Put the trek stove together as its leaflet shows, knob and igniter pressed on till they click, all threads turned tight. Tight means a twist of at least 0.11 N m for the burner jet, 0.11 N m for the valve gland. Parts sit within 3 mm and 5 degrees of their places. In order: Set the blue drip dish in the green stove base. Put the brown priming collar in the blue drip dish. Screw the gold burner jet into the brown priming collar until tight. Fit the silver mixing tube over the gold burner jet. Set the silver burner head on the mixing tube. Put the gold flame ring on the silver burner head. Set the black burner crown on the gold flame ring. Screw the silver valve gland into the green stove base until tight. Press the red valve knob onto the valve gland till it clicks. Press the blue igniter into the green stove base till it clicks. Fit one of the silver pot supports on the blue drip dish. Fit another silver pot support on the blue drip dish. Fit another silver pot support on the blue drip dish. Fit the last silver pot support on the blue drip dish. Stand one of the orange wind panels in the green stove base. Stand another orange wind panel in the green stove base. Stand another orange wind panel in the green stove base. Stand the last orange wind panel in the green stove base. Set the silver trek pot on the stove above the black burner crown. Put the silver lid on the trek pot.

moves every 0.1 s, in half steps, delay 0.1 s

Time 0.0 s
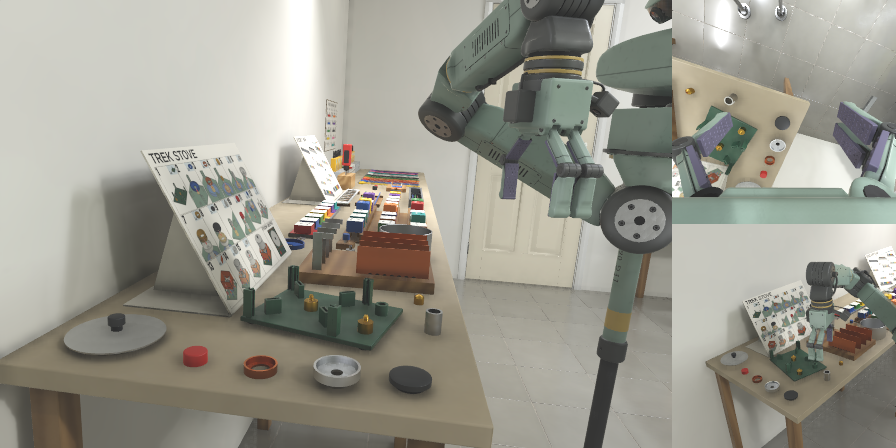C511 R561522397500600500517500401120e552490482

hold
B502499496
B506495487
B512490473
B518484460
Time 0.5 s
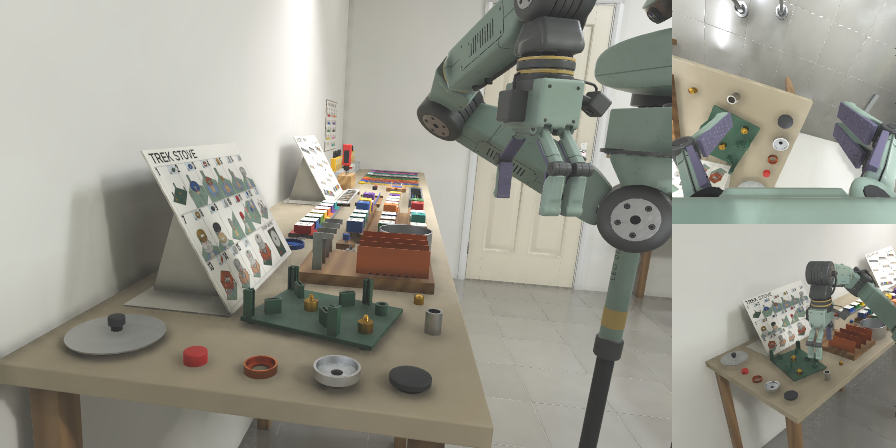C511 R558522400500600500515500401120e552490484

B523479448
B527475438
B530472429
B531471427
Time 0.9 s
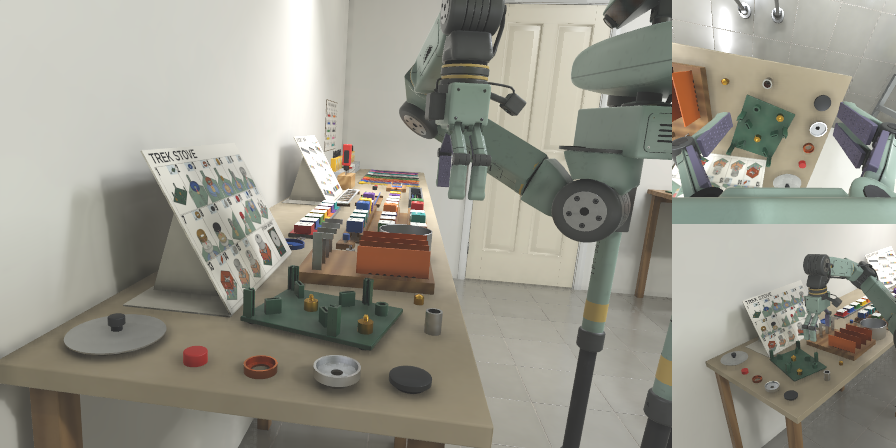C511 R539522428500600500499500400120e547490509

B532470424
B532470423
B531471427
B529473432
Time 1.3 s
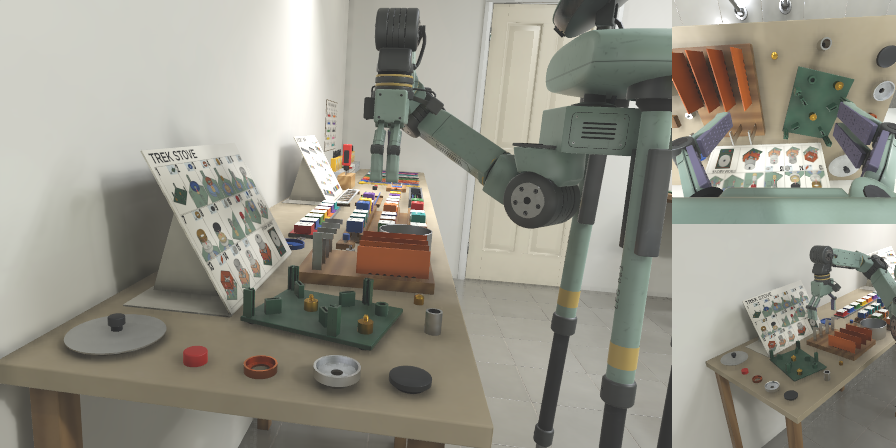C511 R521522470500600500477500403120e546490547

B525477441
B521481451
B516486463
B510491477
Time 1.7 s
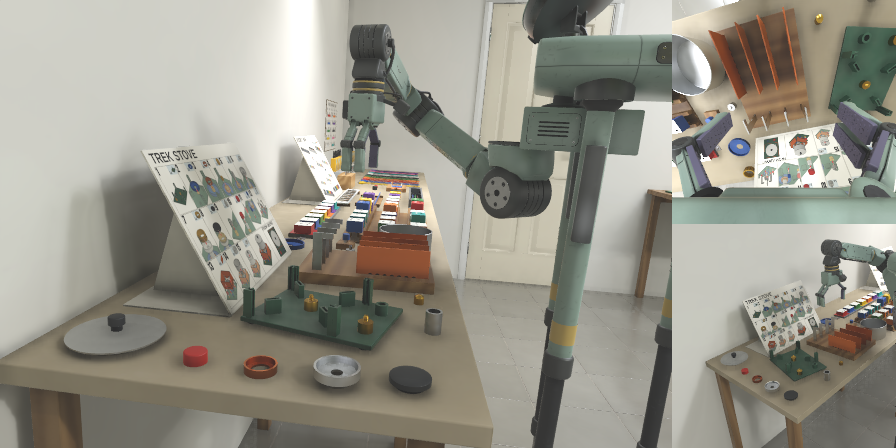C511 R514522503500600499462500408120e552490578

B504496489
hold
hold
hold
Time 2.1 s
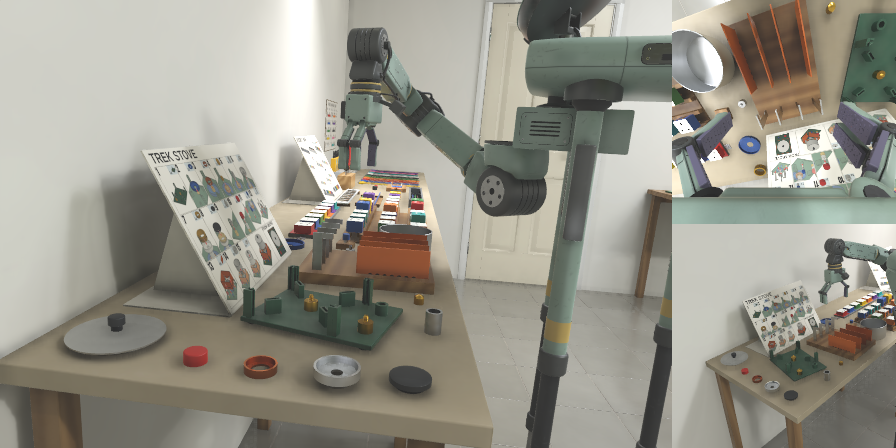C511 R514522509500600500459500409120e554490585

hold
R495506538500498500474
R490516576
R483532597500498500500e555536547
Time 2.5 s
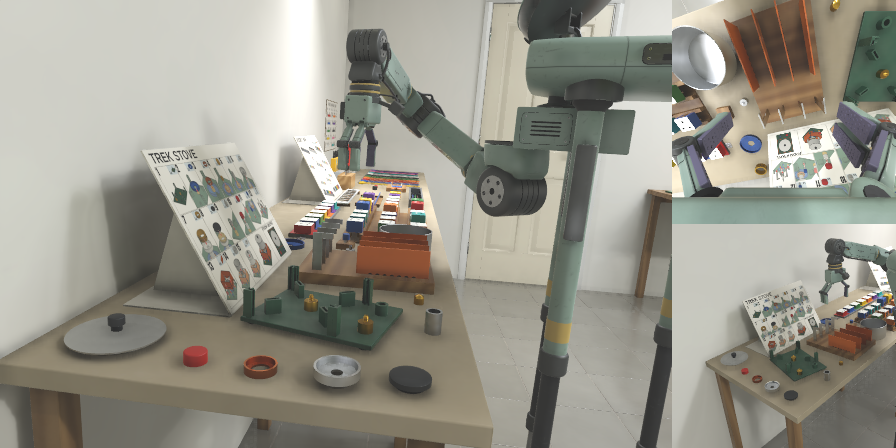C511 R513523514500600500460500408117e555491586

R479544593500496500500e562524540
R472550589e555524533
R463554589500498500500e549516525
R455556586501498501500e535516519
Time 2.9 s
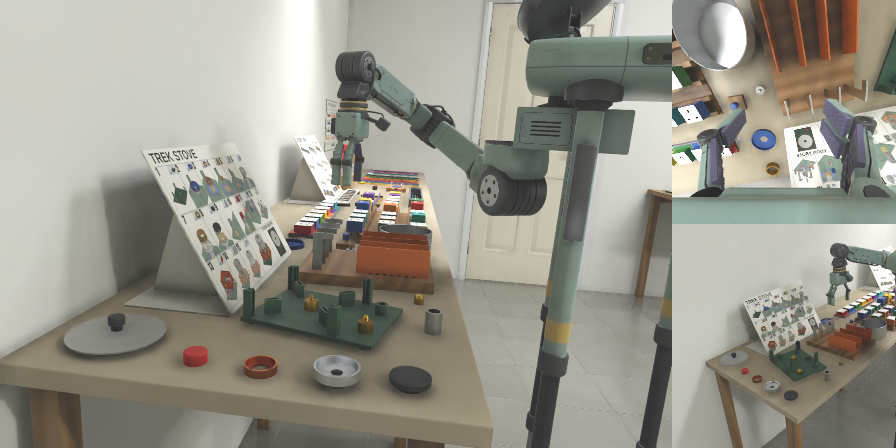C511 R508532533500600499462499408094e566498595

R451554579501496501500e515528516
R442554573e497536511
R435554568501498501500e491516503
R430556563501498501500e485502496
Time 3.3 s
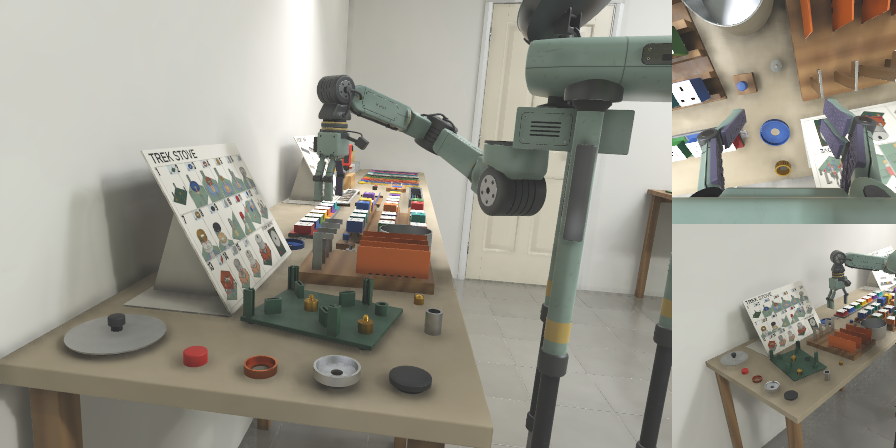C511 R497543549500600499464499407094e570504598

R424554557501496501500e473506493
R422558548
R423562541501498501500
R432572530501496501500
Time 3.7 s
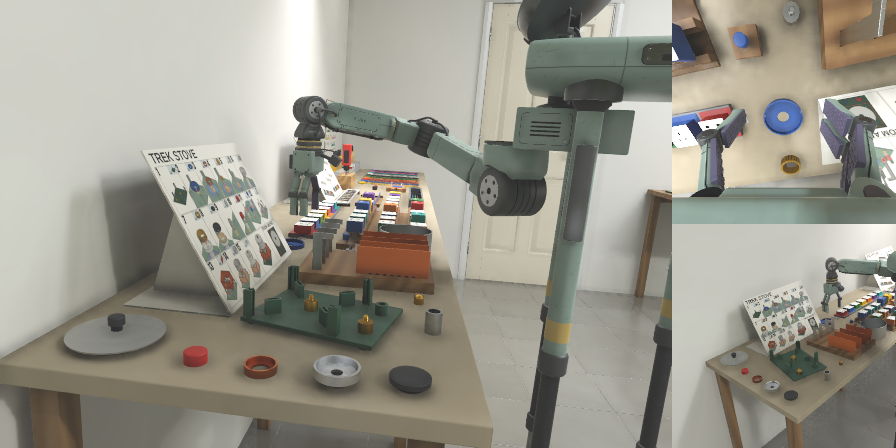C511 R482555560501600499466500406094e564507597

R443578522
R466558511
R486524503
R497502497
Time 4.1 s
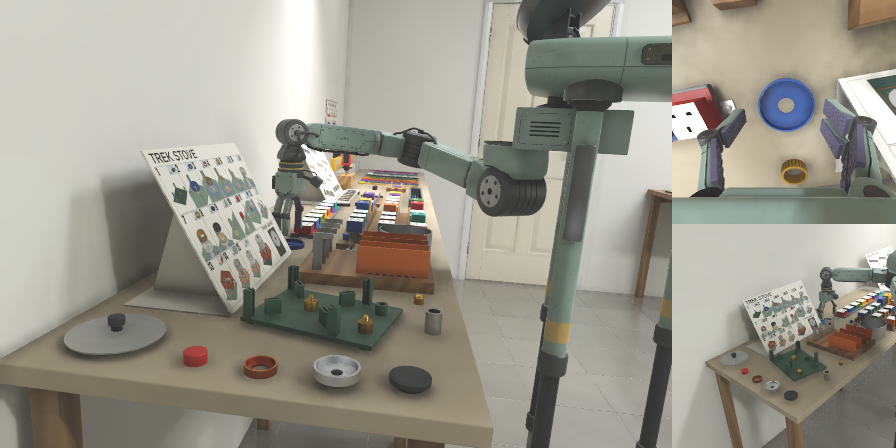C511 R473568565501600500467500406094e557514596

hold
hold
hold
hold
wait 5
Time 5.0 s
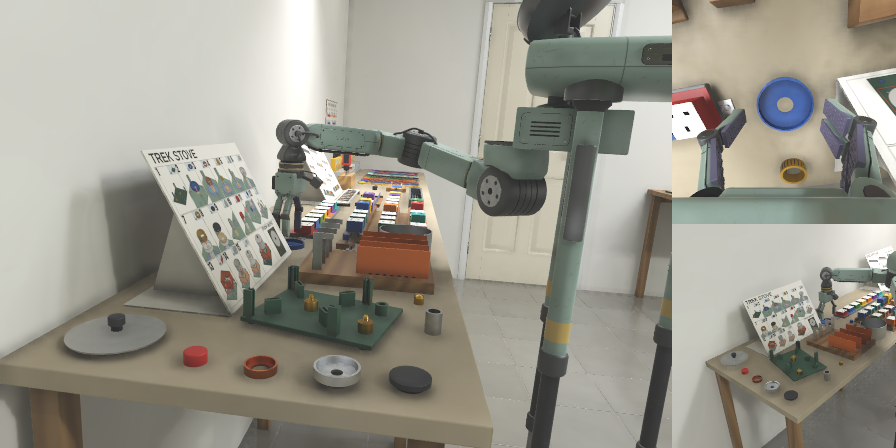C511 R472568564500600500467500406094e557514596

hold
R499512499
R497524497500498500500
R497536497
R500540500
R501532501
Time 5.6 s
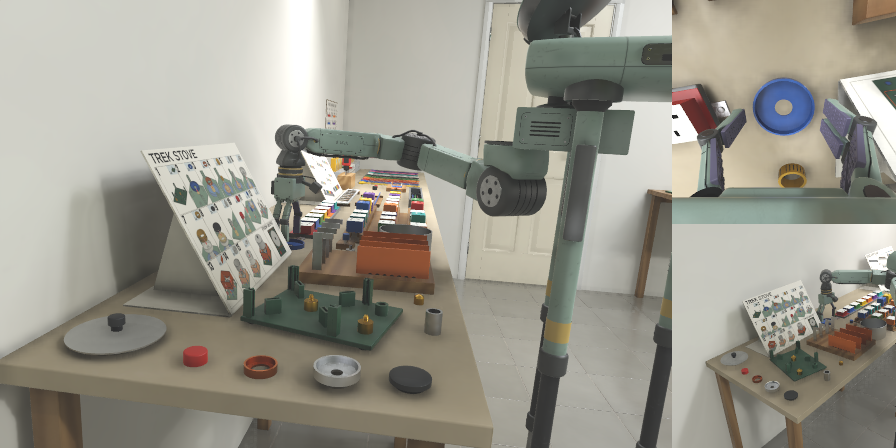C511 R472572564500600500468500405094e556516596

R500516500
R500504500
hold
hold
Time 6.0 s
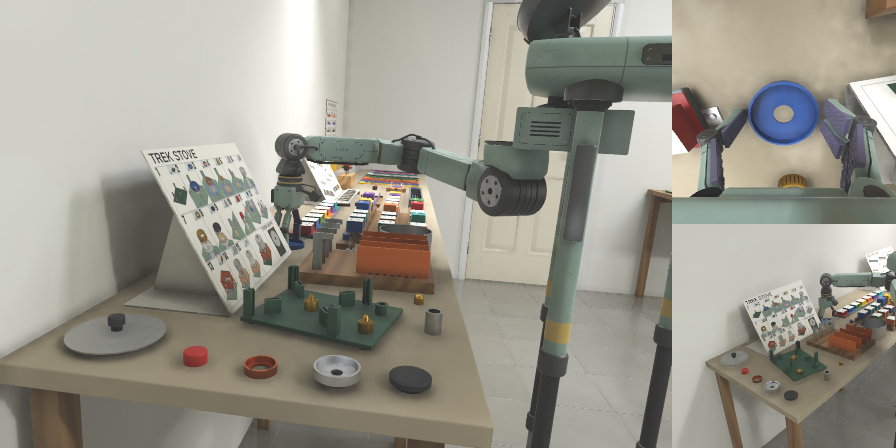C511 R472576564500600500468500405094e556519596

R500500500500500500481
hold
hold
hold
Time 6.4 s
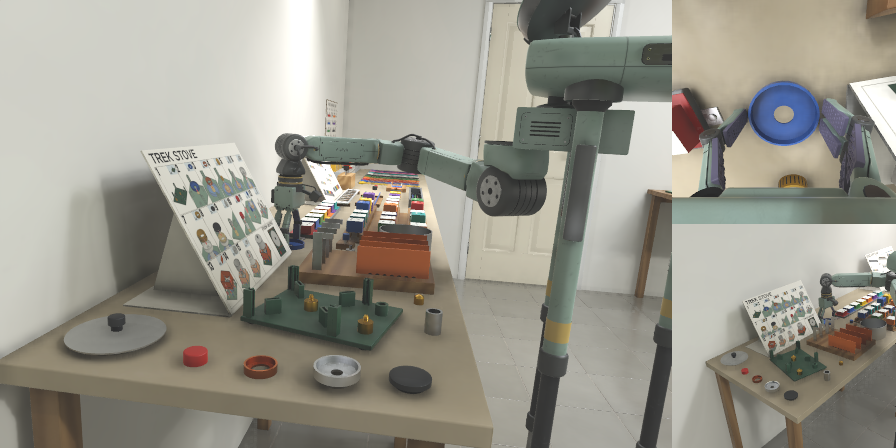C511 R472577564500600500468500405088e557519596

hold
hold
hold
hold
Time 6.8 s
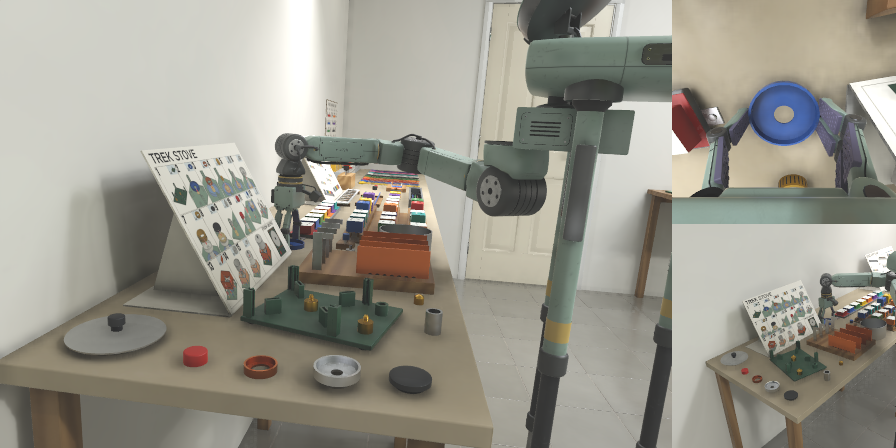C511 R472577564500600500468500405083e557519596

R500492500
R500482500
R500468500
R500454500501500501490
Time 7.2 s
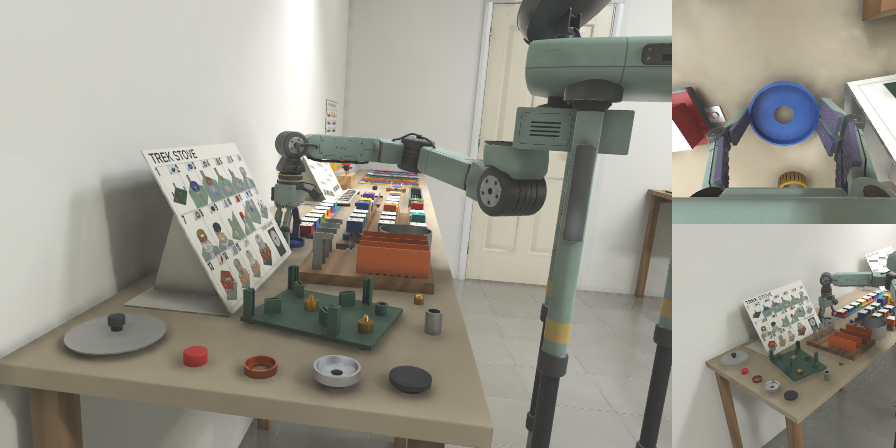C511 R472574564500600500468500405083e557518596

R503428497
R507404493500502500500
R517392483
R527400471
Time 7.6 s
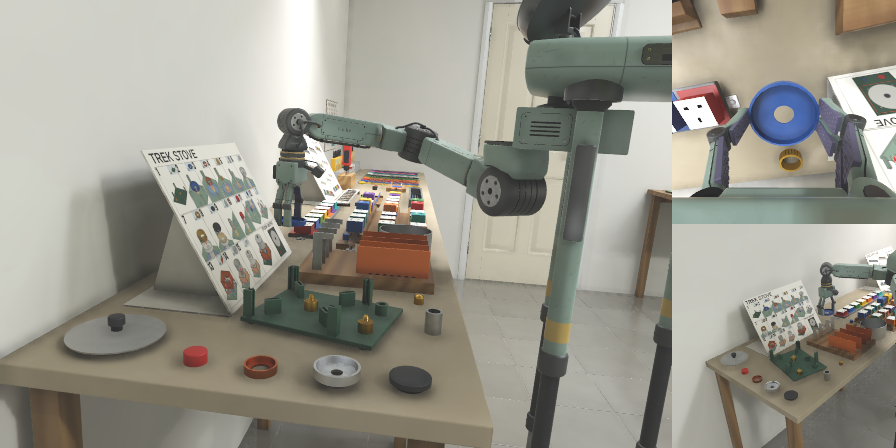C511 R473558563499600500467500406083e557511595

R539414451500502500500
R546436433
R548458414499502499500
R544478404
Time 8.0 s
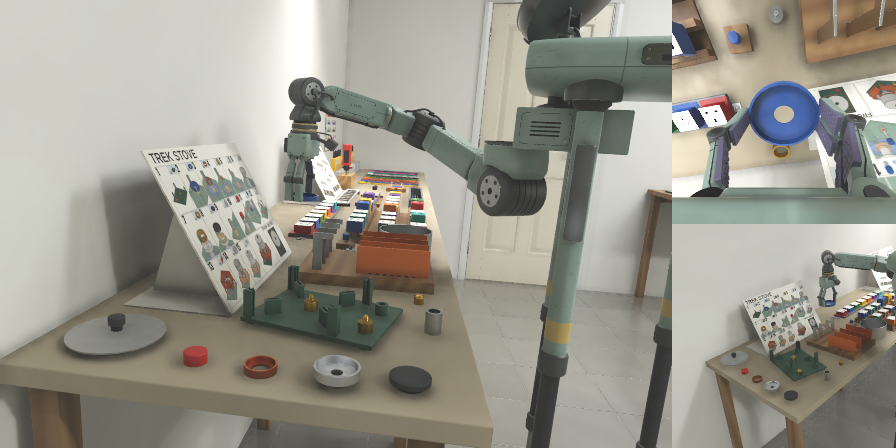C511 R482542552499600501466500406083e560501593

R537494394499502499500
R530504393
R524510390
R518514390499502499500
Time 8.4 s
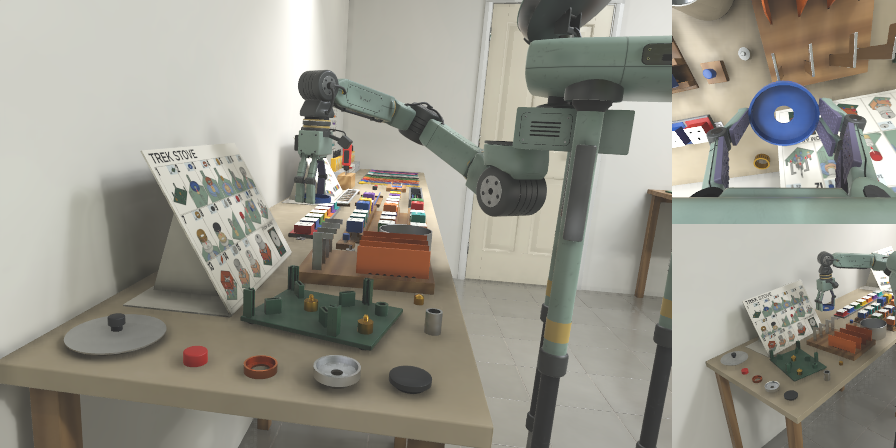C511 R489541531499600500465500406083e557497590

R514514391
R511514388e434508458
R509514388e429514452
R507514387499502501500
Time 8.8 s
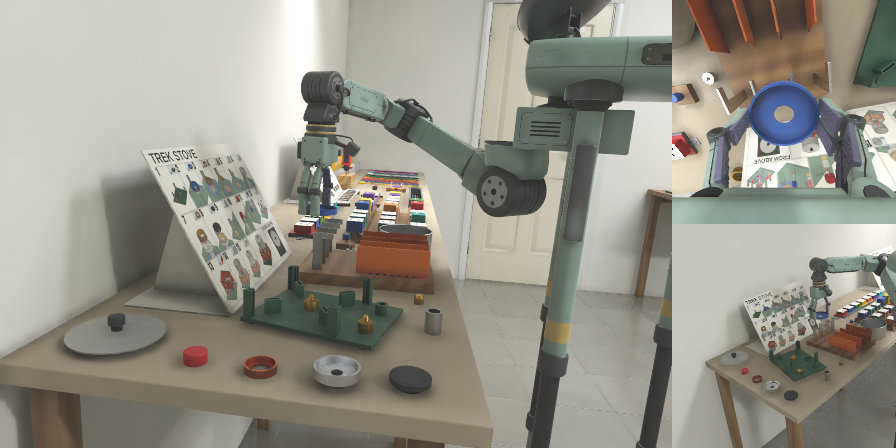C511 R492544508500600500464500407083e546495582

R506512388
R503510391e433508431
R501514390e426524424
R499518390499502499500e433520420
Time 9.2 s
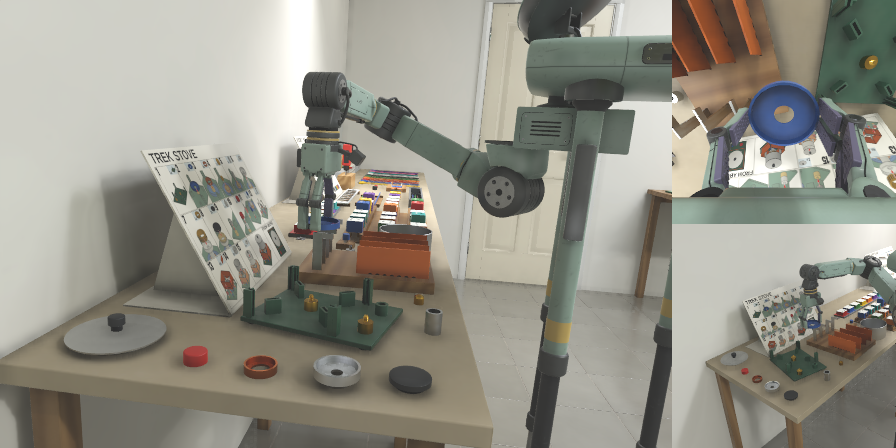C511 R493546485500600500463500407083e532496569

R499522392
R497524391499502501500
R494532394
R493542398499502501500
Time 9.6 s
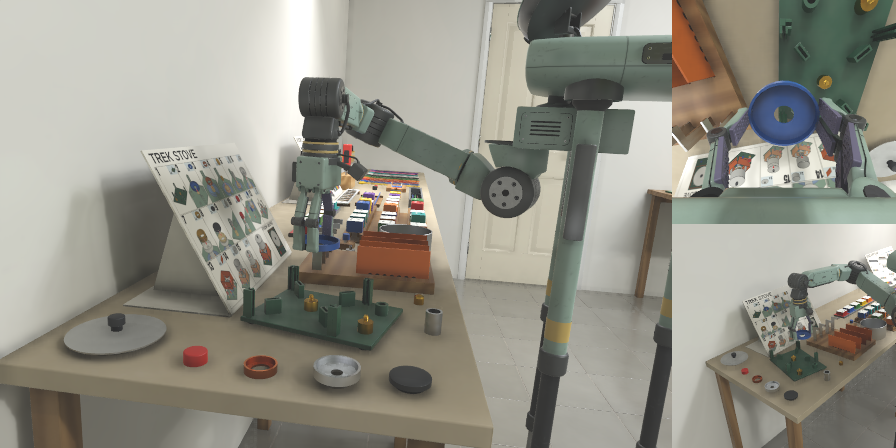C511 R493551463500600500462501408083e520498551

R494562414
R495574435
R496554465
R497522489
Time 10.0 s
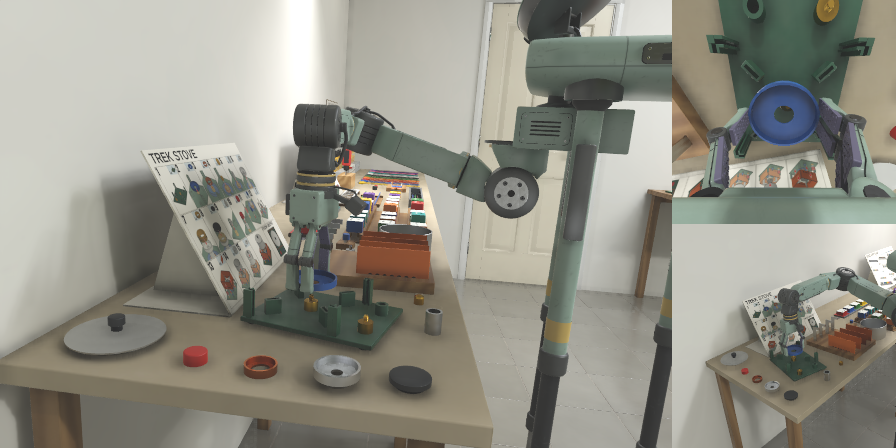C511 R492564446500600501461501408083e513503535

R499502501
hold
hold
R500500500
hold
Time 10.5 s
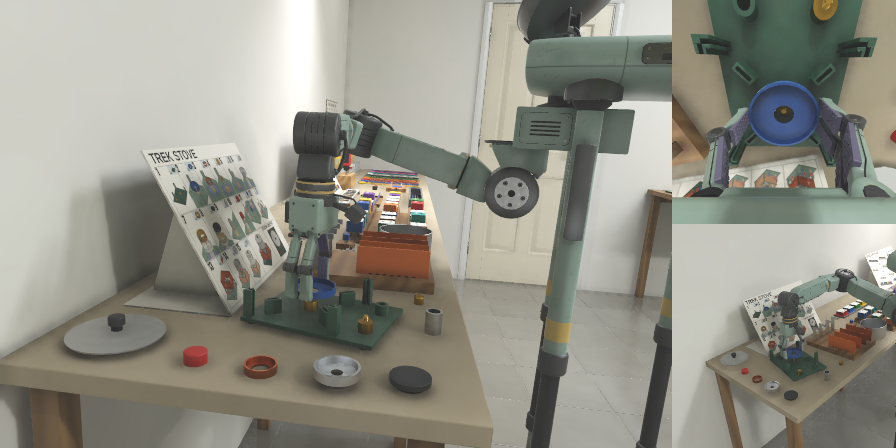C511 R492565446500600500461500408083e512505534

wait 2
R500504500
R500512500
R501518501
R503518500
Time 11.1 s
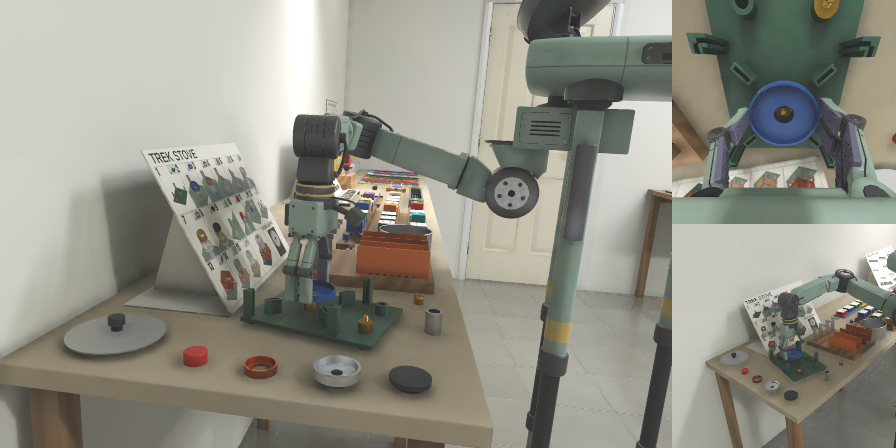C511 R492567446500600500461500408083e512505534

R501516501
R500510500
R500508500
R500506500
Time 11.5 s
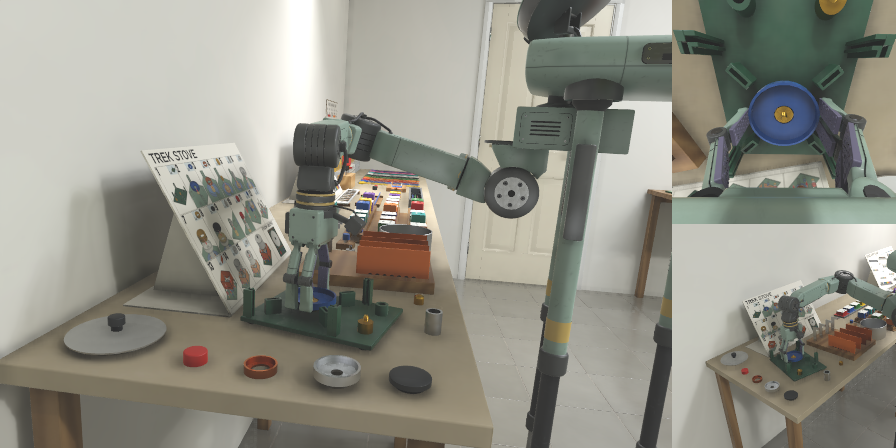C511 R492570446500600500461500408083e511507535

R500504500
hold
hold
R500510500
R500518500
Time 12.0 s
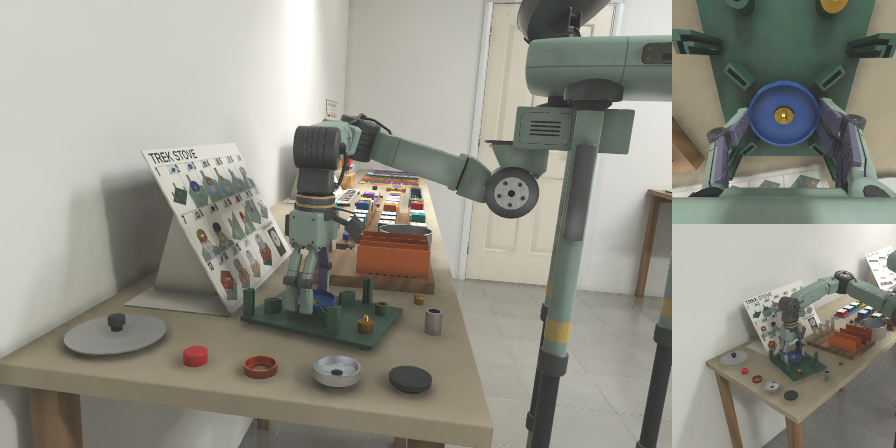C511 R492571446500600500461500408083e511507535

R500516500
R500508500
hold
R500502500
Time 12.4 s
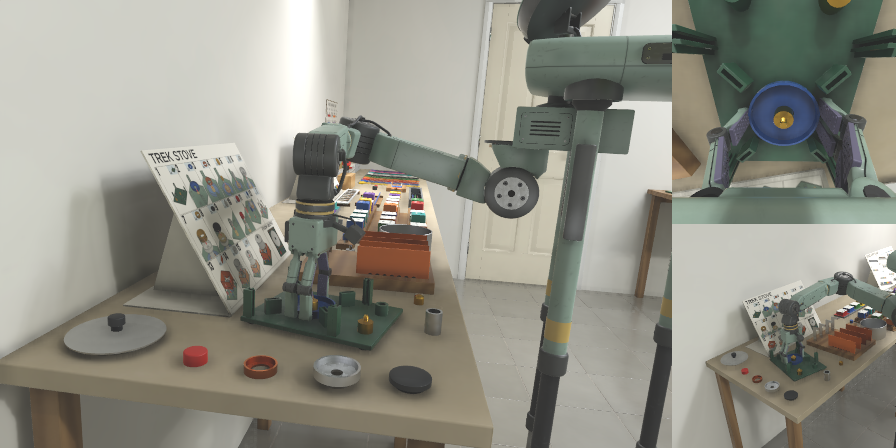C511 R492574446500600500461500408083e511508535

hold
hold
R500502500500502500510
R500502500500502500509
hold
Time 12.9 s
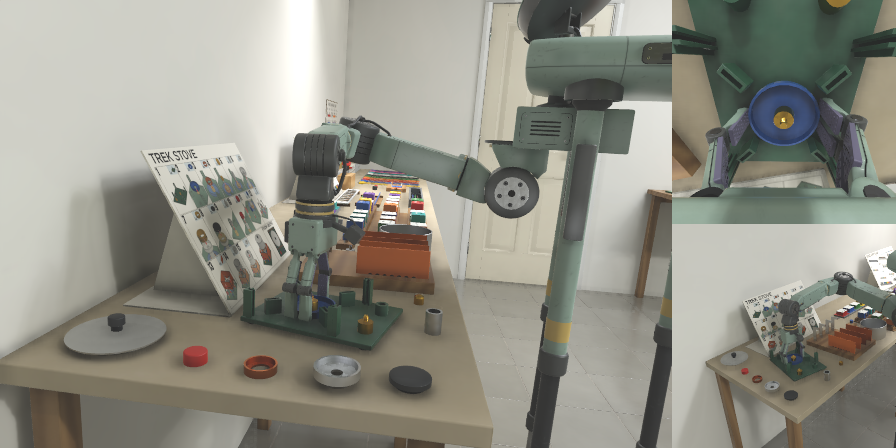C511 R492574446500600500461500408087e511509534

hold
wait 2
R500490500
R500476500
R500456500
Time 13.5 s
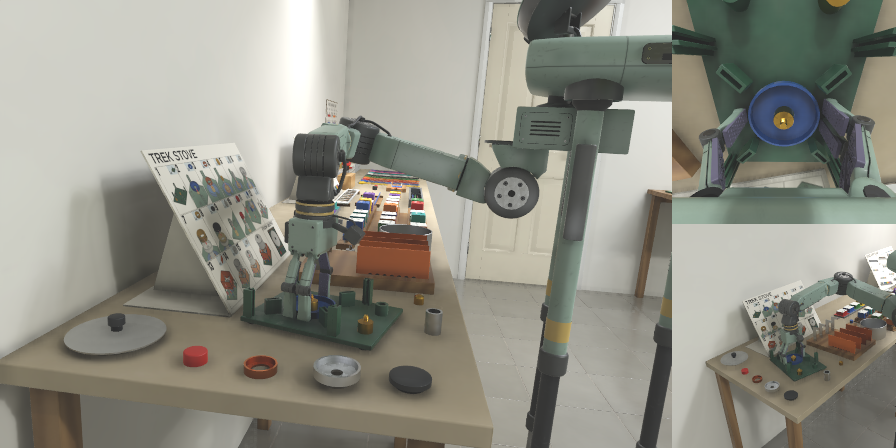C511 R492573446500600500461500408092e511508534

R497444494500498500462
R488446464500496500500
R480458430500494500500
R473476406501492501500
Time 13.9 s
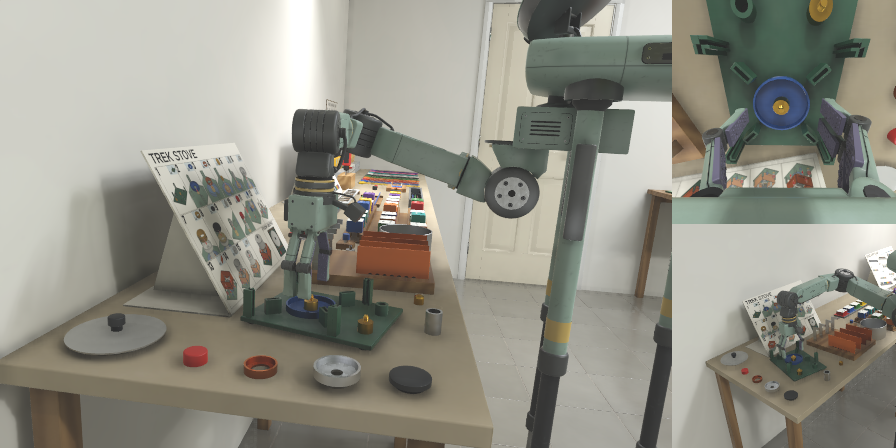C511 R491563444500600500462500408085e512504532

R470488398501492501500
R469498394500490500500
R467500395499490501500
R467504395499492501500
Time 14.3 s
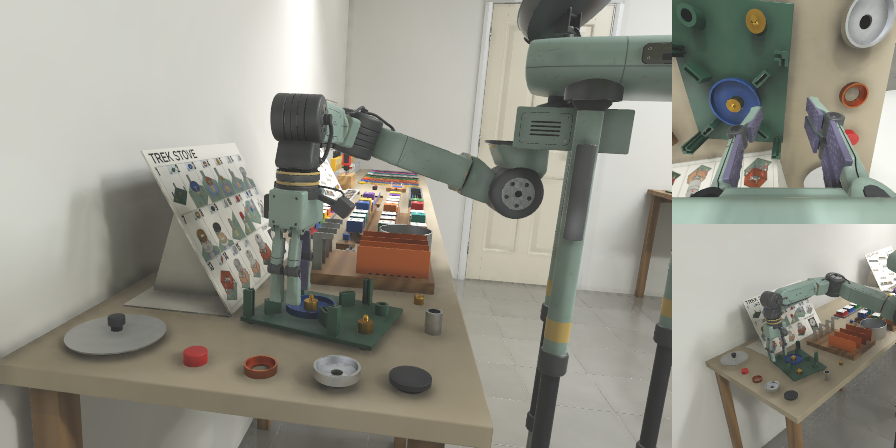C511 R486560424501600501467501406054e510505510

R470512401499492501500
R473534409499492501500
R476552426500492503500
R485544456
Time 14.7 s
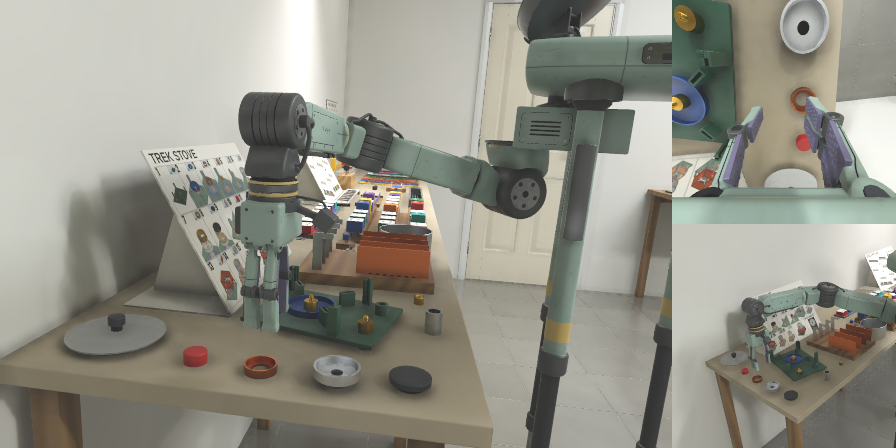C511 R480562403501600500473501404054e514510486

R493522484
hold
hold
hold
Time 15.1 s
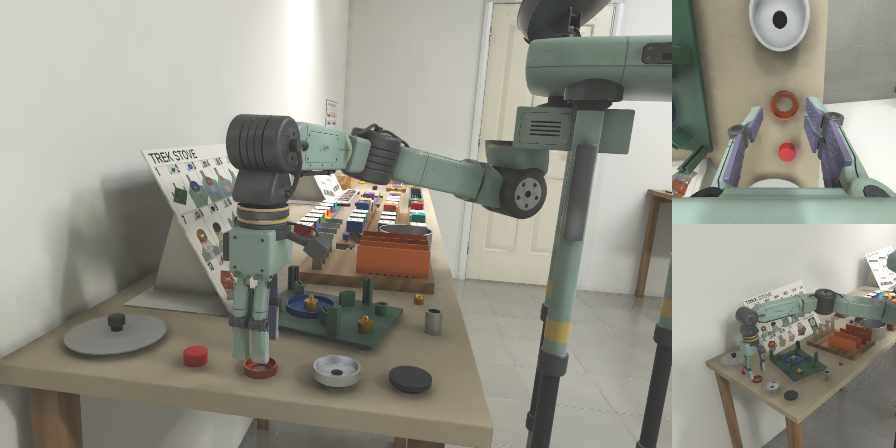C511 R478568398500600500475501403054e516514479

hold
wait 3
R500512500
R501522499
R501528499
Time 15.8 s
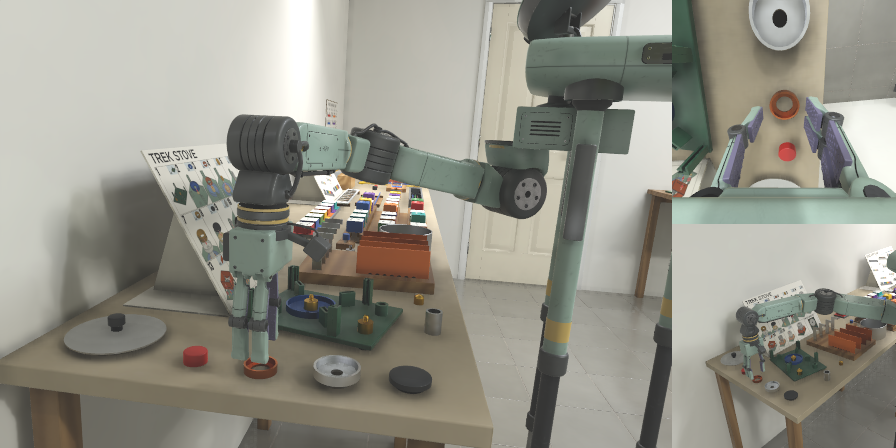C511 R478569398500600500475500403054e516514480

R500522500
R500516500
R500510500
R500506500
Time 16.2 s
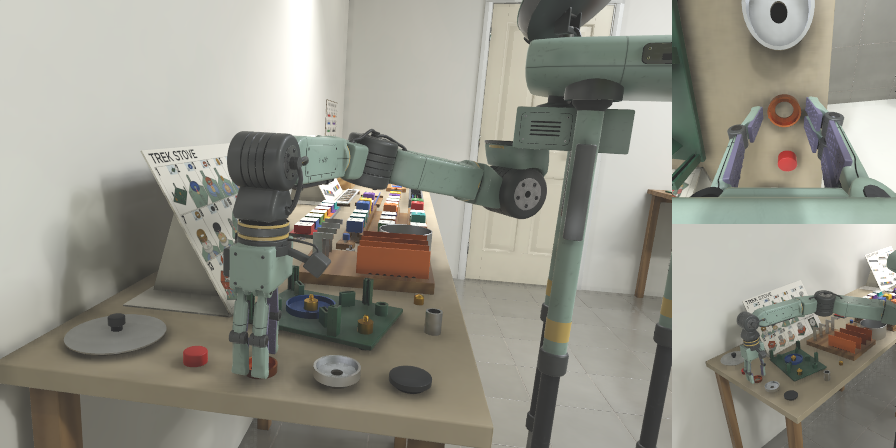C511 R478573398500600500475500403054e515516480

hold
hold
R500498500500498500481
hold
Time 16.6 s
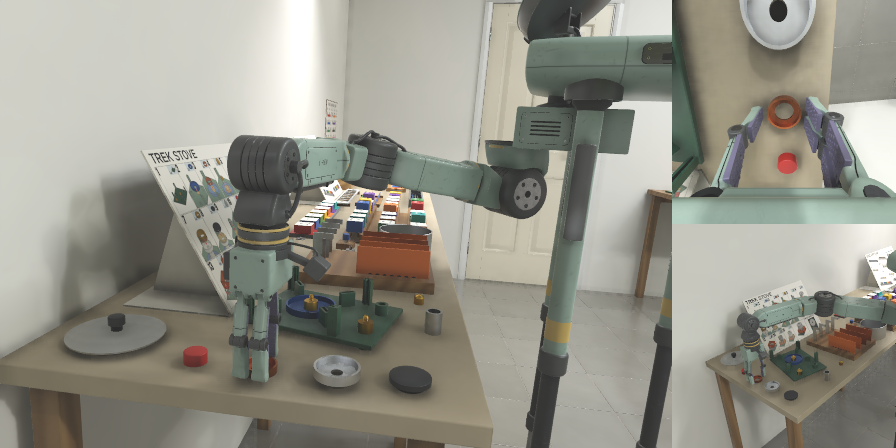C511 R478574398500600500475500403054e515516480

hold
hold
hold
hold
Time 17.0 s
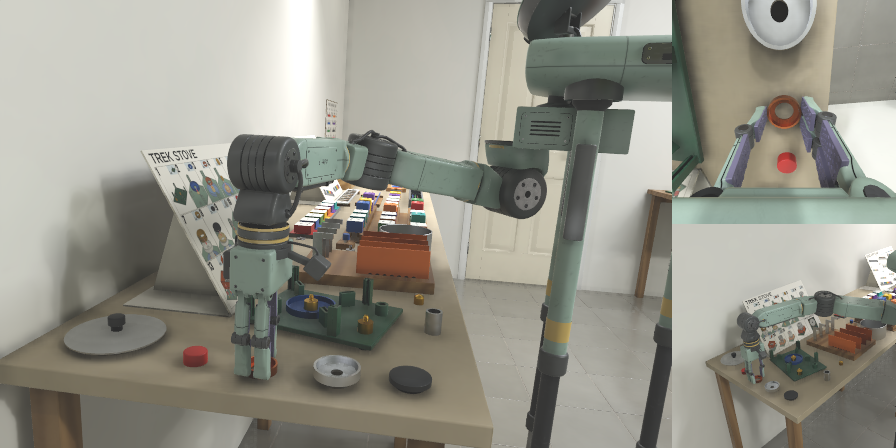C511 R478574398500600500476500403042e515516480

hold
R500500500500500500490
hold
hold
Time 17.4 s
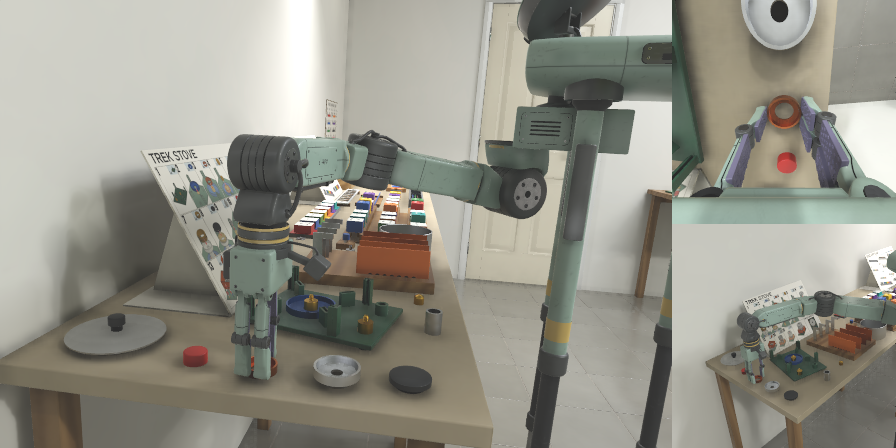C511 R478574398500600500476500403042e515516480

hold
hold
R500490500
R500480506
R509466533500490500500
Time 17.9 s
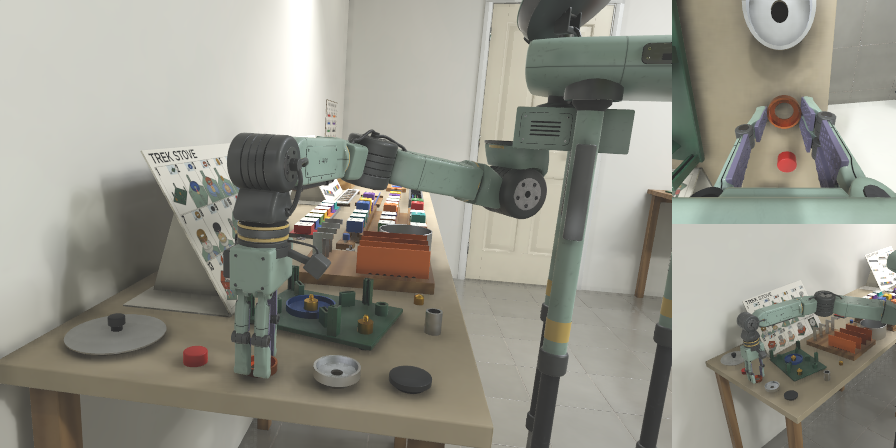C511 R478573398500600500476500403042e515516480

R519460565500482500500
R526464587499476499500
R528472598500474497500
R531480601501474499500
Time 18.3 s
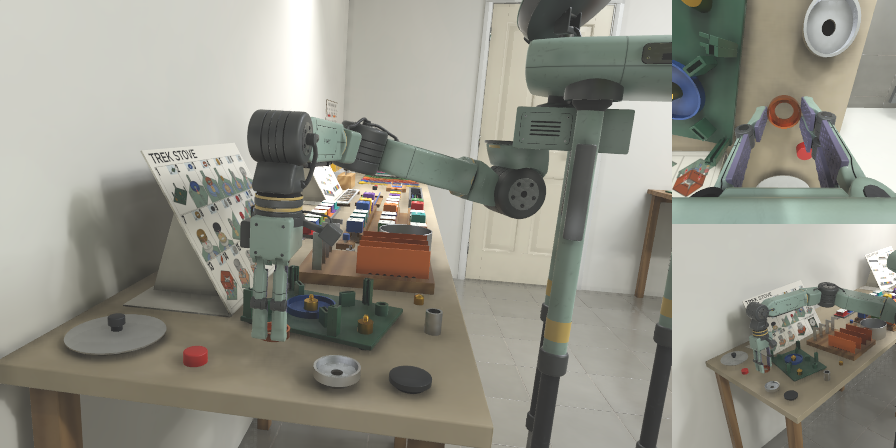C511 R482566411499600500489499401042e511511494

R530482599501474499500
R530482599501474499500
R530486599500474497500
R531496595500476497500
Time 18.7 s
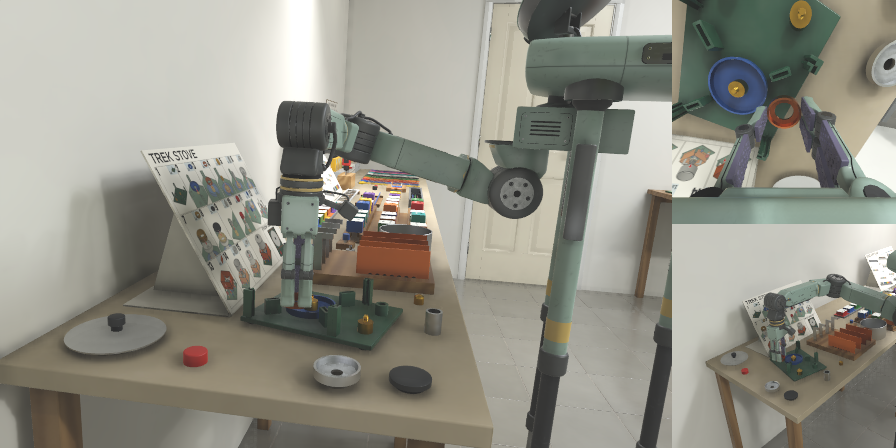C511 R488562431499600500507500400042e509507517

R527508588501476499500
R518512555501484499500
R507508521
R501504501
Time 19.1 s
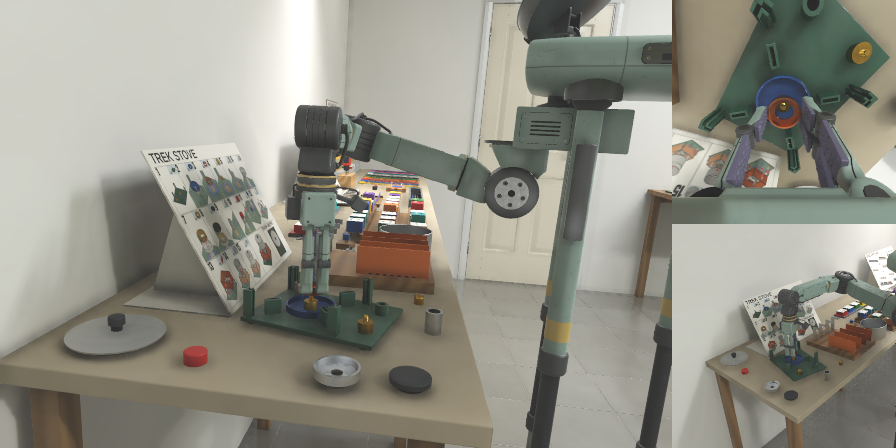C511 R492563446500600499520499402042e511507535

hold
hold
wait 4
R500506500
R499512501
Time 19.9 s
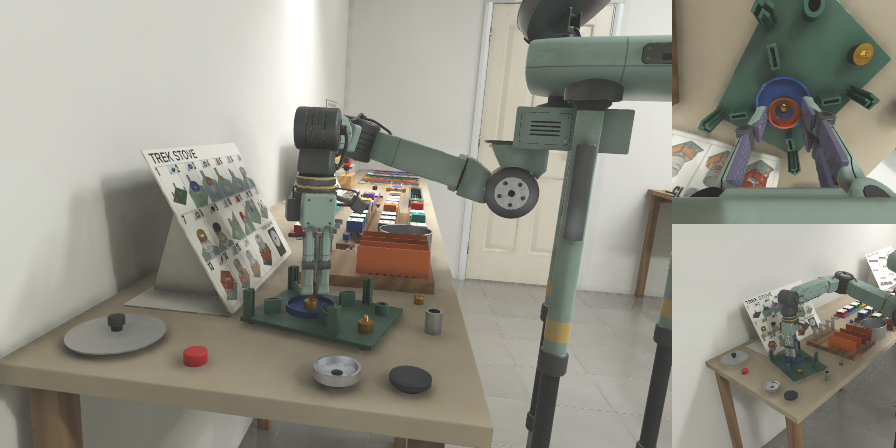C511 R492563446500600500520500402042e511508535

R499514501
R500512500
R500510500
R500510500
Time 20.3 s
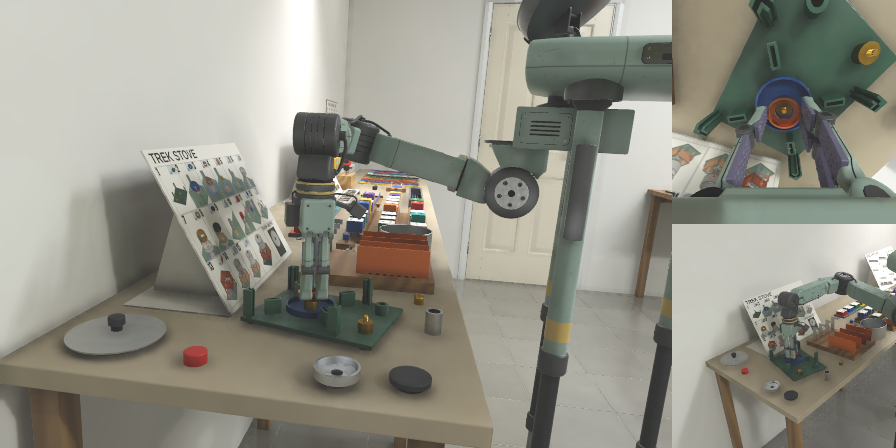C511 R492566446500600500520500402042e511509535

R500508500
R500508500
hold
hold
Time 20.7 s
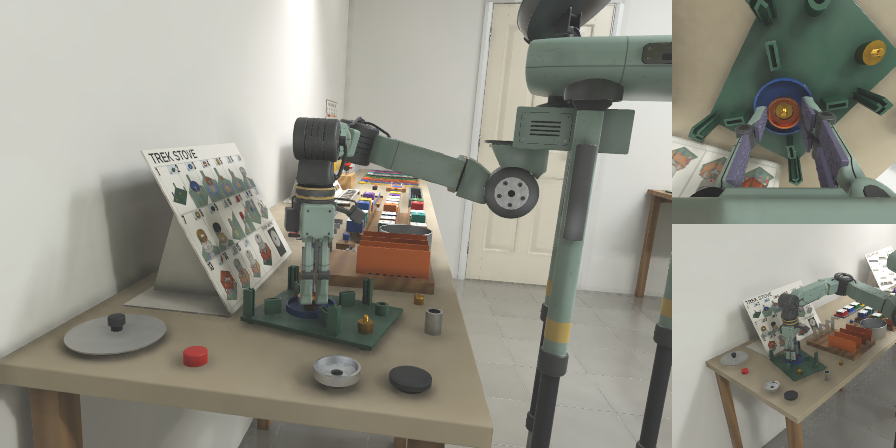C511 R492568446500600500520500402042e511510535

hold
R501504501
R500510500
R500510500
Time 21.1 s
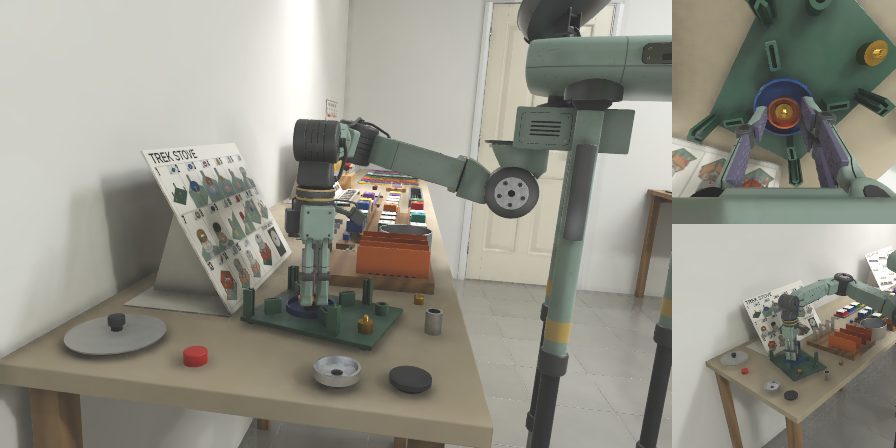C511 R492569446500600500520500402042e511510535

R500506500
hold
hold
hold
R500500500500500500510
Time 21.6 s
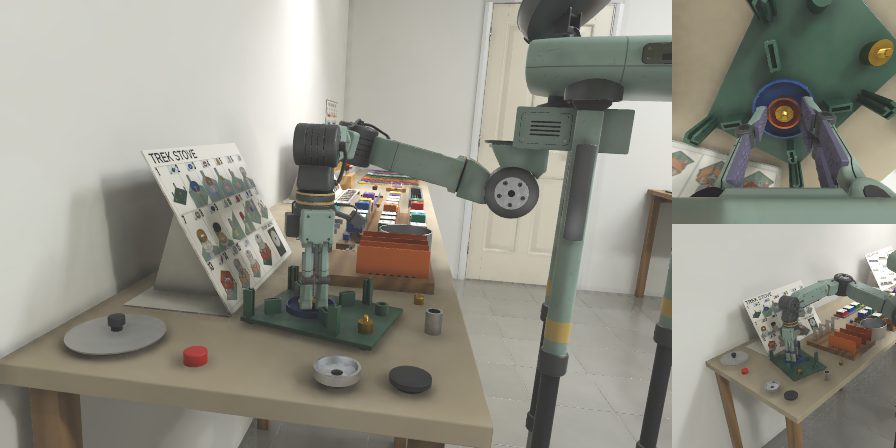C511 R492570446500600500520500402042e511511535

hold
hold
hold
hold
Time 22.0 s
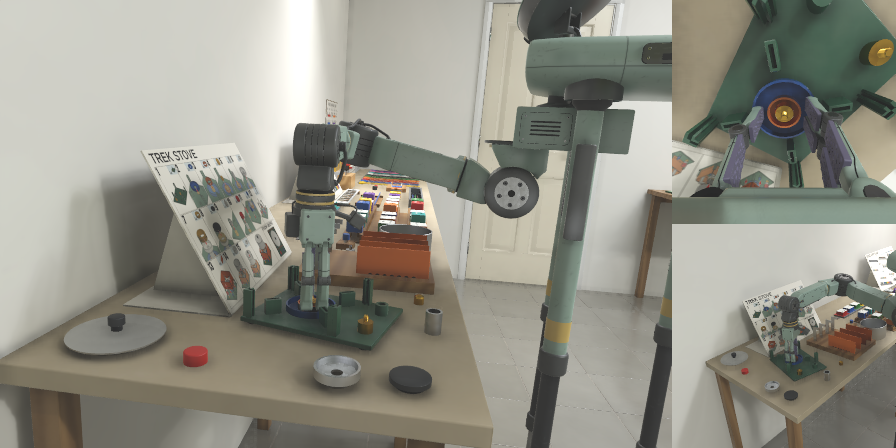C511 R492570446500600500520500402052e511511535

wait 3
R500494500
R500484500
R500472500
R504464501500498500477
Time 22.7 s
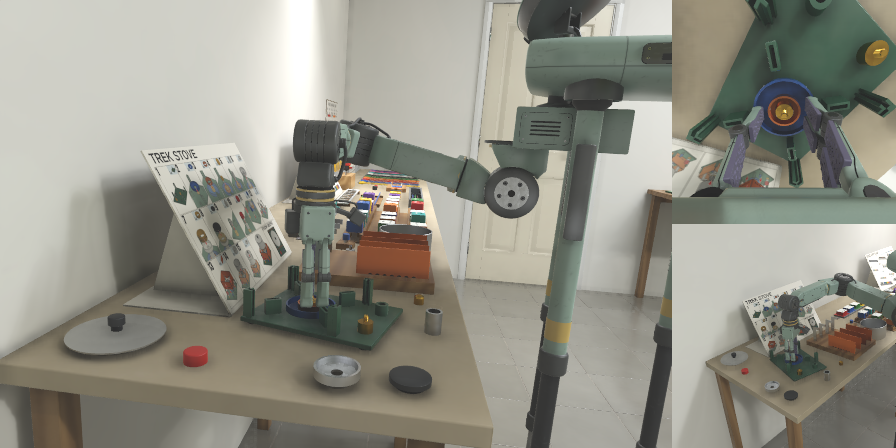C511 R492568446500600500520500402052e511510535

R531462512500486500500
R559464523500472500500
R576476532501466501500
R584486535501464499500
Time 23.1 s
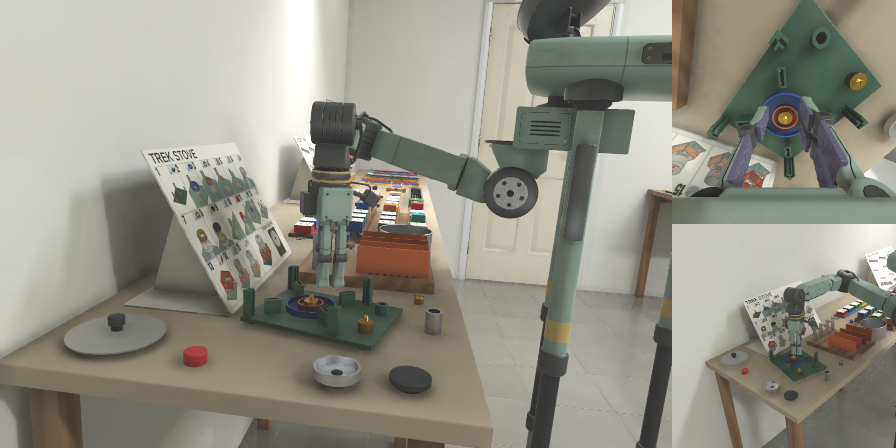C511 R500560449499600499532500405034e512506538

R589494537501464499500e516492540
R589496537501464499500
R590496538501462499500
R589496537500464497500
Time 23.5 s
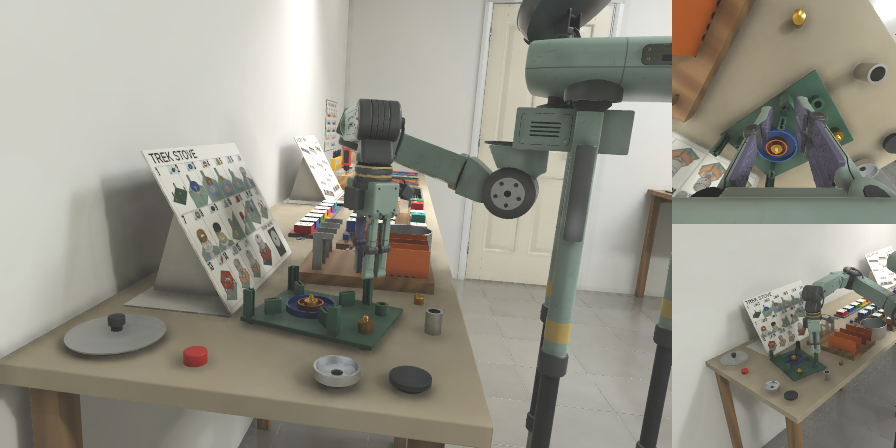C511 R518559457499600500555501417029e516505546

R587502535500464497500
R586512534501464499500
R575532531501464499500
R560546525500466497500
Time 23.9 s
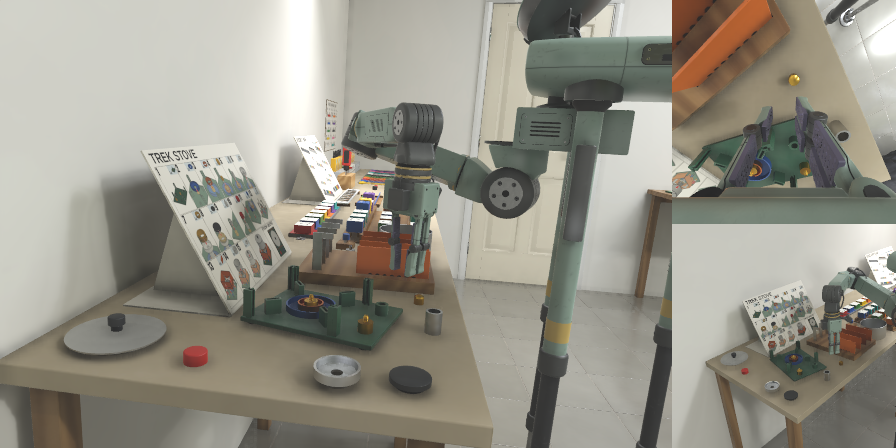C511 R536560464499600500575501433029e518506552

R537538515500478497500
R513518504
hold
R500502500500500500500
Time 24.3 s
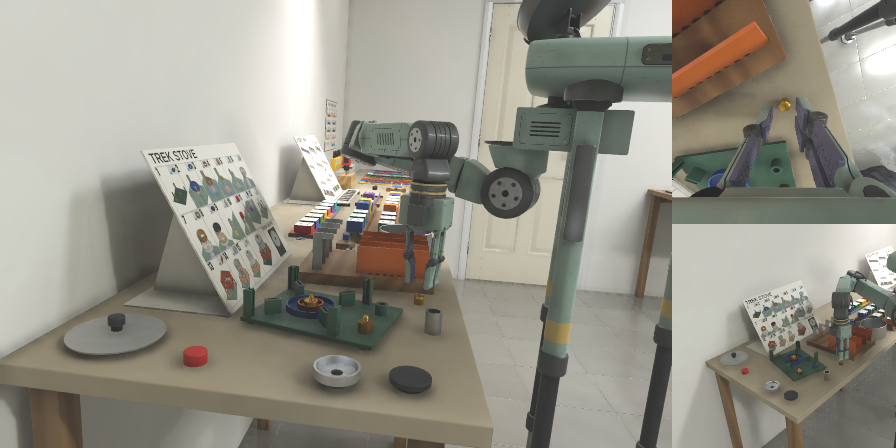C511 R542566467500600500583500444029e517511554

hold
R500500500
hold
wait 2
R500512500
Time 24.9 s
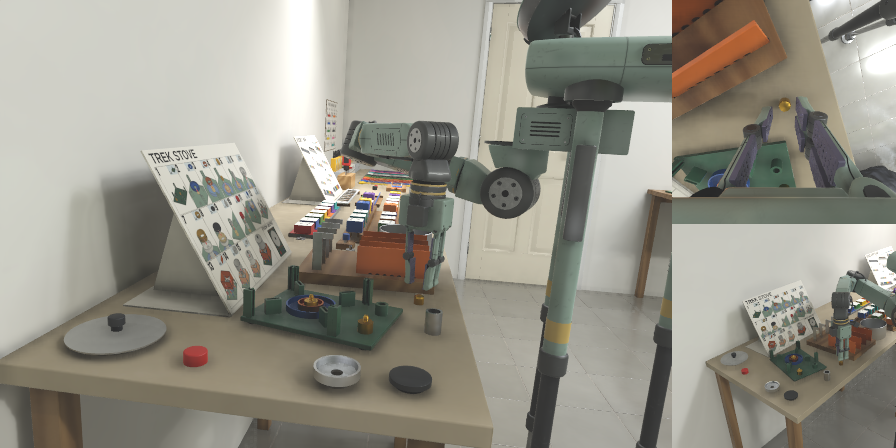C511 R542566467500600500583500444029e517511554

R500524500
R500536500
R499538499
R500528500
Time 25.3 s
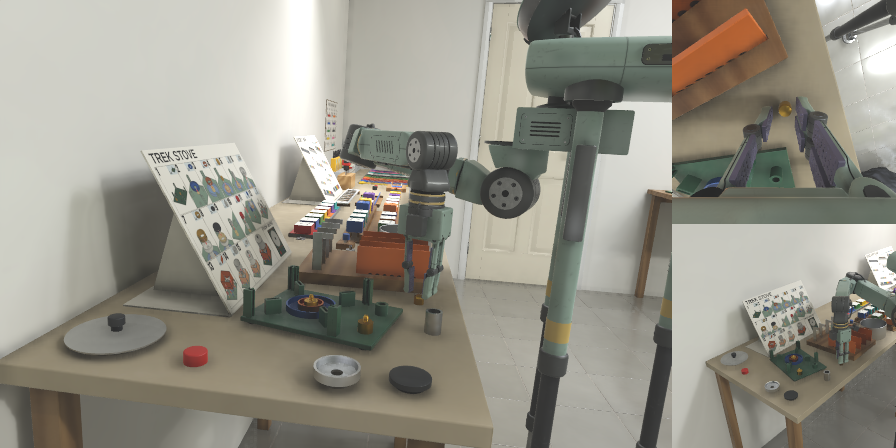C511 R542572467500600500583500444029e517513554

R500516500
hold
hold
R500500500500500500481
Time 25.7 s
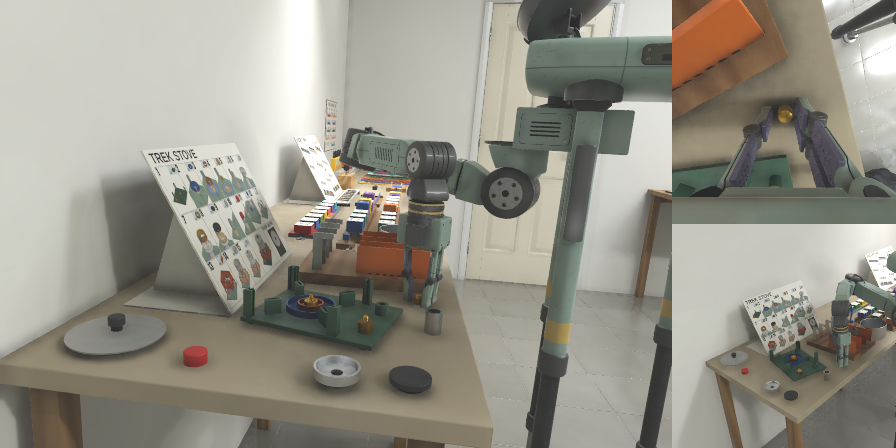C511 R541575467500600500583500444029e516515554

hold
hold
hold
hold
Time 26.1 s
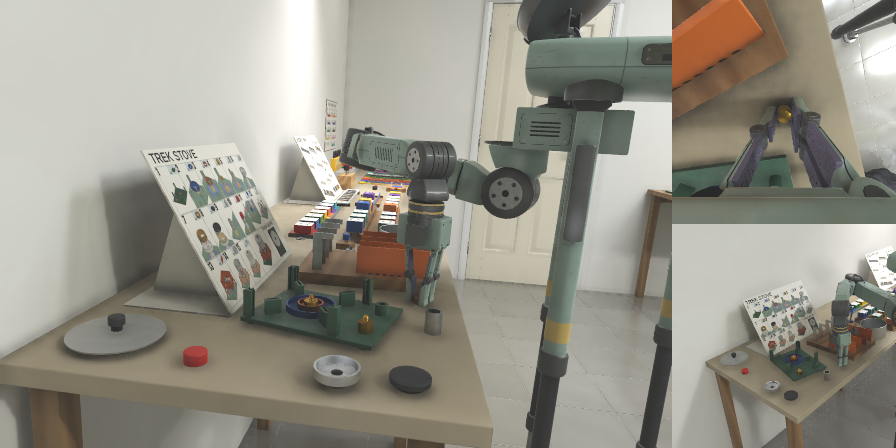C511 R542575467500600500583500444017e516515554

hold
hold
hold
R500490500
R496478499
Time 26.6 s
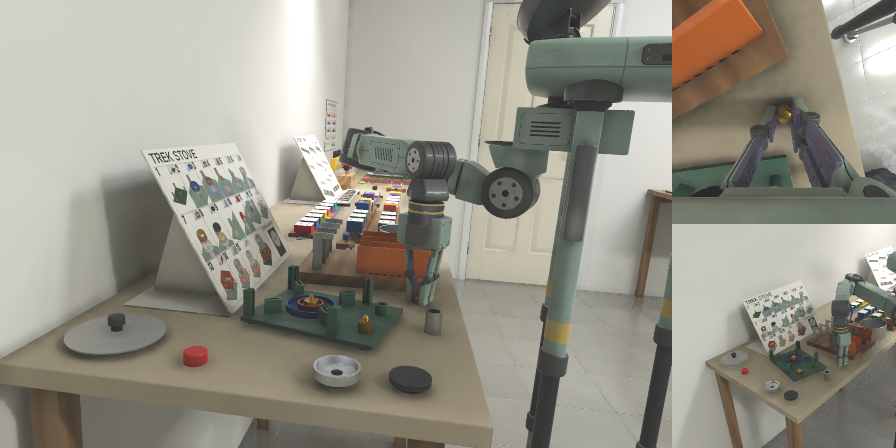C511 R542575467500600500583500444017e516515554

R477454491
R458438482
R437442472
R420456466
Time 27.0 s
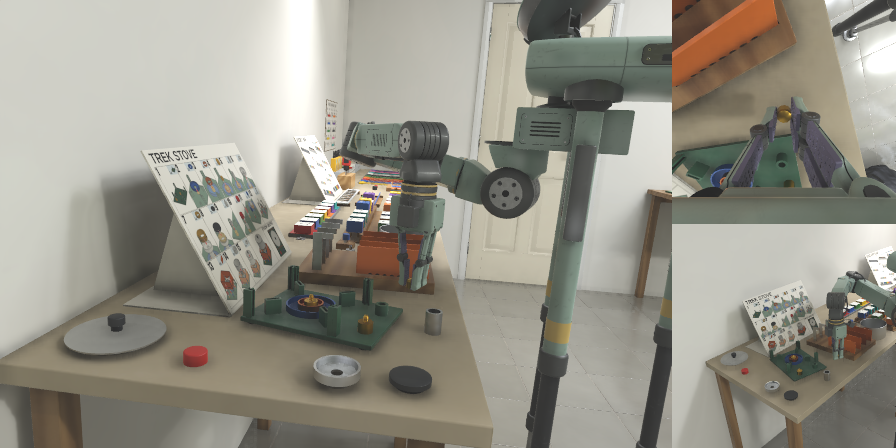C511 R536565465500600500583500444017e517511553

R411470463
R409476463
R409478463
R407482462499498501500
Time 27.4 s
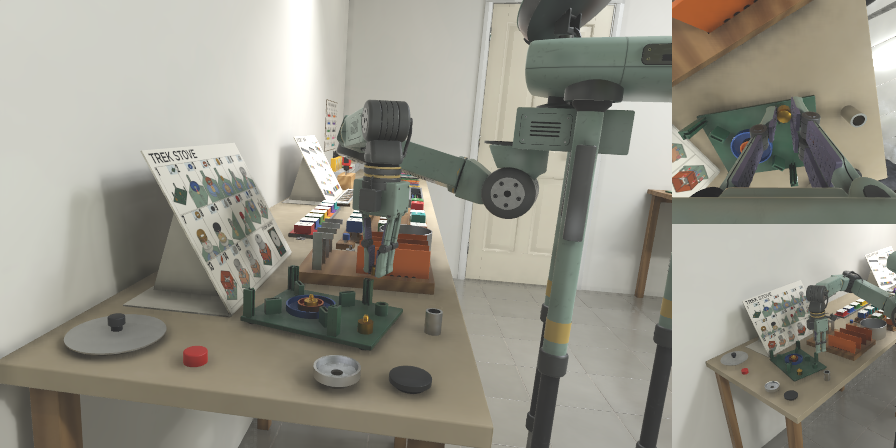C511 R518558457501600500583500444017e515510547

R409486463
R409496463
R418518465
R433538471
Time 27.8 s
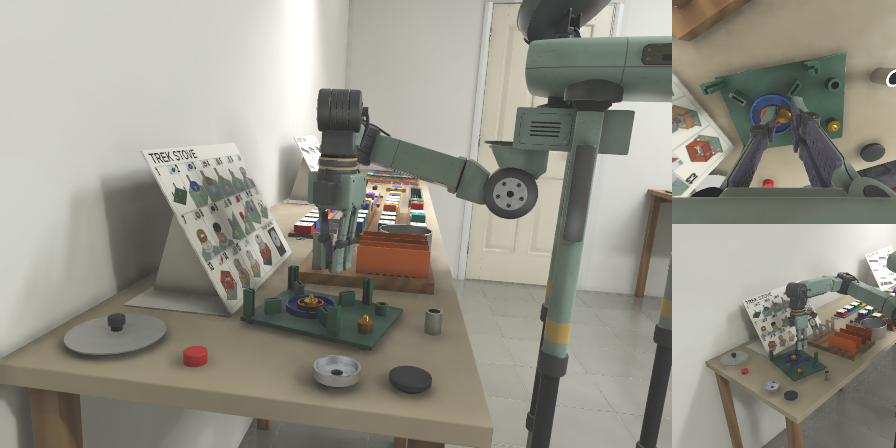C511 R499556449501600500583499444017e512510539

R459534484
R483520494
R499506499500498503500
hold
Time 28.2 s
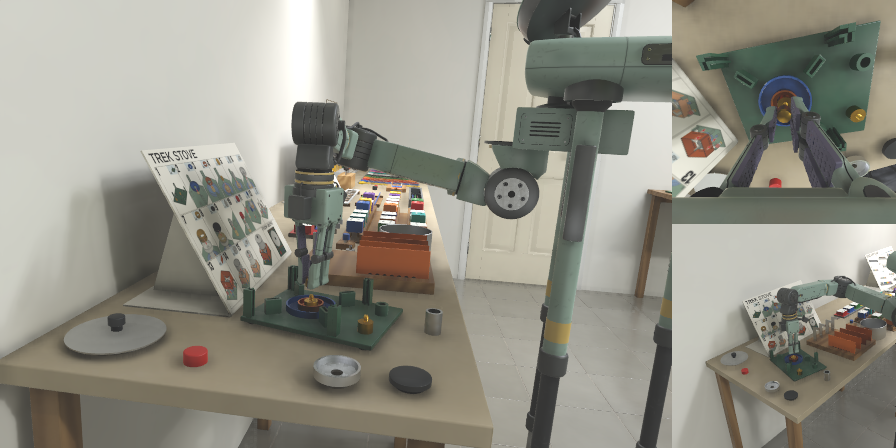C511 R492562446500600500583500445017e510513534

hold
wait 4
R501506499
R501512499
R501514499
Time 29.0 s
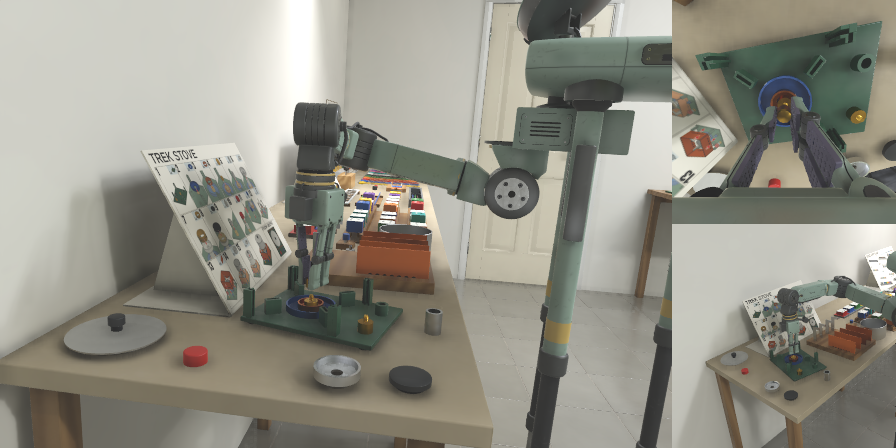C511 R492562446500600500584500445017e510513534

R500512500
R500512500
R500512500
R500512500
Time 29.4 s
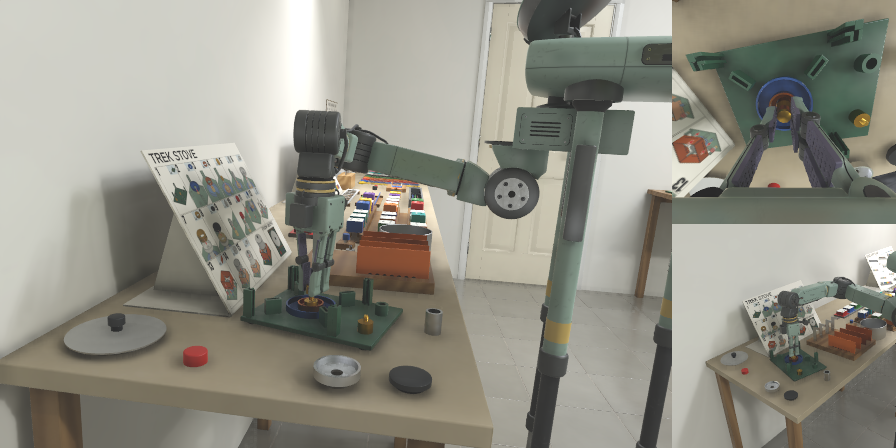C511 R492565446500600500584500445017e510514534

R500510500
R500506500
hold
hold
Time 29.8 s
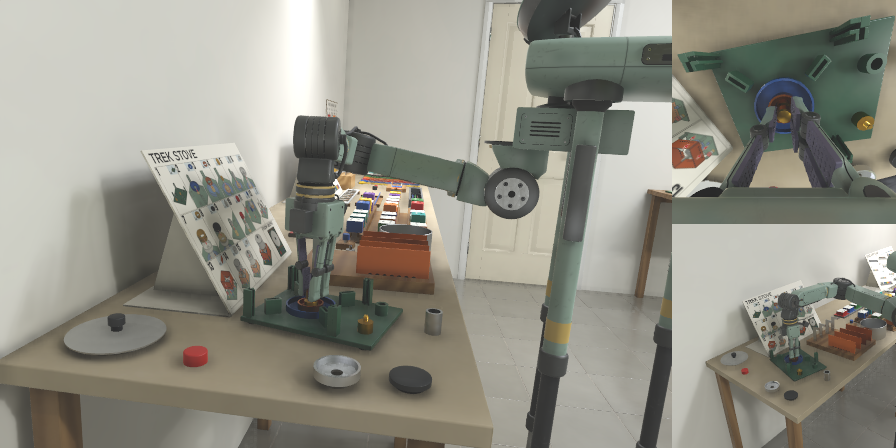C511 R492567446500600500584500445017e510515534

R500502500500544500500
R500502500500588500500
R500502500500612500500
R500502500500614500500
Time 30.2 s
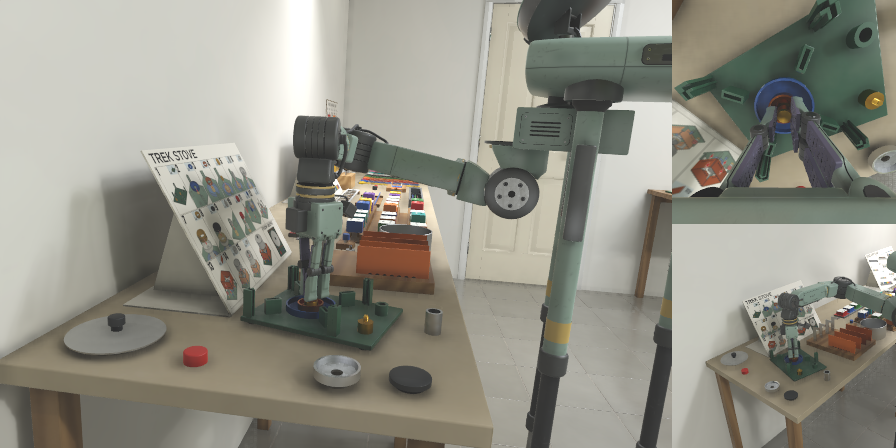C511 R492567446500600500556500417017e510514534

R500502500500612500500
R501502501500610500500
R501502501500612500500
R501502501500614500500
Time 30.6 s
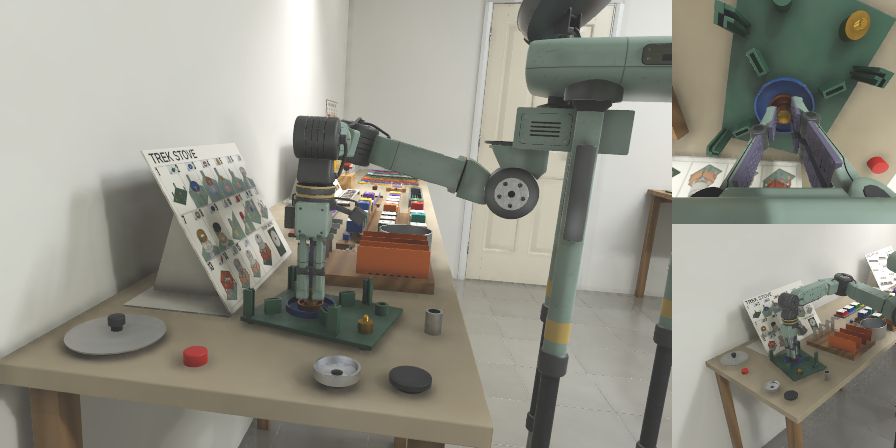C511 R492567446500600500481500402017e511510535

R501502501500612500500
R501502501500612500500
R501502501500612500500
R501502501500612500500
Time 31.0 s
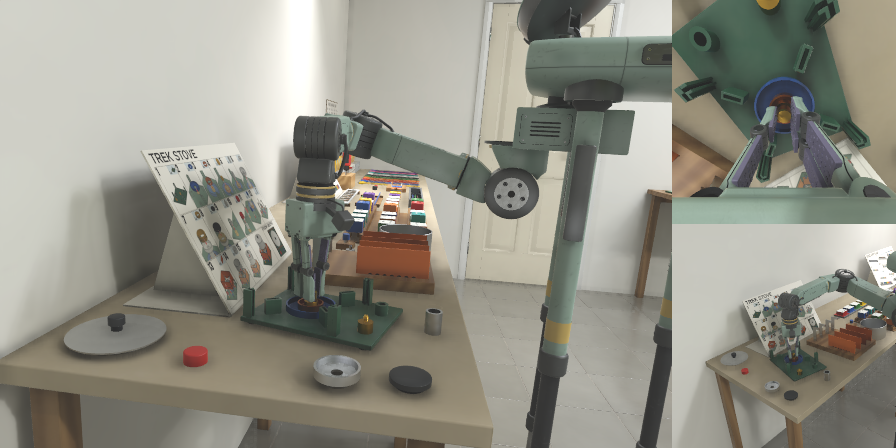C511 R492567446500600500416500445017e512505535

R500502500500610500500e501492499
R500502500500614500500
R500502500500614500500e503490497
R501502499500612500500e497508500
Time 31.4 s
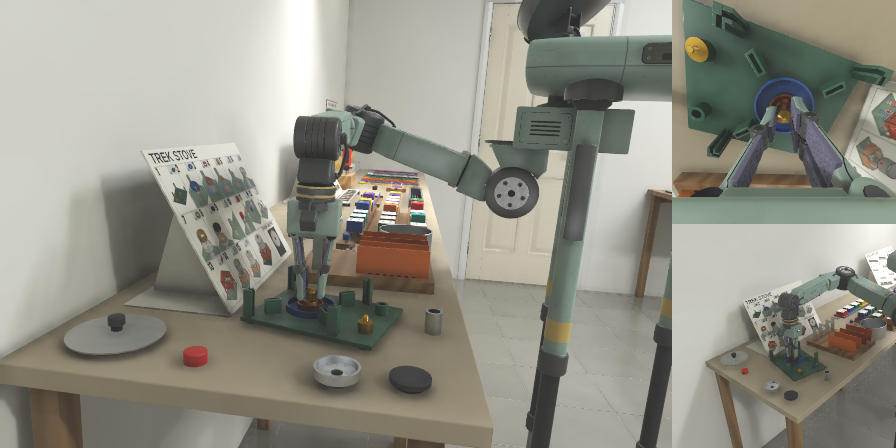C511 R492567446500600500402500520017e513502534

R501502499500612500500
R501502499500610500500e501496499
R500502500500610500500e497510500
R500502500499612499500
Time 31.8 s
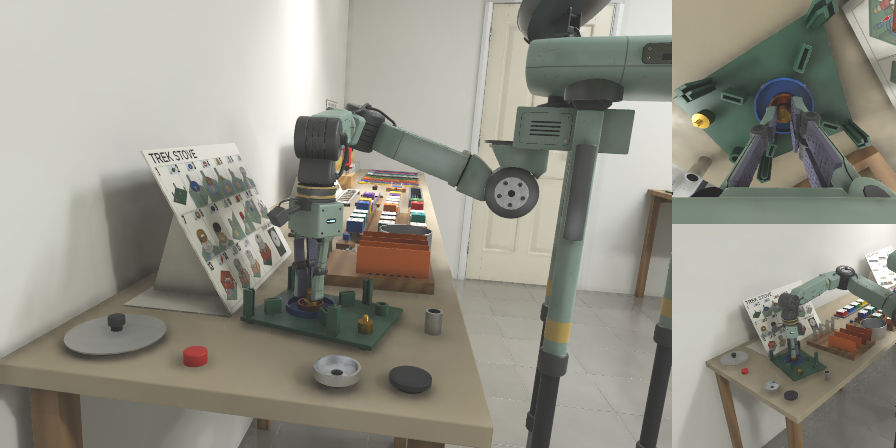C511 R492567446499600500445500584017e513501534

R500502500499612499500
R501502499500612500500e500498497
R501502499500614500500e497510500
R500502500500612500500
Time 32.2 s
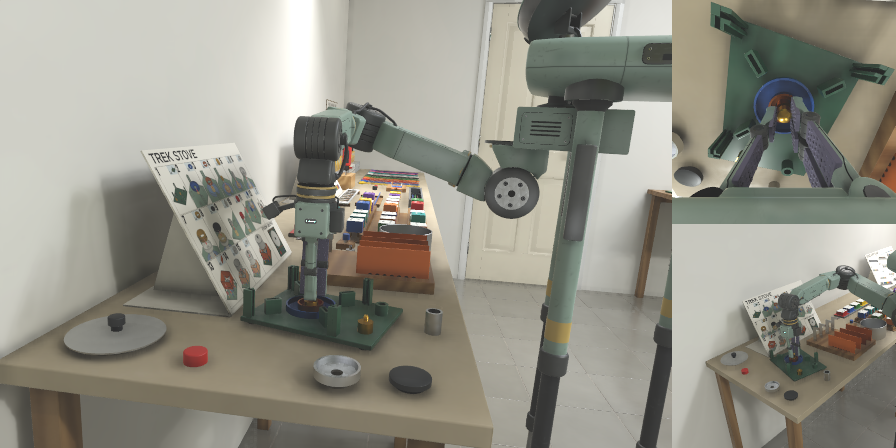C511 R492567446499600500522500598017e513501534

R500502500500612500500e499502499
R500502500500610500500e497508503
R500502500499610499500
R500502500500604500500
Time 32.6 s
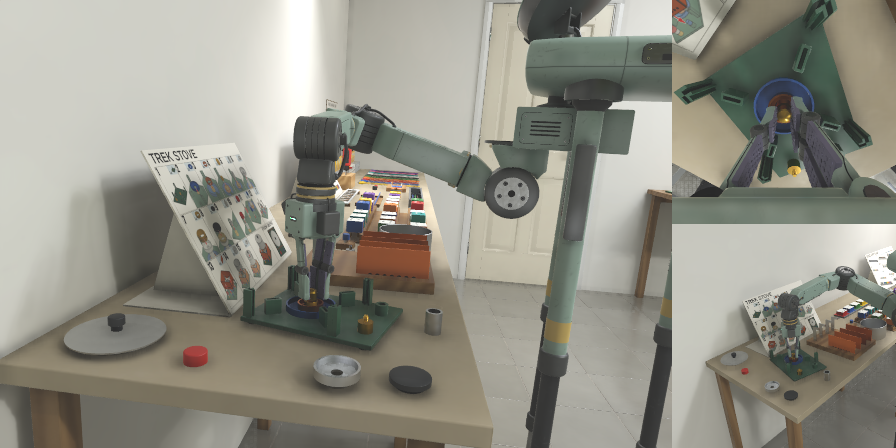C511 R492567446500600500584500554017e513502534

R500502500500568500500
R500502500500526500500
hold
R500502500500500500500
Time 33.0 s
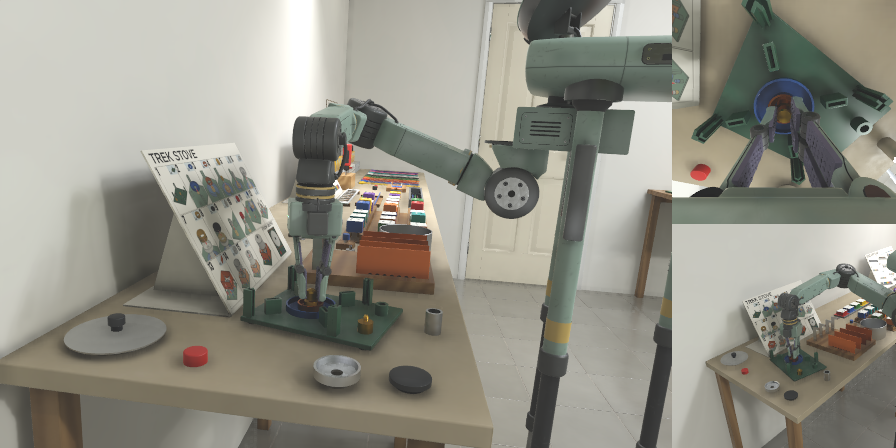C511 R492567446500600500599500516017e514499533

R500502500500500500510
R500502500500500500509
hold
hold
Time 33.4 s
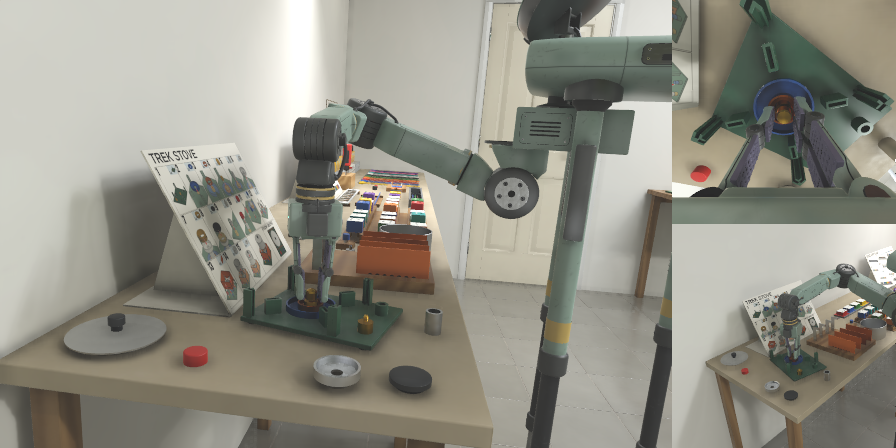C511 R492568446500600500599500516026e514499533

R499498499500492500500
R500498500500454500500
R501498499500412500500
R501498499500388500500e489536506
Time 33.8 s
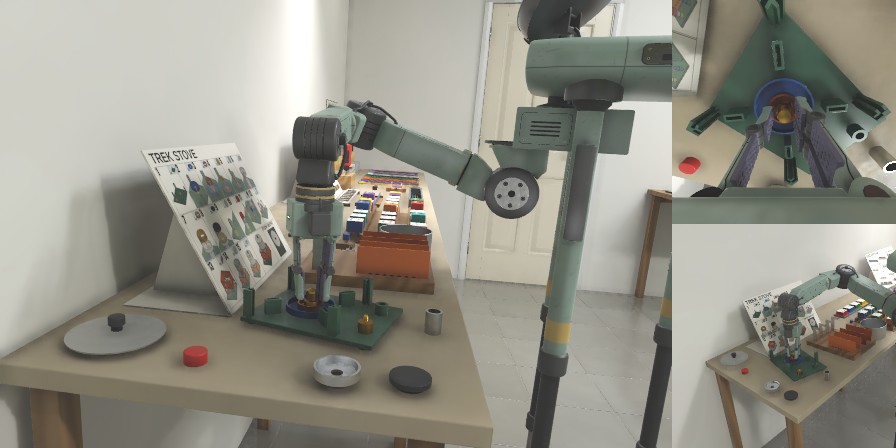C511 R492567446500600500593500536026e514500533

R500500500500386500500
R501502501500386500500
R501500501500384500500
R500500500500382500500
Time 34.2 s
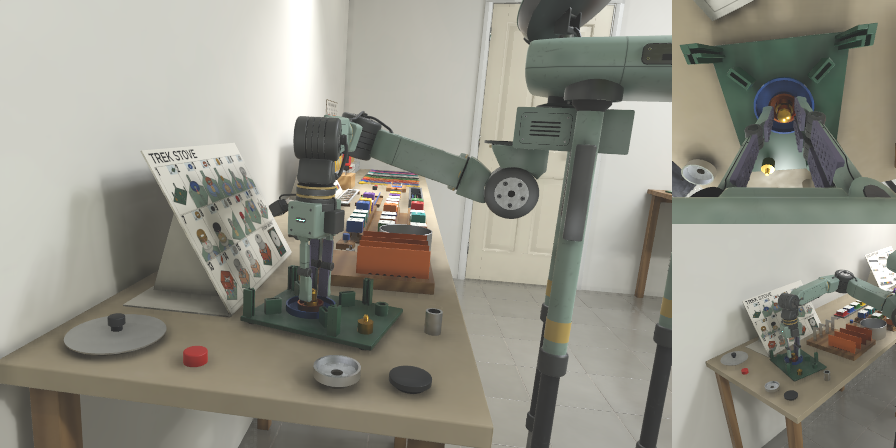C511 R493567446500600500538500592026e512506534

R500500500500386500500
R500500500500384500500
R500500500500386500500
R500500500500386500500
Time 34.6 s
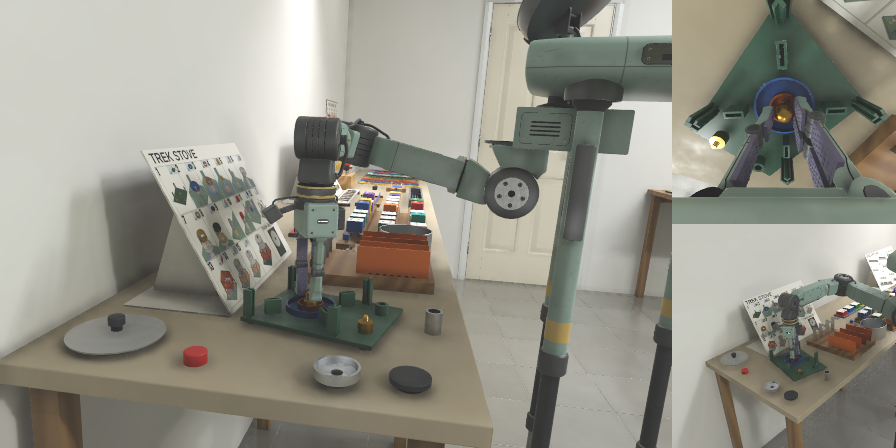C511 R493567446500600500458500591026e511511535

R501502501500386500500
R501500501500384500500
R499500501500386500500
R500500500500386500500e496524499
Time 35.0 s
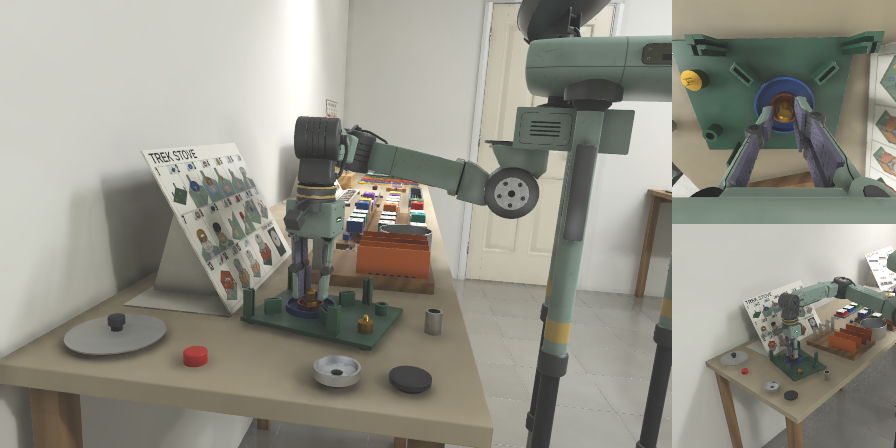C511 R493567446500600500405500532026e510514535

R500500500500386500500
R500500500500384500500
R497500500500384500500
R500502500500386500500
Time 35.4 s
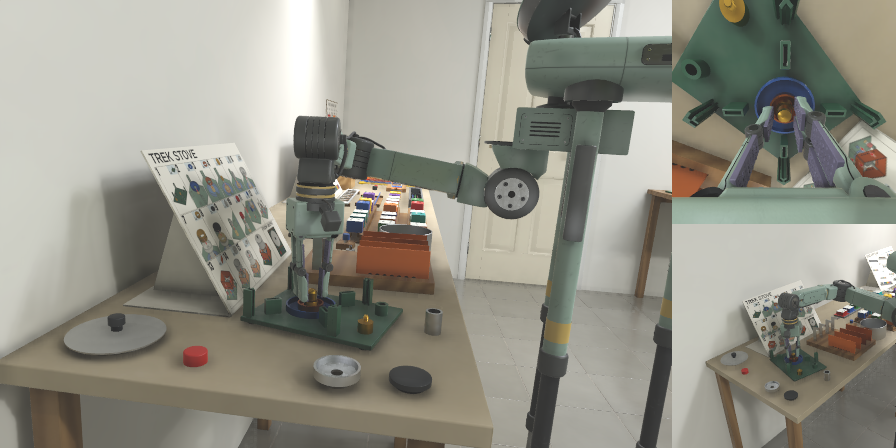C511 R492567446500600500412500453026e509518534

R500500500500386500500
R500500500500386500500
R499500499500384500500
R499500499500384500500e501486499
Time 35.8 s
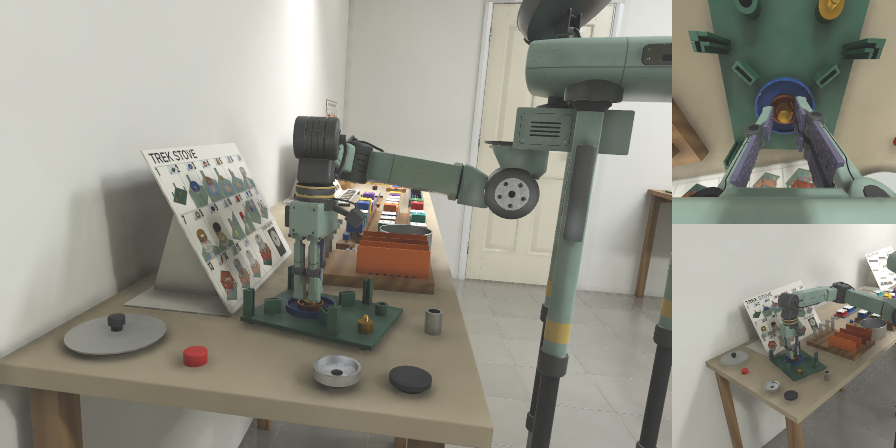C511 R492567446500600500473500404026e509521534

R500500500500386500500
R499500501500386500500
R500500500500384500500
R499500499500384500500
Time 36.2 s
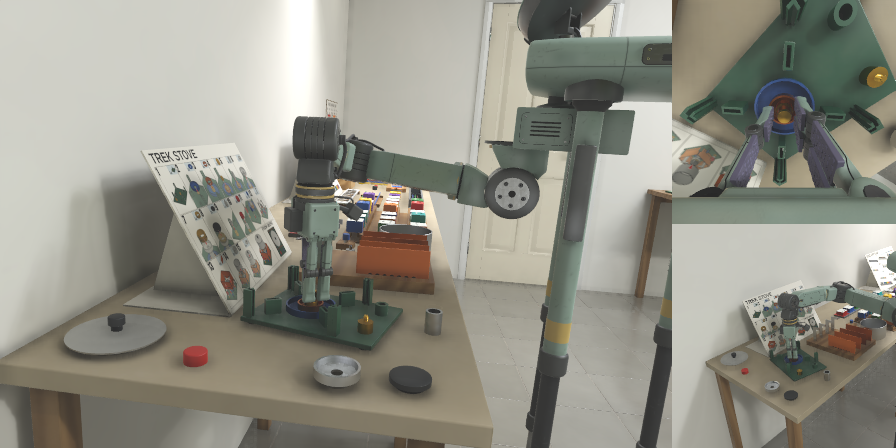C511 R492567446500600500551500414026e509520534

R501500499500392500500
R500500500500430500500
R500500500
hold
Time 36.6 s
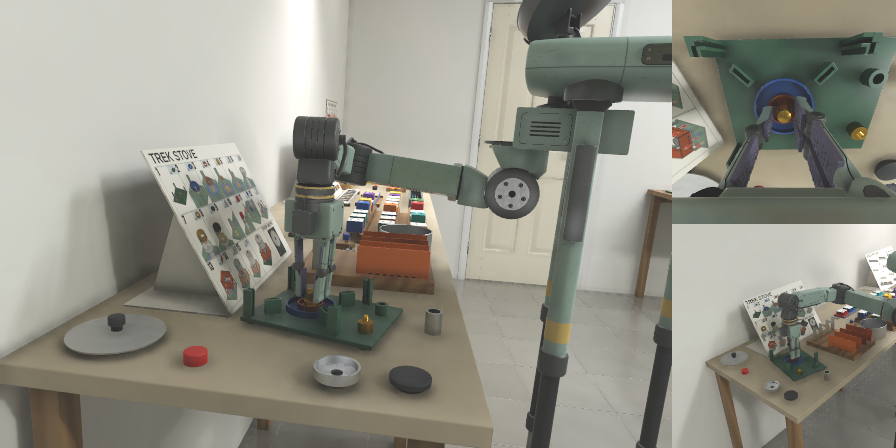C511 R492567446500600500592500460026e508522533

R500500500500500500484
hold
R500500500
hold
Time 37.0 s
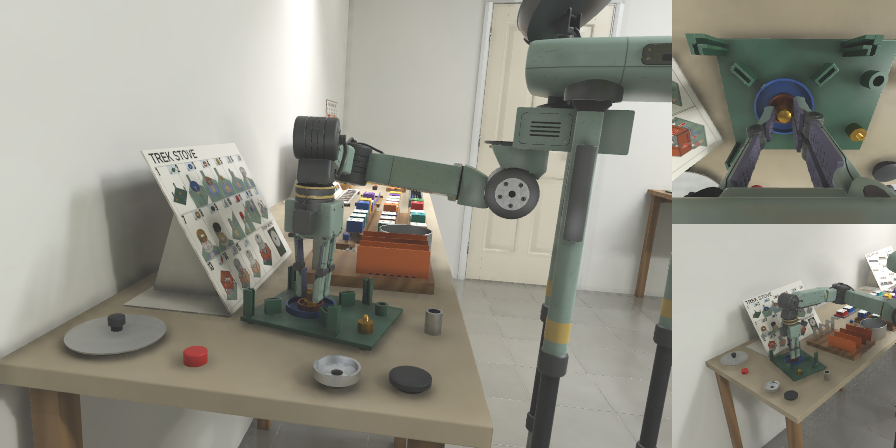C511 R492567446500600500592500460019e508522533

hold
hold
R500500500500508500491
R500500500500546500500
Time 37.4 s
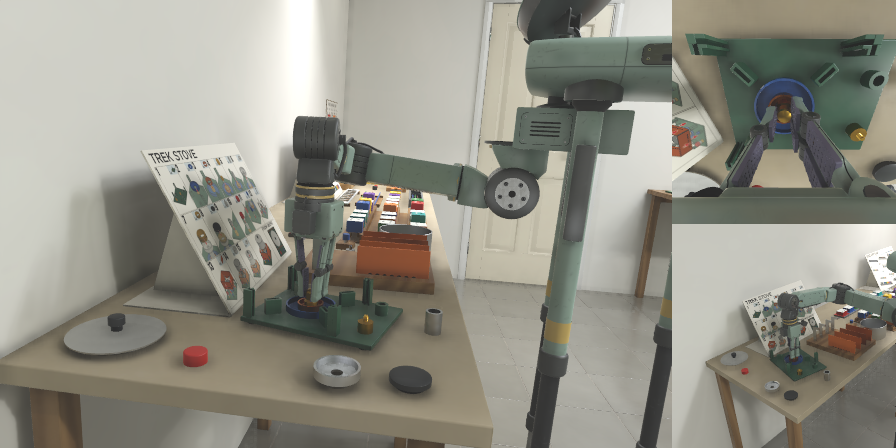C511 R492567446500600500592500460017e508522533

R500502500500588500500
R500502500500610500500
R500502500500616500500
R500502500500614500500
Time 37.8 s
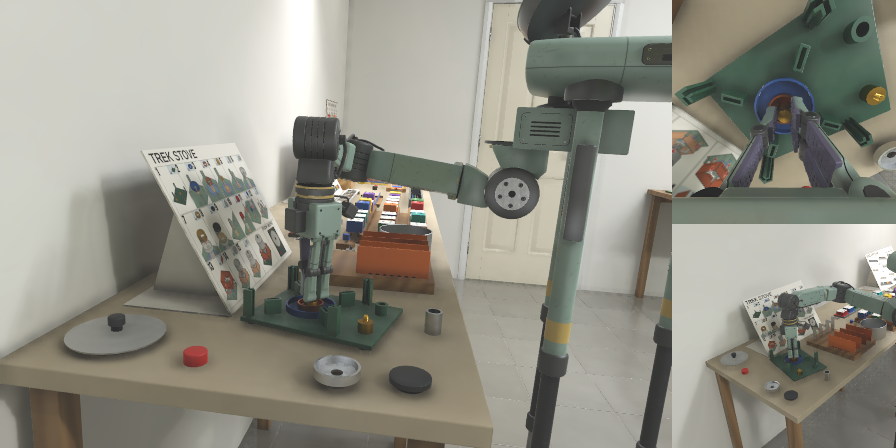C511 R492567446500600500552500415017e509520534

R500502500500618500500
R500502500500618500500
R501502501500614500500e501492501
R501502501500616500500
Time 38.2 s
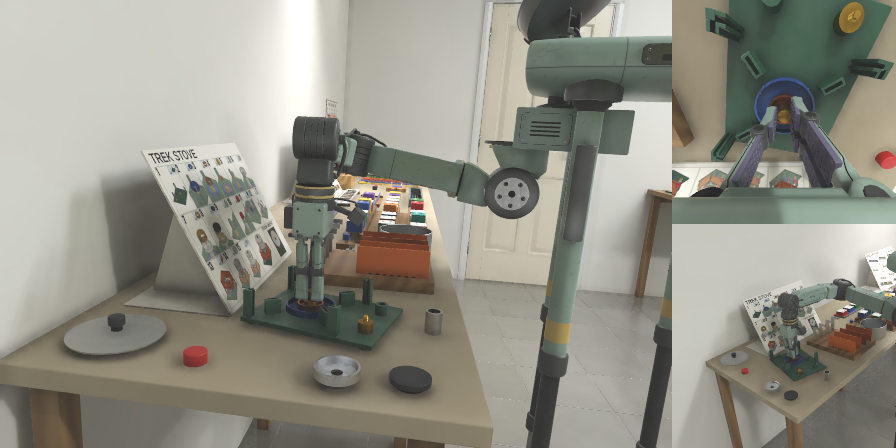C511 R492567446500600500473500404017e509517534

R500502500500618500500
R500502500500616500500
R500502500500614500500
R500502500500614500500
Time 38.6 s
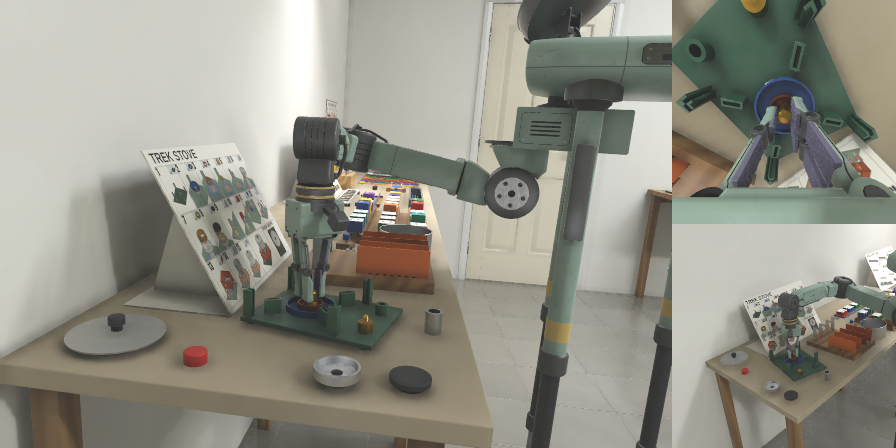C511 R492567446500600500411500455017e510514535

R500502500500614500500
R500502500500618500500
R500502500500618500500
R501502499500618500500
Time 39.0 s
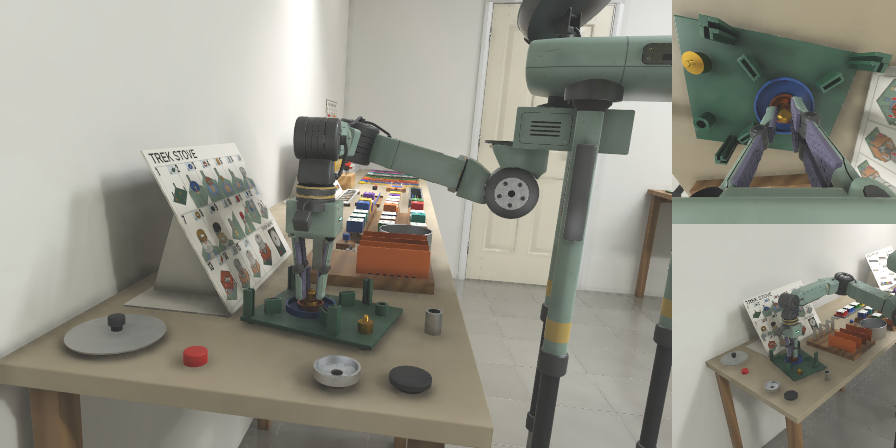C511 R493567446500600499406500534017e511509535

R501502499501618499500
R500502500501616499500
R500502500500616500500
R500502500500616500500e507478499
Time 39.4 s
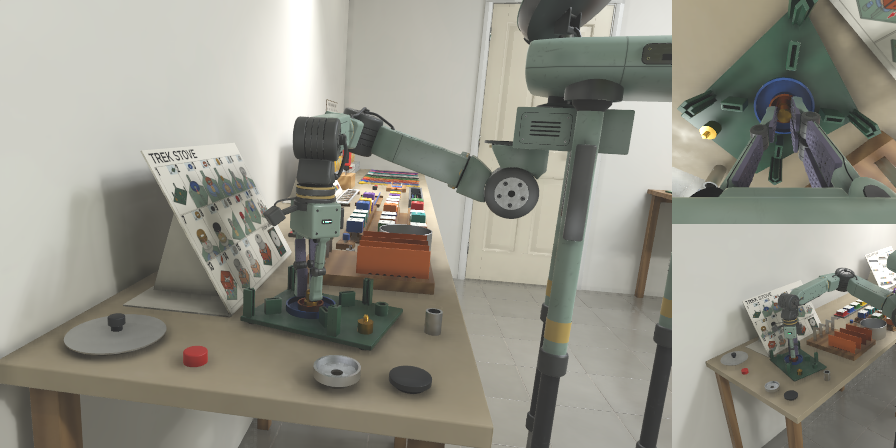C511 R492567446500600500462500592017e512504534

R500502500500614500500e499504499
R500502500500618500500e497508500
R500502500500618500500
R500502500500614500500e499502499
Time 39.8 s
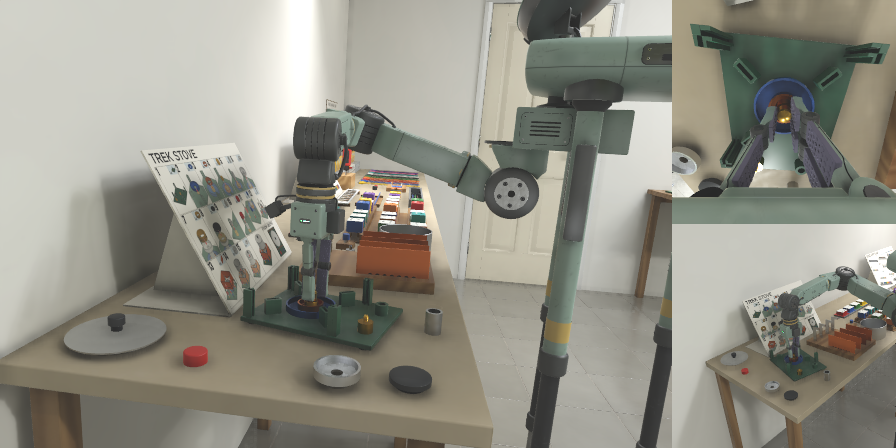C511 R492567446500600500541500591016e513502534

R500502500500618500500e497506497
R500502500500618500500
R500502500500610500500
R500502500500570500500
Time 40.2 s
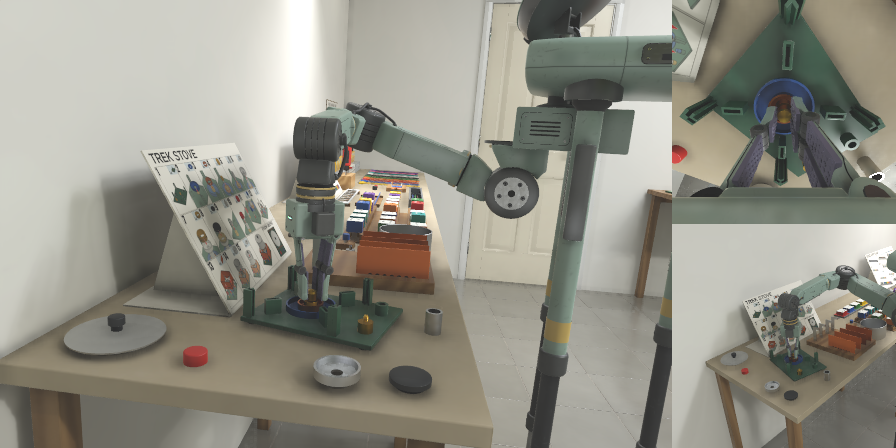C511 R492567446500600500595500532016e513501534

hold
hold
R500502500500500500500
hold
R500502500500500500510
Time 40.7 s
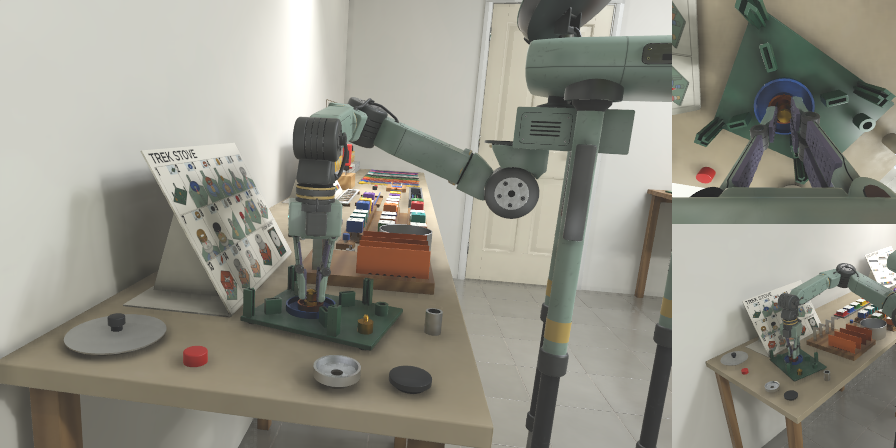C511 R492567446500600500599500511016e514498533

hold
hold
hold
R500498500500492500500
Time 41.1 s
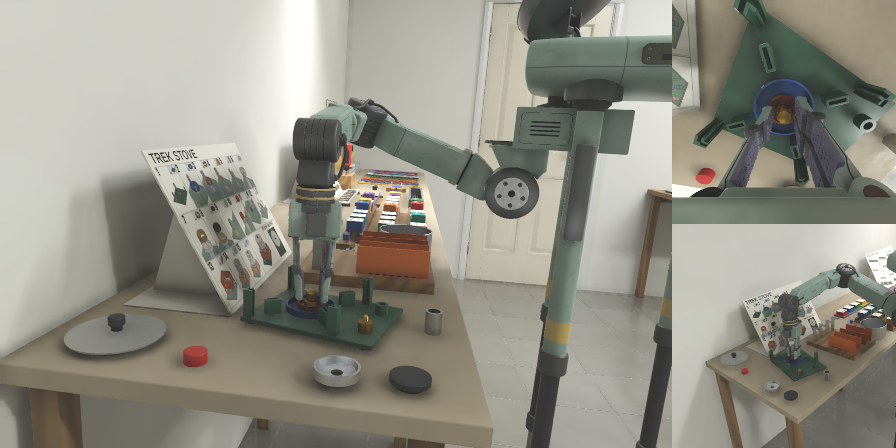C511 R492568446500600500599500511027e514498534

R500498500500454500500
R501498499500412500500
R501500499500388500500
R500500500500384500500
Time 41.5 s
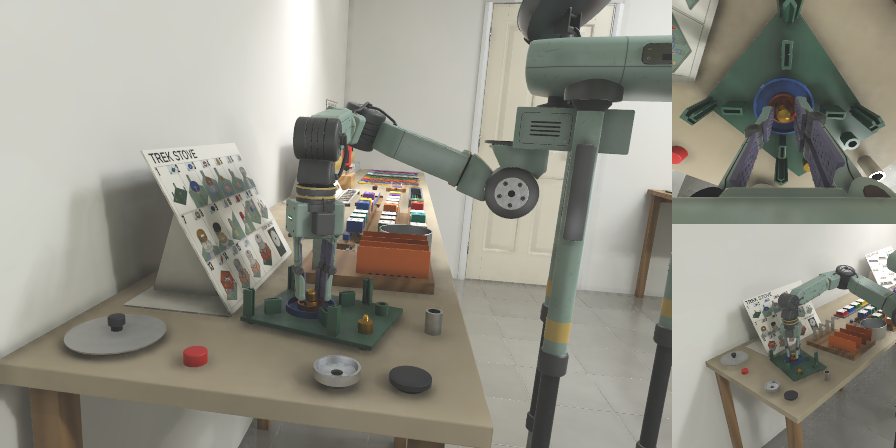C511 R493567446500600500587500550027e513500534

R500500500500384500500e490534504
R501500501500384500500
R500502500500384500500
R500500500500384500500
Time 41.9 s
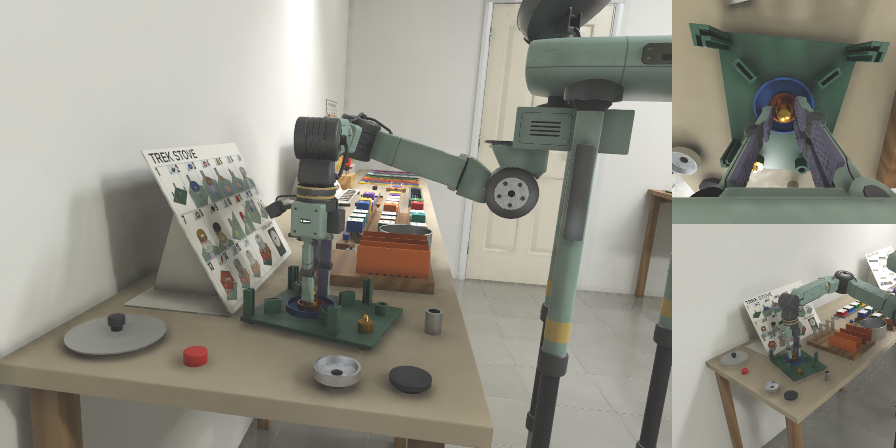C511 R493567446500600500523500597027e511507535

R500500500500382500500
R501500501500384500500
R500500500500386500500
R500500500500386500500
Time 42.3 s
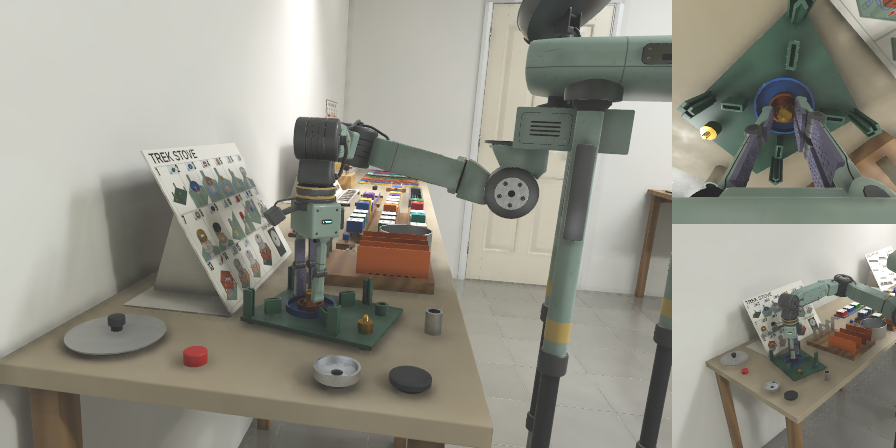C511 R493567446500600500444500583027e510511535

R500502500500382500500
R500502503500382500500
R500500500500384500500e496524499
R500500500500384500500
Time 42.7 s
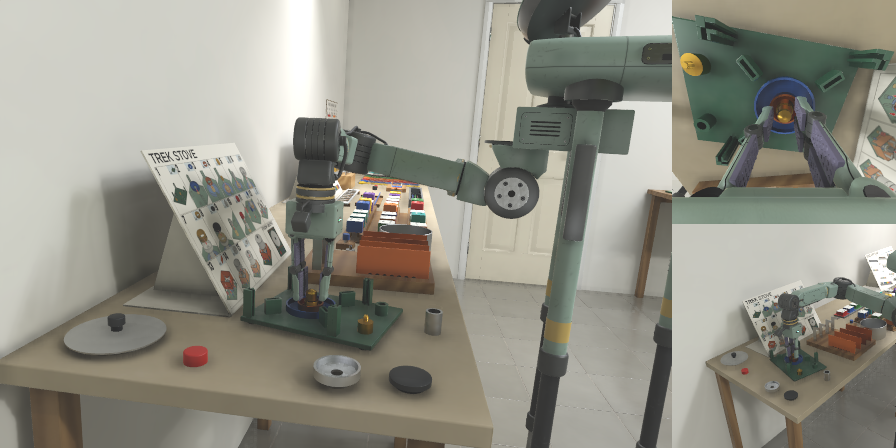C511 R493567446500600500401500516027e510515535

R500500500500384500500
R499498501500382500500
R500500500500382500500
R499502499500384500500
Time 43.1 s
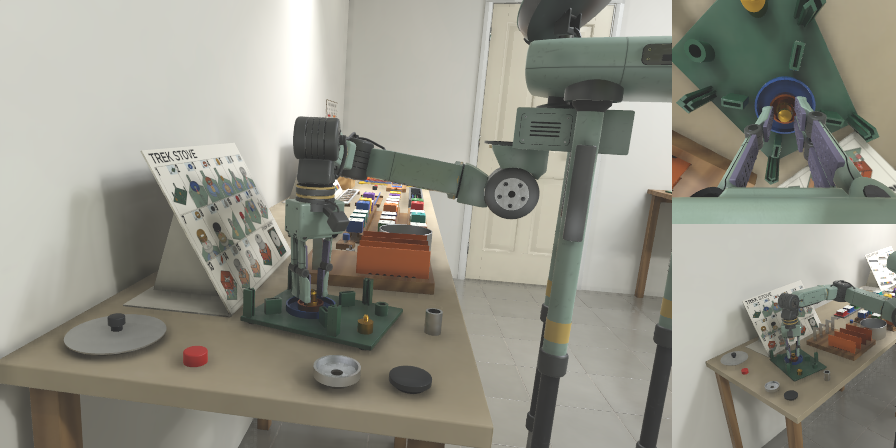C511 R492567446500600500421500438027e509519534

R499500499500384500500
R499500499500382500500
R500500500500386500500e500498500
R500500500500384500500e503486506
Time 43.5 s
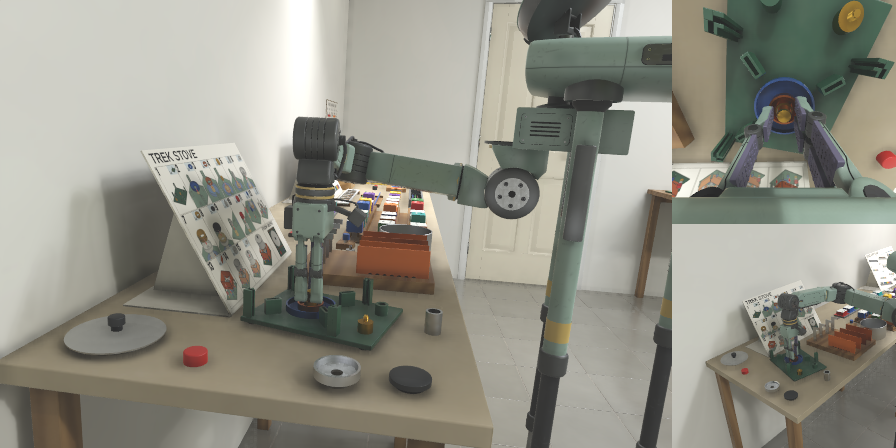C511 R492567446500600500493500400027e509521534

R500500500500386500500
R500500500500386500500
R499500499500382500500
R499500499500390500500
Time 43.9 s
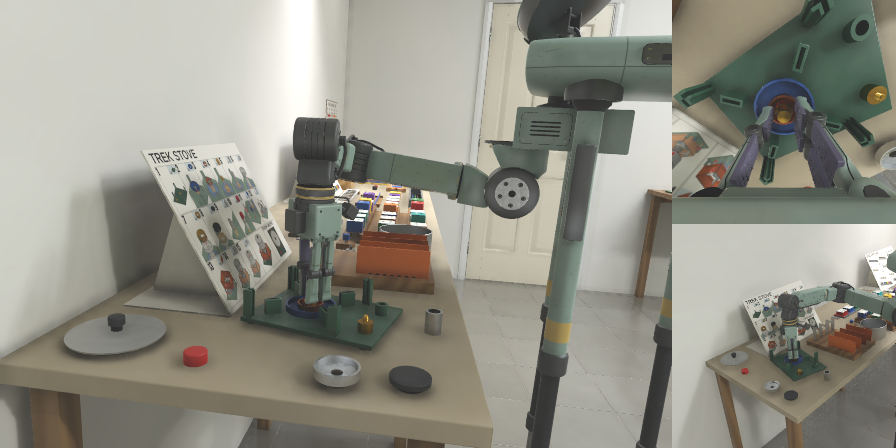C511 R492567446500600500567500426027e509520534

R500500500500428500500
R500500500500470500500
R500500500
R500500500500500500483
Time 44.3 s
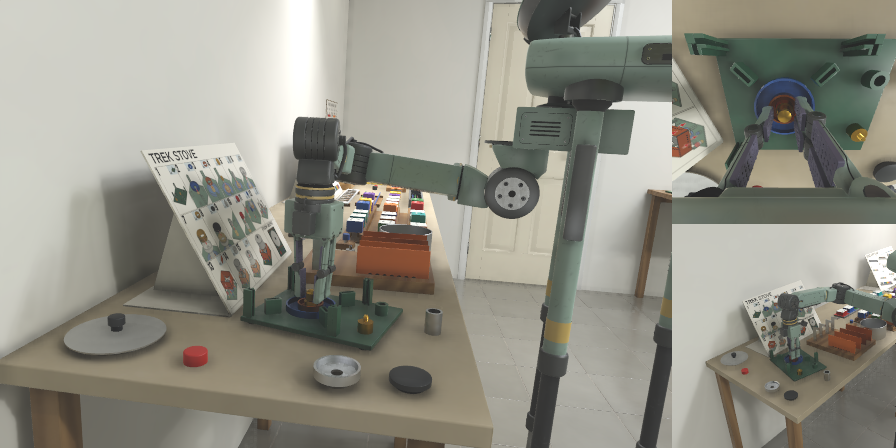C511 R492567446500600500592500460027e508522534

hold
hold
hold
hold
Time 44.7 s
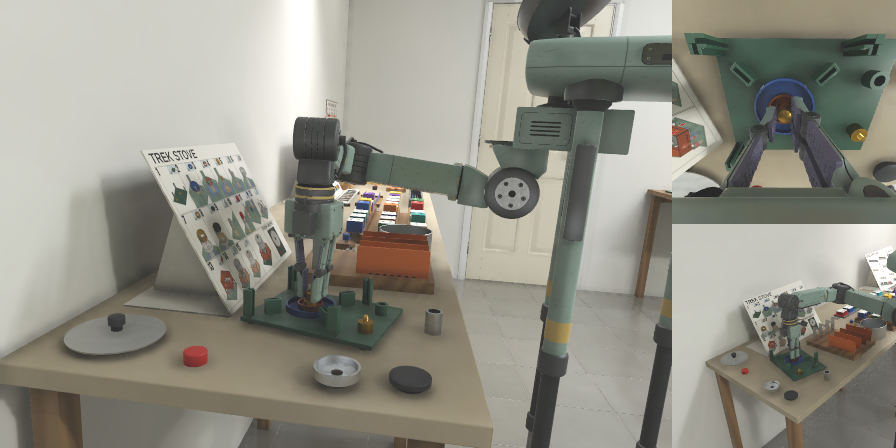C511 R492567446500600500592500460017e508522534

hold
R500500500500508500491
R500500500500546500500
R500500500500588500500
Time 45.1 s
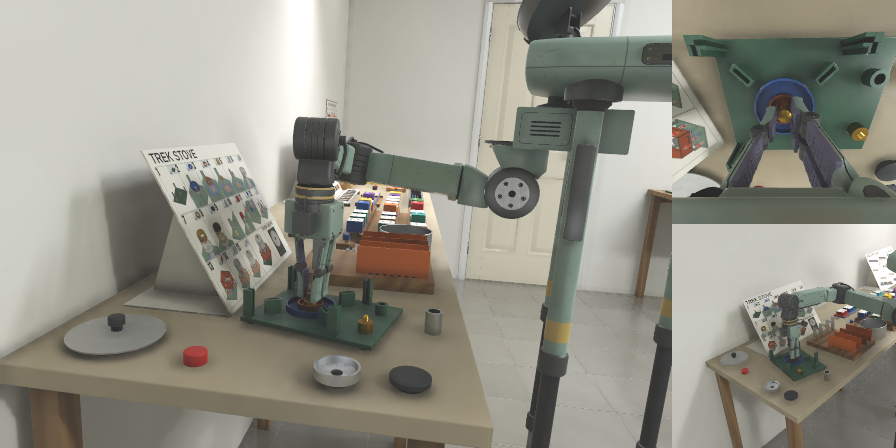C511 R492567446500600500590500456017e508522534

R501502501500610500500
R501502501500614500500
R501502501500618500500
R501502501500618500500
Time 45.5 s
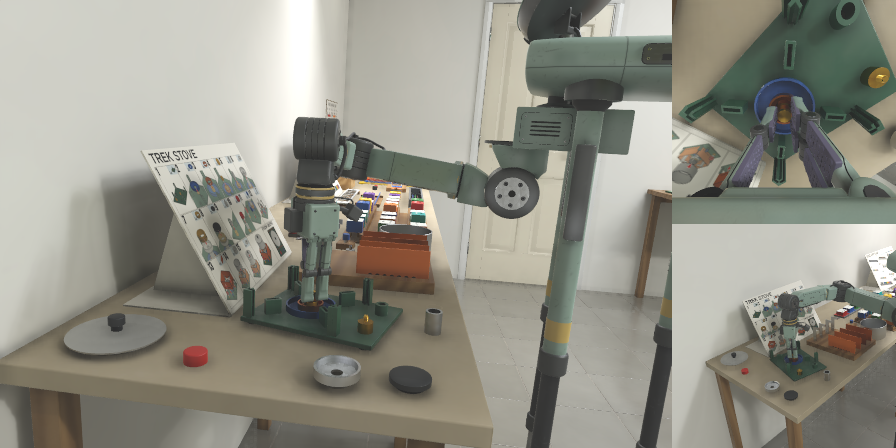C511 R492567446500600500534500406017e509519534

R500502500500616500500
R500502500500616500500e501490499
R500502500500614500500
R501502501500618500500
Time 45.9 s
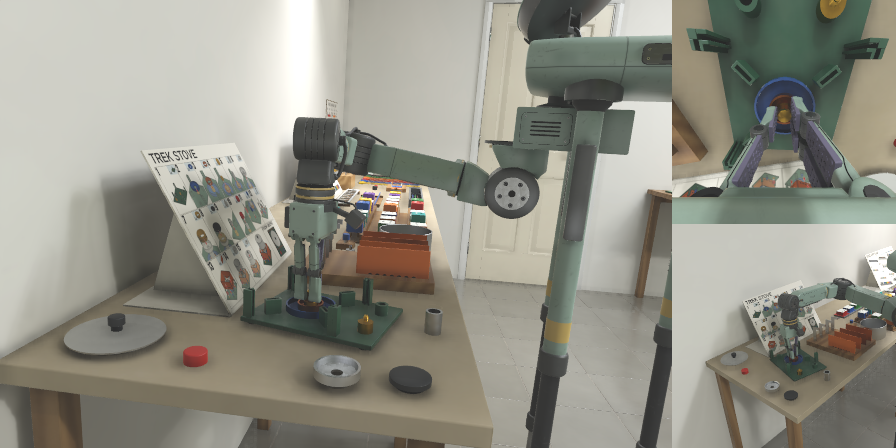C511 R492567446500600500454500411017e509516534

R501502501500616500500
R501502499500614500500
R501502499500616500500
R501502499500616500500
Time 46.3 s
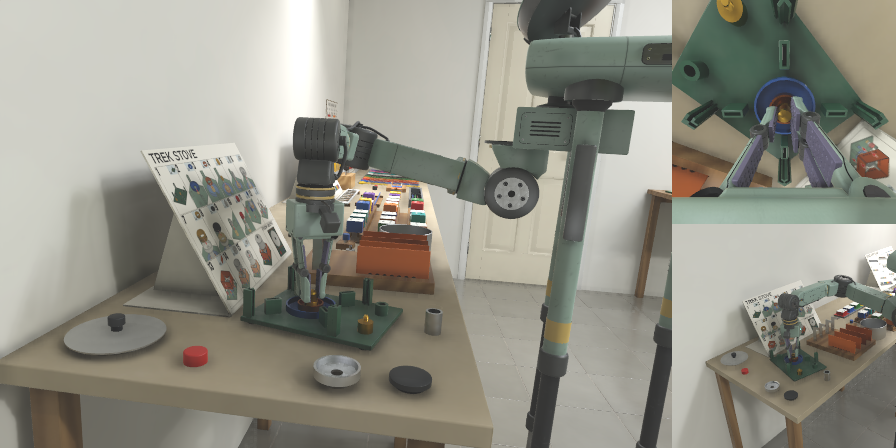C511 R492567446500600500404500473017e510512535

R500502500500616500500
R500502500500614500500
R500502500500616500500
R500502500501618501500e506480497
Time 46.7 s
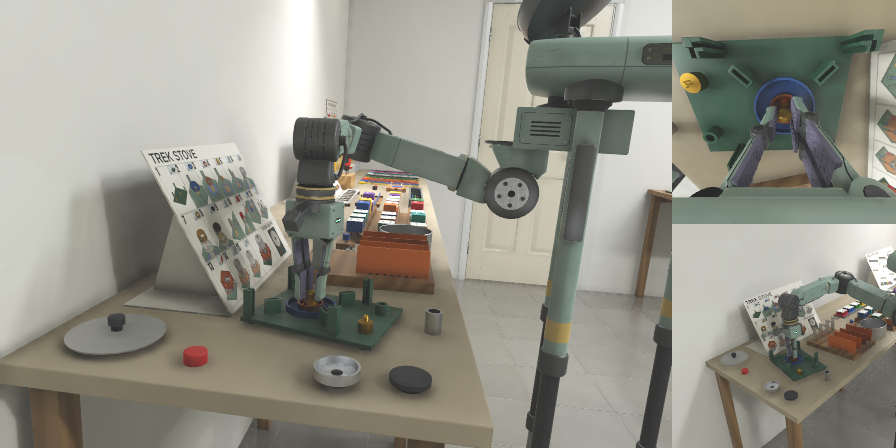C511 R493568446500600500415500553017e511507535

R500502500501616501500
R500502500500616500500
R500502500500616500500e506478494
R500502500501614499500e499500496
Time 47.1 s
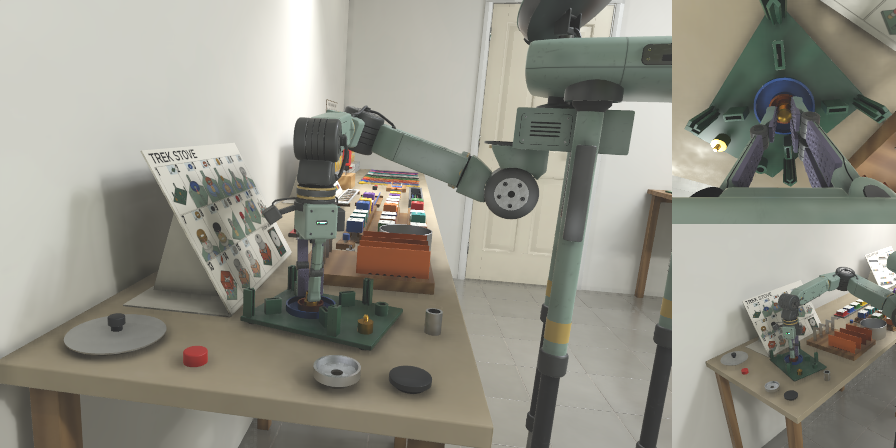C511 R493568446500600499481501598017e513503534

R500502500501616499500
R500502500500616500500e501494499
R500502500500616500500e497506500
R500502500501618499500
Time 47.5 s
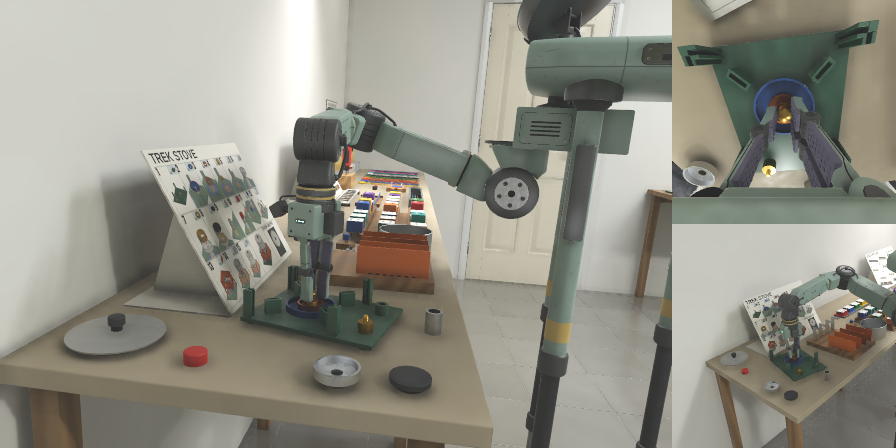C511 R492568446500600500559501581017e513501534

R500502500501618499500e504488496
R500502500500610500500
R500500500500570500500
hold
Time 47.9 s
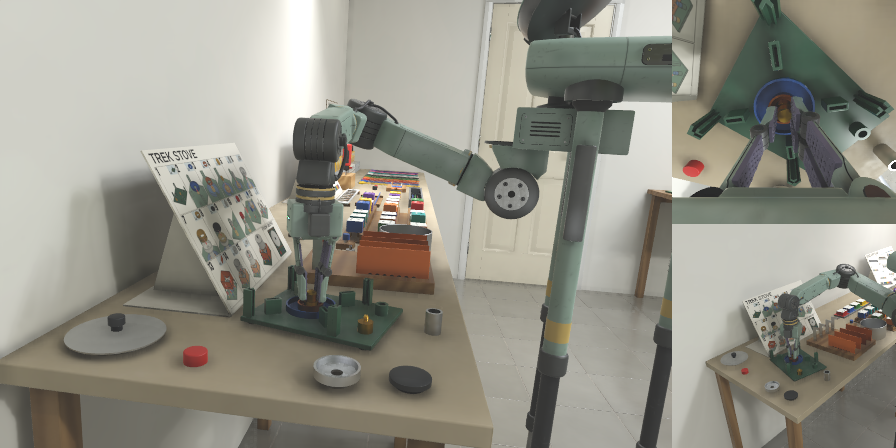C511 R492568446500600500599500516017e514499534

R500500500501504499500
hold
hold
R500500500500500500510
R500500500500500500509
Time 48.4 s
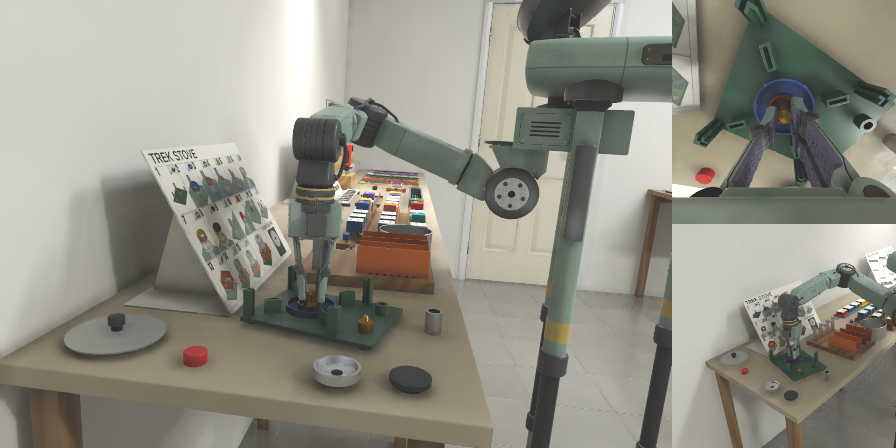C511 R492568446500600500599500511017e514498533

hold
hold
R500500500500492500500
R500500500500454500500
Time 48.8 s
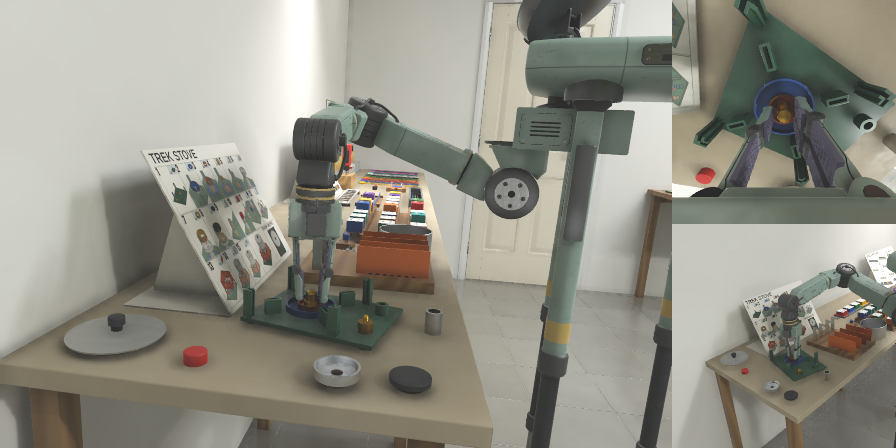C511 R492568446500600500599500511026e514498533

R501500499500414500500
R501500499500390500500
R501500501500384500500
R501500501500382500500
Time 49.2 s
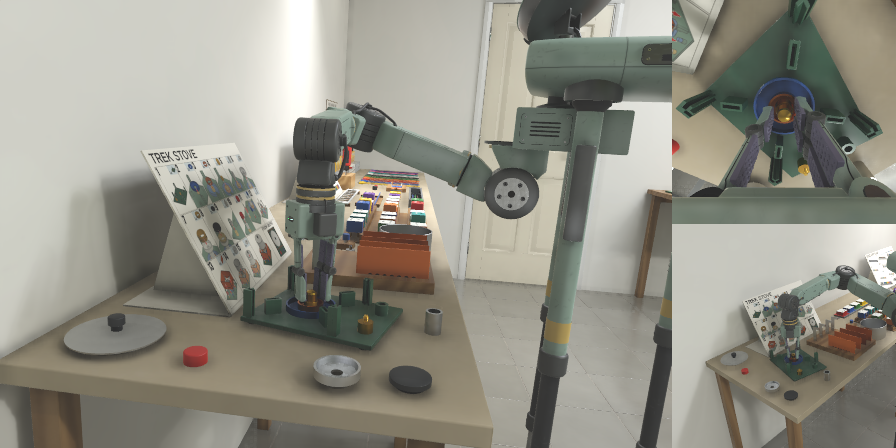C511 R492568446500600500582500557026e513502534

R501500501500384500500
R500500500500386500500e490532501
R500500500500388500500
R500502500500386500500
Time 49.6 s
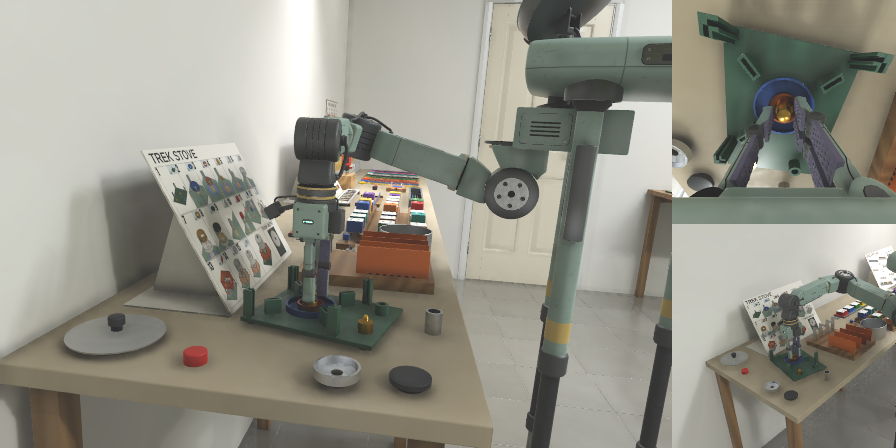C511 R493567446500600500513500599026e511507535

R500502500500384500500
R500500500500384500500
R500500500500386500500
R500500500500386500500
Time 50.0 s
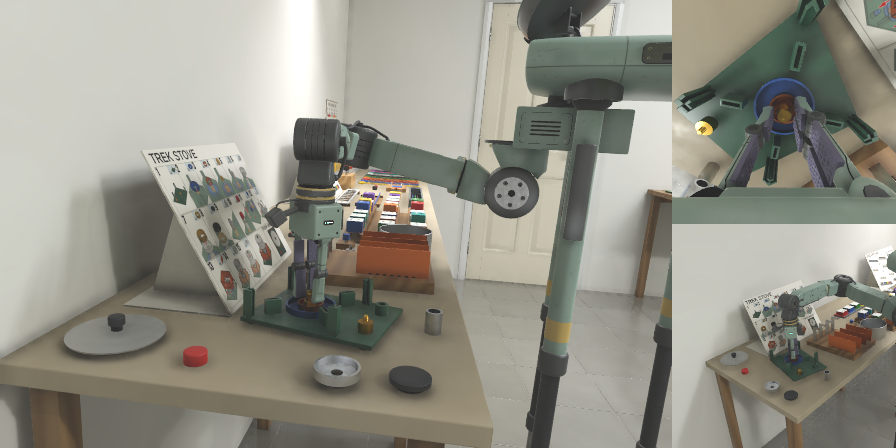C511 R493568446500600500437500577026e510512535

R500500500500394500500
R500500500500430500500
R500500500500472500500
hold
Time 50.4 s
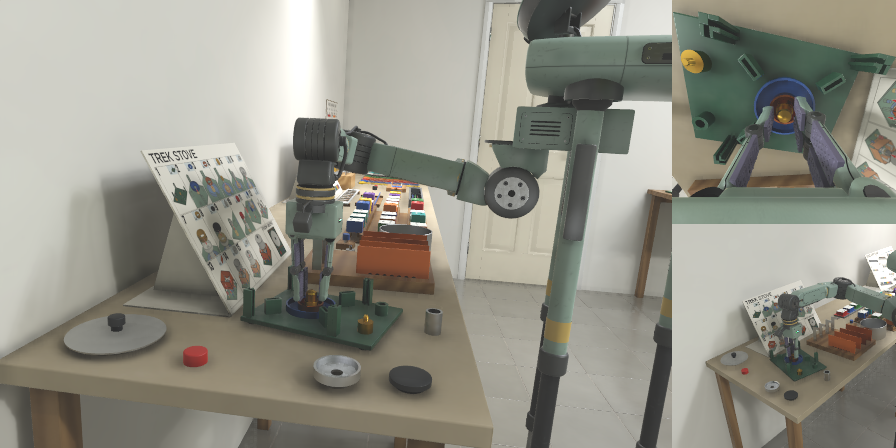C511 R493568446500600500402500519026e510515535

R500500500500500500484
hold
hold
hold
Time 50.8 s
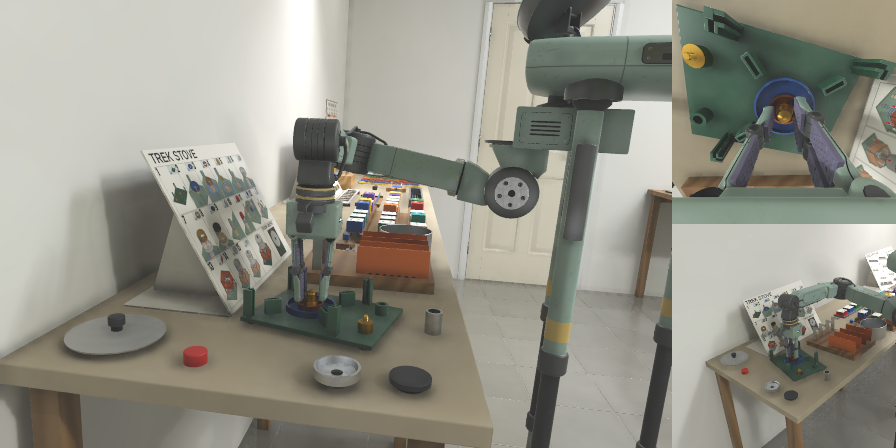C511 R493568446500600500401500517022e510515535

hold
hold
R501500501500506500491
R501500501500540500500
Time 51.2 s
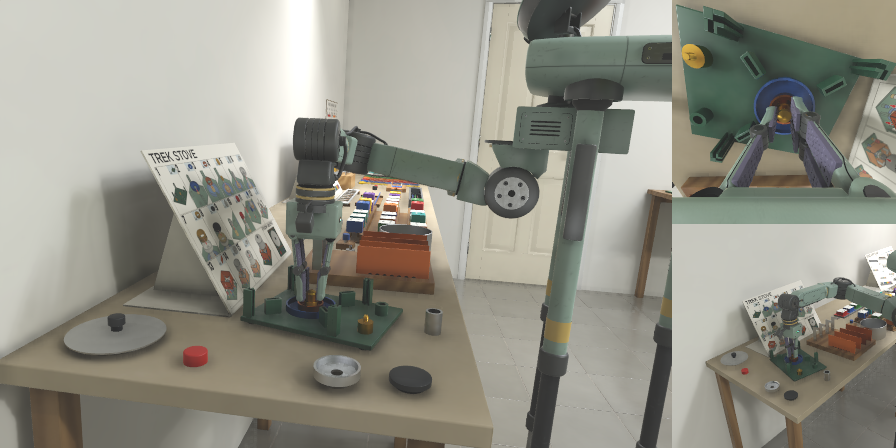C511 R492568446500600500401500517017e510515535

R500500500500578500500e501496501
R500502500500598500500
R500502500500602500500
R500502500500602500500
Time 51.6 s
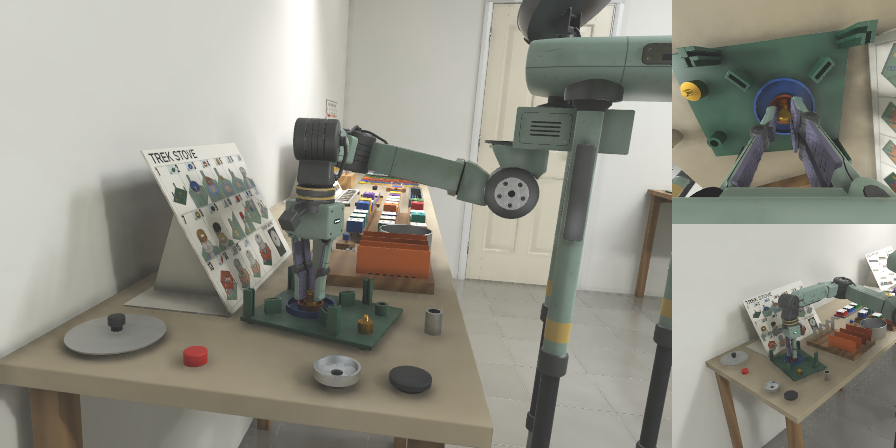C511 R492568446500600500419500558016e510514535

R500502500500602500500
R500502500500602500500
R500502500501602499500
R500502500501604499500
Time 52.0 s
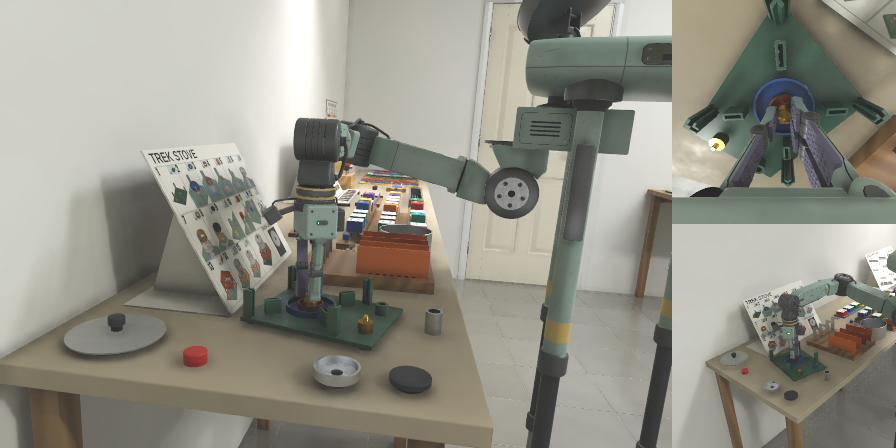C511 R492568446500600499477501597016e511510535

R500502500500602500500
R500502500500604500500
R500502500500598500500e504482496
R501500499500564500500
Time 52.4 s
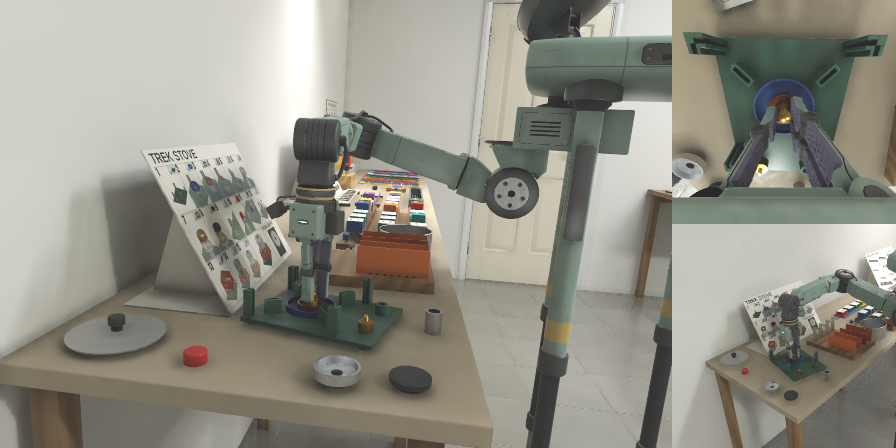C511 R492568446500600500547500588017e512505535

R501500499500526500500
hold
hold
R501500499501500499510
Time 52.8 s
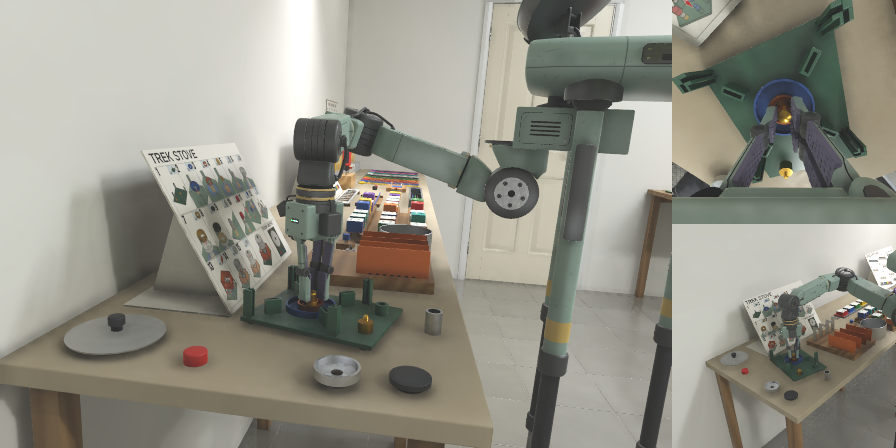C511 R492568446499600500570501571016e512503534

hold
hold
hold
hold
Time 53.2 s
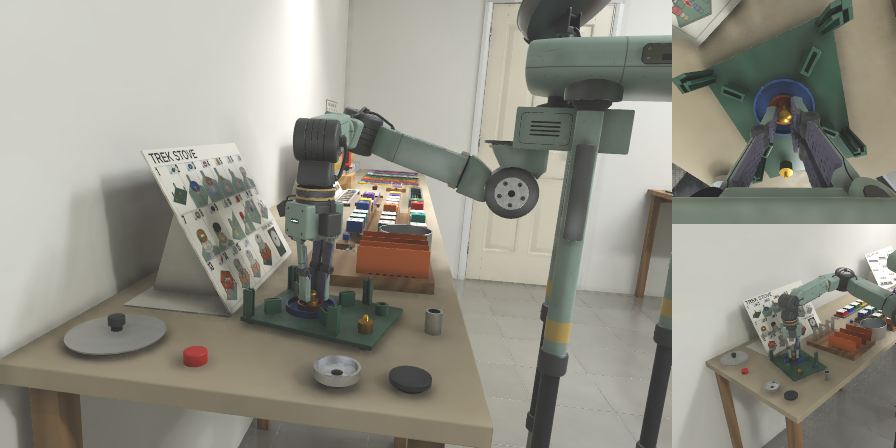C511 R492568446500600500570500571017e512503534

hold
hold
hold
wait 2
R500500500500454500500
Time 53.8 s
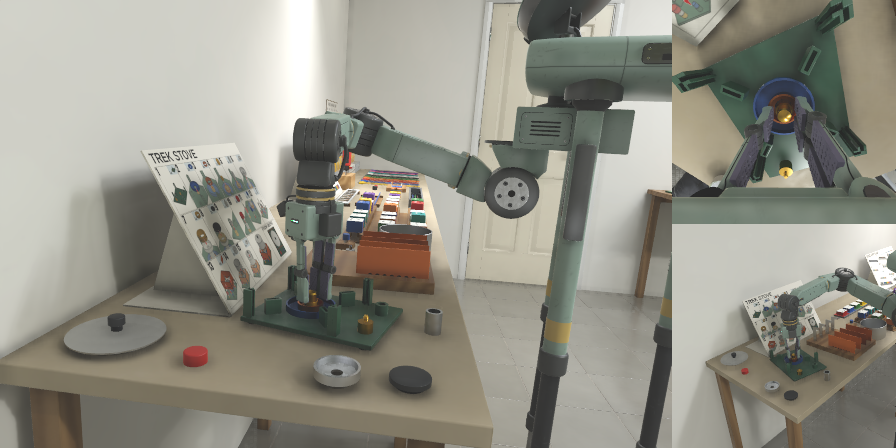C511 R492568446500600500570500571027e512504534

R500500500500408500500
R501500501500386500500
R501500501500386500500
R500500500500384500500
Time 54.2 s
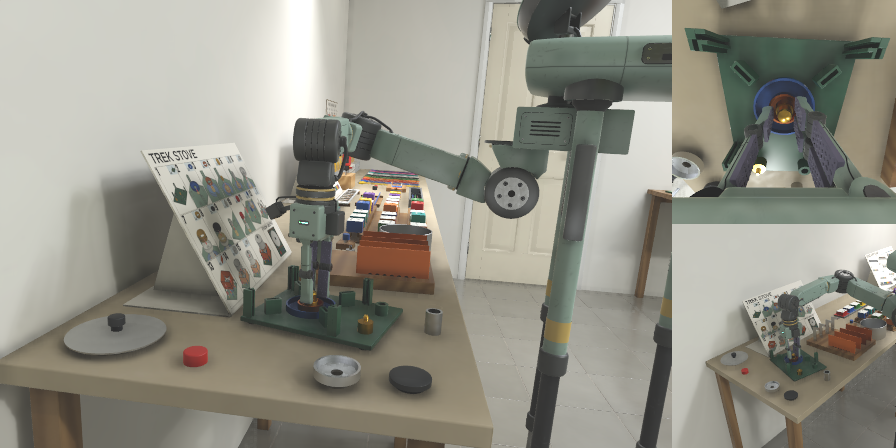C511 R493568446500600500527500596027e511507534

R500500500500384500500
R500500500500384500500e494528503
R501500501500382500500
R501500501500384500500
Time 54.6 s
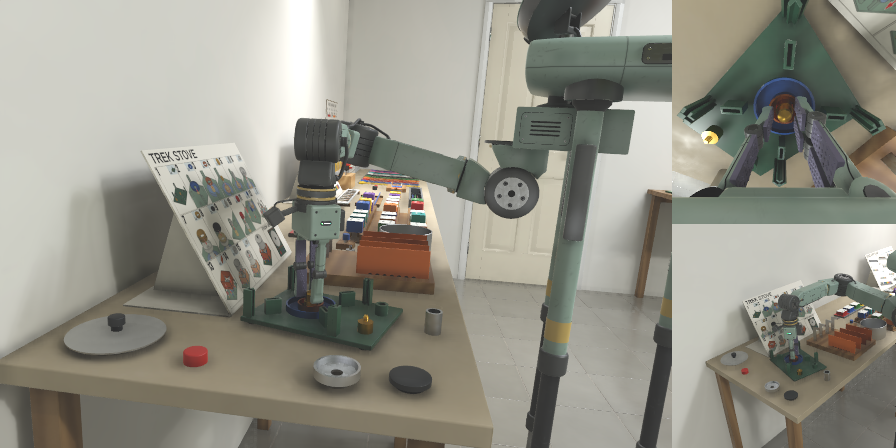C511 R493568446500600500448500585027e510511535

R500500500500384500500
R499500501500382500500
R499500501500390500500
R500500500500432500500
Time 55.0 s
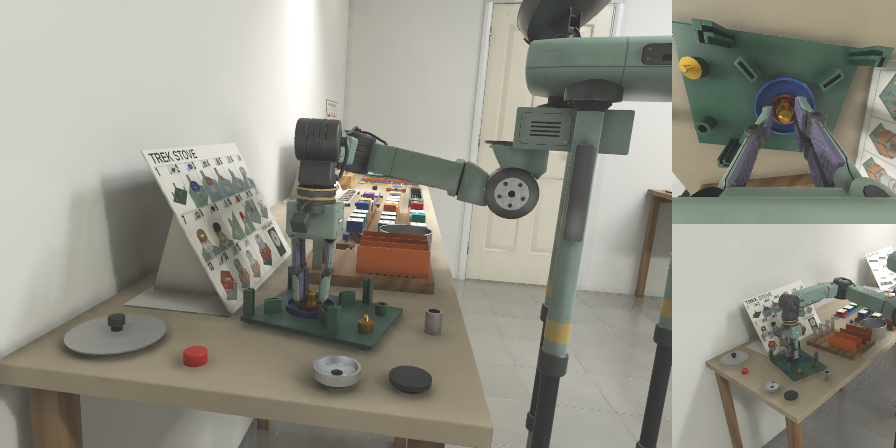C511 R493568446500600500402500518027e510516535

hold
R500500500500494500500
R500500500500500500483
hold
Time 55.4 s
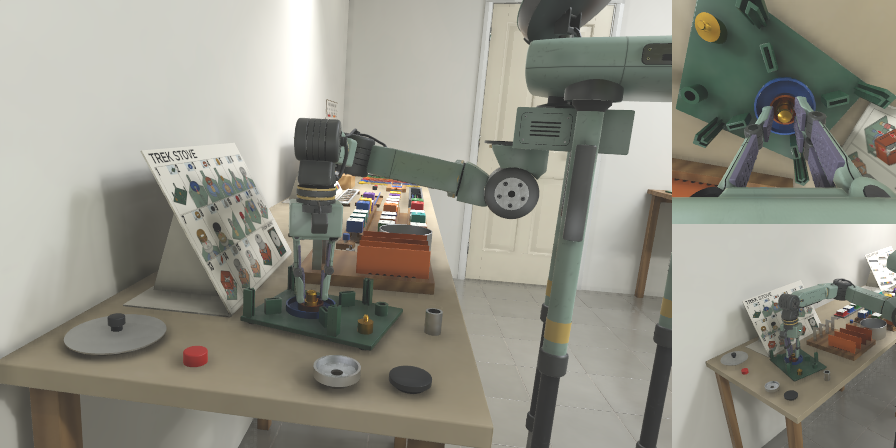C511 R493568446500600500401500488027e509517535

hold
hold
hold
hold
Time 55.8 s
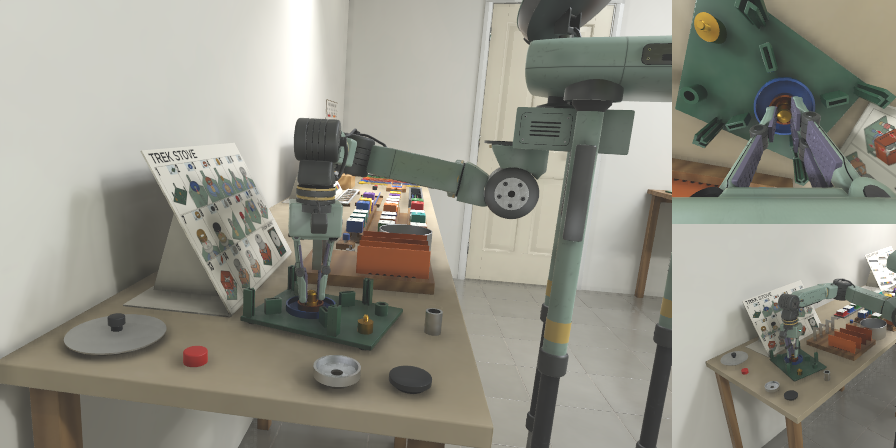C511 R492568446500600500401500488017e509517535

R500500500500506500491
R500500500500544500500
R500500500501588499500
R500500500500610500500e501490499
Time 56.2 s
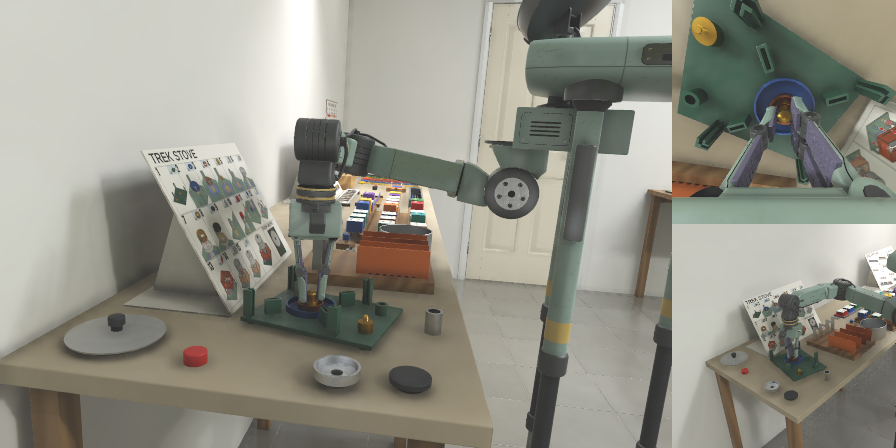C511 R493568446500600500400500499017e509516535

R500502500500616500500
R500502500500616500500
R503500500500616500500
R501500501501620501500
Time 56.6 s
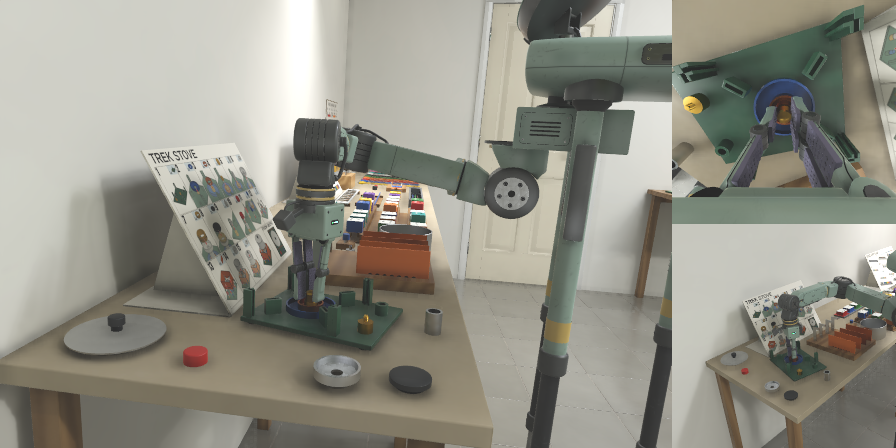C511 R492568446500600500428500570017e510513535

R500500500501616501500
R500500500500614500500
R501500499499616499500
R501500499500620500500
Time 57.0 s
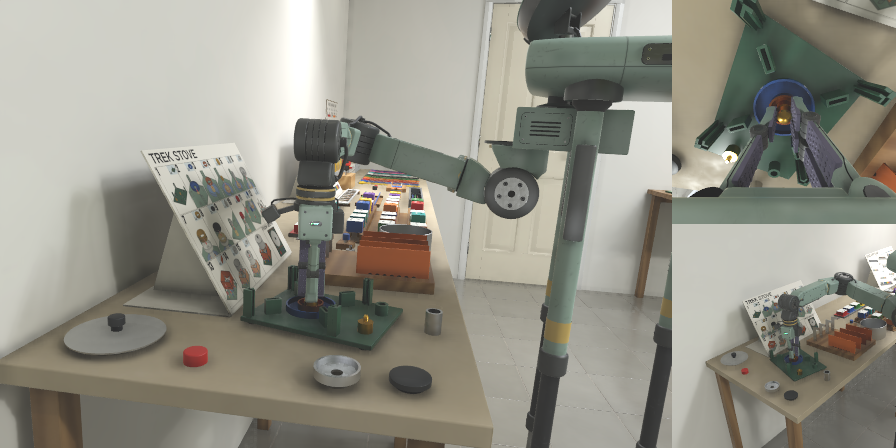C511 R492568446500600500502500600017e511508535

R500500500501608499500e504480496
R500500500501572499500
R501500499500528500500
hold
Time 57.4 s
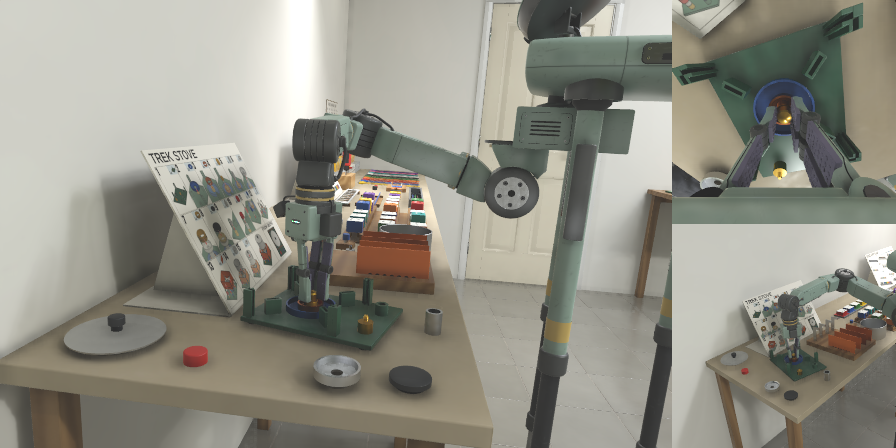C511 R492568446500600500566500575017e512504534

hold
R501500499500500500510
hold
hold
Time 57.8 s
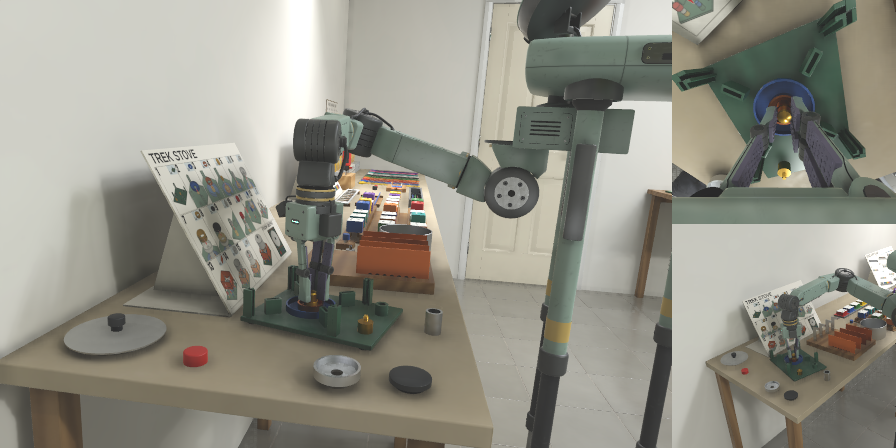C511 R492568446500600500569500573019e512504534

hold
hold
hold
R500498500500454500500
R500498500500410500500
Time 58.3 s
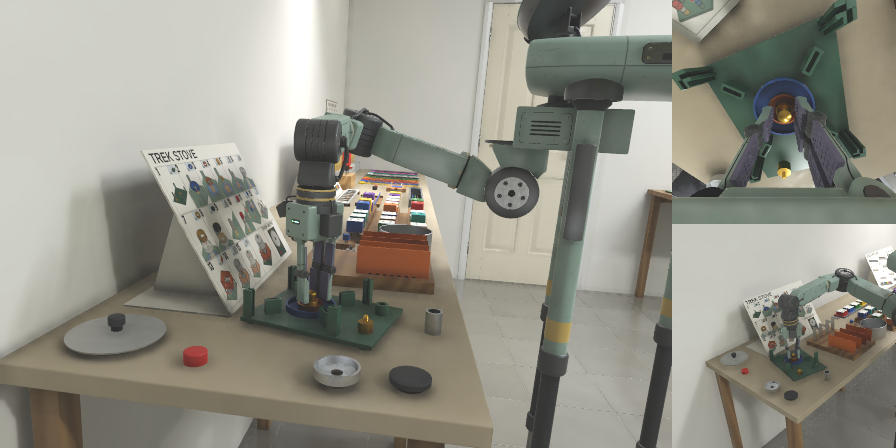C511 R492568446500600500568500573027e512504534

R501500501500386500500
R501500501500386500500
R500500500500386500500
R500500500501386499500e494528503
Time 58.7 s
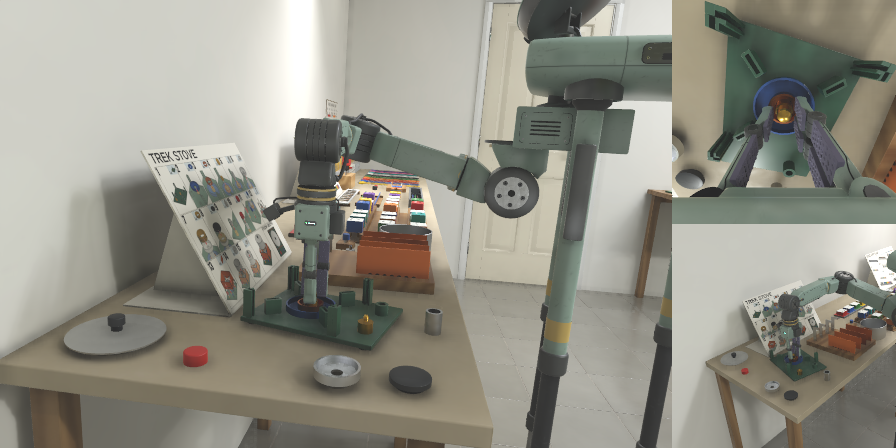C511 R493568446499600500504500600027e511508535

R500500500501386499500
R500500500500384500500
R500500500500386500500
R500500503500384500500
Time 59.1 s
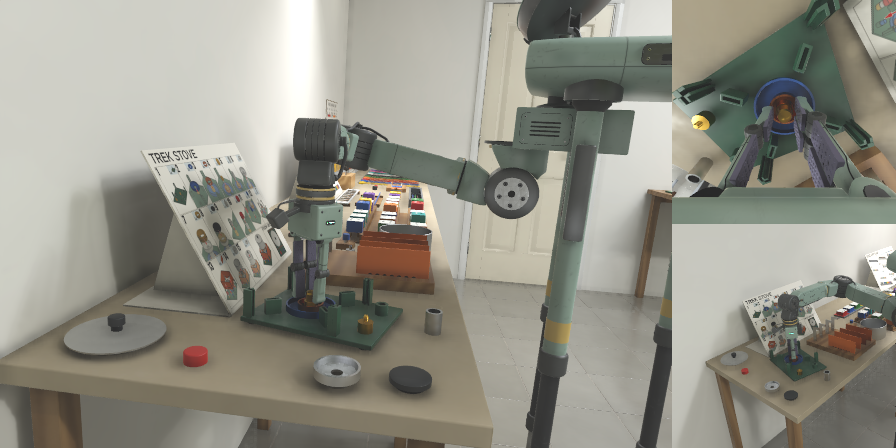C511 R493568446500600500431500572027e510513534

R500500500500386500500
R500500500500390500500
R500502500500430500500
hold
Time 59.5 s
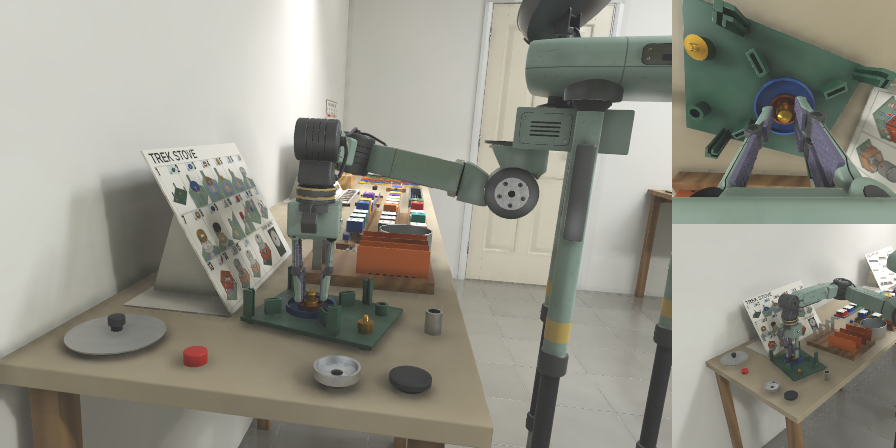C511 R493568446500600500400500499027e509516535

R500500500500496500500
R500498500500500500483
hold
R500500500
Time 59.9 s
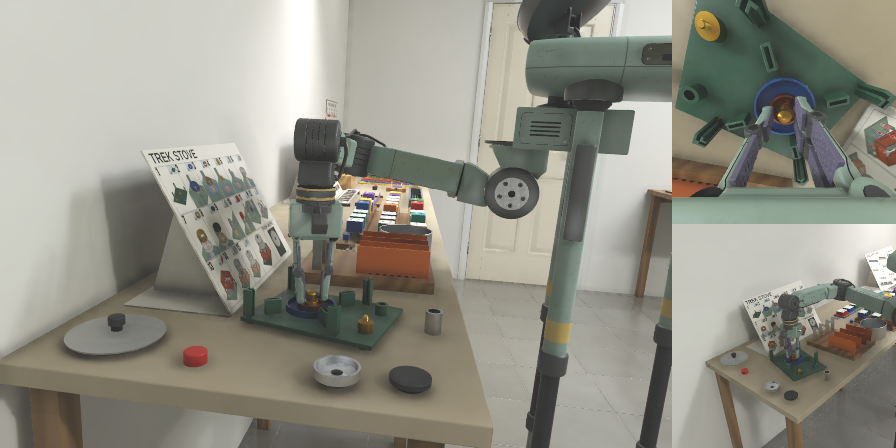C511 R493568446500600500401500488026e509517535

hold
hold
hold
R500500500500506500491
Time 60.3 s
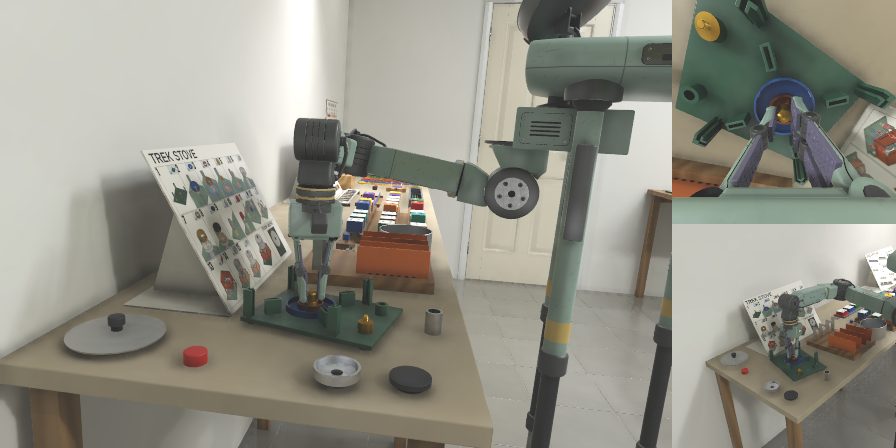C511 R492568446500600500401500488017e509517535

R500500500500544500500
R500500500500588500500e501494501
R500502500500612500500
R500502500500616500500
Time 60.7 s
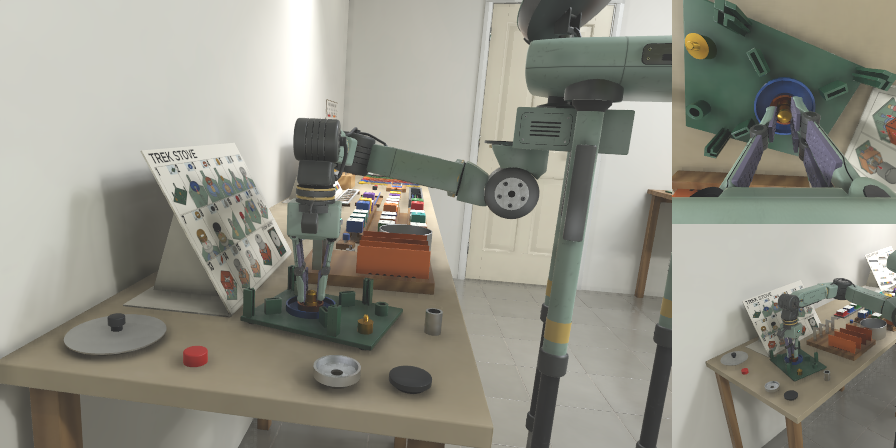C511 R493568446500600500401500517017e509516534

R500502500500616500500
R503500500500616500500
R501500501500618500500
R500500500501618501500
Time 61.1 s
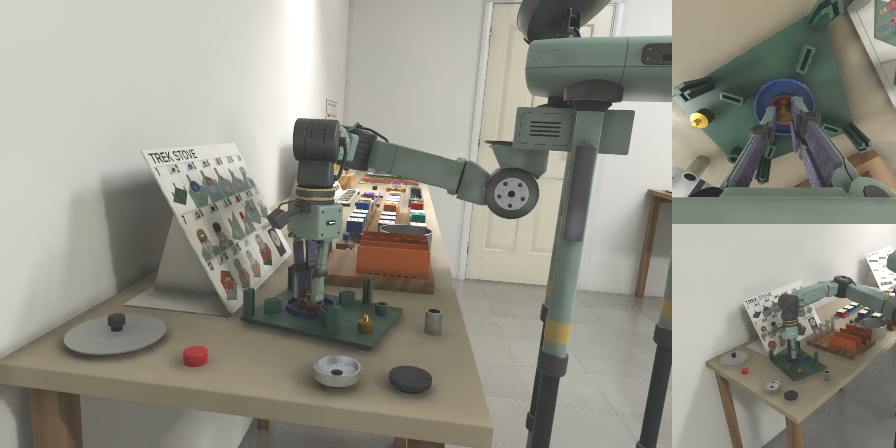C511 R492568446500600499444501583017e510512535

R500500500501618499500e504480496
R501500499501618499500
R501500499500616500500
R500500500501608501500
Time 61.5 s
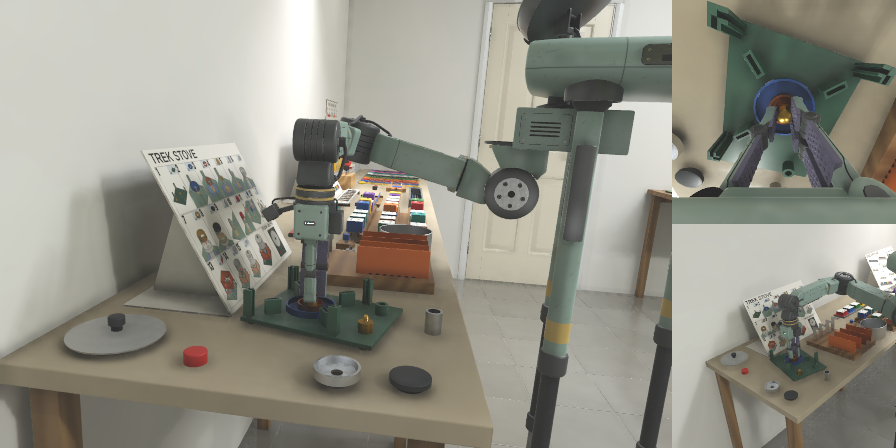C511 R492568446500600500523500597017e511508535

R500500500500572500500
R501500499499530499500
hold
R501500499500502500500
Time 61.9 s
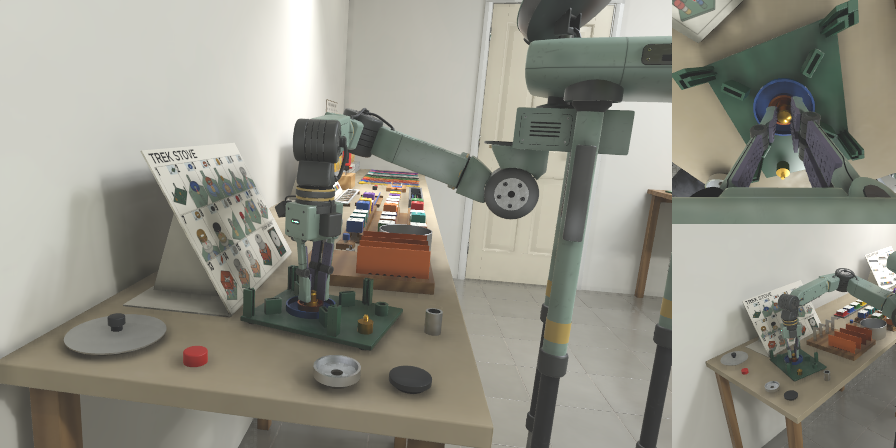C511 R492568446500600500568500574017e512504534

hold
hold
R501500499500500500510
hold
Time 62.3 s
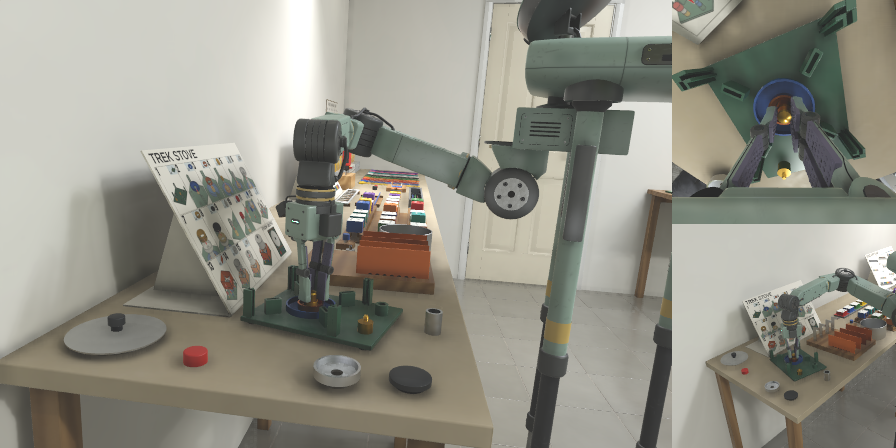C511 R492568446499600500568500573016e512504534

hold
hold
hold
hold
R500498500501454499500
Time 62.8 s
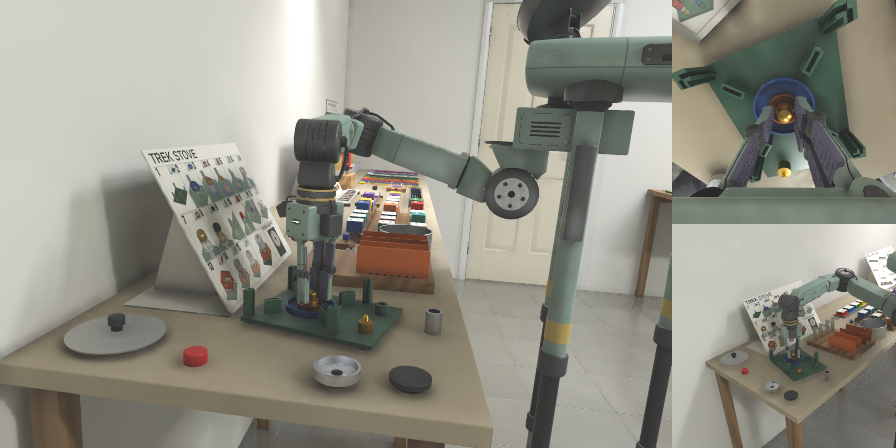C511 R492568446499600500568500573027e512504534

R500498500501408499500
R500500500500386500500e491532506
R501500501500386500500
R501500501500384500500
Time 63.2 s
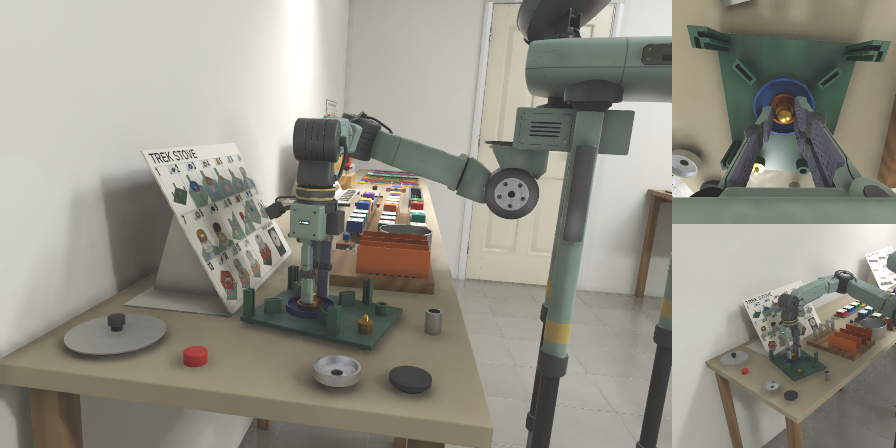C511 R492568446500600500524500597027e511507534

R500500500500384500500
R500500500500384500500
R501500501500386500500
R500500500500386500500
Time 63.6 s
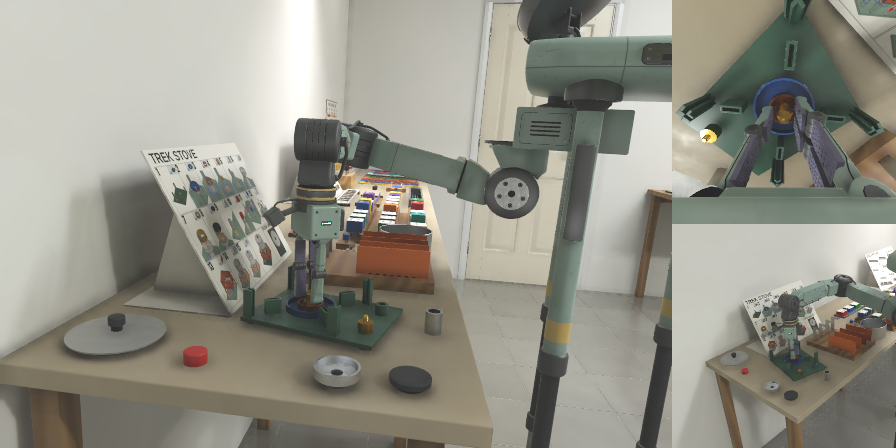C511 R493568446500600500446500584027e510512535

R499500501500384500500
R500500500500384500500
R500500500500394500500
R500500500500430500500e496520496
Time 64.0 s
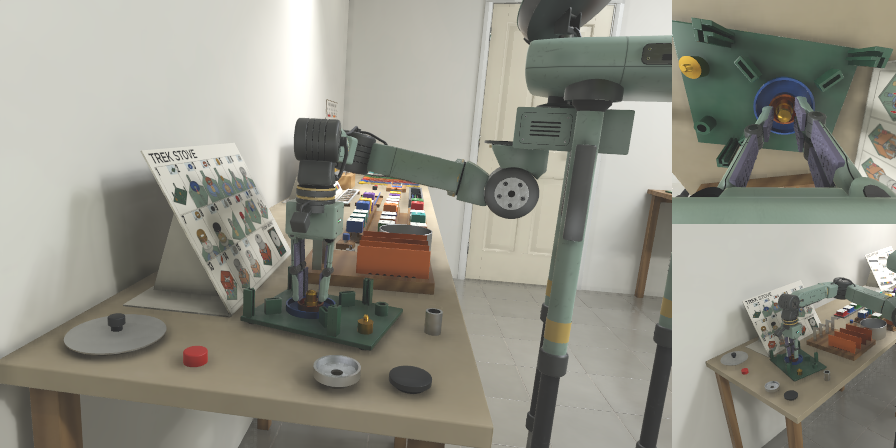C511 R493568446500600500402500519027e510516535

R500500500500470500500
R500500500
R500500500500500500483
hold
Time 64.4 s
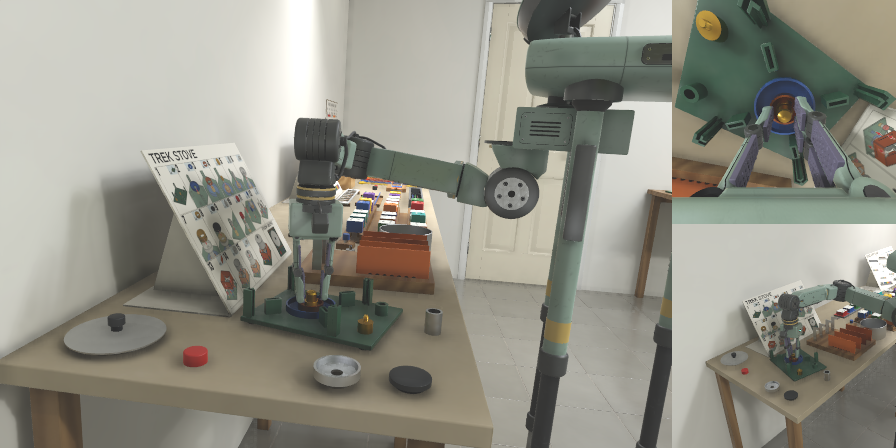C511 R493568446500600500401500487027e509518535

hold
hold
hold
hold
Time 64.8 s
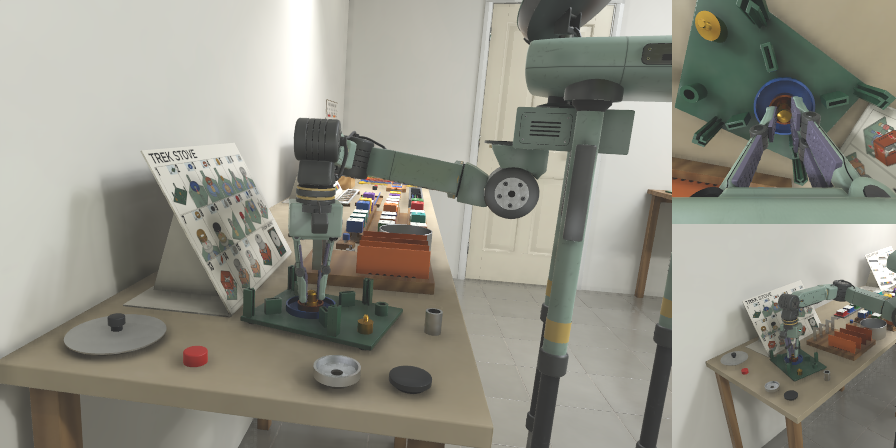C511 R492568446500600500401500487017e509518535

R500500500500508500491
R500500500500546500500
R500500500500586500500
R500502500500610500500
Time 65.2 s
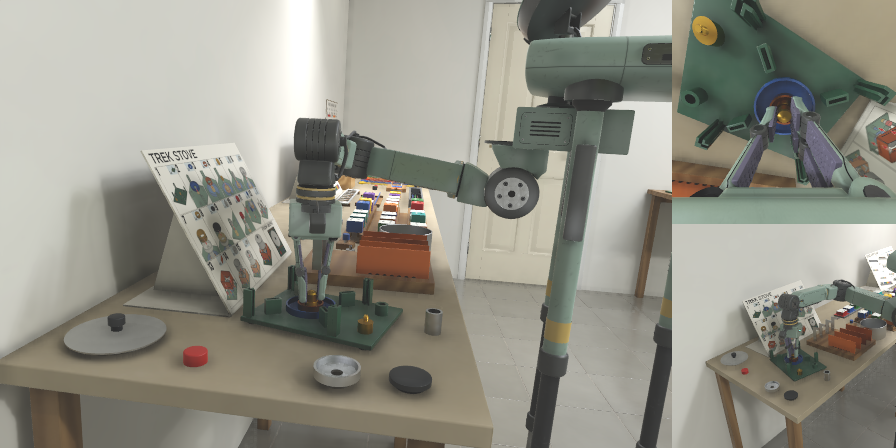C511 R493568446500600500400500499017e509518535

R500502500500616500500
R500502500500616500500
R503500500500616500500
R501500501500616500500
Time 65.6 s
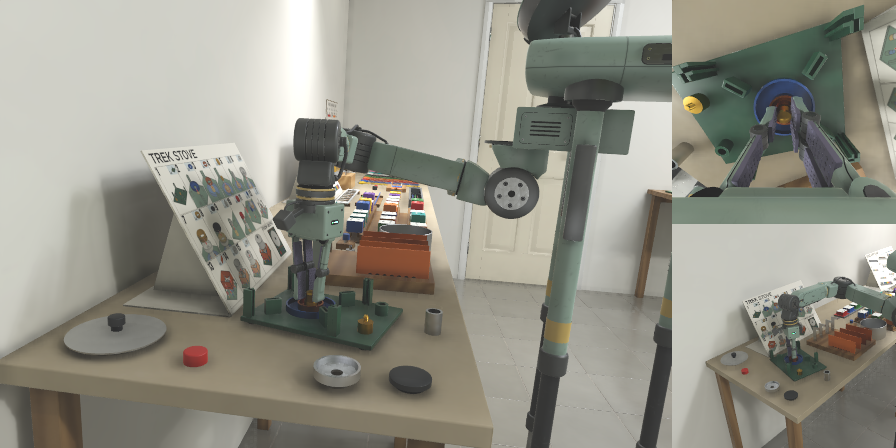C511 R492568446500600499429500570017e510514535

R500500500503618500500
R500500500501614499500
R501500499500616500500
R501500499500616500500e506480500
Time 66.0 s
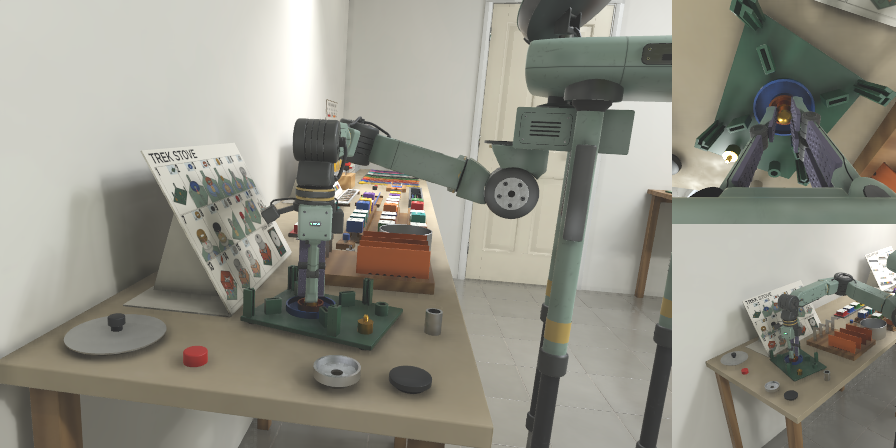C511 R492568446500600500502500600017e511509535

R500500500501610499500
R500500500500572500500
hold
hold
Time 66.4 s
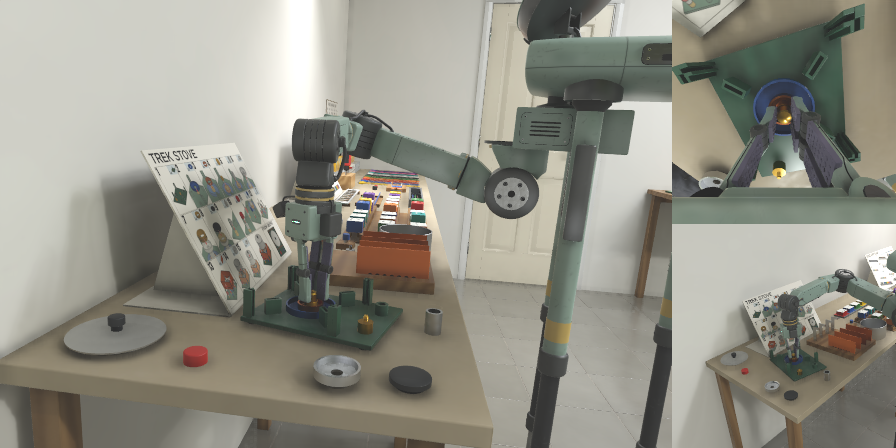C511 R492568446500600500565500576017e512505535

R501500499501502499500
hold
hold
R501500499500500500510
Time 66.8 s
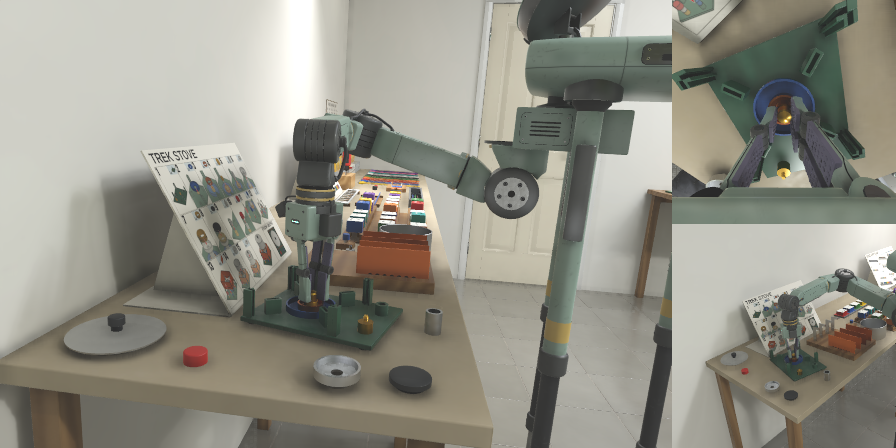C511 R492568446500600500568500573016e512505534

hold
hold
hold
hold
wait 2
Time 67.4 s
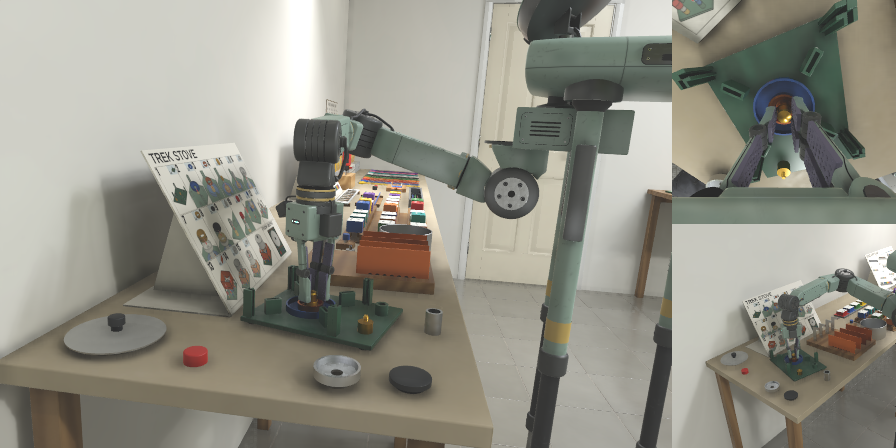C511 R493568446500600500568500573021e512505534

hold
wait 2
R500494500
R500490500500500500473
hold
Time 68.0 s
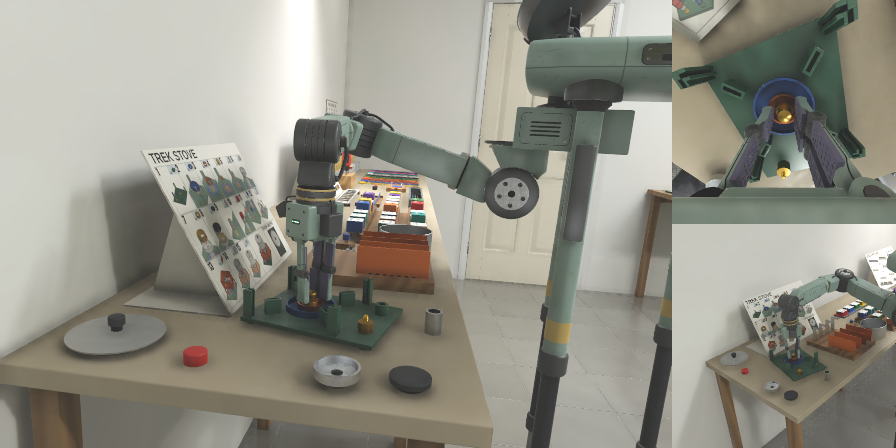C511 R493568446500600500568500573027e512504534

hold
hold
hold
hold
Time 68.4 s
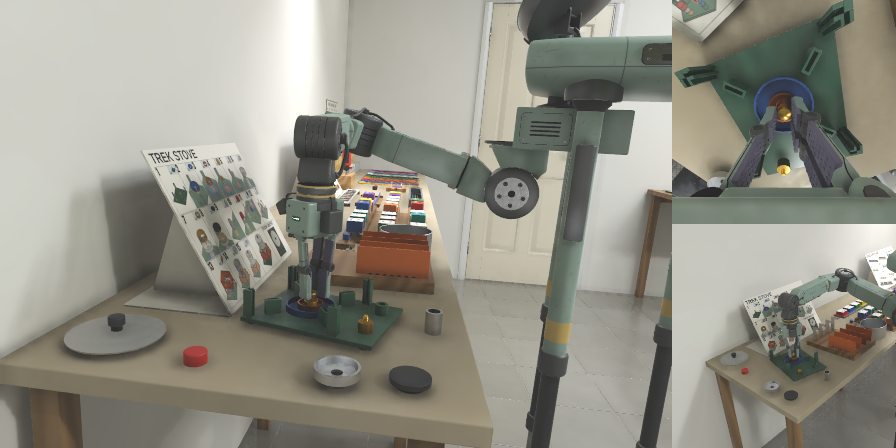C511 R493567446500600500568500573017e512504534

hold
R499504501
R499508501
R499512501
R500516500
R500518500
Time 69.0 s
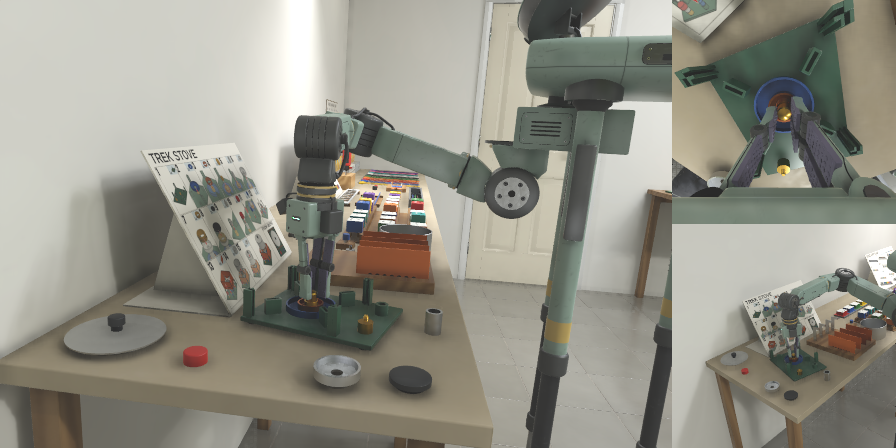C511 R493567446500600500568500574017e512504534

hold
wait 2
R500508500
R500500500500504497500
R500500500500522497500
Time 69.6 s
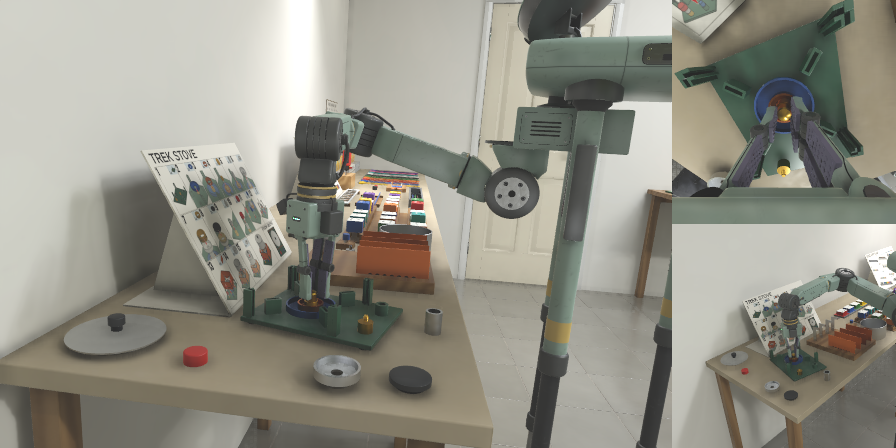C511 R492567446499600500568501573017e512504534

R500500500500544500500
R500500500500554500500
R501500499500552500500
R500500500501544499500
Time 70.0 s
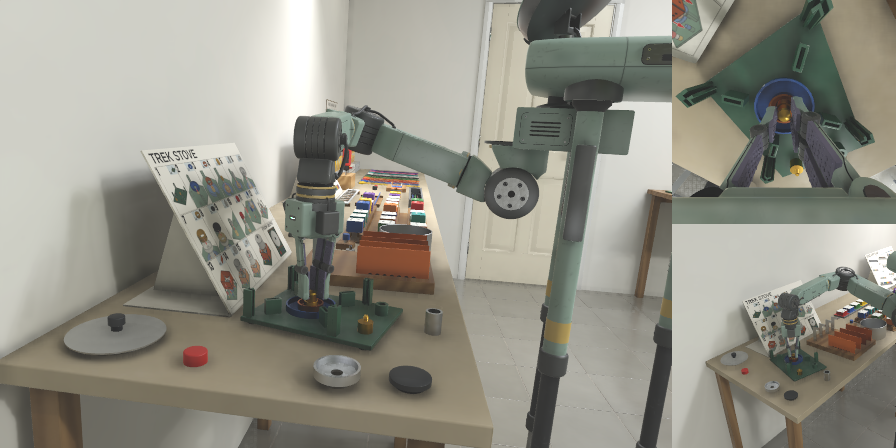C511 R492567446499600500584501555017e513502534

R500498500500538500500e500496497
R500498500500530500500
R501498499500524500500
R501498499500518500500
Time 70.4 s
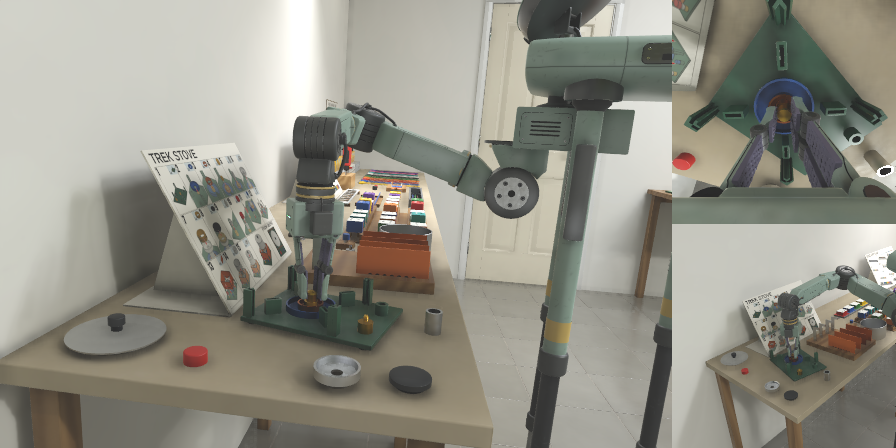C511 R492567446500600500595500531017e513501534

R500498500500512500500
hold
R500498500500504500500
hold
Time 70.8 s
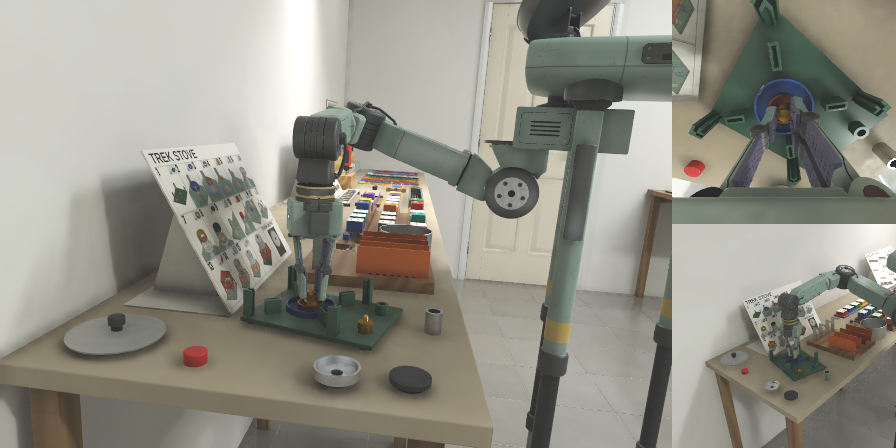C511 R492567446500600500597500522016e513500534

hold
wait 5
R501498499500502500511
hold
hold
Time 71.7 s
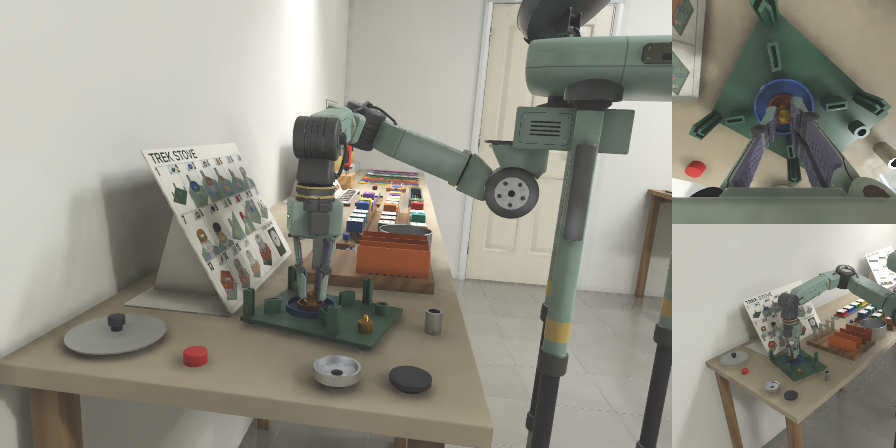C511 R492567446500600500598500522017e513500534

hold
R499500501
hold
hold
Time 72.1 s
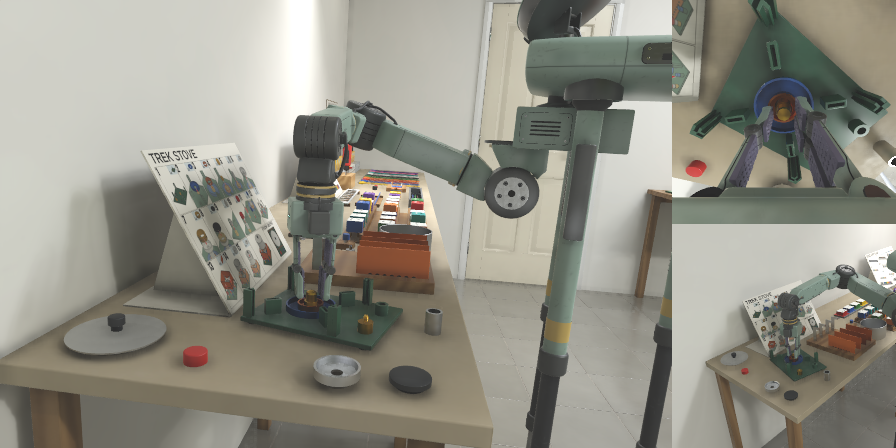C511 R492567446500600500598500521027e513500533

hold
hold
hold
R500502500
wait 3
R500484500
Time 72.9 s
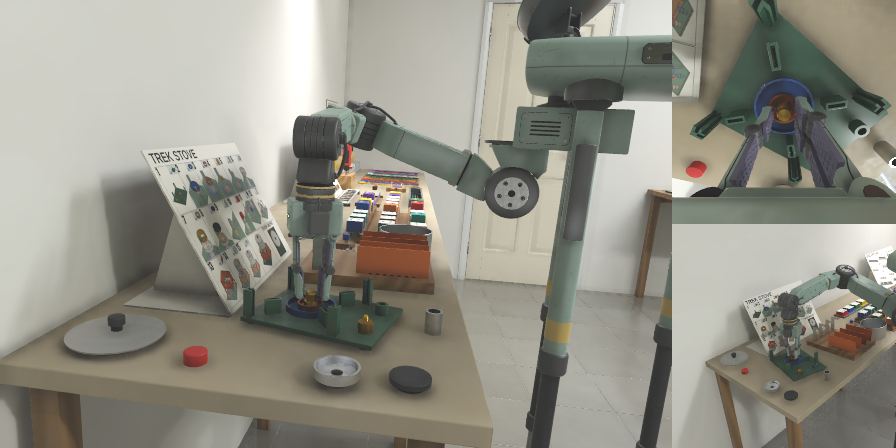C511 R492567446500600500598500521027e513500534

R507468499500496500510
R535460491500484500500
R568464484500472500500
R591478479500464500500
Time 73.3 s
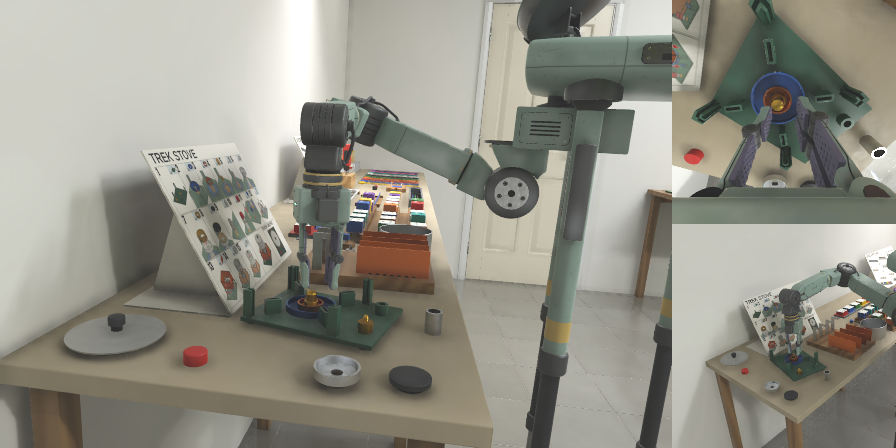C511 R497561445500600500596500528035e514497534

R599490476500462500500e493512487
R601496474499462499500e483534480
R601498474500462497500e485526473
R601496474501462499500e492504466
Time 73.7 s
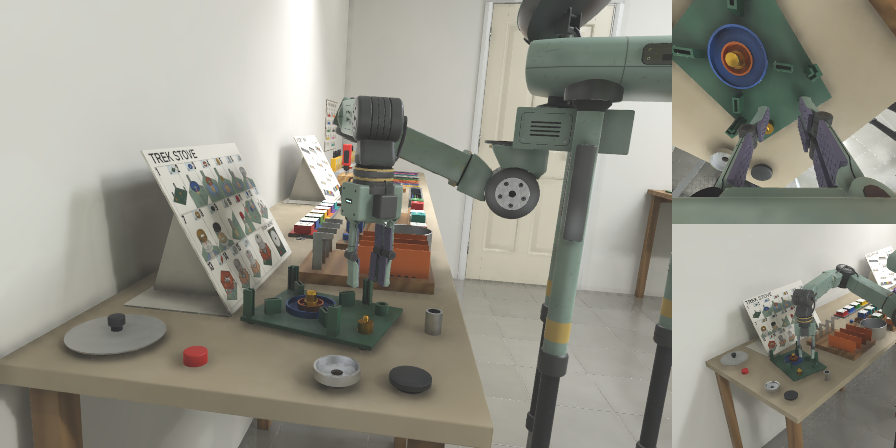C511 R517559440500600500585501552037e514499531

R599500476500464500500
R595512477499464499500
R587522480500466497500
R553518485501478499500
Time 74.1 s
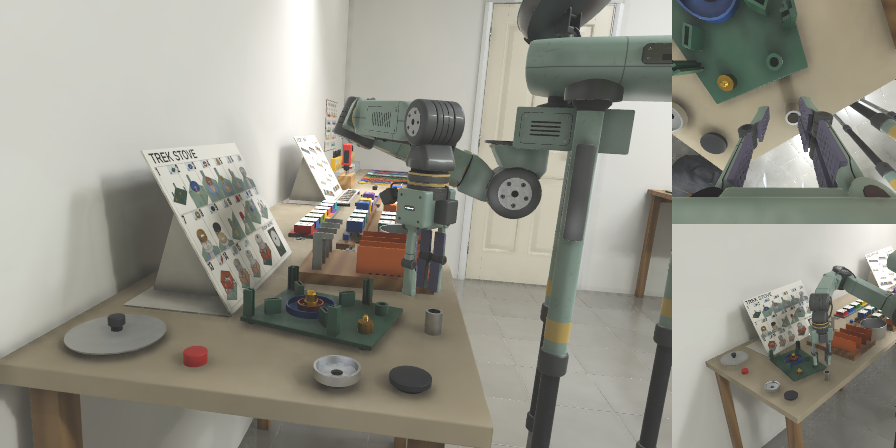C511 R537560436499600500568501573037e513499524

R520510495
hold
R499502501499500499500
hold
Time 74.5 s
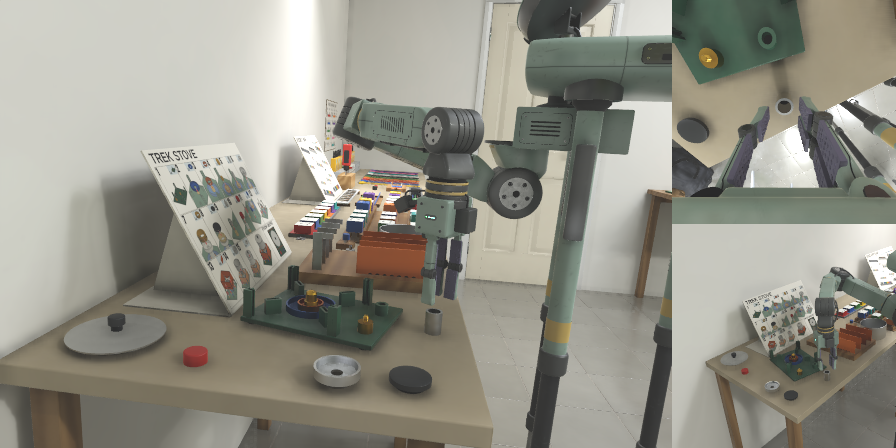C511 R542562435499600500564500577037e512499519

hold
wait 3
R500512500
R500524500
R500532500
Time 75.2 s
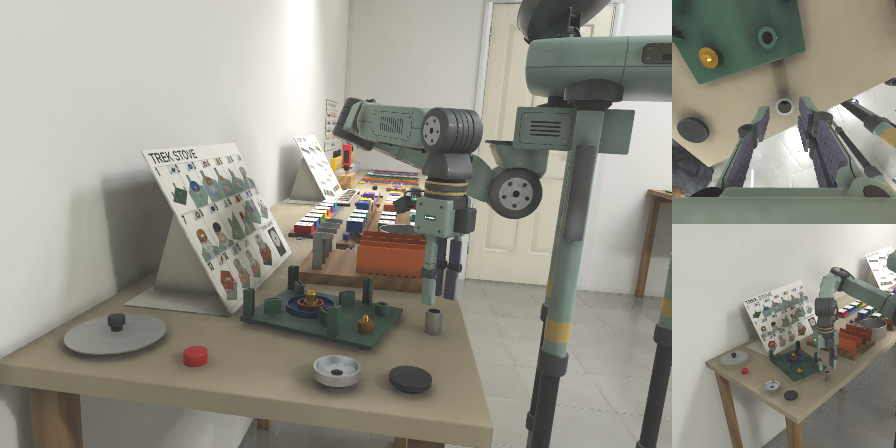C511 R542562434500600500563500577037e512500520

R500532500
R501528501
R500522500
R500514500e496514499
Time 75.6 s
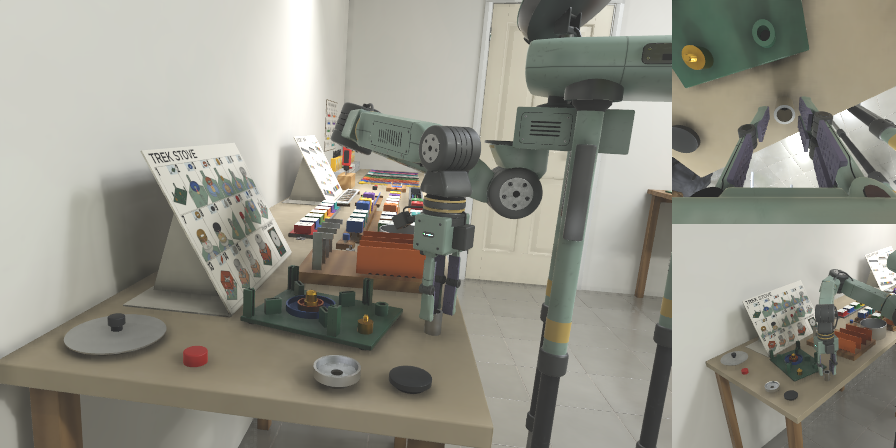C511 R542569435500600500563500577037e511502519

R500510500
R500506500
hold
hold
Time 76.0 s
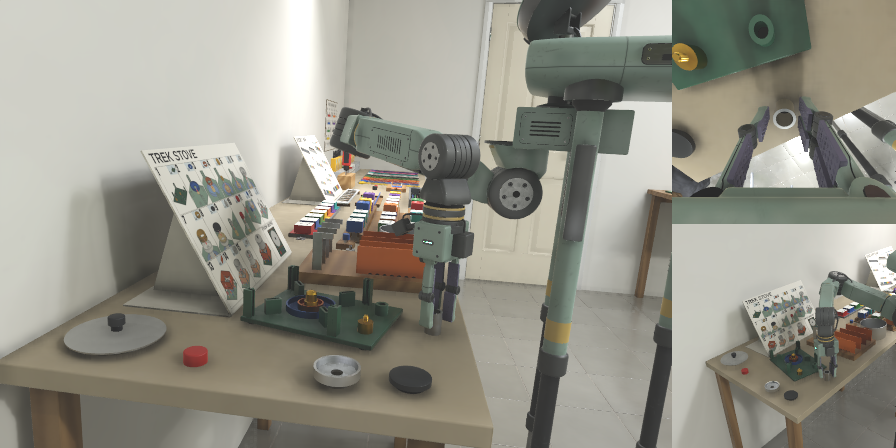C511 R542571434500600500563500577037e510504519

R500500500500500500481
hold
hold
hold
hold
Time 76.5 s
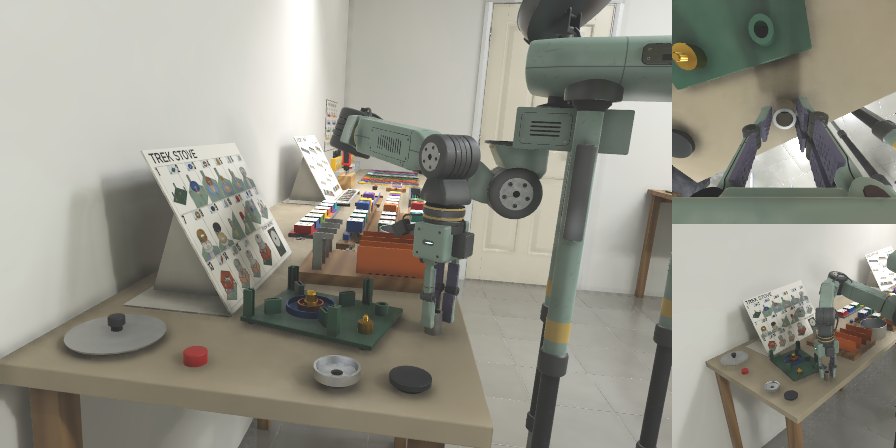C511 R542571434500600500563500577026e510504519

hold
hold
R500500500500500500490
hold
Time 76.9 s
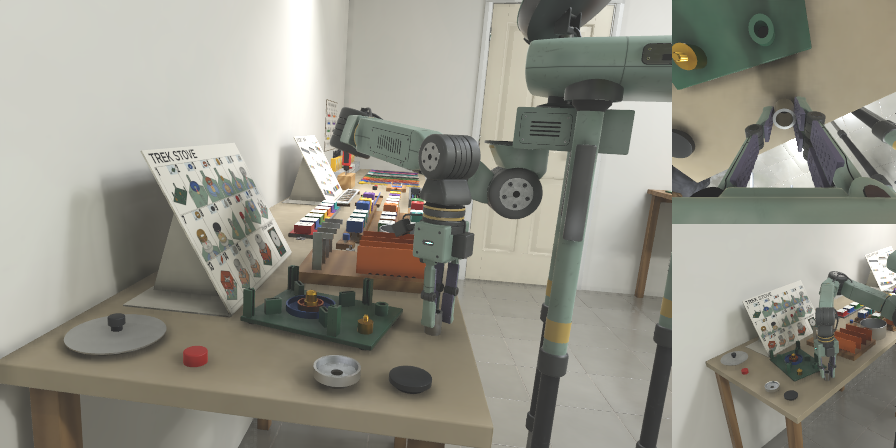C511 R542571434500600500563500577025e510504519

hold
hold
hold
R500490500
R494480503500498500500
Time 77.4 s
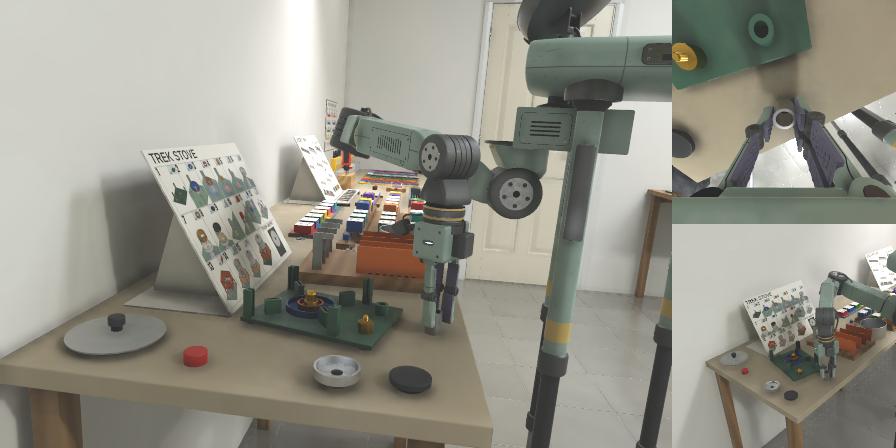C511 R542571434500600500563500577025e510504519

R466464508500484500500
R435454516500470500500
R411456523501462499500
R401468524500460500500
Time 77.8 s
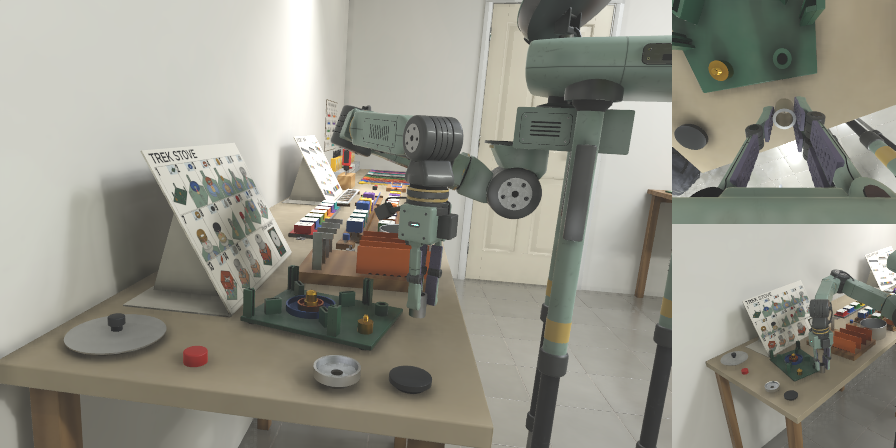C511 R533563437500600500552500586025e511503523

R401476524500460500500
R401476524500460503500e498520527
R401476524500460503500
R401480524501460501500
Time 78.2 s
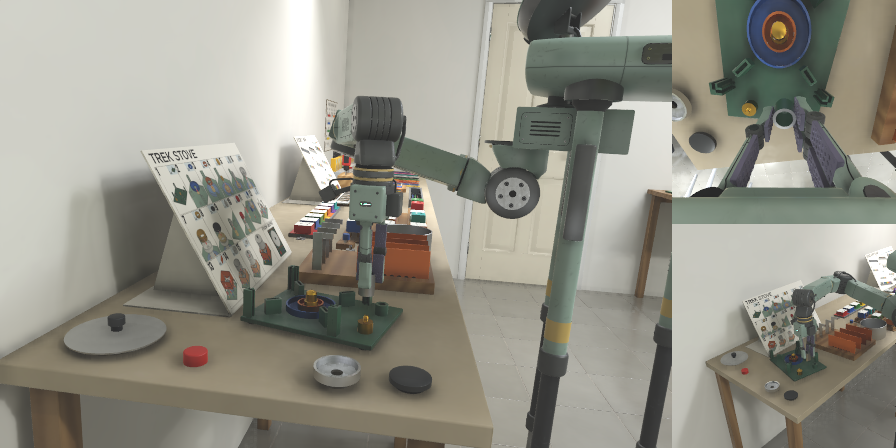C511 R513558441500600500526500597025e511506531

R402490523501460501500
R409502521500462500500
R443508513499476501500
R480508505
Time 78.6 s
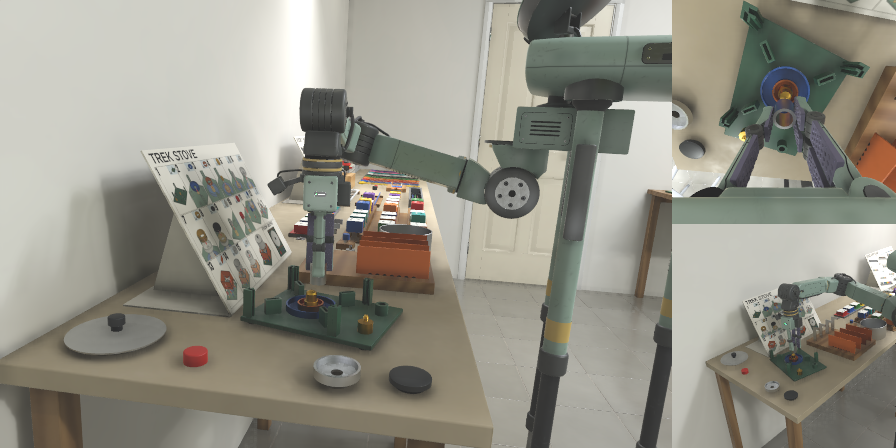C511 R493557446501600500499500600025e510510533

R500504500500498503500
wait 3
R501498499
hold
hold
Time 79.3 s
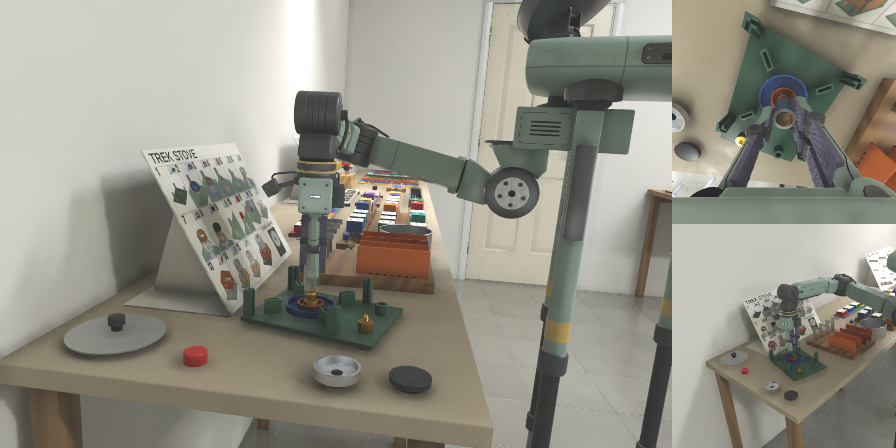C511 R492557446500600500497500600025e510510534

hold
R501506499
R501512499
R501514499
R501512499
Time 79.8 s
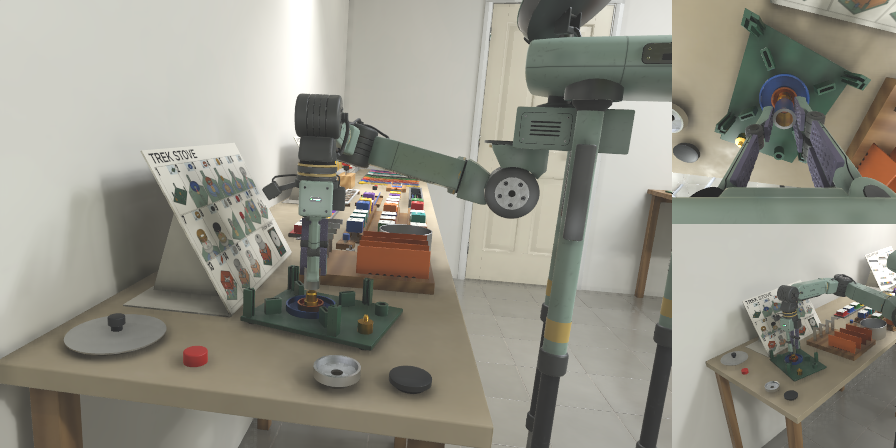C511 R493559446500600500497500600025e510511534

R500510500
R500510500
R500510500
R500510500
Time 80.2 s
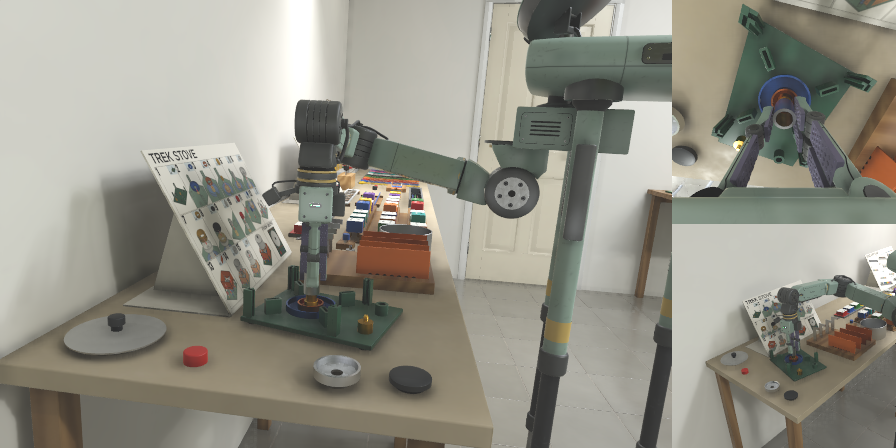C511 R493561446500600500497500600025e510512534

hold
R500502500
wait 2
R500506500
R500512500
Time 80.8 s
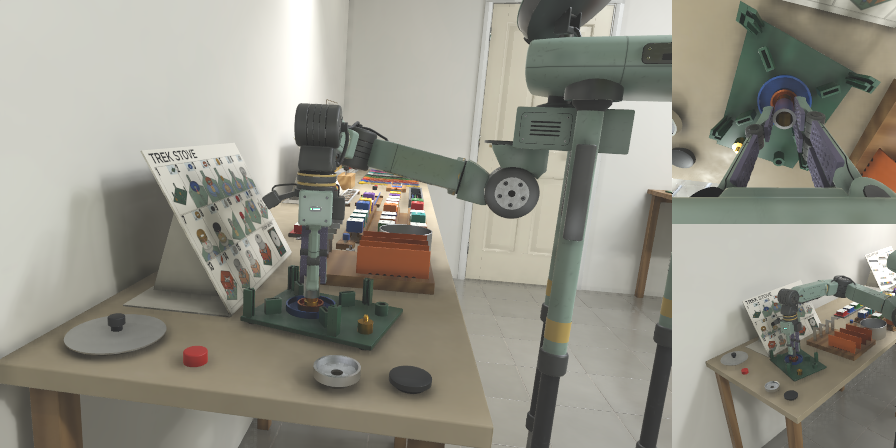C511 R493562446500600500497500600025e510513534

R500512500
R500506500
hold
hold
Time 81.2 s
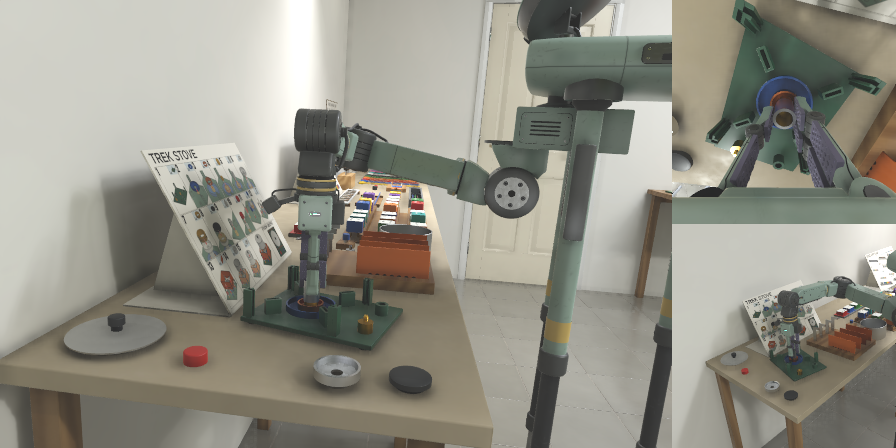C511 R493564446500600500497500600025e510514534

R500500500500500500510
hold
hold
hold
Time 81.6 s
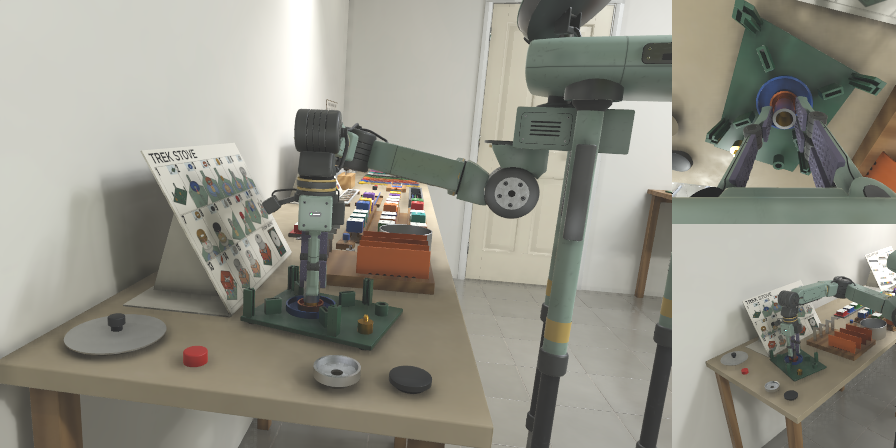C511 R493564446500600500497500600032e510514534

hold
hold
R500492500
R500482500
R500466500
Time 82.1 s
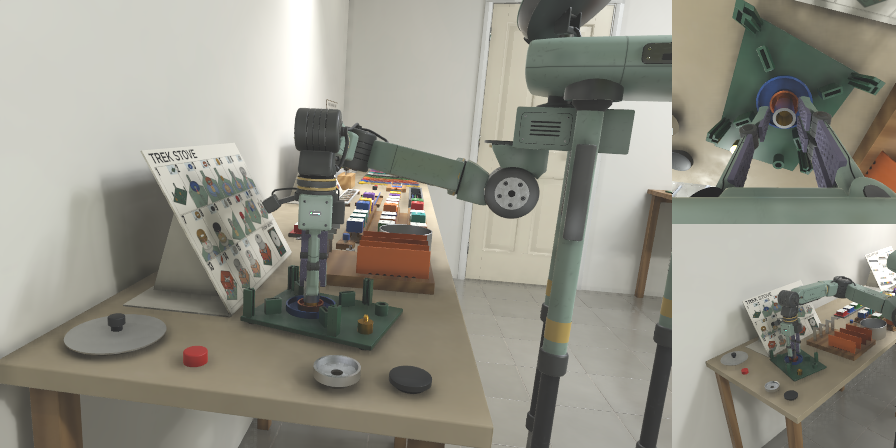C511 R493563446500600500497500600035e510513534

R502458493500498500535
R508462468500486500500
R514476437500472500500
R515494415501464499500e490504418
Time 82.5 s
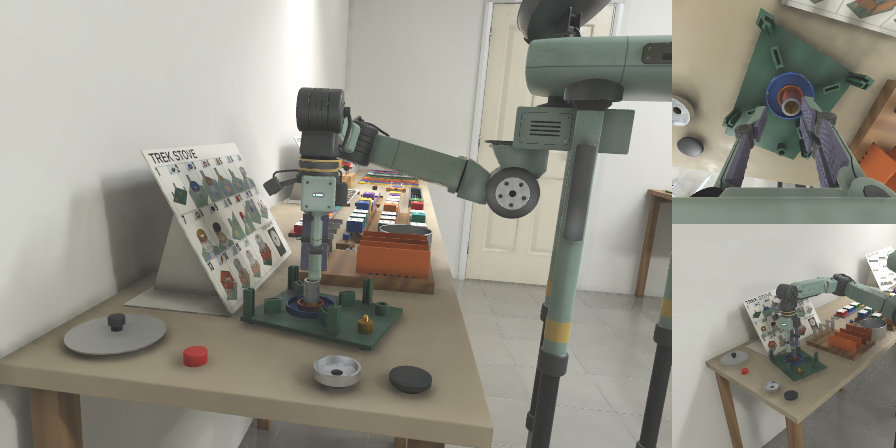C511 R494556442500600500491500600047e510510531

R517506411500464500500e490512409
R517512411500466500500
R517514411499466501500
R517514411499464501500
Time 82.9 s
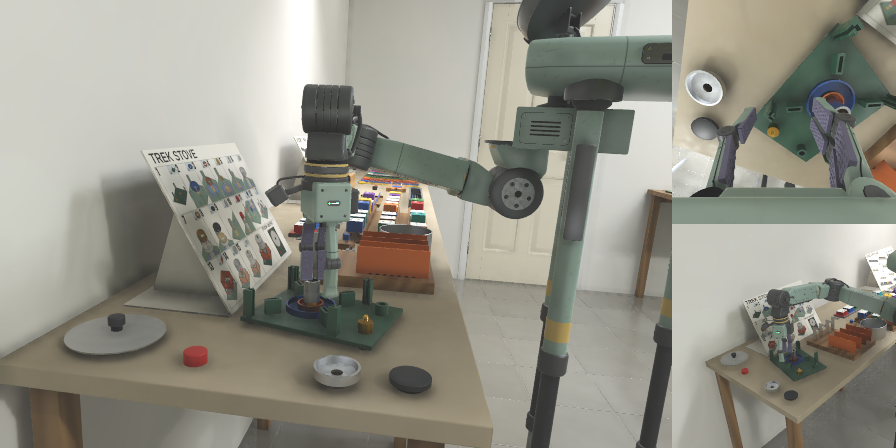C511 R497557423501600501466500594070e509511514

R517514408499464501500
R517514411499464501500
R518518410499464501500
R517528414500464500500
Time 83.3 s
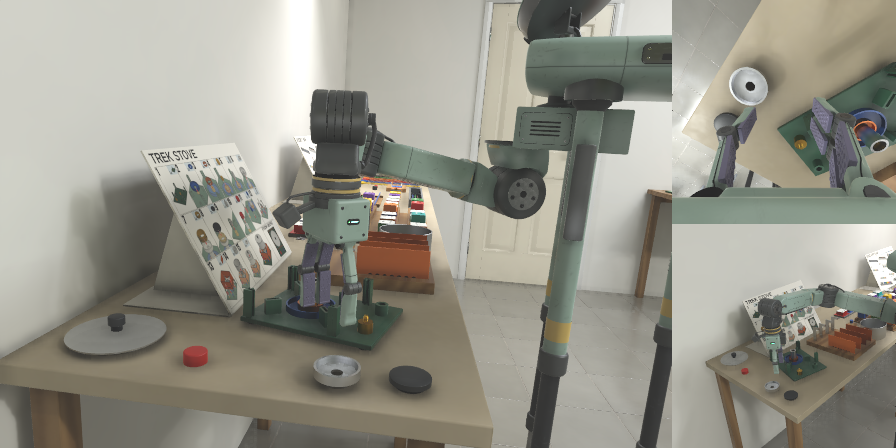C511 R501560405500600500443500582070e511513496

R514534425500468500500
R508528456499478501500
R502514484
hold
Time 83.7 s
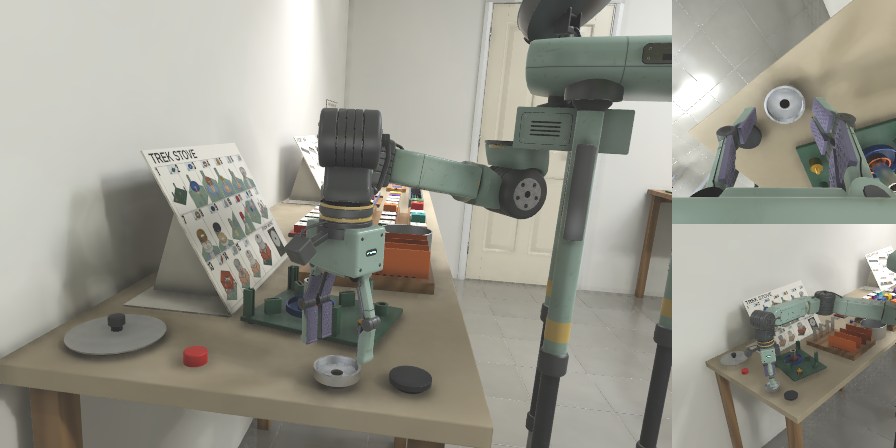C511 R503565392500600501428500570070e515516481

hold
hold
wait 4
R500512500
R500524500
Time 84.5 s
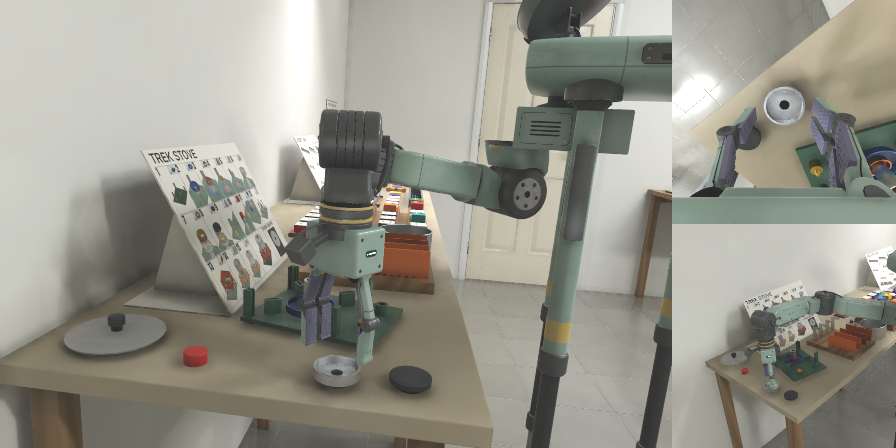C511 R503566392500600500428500570070e515516481

R499534501
R500534500
R500526500
R500514500
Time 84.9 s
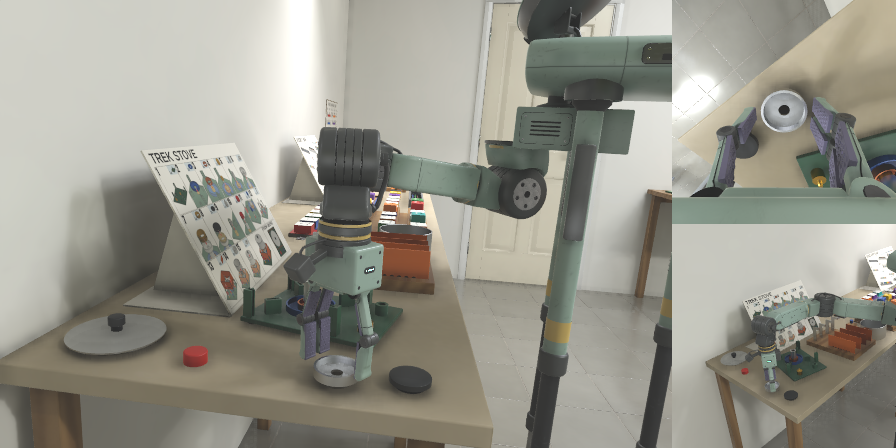C511 R503571393500600500428500570070e514519482

hold
R500502500
R500500500500500500481
hold
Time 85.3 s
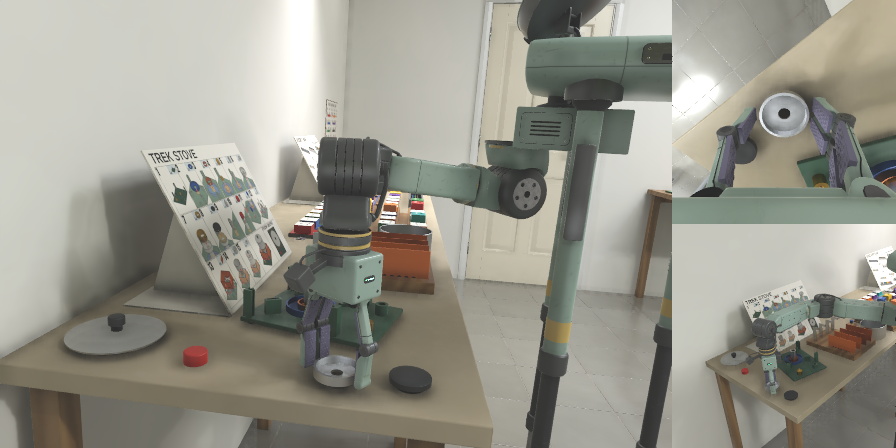C511 R503573393500600500428500570070e514520482

hold
hold
hold
hold
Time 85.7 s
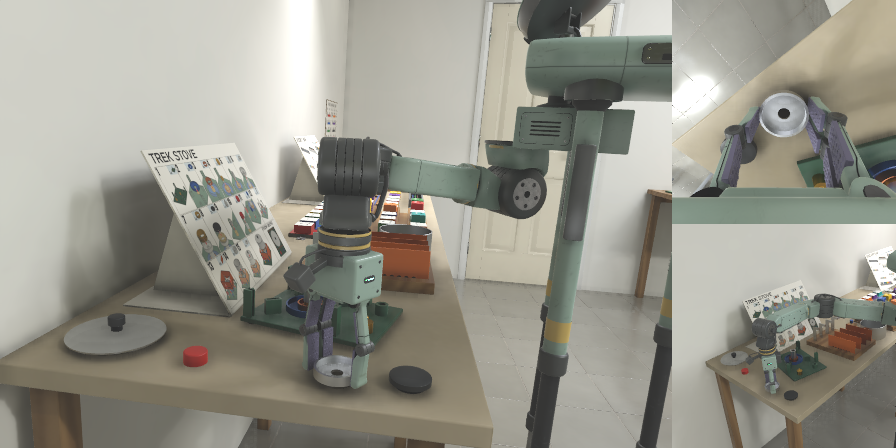C511 R503573393500600500428500570058e514520482

hold
R500500500500500500490
hold
hold
hold
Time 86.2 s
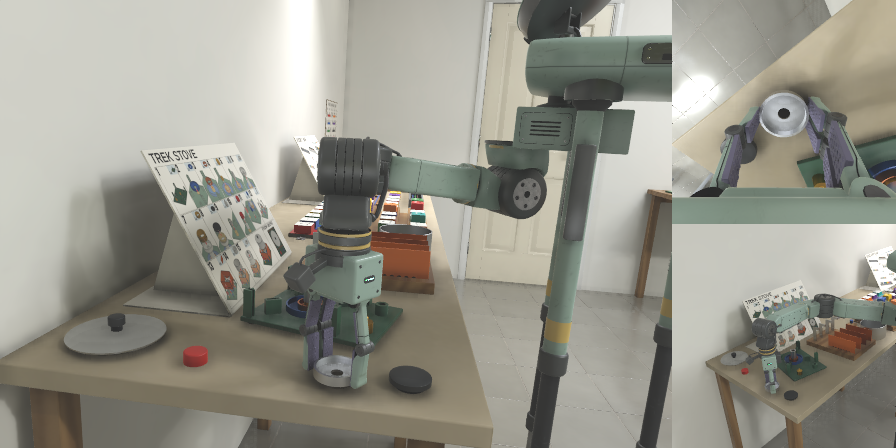C511 R503573393500600500428500570058e514520482

hold
R500490500
R499478504
R494450528500496500500
R489430558500492500500
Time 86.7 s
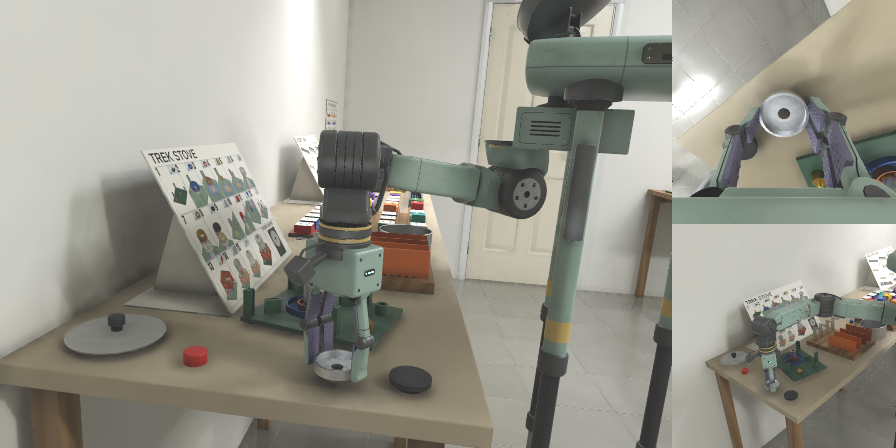C511 R503570393500600500428500570058e514519482

R483432586500490500500
R480450603501490499500
R477464614501490499500e480494603
R477470614501488499500e489490606
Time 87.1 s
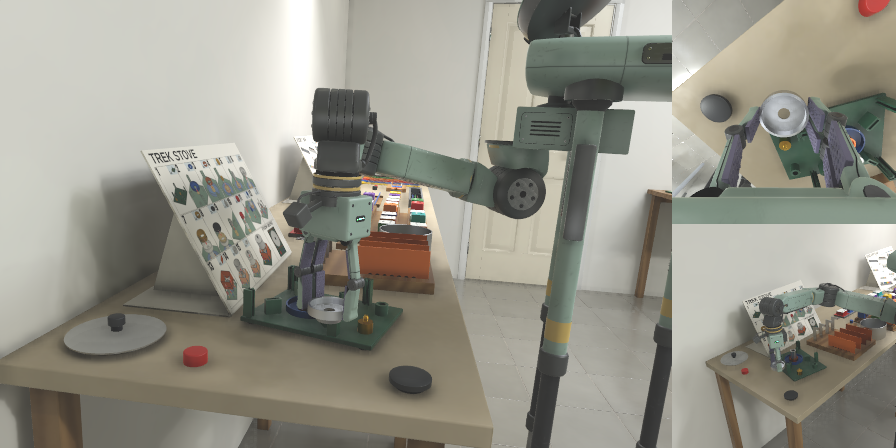C511 R499558411499600500424500565058e510512497

R477472617501488499500e500468612
R479476616501490499500e507468608
R479488613501490499500e510484605
R479502604501490499500
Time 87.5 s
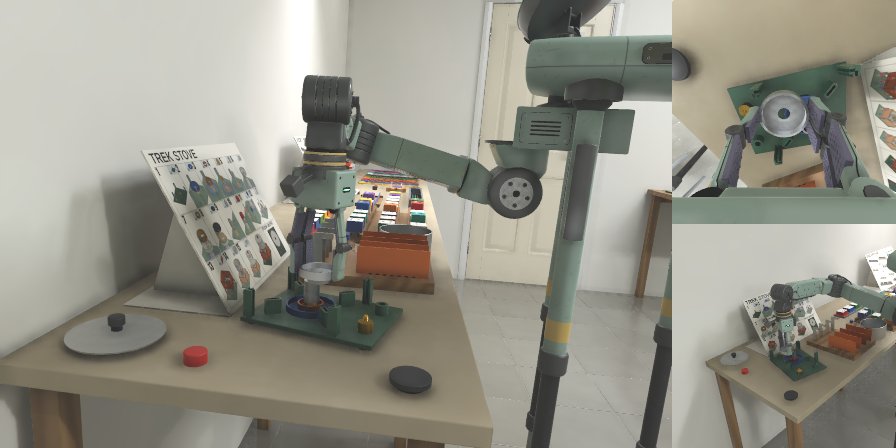C511 R495553435499600499419500558058e509508520

R486506566
R495506527
hold
hold
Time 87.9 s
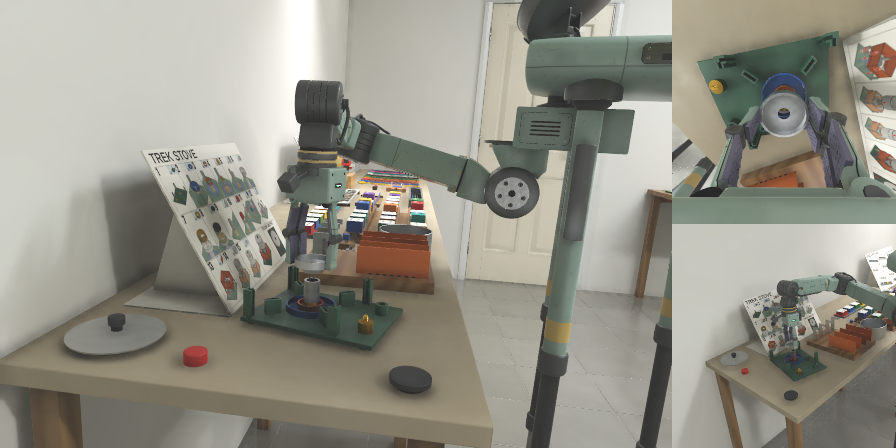C511 R493554446500600500417500556058e511508533

hold
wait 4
R500506500500498500500
R500512500
R500516503
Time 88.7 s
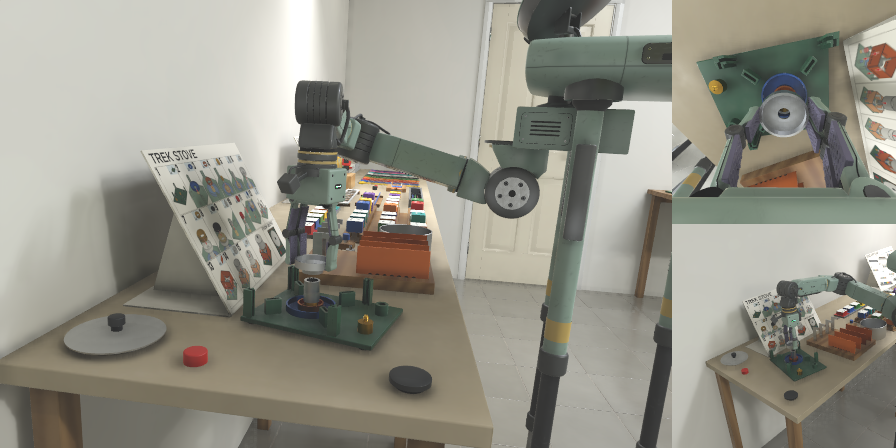C511 R492554446500600500417500555058e511509533

R500514503
R500512500
R501510499
R501508499
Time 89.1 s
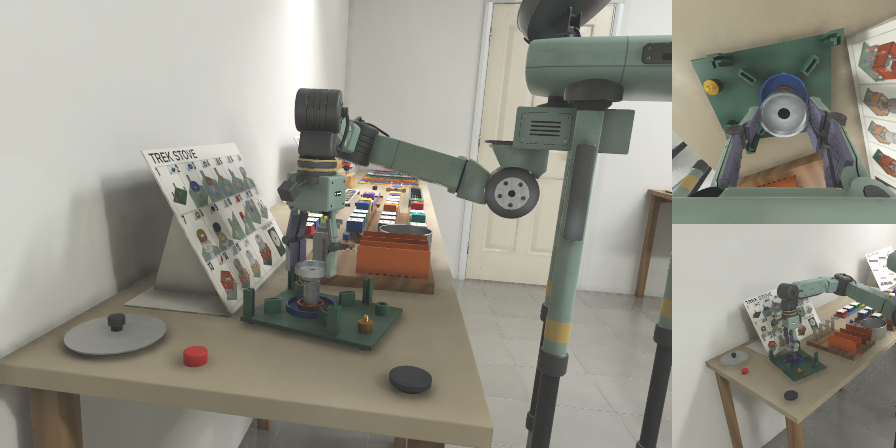C511 R492557446500600500416500555058e510510534

R500508500
hold
hold
hold
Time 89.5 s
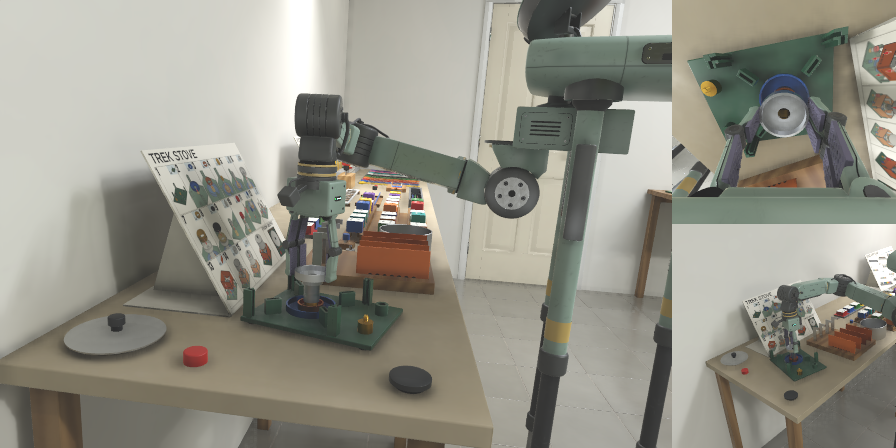C511 R493559446500600500416500555058e510511534

R500504500
R500510500
R500510500
hold
hold
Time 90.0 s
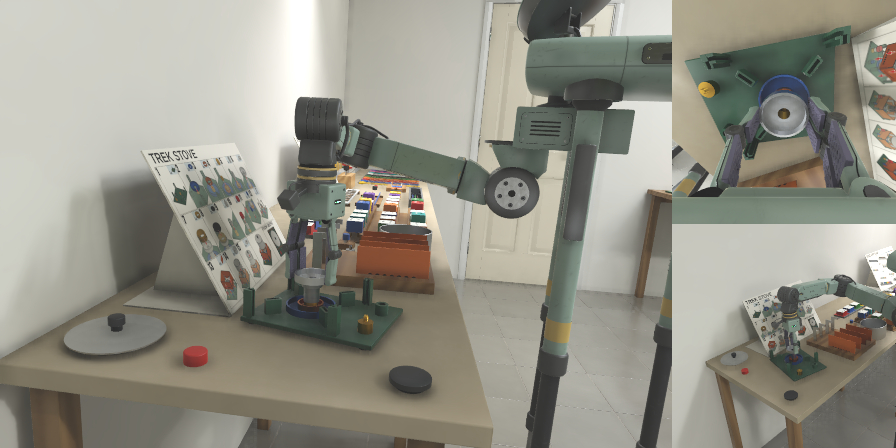C511 R493560446500600500416500555058e510511534

R500502500500500500510
hold
hold
hold
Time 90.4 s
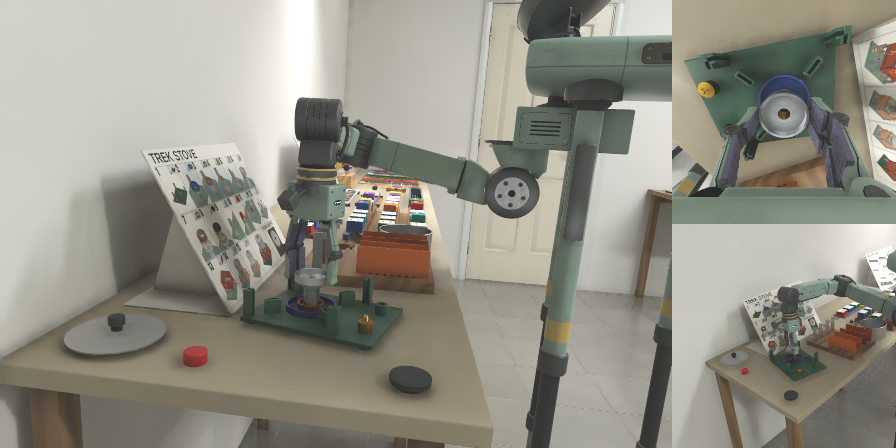C511 R493560446500600500416500555065e510512534

hold
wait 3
R500492500
R500486500
R500476500
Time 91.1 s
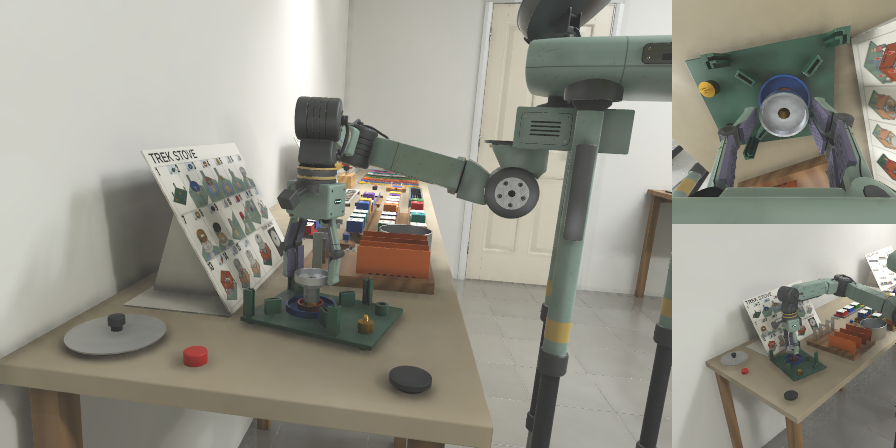C511 R493559446500600500416500555068e510511534

R500464503500498500494
R500438520500486500500
R499418540500474500500
R499416568500468500500
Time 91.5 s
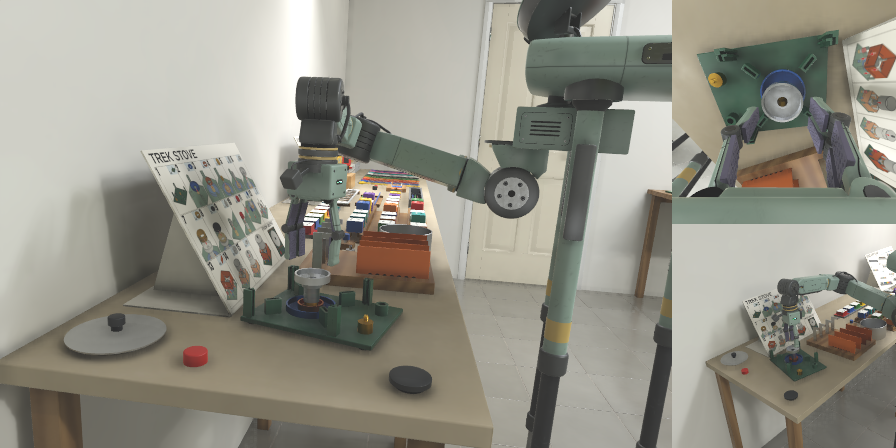C511 R493550449500600500413500549062e511508534

R499434588500468500500e534462570
R496450605501466499500e540472584
R496460610501466499500e540488584
R496472610501466499500e546490584
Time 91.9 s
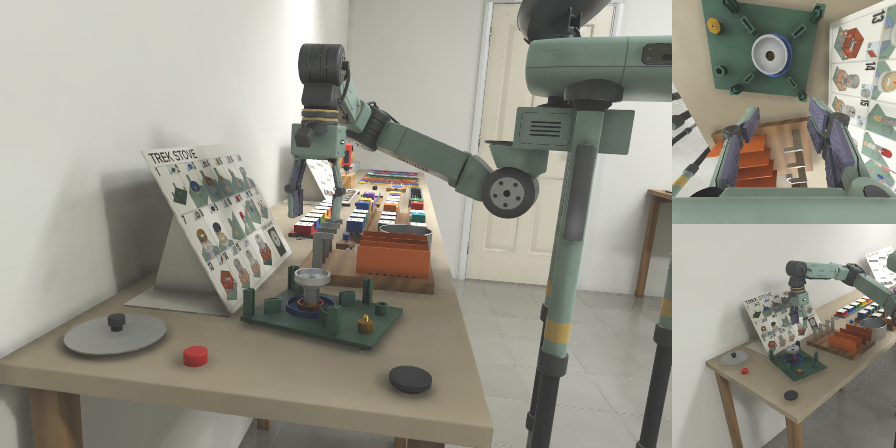C511 R492536467499600500404499528062e517501548

R493480613501466499500e554484584
R490484613501466499500e553492577
R489486614501466499500e560492576
R486490612500466500500e556500569
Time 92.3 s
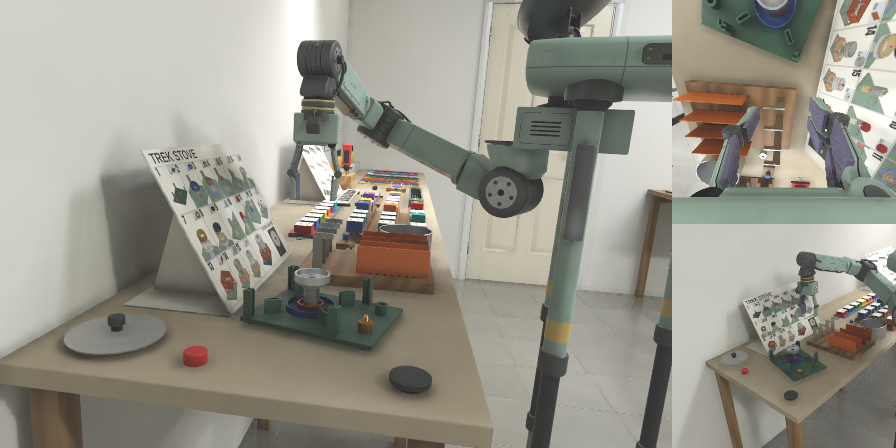C511 R490532490500600500400500503062e528499565

R483494612500466500500e557498562
R479498613501466499500e556498554
R476498616503466500500e552502547
R474498611501466501500e550494537
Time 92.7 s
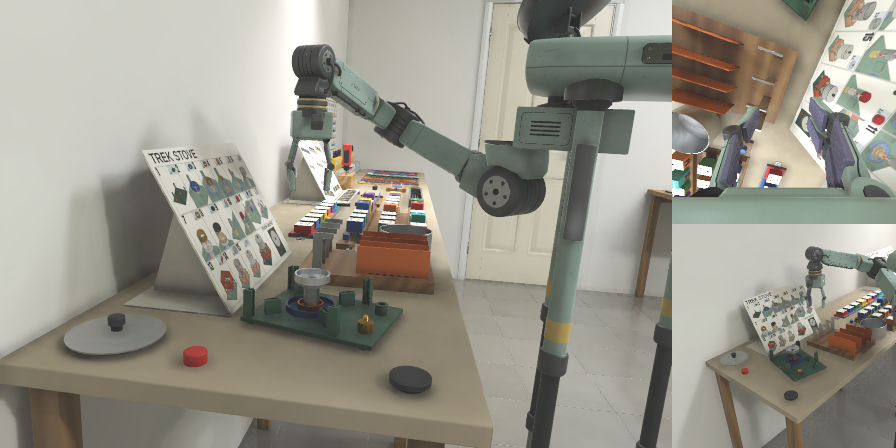C511 R486531514500600499402500479062e539499579

R469500608500466500500e542498532
R463500606501468499500e528506523
R456500607503466500500e522496514
R449502603501466501500e514494506
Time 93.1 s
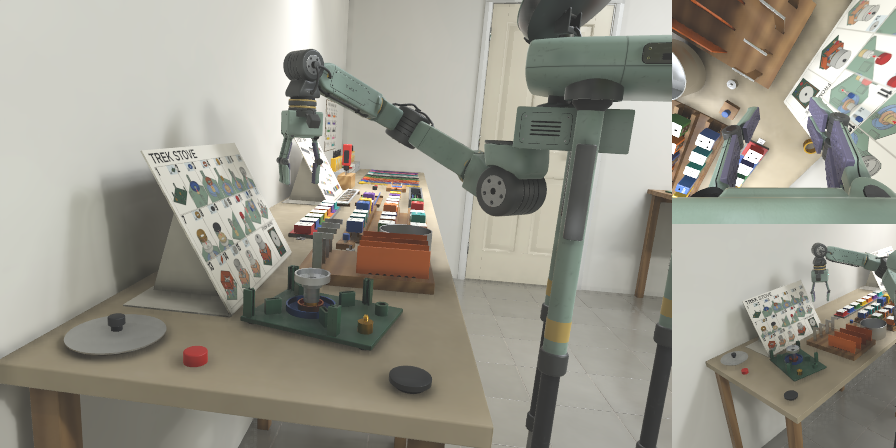C511 R479531536501600499410500457062e548499586

R443502600501466501500
R435510594501466501500
R427518588501464501500
R421526574501466501500
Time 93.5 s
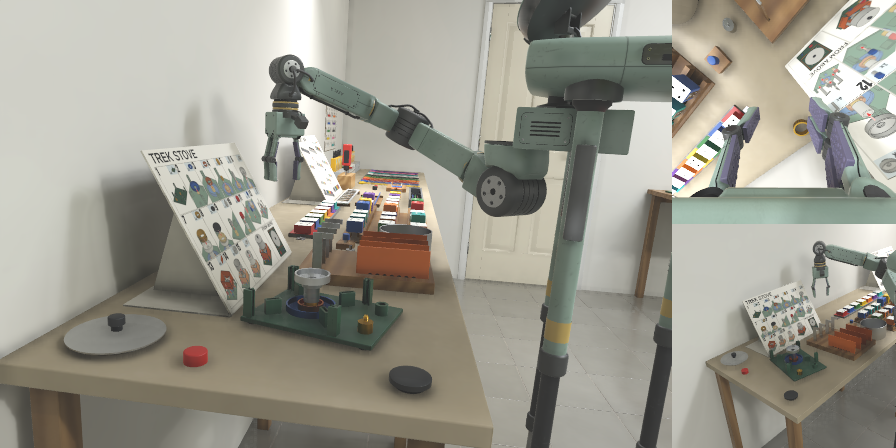C511 R467532556500600499423500437062e548500586

R414536561501466501500
R412552547501466501500
R415568536501466501500
R425586523503466503500
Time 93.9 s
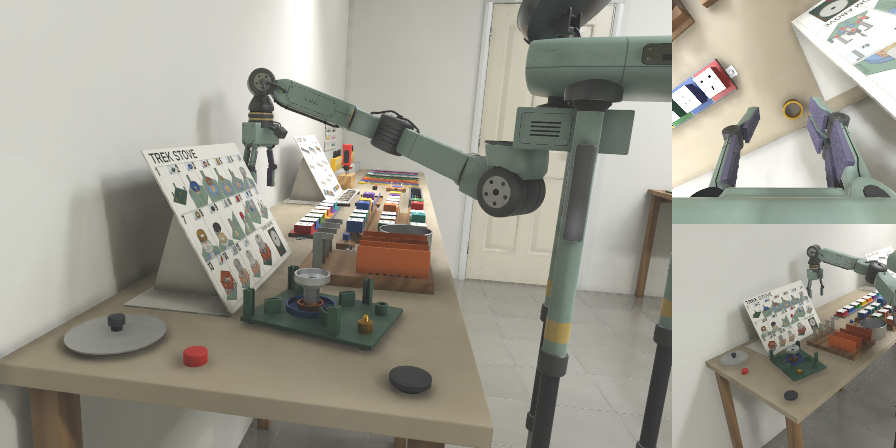C511 R450540569501600499440500420062e537505579

R438596513503466503500
R458606505503464503500
R473606501501466501500
R487574498501478501500
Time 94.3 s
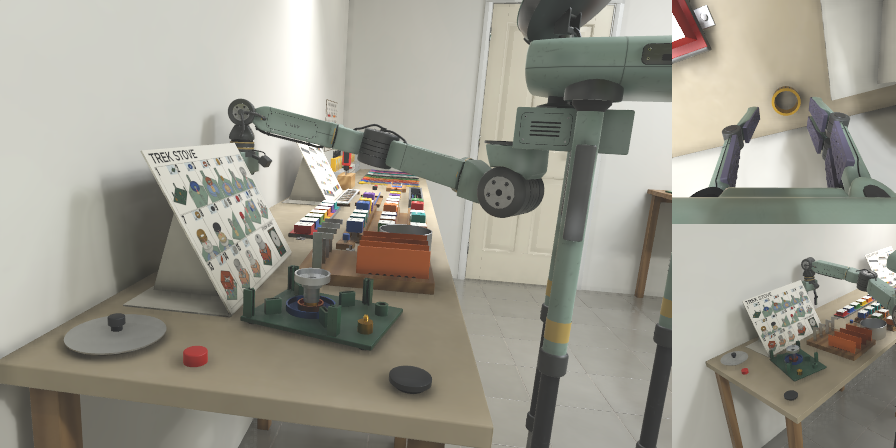C511 R439560572501600500461500408062e528514572

R494530497
hold
hold
hold
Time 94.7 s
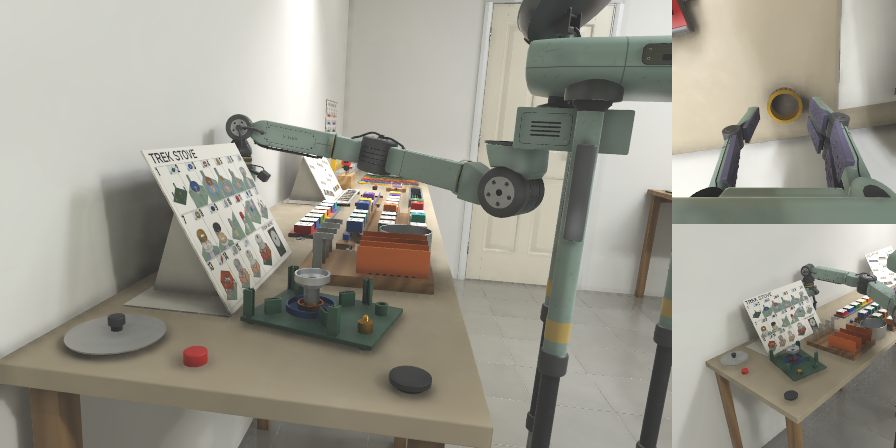C511 R438566572500600500467500406062e527519573

hold
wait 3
R499512499
R499524499
R500530500
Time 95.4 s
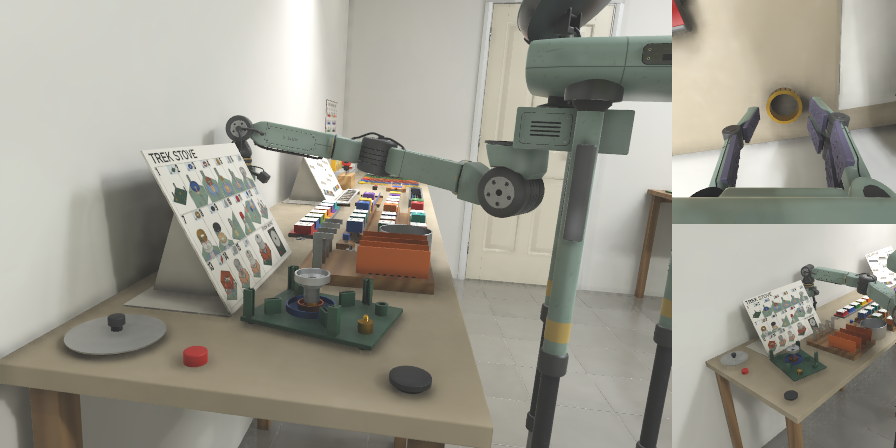C511 R438568571500600500467500406062e527519573

R500526500
R500518500
R500512500
hold
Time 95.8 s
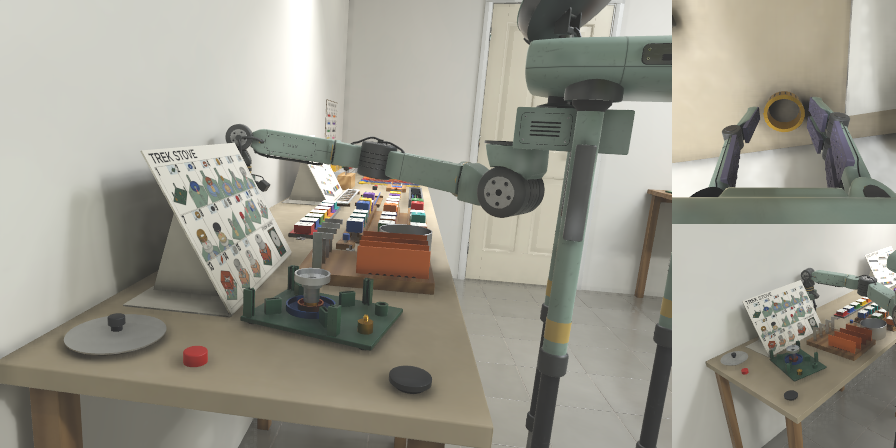C511 R438573571500600500467500406062e528522574

hold
R499500499500500500481
hold
hold
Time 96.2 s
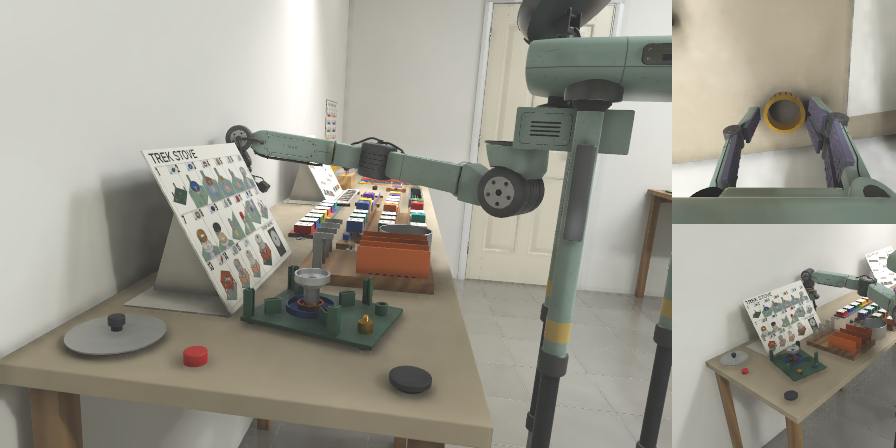C511 R438573571500600500467500406058e528522574

hold
hold
hold
hold
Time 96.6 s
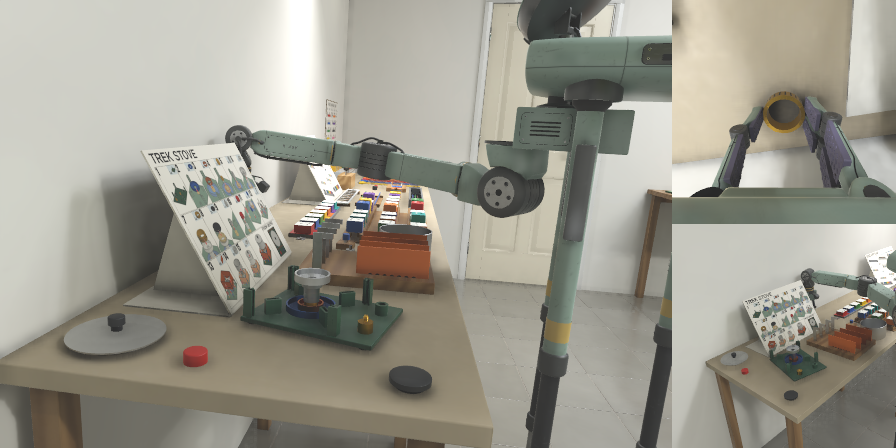C511 R438573571500600500467500406051e528522574

R500500500500500500490
hold
hold
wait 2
R500486500
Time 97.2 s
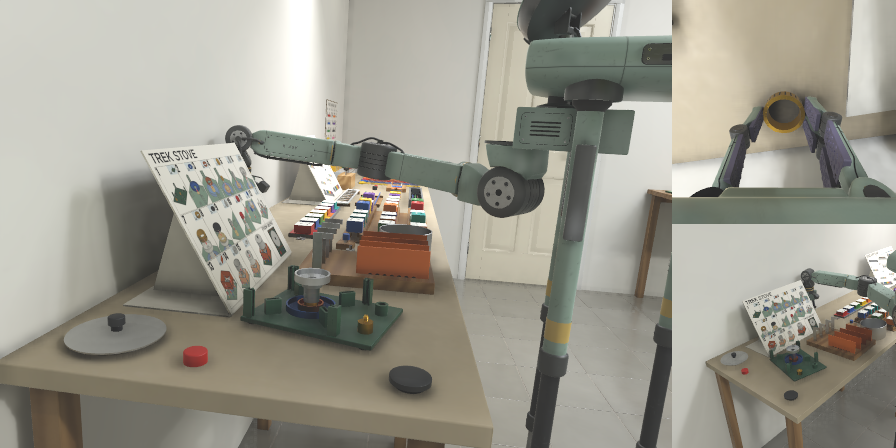C511 R438573571500600500467500406051e528522574

R500468500
R500444500
R500426500
R501420501
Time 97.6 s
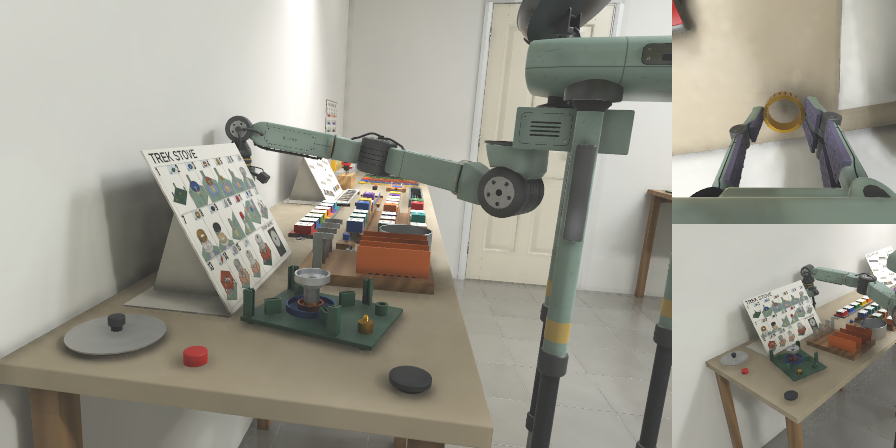C511 R438565571500600500467500406051e527519573

R507420502
R540438503
R576462510
R602482510
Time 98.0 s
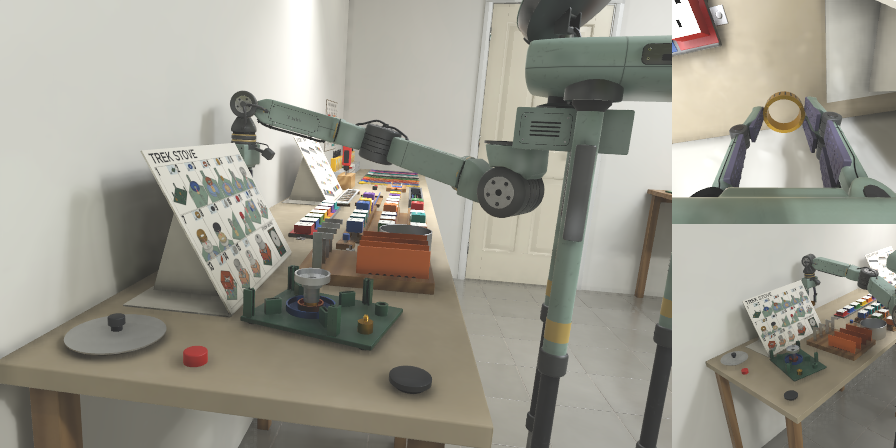C511 R443551572500600501467501406051e529511573

R607492501e598482578
R608502484e597480565
R602504470
R591506447
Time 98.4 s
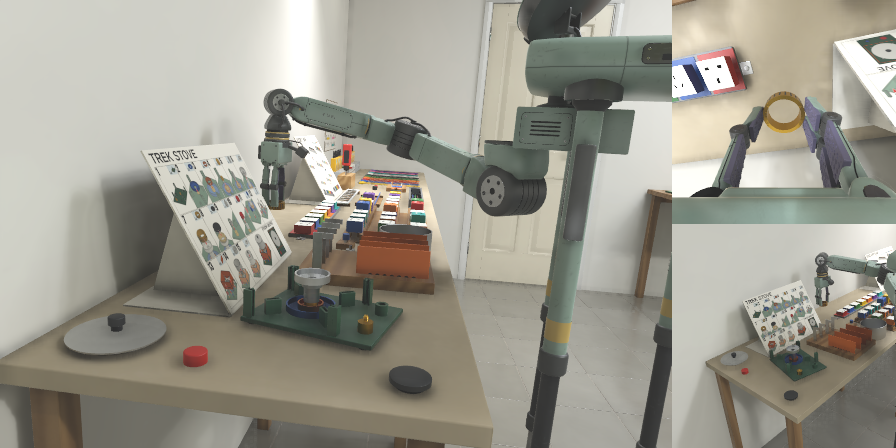C511 R465550571499600501467501406051e549508590

R575506427
R551506406
R527504399
R504506393499498499500
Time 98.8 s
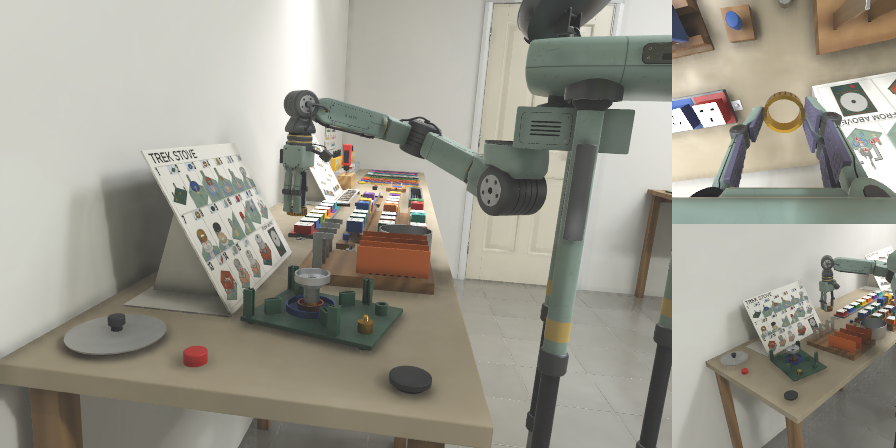C511 R478550556499600501467501406051e558507595

R490510392
R480518396
R477524408
R485518442
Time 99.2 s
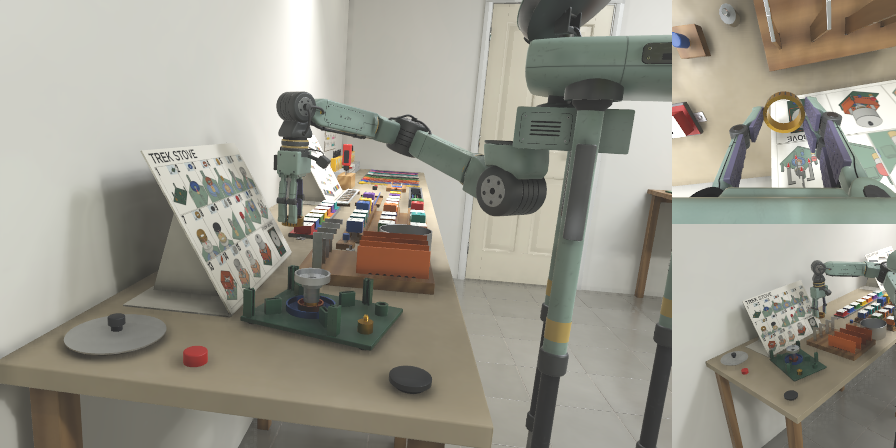C511 R476553534500600501468501405051e549506589

hold
hold
hold
B499501501
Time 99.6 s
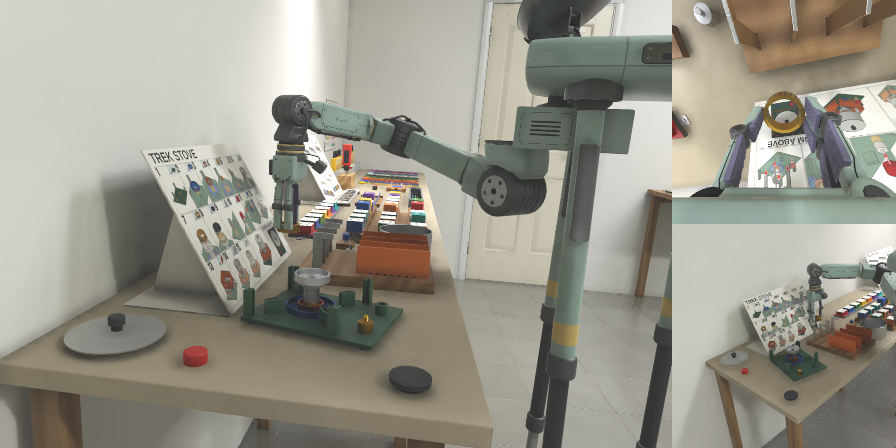C511 R475555529500600500468500405051e544507586

B498503510
B494506527
B491510545
R499498496 B488514557
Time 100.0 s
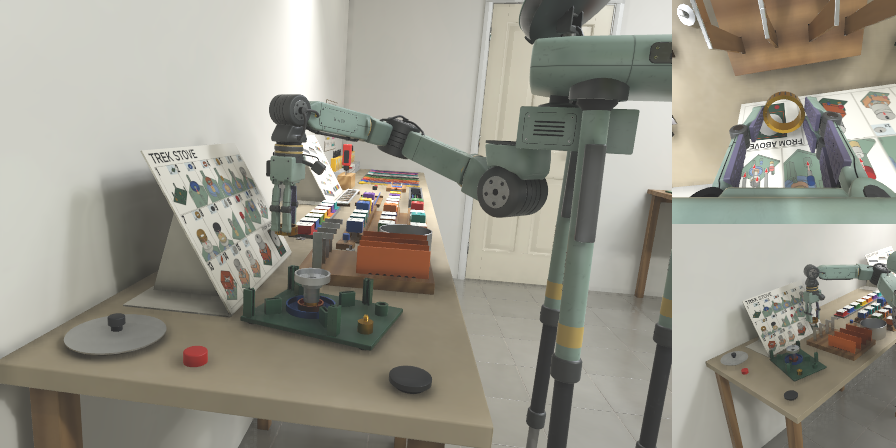C511 R474555519500600500472500404051e542507581

B486516563
B487515560
B489511549
B493507532
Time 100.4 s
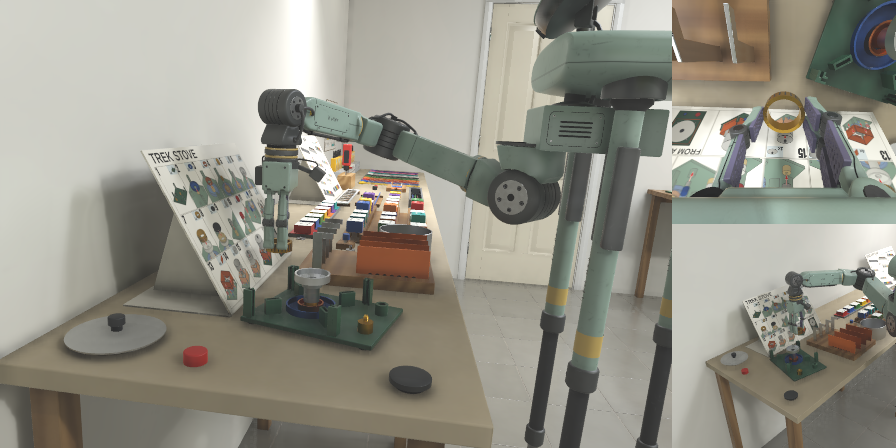C511 R475555481500600501489501401051e531507554

hold
hold
hold
hold
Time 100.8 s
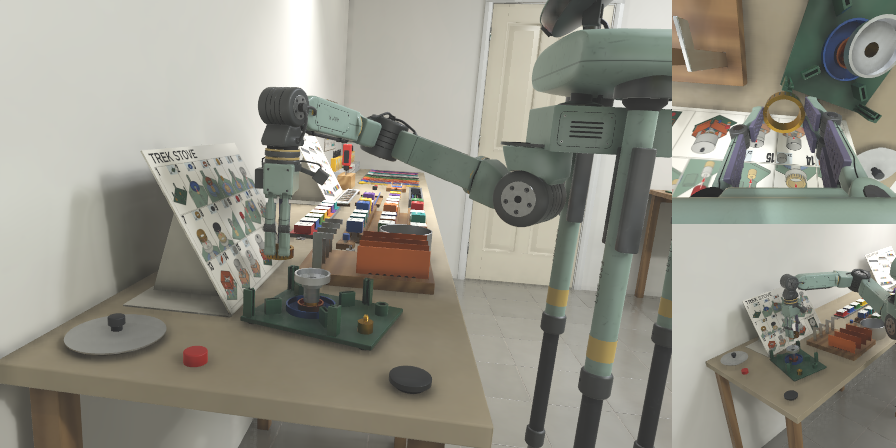C511 R476555473500600500493500400051e528506545

hold
hold
hold
R519480468
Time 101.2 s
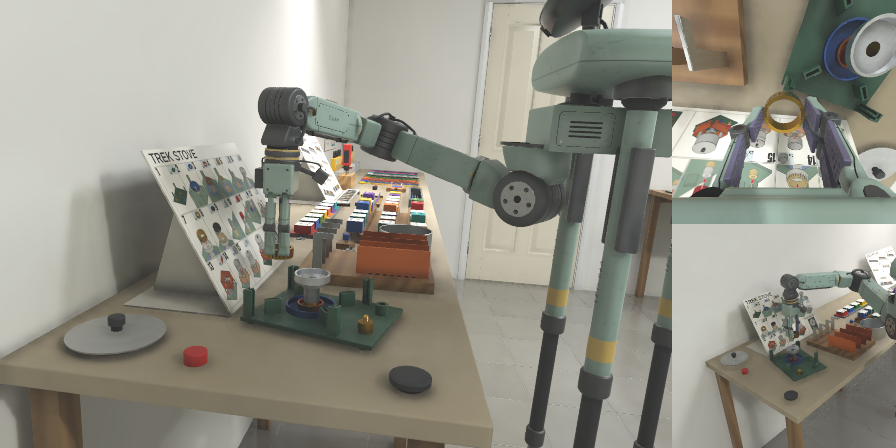C511 R476555473500600500493500400051e528507545

R541464433
R555462410500498500500
R556474406
R554492409
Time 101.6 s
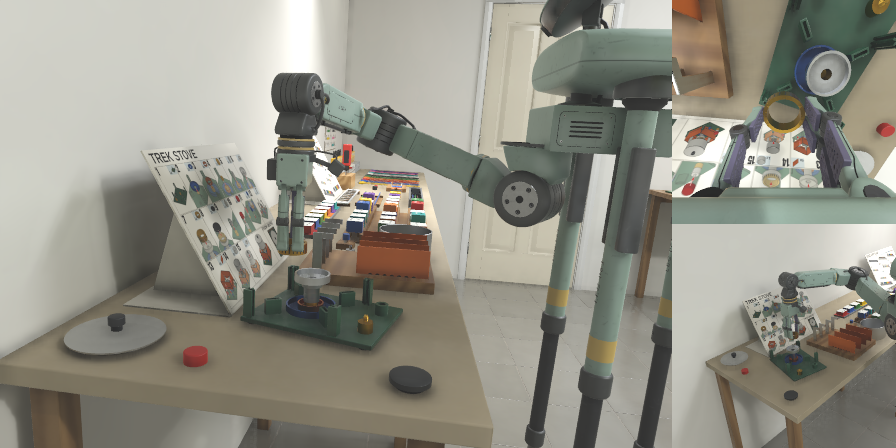C511 R484549460500600500494500400051e526503540

R551504414
R533510445
R513506479
R500502500
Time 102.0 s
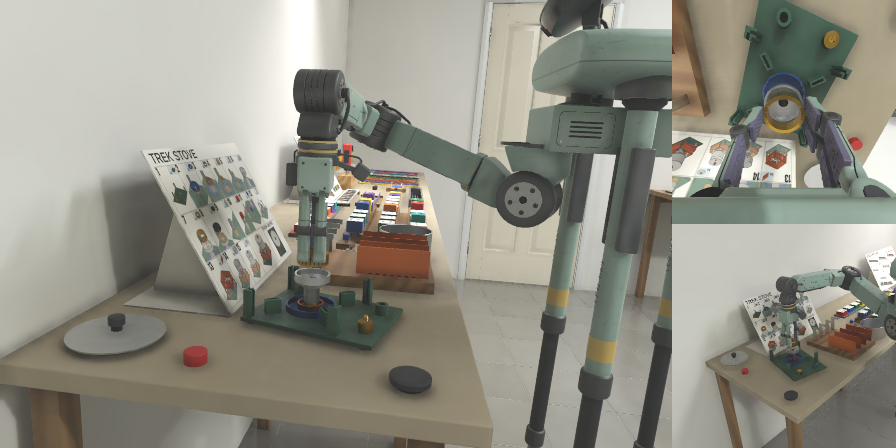C511 R493550445500600501494501400051e521500530

hold
hold
R500500500
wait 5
R499500501
hold
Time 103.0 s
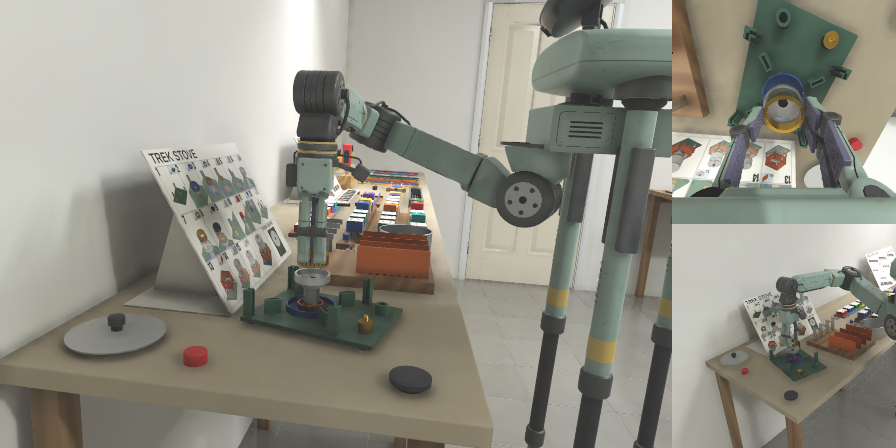C511 R492550446500600500494500400051e521501531

hold
hold
R500504503500498500500
R500510503
R500516503
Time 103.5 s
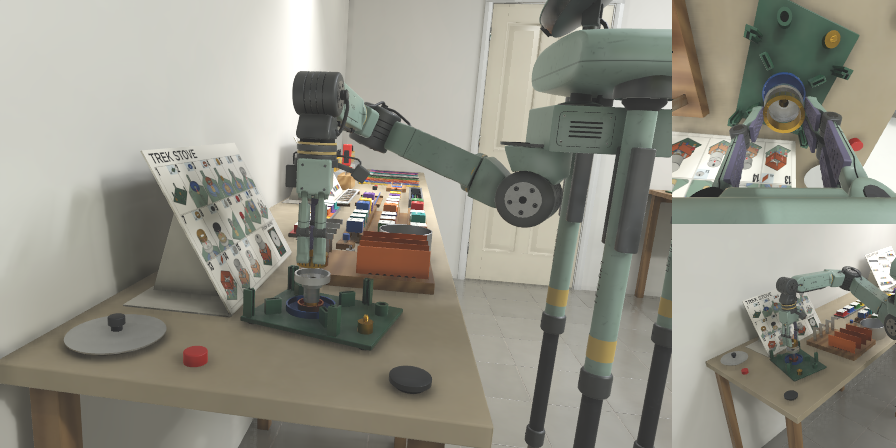C511 R492550446500600500494500400051e521501531

R501518501
R500516500
R500512500
R500508500
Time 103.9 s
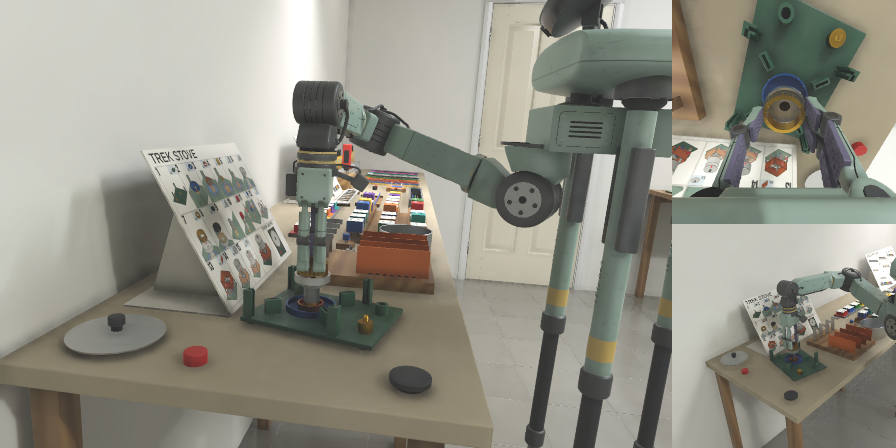C511 R492554446500600500495500400051e521502532

R500506500
R500504500
hold
hold
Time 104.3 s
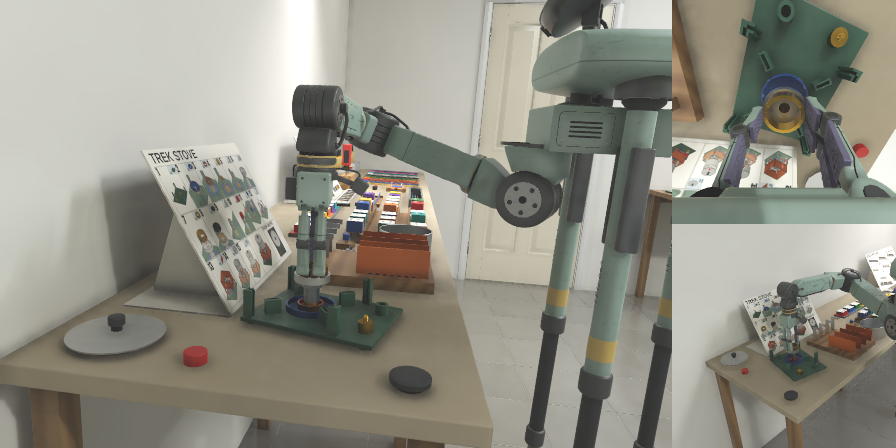C511 R492555446500600500495500400051e521503532

hold
R500504500
R500508500
R500508500
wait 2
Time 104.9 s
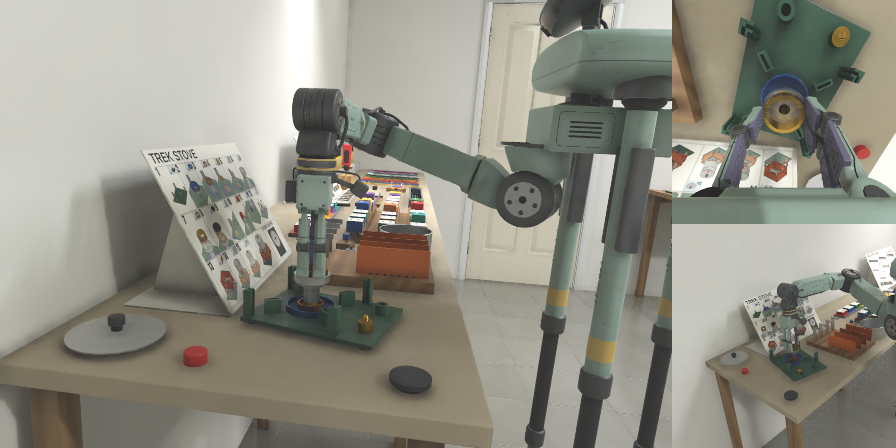C511 R492556446500600500495500400051e521504532

R500500500500500500510
hold
hold
hold
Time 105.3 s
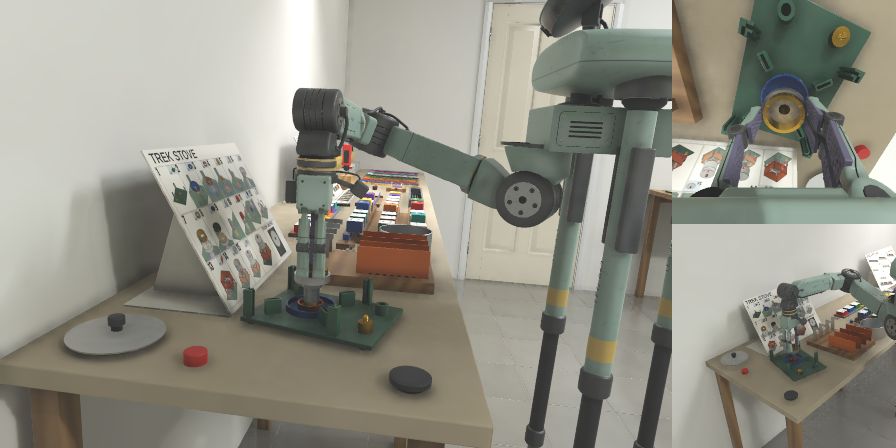C511 R492556446500600500495500400058e521504532

hold
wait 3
R500484500
R503470494500500500503
R520470466
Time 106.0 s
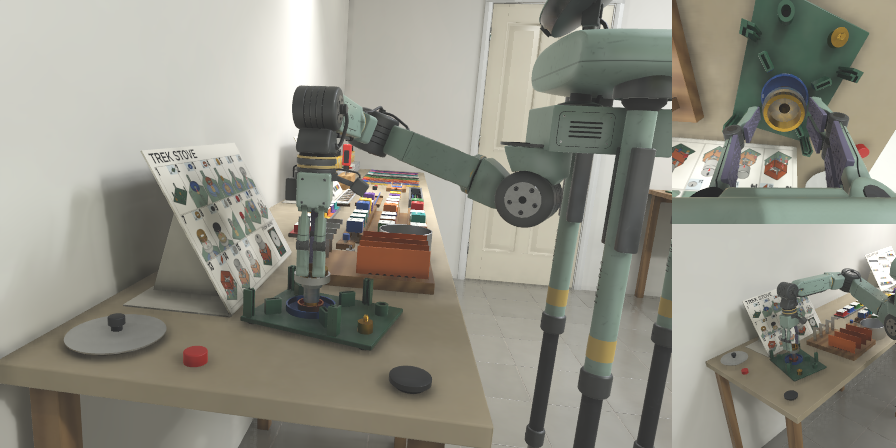C511 R492554446500600500494500400061e521503532

R541484433
R552502413
R558516407500502500500
R556524409
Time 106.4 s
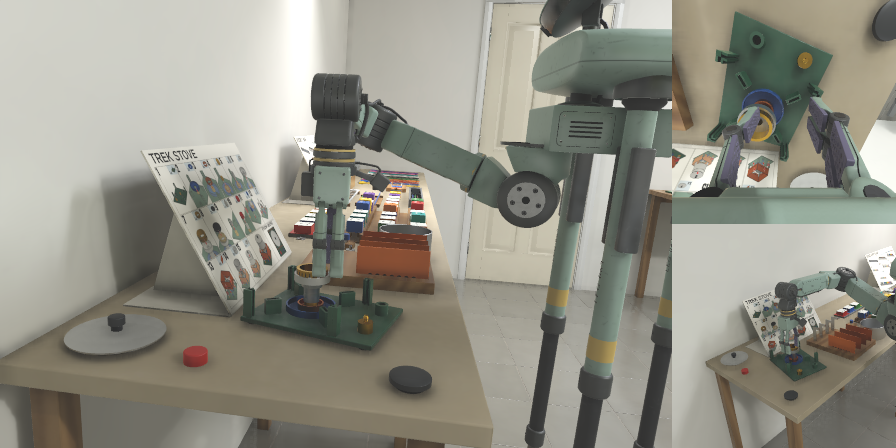C511 R501552433500600500494500400064e518500523

R556524409
R556522409
R555524410
R555524410
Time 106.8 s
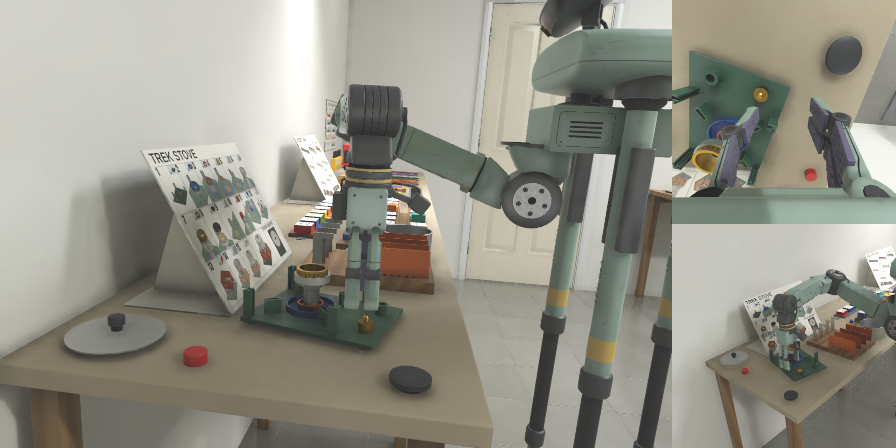C511 R513557414500600501494501400064e514499506

R555526410
R552534416500502500500
R548544423
R526532455
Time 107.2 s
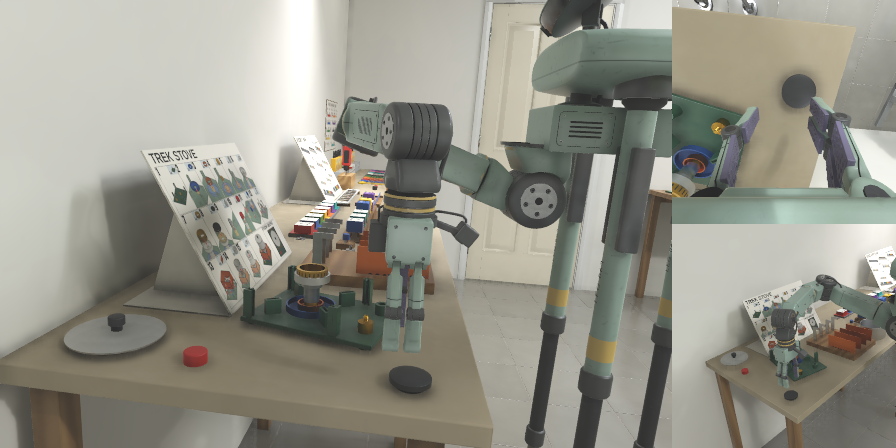C511 R524564396500600501493501400064e512501487

R510516482
R500502500497500500500
hold
hold
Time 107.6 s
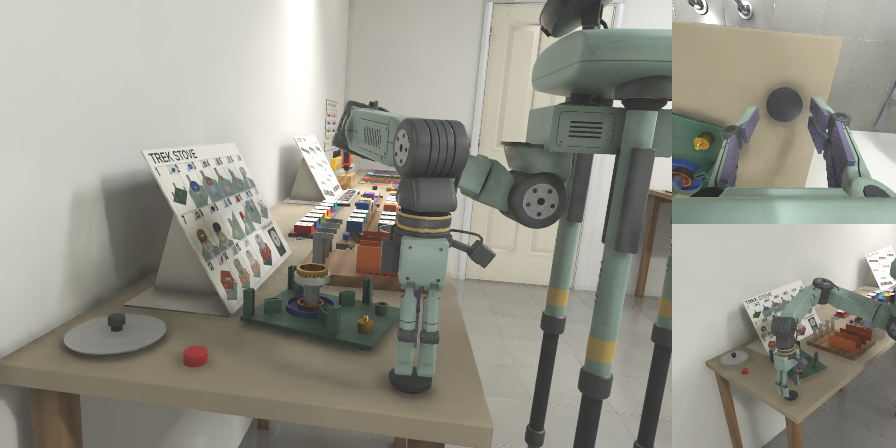C511 R526567392500600500493500400064e512503481

hold
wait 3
R500512500
R501524499
R501530499
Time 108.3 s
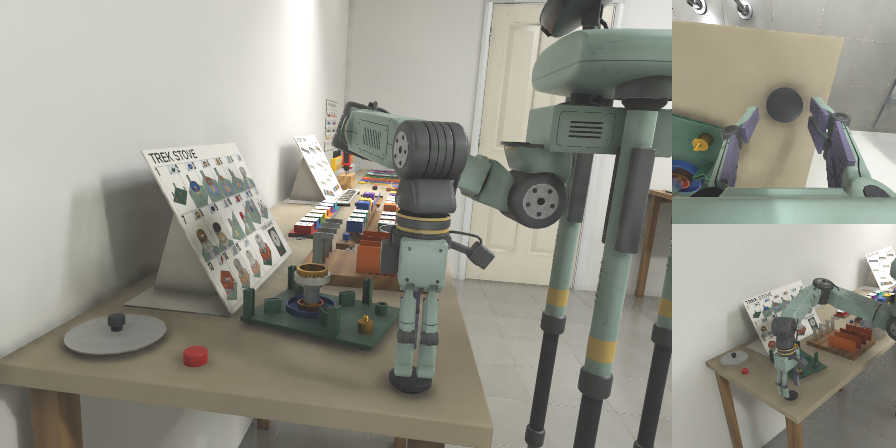C511 R526568392500600500493500400064e512503481

R500528500
R500522500
R500512500
R500504500
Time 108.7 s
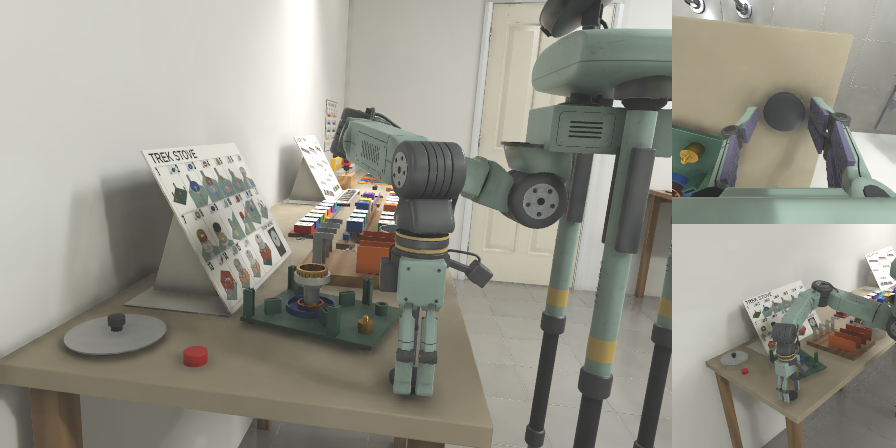C511 R526573392500600500493500400064e511505481

hold
R500502500500500500481
hold
R500500500
hold
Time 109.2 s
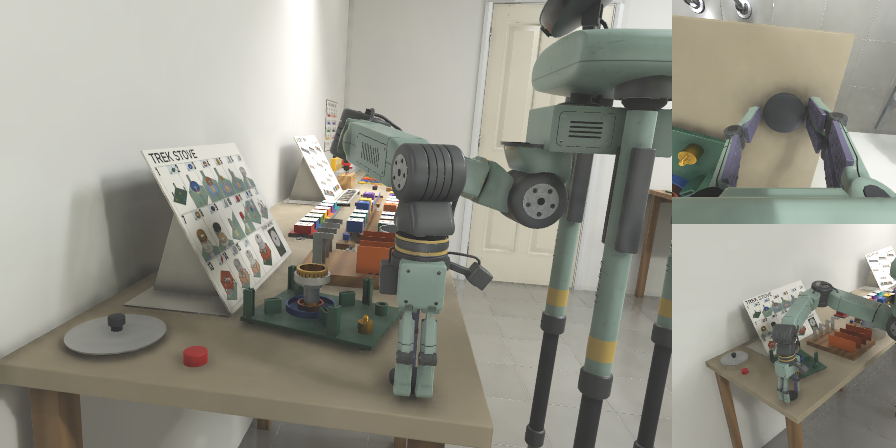C511 R526574392500600500493500400056e511506481

hold
hold
hold
R500500500500500500490
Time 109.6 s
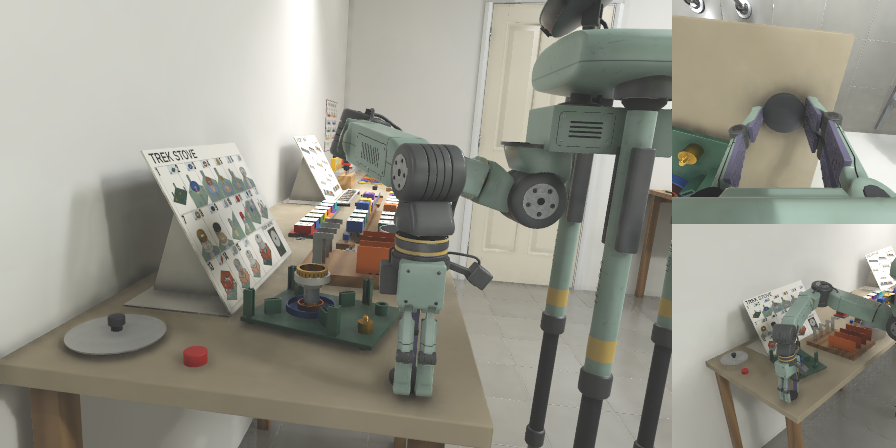C511 R526574392500600500493500400052e511506481

hold
hold
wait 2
R500490500
R497478506
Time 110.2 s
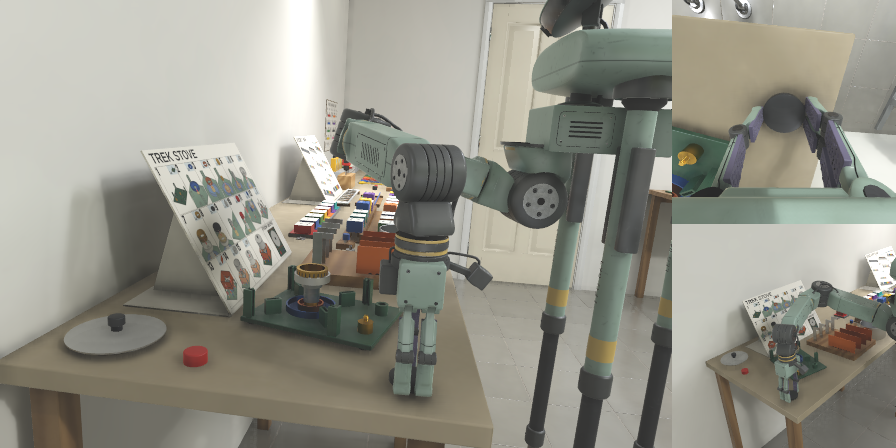C511 R526574392500600500493500400052e511506481

R481458529
R465446559e506468567
R449444583
R446454588
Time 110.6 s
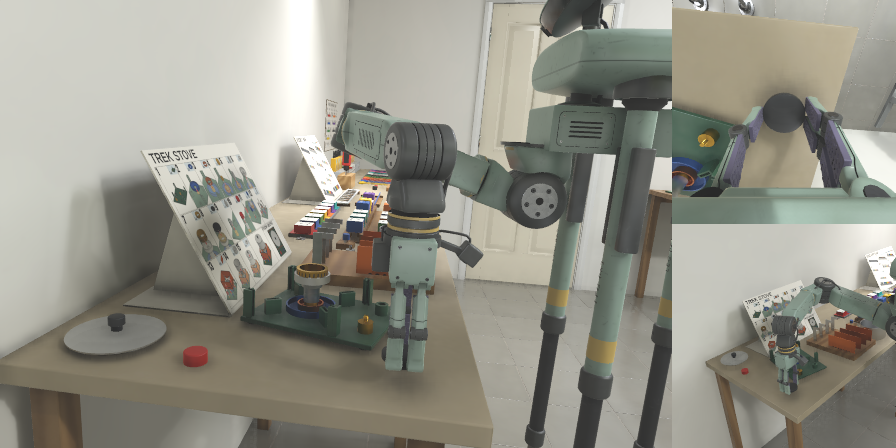C511 R523566398500600500493500400052e512502488

R442460593
R444464591
R444464591501498501500
R444462591
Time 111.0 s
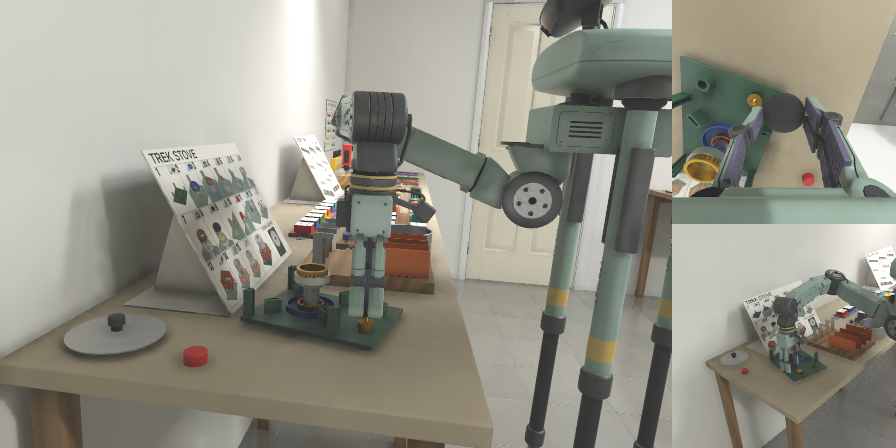C511 R511558416500600500493500400052e514499507

R444462591
R444464588501500499500
R442476590
R449490583
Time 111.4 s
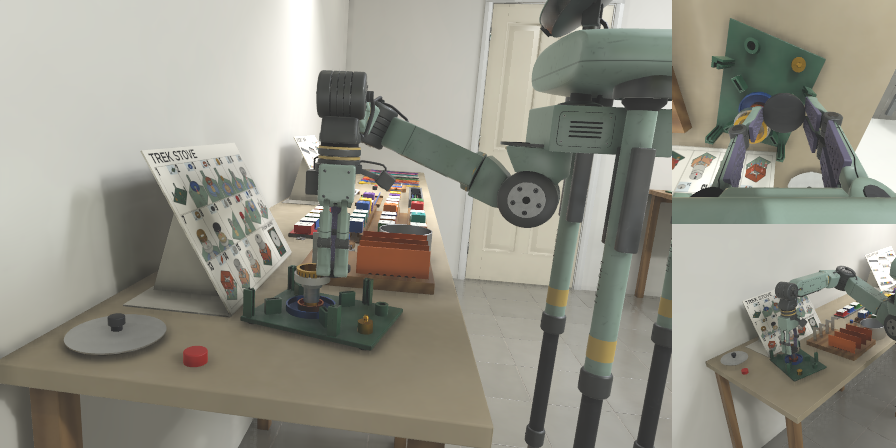C511 R499550435500600500494500400052e519498523

R468500553
R488502520
R499502499501498501500
R500502497
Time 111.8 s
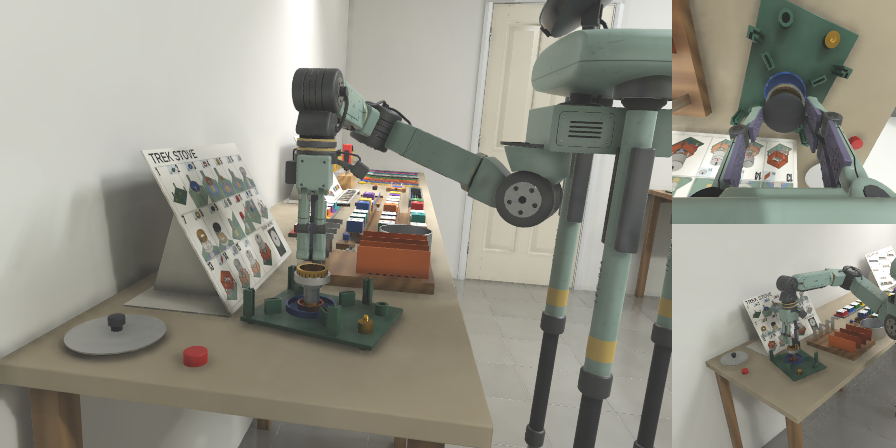C511 R492549447500600500494500400052e522500531

hold
hold
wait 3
R500504500
R501510499
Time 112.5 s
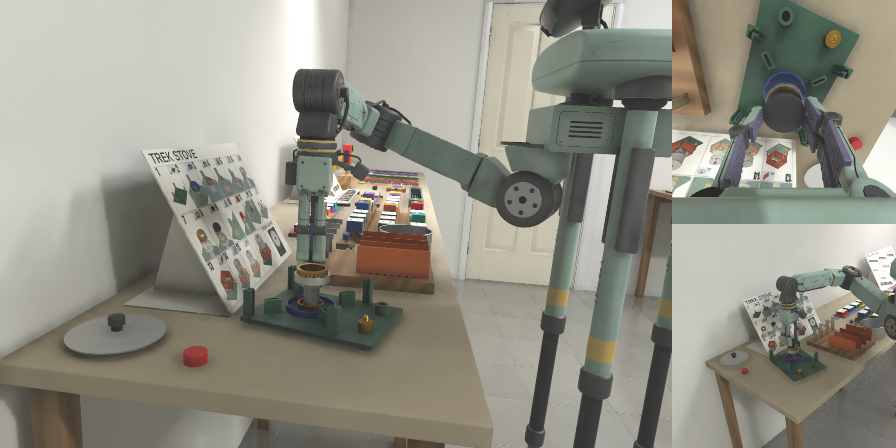C511 R492549446500600500494500400052e522500531

R501514499
R500514500
R500512500
R500512500
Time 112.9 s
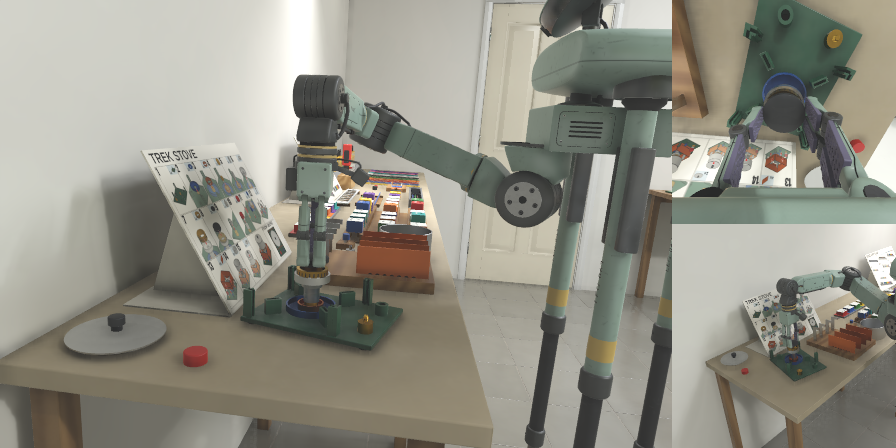C511 R492552446500600500494500400052e521501531

R500512500
R500512500
hold
hold
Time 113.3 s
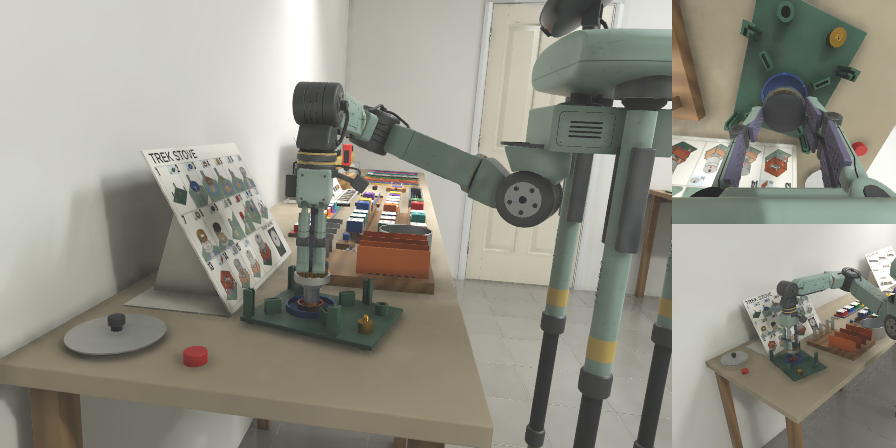C511 R492554446500600500494500400052e521502531

R500502500500500500510
hold
hold
hold
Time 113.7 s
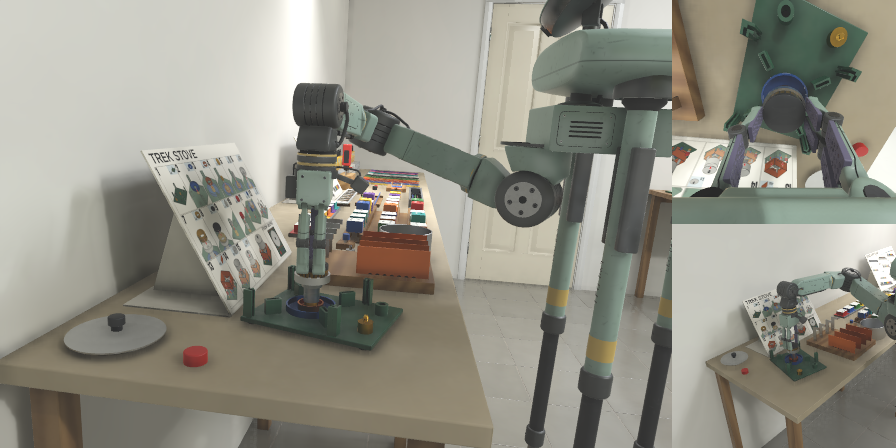C511 R492555446500600500494500400056e521503531

hold
hold
R500482500
R503464506500500500472
R515450530
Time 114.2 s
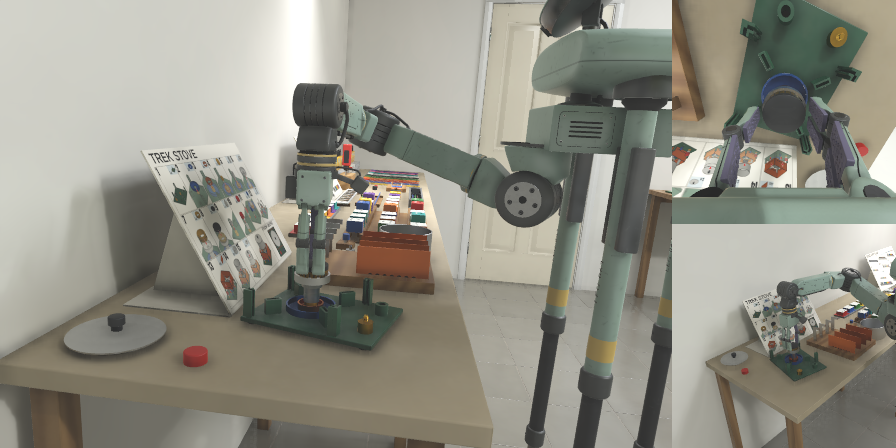C511 R492554446500600500494500400062e521502531

R529450561500502500500
R541464585
R545484598
R547498602
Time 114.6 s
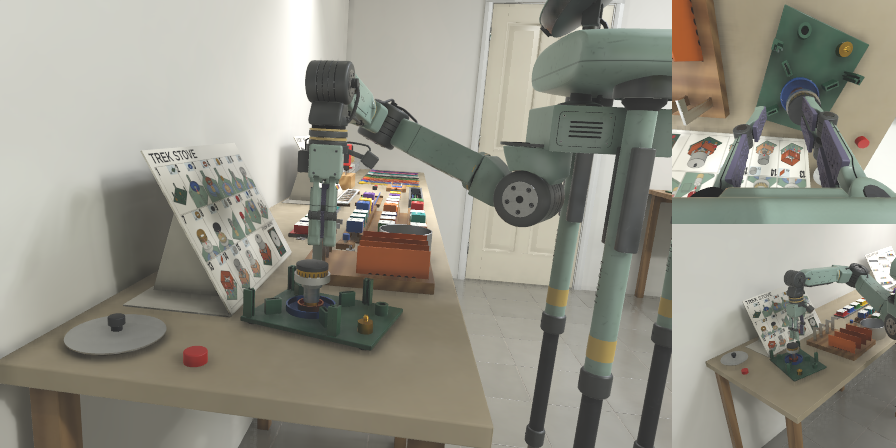C511 R497544457499600500494500400041e528499541

R545504601
R544510602e581522580
R542512604
R538512605e598512569
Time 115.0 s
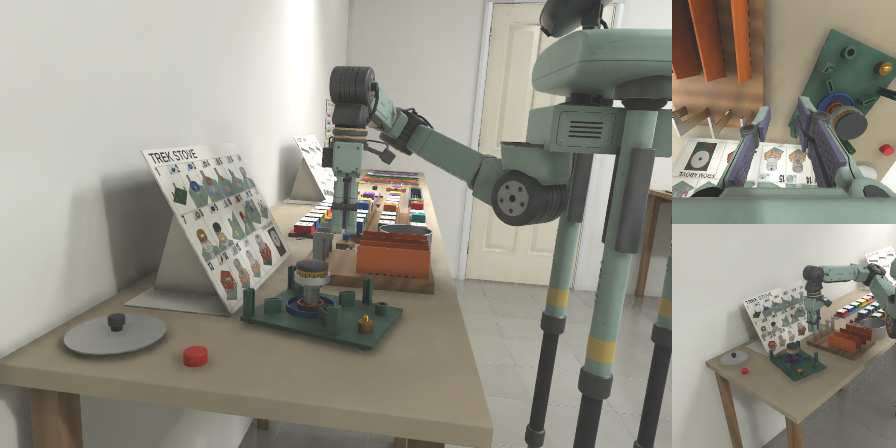C511 R507545478499600500494500400034e544503559

R535512605e609500561
R534514609e614504554
R528514606e614502543
R523514609501502499500e608506534
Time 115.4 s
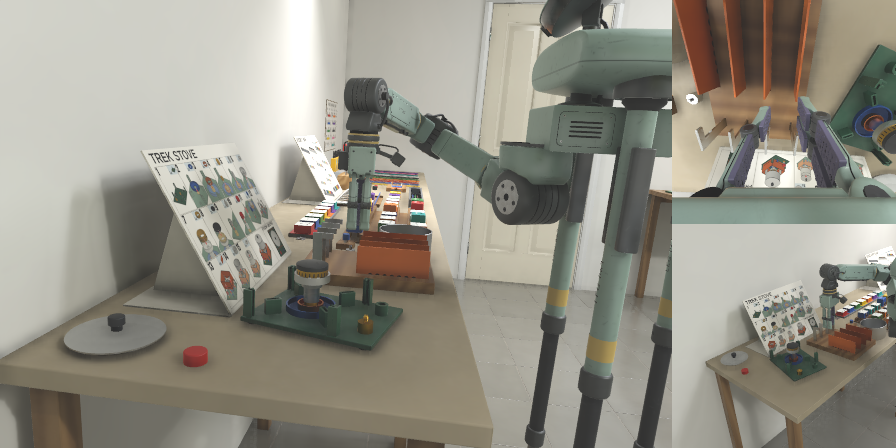C511 R514547500499600500494500400034e565505572

R520514609e606498523
R513516610e596500515
R503518609e578510511
R492522606e552526511
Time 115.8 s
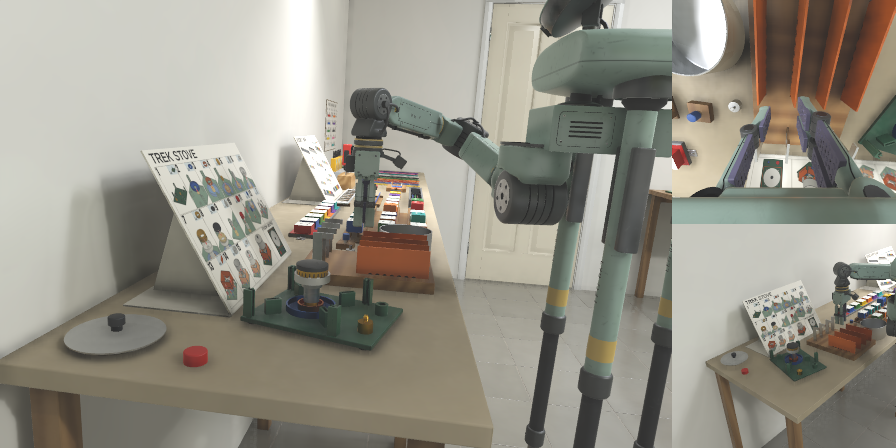C511 R518550523500600500493500400034e587506578

R480530600
R475552583
R472570560
R481554532
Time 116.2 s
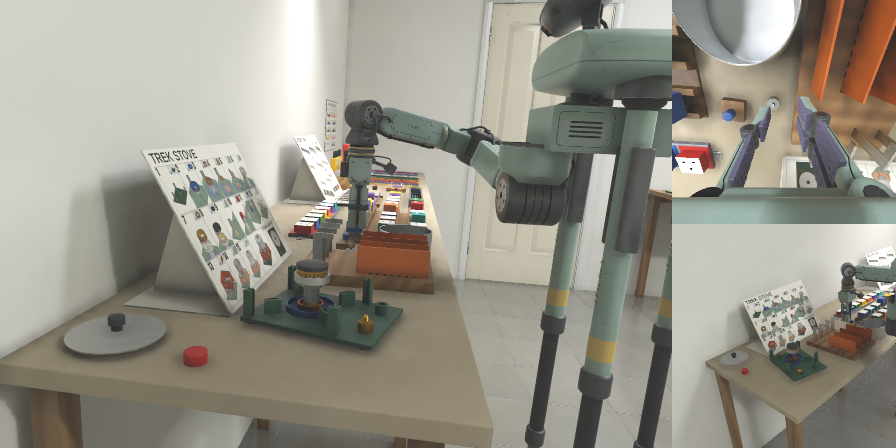C511 R515557543500600500493500400034e595512580

R490526510
hold
hold
hold
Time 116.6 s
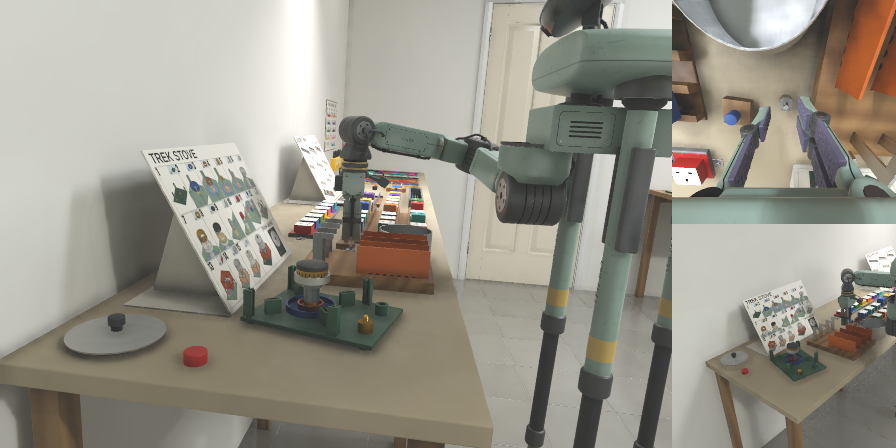C511 R512564547500600500493500400034e595516581

hold
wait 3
R501512499
R501524499
R501536499
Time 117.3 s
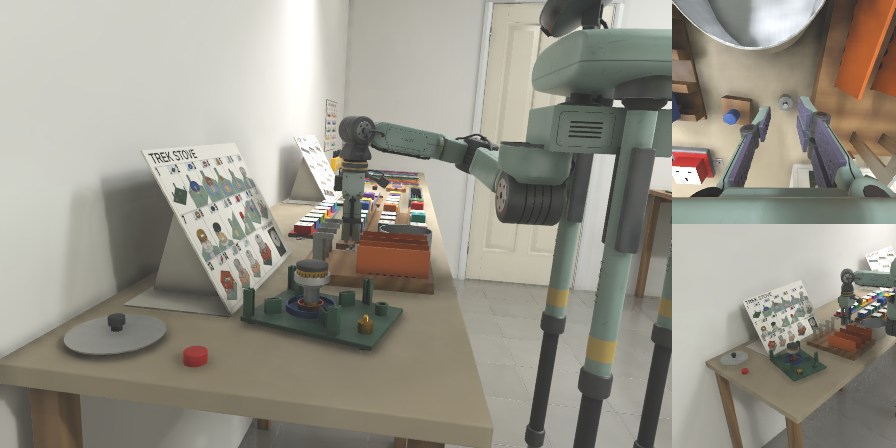C511 R512565547500600500493500400034e595517581

R501540499
R500534500
R500526500
R500516500
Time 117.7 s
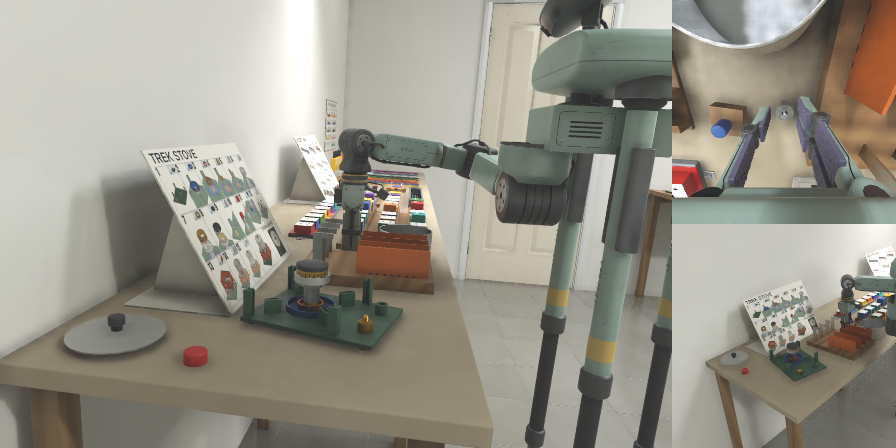C511 R512572547500600500493500400034e595520581

R500510500
R500506500
hold
hold
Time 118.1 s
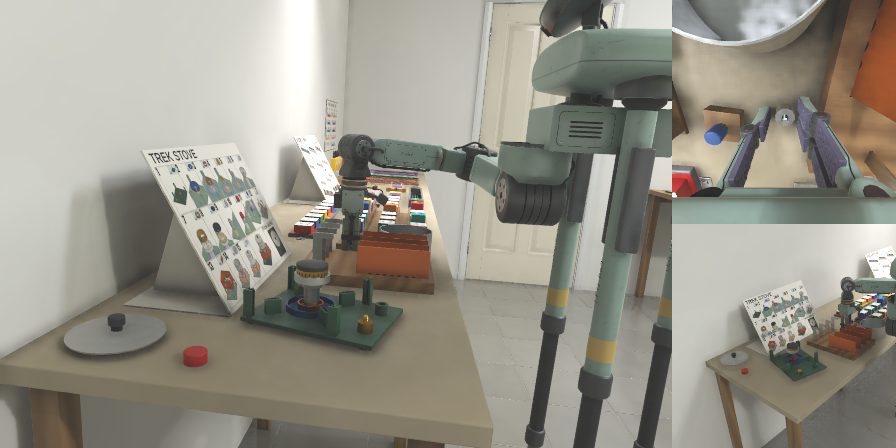C511 R512575547500600500493500400034e595522581

R500498500500502500481
hold
hold
hold
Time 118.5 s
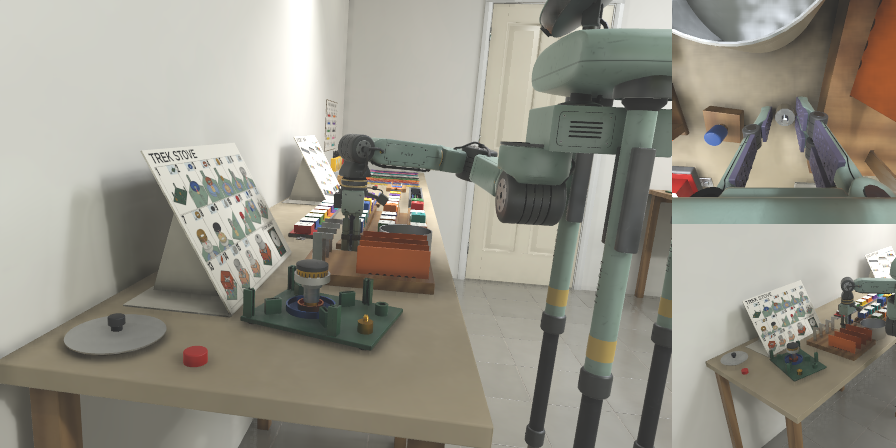C511 R512575547500600500492500400026e595522581

hold
hold
hold
R500500500500500500490
hold
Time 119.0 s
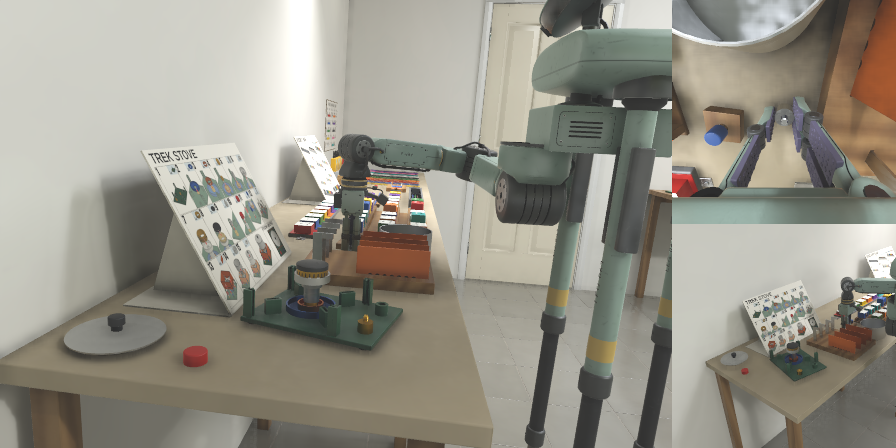C511 R512575547500600500492500400022e595522581

hold
hold
hold
R500490500
R501474499500498500500
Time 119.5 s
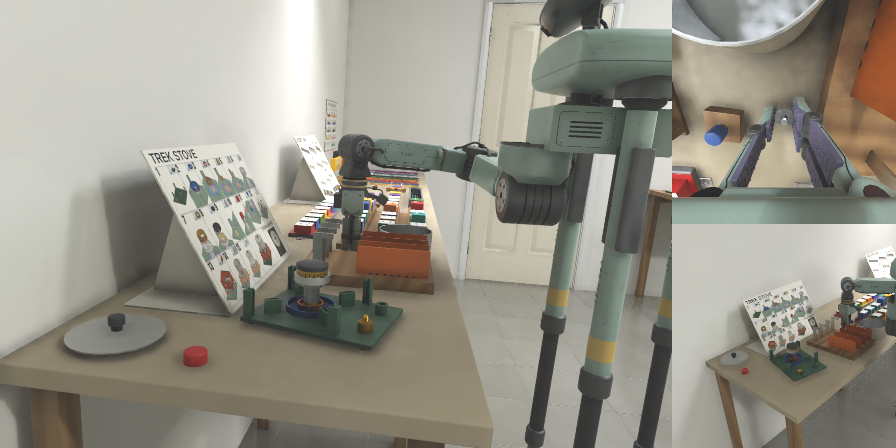C511 R512575547500600500492500400022e595522581

R504440493500486500500
R512410486500476500500
R523404464499470499500
R533416442499470499500
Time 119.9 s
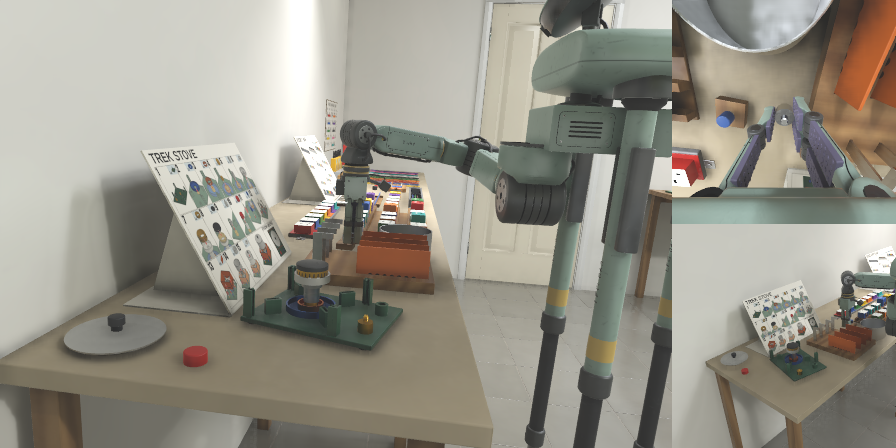C511 R513564545500600500501500400022e595517581

R538444418500468500500
R537468403500468500500
R527486393499470499500e459478492
R520496389499470499500e442476489
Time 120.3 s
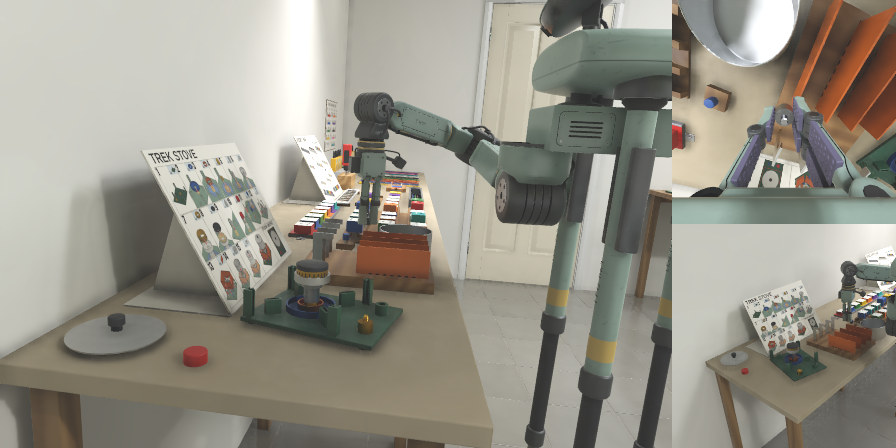C511 R521551530499600501523501403022e594510580

R513504387499470499500e427478485
R507506384499470499500e414478480
R502506384499468499500e403476472
R497504385497468500500e399474462
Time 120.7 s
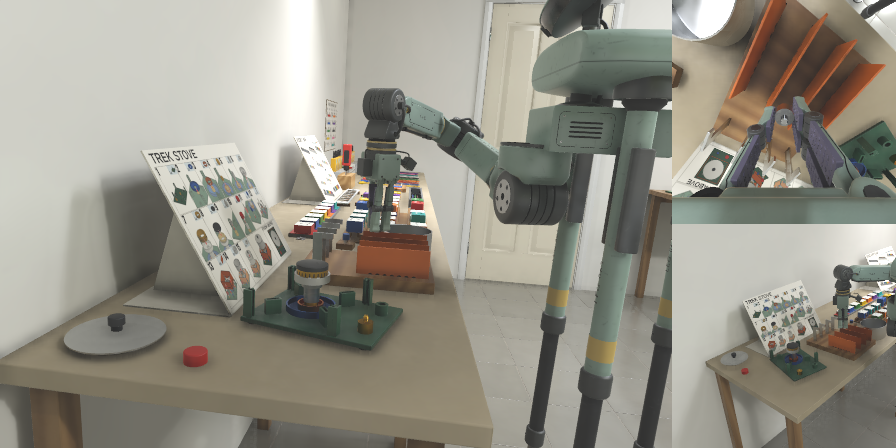C511 R524550507500600501543501410022e579505576

R496504384497468500500
R493504384497470500500
R489504385500470500500
R486504385499470501500e379508425
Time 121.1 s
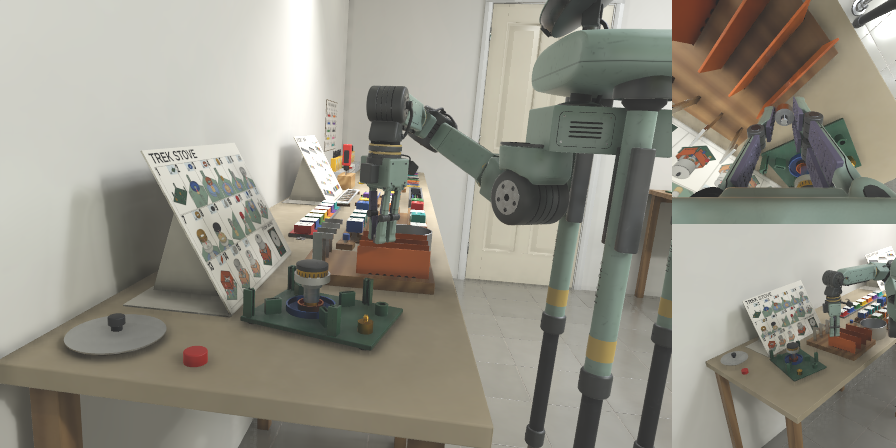C511 R523551484500600500562500422022e558499566

R483504385499468501500e382516416
R483506385497468500500
R482504387499470499500
R480506388499470501500
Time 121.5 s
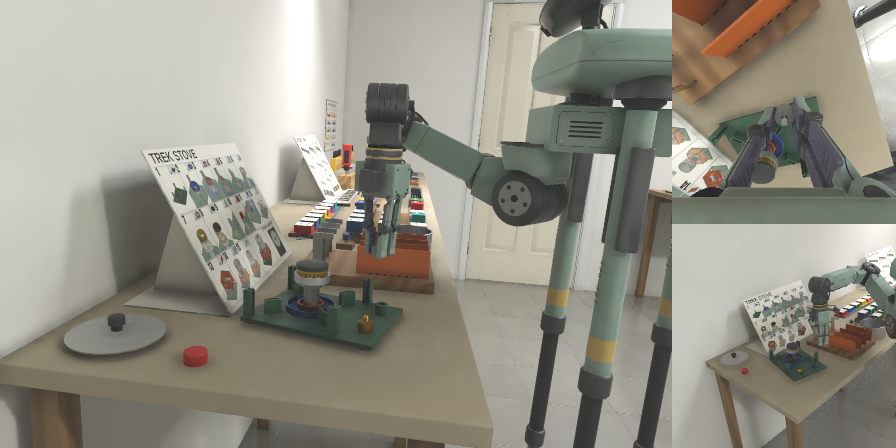C511 R520552460500600501578500437022e534500549

R477512388499470501500
R477520391499470501500
R479536401499470501500
R481550415499470501500
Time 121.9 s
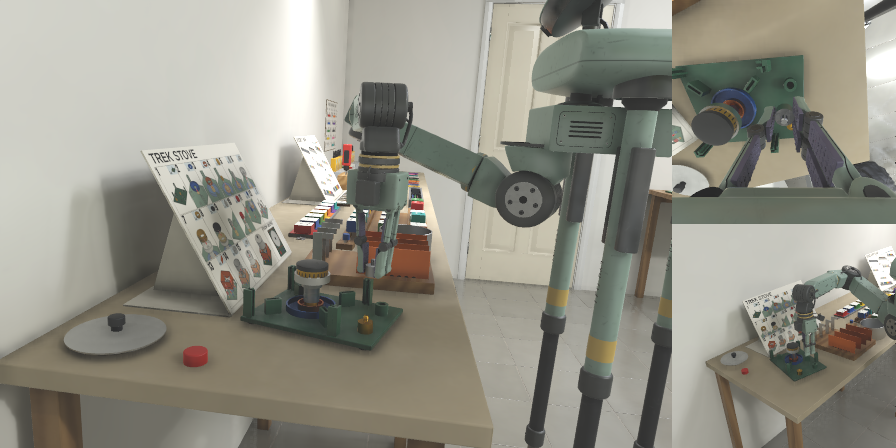C511 R516554437501600501589500455022e520500527

R488540450499480501500
R495520480
hold
R500500503
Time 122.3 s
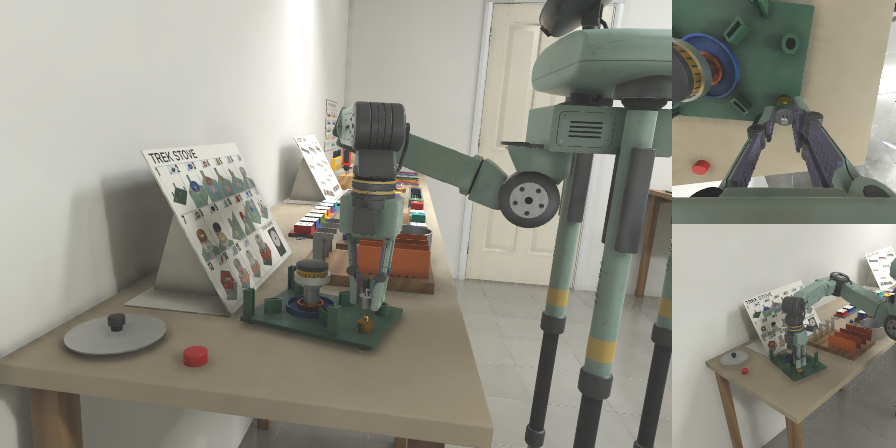C511 R514562426500600501595500469022e514504516

hold
hold
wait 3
R500506500e501498504
R500512500e500502503
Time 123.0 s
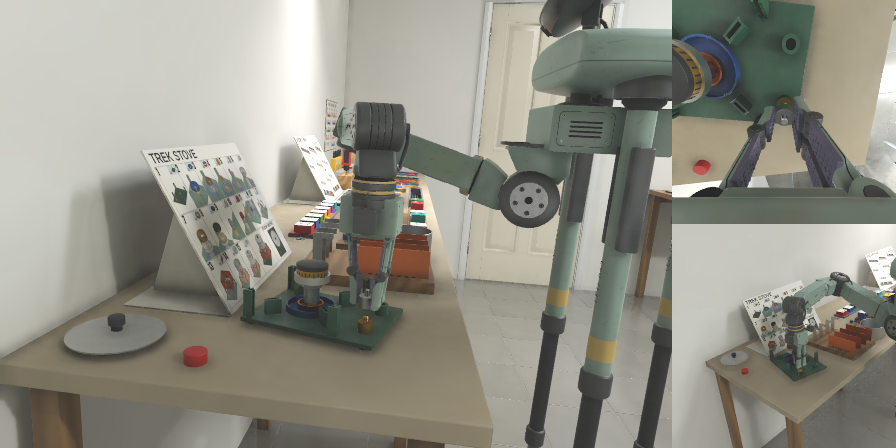C511 R514562426500600500595500468022e514504516

R500514500e500502503
R500512500
R500512500
R500512500
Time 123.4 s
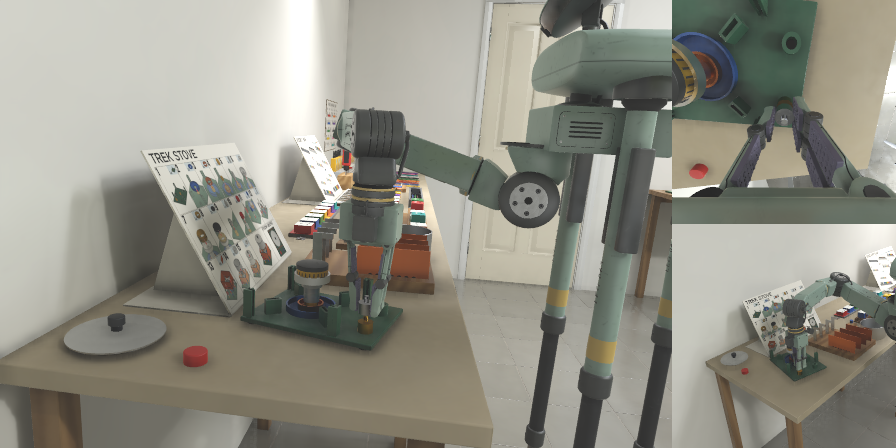C511 R514564426500600500595500468022e514504516

R500512500
R500512500
hold
hold
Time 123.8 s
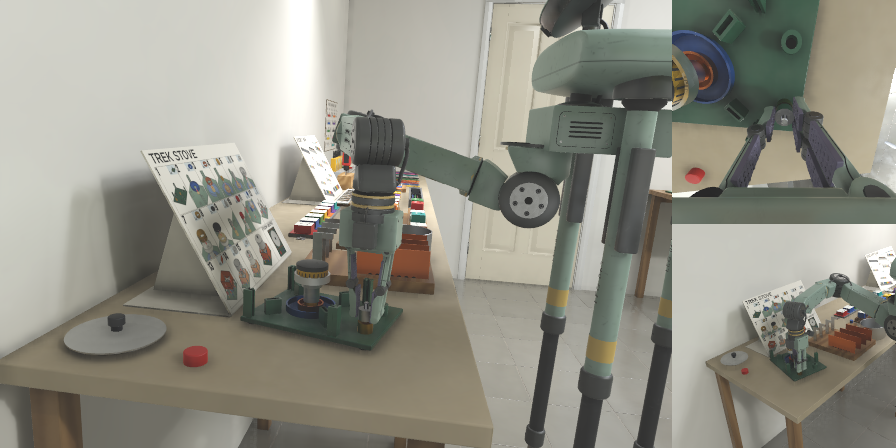C511 R514567426500600500595500468022e514506516

R499502501499546499500
R499502501499590499500
R499502501500610500500
R500502500500614500500e503492503
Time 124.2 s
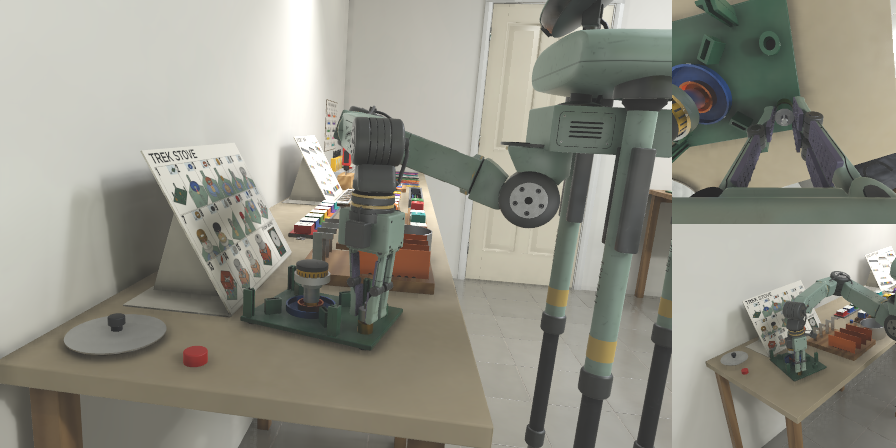C511 R514567426500600500575500434022e515503516

R499502501500614500500
R499502501500614500500e499506504
R499502501500612500500e497510503
R499502501500612500500
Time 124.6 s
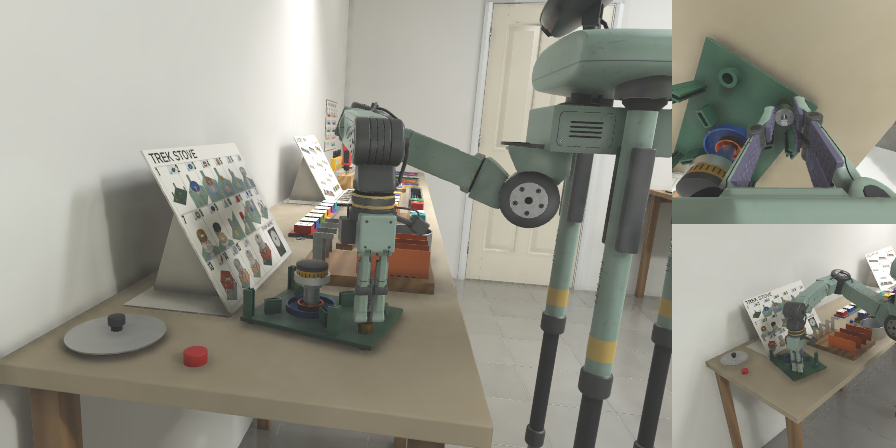C511 R514567426500600500505500400022e515501516

R501502501500614500500e500502503
R501502501500616500500e500504503
R501502501500614500500e500502503
R501502501500612500500e499504501
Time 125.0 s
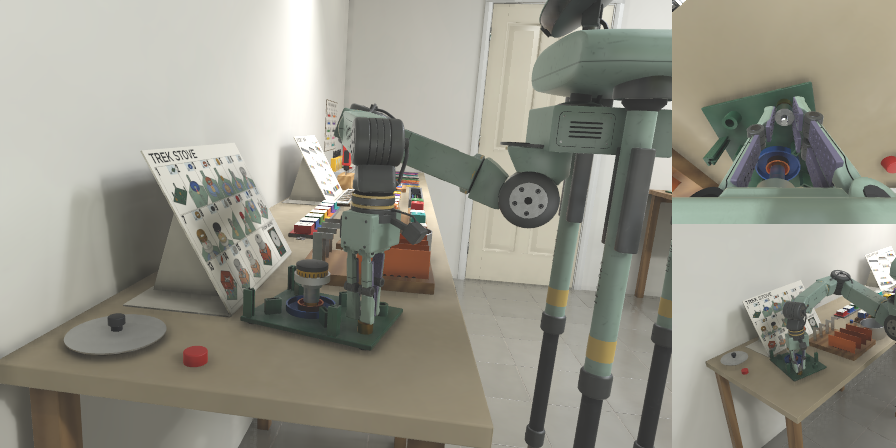C511 R514567426500600500432500427022e515502516

R501502501500614500500
R501502501500614500500e500502500
R501502501501614501500e499504499
R500502500500612500500
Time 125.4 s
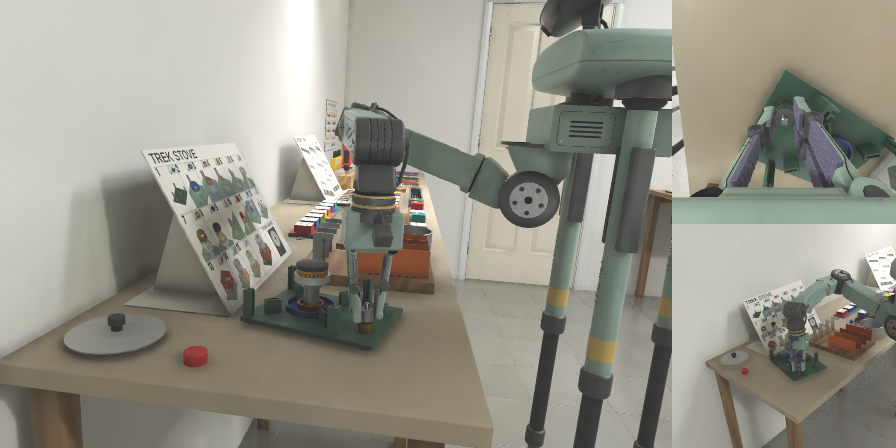C511 R514567426500600500400500498022e515502516

R500502500500612500500e499504499
R500502500501616501500e497506500
R500502500500612500500
R500502500500612500500e499502499
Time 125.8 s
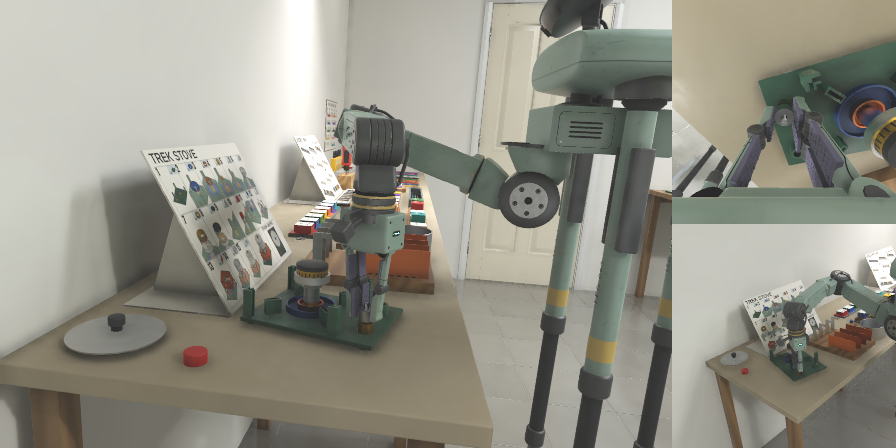C511 R514567426500600500429500570022e515503516

R500502500501612499500
R500502500501612499500e497506497
R500502500500614500500e497508497
R500502500500612500500
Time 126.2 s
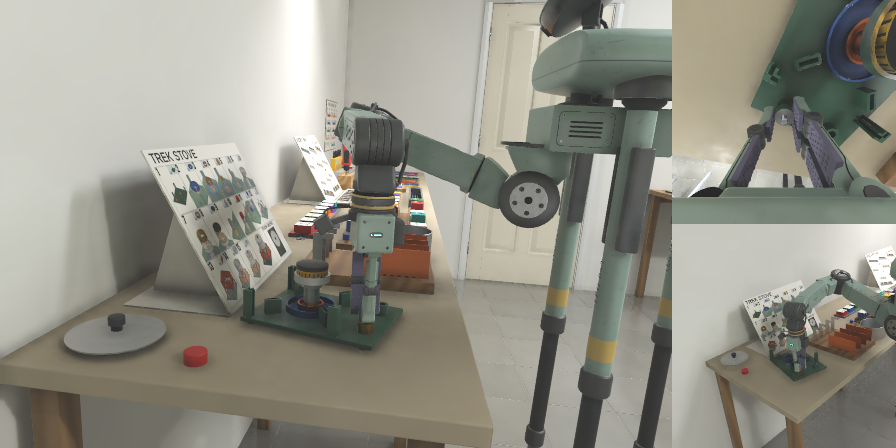C511 R514567426500600500500500600022e515502516

R500502500501614499500e501494499
R500502500501612499500e499502499
R500502500500612500500
R500502500501608499500
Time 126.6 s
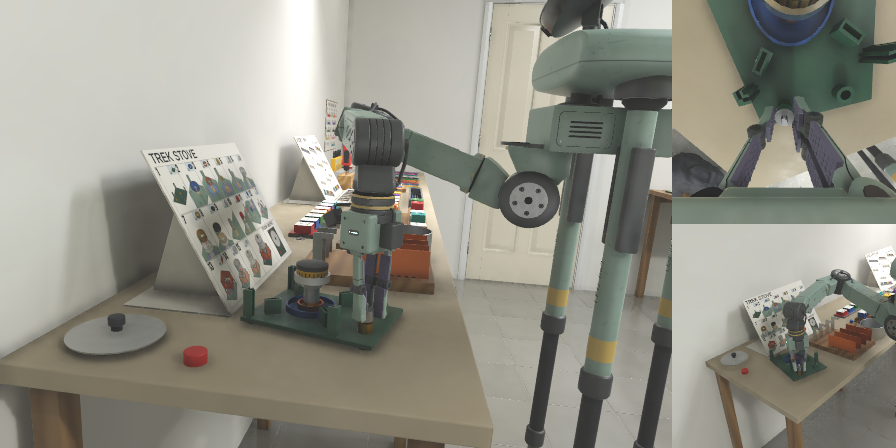C511 R514567426500600500572500569022e515502516

R500502500501570499500e506484497
hold
hold
hold
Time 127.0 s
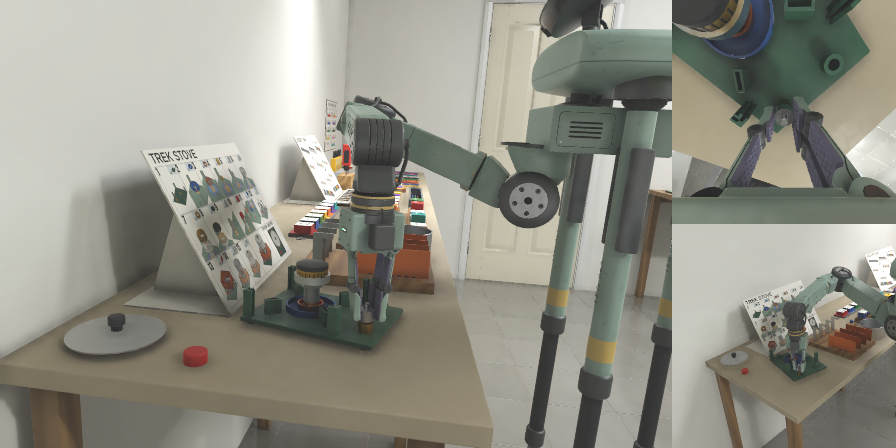C511 R514567426500600500594500535022e516498516

R500502500500500500510
R500502500500500500509
hold
hold
R500498500501474499500
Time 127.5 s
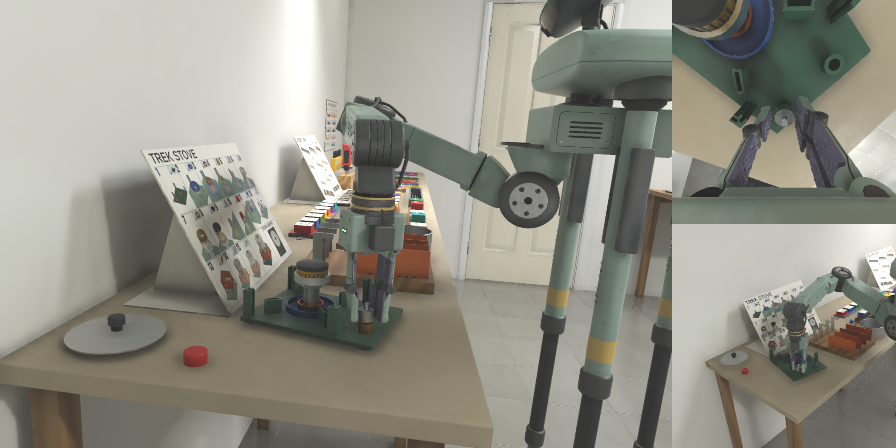C511 R514567426500600500594500534031e516498516

R500498500500432500500
R501498499500398500500
R501500499500384500500
R501500499500384500500
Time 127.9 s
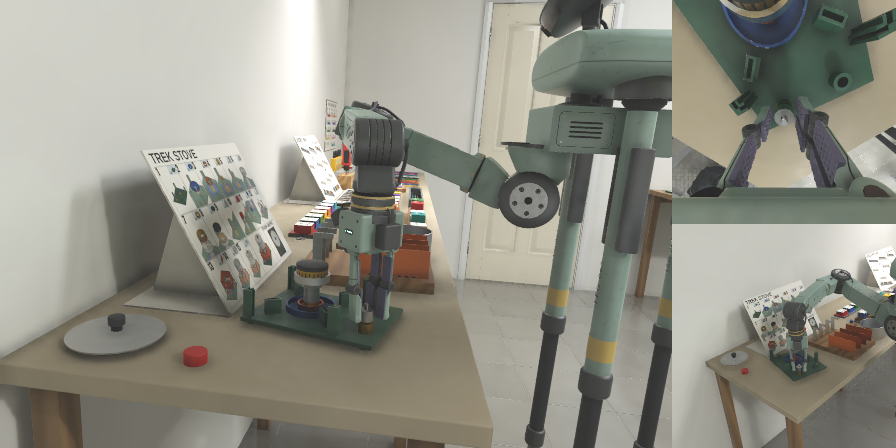C511 R514567426500600500573500569031e515502516

R500500500500384500500e487542501
R500500500500384500500
R500500500500384500500
R500500500500384500500
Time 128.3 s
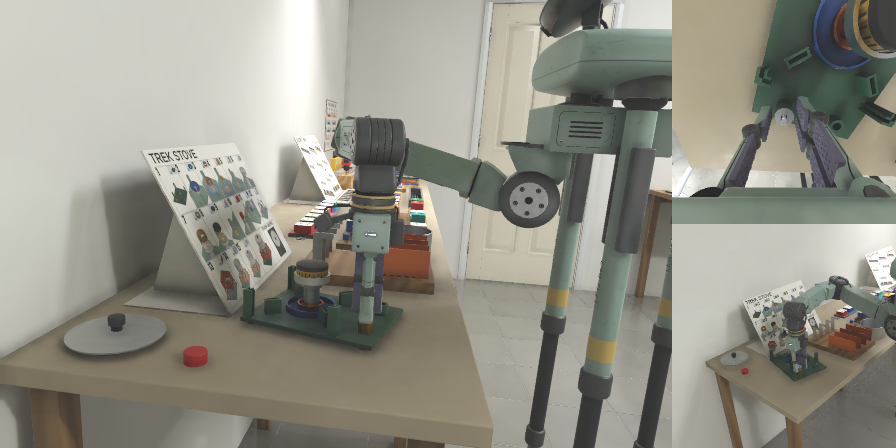C511 R514567426500600500499500600031e513509516

R501500501500384500500
R501502501500386500500
R501500501500386500500
R500500500500384500500e494528497
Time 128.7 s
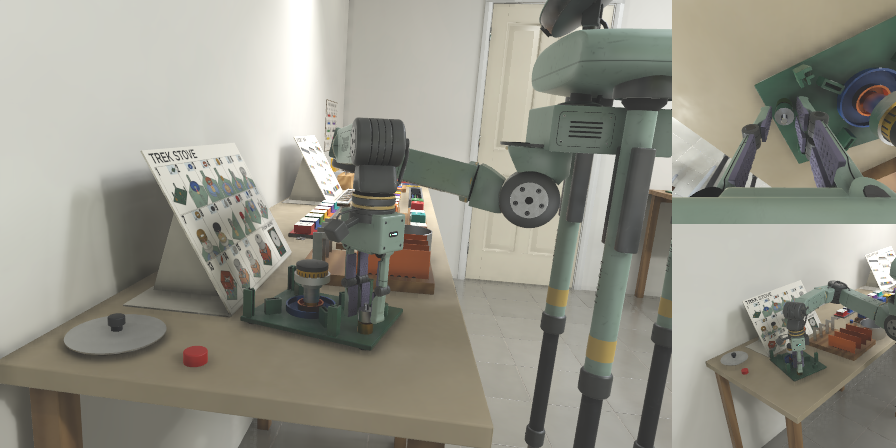C511 R514567426500600500426500568031e512515516

R500500500500384500500
R500500500500384500500
R499500501500384500500e501494501
R499500501500384500500
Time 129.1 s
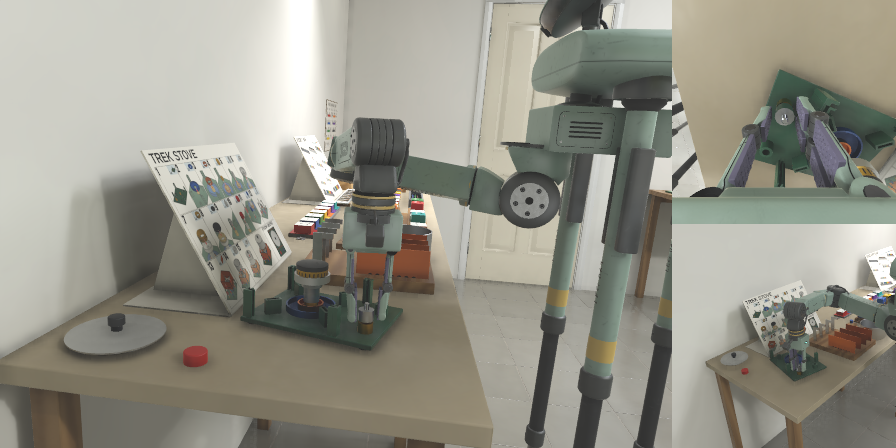C511 R514567426500600500400500493031e511520515

R499500501500386500500
R500500500500382500500e497516500
R500500500500384500500e503484503
R500500500500384500500
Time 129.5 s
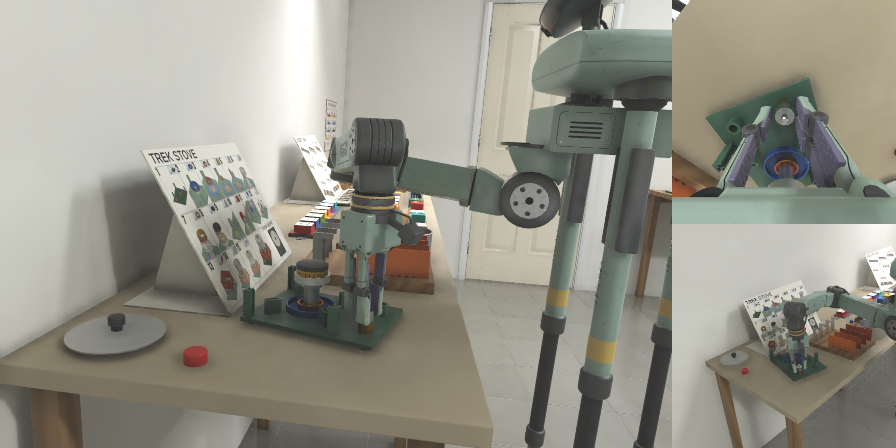C511 R514567426500600500437500422031e511520515

R500500500500386500500
R499502499500386500500
R499500499500382500500e501492501
R500500500500386500500e503484503
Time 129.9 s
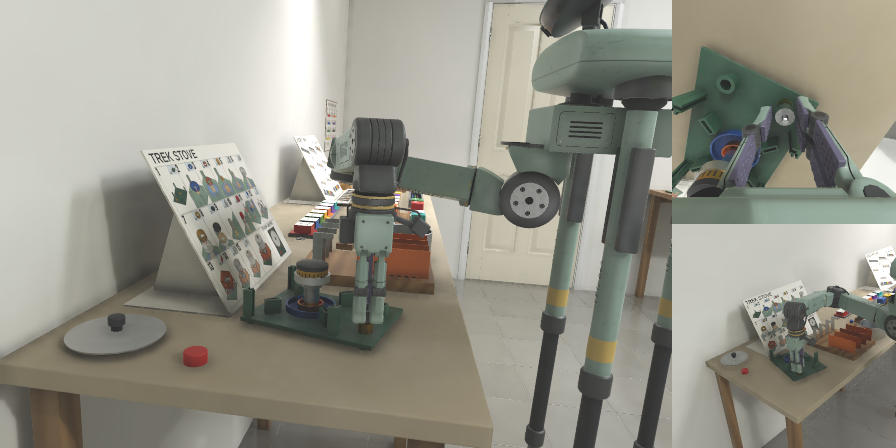C511 R514567426500600500514500401031e510521515

R500500500500384500500
R499500499500384500500
R499500499500384500500
R500500500500410500500
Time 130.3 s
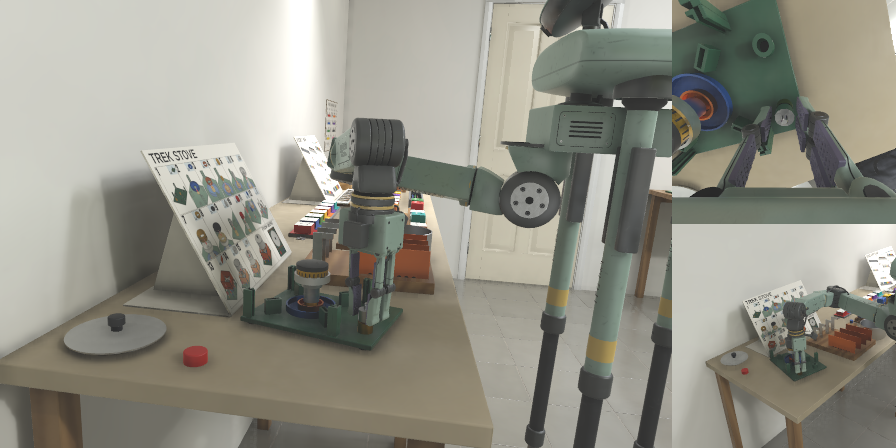C511 R514567426500600500582500443031e510520515

R500500500500454500500
hold
hold
R500500500500502500484
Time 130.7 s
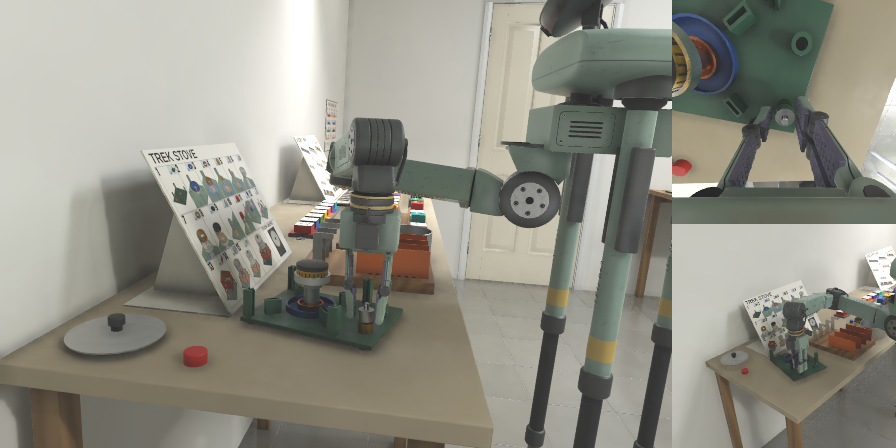C511 R514567426500600500598500481031e510523515

hold
hold
hold
hold
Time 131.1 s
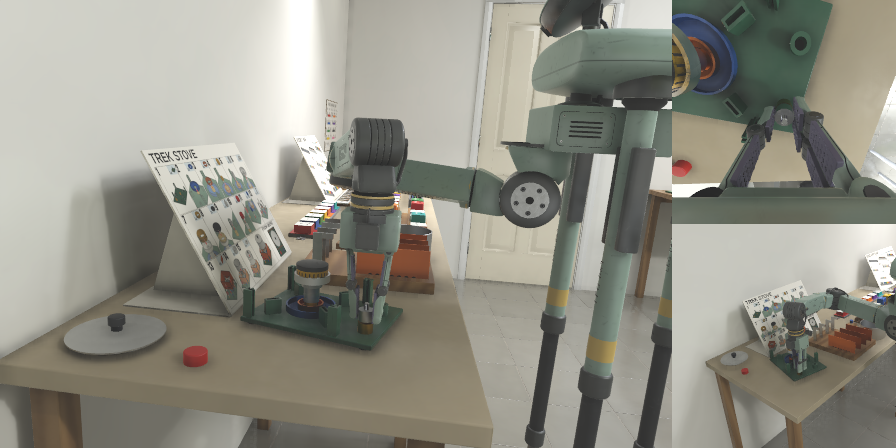C511 R514567426500600500598500481022e510523515

hold
R500500500500524500490
R500500500500568500500
R499500501500602500500
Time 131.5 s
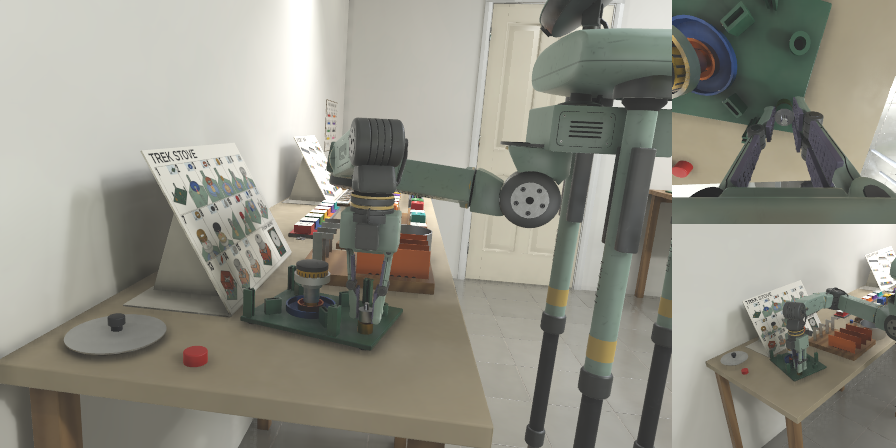C511 R514567426500600500597500475022e510522515

R499500501500614500500
R499500501500616500500
R499500501500616500500
R499500501500616500500
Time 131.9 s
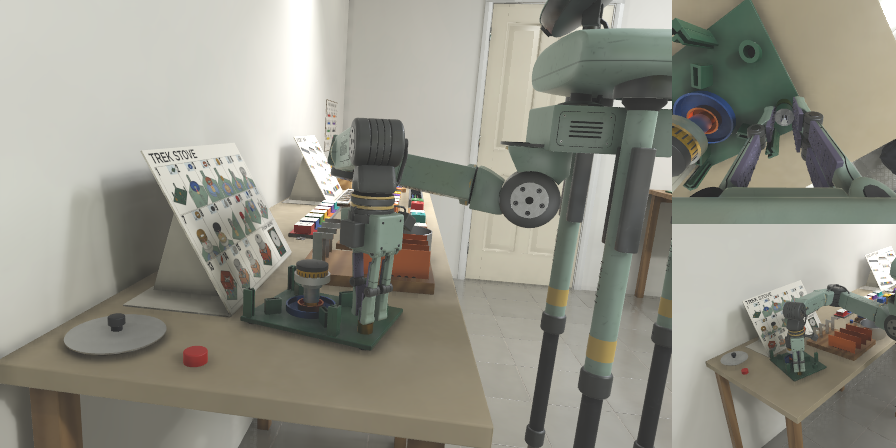C511 R514567426500600500553500415022e511518516

R500500503500616500500
R500500503500616500500
R501500501500618500500
R501500501500618500500
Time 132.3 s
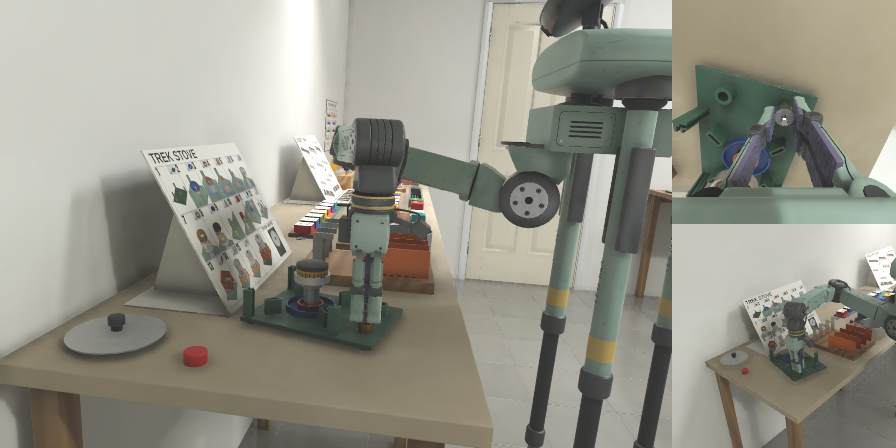C511 R514567426500600500475500403022e512512516

R501500501500616500500
R501500501500616500500
R501500501500614500500
R501500501500616500500
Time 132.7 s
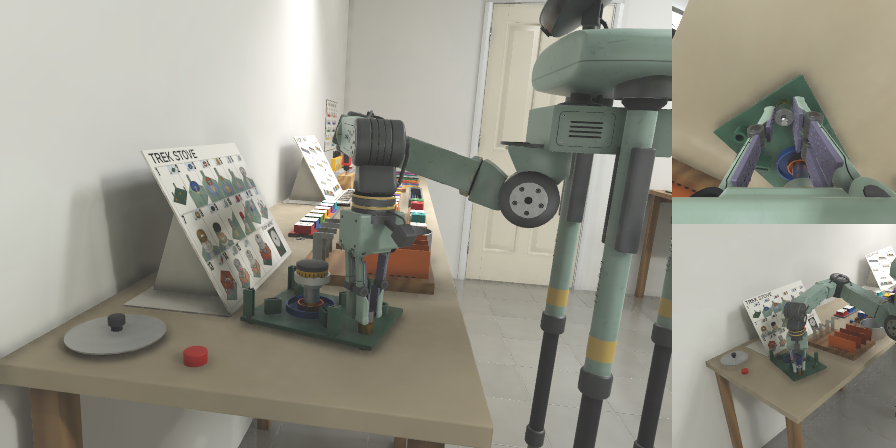C511 R514567426500600500411500454022e514505517

R501500501501616499500e501496499
R501500501501616499500e497506497
R501500501500614500500
R500500500500614500500e499502499
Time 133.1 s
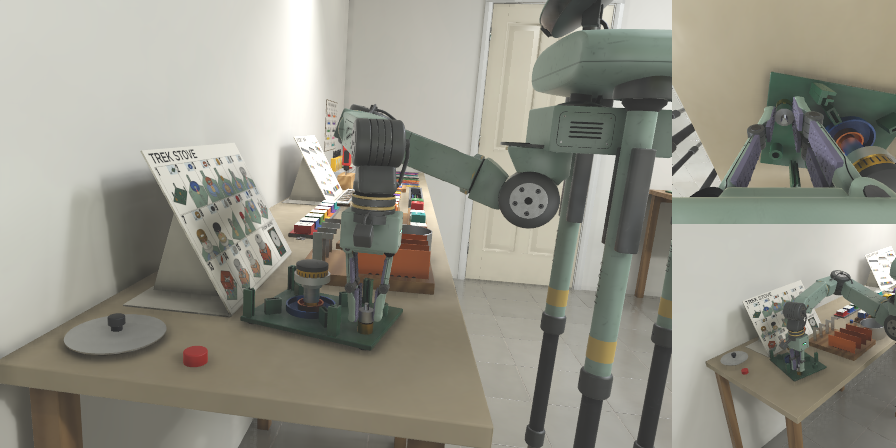C511 R514567426500600500406500534022e515502516

R500500500500618500500e499504499
R500500500500616500500e499504499
R500500500500616500500e499502499
R500500500500618500500
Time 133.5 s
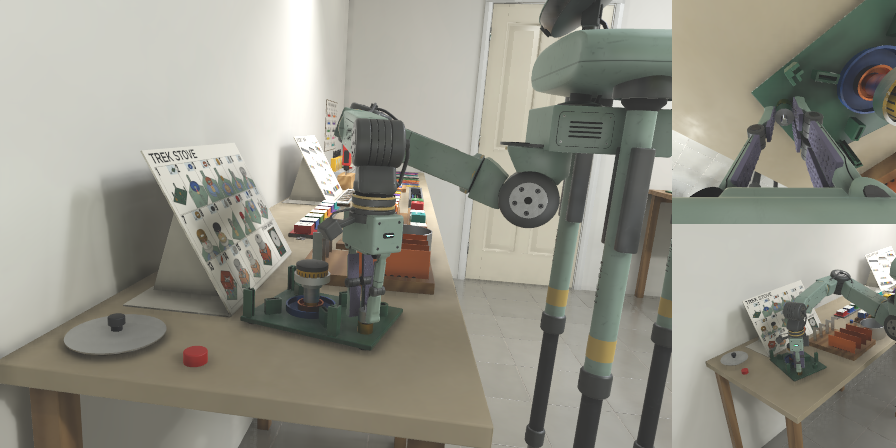C511 R514567426500600500460500592022e515502516

R500500500500616500500e499502499
R500500500500616500500e499506501
R500500500500616500500
R500500500500614500500
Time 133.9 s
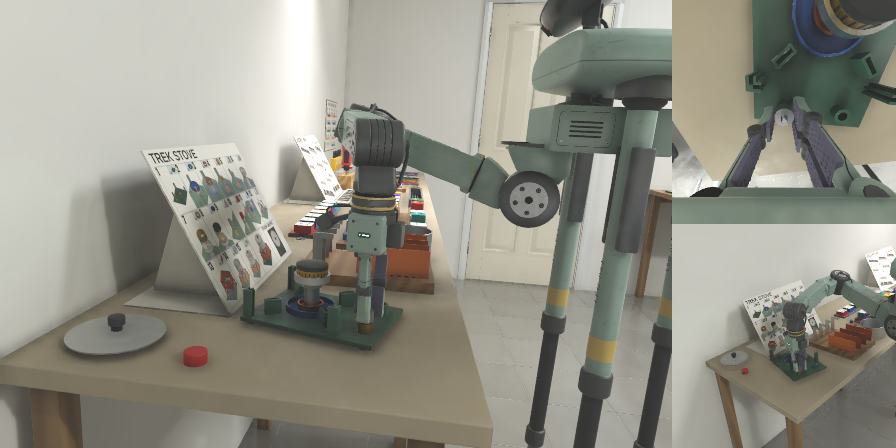C511 R514567426500600500541500591022e515502516

R500500500500618500500
R500500500500594500500
R500500500500546500500
hold
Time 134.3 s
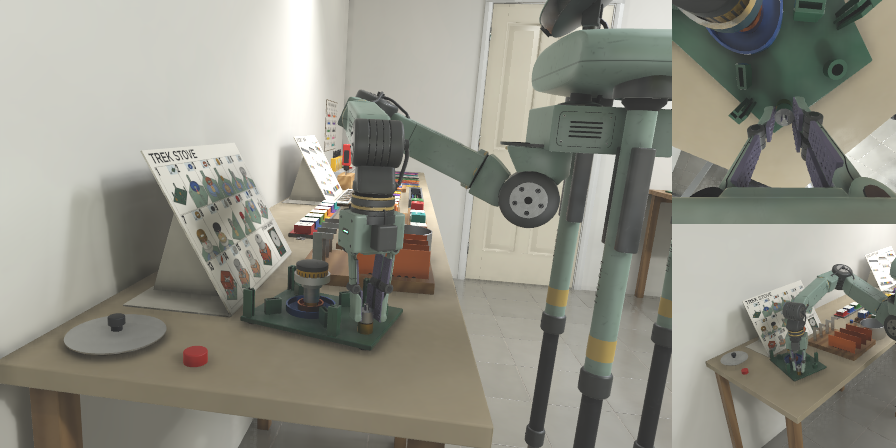C511 R514567426500600500593500538022e518495515

R500500500500502500500
hold
hold
R500500500500500500510
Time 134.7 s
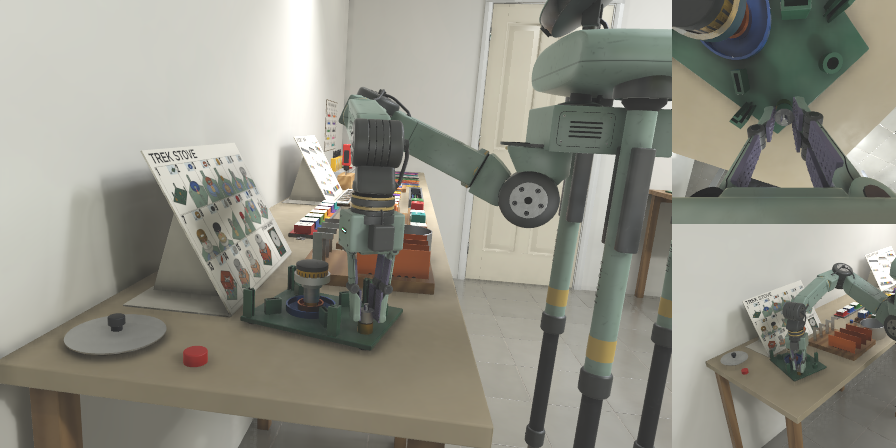C511 R514567426500600500595500532022e518494515

R500500500500500500509
hold
hold
hold
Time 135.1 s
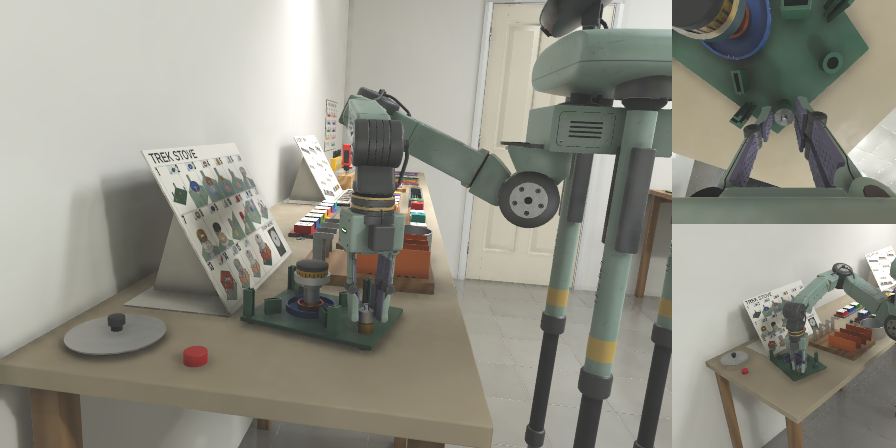C511 R514567426500600500595500532031e518494515

hold
R500500500500474500500e494516503
R500500500500432500500
R500500500500398500500
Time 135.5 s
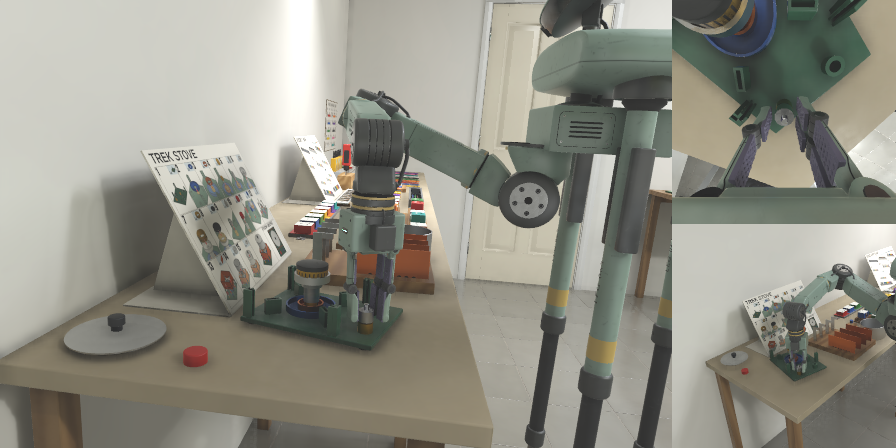C511 R514567426500600500590500544031e518495515

R500500500500386500500
R501500499500384500500
R501500499500386500500
R501500499500384500500e487538501
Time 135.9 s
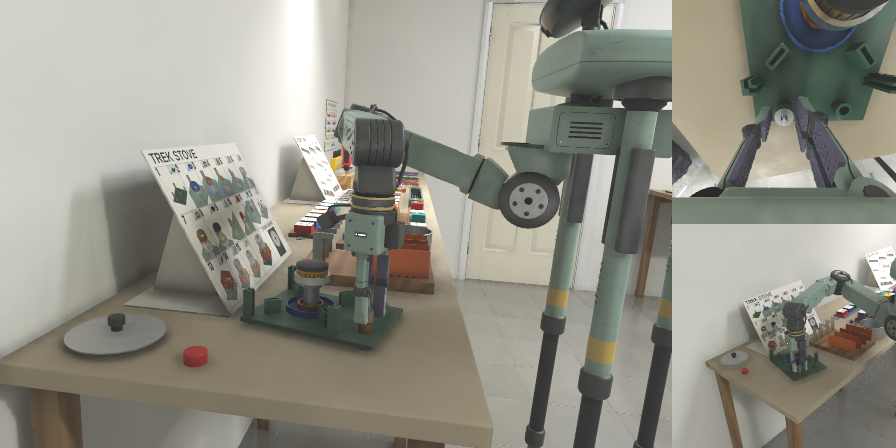C511 R514567426500600500532500595031e515502516

R500500500500386500500
R500500500500384500500
R501502501500386500500
R501500501500382500500
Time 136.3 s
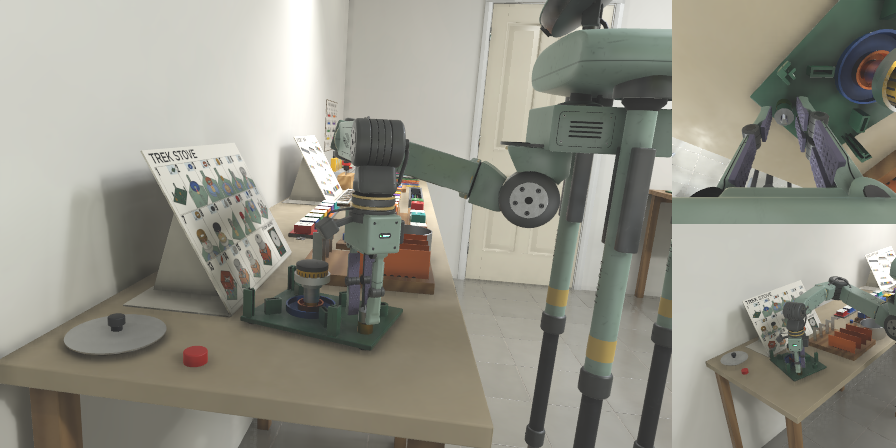C511 R514567426500600500452500588031e513509516

R501500501500384500500e493532498
R500500500500384500500
R500502500500384500500
R499500501500386500500
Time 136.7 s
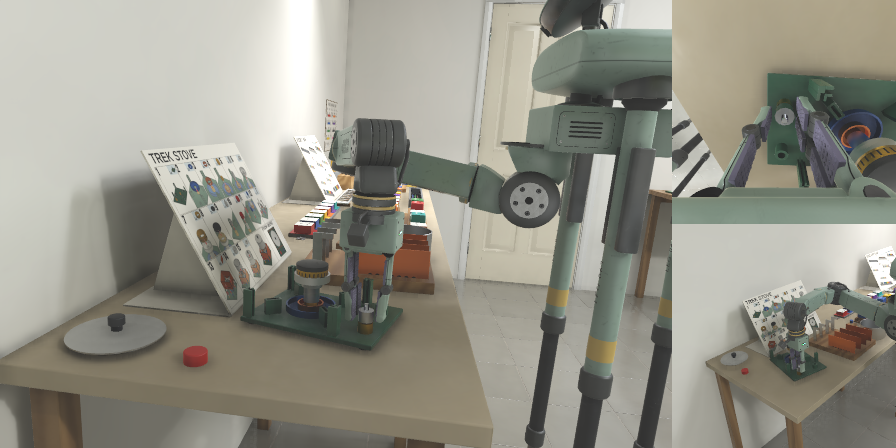C511 R514567426500600500403500525031e511516516

R499500501500386500500
R500500500500386500500
R500500500500382500500e501492501
R500500500500384500500
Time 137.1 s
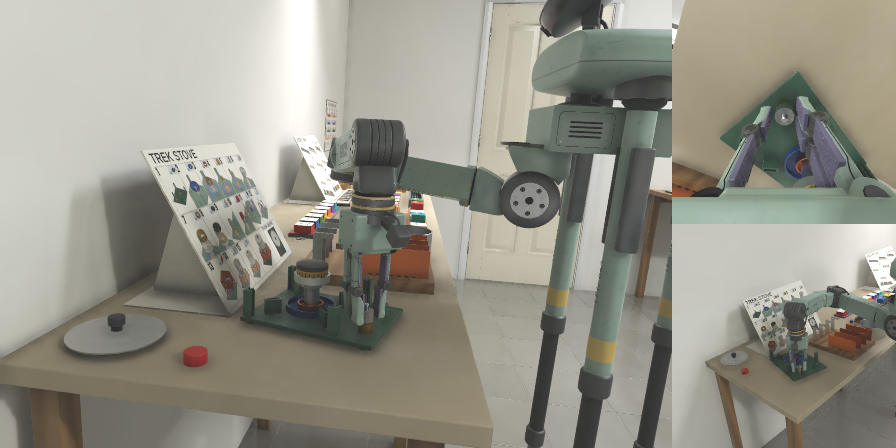C511 R514567426500600500415500447031e511520515

R499500501500384500500
R500500500500384500500
R499500499500382500500e501490501
R500500500500386500500
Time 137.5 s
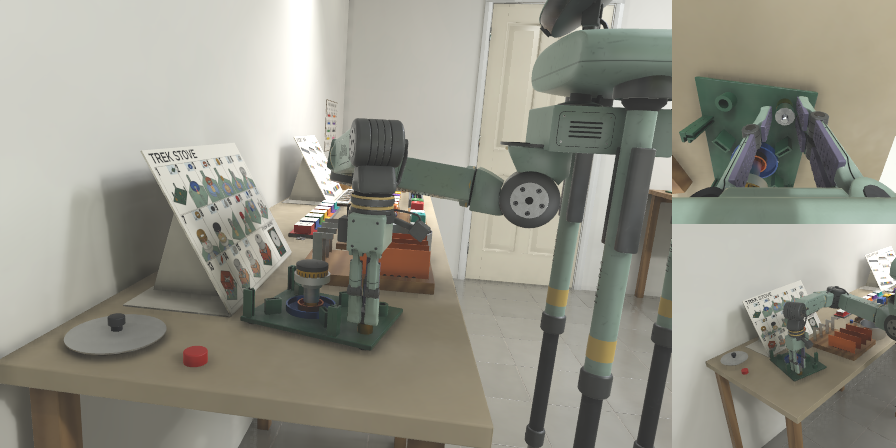C511 R514567426500600500481500402031e510521515

R499500501500382500500
R500500500500384500500e497516500
R499500499500386500500e503482503
R500500497500384500500
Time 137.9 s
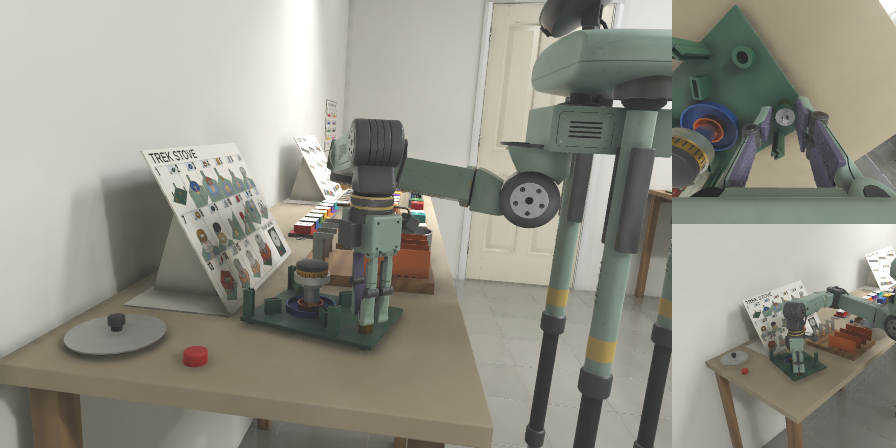C511 R514567426500600500559500419031e510521515

R499500499500384500500
R500500500500410500500
R500500500500452500500
R500500500500486500500
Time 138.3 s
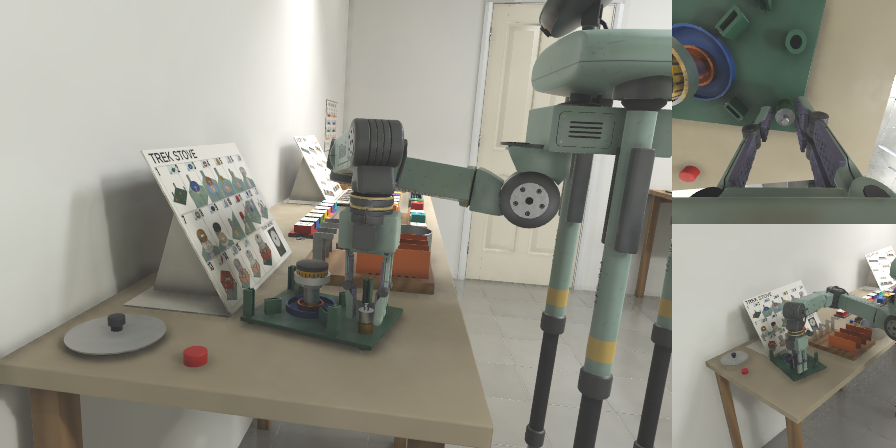C511 R514567426500600500597500477031e510521515

hold
R500500500500500500484
hold
hold
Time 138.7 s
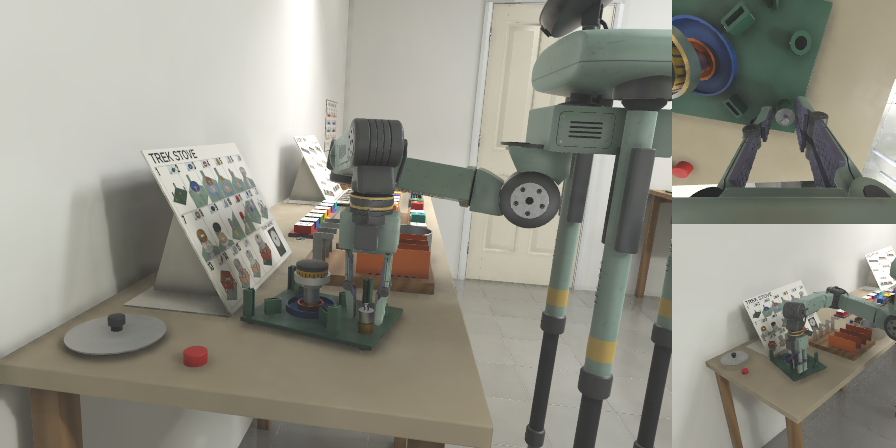C511 R514567426500600500598500479028e510521515

hold
hold
hold
R499500501500526500490
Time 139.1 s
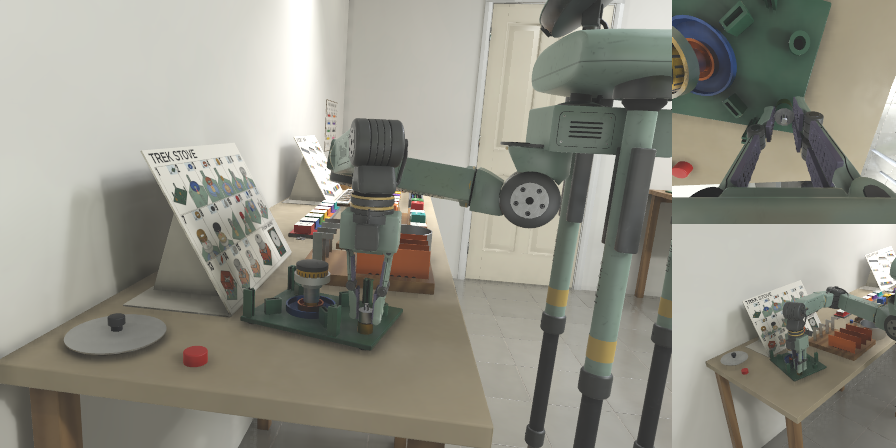C511 R514567426500600500598500479022e510521515

R499502501500568500500
R499502501500602500500
R499502501500616500500
R499502501500620500500
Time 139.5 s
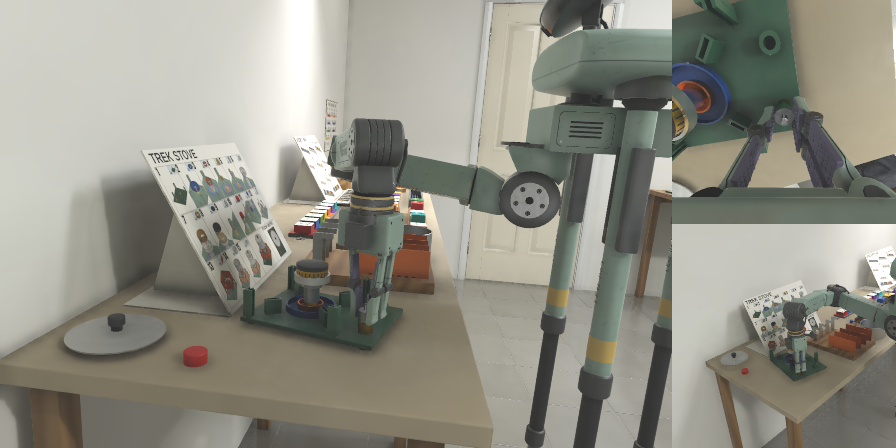C511 R514567426500600500576500434022e511519515

R500502503500618500500
R500502503501618501500
R500502503501618501500
R500502503500618500500
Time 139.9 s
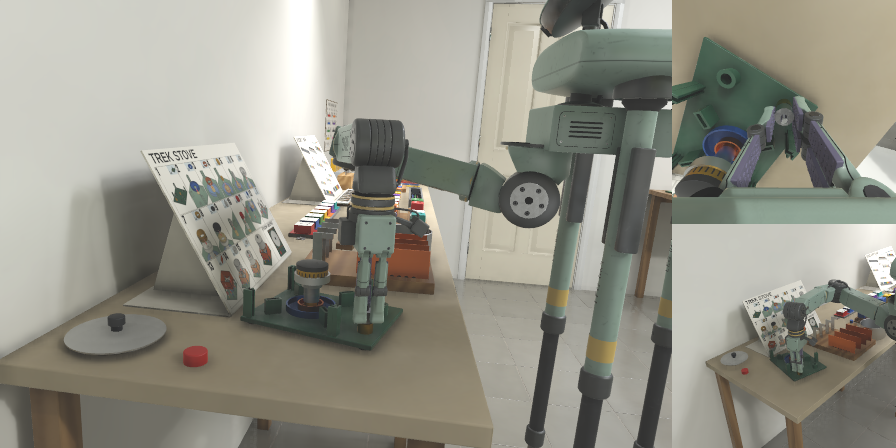C511 R514567426500600500504500400022e512513516

R501502501500618500500
R501502501500616500500
R501502501500618500500
R501502501501618499500
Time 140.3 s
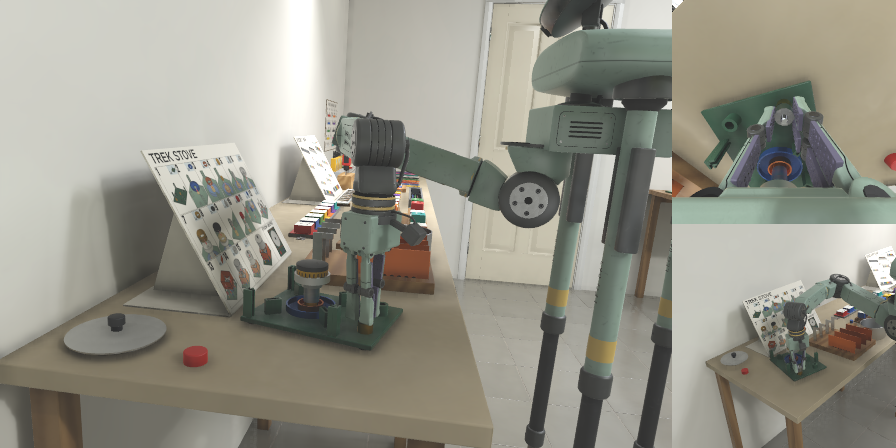C511 R514567426500600499428499430022e514507517

R501502501501616499500e506478497
R501502501500618500500e501496499
R501502501500618500500
R501502501501616499500e499504499
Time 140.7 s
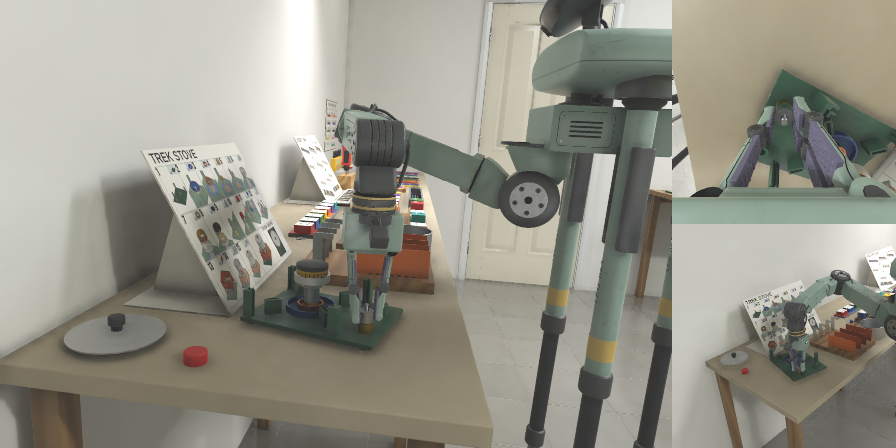C511 R514567426499600500400499504022e515502517

R500502500501618499500e497504497
R500502500500614500500
R500502500500614500500e499504499
R500502500500618500500
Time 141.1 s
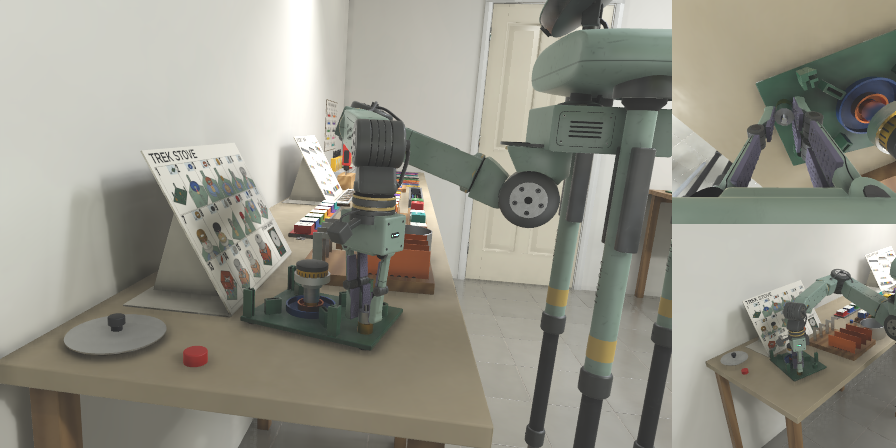C511 R514567426499600500435500576022e515501516

R500502500499618499500e499504499
R500502500500616500500e497506500
R500502500500618500500
R500502500499616499500e499506501
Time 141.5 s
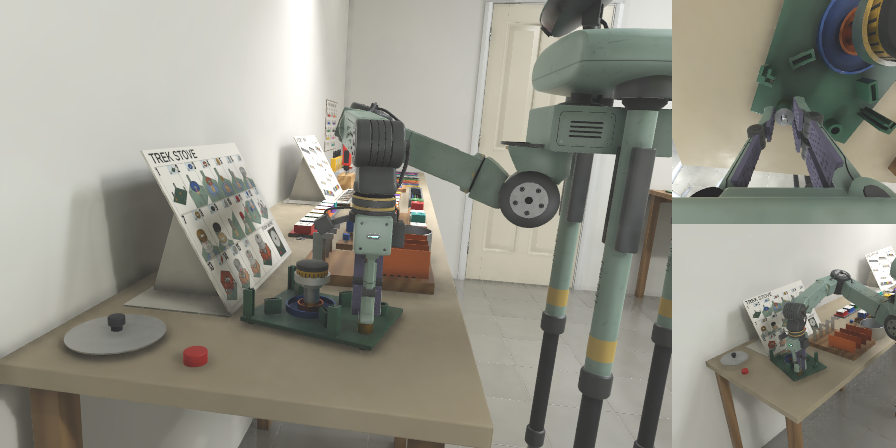C511 R514567426500600500513500599022e515502516

R500502500500614500500e497508500
R500502500500616500500
R500502500500614500500
R499502501500594500500
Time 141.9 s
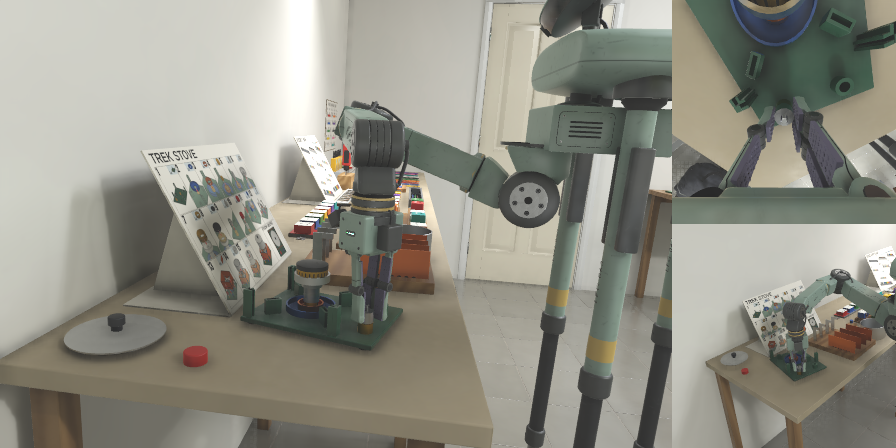C511 R514567426500600500581500558022e515501516

R499502501500548500500
hold
hold
R500502500500500500510
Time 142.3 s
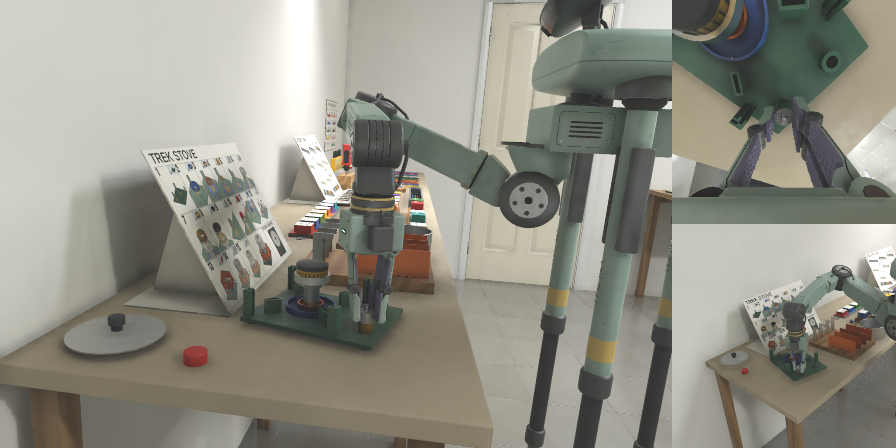C511 R514567426500600500595500530022e517496515

R500502500500500500509
hold
hold
R499498499500492500500
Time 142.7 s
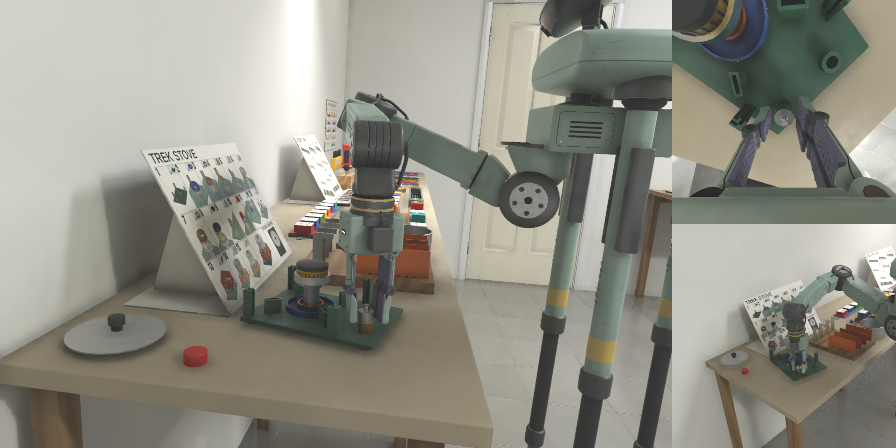C511 R514568426500600500595500530032e517496516

R499498499500454500500
R500498500500414500500e487534504
R500500500500394500500
R501502499500392500500
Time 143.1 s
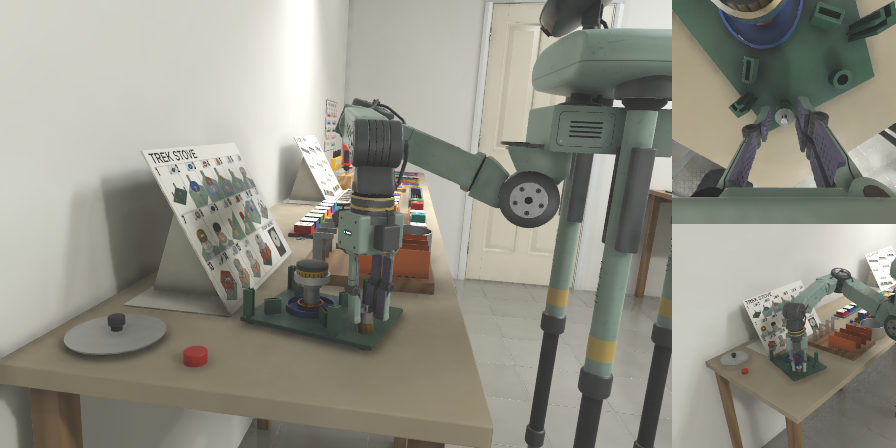C511 R514567426500600500576500565031e516500516

R501500499500390500500
R503500500500388500500
R501500501500388500500
R500500500500386500500e490536501
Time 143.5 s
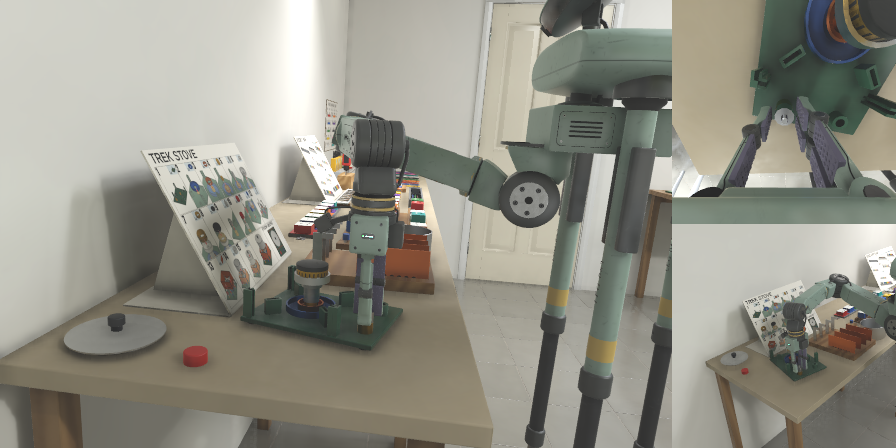C511 R514567426500600500509500600031e514506516

R500500500500386500500
R500500500500390500500
R501500501500390500500
R501502501500390500500
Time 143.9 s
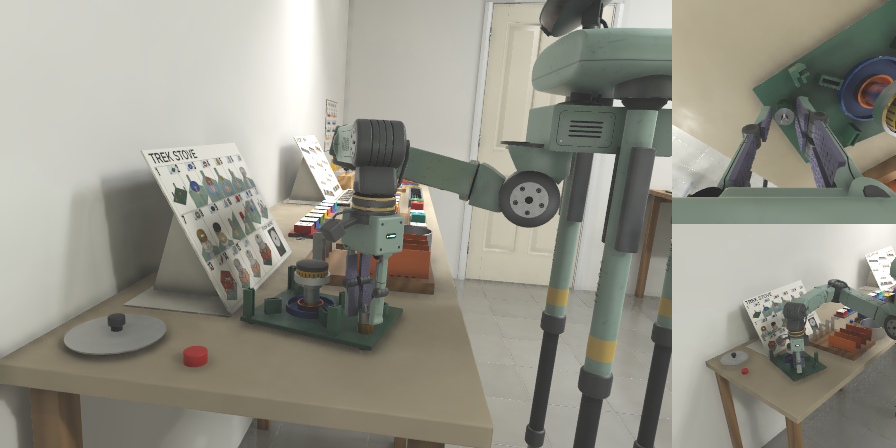C511 R514567426500600500435500576031e512513516

R501502501500388500500e494530497
R500500500500396500500
R499500501500432500500
R500500500500474500500
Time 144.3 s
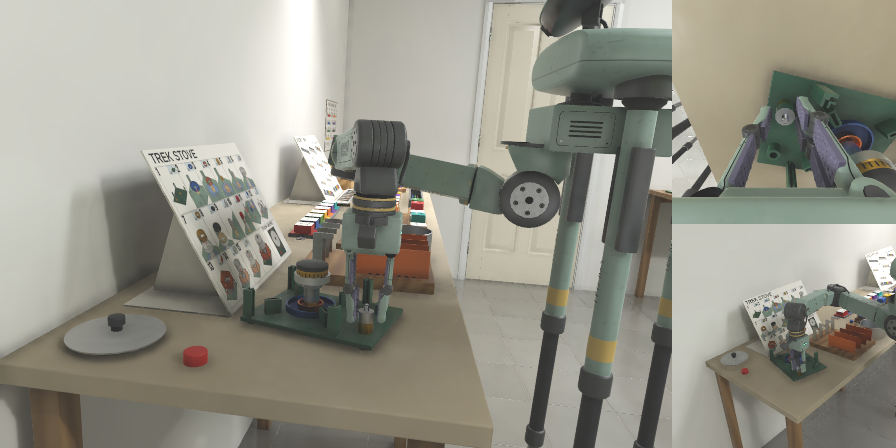C511 R514567426500600500401500512031e511518516

R500500500
R500500500500500500484
hold
hold
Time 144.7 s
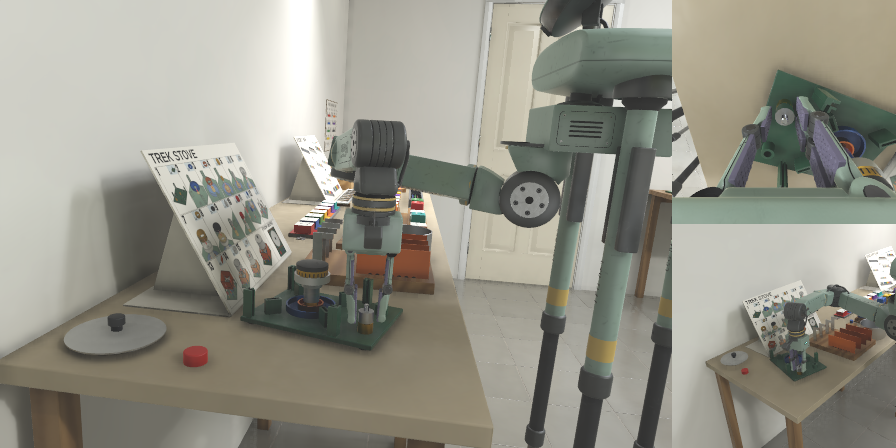C511 R514568426500600500400500507030e511519516

hold
hold
hold
R500500500500506500490
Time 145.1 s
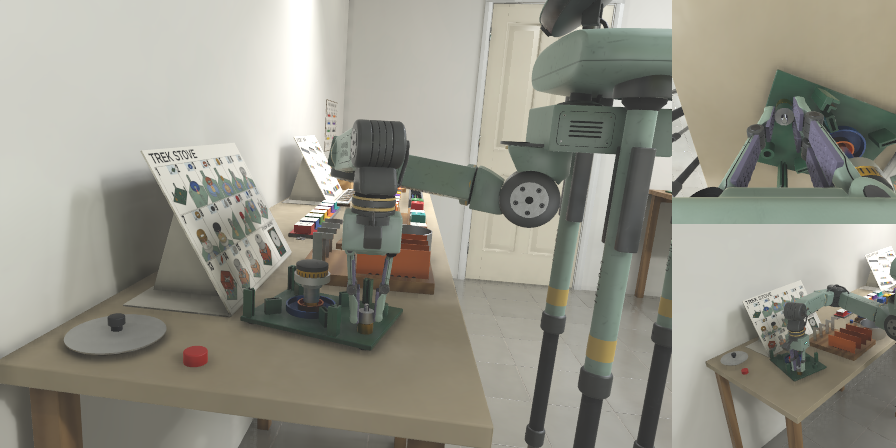C511 R514568426500600500400500507022e511519516

R500500500500538500500
R501500499500574500500
R501500499500594500500
R501500499500598500500
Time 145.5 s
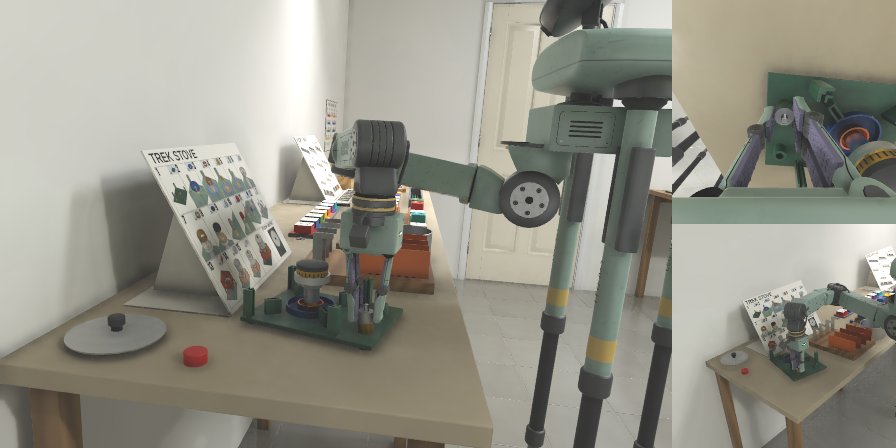C511 R514568426500600500408500540022e511517516

R500500500500596500500e504482501
R499500499500596500500
R499500499500598500500
R499500499500598500500
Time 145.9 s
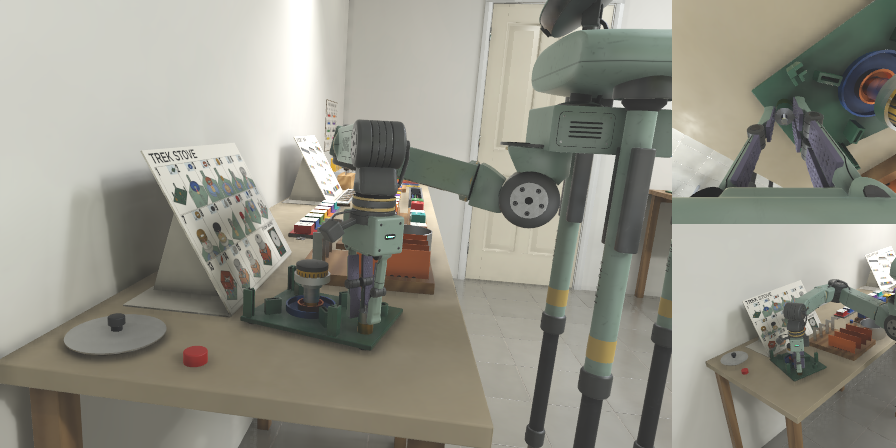C511 R514568426500600500455500589022e512513516

R499500499500598500500
R499500499500596500500e506478500
R499500499500584500500
R500500500500572500500
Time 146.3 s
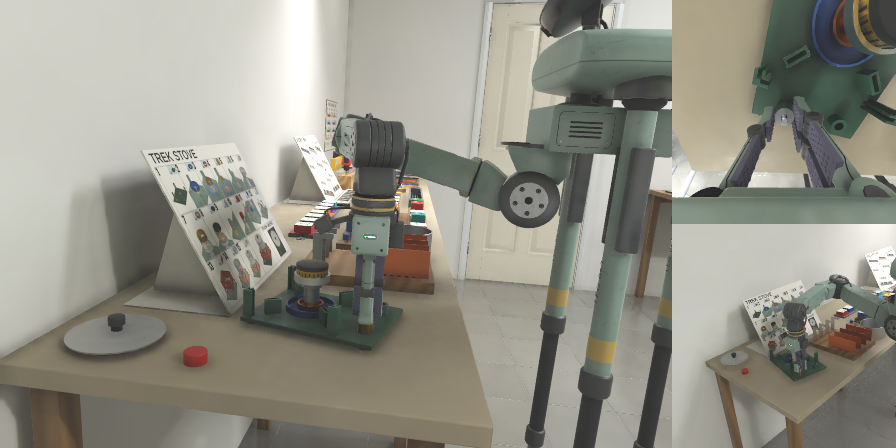C511 R514568426500600500520500598022e513507516

R500500500501552499500
R500500500501538499500
R500500500503526500500
R500500500501518501500
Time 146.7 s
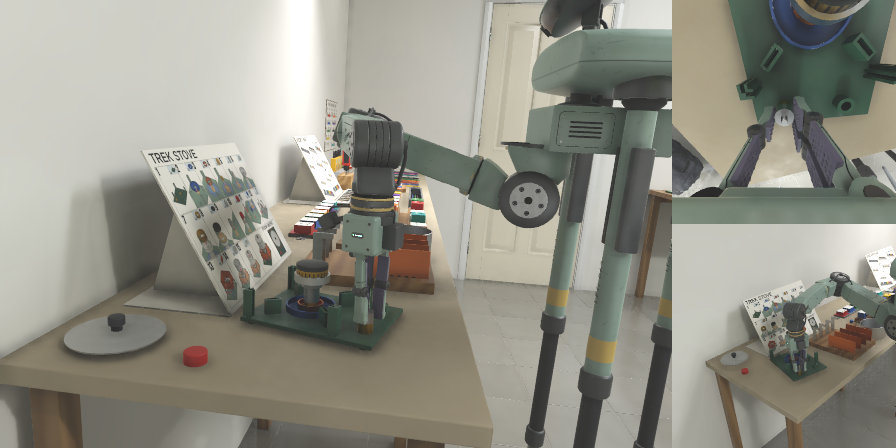C511 R514568426500600500552500585022e514504516

R500500500500510500500
hold
hold
R501500499500502500510
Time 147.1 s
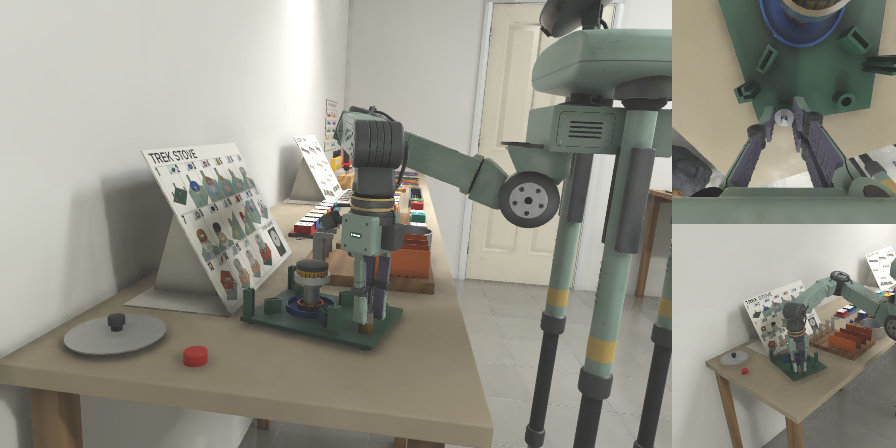C511 R514568426500600500557500582022e515503516

hold
hold
hold
hold
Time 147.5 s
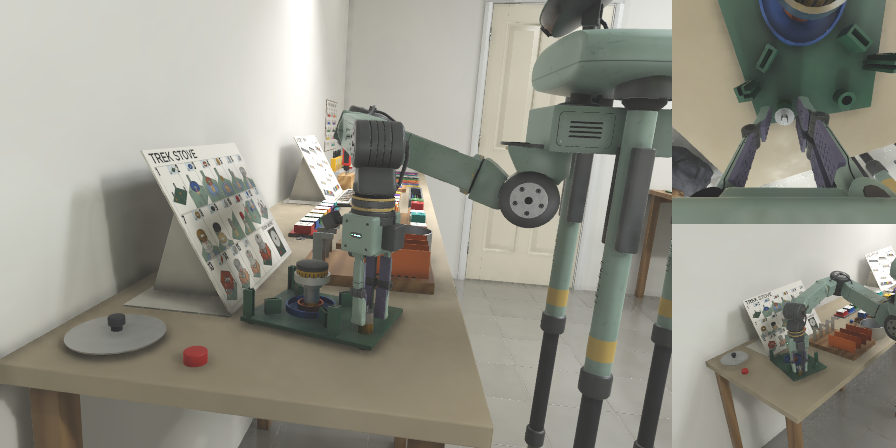C511 R514568426500600500557500582032e515503516

hold
R500492500
R500480500
R500464500
R493454498500500500510
R463458485
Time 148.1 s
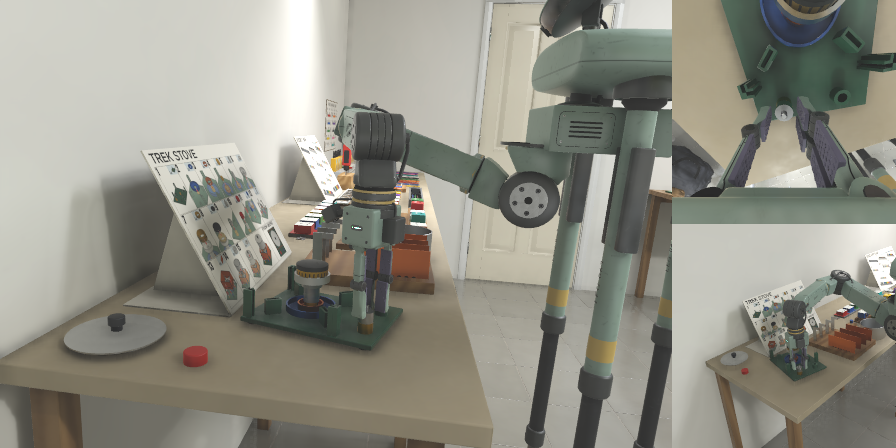C511 R514564426500600500557500582032e515501516

R430472474
R410490465e482516453
R403504463
R403512461
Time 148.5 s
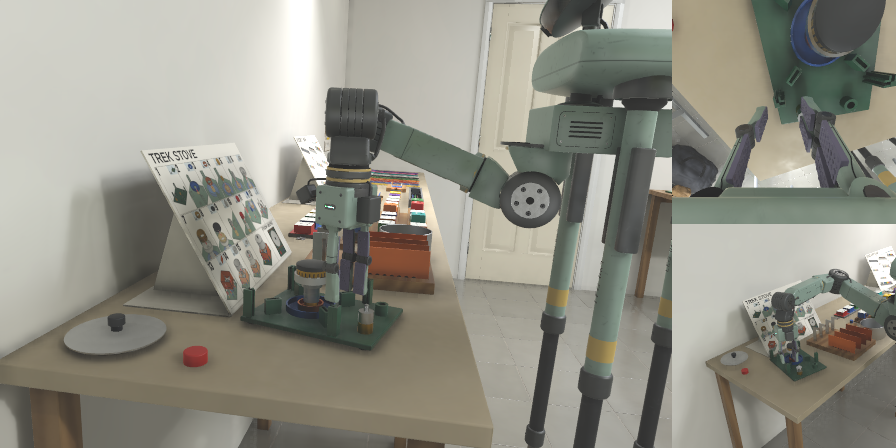C511 R502557421500600500557500582042e514501511

R400514460
R400514460
R400512460
R400512460500498503500
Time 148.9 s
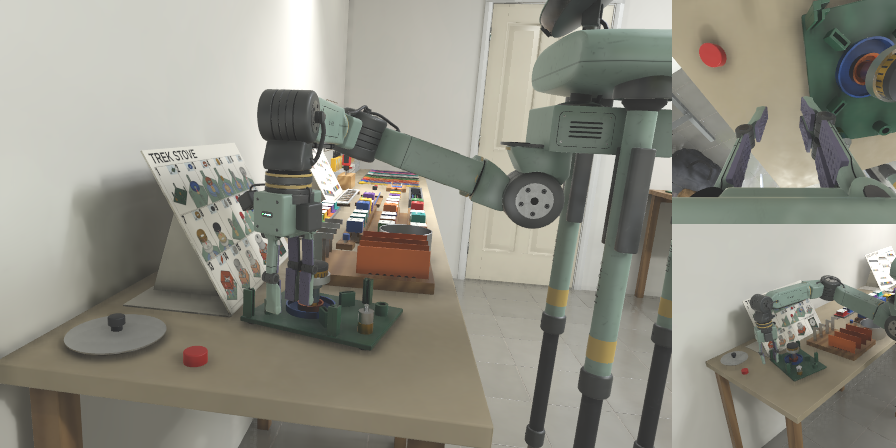C511 R482560413501600500557499582042e511505498

R400516460
R406526463
R416534468
R447530479
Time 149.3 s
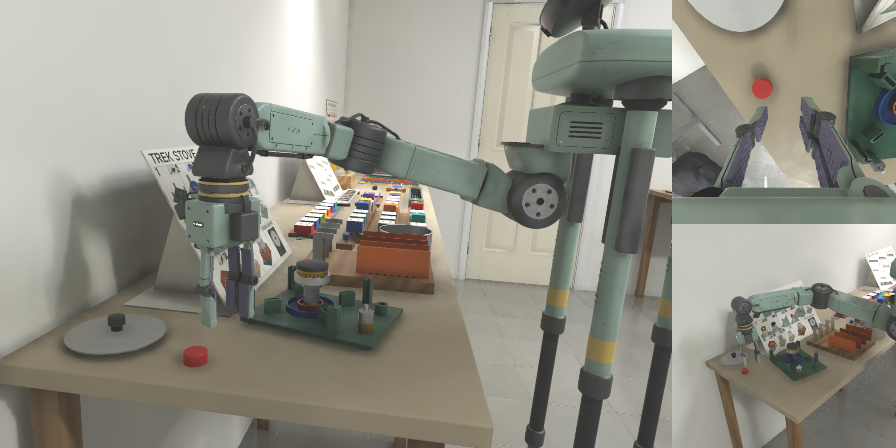C511 R463563405501600500557499582042e510510481

R477516491
R496506499
hold
hold
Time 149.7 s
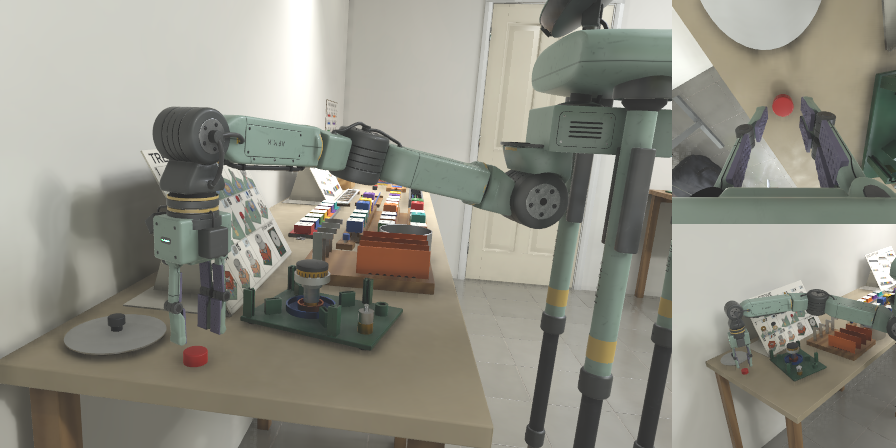C511 R456567402500600500557499582042e510513474

hold
hold
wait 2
R501510499
R500524497
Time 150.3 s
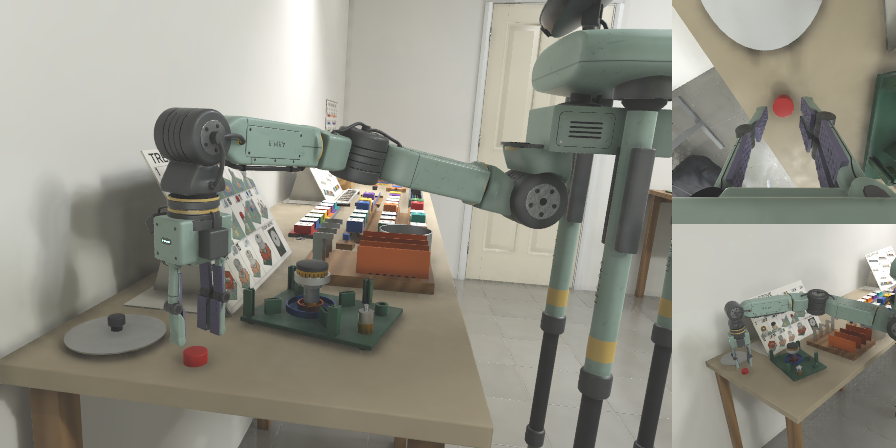C511 R456567402500600500557500582042e510513474

R500536497
R500536500
R500528500
R500514500
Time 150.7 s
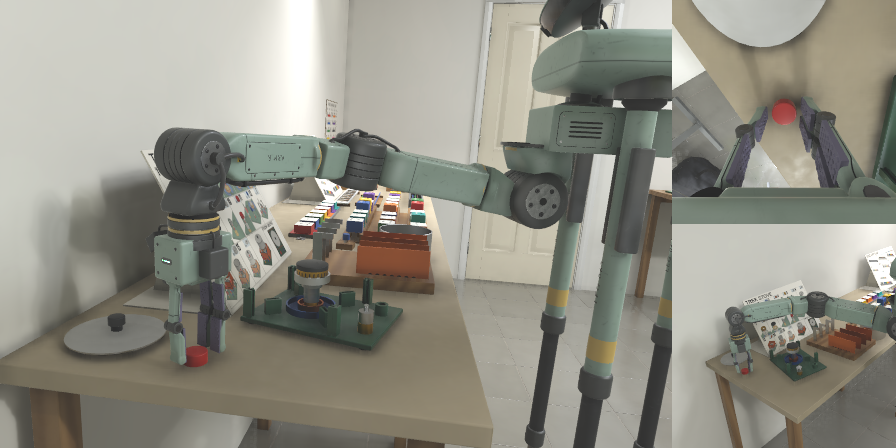C511 R456574402500600500557500582042e510516474

R500506500
R500502500
R500500500500500500481
hold
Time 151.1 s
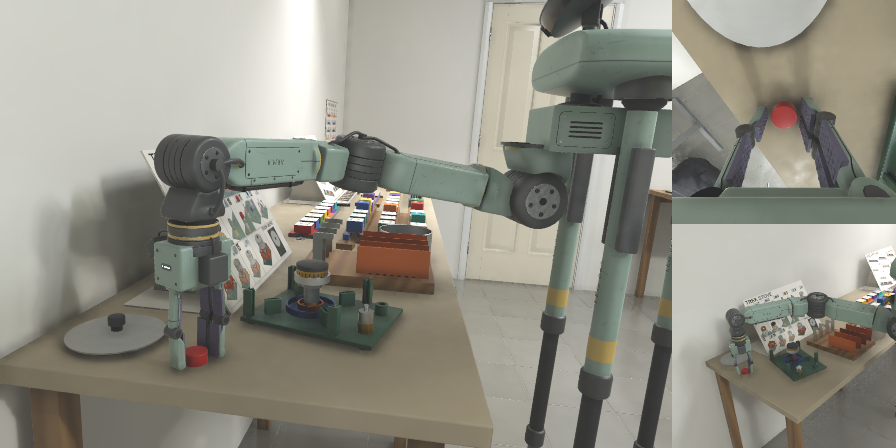C511 R456575402500600500557500582042e509517475

hold
hold
hold
hold
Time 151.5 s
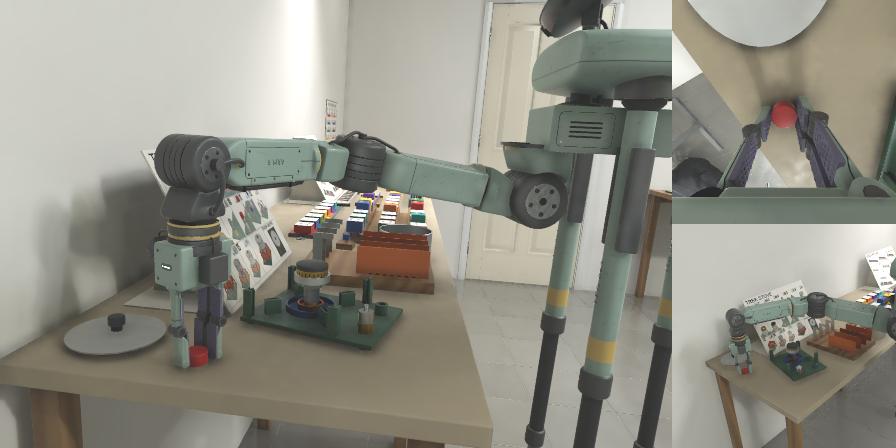C511 R456575402500600500557500582030e509517475

hold
R500500500500500500490
hold
hold
hold
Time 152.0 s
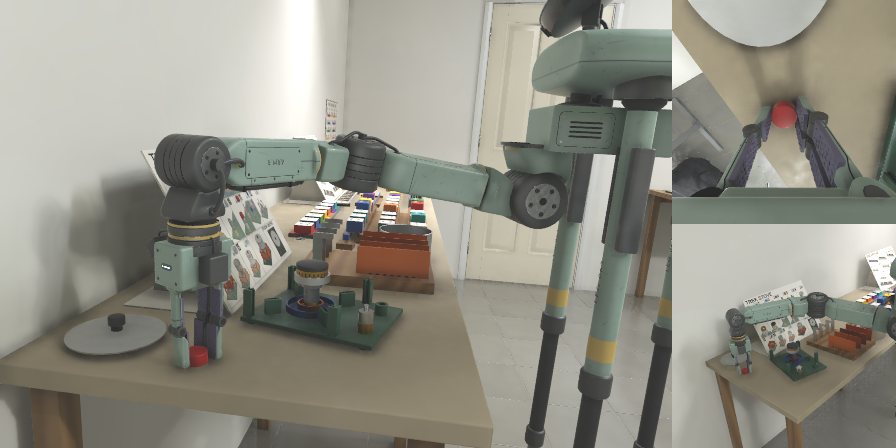C511 R456575402500600500557500582030e509517475

hold
R500490500
R506478503
R532462513
R565454526
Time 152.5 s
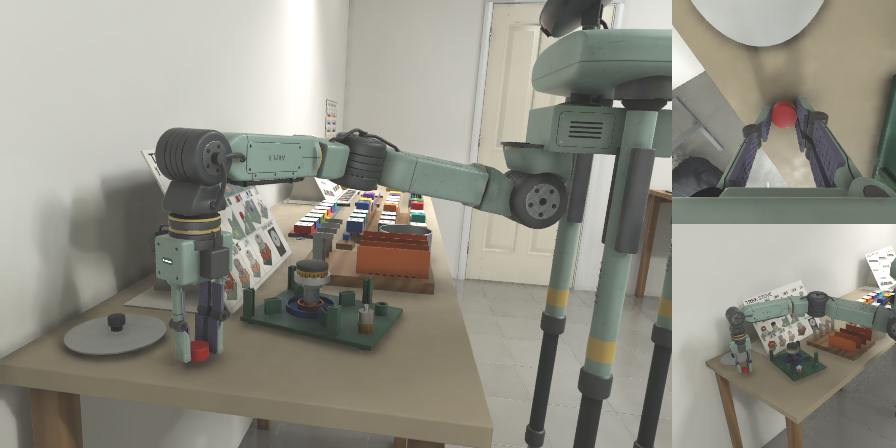C511 R457572402500600500557500582030e510516475

R587456535
R596466538500498497500
R600472540
R598474541
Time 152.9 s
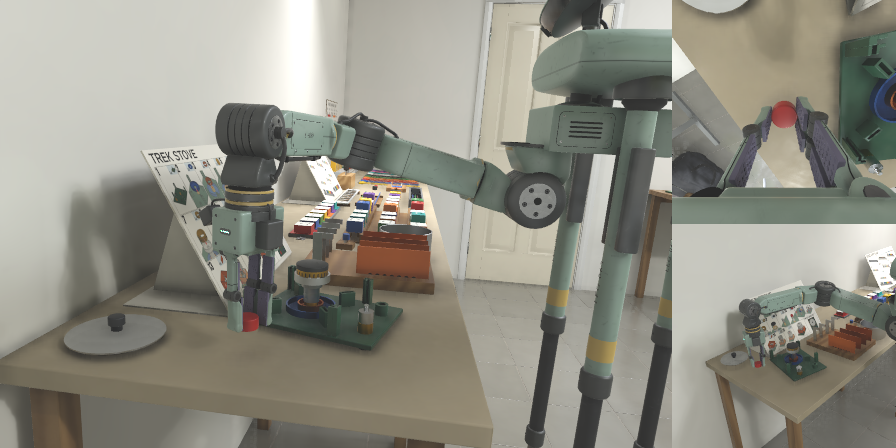C511 R474564409499600500556501583030e510509491

R600472542
R600474540e515480561
R598476538e515482555
R600478540
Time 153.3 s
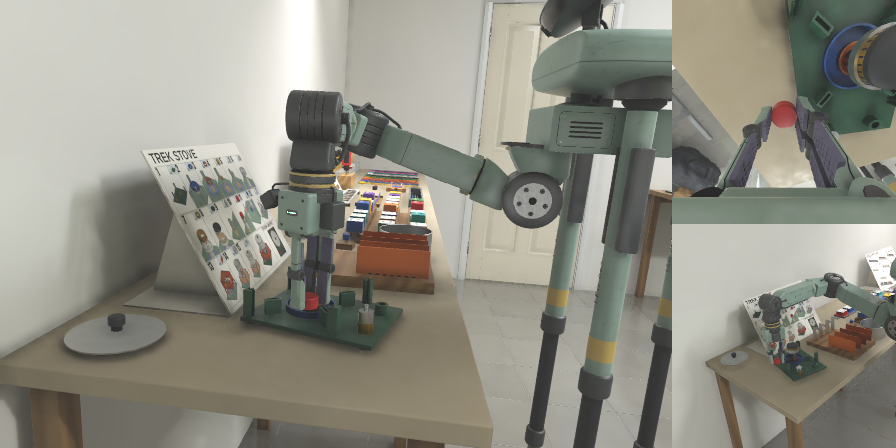C511 R494559418499600500556501583030e512503505

R598488541
R589500537501498499500
R558506522
R524506507
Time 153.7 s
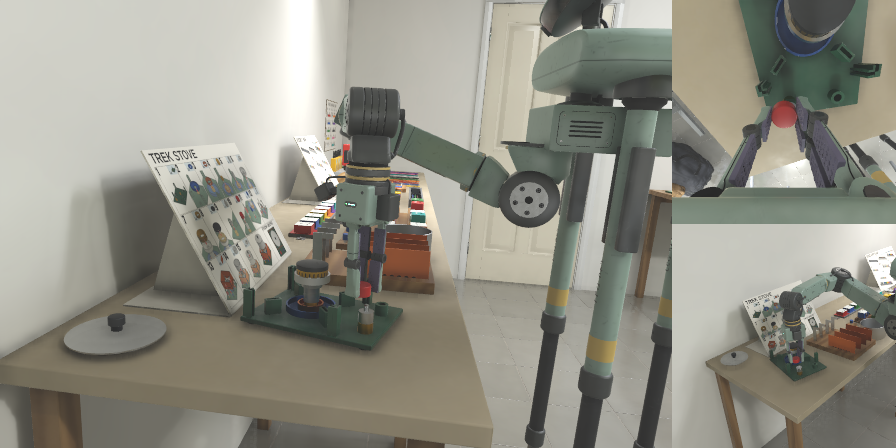C511 R513557426499600500555500583030e516499515

hold
hold
hold
hold
hold
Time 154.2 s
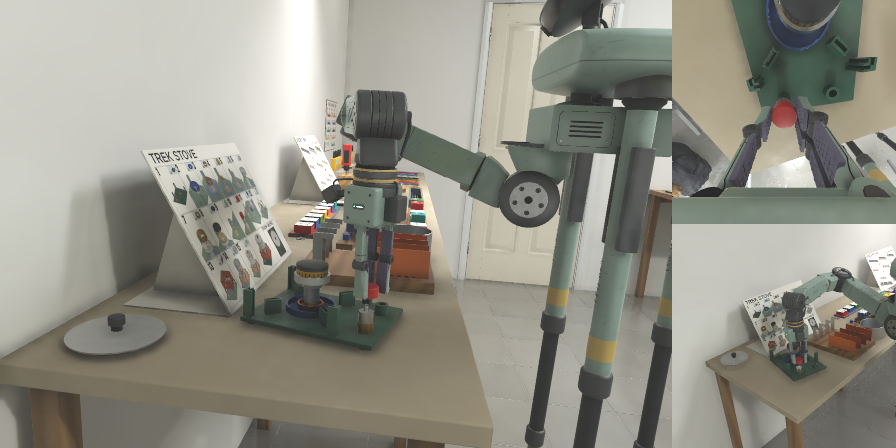C511 R514557426500600500555500583030e516499516

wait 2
R500506500
R499512499
R499514499
R500514500
R500512500
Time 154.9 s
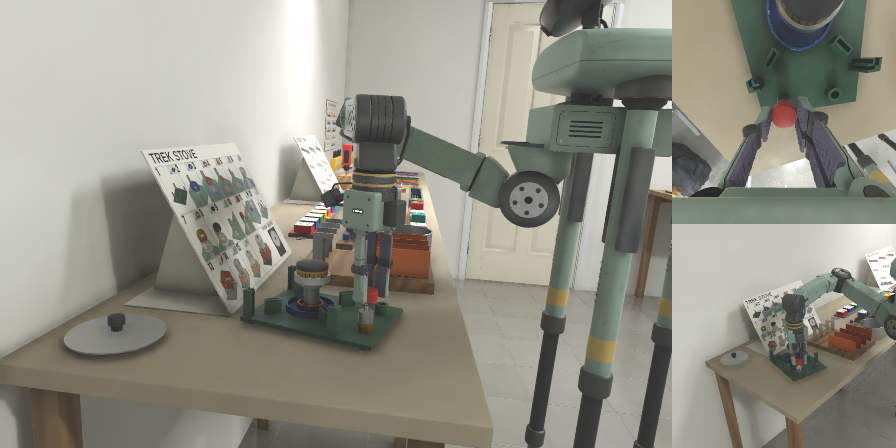C511 R514559426500600500555500583030e516500516

R500510500
R500508500
R500508500
hold
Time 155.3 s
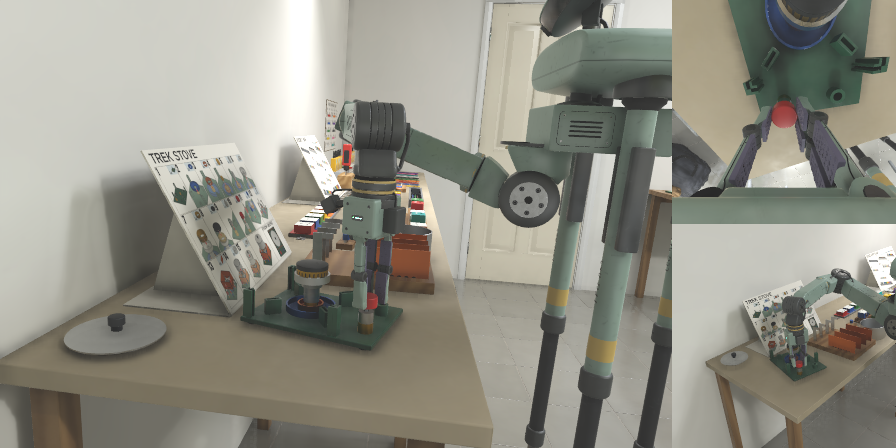C511 R514562426500600500555500583030e515500516

hold
hold
R500504500
R500510500
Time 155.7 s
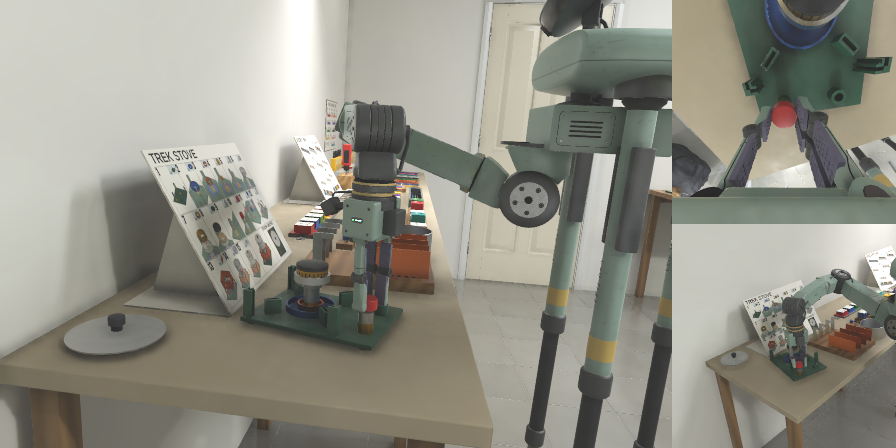C511 R514562426500600500555500583030e515501516

R500514500
R500514500
R500520500
R500526500
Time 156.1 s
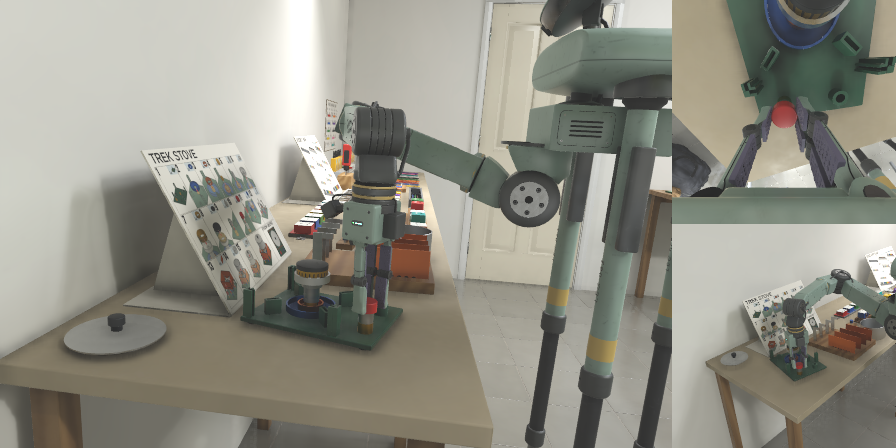C511 R514563426500600500555500583030e515501516

R500532500
R500536500
R500536500
R500534500500500497500
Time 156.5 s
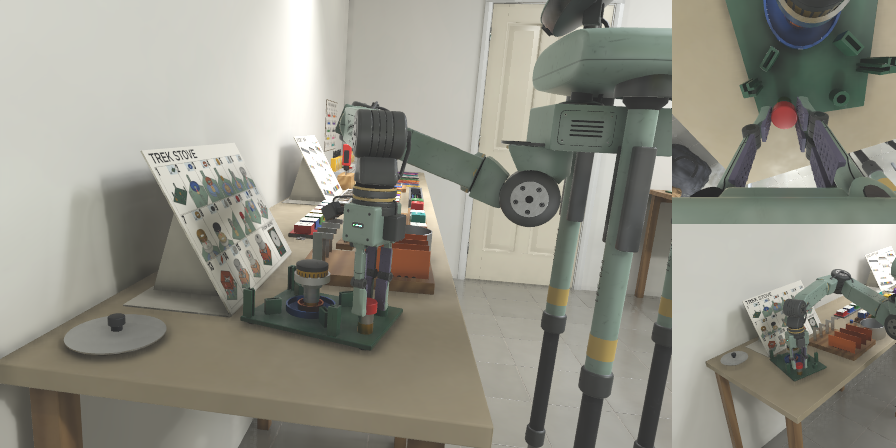C511 R514564426499600500555501583031e515501516

hold
R500528500
hold
R500520500
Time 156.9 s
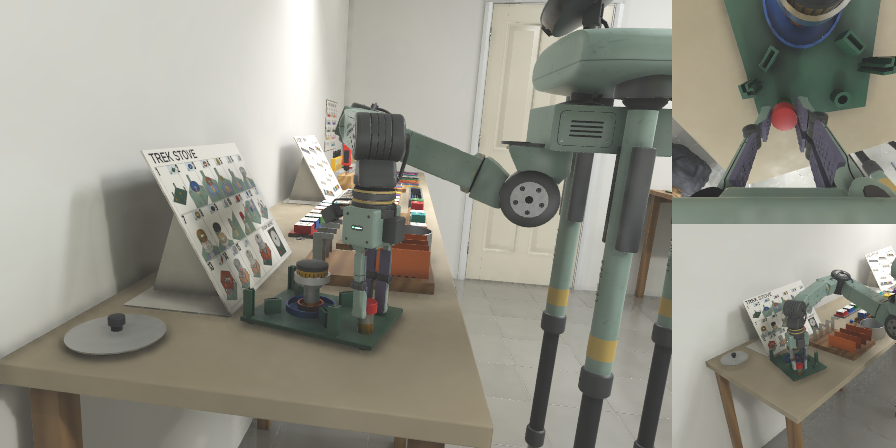C511 R514565426500600500555500583030e515502516

R500512500
R500506500
R500500500
R500496500
R500494500e499504499
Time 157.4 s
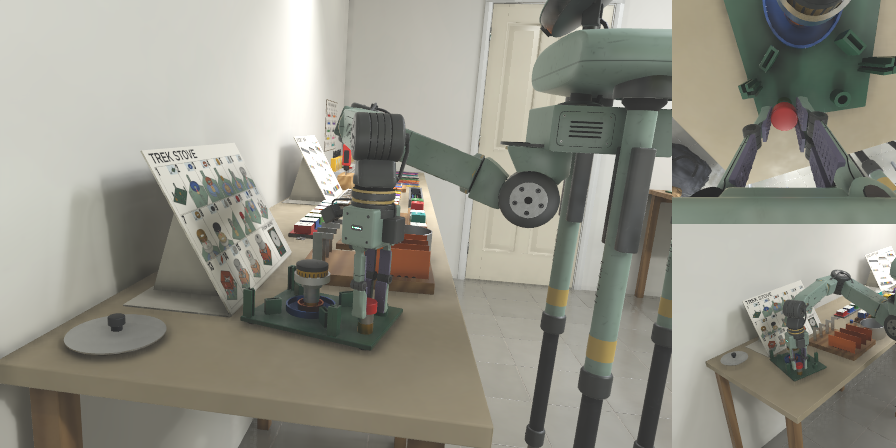C511 R514565426500600500555500583029e515502516

hold
hold
hold
R500494500500500500510
hold
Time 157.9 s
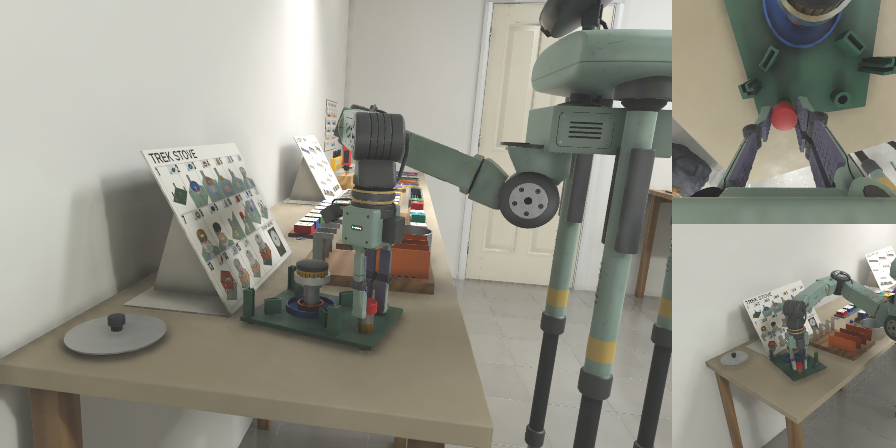C511 R514565426500600500555500583029e515503516

hold
hold
hold
hold
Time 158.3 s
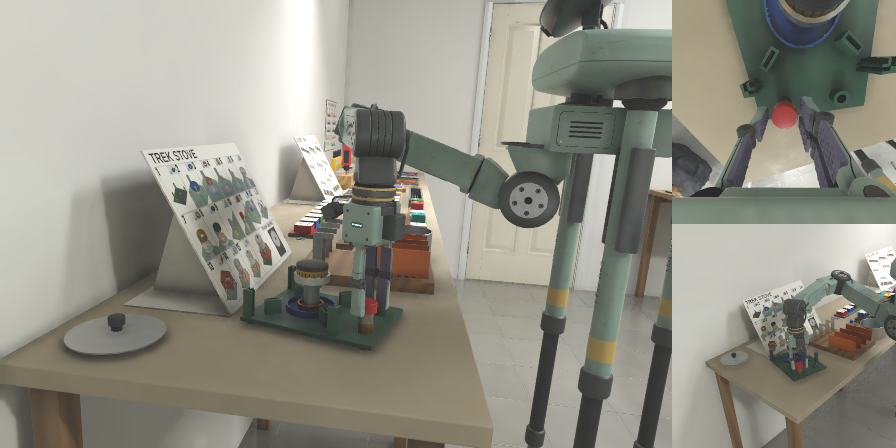C511 R514564426500600499555501583040e515502517

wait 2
R500494500
R500484500
R500470500
R501464507500500500489
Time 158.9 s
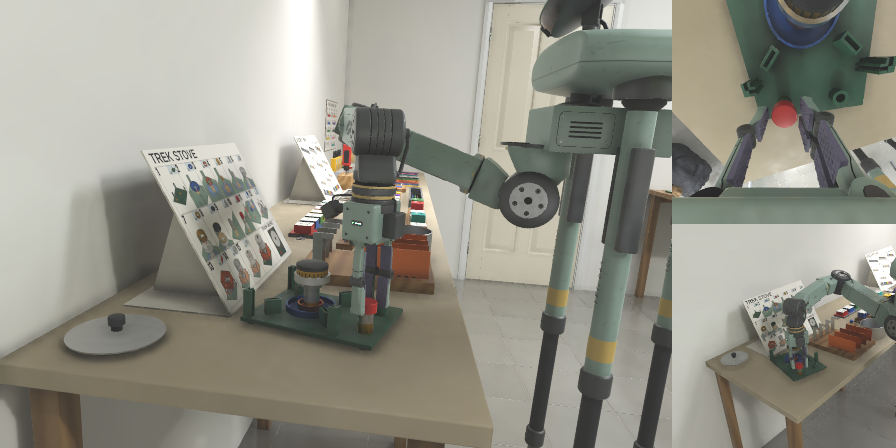C511 R514563426500600500555500583040e515502516

R509460541
R520466581500498500500
R527478608e547502605
R528490618501498499500e554514610
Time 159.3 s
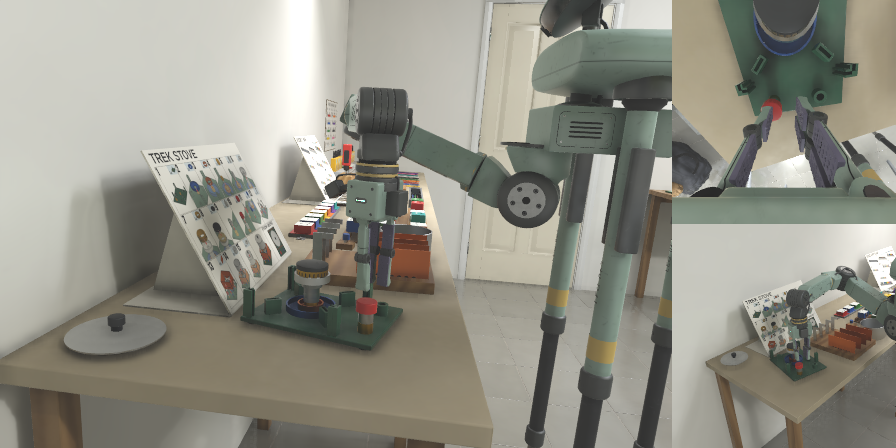C511 R516555433500600499555501584029e519498524

R524498616e559522607
R521500619501498499500e571526607
R518500616e578532603
R515500619501498499500e585536593
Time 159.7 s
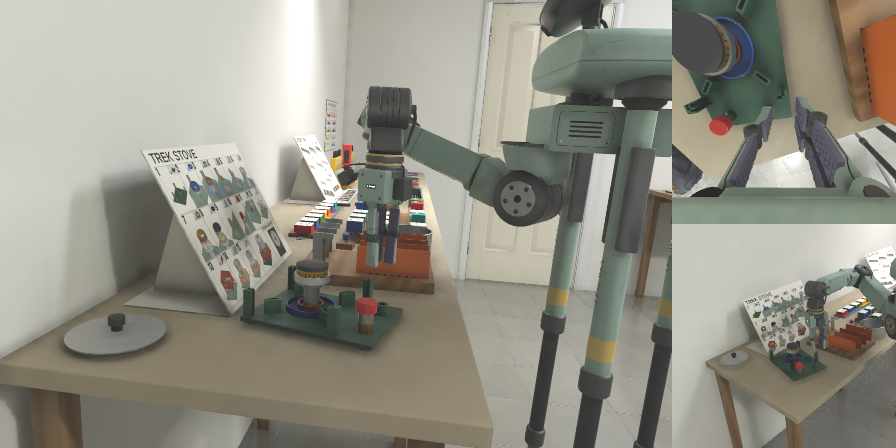C511 R521554458500600499554501584029e532502547

R511498620e596534590
R508498620501498499500e615510581
R504498622e625500571
R503500620503498500500e628492557
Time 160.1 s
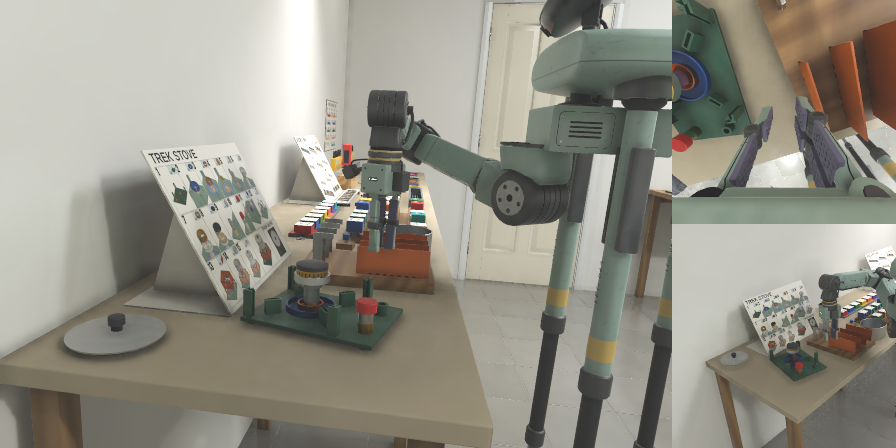C511 R523553482500600499553501585029e552508567

R498500619e620498543
R494498623501498499500e620492531
R490498619e603500523
R487498619500498500500e592494511
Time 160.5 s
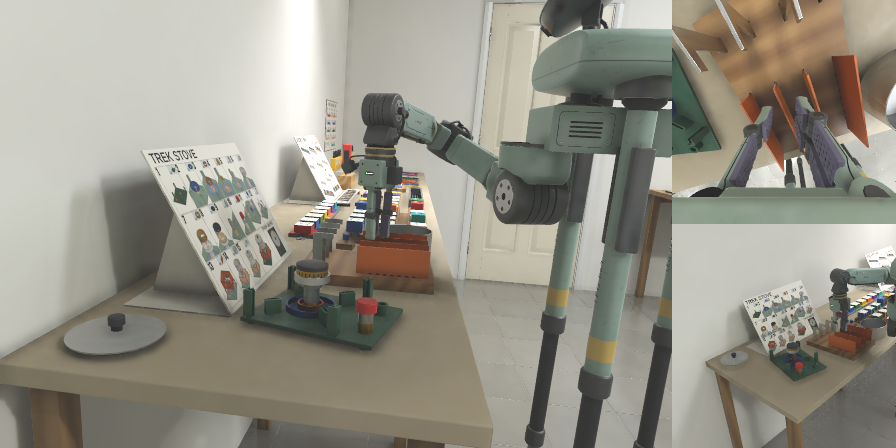C511 R522553507500600499552500585029e578508577

R484498619501498501500e578494505
R481498619e559502504
R476498616503498500500e540508503
R473500616e533488496
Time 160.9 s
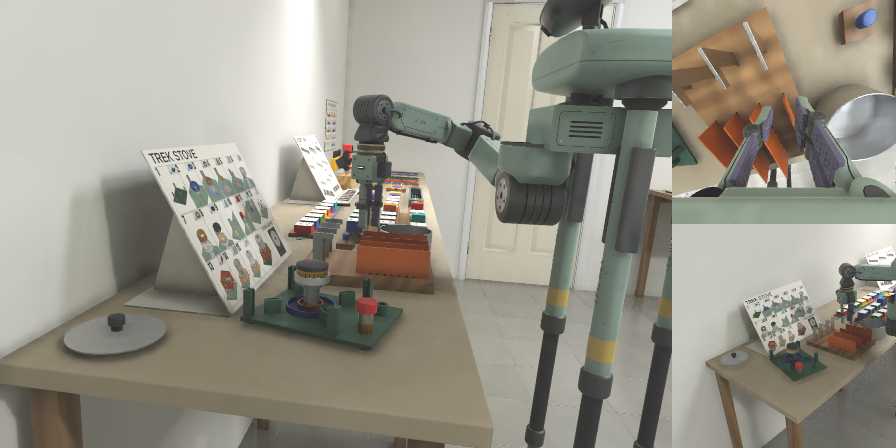C511 R519553531500600499551501586029e595508579

R470504616503498500500e521486496
R469510614e508500500
R468534601501498501500
R472552583
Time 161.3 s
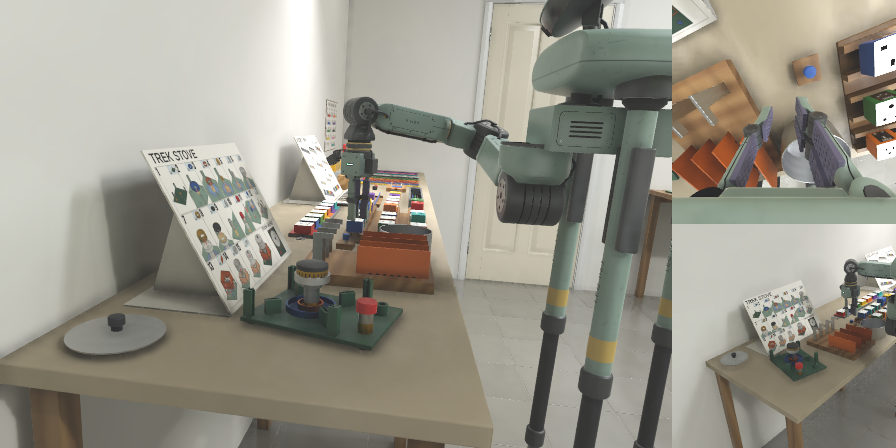C511 R513553555500600500550500587029e599507579

R482544548
R491522520
hold
hold
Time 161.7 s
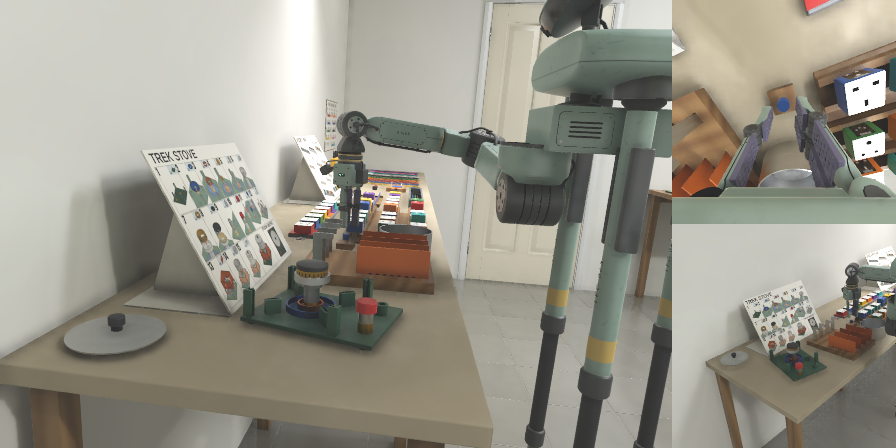C511 R510561567500600500549500587029e598512580

hold
hold
hold
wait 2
R500512497
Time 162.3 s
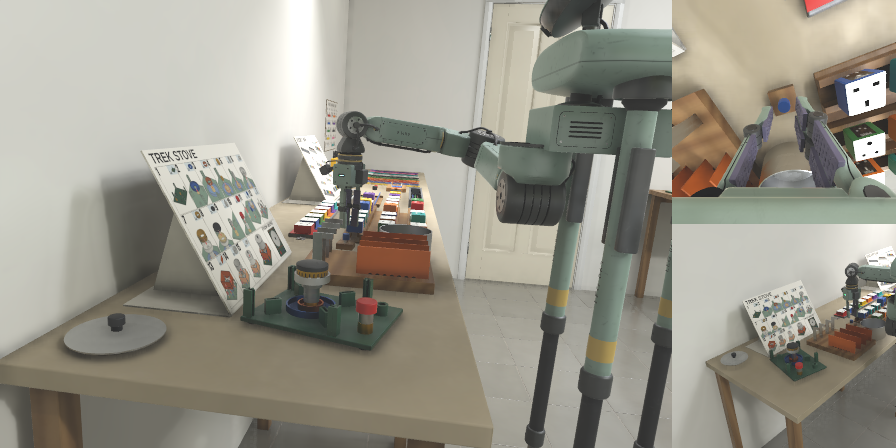C511 R510561566500600500549500587029e598512580

R500524497
R499534499
R499534501
R500526500
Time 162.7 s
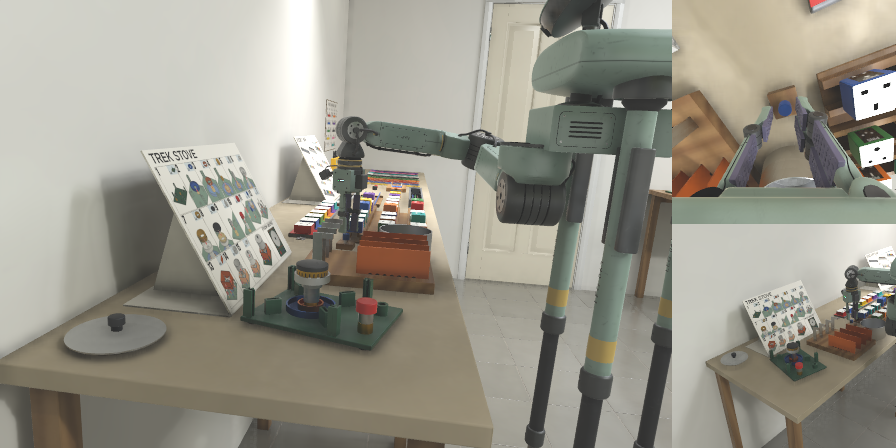C511 R510565566500600500549500587029e598514580

R500514500
hold
R500502500
R500500500500500500481
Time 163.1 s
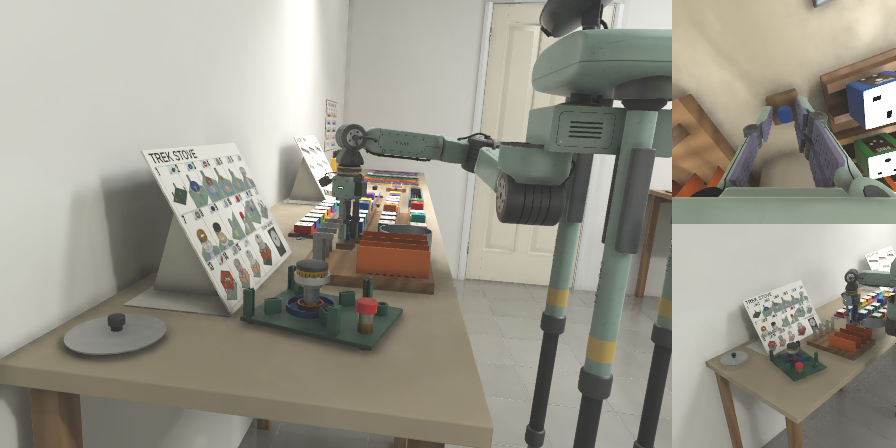C511 R509569566500600500549500587029e598516581

hold
hold
hold
hold
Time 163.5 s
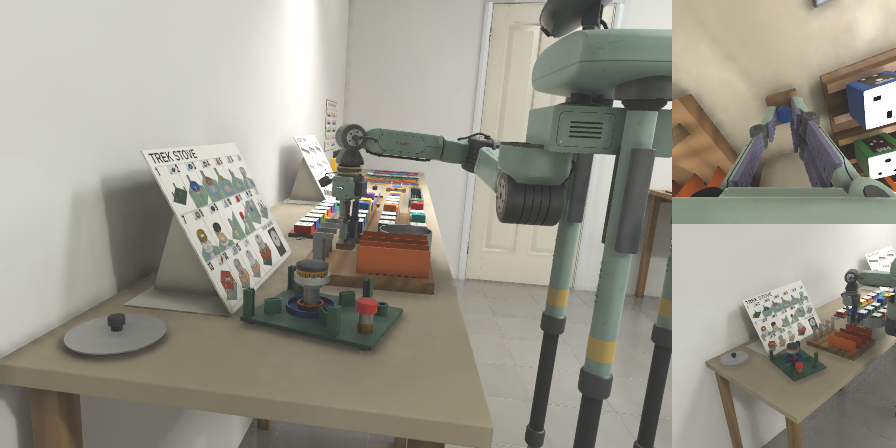C511 R509569566500600500549500587017e598516581

hold
hold
hold
R500494500
R500488500
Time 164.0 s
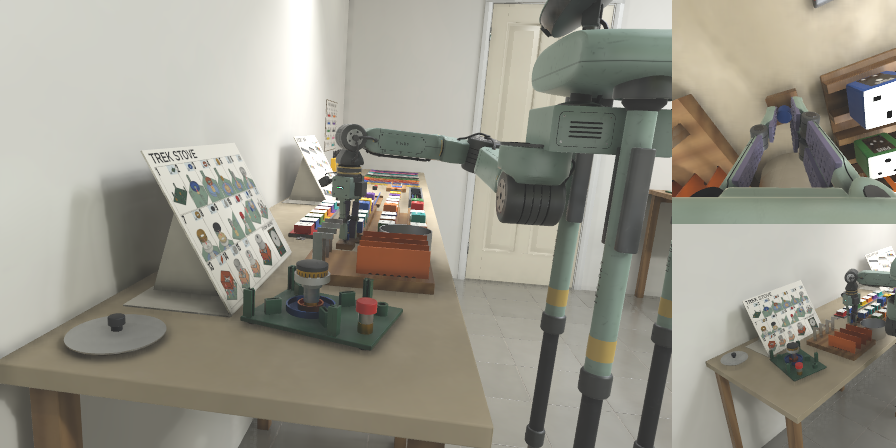C511 R509569566500600500549500587017e598516581

R500476500
R500464497
R503442480
R503422458
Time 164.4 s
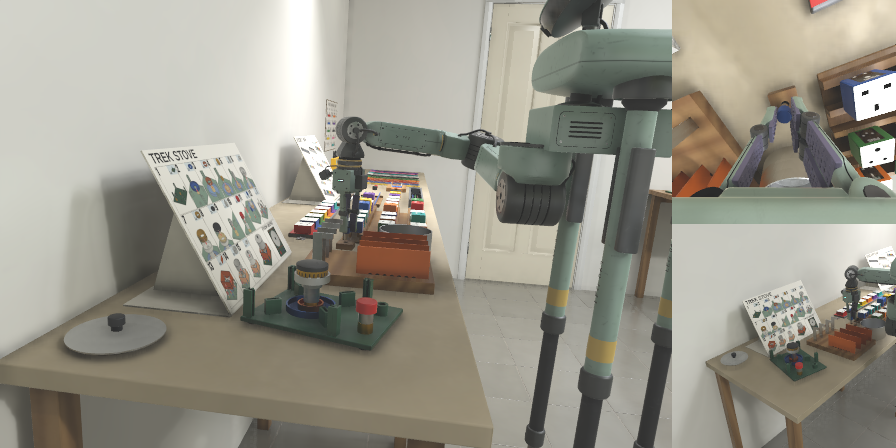C511 R510563566500600500549500587017e598513580

R507426429500498500500
R508446408
R508468397
R508480394
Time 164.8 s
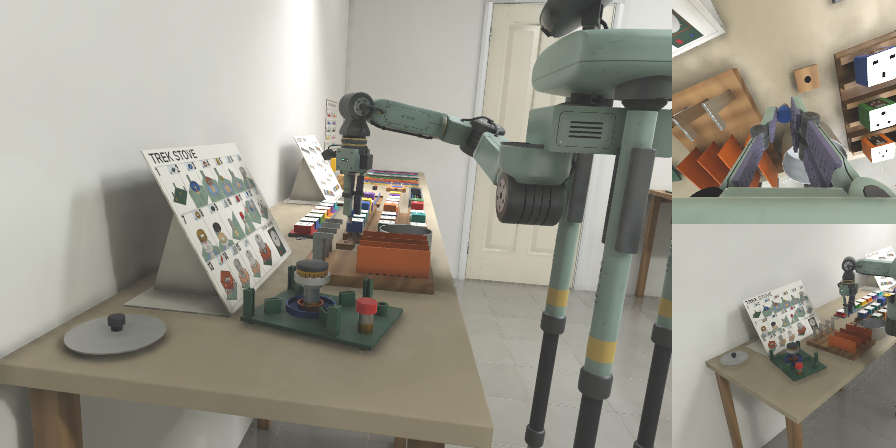C511 R511550550500600501549499587017e596505578

R510488390
R511494388
R510496390
R510496390e449478485
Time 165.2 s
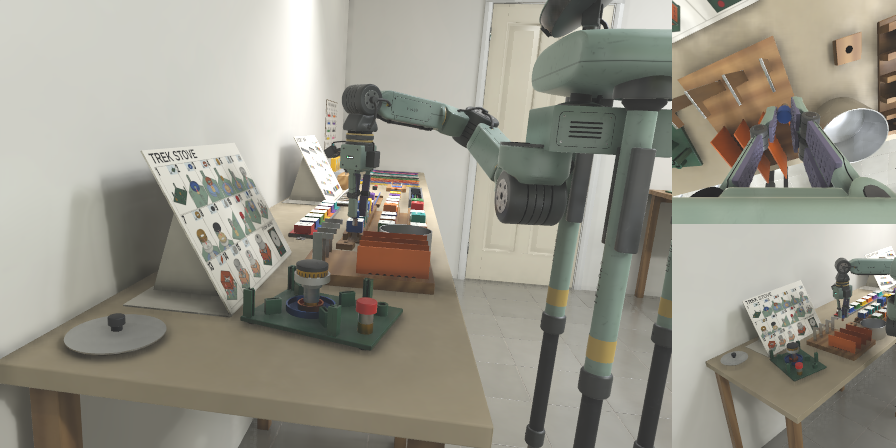C511 R513547528500600501549499587017e590499576

R510496390e441482485
R510496390e425502486
R510496390e418498479
R510496390e410504473
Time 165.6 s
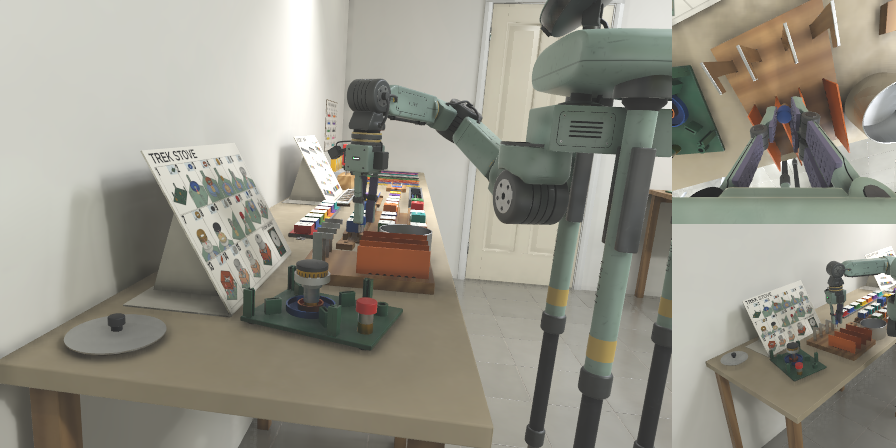C511 R516546505500600501549500587017e578495572

R509496388499498499500e404498465
R509496391e399508459
R510496390e399504448
R510496390e406494438
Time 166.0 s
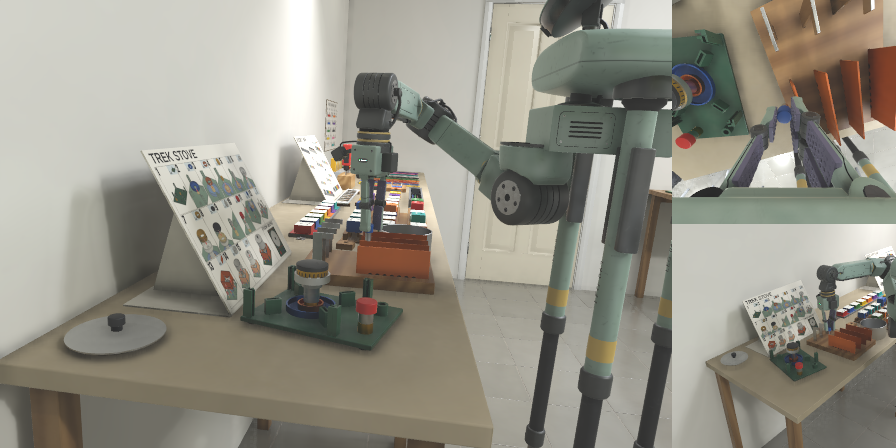C511 R518545483500600501548499588017e559495565

R509500388e403502432
R510506390e405506422
R510518393e404524418
R508532397e418520415
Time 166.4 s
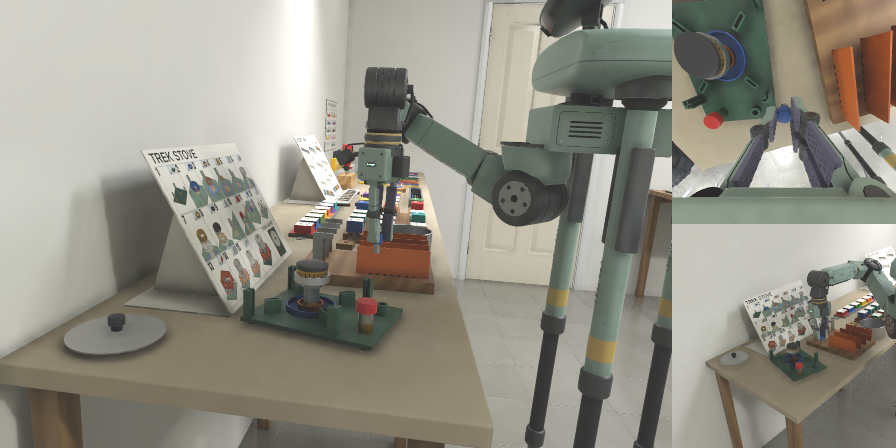C511 R520546460501600501548499588017e539495550

R507556415e439520431
R506572441
R503554472
R500526492
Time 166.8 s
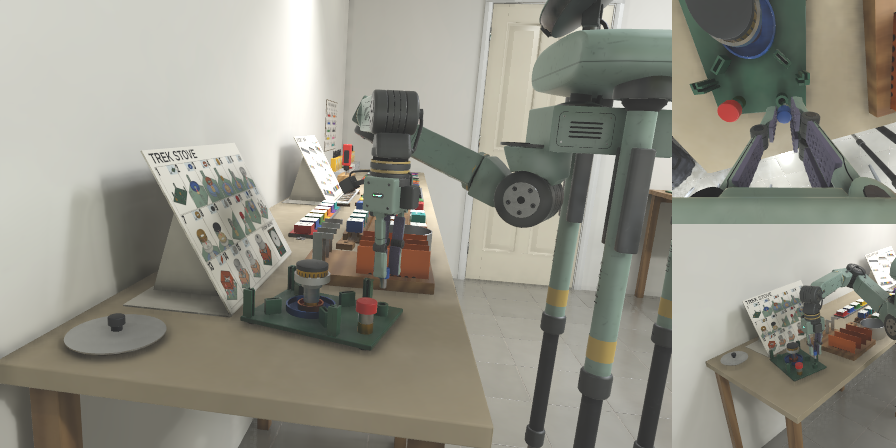C511 R522558444501600501548499588017e525499535

hold
hold
hold
R500500500
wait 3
R500506500
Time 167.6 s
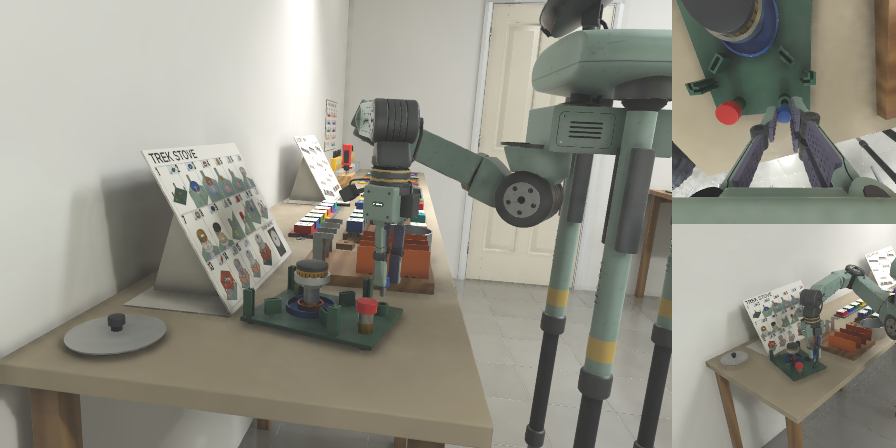C511 R522559444500600500548500588017e524500534

R500512500
R500514500
R500512500
R500510500
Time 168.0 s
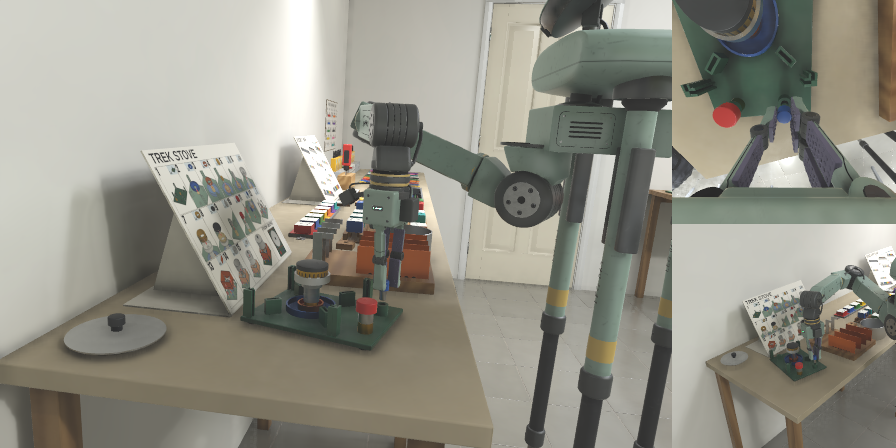C511 R522561444500600500548500588017e524500534

R500510500
R500510500
R501508501
R501506501
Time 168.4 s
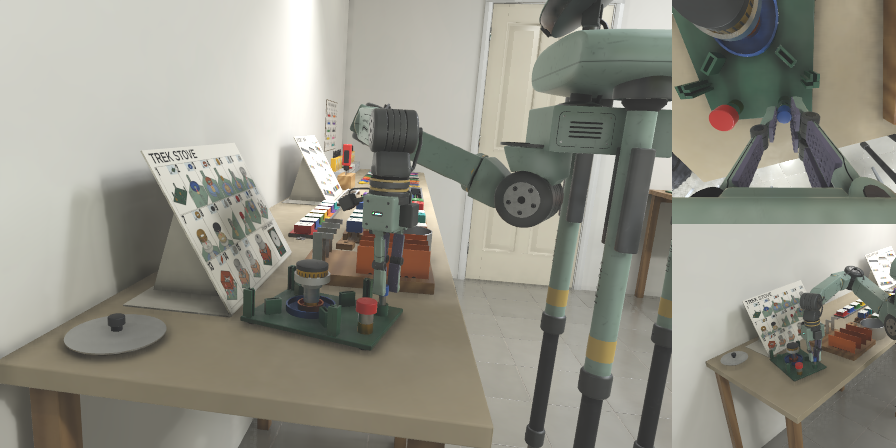C511 R522563444500600500548500588017e523501534

R500506500
hold
hold
R500506500
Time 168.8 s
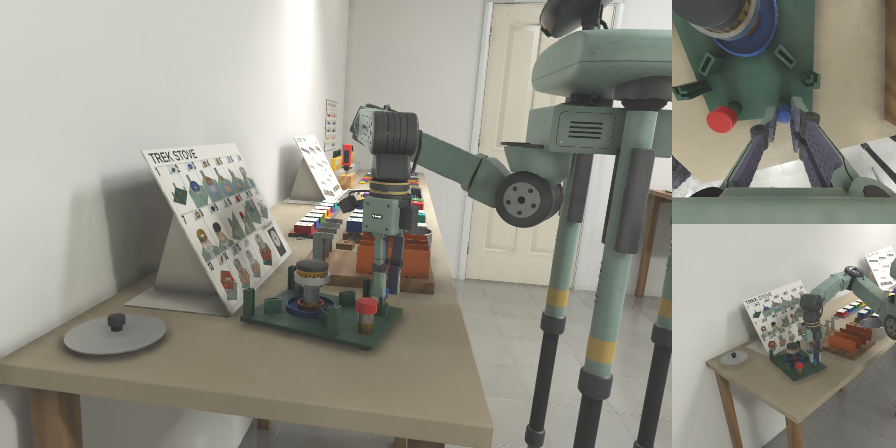C511 R522564444500600500548500588017e523501534

R500512500
R500516500
R500516500
R500516500
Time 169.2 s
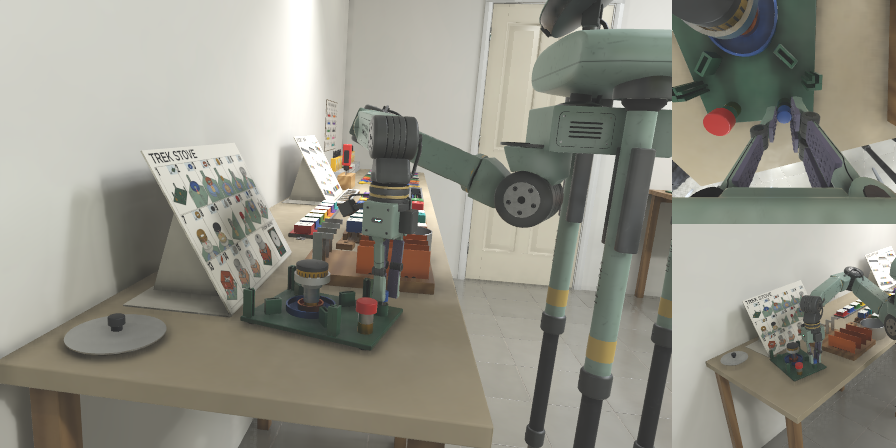C511 R522566444500600500548500588017e523502534

R500514500
R500520500
R500526500
R500530500
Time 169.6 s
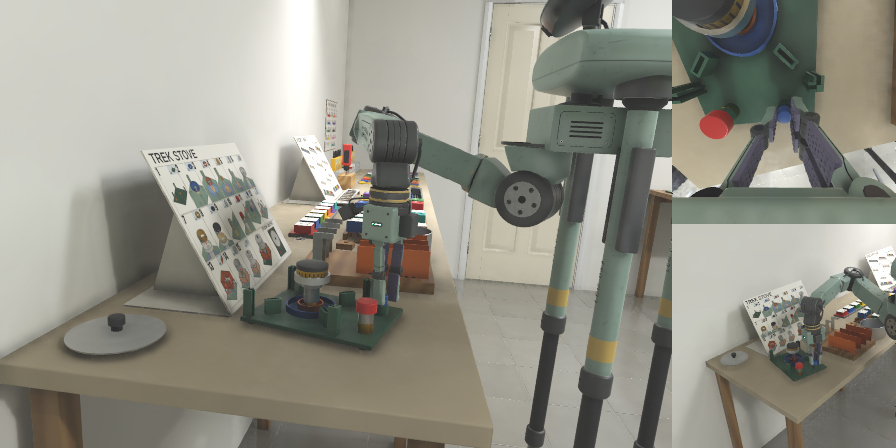C511 R522567444500600500548500588017e523503534

R500536500
hold
hold
hold
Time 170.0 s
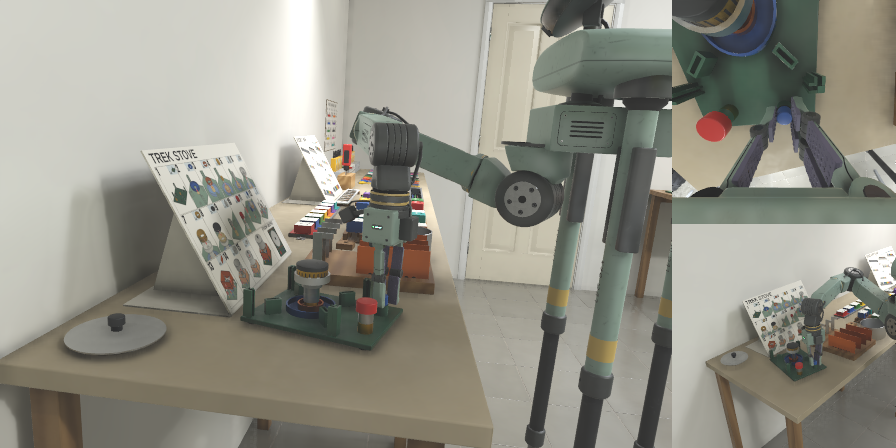C511 R522568444500600500548501588017e523503535

R500522500
R500514500
R500508500
R500502500
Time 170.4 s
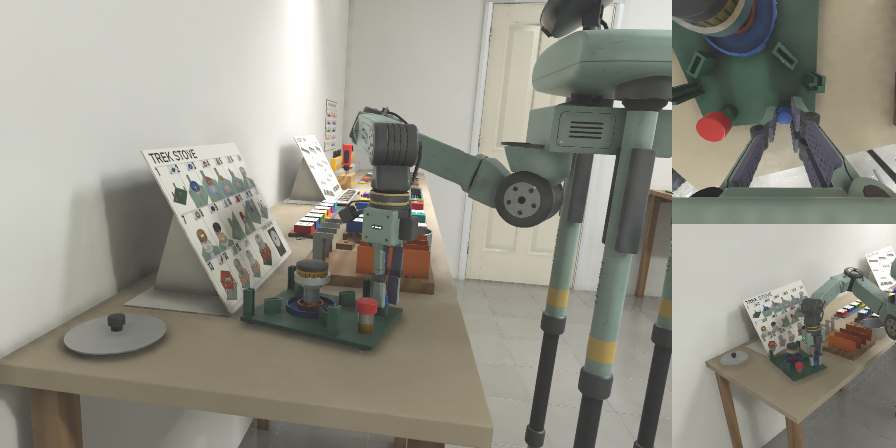C511 R522568444500600500548500588017e523503535

R500498500
R500496500
hold
R500494500
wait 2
R500494500501500501510
hold
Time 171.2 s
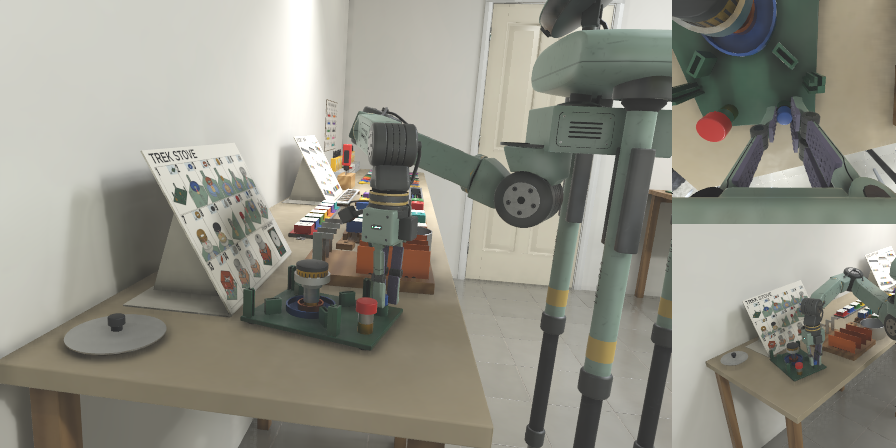C511 R522568444500600500548500588017e523503535

hold
R500500500
hold
hold
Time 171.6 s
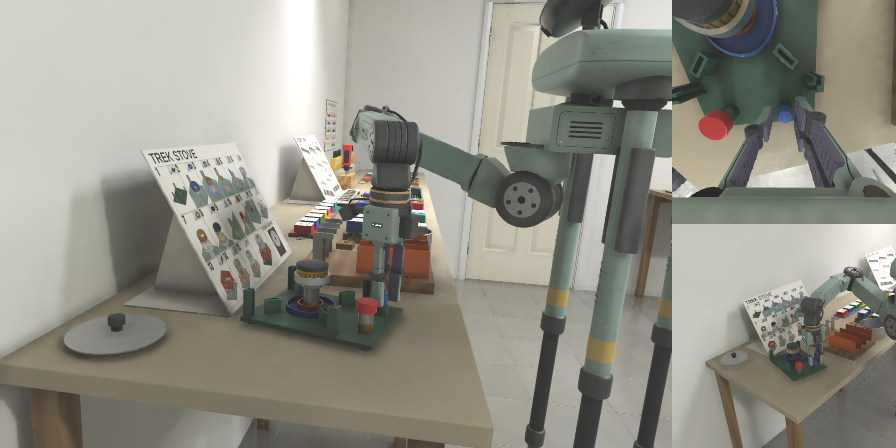C511 R522567444500600500548500588027e523502534

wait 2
R500492500
R500480500e500500503
R500462500
R497452506499498499491
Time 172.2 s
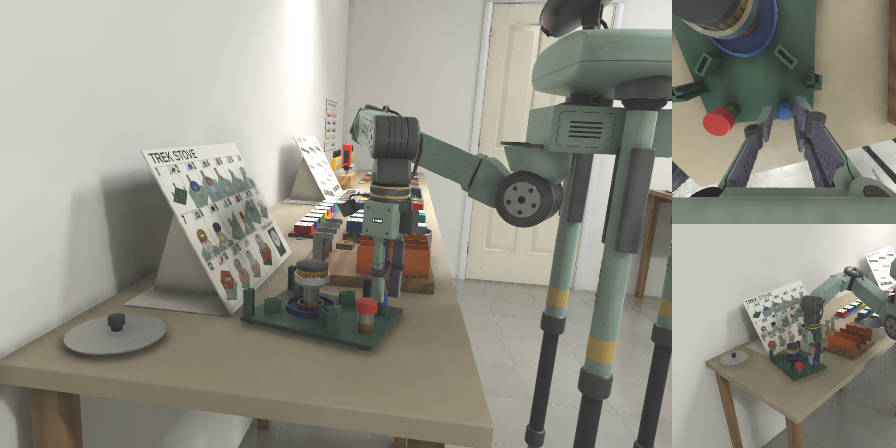C511 R522565444500600500548500588027e523502534

R483444528500492500500
R470448555500486500500
R459460573500484500500
R454470584500482500500
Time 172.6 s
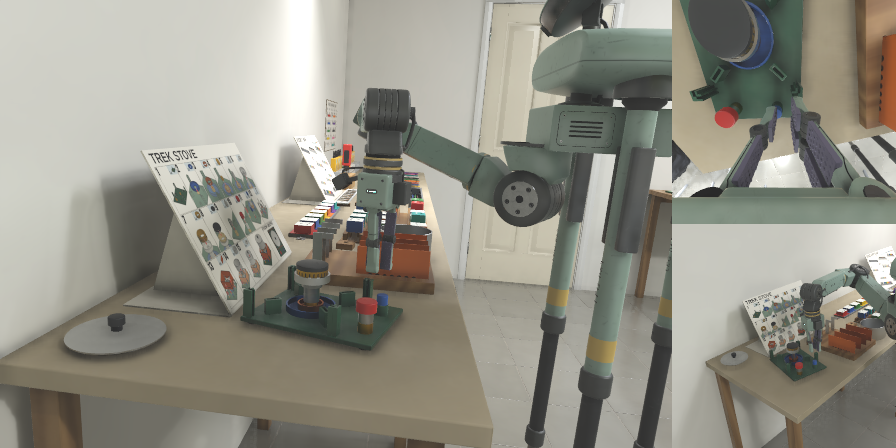C511 R518554451500600500542500591018e527500539

R452476586500482500500
R452476586500482500500e536526549
R454478584503482500500e535518541
R454478584503482500500e548490540
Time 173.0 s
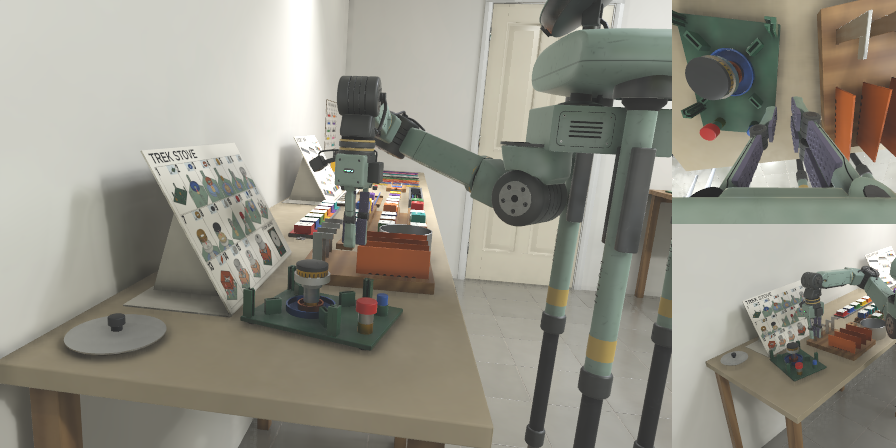C511 R508548469500600499530501595018e535505552

R452476586501484501500e549484536
R452478586500484500500e542494532
R454492581500482500500e541488525
R455504577501482501500e538488522
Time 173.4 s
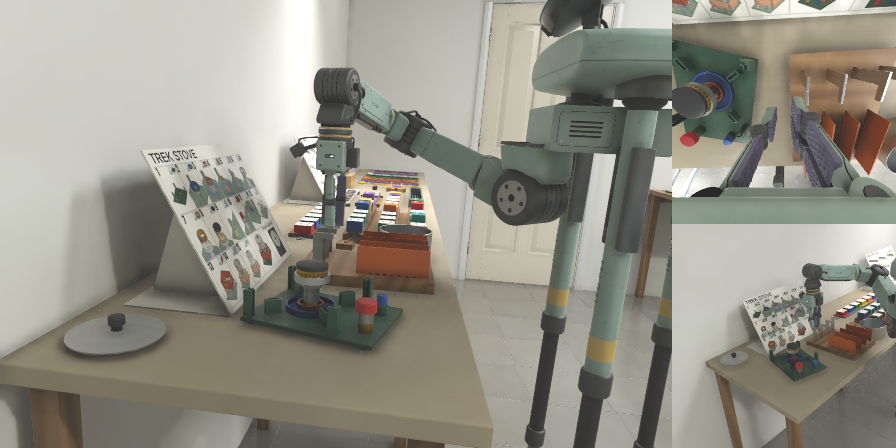C511 R498544486501600499518501598018e544504560

R475506546e520498512
R491506517
hold
hold
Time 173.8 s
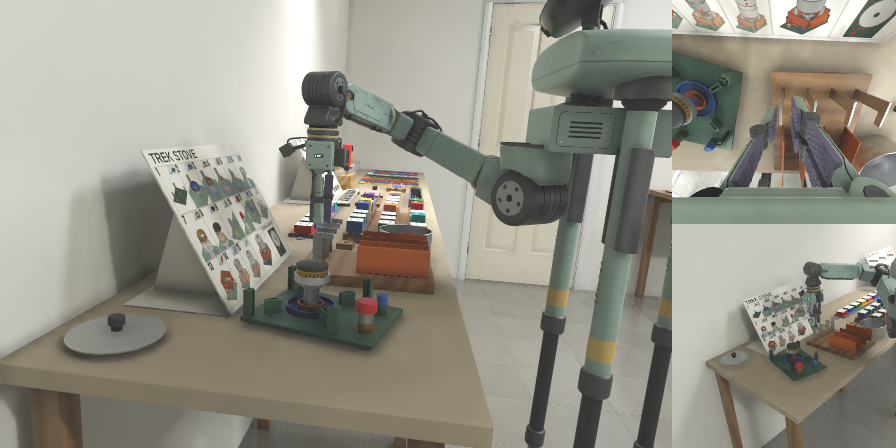C511 R493545495500600500512500599018e549503563

hold
hold
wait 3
R499512499
R499526499500502500500
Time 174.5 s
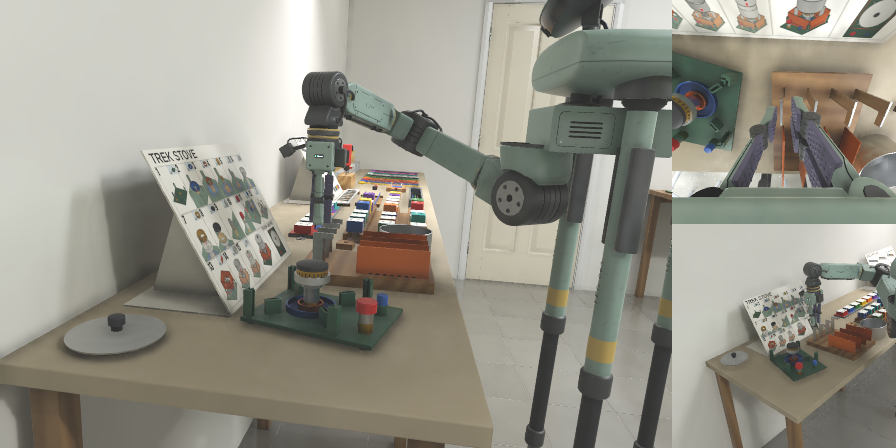C511 R493545494500600500512500599018e549503563

R499540499
R500546500
R500540500
R500530500
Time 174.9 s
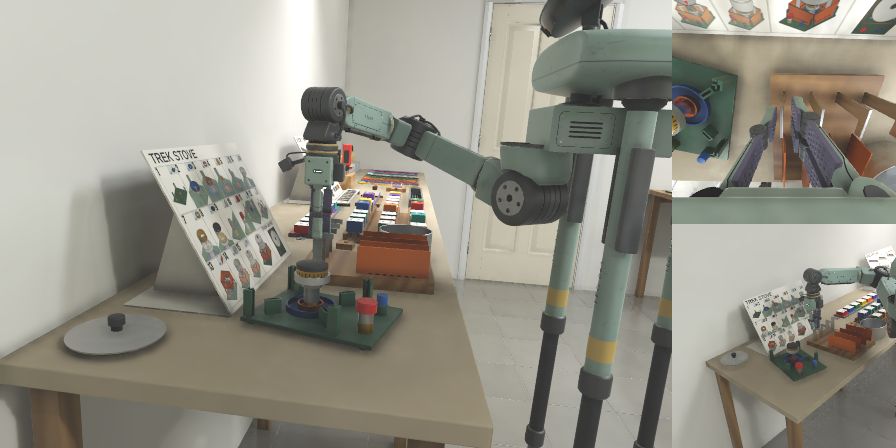C511 R493553494500600500513500599018e549506564

R500520500
R500512500
hold
hold
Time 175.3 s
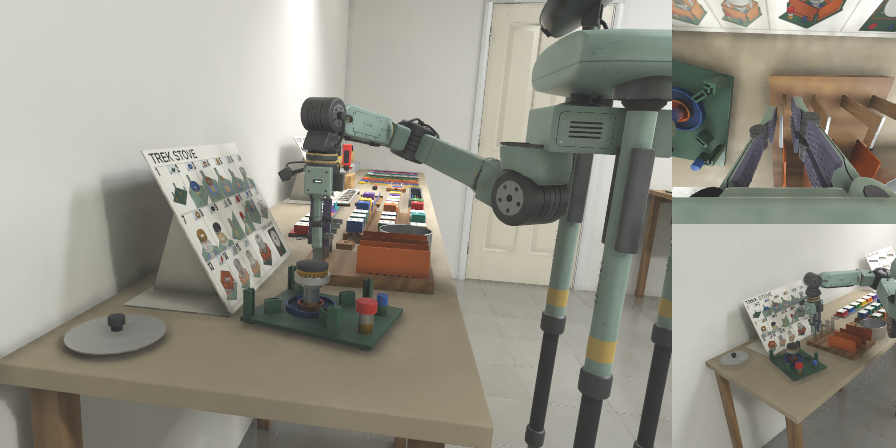C511 R493557494500600500513500599018e549508565

R500500500500502500482
hold
hold
hold
hold
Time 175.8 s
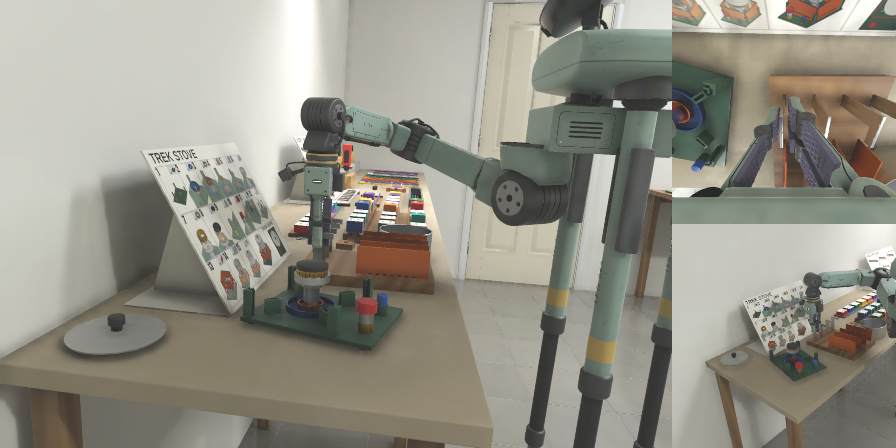C511 R493557494500600500514500599006e549508565

hold
hold
hold
hold
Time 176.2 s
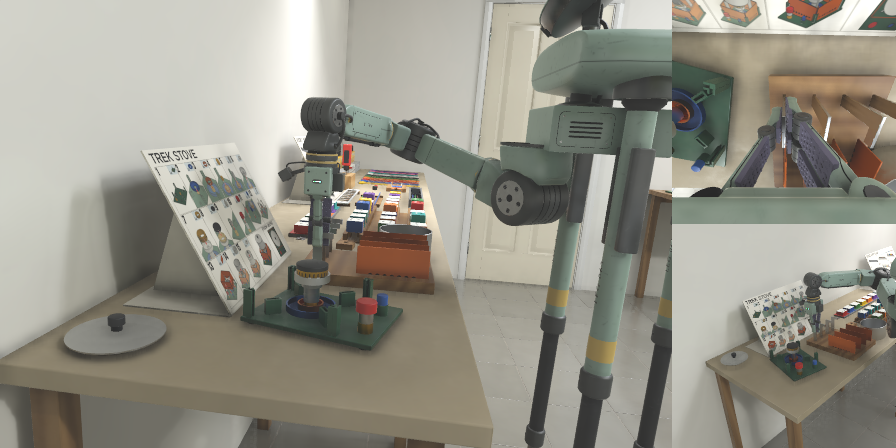C511 R493557494500600500514500599003e549508565

hold
R500492500
R500482500
R500468500
R497456494500498500500
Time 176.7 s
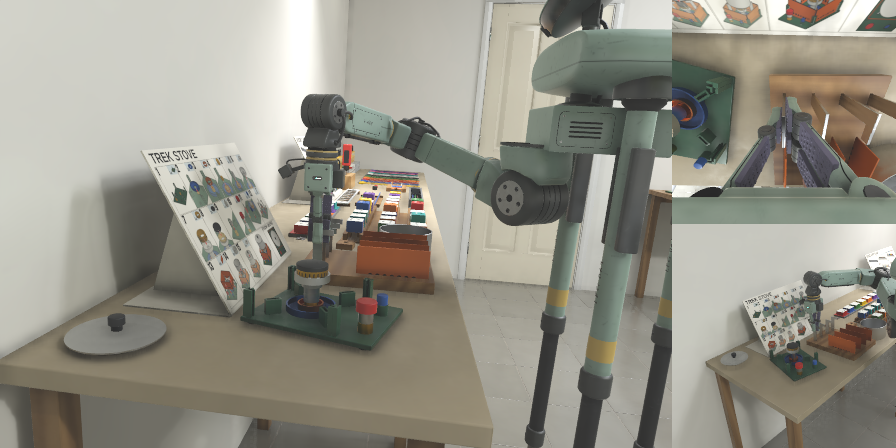C511 R493555494500600500514500599003e549508564

R491444467501488499500
R480438436501478499500
R472454408500472500500
R467476395500472500500
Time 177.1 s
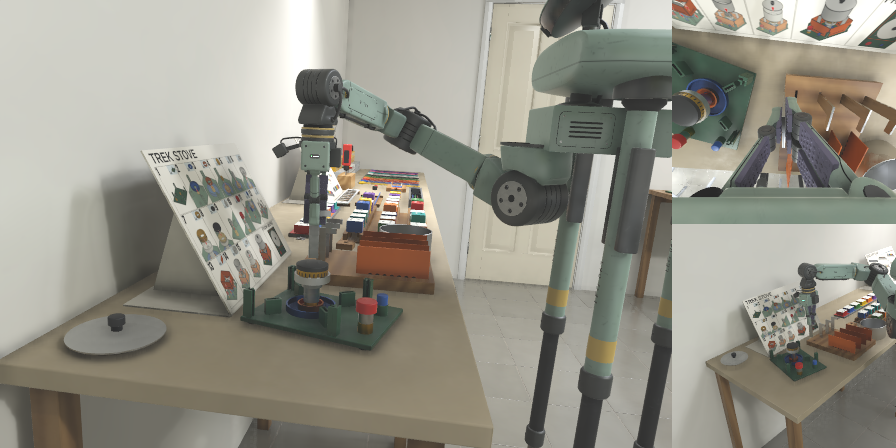C511 R490543486500600501504499600003e544502559

R466494388500470500500
R465498384499470501500
R466500385499472501500e432506410
R465504386499472501500
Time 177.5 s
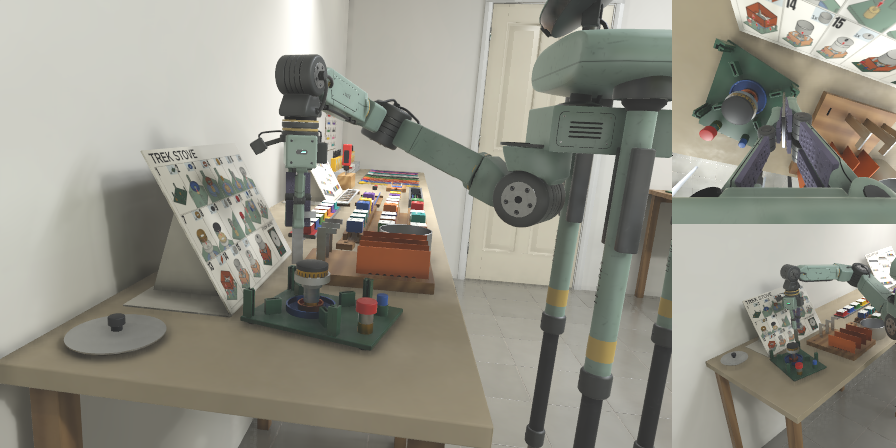C511 R484542462501600501483500599003e529499541

R465516389499472501500
R469526399499472501500
R481522438499482501500
R492514477
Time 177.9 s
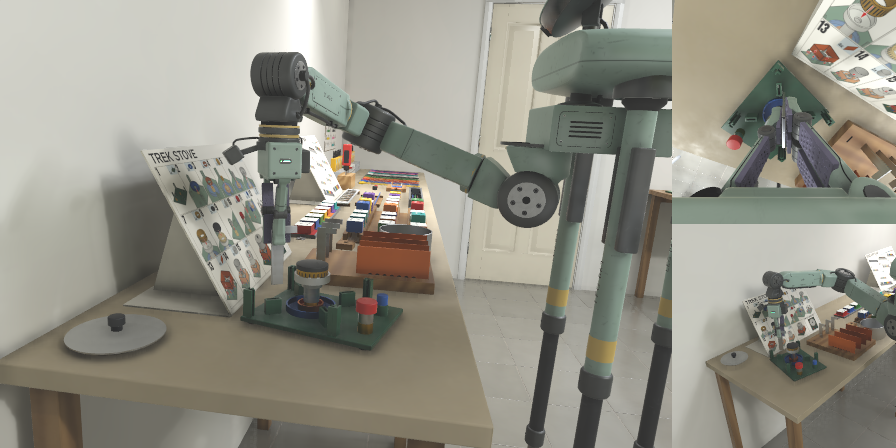C511 R477545441501600500464500593003e517501522

hold
hold
hold
hold
hold
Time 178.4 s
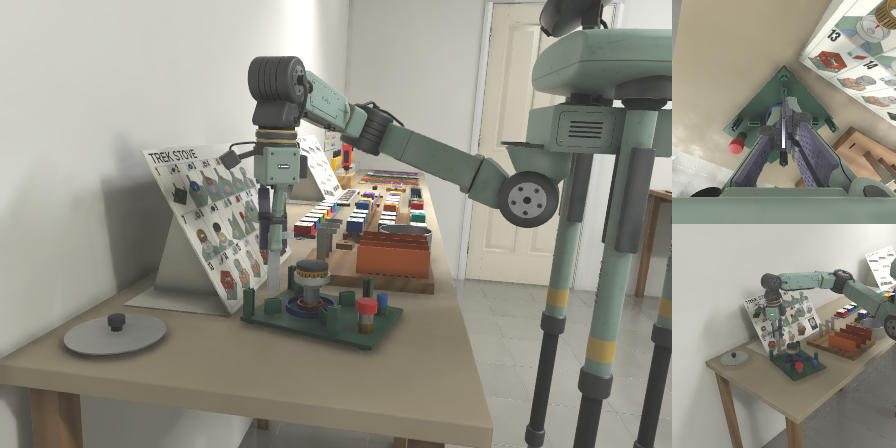C511 R477546440500600500463500593003e516502520

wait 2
R500504500
R500510500
R500514500
R500512500
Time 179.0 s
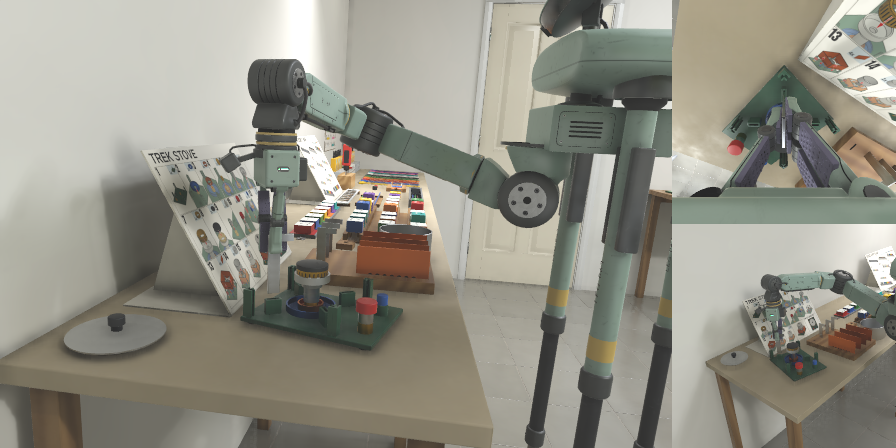C511 R477547440500600500463500593003e516503520

R500510500
R500508500
R500508500
R500508500
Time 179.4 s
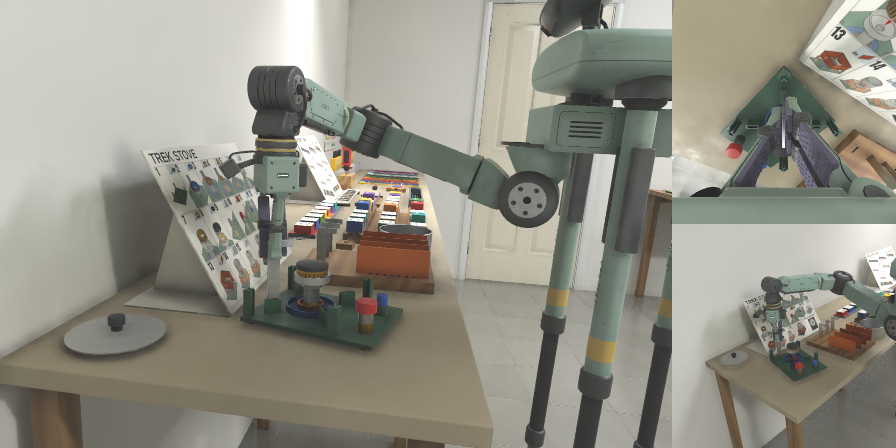C511 R477550440500600500463500593003e516504520

hold
hold
hold
R500508500
R500518500
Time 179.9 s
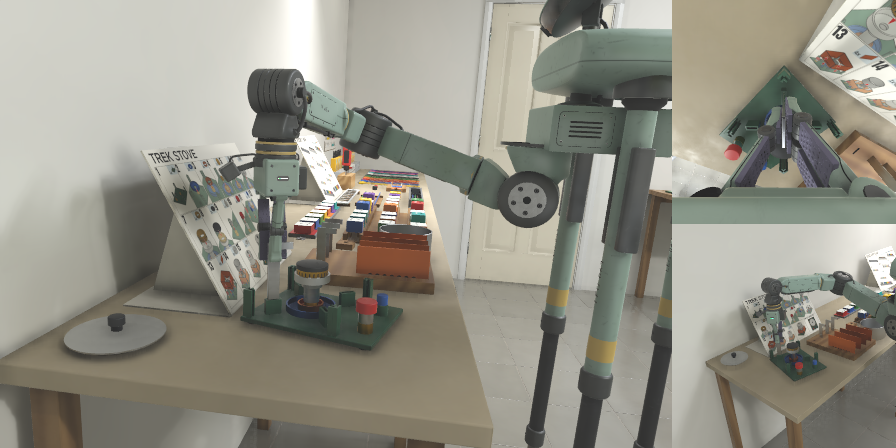C511 R477550440500600500463500593003e516504520

R500524500
R500522500
R501516501
R500508500
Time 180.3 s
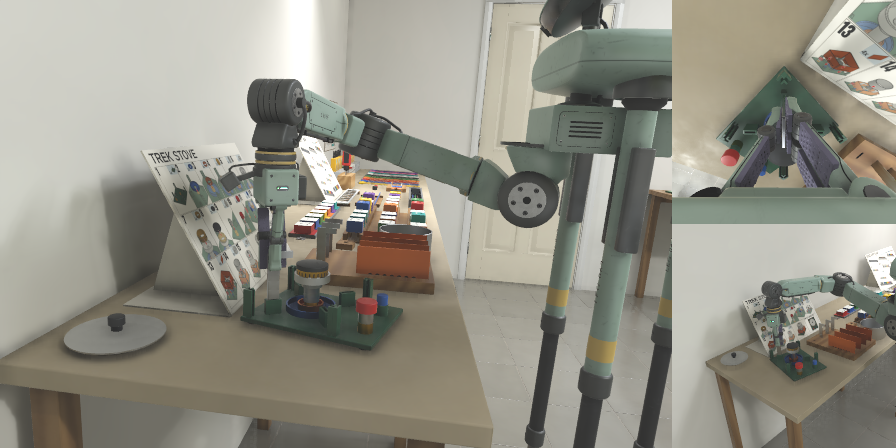C511 R477555440500600500463500593003e515506521

R500502500
hold
hold
R501502499500500500510
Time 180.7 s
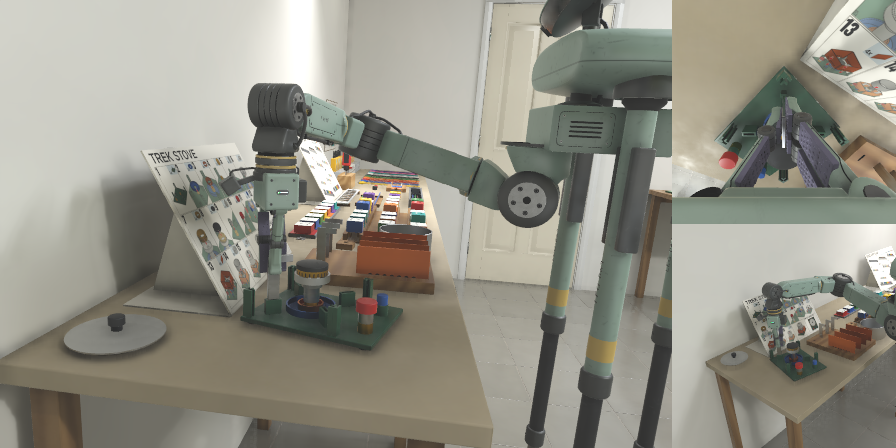C511 R477556440500600500463500593003e515506521

R501502499500500500508
hold
hold
hold
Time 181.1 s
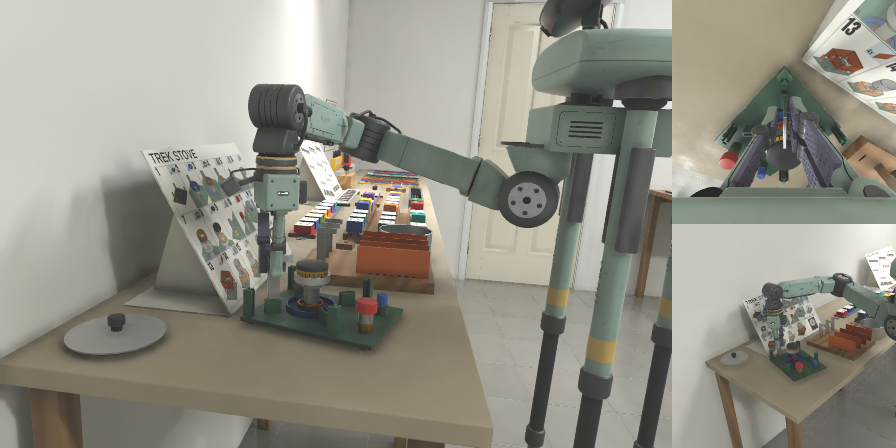C511 R477556440500600500463500593014e515507521

hold
R500488500
R500474500
R500454500
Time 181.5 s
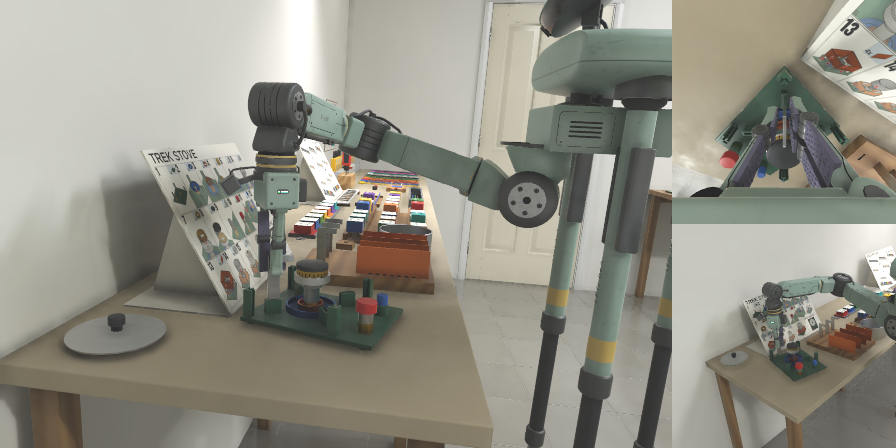C511 R477554440500600500463500593014e515506521

R501442507500502500504
R511446540500510500500
R520458578500518500500
R527478602500522500500
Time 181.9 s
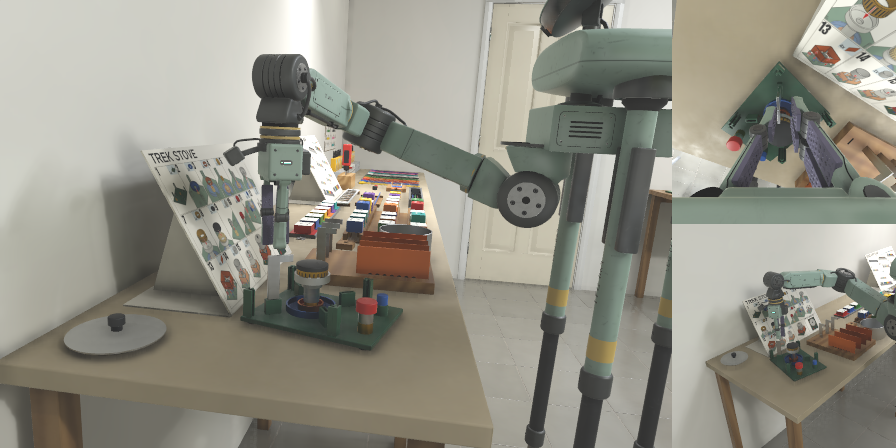C511 R479544445500600500467500595018e518501522

R530490608501524499500e551500590
R531498609501524499500
R531500612501524499500
R531498615501524499500
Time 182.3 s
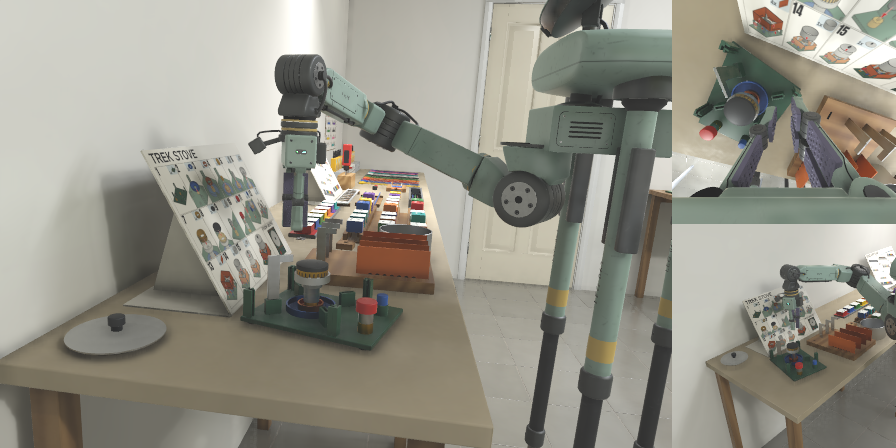C511 R484542467499600500483500599018e528500541

R531498612501524499500
R530500611500524500500
R531502612500524500500
R530512608500524497500e576520560
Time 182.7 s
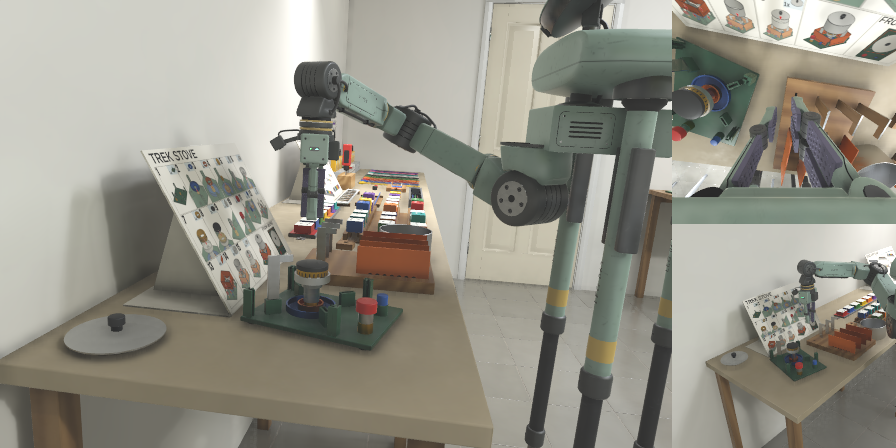C511 R490542491499600500501500600018e543501558

R527522594500522497500e564526549
R515520558501514499500
R505512523
hold
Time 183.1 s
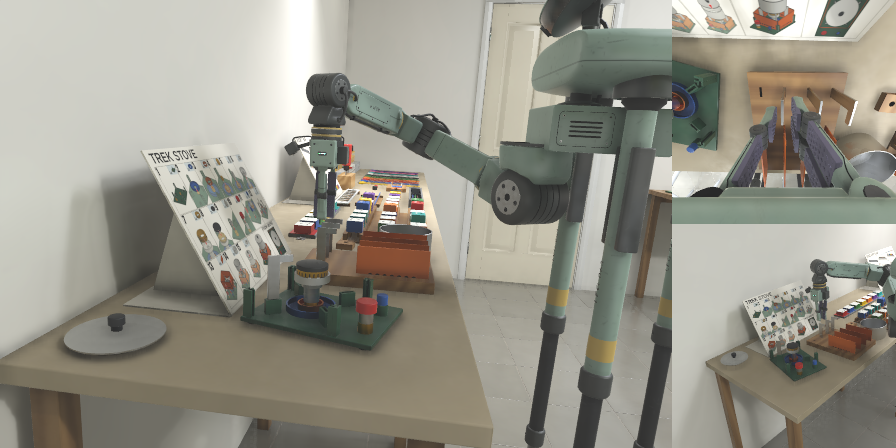C511 R495545507500600500514500599018e557505569

hold
R500500500
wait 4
R500512500
R500524500
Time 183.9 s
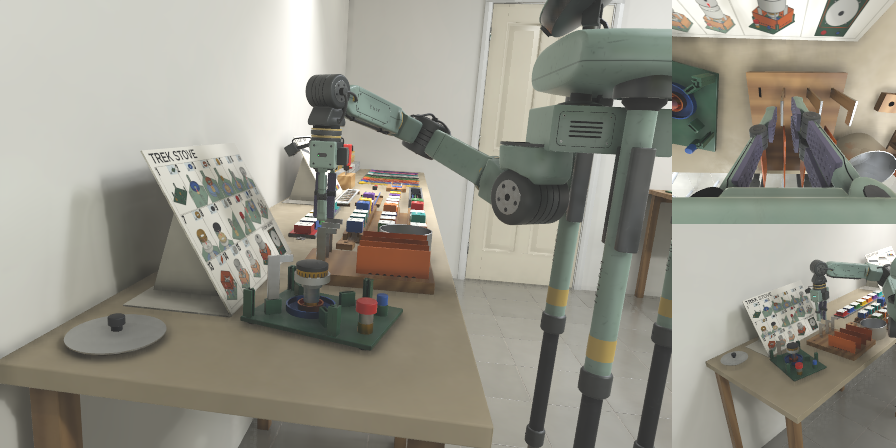C511 R495545507500600500513500599018e557505568

R500538500
R499544501
R500542500
R500532500
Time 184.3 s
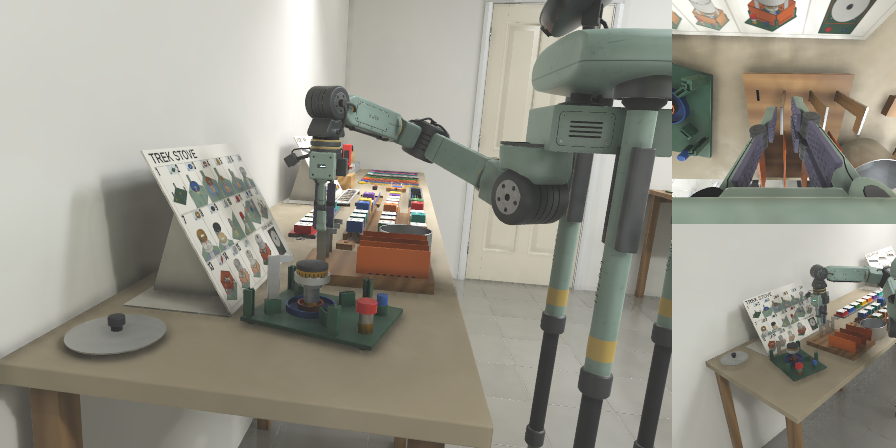C511 R495552507500600500513500599018e557508569

R500520500
R501512501
hold
hold
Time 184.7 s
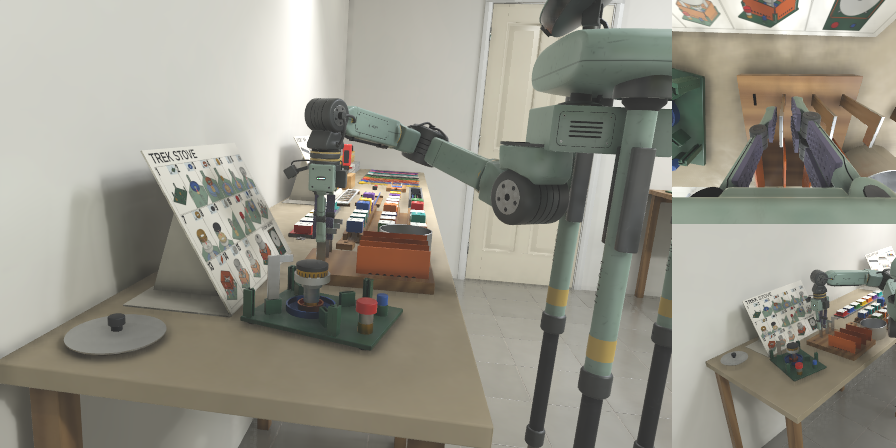C511 R495557507500600500513500599018e557511570

hold
R499500499500500500482
hold
hold
hold
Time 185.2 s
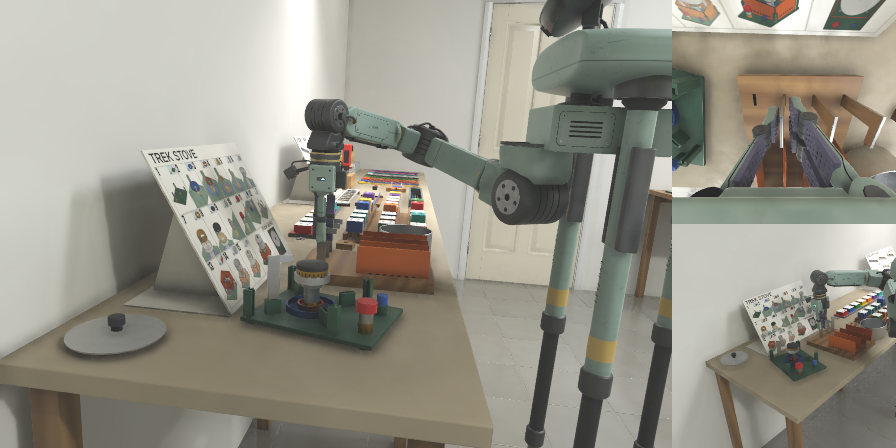C511 R495557507500600500513500599009e557511570

hold
hold
hold
hold
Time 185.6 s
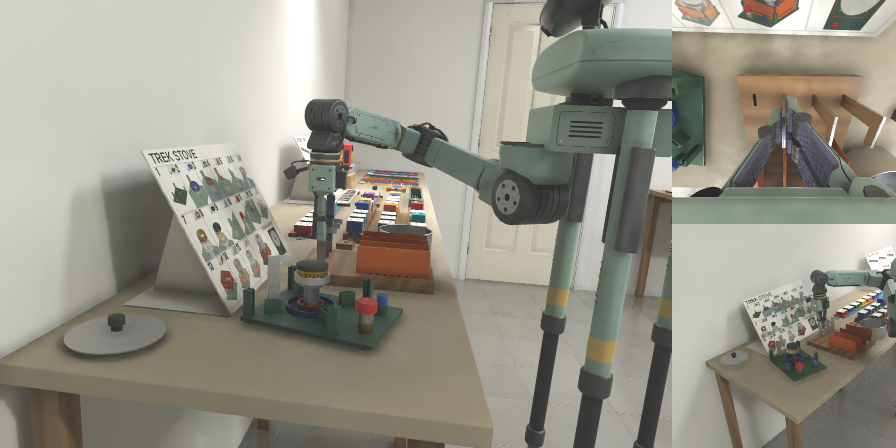C511 R495557507500600500513500599003e557511570

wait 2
R500492500
R500482500
R500468500
R501458499500498500500
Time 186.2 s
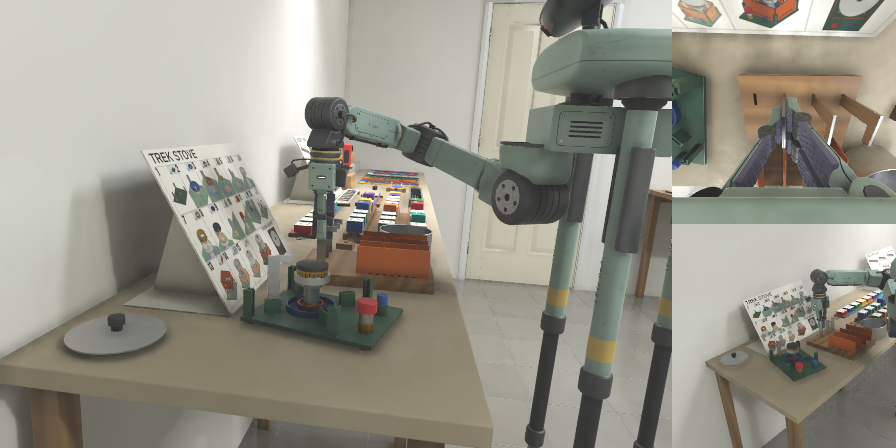C511 R495556507500600500513500599003e557510570

R500456486500486500500
R500458469500470500500e486470483
R502466456500462500500e482460476
R502474451500462500500e476470476
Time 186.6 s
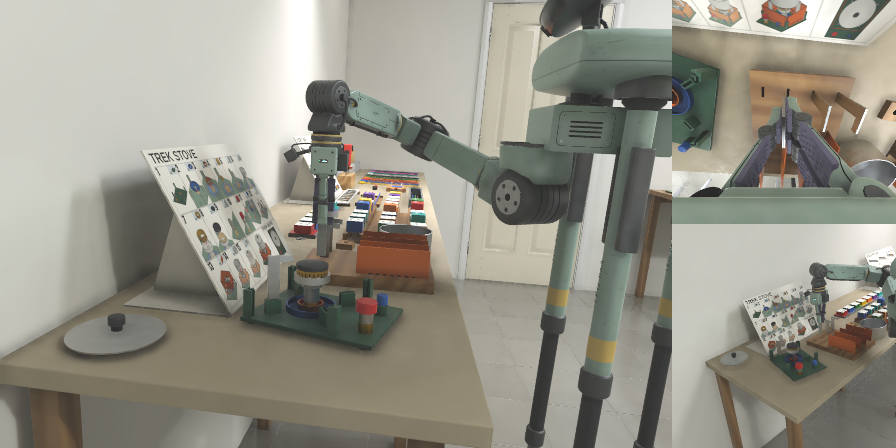C511 R495547504500600500503500600003e556505568

R502478448500462500500e469484477
R502482445499460499500
R504482443500460500500
R502482445500462500500
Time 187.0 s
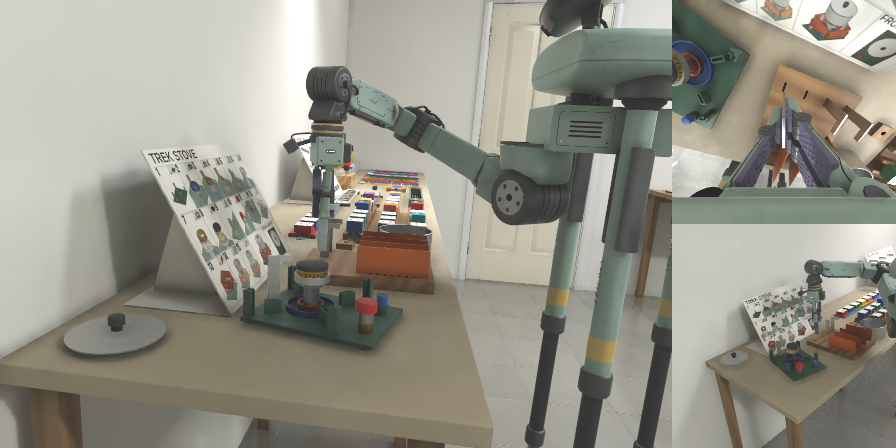C511 R495542493500600500476500597003e550501562

R502480445500462500500
R501482443499462499500
R501482443497460500500
R504482446499462501500
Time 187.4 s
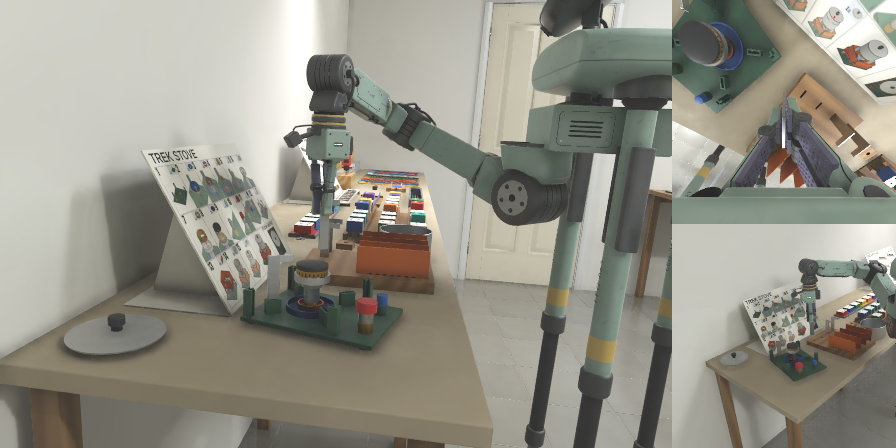C511 R496538481500600500450500587003e542499556

R504482446500462500500
R502482445500462500500
R501482443500462500500
R502482445500460500500
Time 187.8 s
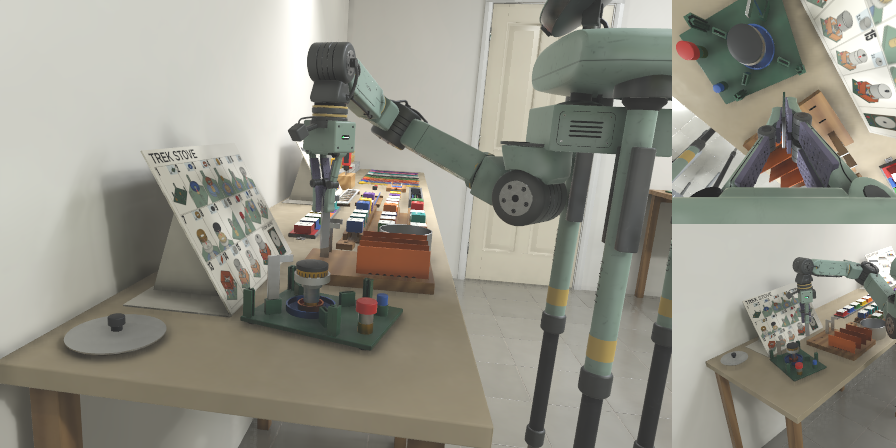C511 R497535470500600500428500570003e534499548

R502484445500460500500
R502486445499462501500
R502488442499464501500
R502490442500462500500
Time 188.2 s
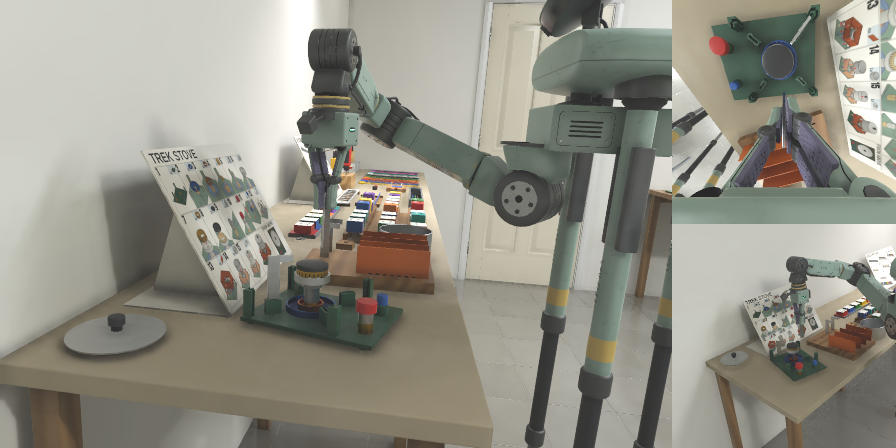C511 R497532459500600500412500547003e528498539

R502496442500462500500
R502498442500462500500
R504504443500462500500
R502508445500460500500
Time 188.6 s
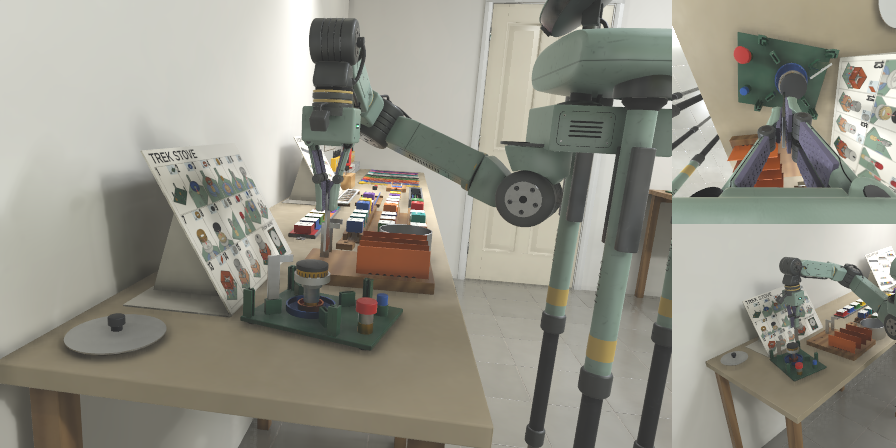C511 R498530447500600500402500522003e522498529

R502518448499462501500
R502526451499462501500e483510466
R502538459500462500500e490502476
R500546469500462500500e490510481
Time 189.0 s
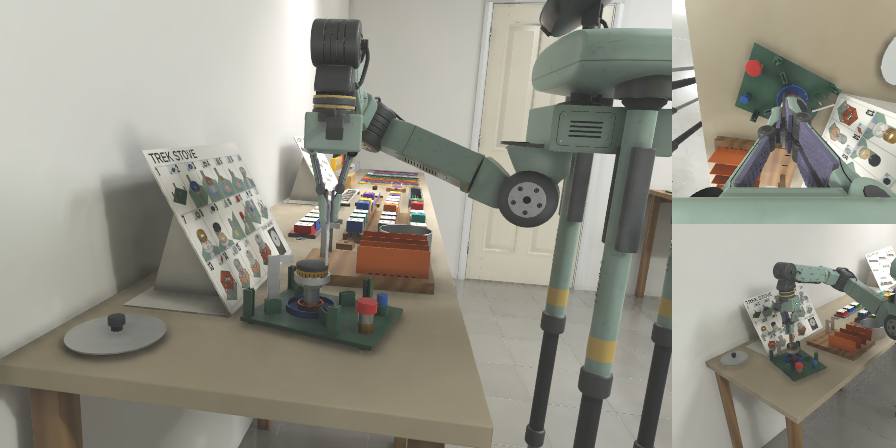C511 R498534436500600500400500493003e517500520

R500552480497462500500e489526494
R500552489497464500500
R500534497500478500500
R501514499
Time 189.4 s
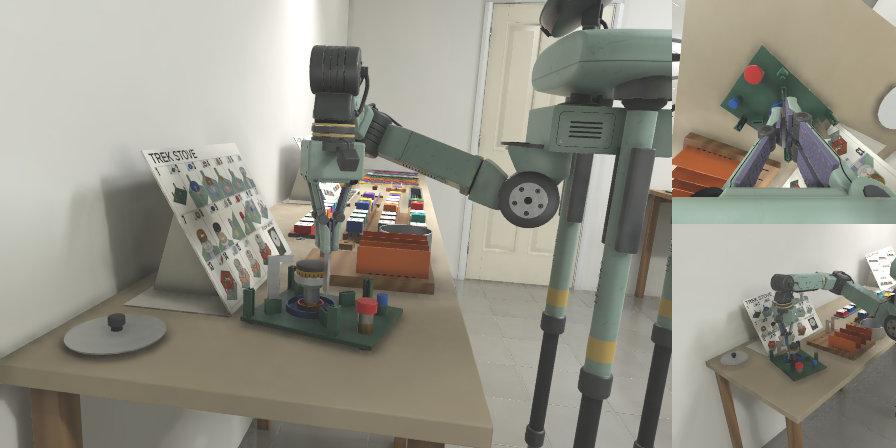C511 R498544431500600500406500467003e515504517

R500502500500498500500
hold
hold
hold
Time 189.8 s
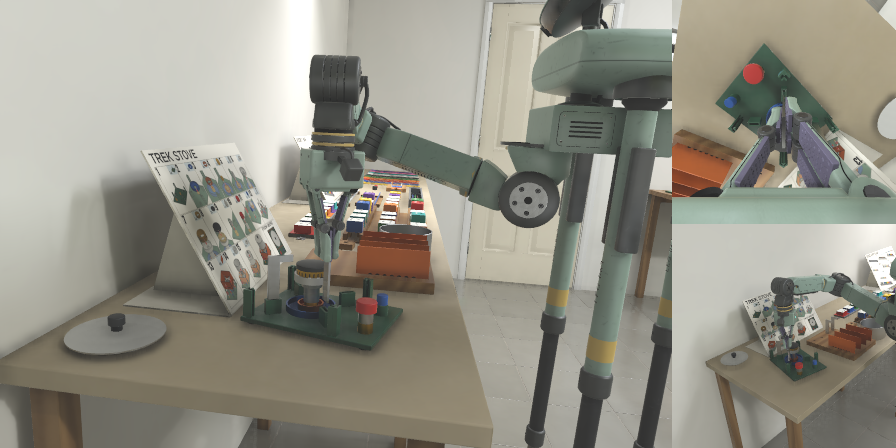C511 R498546431500600500407500463003e514505517

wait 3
R500506500
R500512500
R500514500
R500512500
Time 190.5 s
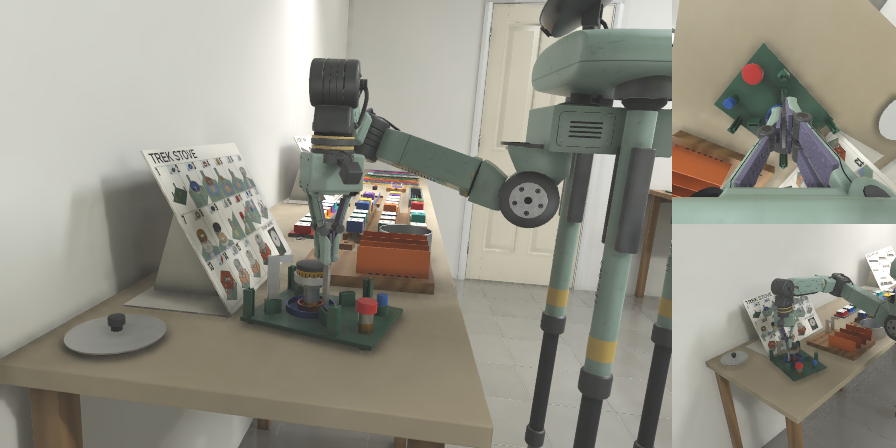C511 R498547431500600500407500463003e514506518

R501510501
R501510501
R500508500
R500508500
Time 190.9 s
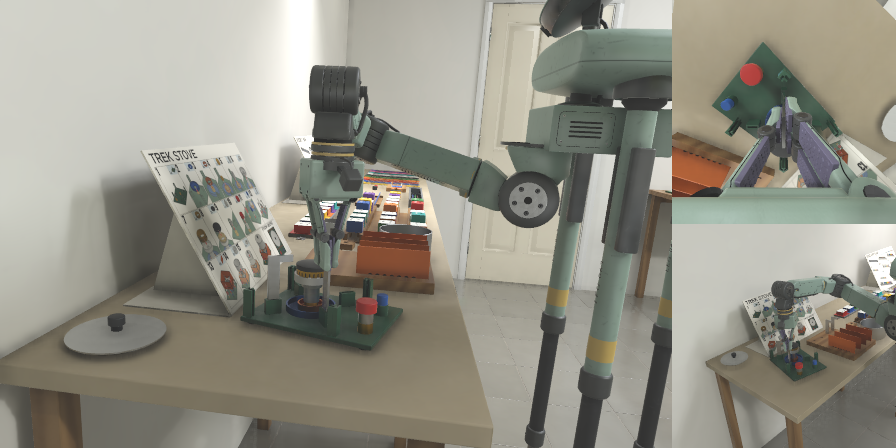C511 R499550431500600500407500463003e514507518

hold
hold
hold
R500508500
R500518500
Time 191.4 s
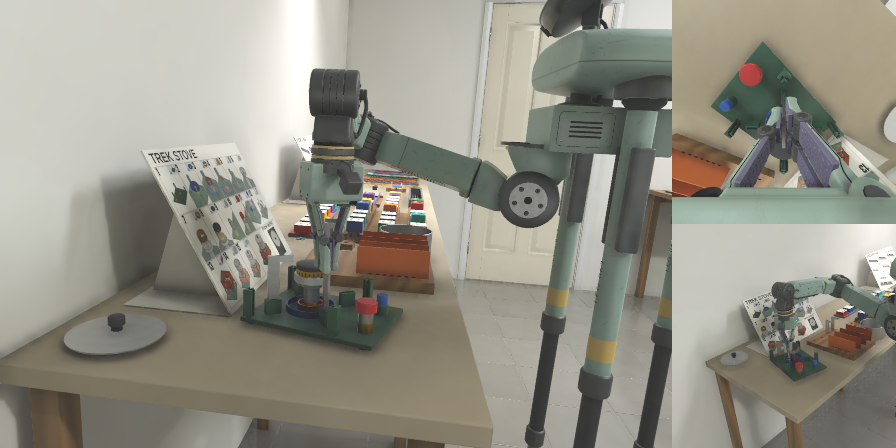C511 R499551431500600500407500463003e514507518

R500524500
R500522500
R500516500
R500508500
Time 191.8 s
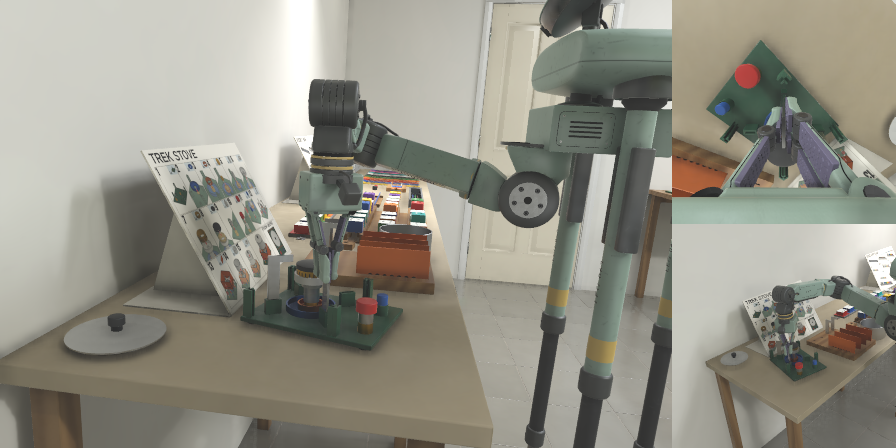C511 R498555431500600500407500463003e514509519

hold
hold
R500500500500500500510
R500500500500500500508
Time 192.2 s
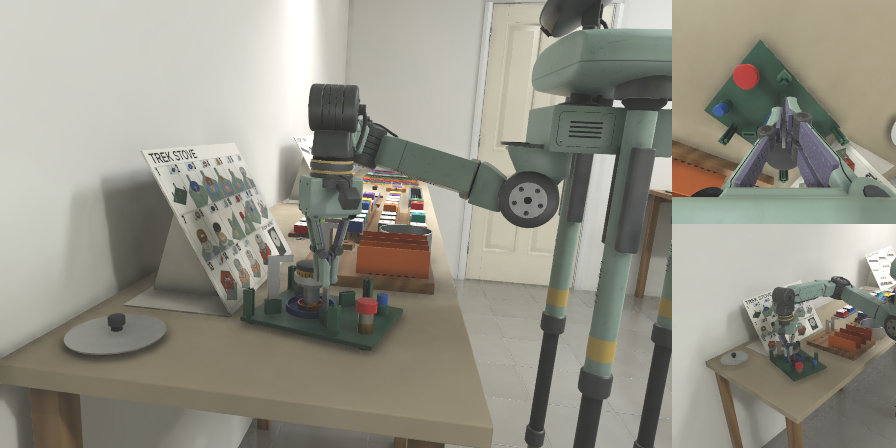C511 R498556431500600500407500463003e514510519

hold
hold
hold
hold
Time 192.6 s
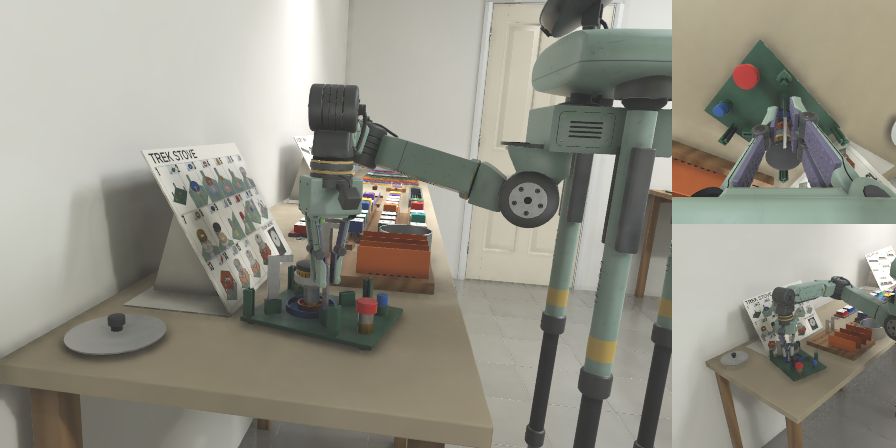C511 R498556431500600500407500463014e514510519

hold
hold
hold
hold
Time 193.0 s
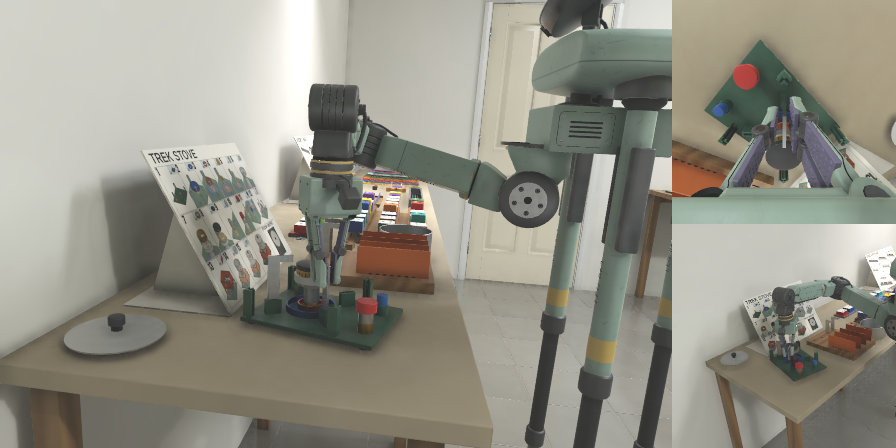C511 R498556431500600500407500463014e514510519

hold
hold
R500490500
R500476500
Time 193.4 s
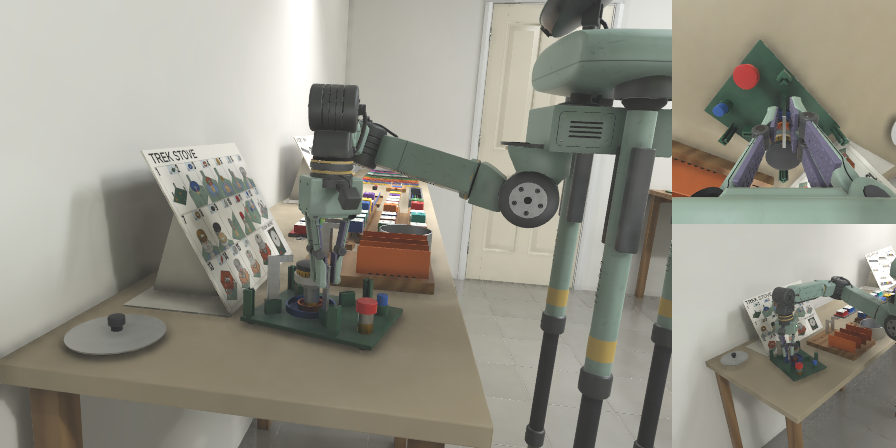C511 R498556431500600500407500463014e514510519

R500454500
R500442506500498500504
R498446538500486500500
R499460576500472500500e534472564
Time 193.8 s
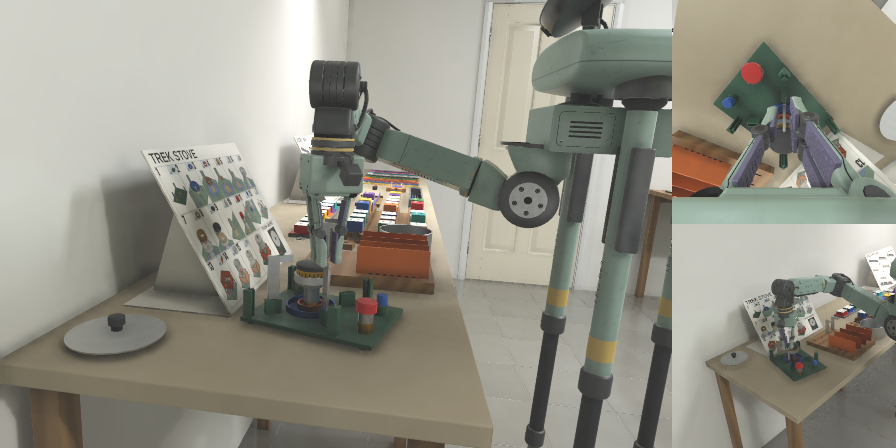C511 R498546432500600500408500462017e514506518

R499478602500464500500e545482590
R499490607500464500500e545500590
R499498607501464499500e554498590
R499500610501464499500e558502586
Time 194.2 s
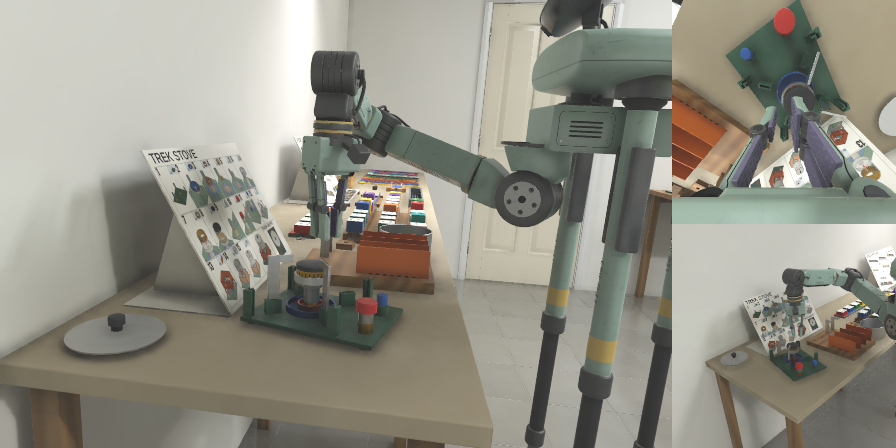C511 R498542452500600499420499440018e522503534

R500498612503462500500e565496581
R499500610501462499500e570498577
R499500610501464499500e577488570
R497500612500464500500e577496565
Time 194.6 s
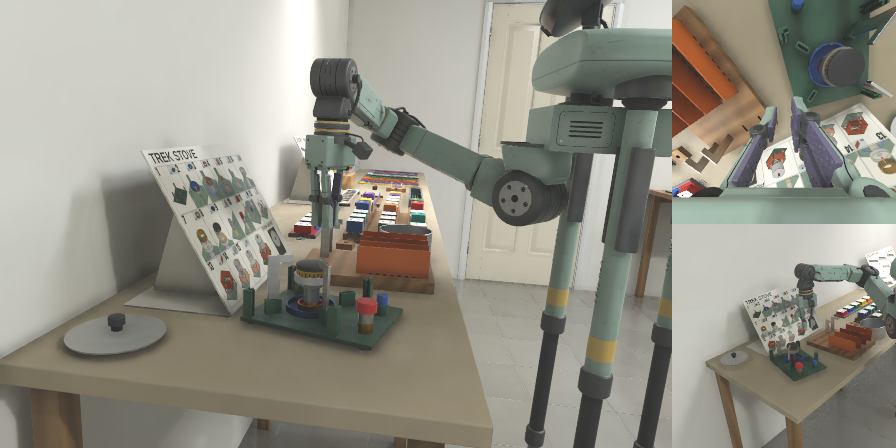C511 R497542475500600500438500422018e535503551

R497498612500462500500e571508559
R499498610501462499500e574500551
R499498610503462500500e574498545
R499500607501464501500e574490536
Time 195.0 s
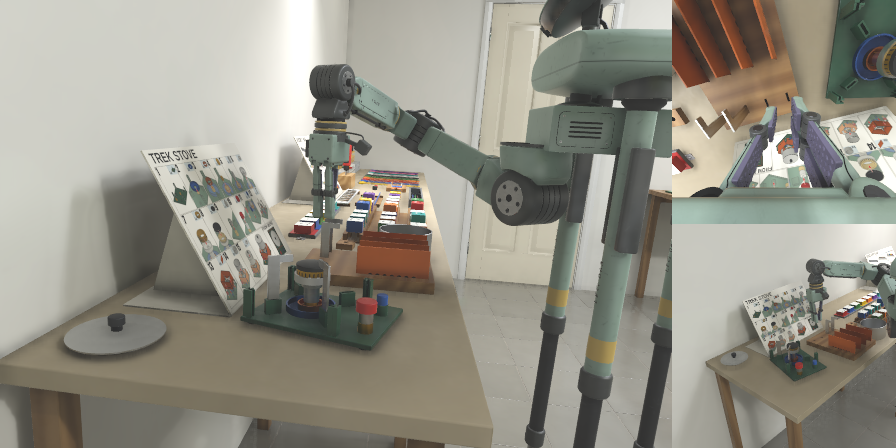C511 R497542498500600499461500408018e551503564

R499512605500462500500e565508535
R499524593501464499500e556512529
R499522559501476499500e539498515
R500510523e521482502
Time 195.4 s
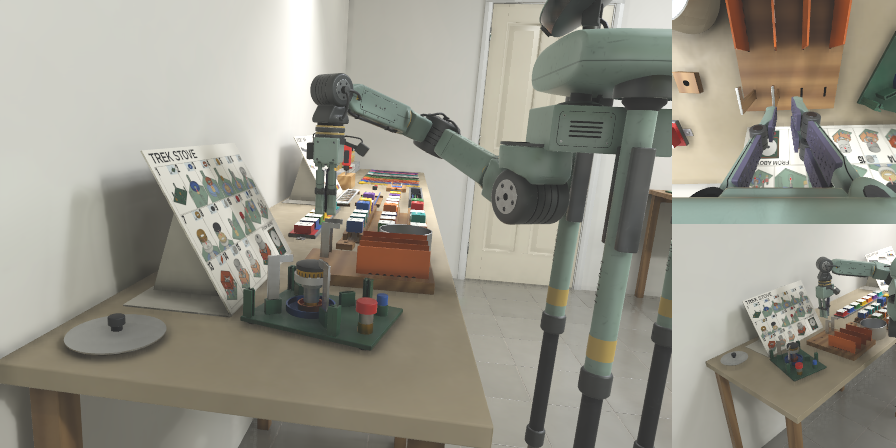C511 R497545518500600499485499401018e565504572

R499502501e509482497
Re501494499
hold
hold
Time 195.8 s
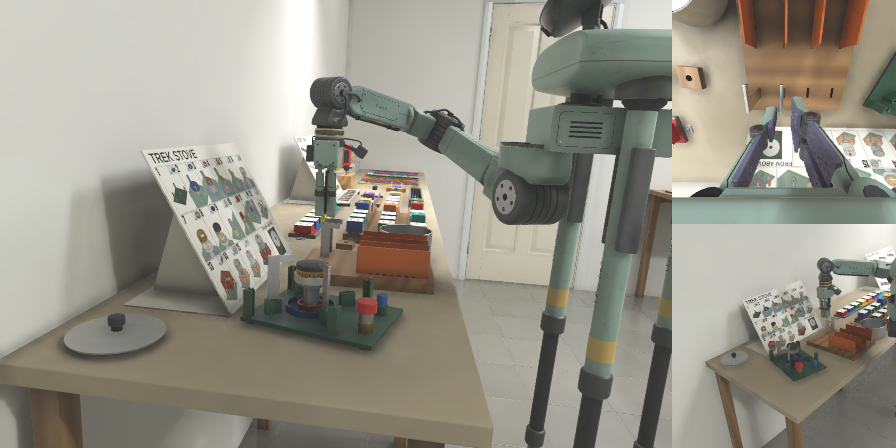C511 R496545519500600500486500401018e568502572

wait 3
R501512501
R501524501
R501538501
R500546500
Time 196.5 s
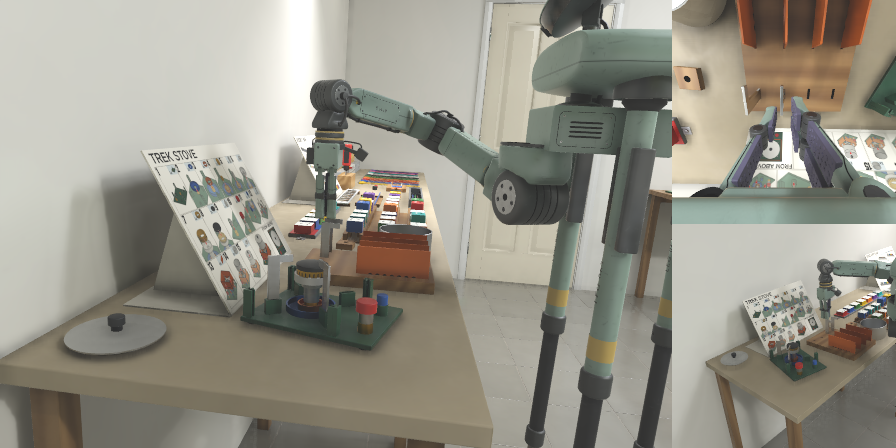C511 R496547519500600500486500401018e568503572

R501542499
R500532500
R500518500
R500512500
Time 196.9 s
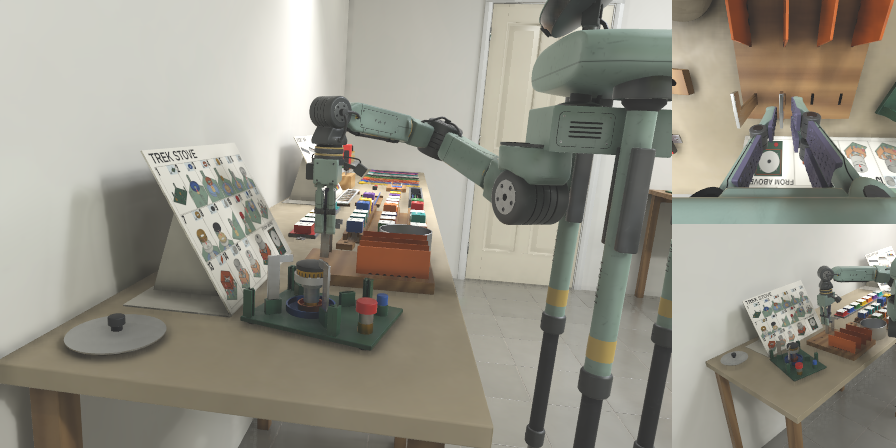C511 R497556519500600500486500401018e567507573

hold
R500502500
hold
R500500500500500503482
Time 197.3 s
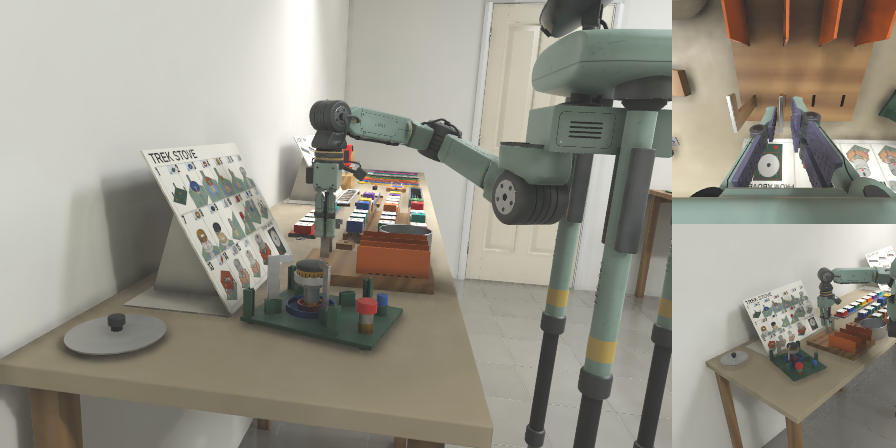C511 R497557519500600500486500401018e568508574

hold
R500500500500500500500
hold
hold
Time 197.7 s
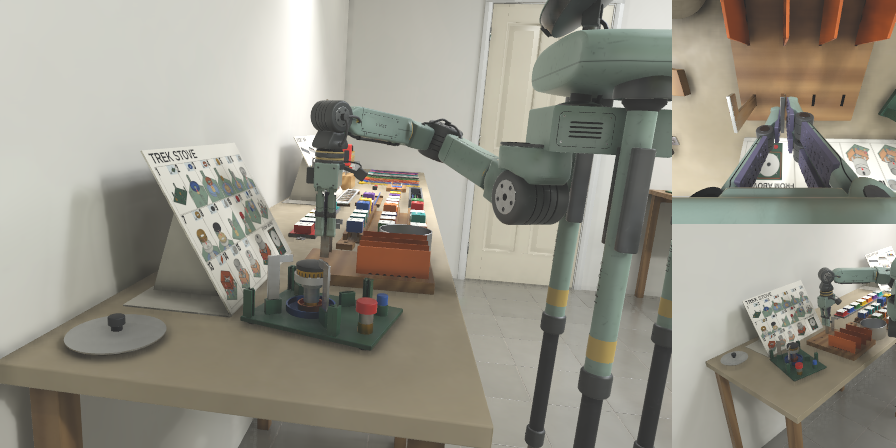C511 R497557519500600500486500401004e568508574

hold
hold
hold
hold
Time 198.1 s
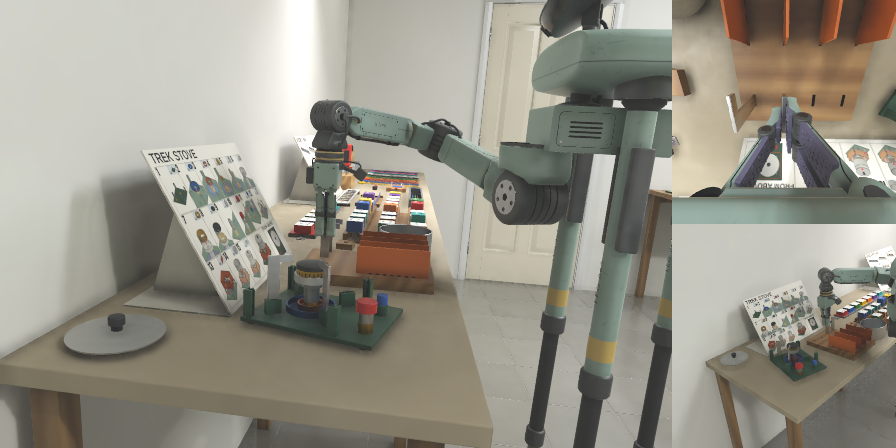C511 R497557519500600500486500401003e568508574

hold
R500492500
R500482500
R500468500
R499460496500502500500
R496454476500514500500
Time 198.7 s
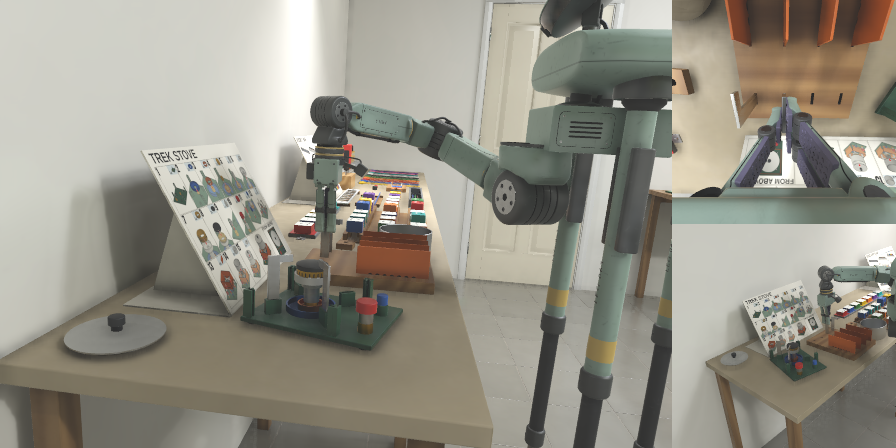C511 R497554519500600500486500401003e568506573

R491458453500528500500
R487468435500536500500
R487478429500536500500
R487484426500536500500
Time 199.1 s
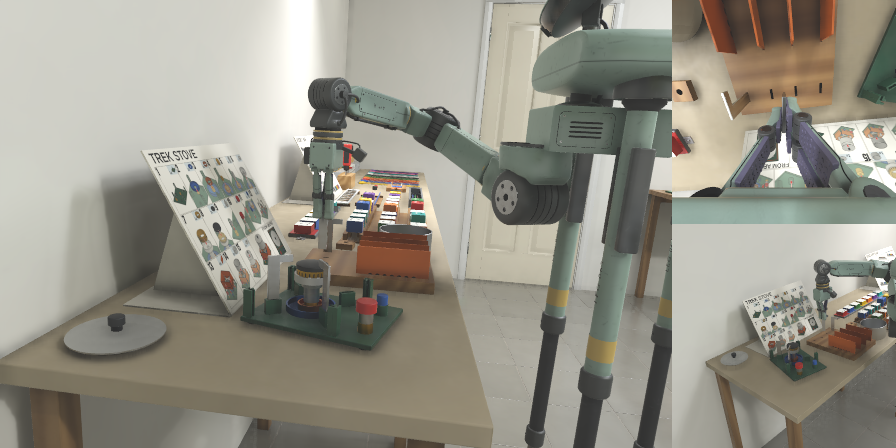C511 R495546511500600500470500405003e563499569

R487486423500538500500e451476464
R485488425500538500500e445492464
R485488425499538501500e447494463
R487488423499538501500e443504461
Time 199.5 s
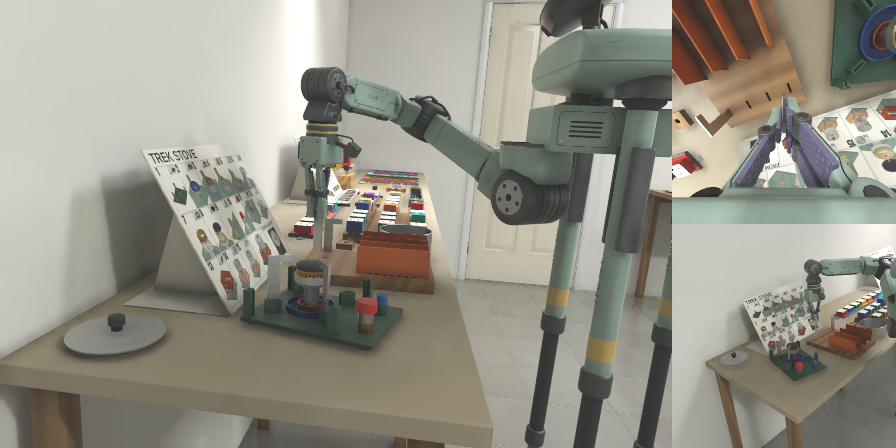C511 R492543496500600501446501416003e553494561

R487486426499536501500e445500458
R485488425500536500500e451488453
R485490428500536500500e453492451
R487496423500538500500e447506451
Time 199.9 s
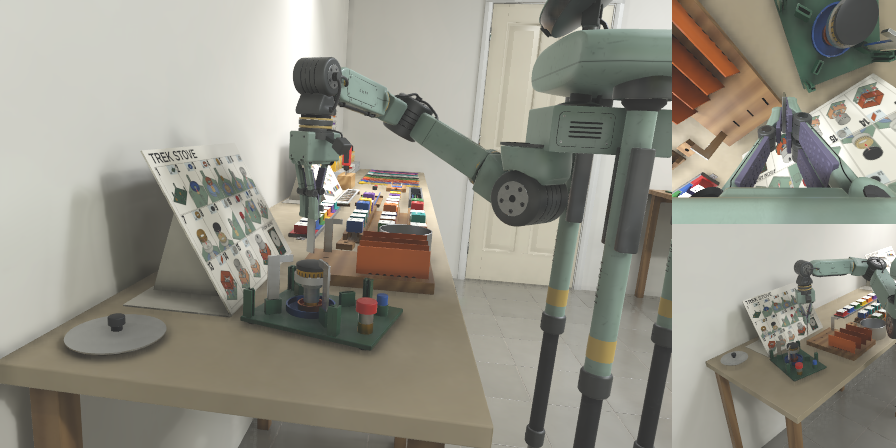C511 R489540480500600501426500433003e542493552

R487506426499538501500
R488524436499536501500e461508460
R491538450499534501500e461530471
R495532472500522500500e472532485
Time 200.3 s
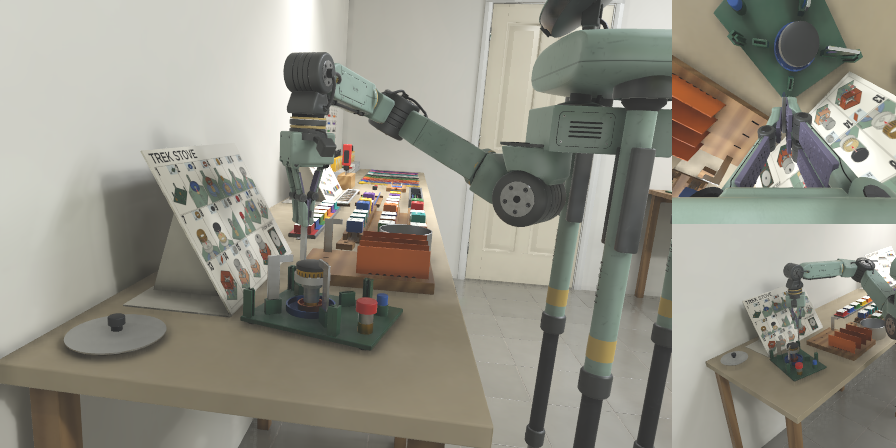C511 R487541465500600501411500455003e532494542

R499516490
hold
hold
hold
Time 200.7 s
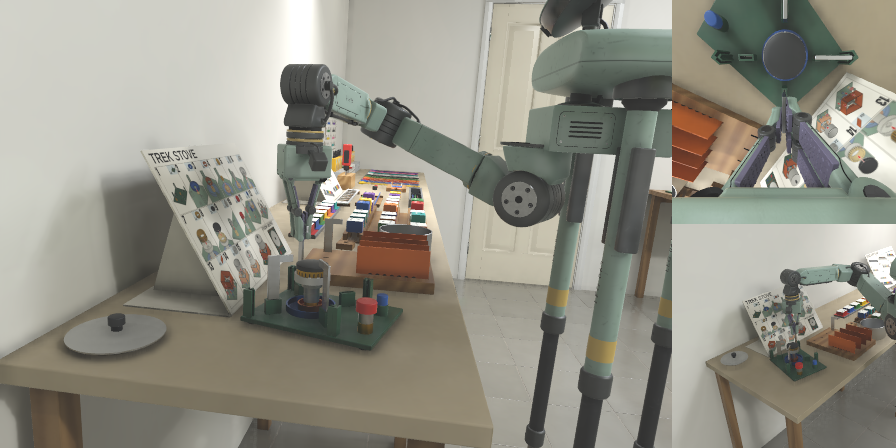C511 R487546461500600501407500463003e528498540

hold
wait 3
R499506499
R499512499
R500514500
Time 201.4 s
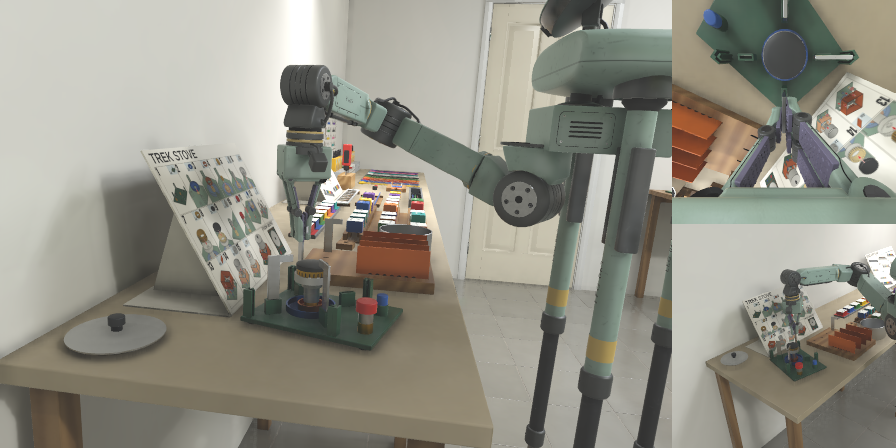C511 R486547461500600501407500463003e528498540

R500512500497500500500
R500510500
R499510501
R500508500
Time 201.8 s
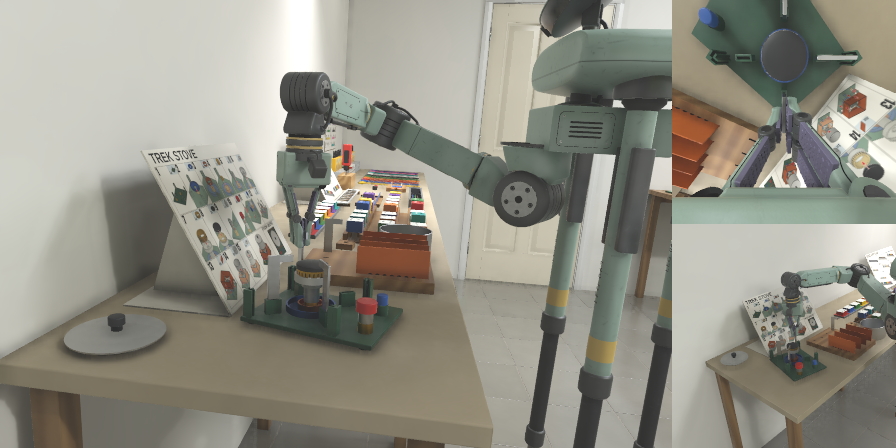C511 R486549461500600499407500463003e528499541

R500506500
R500504500
R500502500
hold
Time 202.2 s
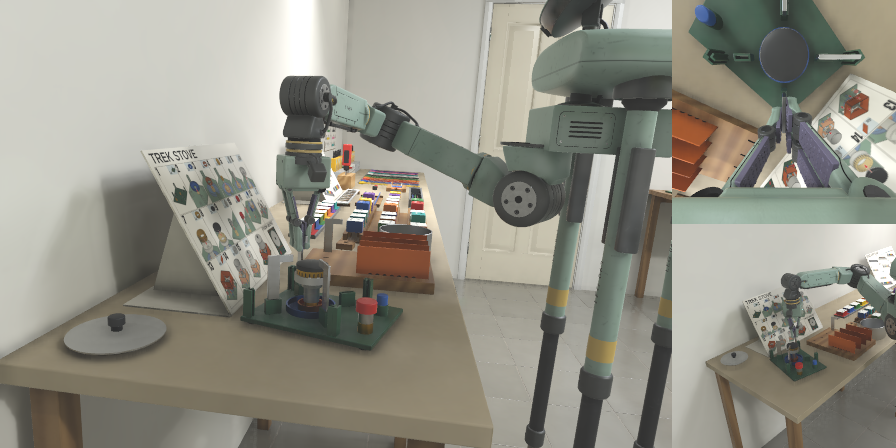C511 R486551461500600500407500463003e528500541

hold
R500508500
R500518500
R500524500
R500522500
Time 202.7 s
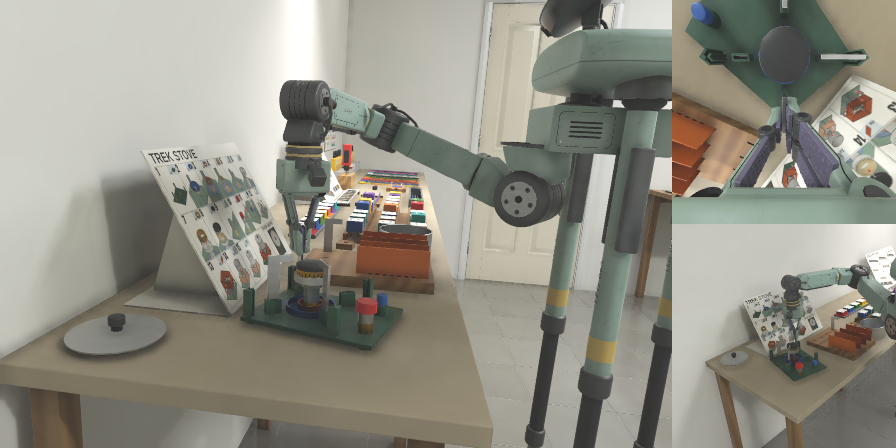C511 R486553461500600500407500463003e528501541

R500516500
R500508500
hold
hold
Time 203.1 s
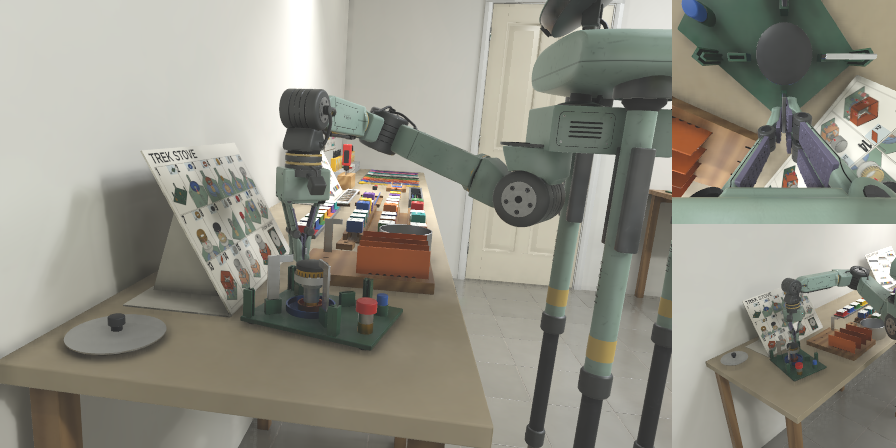C511 R486556461500600500407500463003e528502542

R500502500500500500510
R500502500500500500508
hold
hold
hold
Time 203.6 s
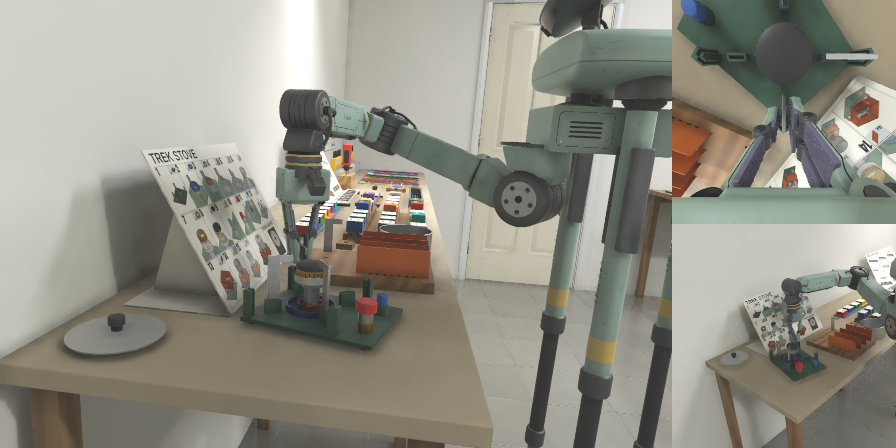C511 R486556461500600500407500463014e528503542

hold
hold
hold
hold
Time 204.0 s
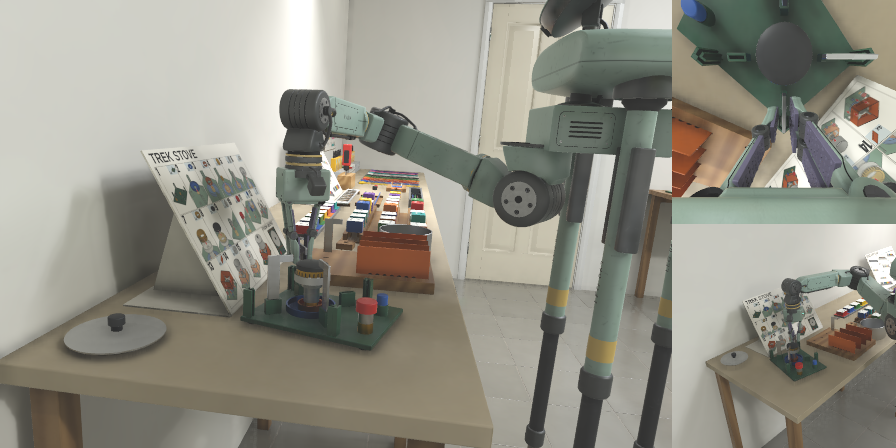C511 R486556461500600500407500463014e527503542

hold
hold
hold
R500488500
R500474500
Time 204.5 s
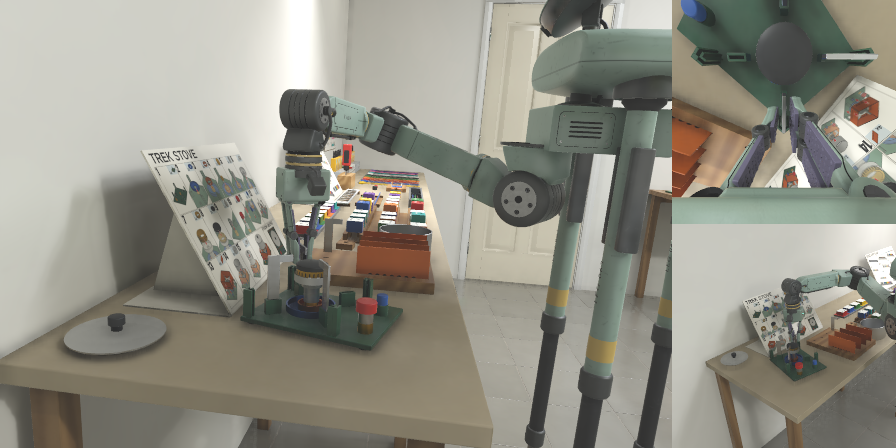C511 R486556461500600500407500463014e528503542

R500454500
R501442504500498500504
R507446530500486500500
R511460560500472500500
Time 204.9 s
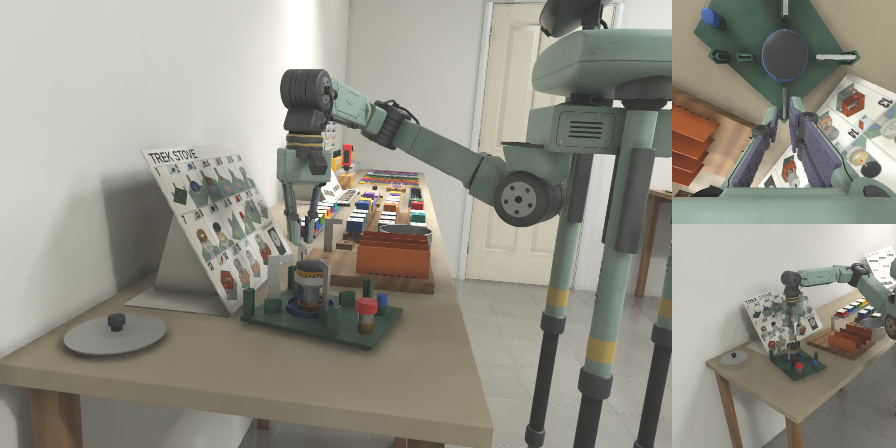C511 R486546462500600499407500462015e529499541

R514478581500464500500
R516492585501462499500
R516498588501462499500
R514500586501464499500
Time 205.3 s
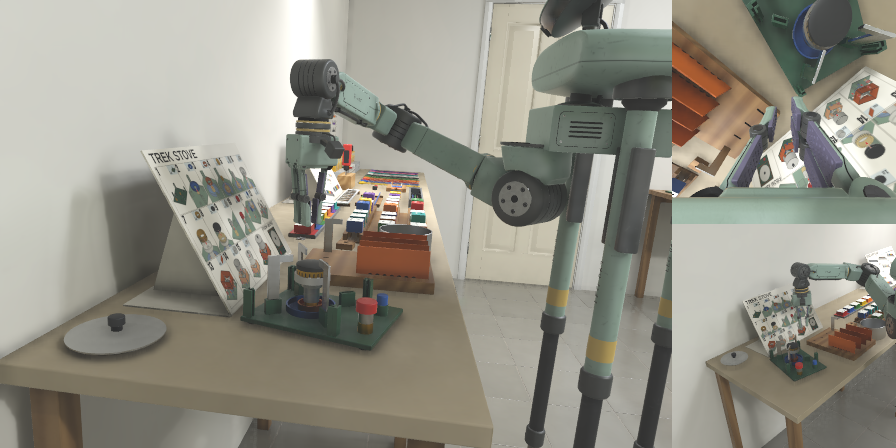C511 R489542478500600500420500440018e536501551

R514498586500464500500e560502550
R516498588500464500500e566496548
R516498588501462501500e567494543
R516500585501464499500e566492536
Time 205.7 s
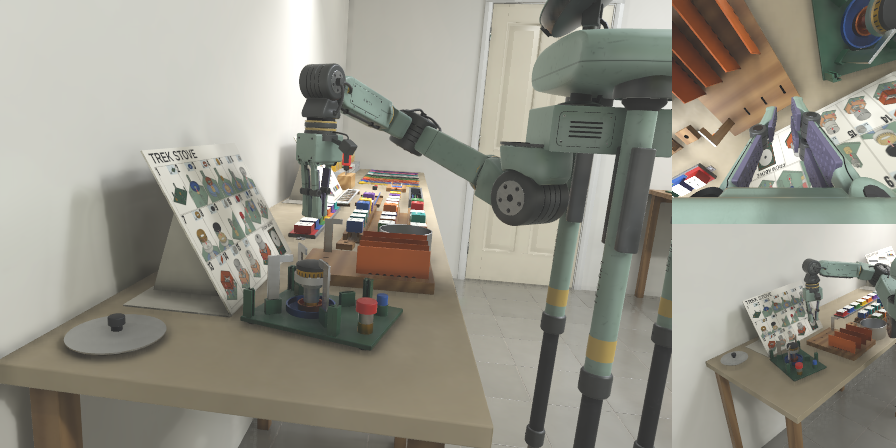C511 R492542497500600499438499421018e548503562

R514500586501464499500e563498533
R516498588501464499500e563498531
R516498588500462500500e565494526
R516502588500462500500e565502526
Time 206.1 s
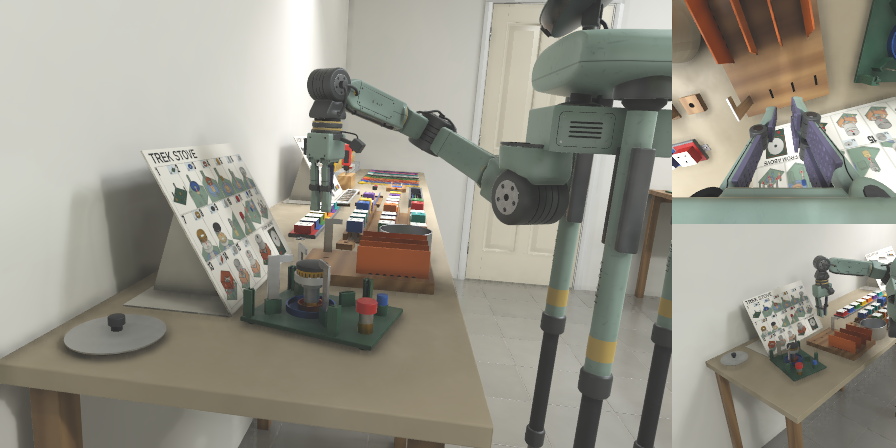C511 R495541515500600500461500408018e561503570

R516512582500462500500e559502521
R513522574503466500500e549504516
R506520547503478500500e530506510
R501512516e510506504
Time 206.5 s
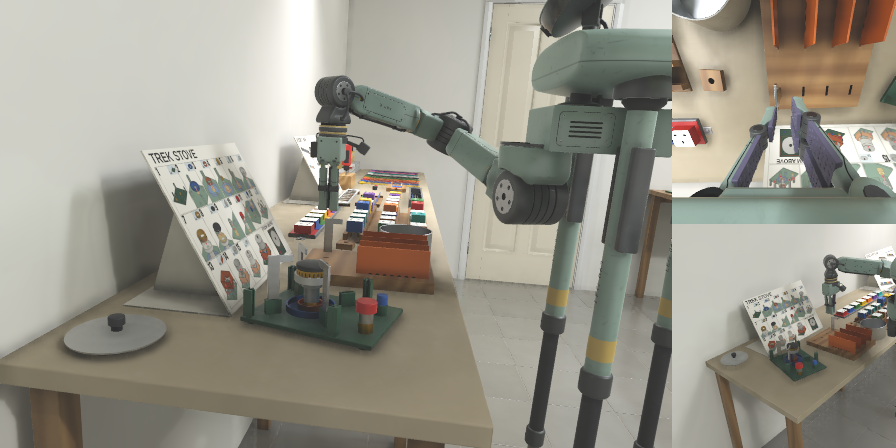C511 R498544531500600500485500401018e574503574

R500504500500498500500
hold
hold
hold
hold
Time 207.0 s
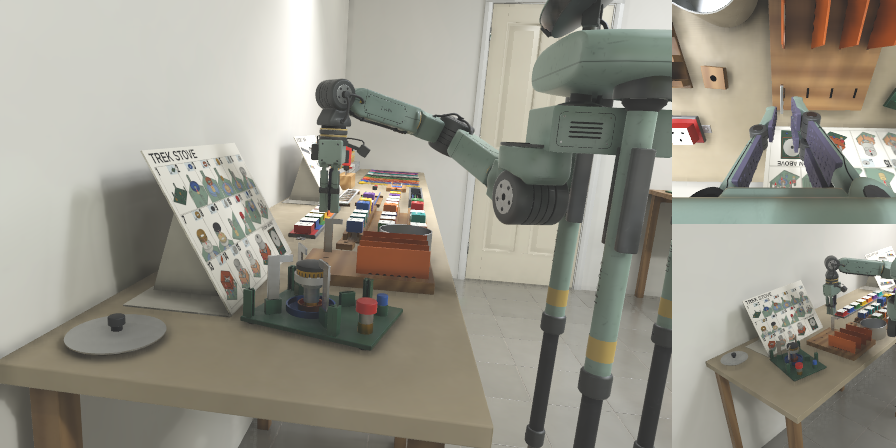C511 R498545531500600500487500401018e575504575

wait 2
R500512500
R500524500
R499538501
R499546501
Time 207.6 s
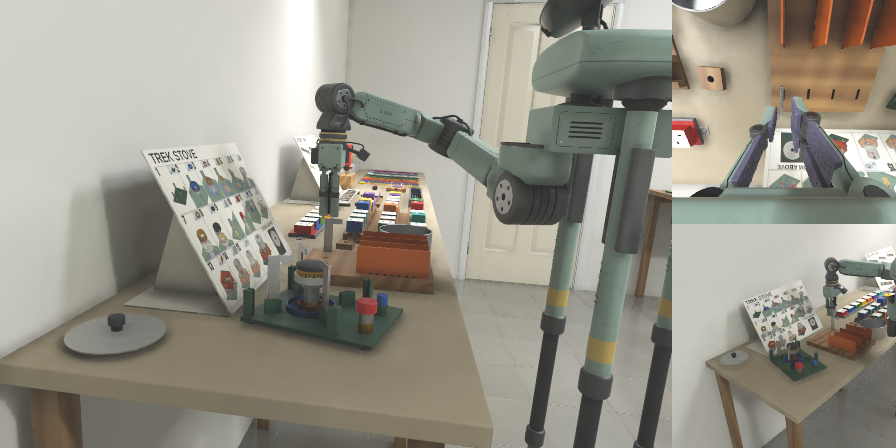C511 R498548531500600500486500401018e575505575

R500542500
R500532500
R500520500
R500512500
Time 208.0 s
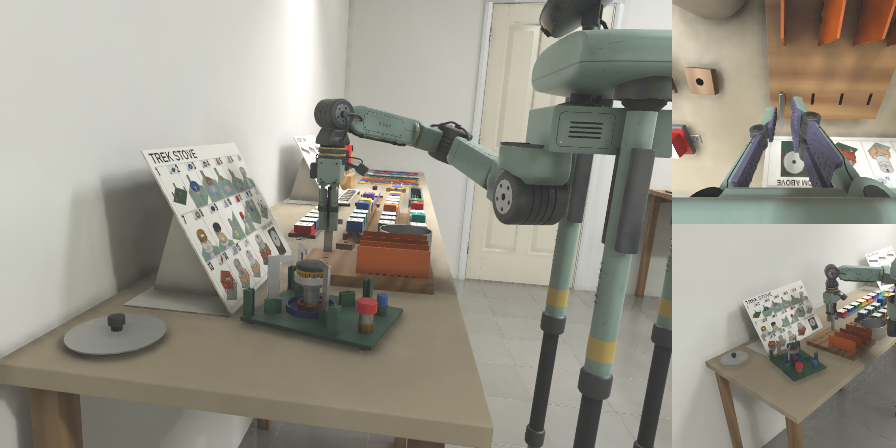C511 R498556532500600500486500401018e575509577

hold
hold
R500500500500500500482
hold
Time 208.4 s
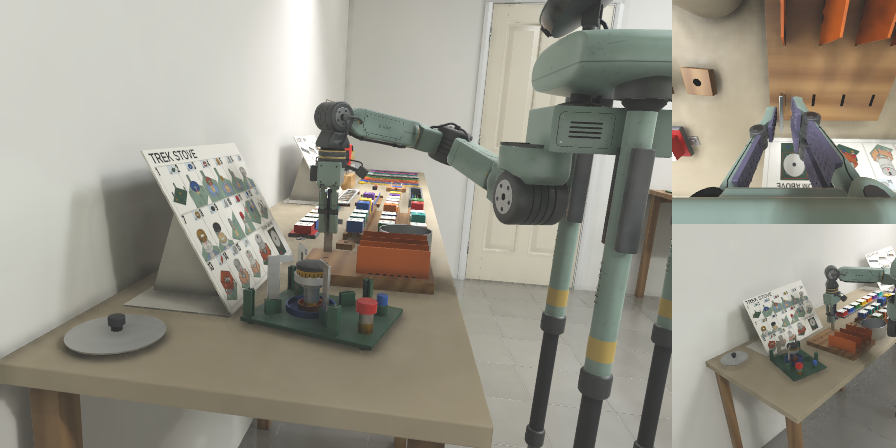C511 R498557532500600500486500401018e575510577

hold
hold
hold
hold
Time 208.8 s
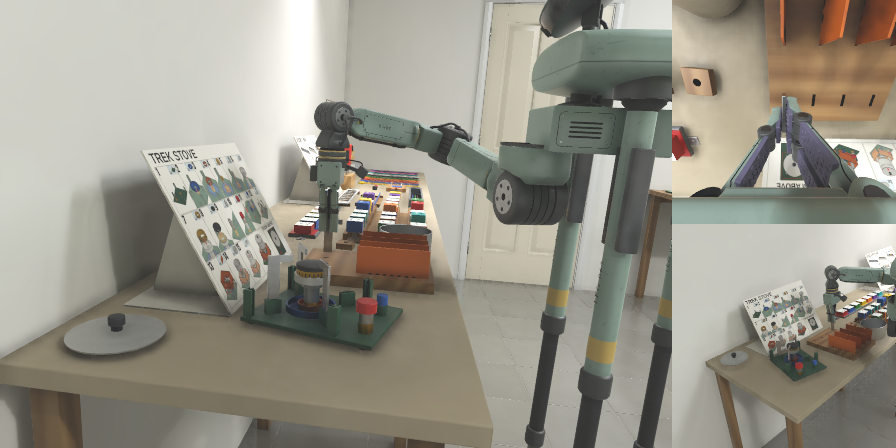C511 R498557532500600500486500401004e575510577

hold
hold
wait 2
R500492500
R500482500
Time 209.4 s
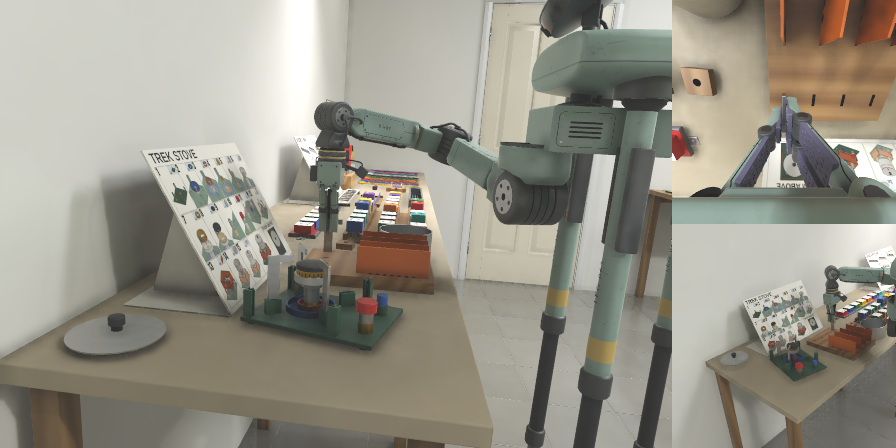C511 R498557532500600500486500401003e575510577

R500468500
R500460497500502500500
R502460487500516500500
R503468475501532499500
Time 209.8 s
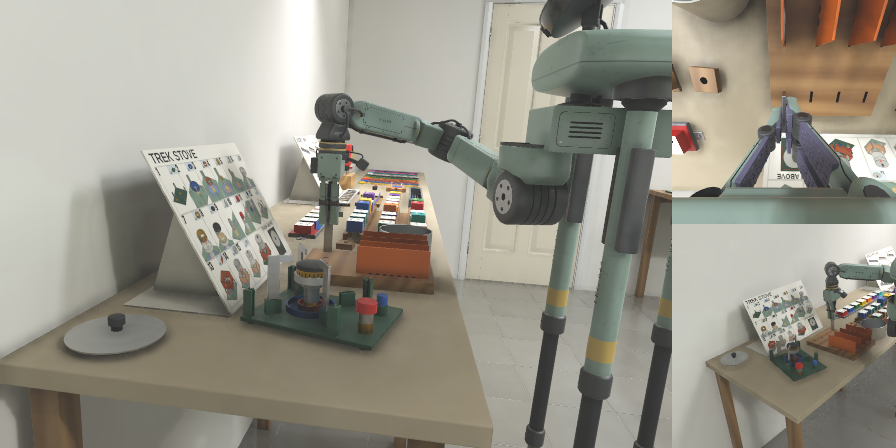C511 R498552531500600500486500401003e575507576

R503478463500540500500
R505486459500540500500
R506494458500540500500
R505496456500540500500e492466486
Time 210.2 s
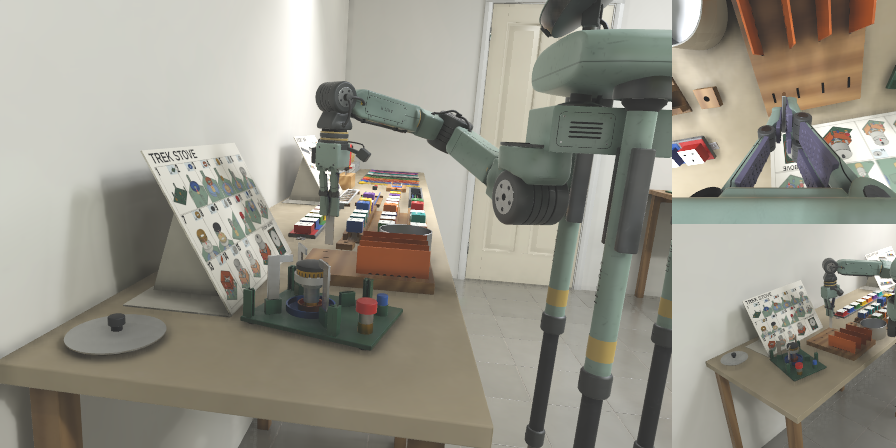C511 R499547525500600500462500408003e573501574

R505496456500542500500
R505496456499540499500
R506498455497540500500e479500493
R503496455499542501500e475508494
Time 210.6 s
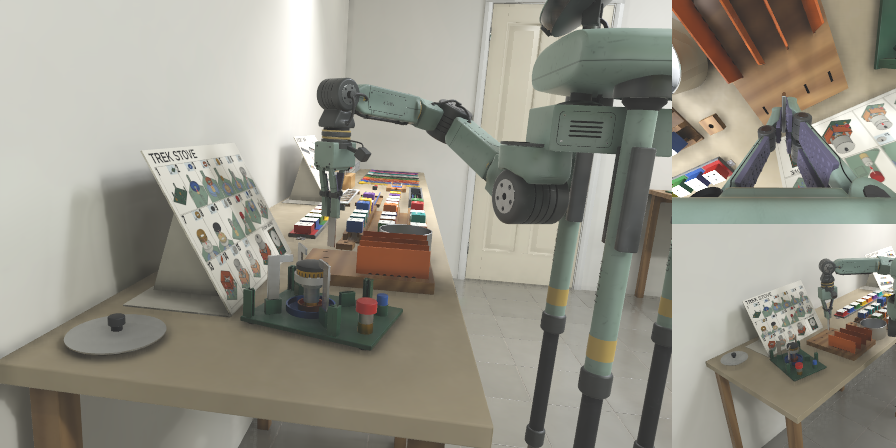C511 R500546516500600501437501422003e571495570

R505496456500542500500e473506493
R505496456500540500500e470508493
R505498456500540500500e475502491
R505498456500540500500e478490486
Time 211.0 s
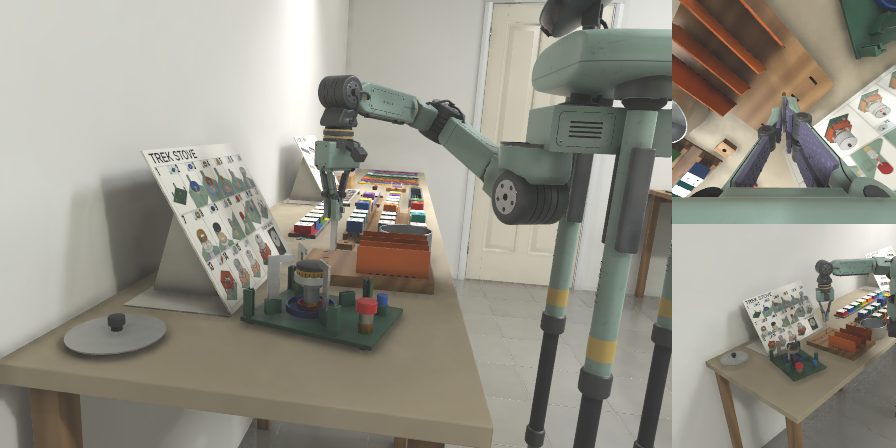C511 R501545507500600500417500444003e566496569

R505496456499540499500e473498487
R505496456500542500500e472502488
R505498456500542500500e470502487
R505498456500542500500e468506487
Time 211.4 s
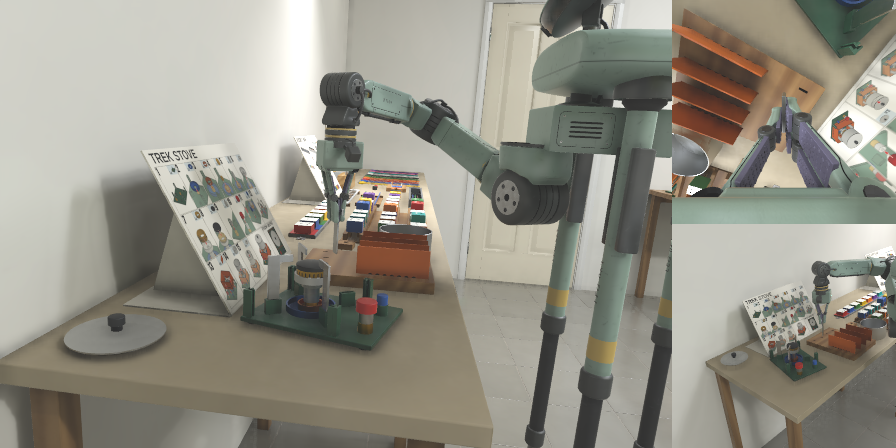C511 R502545498500600500405500470003e560496566

R506496455499540501500e471500484
R505498456499540501500e476490481
R505496456500540500500e469496480
R505496456499542499500e466502480
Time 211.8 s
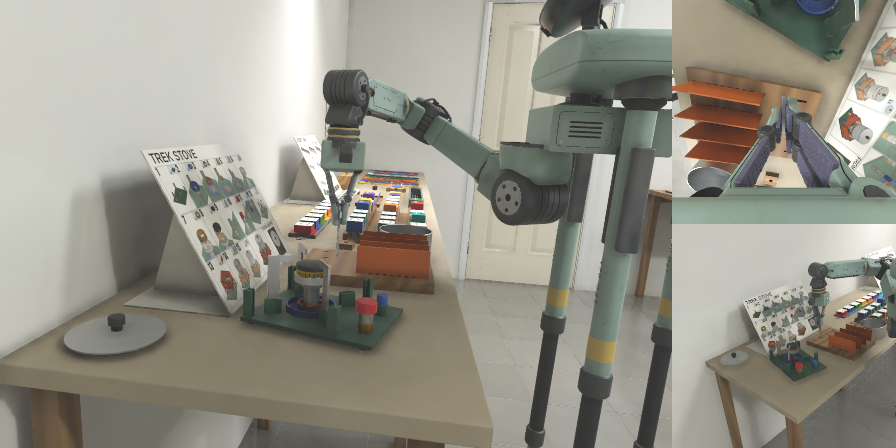C511 R503544489500600500400500498003e554495563

R505498456499540499500e469498477
R505498456500540500500e466504477
R505496456500542500500e468498476
R505496456500542500500e468500476
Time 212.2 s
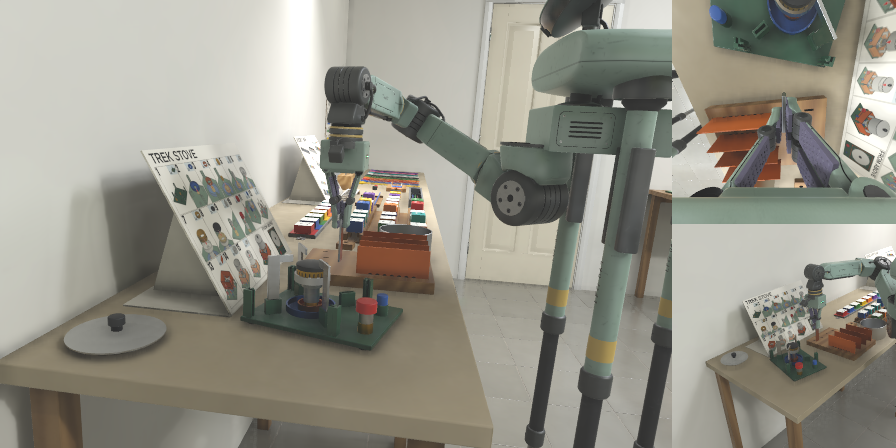C511 R505544480500600500404500527003e548495558

R505496456500542500500e466504474
R505498453499540501500e472498474
R503496455499540501500e475490471
R505496456500540500500e469500471
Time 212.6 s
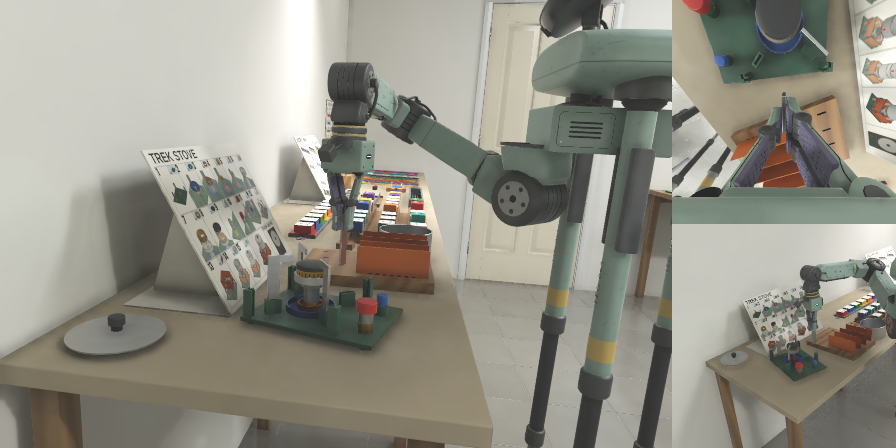C511 R505543470500600500416500554003e541495553

R505498456500542500500e471498470
R505500456500542500500e471502470
R506500455500542500500e469504468
R506504458500540500500e474500467
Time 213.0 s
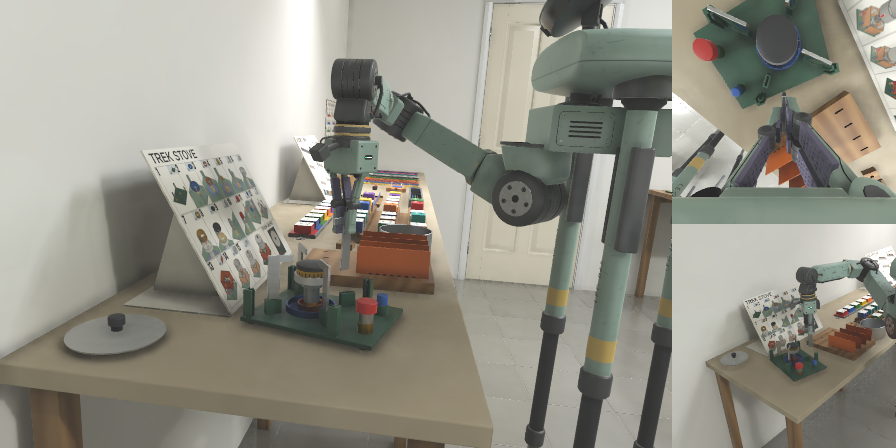C511 R507543461500600500435500576003e535494546

R503512460500540500500e478498471
R503516466499538501500e475516477
R503514480499524501500e479522487
R502510493499510499500
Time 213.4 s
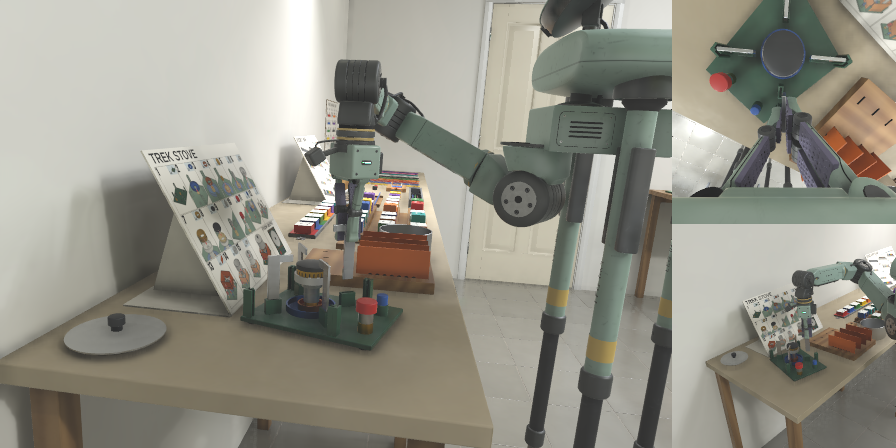C511 R508545453500600500459500591003e530495540

hold
R500500500500500500500
hold
hold
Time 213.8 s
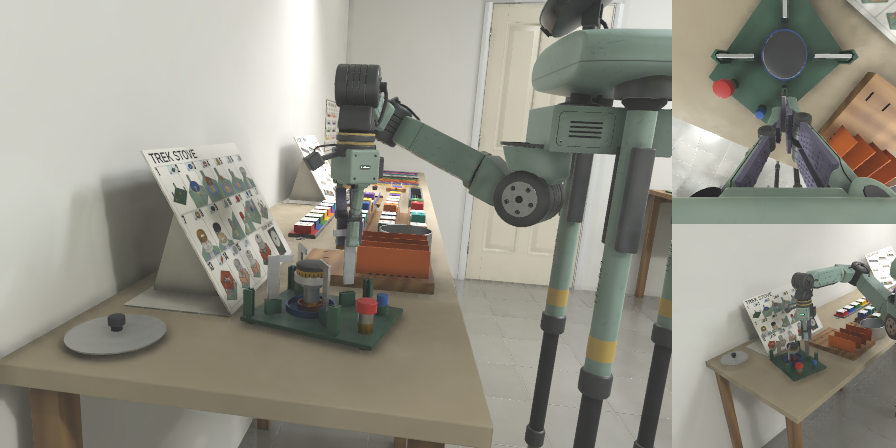C511 R508546452500600500463500593003e528497540

hold
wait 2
R500506500
R500512500
R500514500
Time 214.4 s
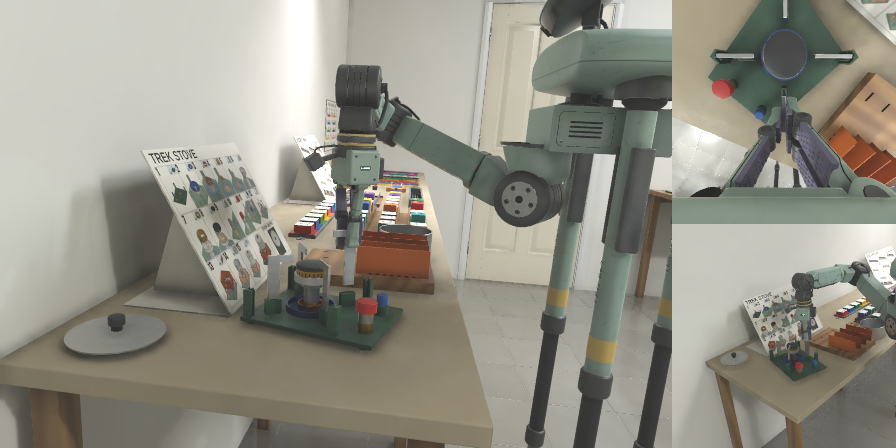C511 R508547452500600500463500593003e528497540

R499514501
R500512500
R500510500
R500508500
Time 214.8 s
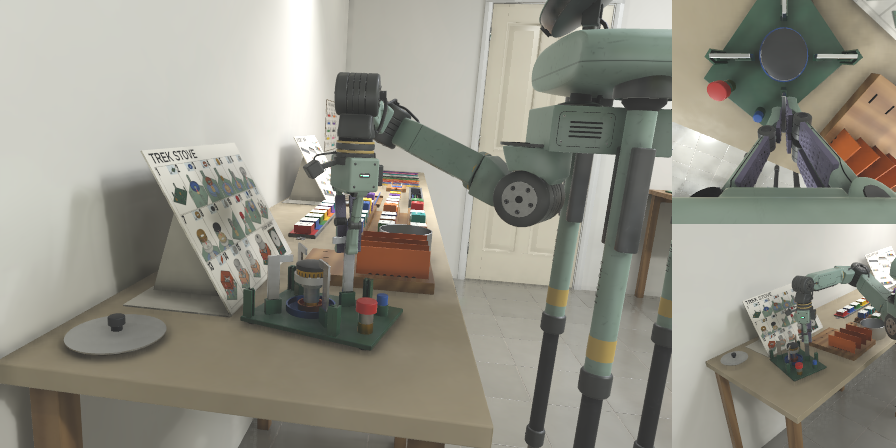C511 R508549452500600500463500593003e528498540

R500506500
R500504500
hold
hold
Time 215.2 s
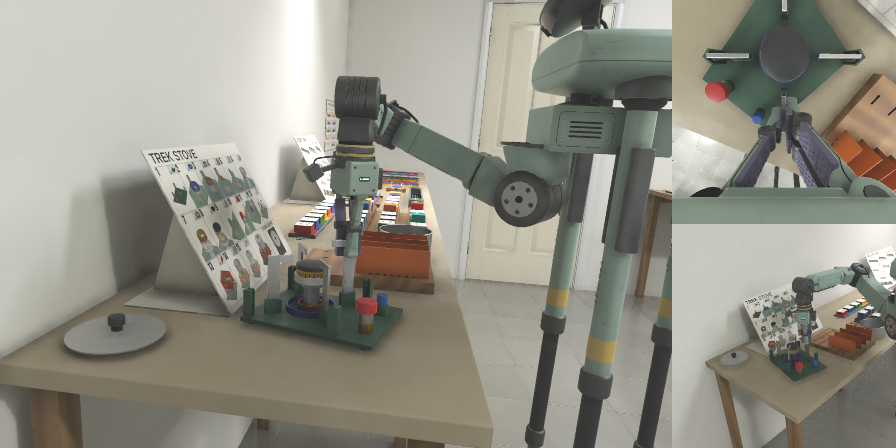C511 R508551452500600500463500593003e528499540

hold
R500508500
R500518500
R500524500
R500522500
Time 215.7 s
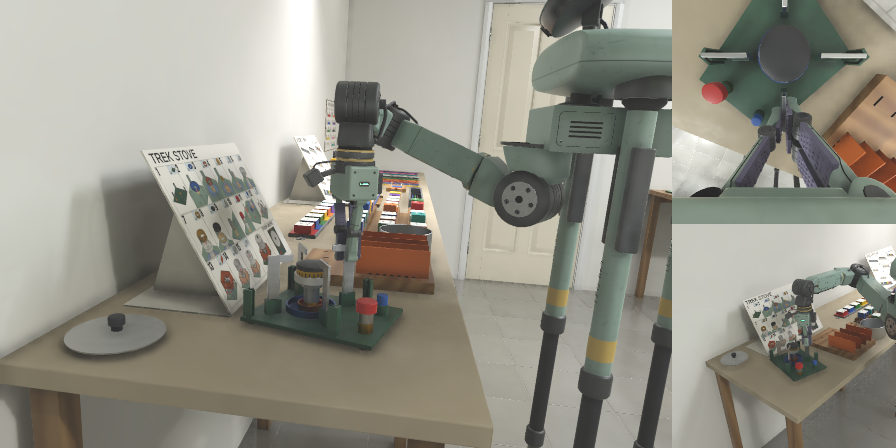C511 R508553452500600500463500593003e528500540

R500514500
R500508500
hold
hold
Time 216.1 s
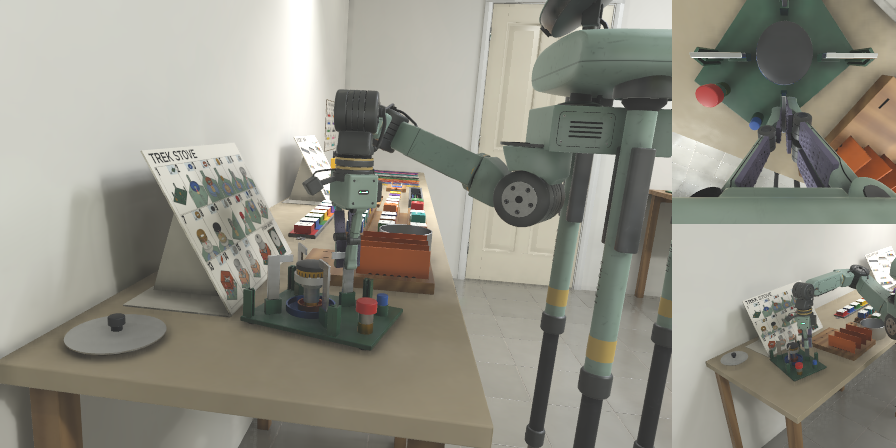C511 R508556452500600500463500593003e527501540

R500502500500500500510
R500502500500500500508
hold
hold
hold
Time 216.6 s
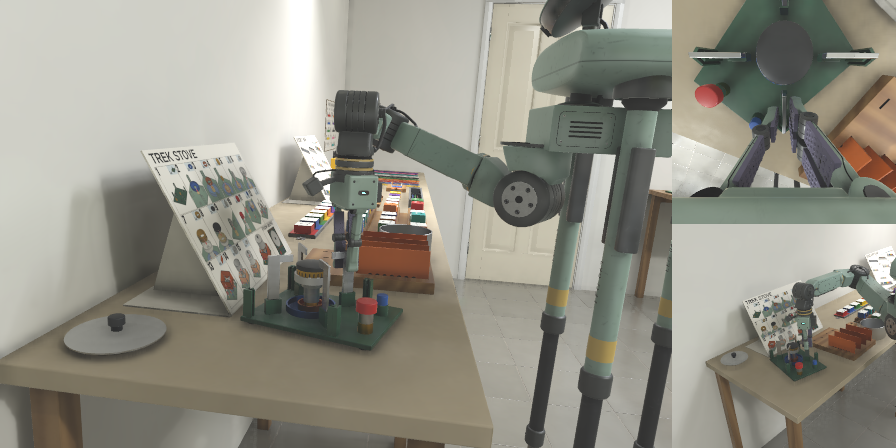C511 R508556452500600500463500593014e527501540

hold
hold
R500488500
R500474500
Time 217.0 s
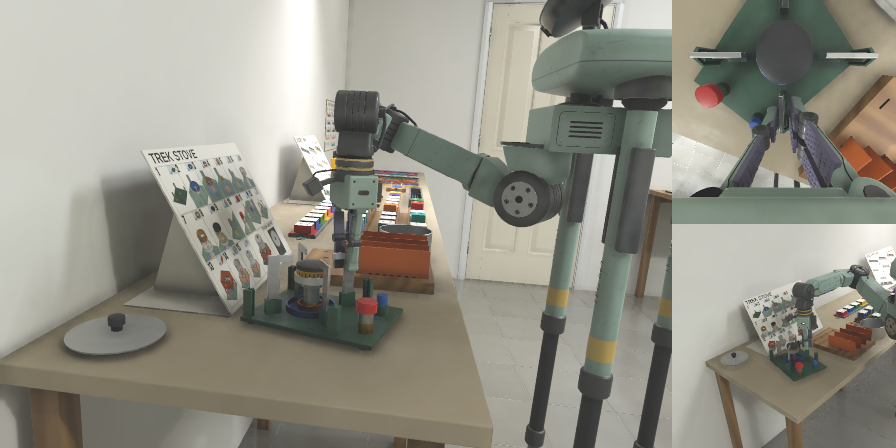C511 R508556452500600500463500593014e527501540

R500454500
R503442506500502500503
R518450536500514500500
R536468568500528500500
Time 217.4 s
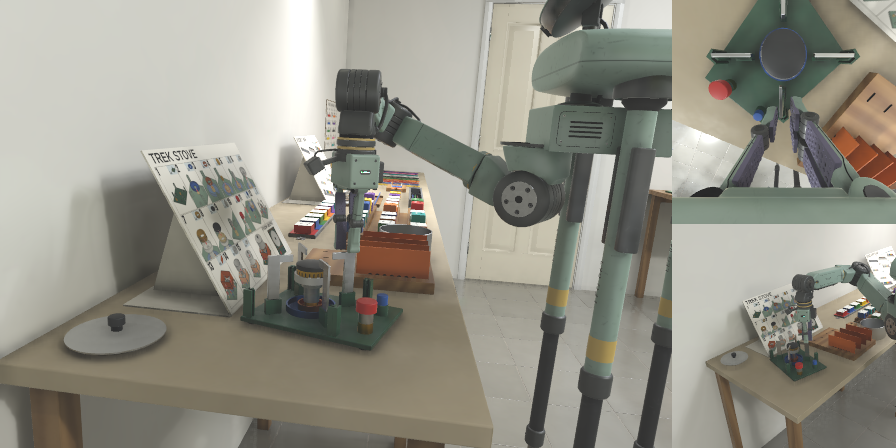C511 R508546453500600500464500593017e529497540

R548490590500536500500
R551504595501536499500e581508583
R551514598501536499500e587518580
R551516598501536499500e595522578
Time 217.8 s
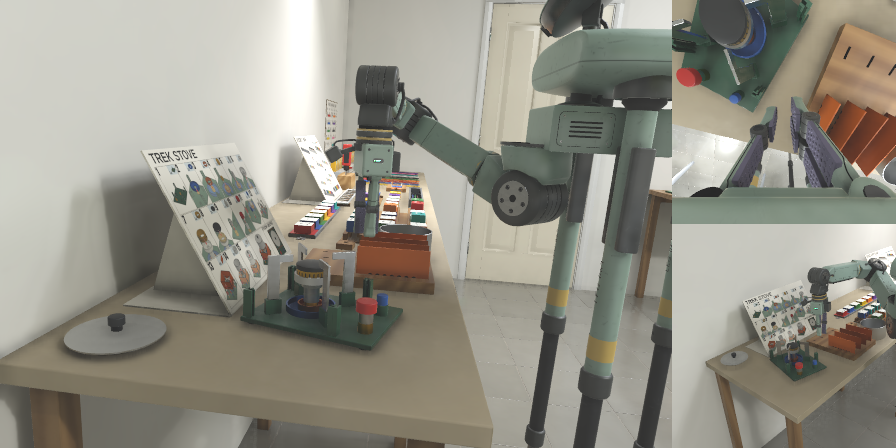C511 R517545471499600500488500599017e542496554

R548526590500536497500
R543534578500534497500
R528528551501522499500
R510514519
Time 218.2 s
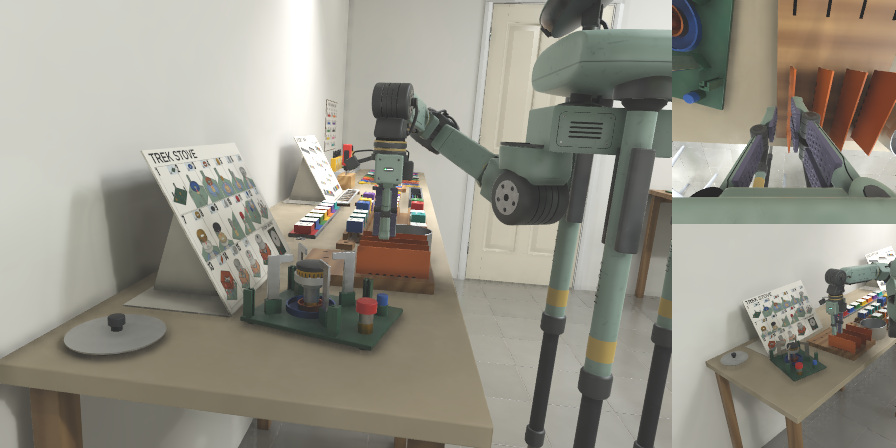C511 R527550489500600499512501599017e562501569

hold
hold
R499500501500500500500
hold
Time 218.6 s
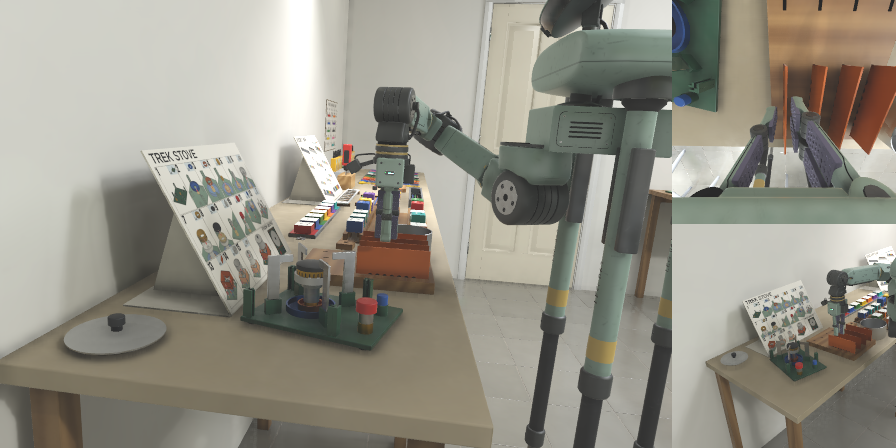C511 R527551490500600500513500599017e565502571

R500500500
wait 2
R500512500
R500524500
R500534500
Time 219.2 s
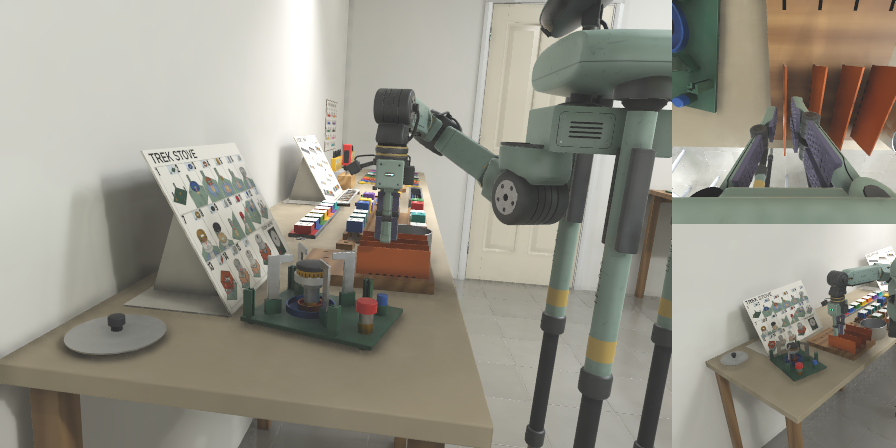C511 R527553490500600500513500599017e565502571

R500536500
R500534500
R500526500
R500518500
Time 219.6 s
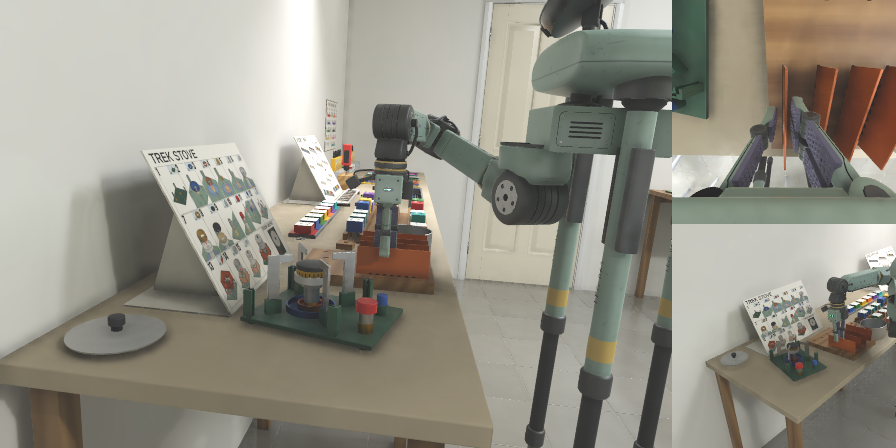C511 R527560490500600500513500599017e564505572

R500510500
R500504500500502500500
hold
hold
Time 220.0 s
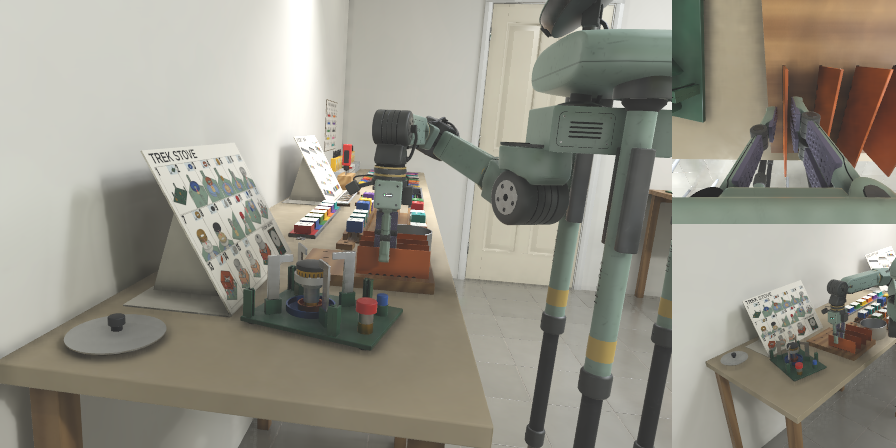C511 R527562490500600500514500599017e564506572

R500500500500500500483
hold
hold
hold
hold
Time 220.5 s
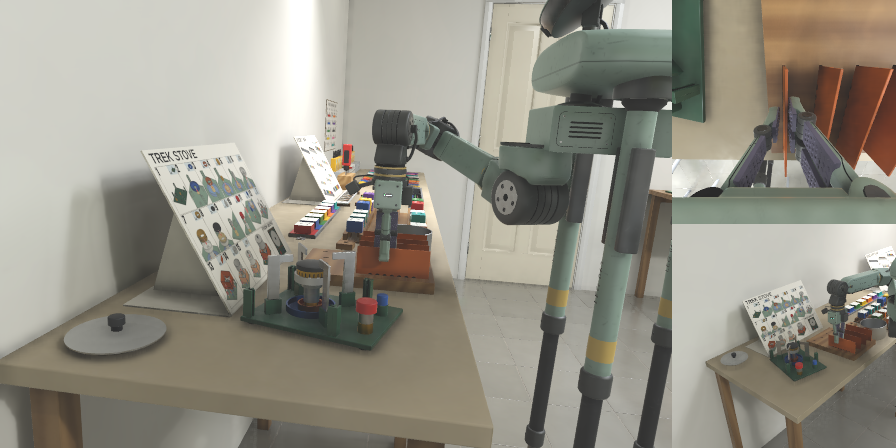C511 R527562490500600500514500599007e564506572

hold
hold
hold
hold
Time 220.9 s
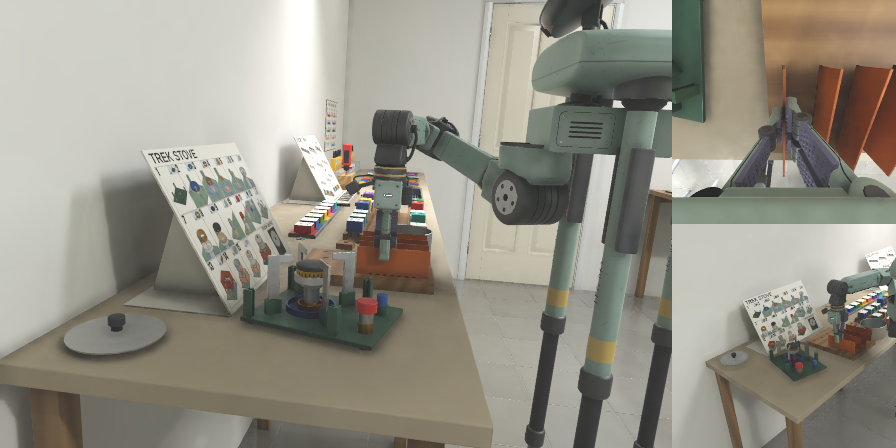C511 R527562490500600500514500599002e564506572

hold
R500492500
R500482500
R500468500
R497456497
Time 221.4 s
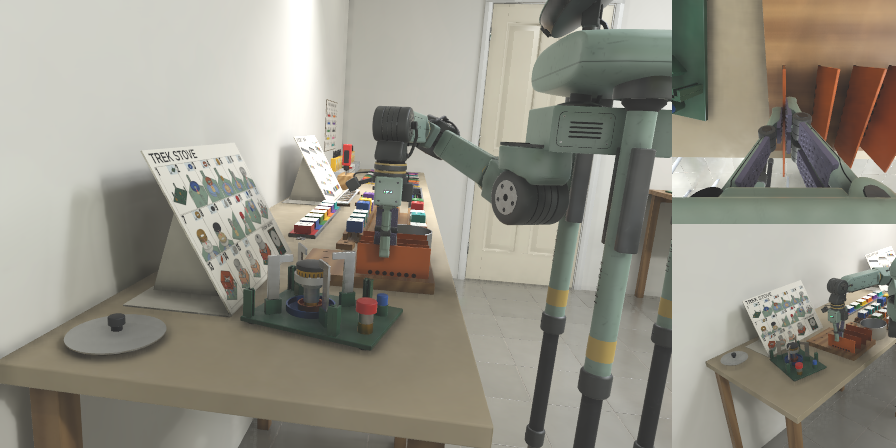C511 R527559490500600500514500599002e564505572

R485436481500504500500
R468422461500506500500
R451428439500508500500e433446443
R440444424500510500500e419456434
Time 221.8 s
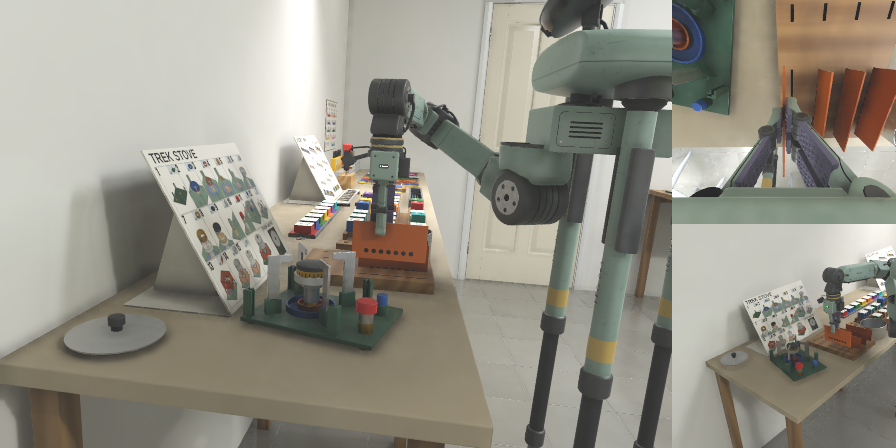C511 R523546484500600500517500599002e561498568

R436458420500510500500e405484428
R435464419499510501500e410490425
R433466414499510501500e419486420
R433466414499510501500e421498415
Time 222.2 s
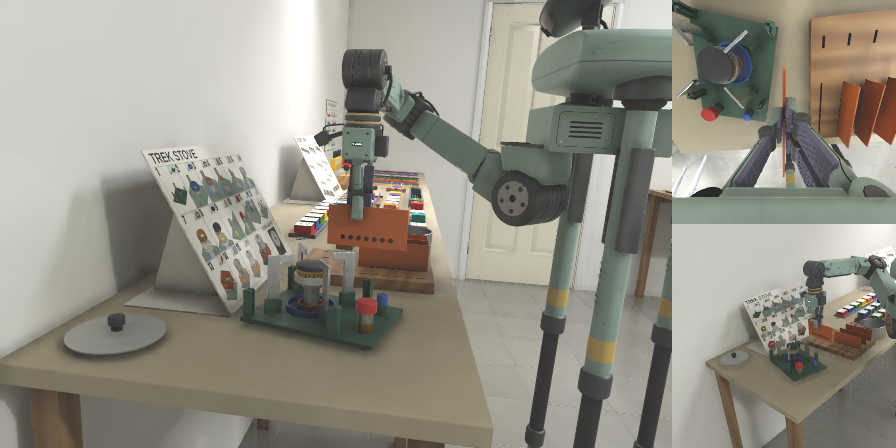C511 R510537468501600500524500597002e543492553

R432468413499508501500e425502411
R432474416500508503500e439494409
R430480414500510503500
R432490413500510503500
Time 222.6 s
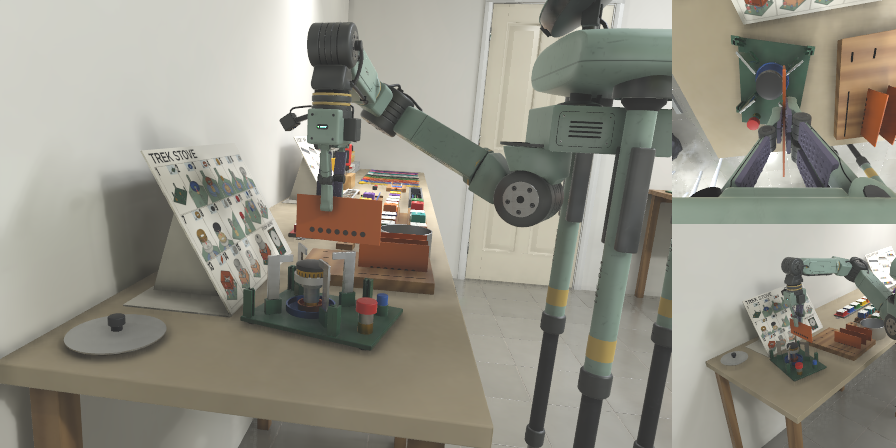C511 R496531450501600500530499595002e528491534

R432512416499510501500
R437536421499510501500
R453568443499510501500
R468586464500508503500
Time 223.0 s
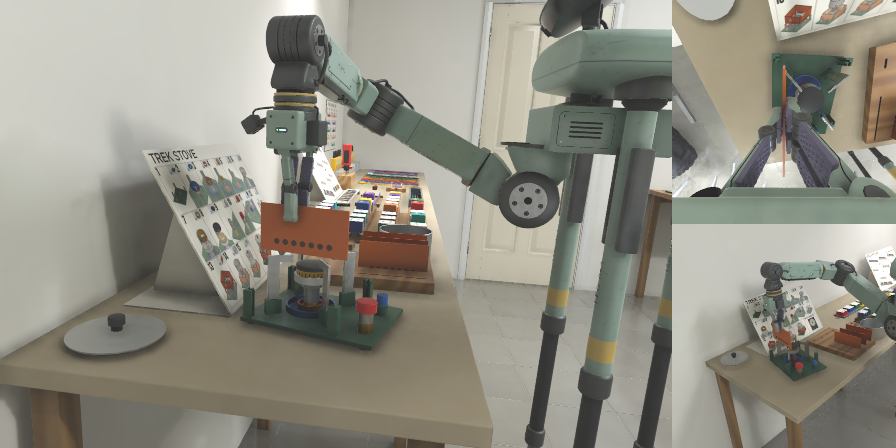C511 R483534433501600500537499593002e520491515

R485568484
R496530496499502501500
hold
hold
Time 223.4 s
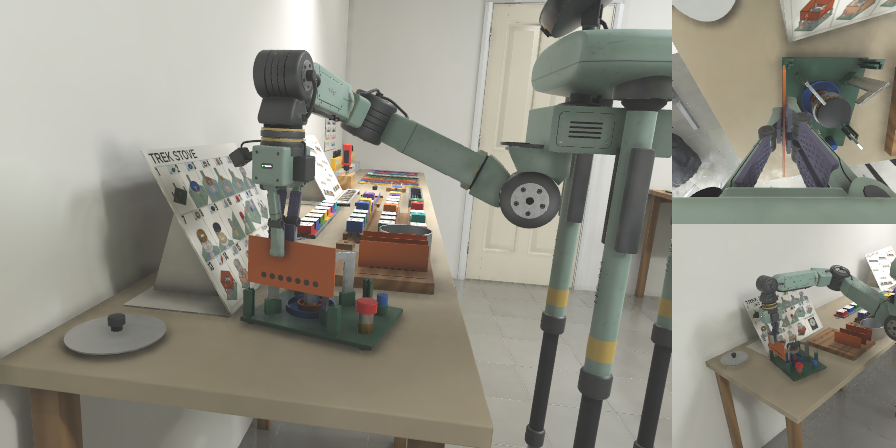C511 R480545429500600500540500592002e516496511

hold
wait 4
R501506504
R501512507
R501514507
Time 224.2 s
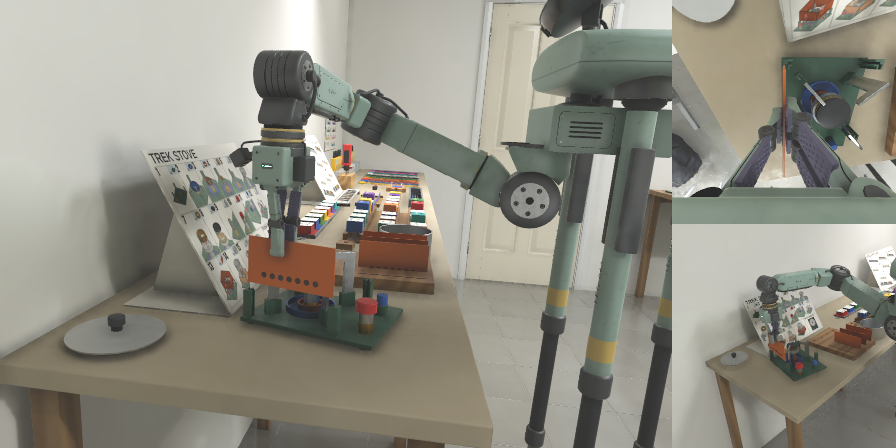C511 R480546430500600500540500592002e516496512

R501514501
R500512500
R500510500
R500510500
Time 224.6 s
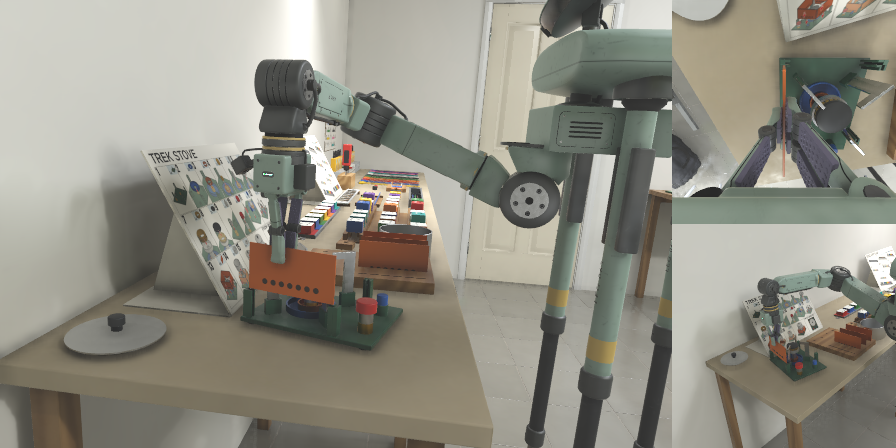C511 R481549431500600500540500592002e516497513

R500508500
R500506500
hold
hold
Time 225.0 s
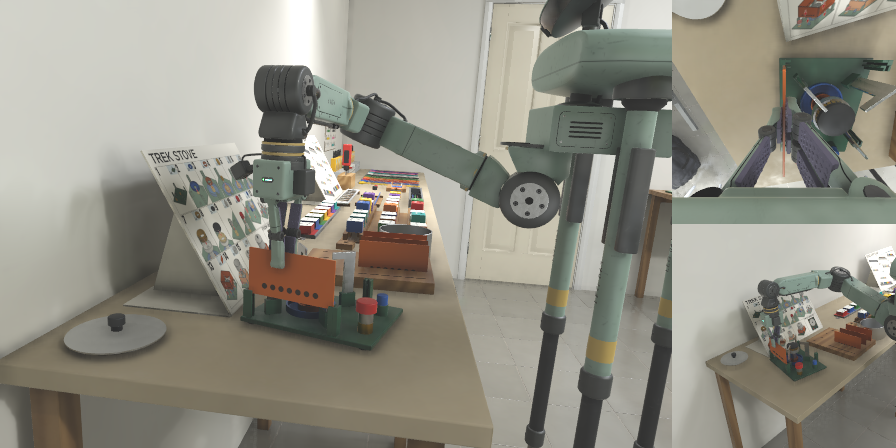C511 R480550431500600500540500592002e516498513

hold
R500508500
R500518500
R500530500
R500536500
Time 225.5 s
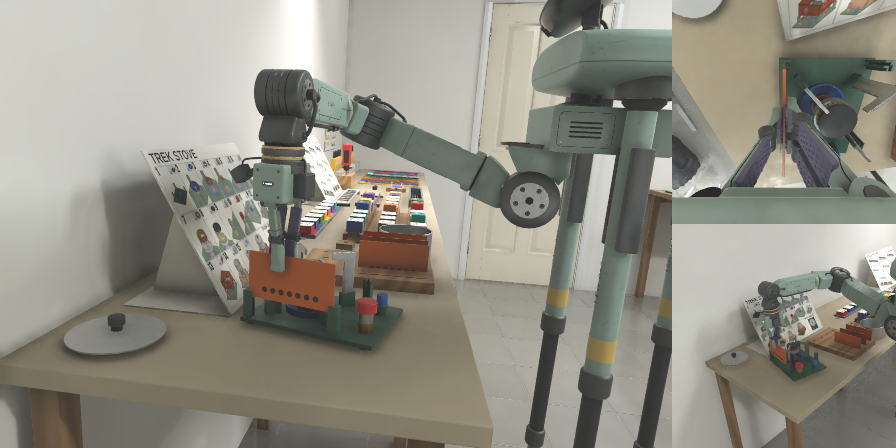C511 R481552431500600500540500592002e516499514

R500536500
R500528500
R500518500
R500508500
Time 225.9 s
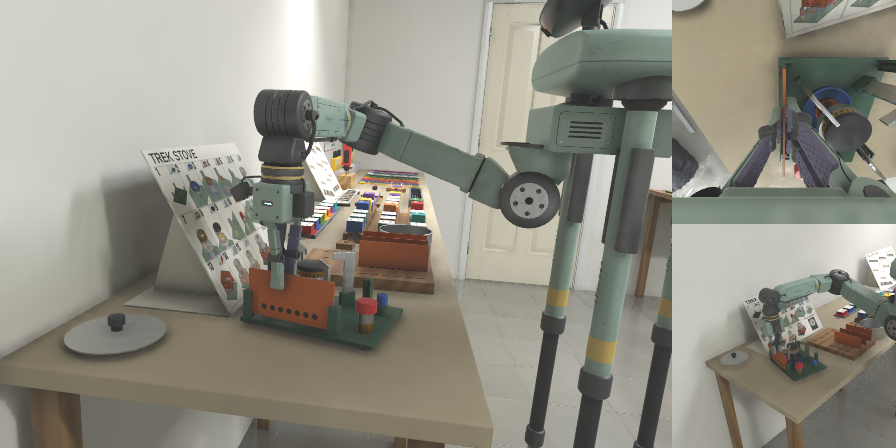C511 R480559431500600500540500592002e515501514

R500502500
hold
hold
R500502500500500500510
R500502500500500500508
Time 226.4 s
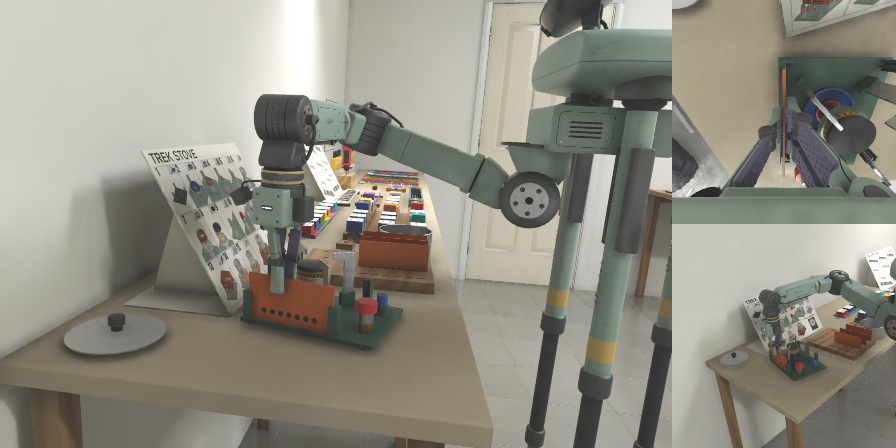C511 R481560430500600500540500592003e515502514

hold
hold
hold
hold
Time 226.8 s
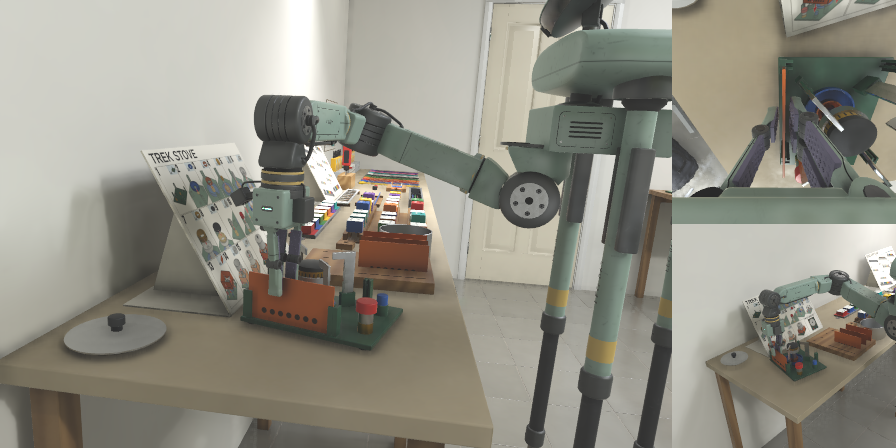C511 R481560430500600500540500592014e515502514

R500482500
R500462500
R500434500
R504420504500498500503
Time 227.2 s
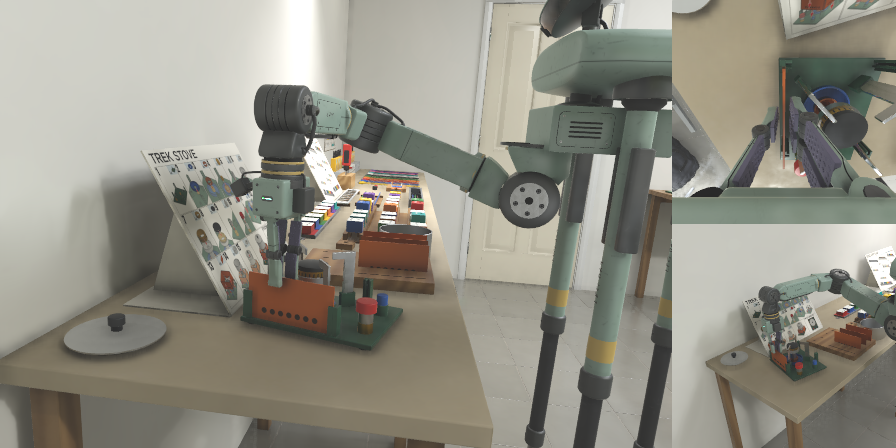C511 R480555431500600500540500592014e515500514

R522430531500496500500e518474527
R543456561500492500500
R555484586500492500500
R558500588501490499500
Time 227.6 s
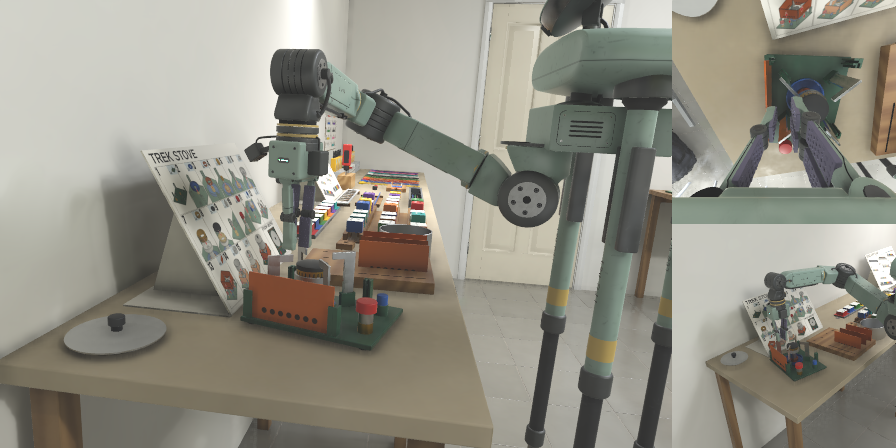C511 R486543439499600500537501593017e519495520

R561506589501490499500
R561508589501490499500
R562508590500490497500
R564508591500490497500e560522584
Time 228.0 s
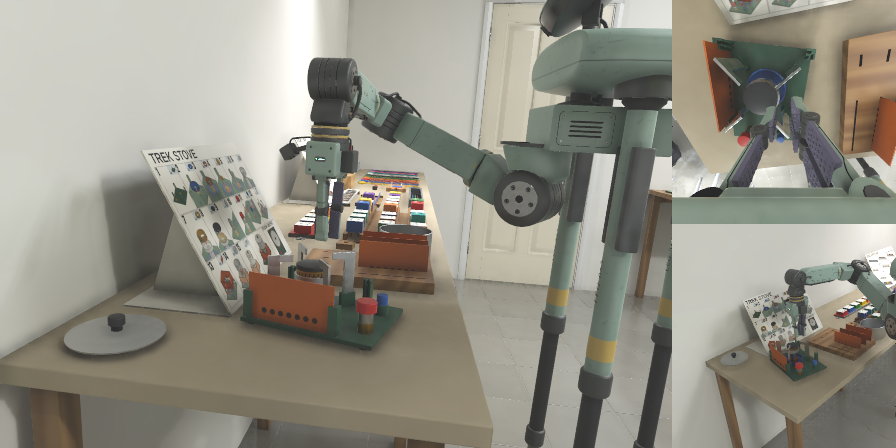C511 R498544457499600500530500595017e529495539

R564508591500490497500e565528584
R561508589501492499500e570526577
R561508589501492499500e575530575
R564508591501490499500
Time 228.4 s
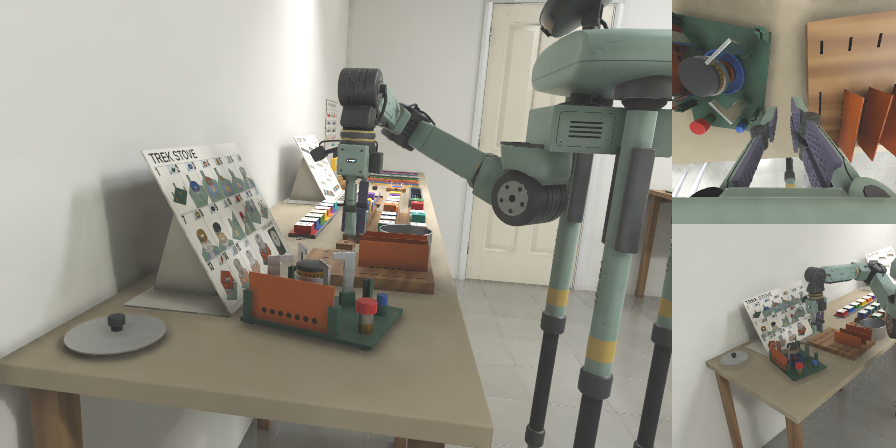C511 R511545475499600500524500597017e542500556

R561506591500490497500e600520568
R561510591501490499500e615508561
R561520586501490499500e615514552
R553530574501490499500e611510540
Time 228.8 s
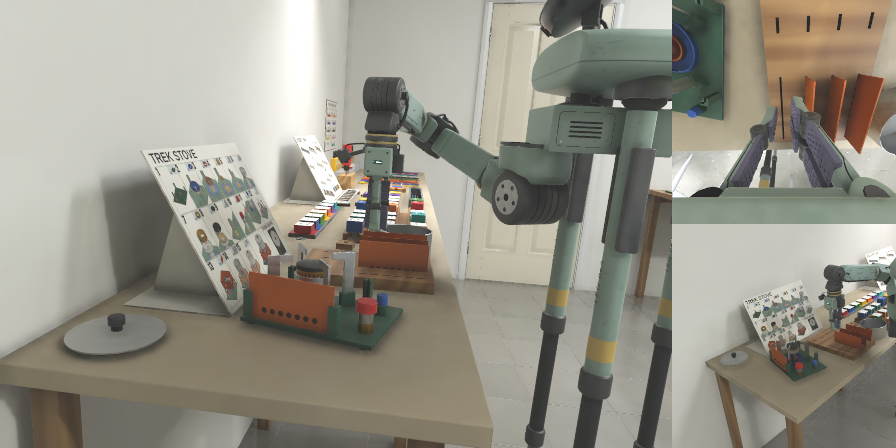C511 R523547494499600500517500598017e563504571

R533526549e577502522
R514514520e534494506
hold
hold
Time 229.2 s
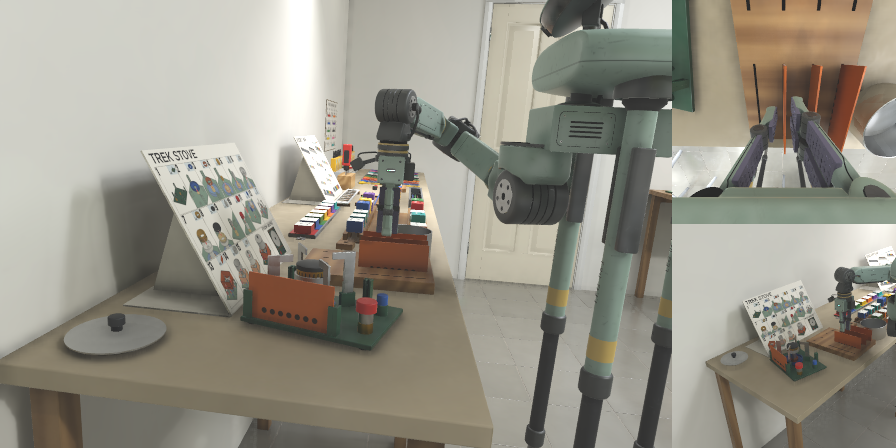C511 R529551502500600500514500599017e578506576

hold
hold
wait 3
R500512500
R500524500
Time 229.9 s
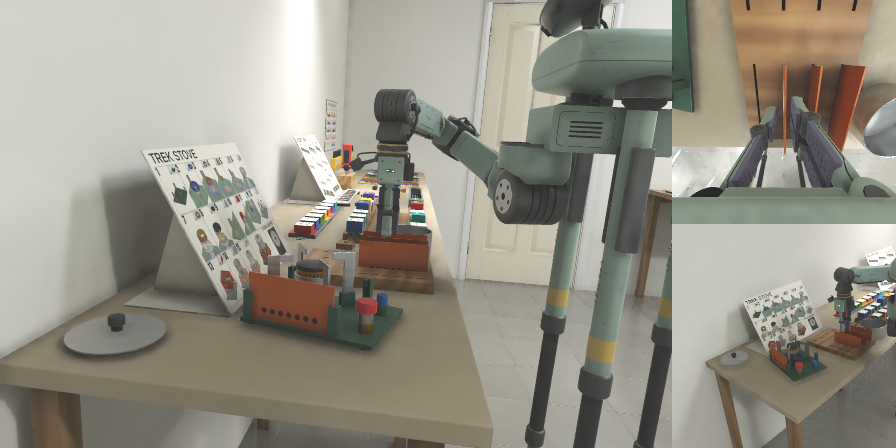C511 R529551502500600500514500599017e578505576

R500534500
R500538500
R500532500
R500526500
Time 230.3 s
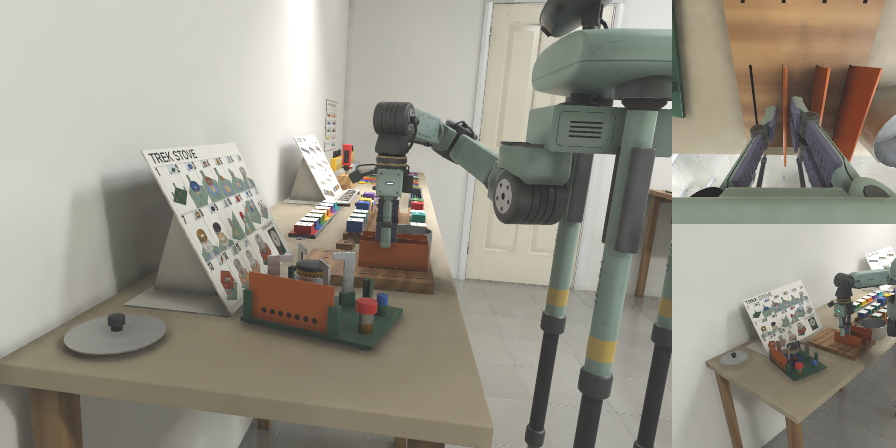C511 R529558502500600500514500599017e578508577

R500516500
R500512500
hold
hold
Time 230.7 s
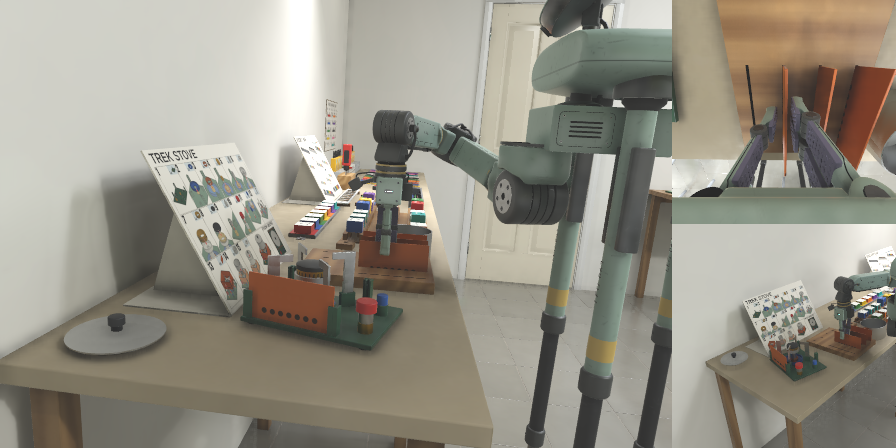C511 R529562502500600500514500599017e578509577

hold
R500500500500500500483
hold
hold
hold
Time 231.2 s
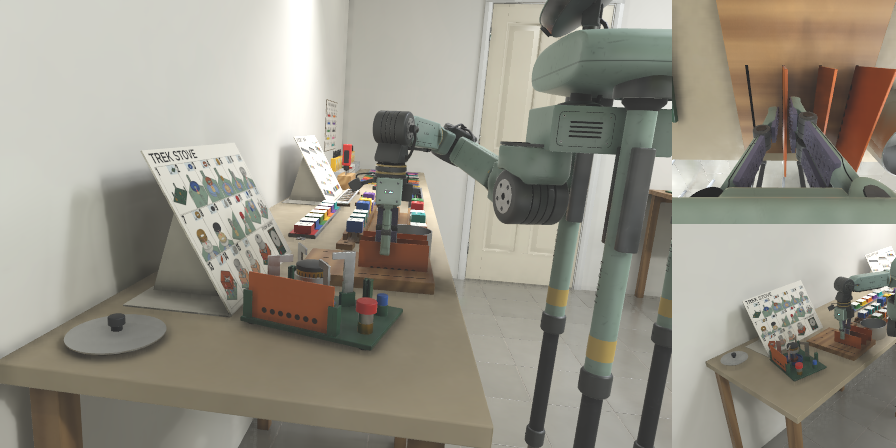C511 R529562502500600500514500599008e578510577

hold
hold
hold
hold
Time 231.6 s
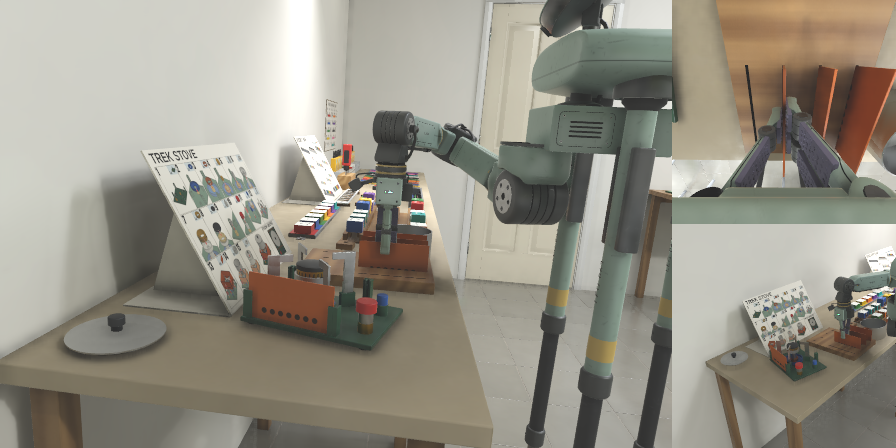C511 R529562502500600500514500599002e578510577

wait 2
R500492500
R500482500
R500468500
R496458496
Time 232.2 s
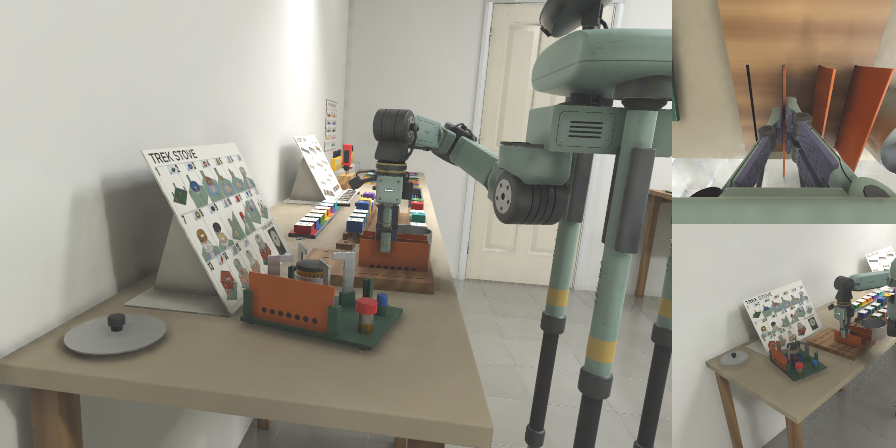C511 R529560502500600500514500599002e578509577

R479452476499506499500
R457452453499512499500
R440462436500514500500
R434472430500514500500
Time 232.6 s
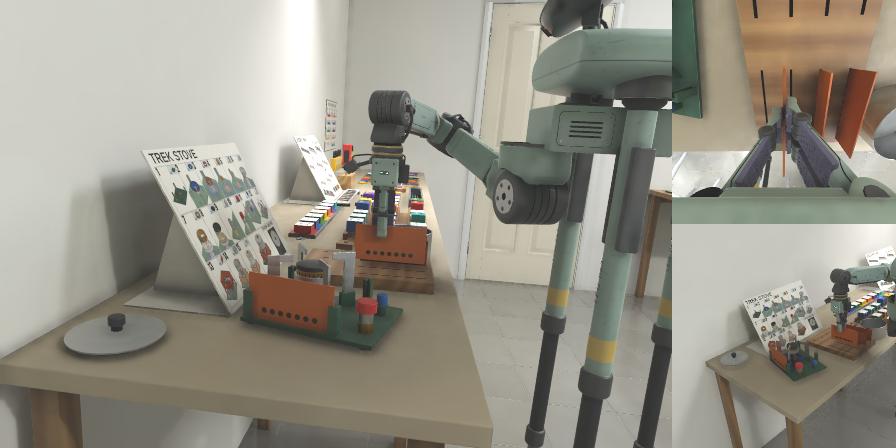C511 R524551497500600500518500598002e572502573

R435478427500516500500e410468445
R433480426499516501500e402498445
R432482427500514503500e406502441
R432484427499514501500e419490437
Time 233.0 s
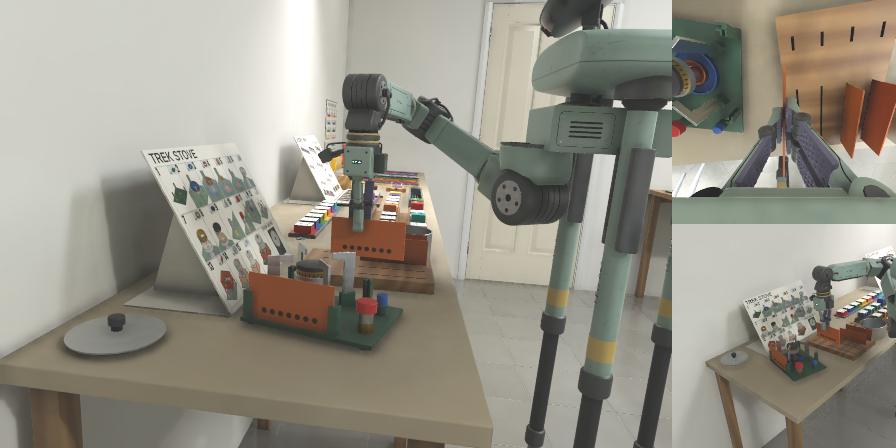C511 R511546483501600500529499596002e553495562

R433494428500516503500e423502438
R441506437500516503500e427524445
R462512461
R485508484
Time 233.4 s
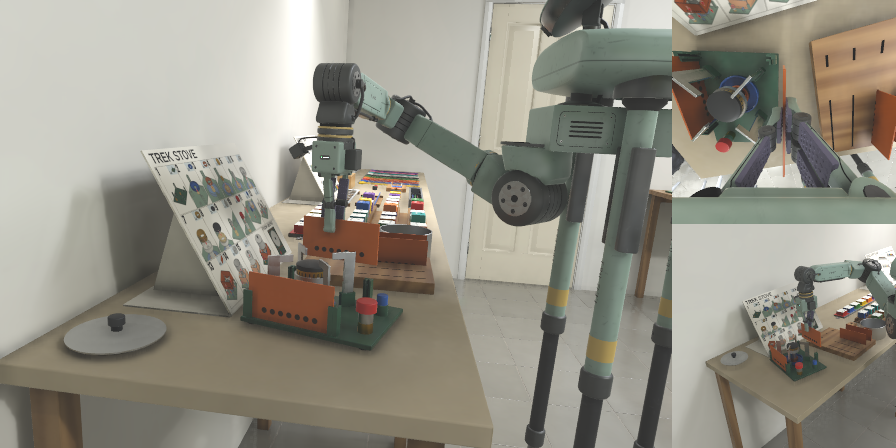C511 R498544468500600500539500592002e536496549

hold
hold
R500500500499500499500
R500500500
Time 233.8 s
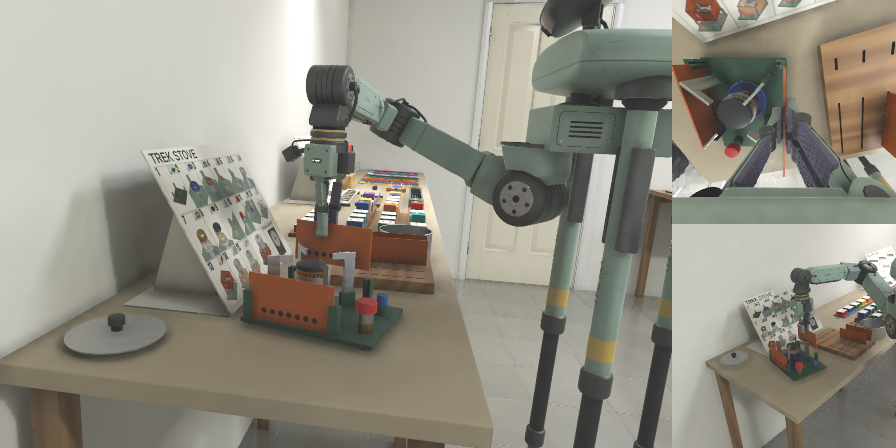C511 R496545466499600500540500592002e534497547

hold
hold
hold
R500506497
R497510494
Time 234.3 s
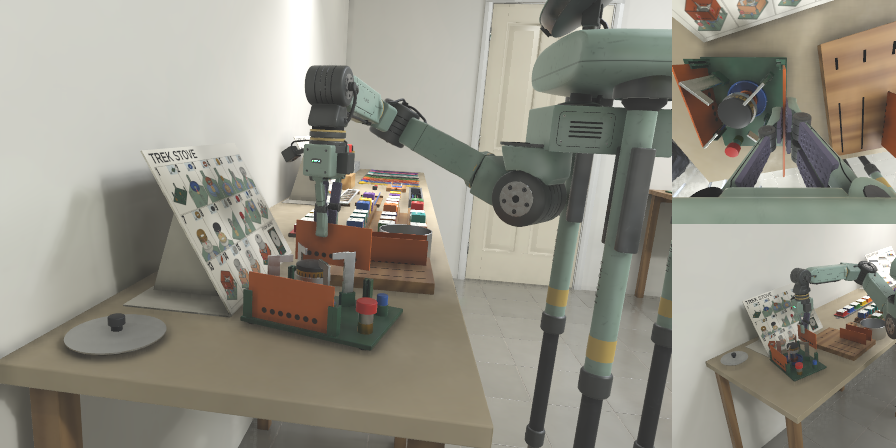C511 R496545466500600500540500592002e534498547

R497514494
R499512499
R501512501
R501510501
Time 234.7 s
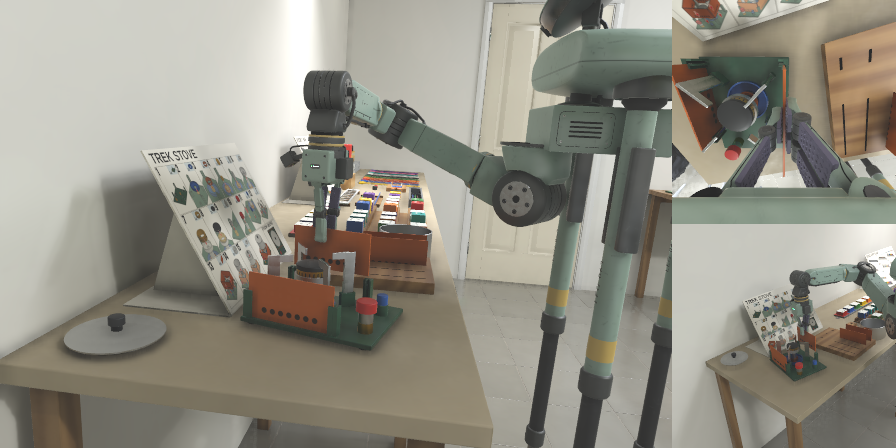C511 R496548465500600500540500592002e533499547

R500510500
R500508500
hold
hold
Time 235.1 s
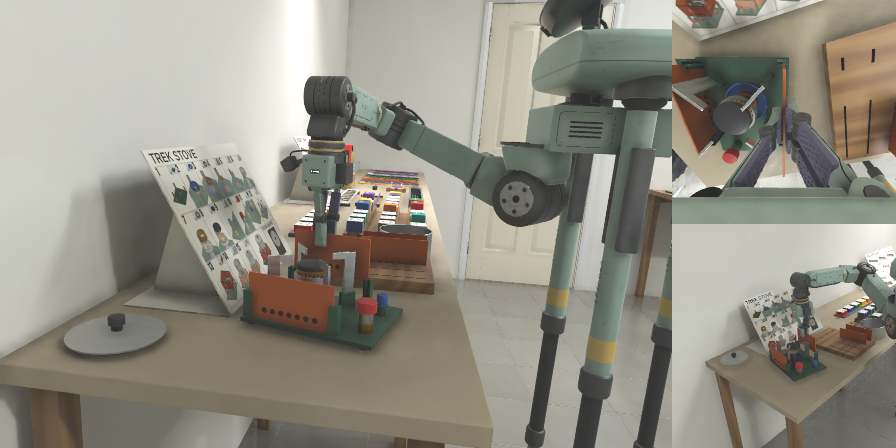C511 R496550465500600500540500592002e533499547

hold
R500508500
R500520500
R500532500
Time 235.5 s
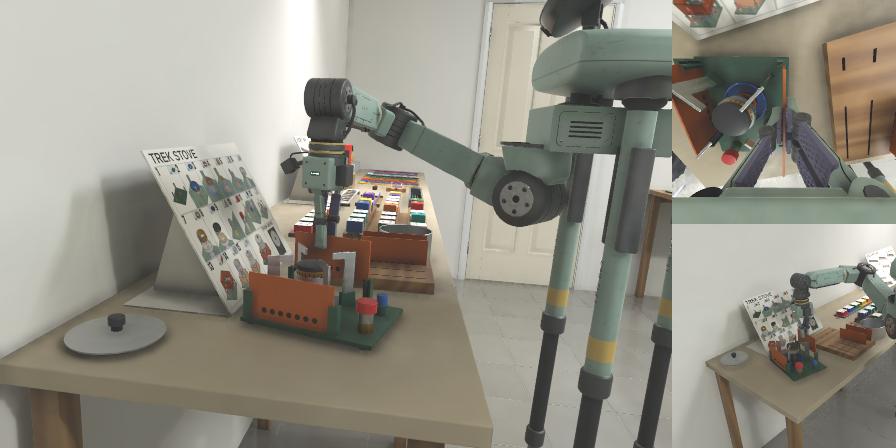C511 R496551465500600500540500592002e533500547

R500536500
R500536500
R500528500
R500516500
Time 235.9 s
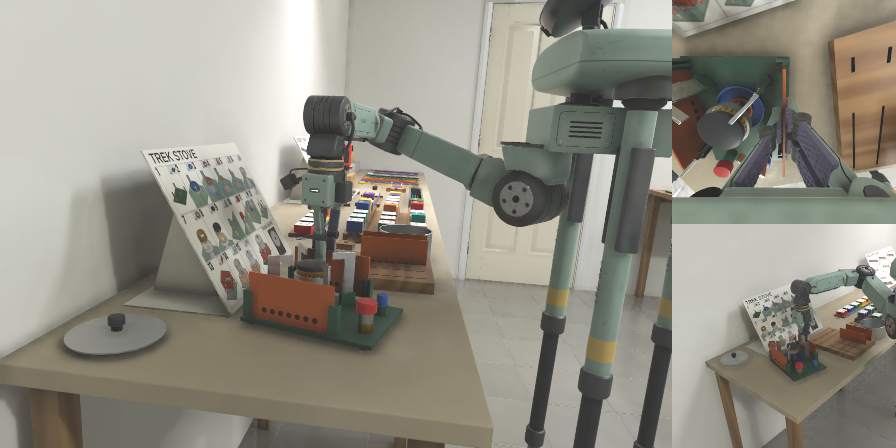C511 R496559465500600500540500592002e532503548

R500508500
hold
hold
R500502500500500500510
R500502500500500500508
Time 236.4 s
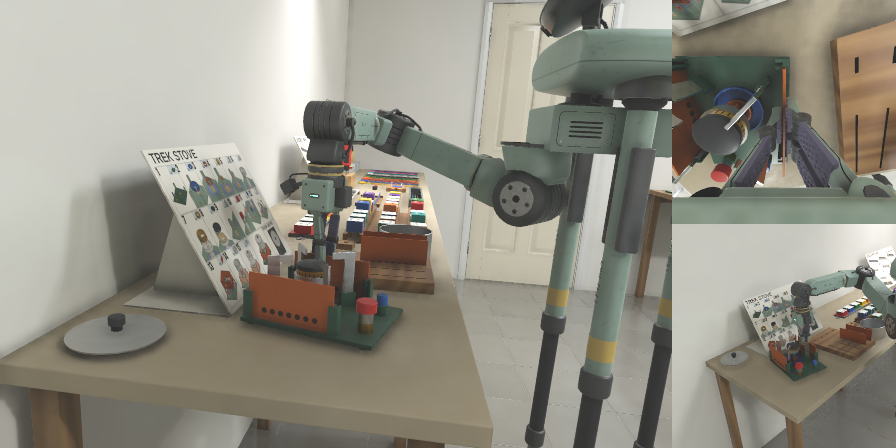C511 R496560465500600500540500592002e532504548

hold
hold
hold
hold
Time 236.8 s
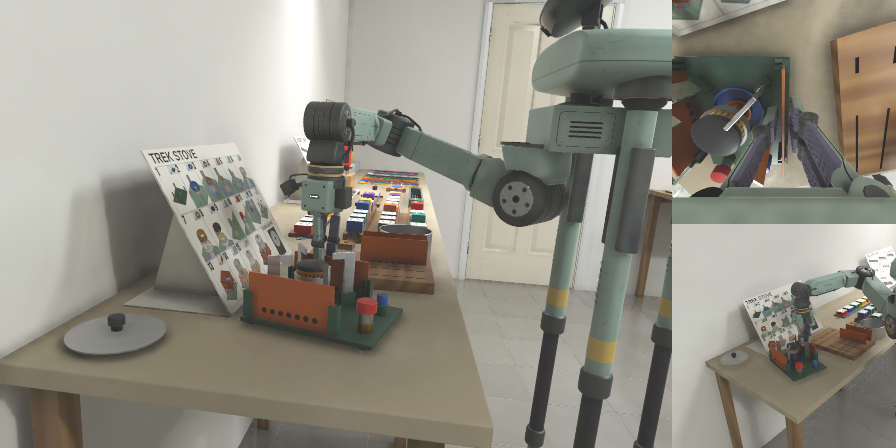C511 R496560465500600500540500592014e532504548

R500490500
R500478500
R500460500
R504450504501500499503
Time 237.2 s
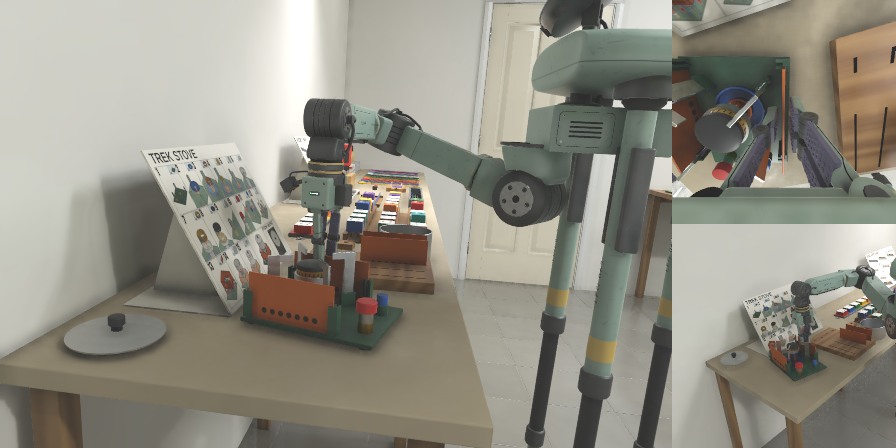C511 R496558465500600500540500592014e532503548

R519452529500496500500
R540462556500490500500e547498546
R554476576500488500500e563512564
R558490580501486499500
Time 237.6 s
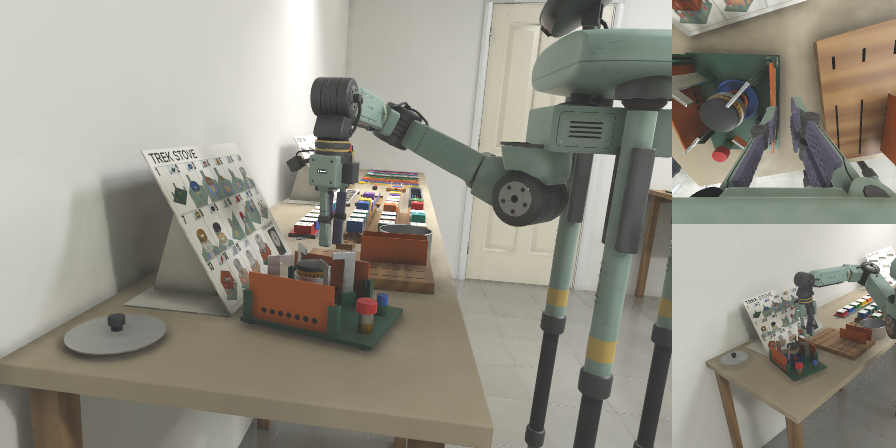C511 R500549471500600500537500593017e538500552

R558498583501486499500
R558500583501488499500
R560500584500488500500e598514558
R561500583500486500500e611502551
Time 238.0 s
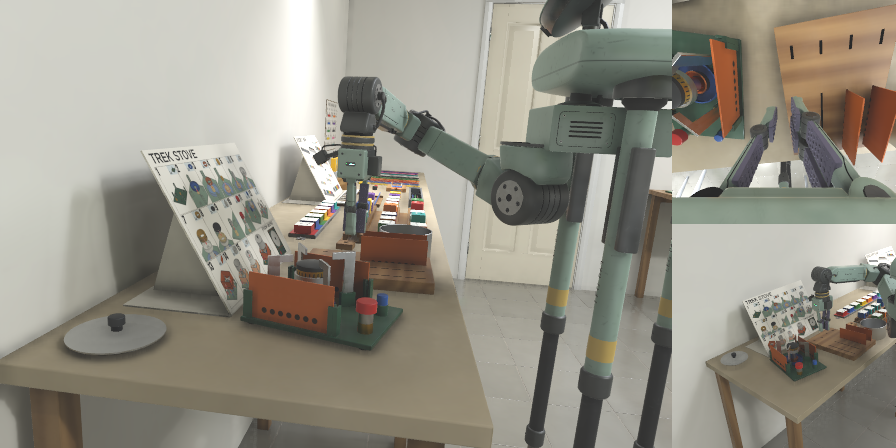C511 R511547488499600500528500596017e553504566

R561500583500486497500e614504545
R560500584500488497500e621500536
R558512580501488499500e618510530
R551522570501488499500e610502516
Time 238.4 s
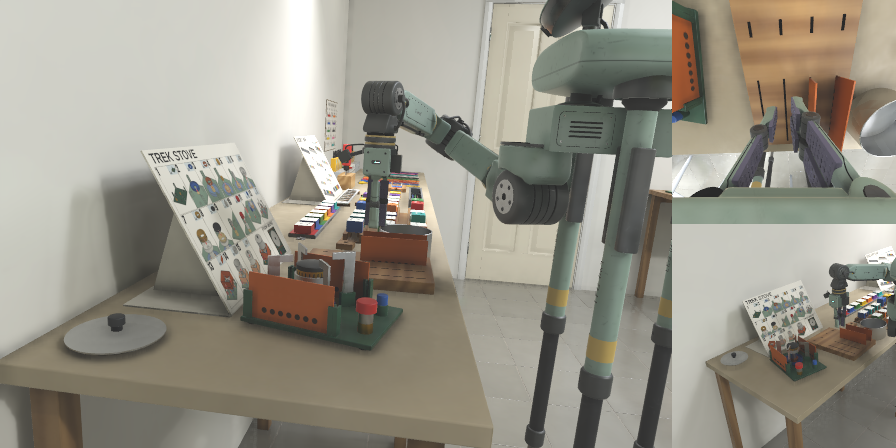C511 R523547505500600499520501598017e577505576

R532522544501492499500e575496505
R512512519e533492499
hold
hold
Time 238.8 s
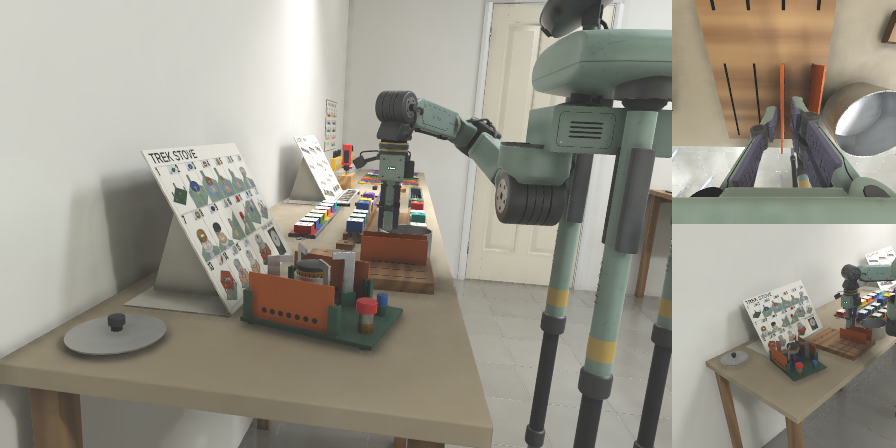C511 R531551515500600500514500599017e593505578

hold
hold
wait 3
R499512499
R499524499
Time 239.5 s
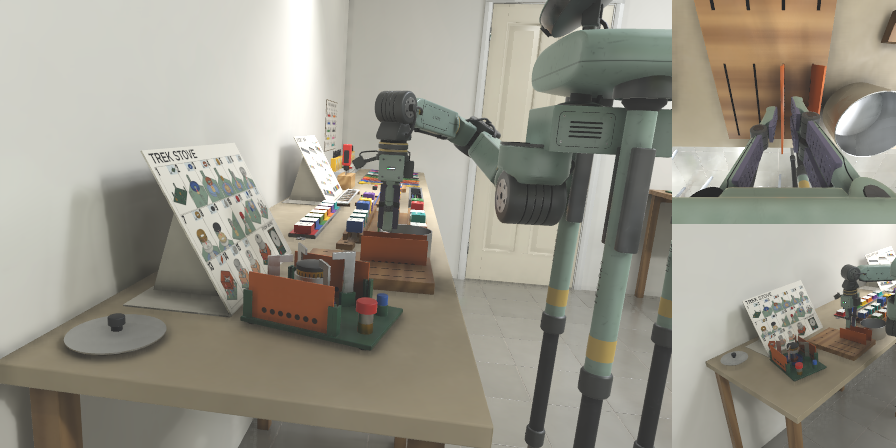C511 R530551515500600500514500599017e593505578

R500536500
R500538500
R500534500
R500524500
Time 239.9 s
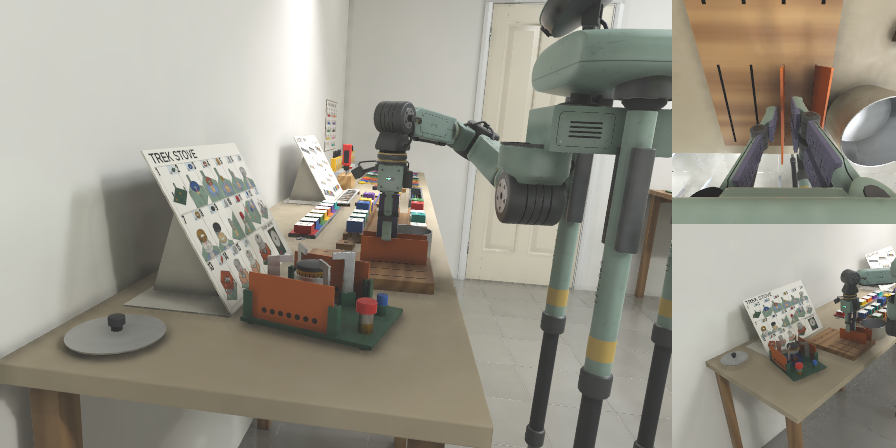C511 R530557514500600500514500599017e593508579

R500516500
R500510500
R500506500
hold
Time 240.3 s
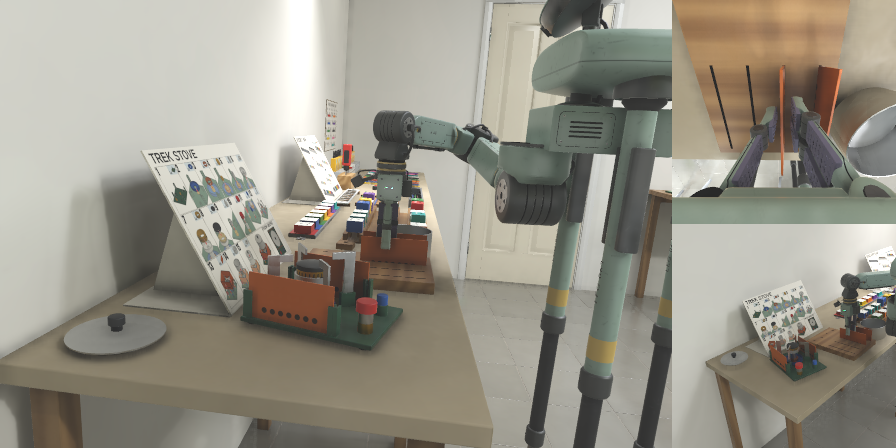C511 R530561514500600500514500599017e593509579

hold
R500500500500500500483
hold
hold
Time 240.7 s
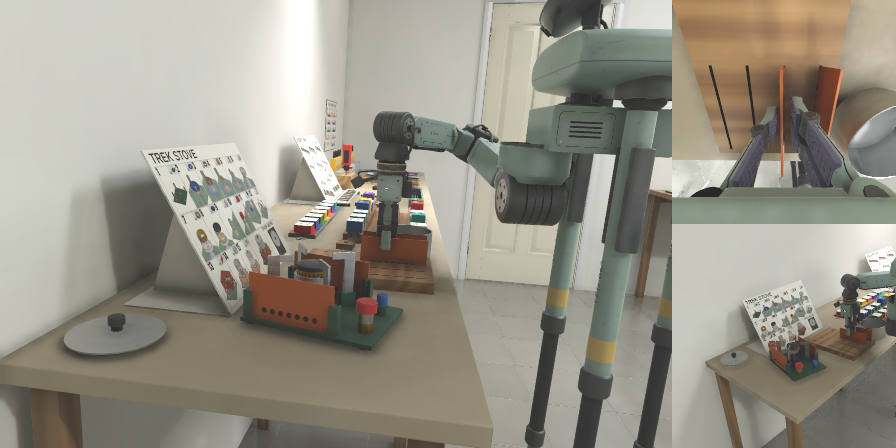C511 R530562514500600500514500599014e593509579

hold
hold
hold
hold
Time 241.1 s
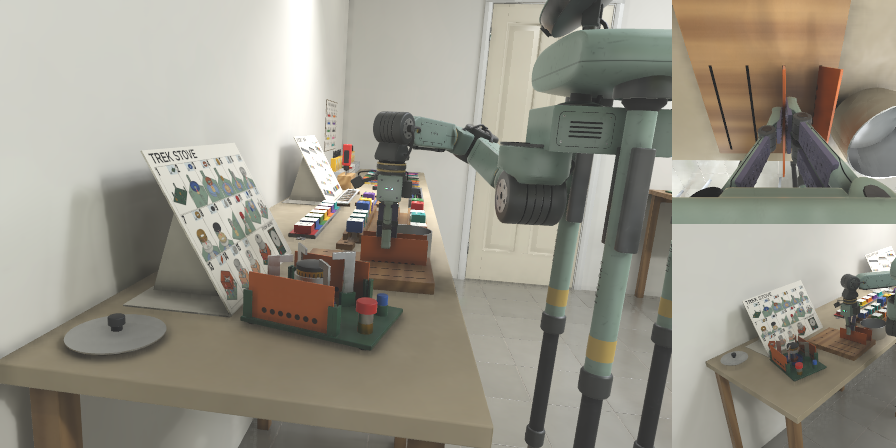C511 R530562514500600500514500599002e593509579

hold
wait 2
R500492500
R500482500
R500468500
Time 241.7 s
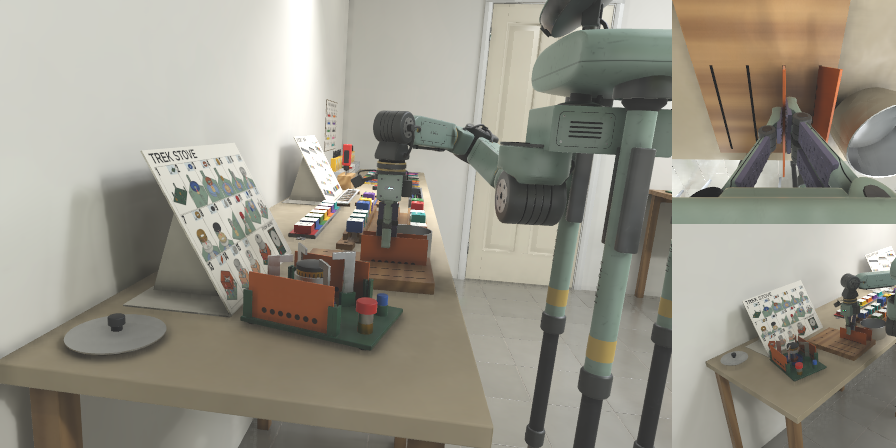C511 R530561514500600500514500599002e593509579

R497456497500498500500
R483440483499484499500
R467428463499468499500
R448436444500460500500
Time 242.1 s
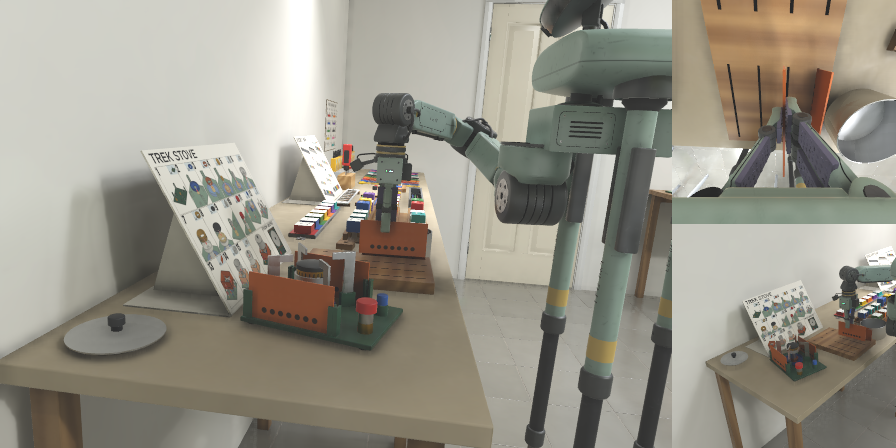C511 R528550512500600500507500600002e591505578

R439452431500460500500
R432464424500460500500
R429470424500460500500
R430474426500460503500
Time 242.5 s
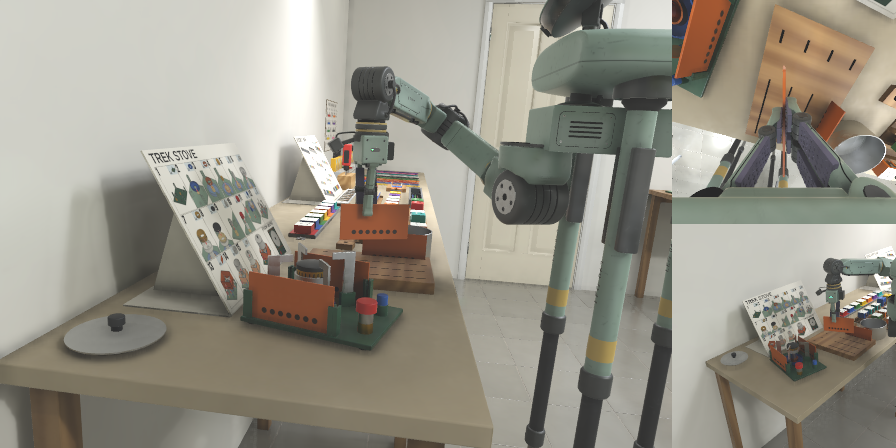C511 R516540498501600500478500598002e570498571

R430474426499460501500
R430474423499460501500
R429474421499460501500
R429476421500458503500
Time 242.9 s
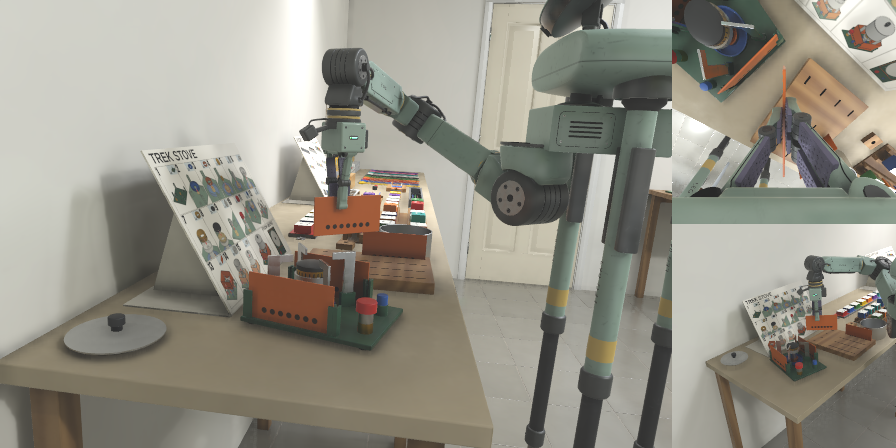C511 R501535482501600500451500587002e549495559

R429476424500458503500
R429478424499460501500
R427482423499460501500
R426494421500460503500
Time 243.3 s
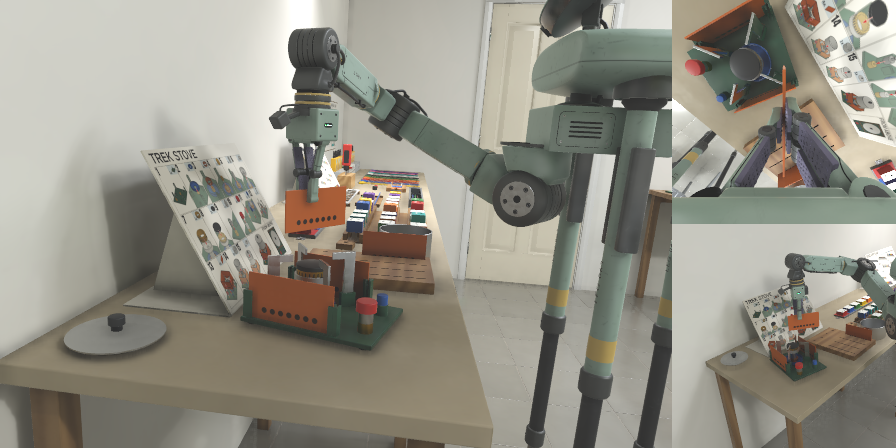C511 R487530466501600500428501570002e533493543

R430510426500460503500
R441540440500460500500
R457566456499462501500
R475574477500476503500
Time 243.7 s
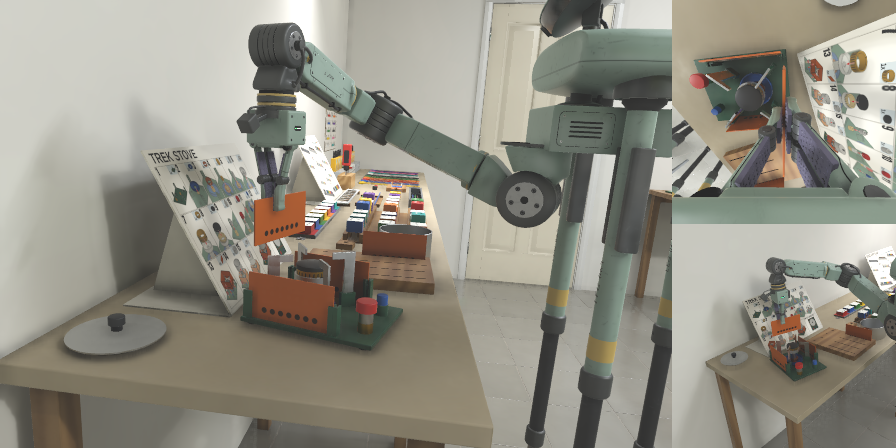C511 R474534452501600500411501546002e521496526

R490564493
R499538501
R501518501
hold
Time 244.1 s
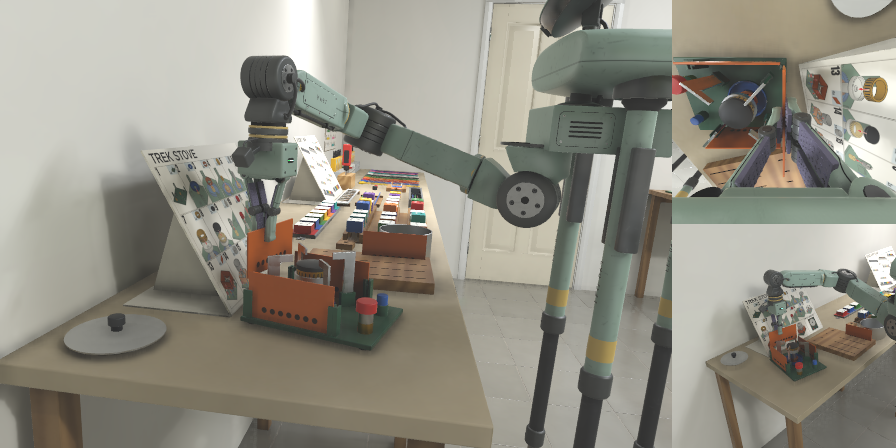C511 R472545450500600500408500540002e518502525

hold
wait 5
R501504499
R506510497499498499500
R504514499
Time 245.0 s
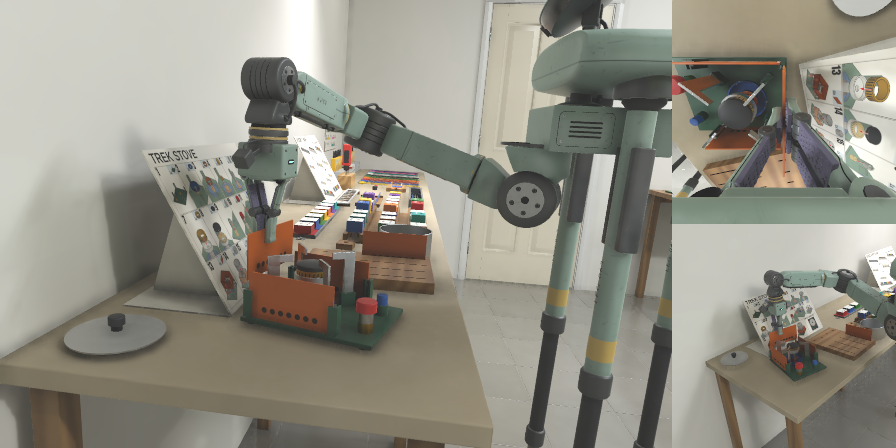C511 R472546450500600500408500540002e518503526

R501514499500500500500
R500512500
R500510500
R500510500
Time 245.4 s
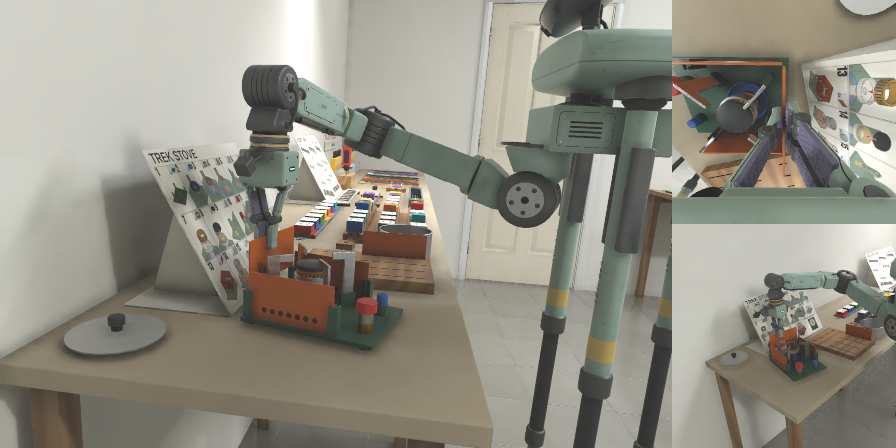C511 R473548449500600500408500540002e518504526

R500508500
R500506500
hold
hold
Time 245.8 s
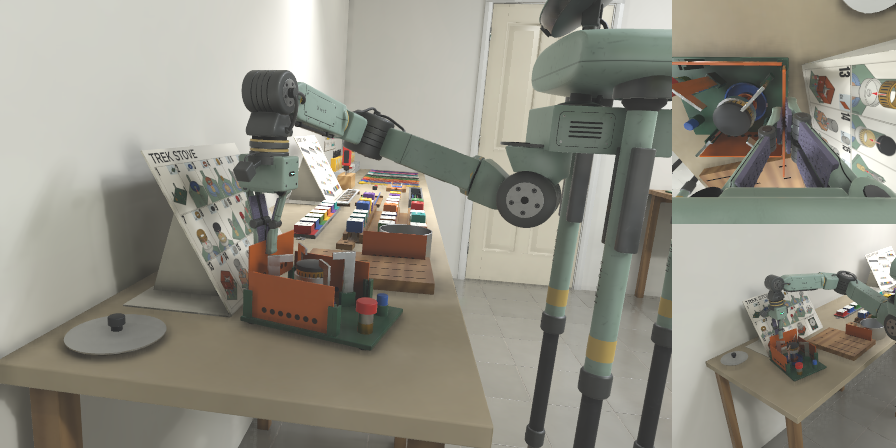C511 R473550449500600500408500540002e518505526

hold
R501508499e497514503
R501518499e496516501
R500532500
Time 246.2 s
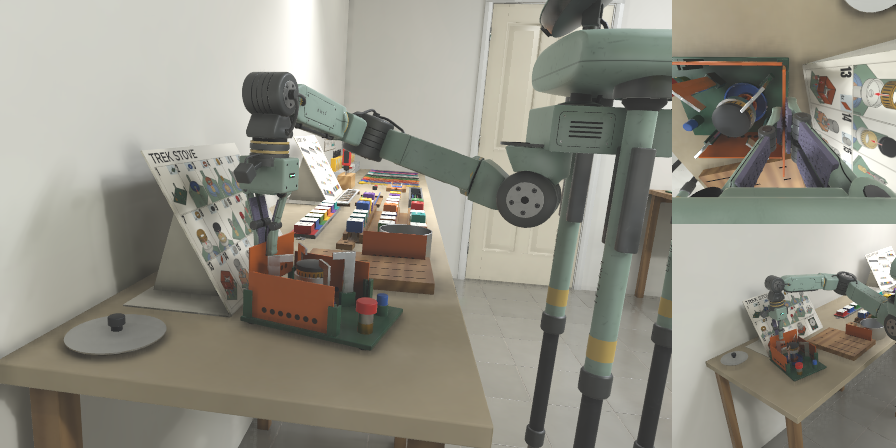C511 R473551449500600500408500540002e518506527

R499538501
R500534500
R500526500
R500518500
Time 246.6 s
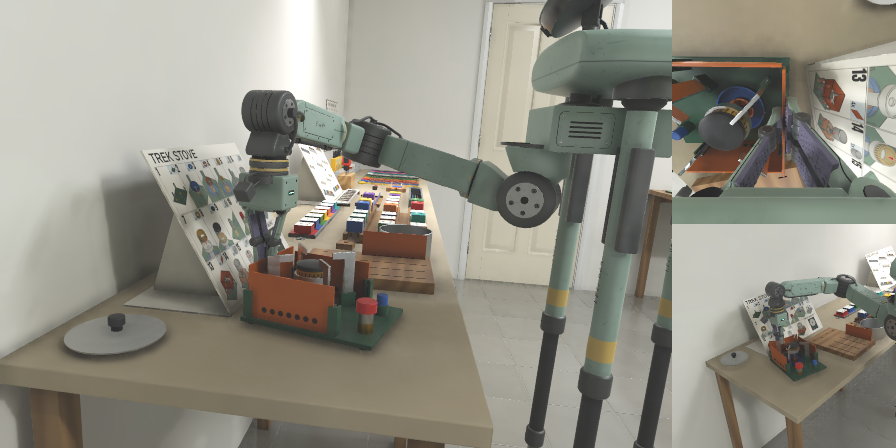C511 R473558449500600500408500540002e517510527

hold
R500502500
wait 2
R500502500500500500510
R500502500500500500508
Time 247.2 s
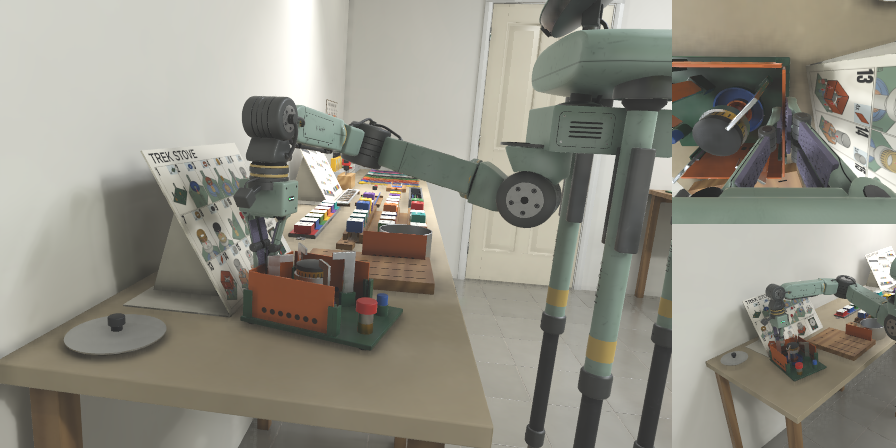C511 R473560449500600500408500540002e517511528

hold
hold
hold
hold
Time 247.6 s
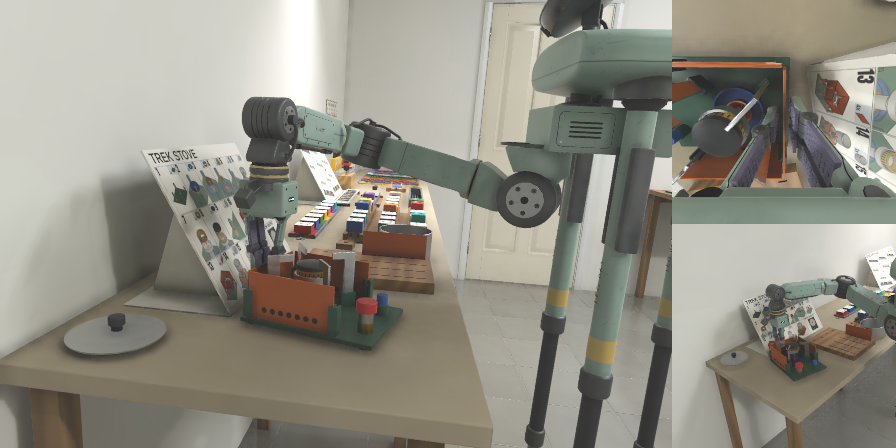C511 R473560449500600500408500540014e517511528

R500490500
R500478500
R500460500
R504448504500502500503
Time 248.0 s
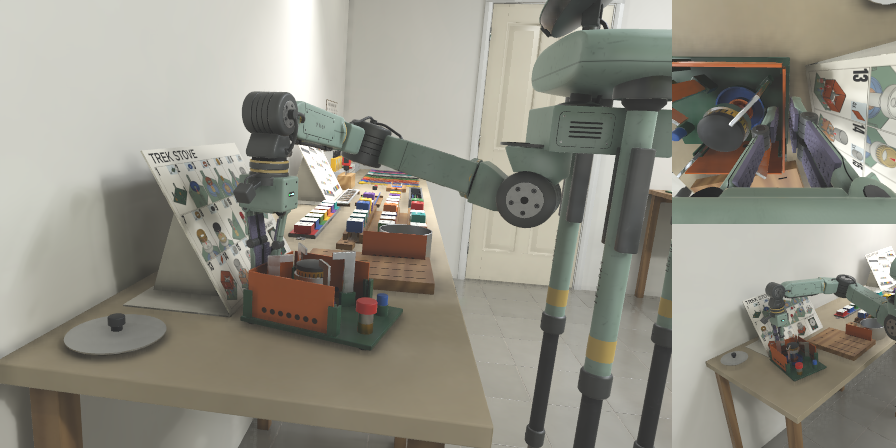C511 R473557449500600500408500540014e517510528

R518438524500516500500
R536440549500530500500
R553456571500540500500
R563480581500542500500
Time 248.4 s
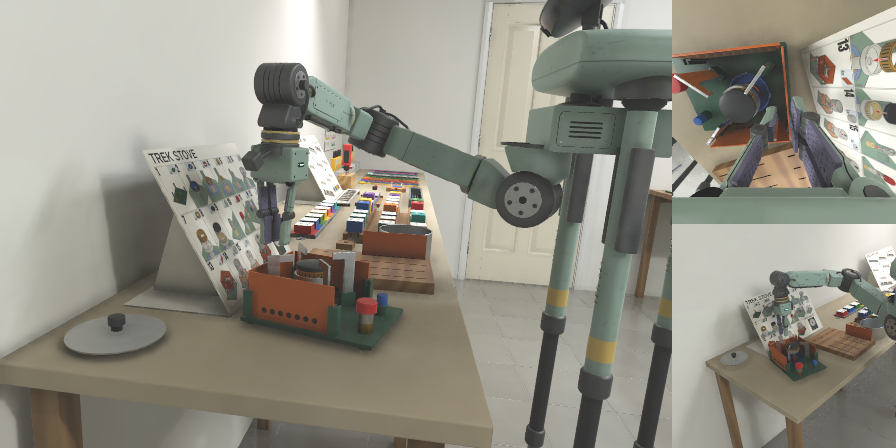C511 R478545456499600500415500552017e521503531

R568496587500542497500
R570502589500540497500
R568504587500540497500
R568506587501540499500
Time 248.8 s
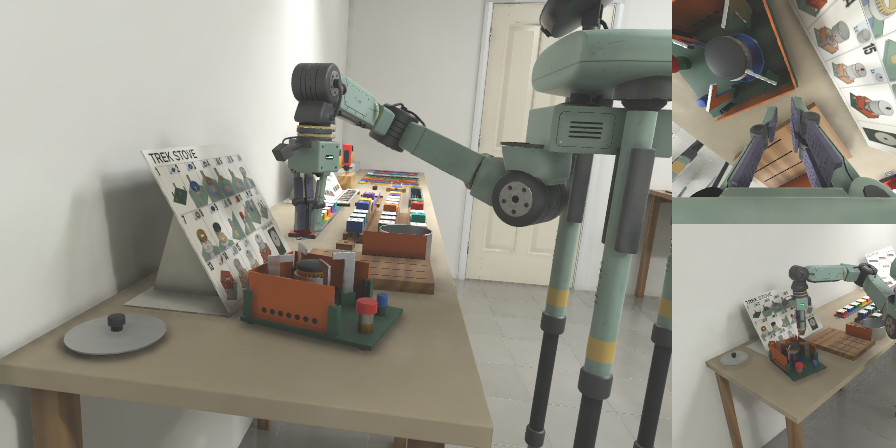C511 R491544474499600500433500574017e534500549

R568506587501540499500e587506572
R570506589501542499500
R570506589500542497500
R570506589500542497500
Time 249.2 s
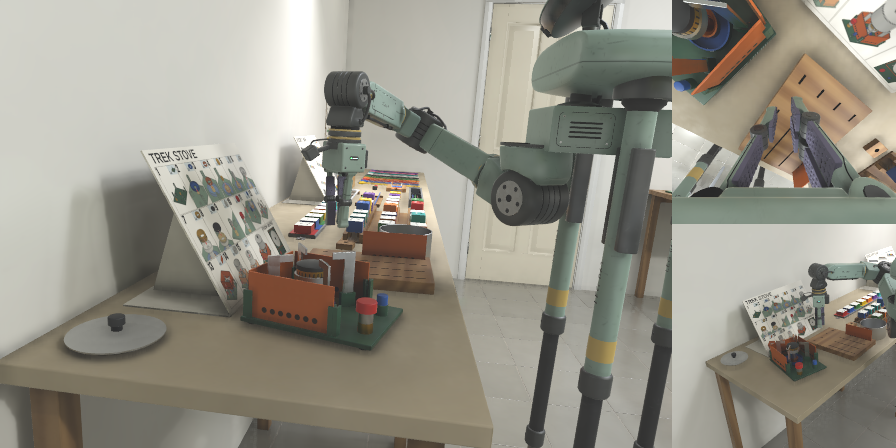C511 R505545492499600500457500590017e552501564

R568504590499540499500
R568506590499540499500
R568506587501540499500
R568508587501542499500
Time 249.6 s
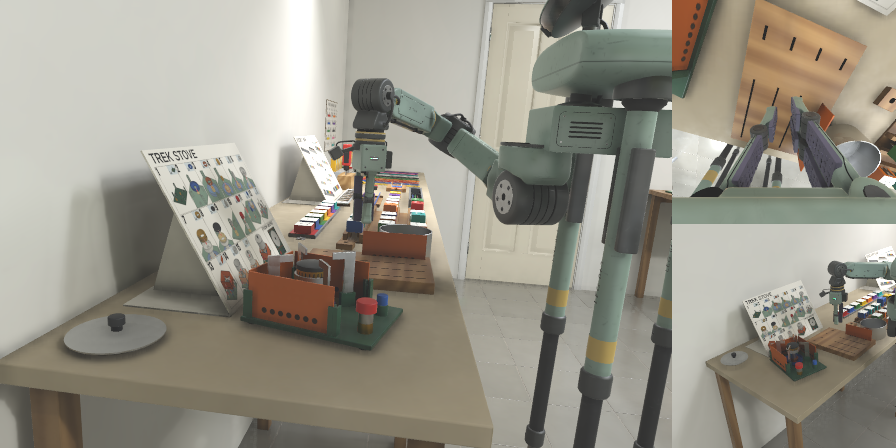C511 R519546510499600499485501599017e575503575

R565518584501540499500e626508512
R558528574500538497500e623494500
R536524546500524497500e578490494
R514512517
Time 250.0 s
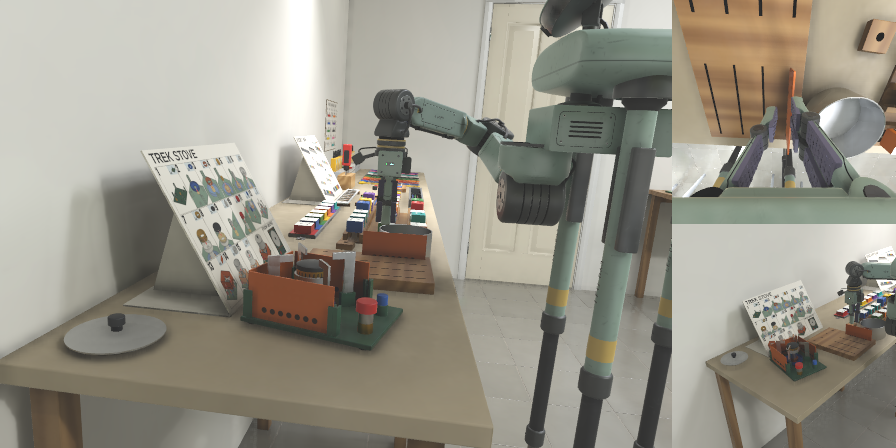C511 R531550526500600500512500599017e602505578

hold
hold
hold
hold
hold
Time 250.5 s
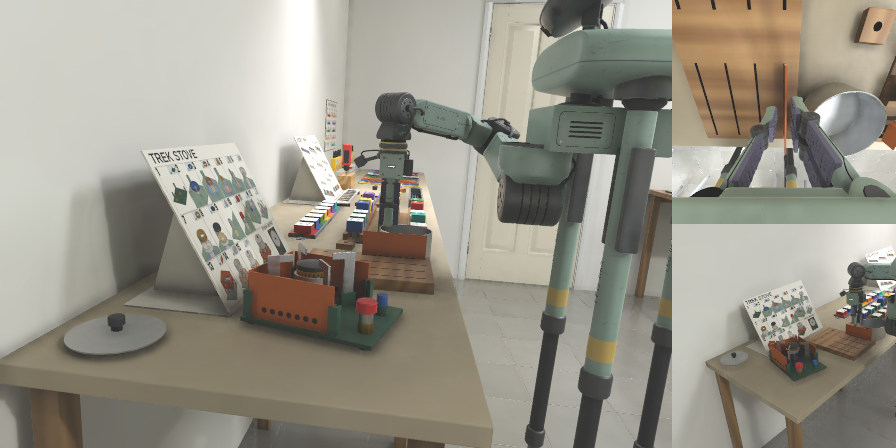C511 R532551527500600500514500599017e605505578

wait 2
R499512501
R499524501
R500534500
R500538500
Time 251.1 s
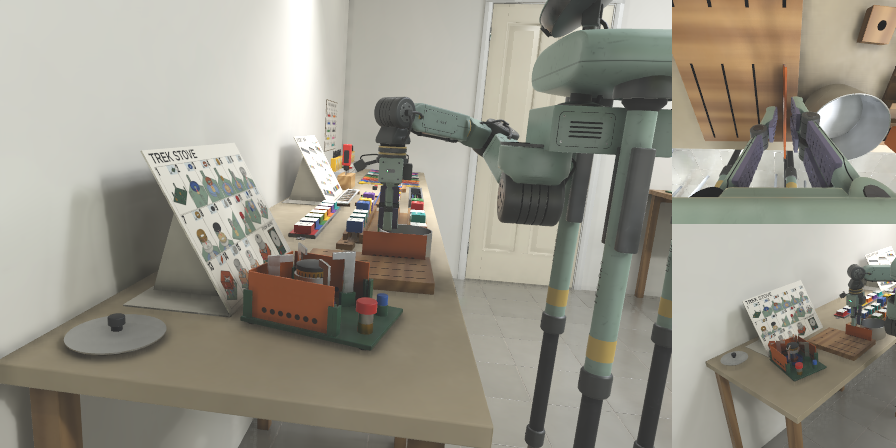C511 R532554527500600500513500599017e605506578

R500532500
R500524500
R500518500
R500512500
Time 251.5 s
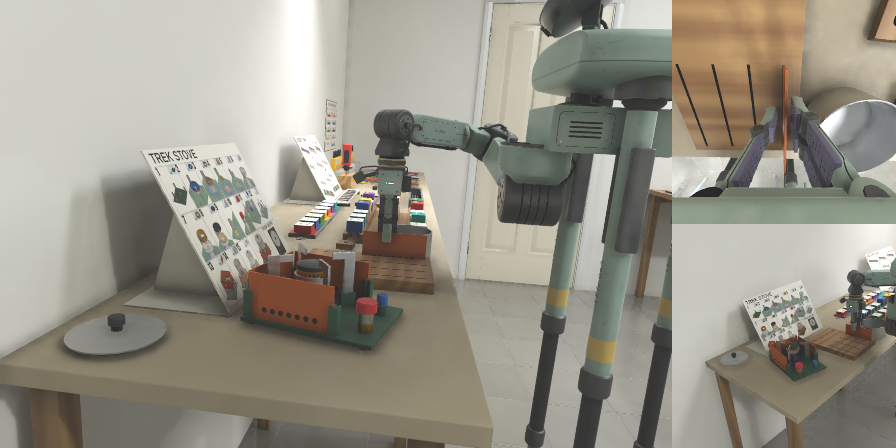C511 R532561527500600500513500599017e605509579

hold
hold
R500500500501500501483
hold
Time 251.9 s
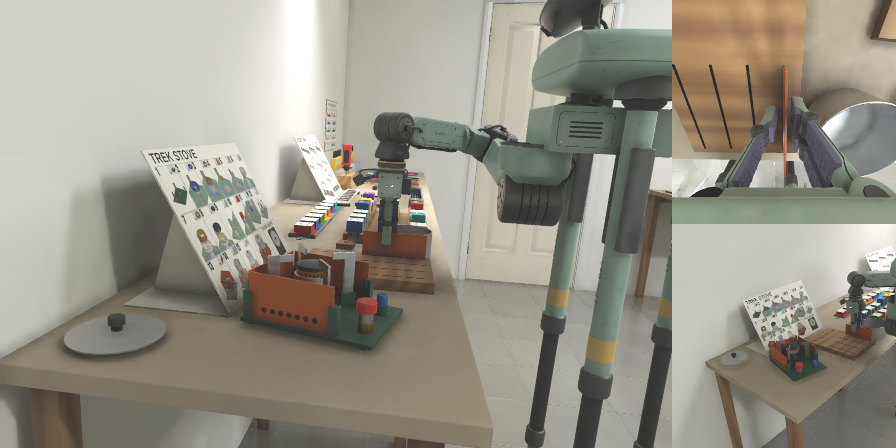C511 R532562527500600500514500599017e605509579

hold
hold
hold
hold
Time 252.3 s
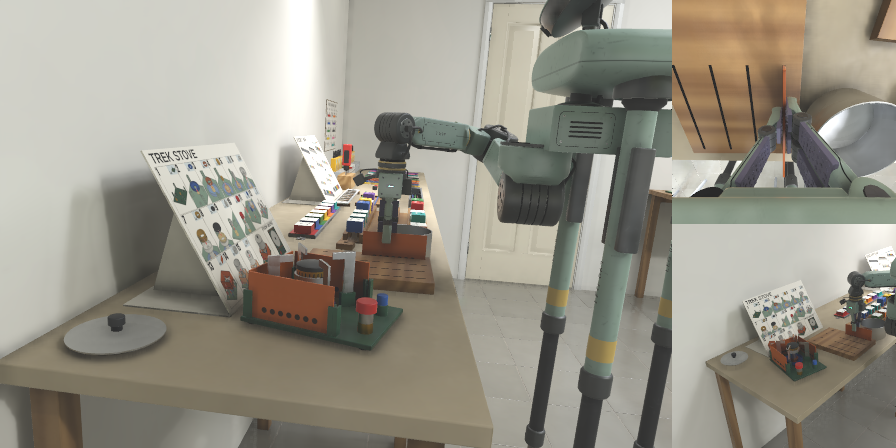C511 R532562527500600500514500599003e605509579

hold
hold
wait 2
R500492500
R500482500
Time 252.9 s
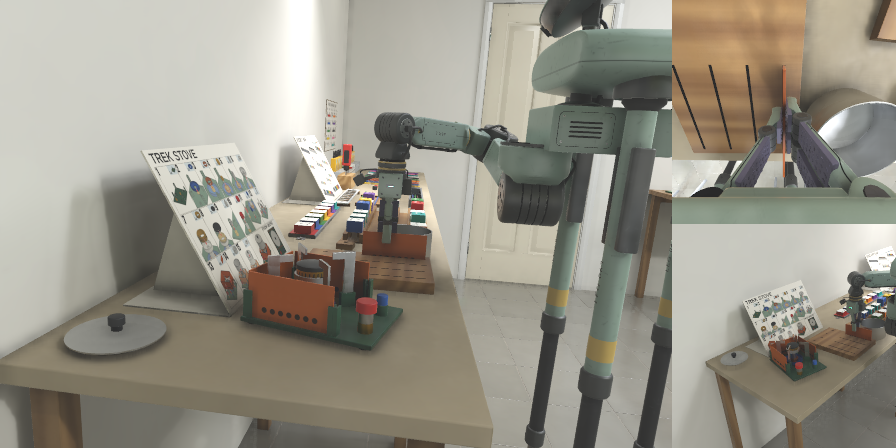C511 R532562527500600500513500599002e605509579

R500468500
R497458494500498500500
R491446465500486500500
R483444430499470499500
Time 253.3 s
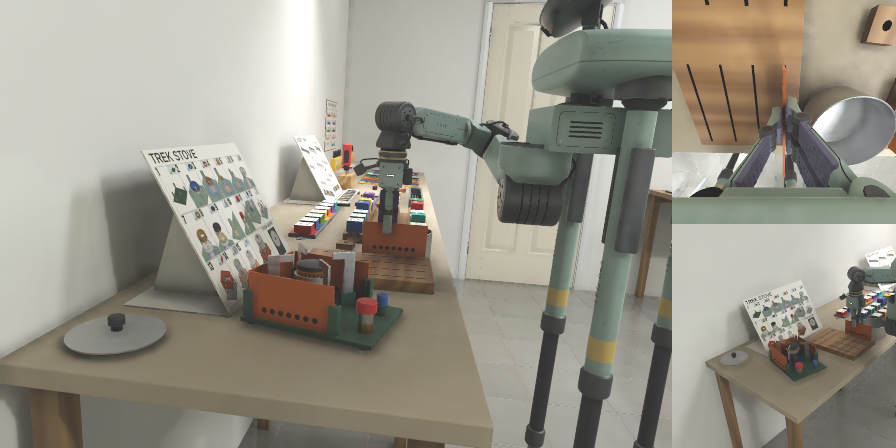C511 R532555526499600500512500599002e605506578

R474452405499460499500
R472462396500458500500
R473470395500460500500
R475470394499460501500
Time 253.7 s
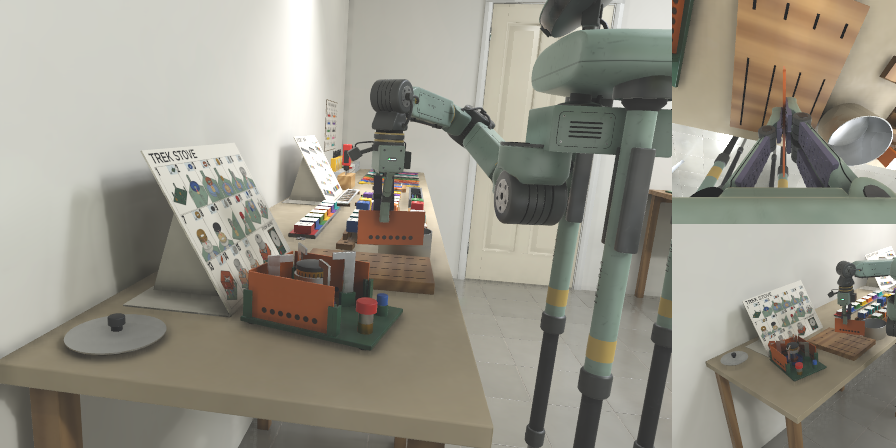C511 R527545507500600501485499599002e588498575

R472470394497460500500
R472468394497460500500e378488449
R470468392499460499500e368504442
R472470394500460500500e382498433
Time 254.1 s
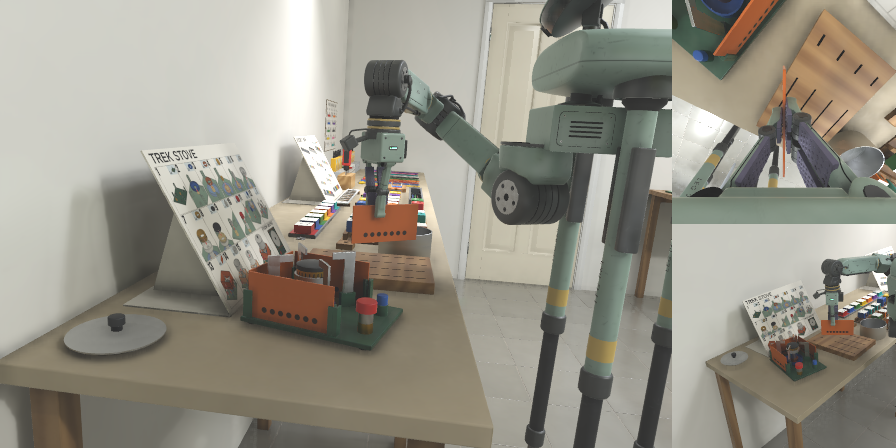C511 R521539485500600500457500591002e564492566

R473470395499460501500
R475468394499460501500
R473472395499460501500e409498413
R472476394499460501500e405516405
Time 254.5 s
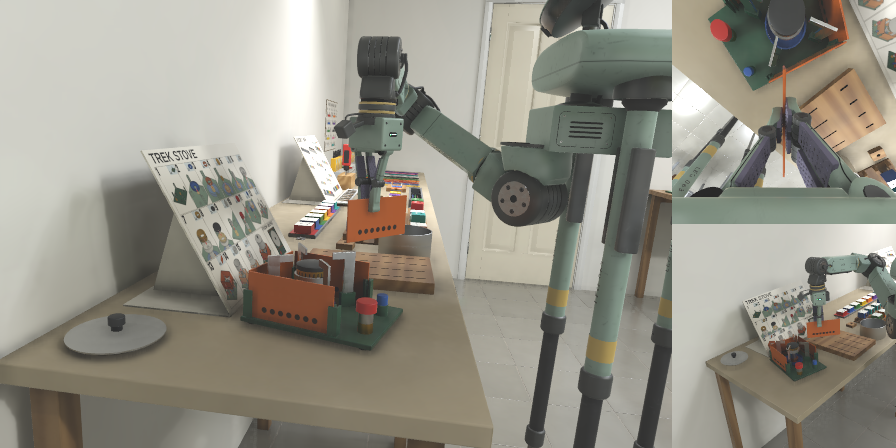C511 R516532463500600500433500575002e542489550

R470488392499460501500e415518401
R473502395500460500500
R477534411499460501500
R483564433499464501500
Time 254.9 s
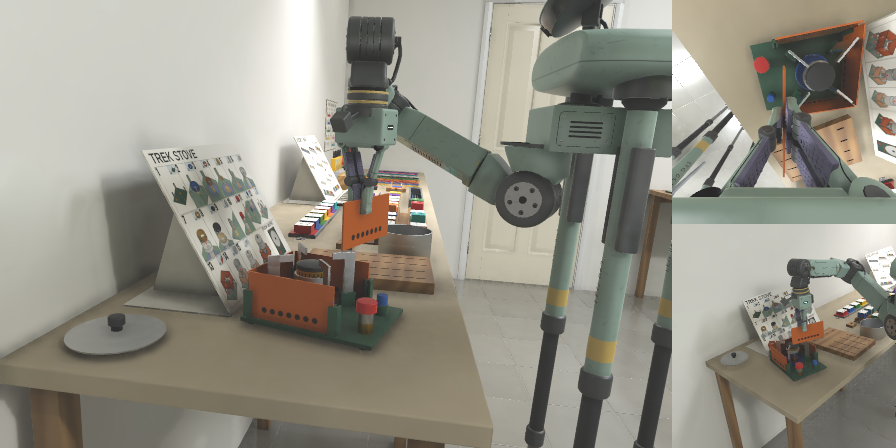C511 R511531440501600501415500552002e525492529

R489572466499478501500
R494562489499490501500
R499538501
R500518503
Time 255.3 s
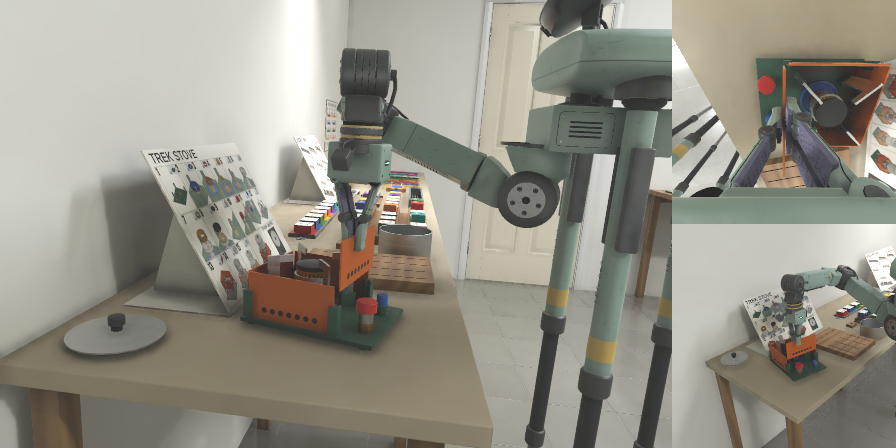C511 R509544434500600500408500540002e519498522

hold
hold
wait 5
R497506503
R494512503
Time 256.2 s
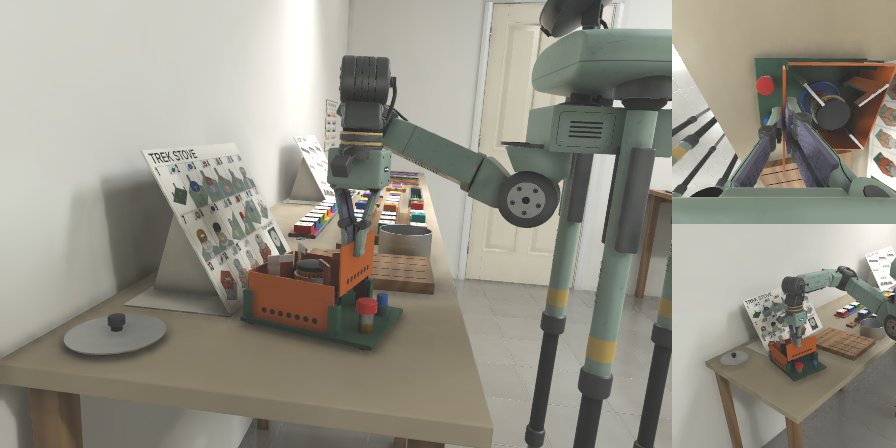C511 R509545434500600500408500540002e519499523

R494514503
R499512501
R500512500
R500510500
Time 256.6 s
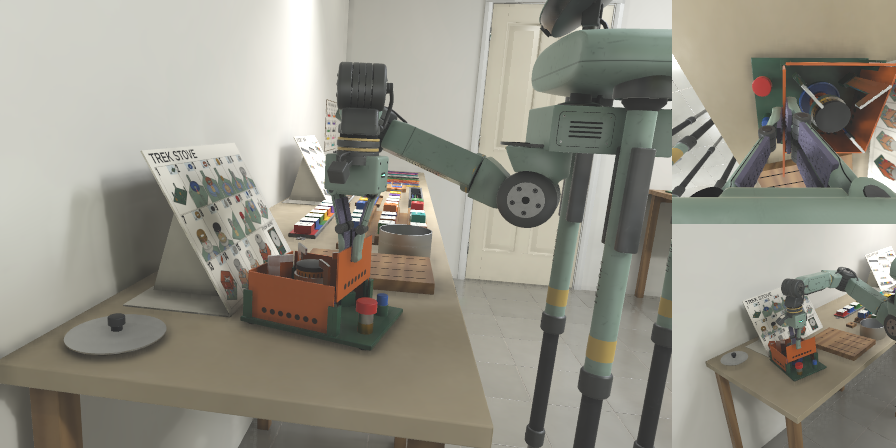C511 R508548434500600500408500540002e518500523

R500508500
R500508500
hold
hold
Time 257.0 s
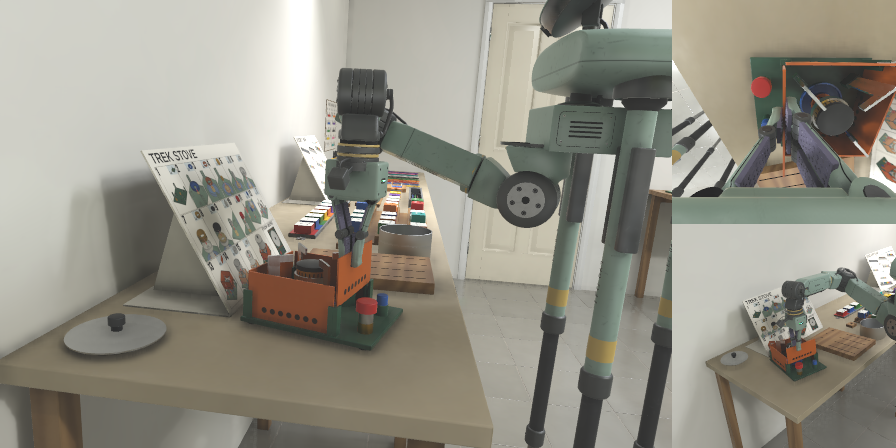C511 R508550434500600500408500540002e518501524

hold
R500508500
R500520500
R500532500
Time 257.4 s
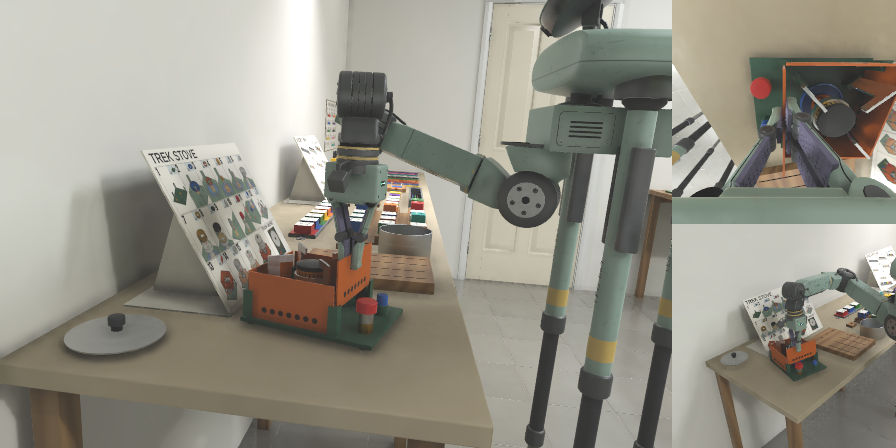C511 R508551434500600500408500540002e518501524

R500538500
R500534500
R500528500
R500516500
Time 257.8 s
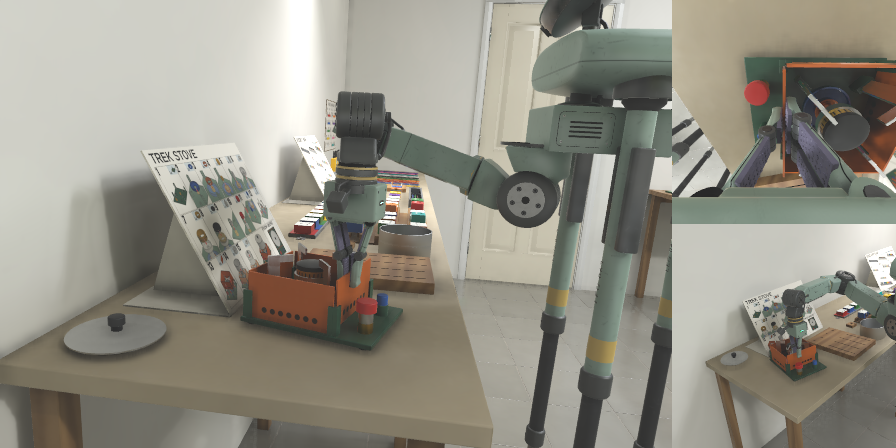C511 R508558434500600500408500540002e517504524

R500508500
hold
hold
R500500500500500500510
R500500500500500500508
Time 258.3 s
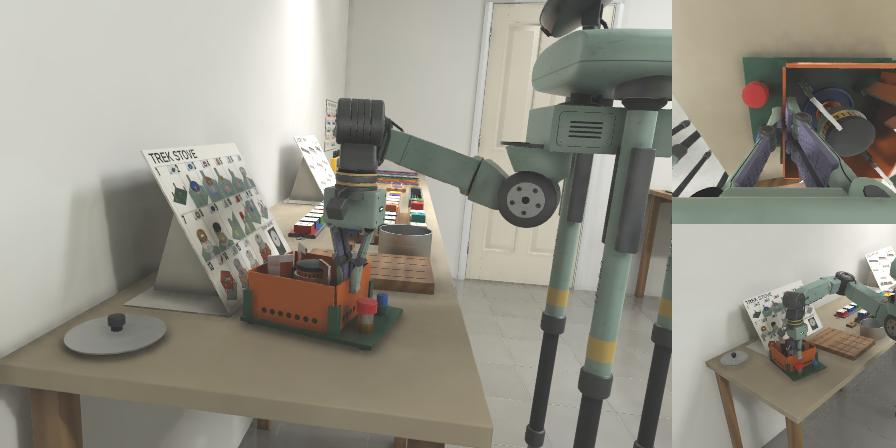C511 R508560434500600500408500540002e517505524

hold
hold
hold
hold
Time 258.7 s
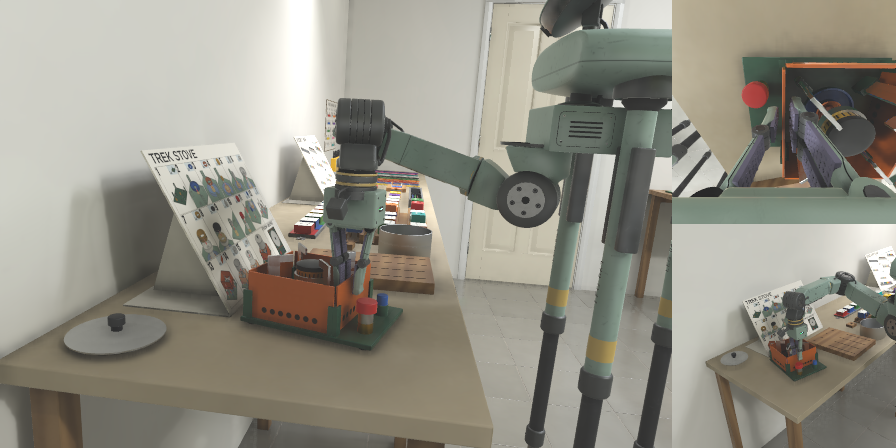C511 R508560434500600500408500540014e517505524

R500484500
R500464500
R500436500
R503420506501504499507
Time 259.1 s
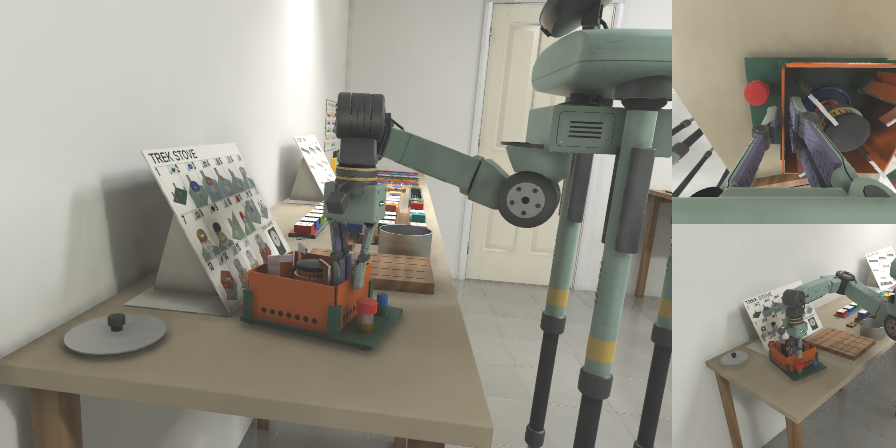C511 R508557434500600500408500540014e517504524

R512430536500516500500
R525458571500530500500
R531484595500538500500
R535500599501540499500e557502593
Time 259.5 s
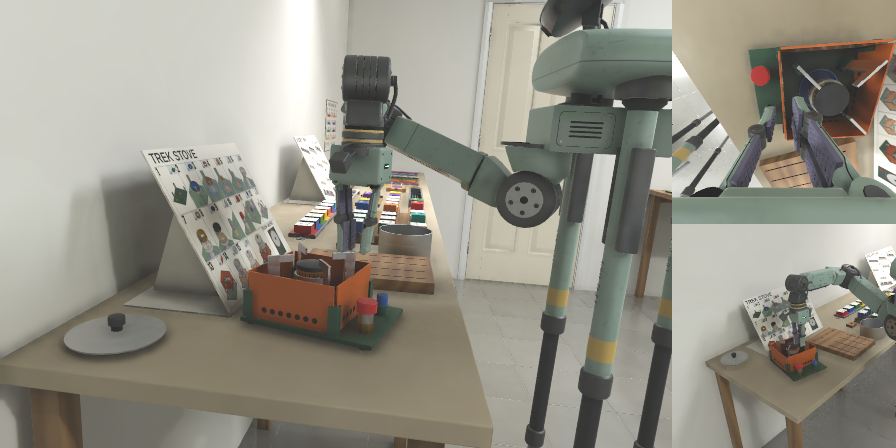C511 R510544441499600500413500549021e523497530

R535508599501540499500
R535508602501540499500
R534508601501540499500
R535508602501540499500
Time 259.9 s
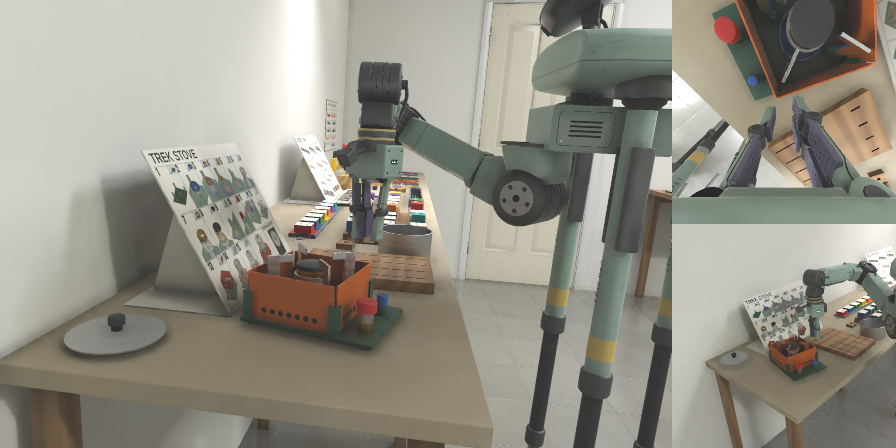C511 R517544462499600500430500572021e536498549

R537508604501540499500
R535508599500538497500
R535510602501540499500
R534508601501540499500e610532558
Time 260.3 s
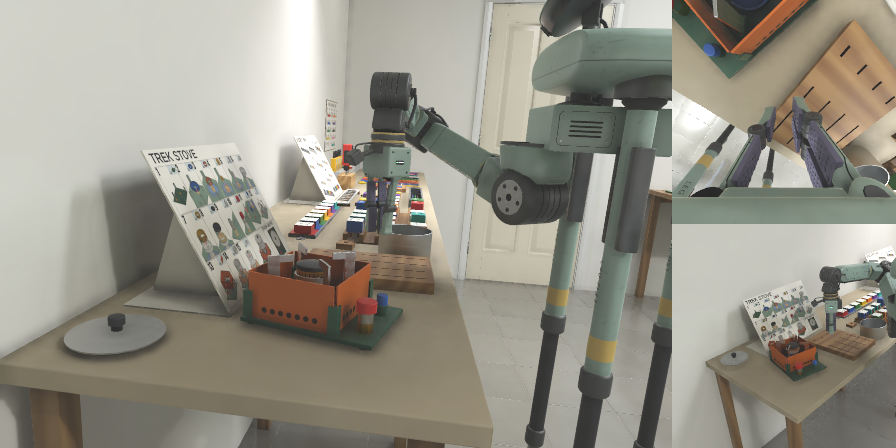C511 R524546483500600500453500588021e556501566

R535506599500540500500e628514546
R534508601501540499500e638498533
R535508602501540499500e640502523
R535508602501540499500e638502510
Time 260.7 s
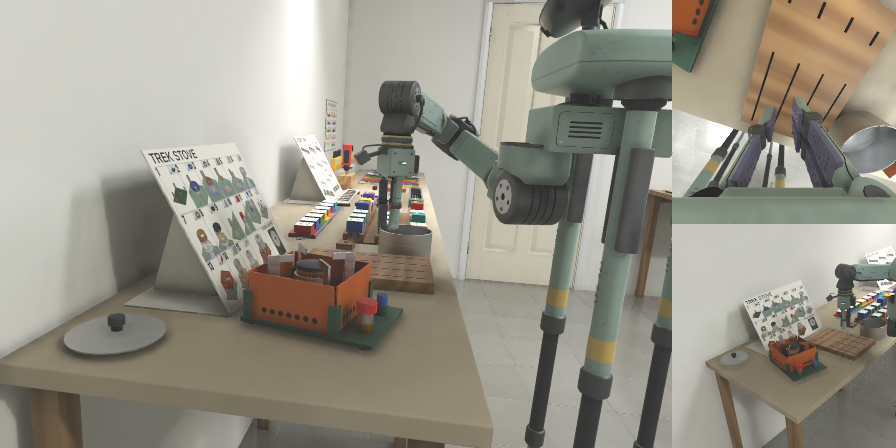C511 R531547503499600500480500598021e582504577

R535508602500538500500e637496495
R534508598501538499500
R534520595501540499500
R529530584501536499500e591514484
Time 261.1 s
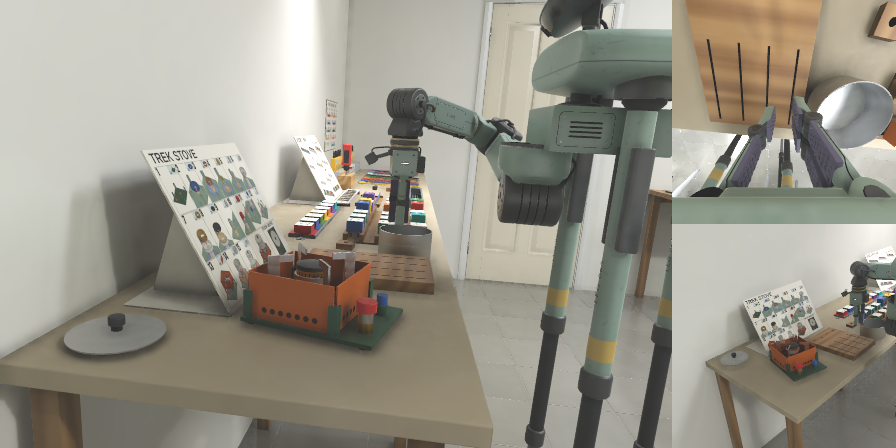C511 R538549524500600499508501600021e610506577

R518526553503524500500e564492482
R507512521e530476485
R499504501e507480493
hold
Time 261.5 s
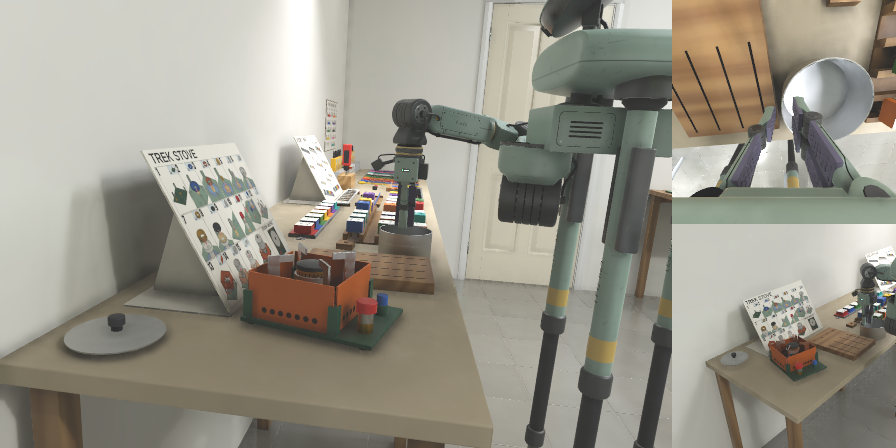C511 R542554536500600500526500597021e623506574

hold
hold
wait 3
R500488500
R500478500500502500500
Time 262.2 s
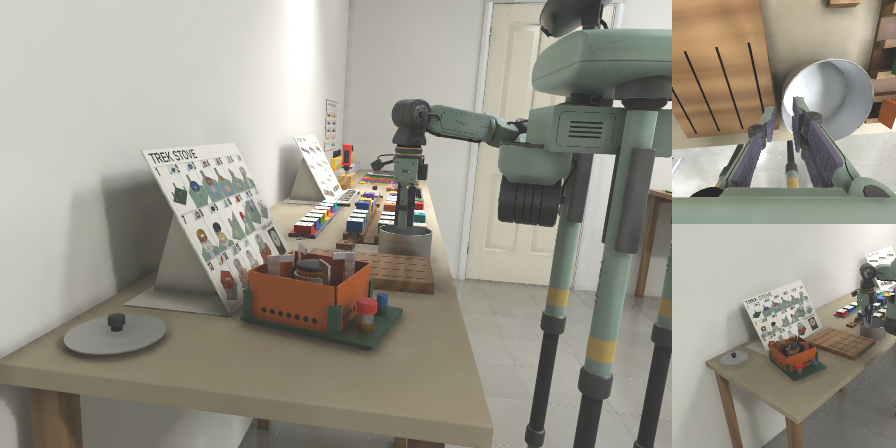C511 R542554536500600501525499597021e623505574

R494480503499514501500
R490490507499526501500
R486496511499534499500
R486498511499534499500
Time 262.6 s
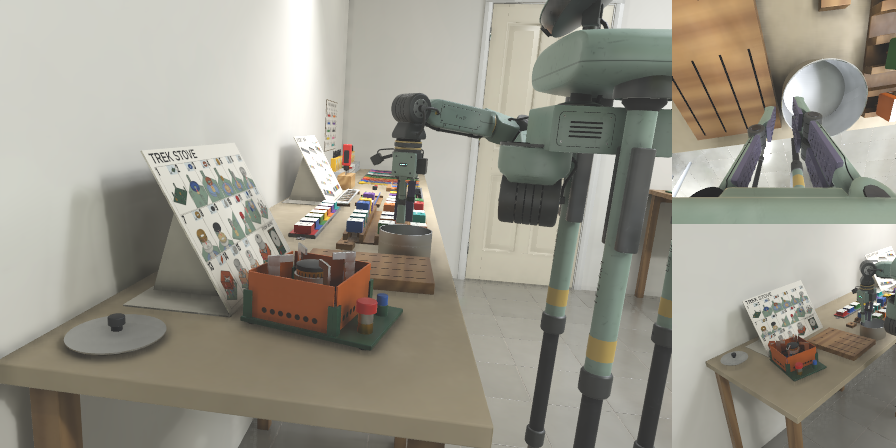C511 R541550537499600500534500594021e623502573

R486498511500534500500
R486500511501534501500
R486500511500534500500
R484502510500534500500
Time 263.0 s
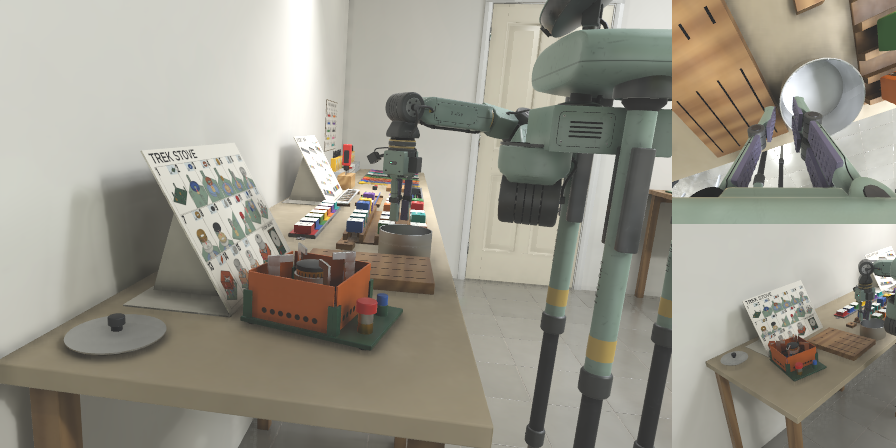C511 R538550539500600500556500583021e622498572

R486504508500534500500e487502504
R487510510500530500500e486522514
R491538506500520500500e488532517
R497564503e494532514
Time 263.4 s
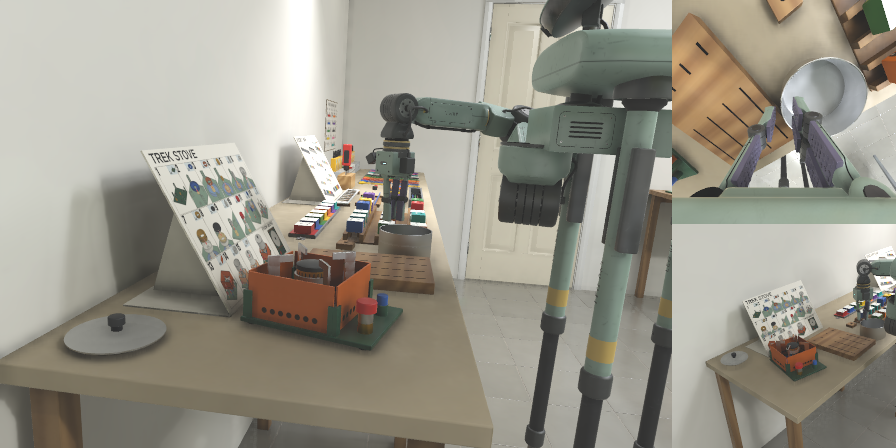C511 R535551541500600499574500568021e620497572

R501568499
R500552500
R500530500
R500514500
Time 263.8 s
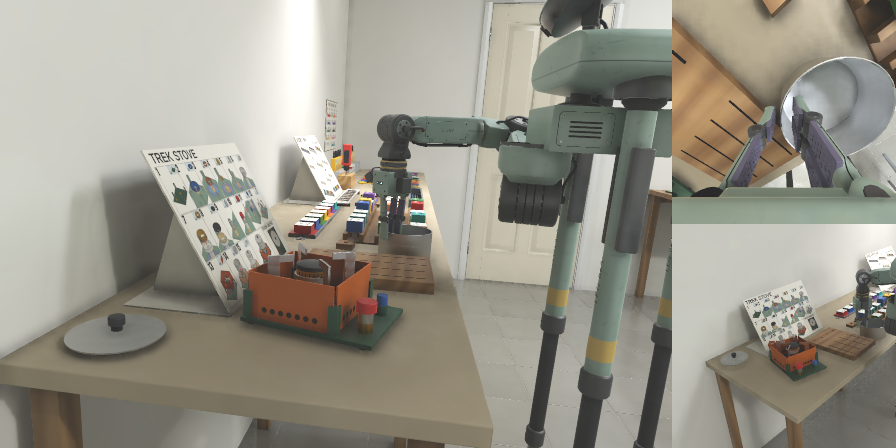C511 R535563541500600500576500565021e619503575

R500504500
hold
R500500500500500500479
hold
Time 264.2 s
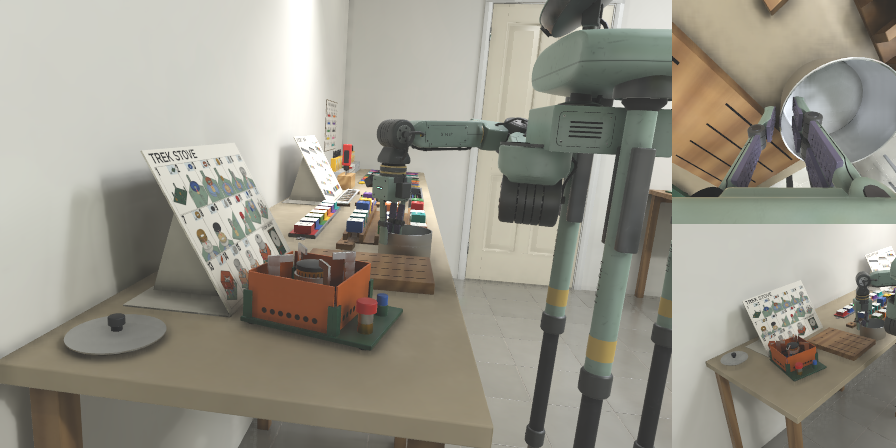C511 R535565541500600500576500565021e619504575

hold
hold
hold
hold
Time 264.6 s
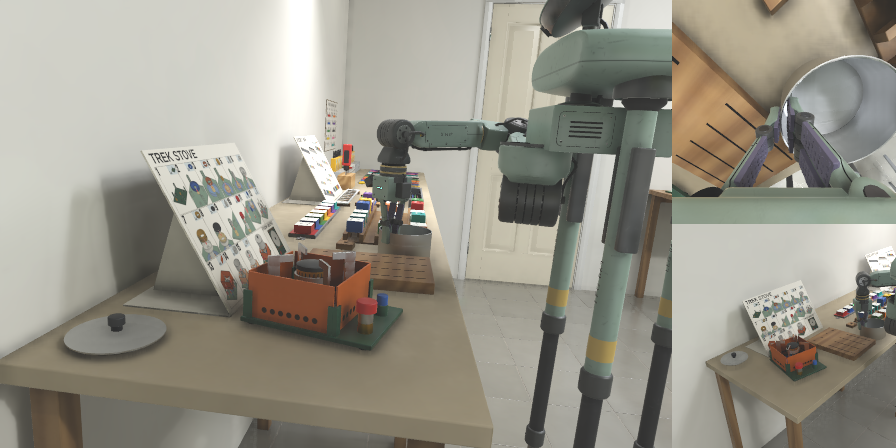C511 R535565541500600500576500565007e619504575

hold
hold
hold
hold
R500484500
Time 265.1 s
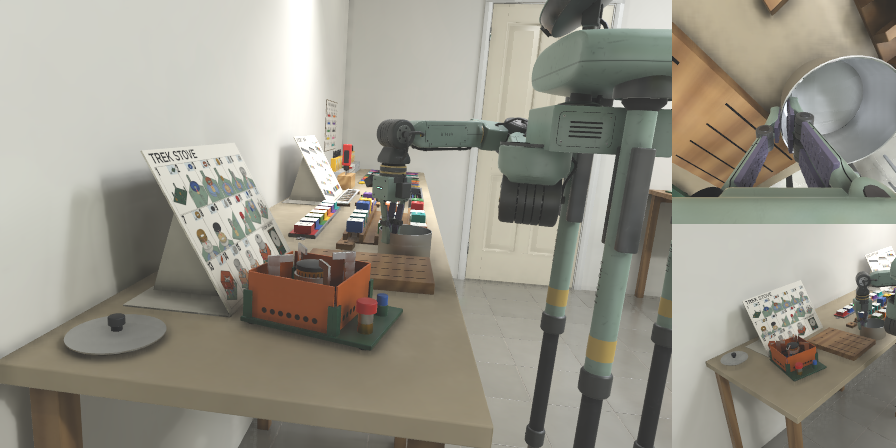C511 R535565541500600500576500565006e619504575

R500462500
R500432500
R500410500
R500400500
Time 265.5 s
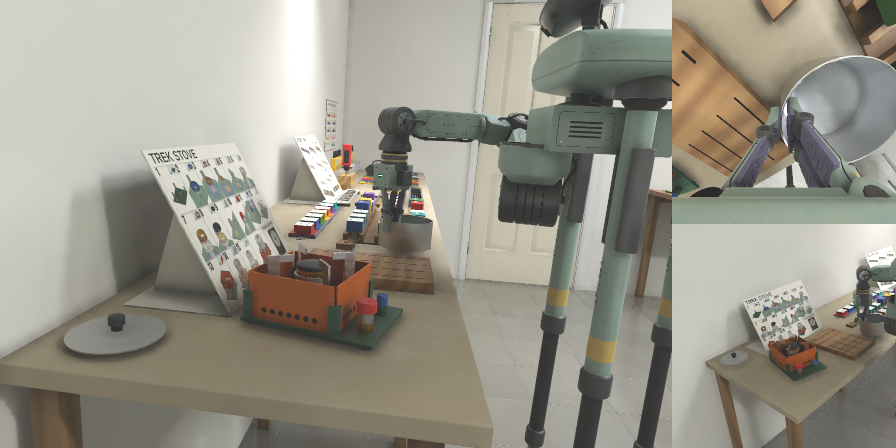C511 R535556541500600500576500565006e619501574

R497402494e487468490
R481424463e453486506
R463450430e421484510
R448472406501502499500e390488513
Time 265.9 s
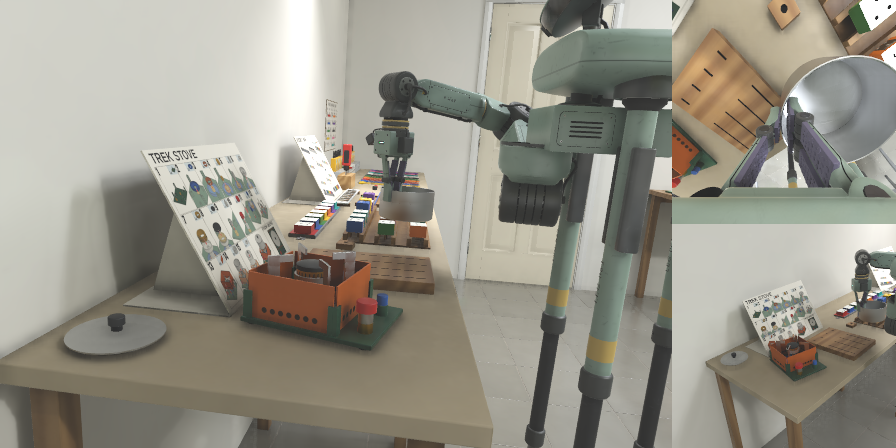C511 R533538536500600499576501565006e616495572

R445486400e377500511
R446494399500502500500e376500501
R445494397499502501500e386480483
R445494397e384480473
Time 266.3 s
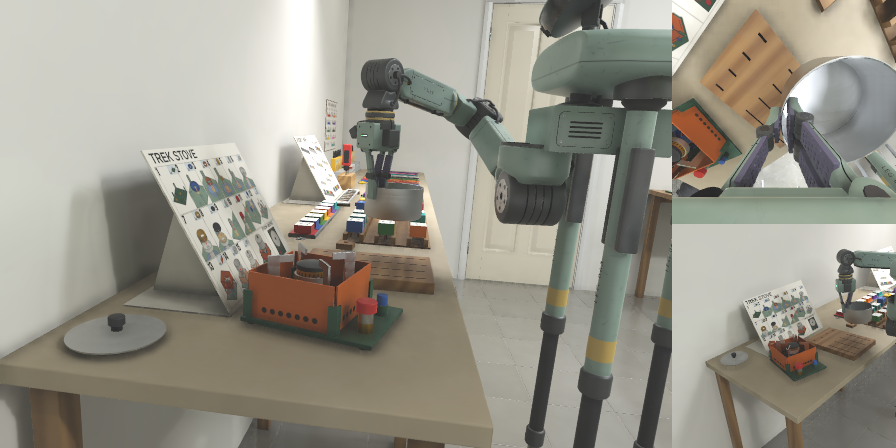C511 R522535516500600500577500564006e592493574

R445492397e380486466
R443494396500502500500e375498460
R445494397e379498450
R443492396e379508442
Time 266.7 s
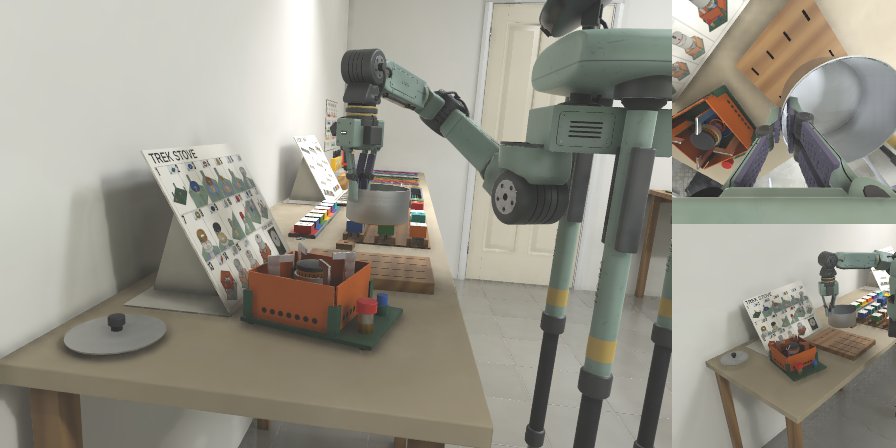C511 R510534494500600500578500562006e567490567

R446492399499502501500e389508435
R445494397e402498425
R445494397500502500500e415488418
R443492396501502501500e411506411
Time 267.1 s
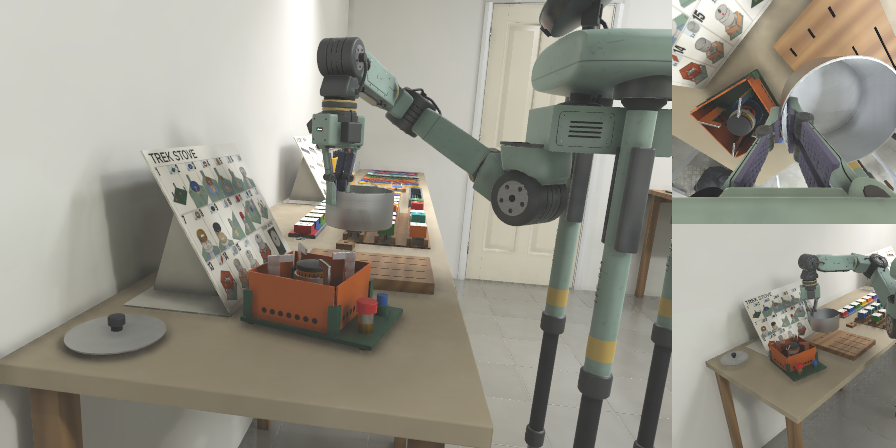C511 R499532473501600500579500562006e544491553

R443492399e418512410
R443494396499502501500e429504404
R445496400
R448506403499502501500
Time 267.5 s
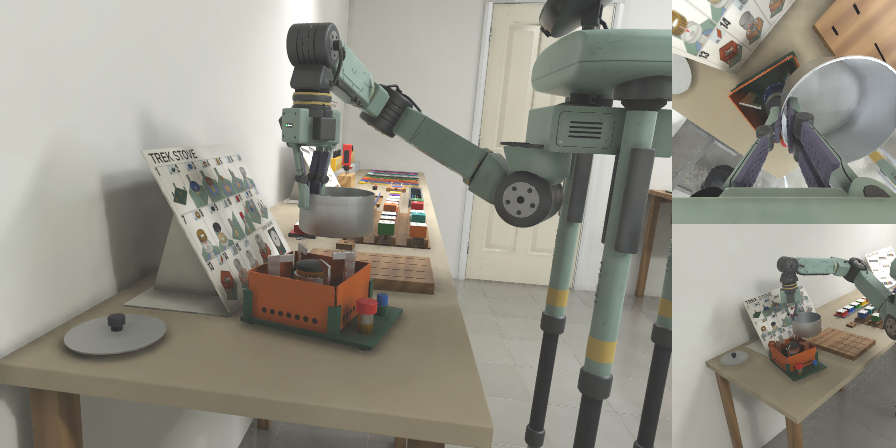C511 R488531452501600500580499560006e527491533

R450516412
R468518444
R486510480
hold
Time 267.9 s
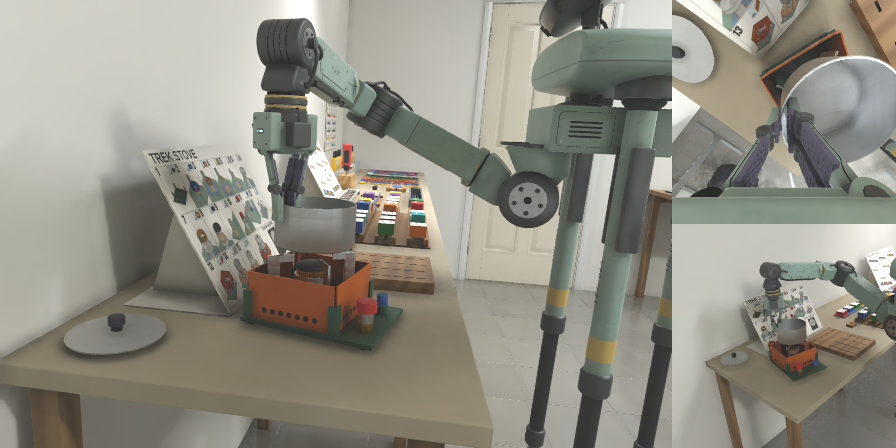C511 R480534436500600500580500560006e519492516

R499498504500502500500
hold
hold
hold
hold
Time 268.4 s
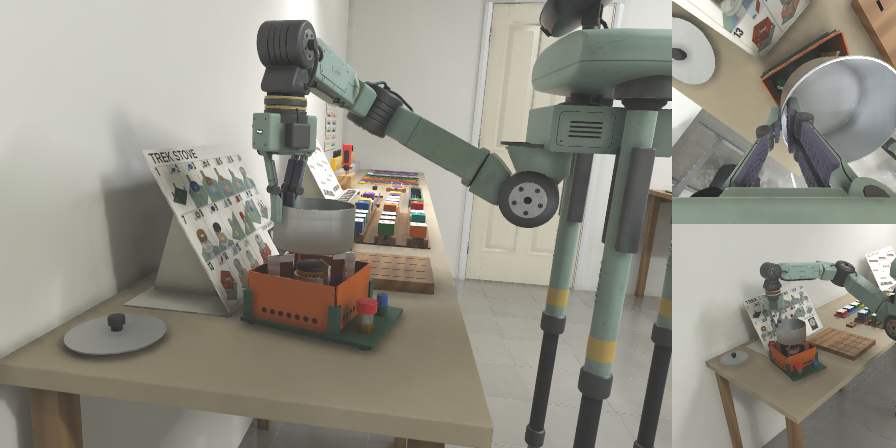C511 R480534437500600500581501559006e520492516

hold
R500506500501500499500
R500510500
R500514500
R500510500
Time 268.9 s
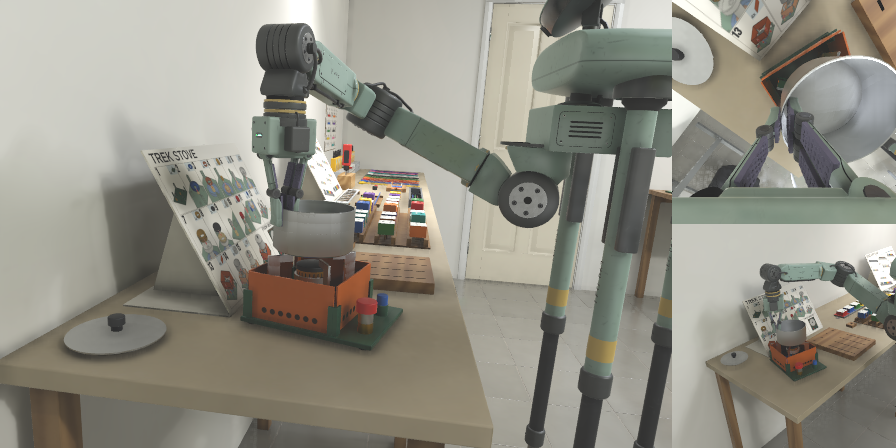C511 R480535437500600500581500559006e519492516

R501508501
R500506500
R500504500
hold
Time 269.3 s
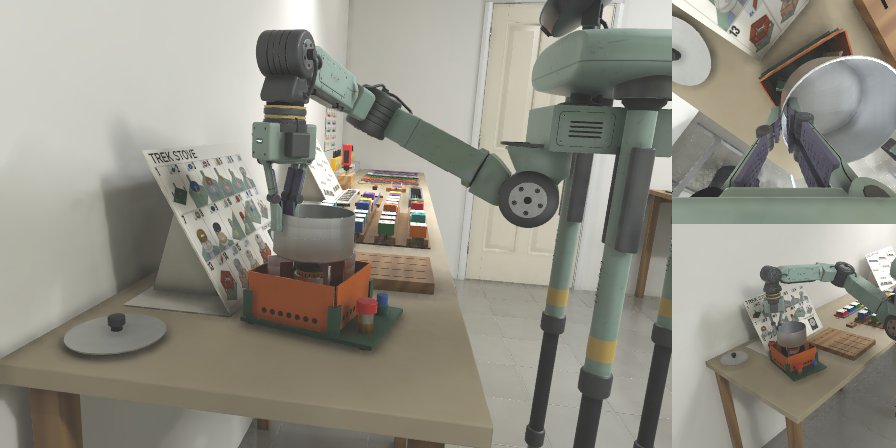C511 R480537437500600500581500559006e519493517

hold
R500500500499500501513
hold
hold
hold
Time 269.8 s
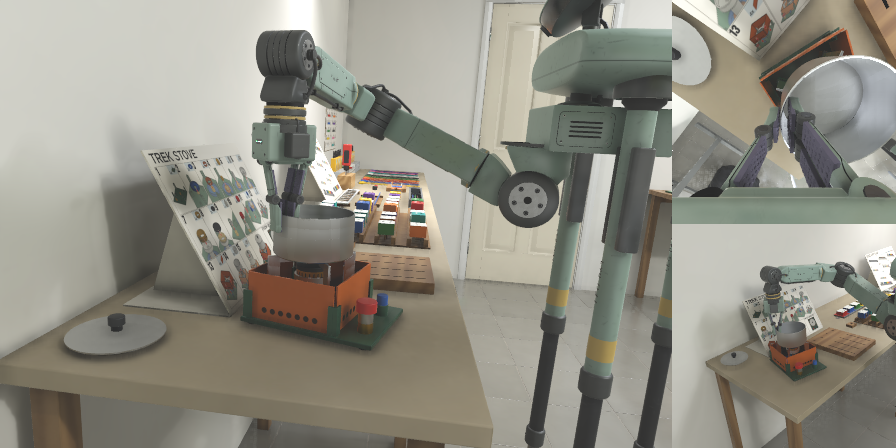C511 R480537437500600500580500559012e519493517

hold
hold
R500490500
R500476500
R500458500
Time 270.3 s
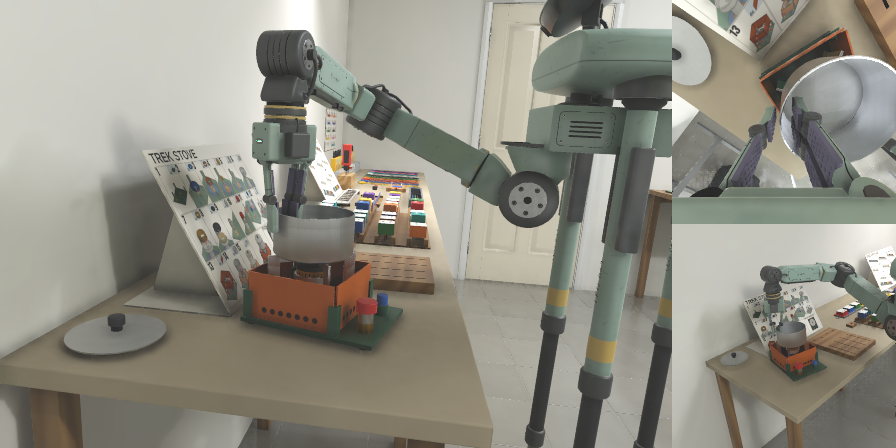C511 R480537437500600500581500559020e519493517

R494450497500500500515
R461468482
R427498468
R418540465
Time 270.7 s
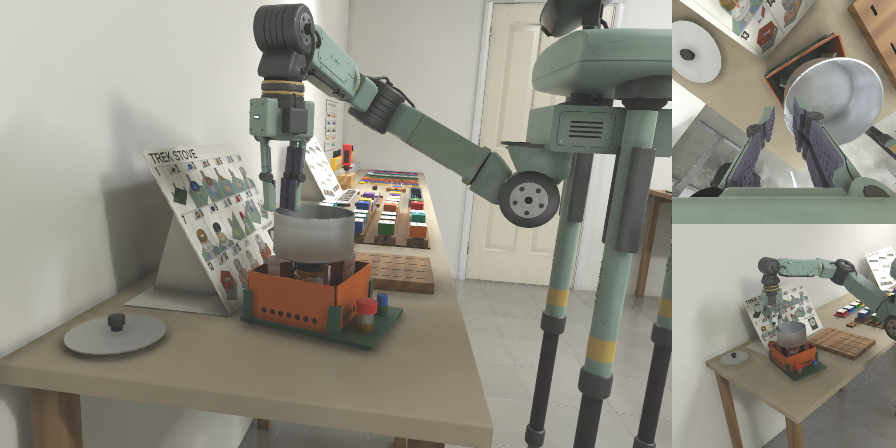C511 R477528436500600499580500559027e519490513

R434562472
R462548484
R485522493
hold
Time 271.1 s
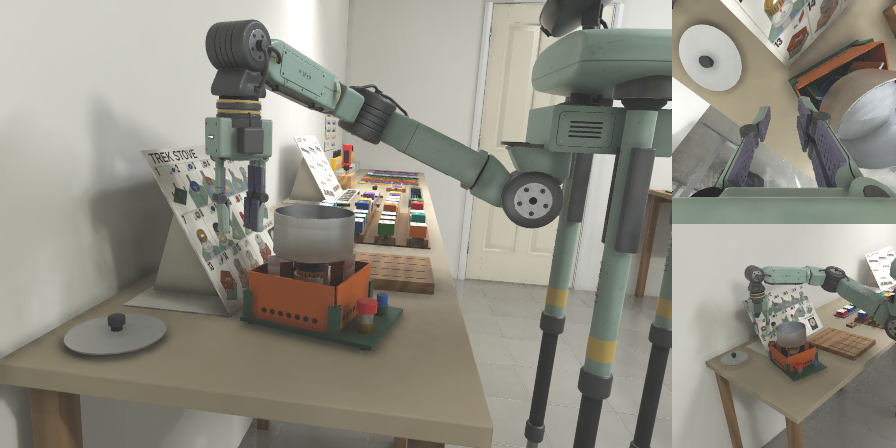C511 R464537430501600500581499559035e515495502

hold
B501500500
B509504500
B523509499
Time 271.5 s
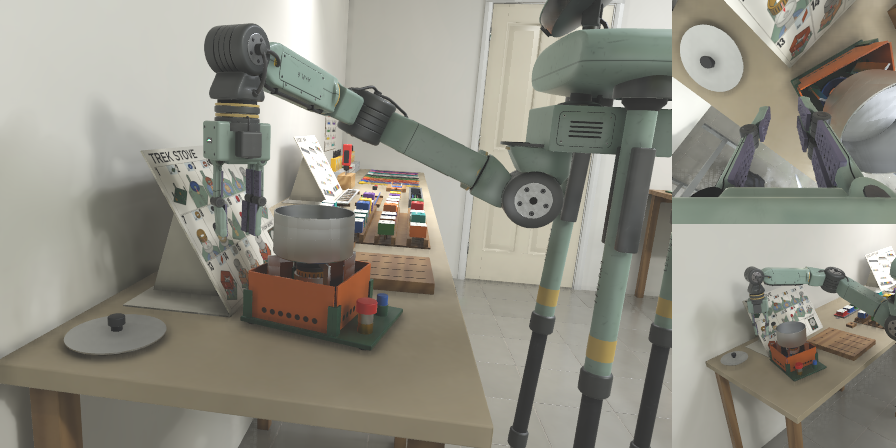C511 R464538430500600500580500559035e514496502

B537515499
R494506500501502499500 B546519499
B545519500
B535515500
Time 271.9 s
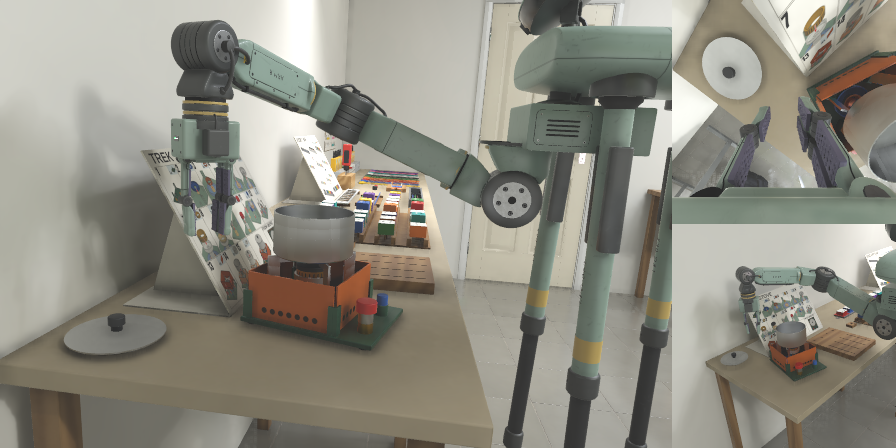C511 R450538427500600500581500559035e501495499

B520508500
hold
hold
hold
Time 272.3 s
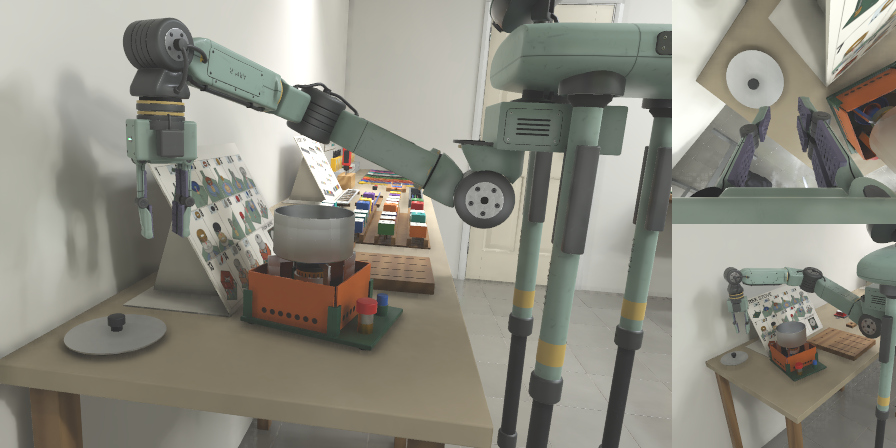C511 R439538425500600500581499558035e490496497

hold
hold
hold
R496500499
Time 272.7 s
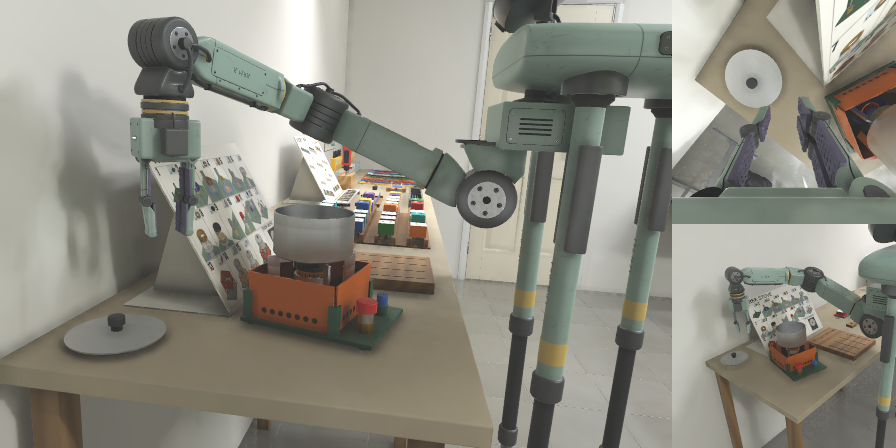C511 R440538425500600500581500558035e491495497

R468502487
R441506474
R431524469
R437546472
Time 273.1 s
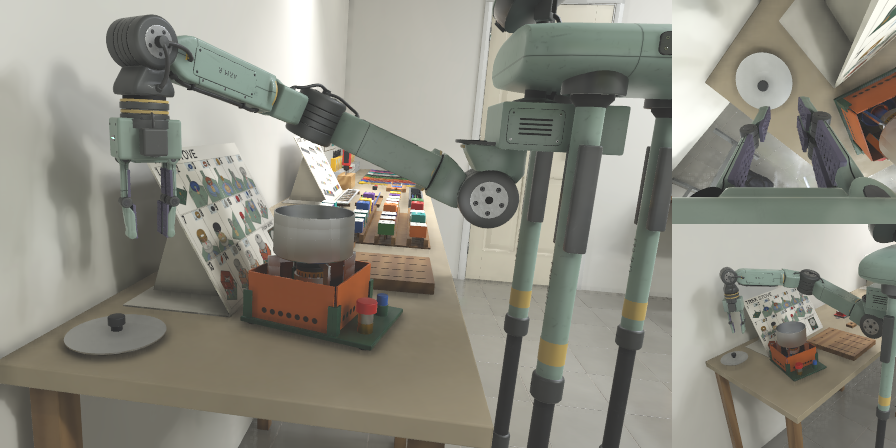C511 R432538421501600500581499559035e490497490

R454568481
R470580487
R483588494
R490584496
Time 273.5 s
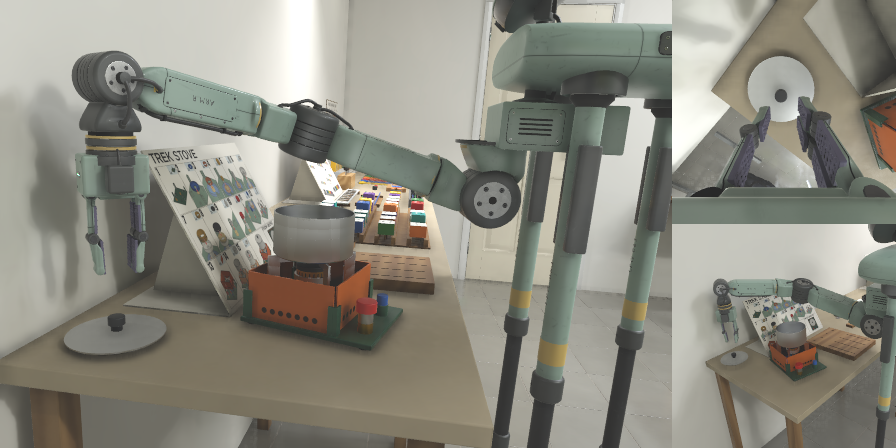C511 R424552418501600500581499558035e487505480

R496556499
R499524499
hold
hold
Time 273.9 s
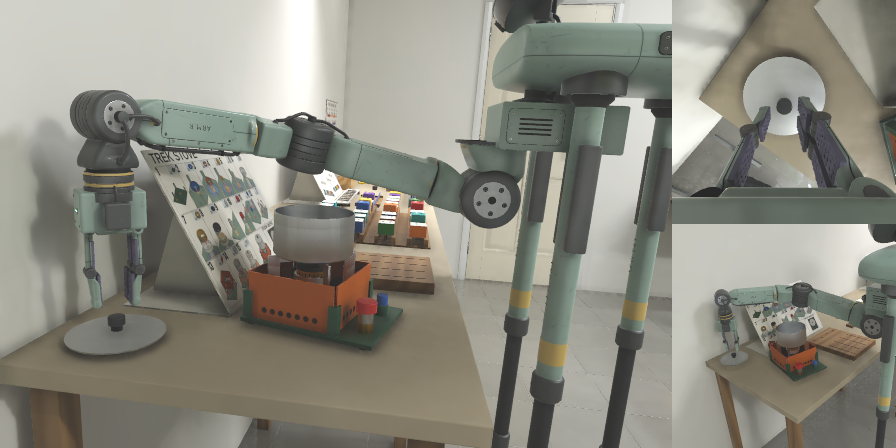C511 R423562417500600500581500558035e485510482

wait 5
R501512499500502500500
R501524499
R501536499
R500540500
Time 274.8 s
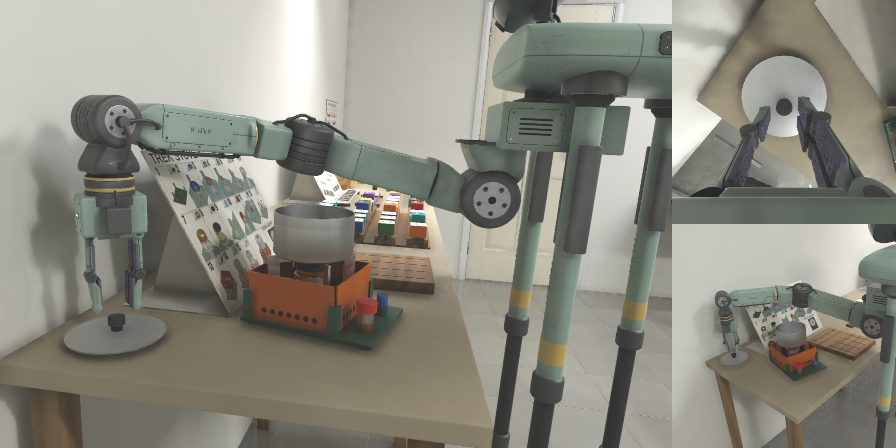C511 R423565417500600500582500558035e485511482

R500530500
R500516500
R500506500
hold
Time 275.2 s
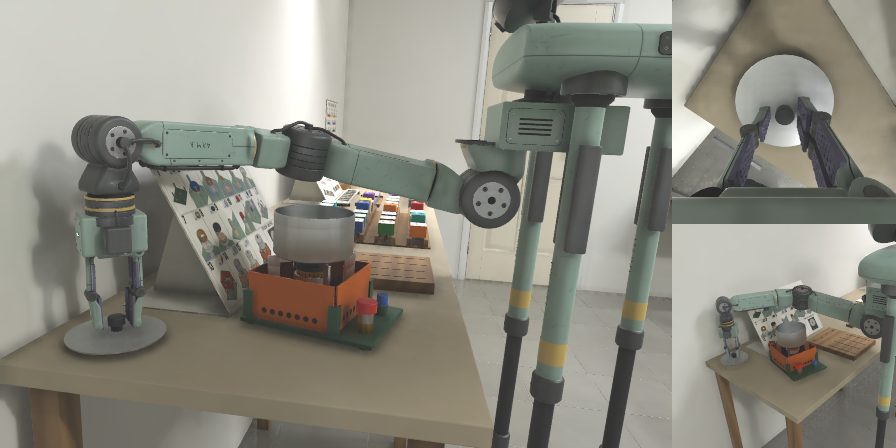C511 R423571417500600500582500558035e485514483

hold
R500498500500500500479
hold
hold
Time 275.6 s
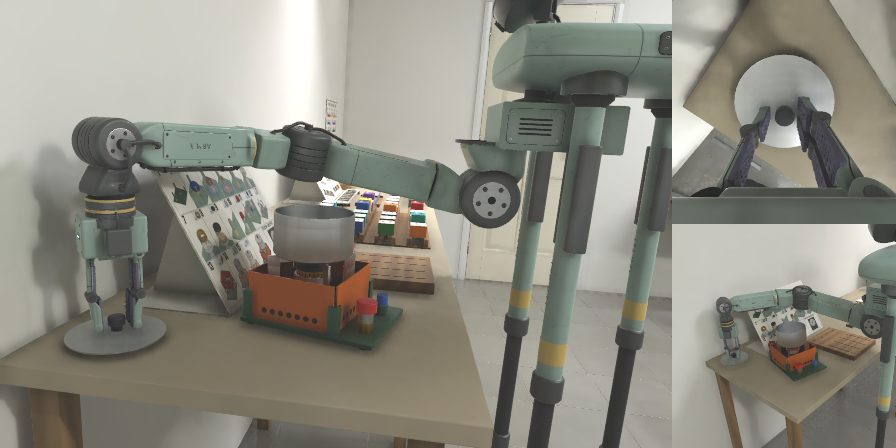C511 R423571417500600500582500558034e485514483

hold
hold
hold
hold
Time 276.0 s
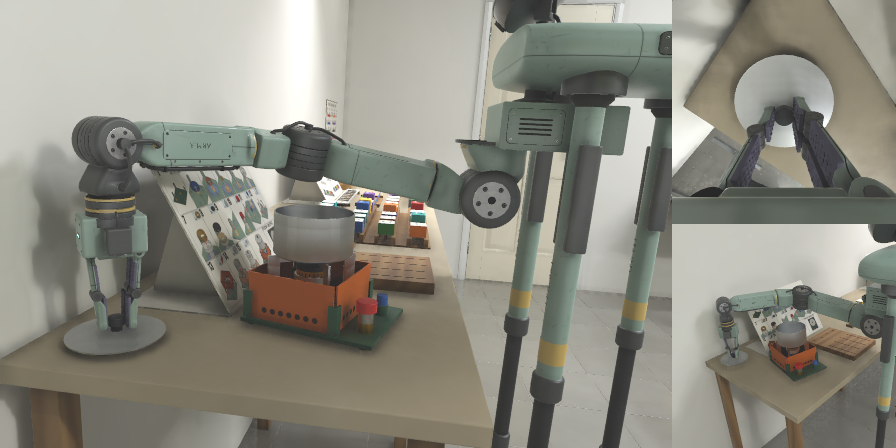C511 R423571417500600500582500558022e485514483

hold
R500490500
R503476500
R514442492
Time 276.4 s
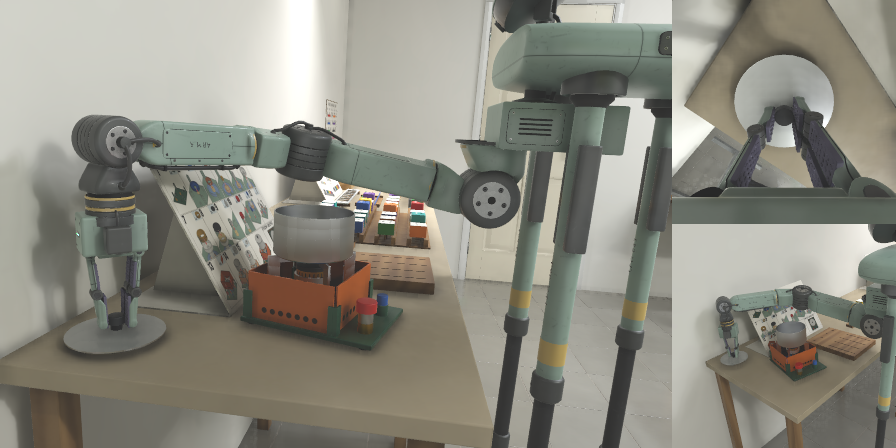C511 R423570417500600500582500558022e485514483

R529414483
R550402479
R564408482500498500500
R575416494
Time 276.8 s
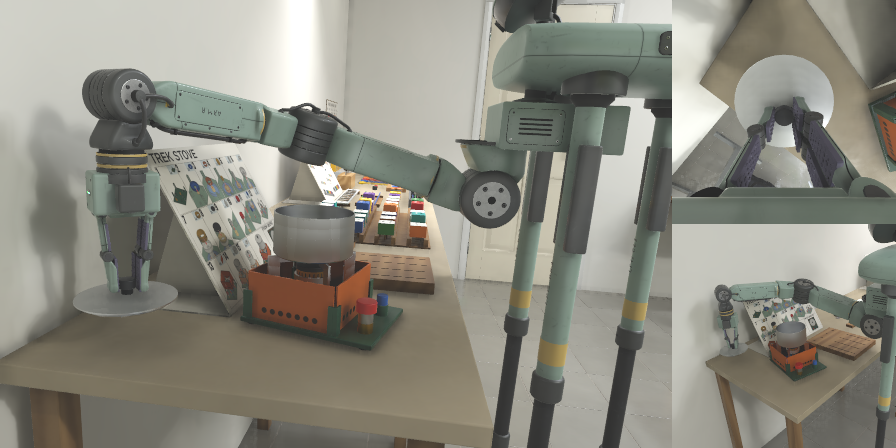C511 R430553414500600500582500558022e486506483

R581422505
R585426518
R584430529
R584434541
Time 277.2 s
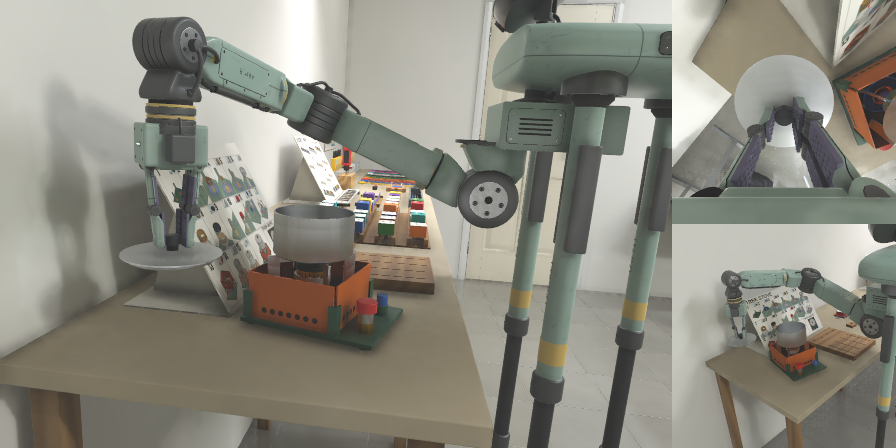C511 R447537416499600500581501558022e490495492

R580438548
R581440555500498497500
R580444562e526488570
R580452568e519508571
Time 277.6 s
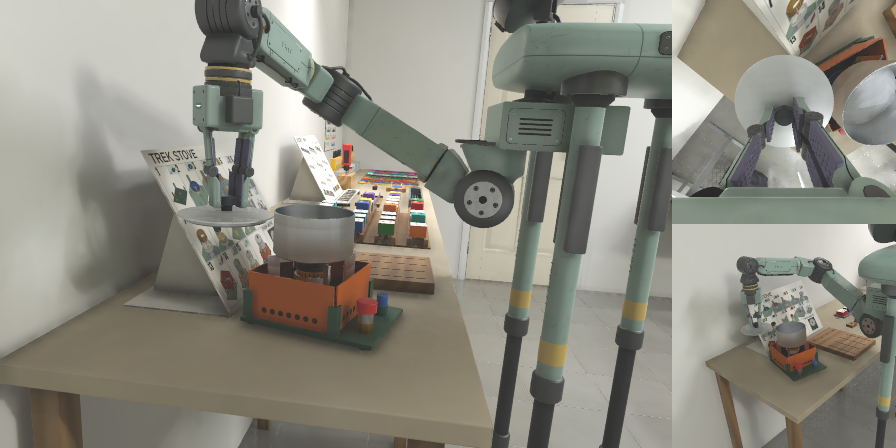C511 R463525426499600500581501559022e497487505

R575464572e522508571
R574486573
R566508567
R539518543
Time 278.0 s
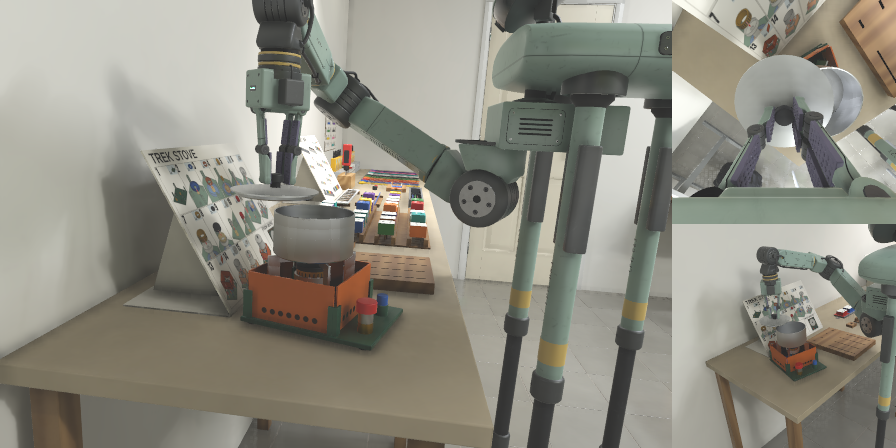C511 R479519440499600500581501559022e502487521

R514512517
hold
hold
R500500500
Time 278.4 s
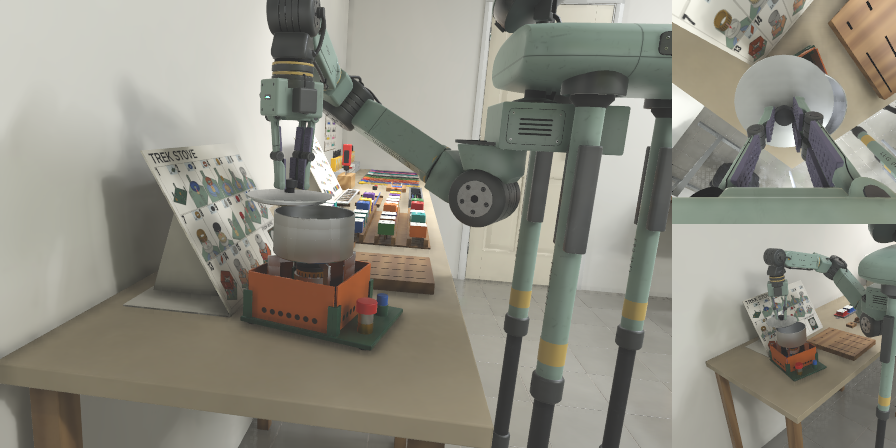C511 R482521444500600500581500559022e505488527

hold
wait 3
R524502505
R547502508
R554502509
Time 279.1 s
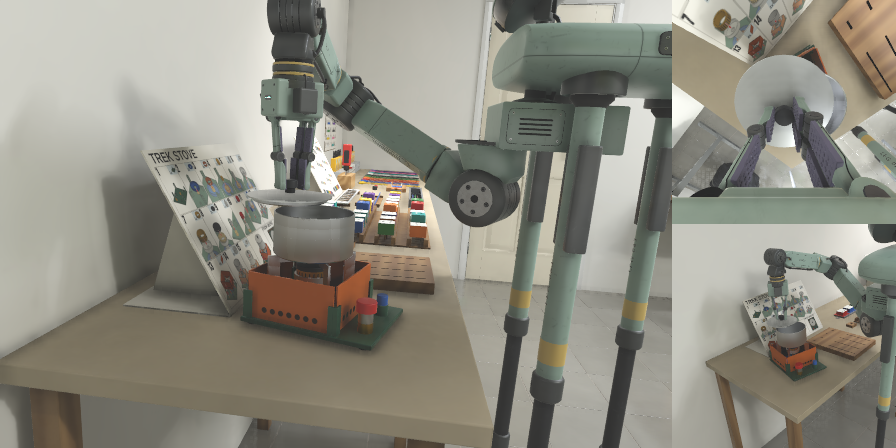C511 R483522444500600500581500559022e505488528

R544502508500498500500
R524508505
R508514503e496512504
R501514501
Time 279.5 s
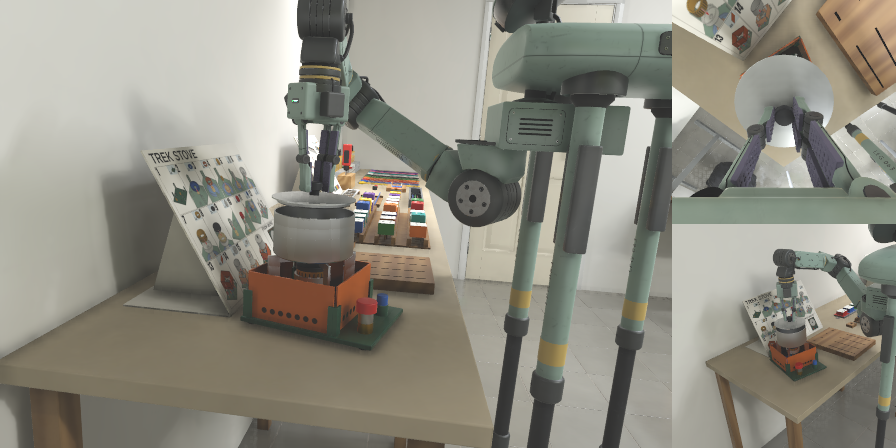C511 R492522446499600500580501560022e508487531

R500514500
R500512500
R500512500
R499510499
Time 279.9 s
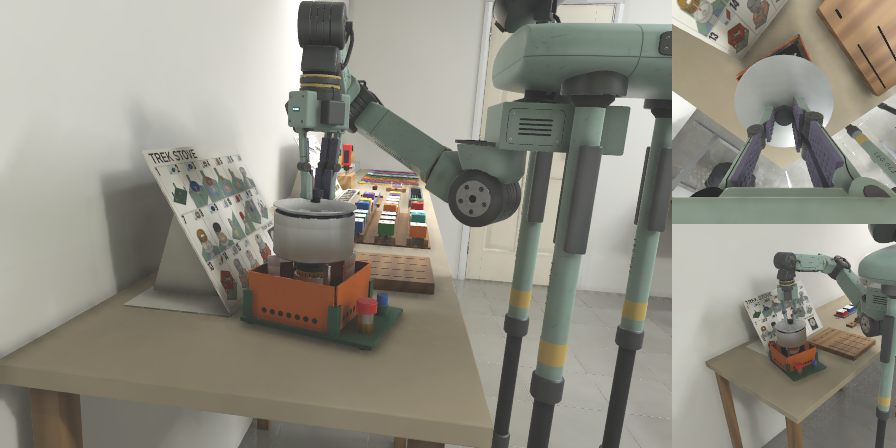C511 R492525446500600500580500560022e507490532

R499510499
R500506500
hold
hold
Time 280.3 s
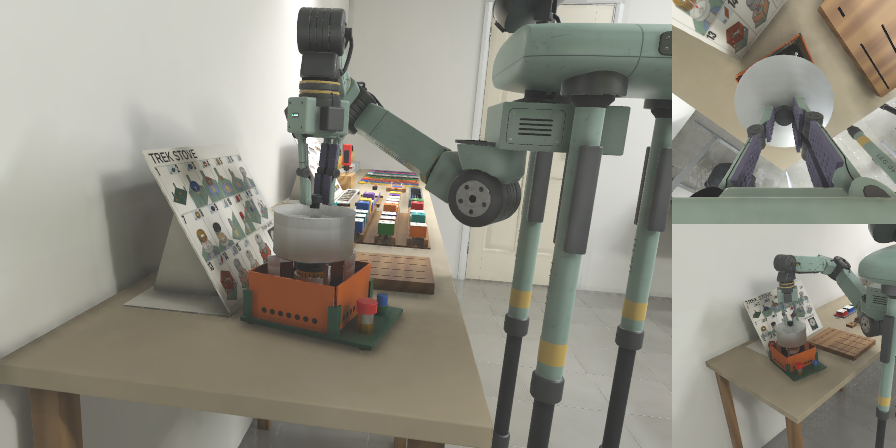C511 R492527446500600500580500560022e507490532

R500500500
R500500500500500500510
R500500500500500500509
hold
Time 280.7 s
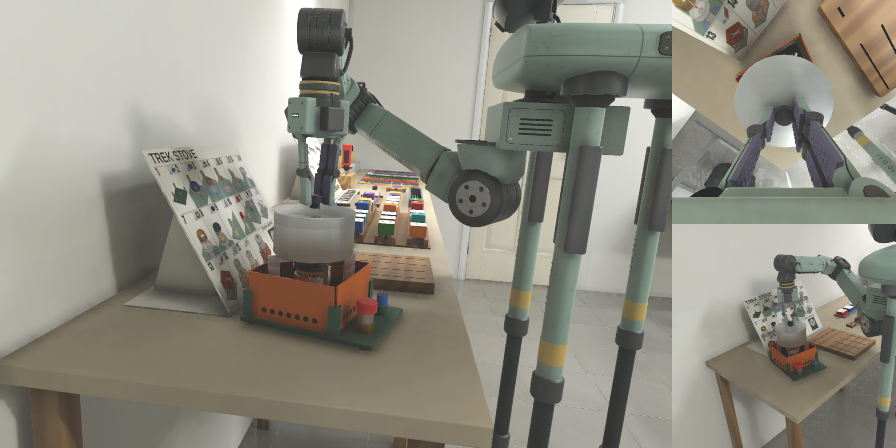C511 R492527446500600500580500560025e507490532

hold
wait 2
R500494500
R500486500
R500472500
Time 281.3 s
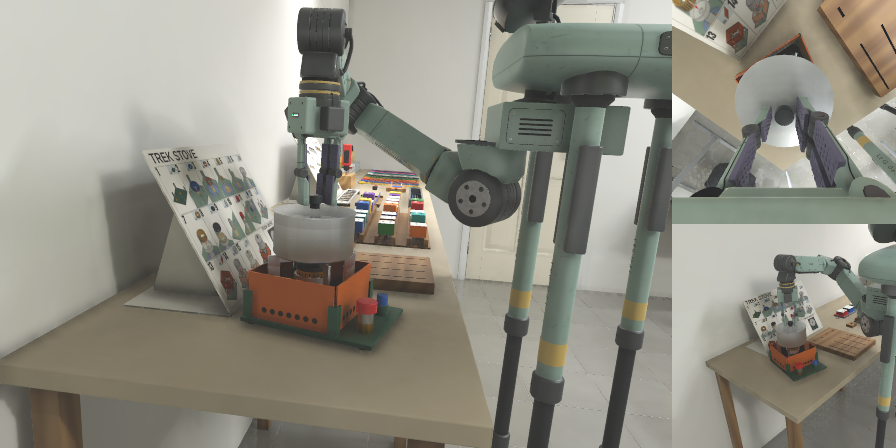C511 R492527446500600500580500560031e507490532

R506462500
R534450506
R568442515e525474509
R590446521e531474517
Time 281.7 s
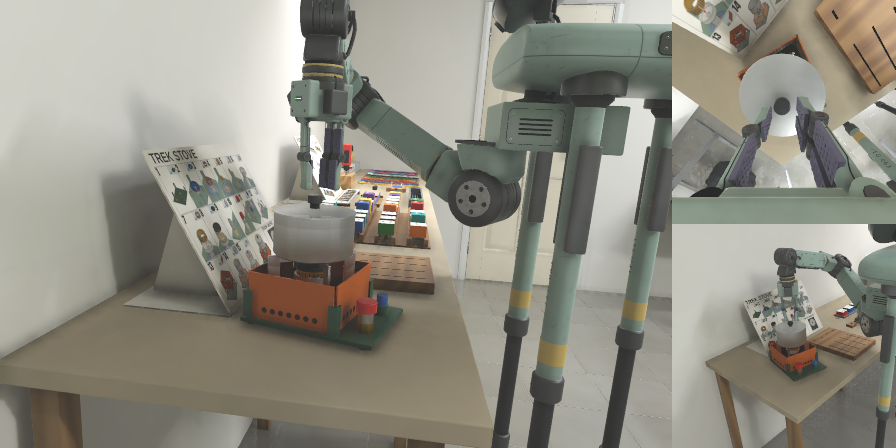C511 R495520446500600500580500560031e509486531

R597456523e532476519
R600470523e534480520
R596482521e529486519
R561496514
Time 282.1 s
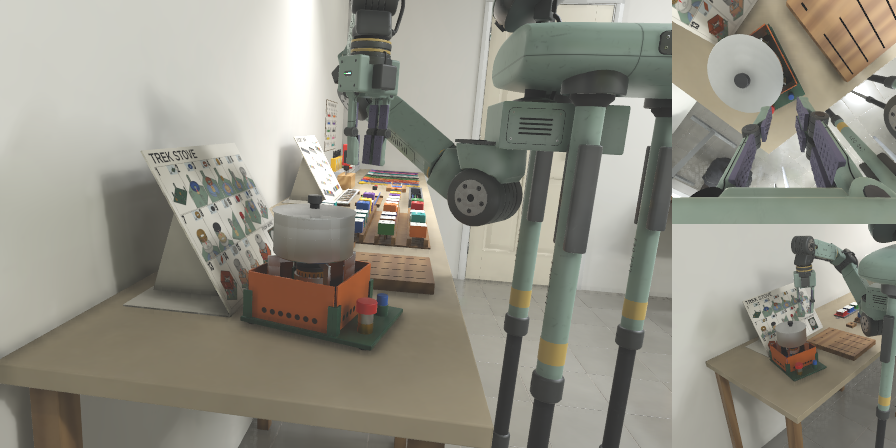C511 R514510451499600500580501560031e515482535

R524502505
hold
hold
hold
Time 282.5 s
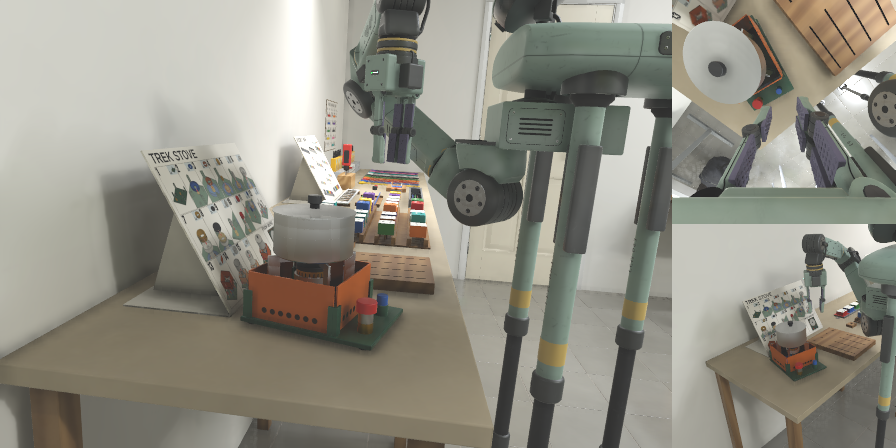C511 R521510453499600500580501560031e518481537

hold
hold
hold
hold
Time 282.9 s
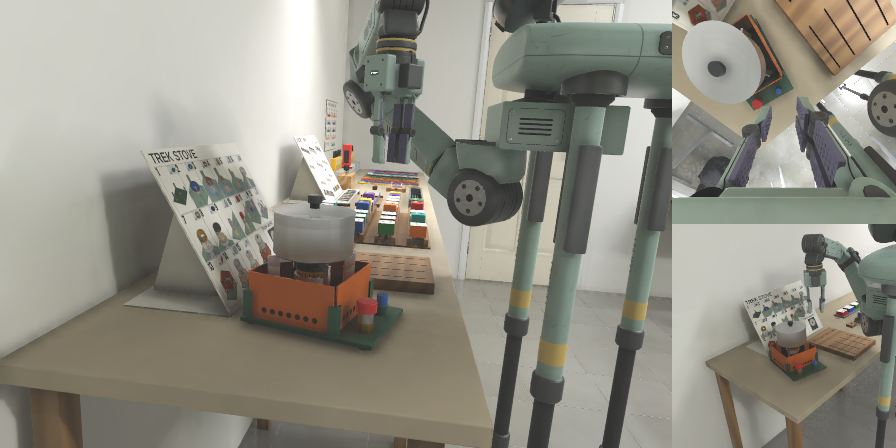C511 R522510453500600500580500560031e518481537

hold
hold
hold
hold
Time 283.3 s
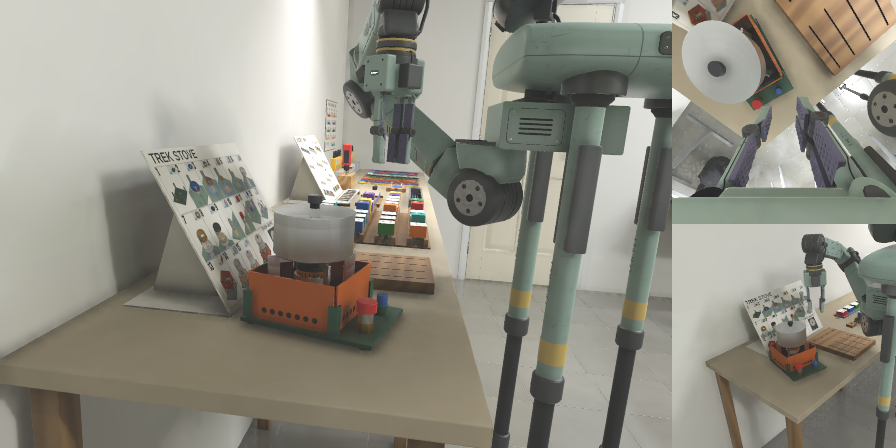C511 R522510453500600500580500560031e518481537

done
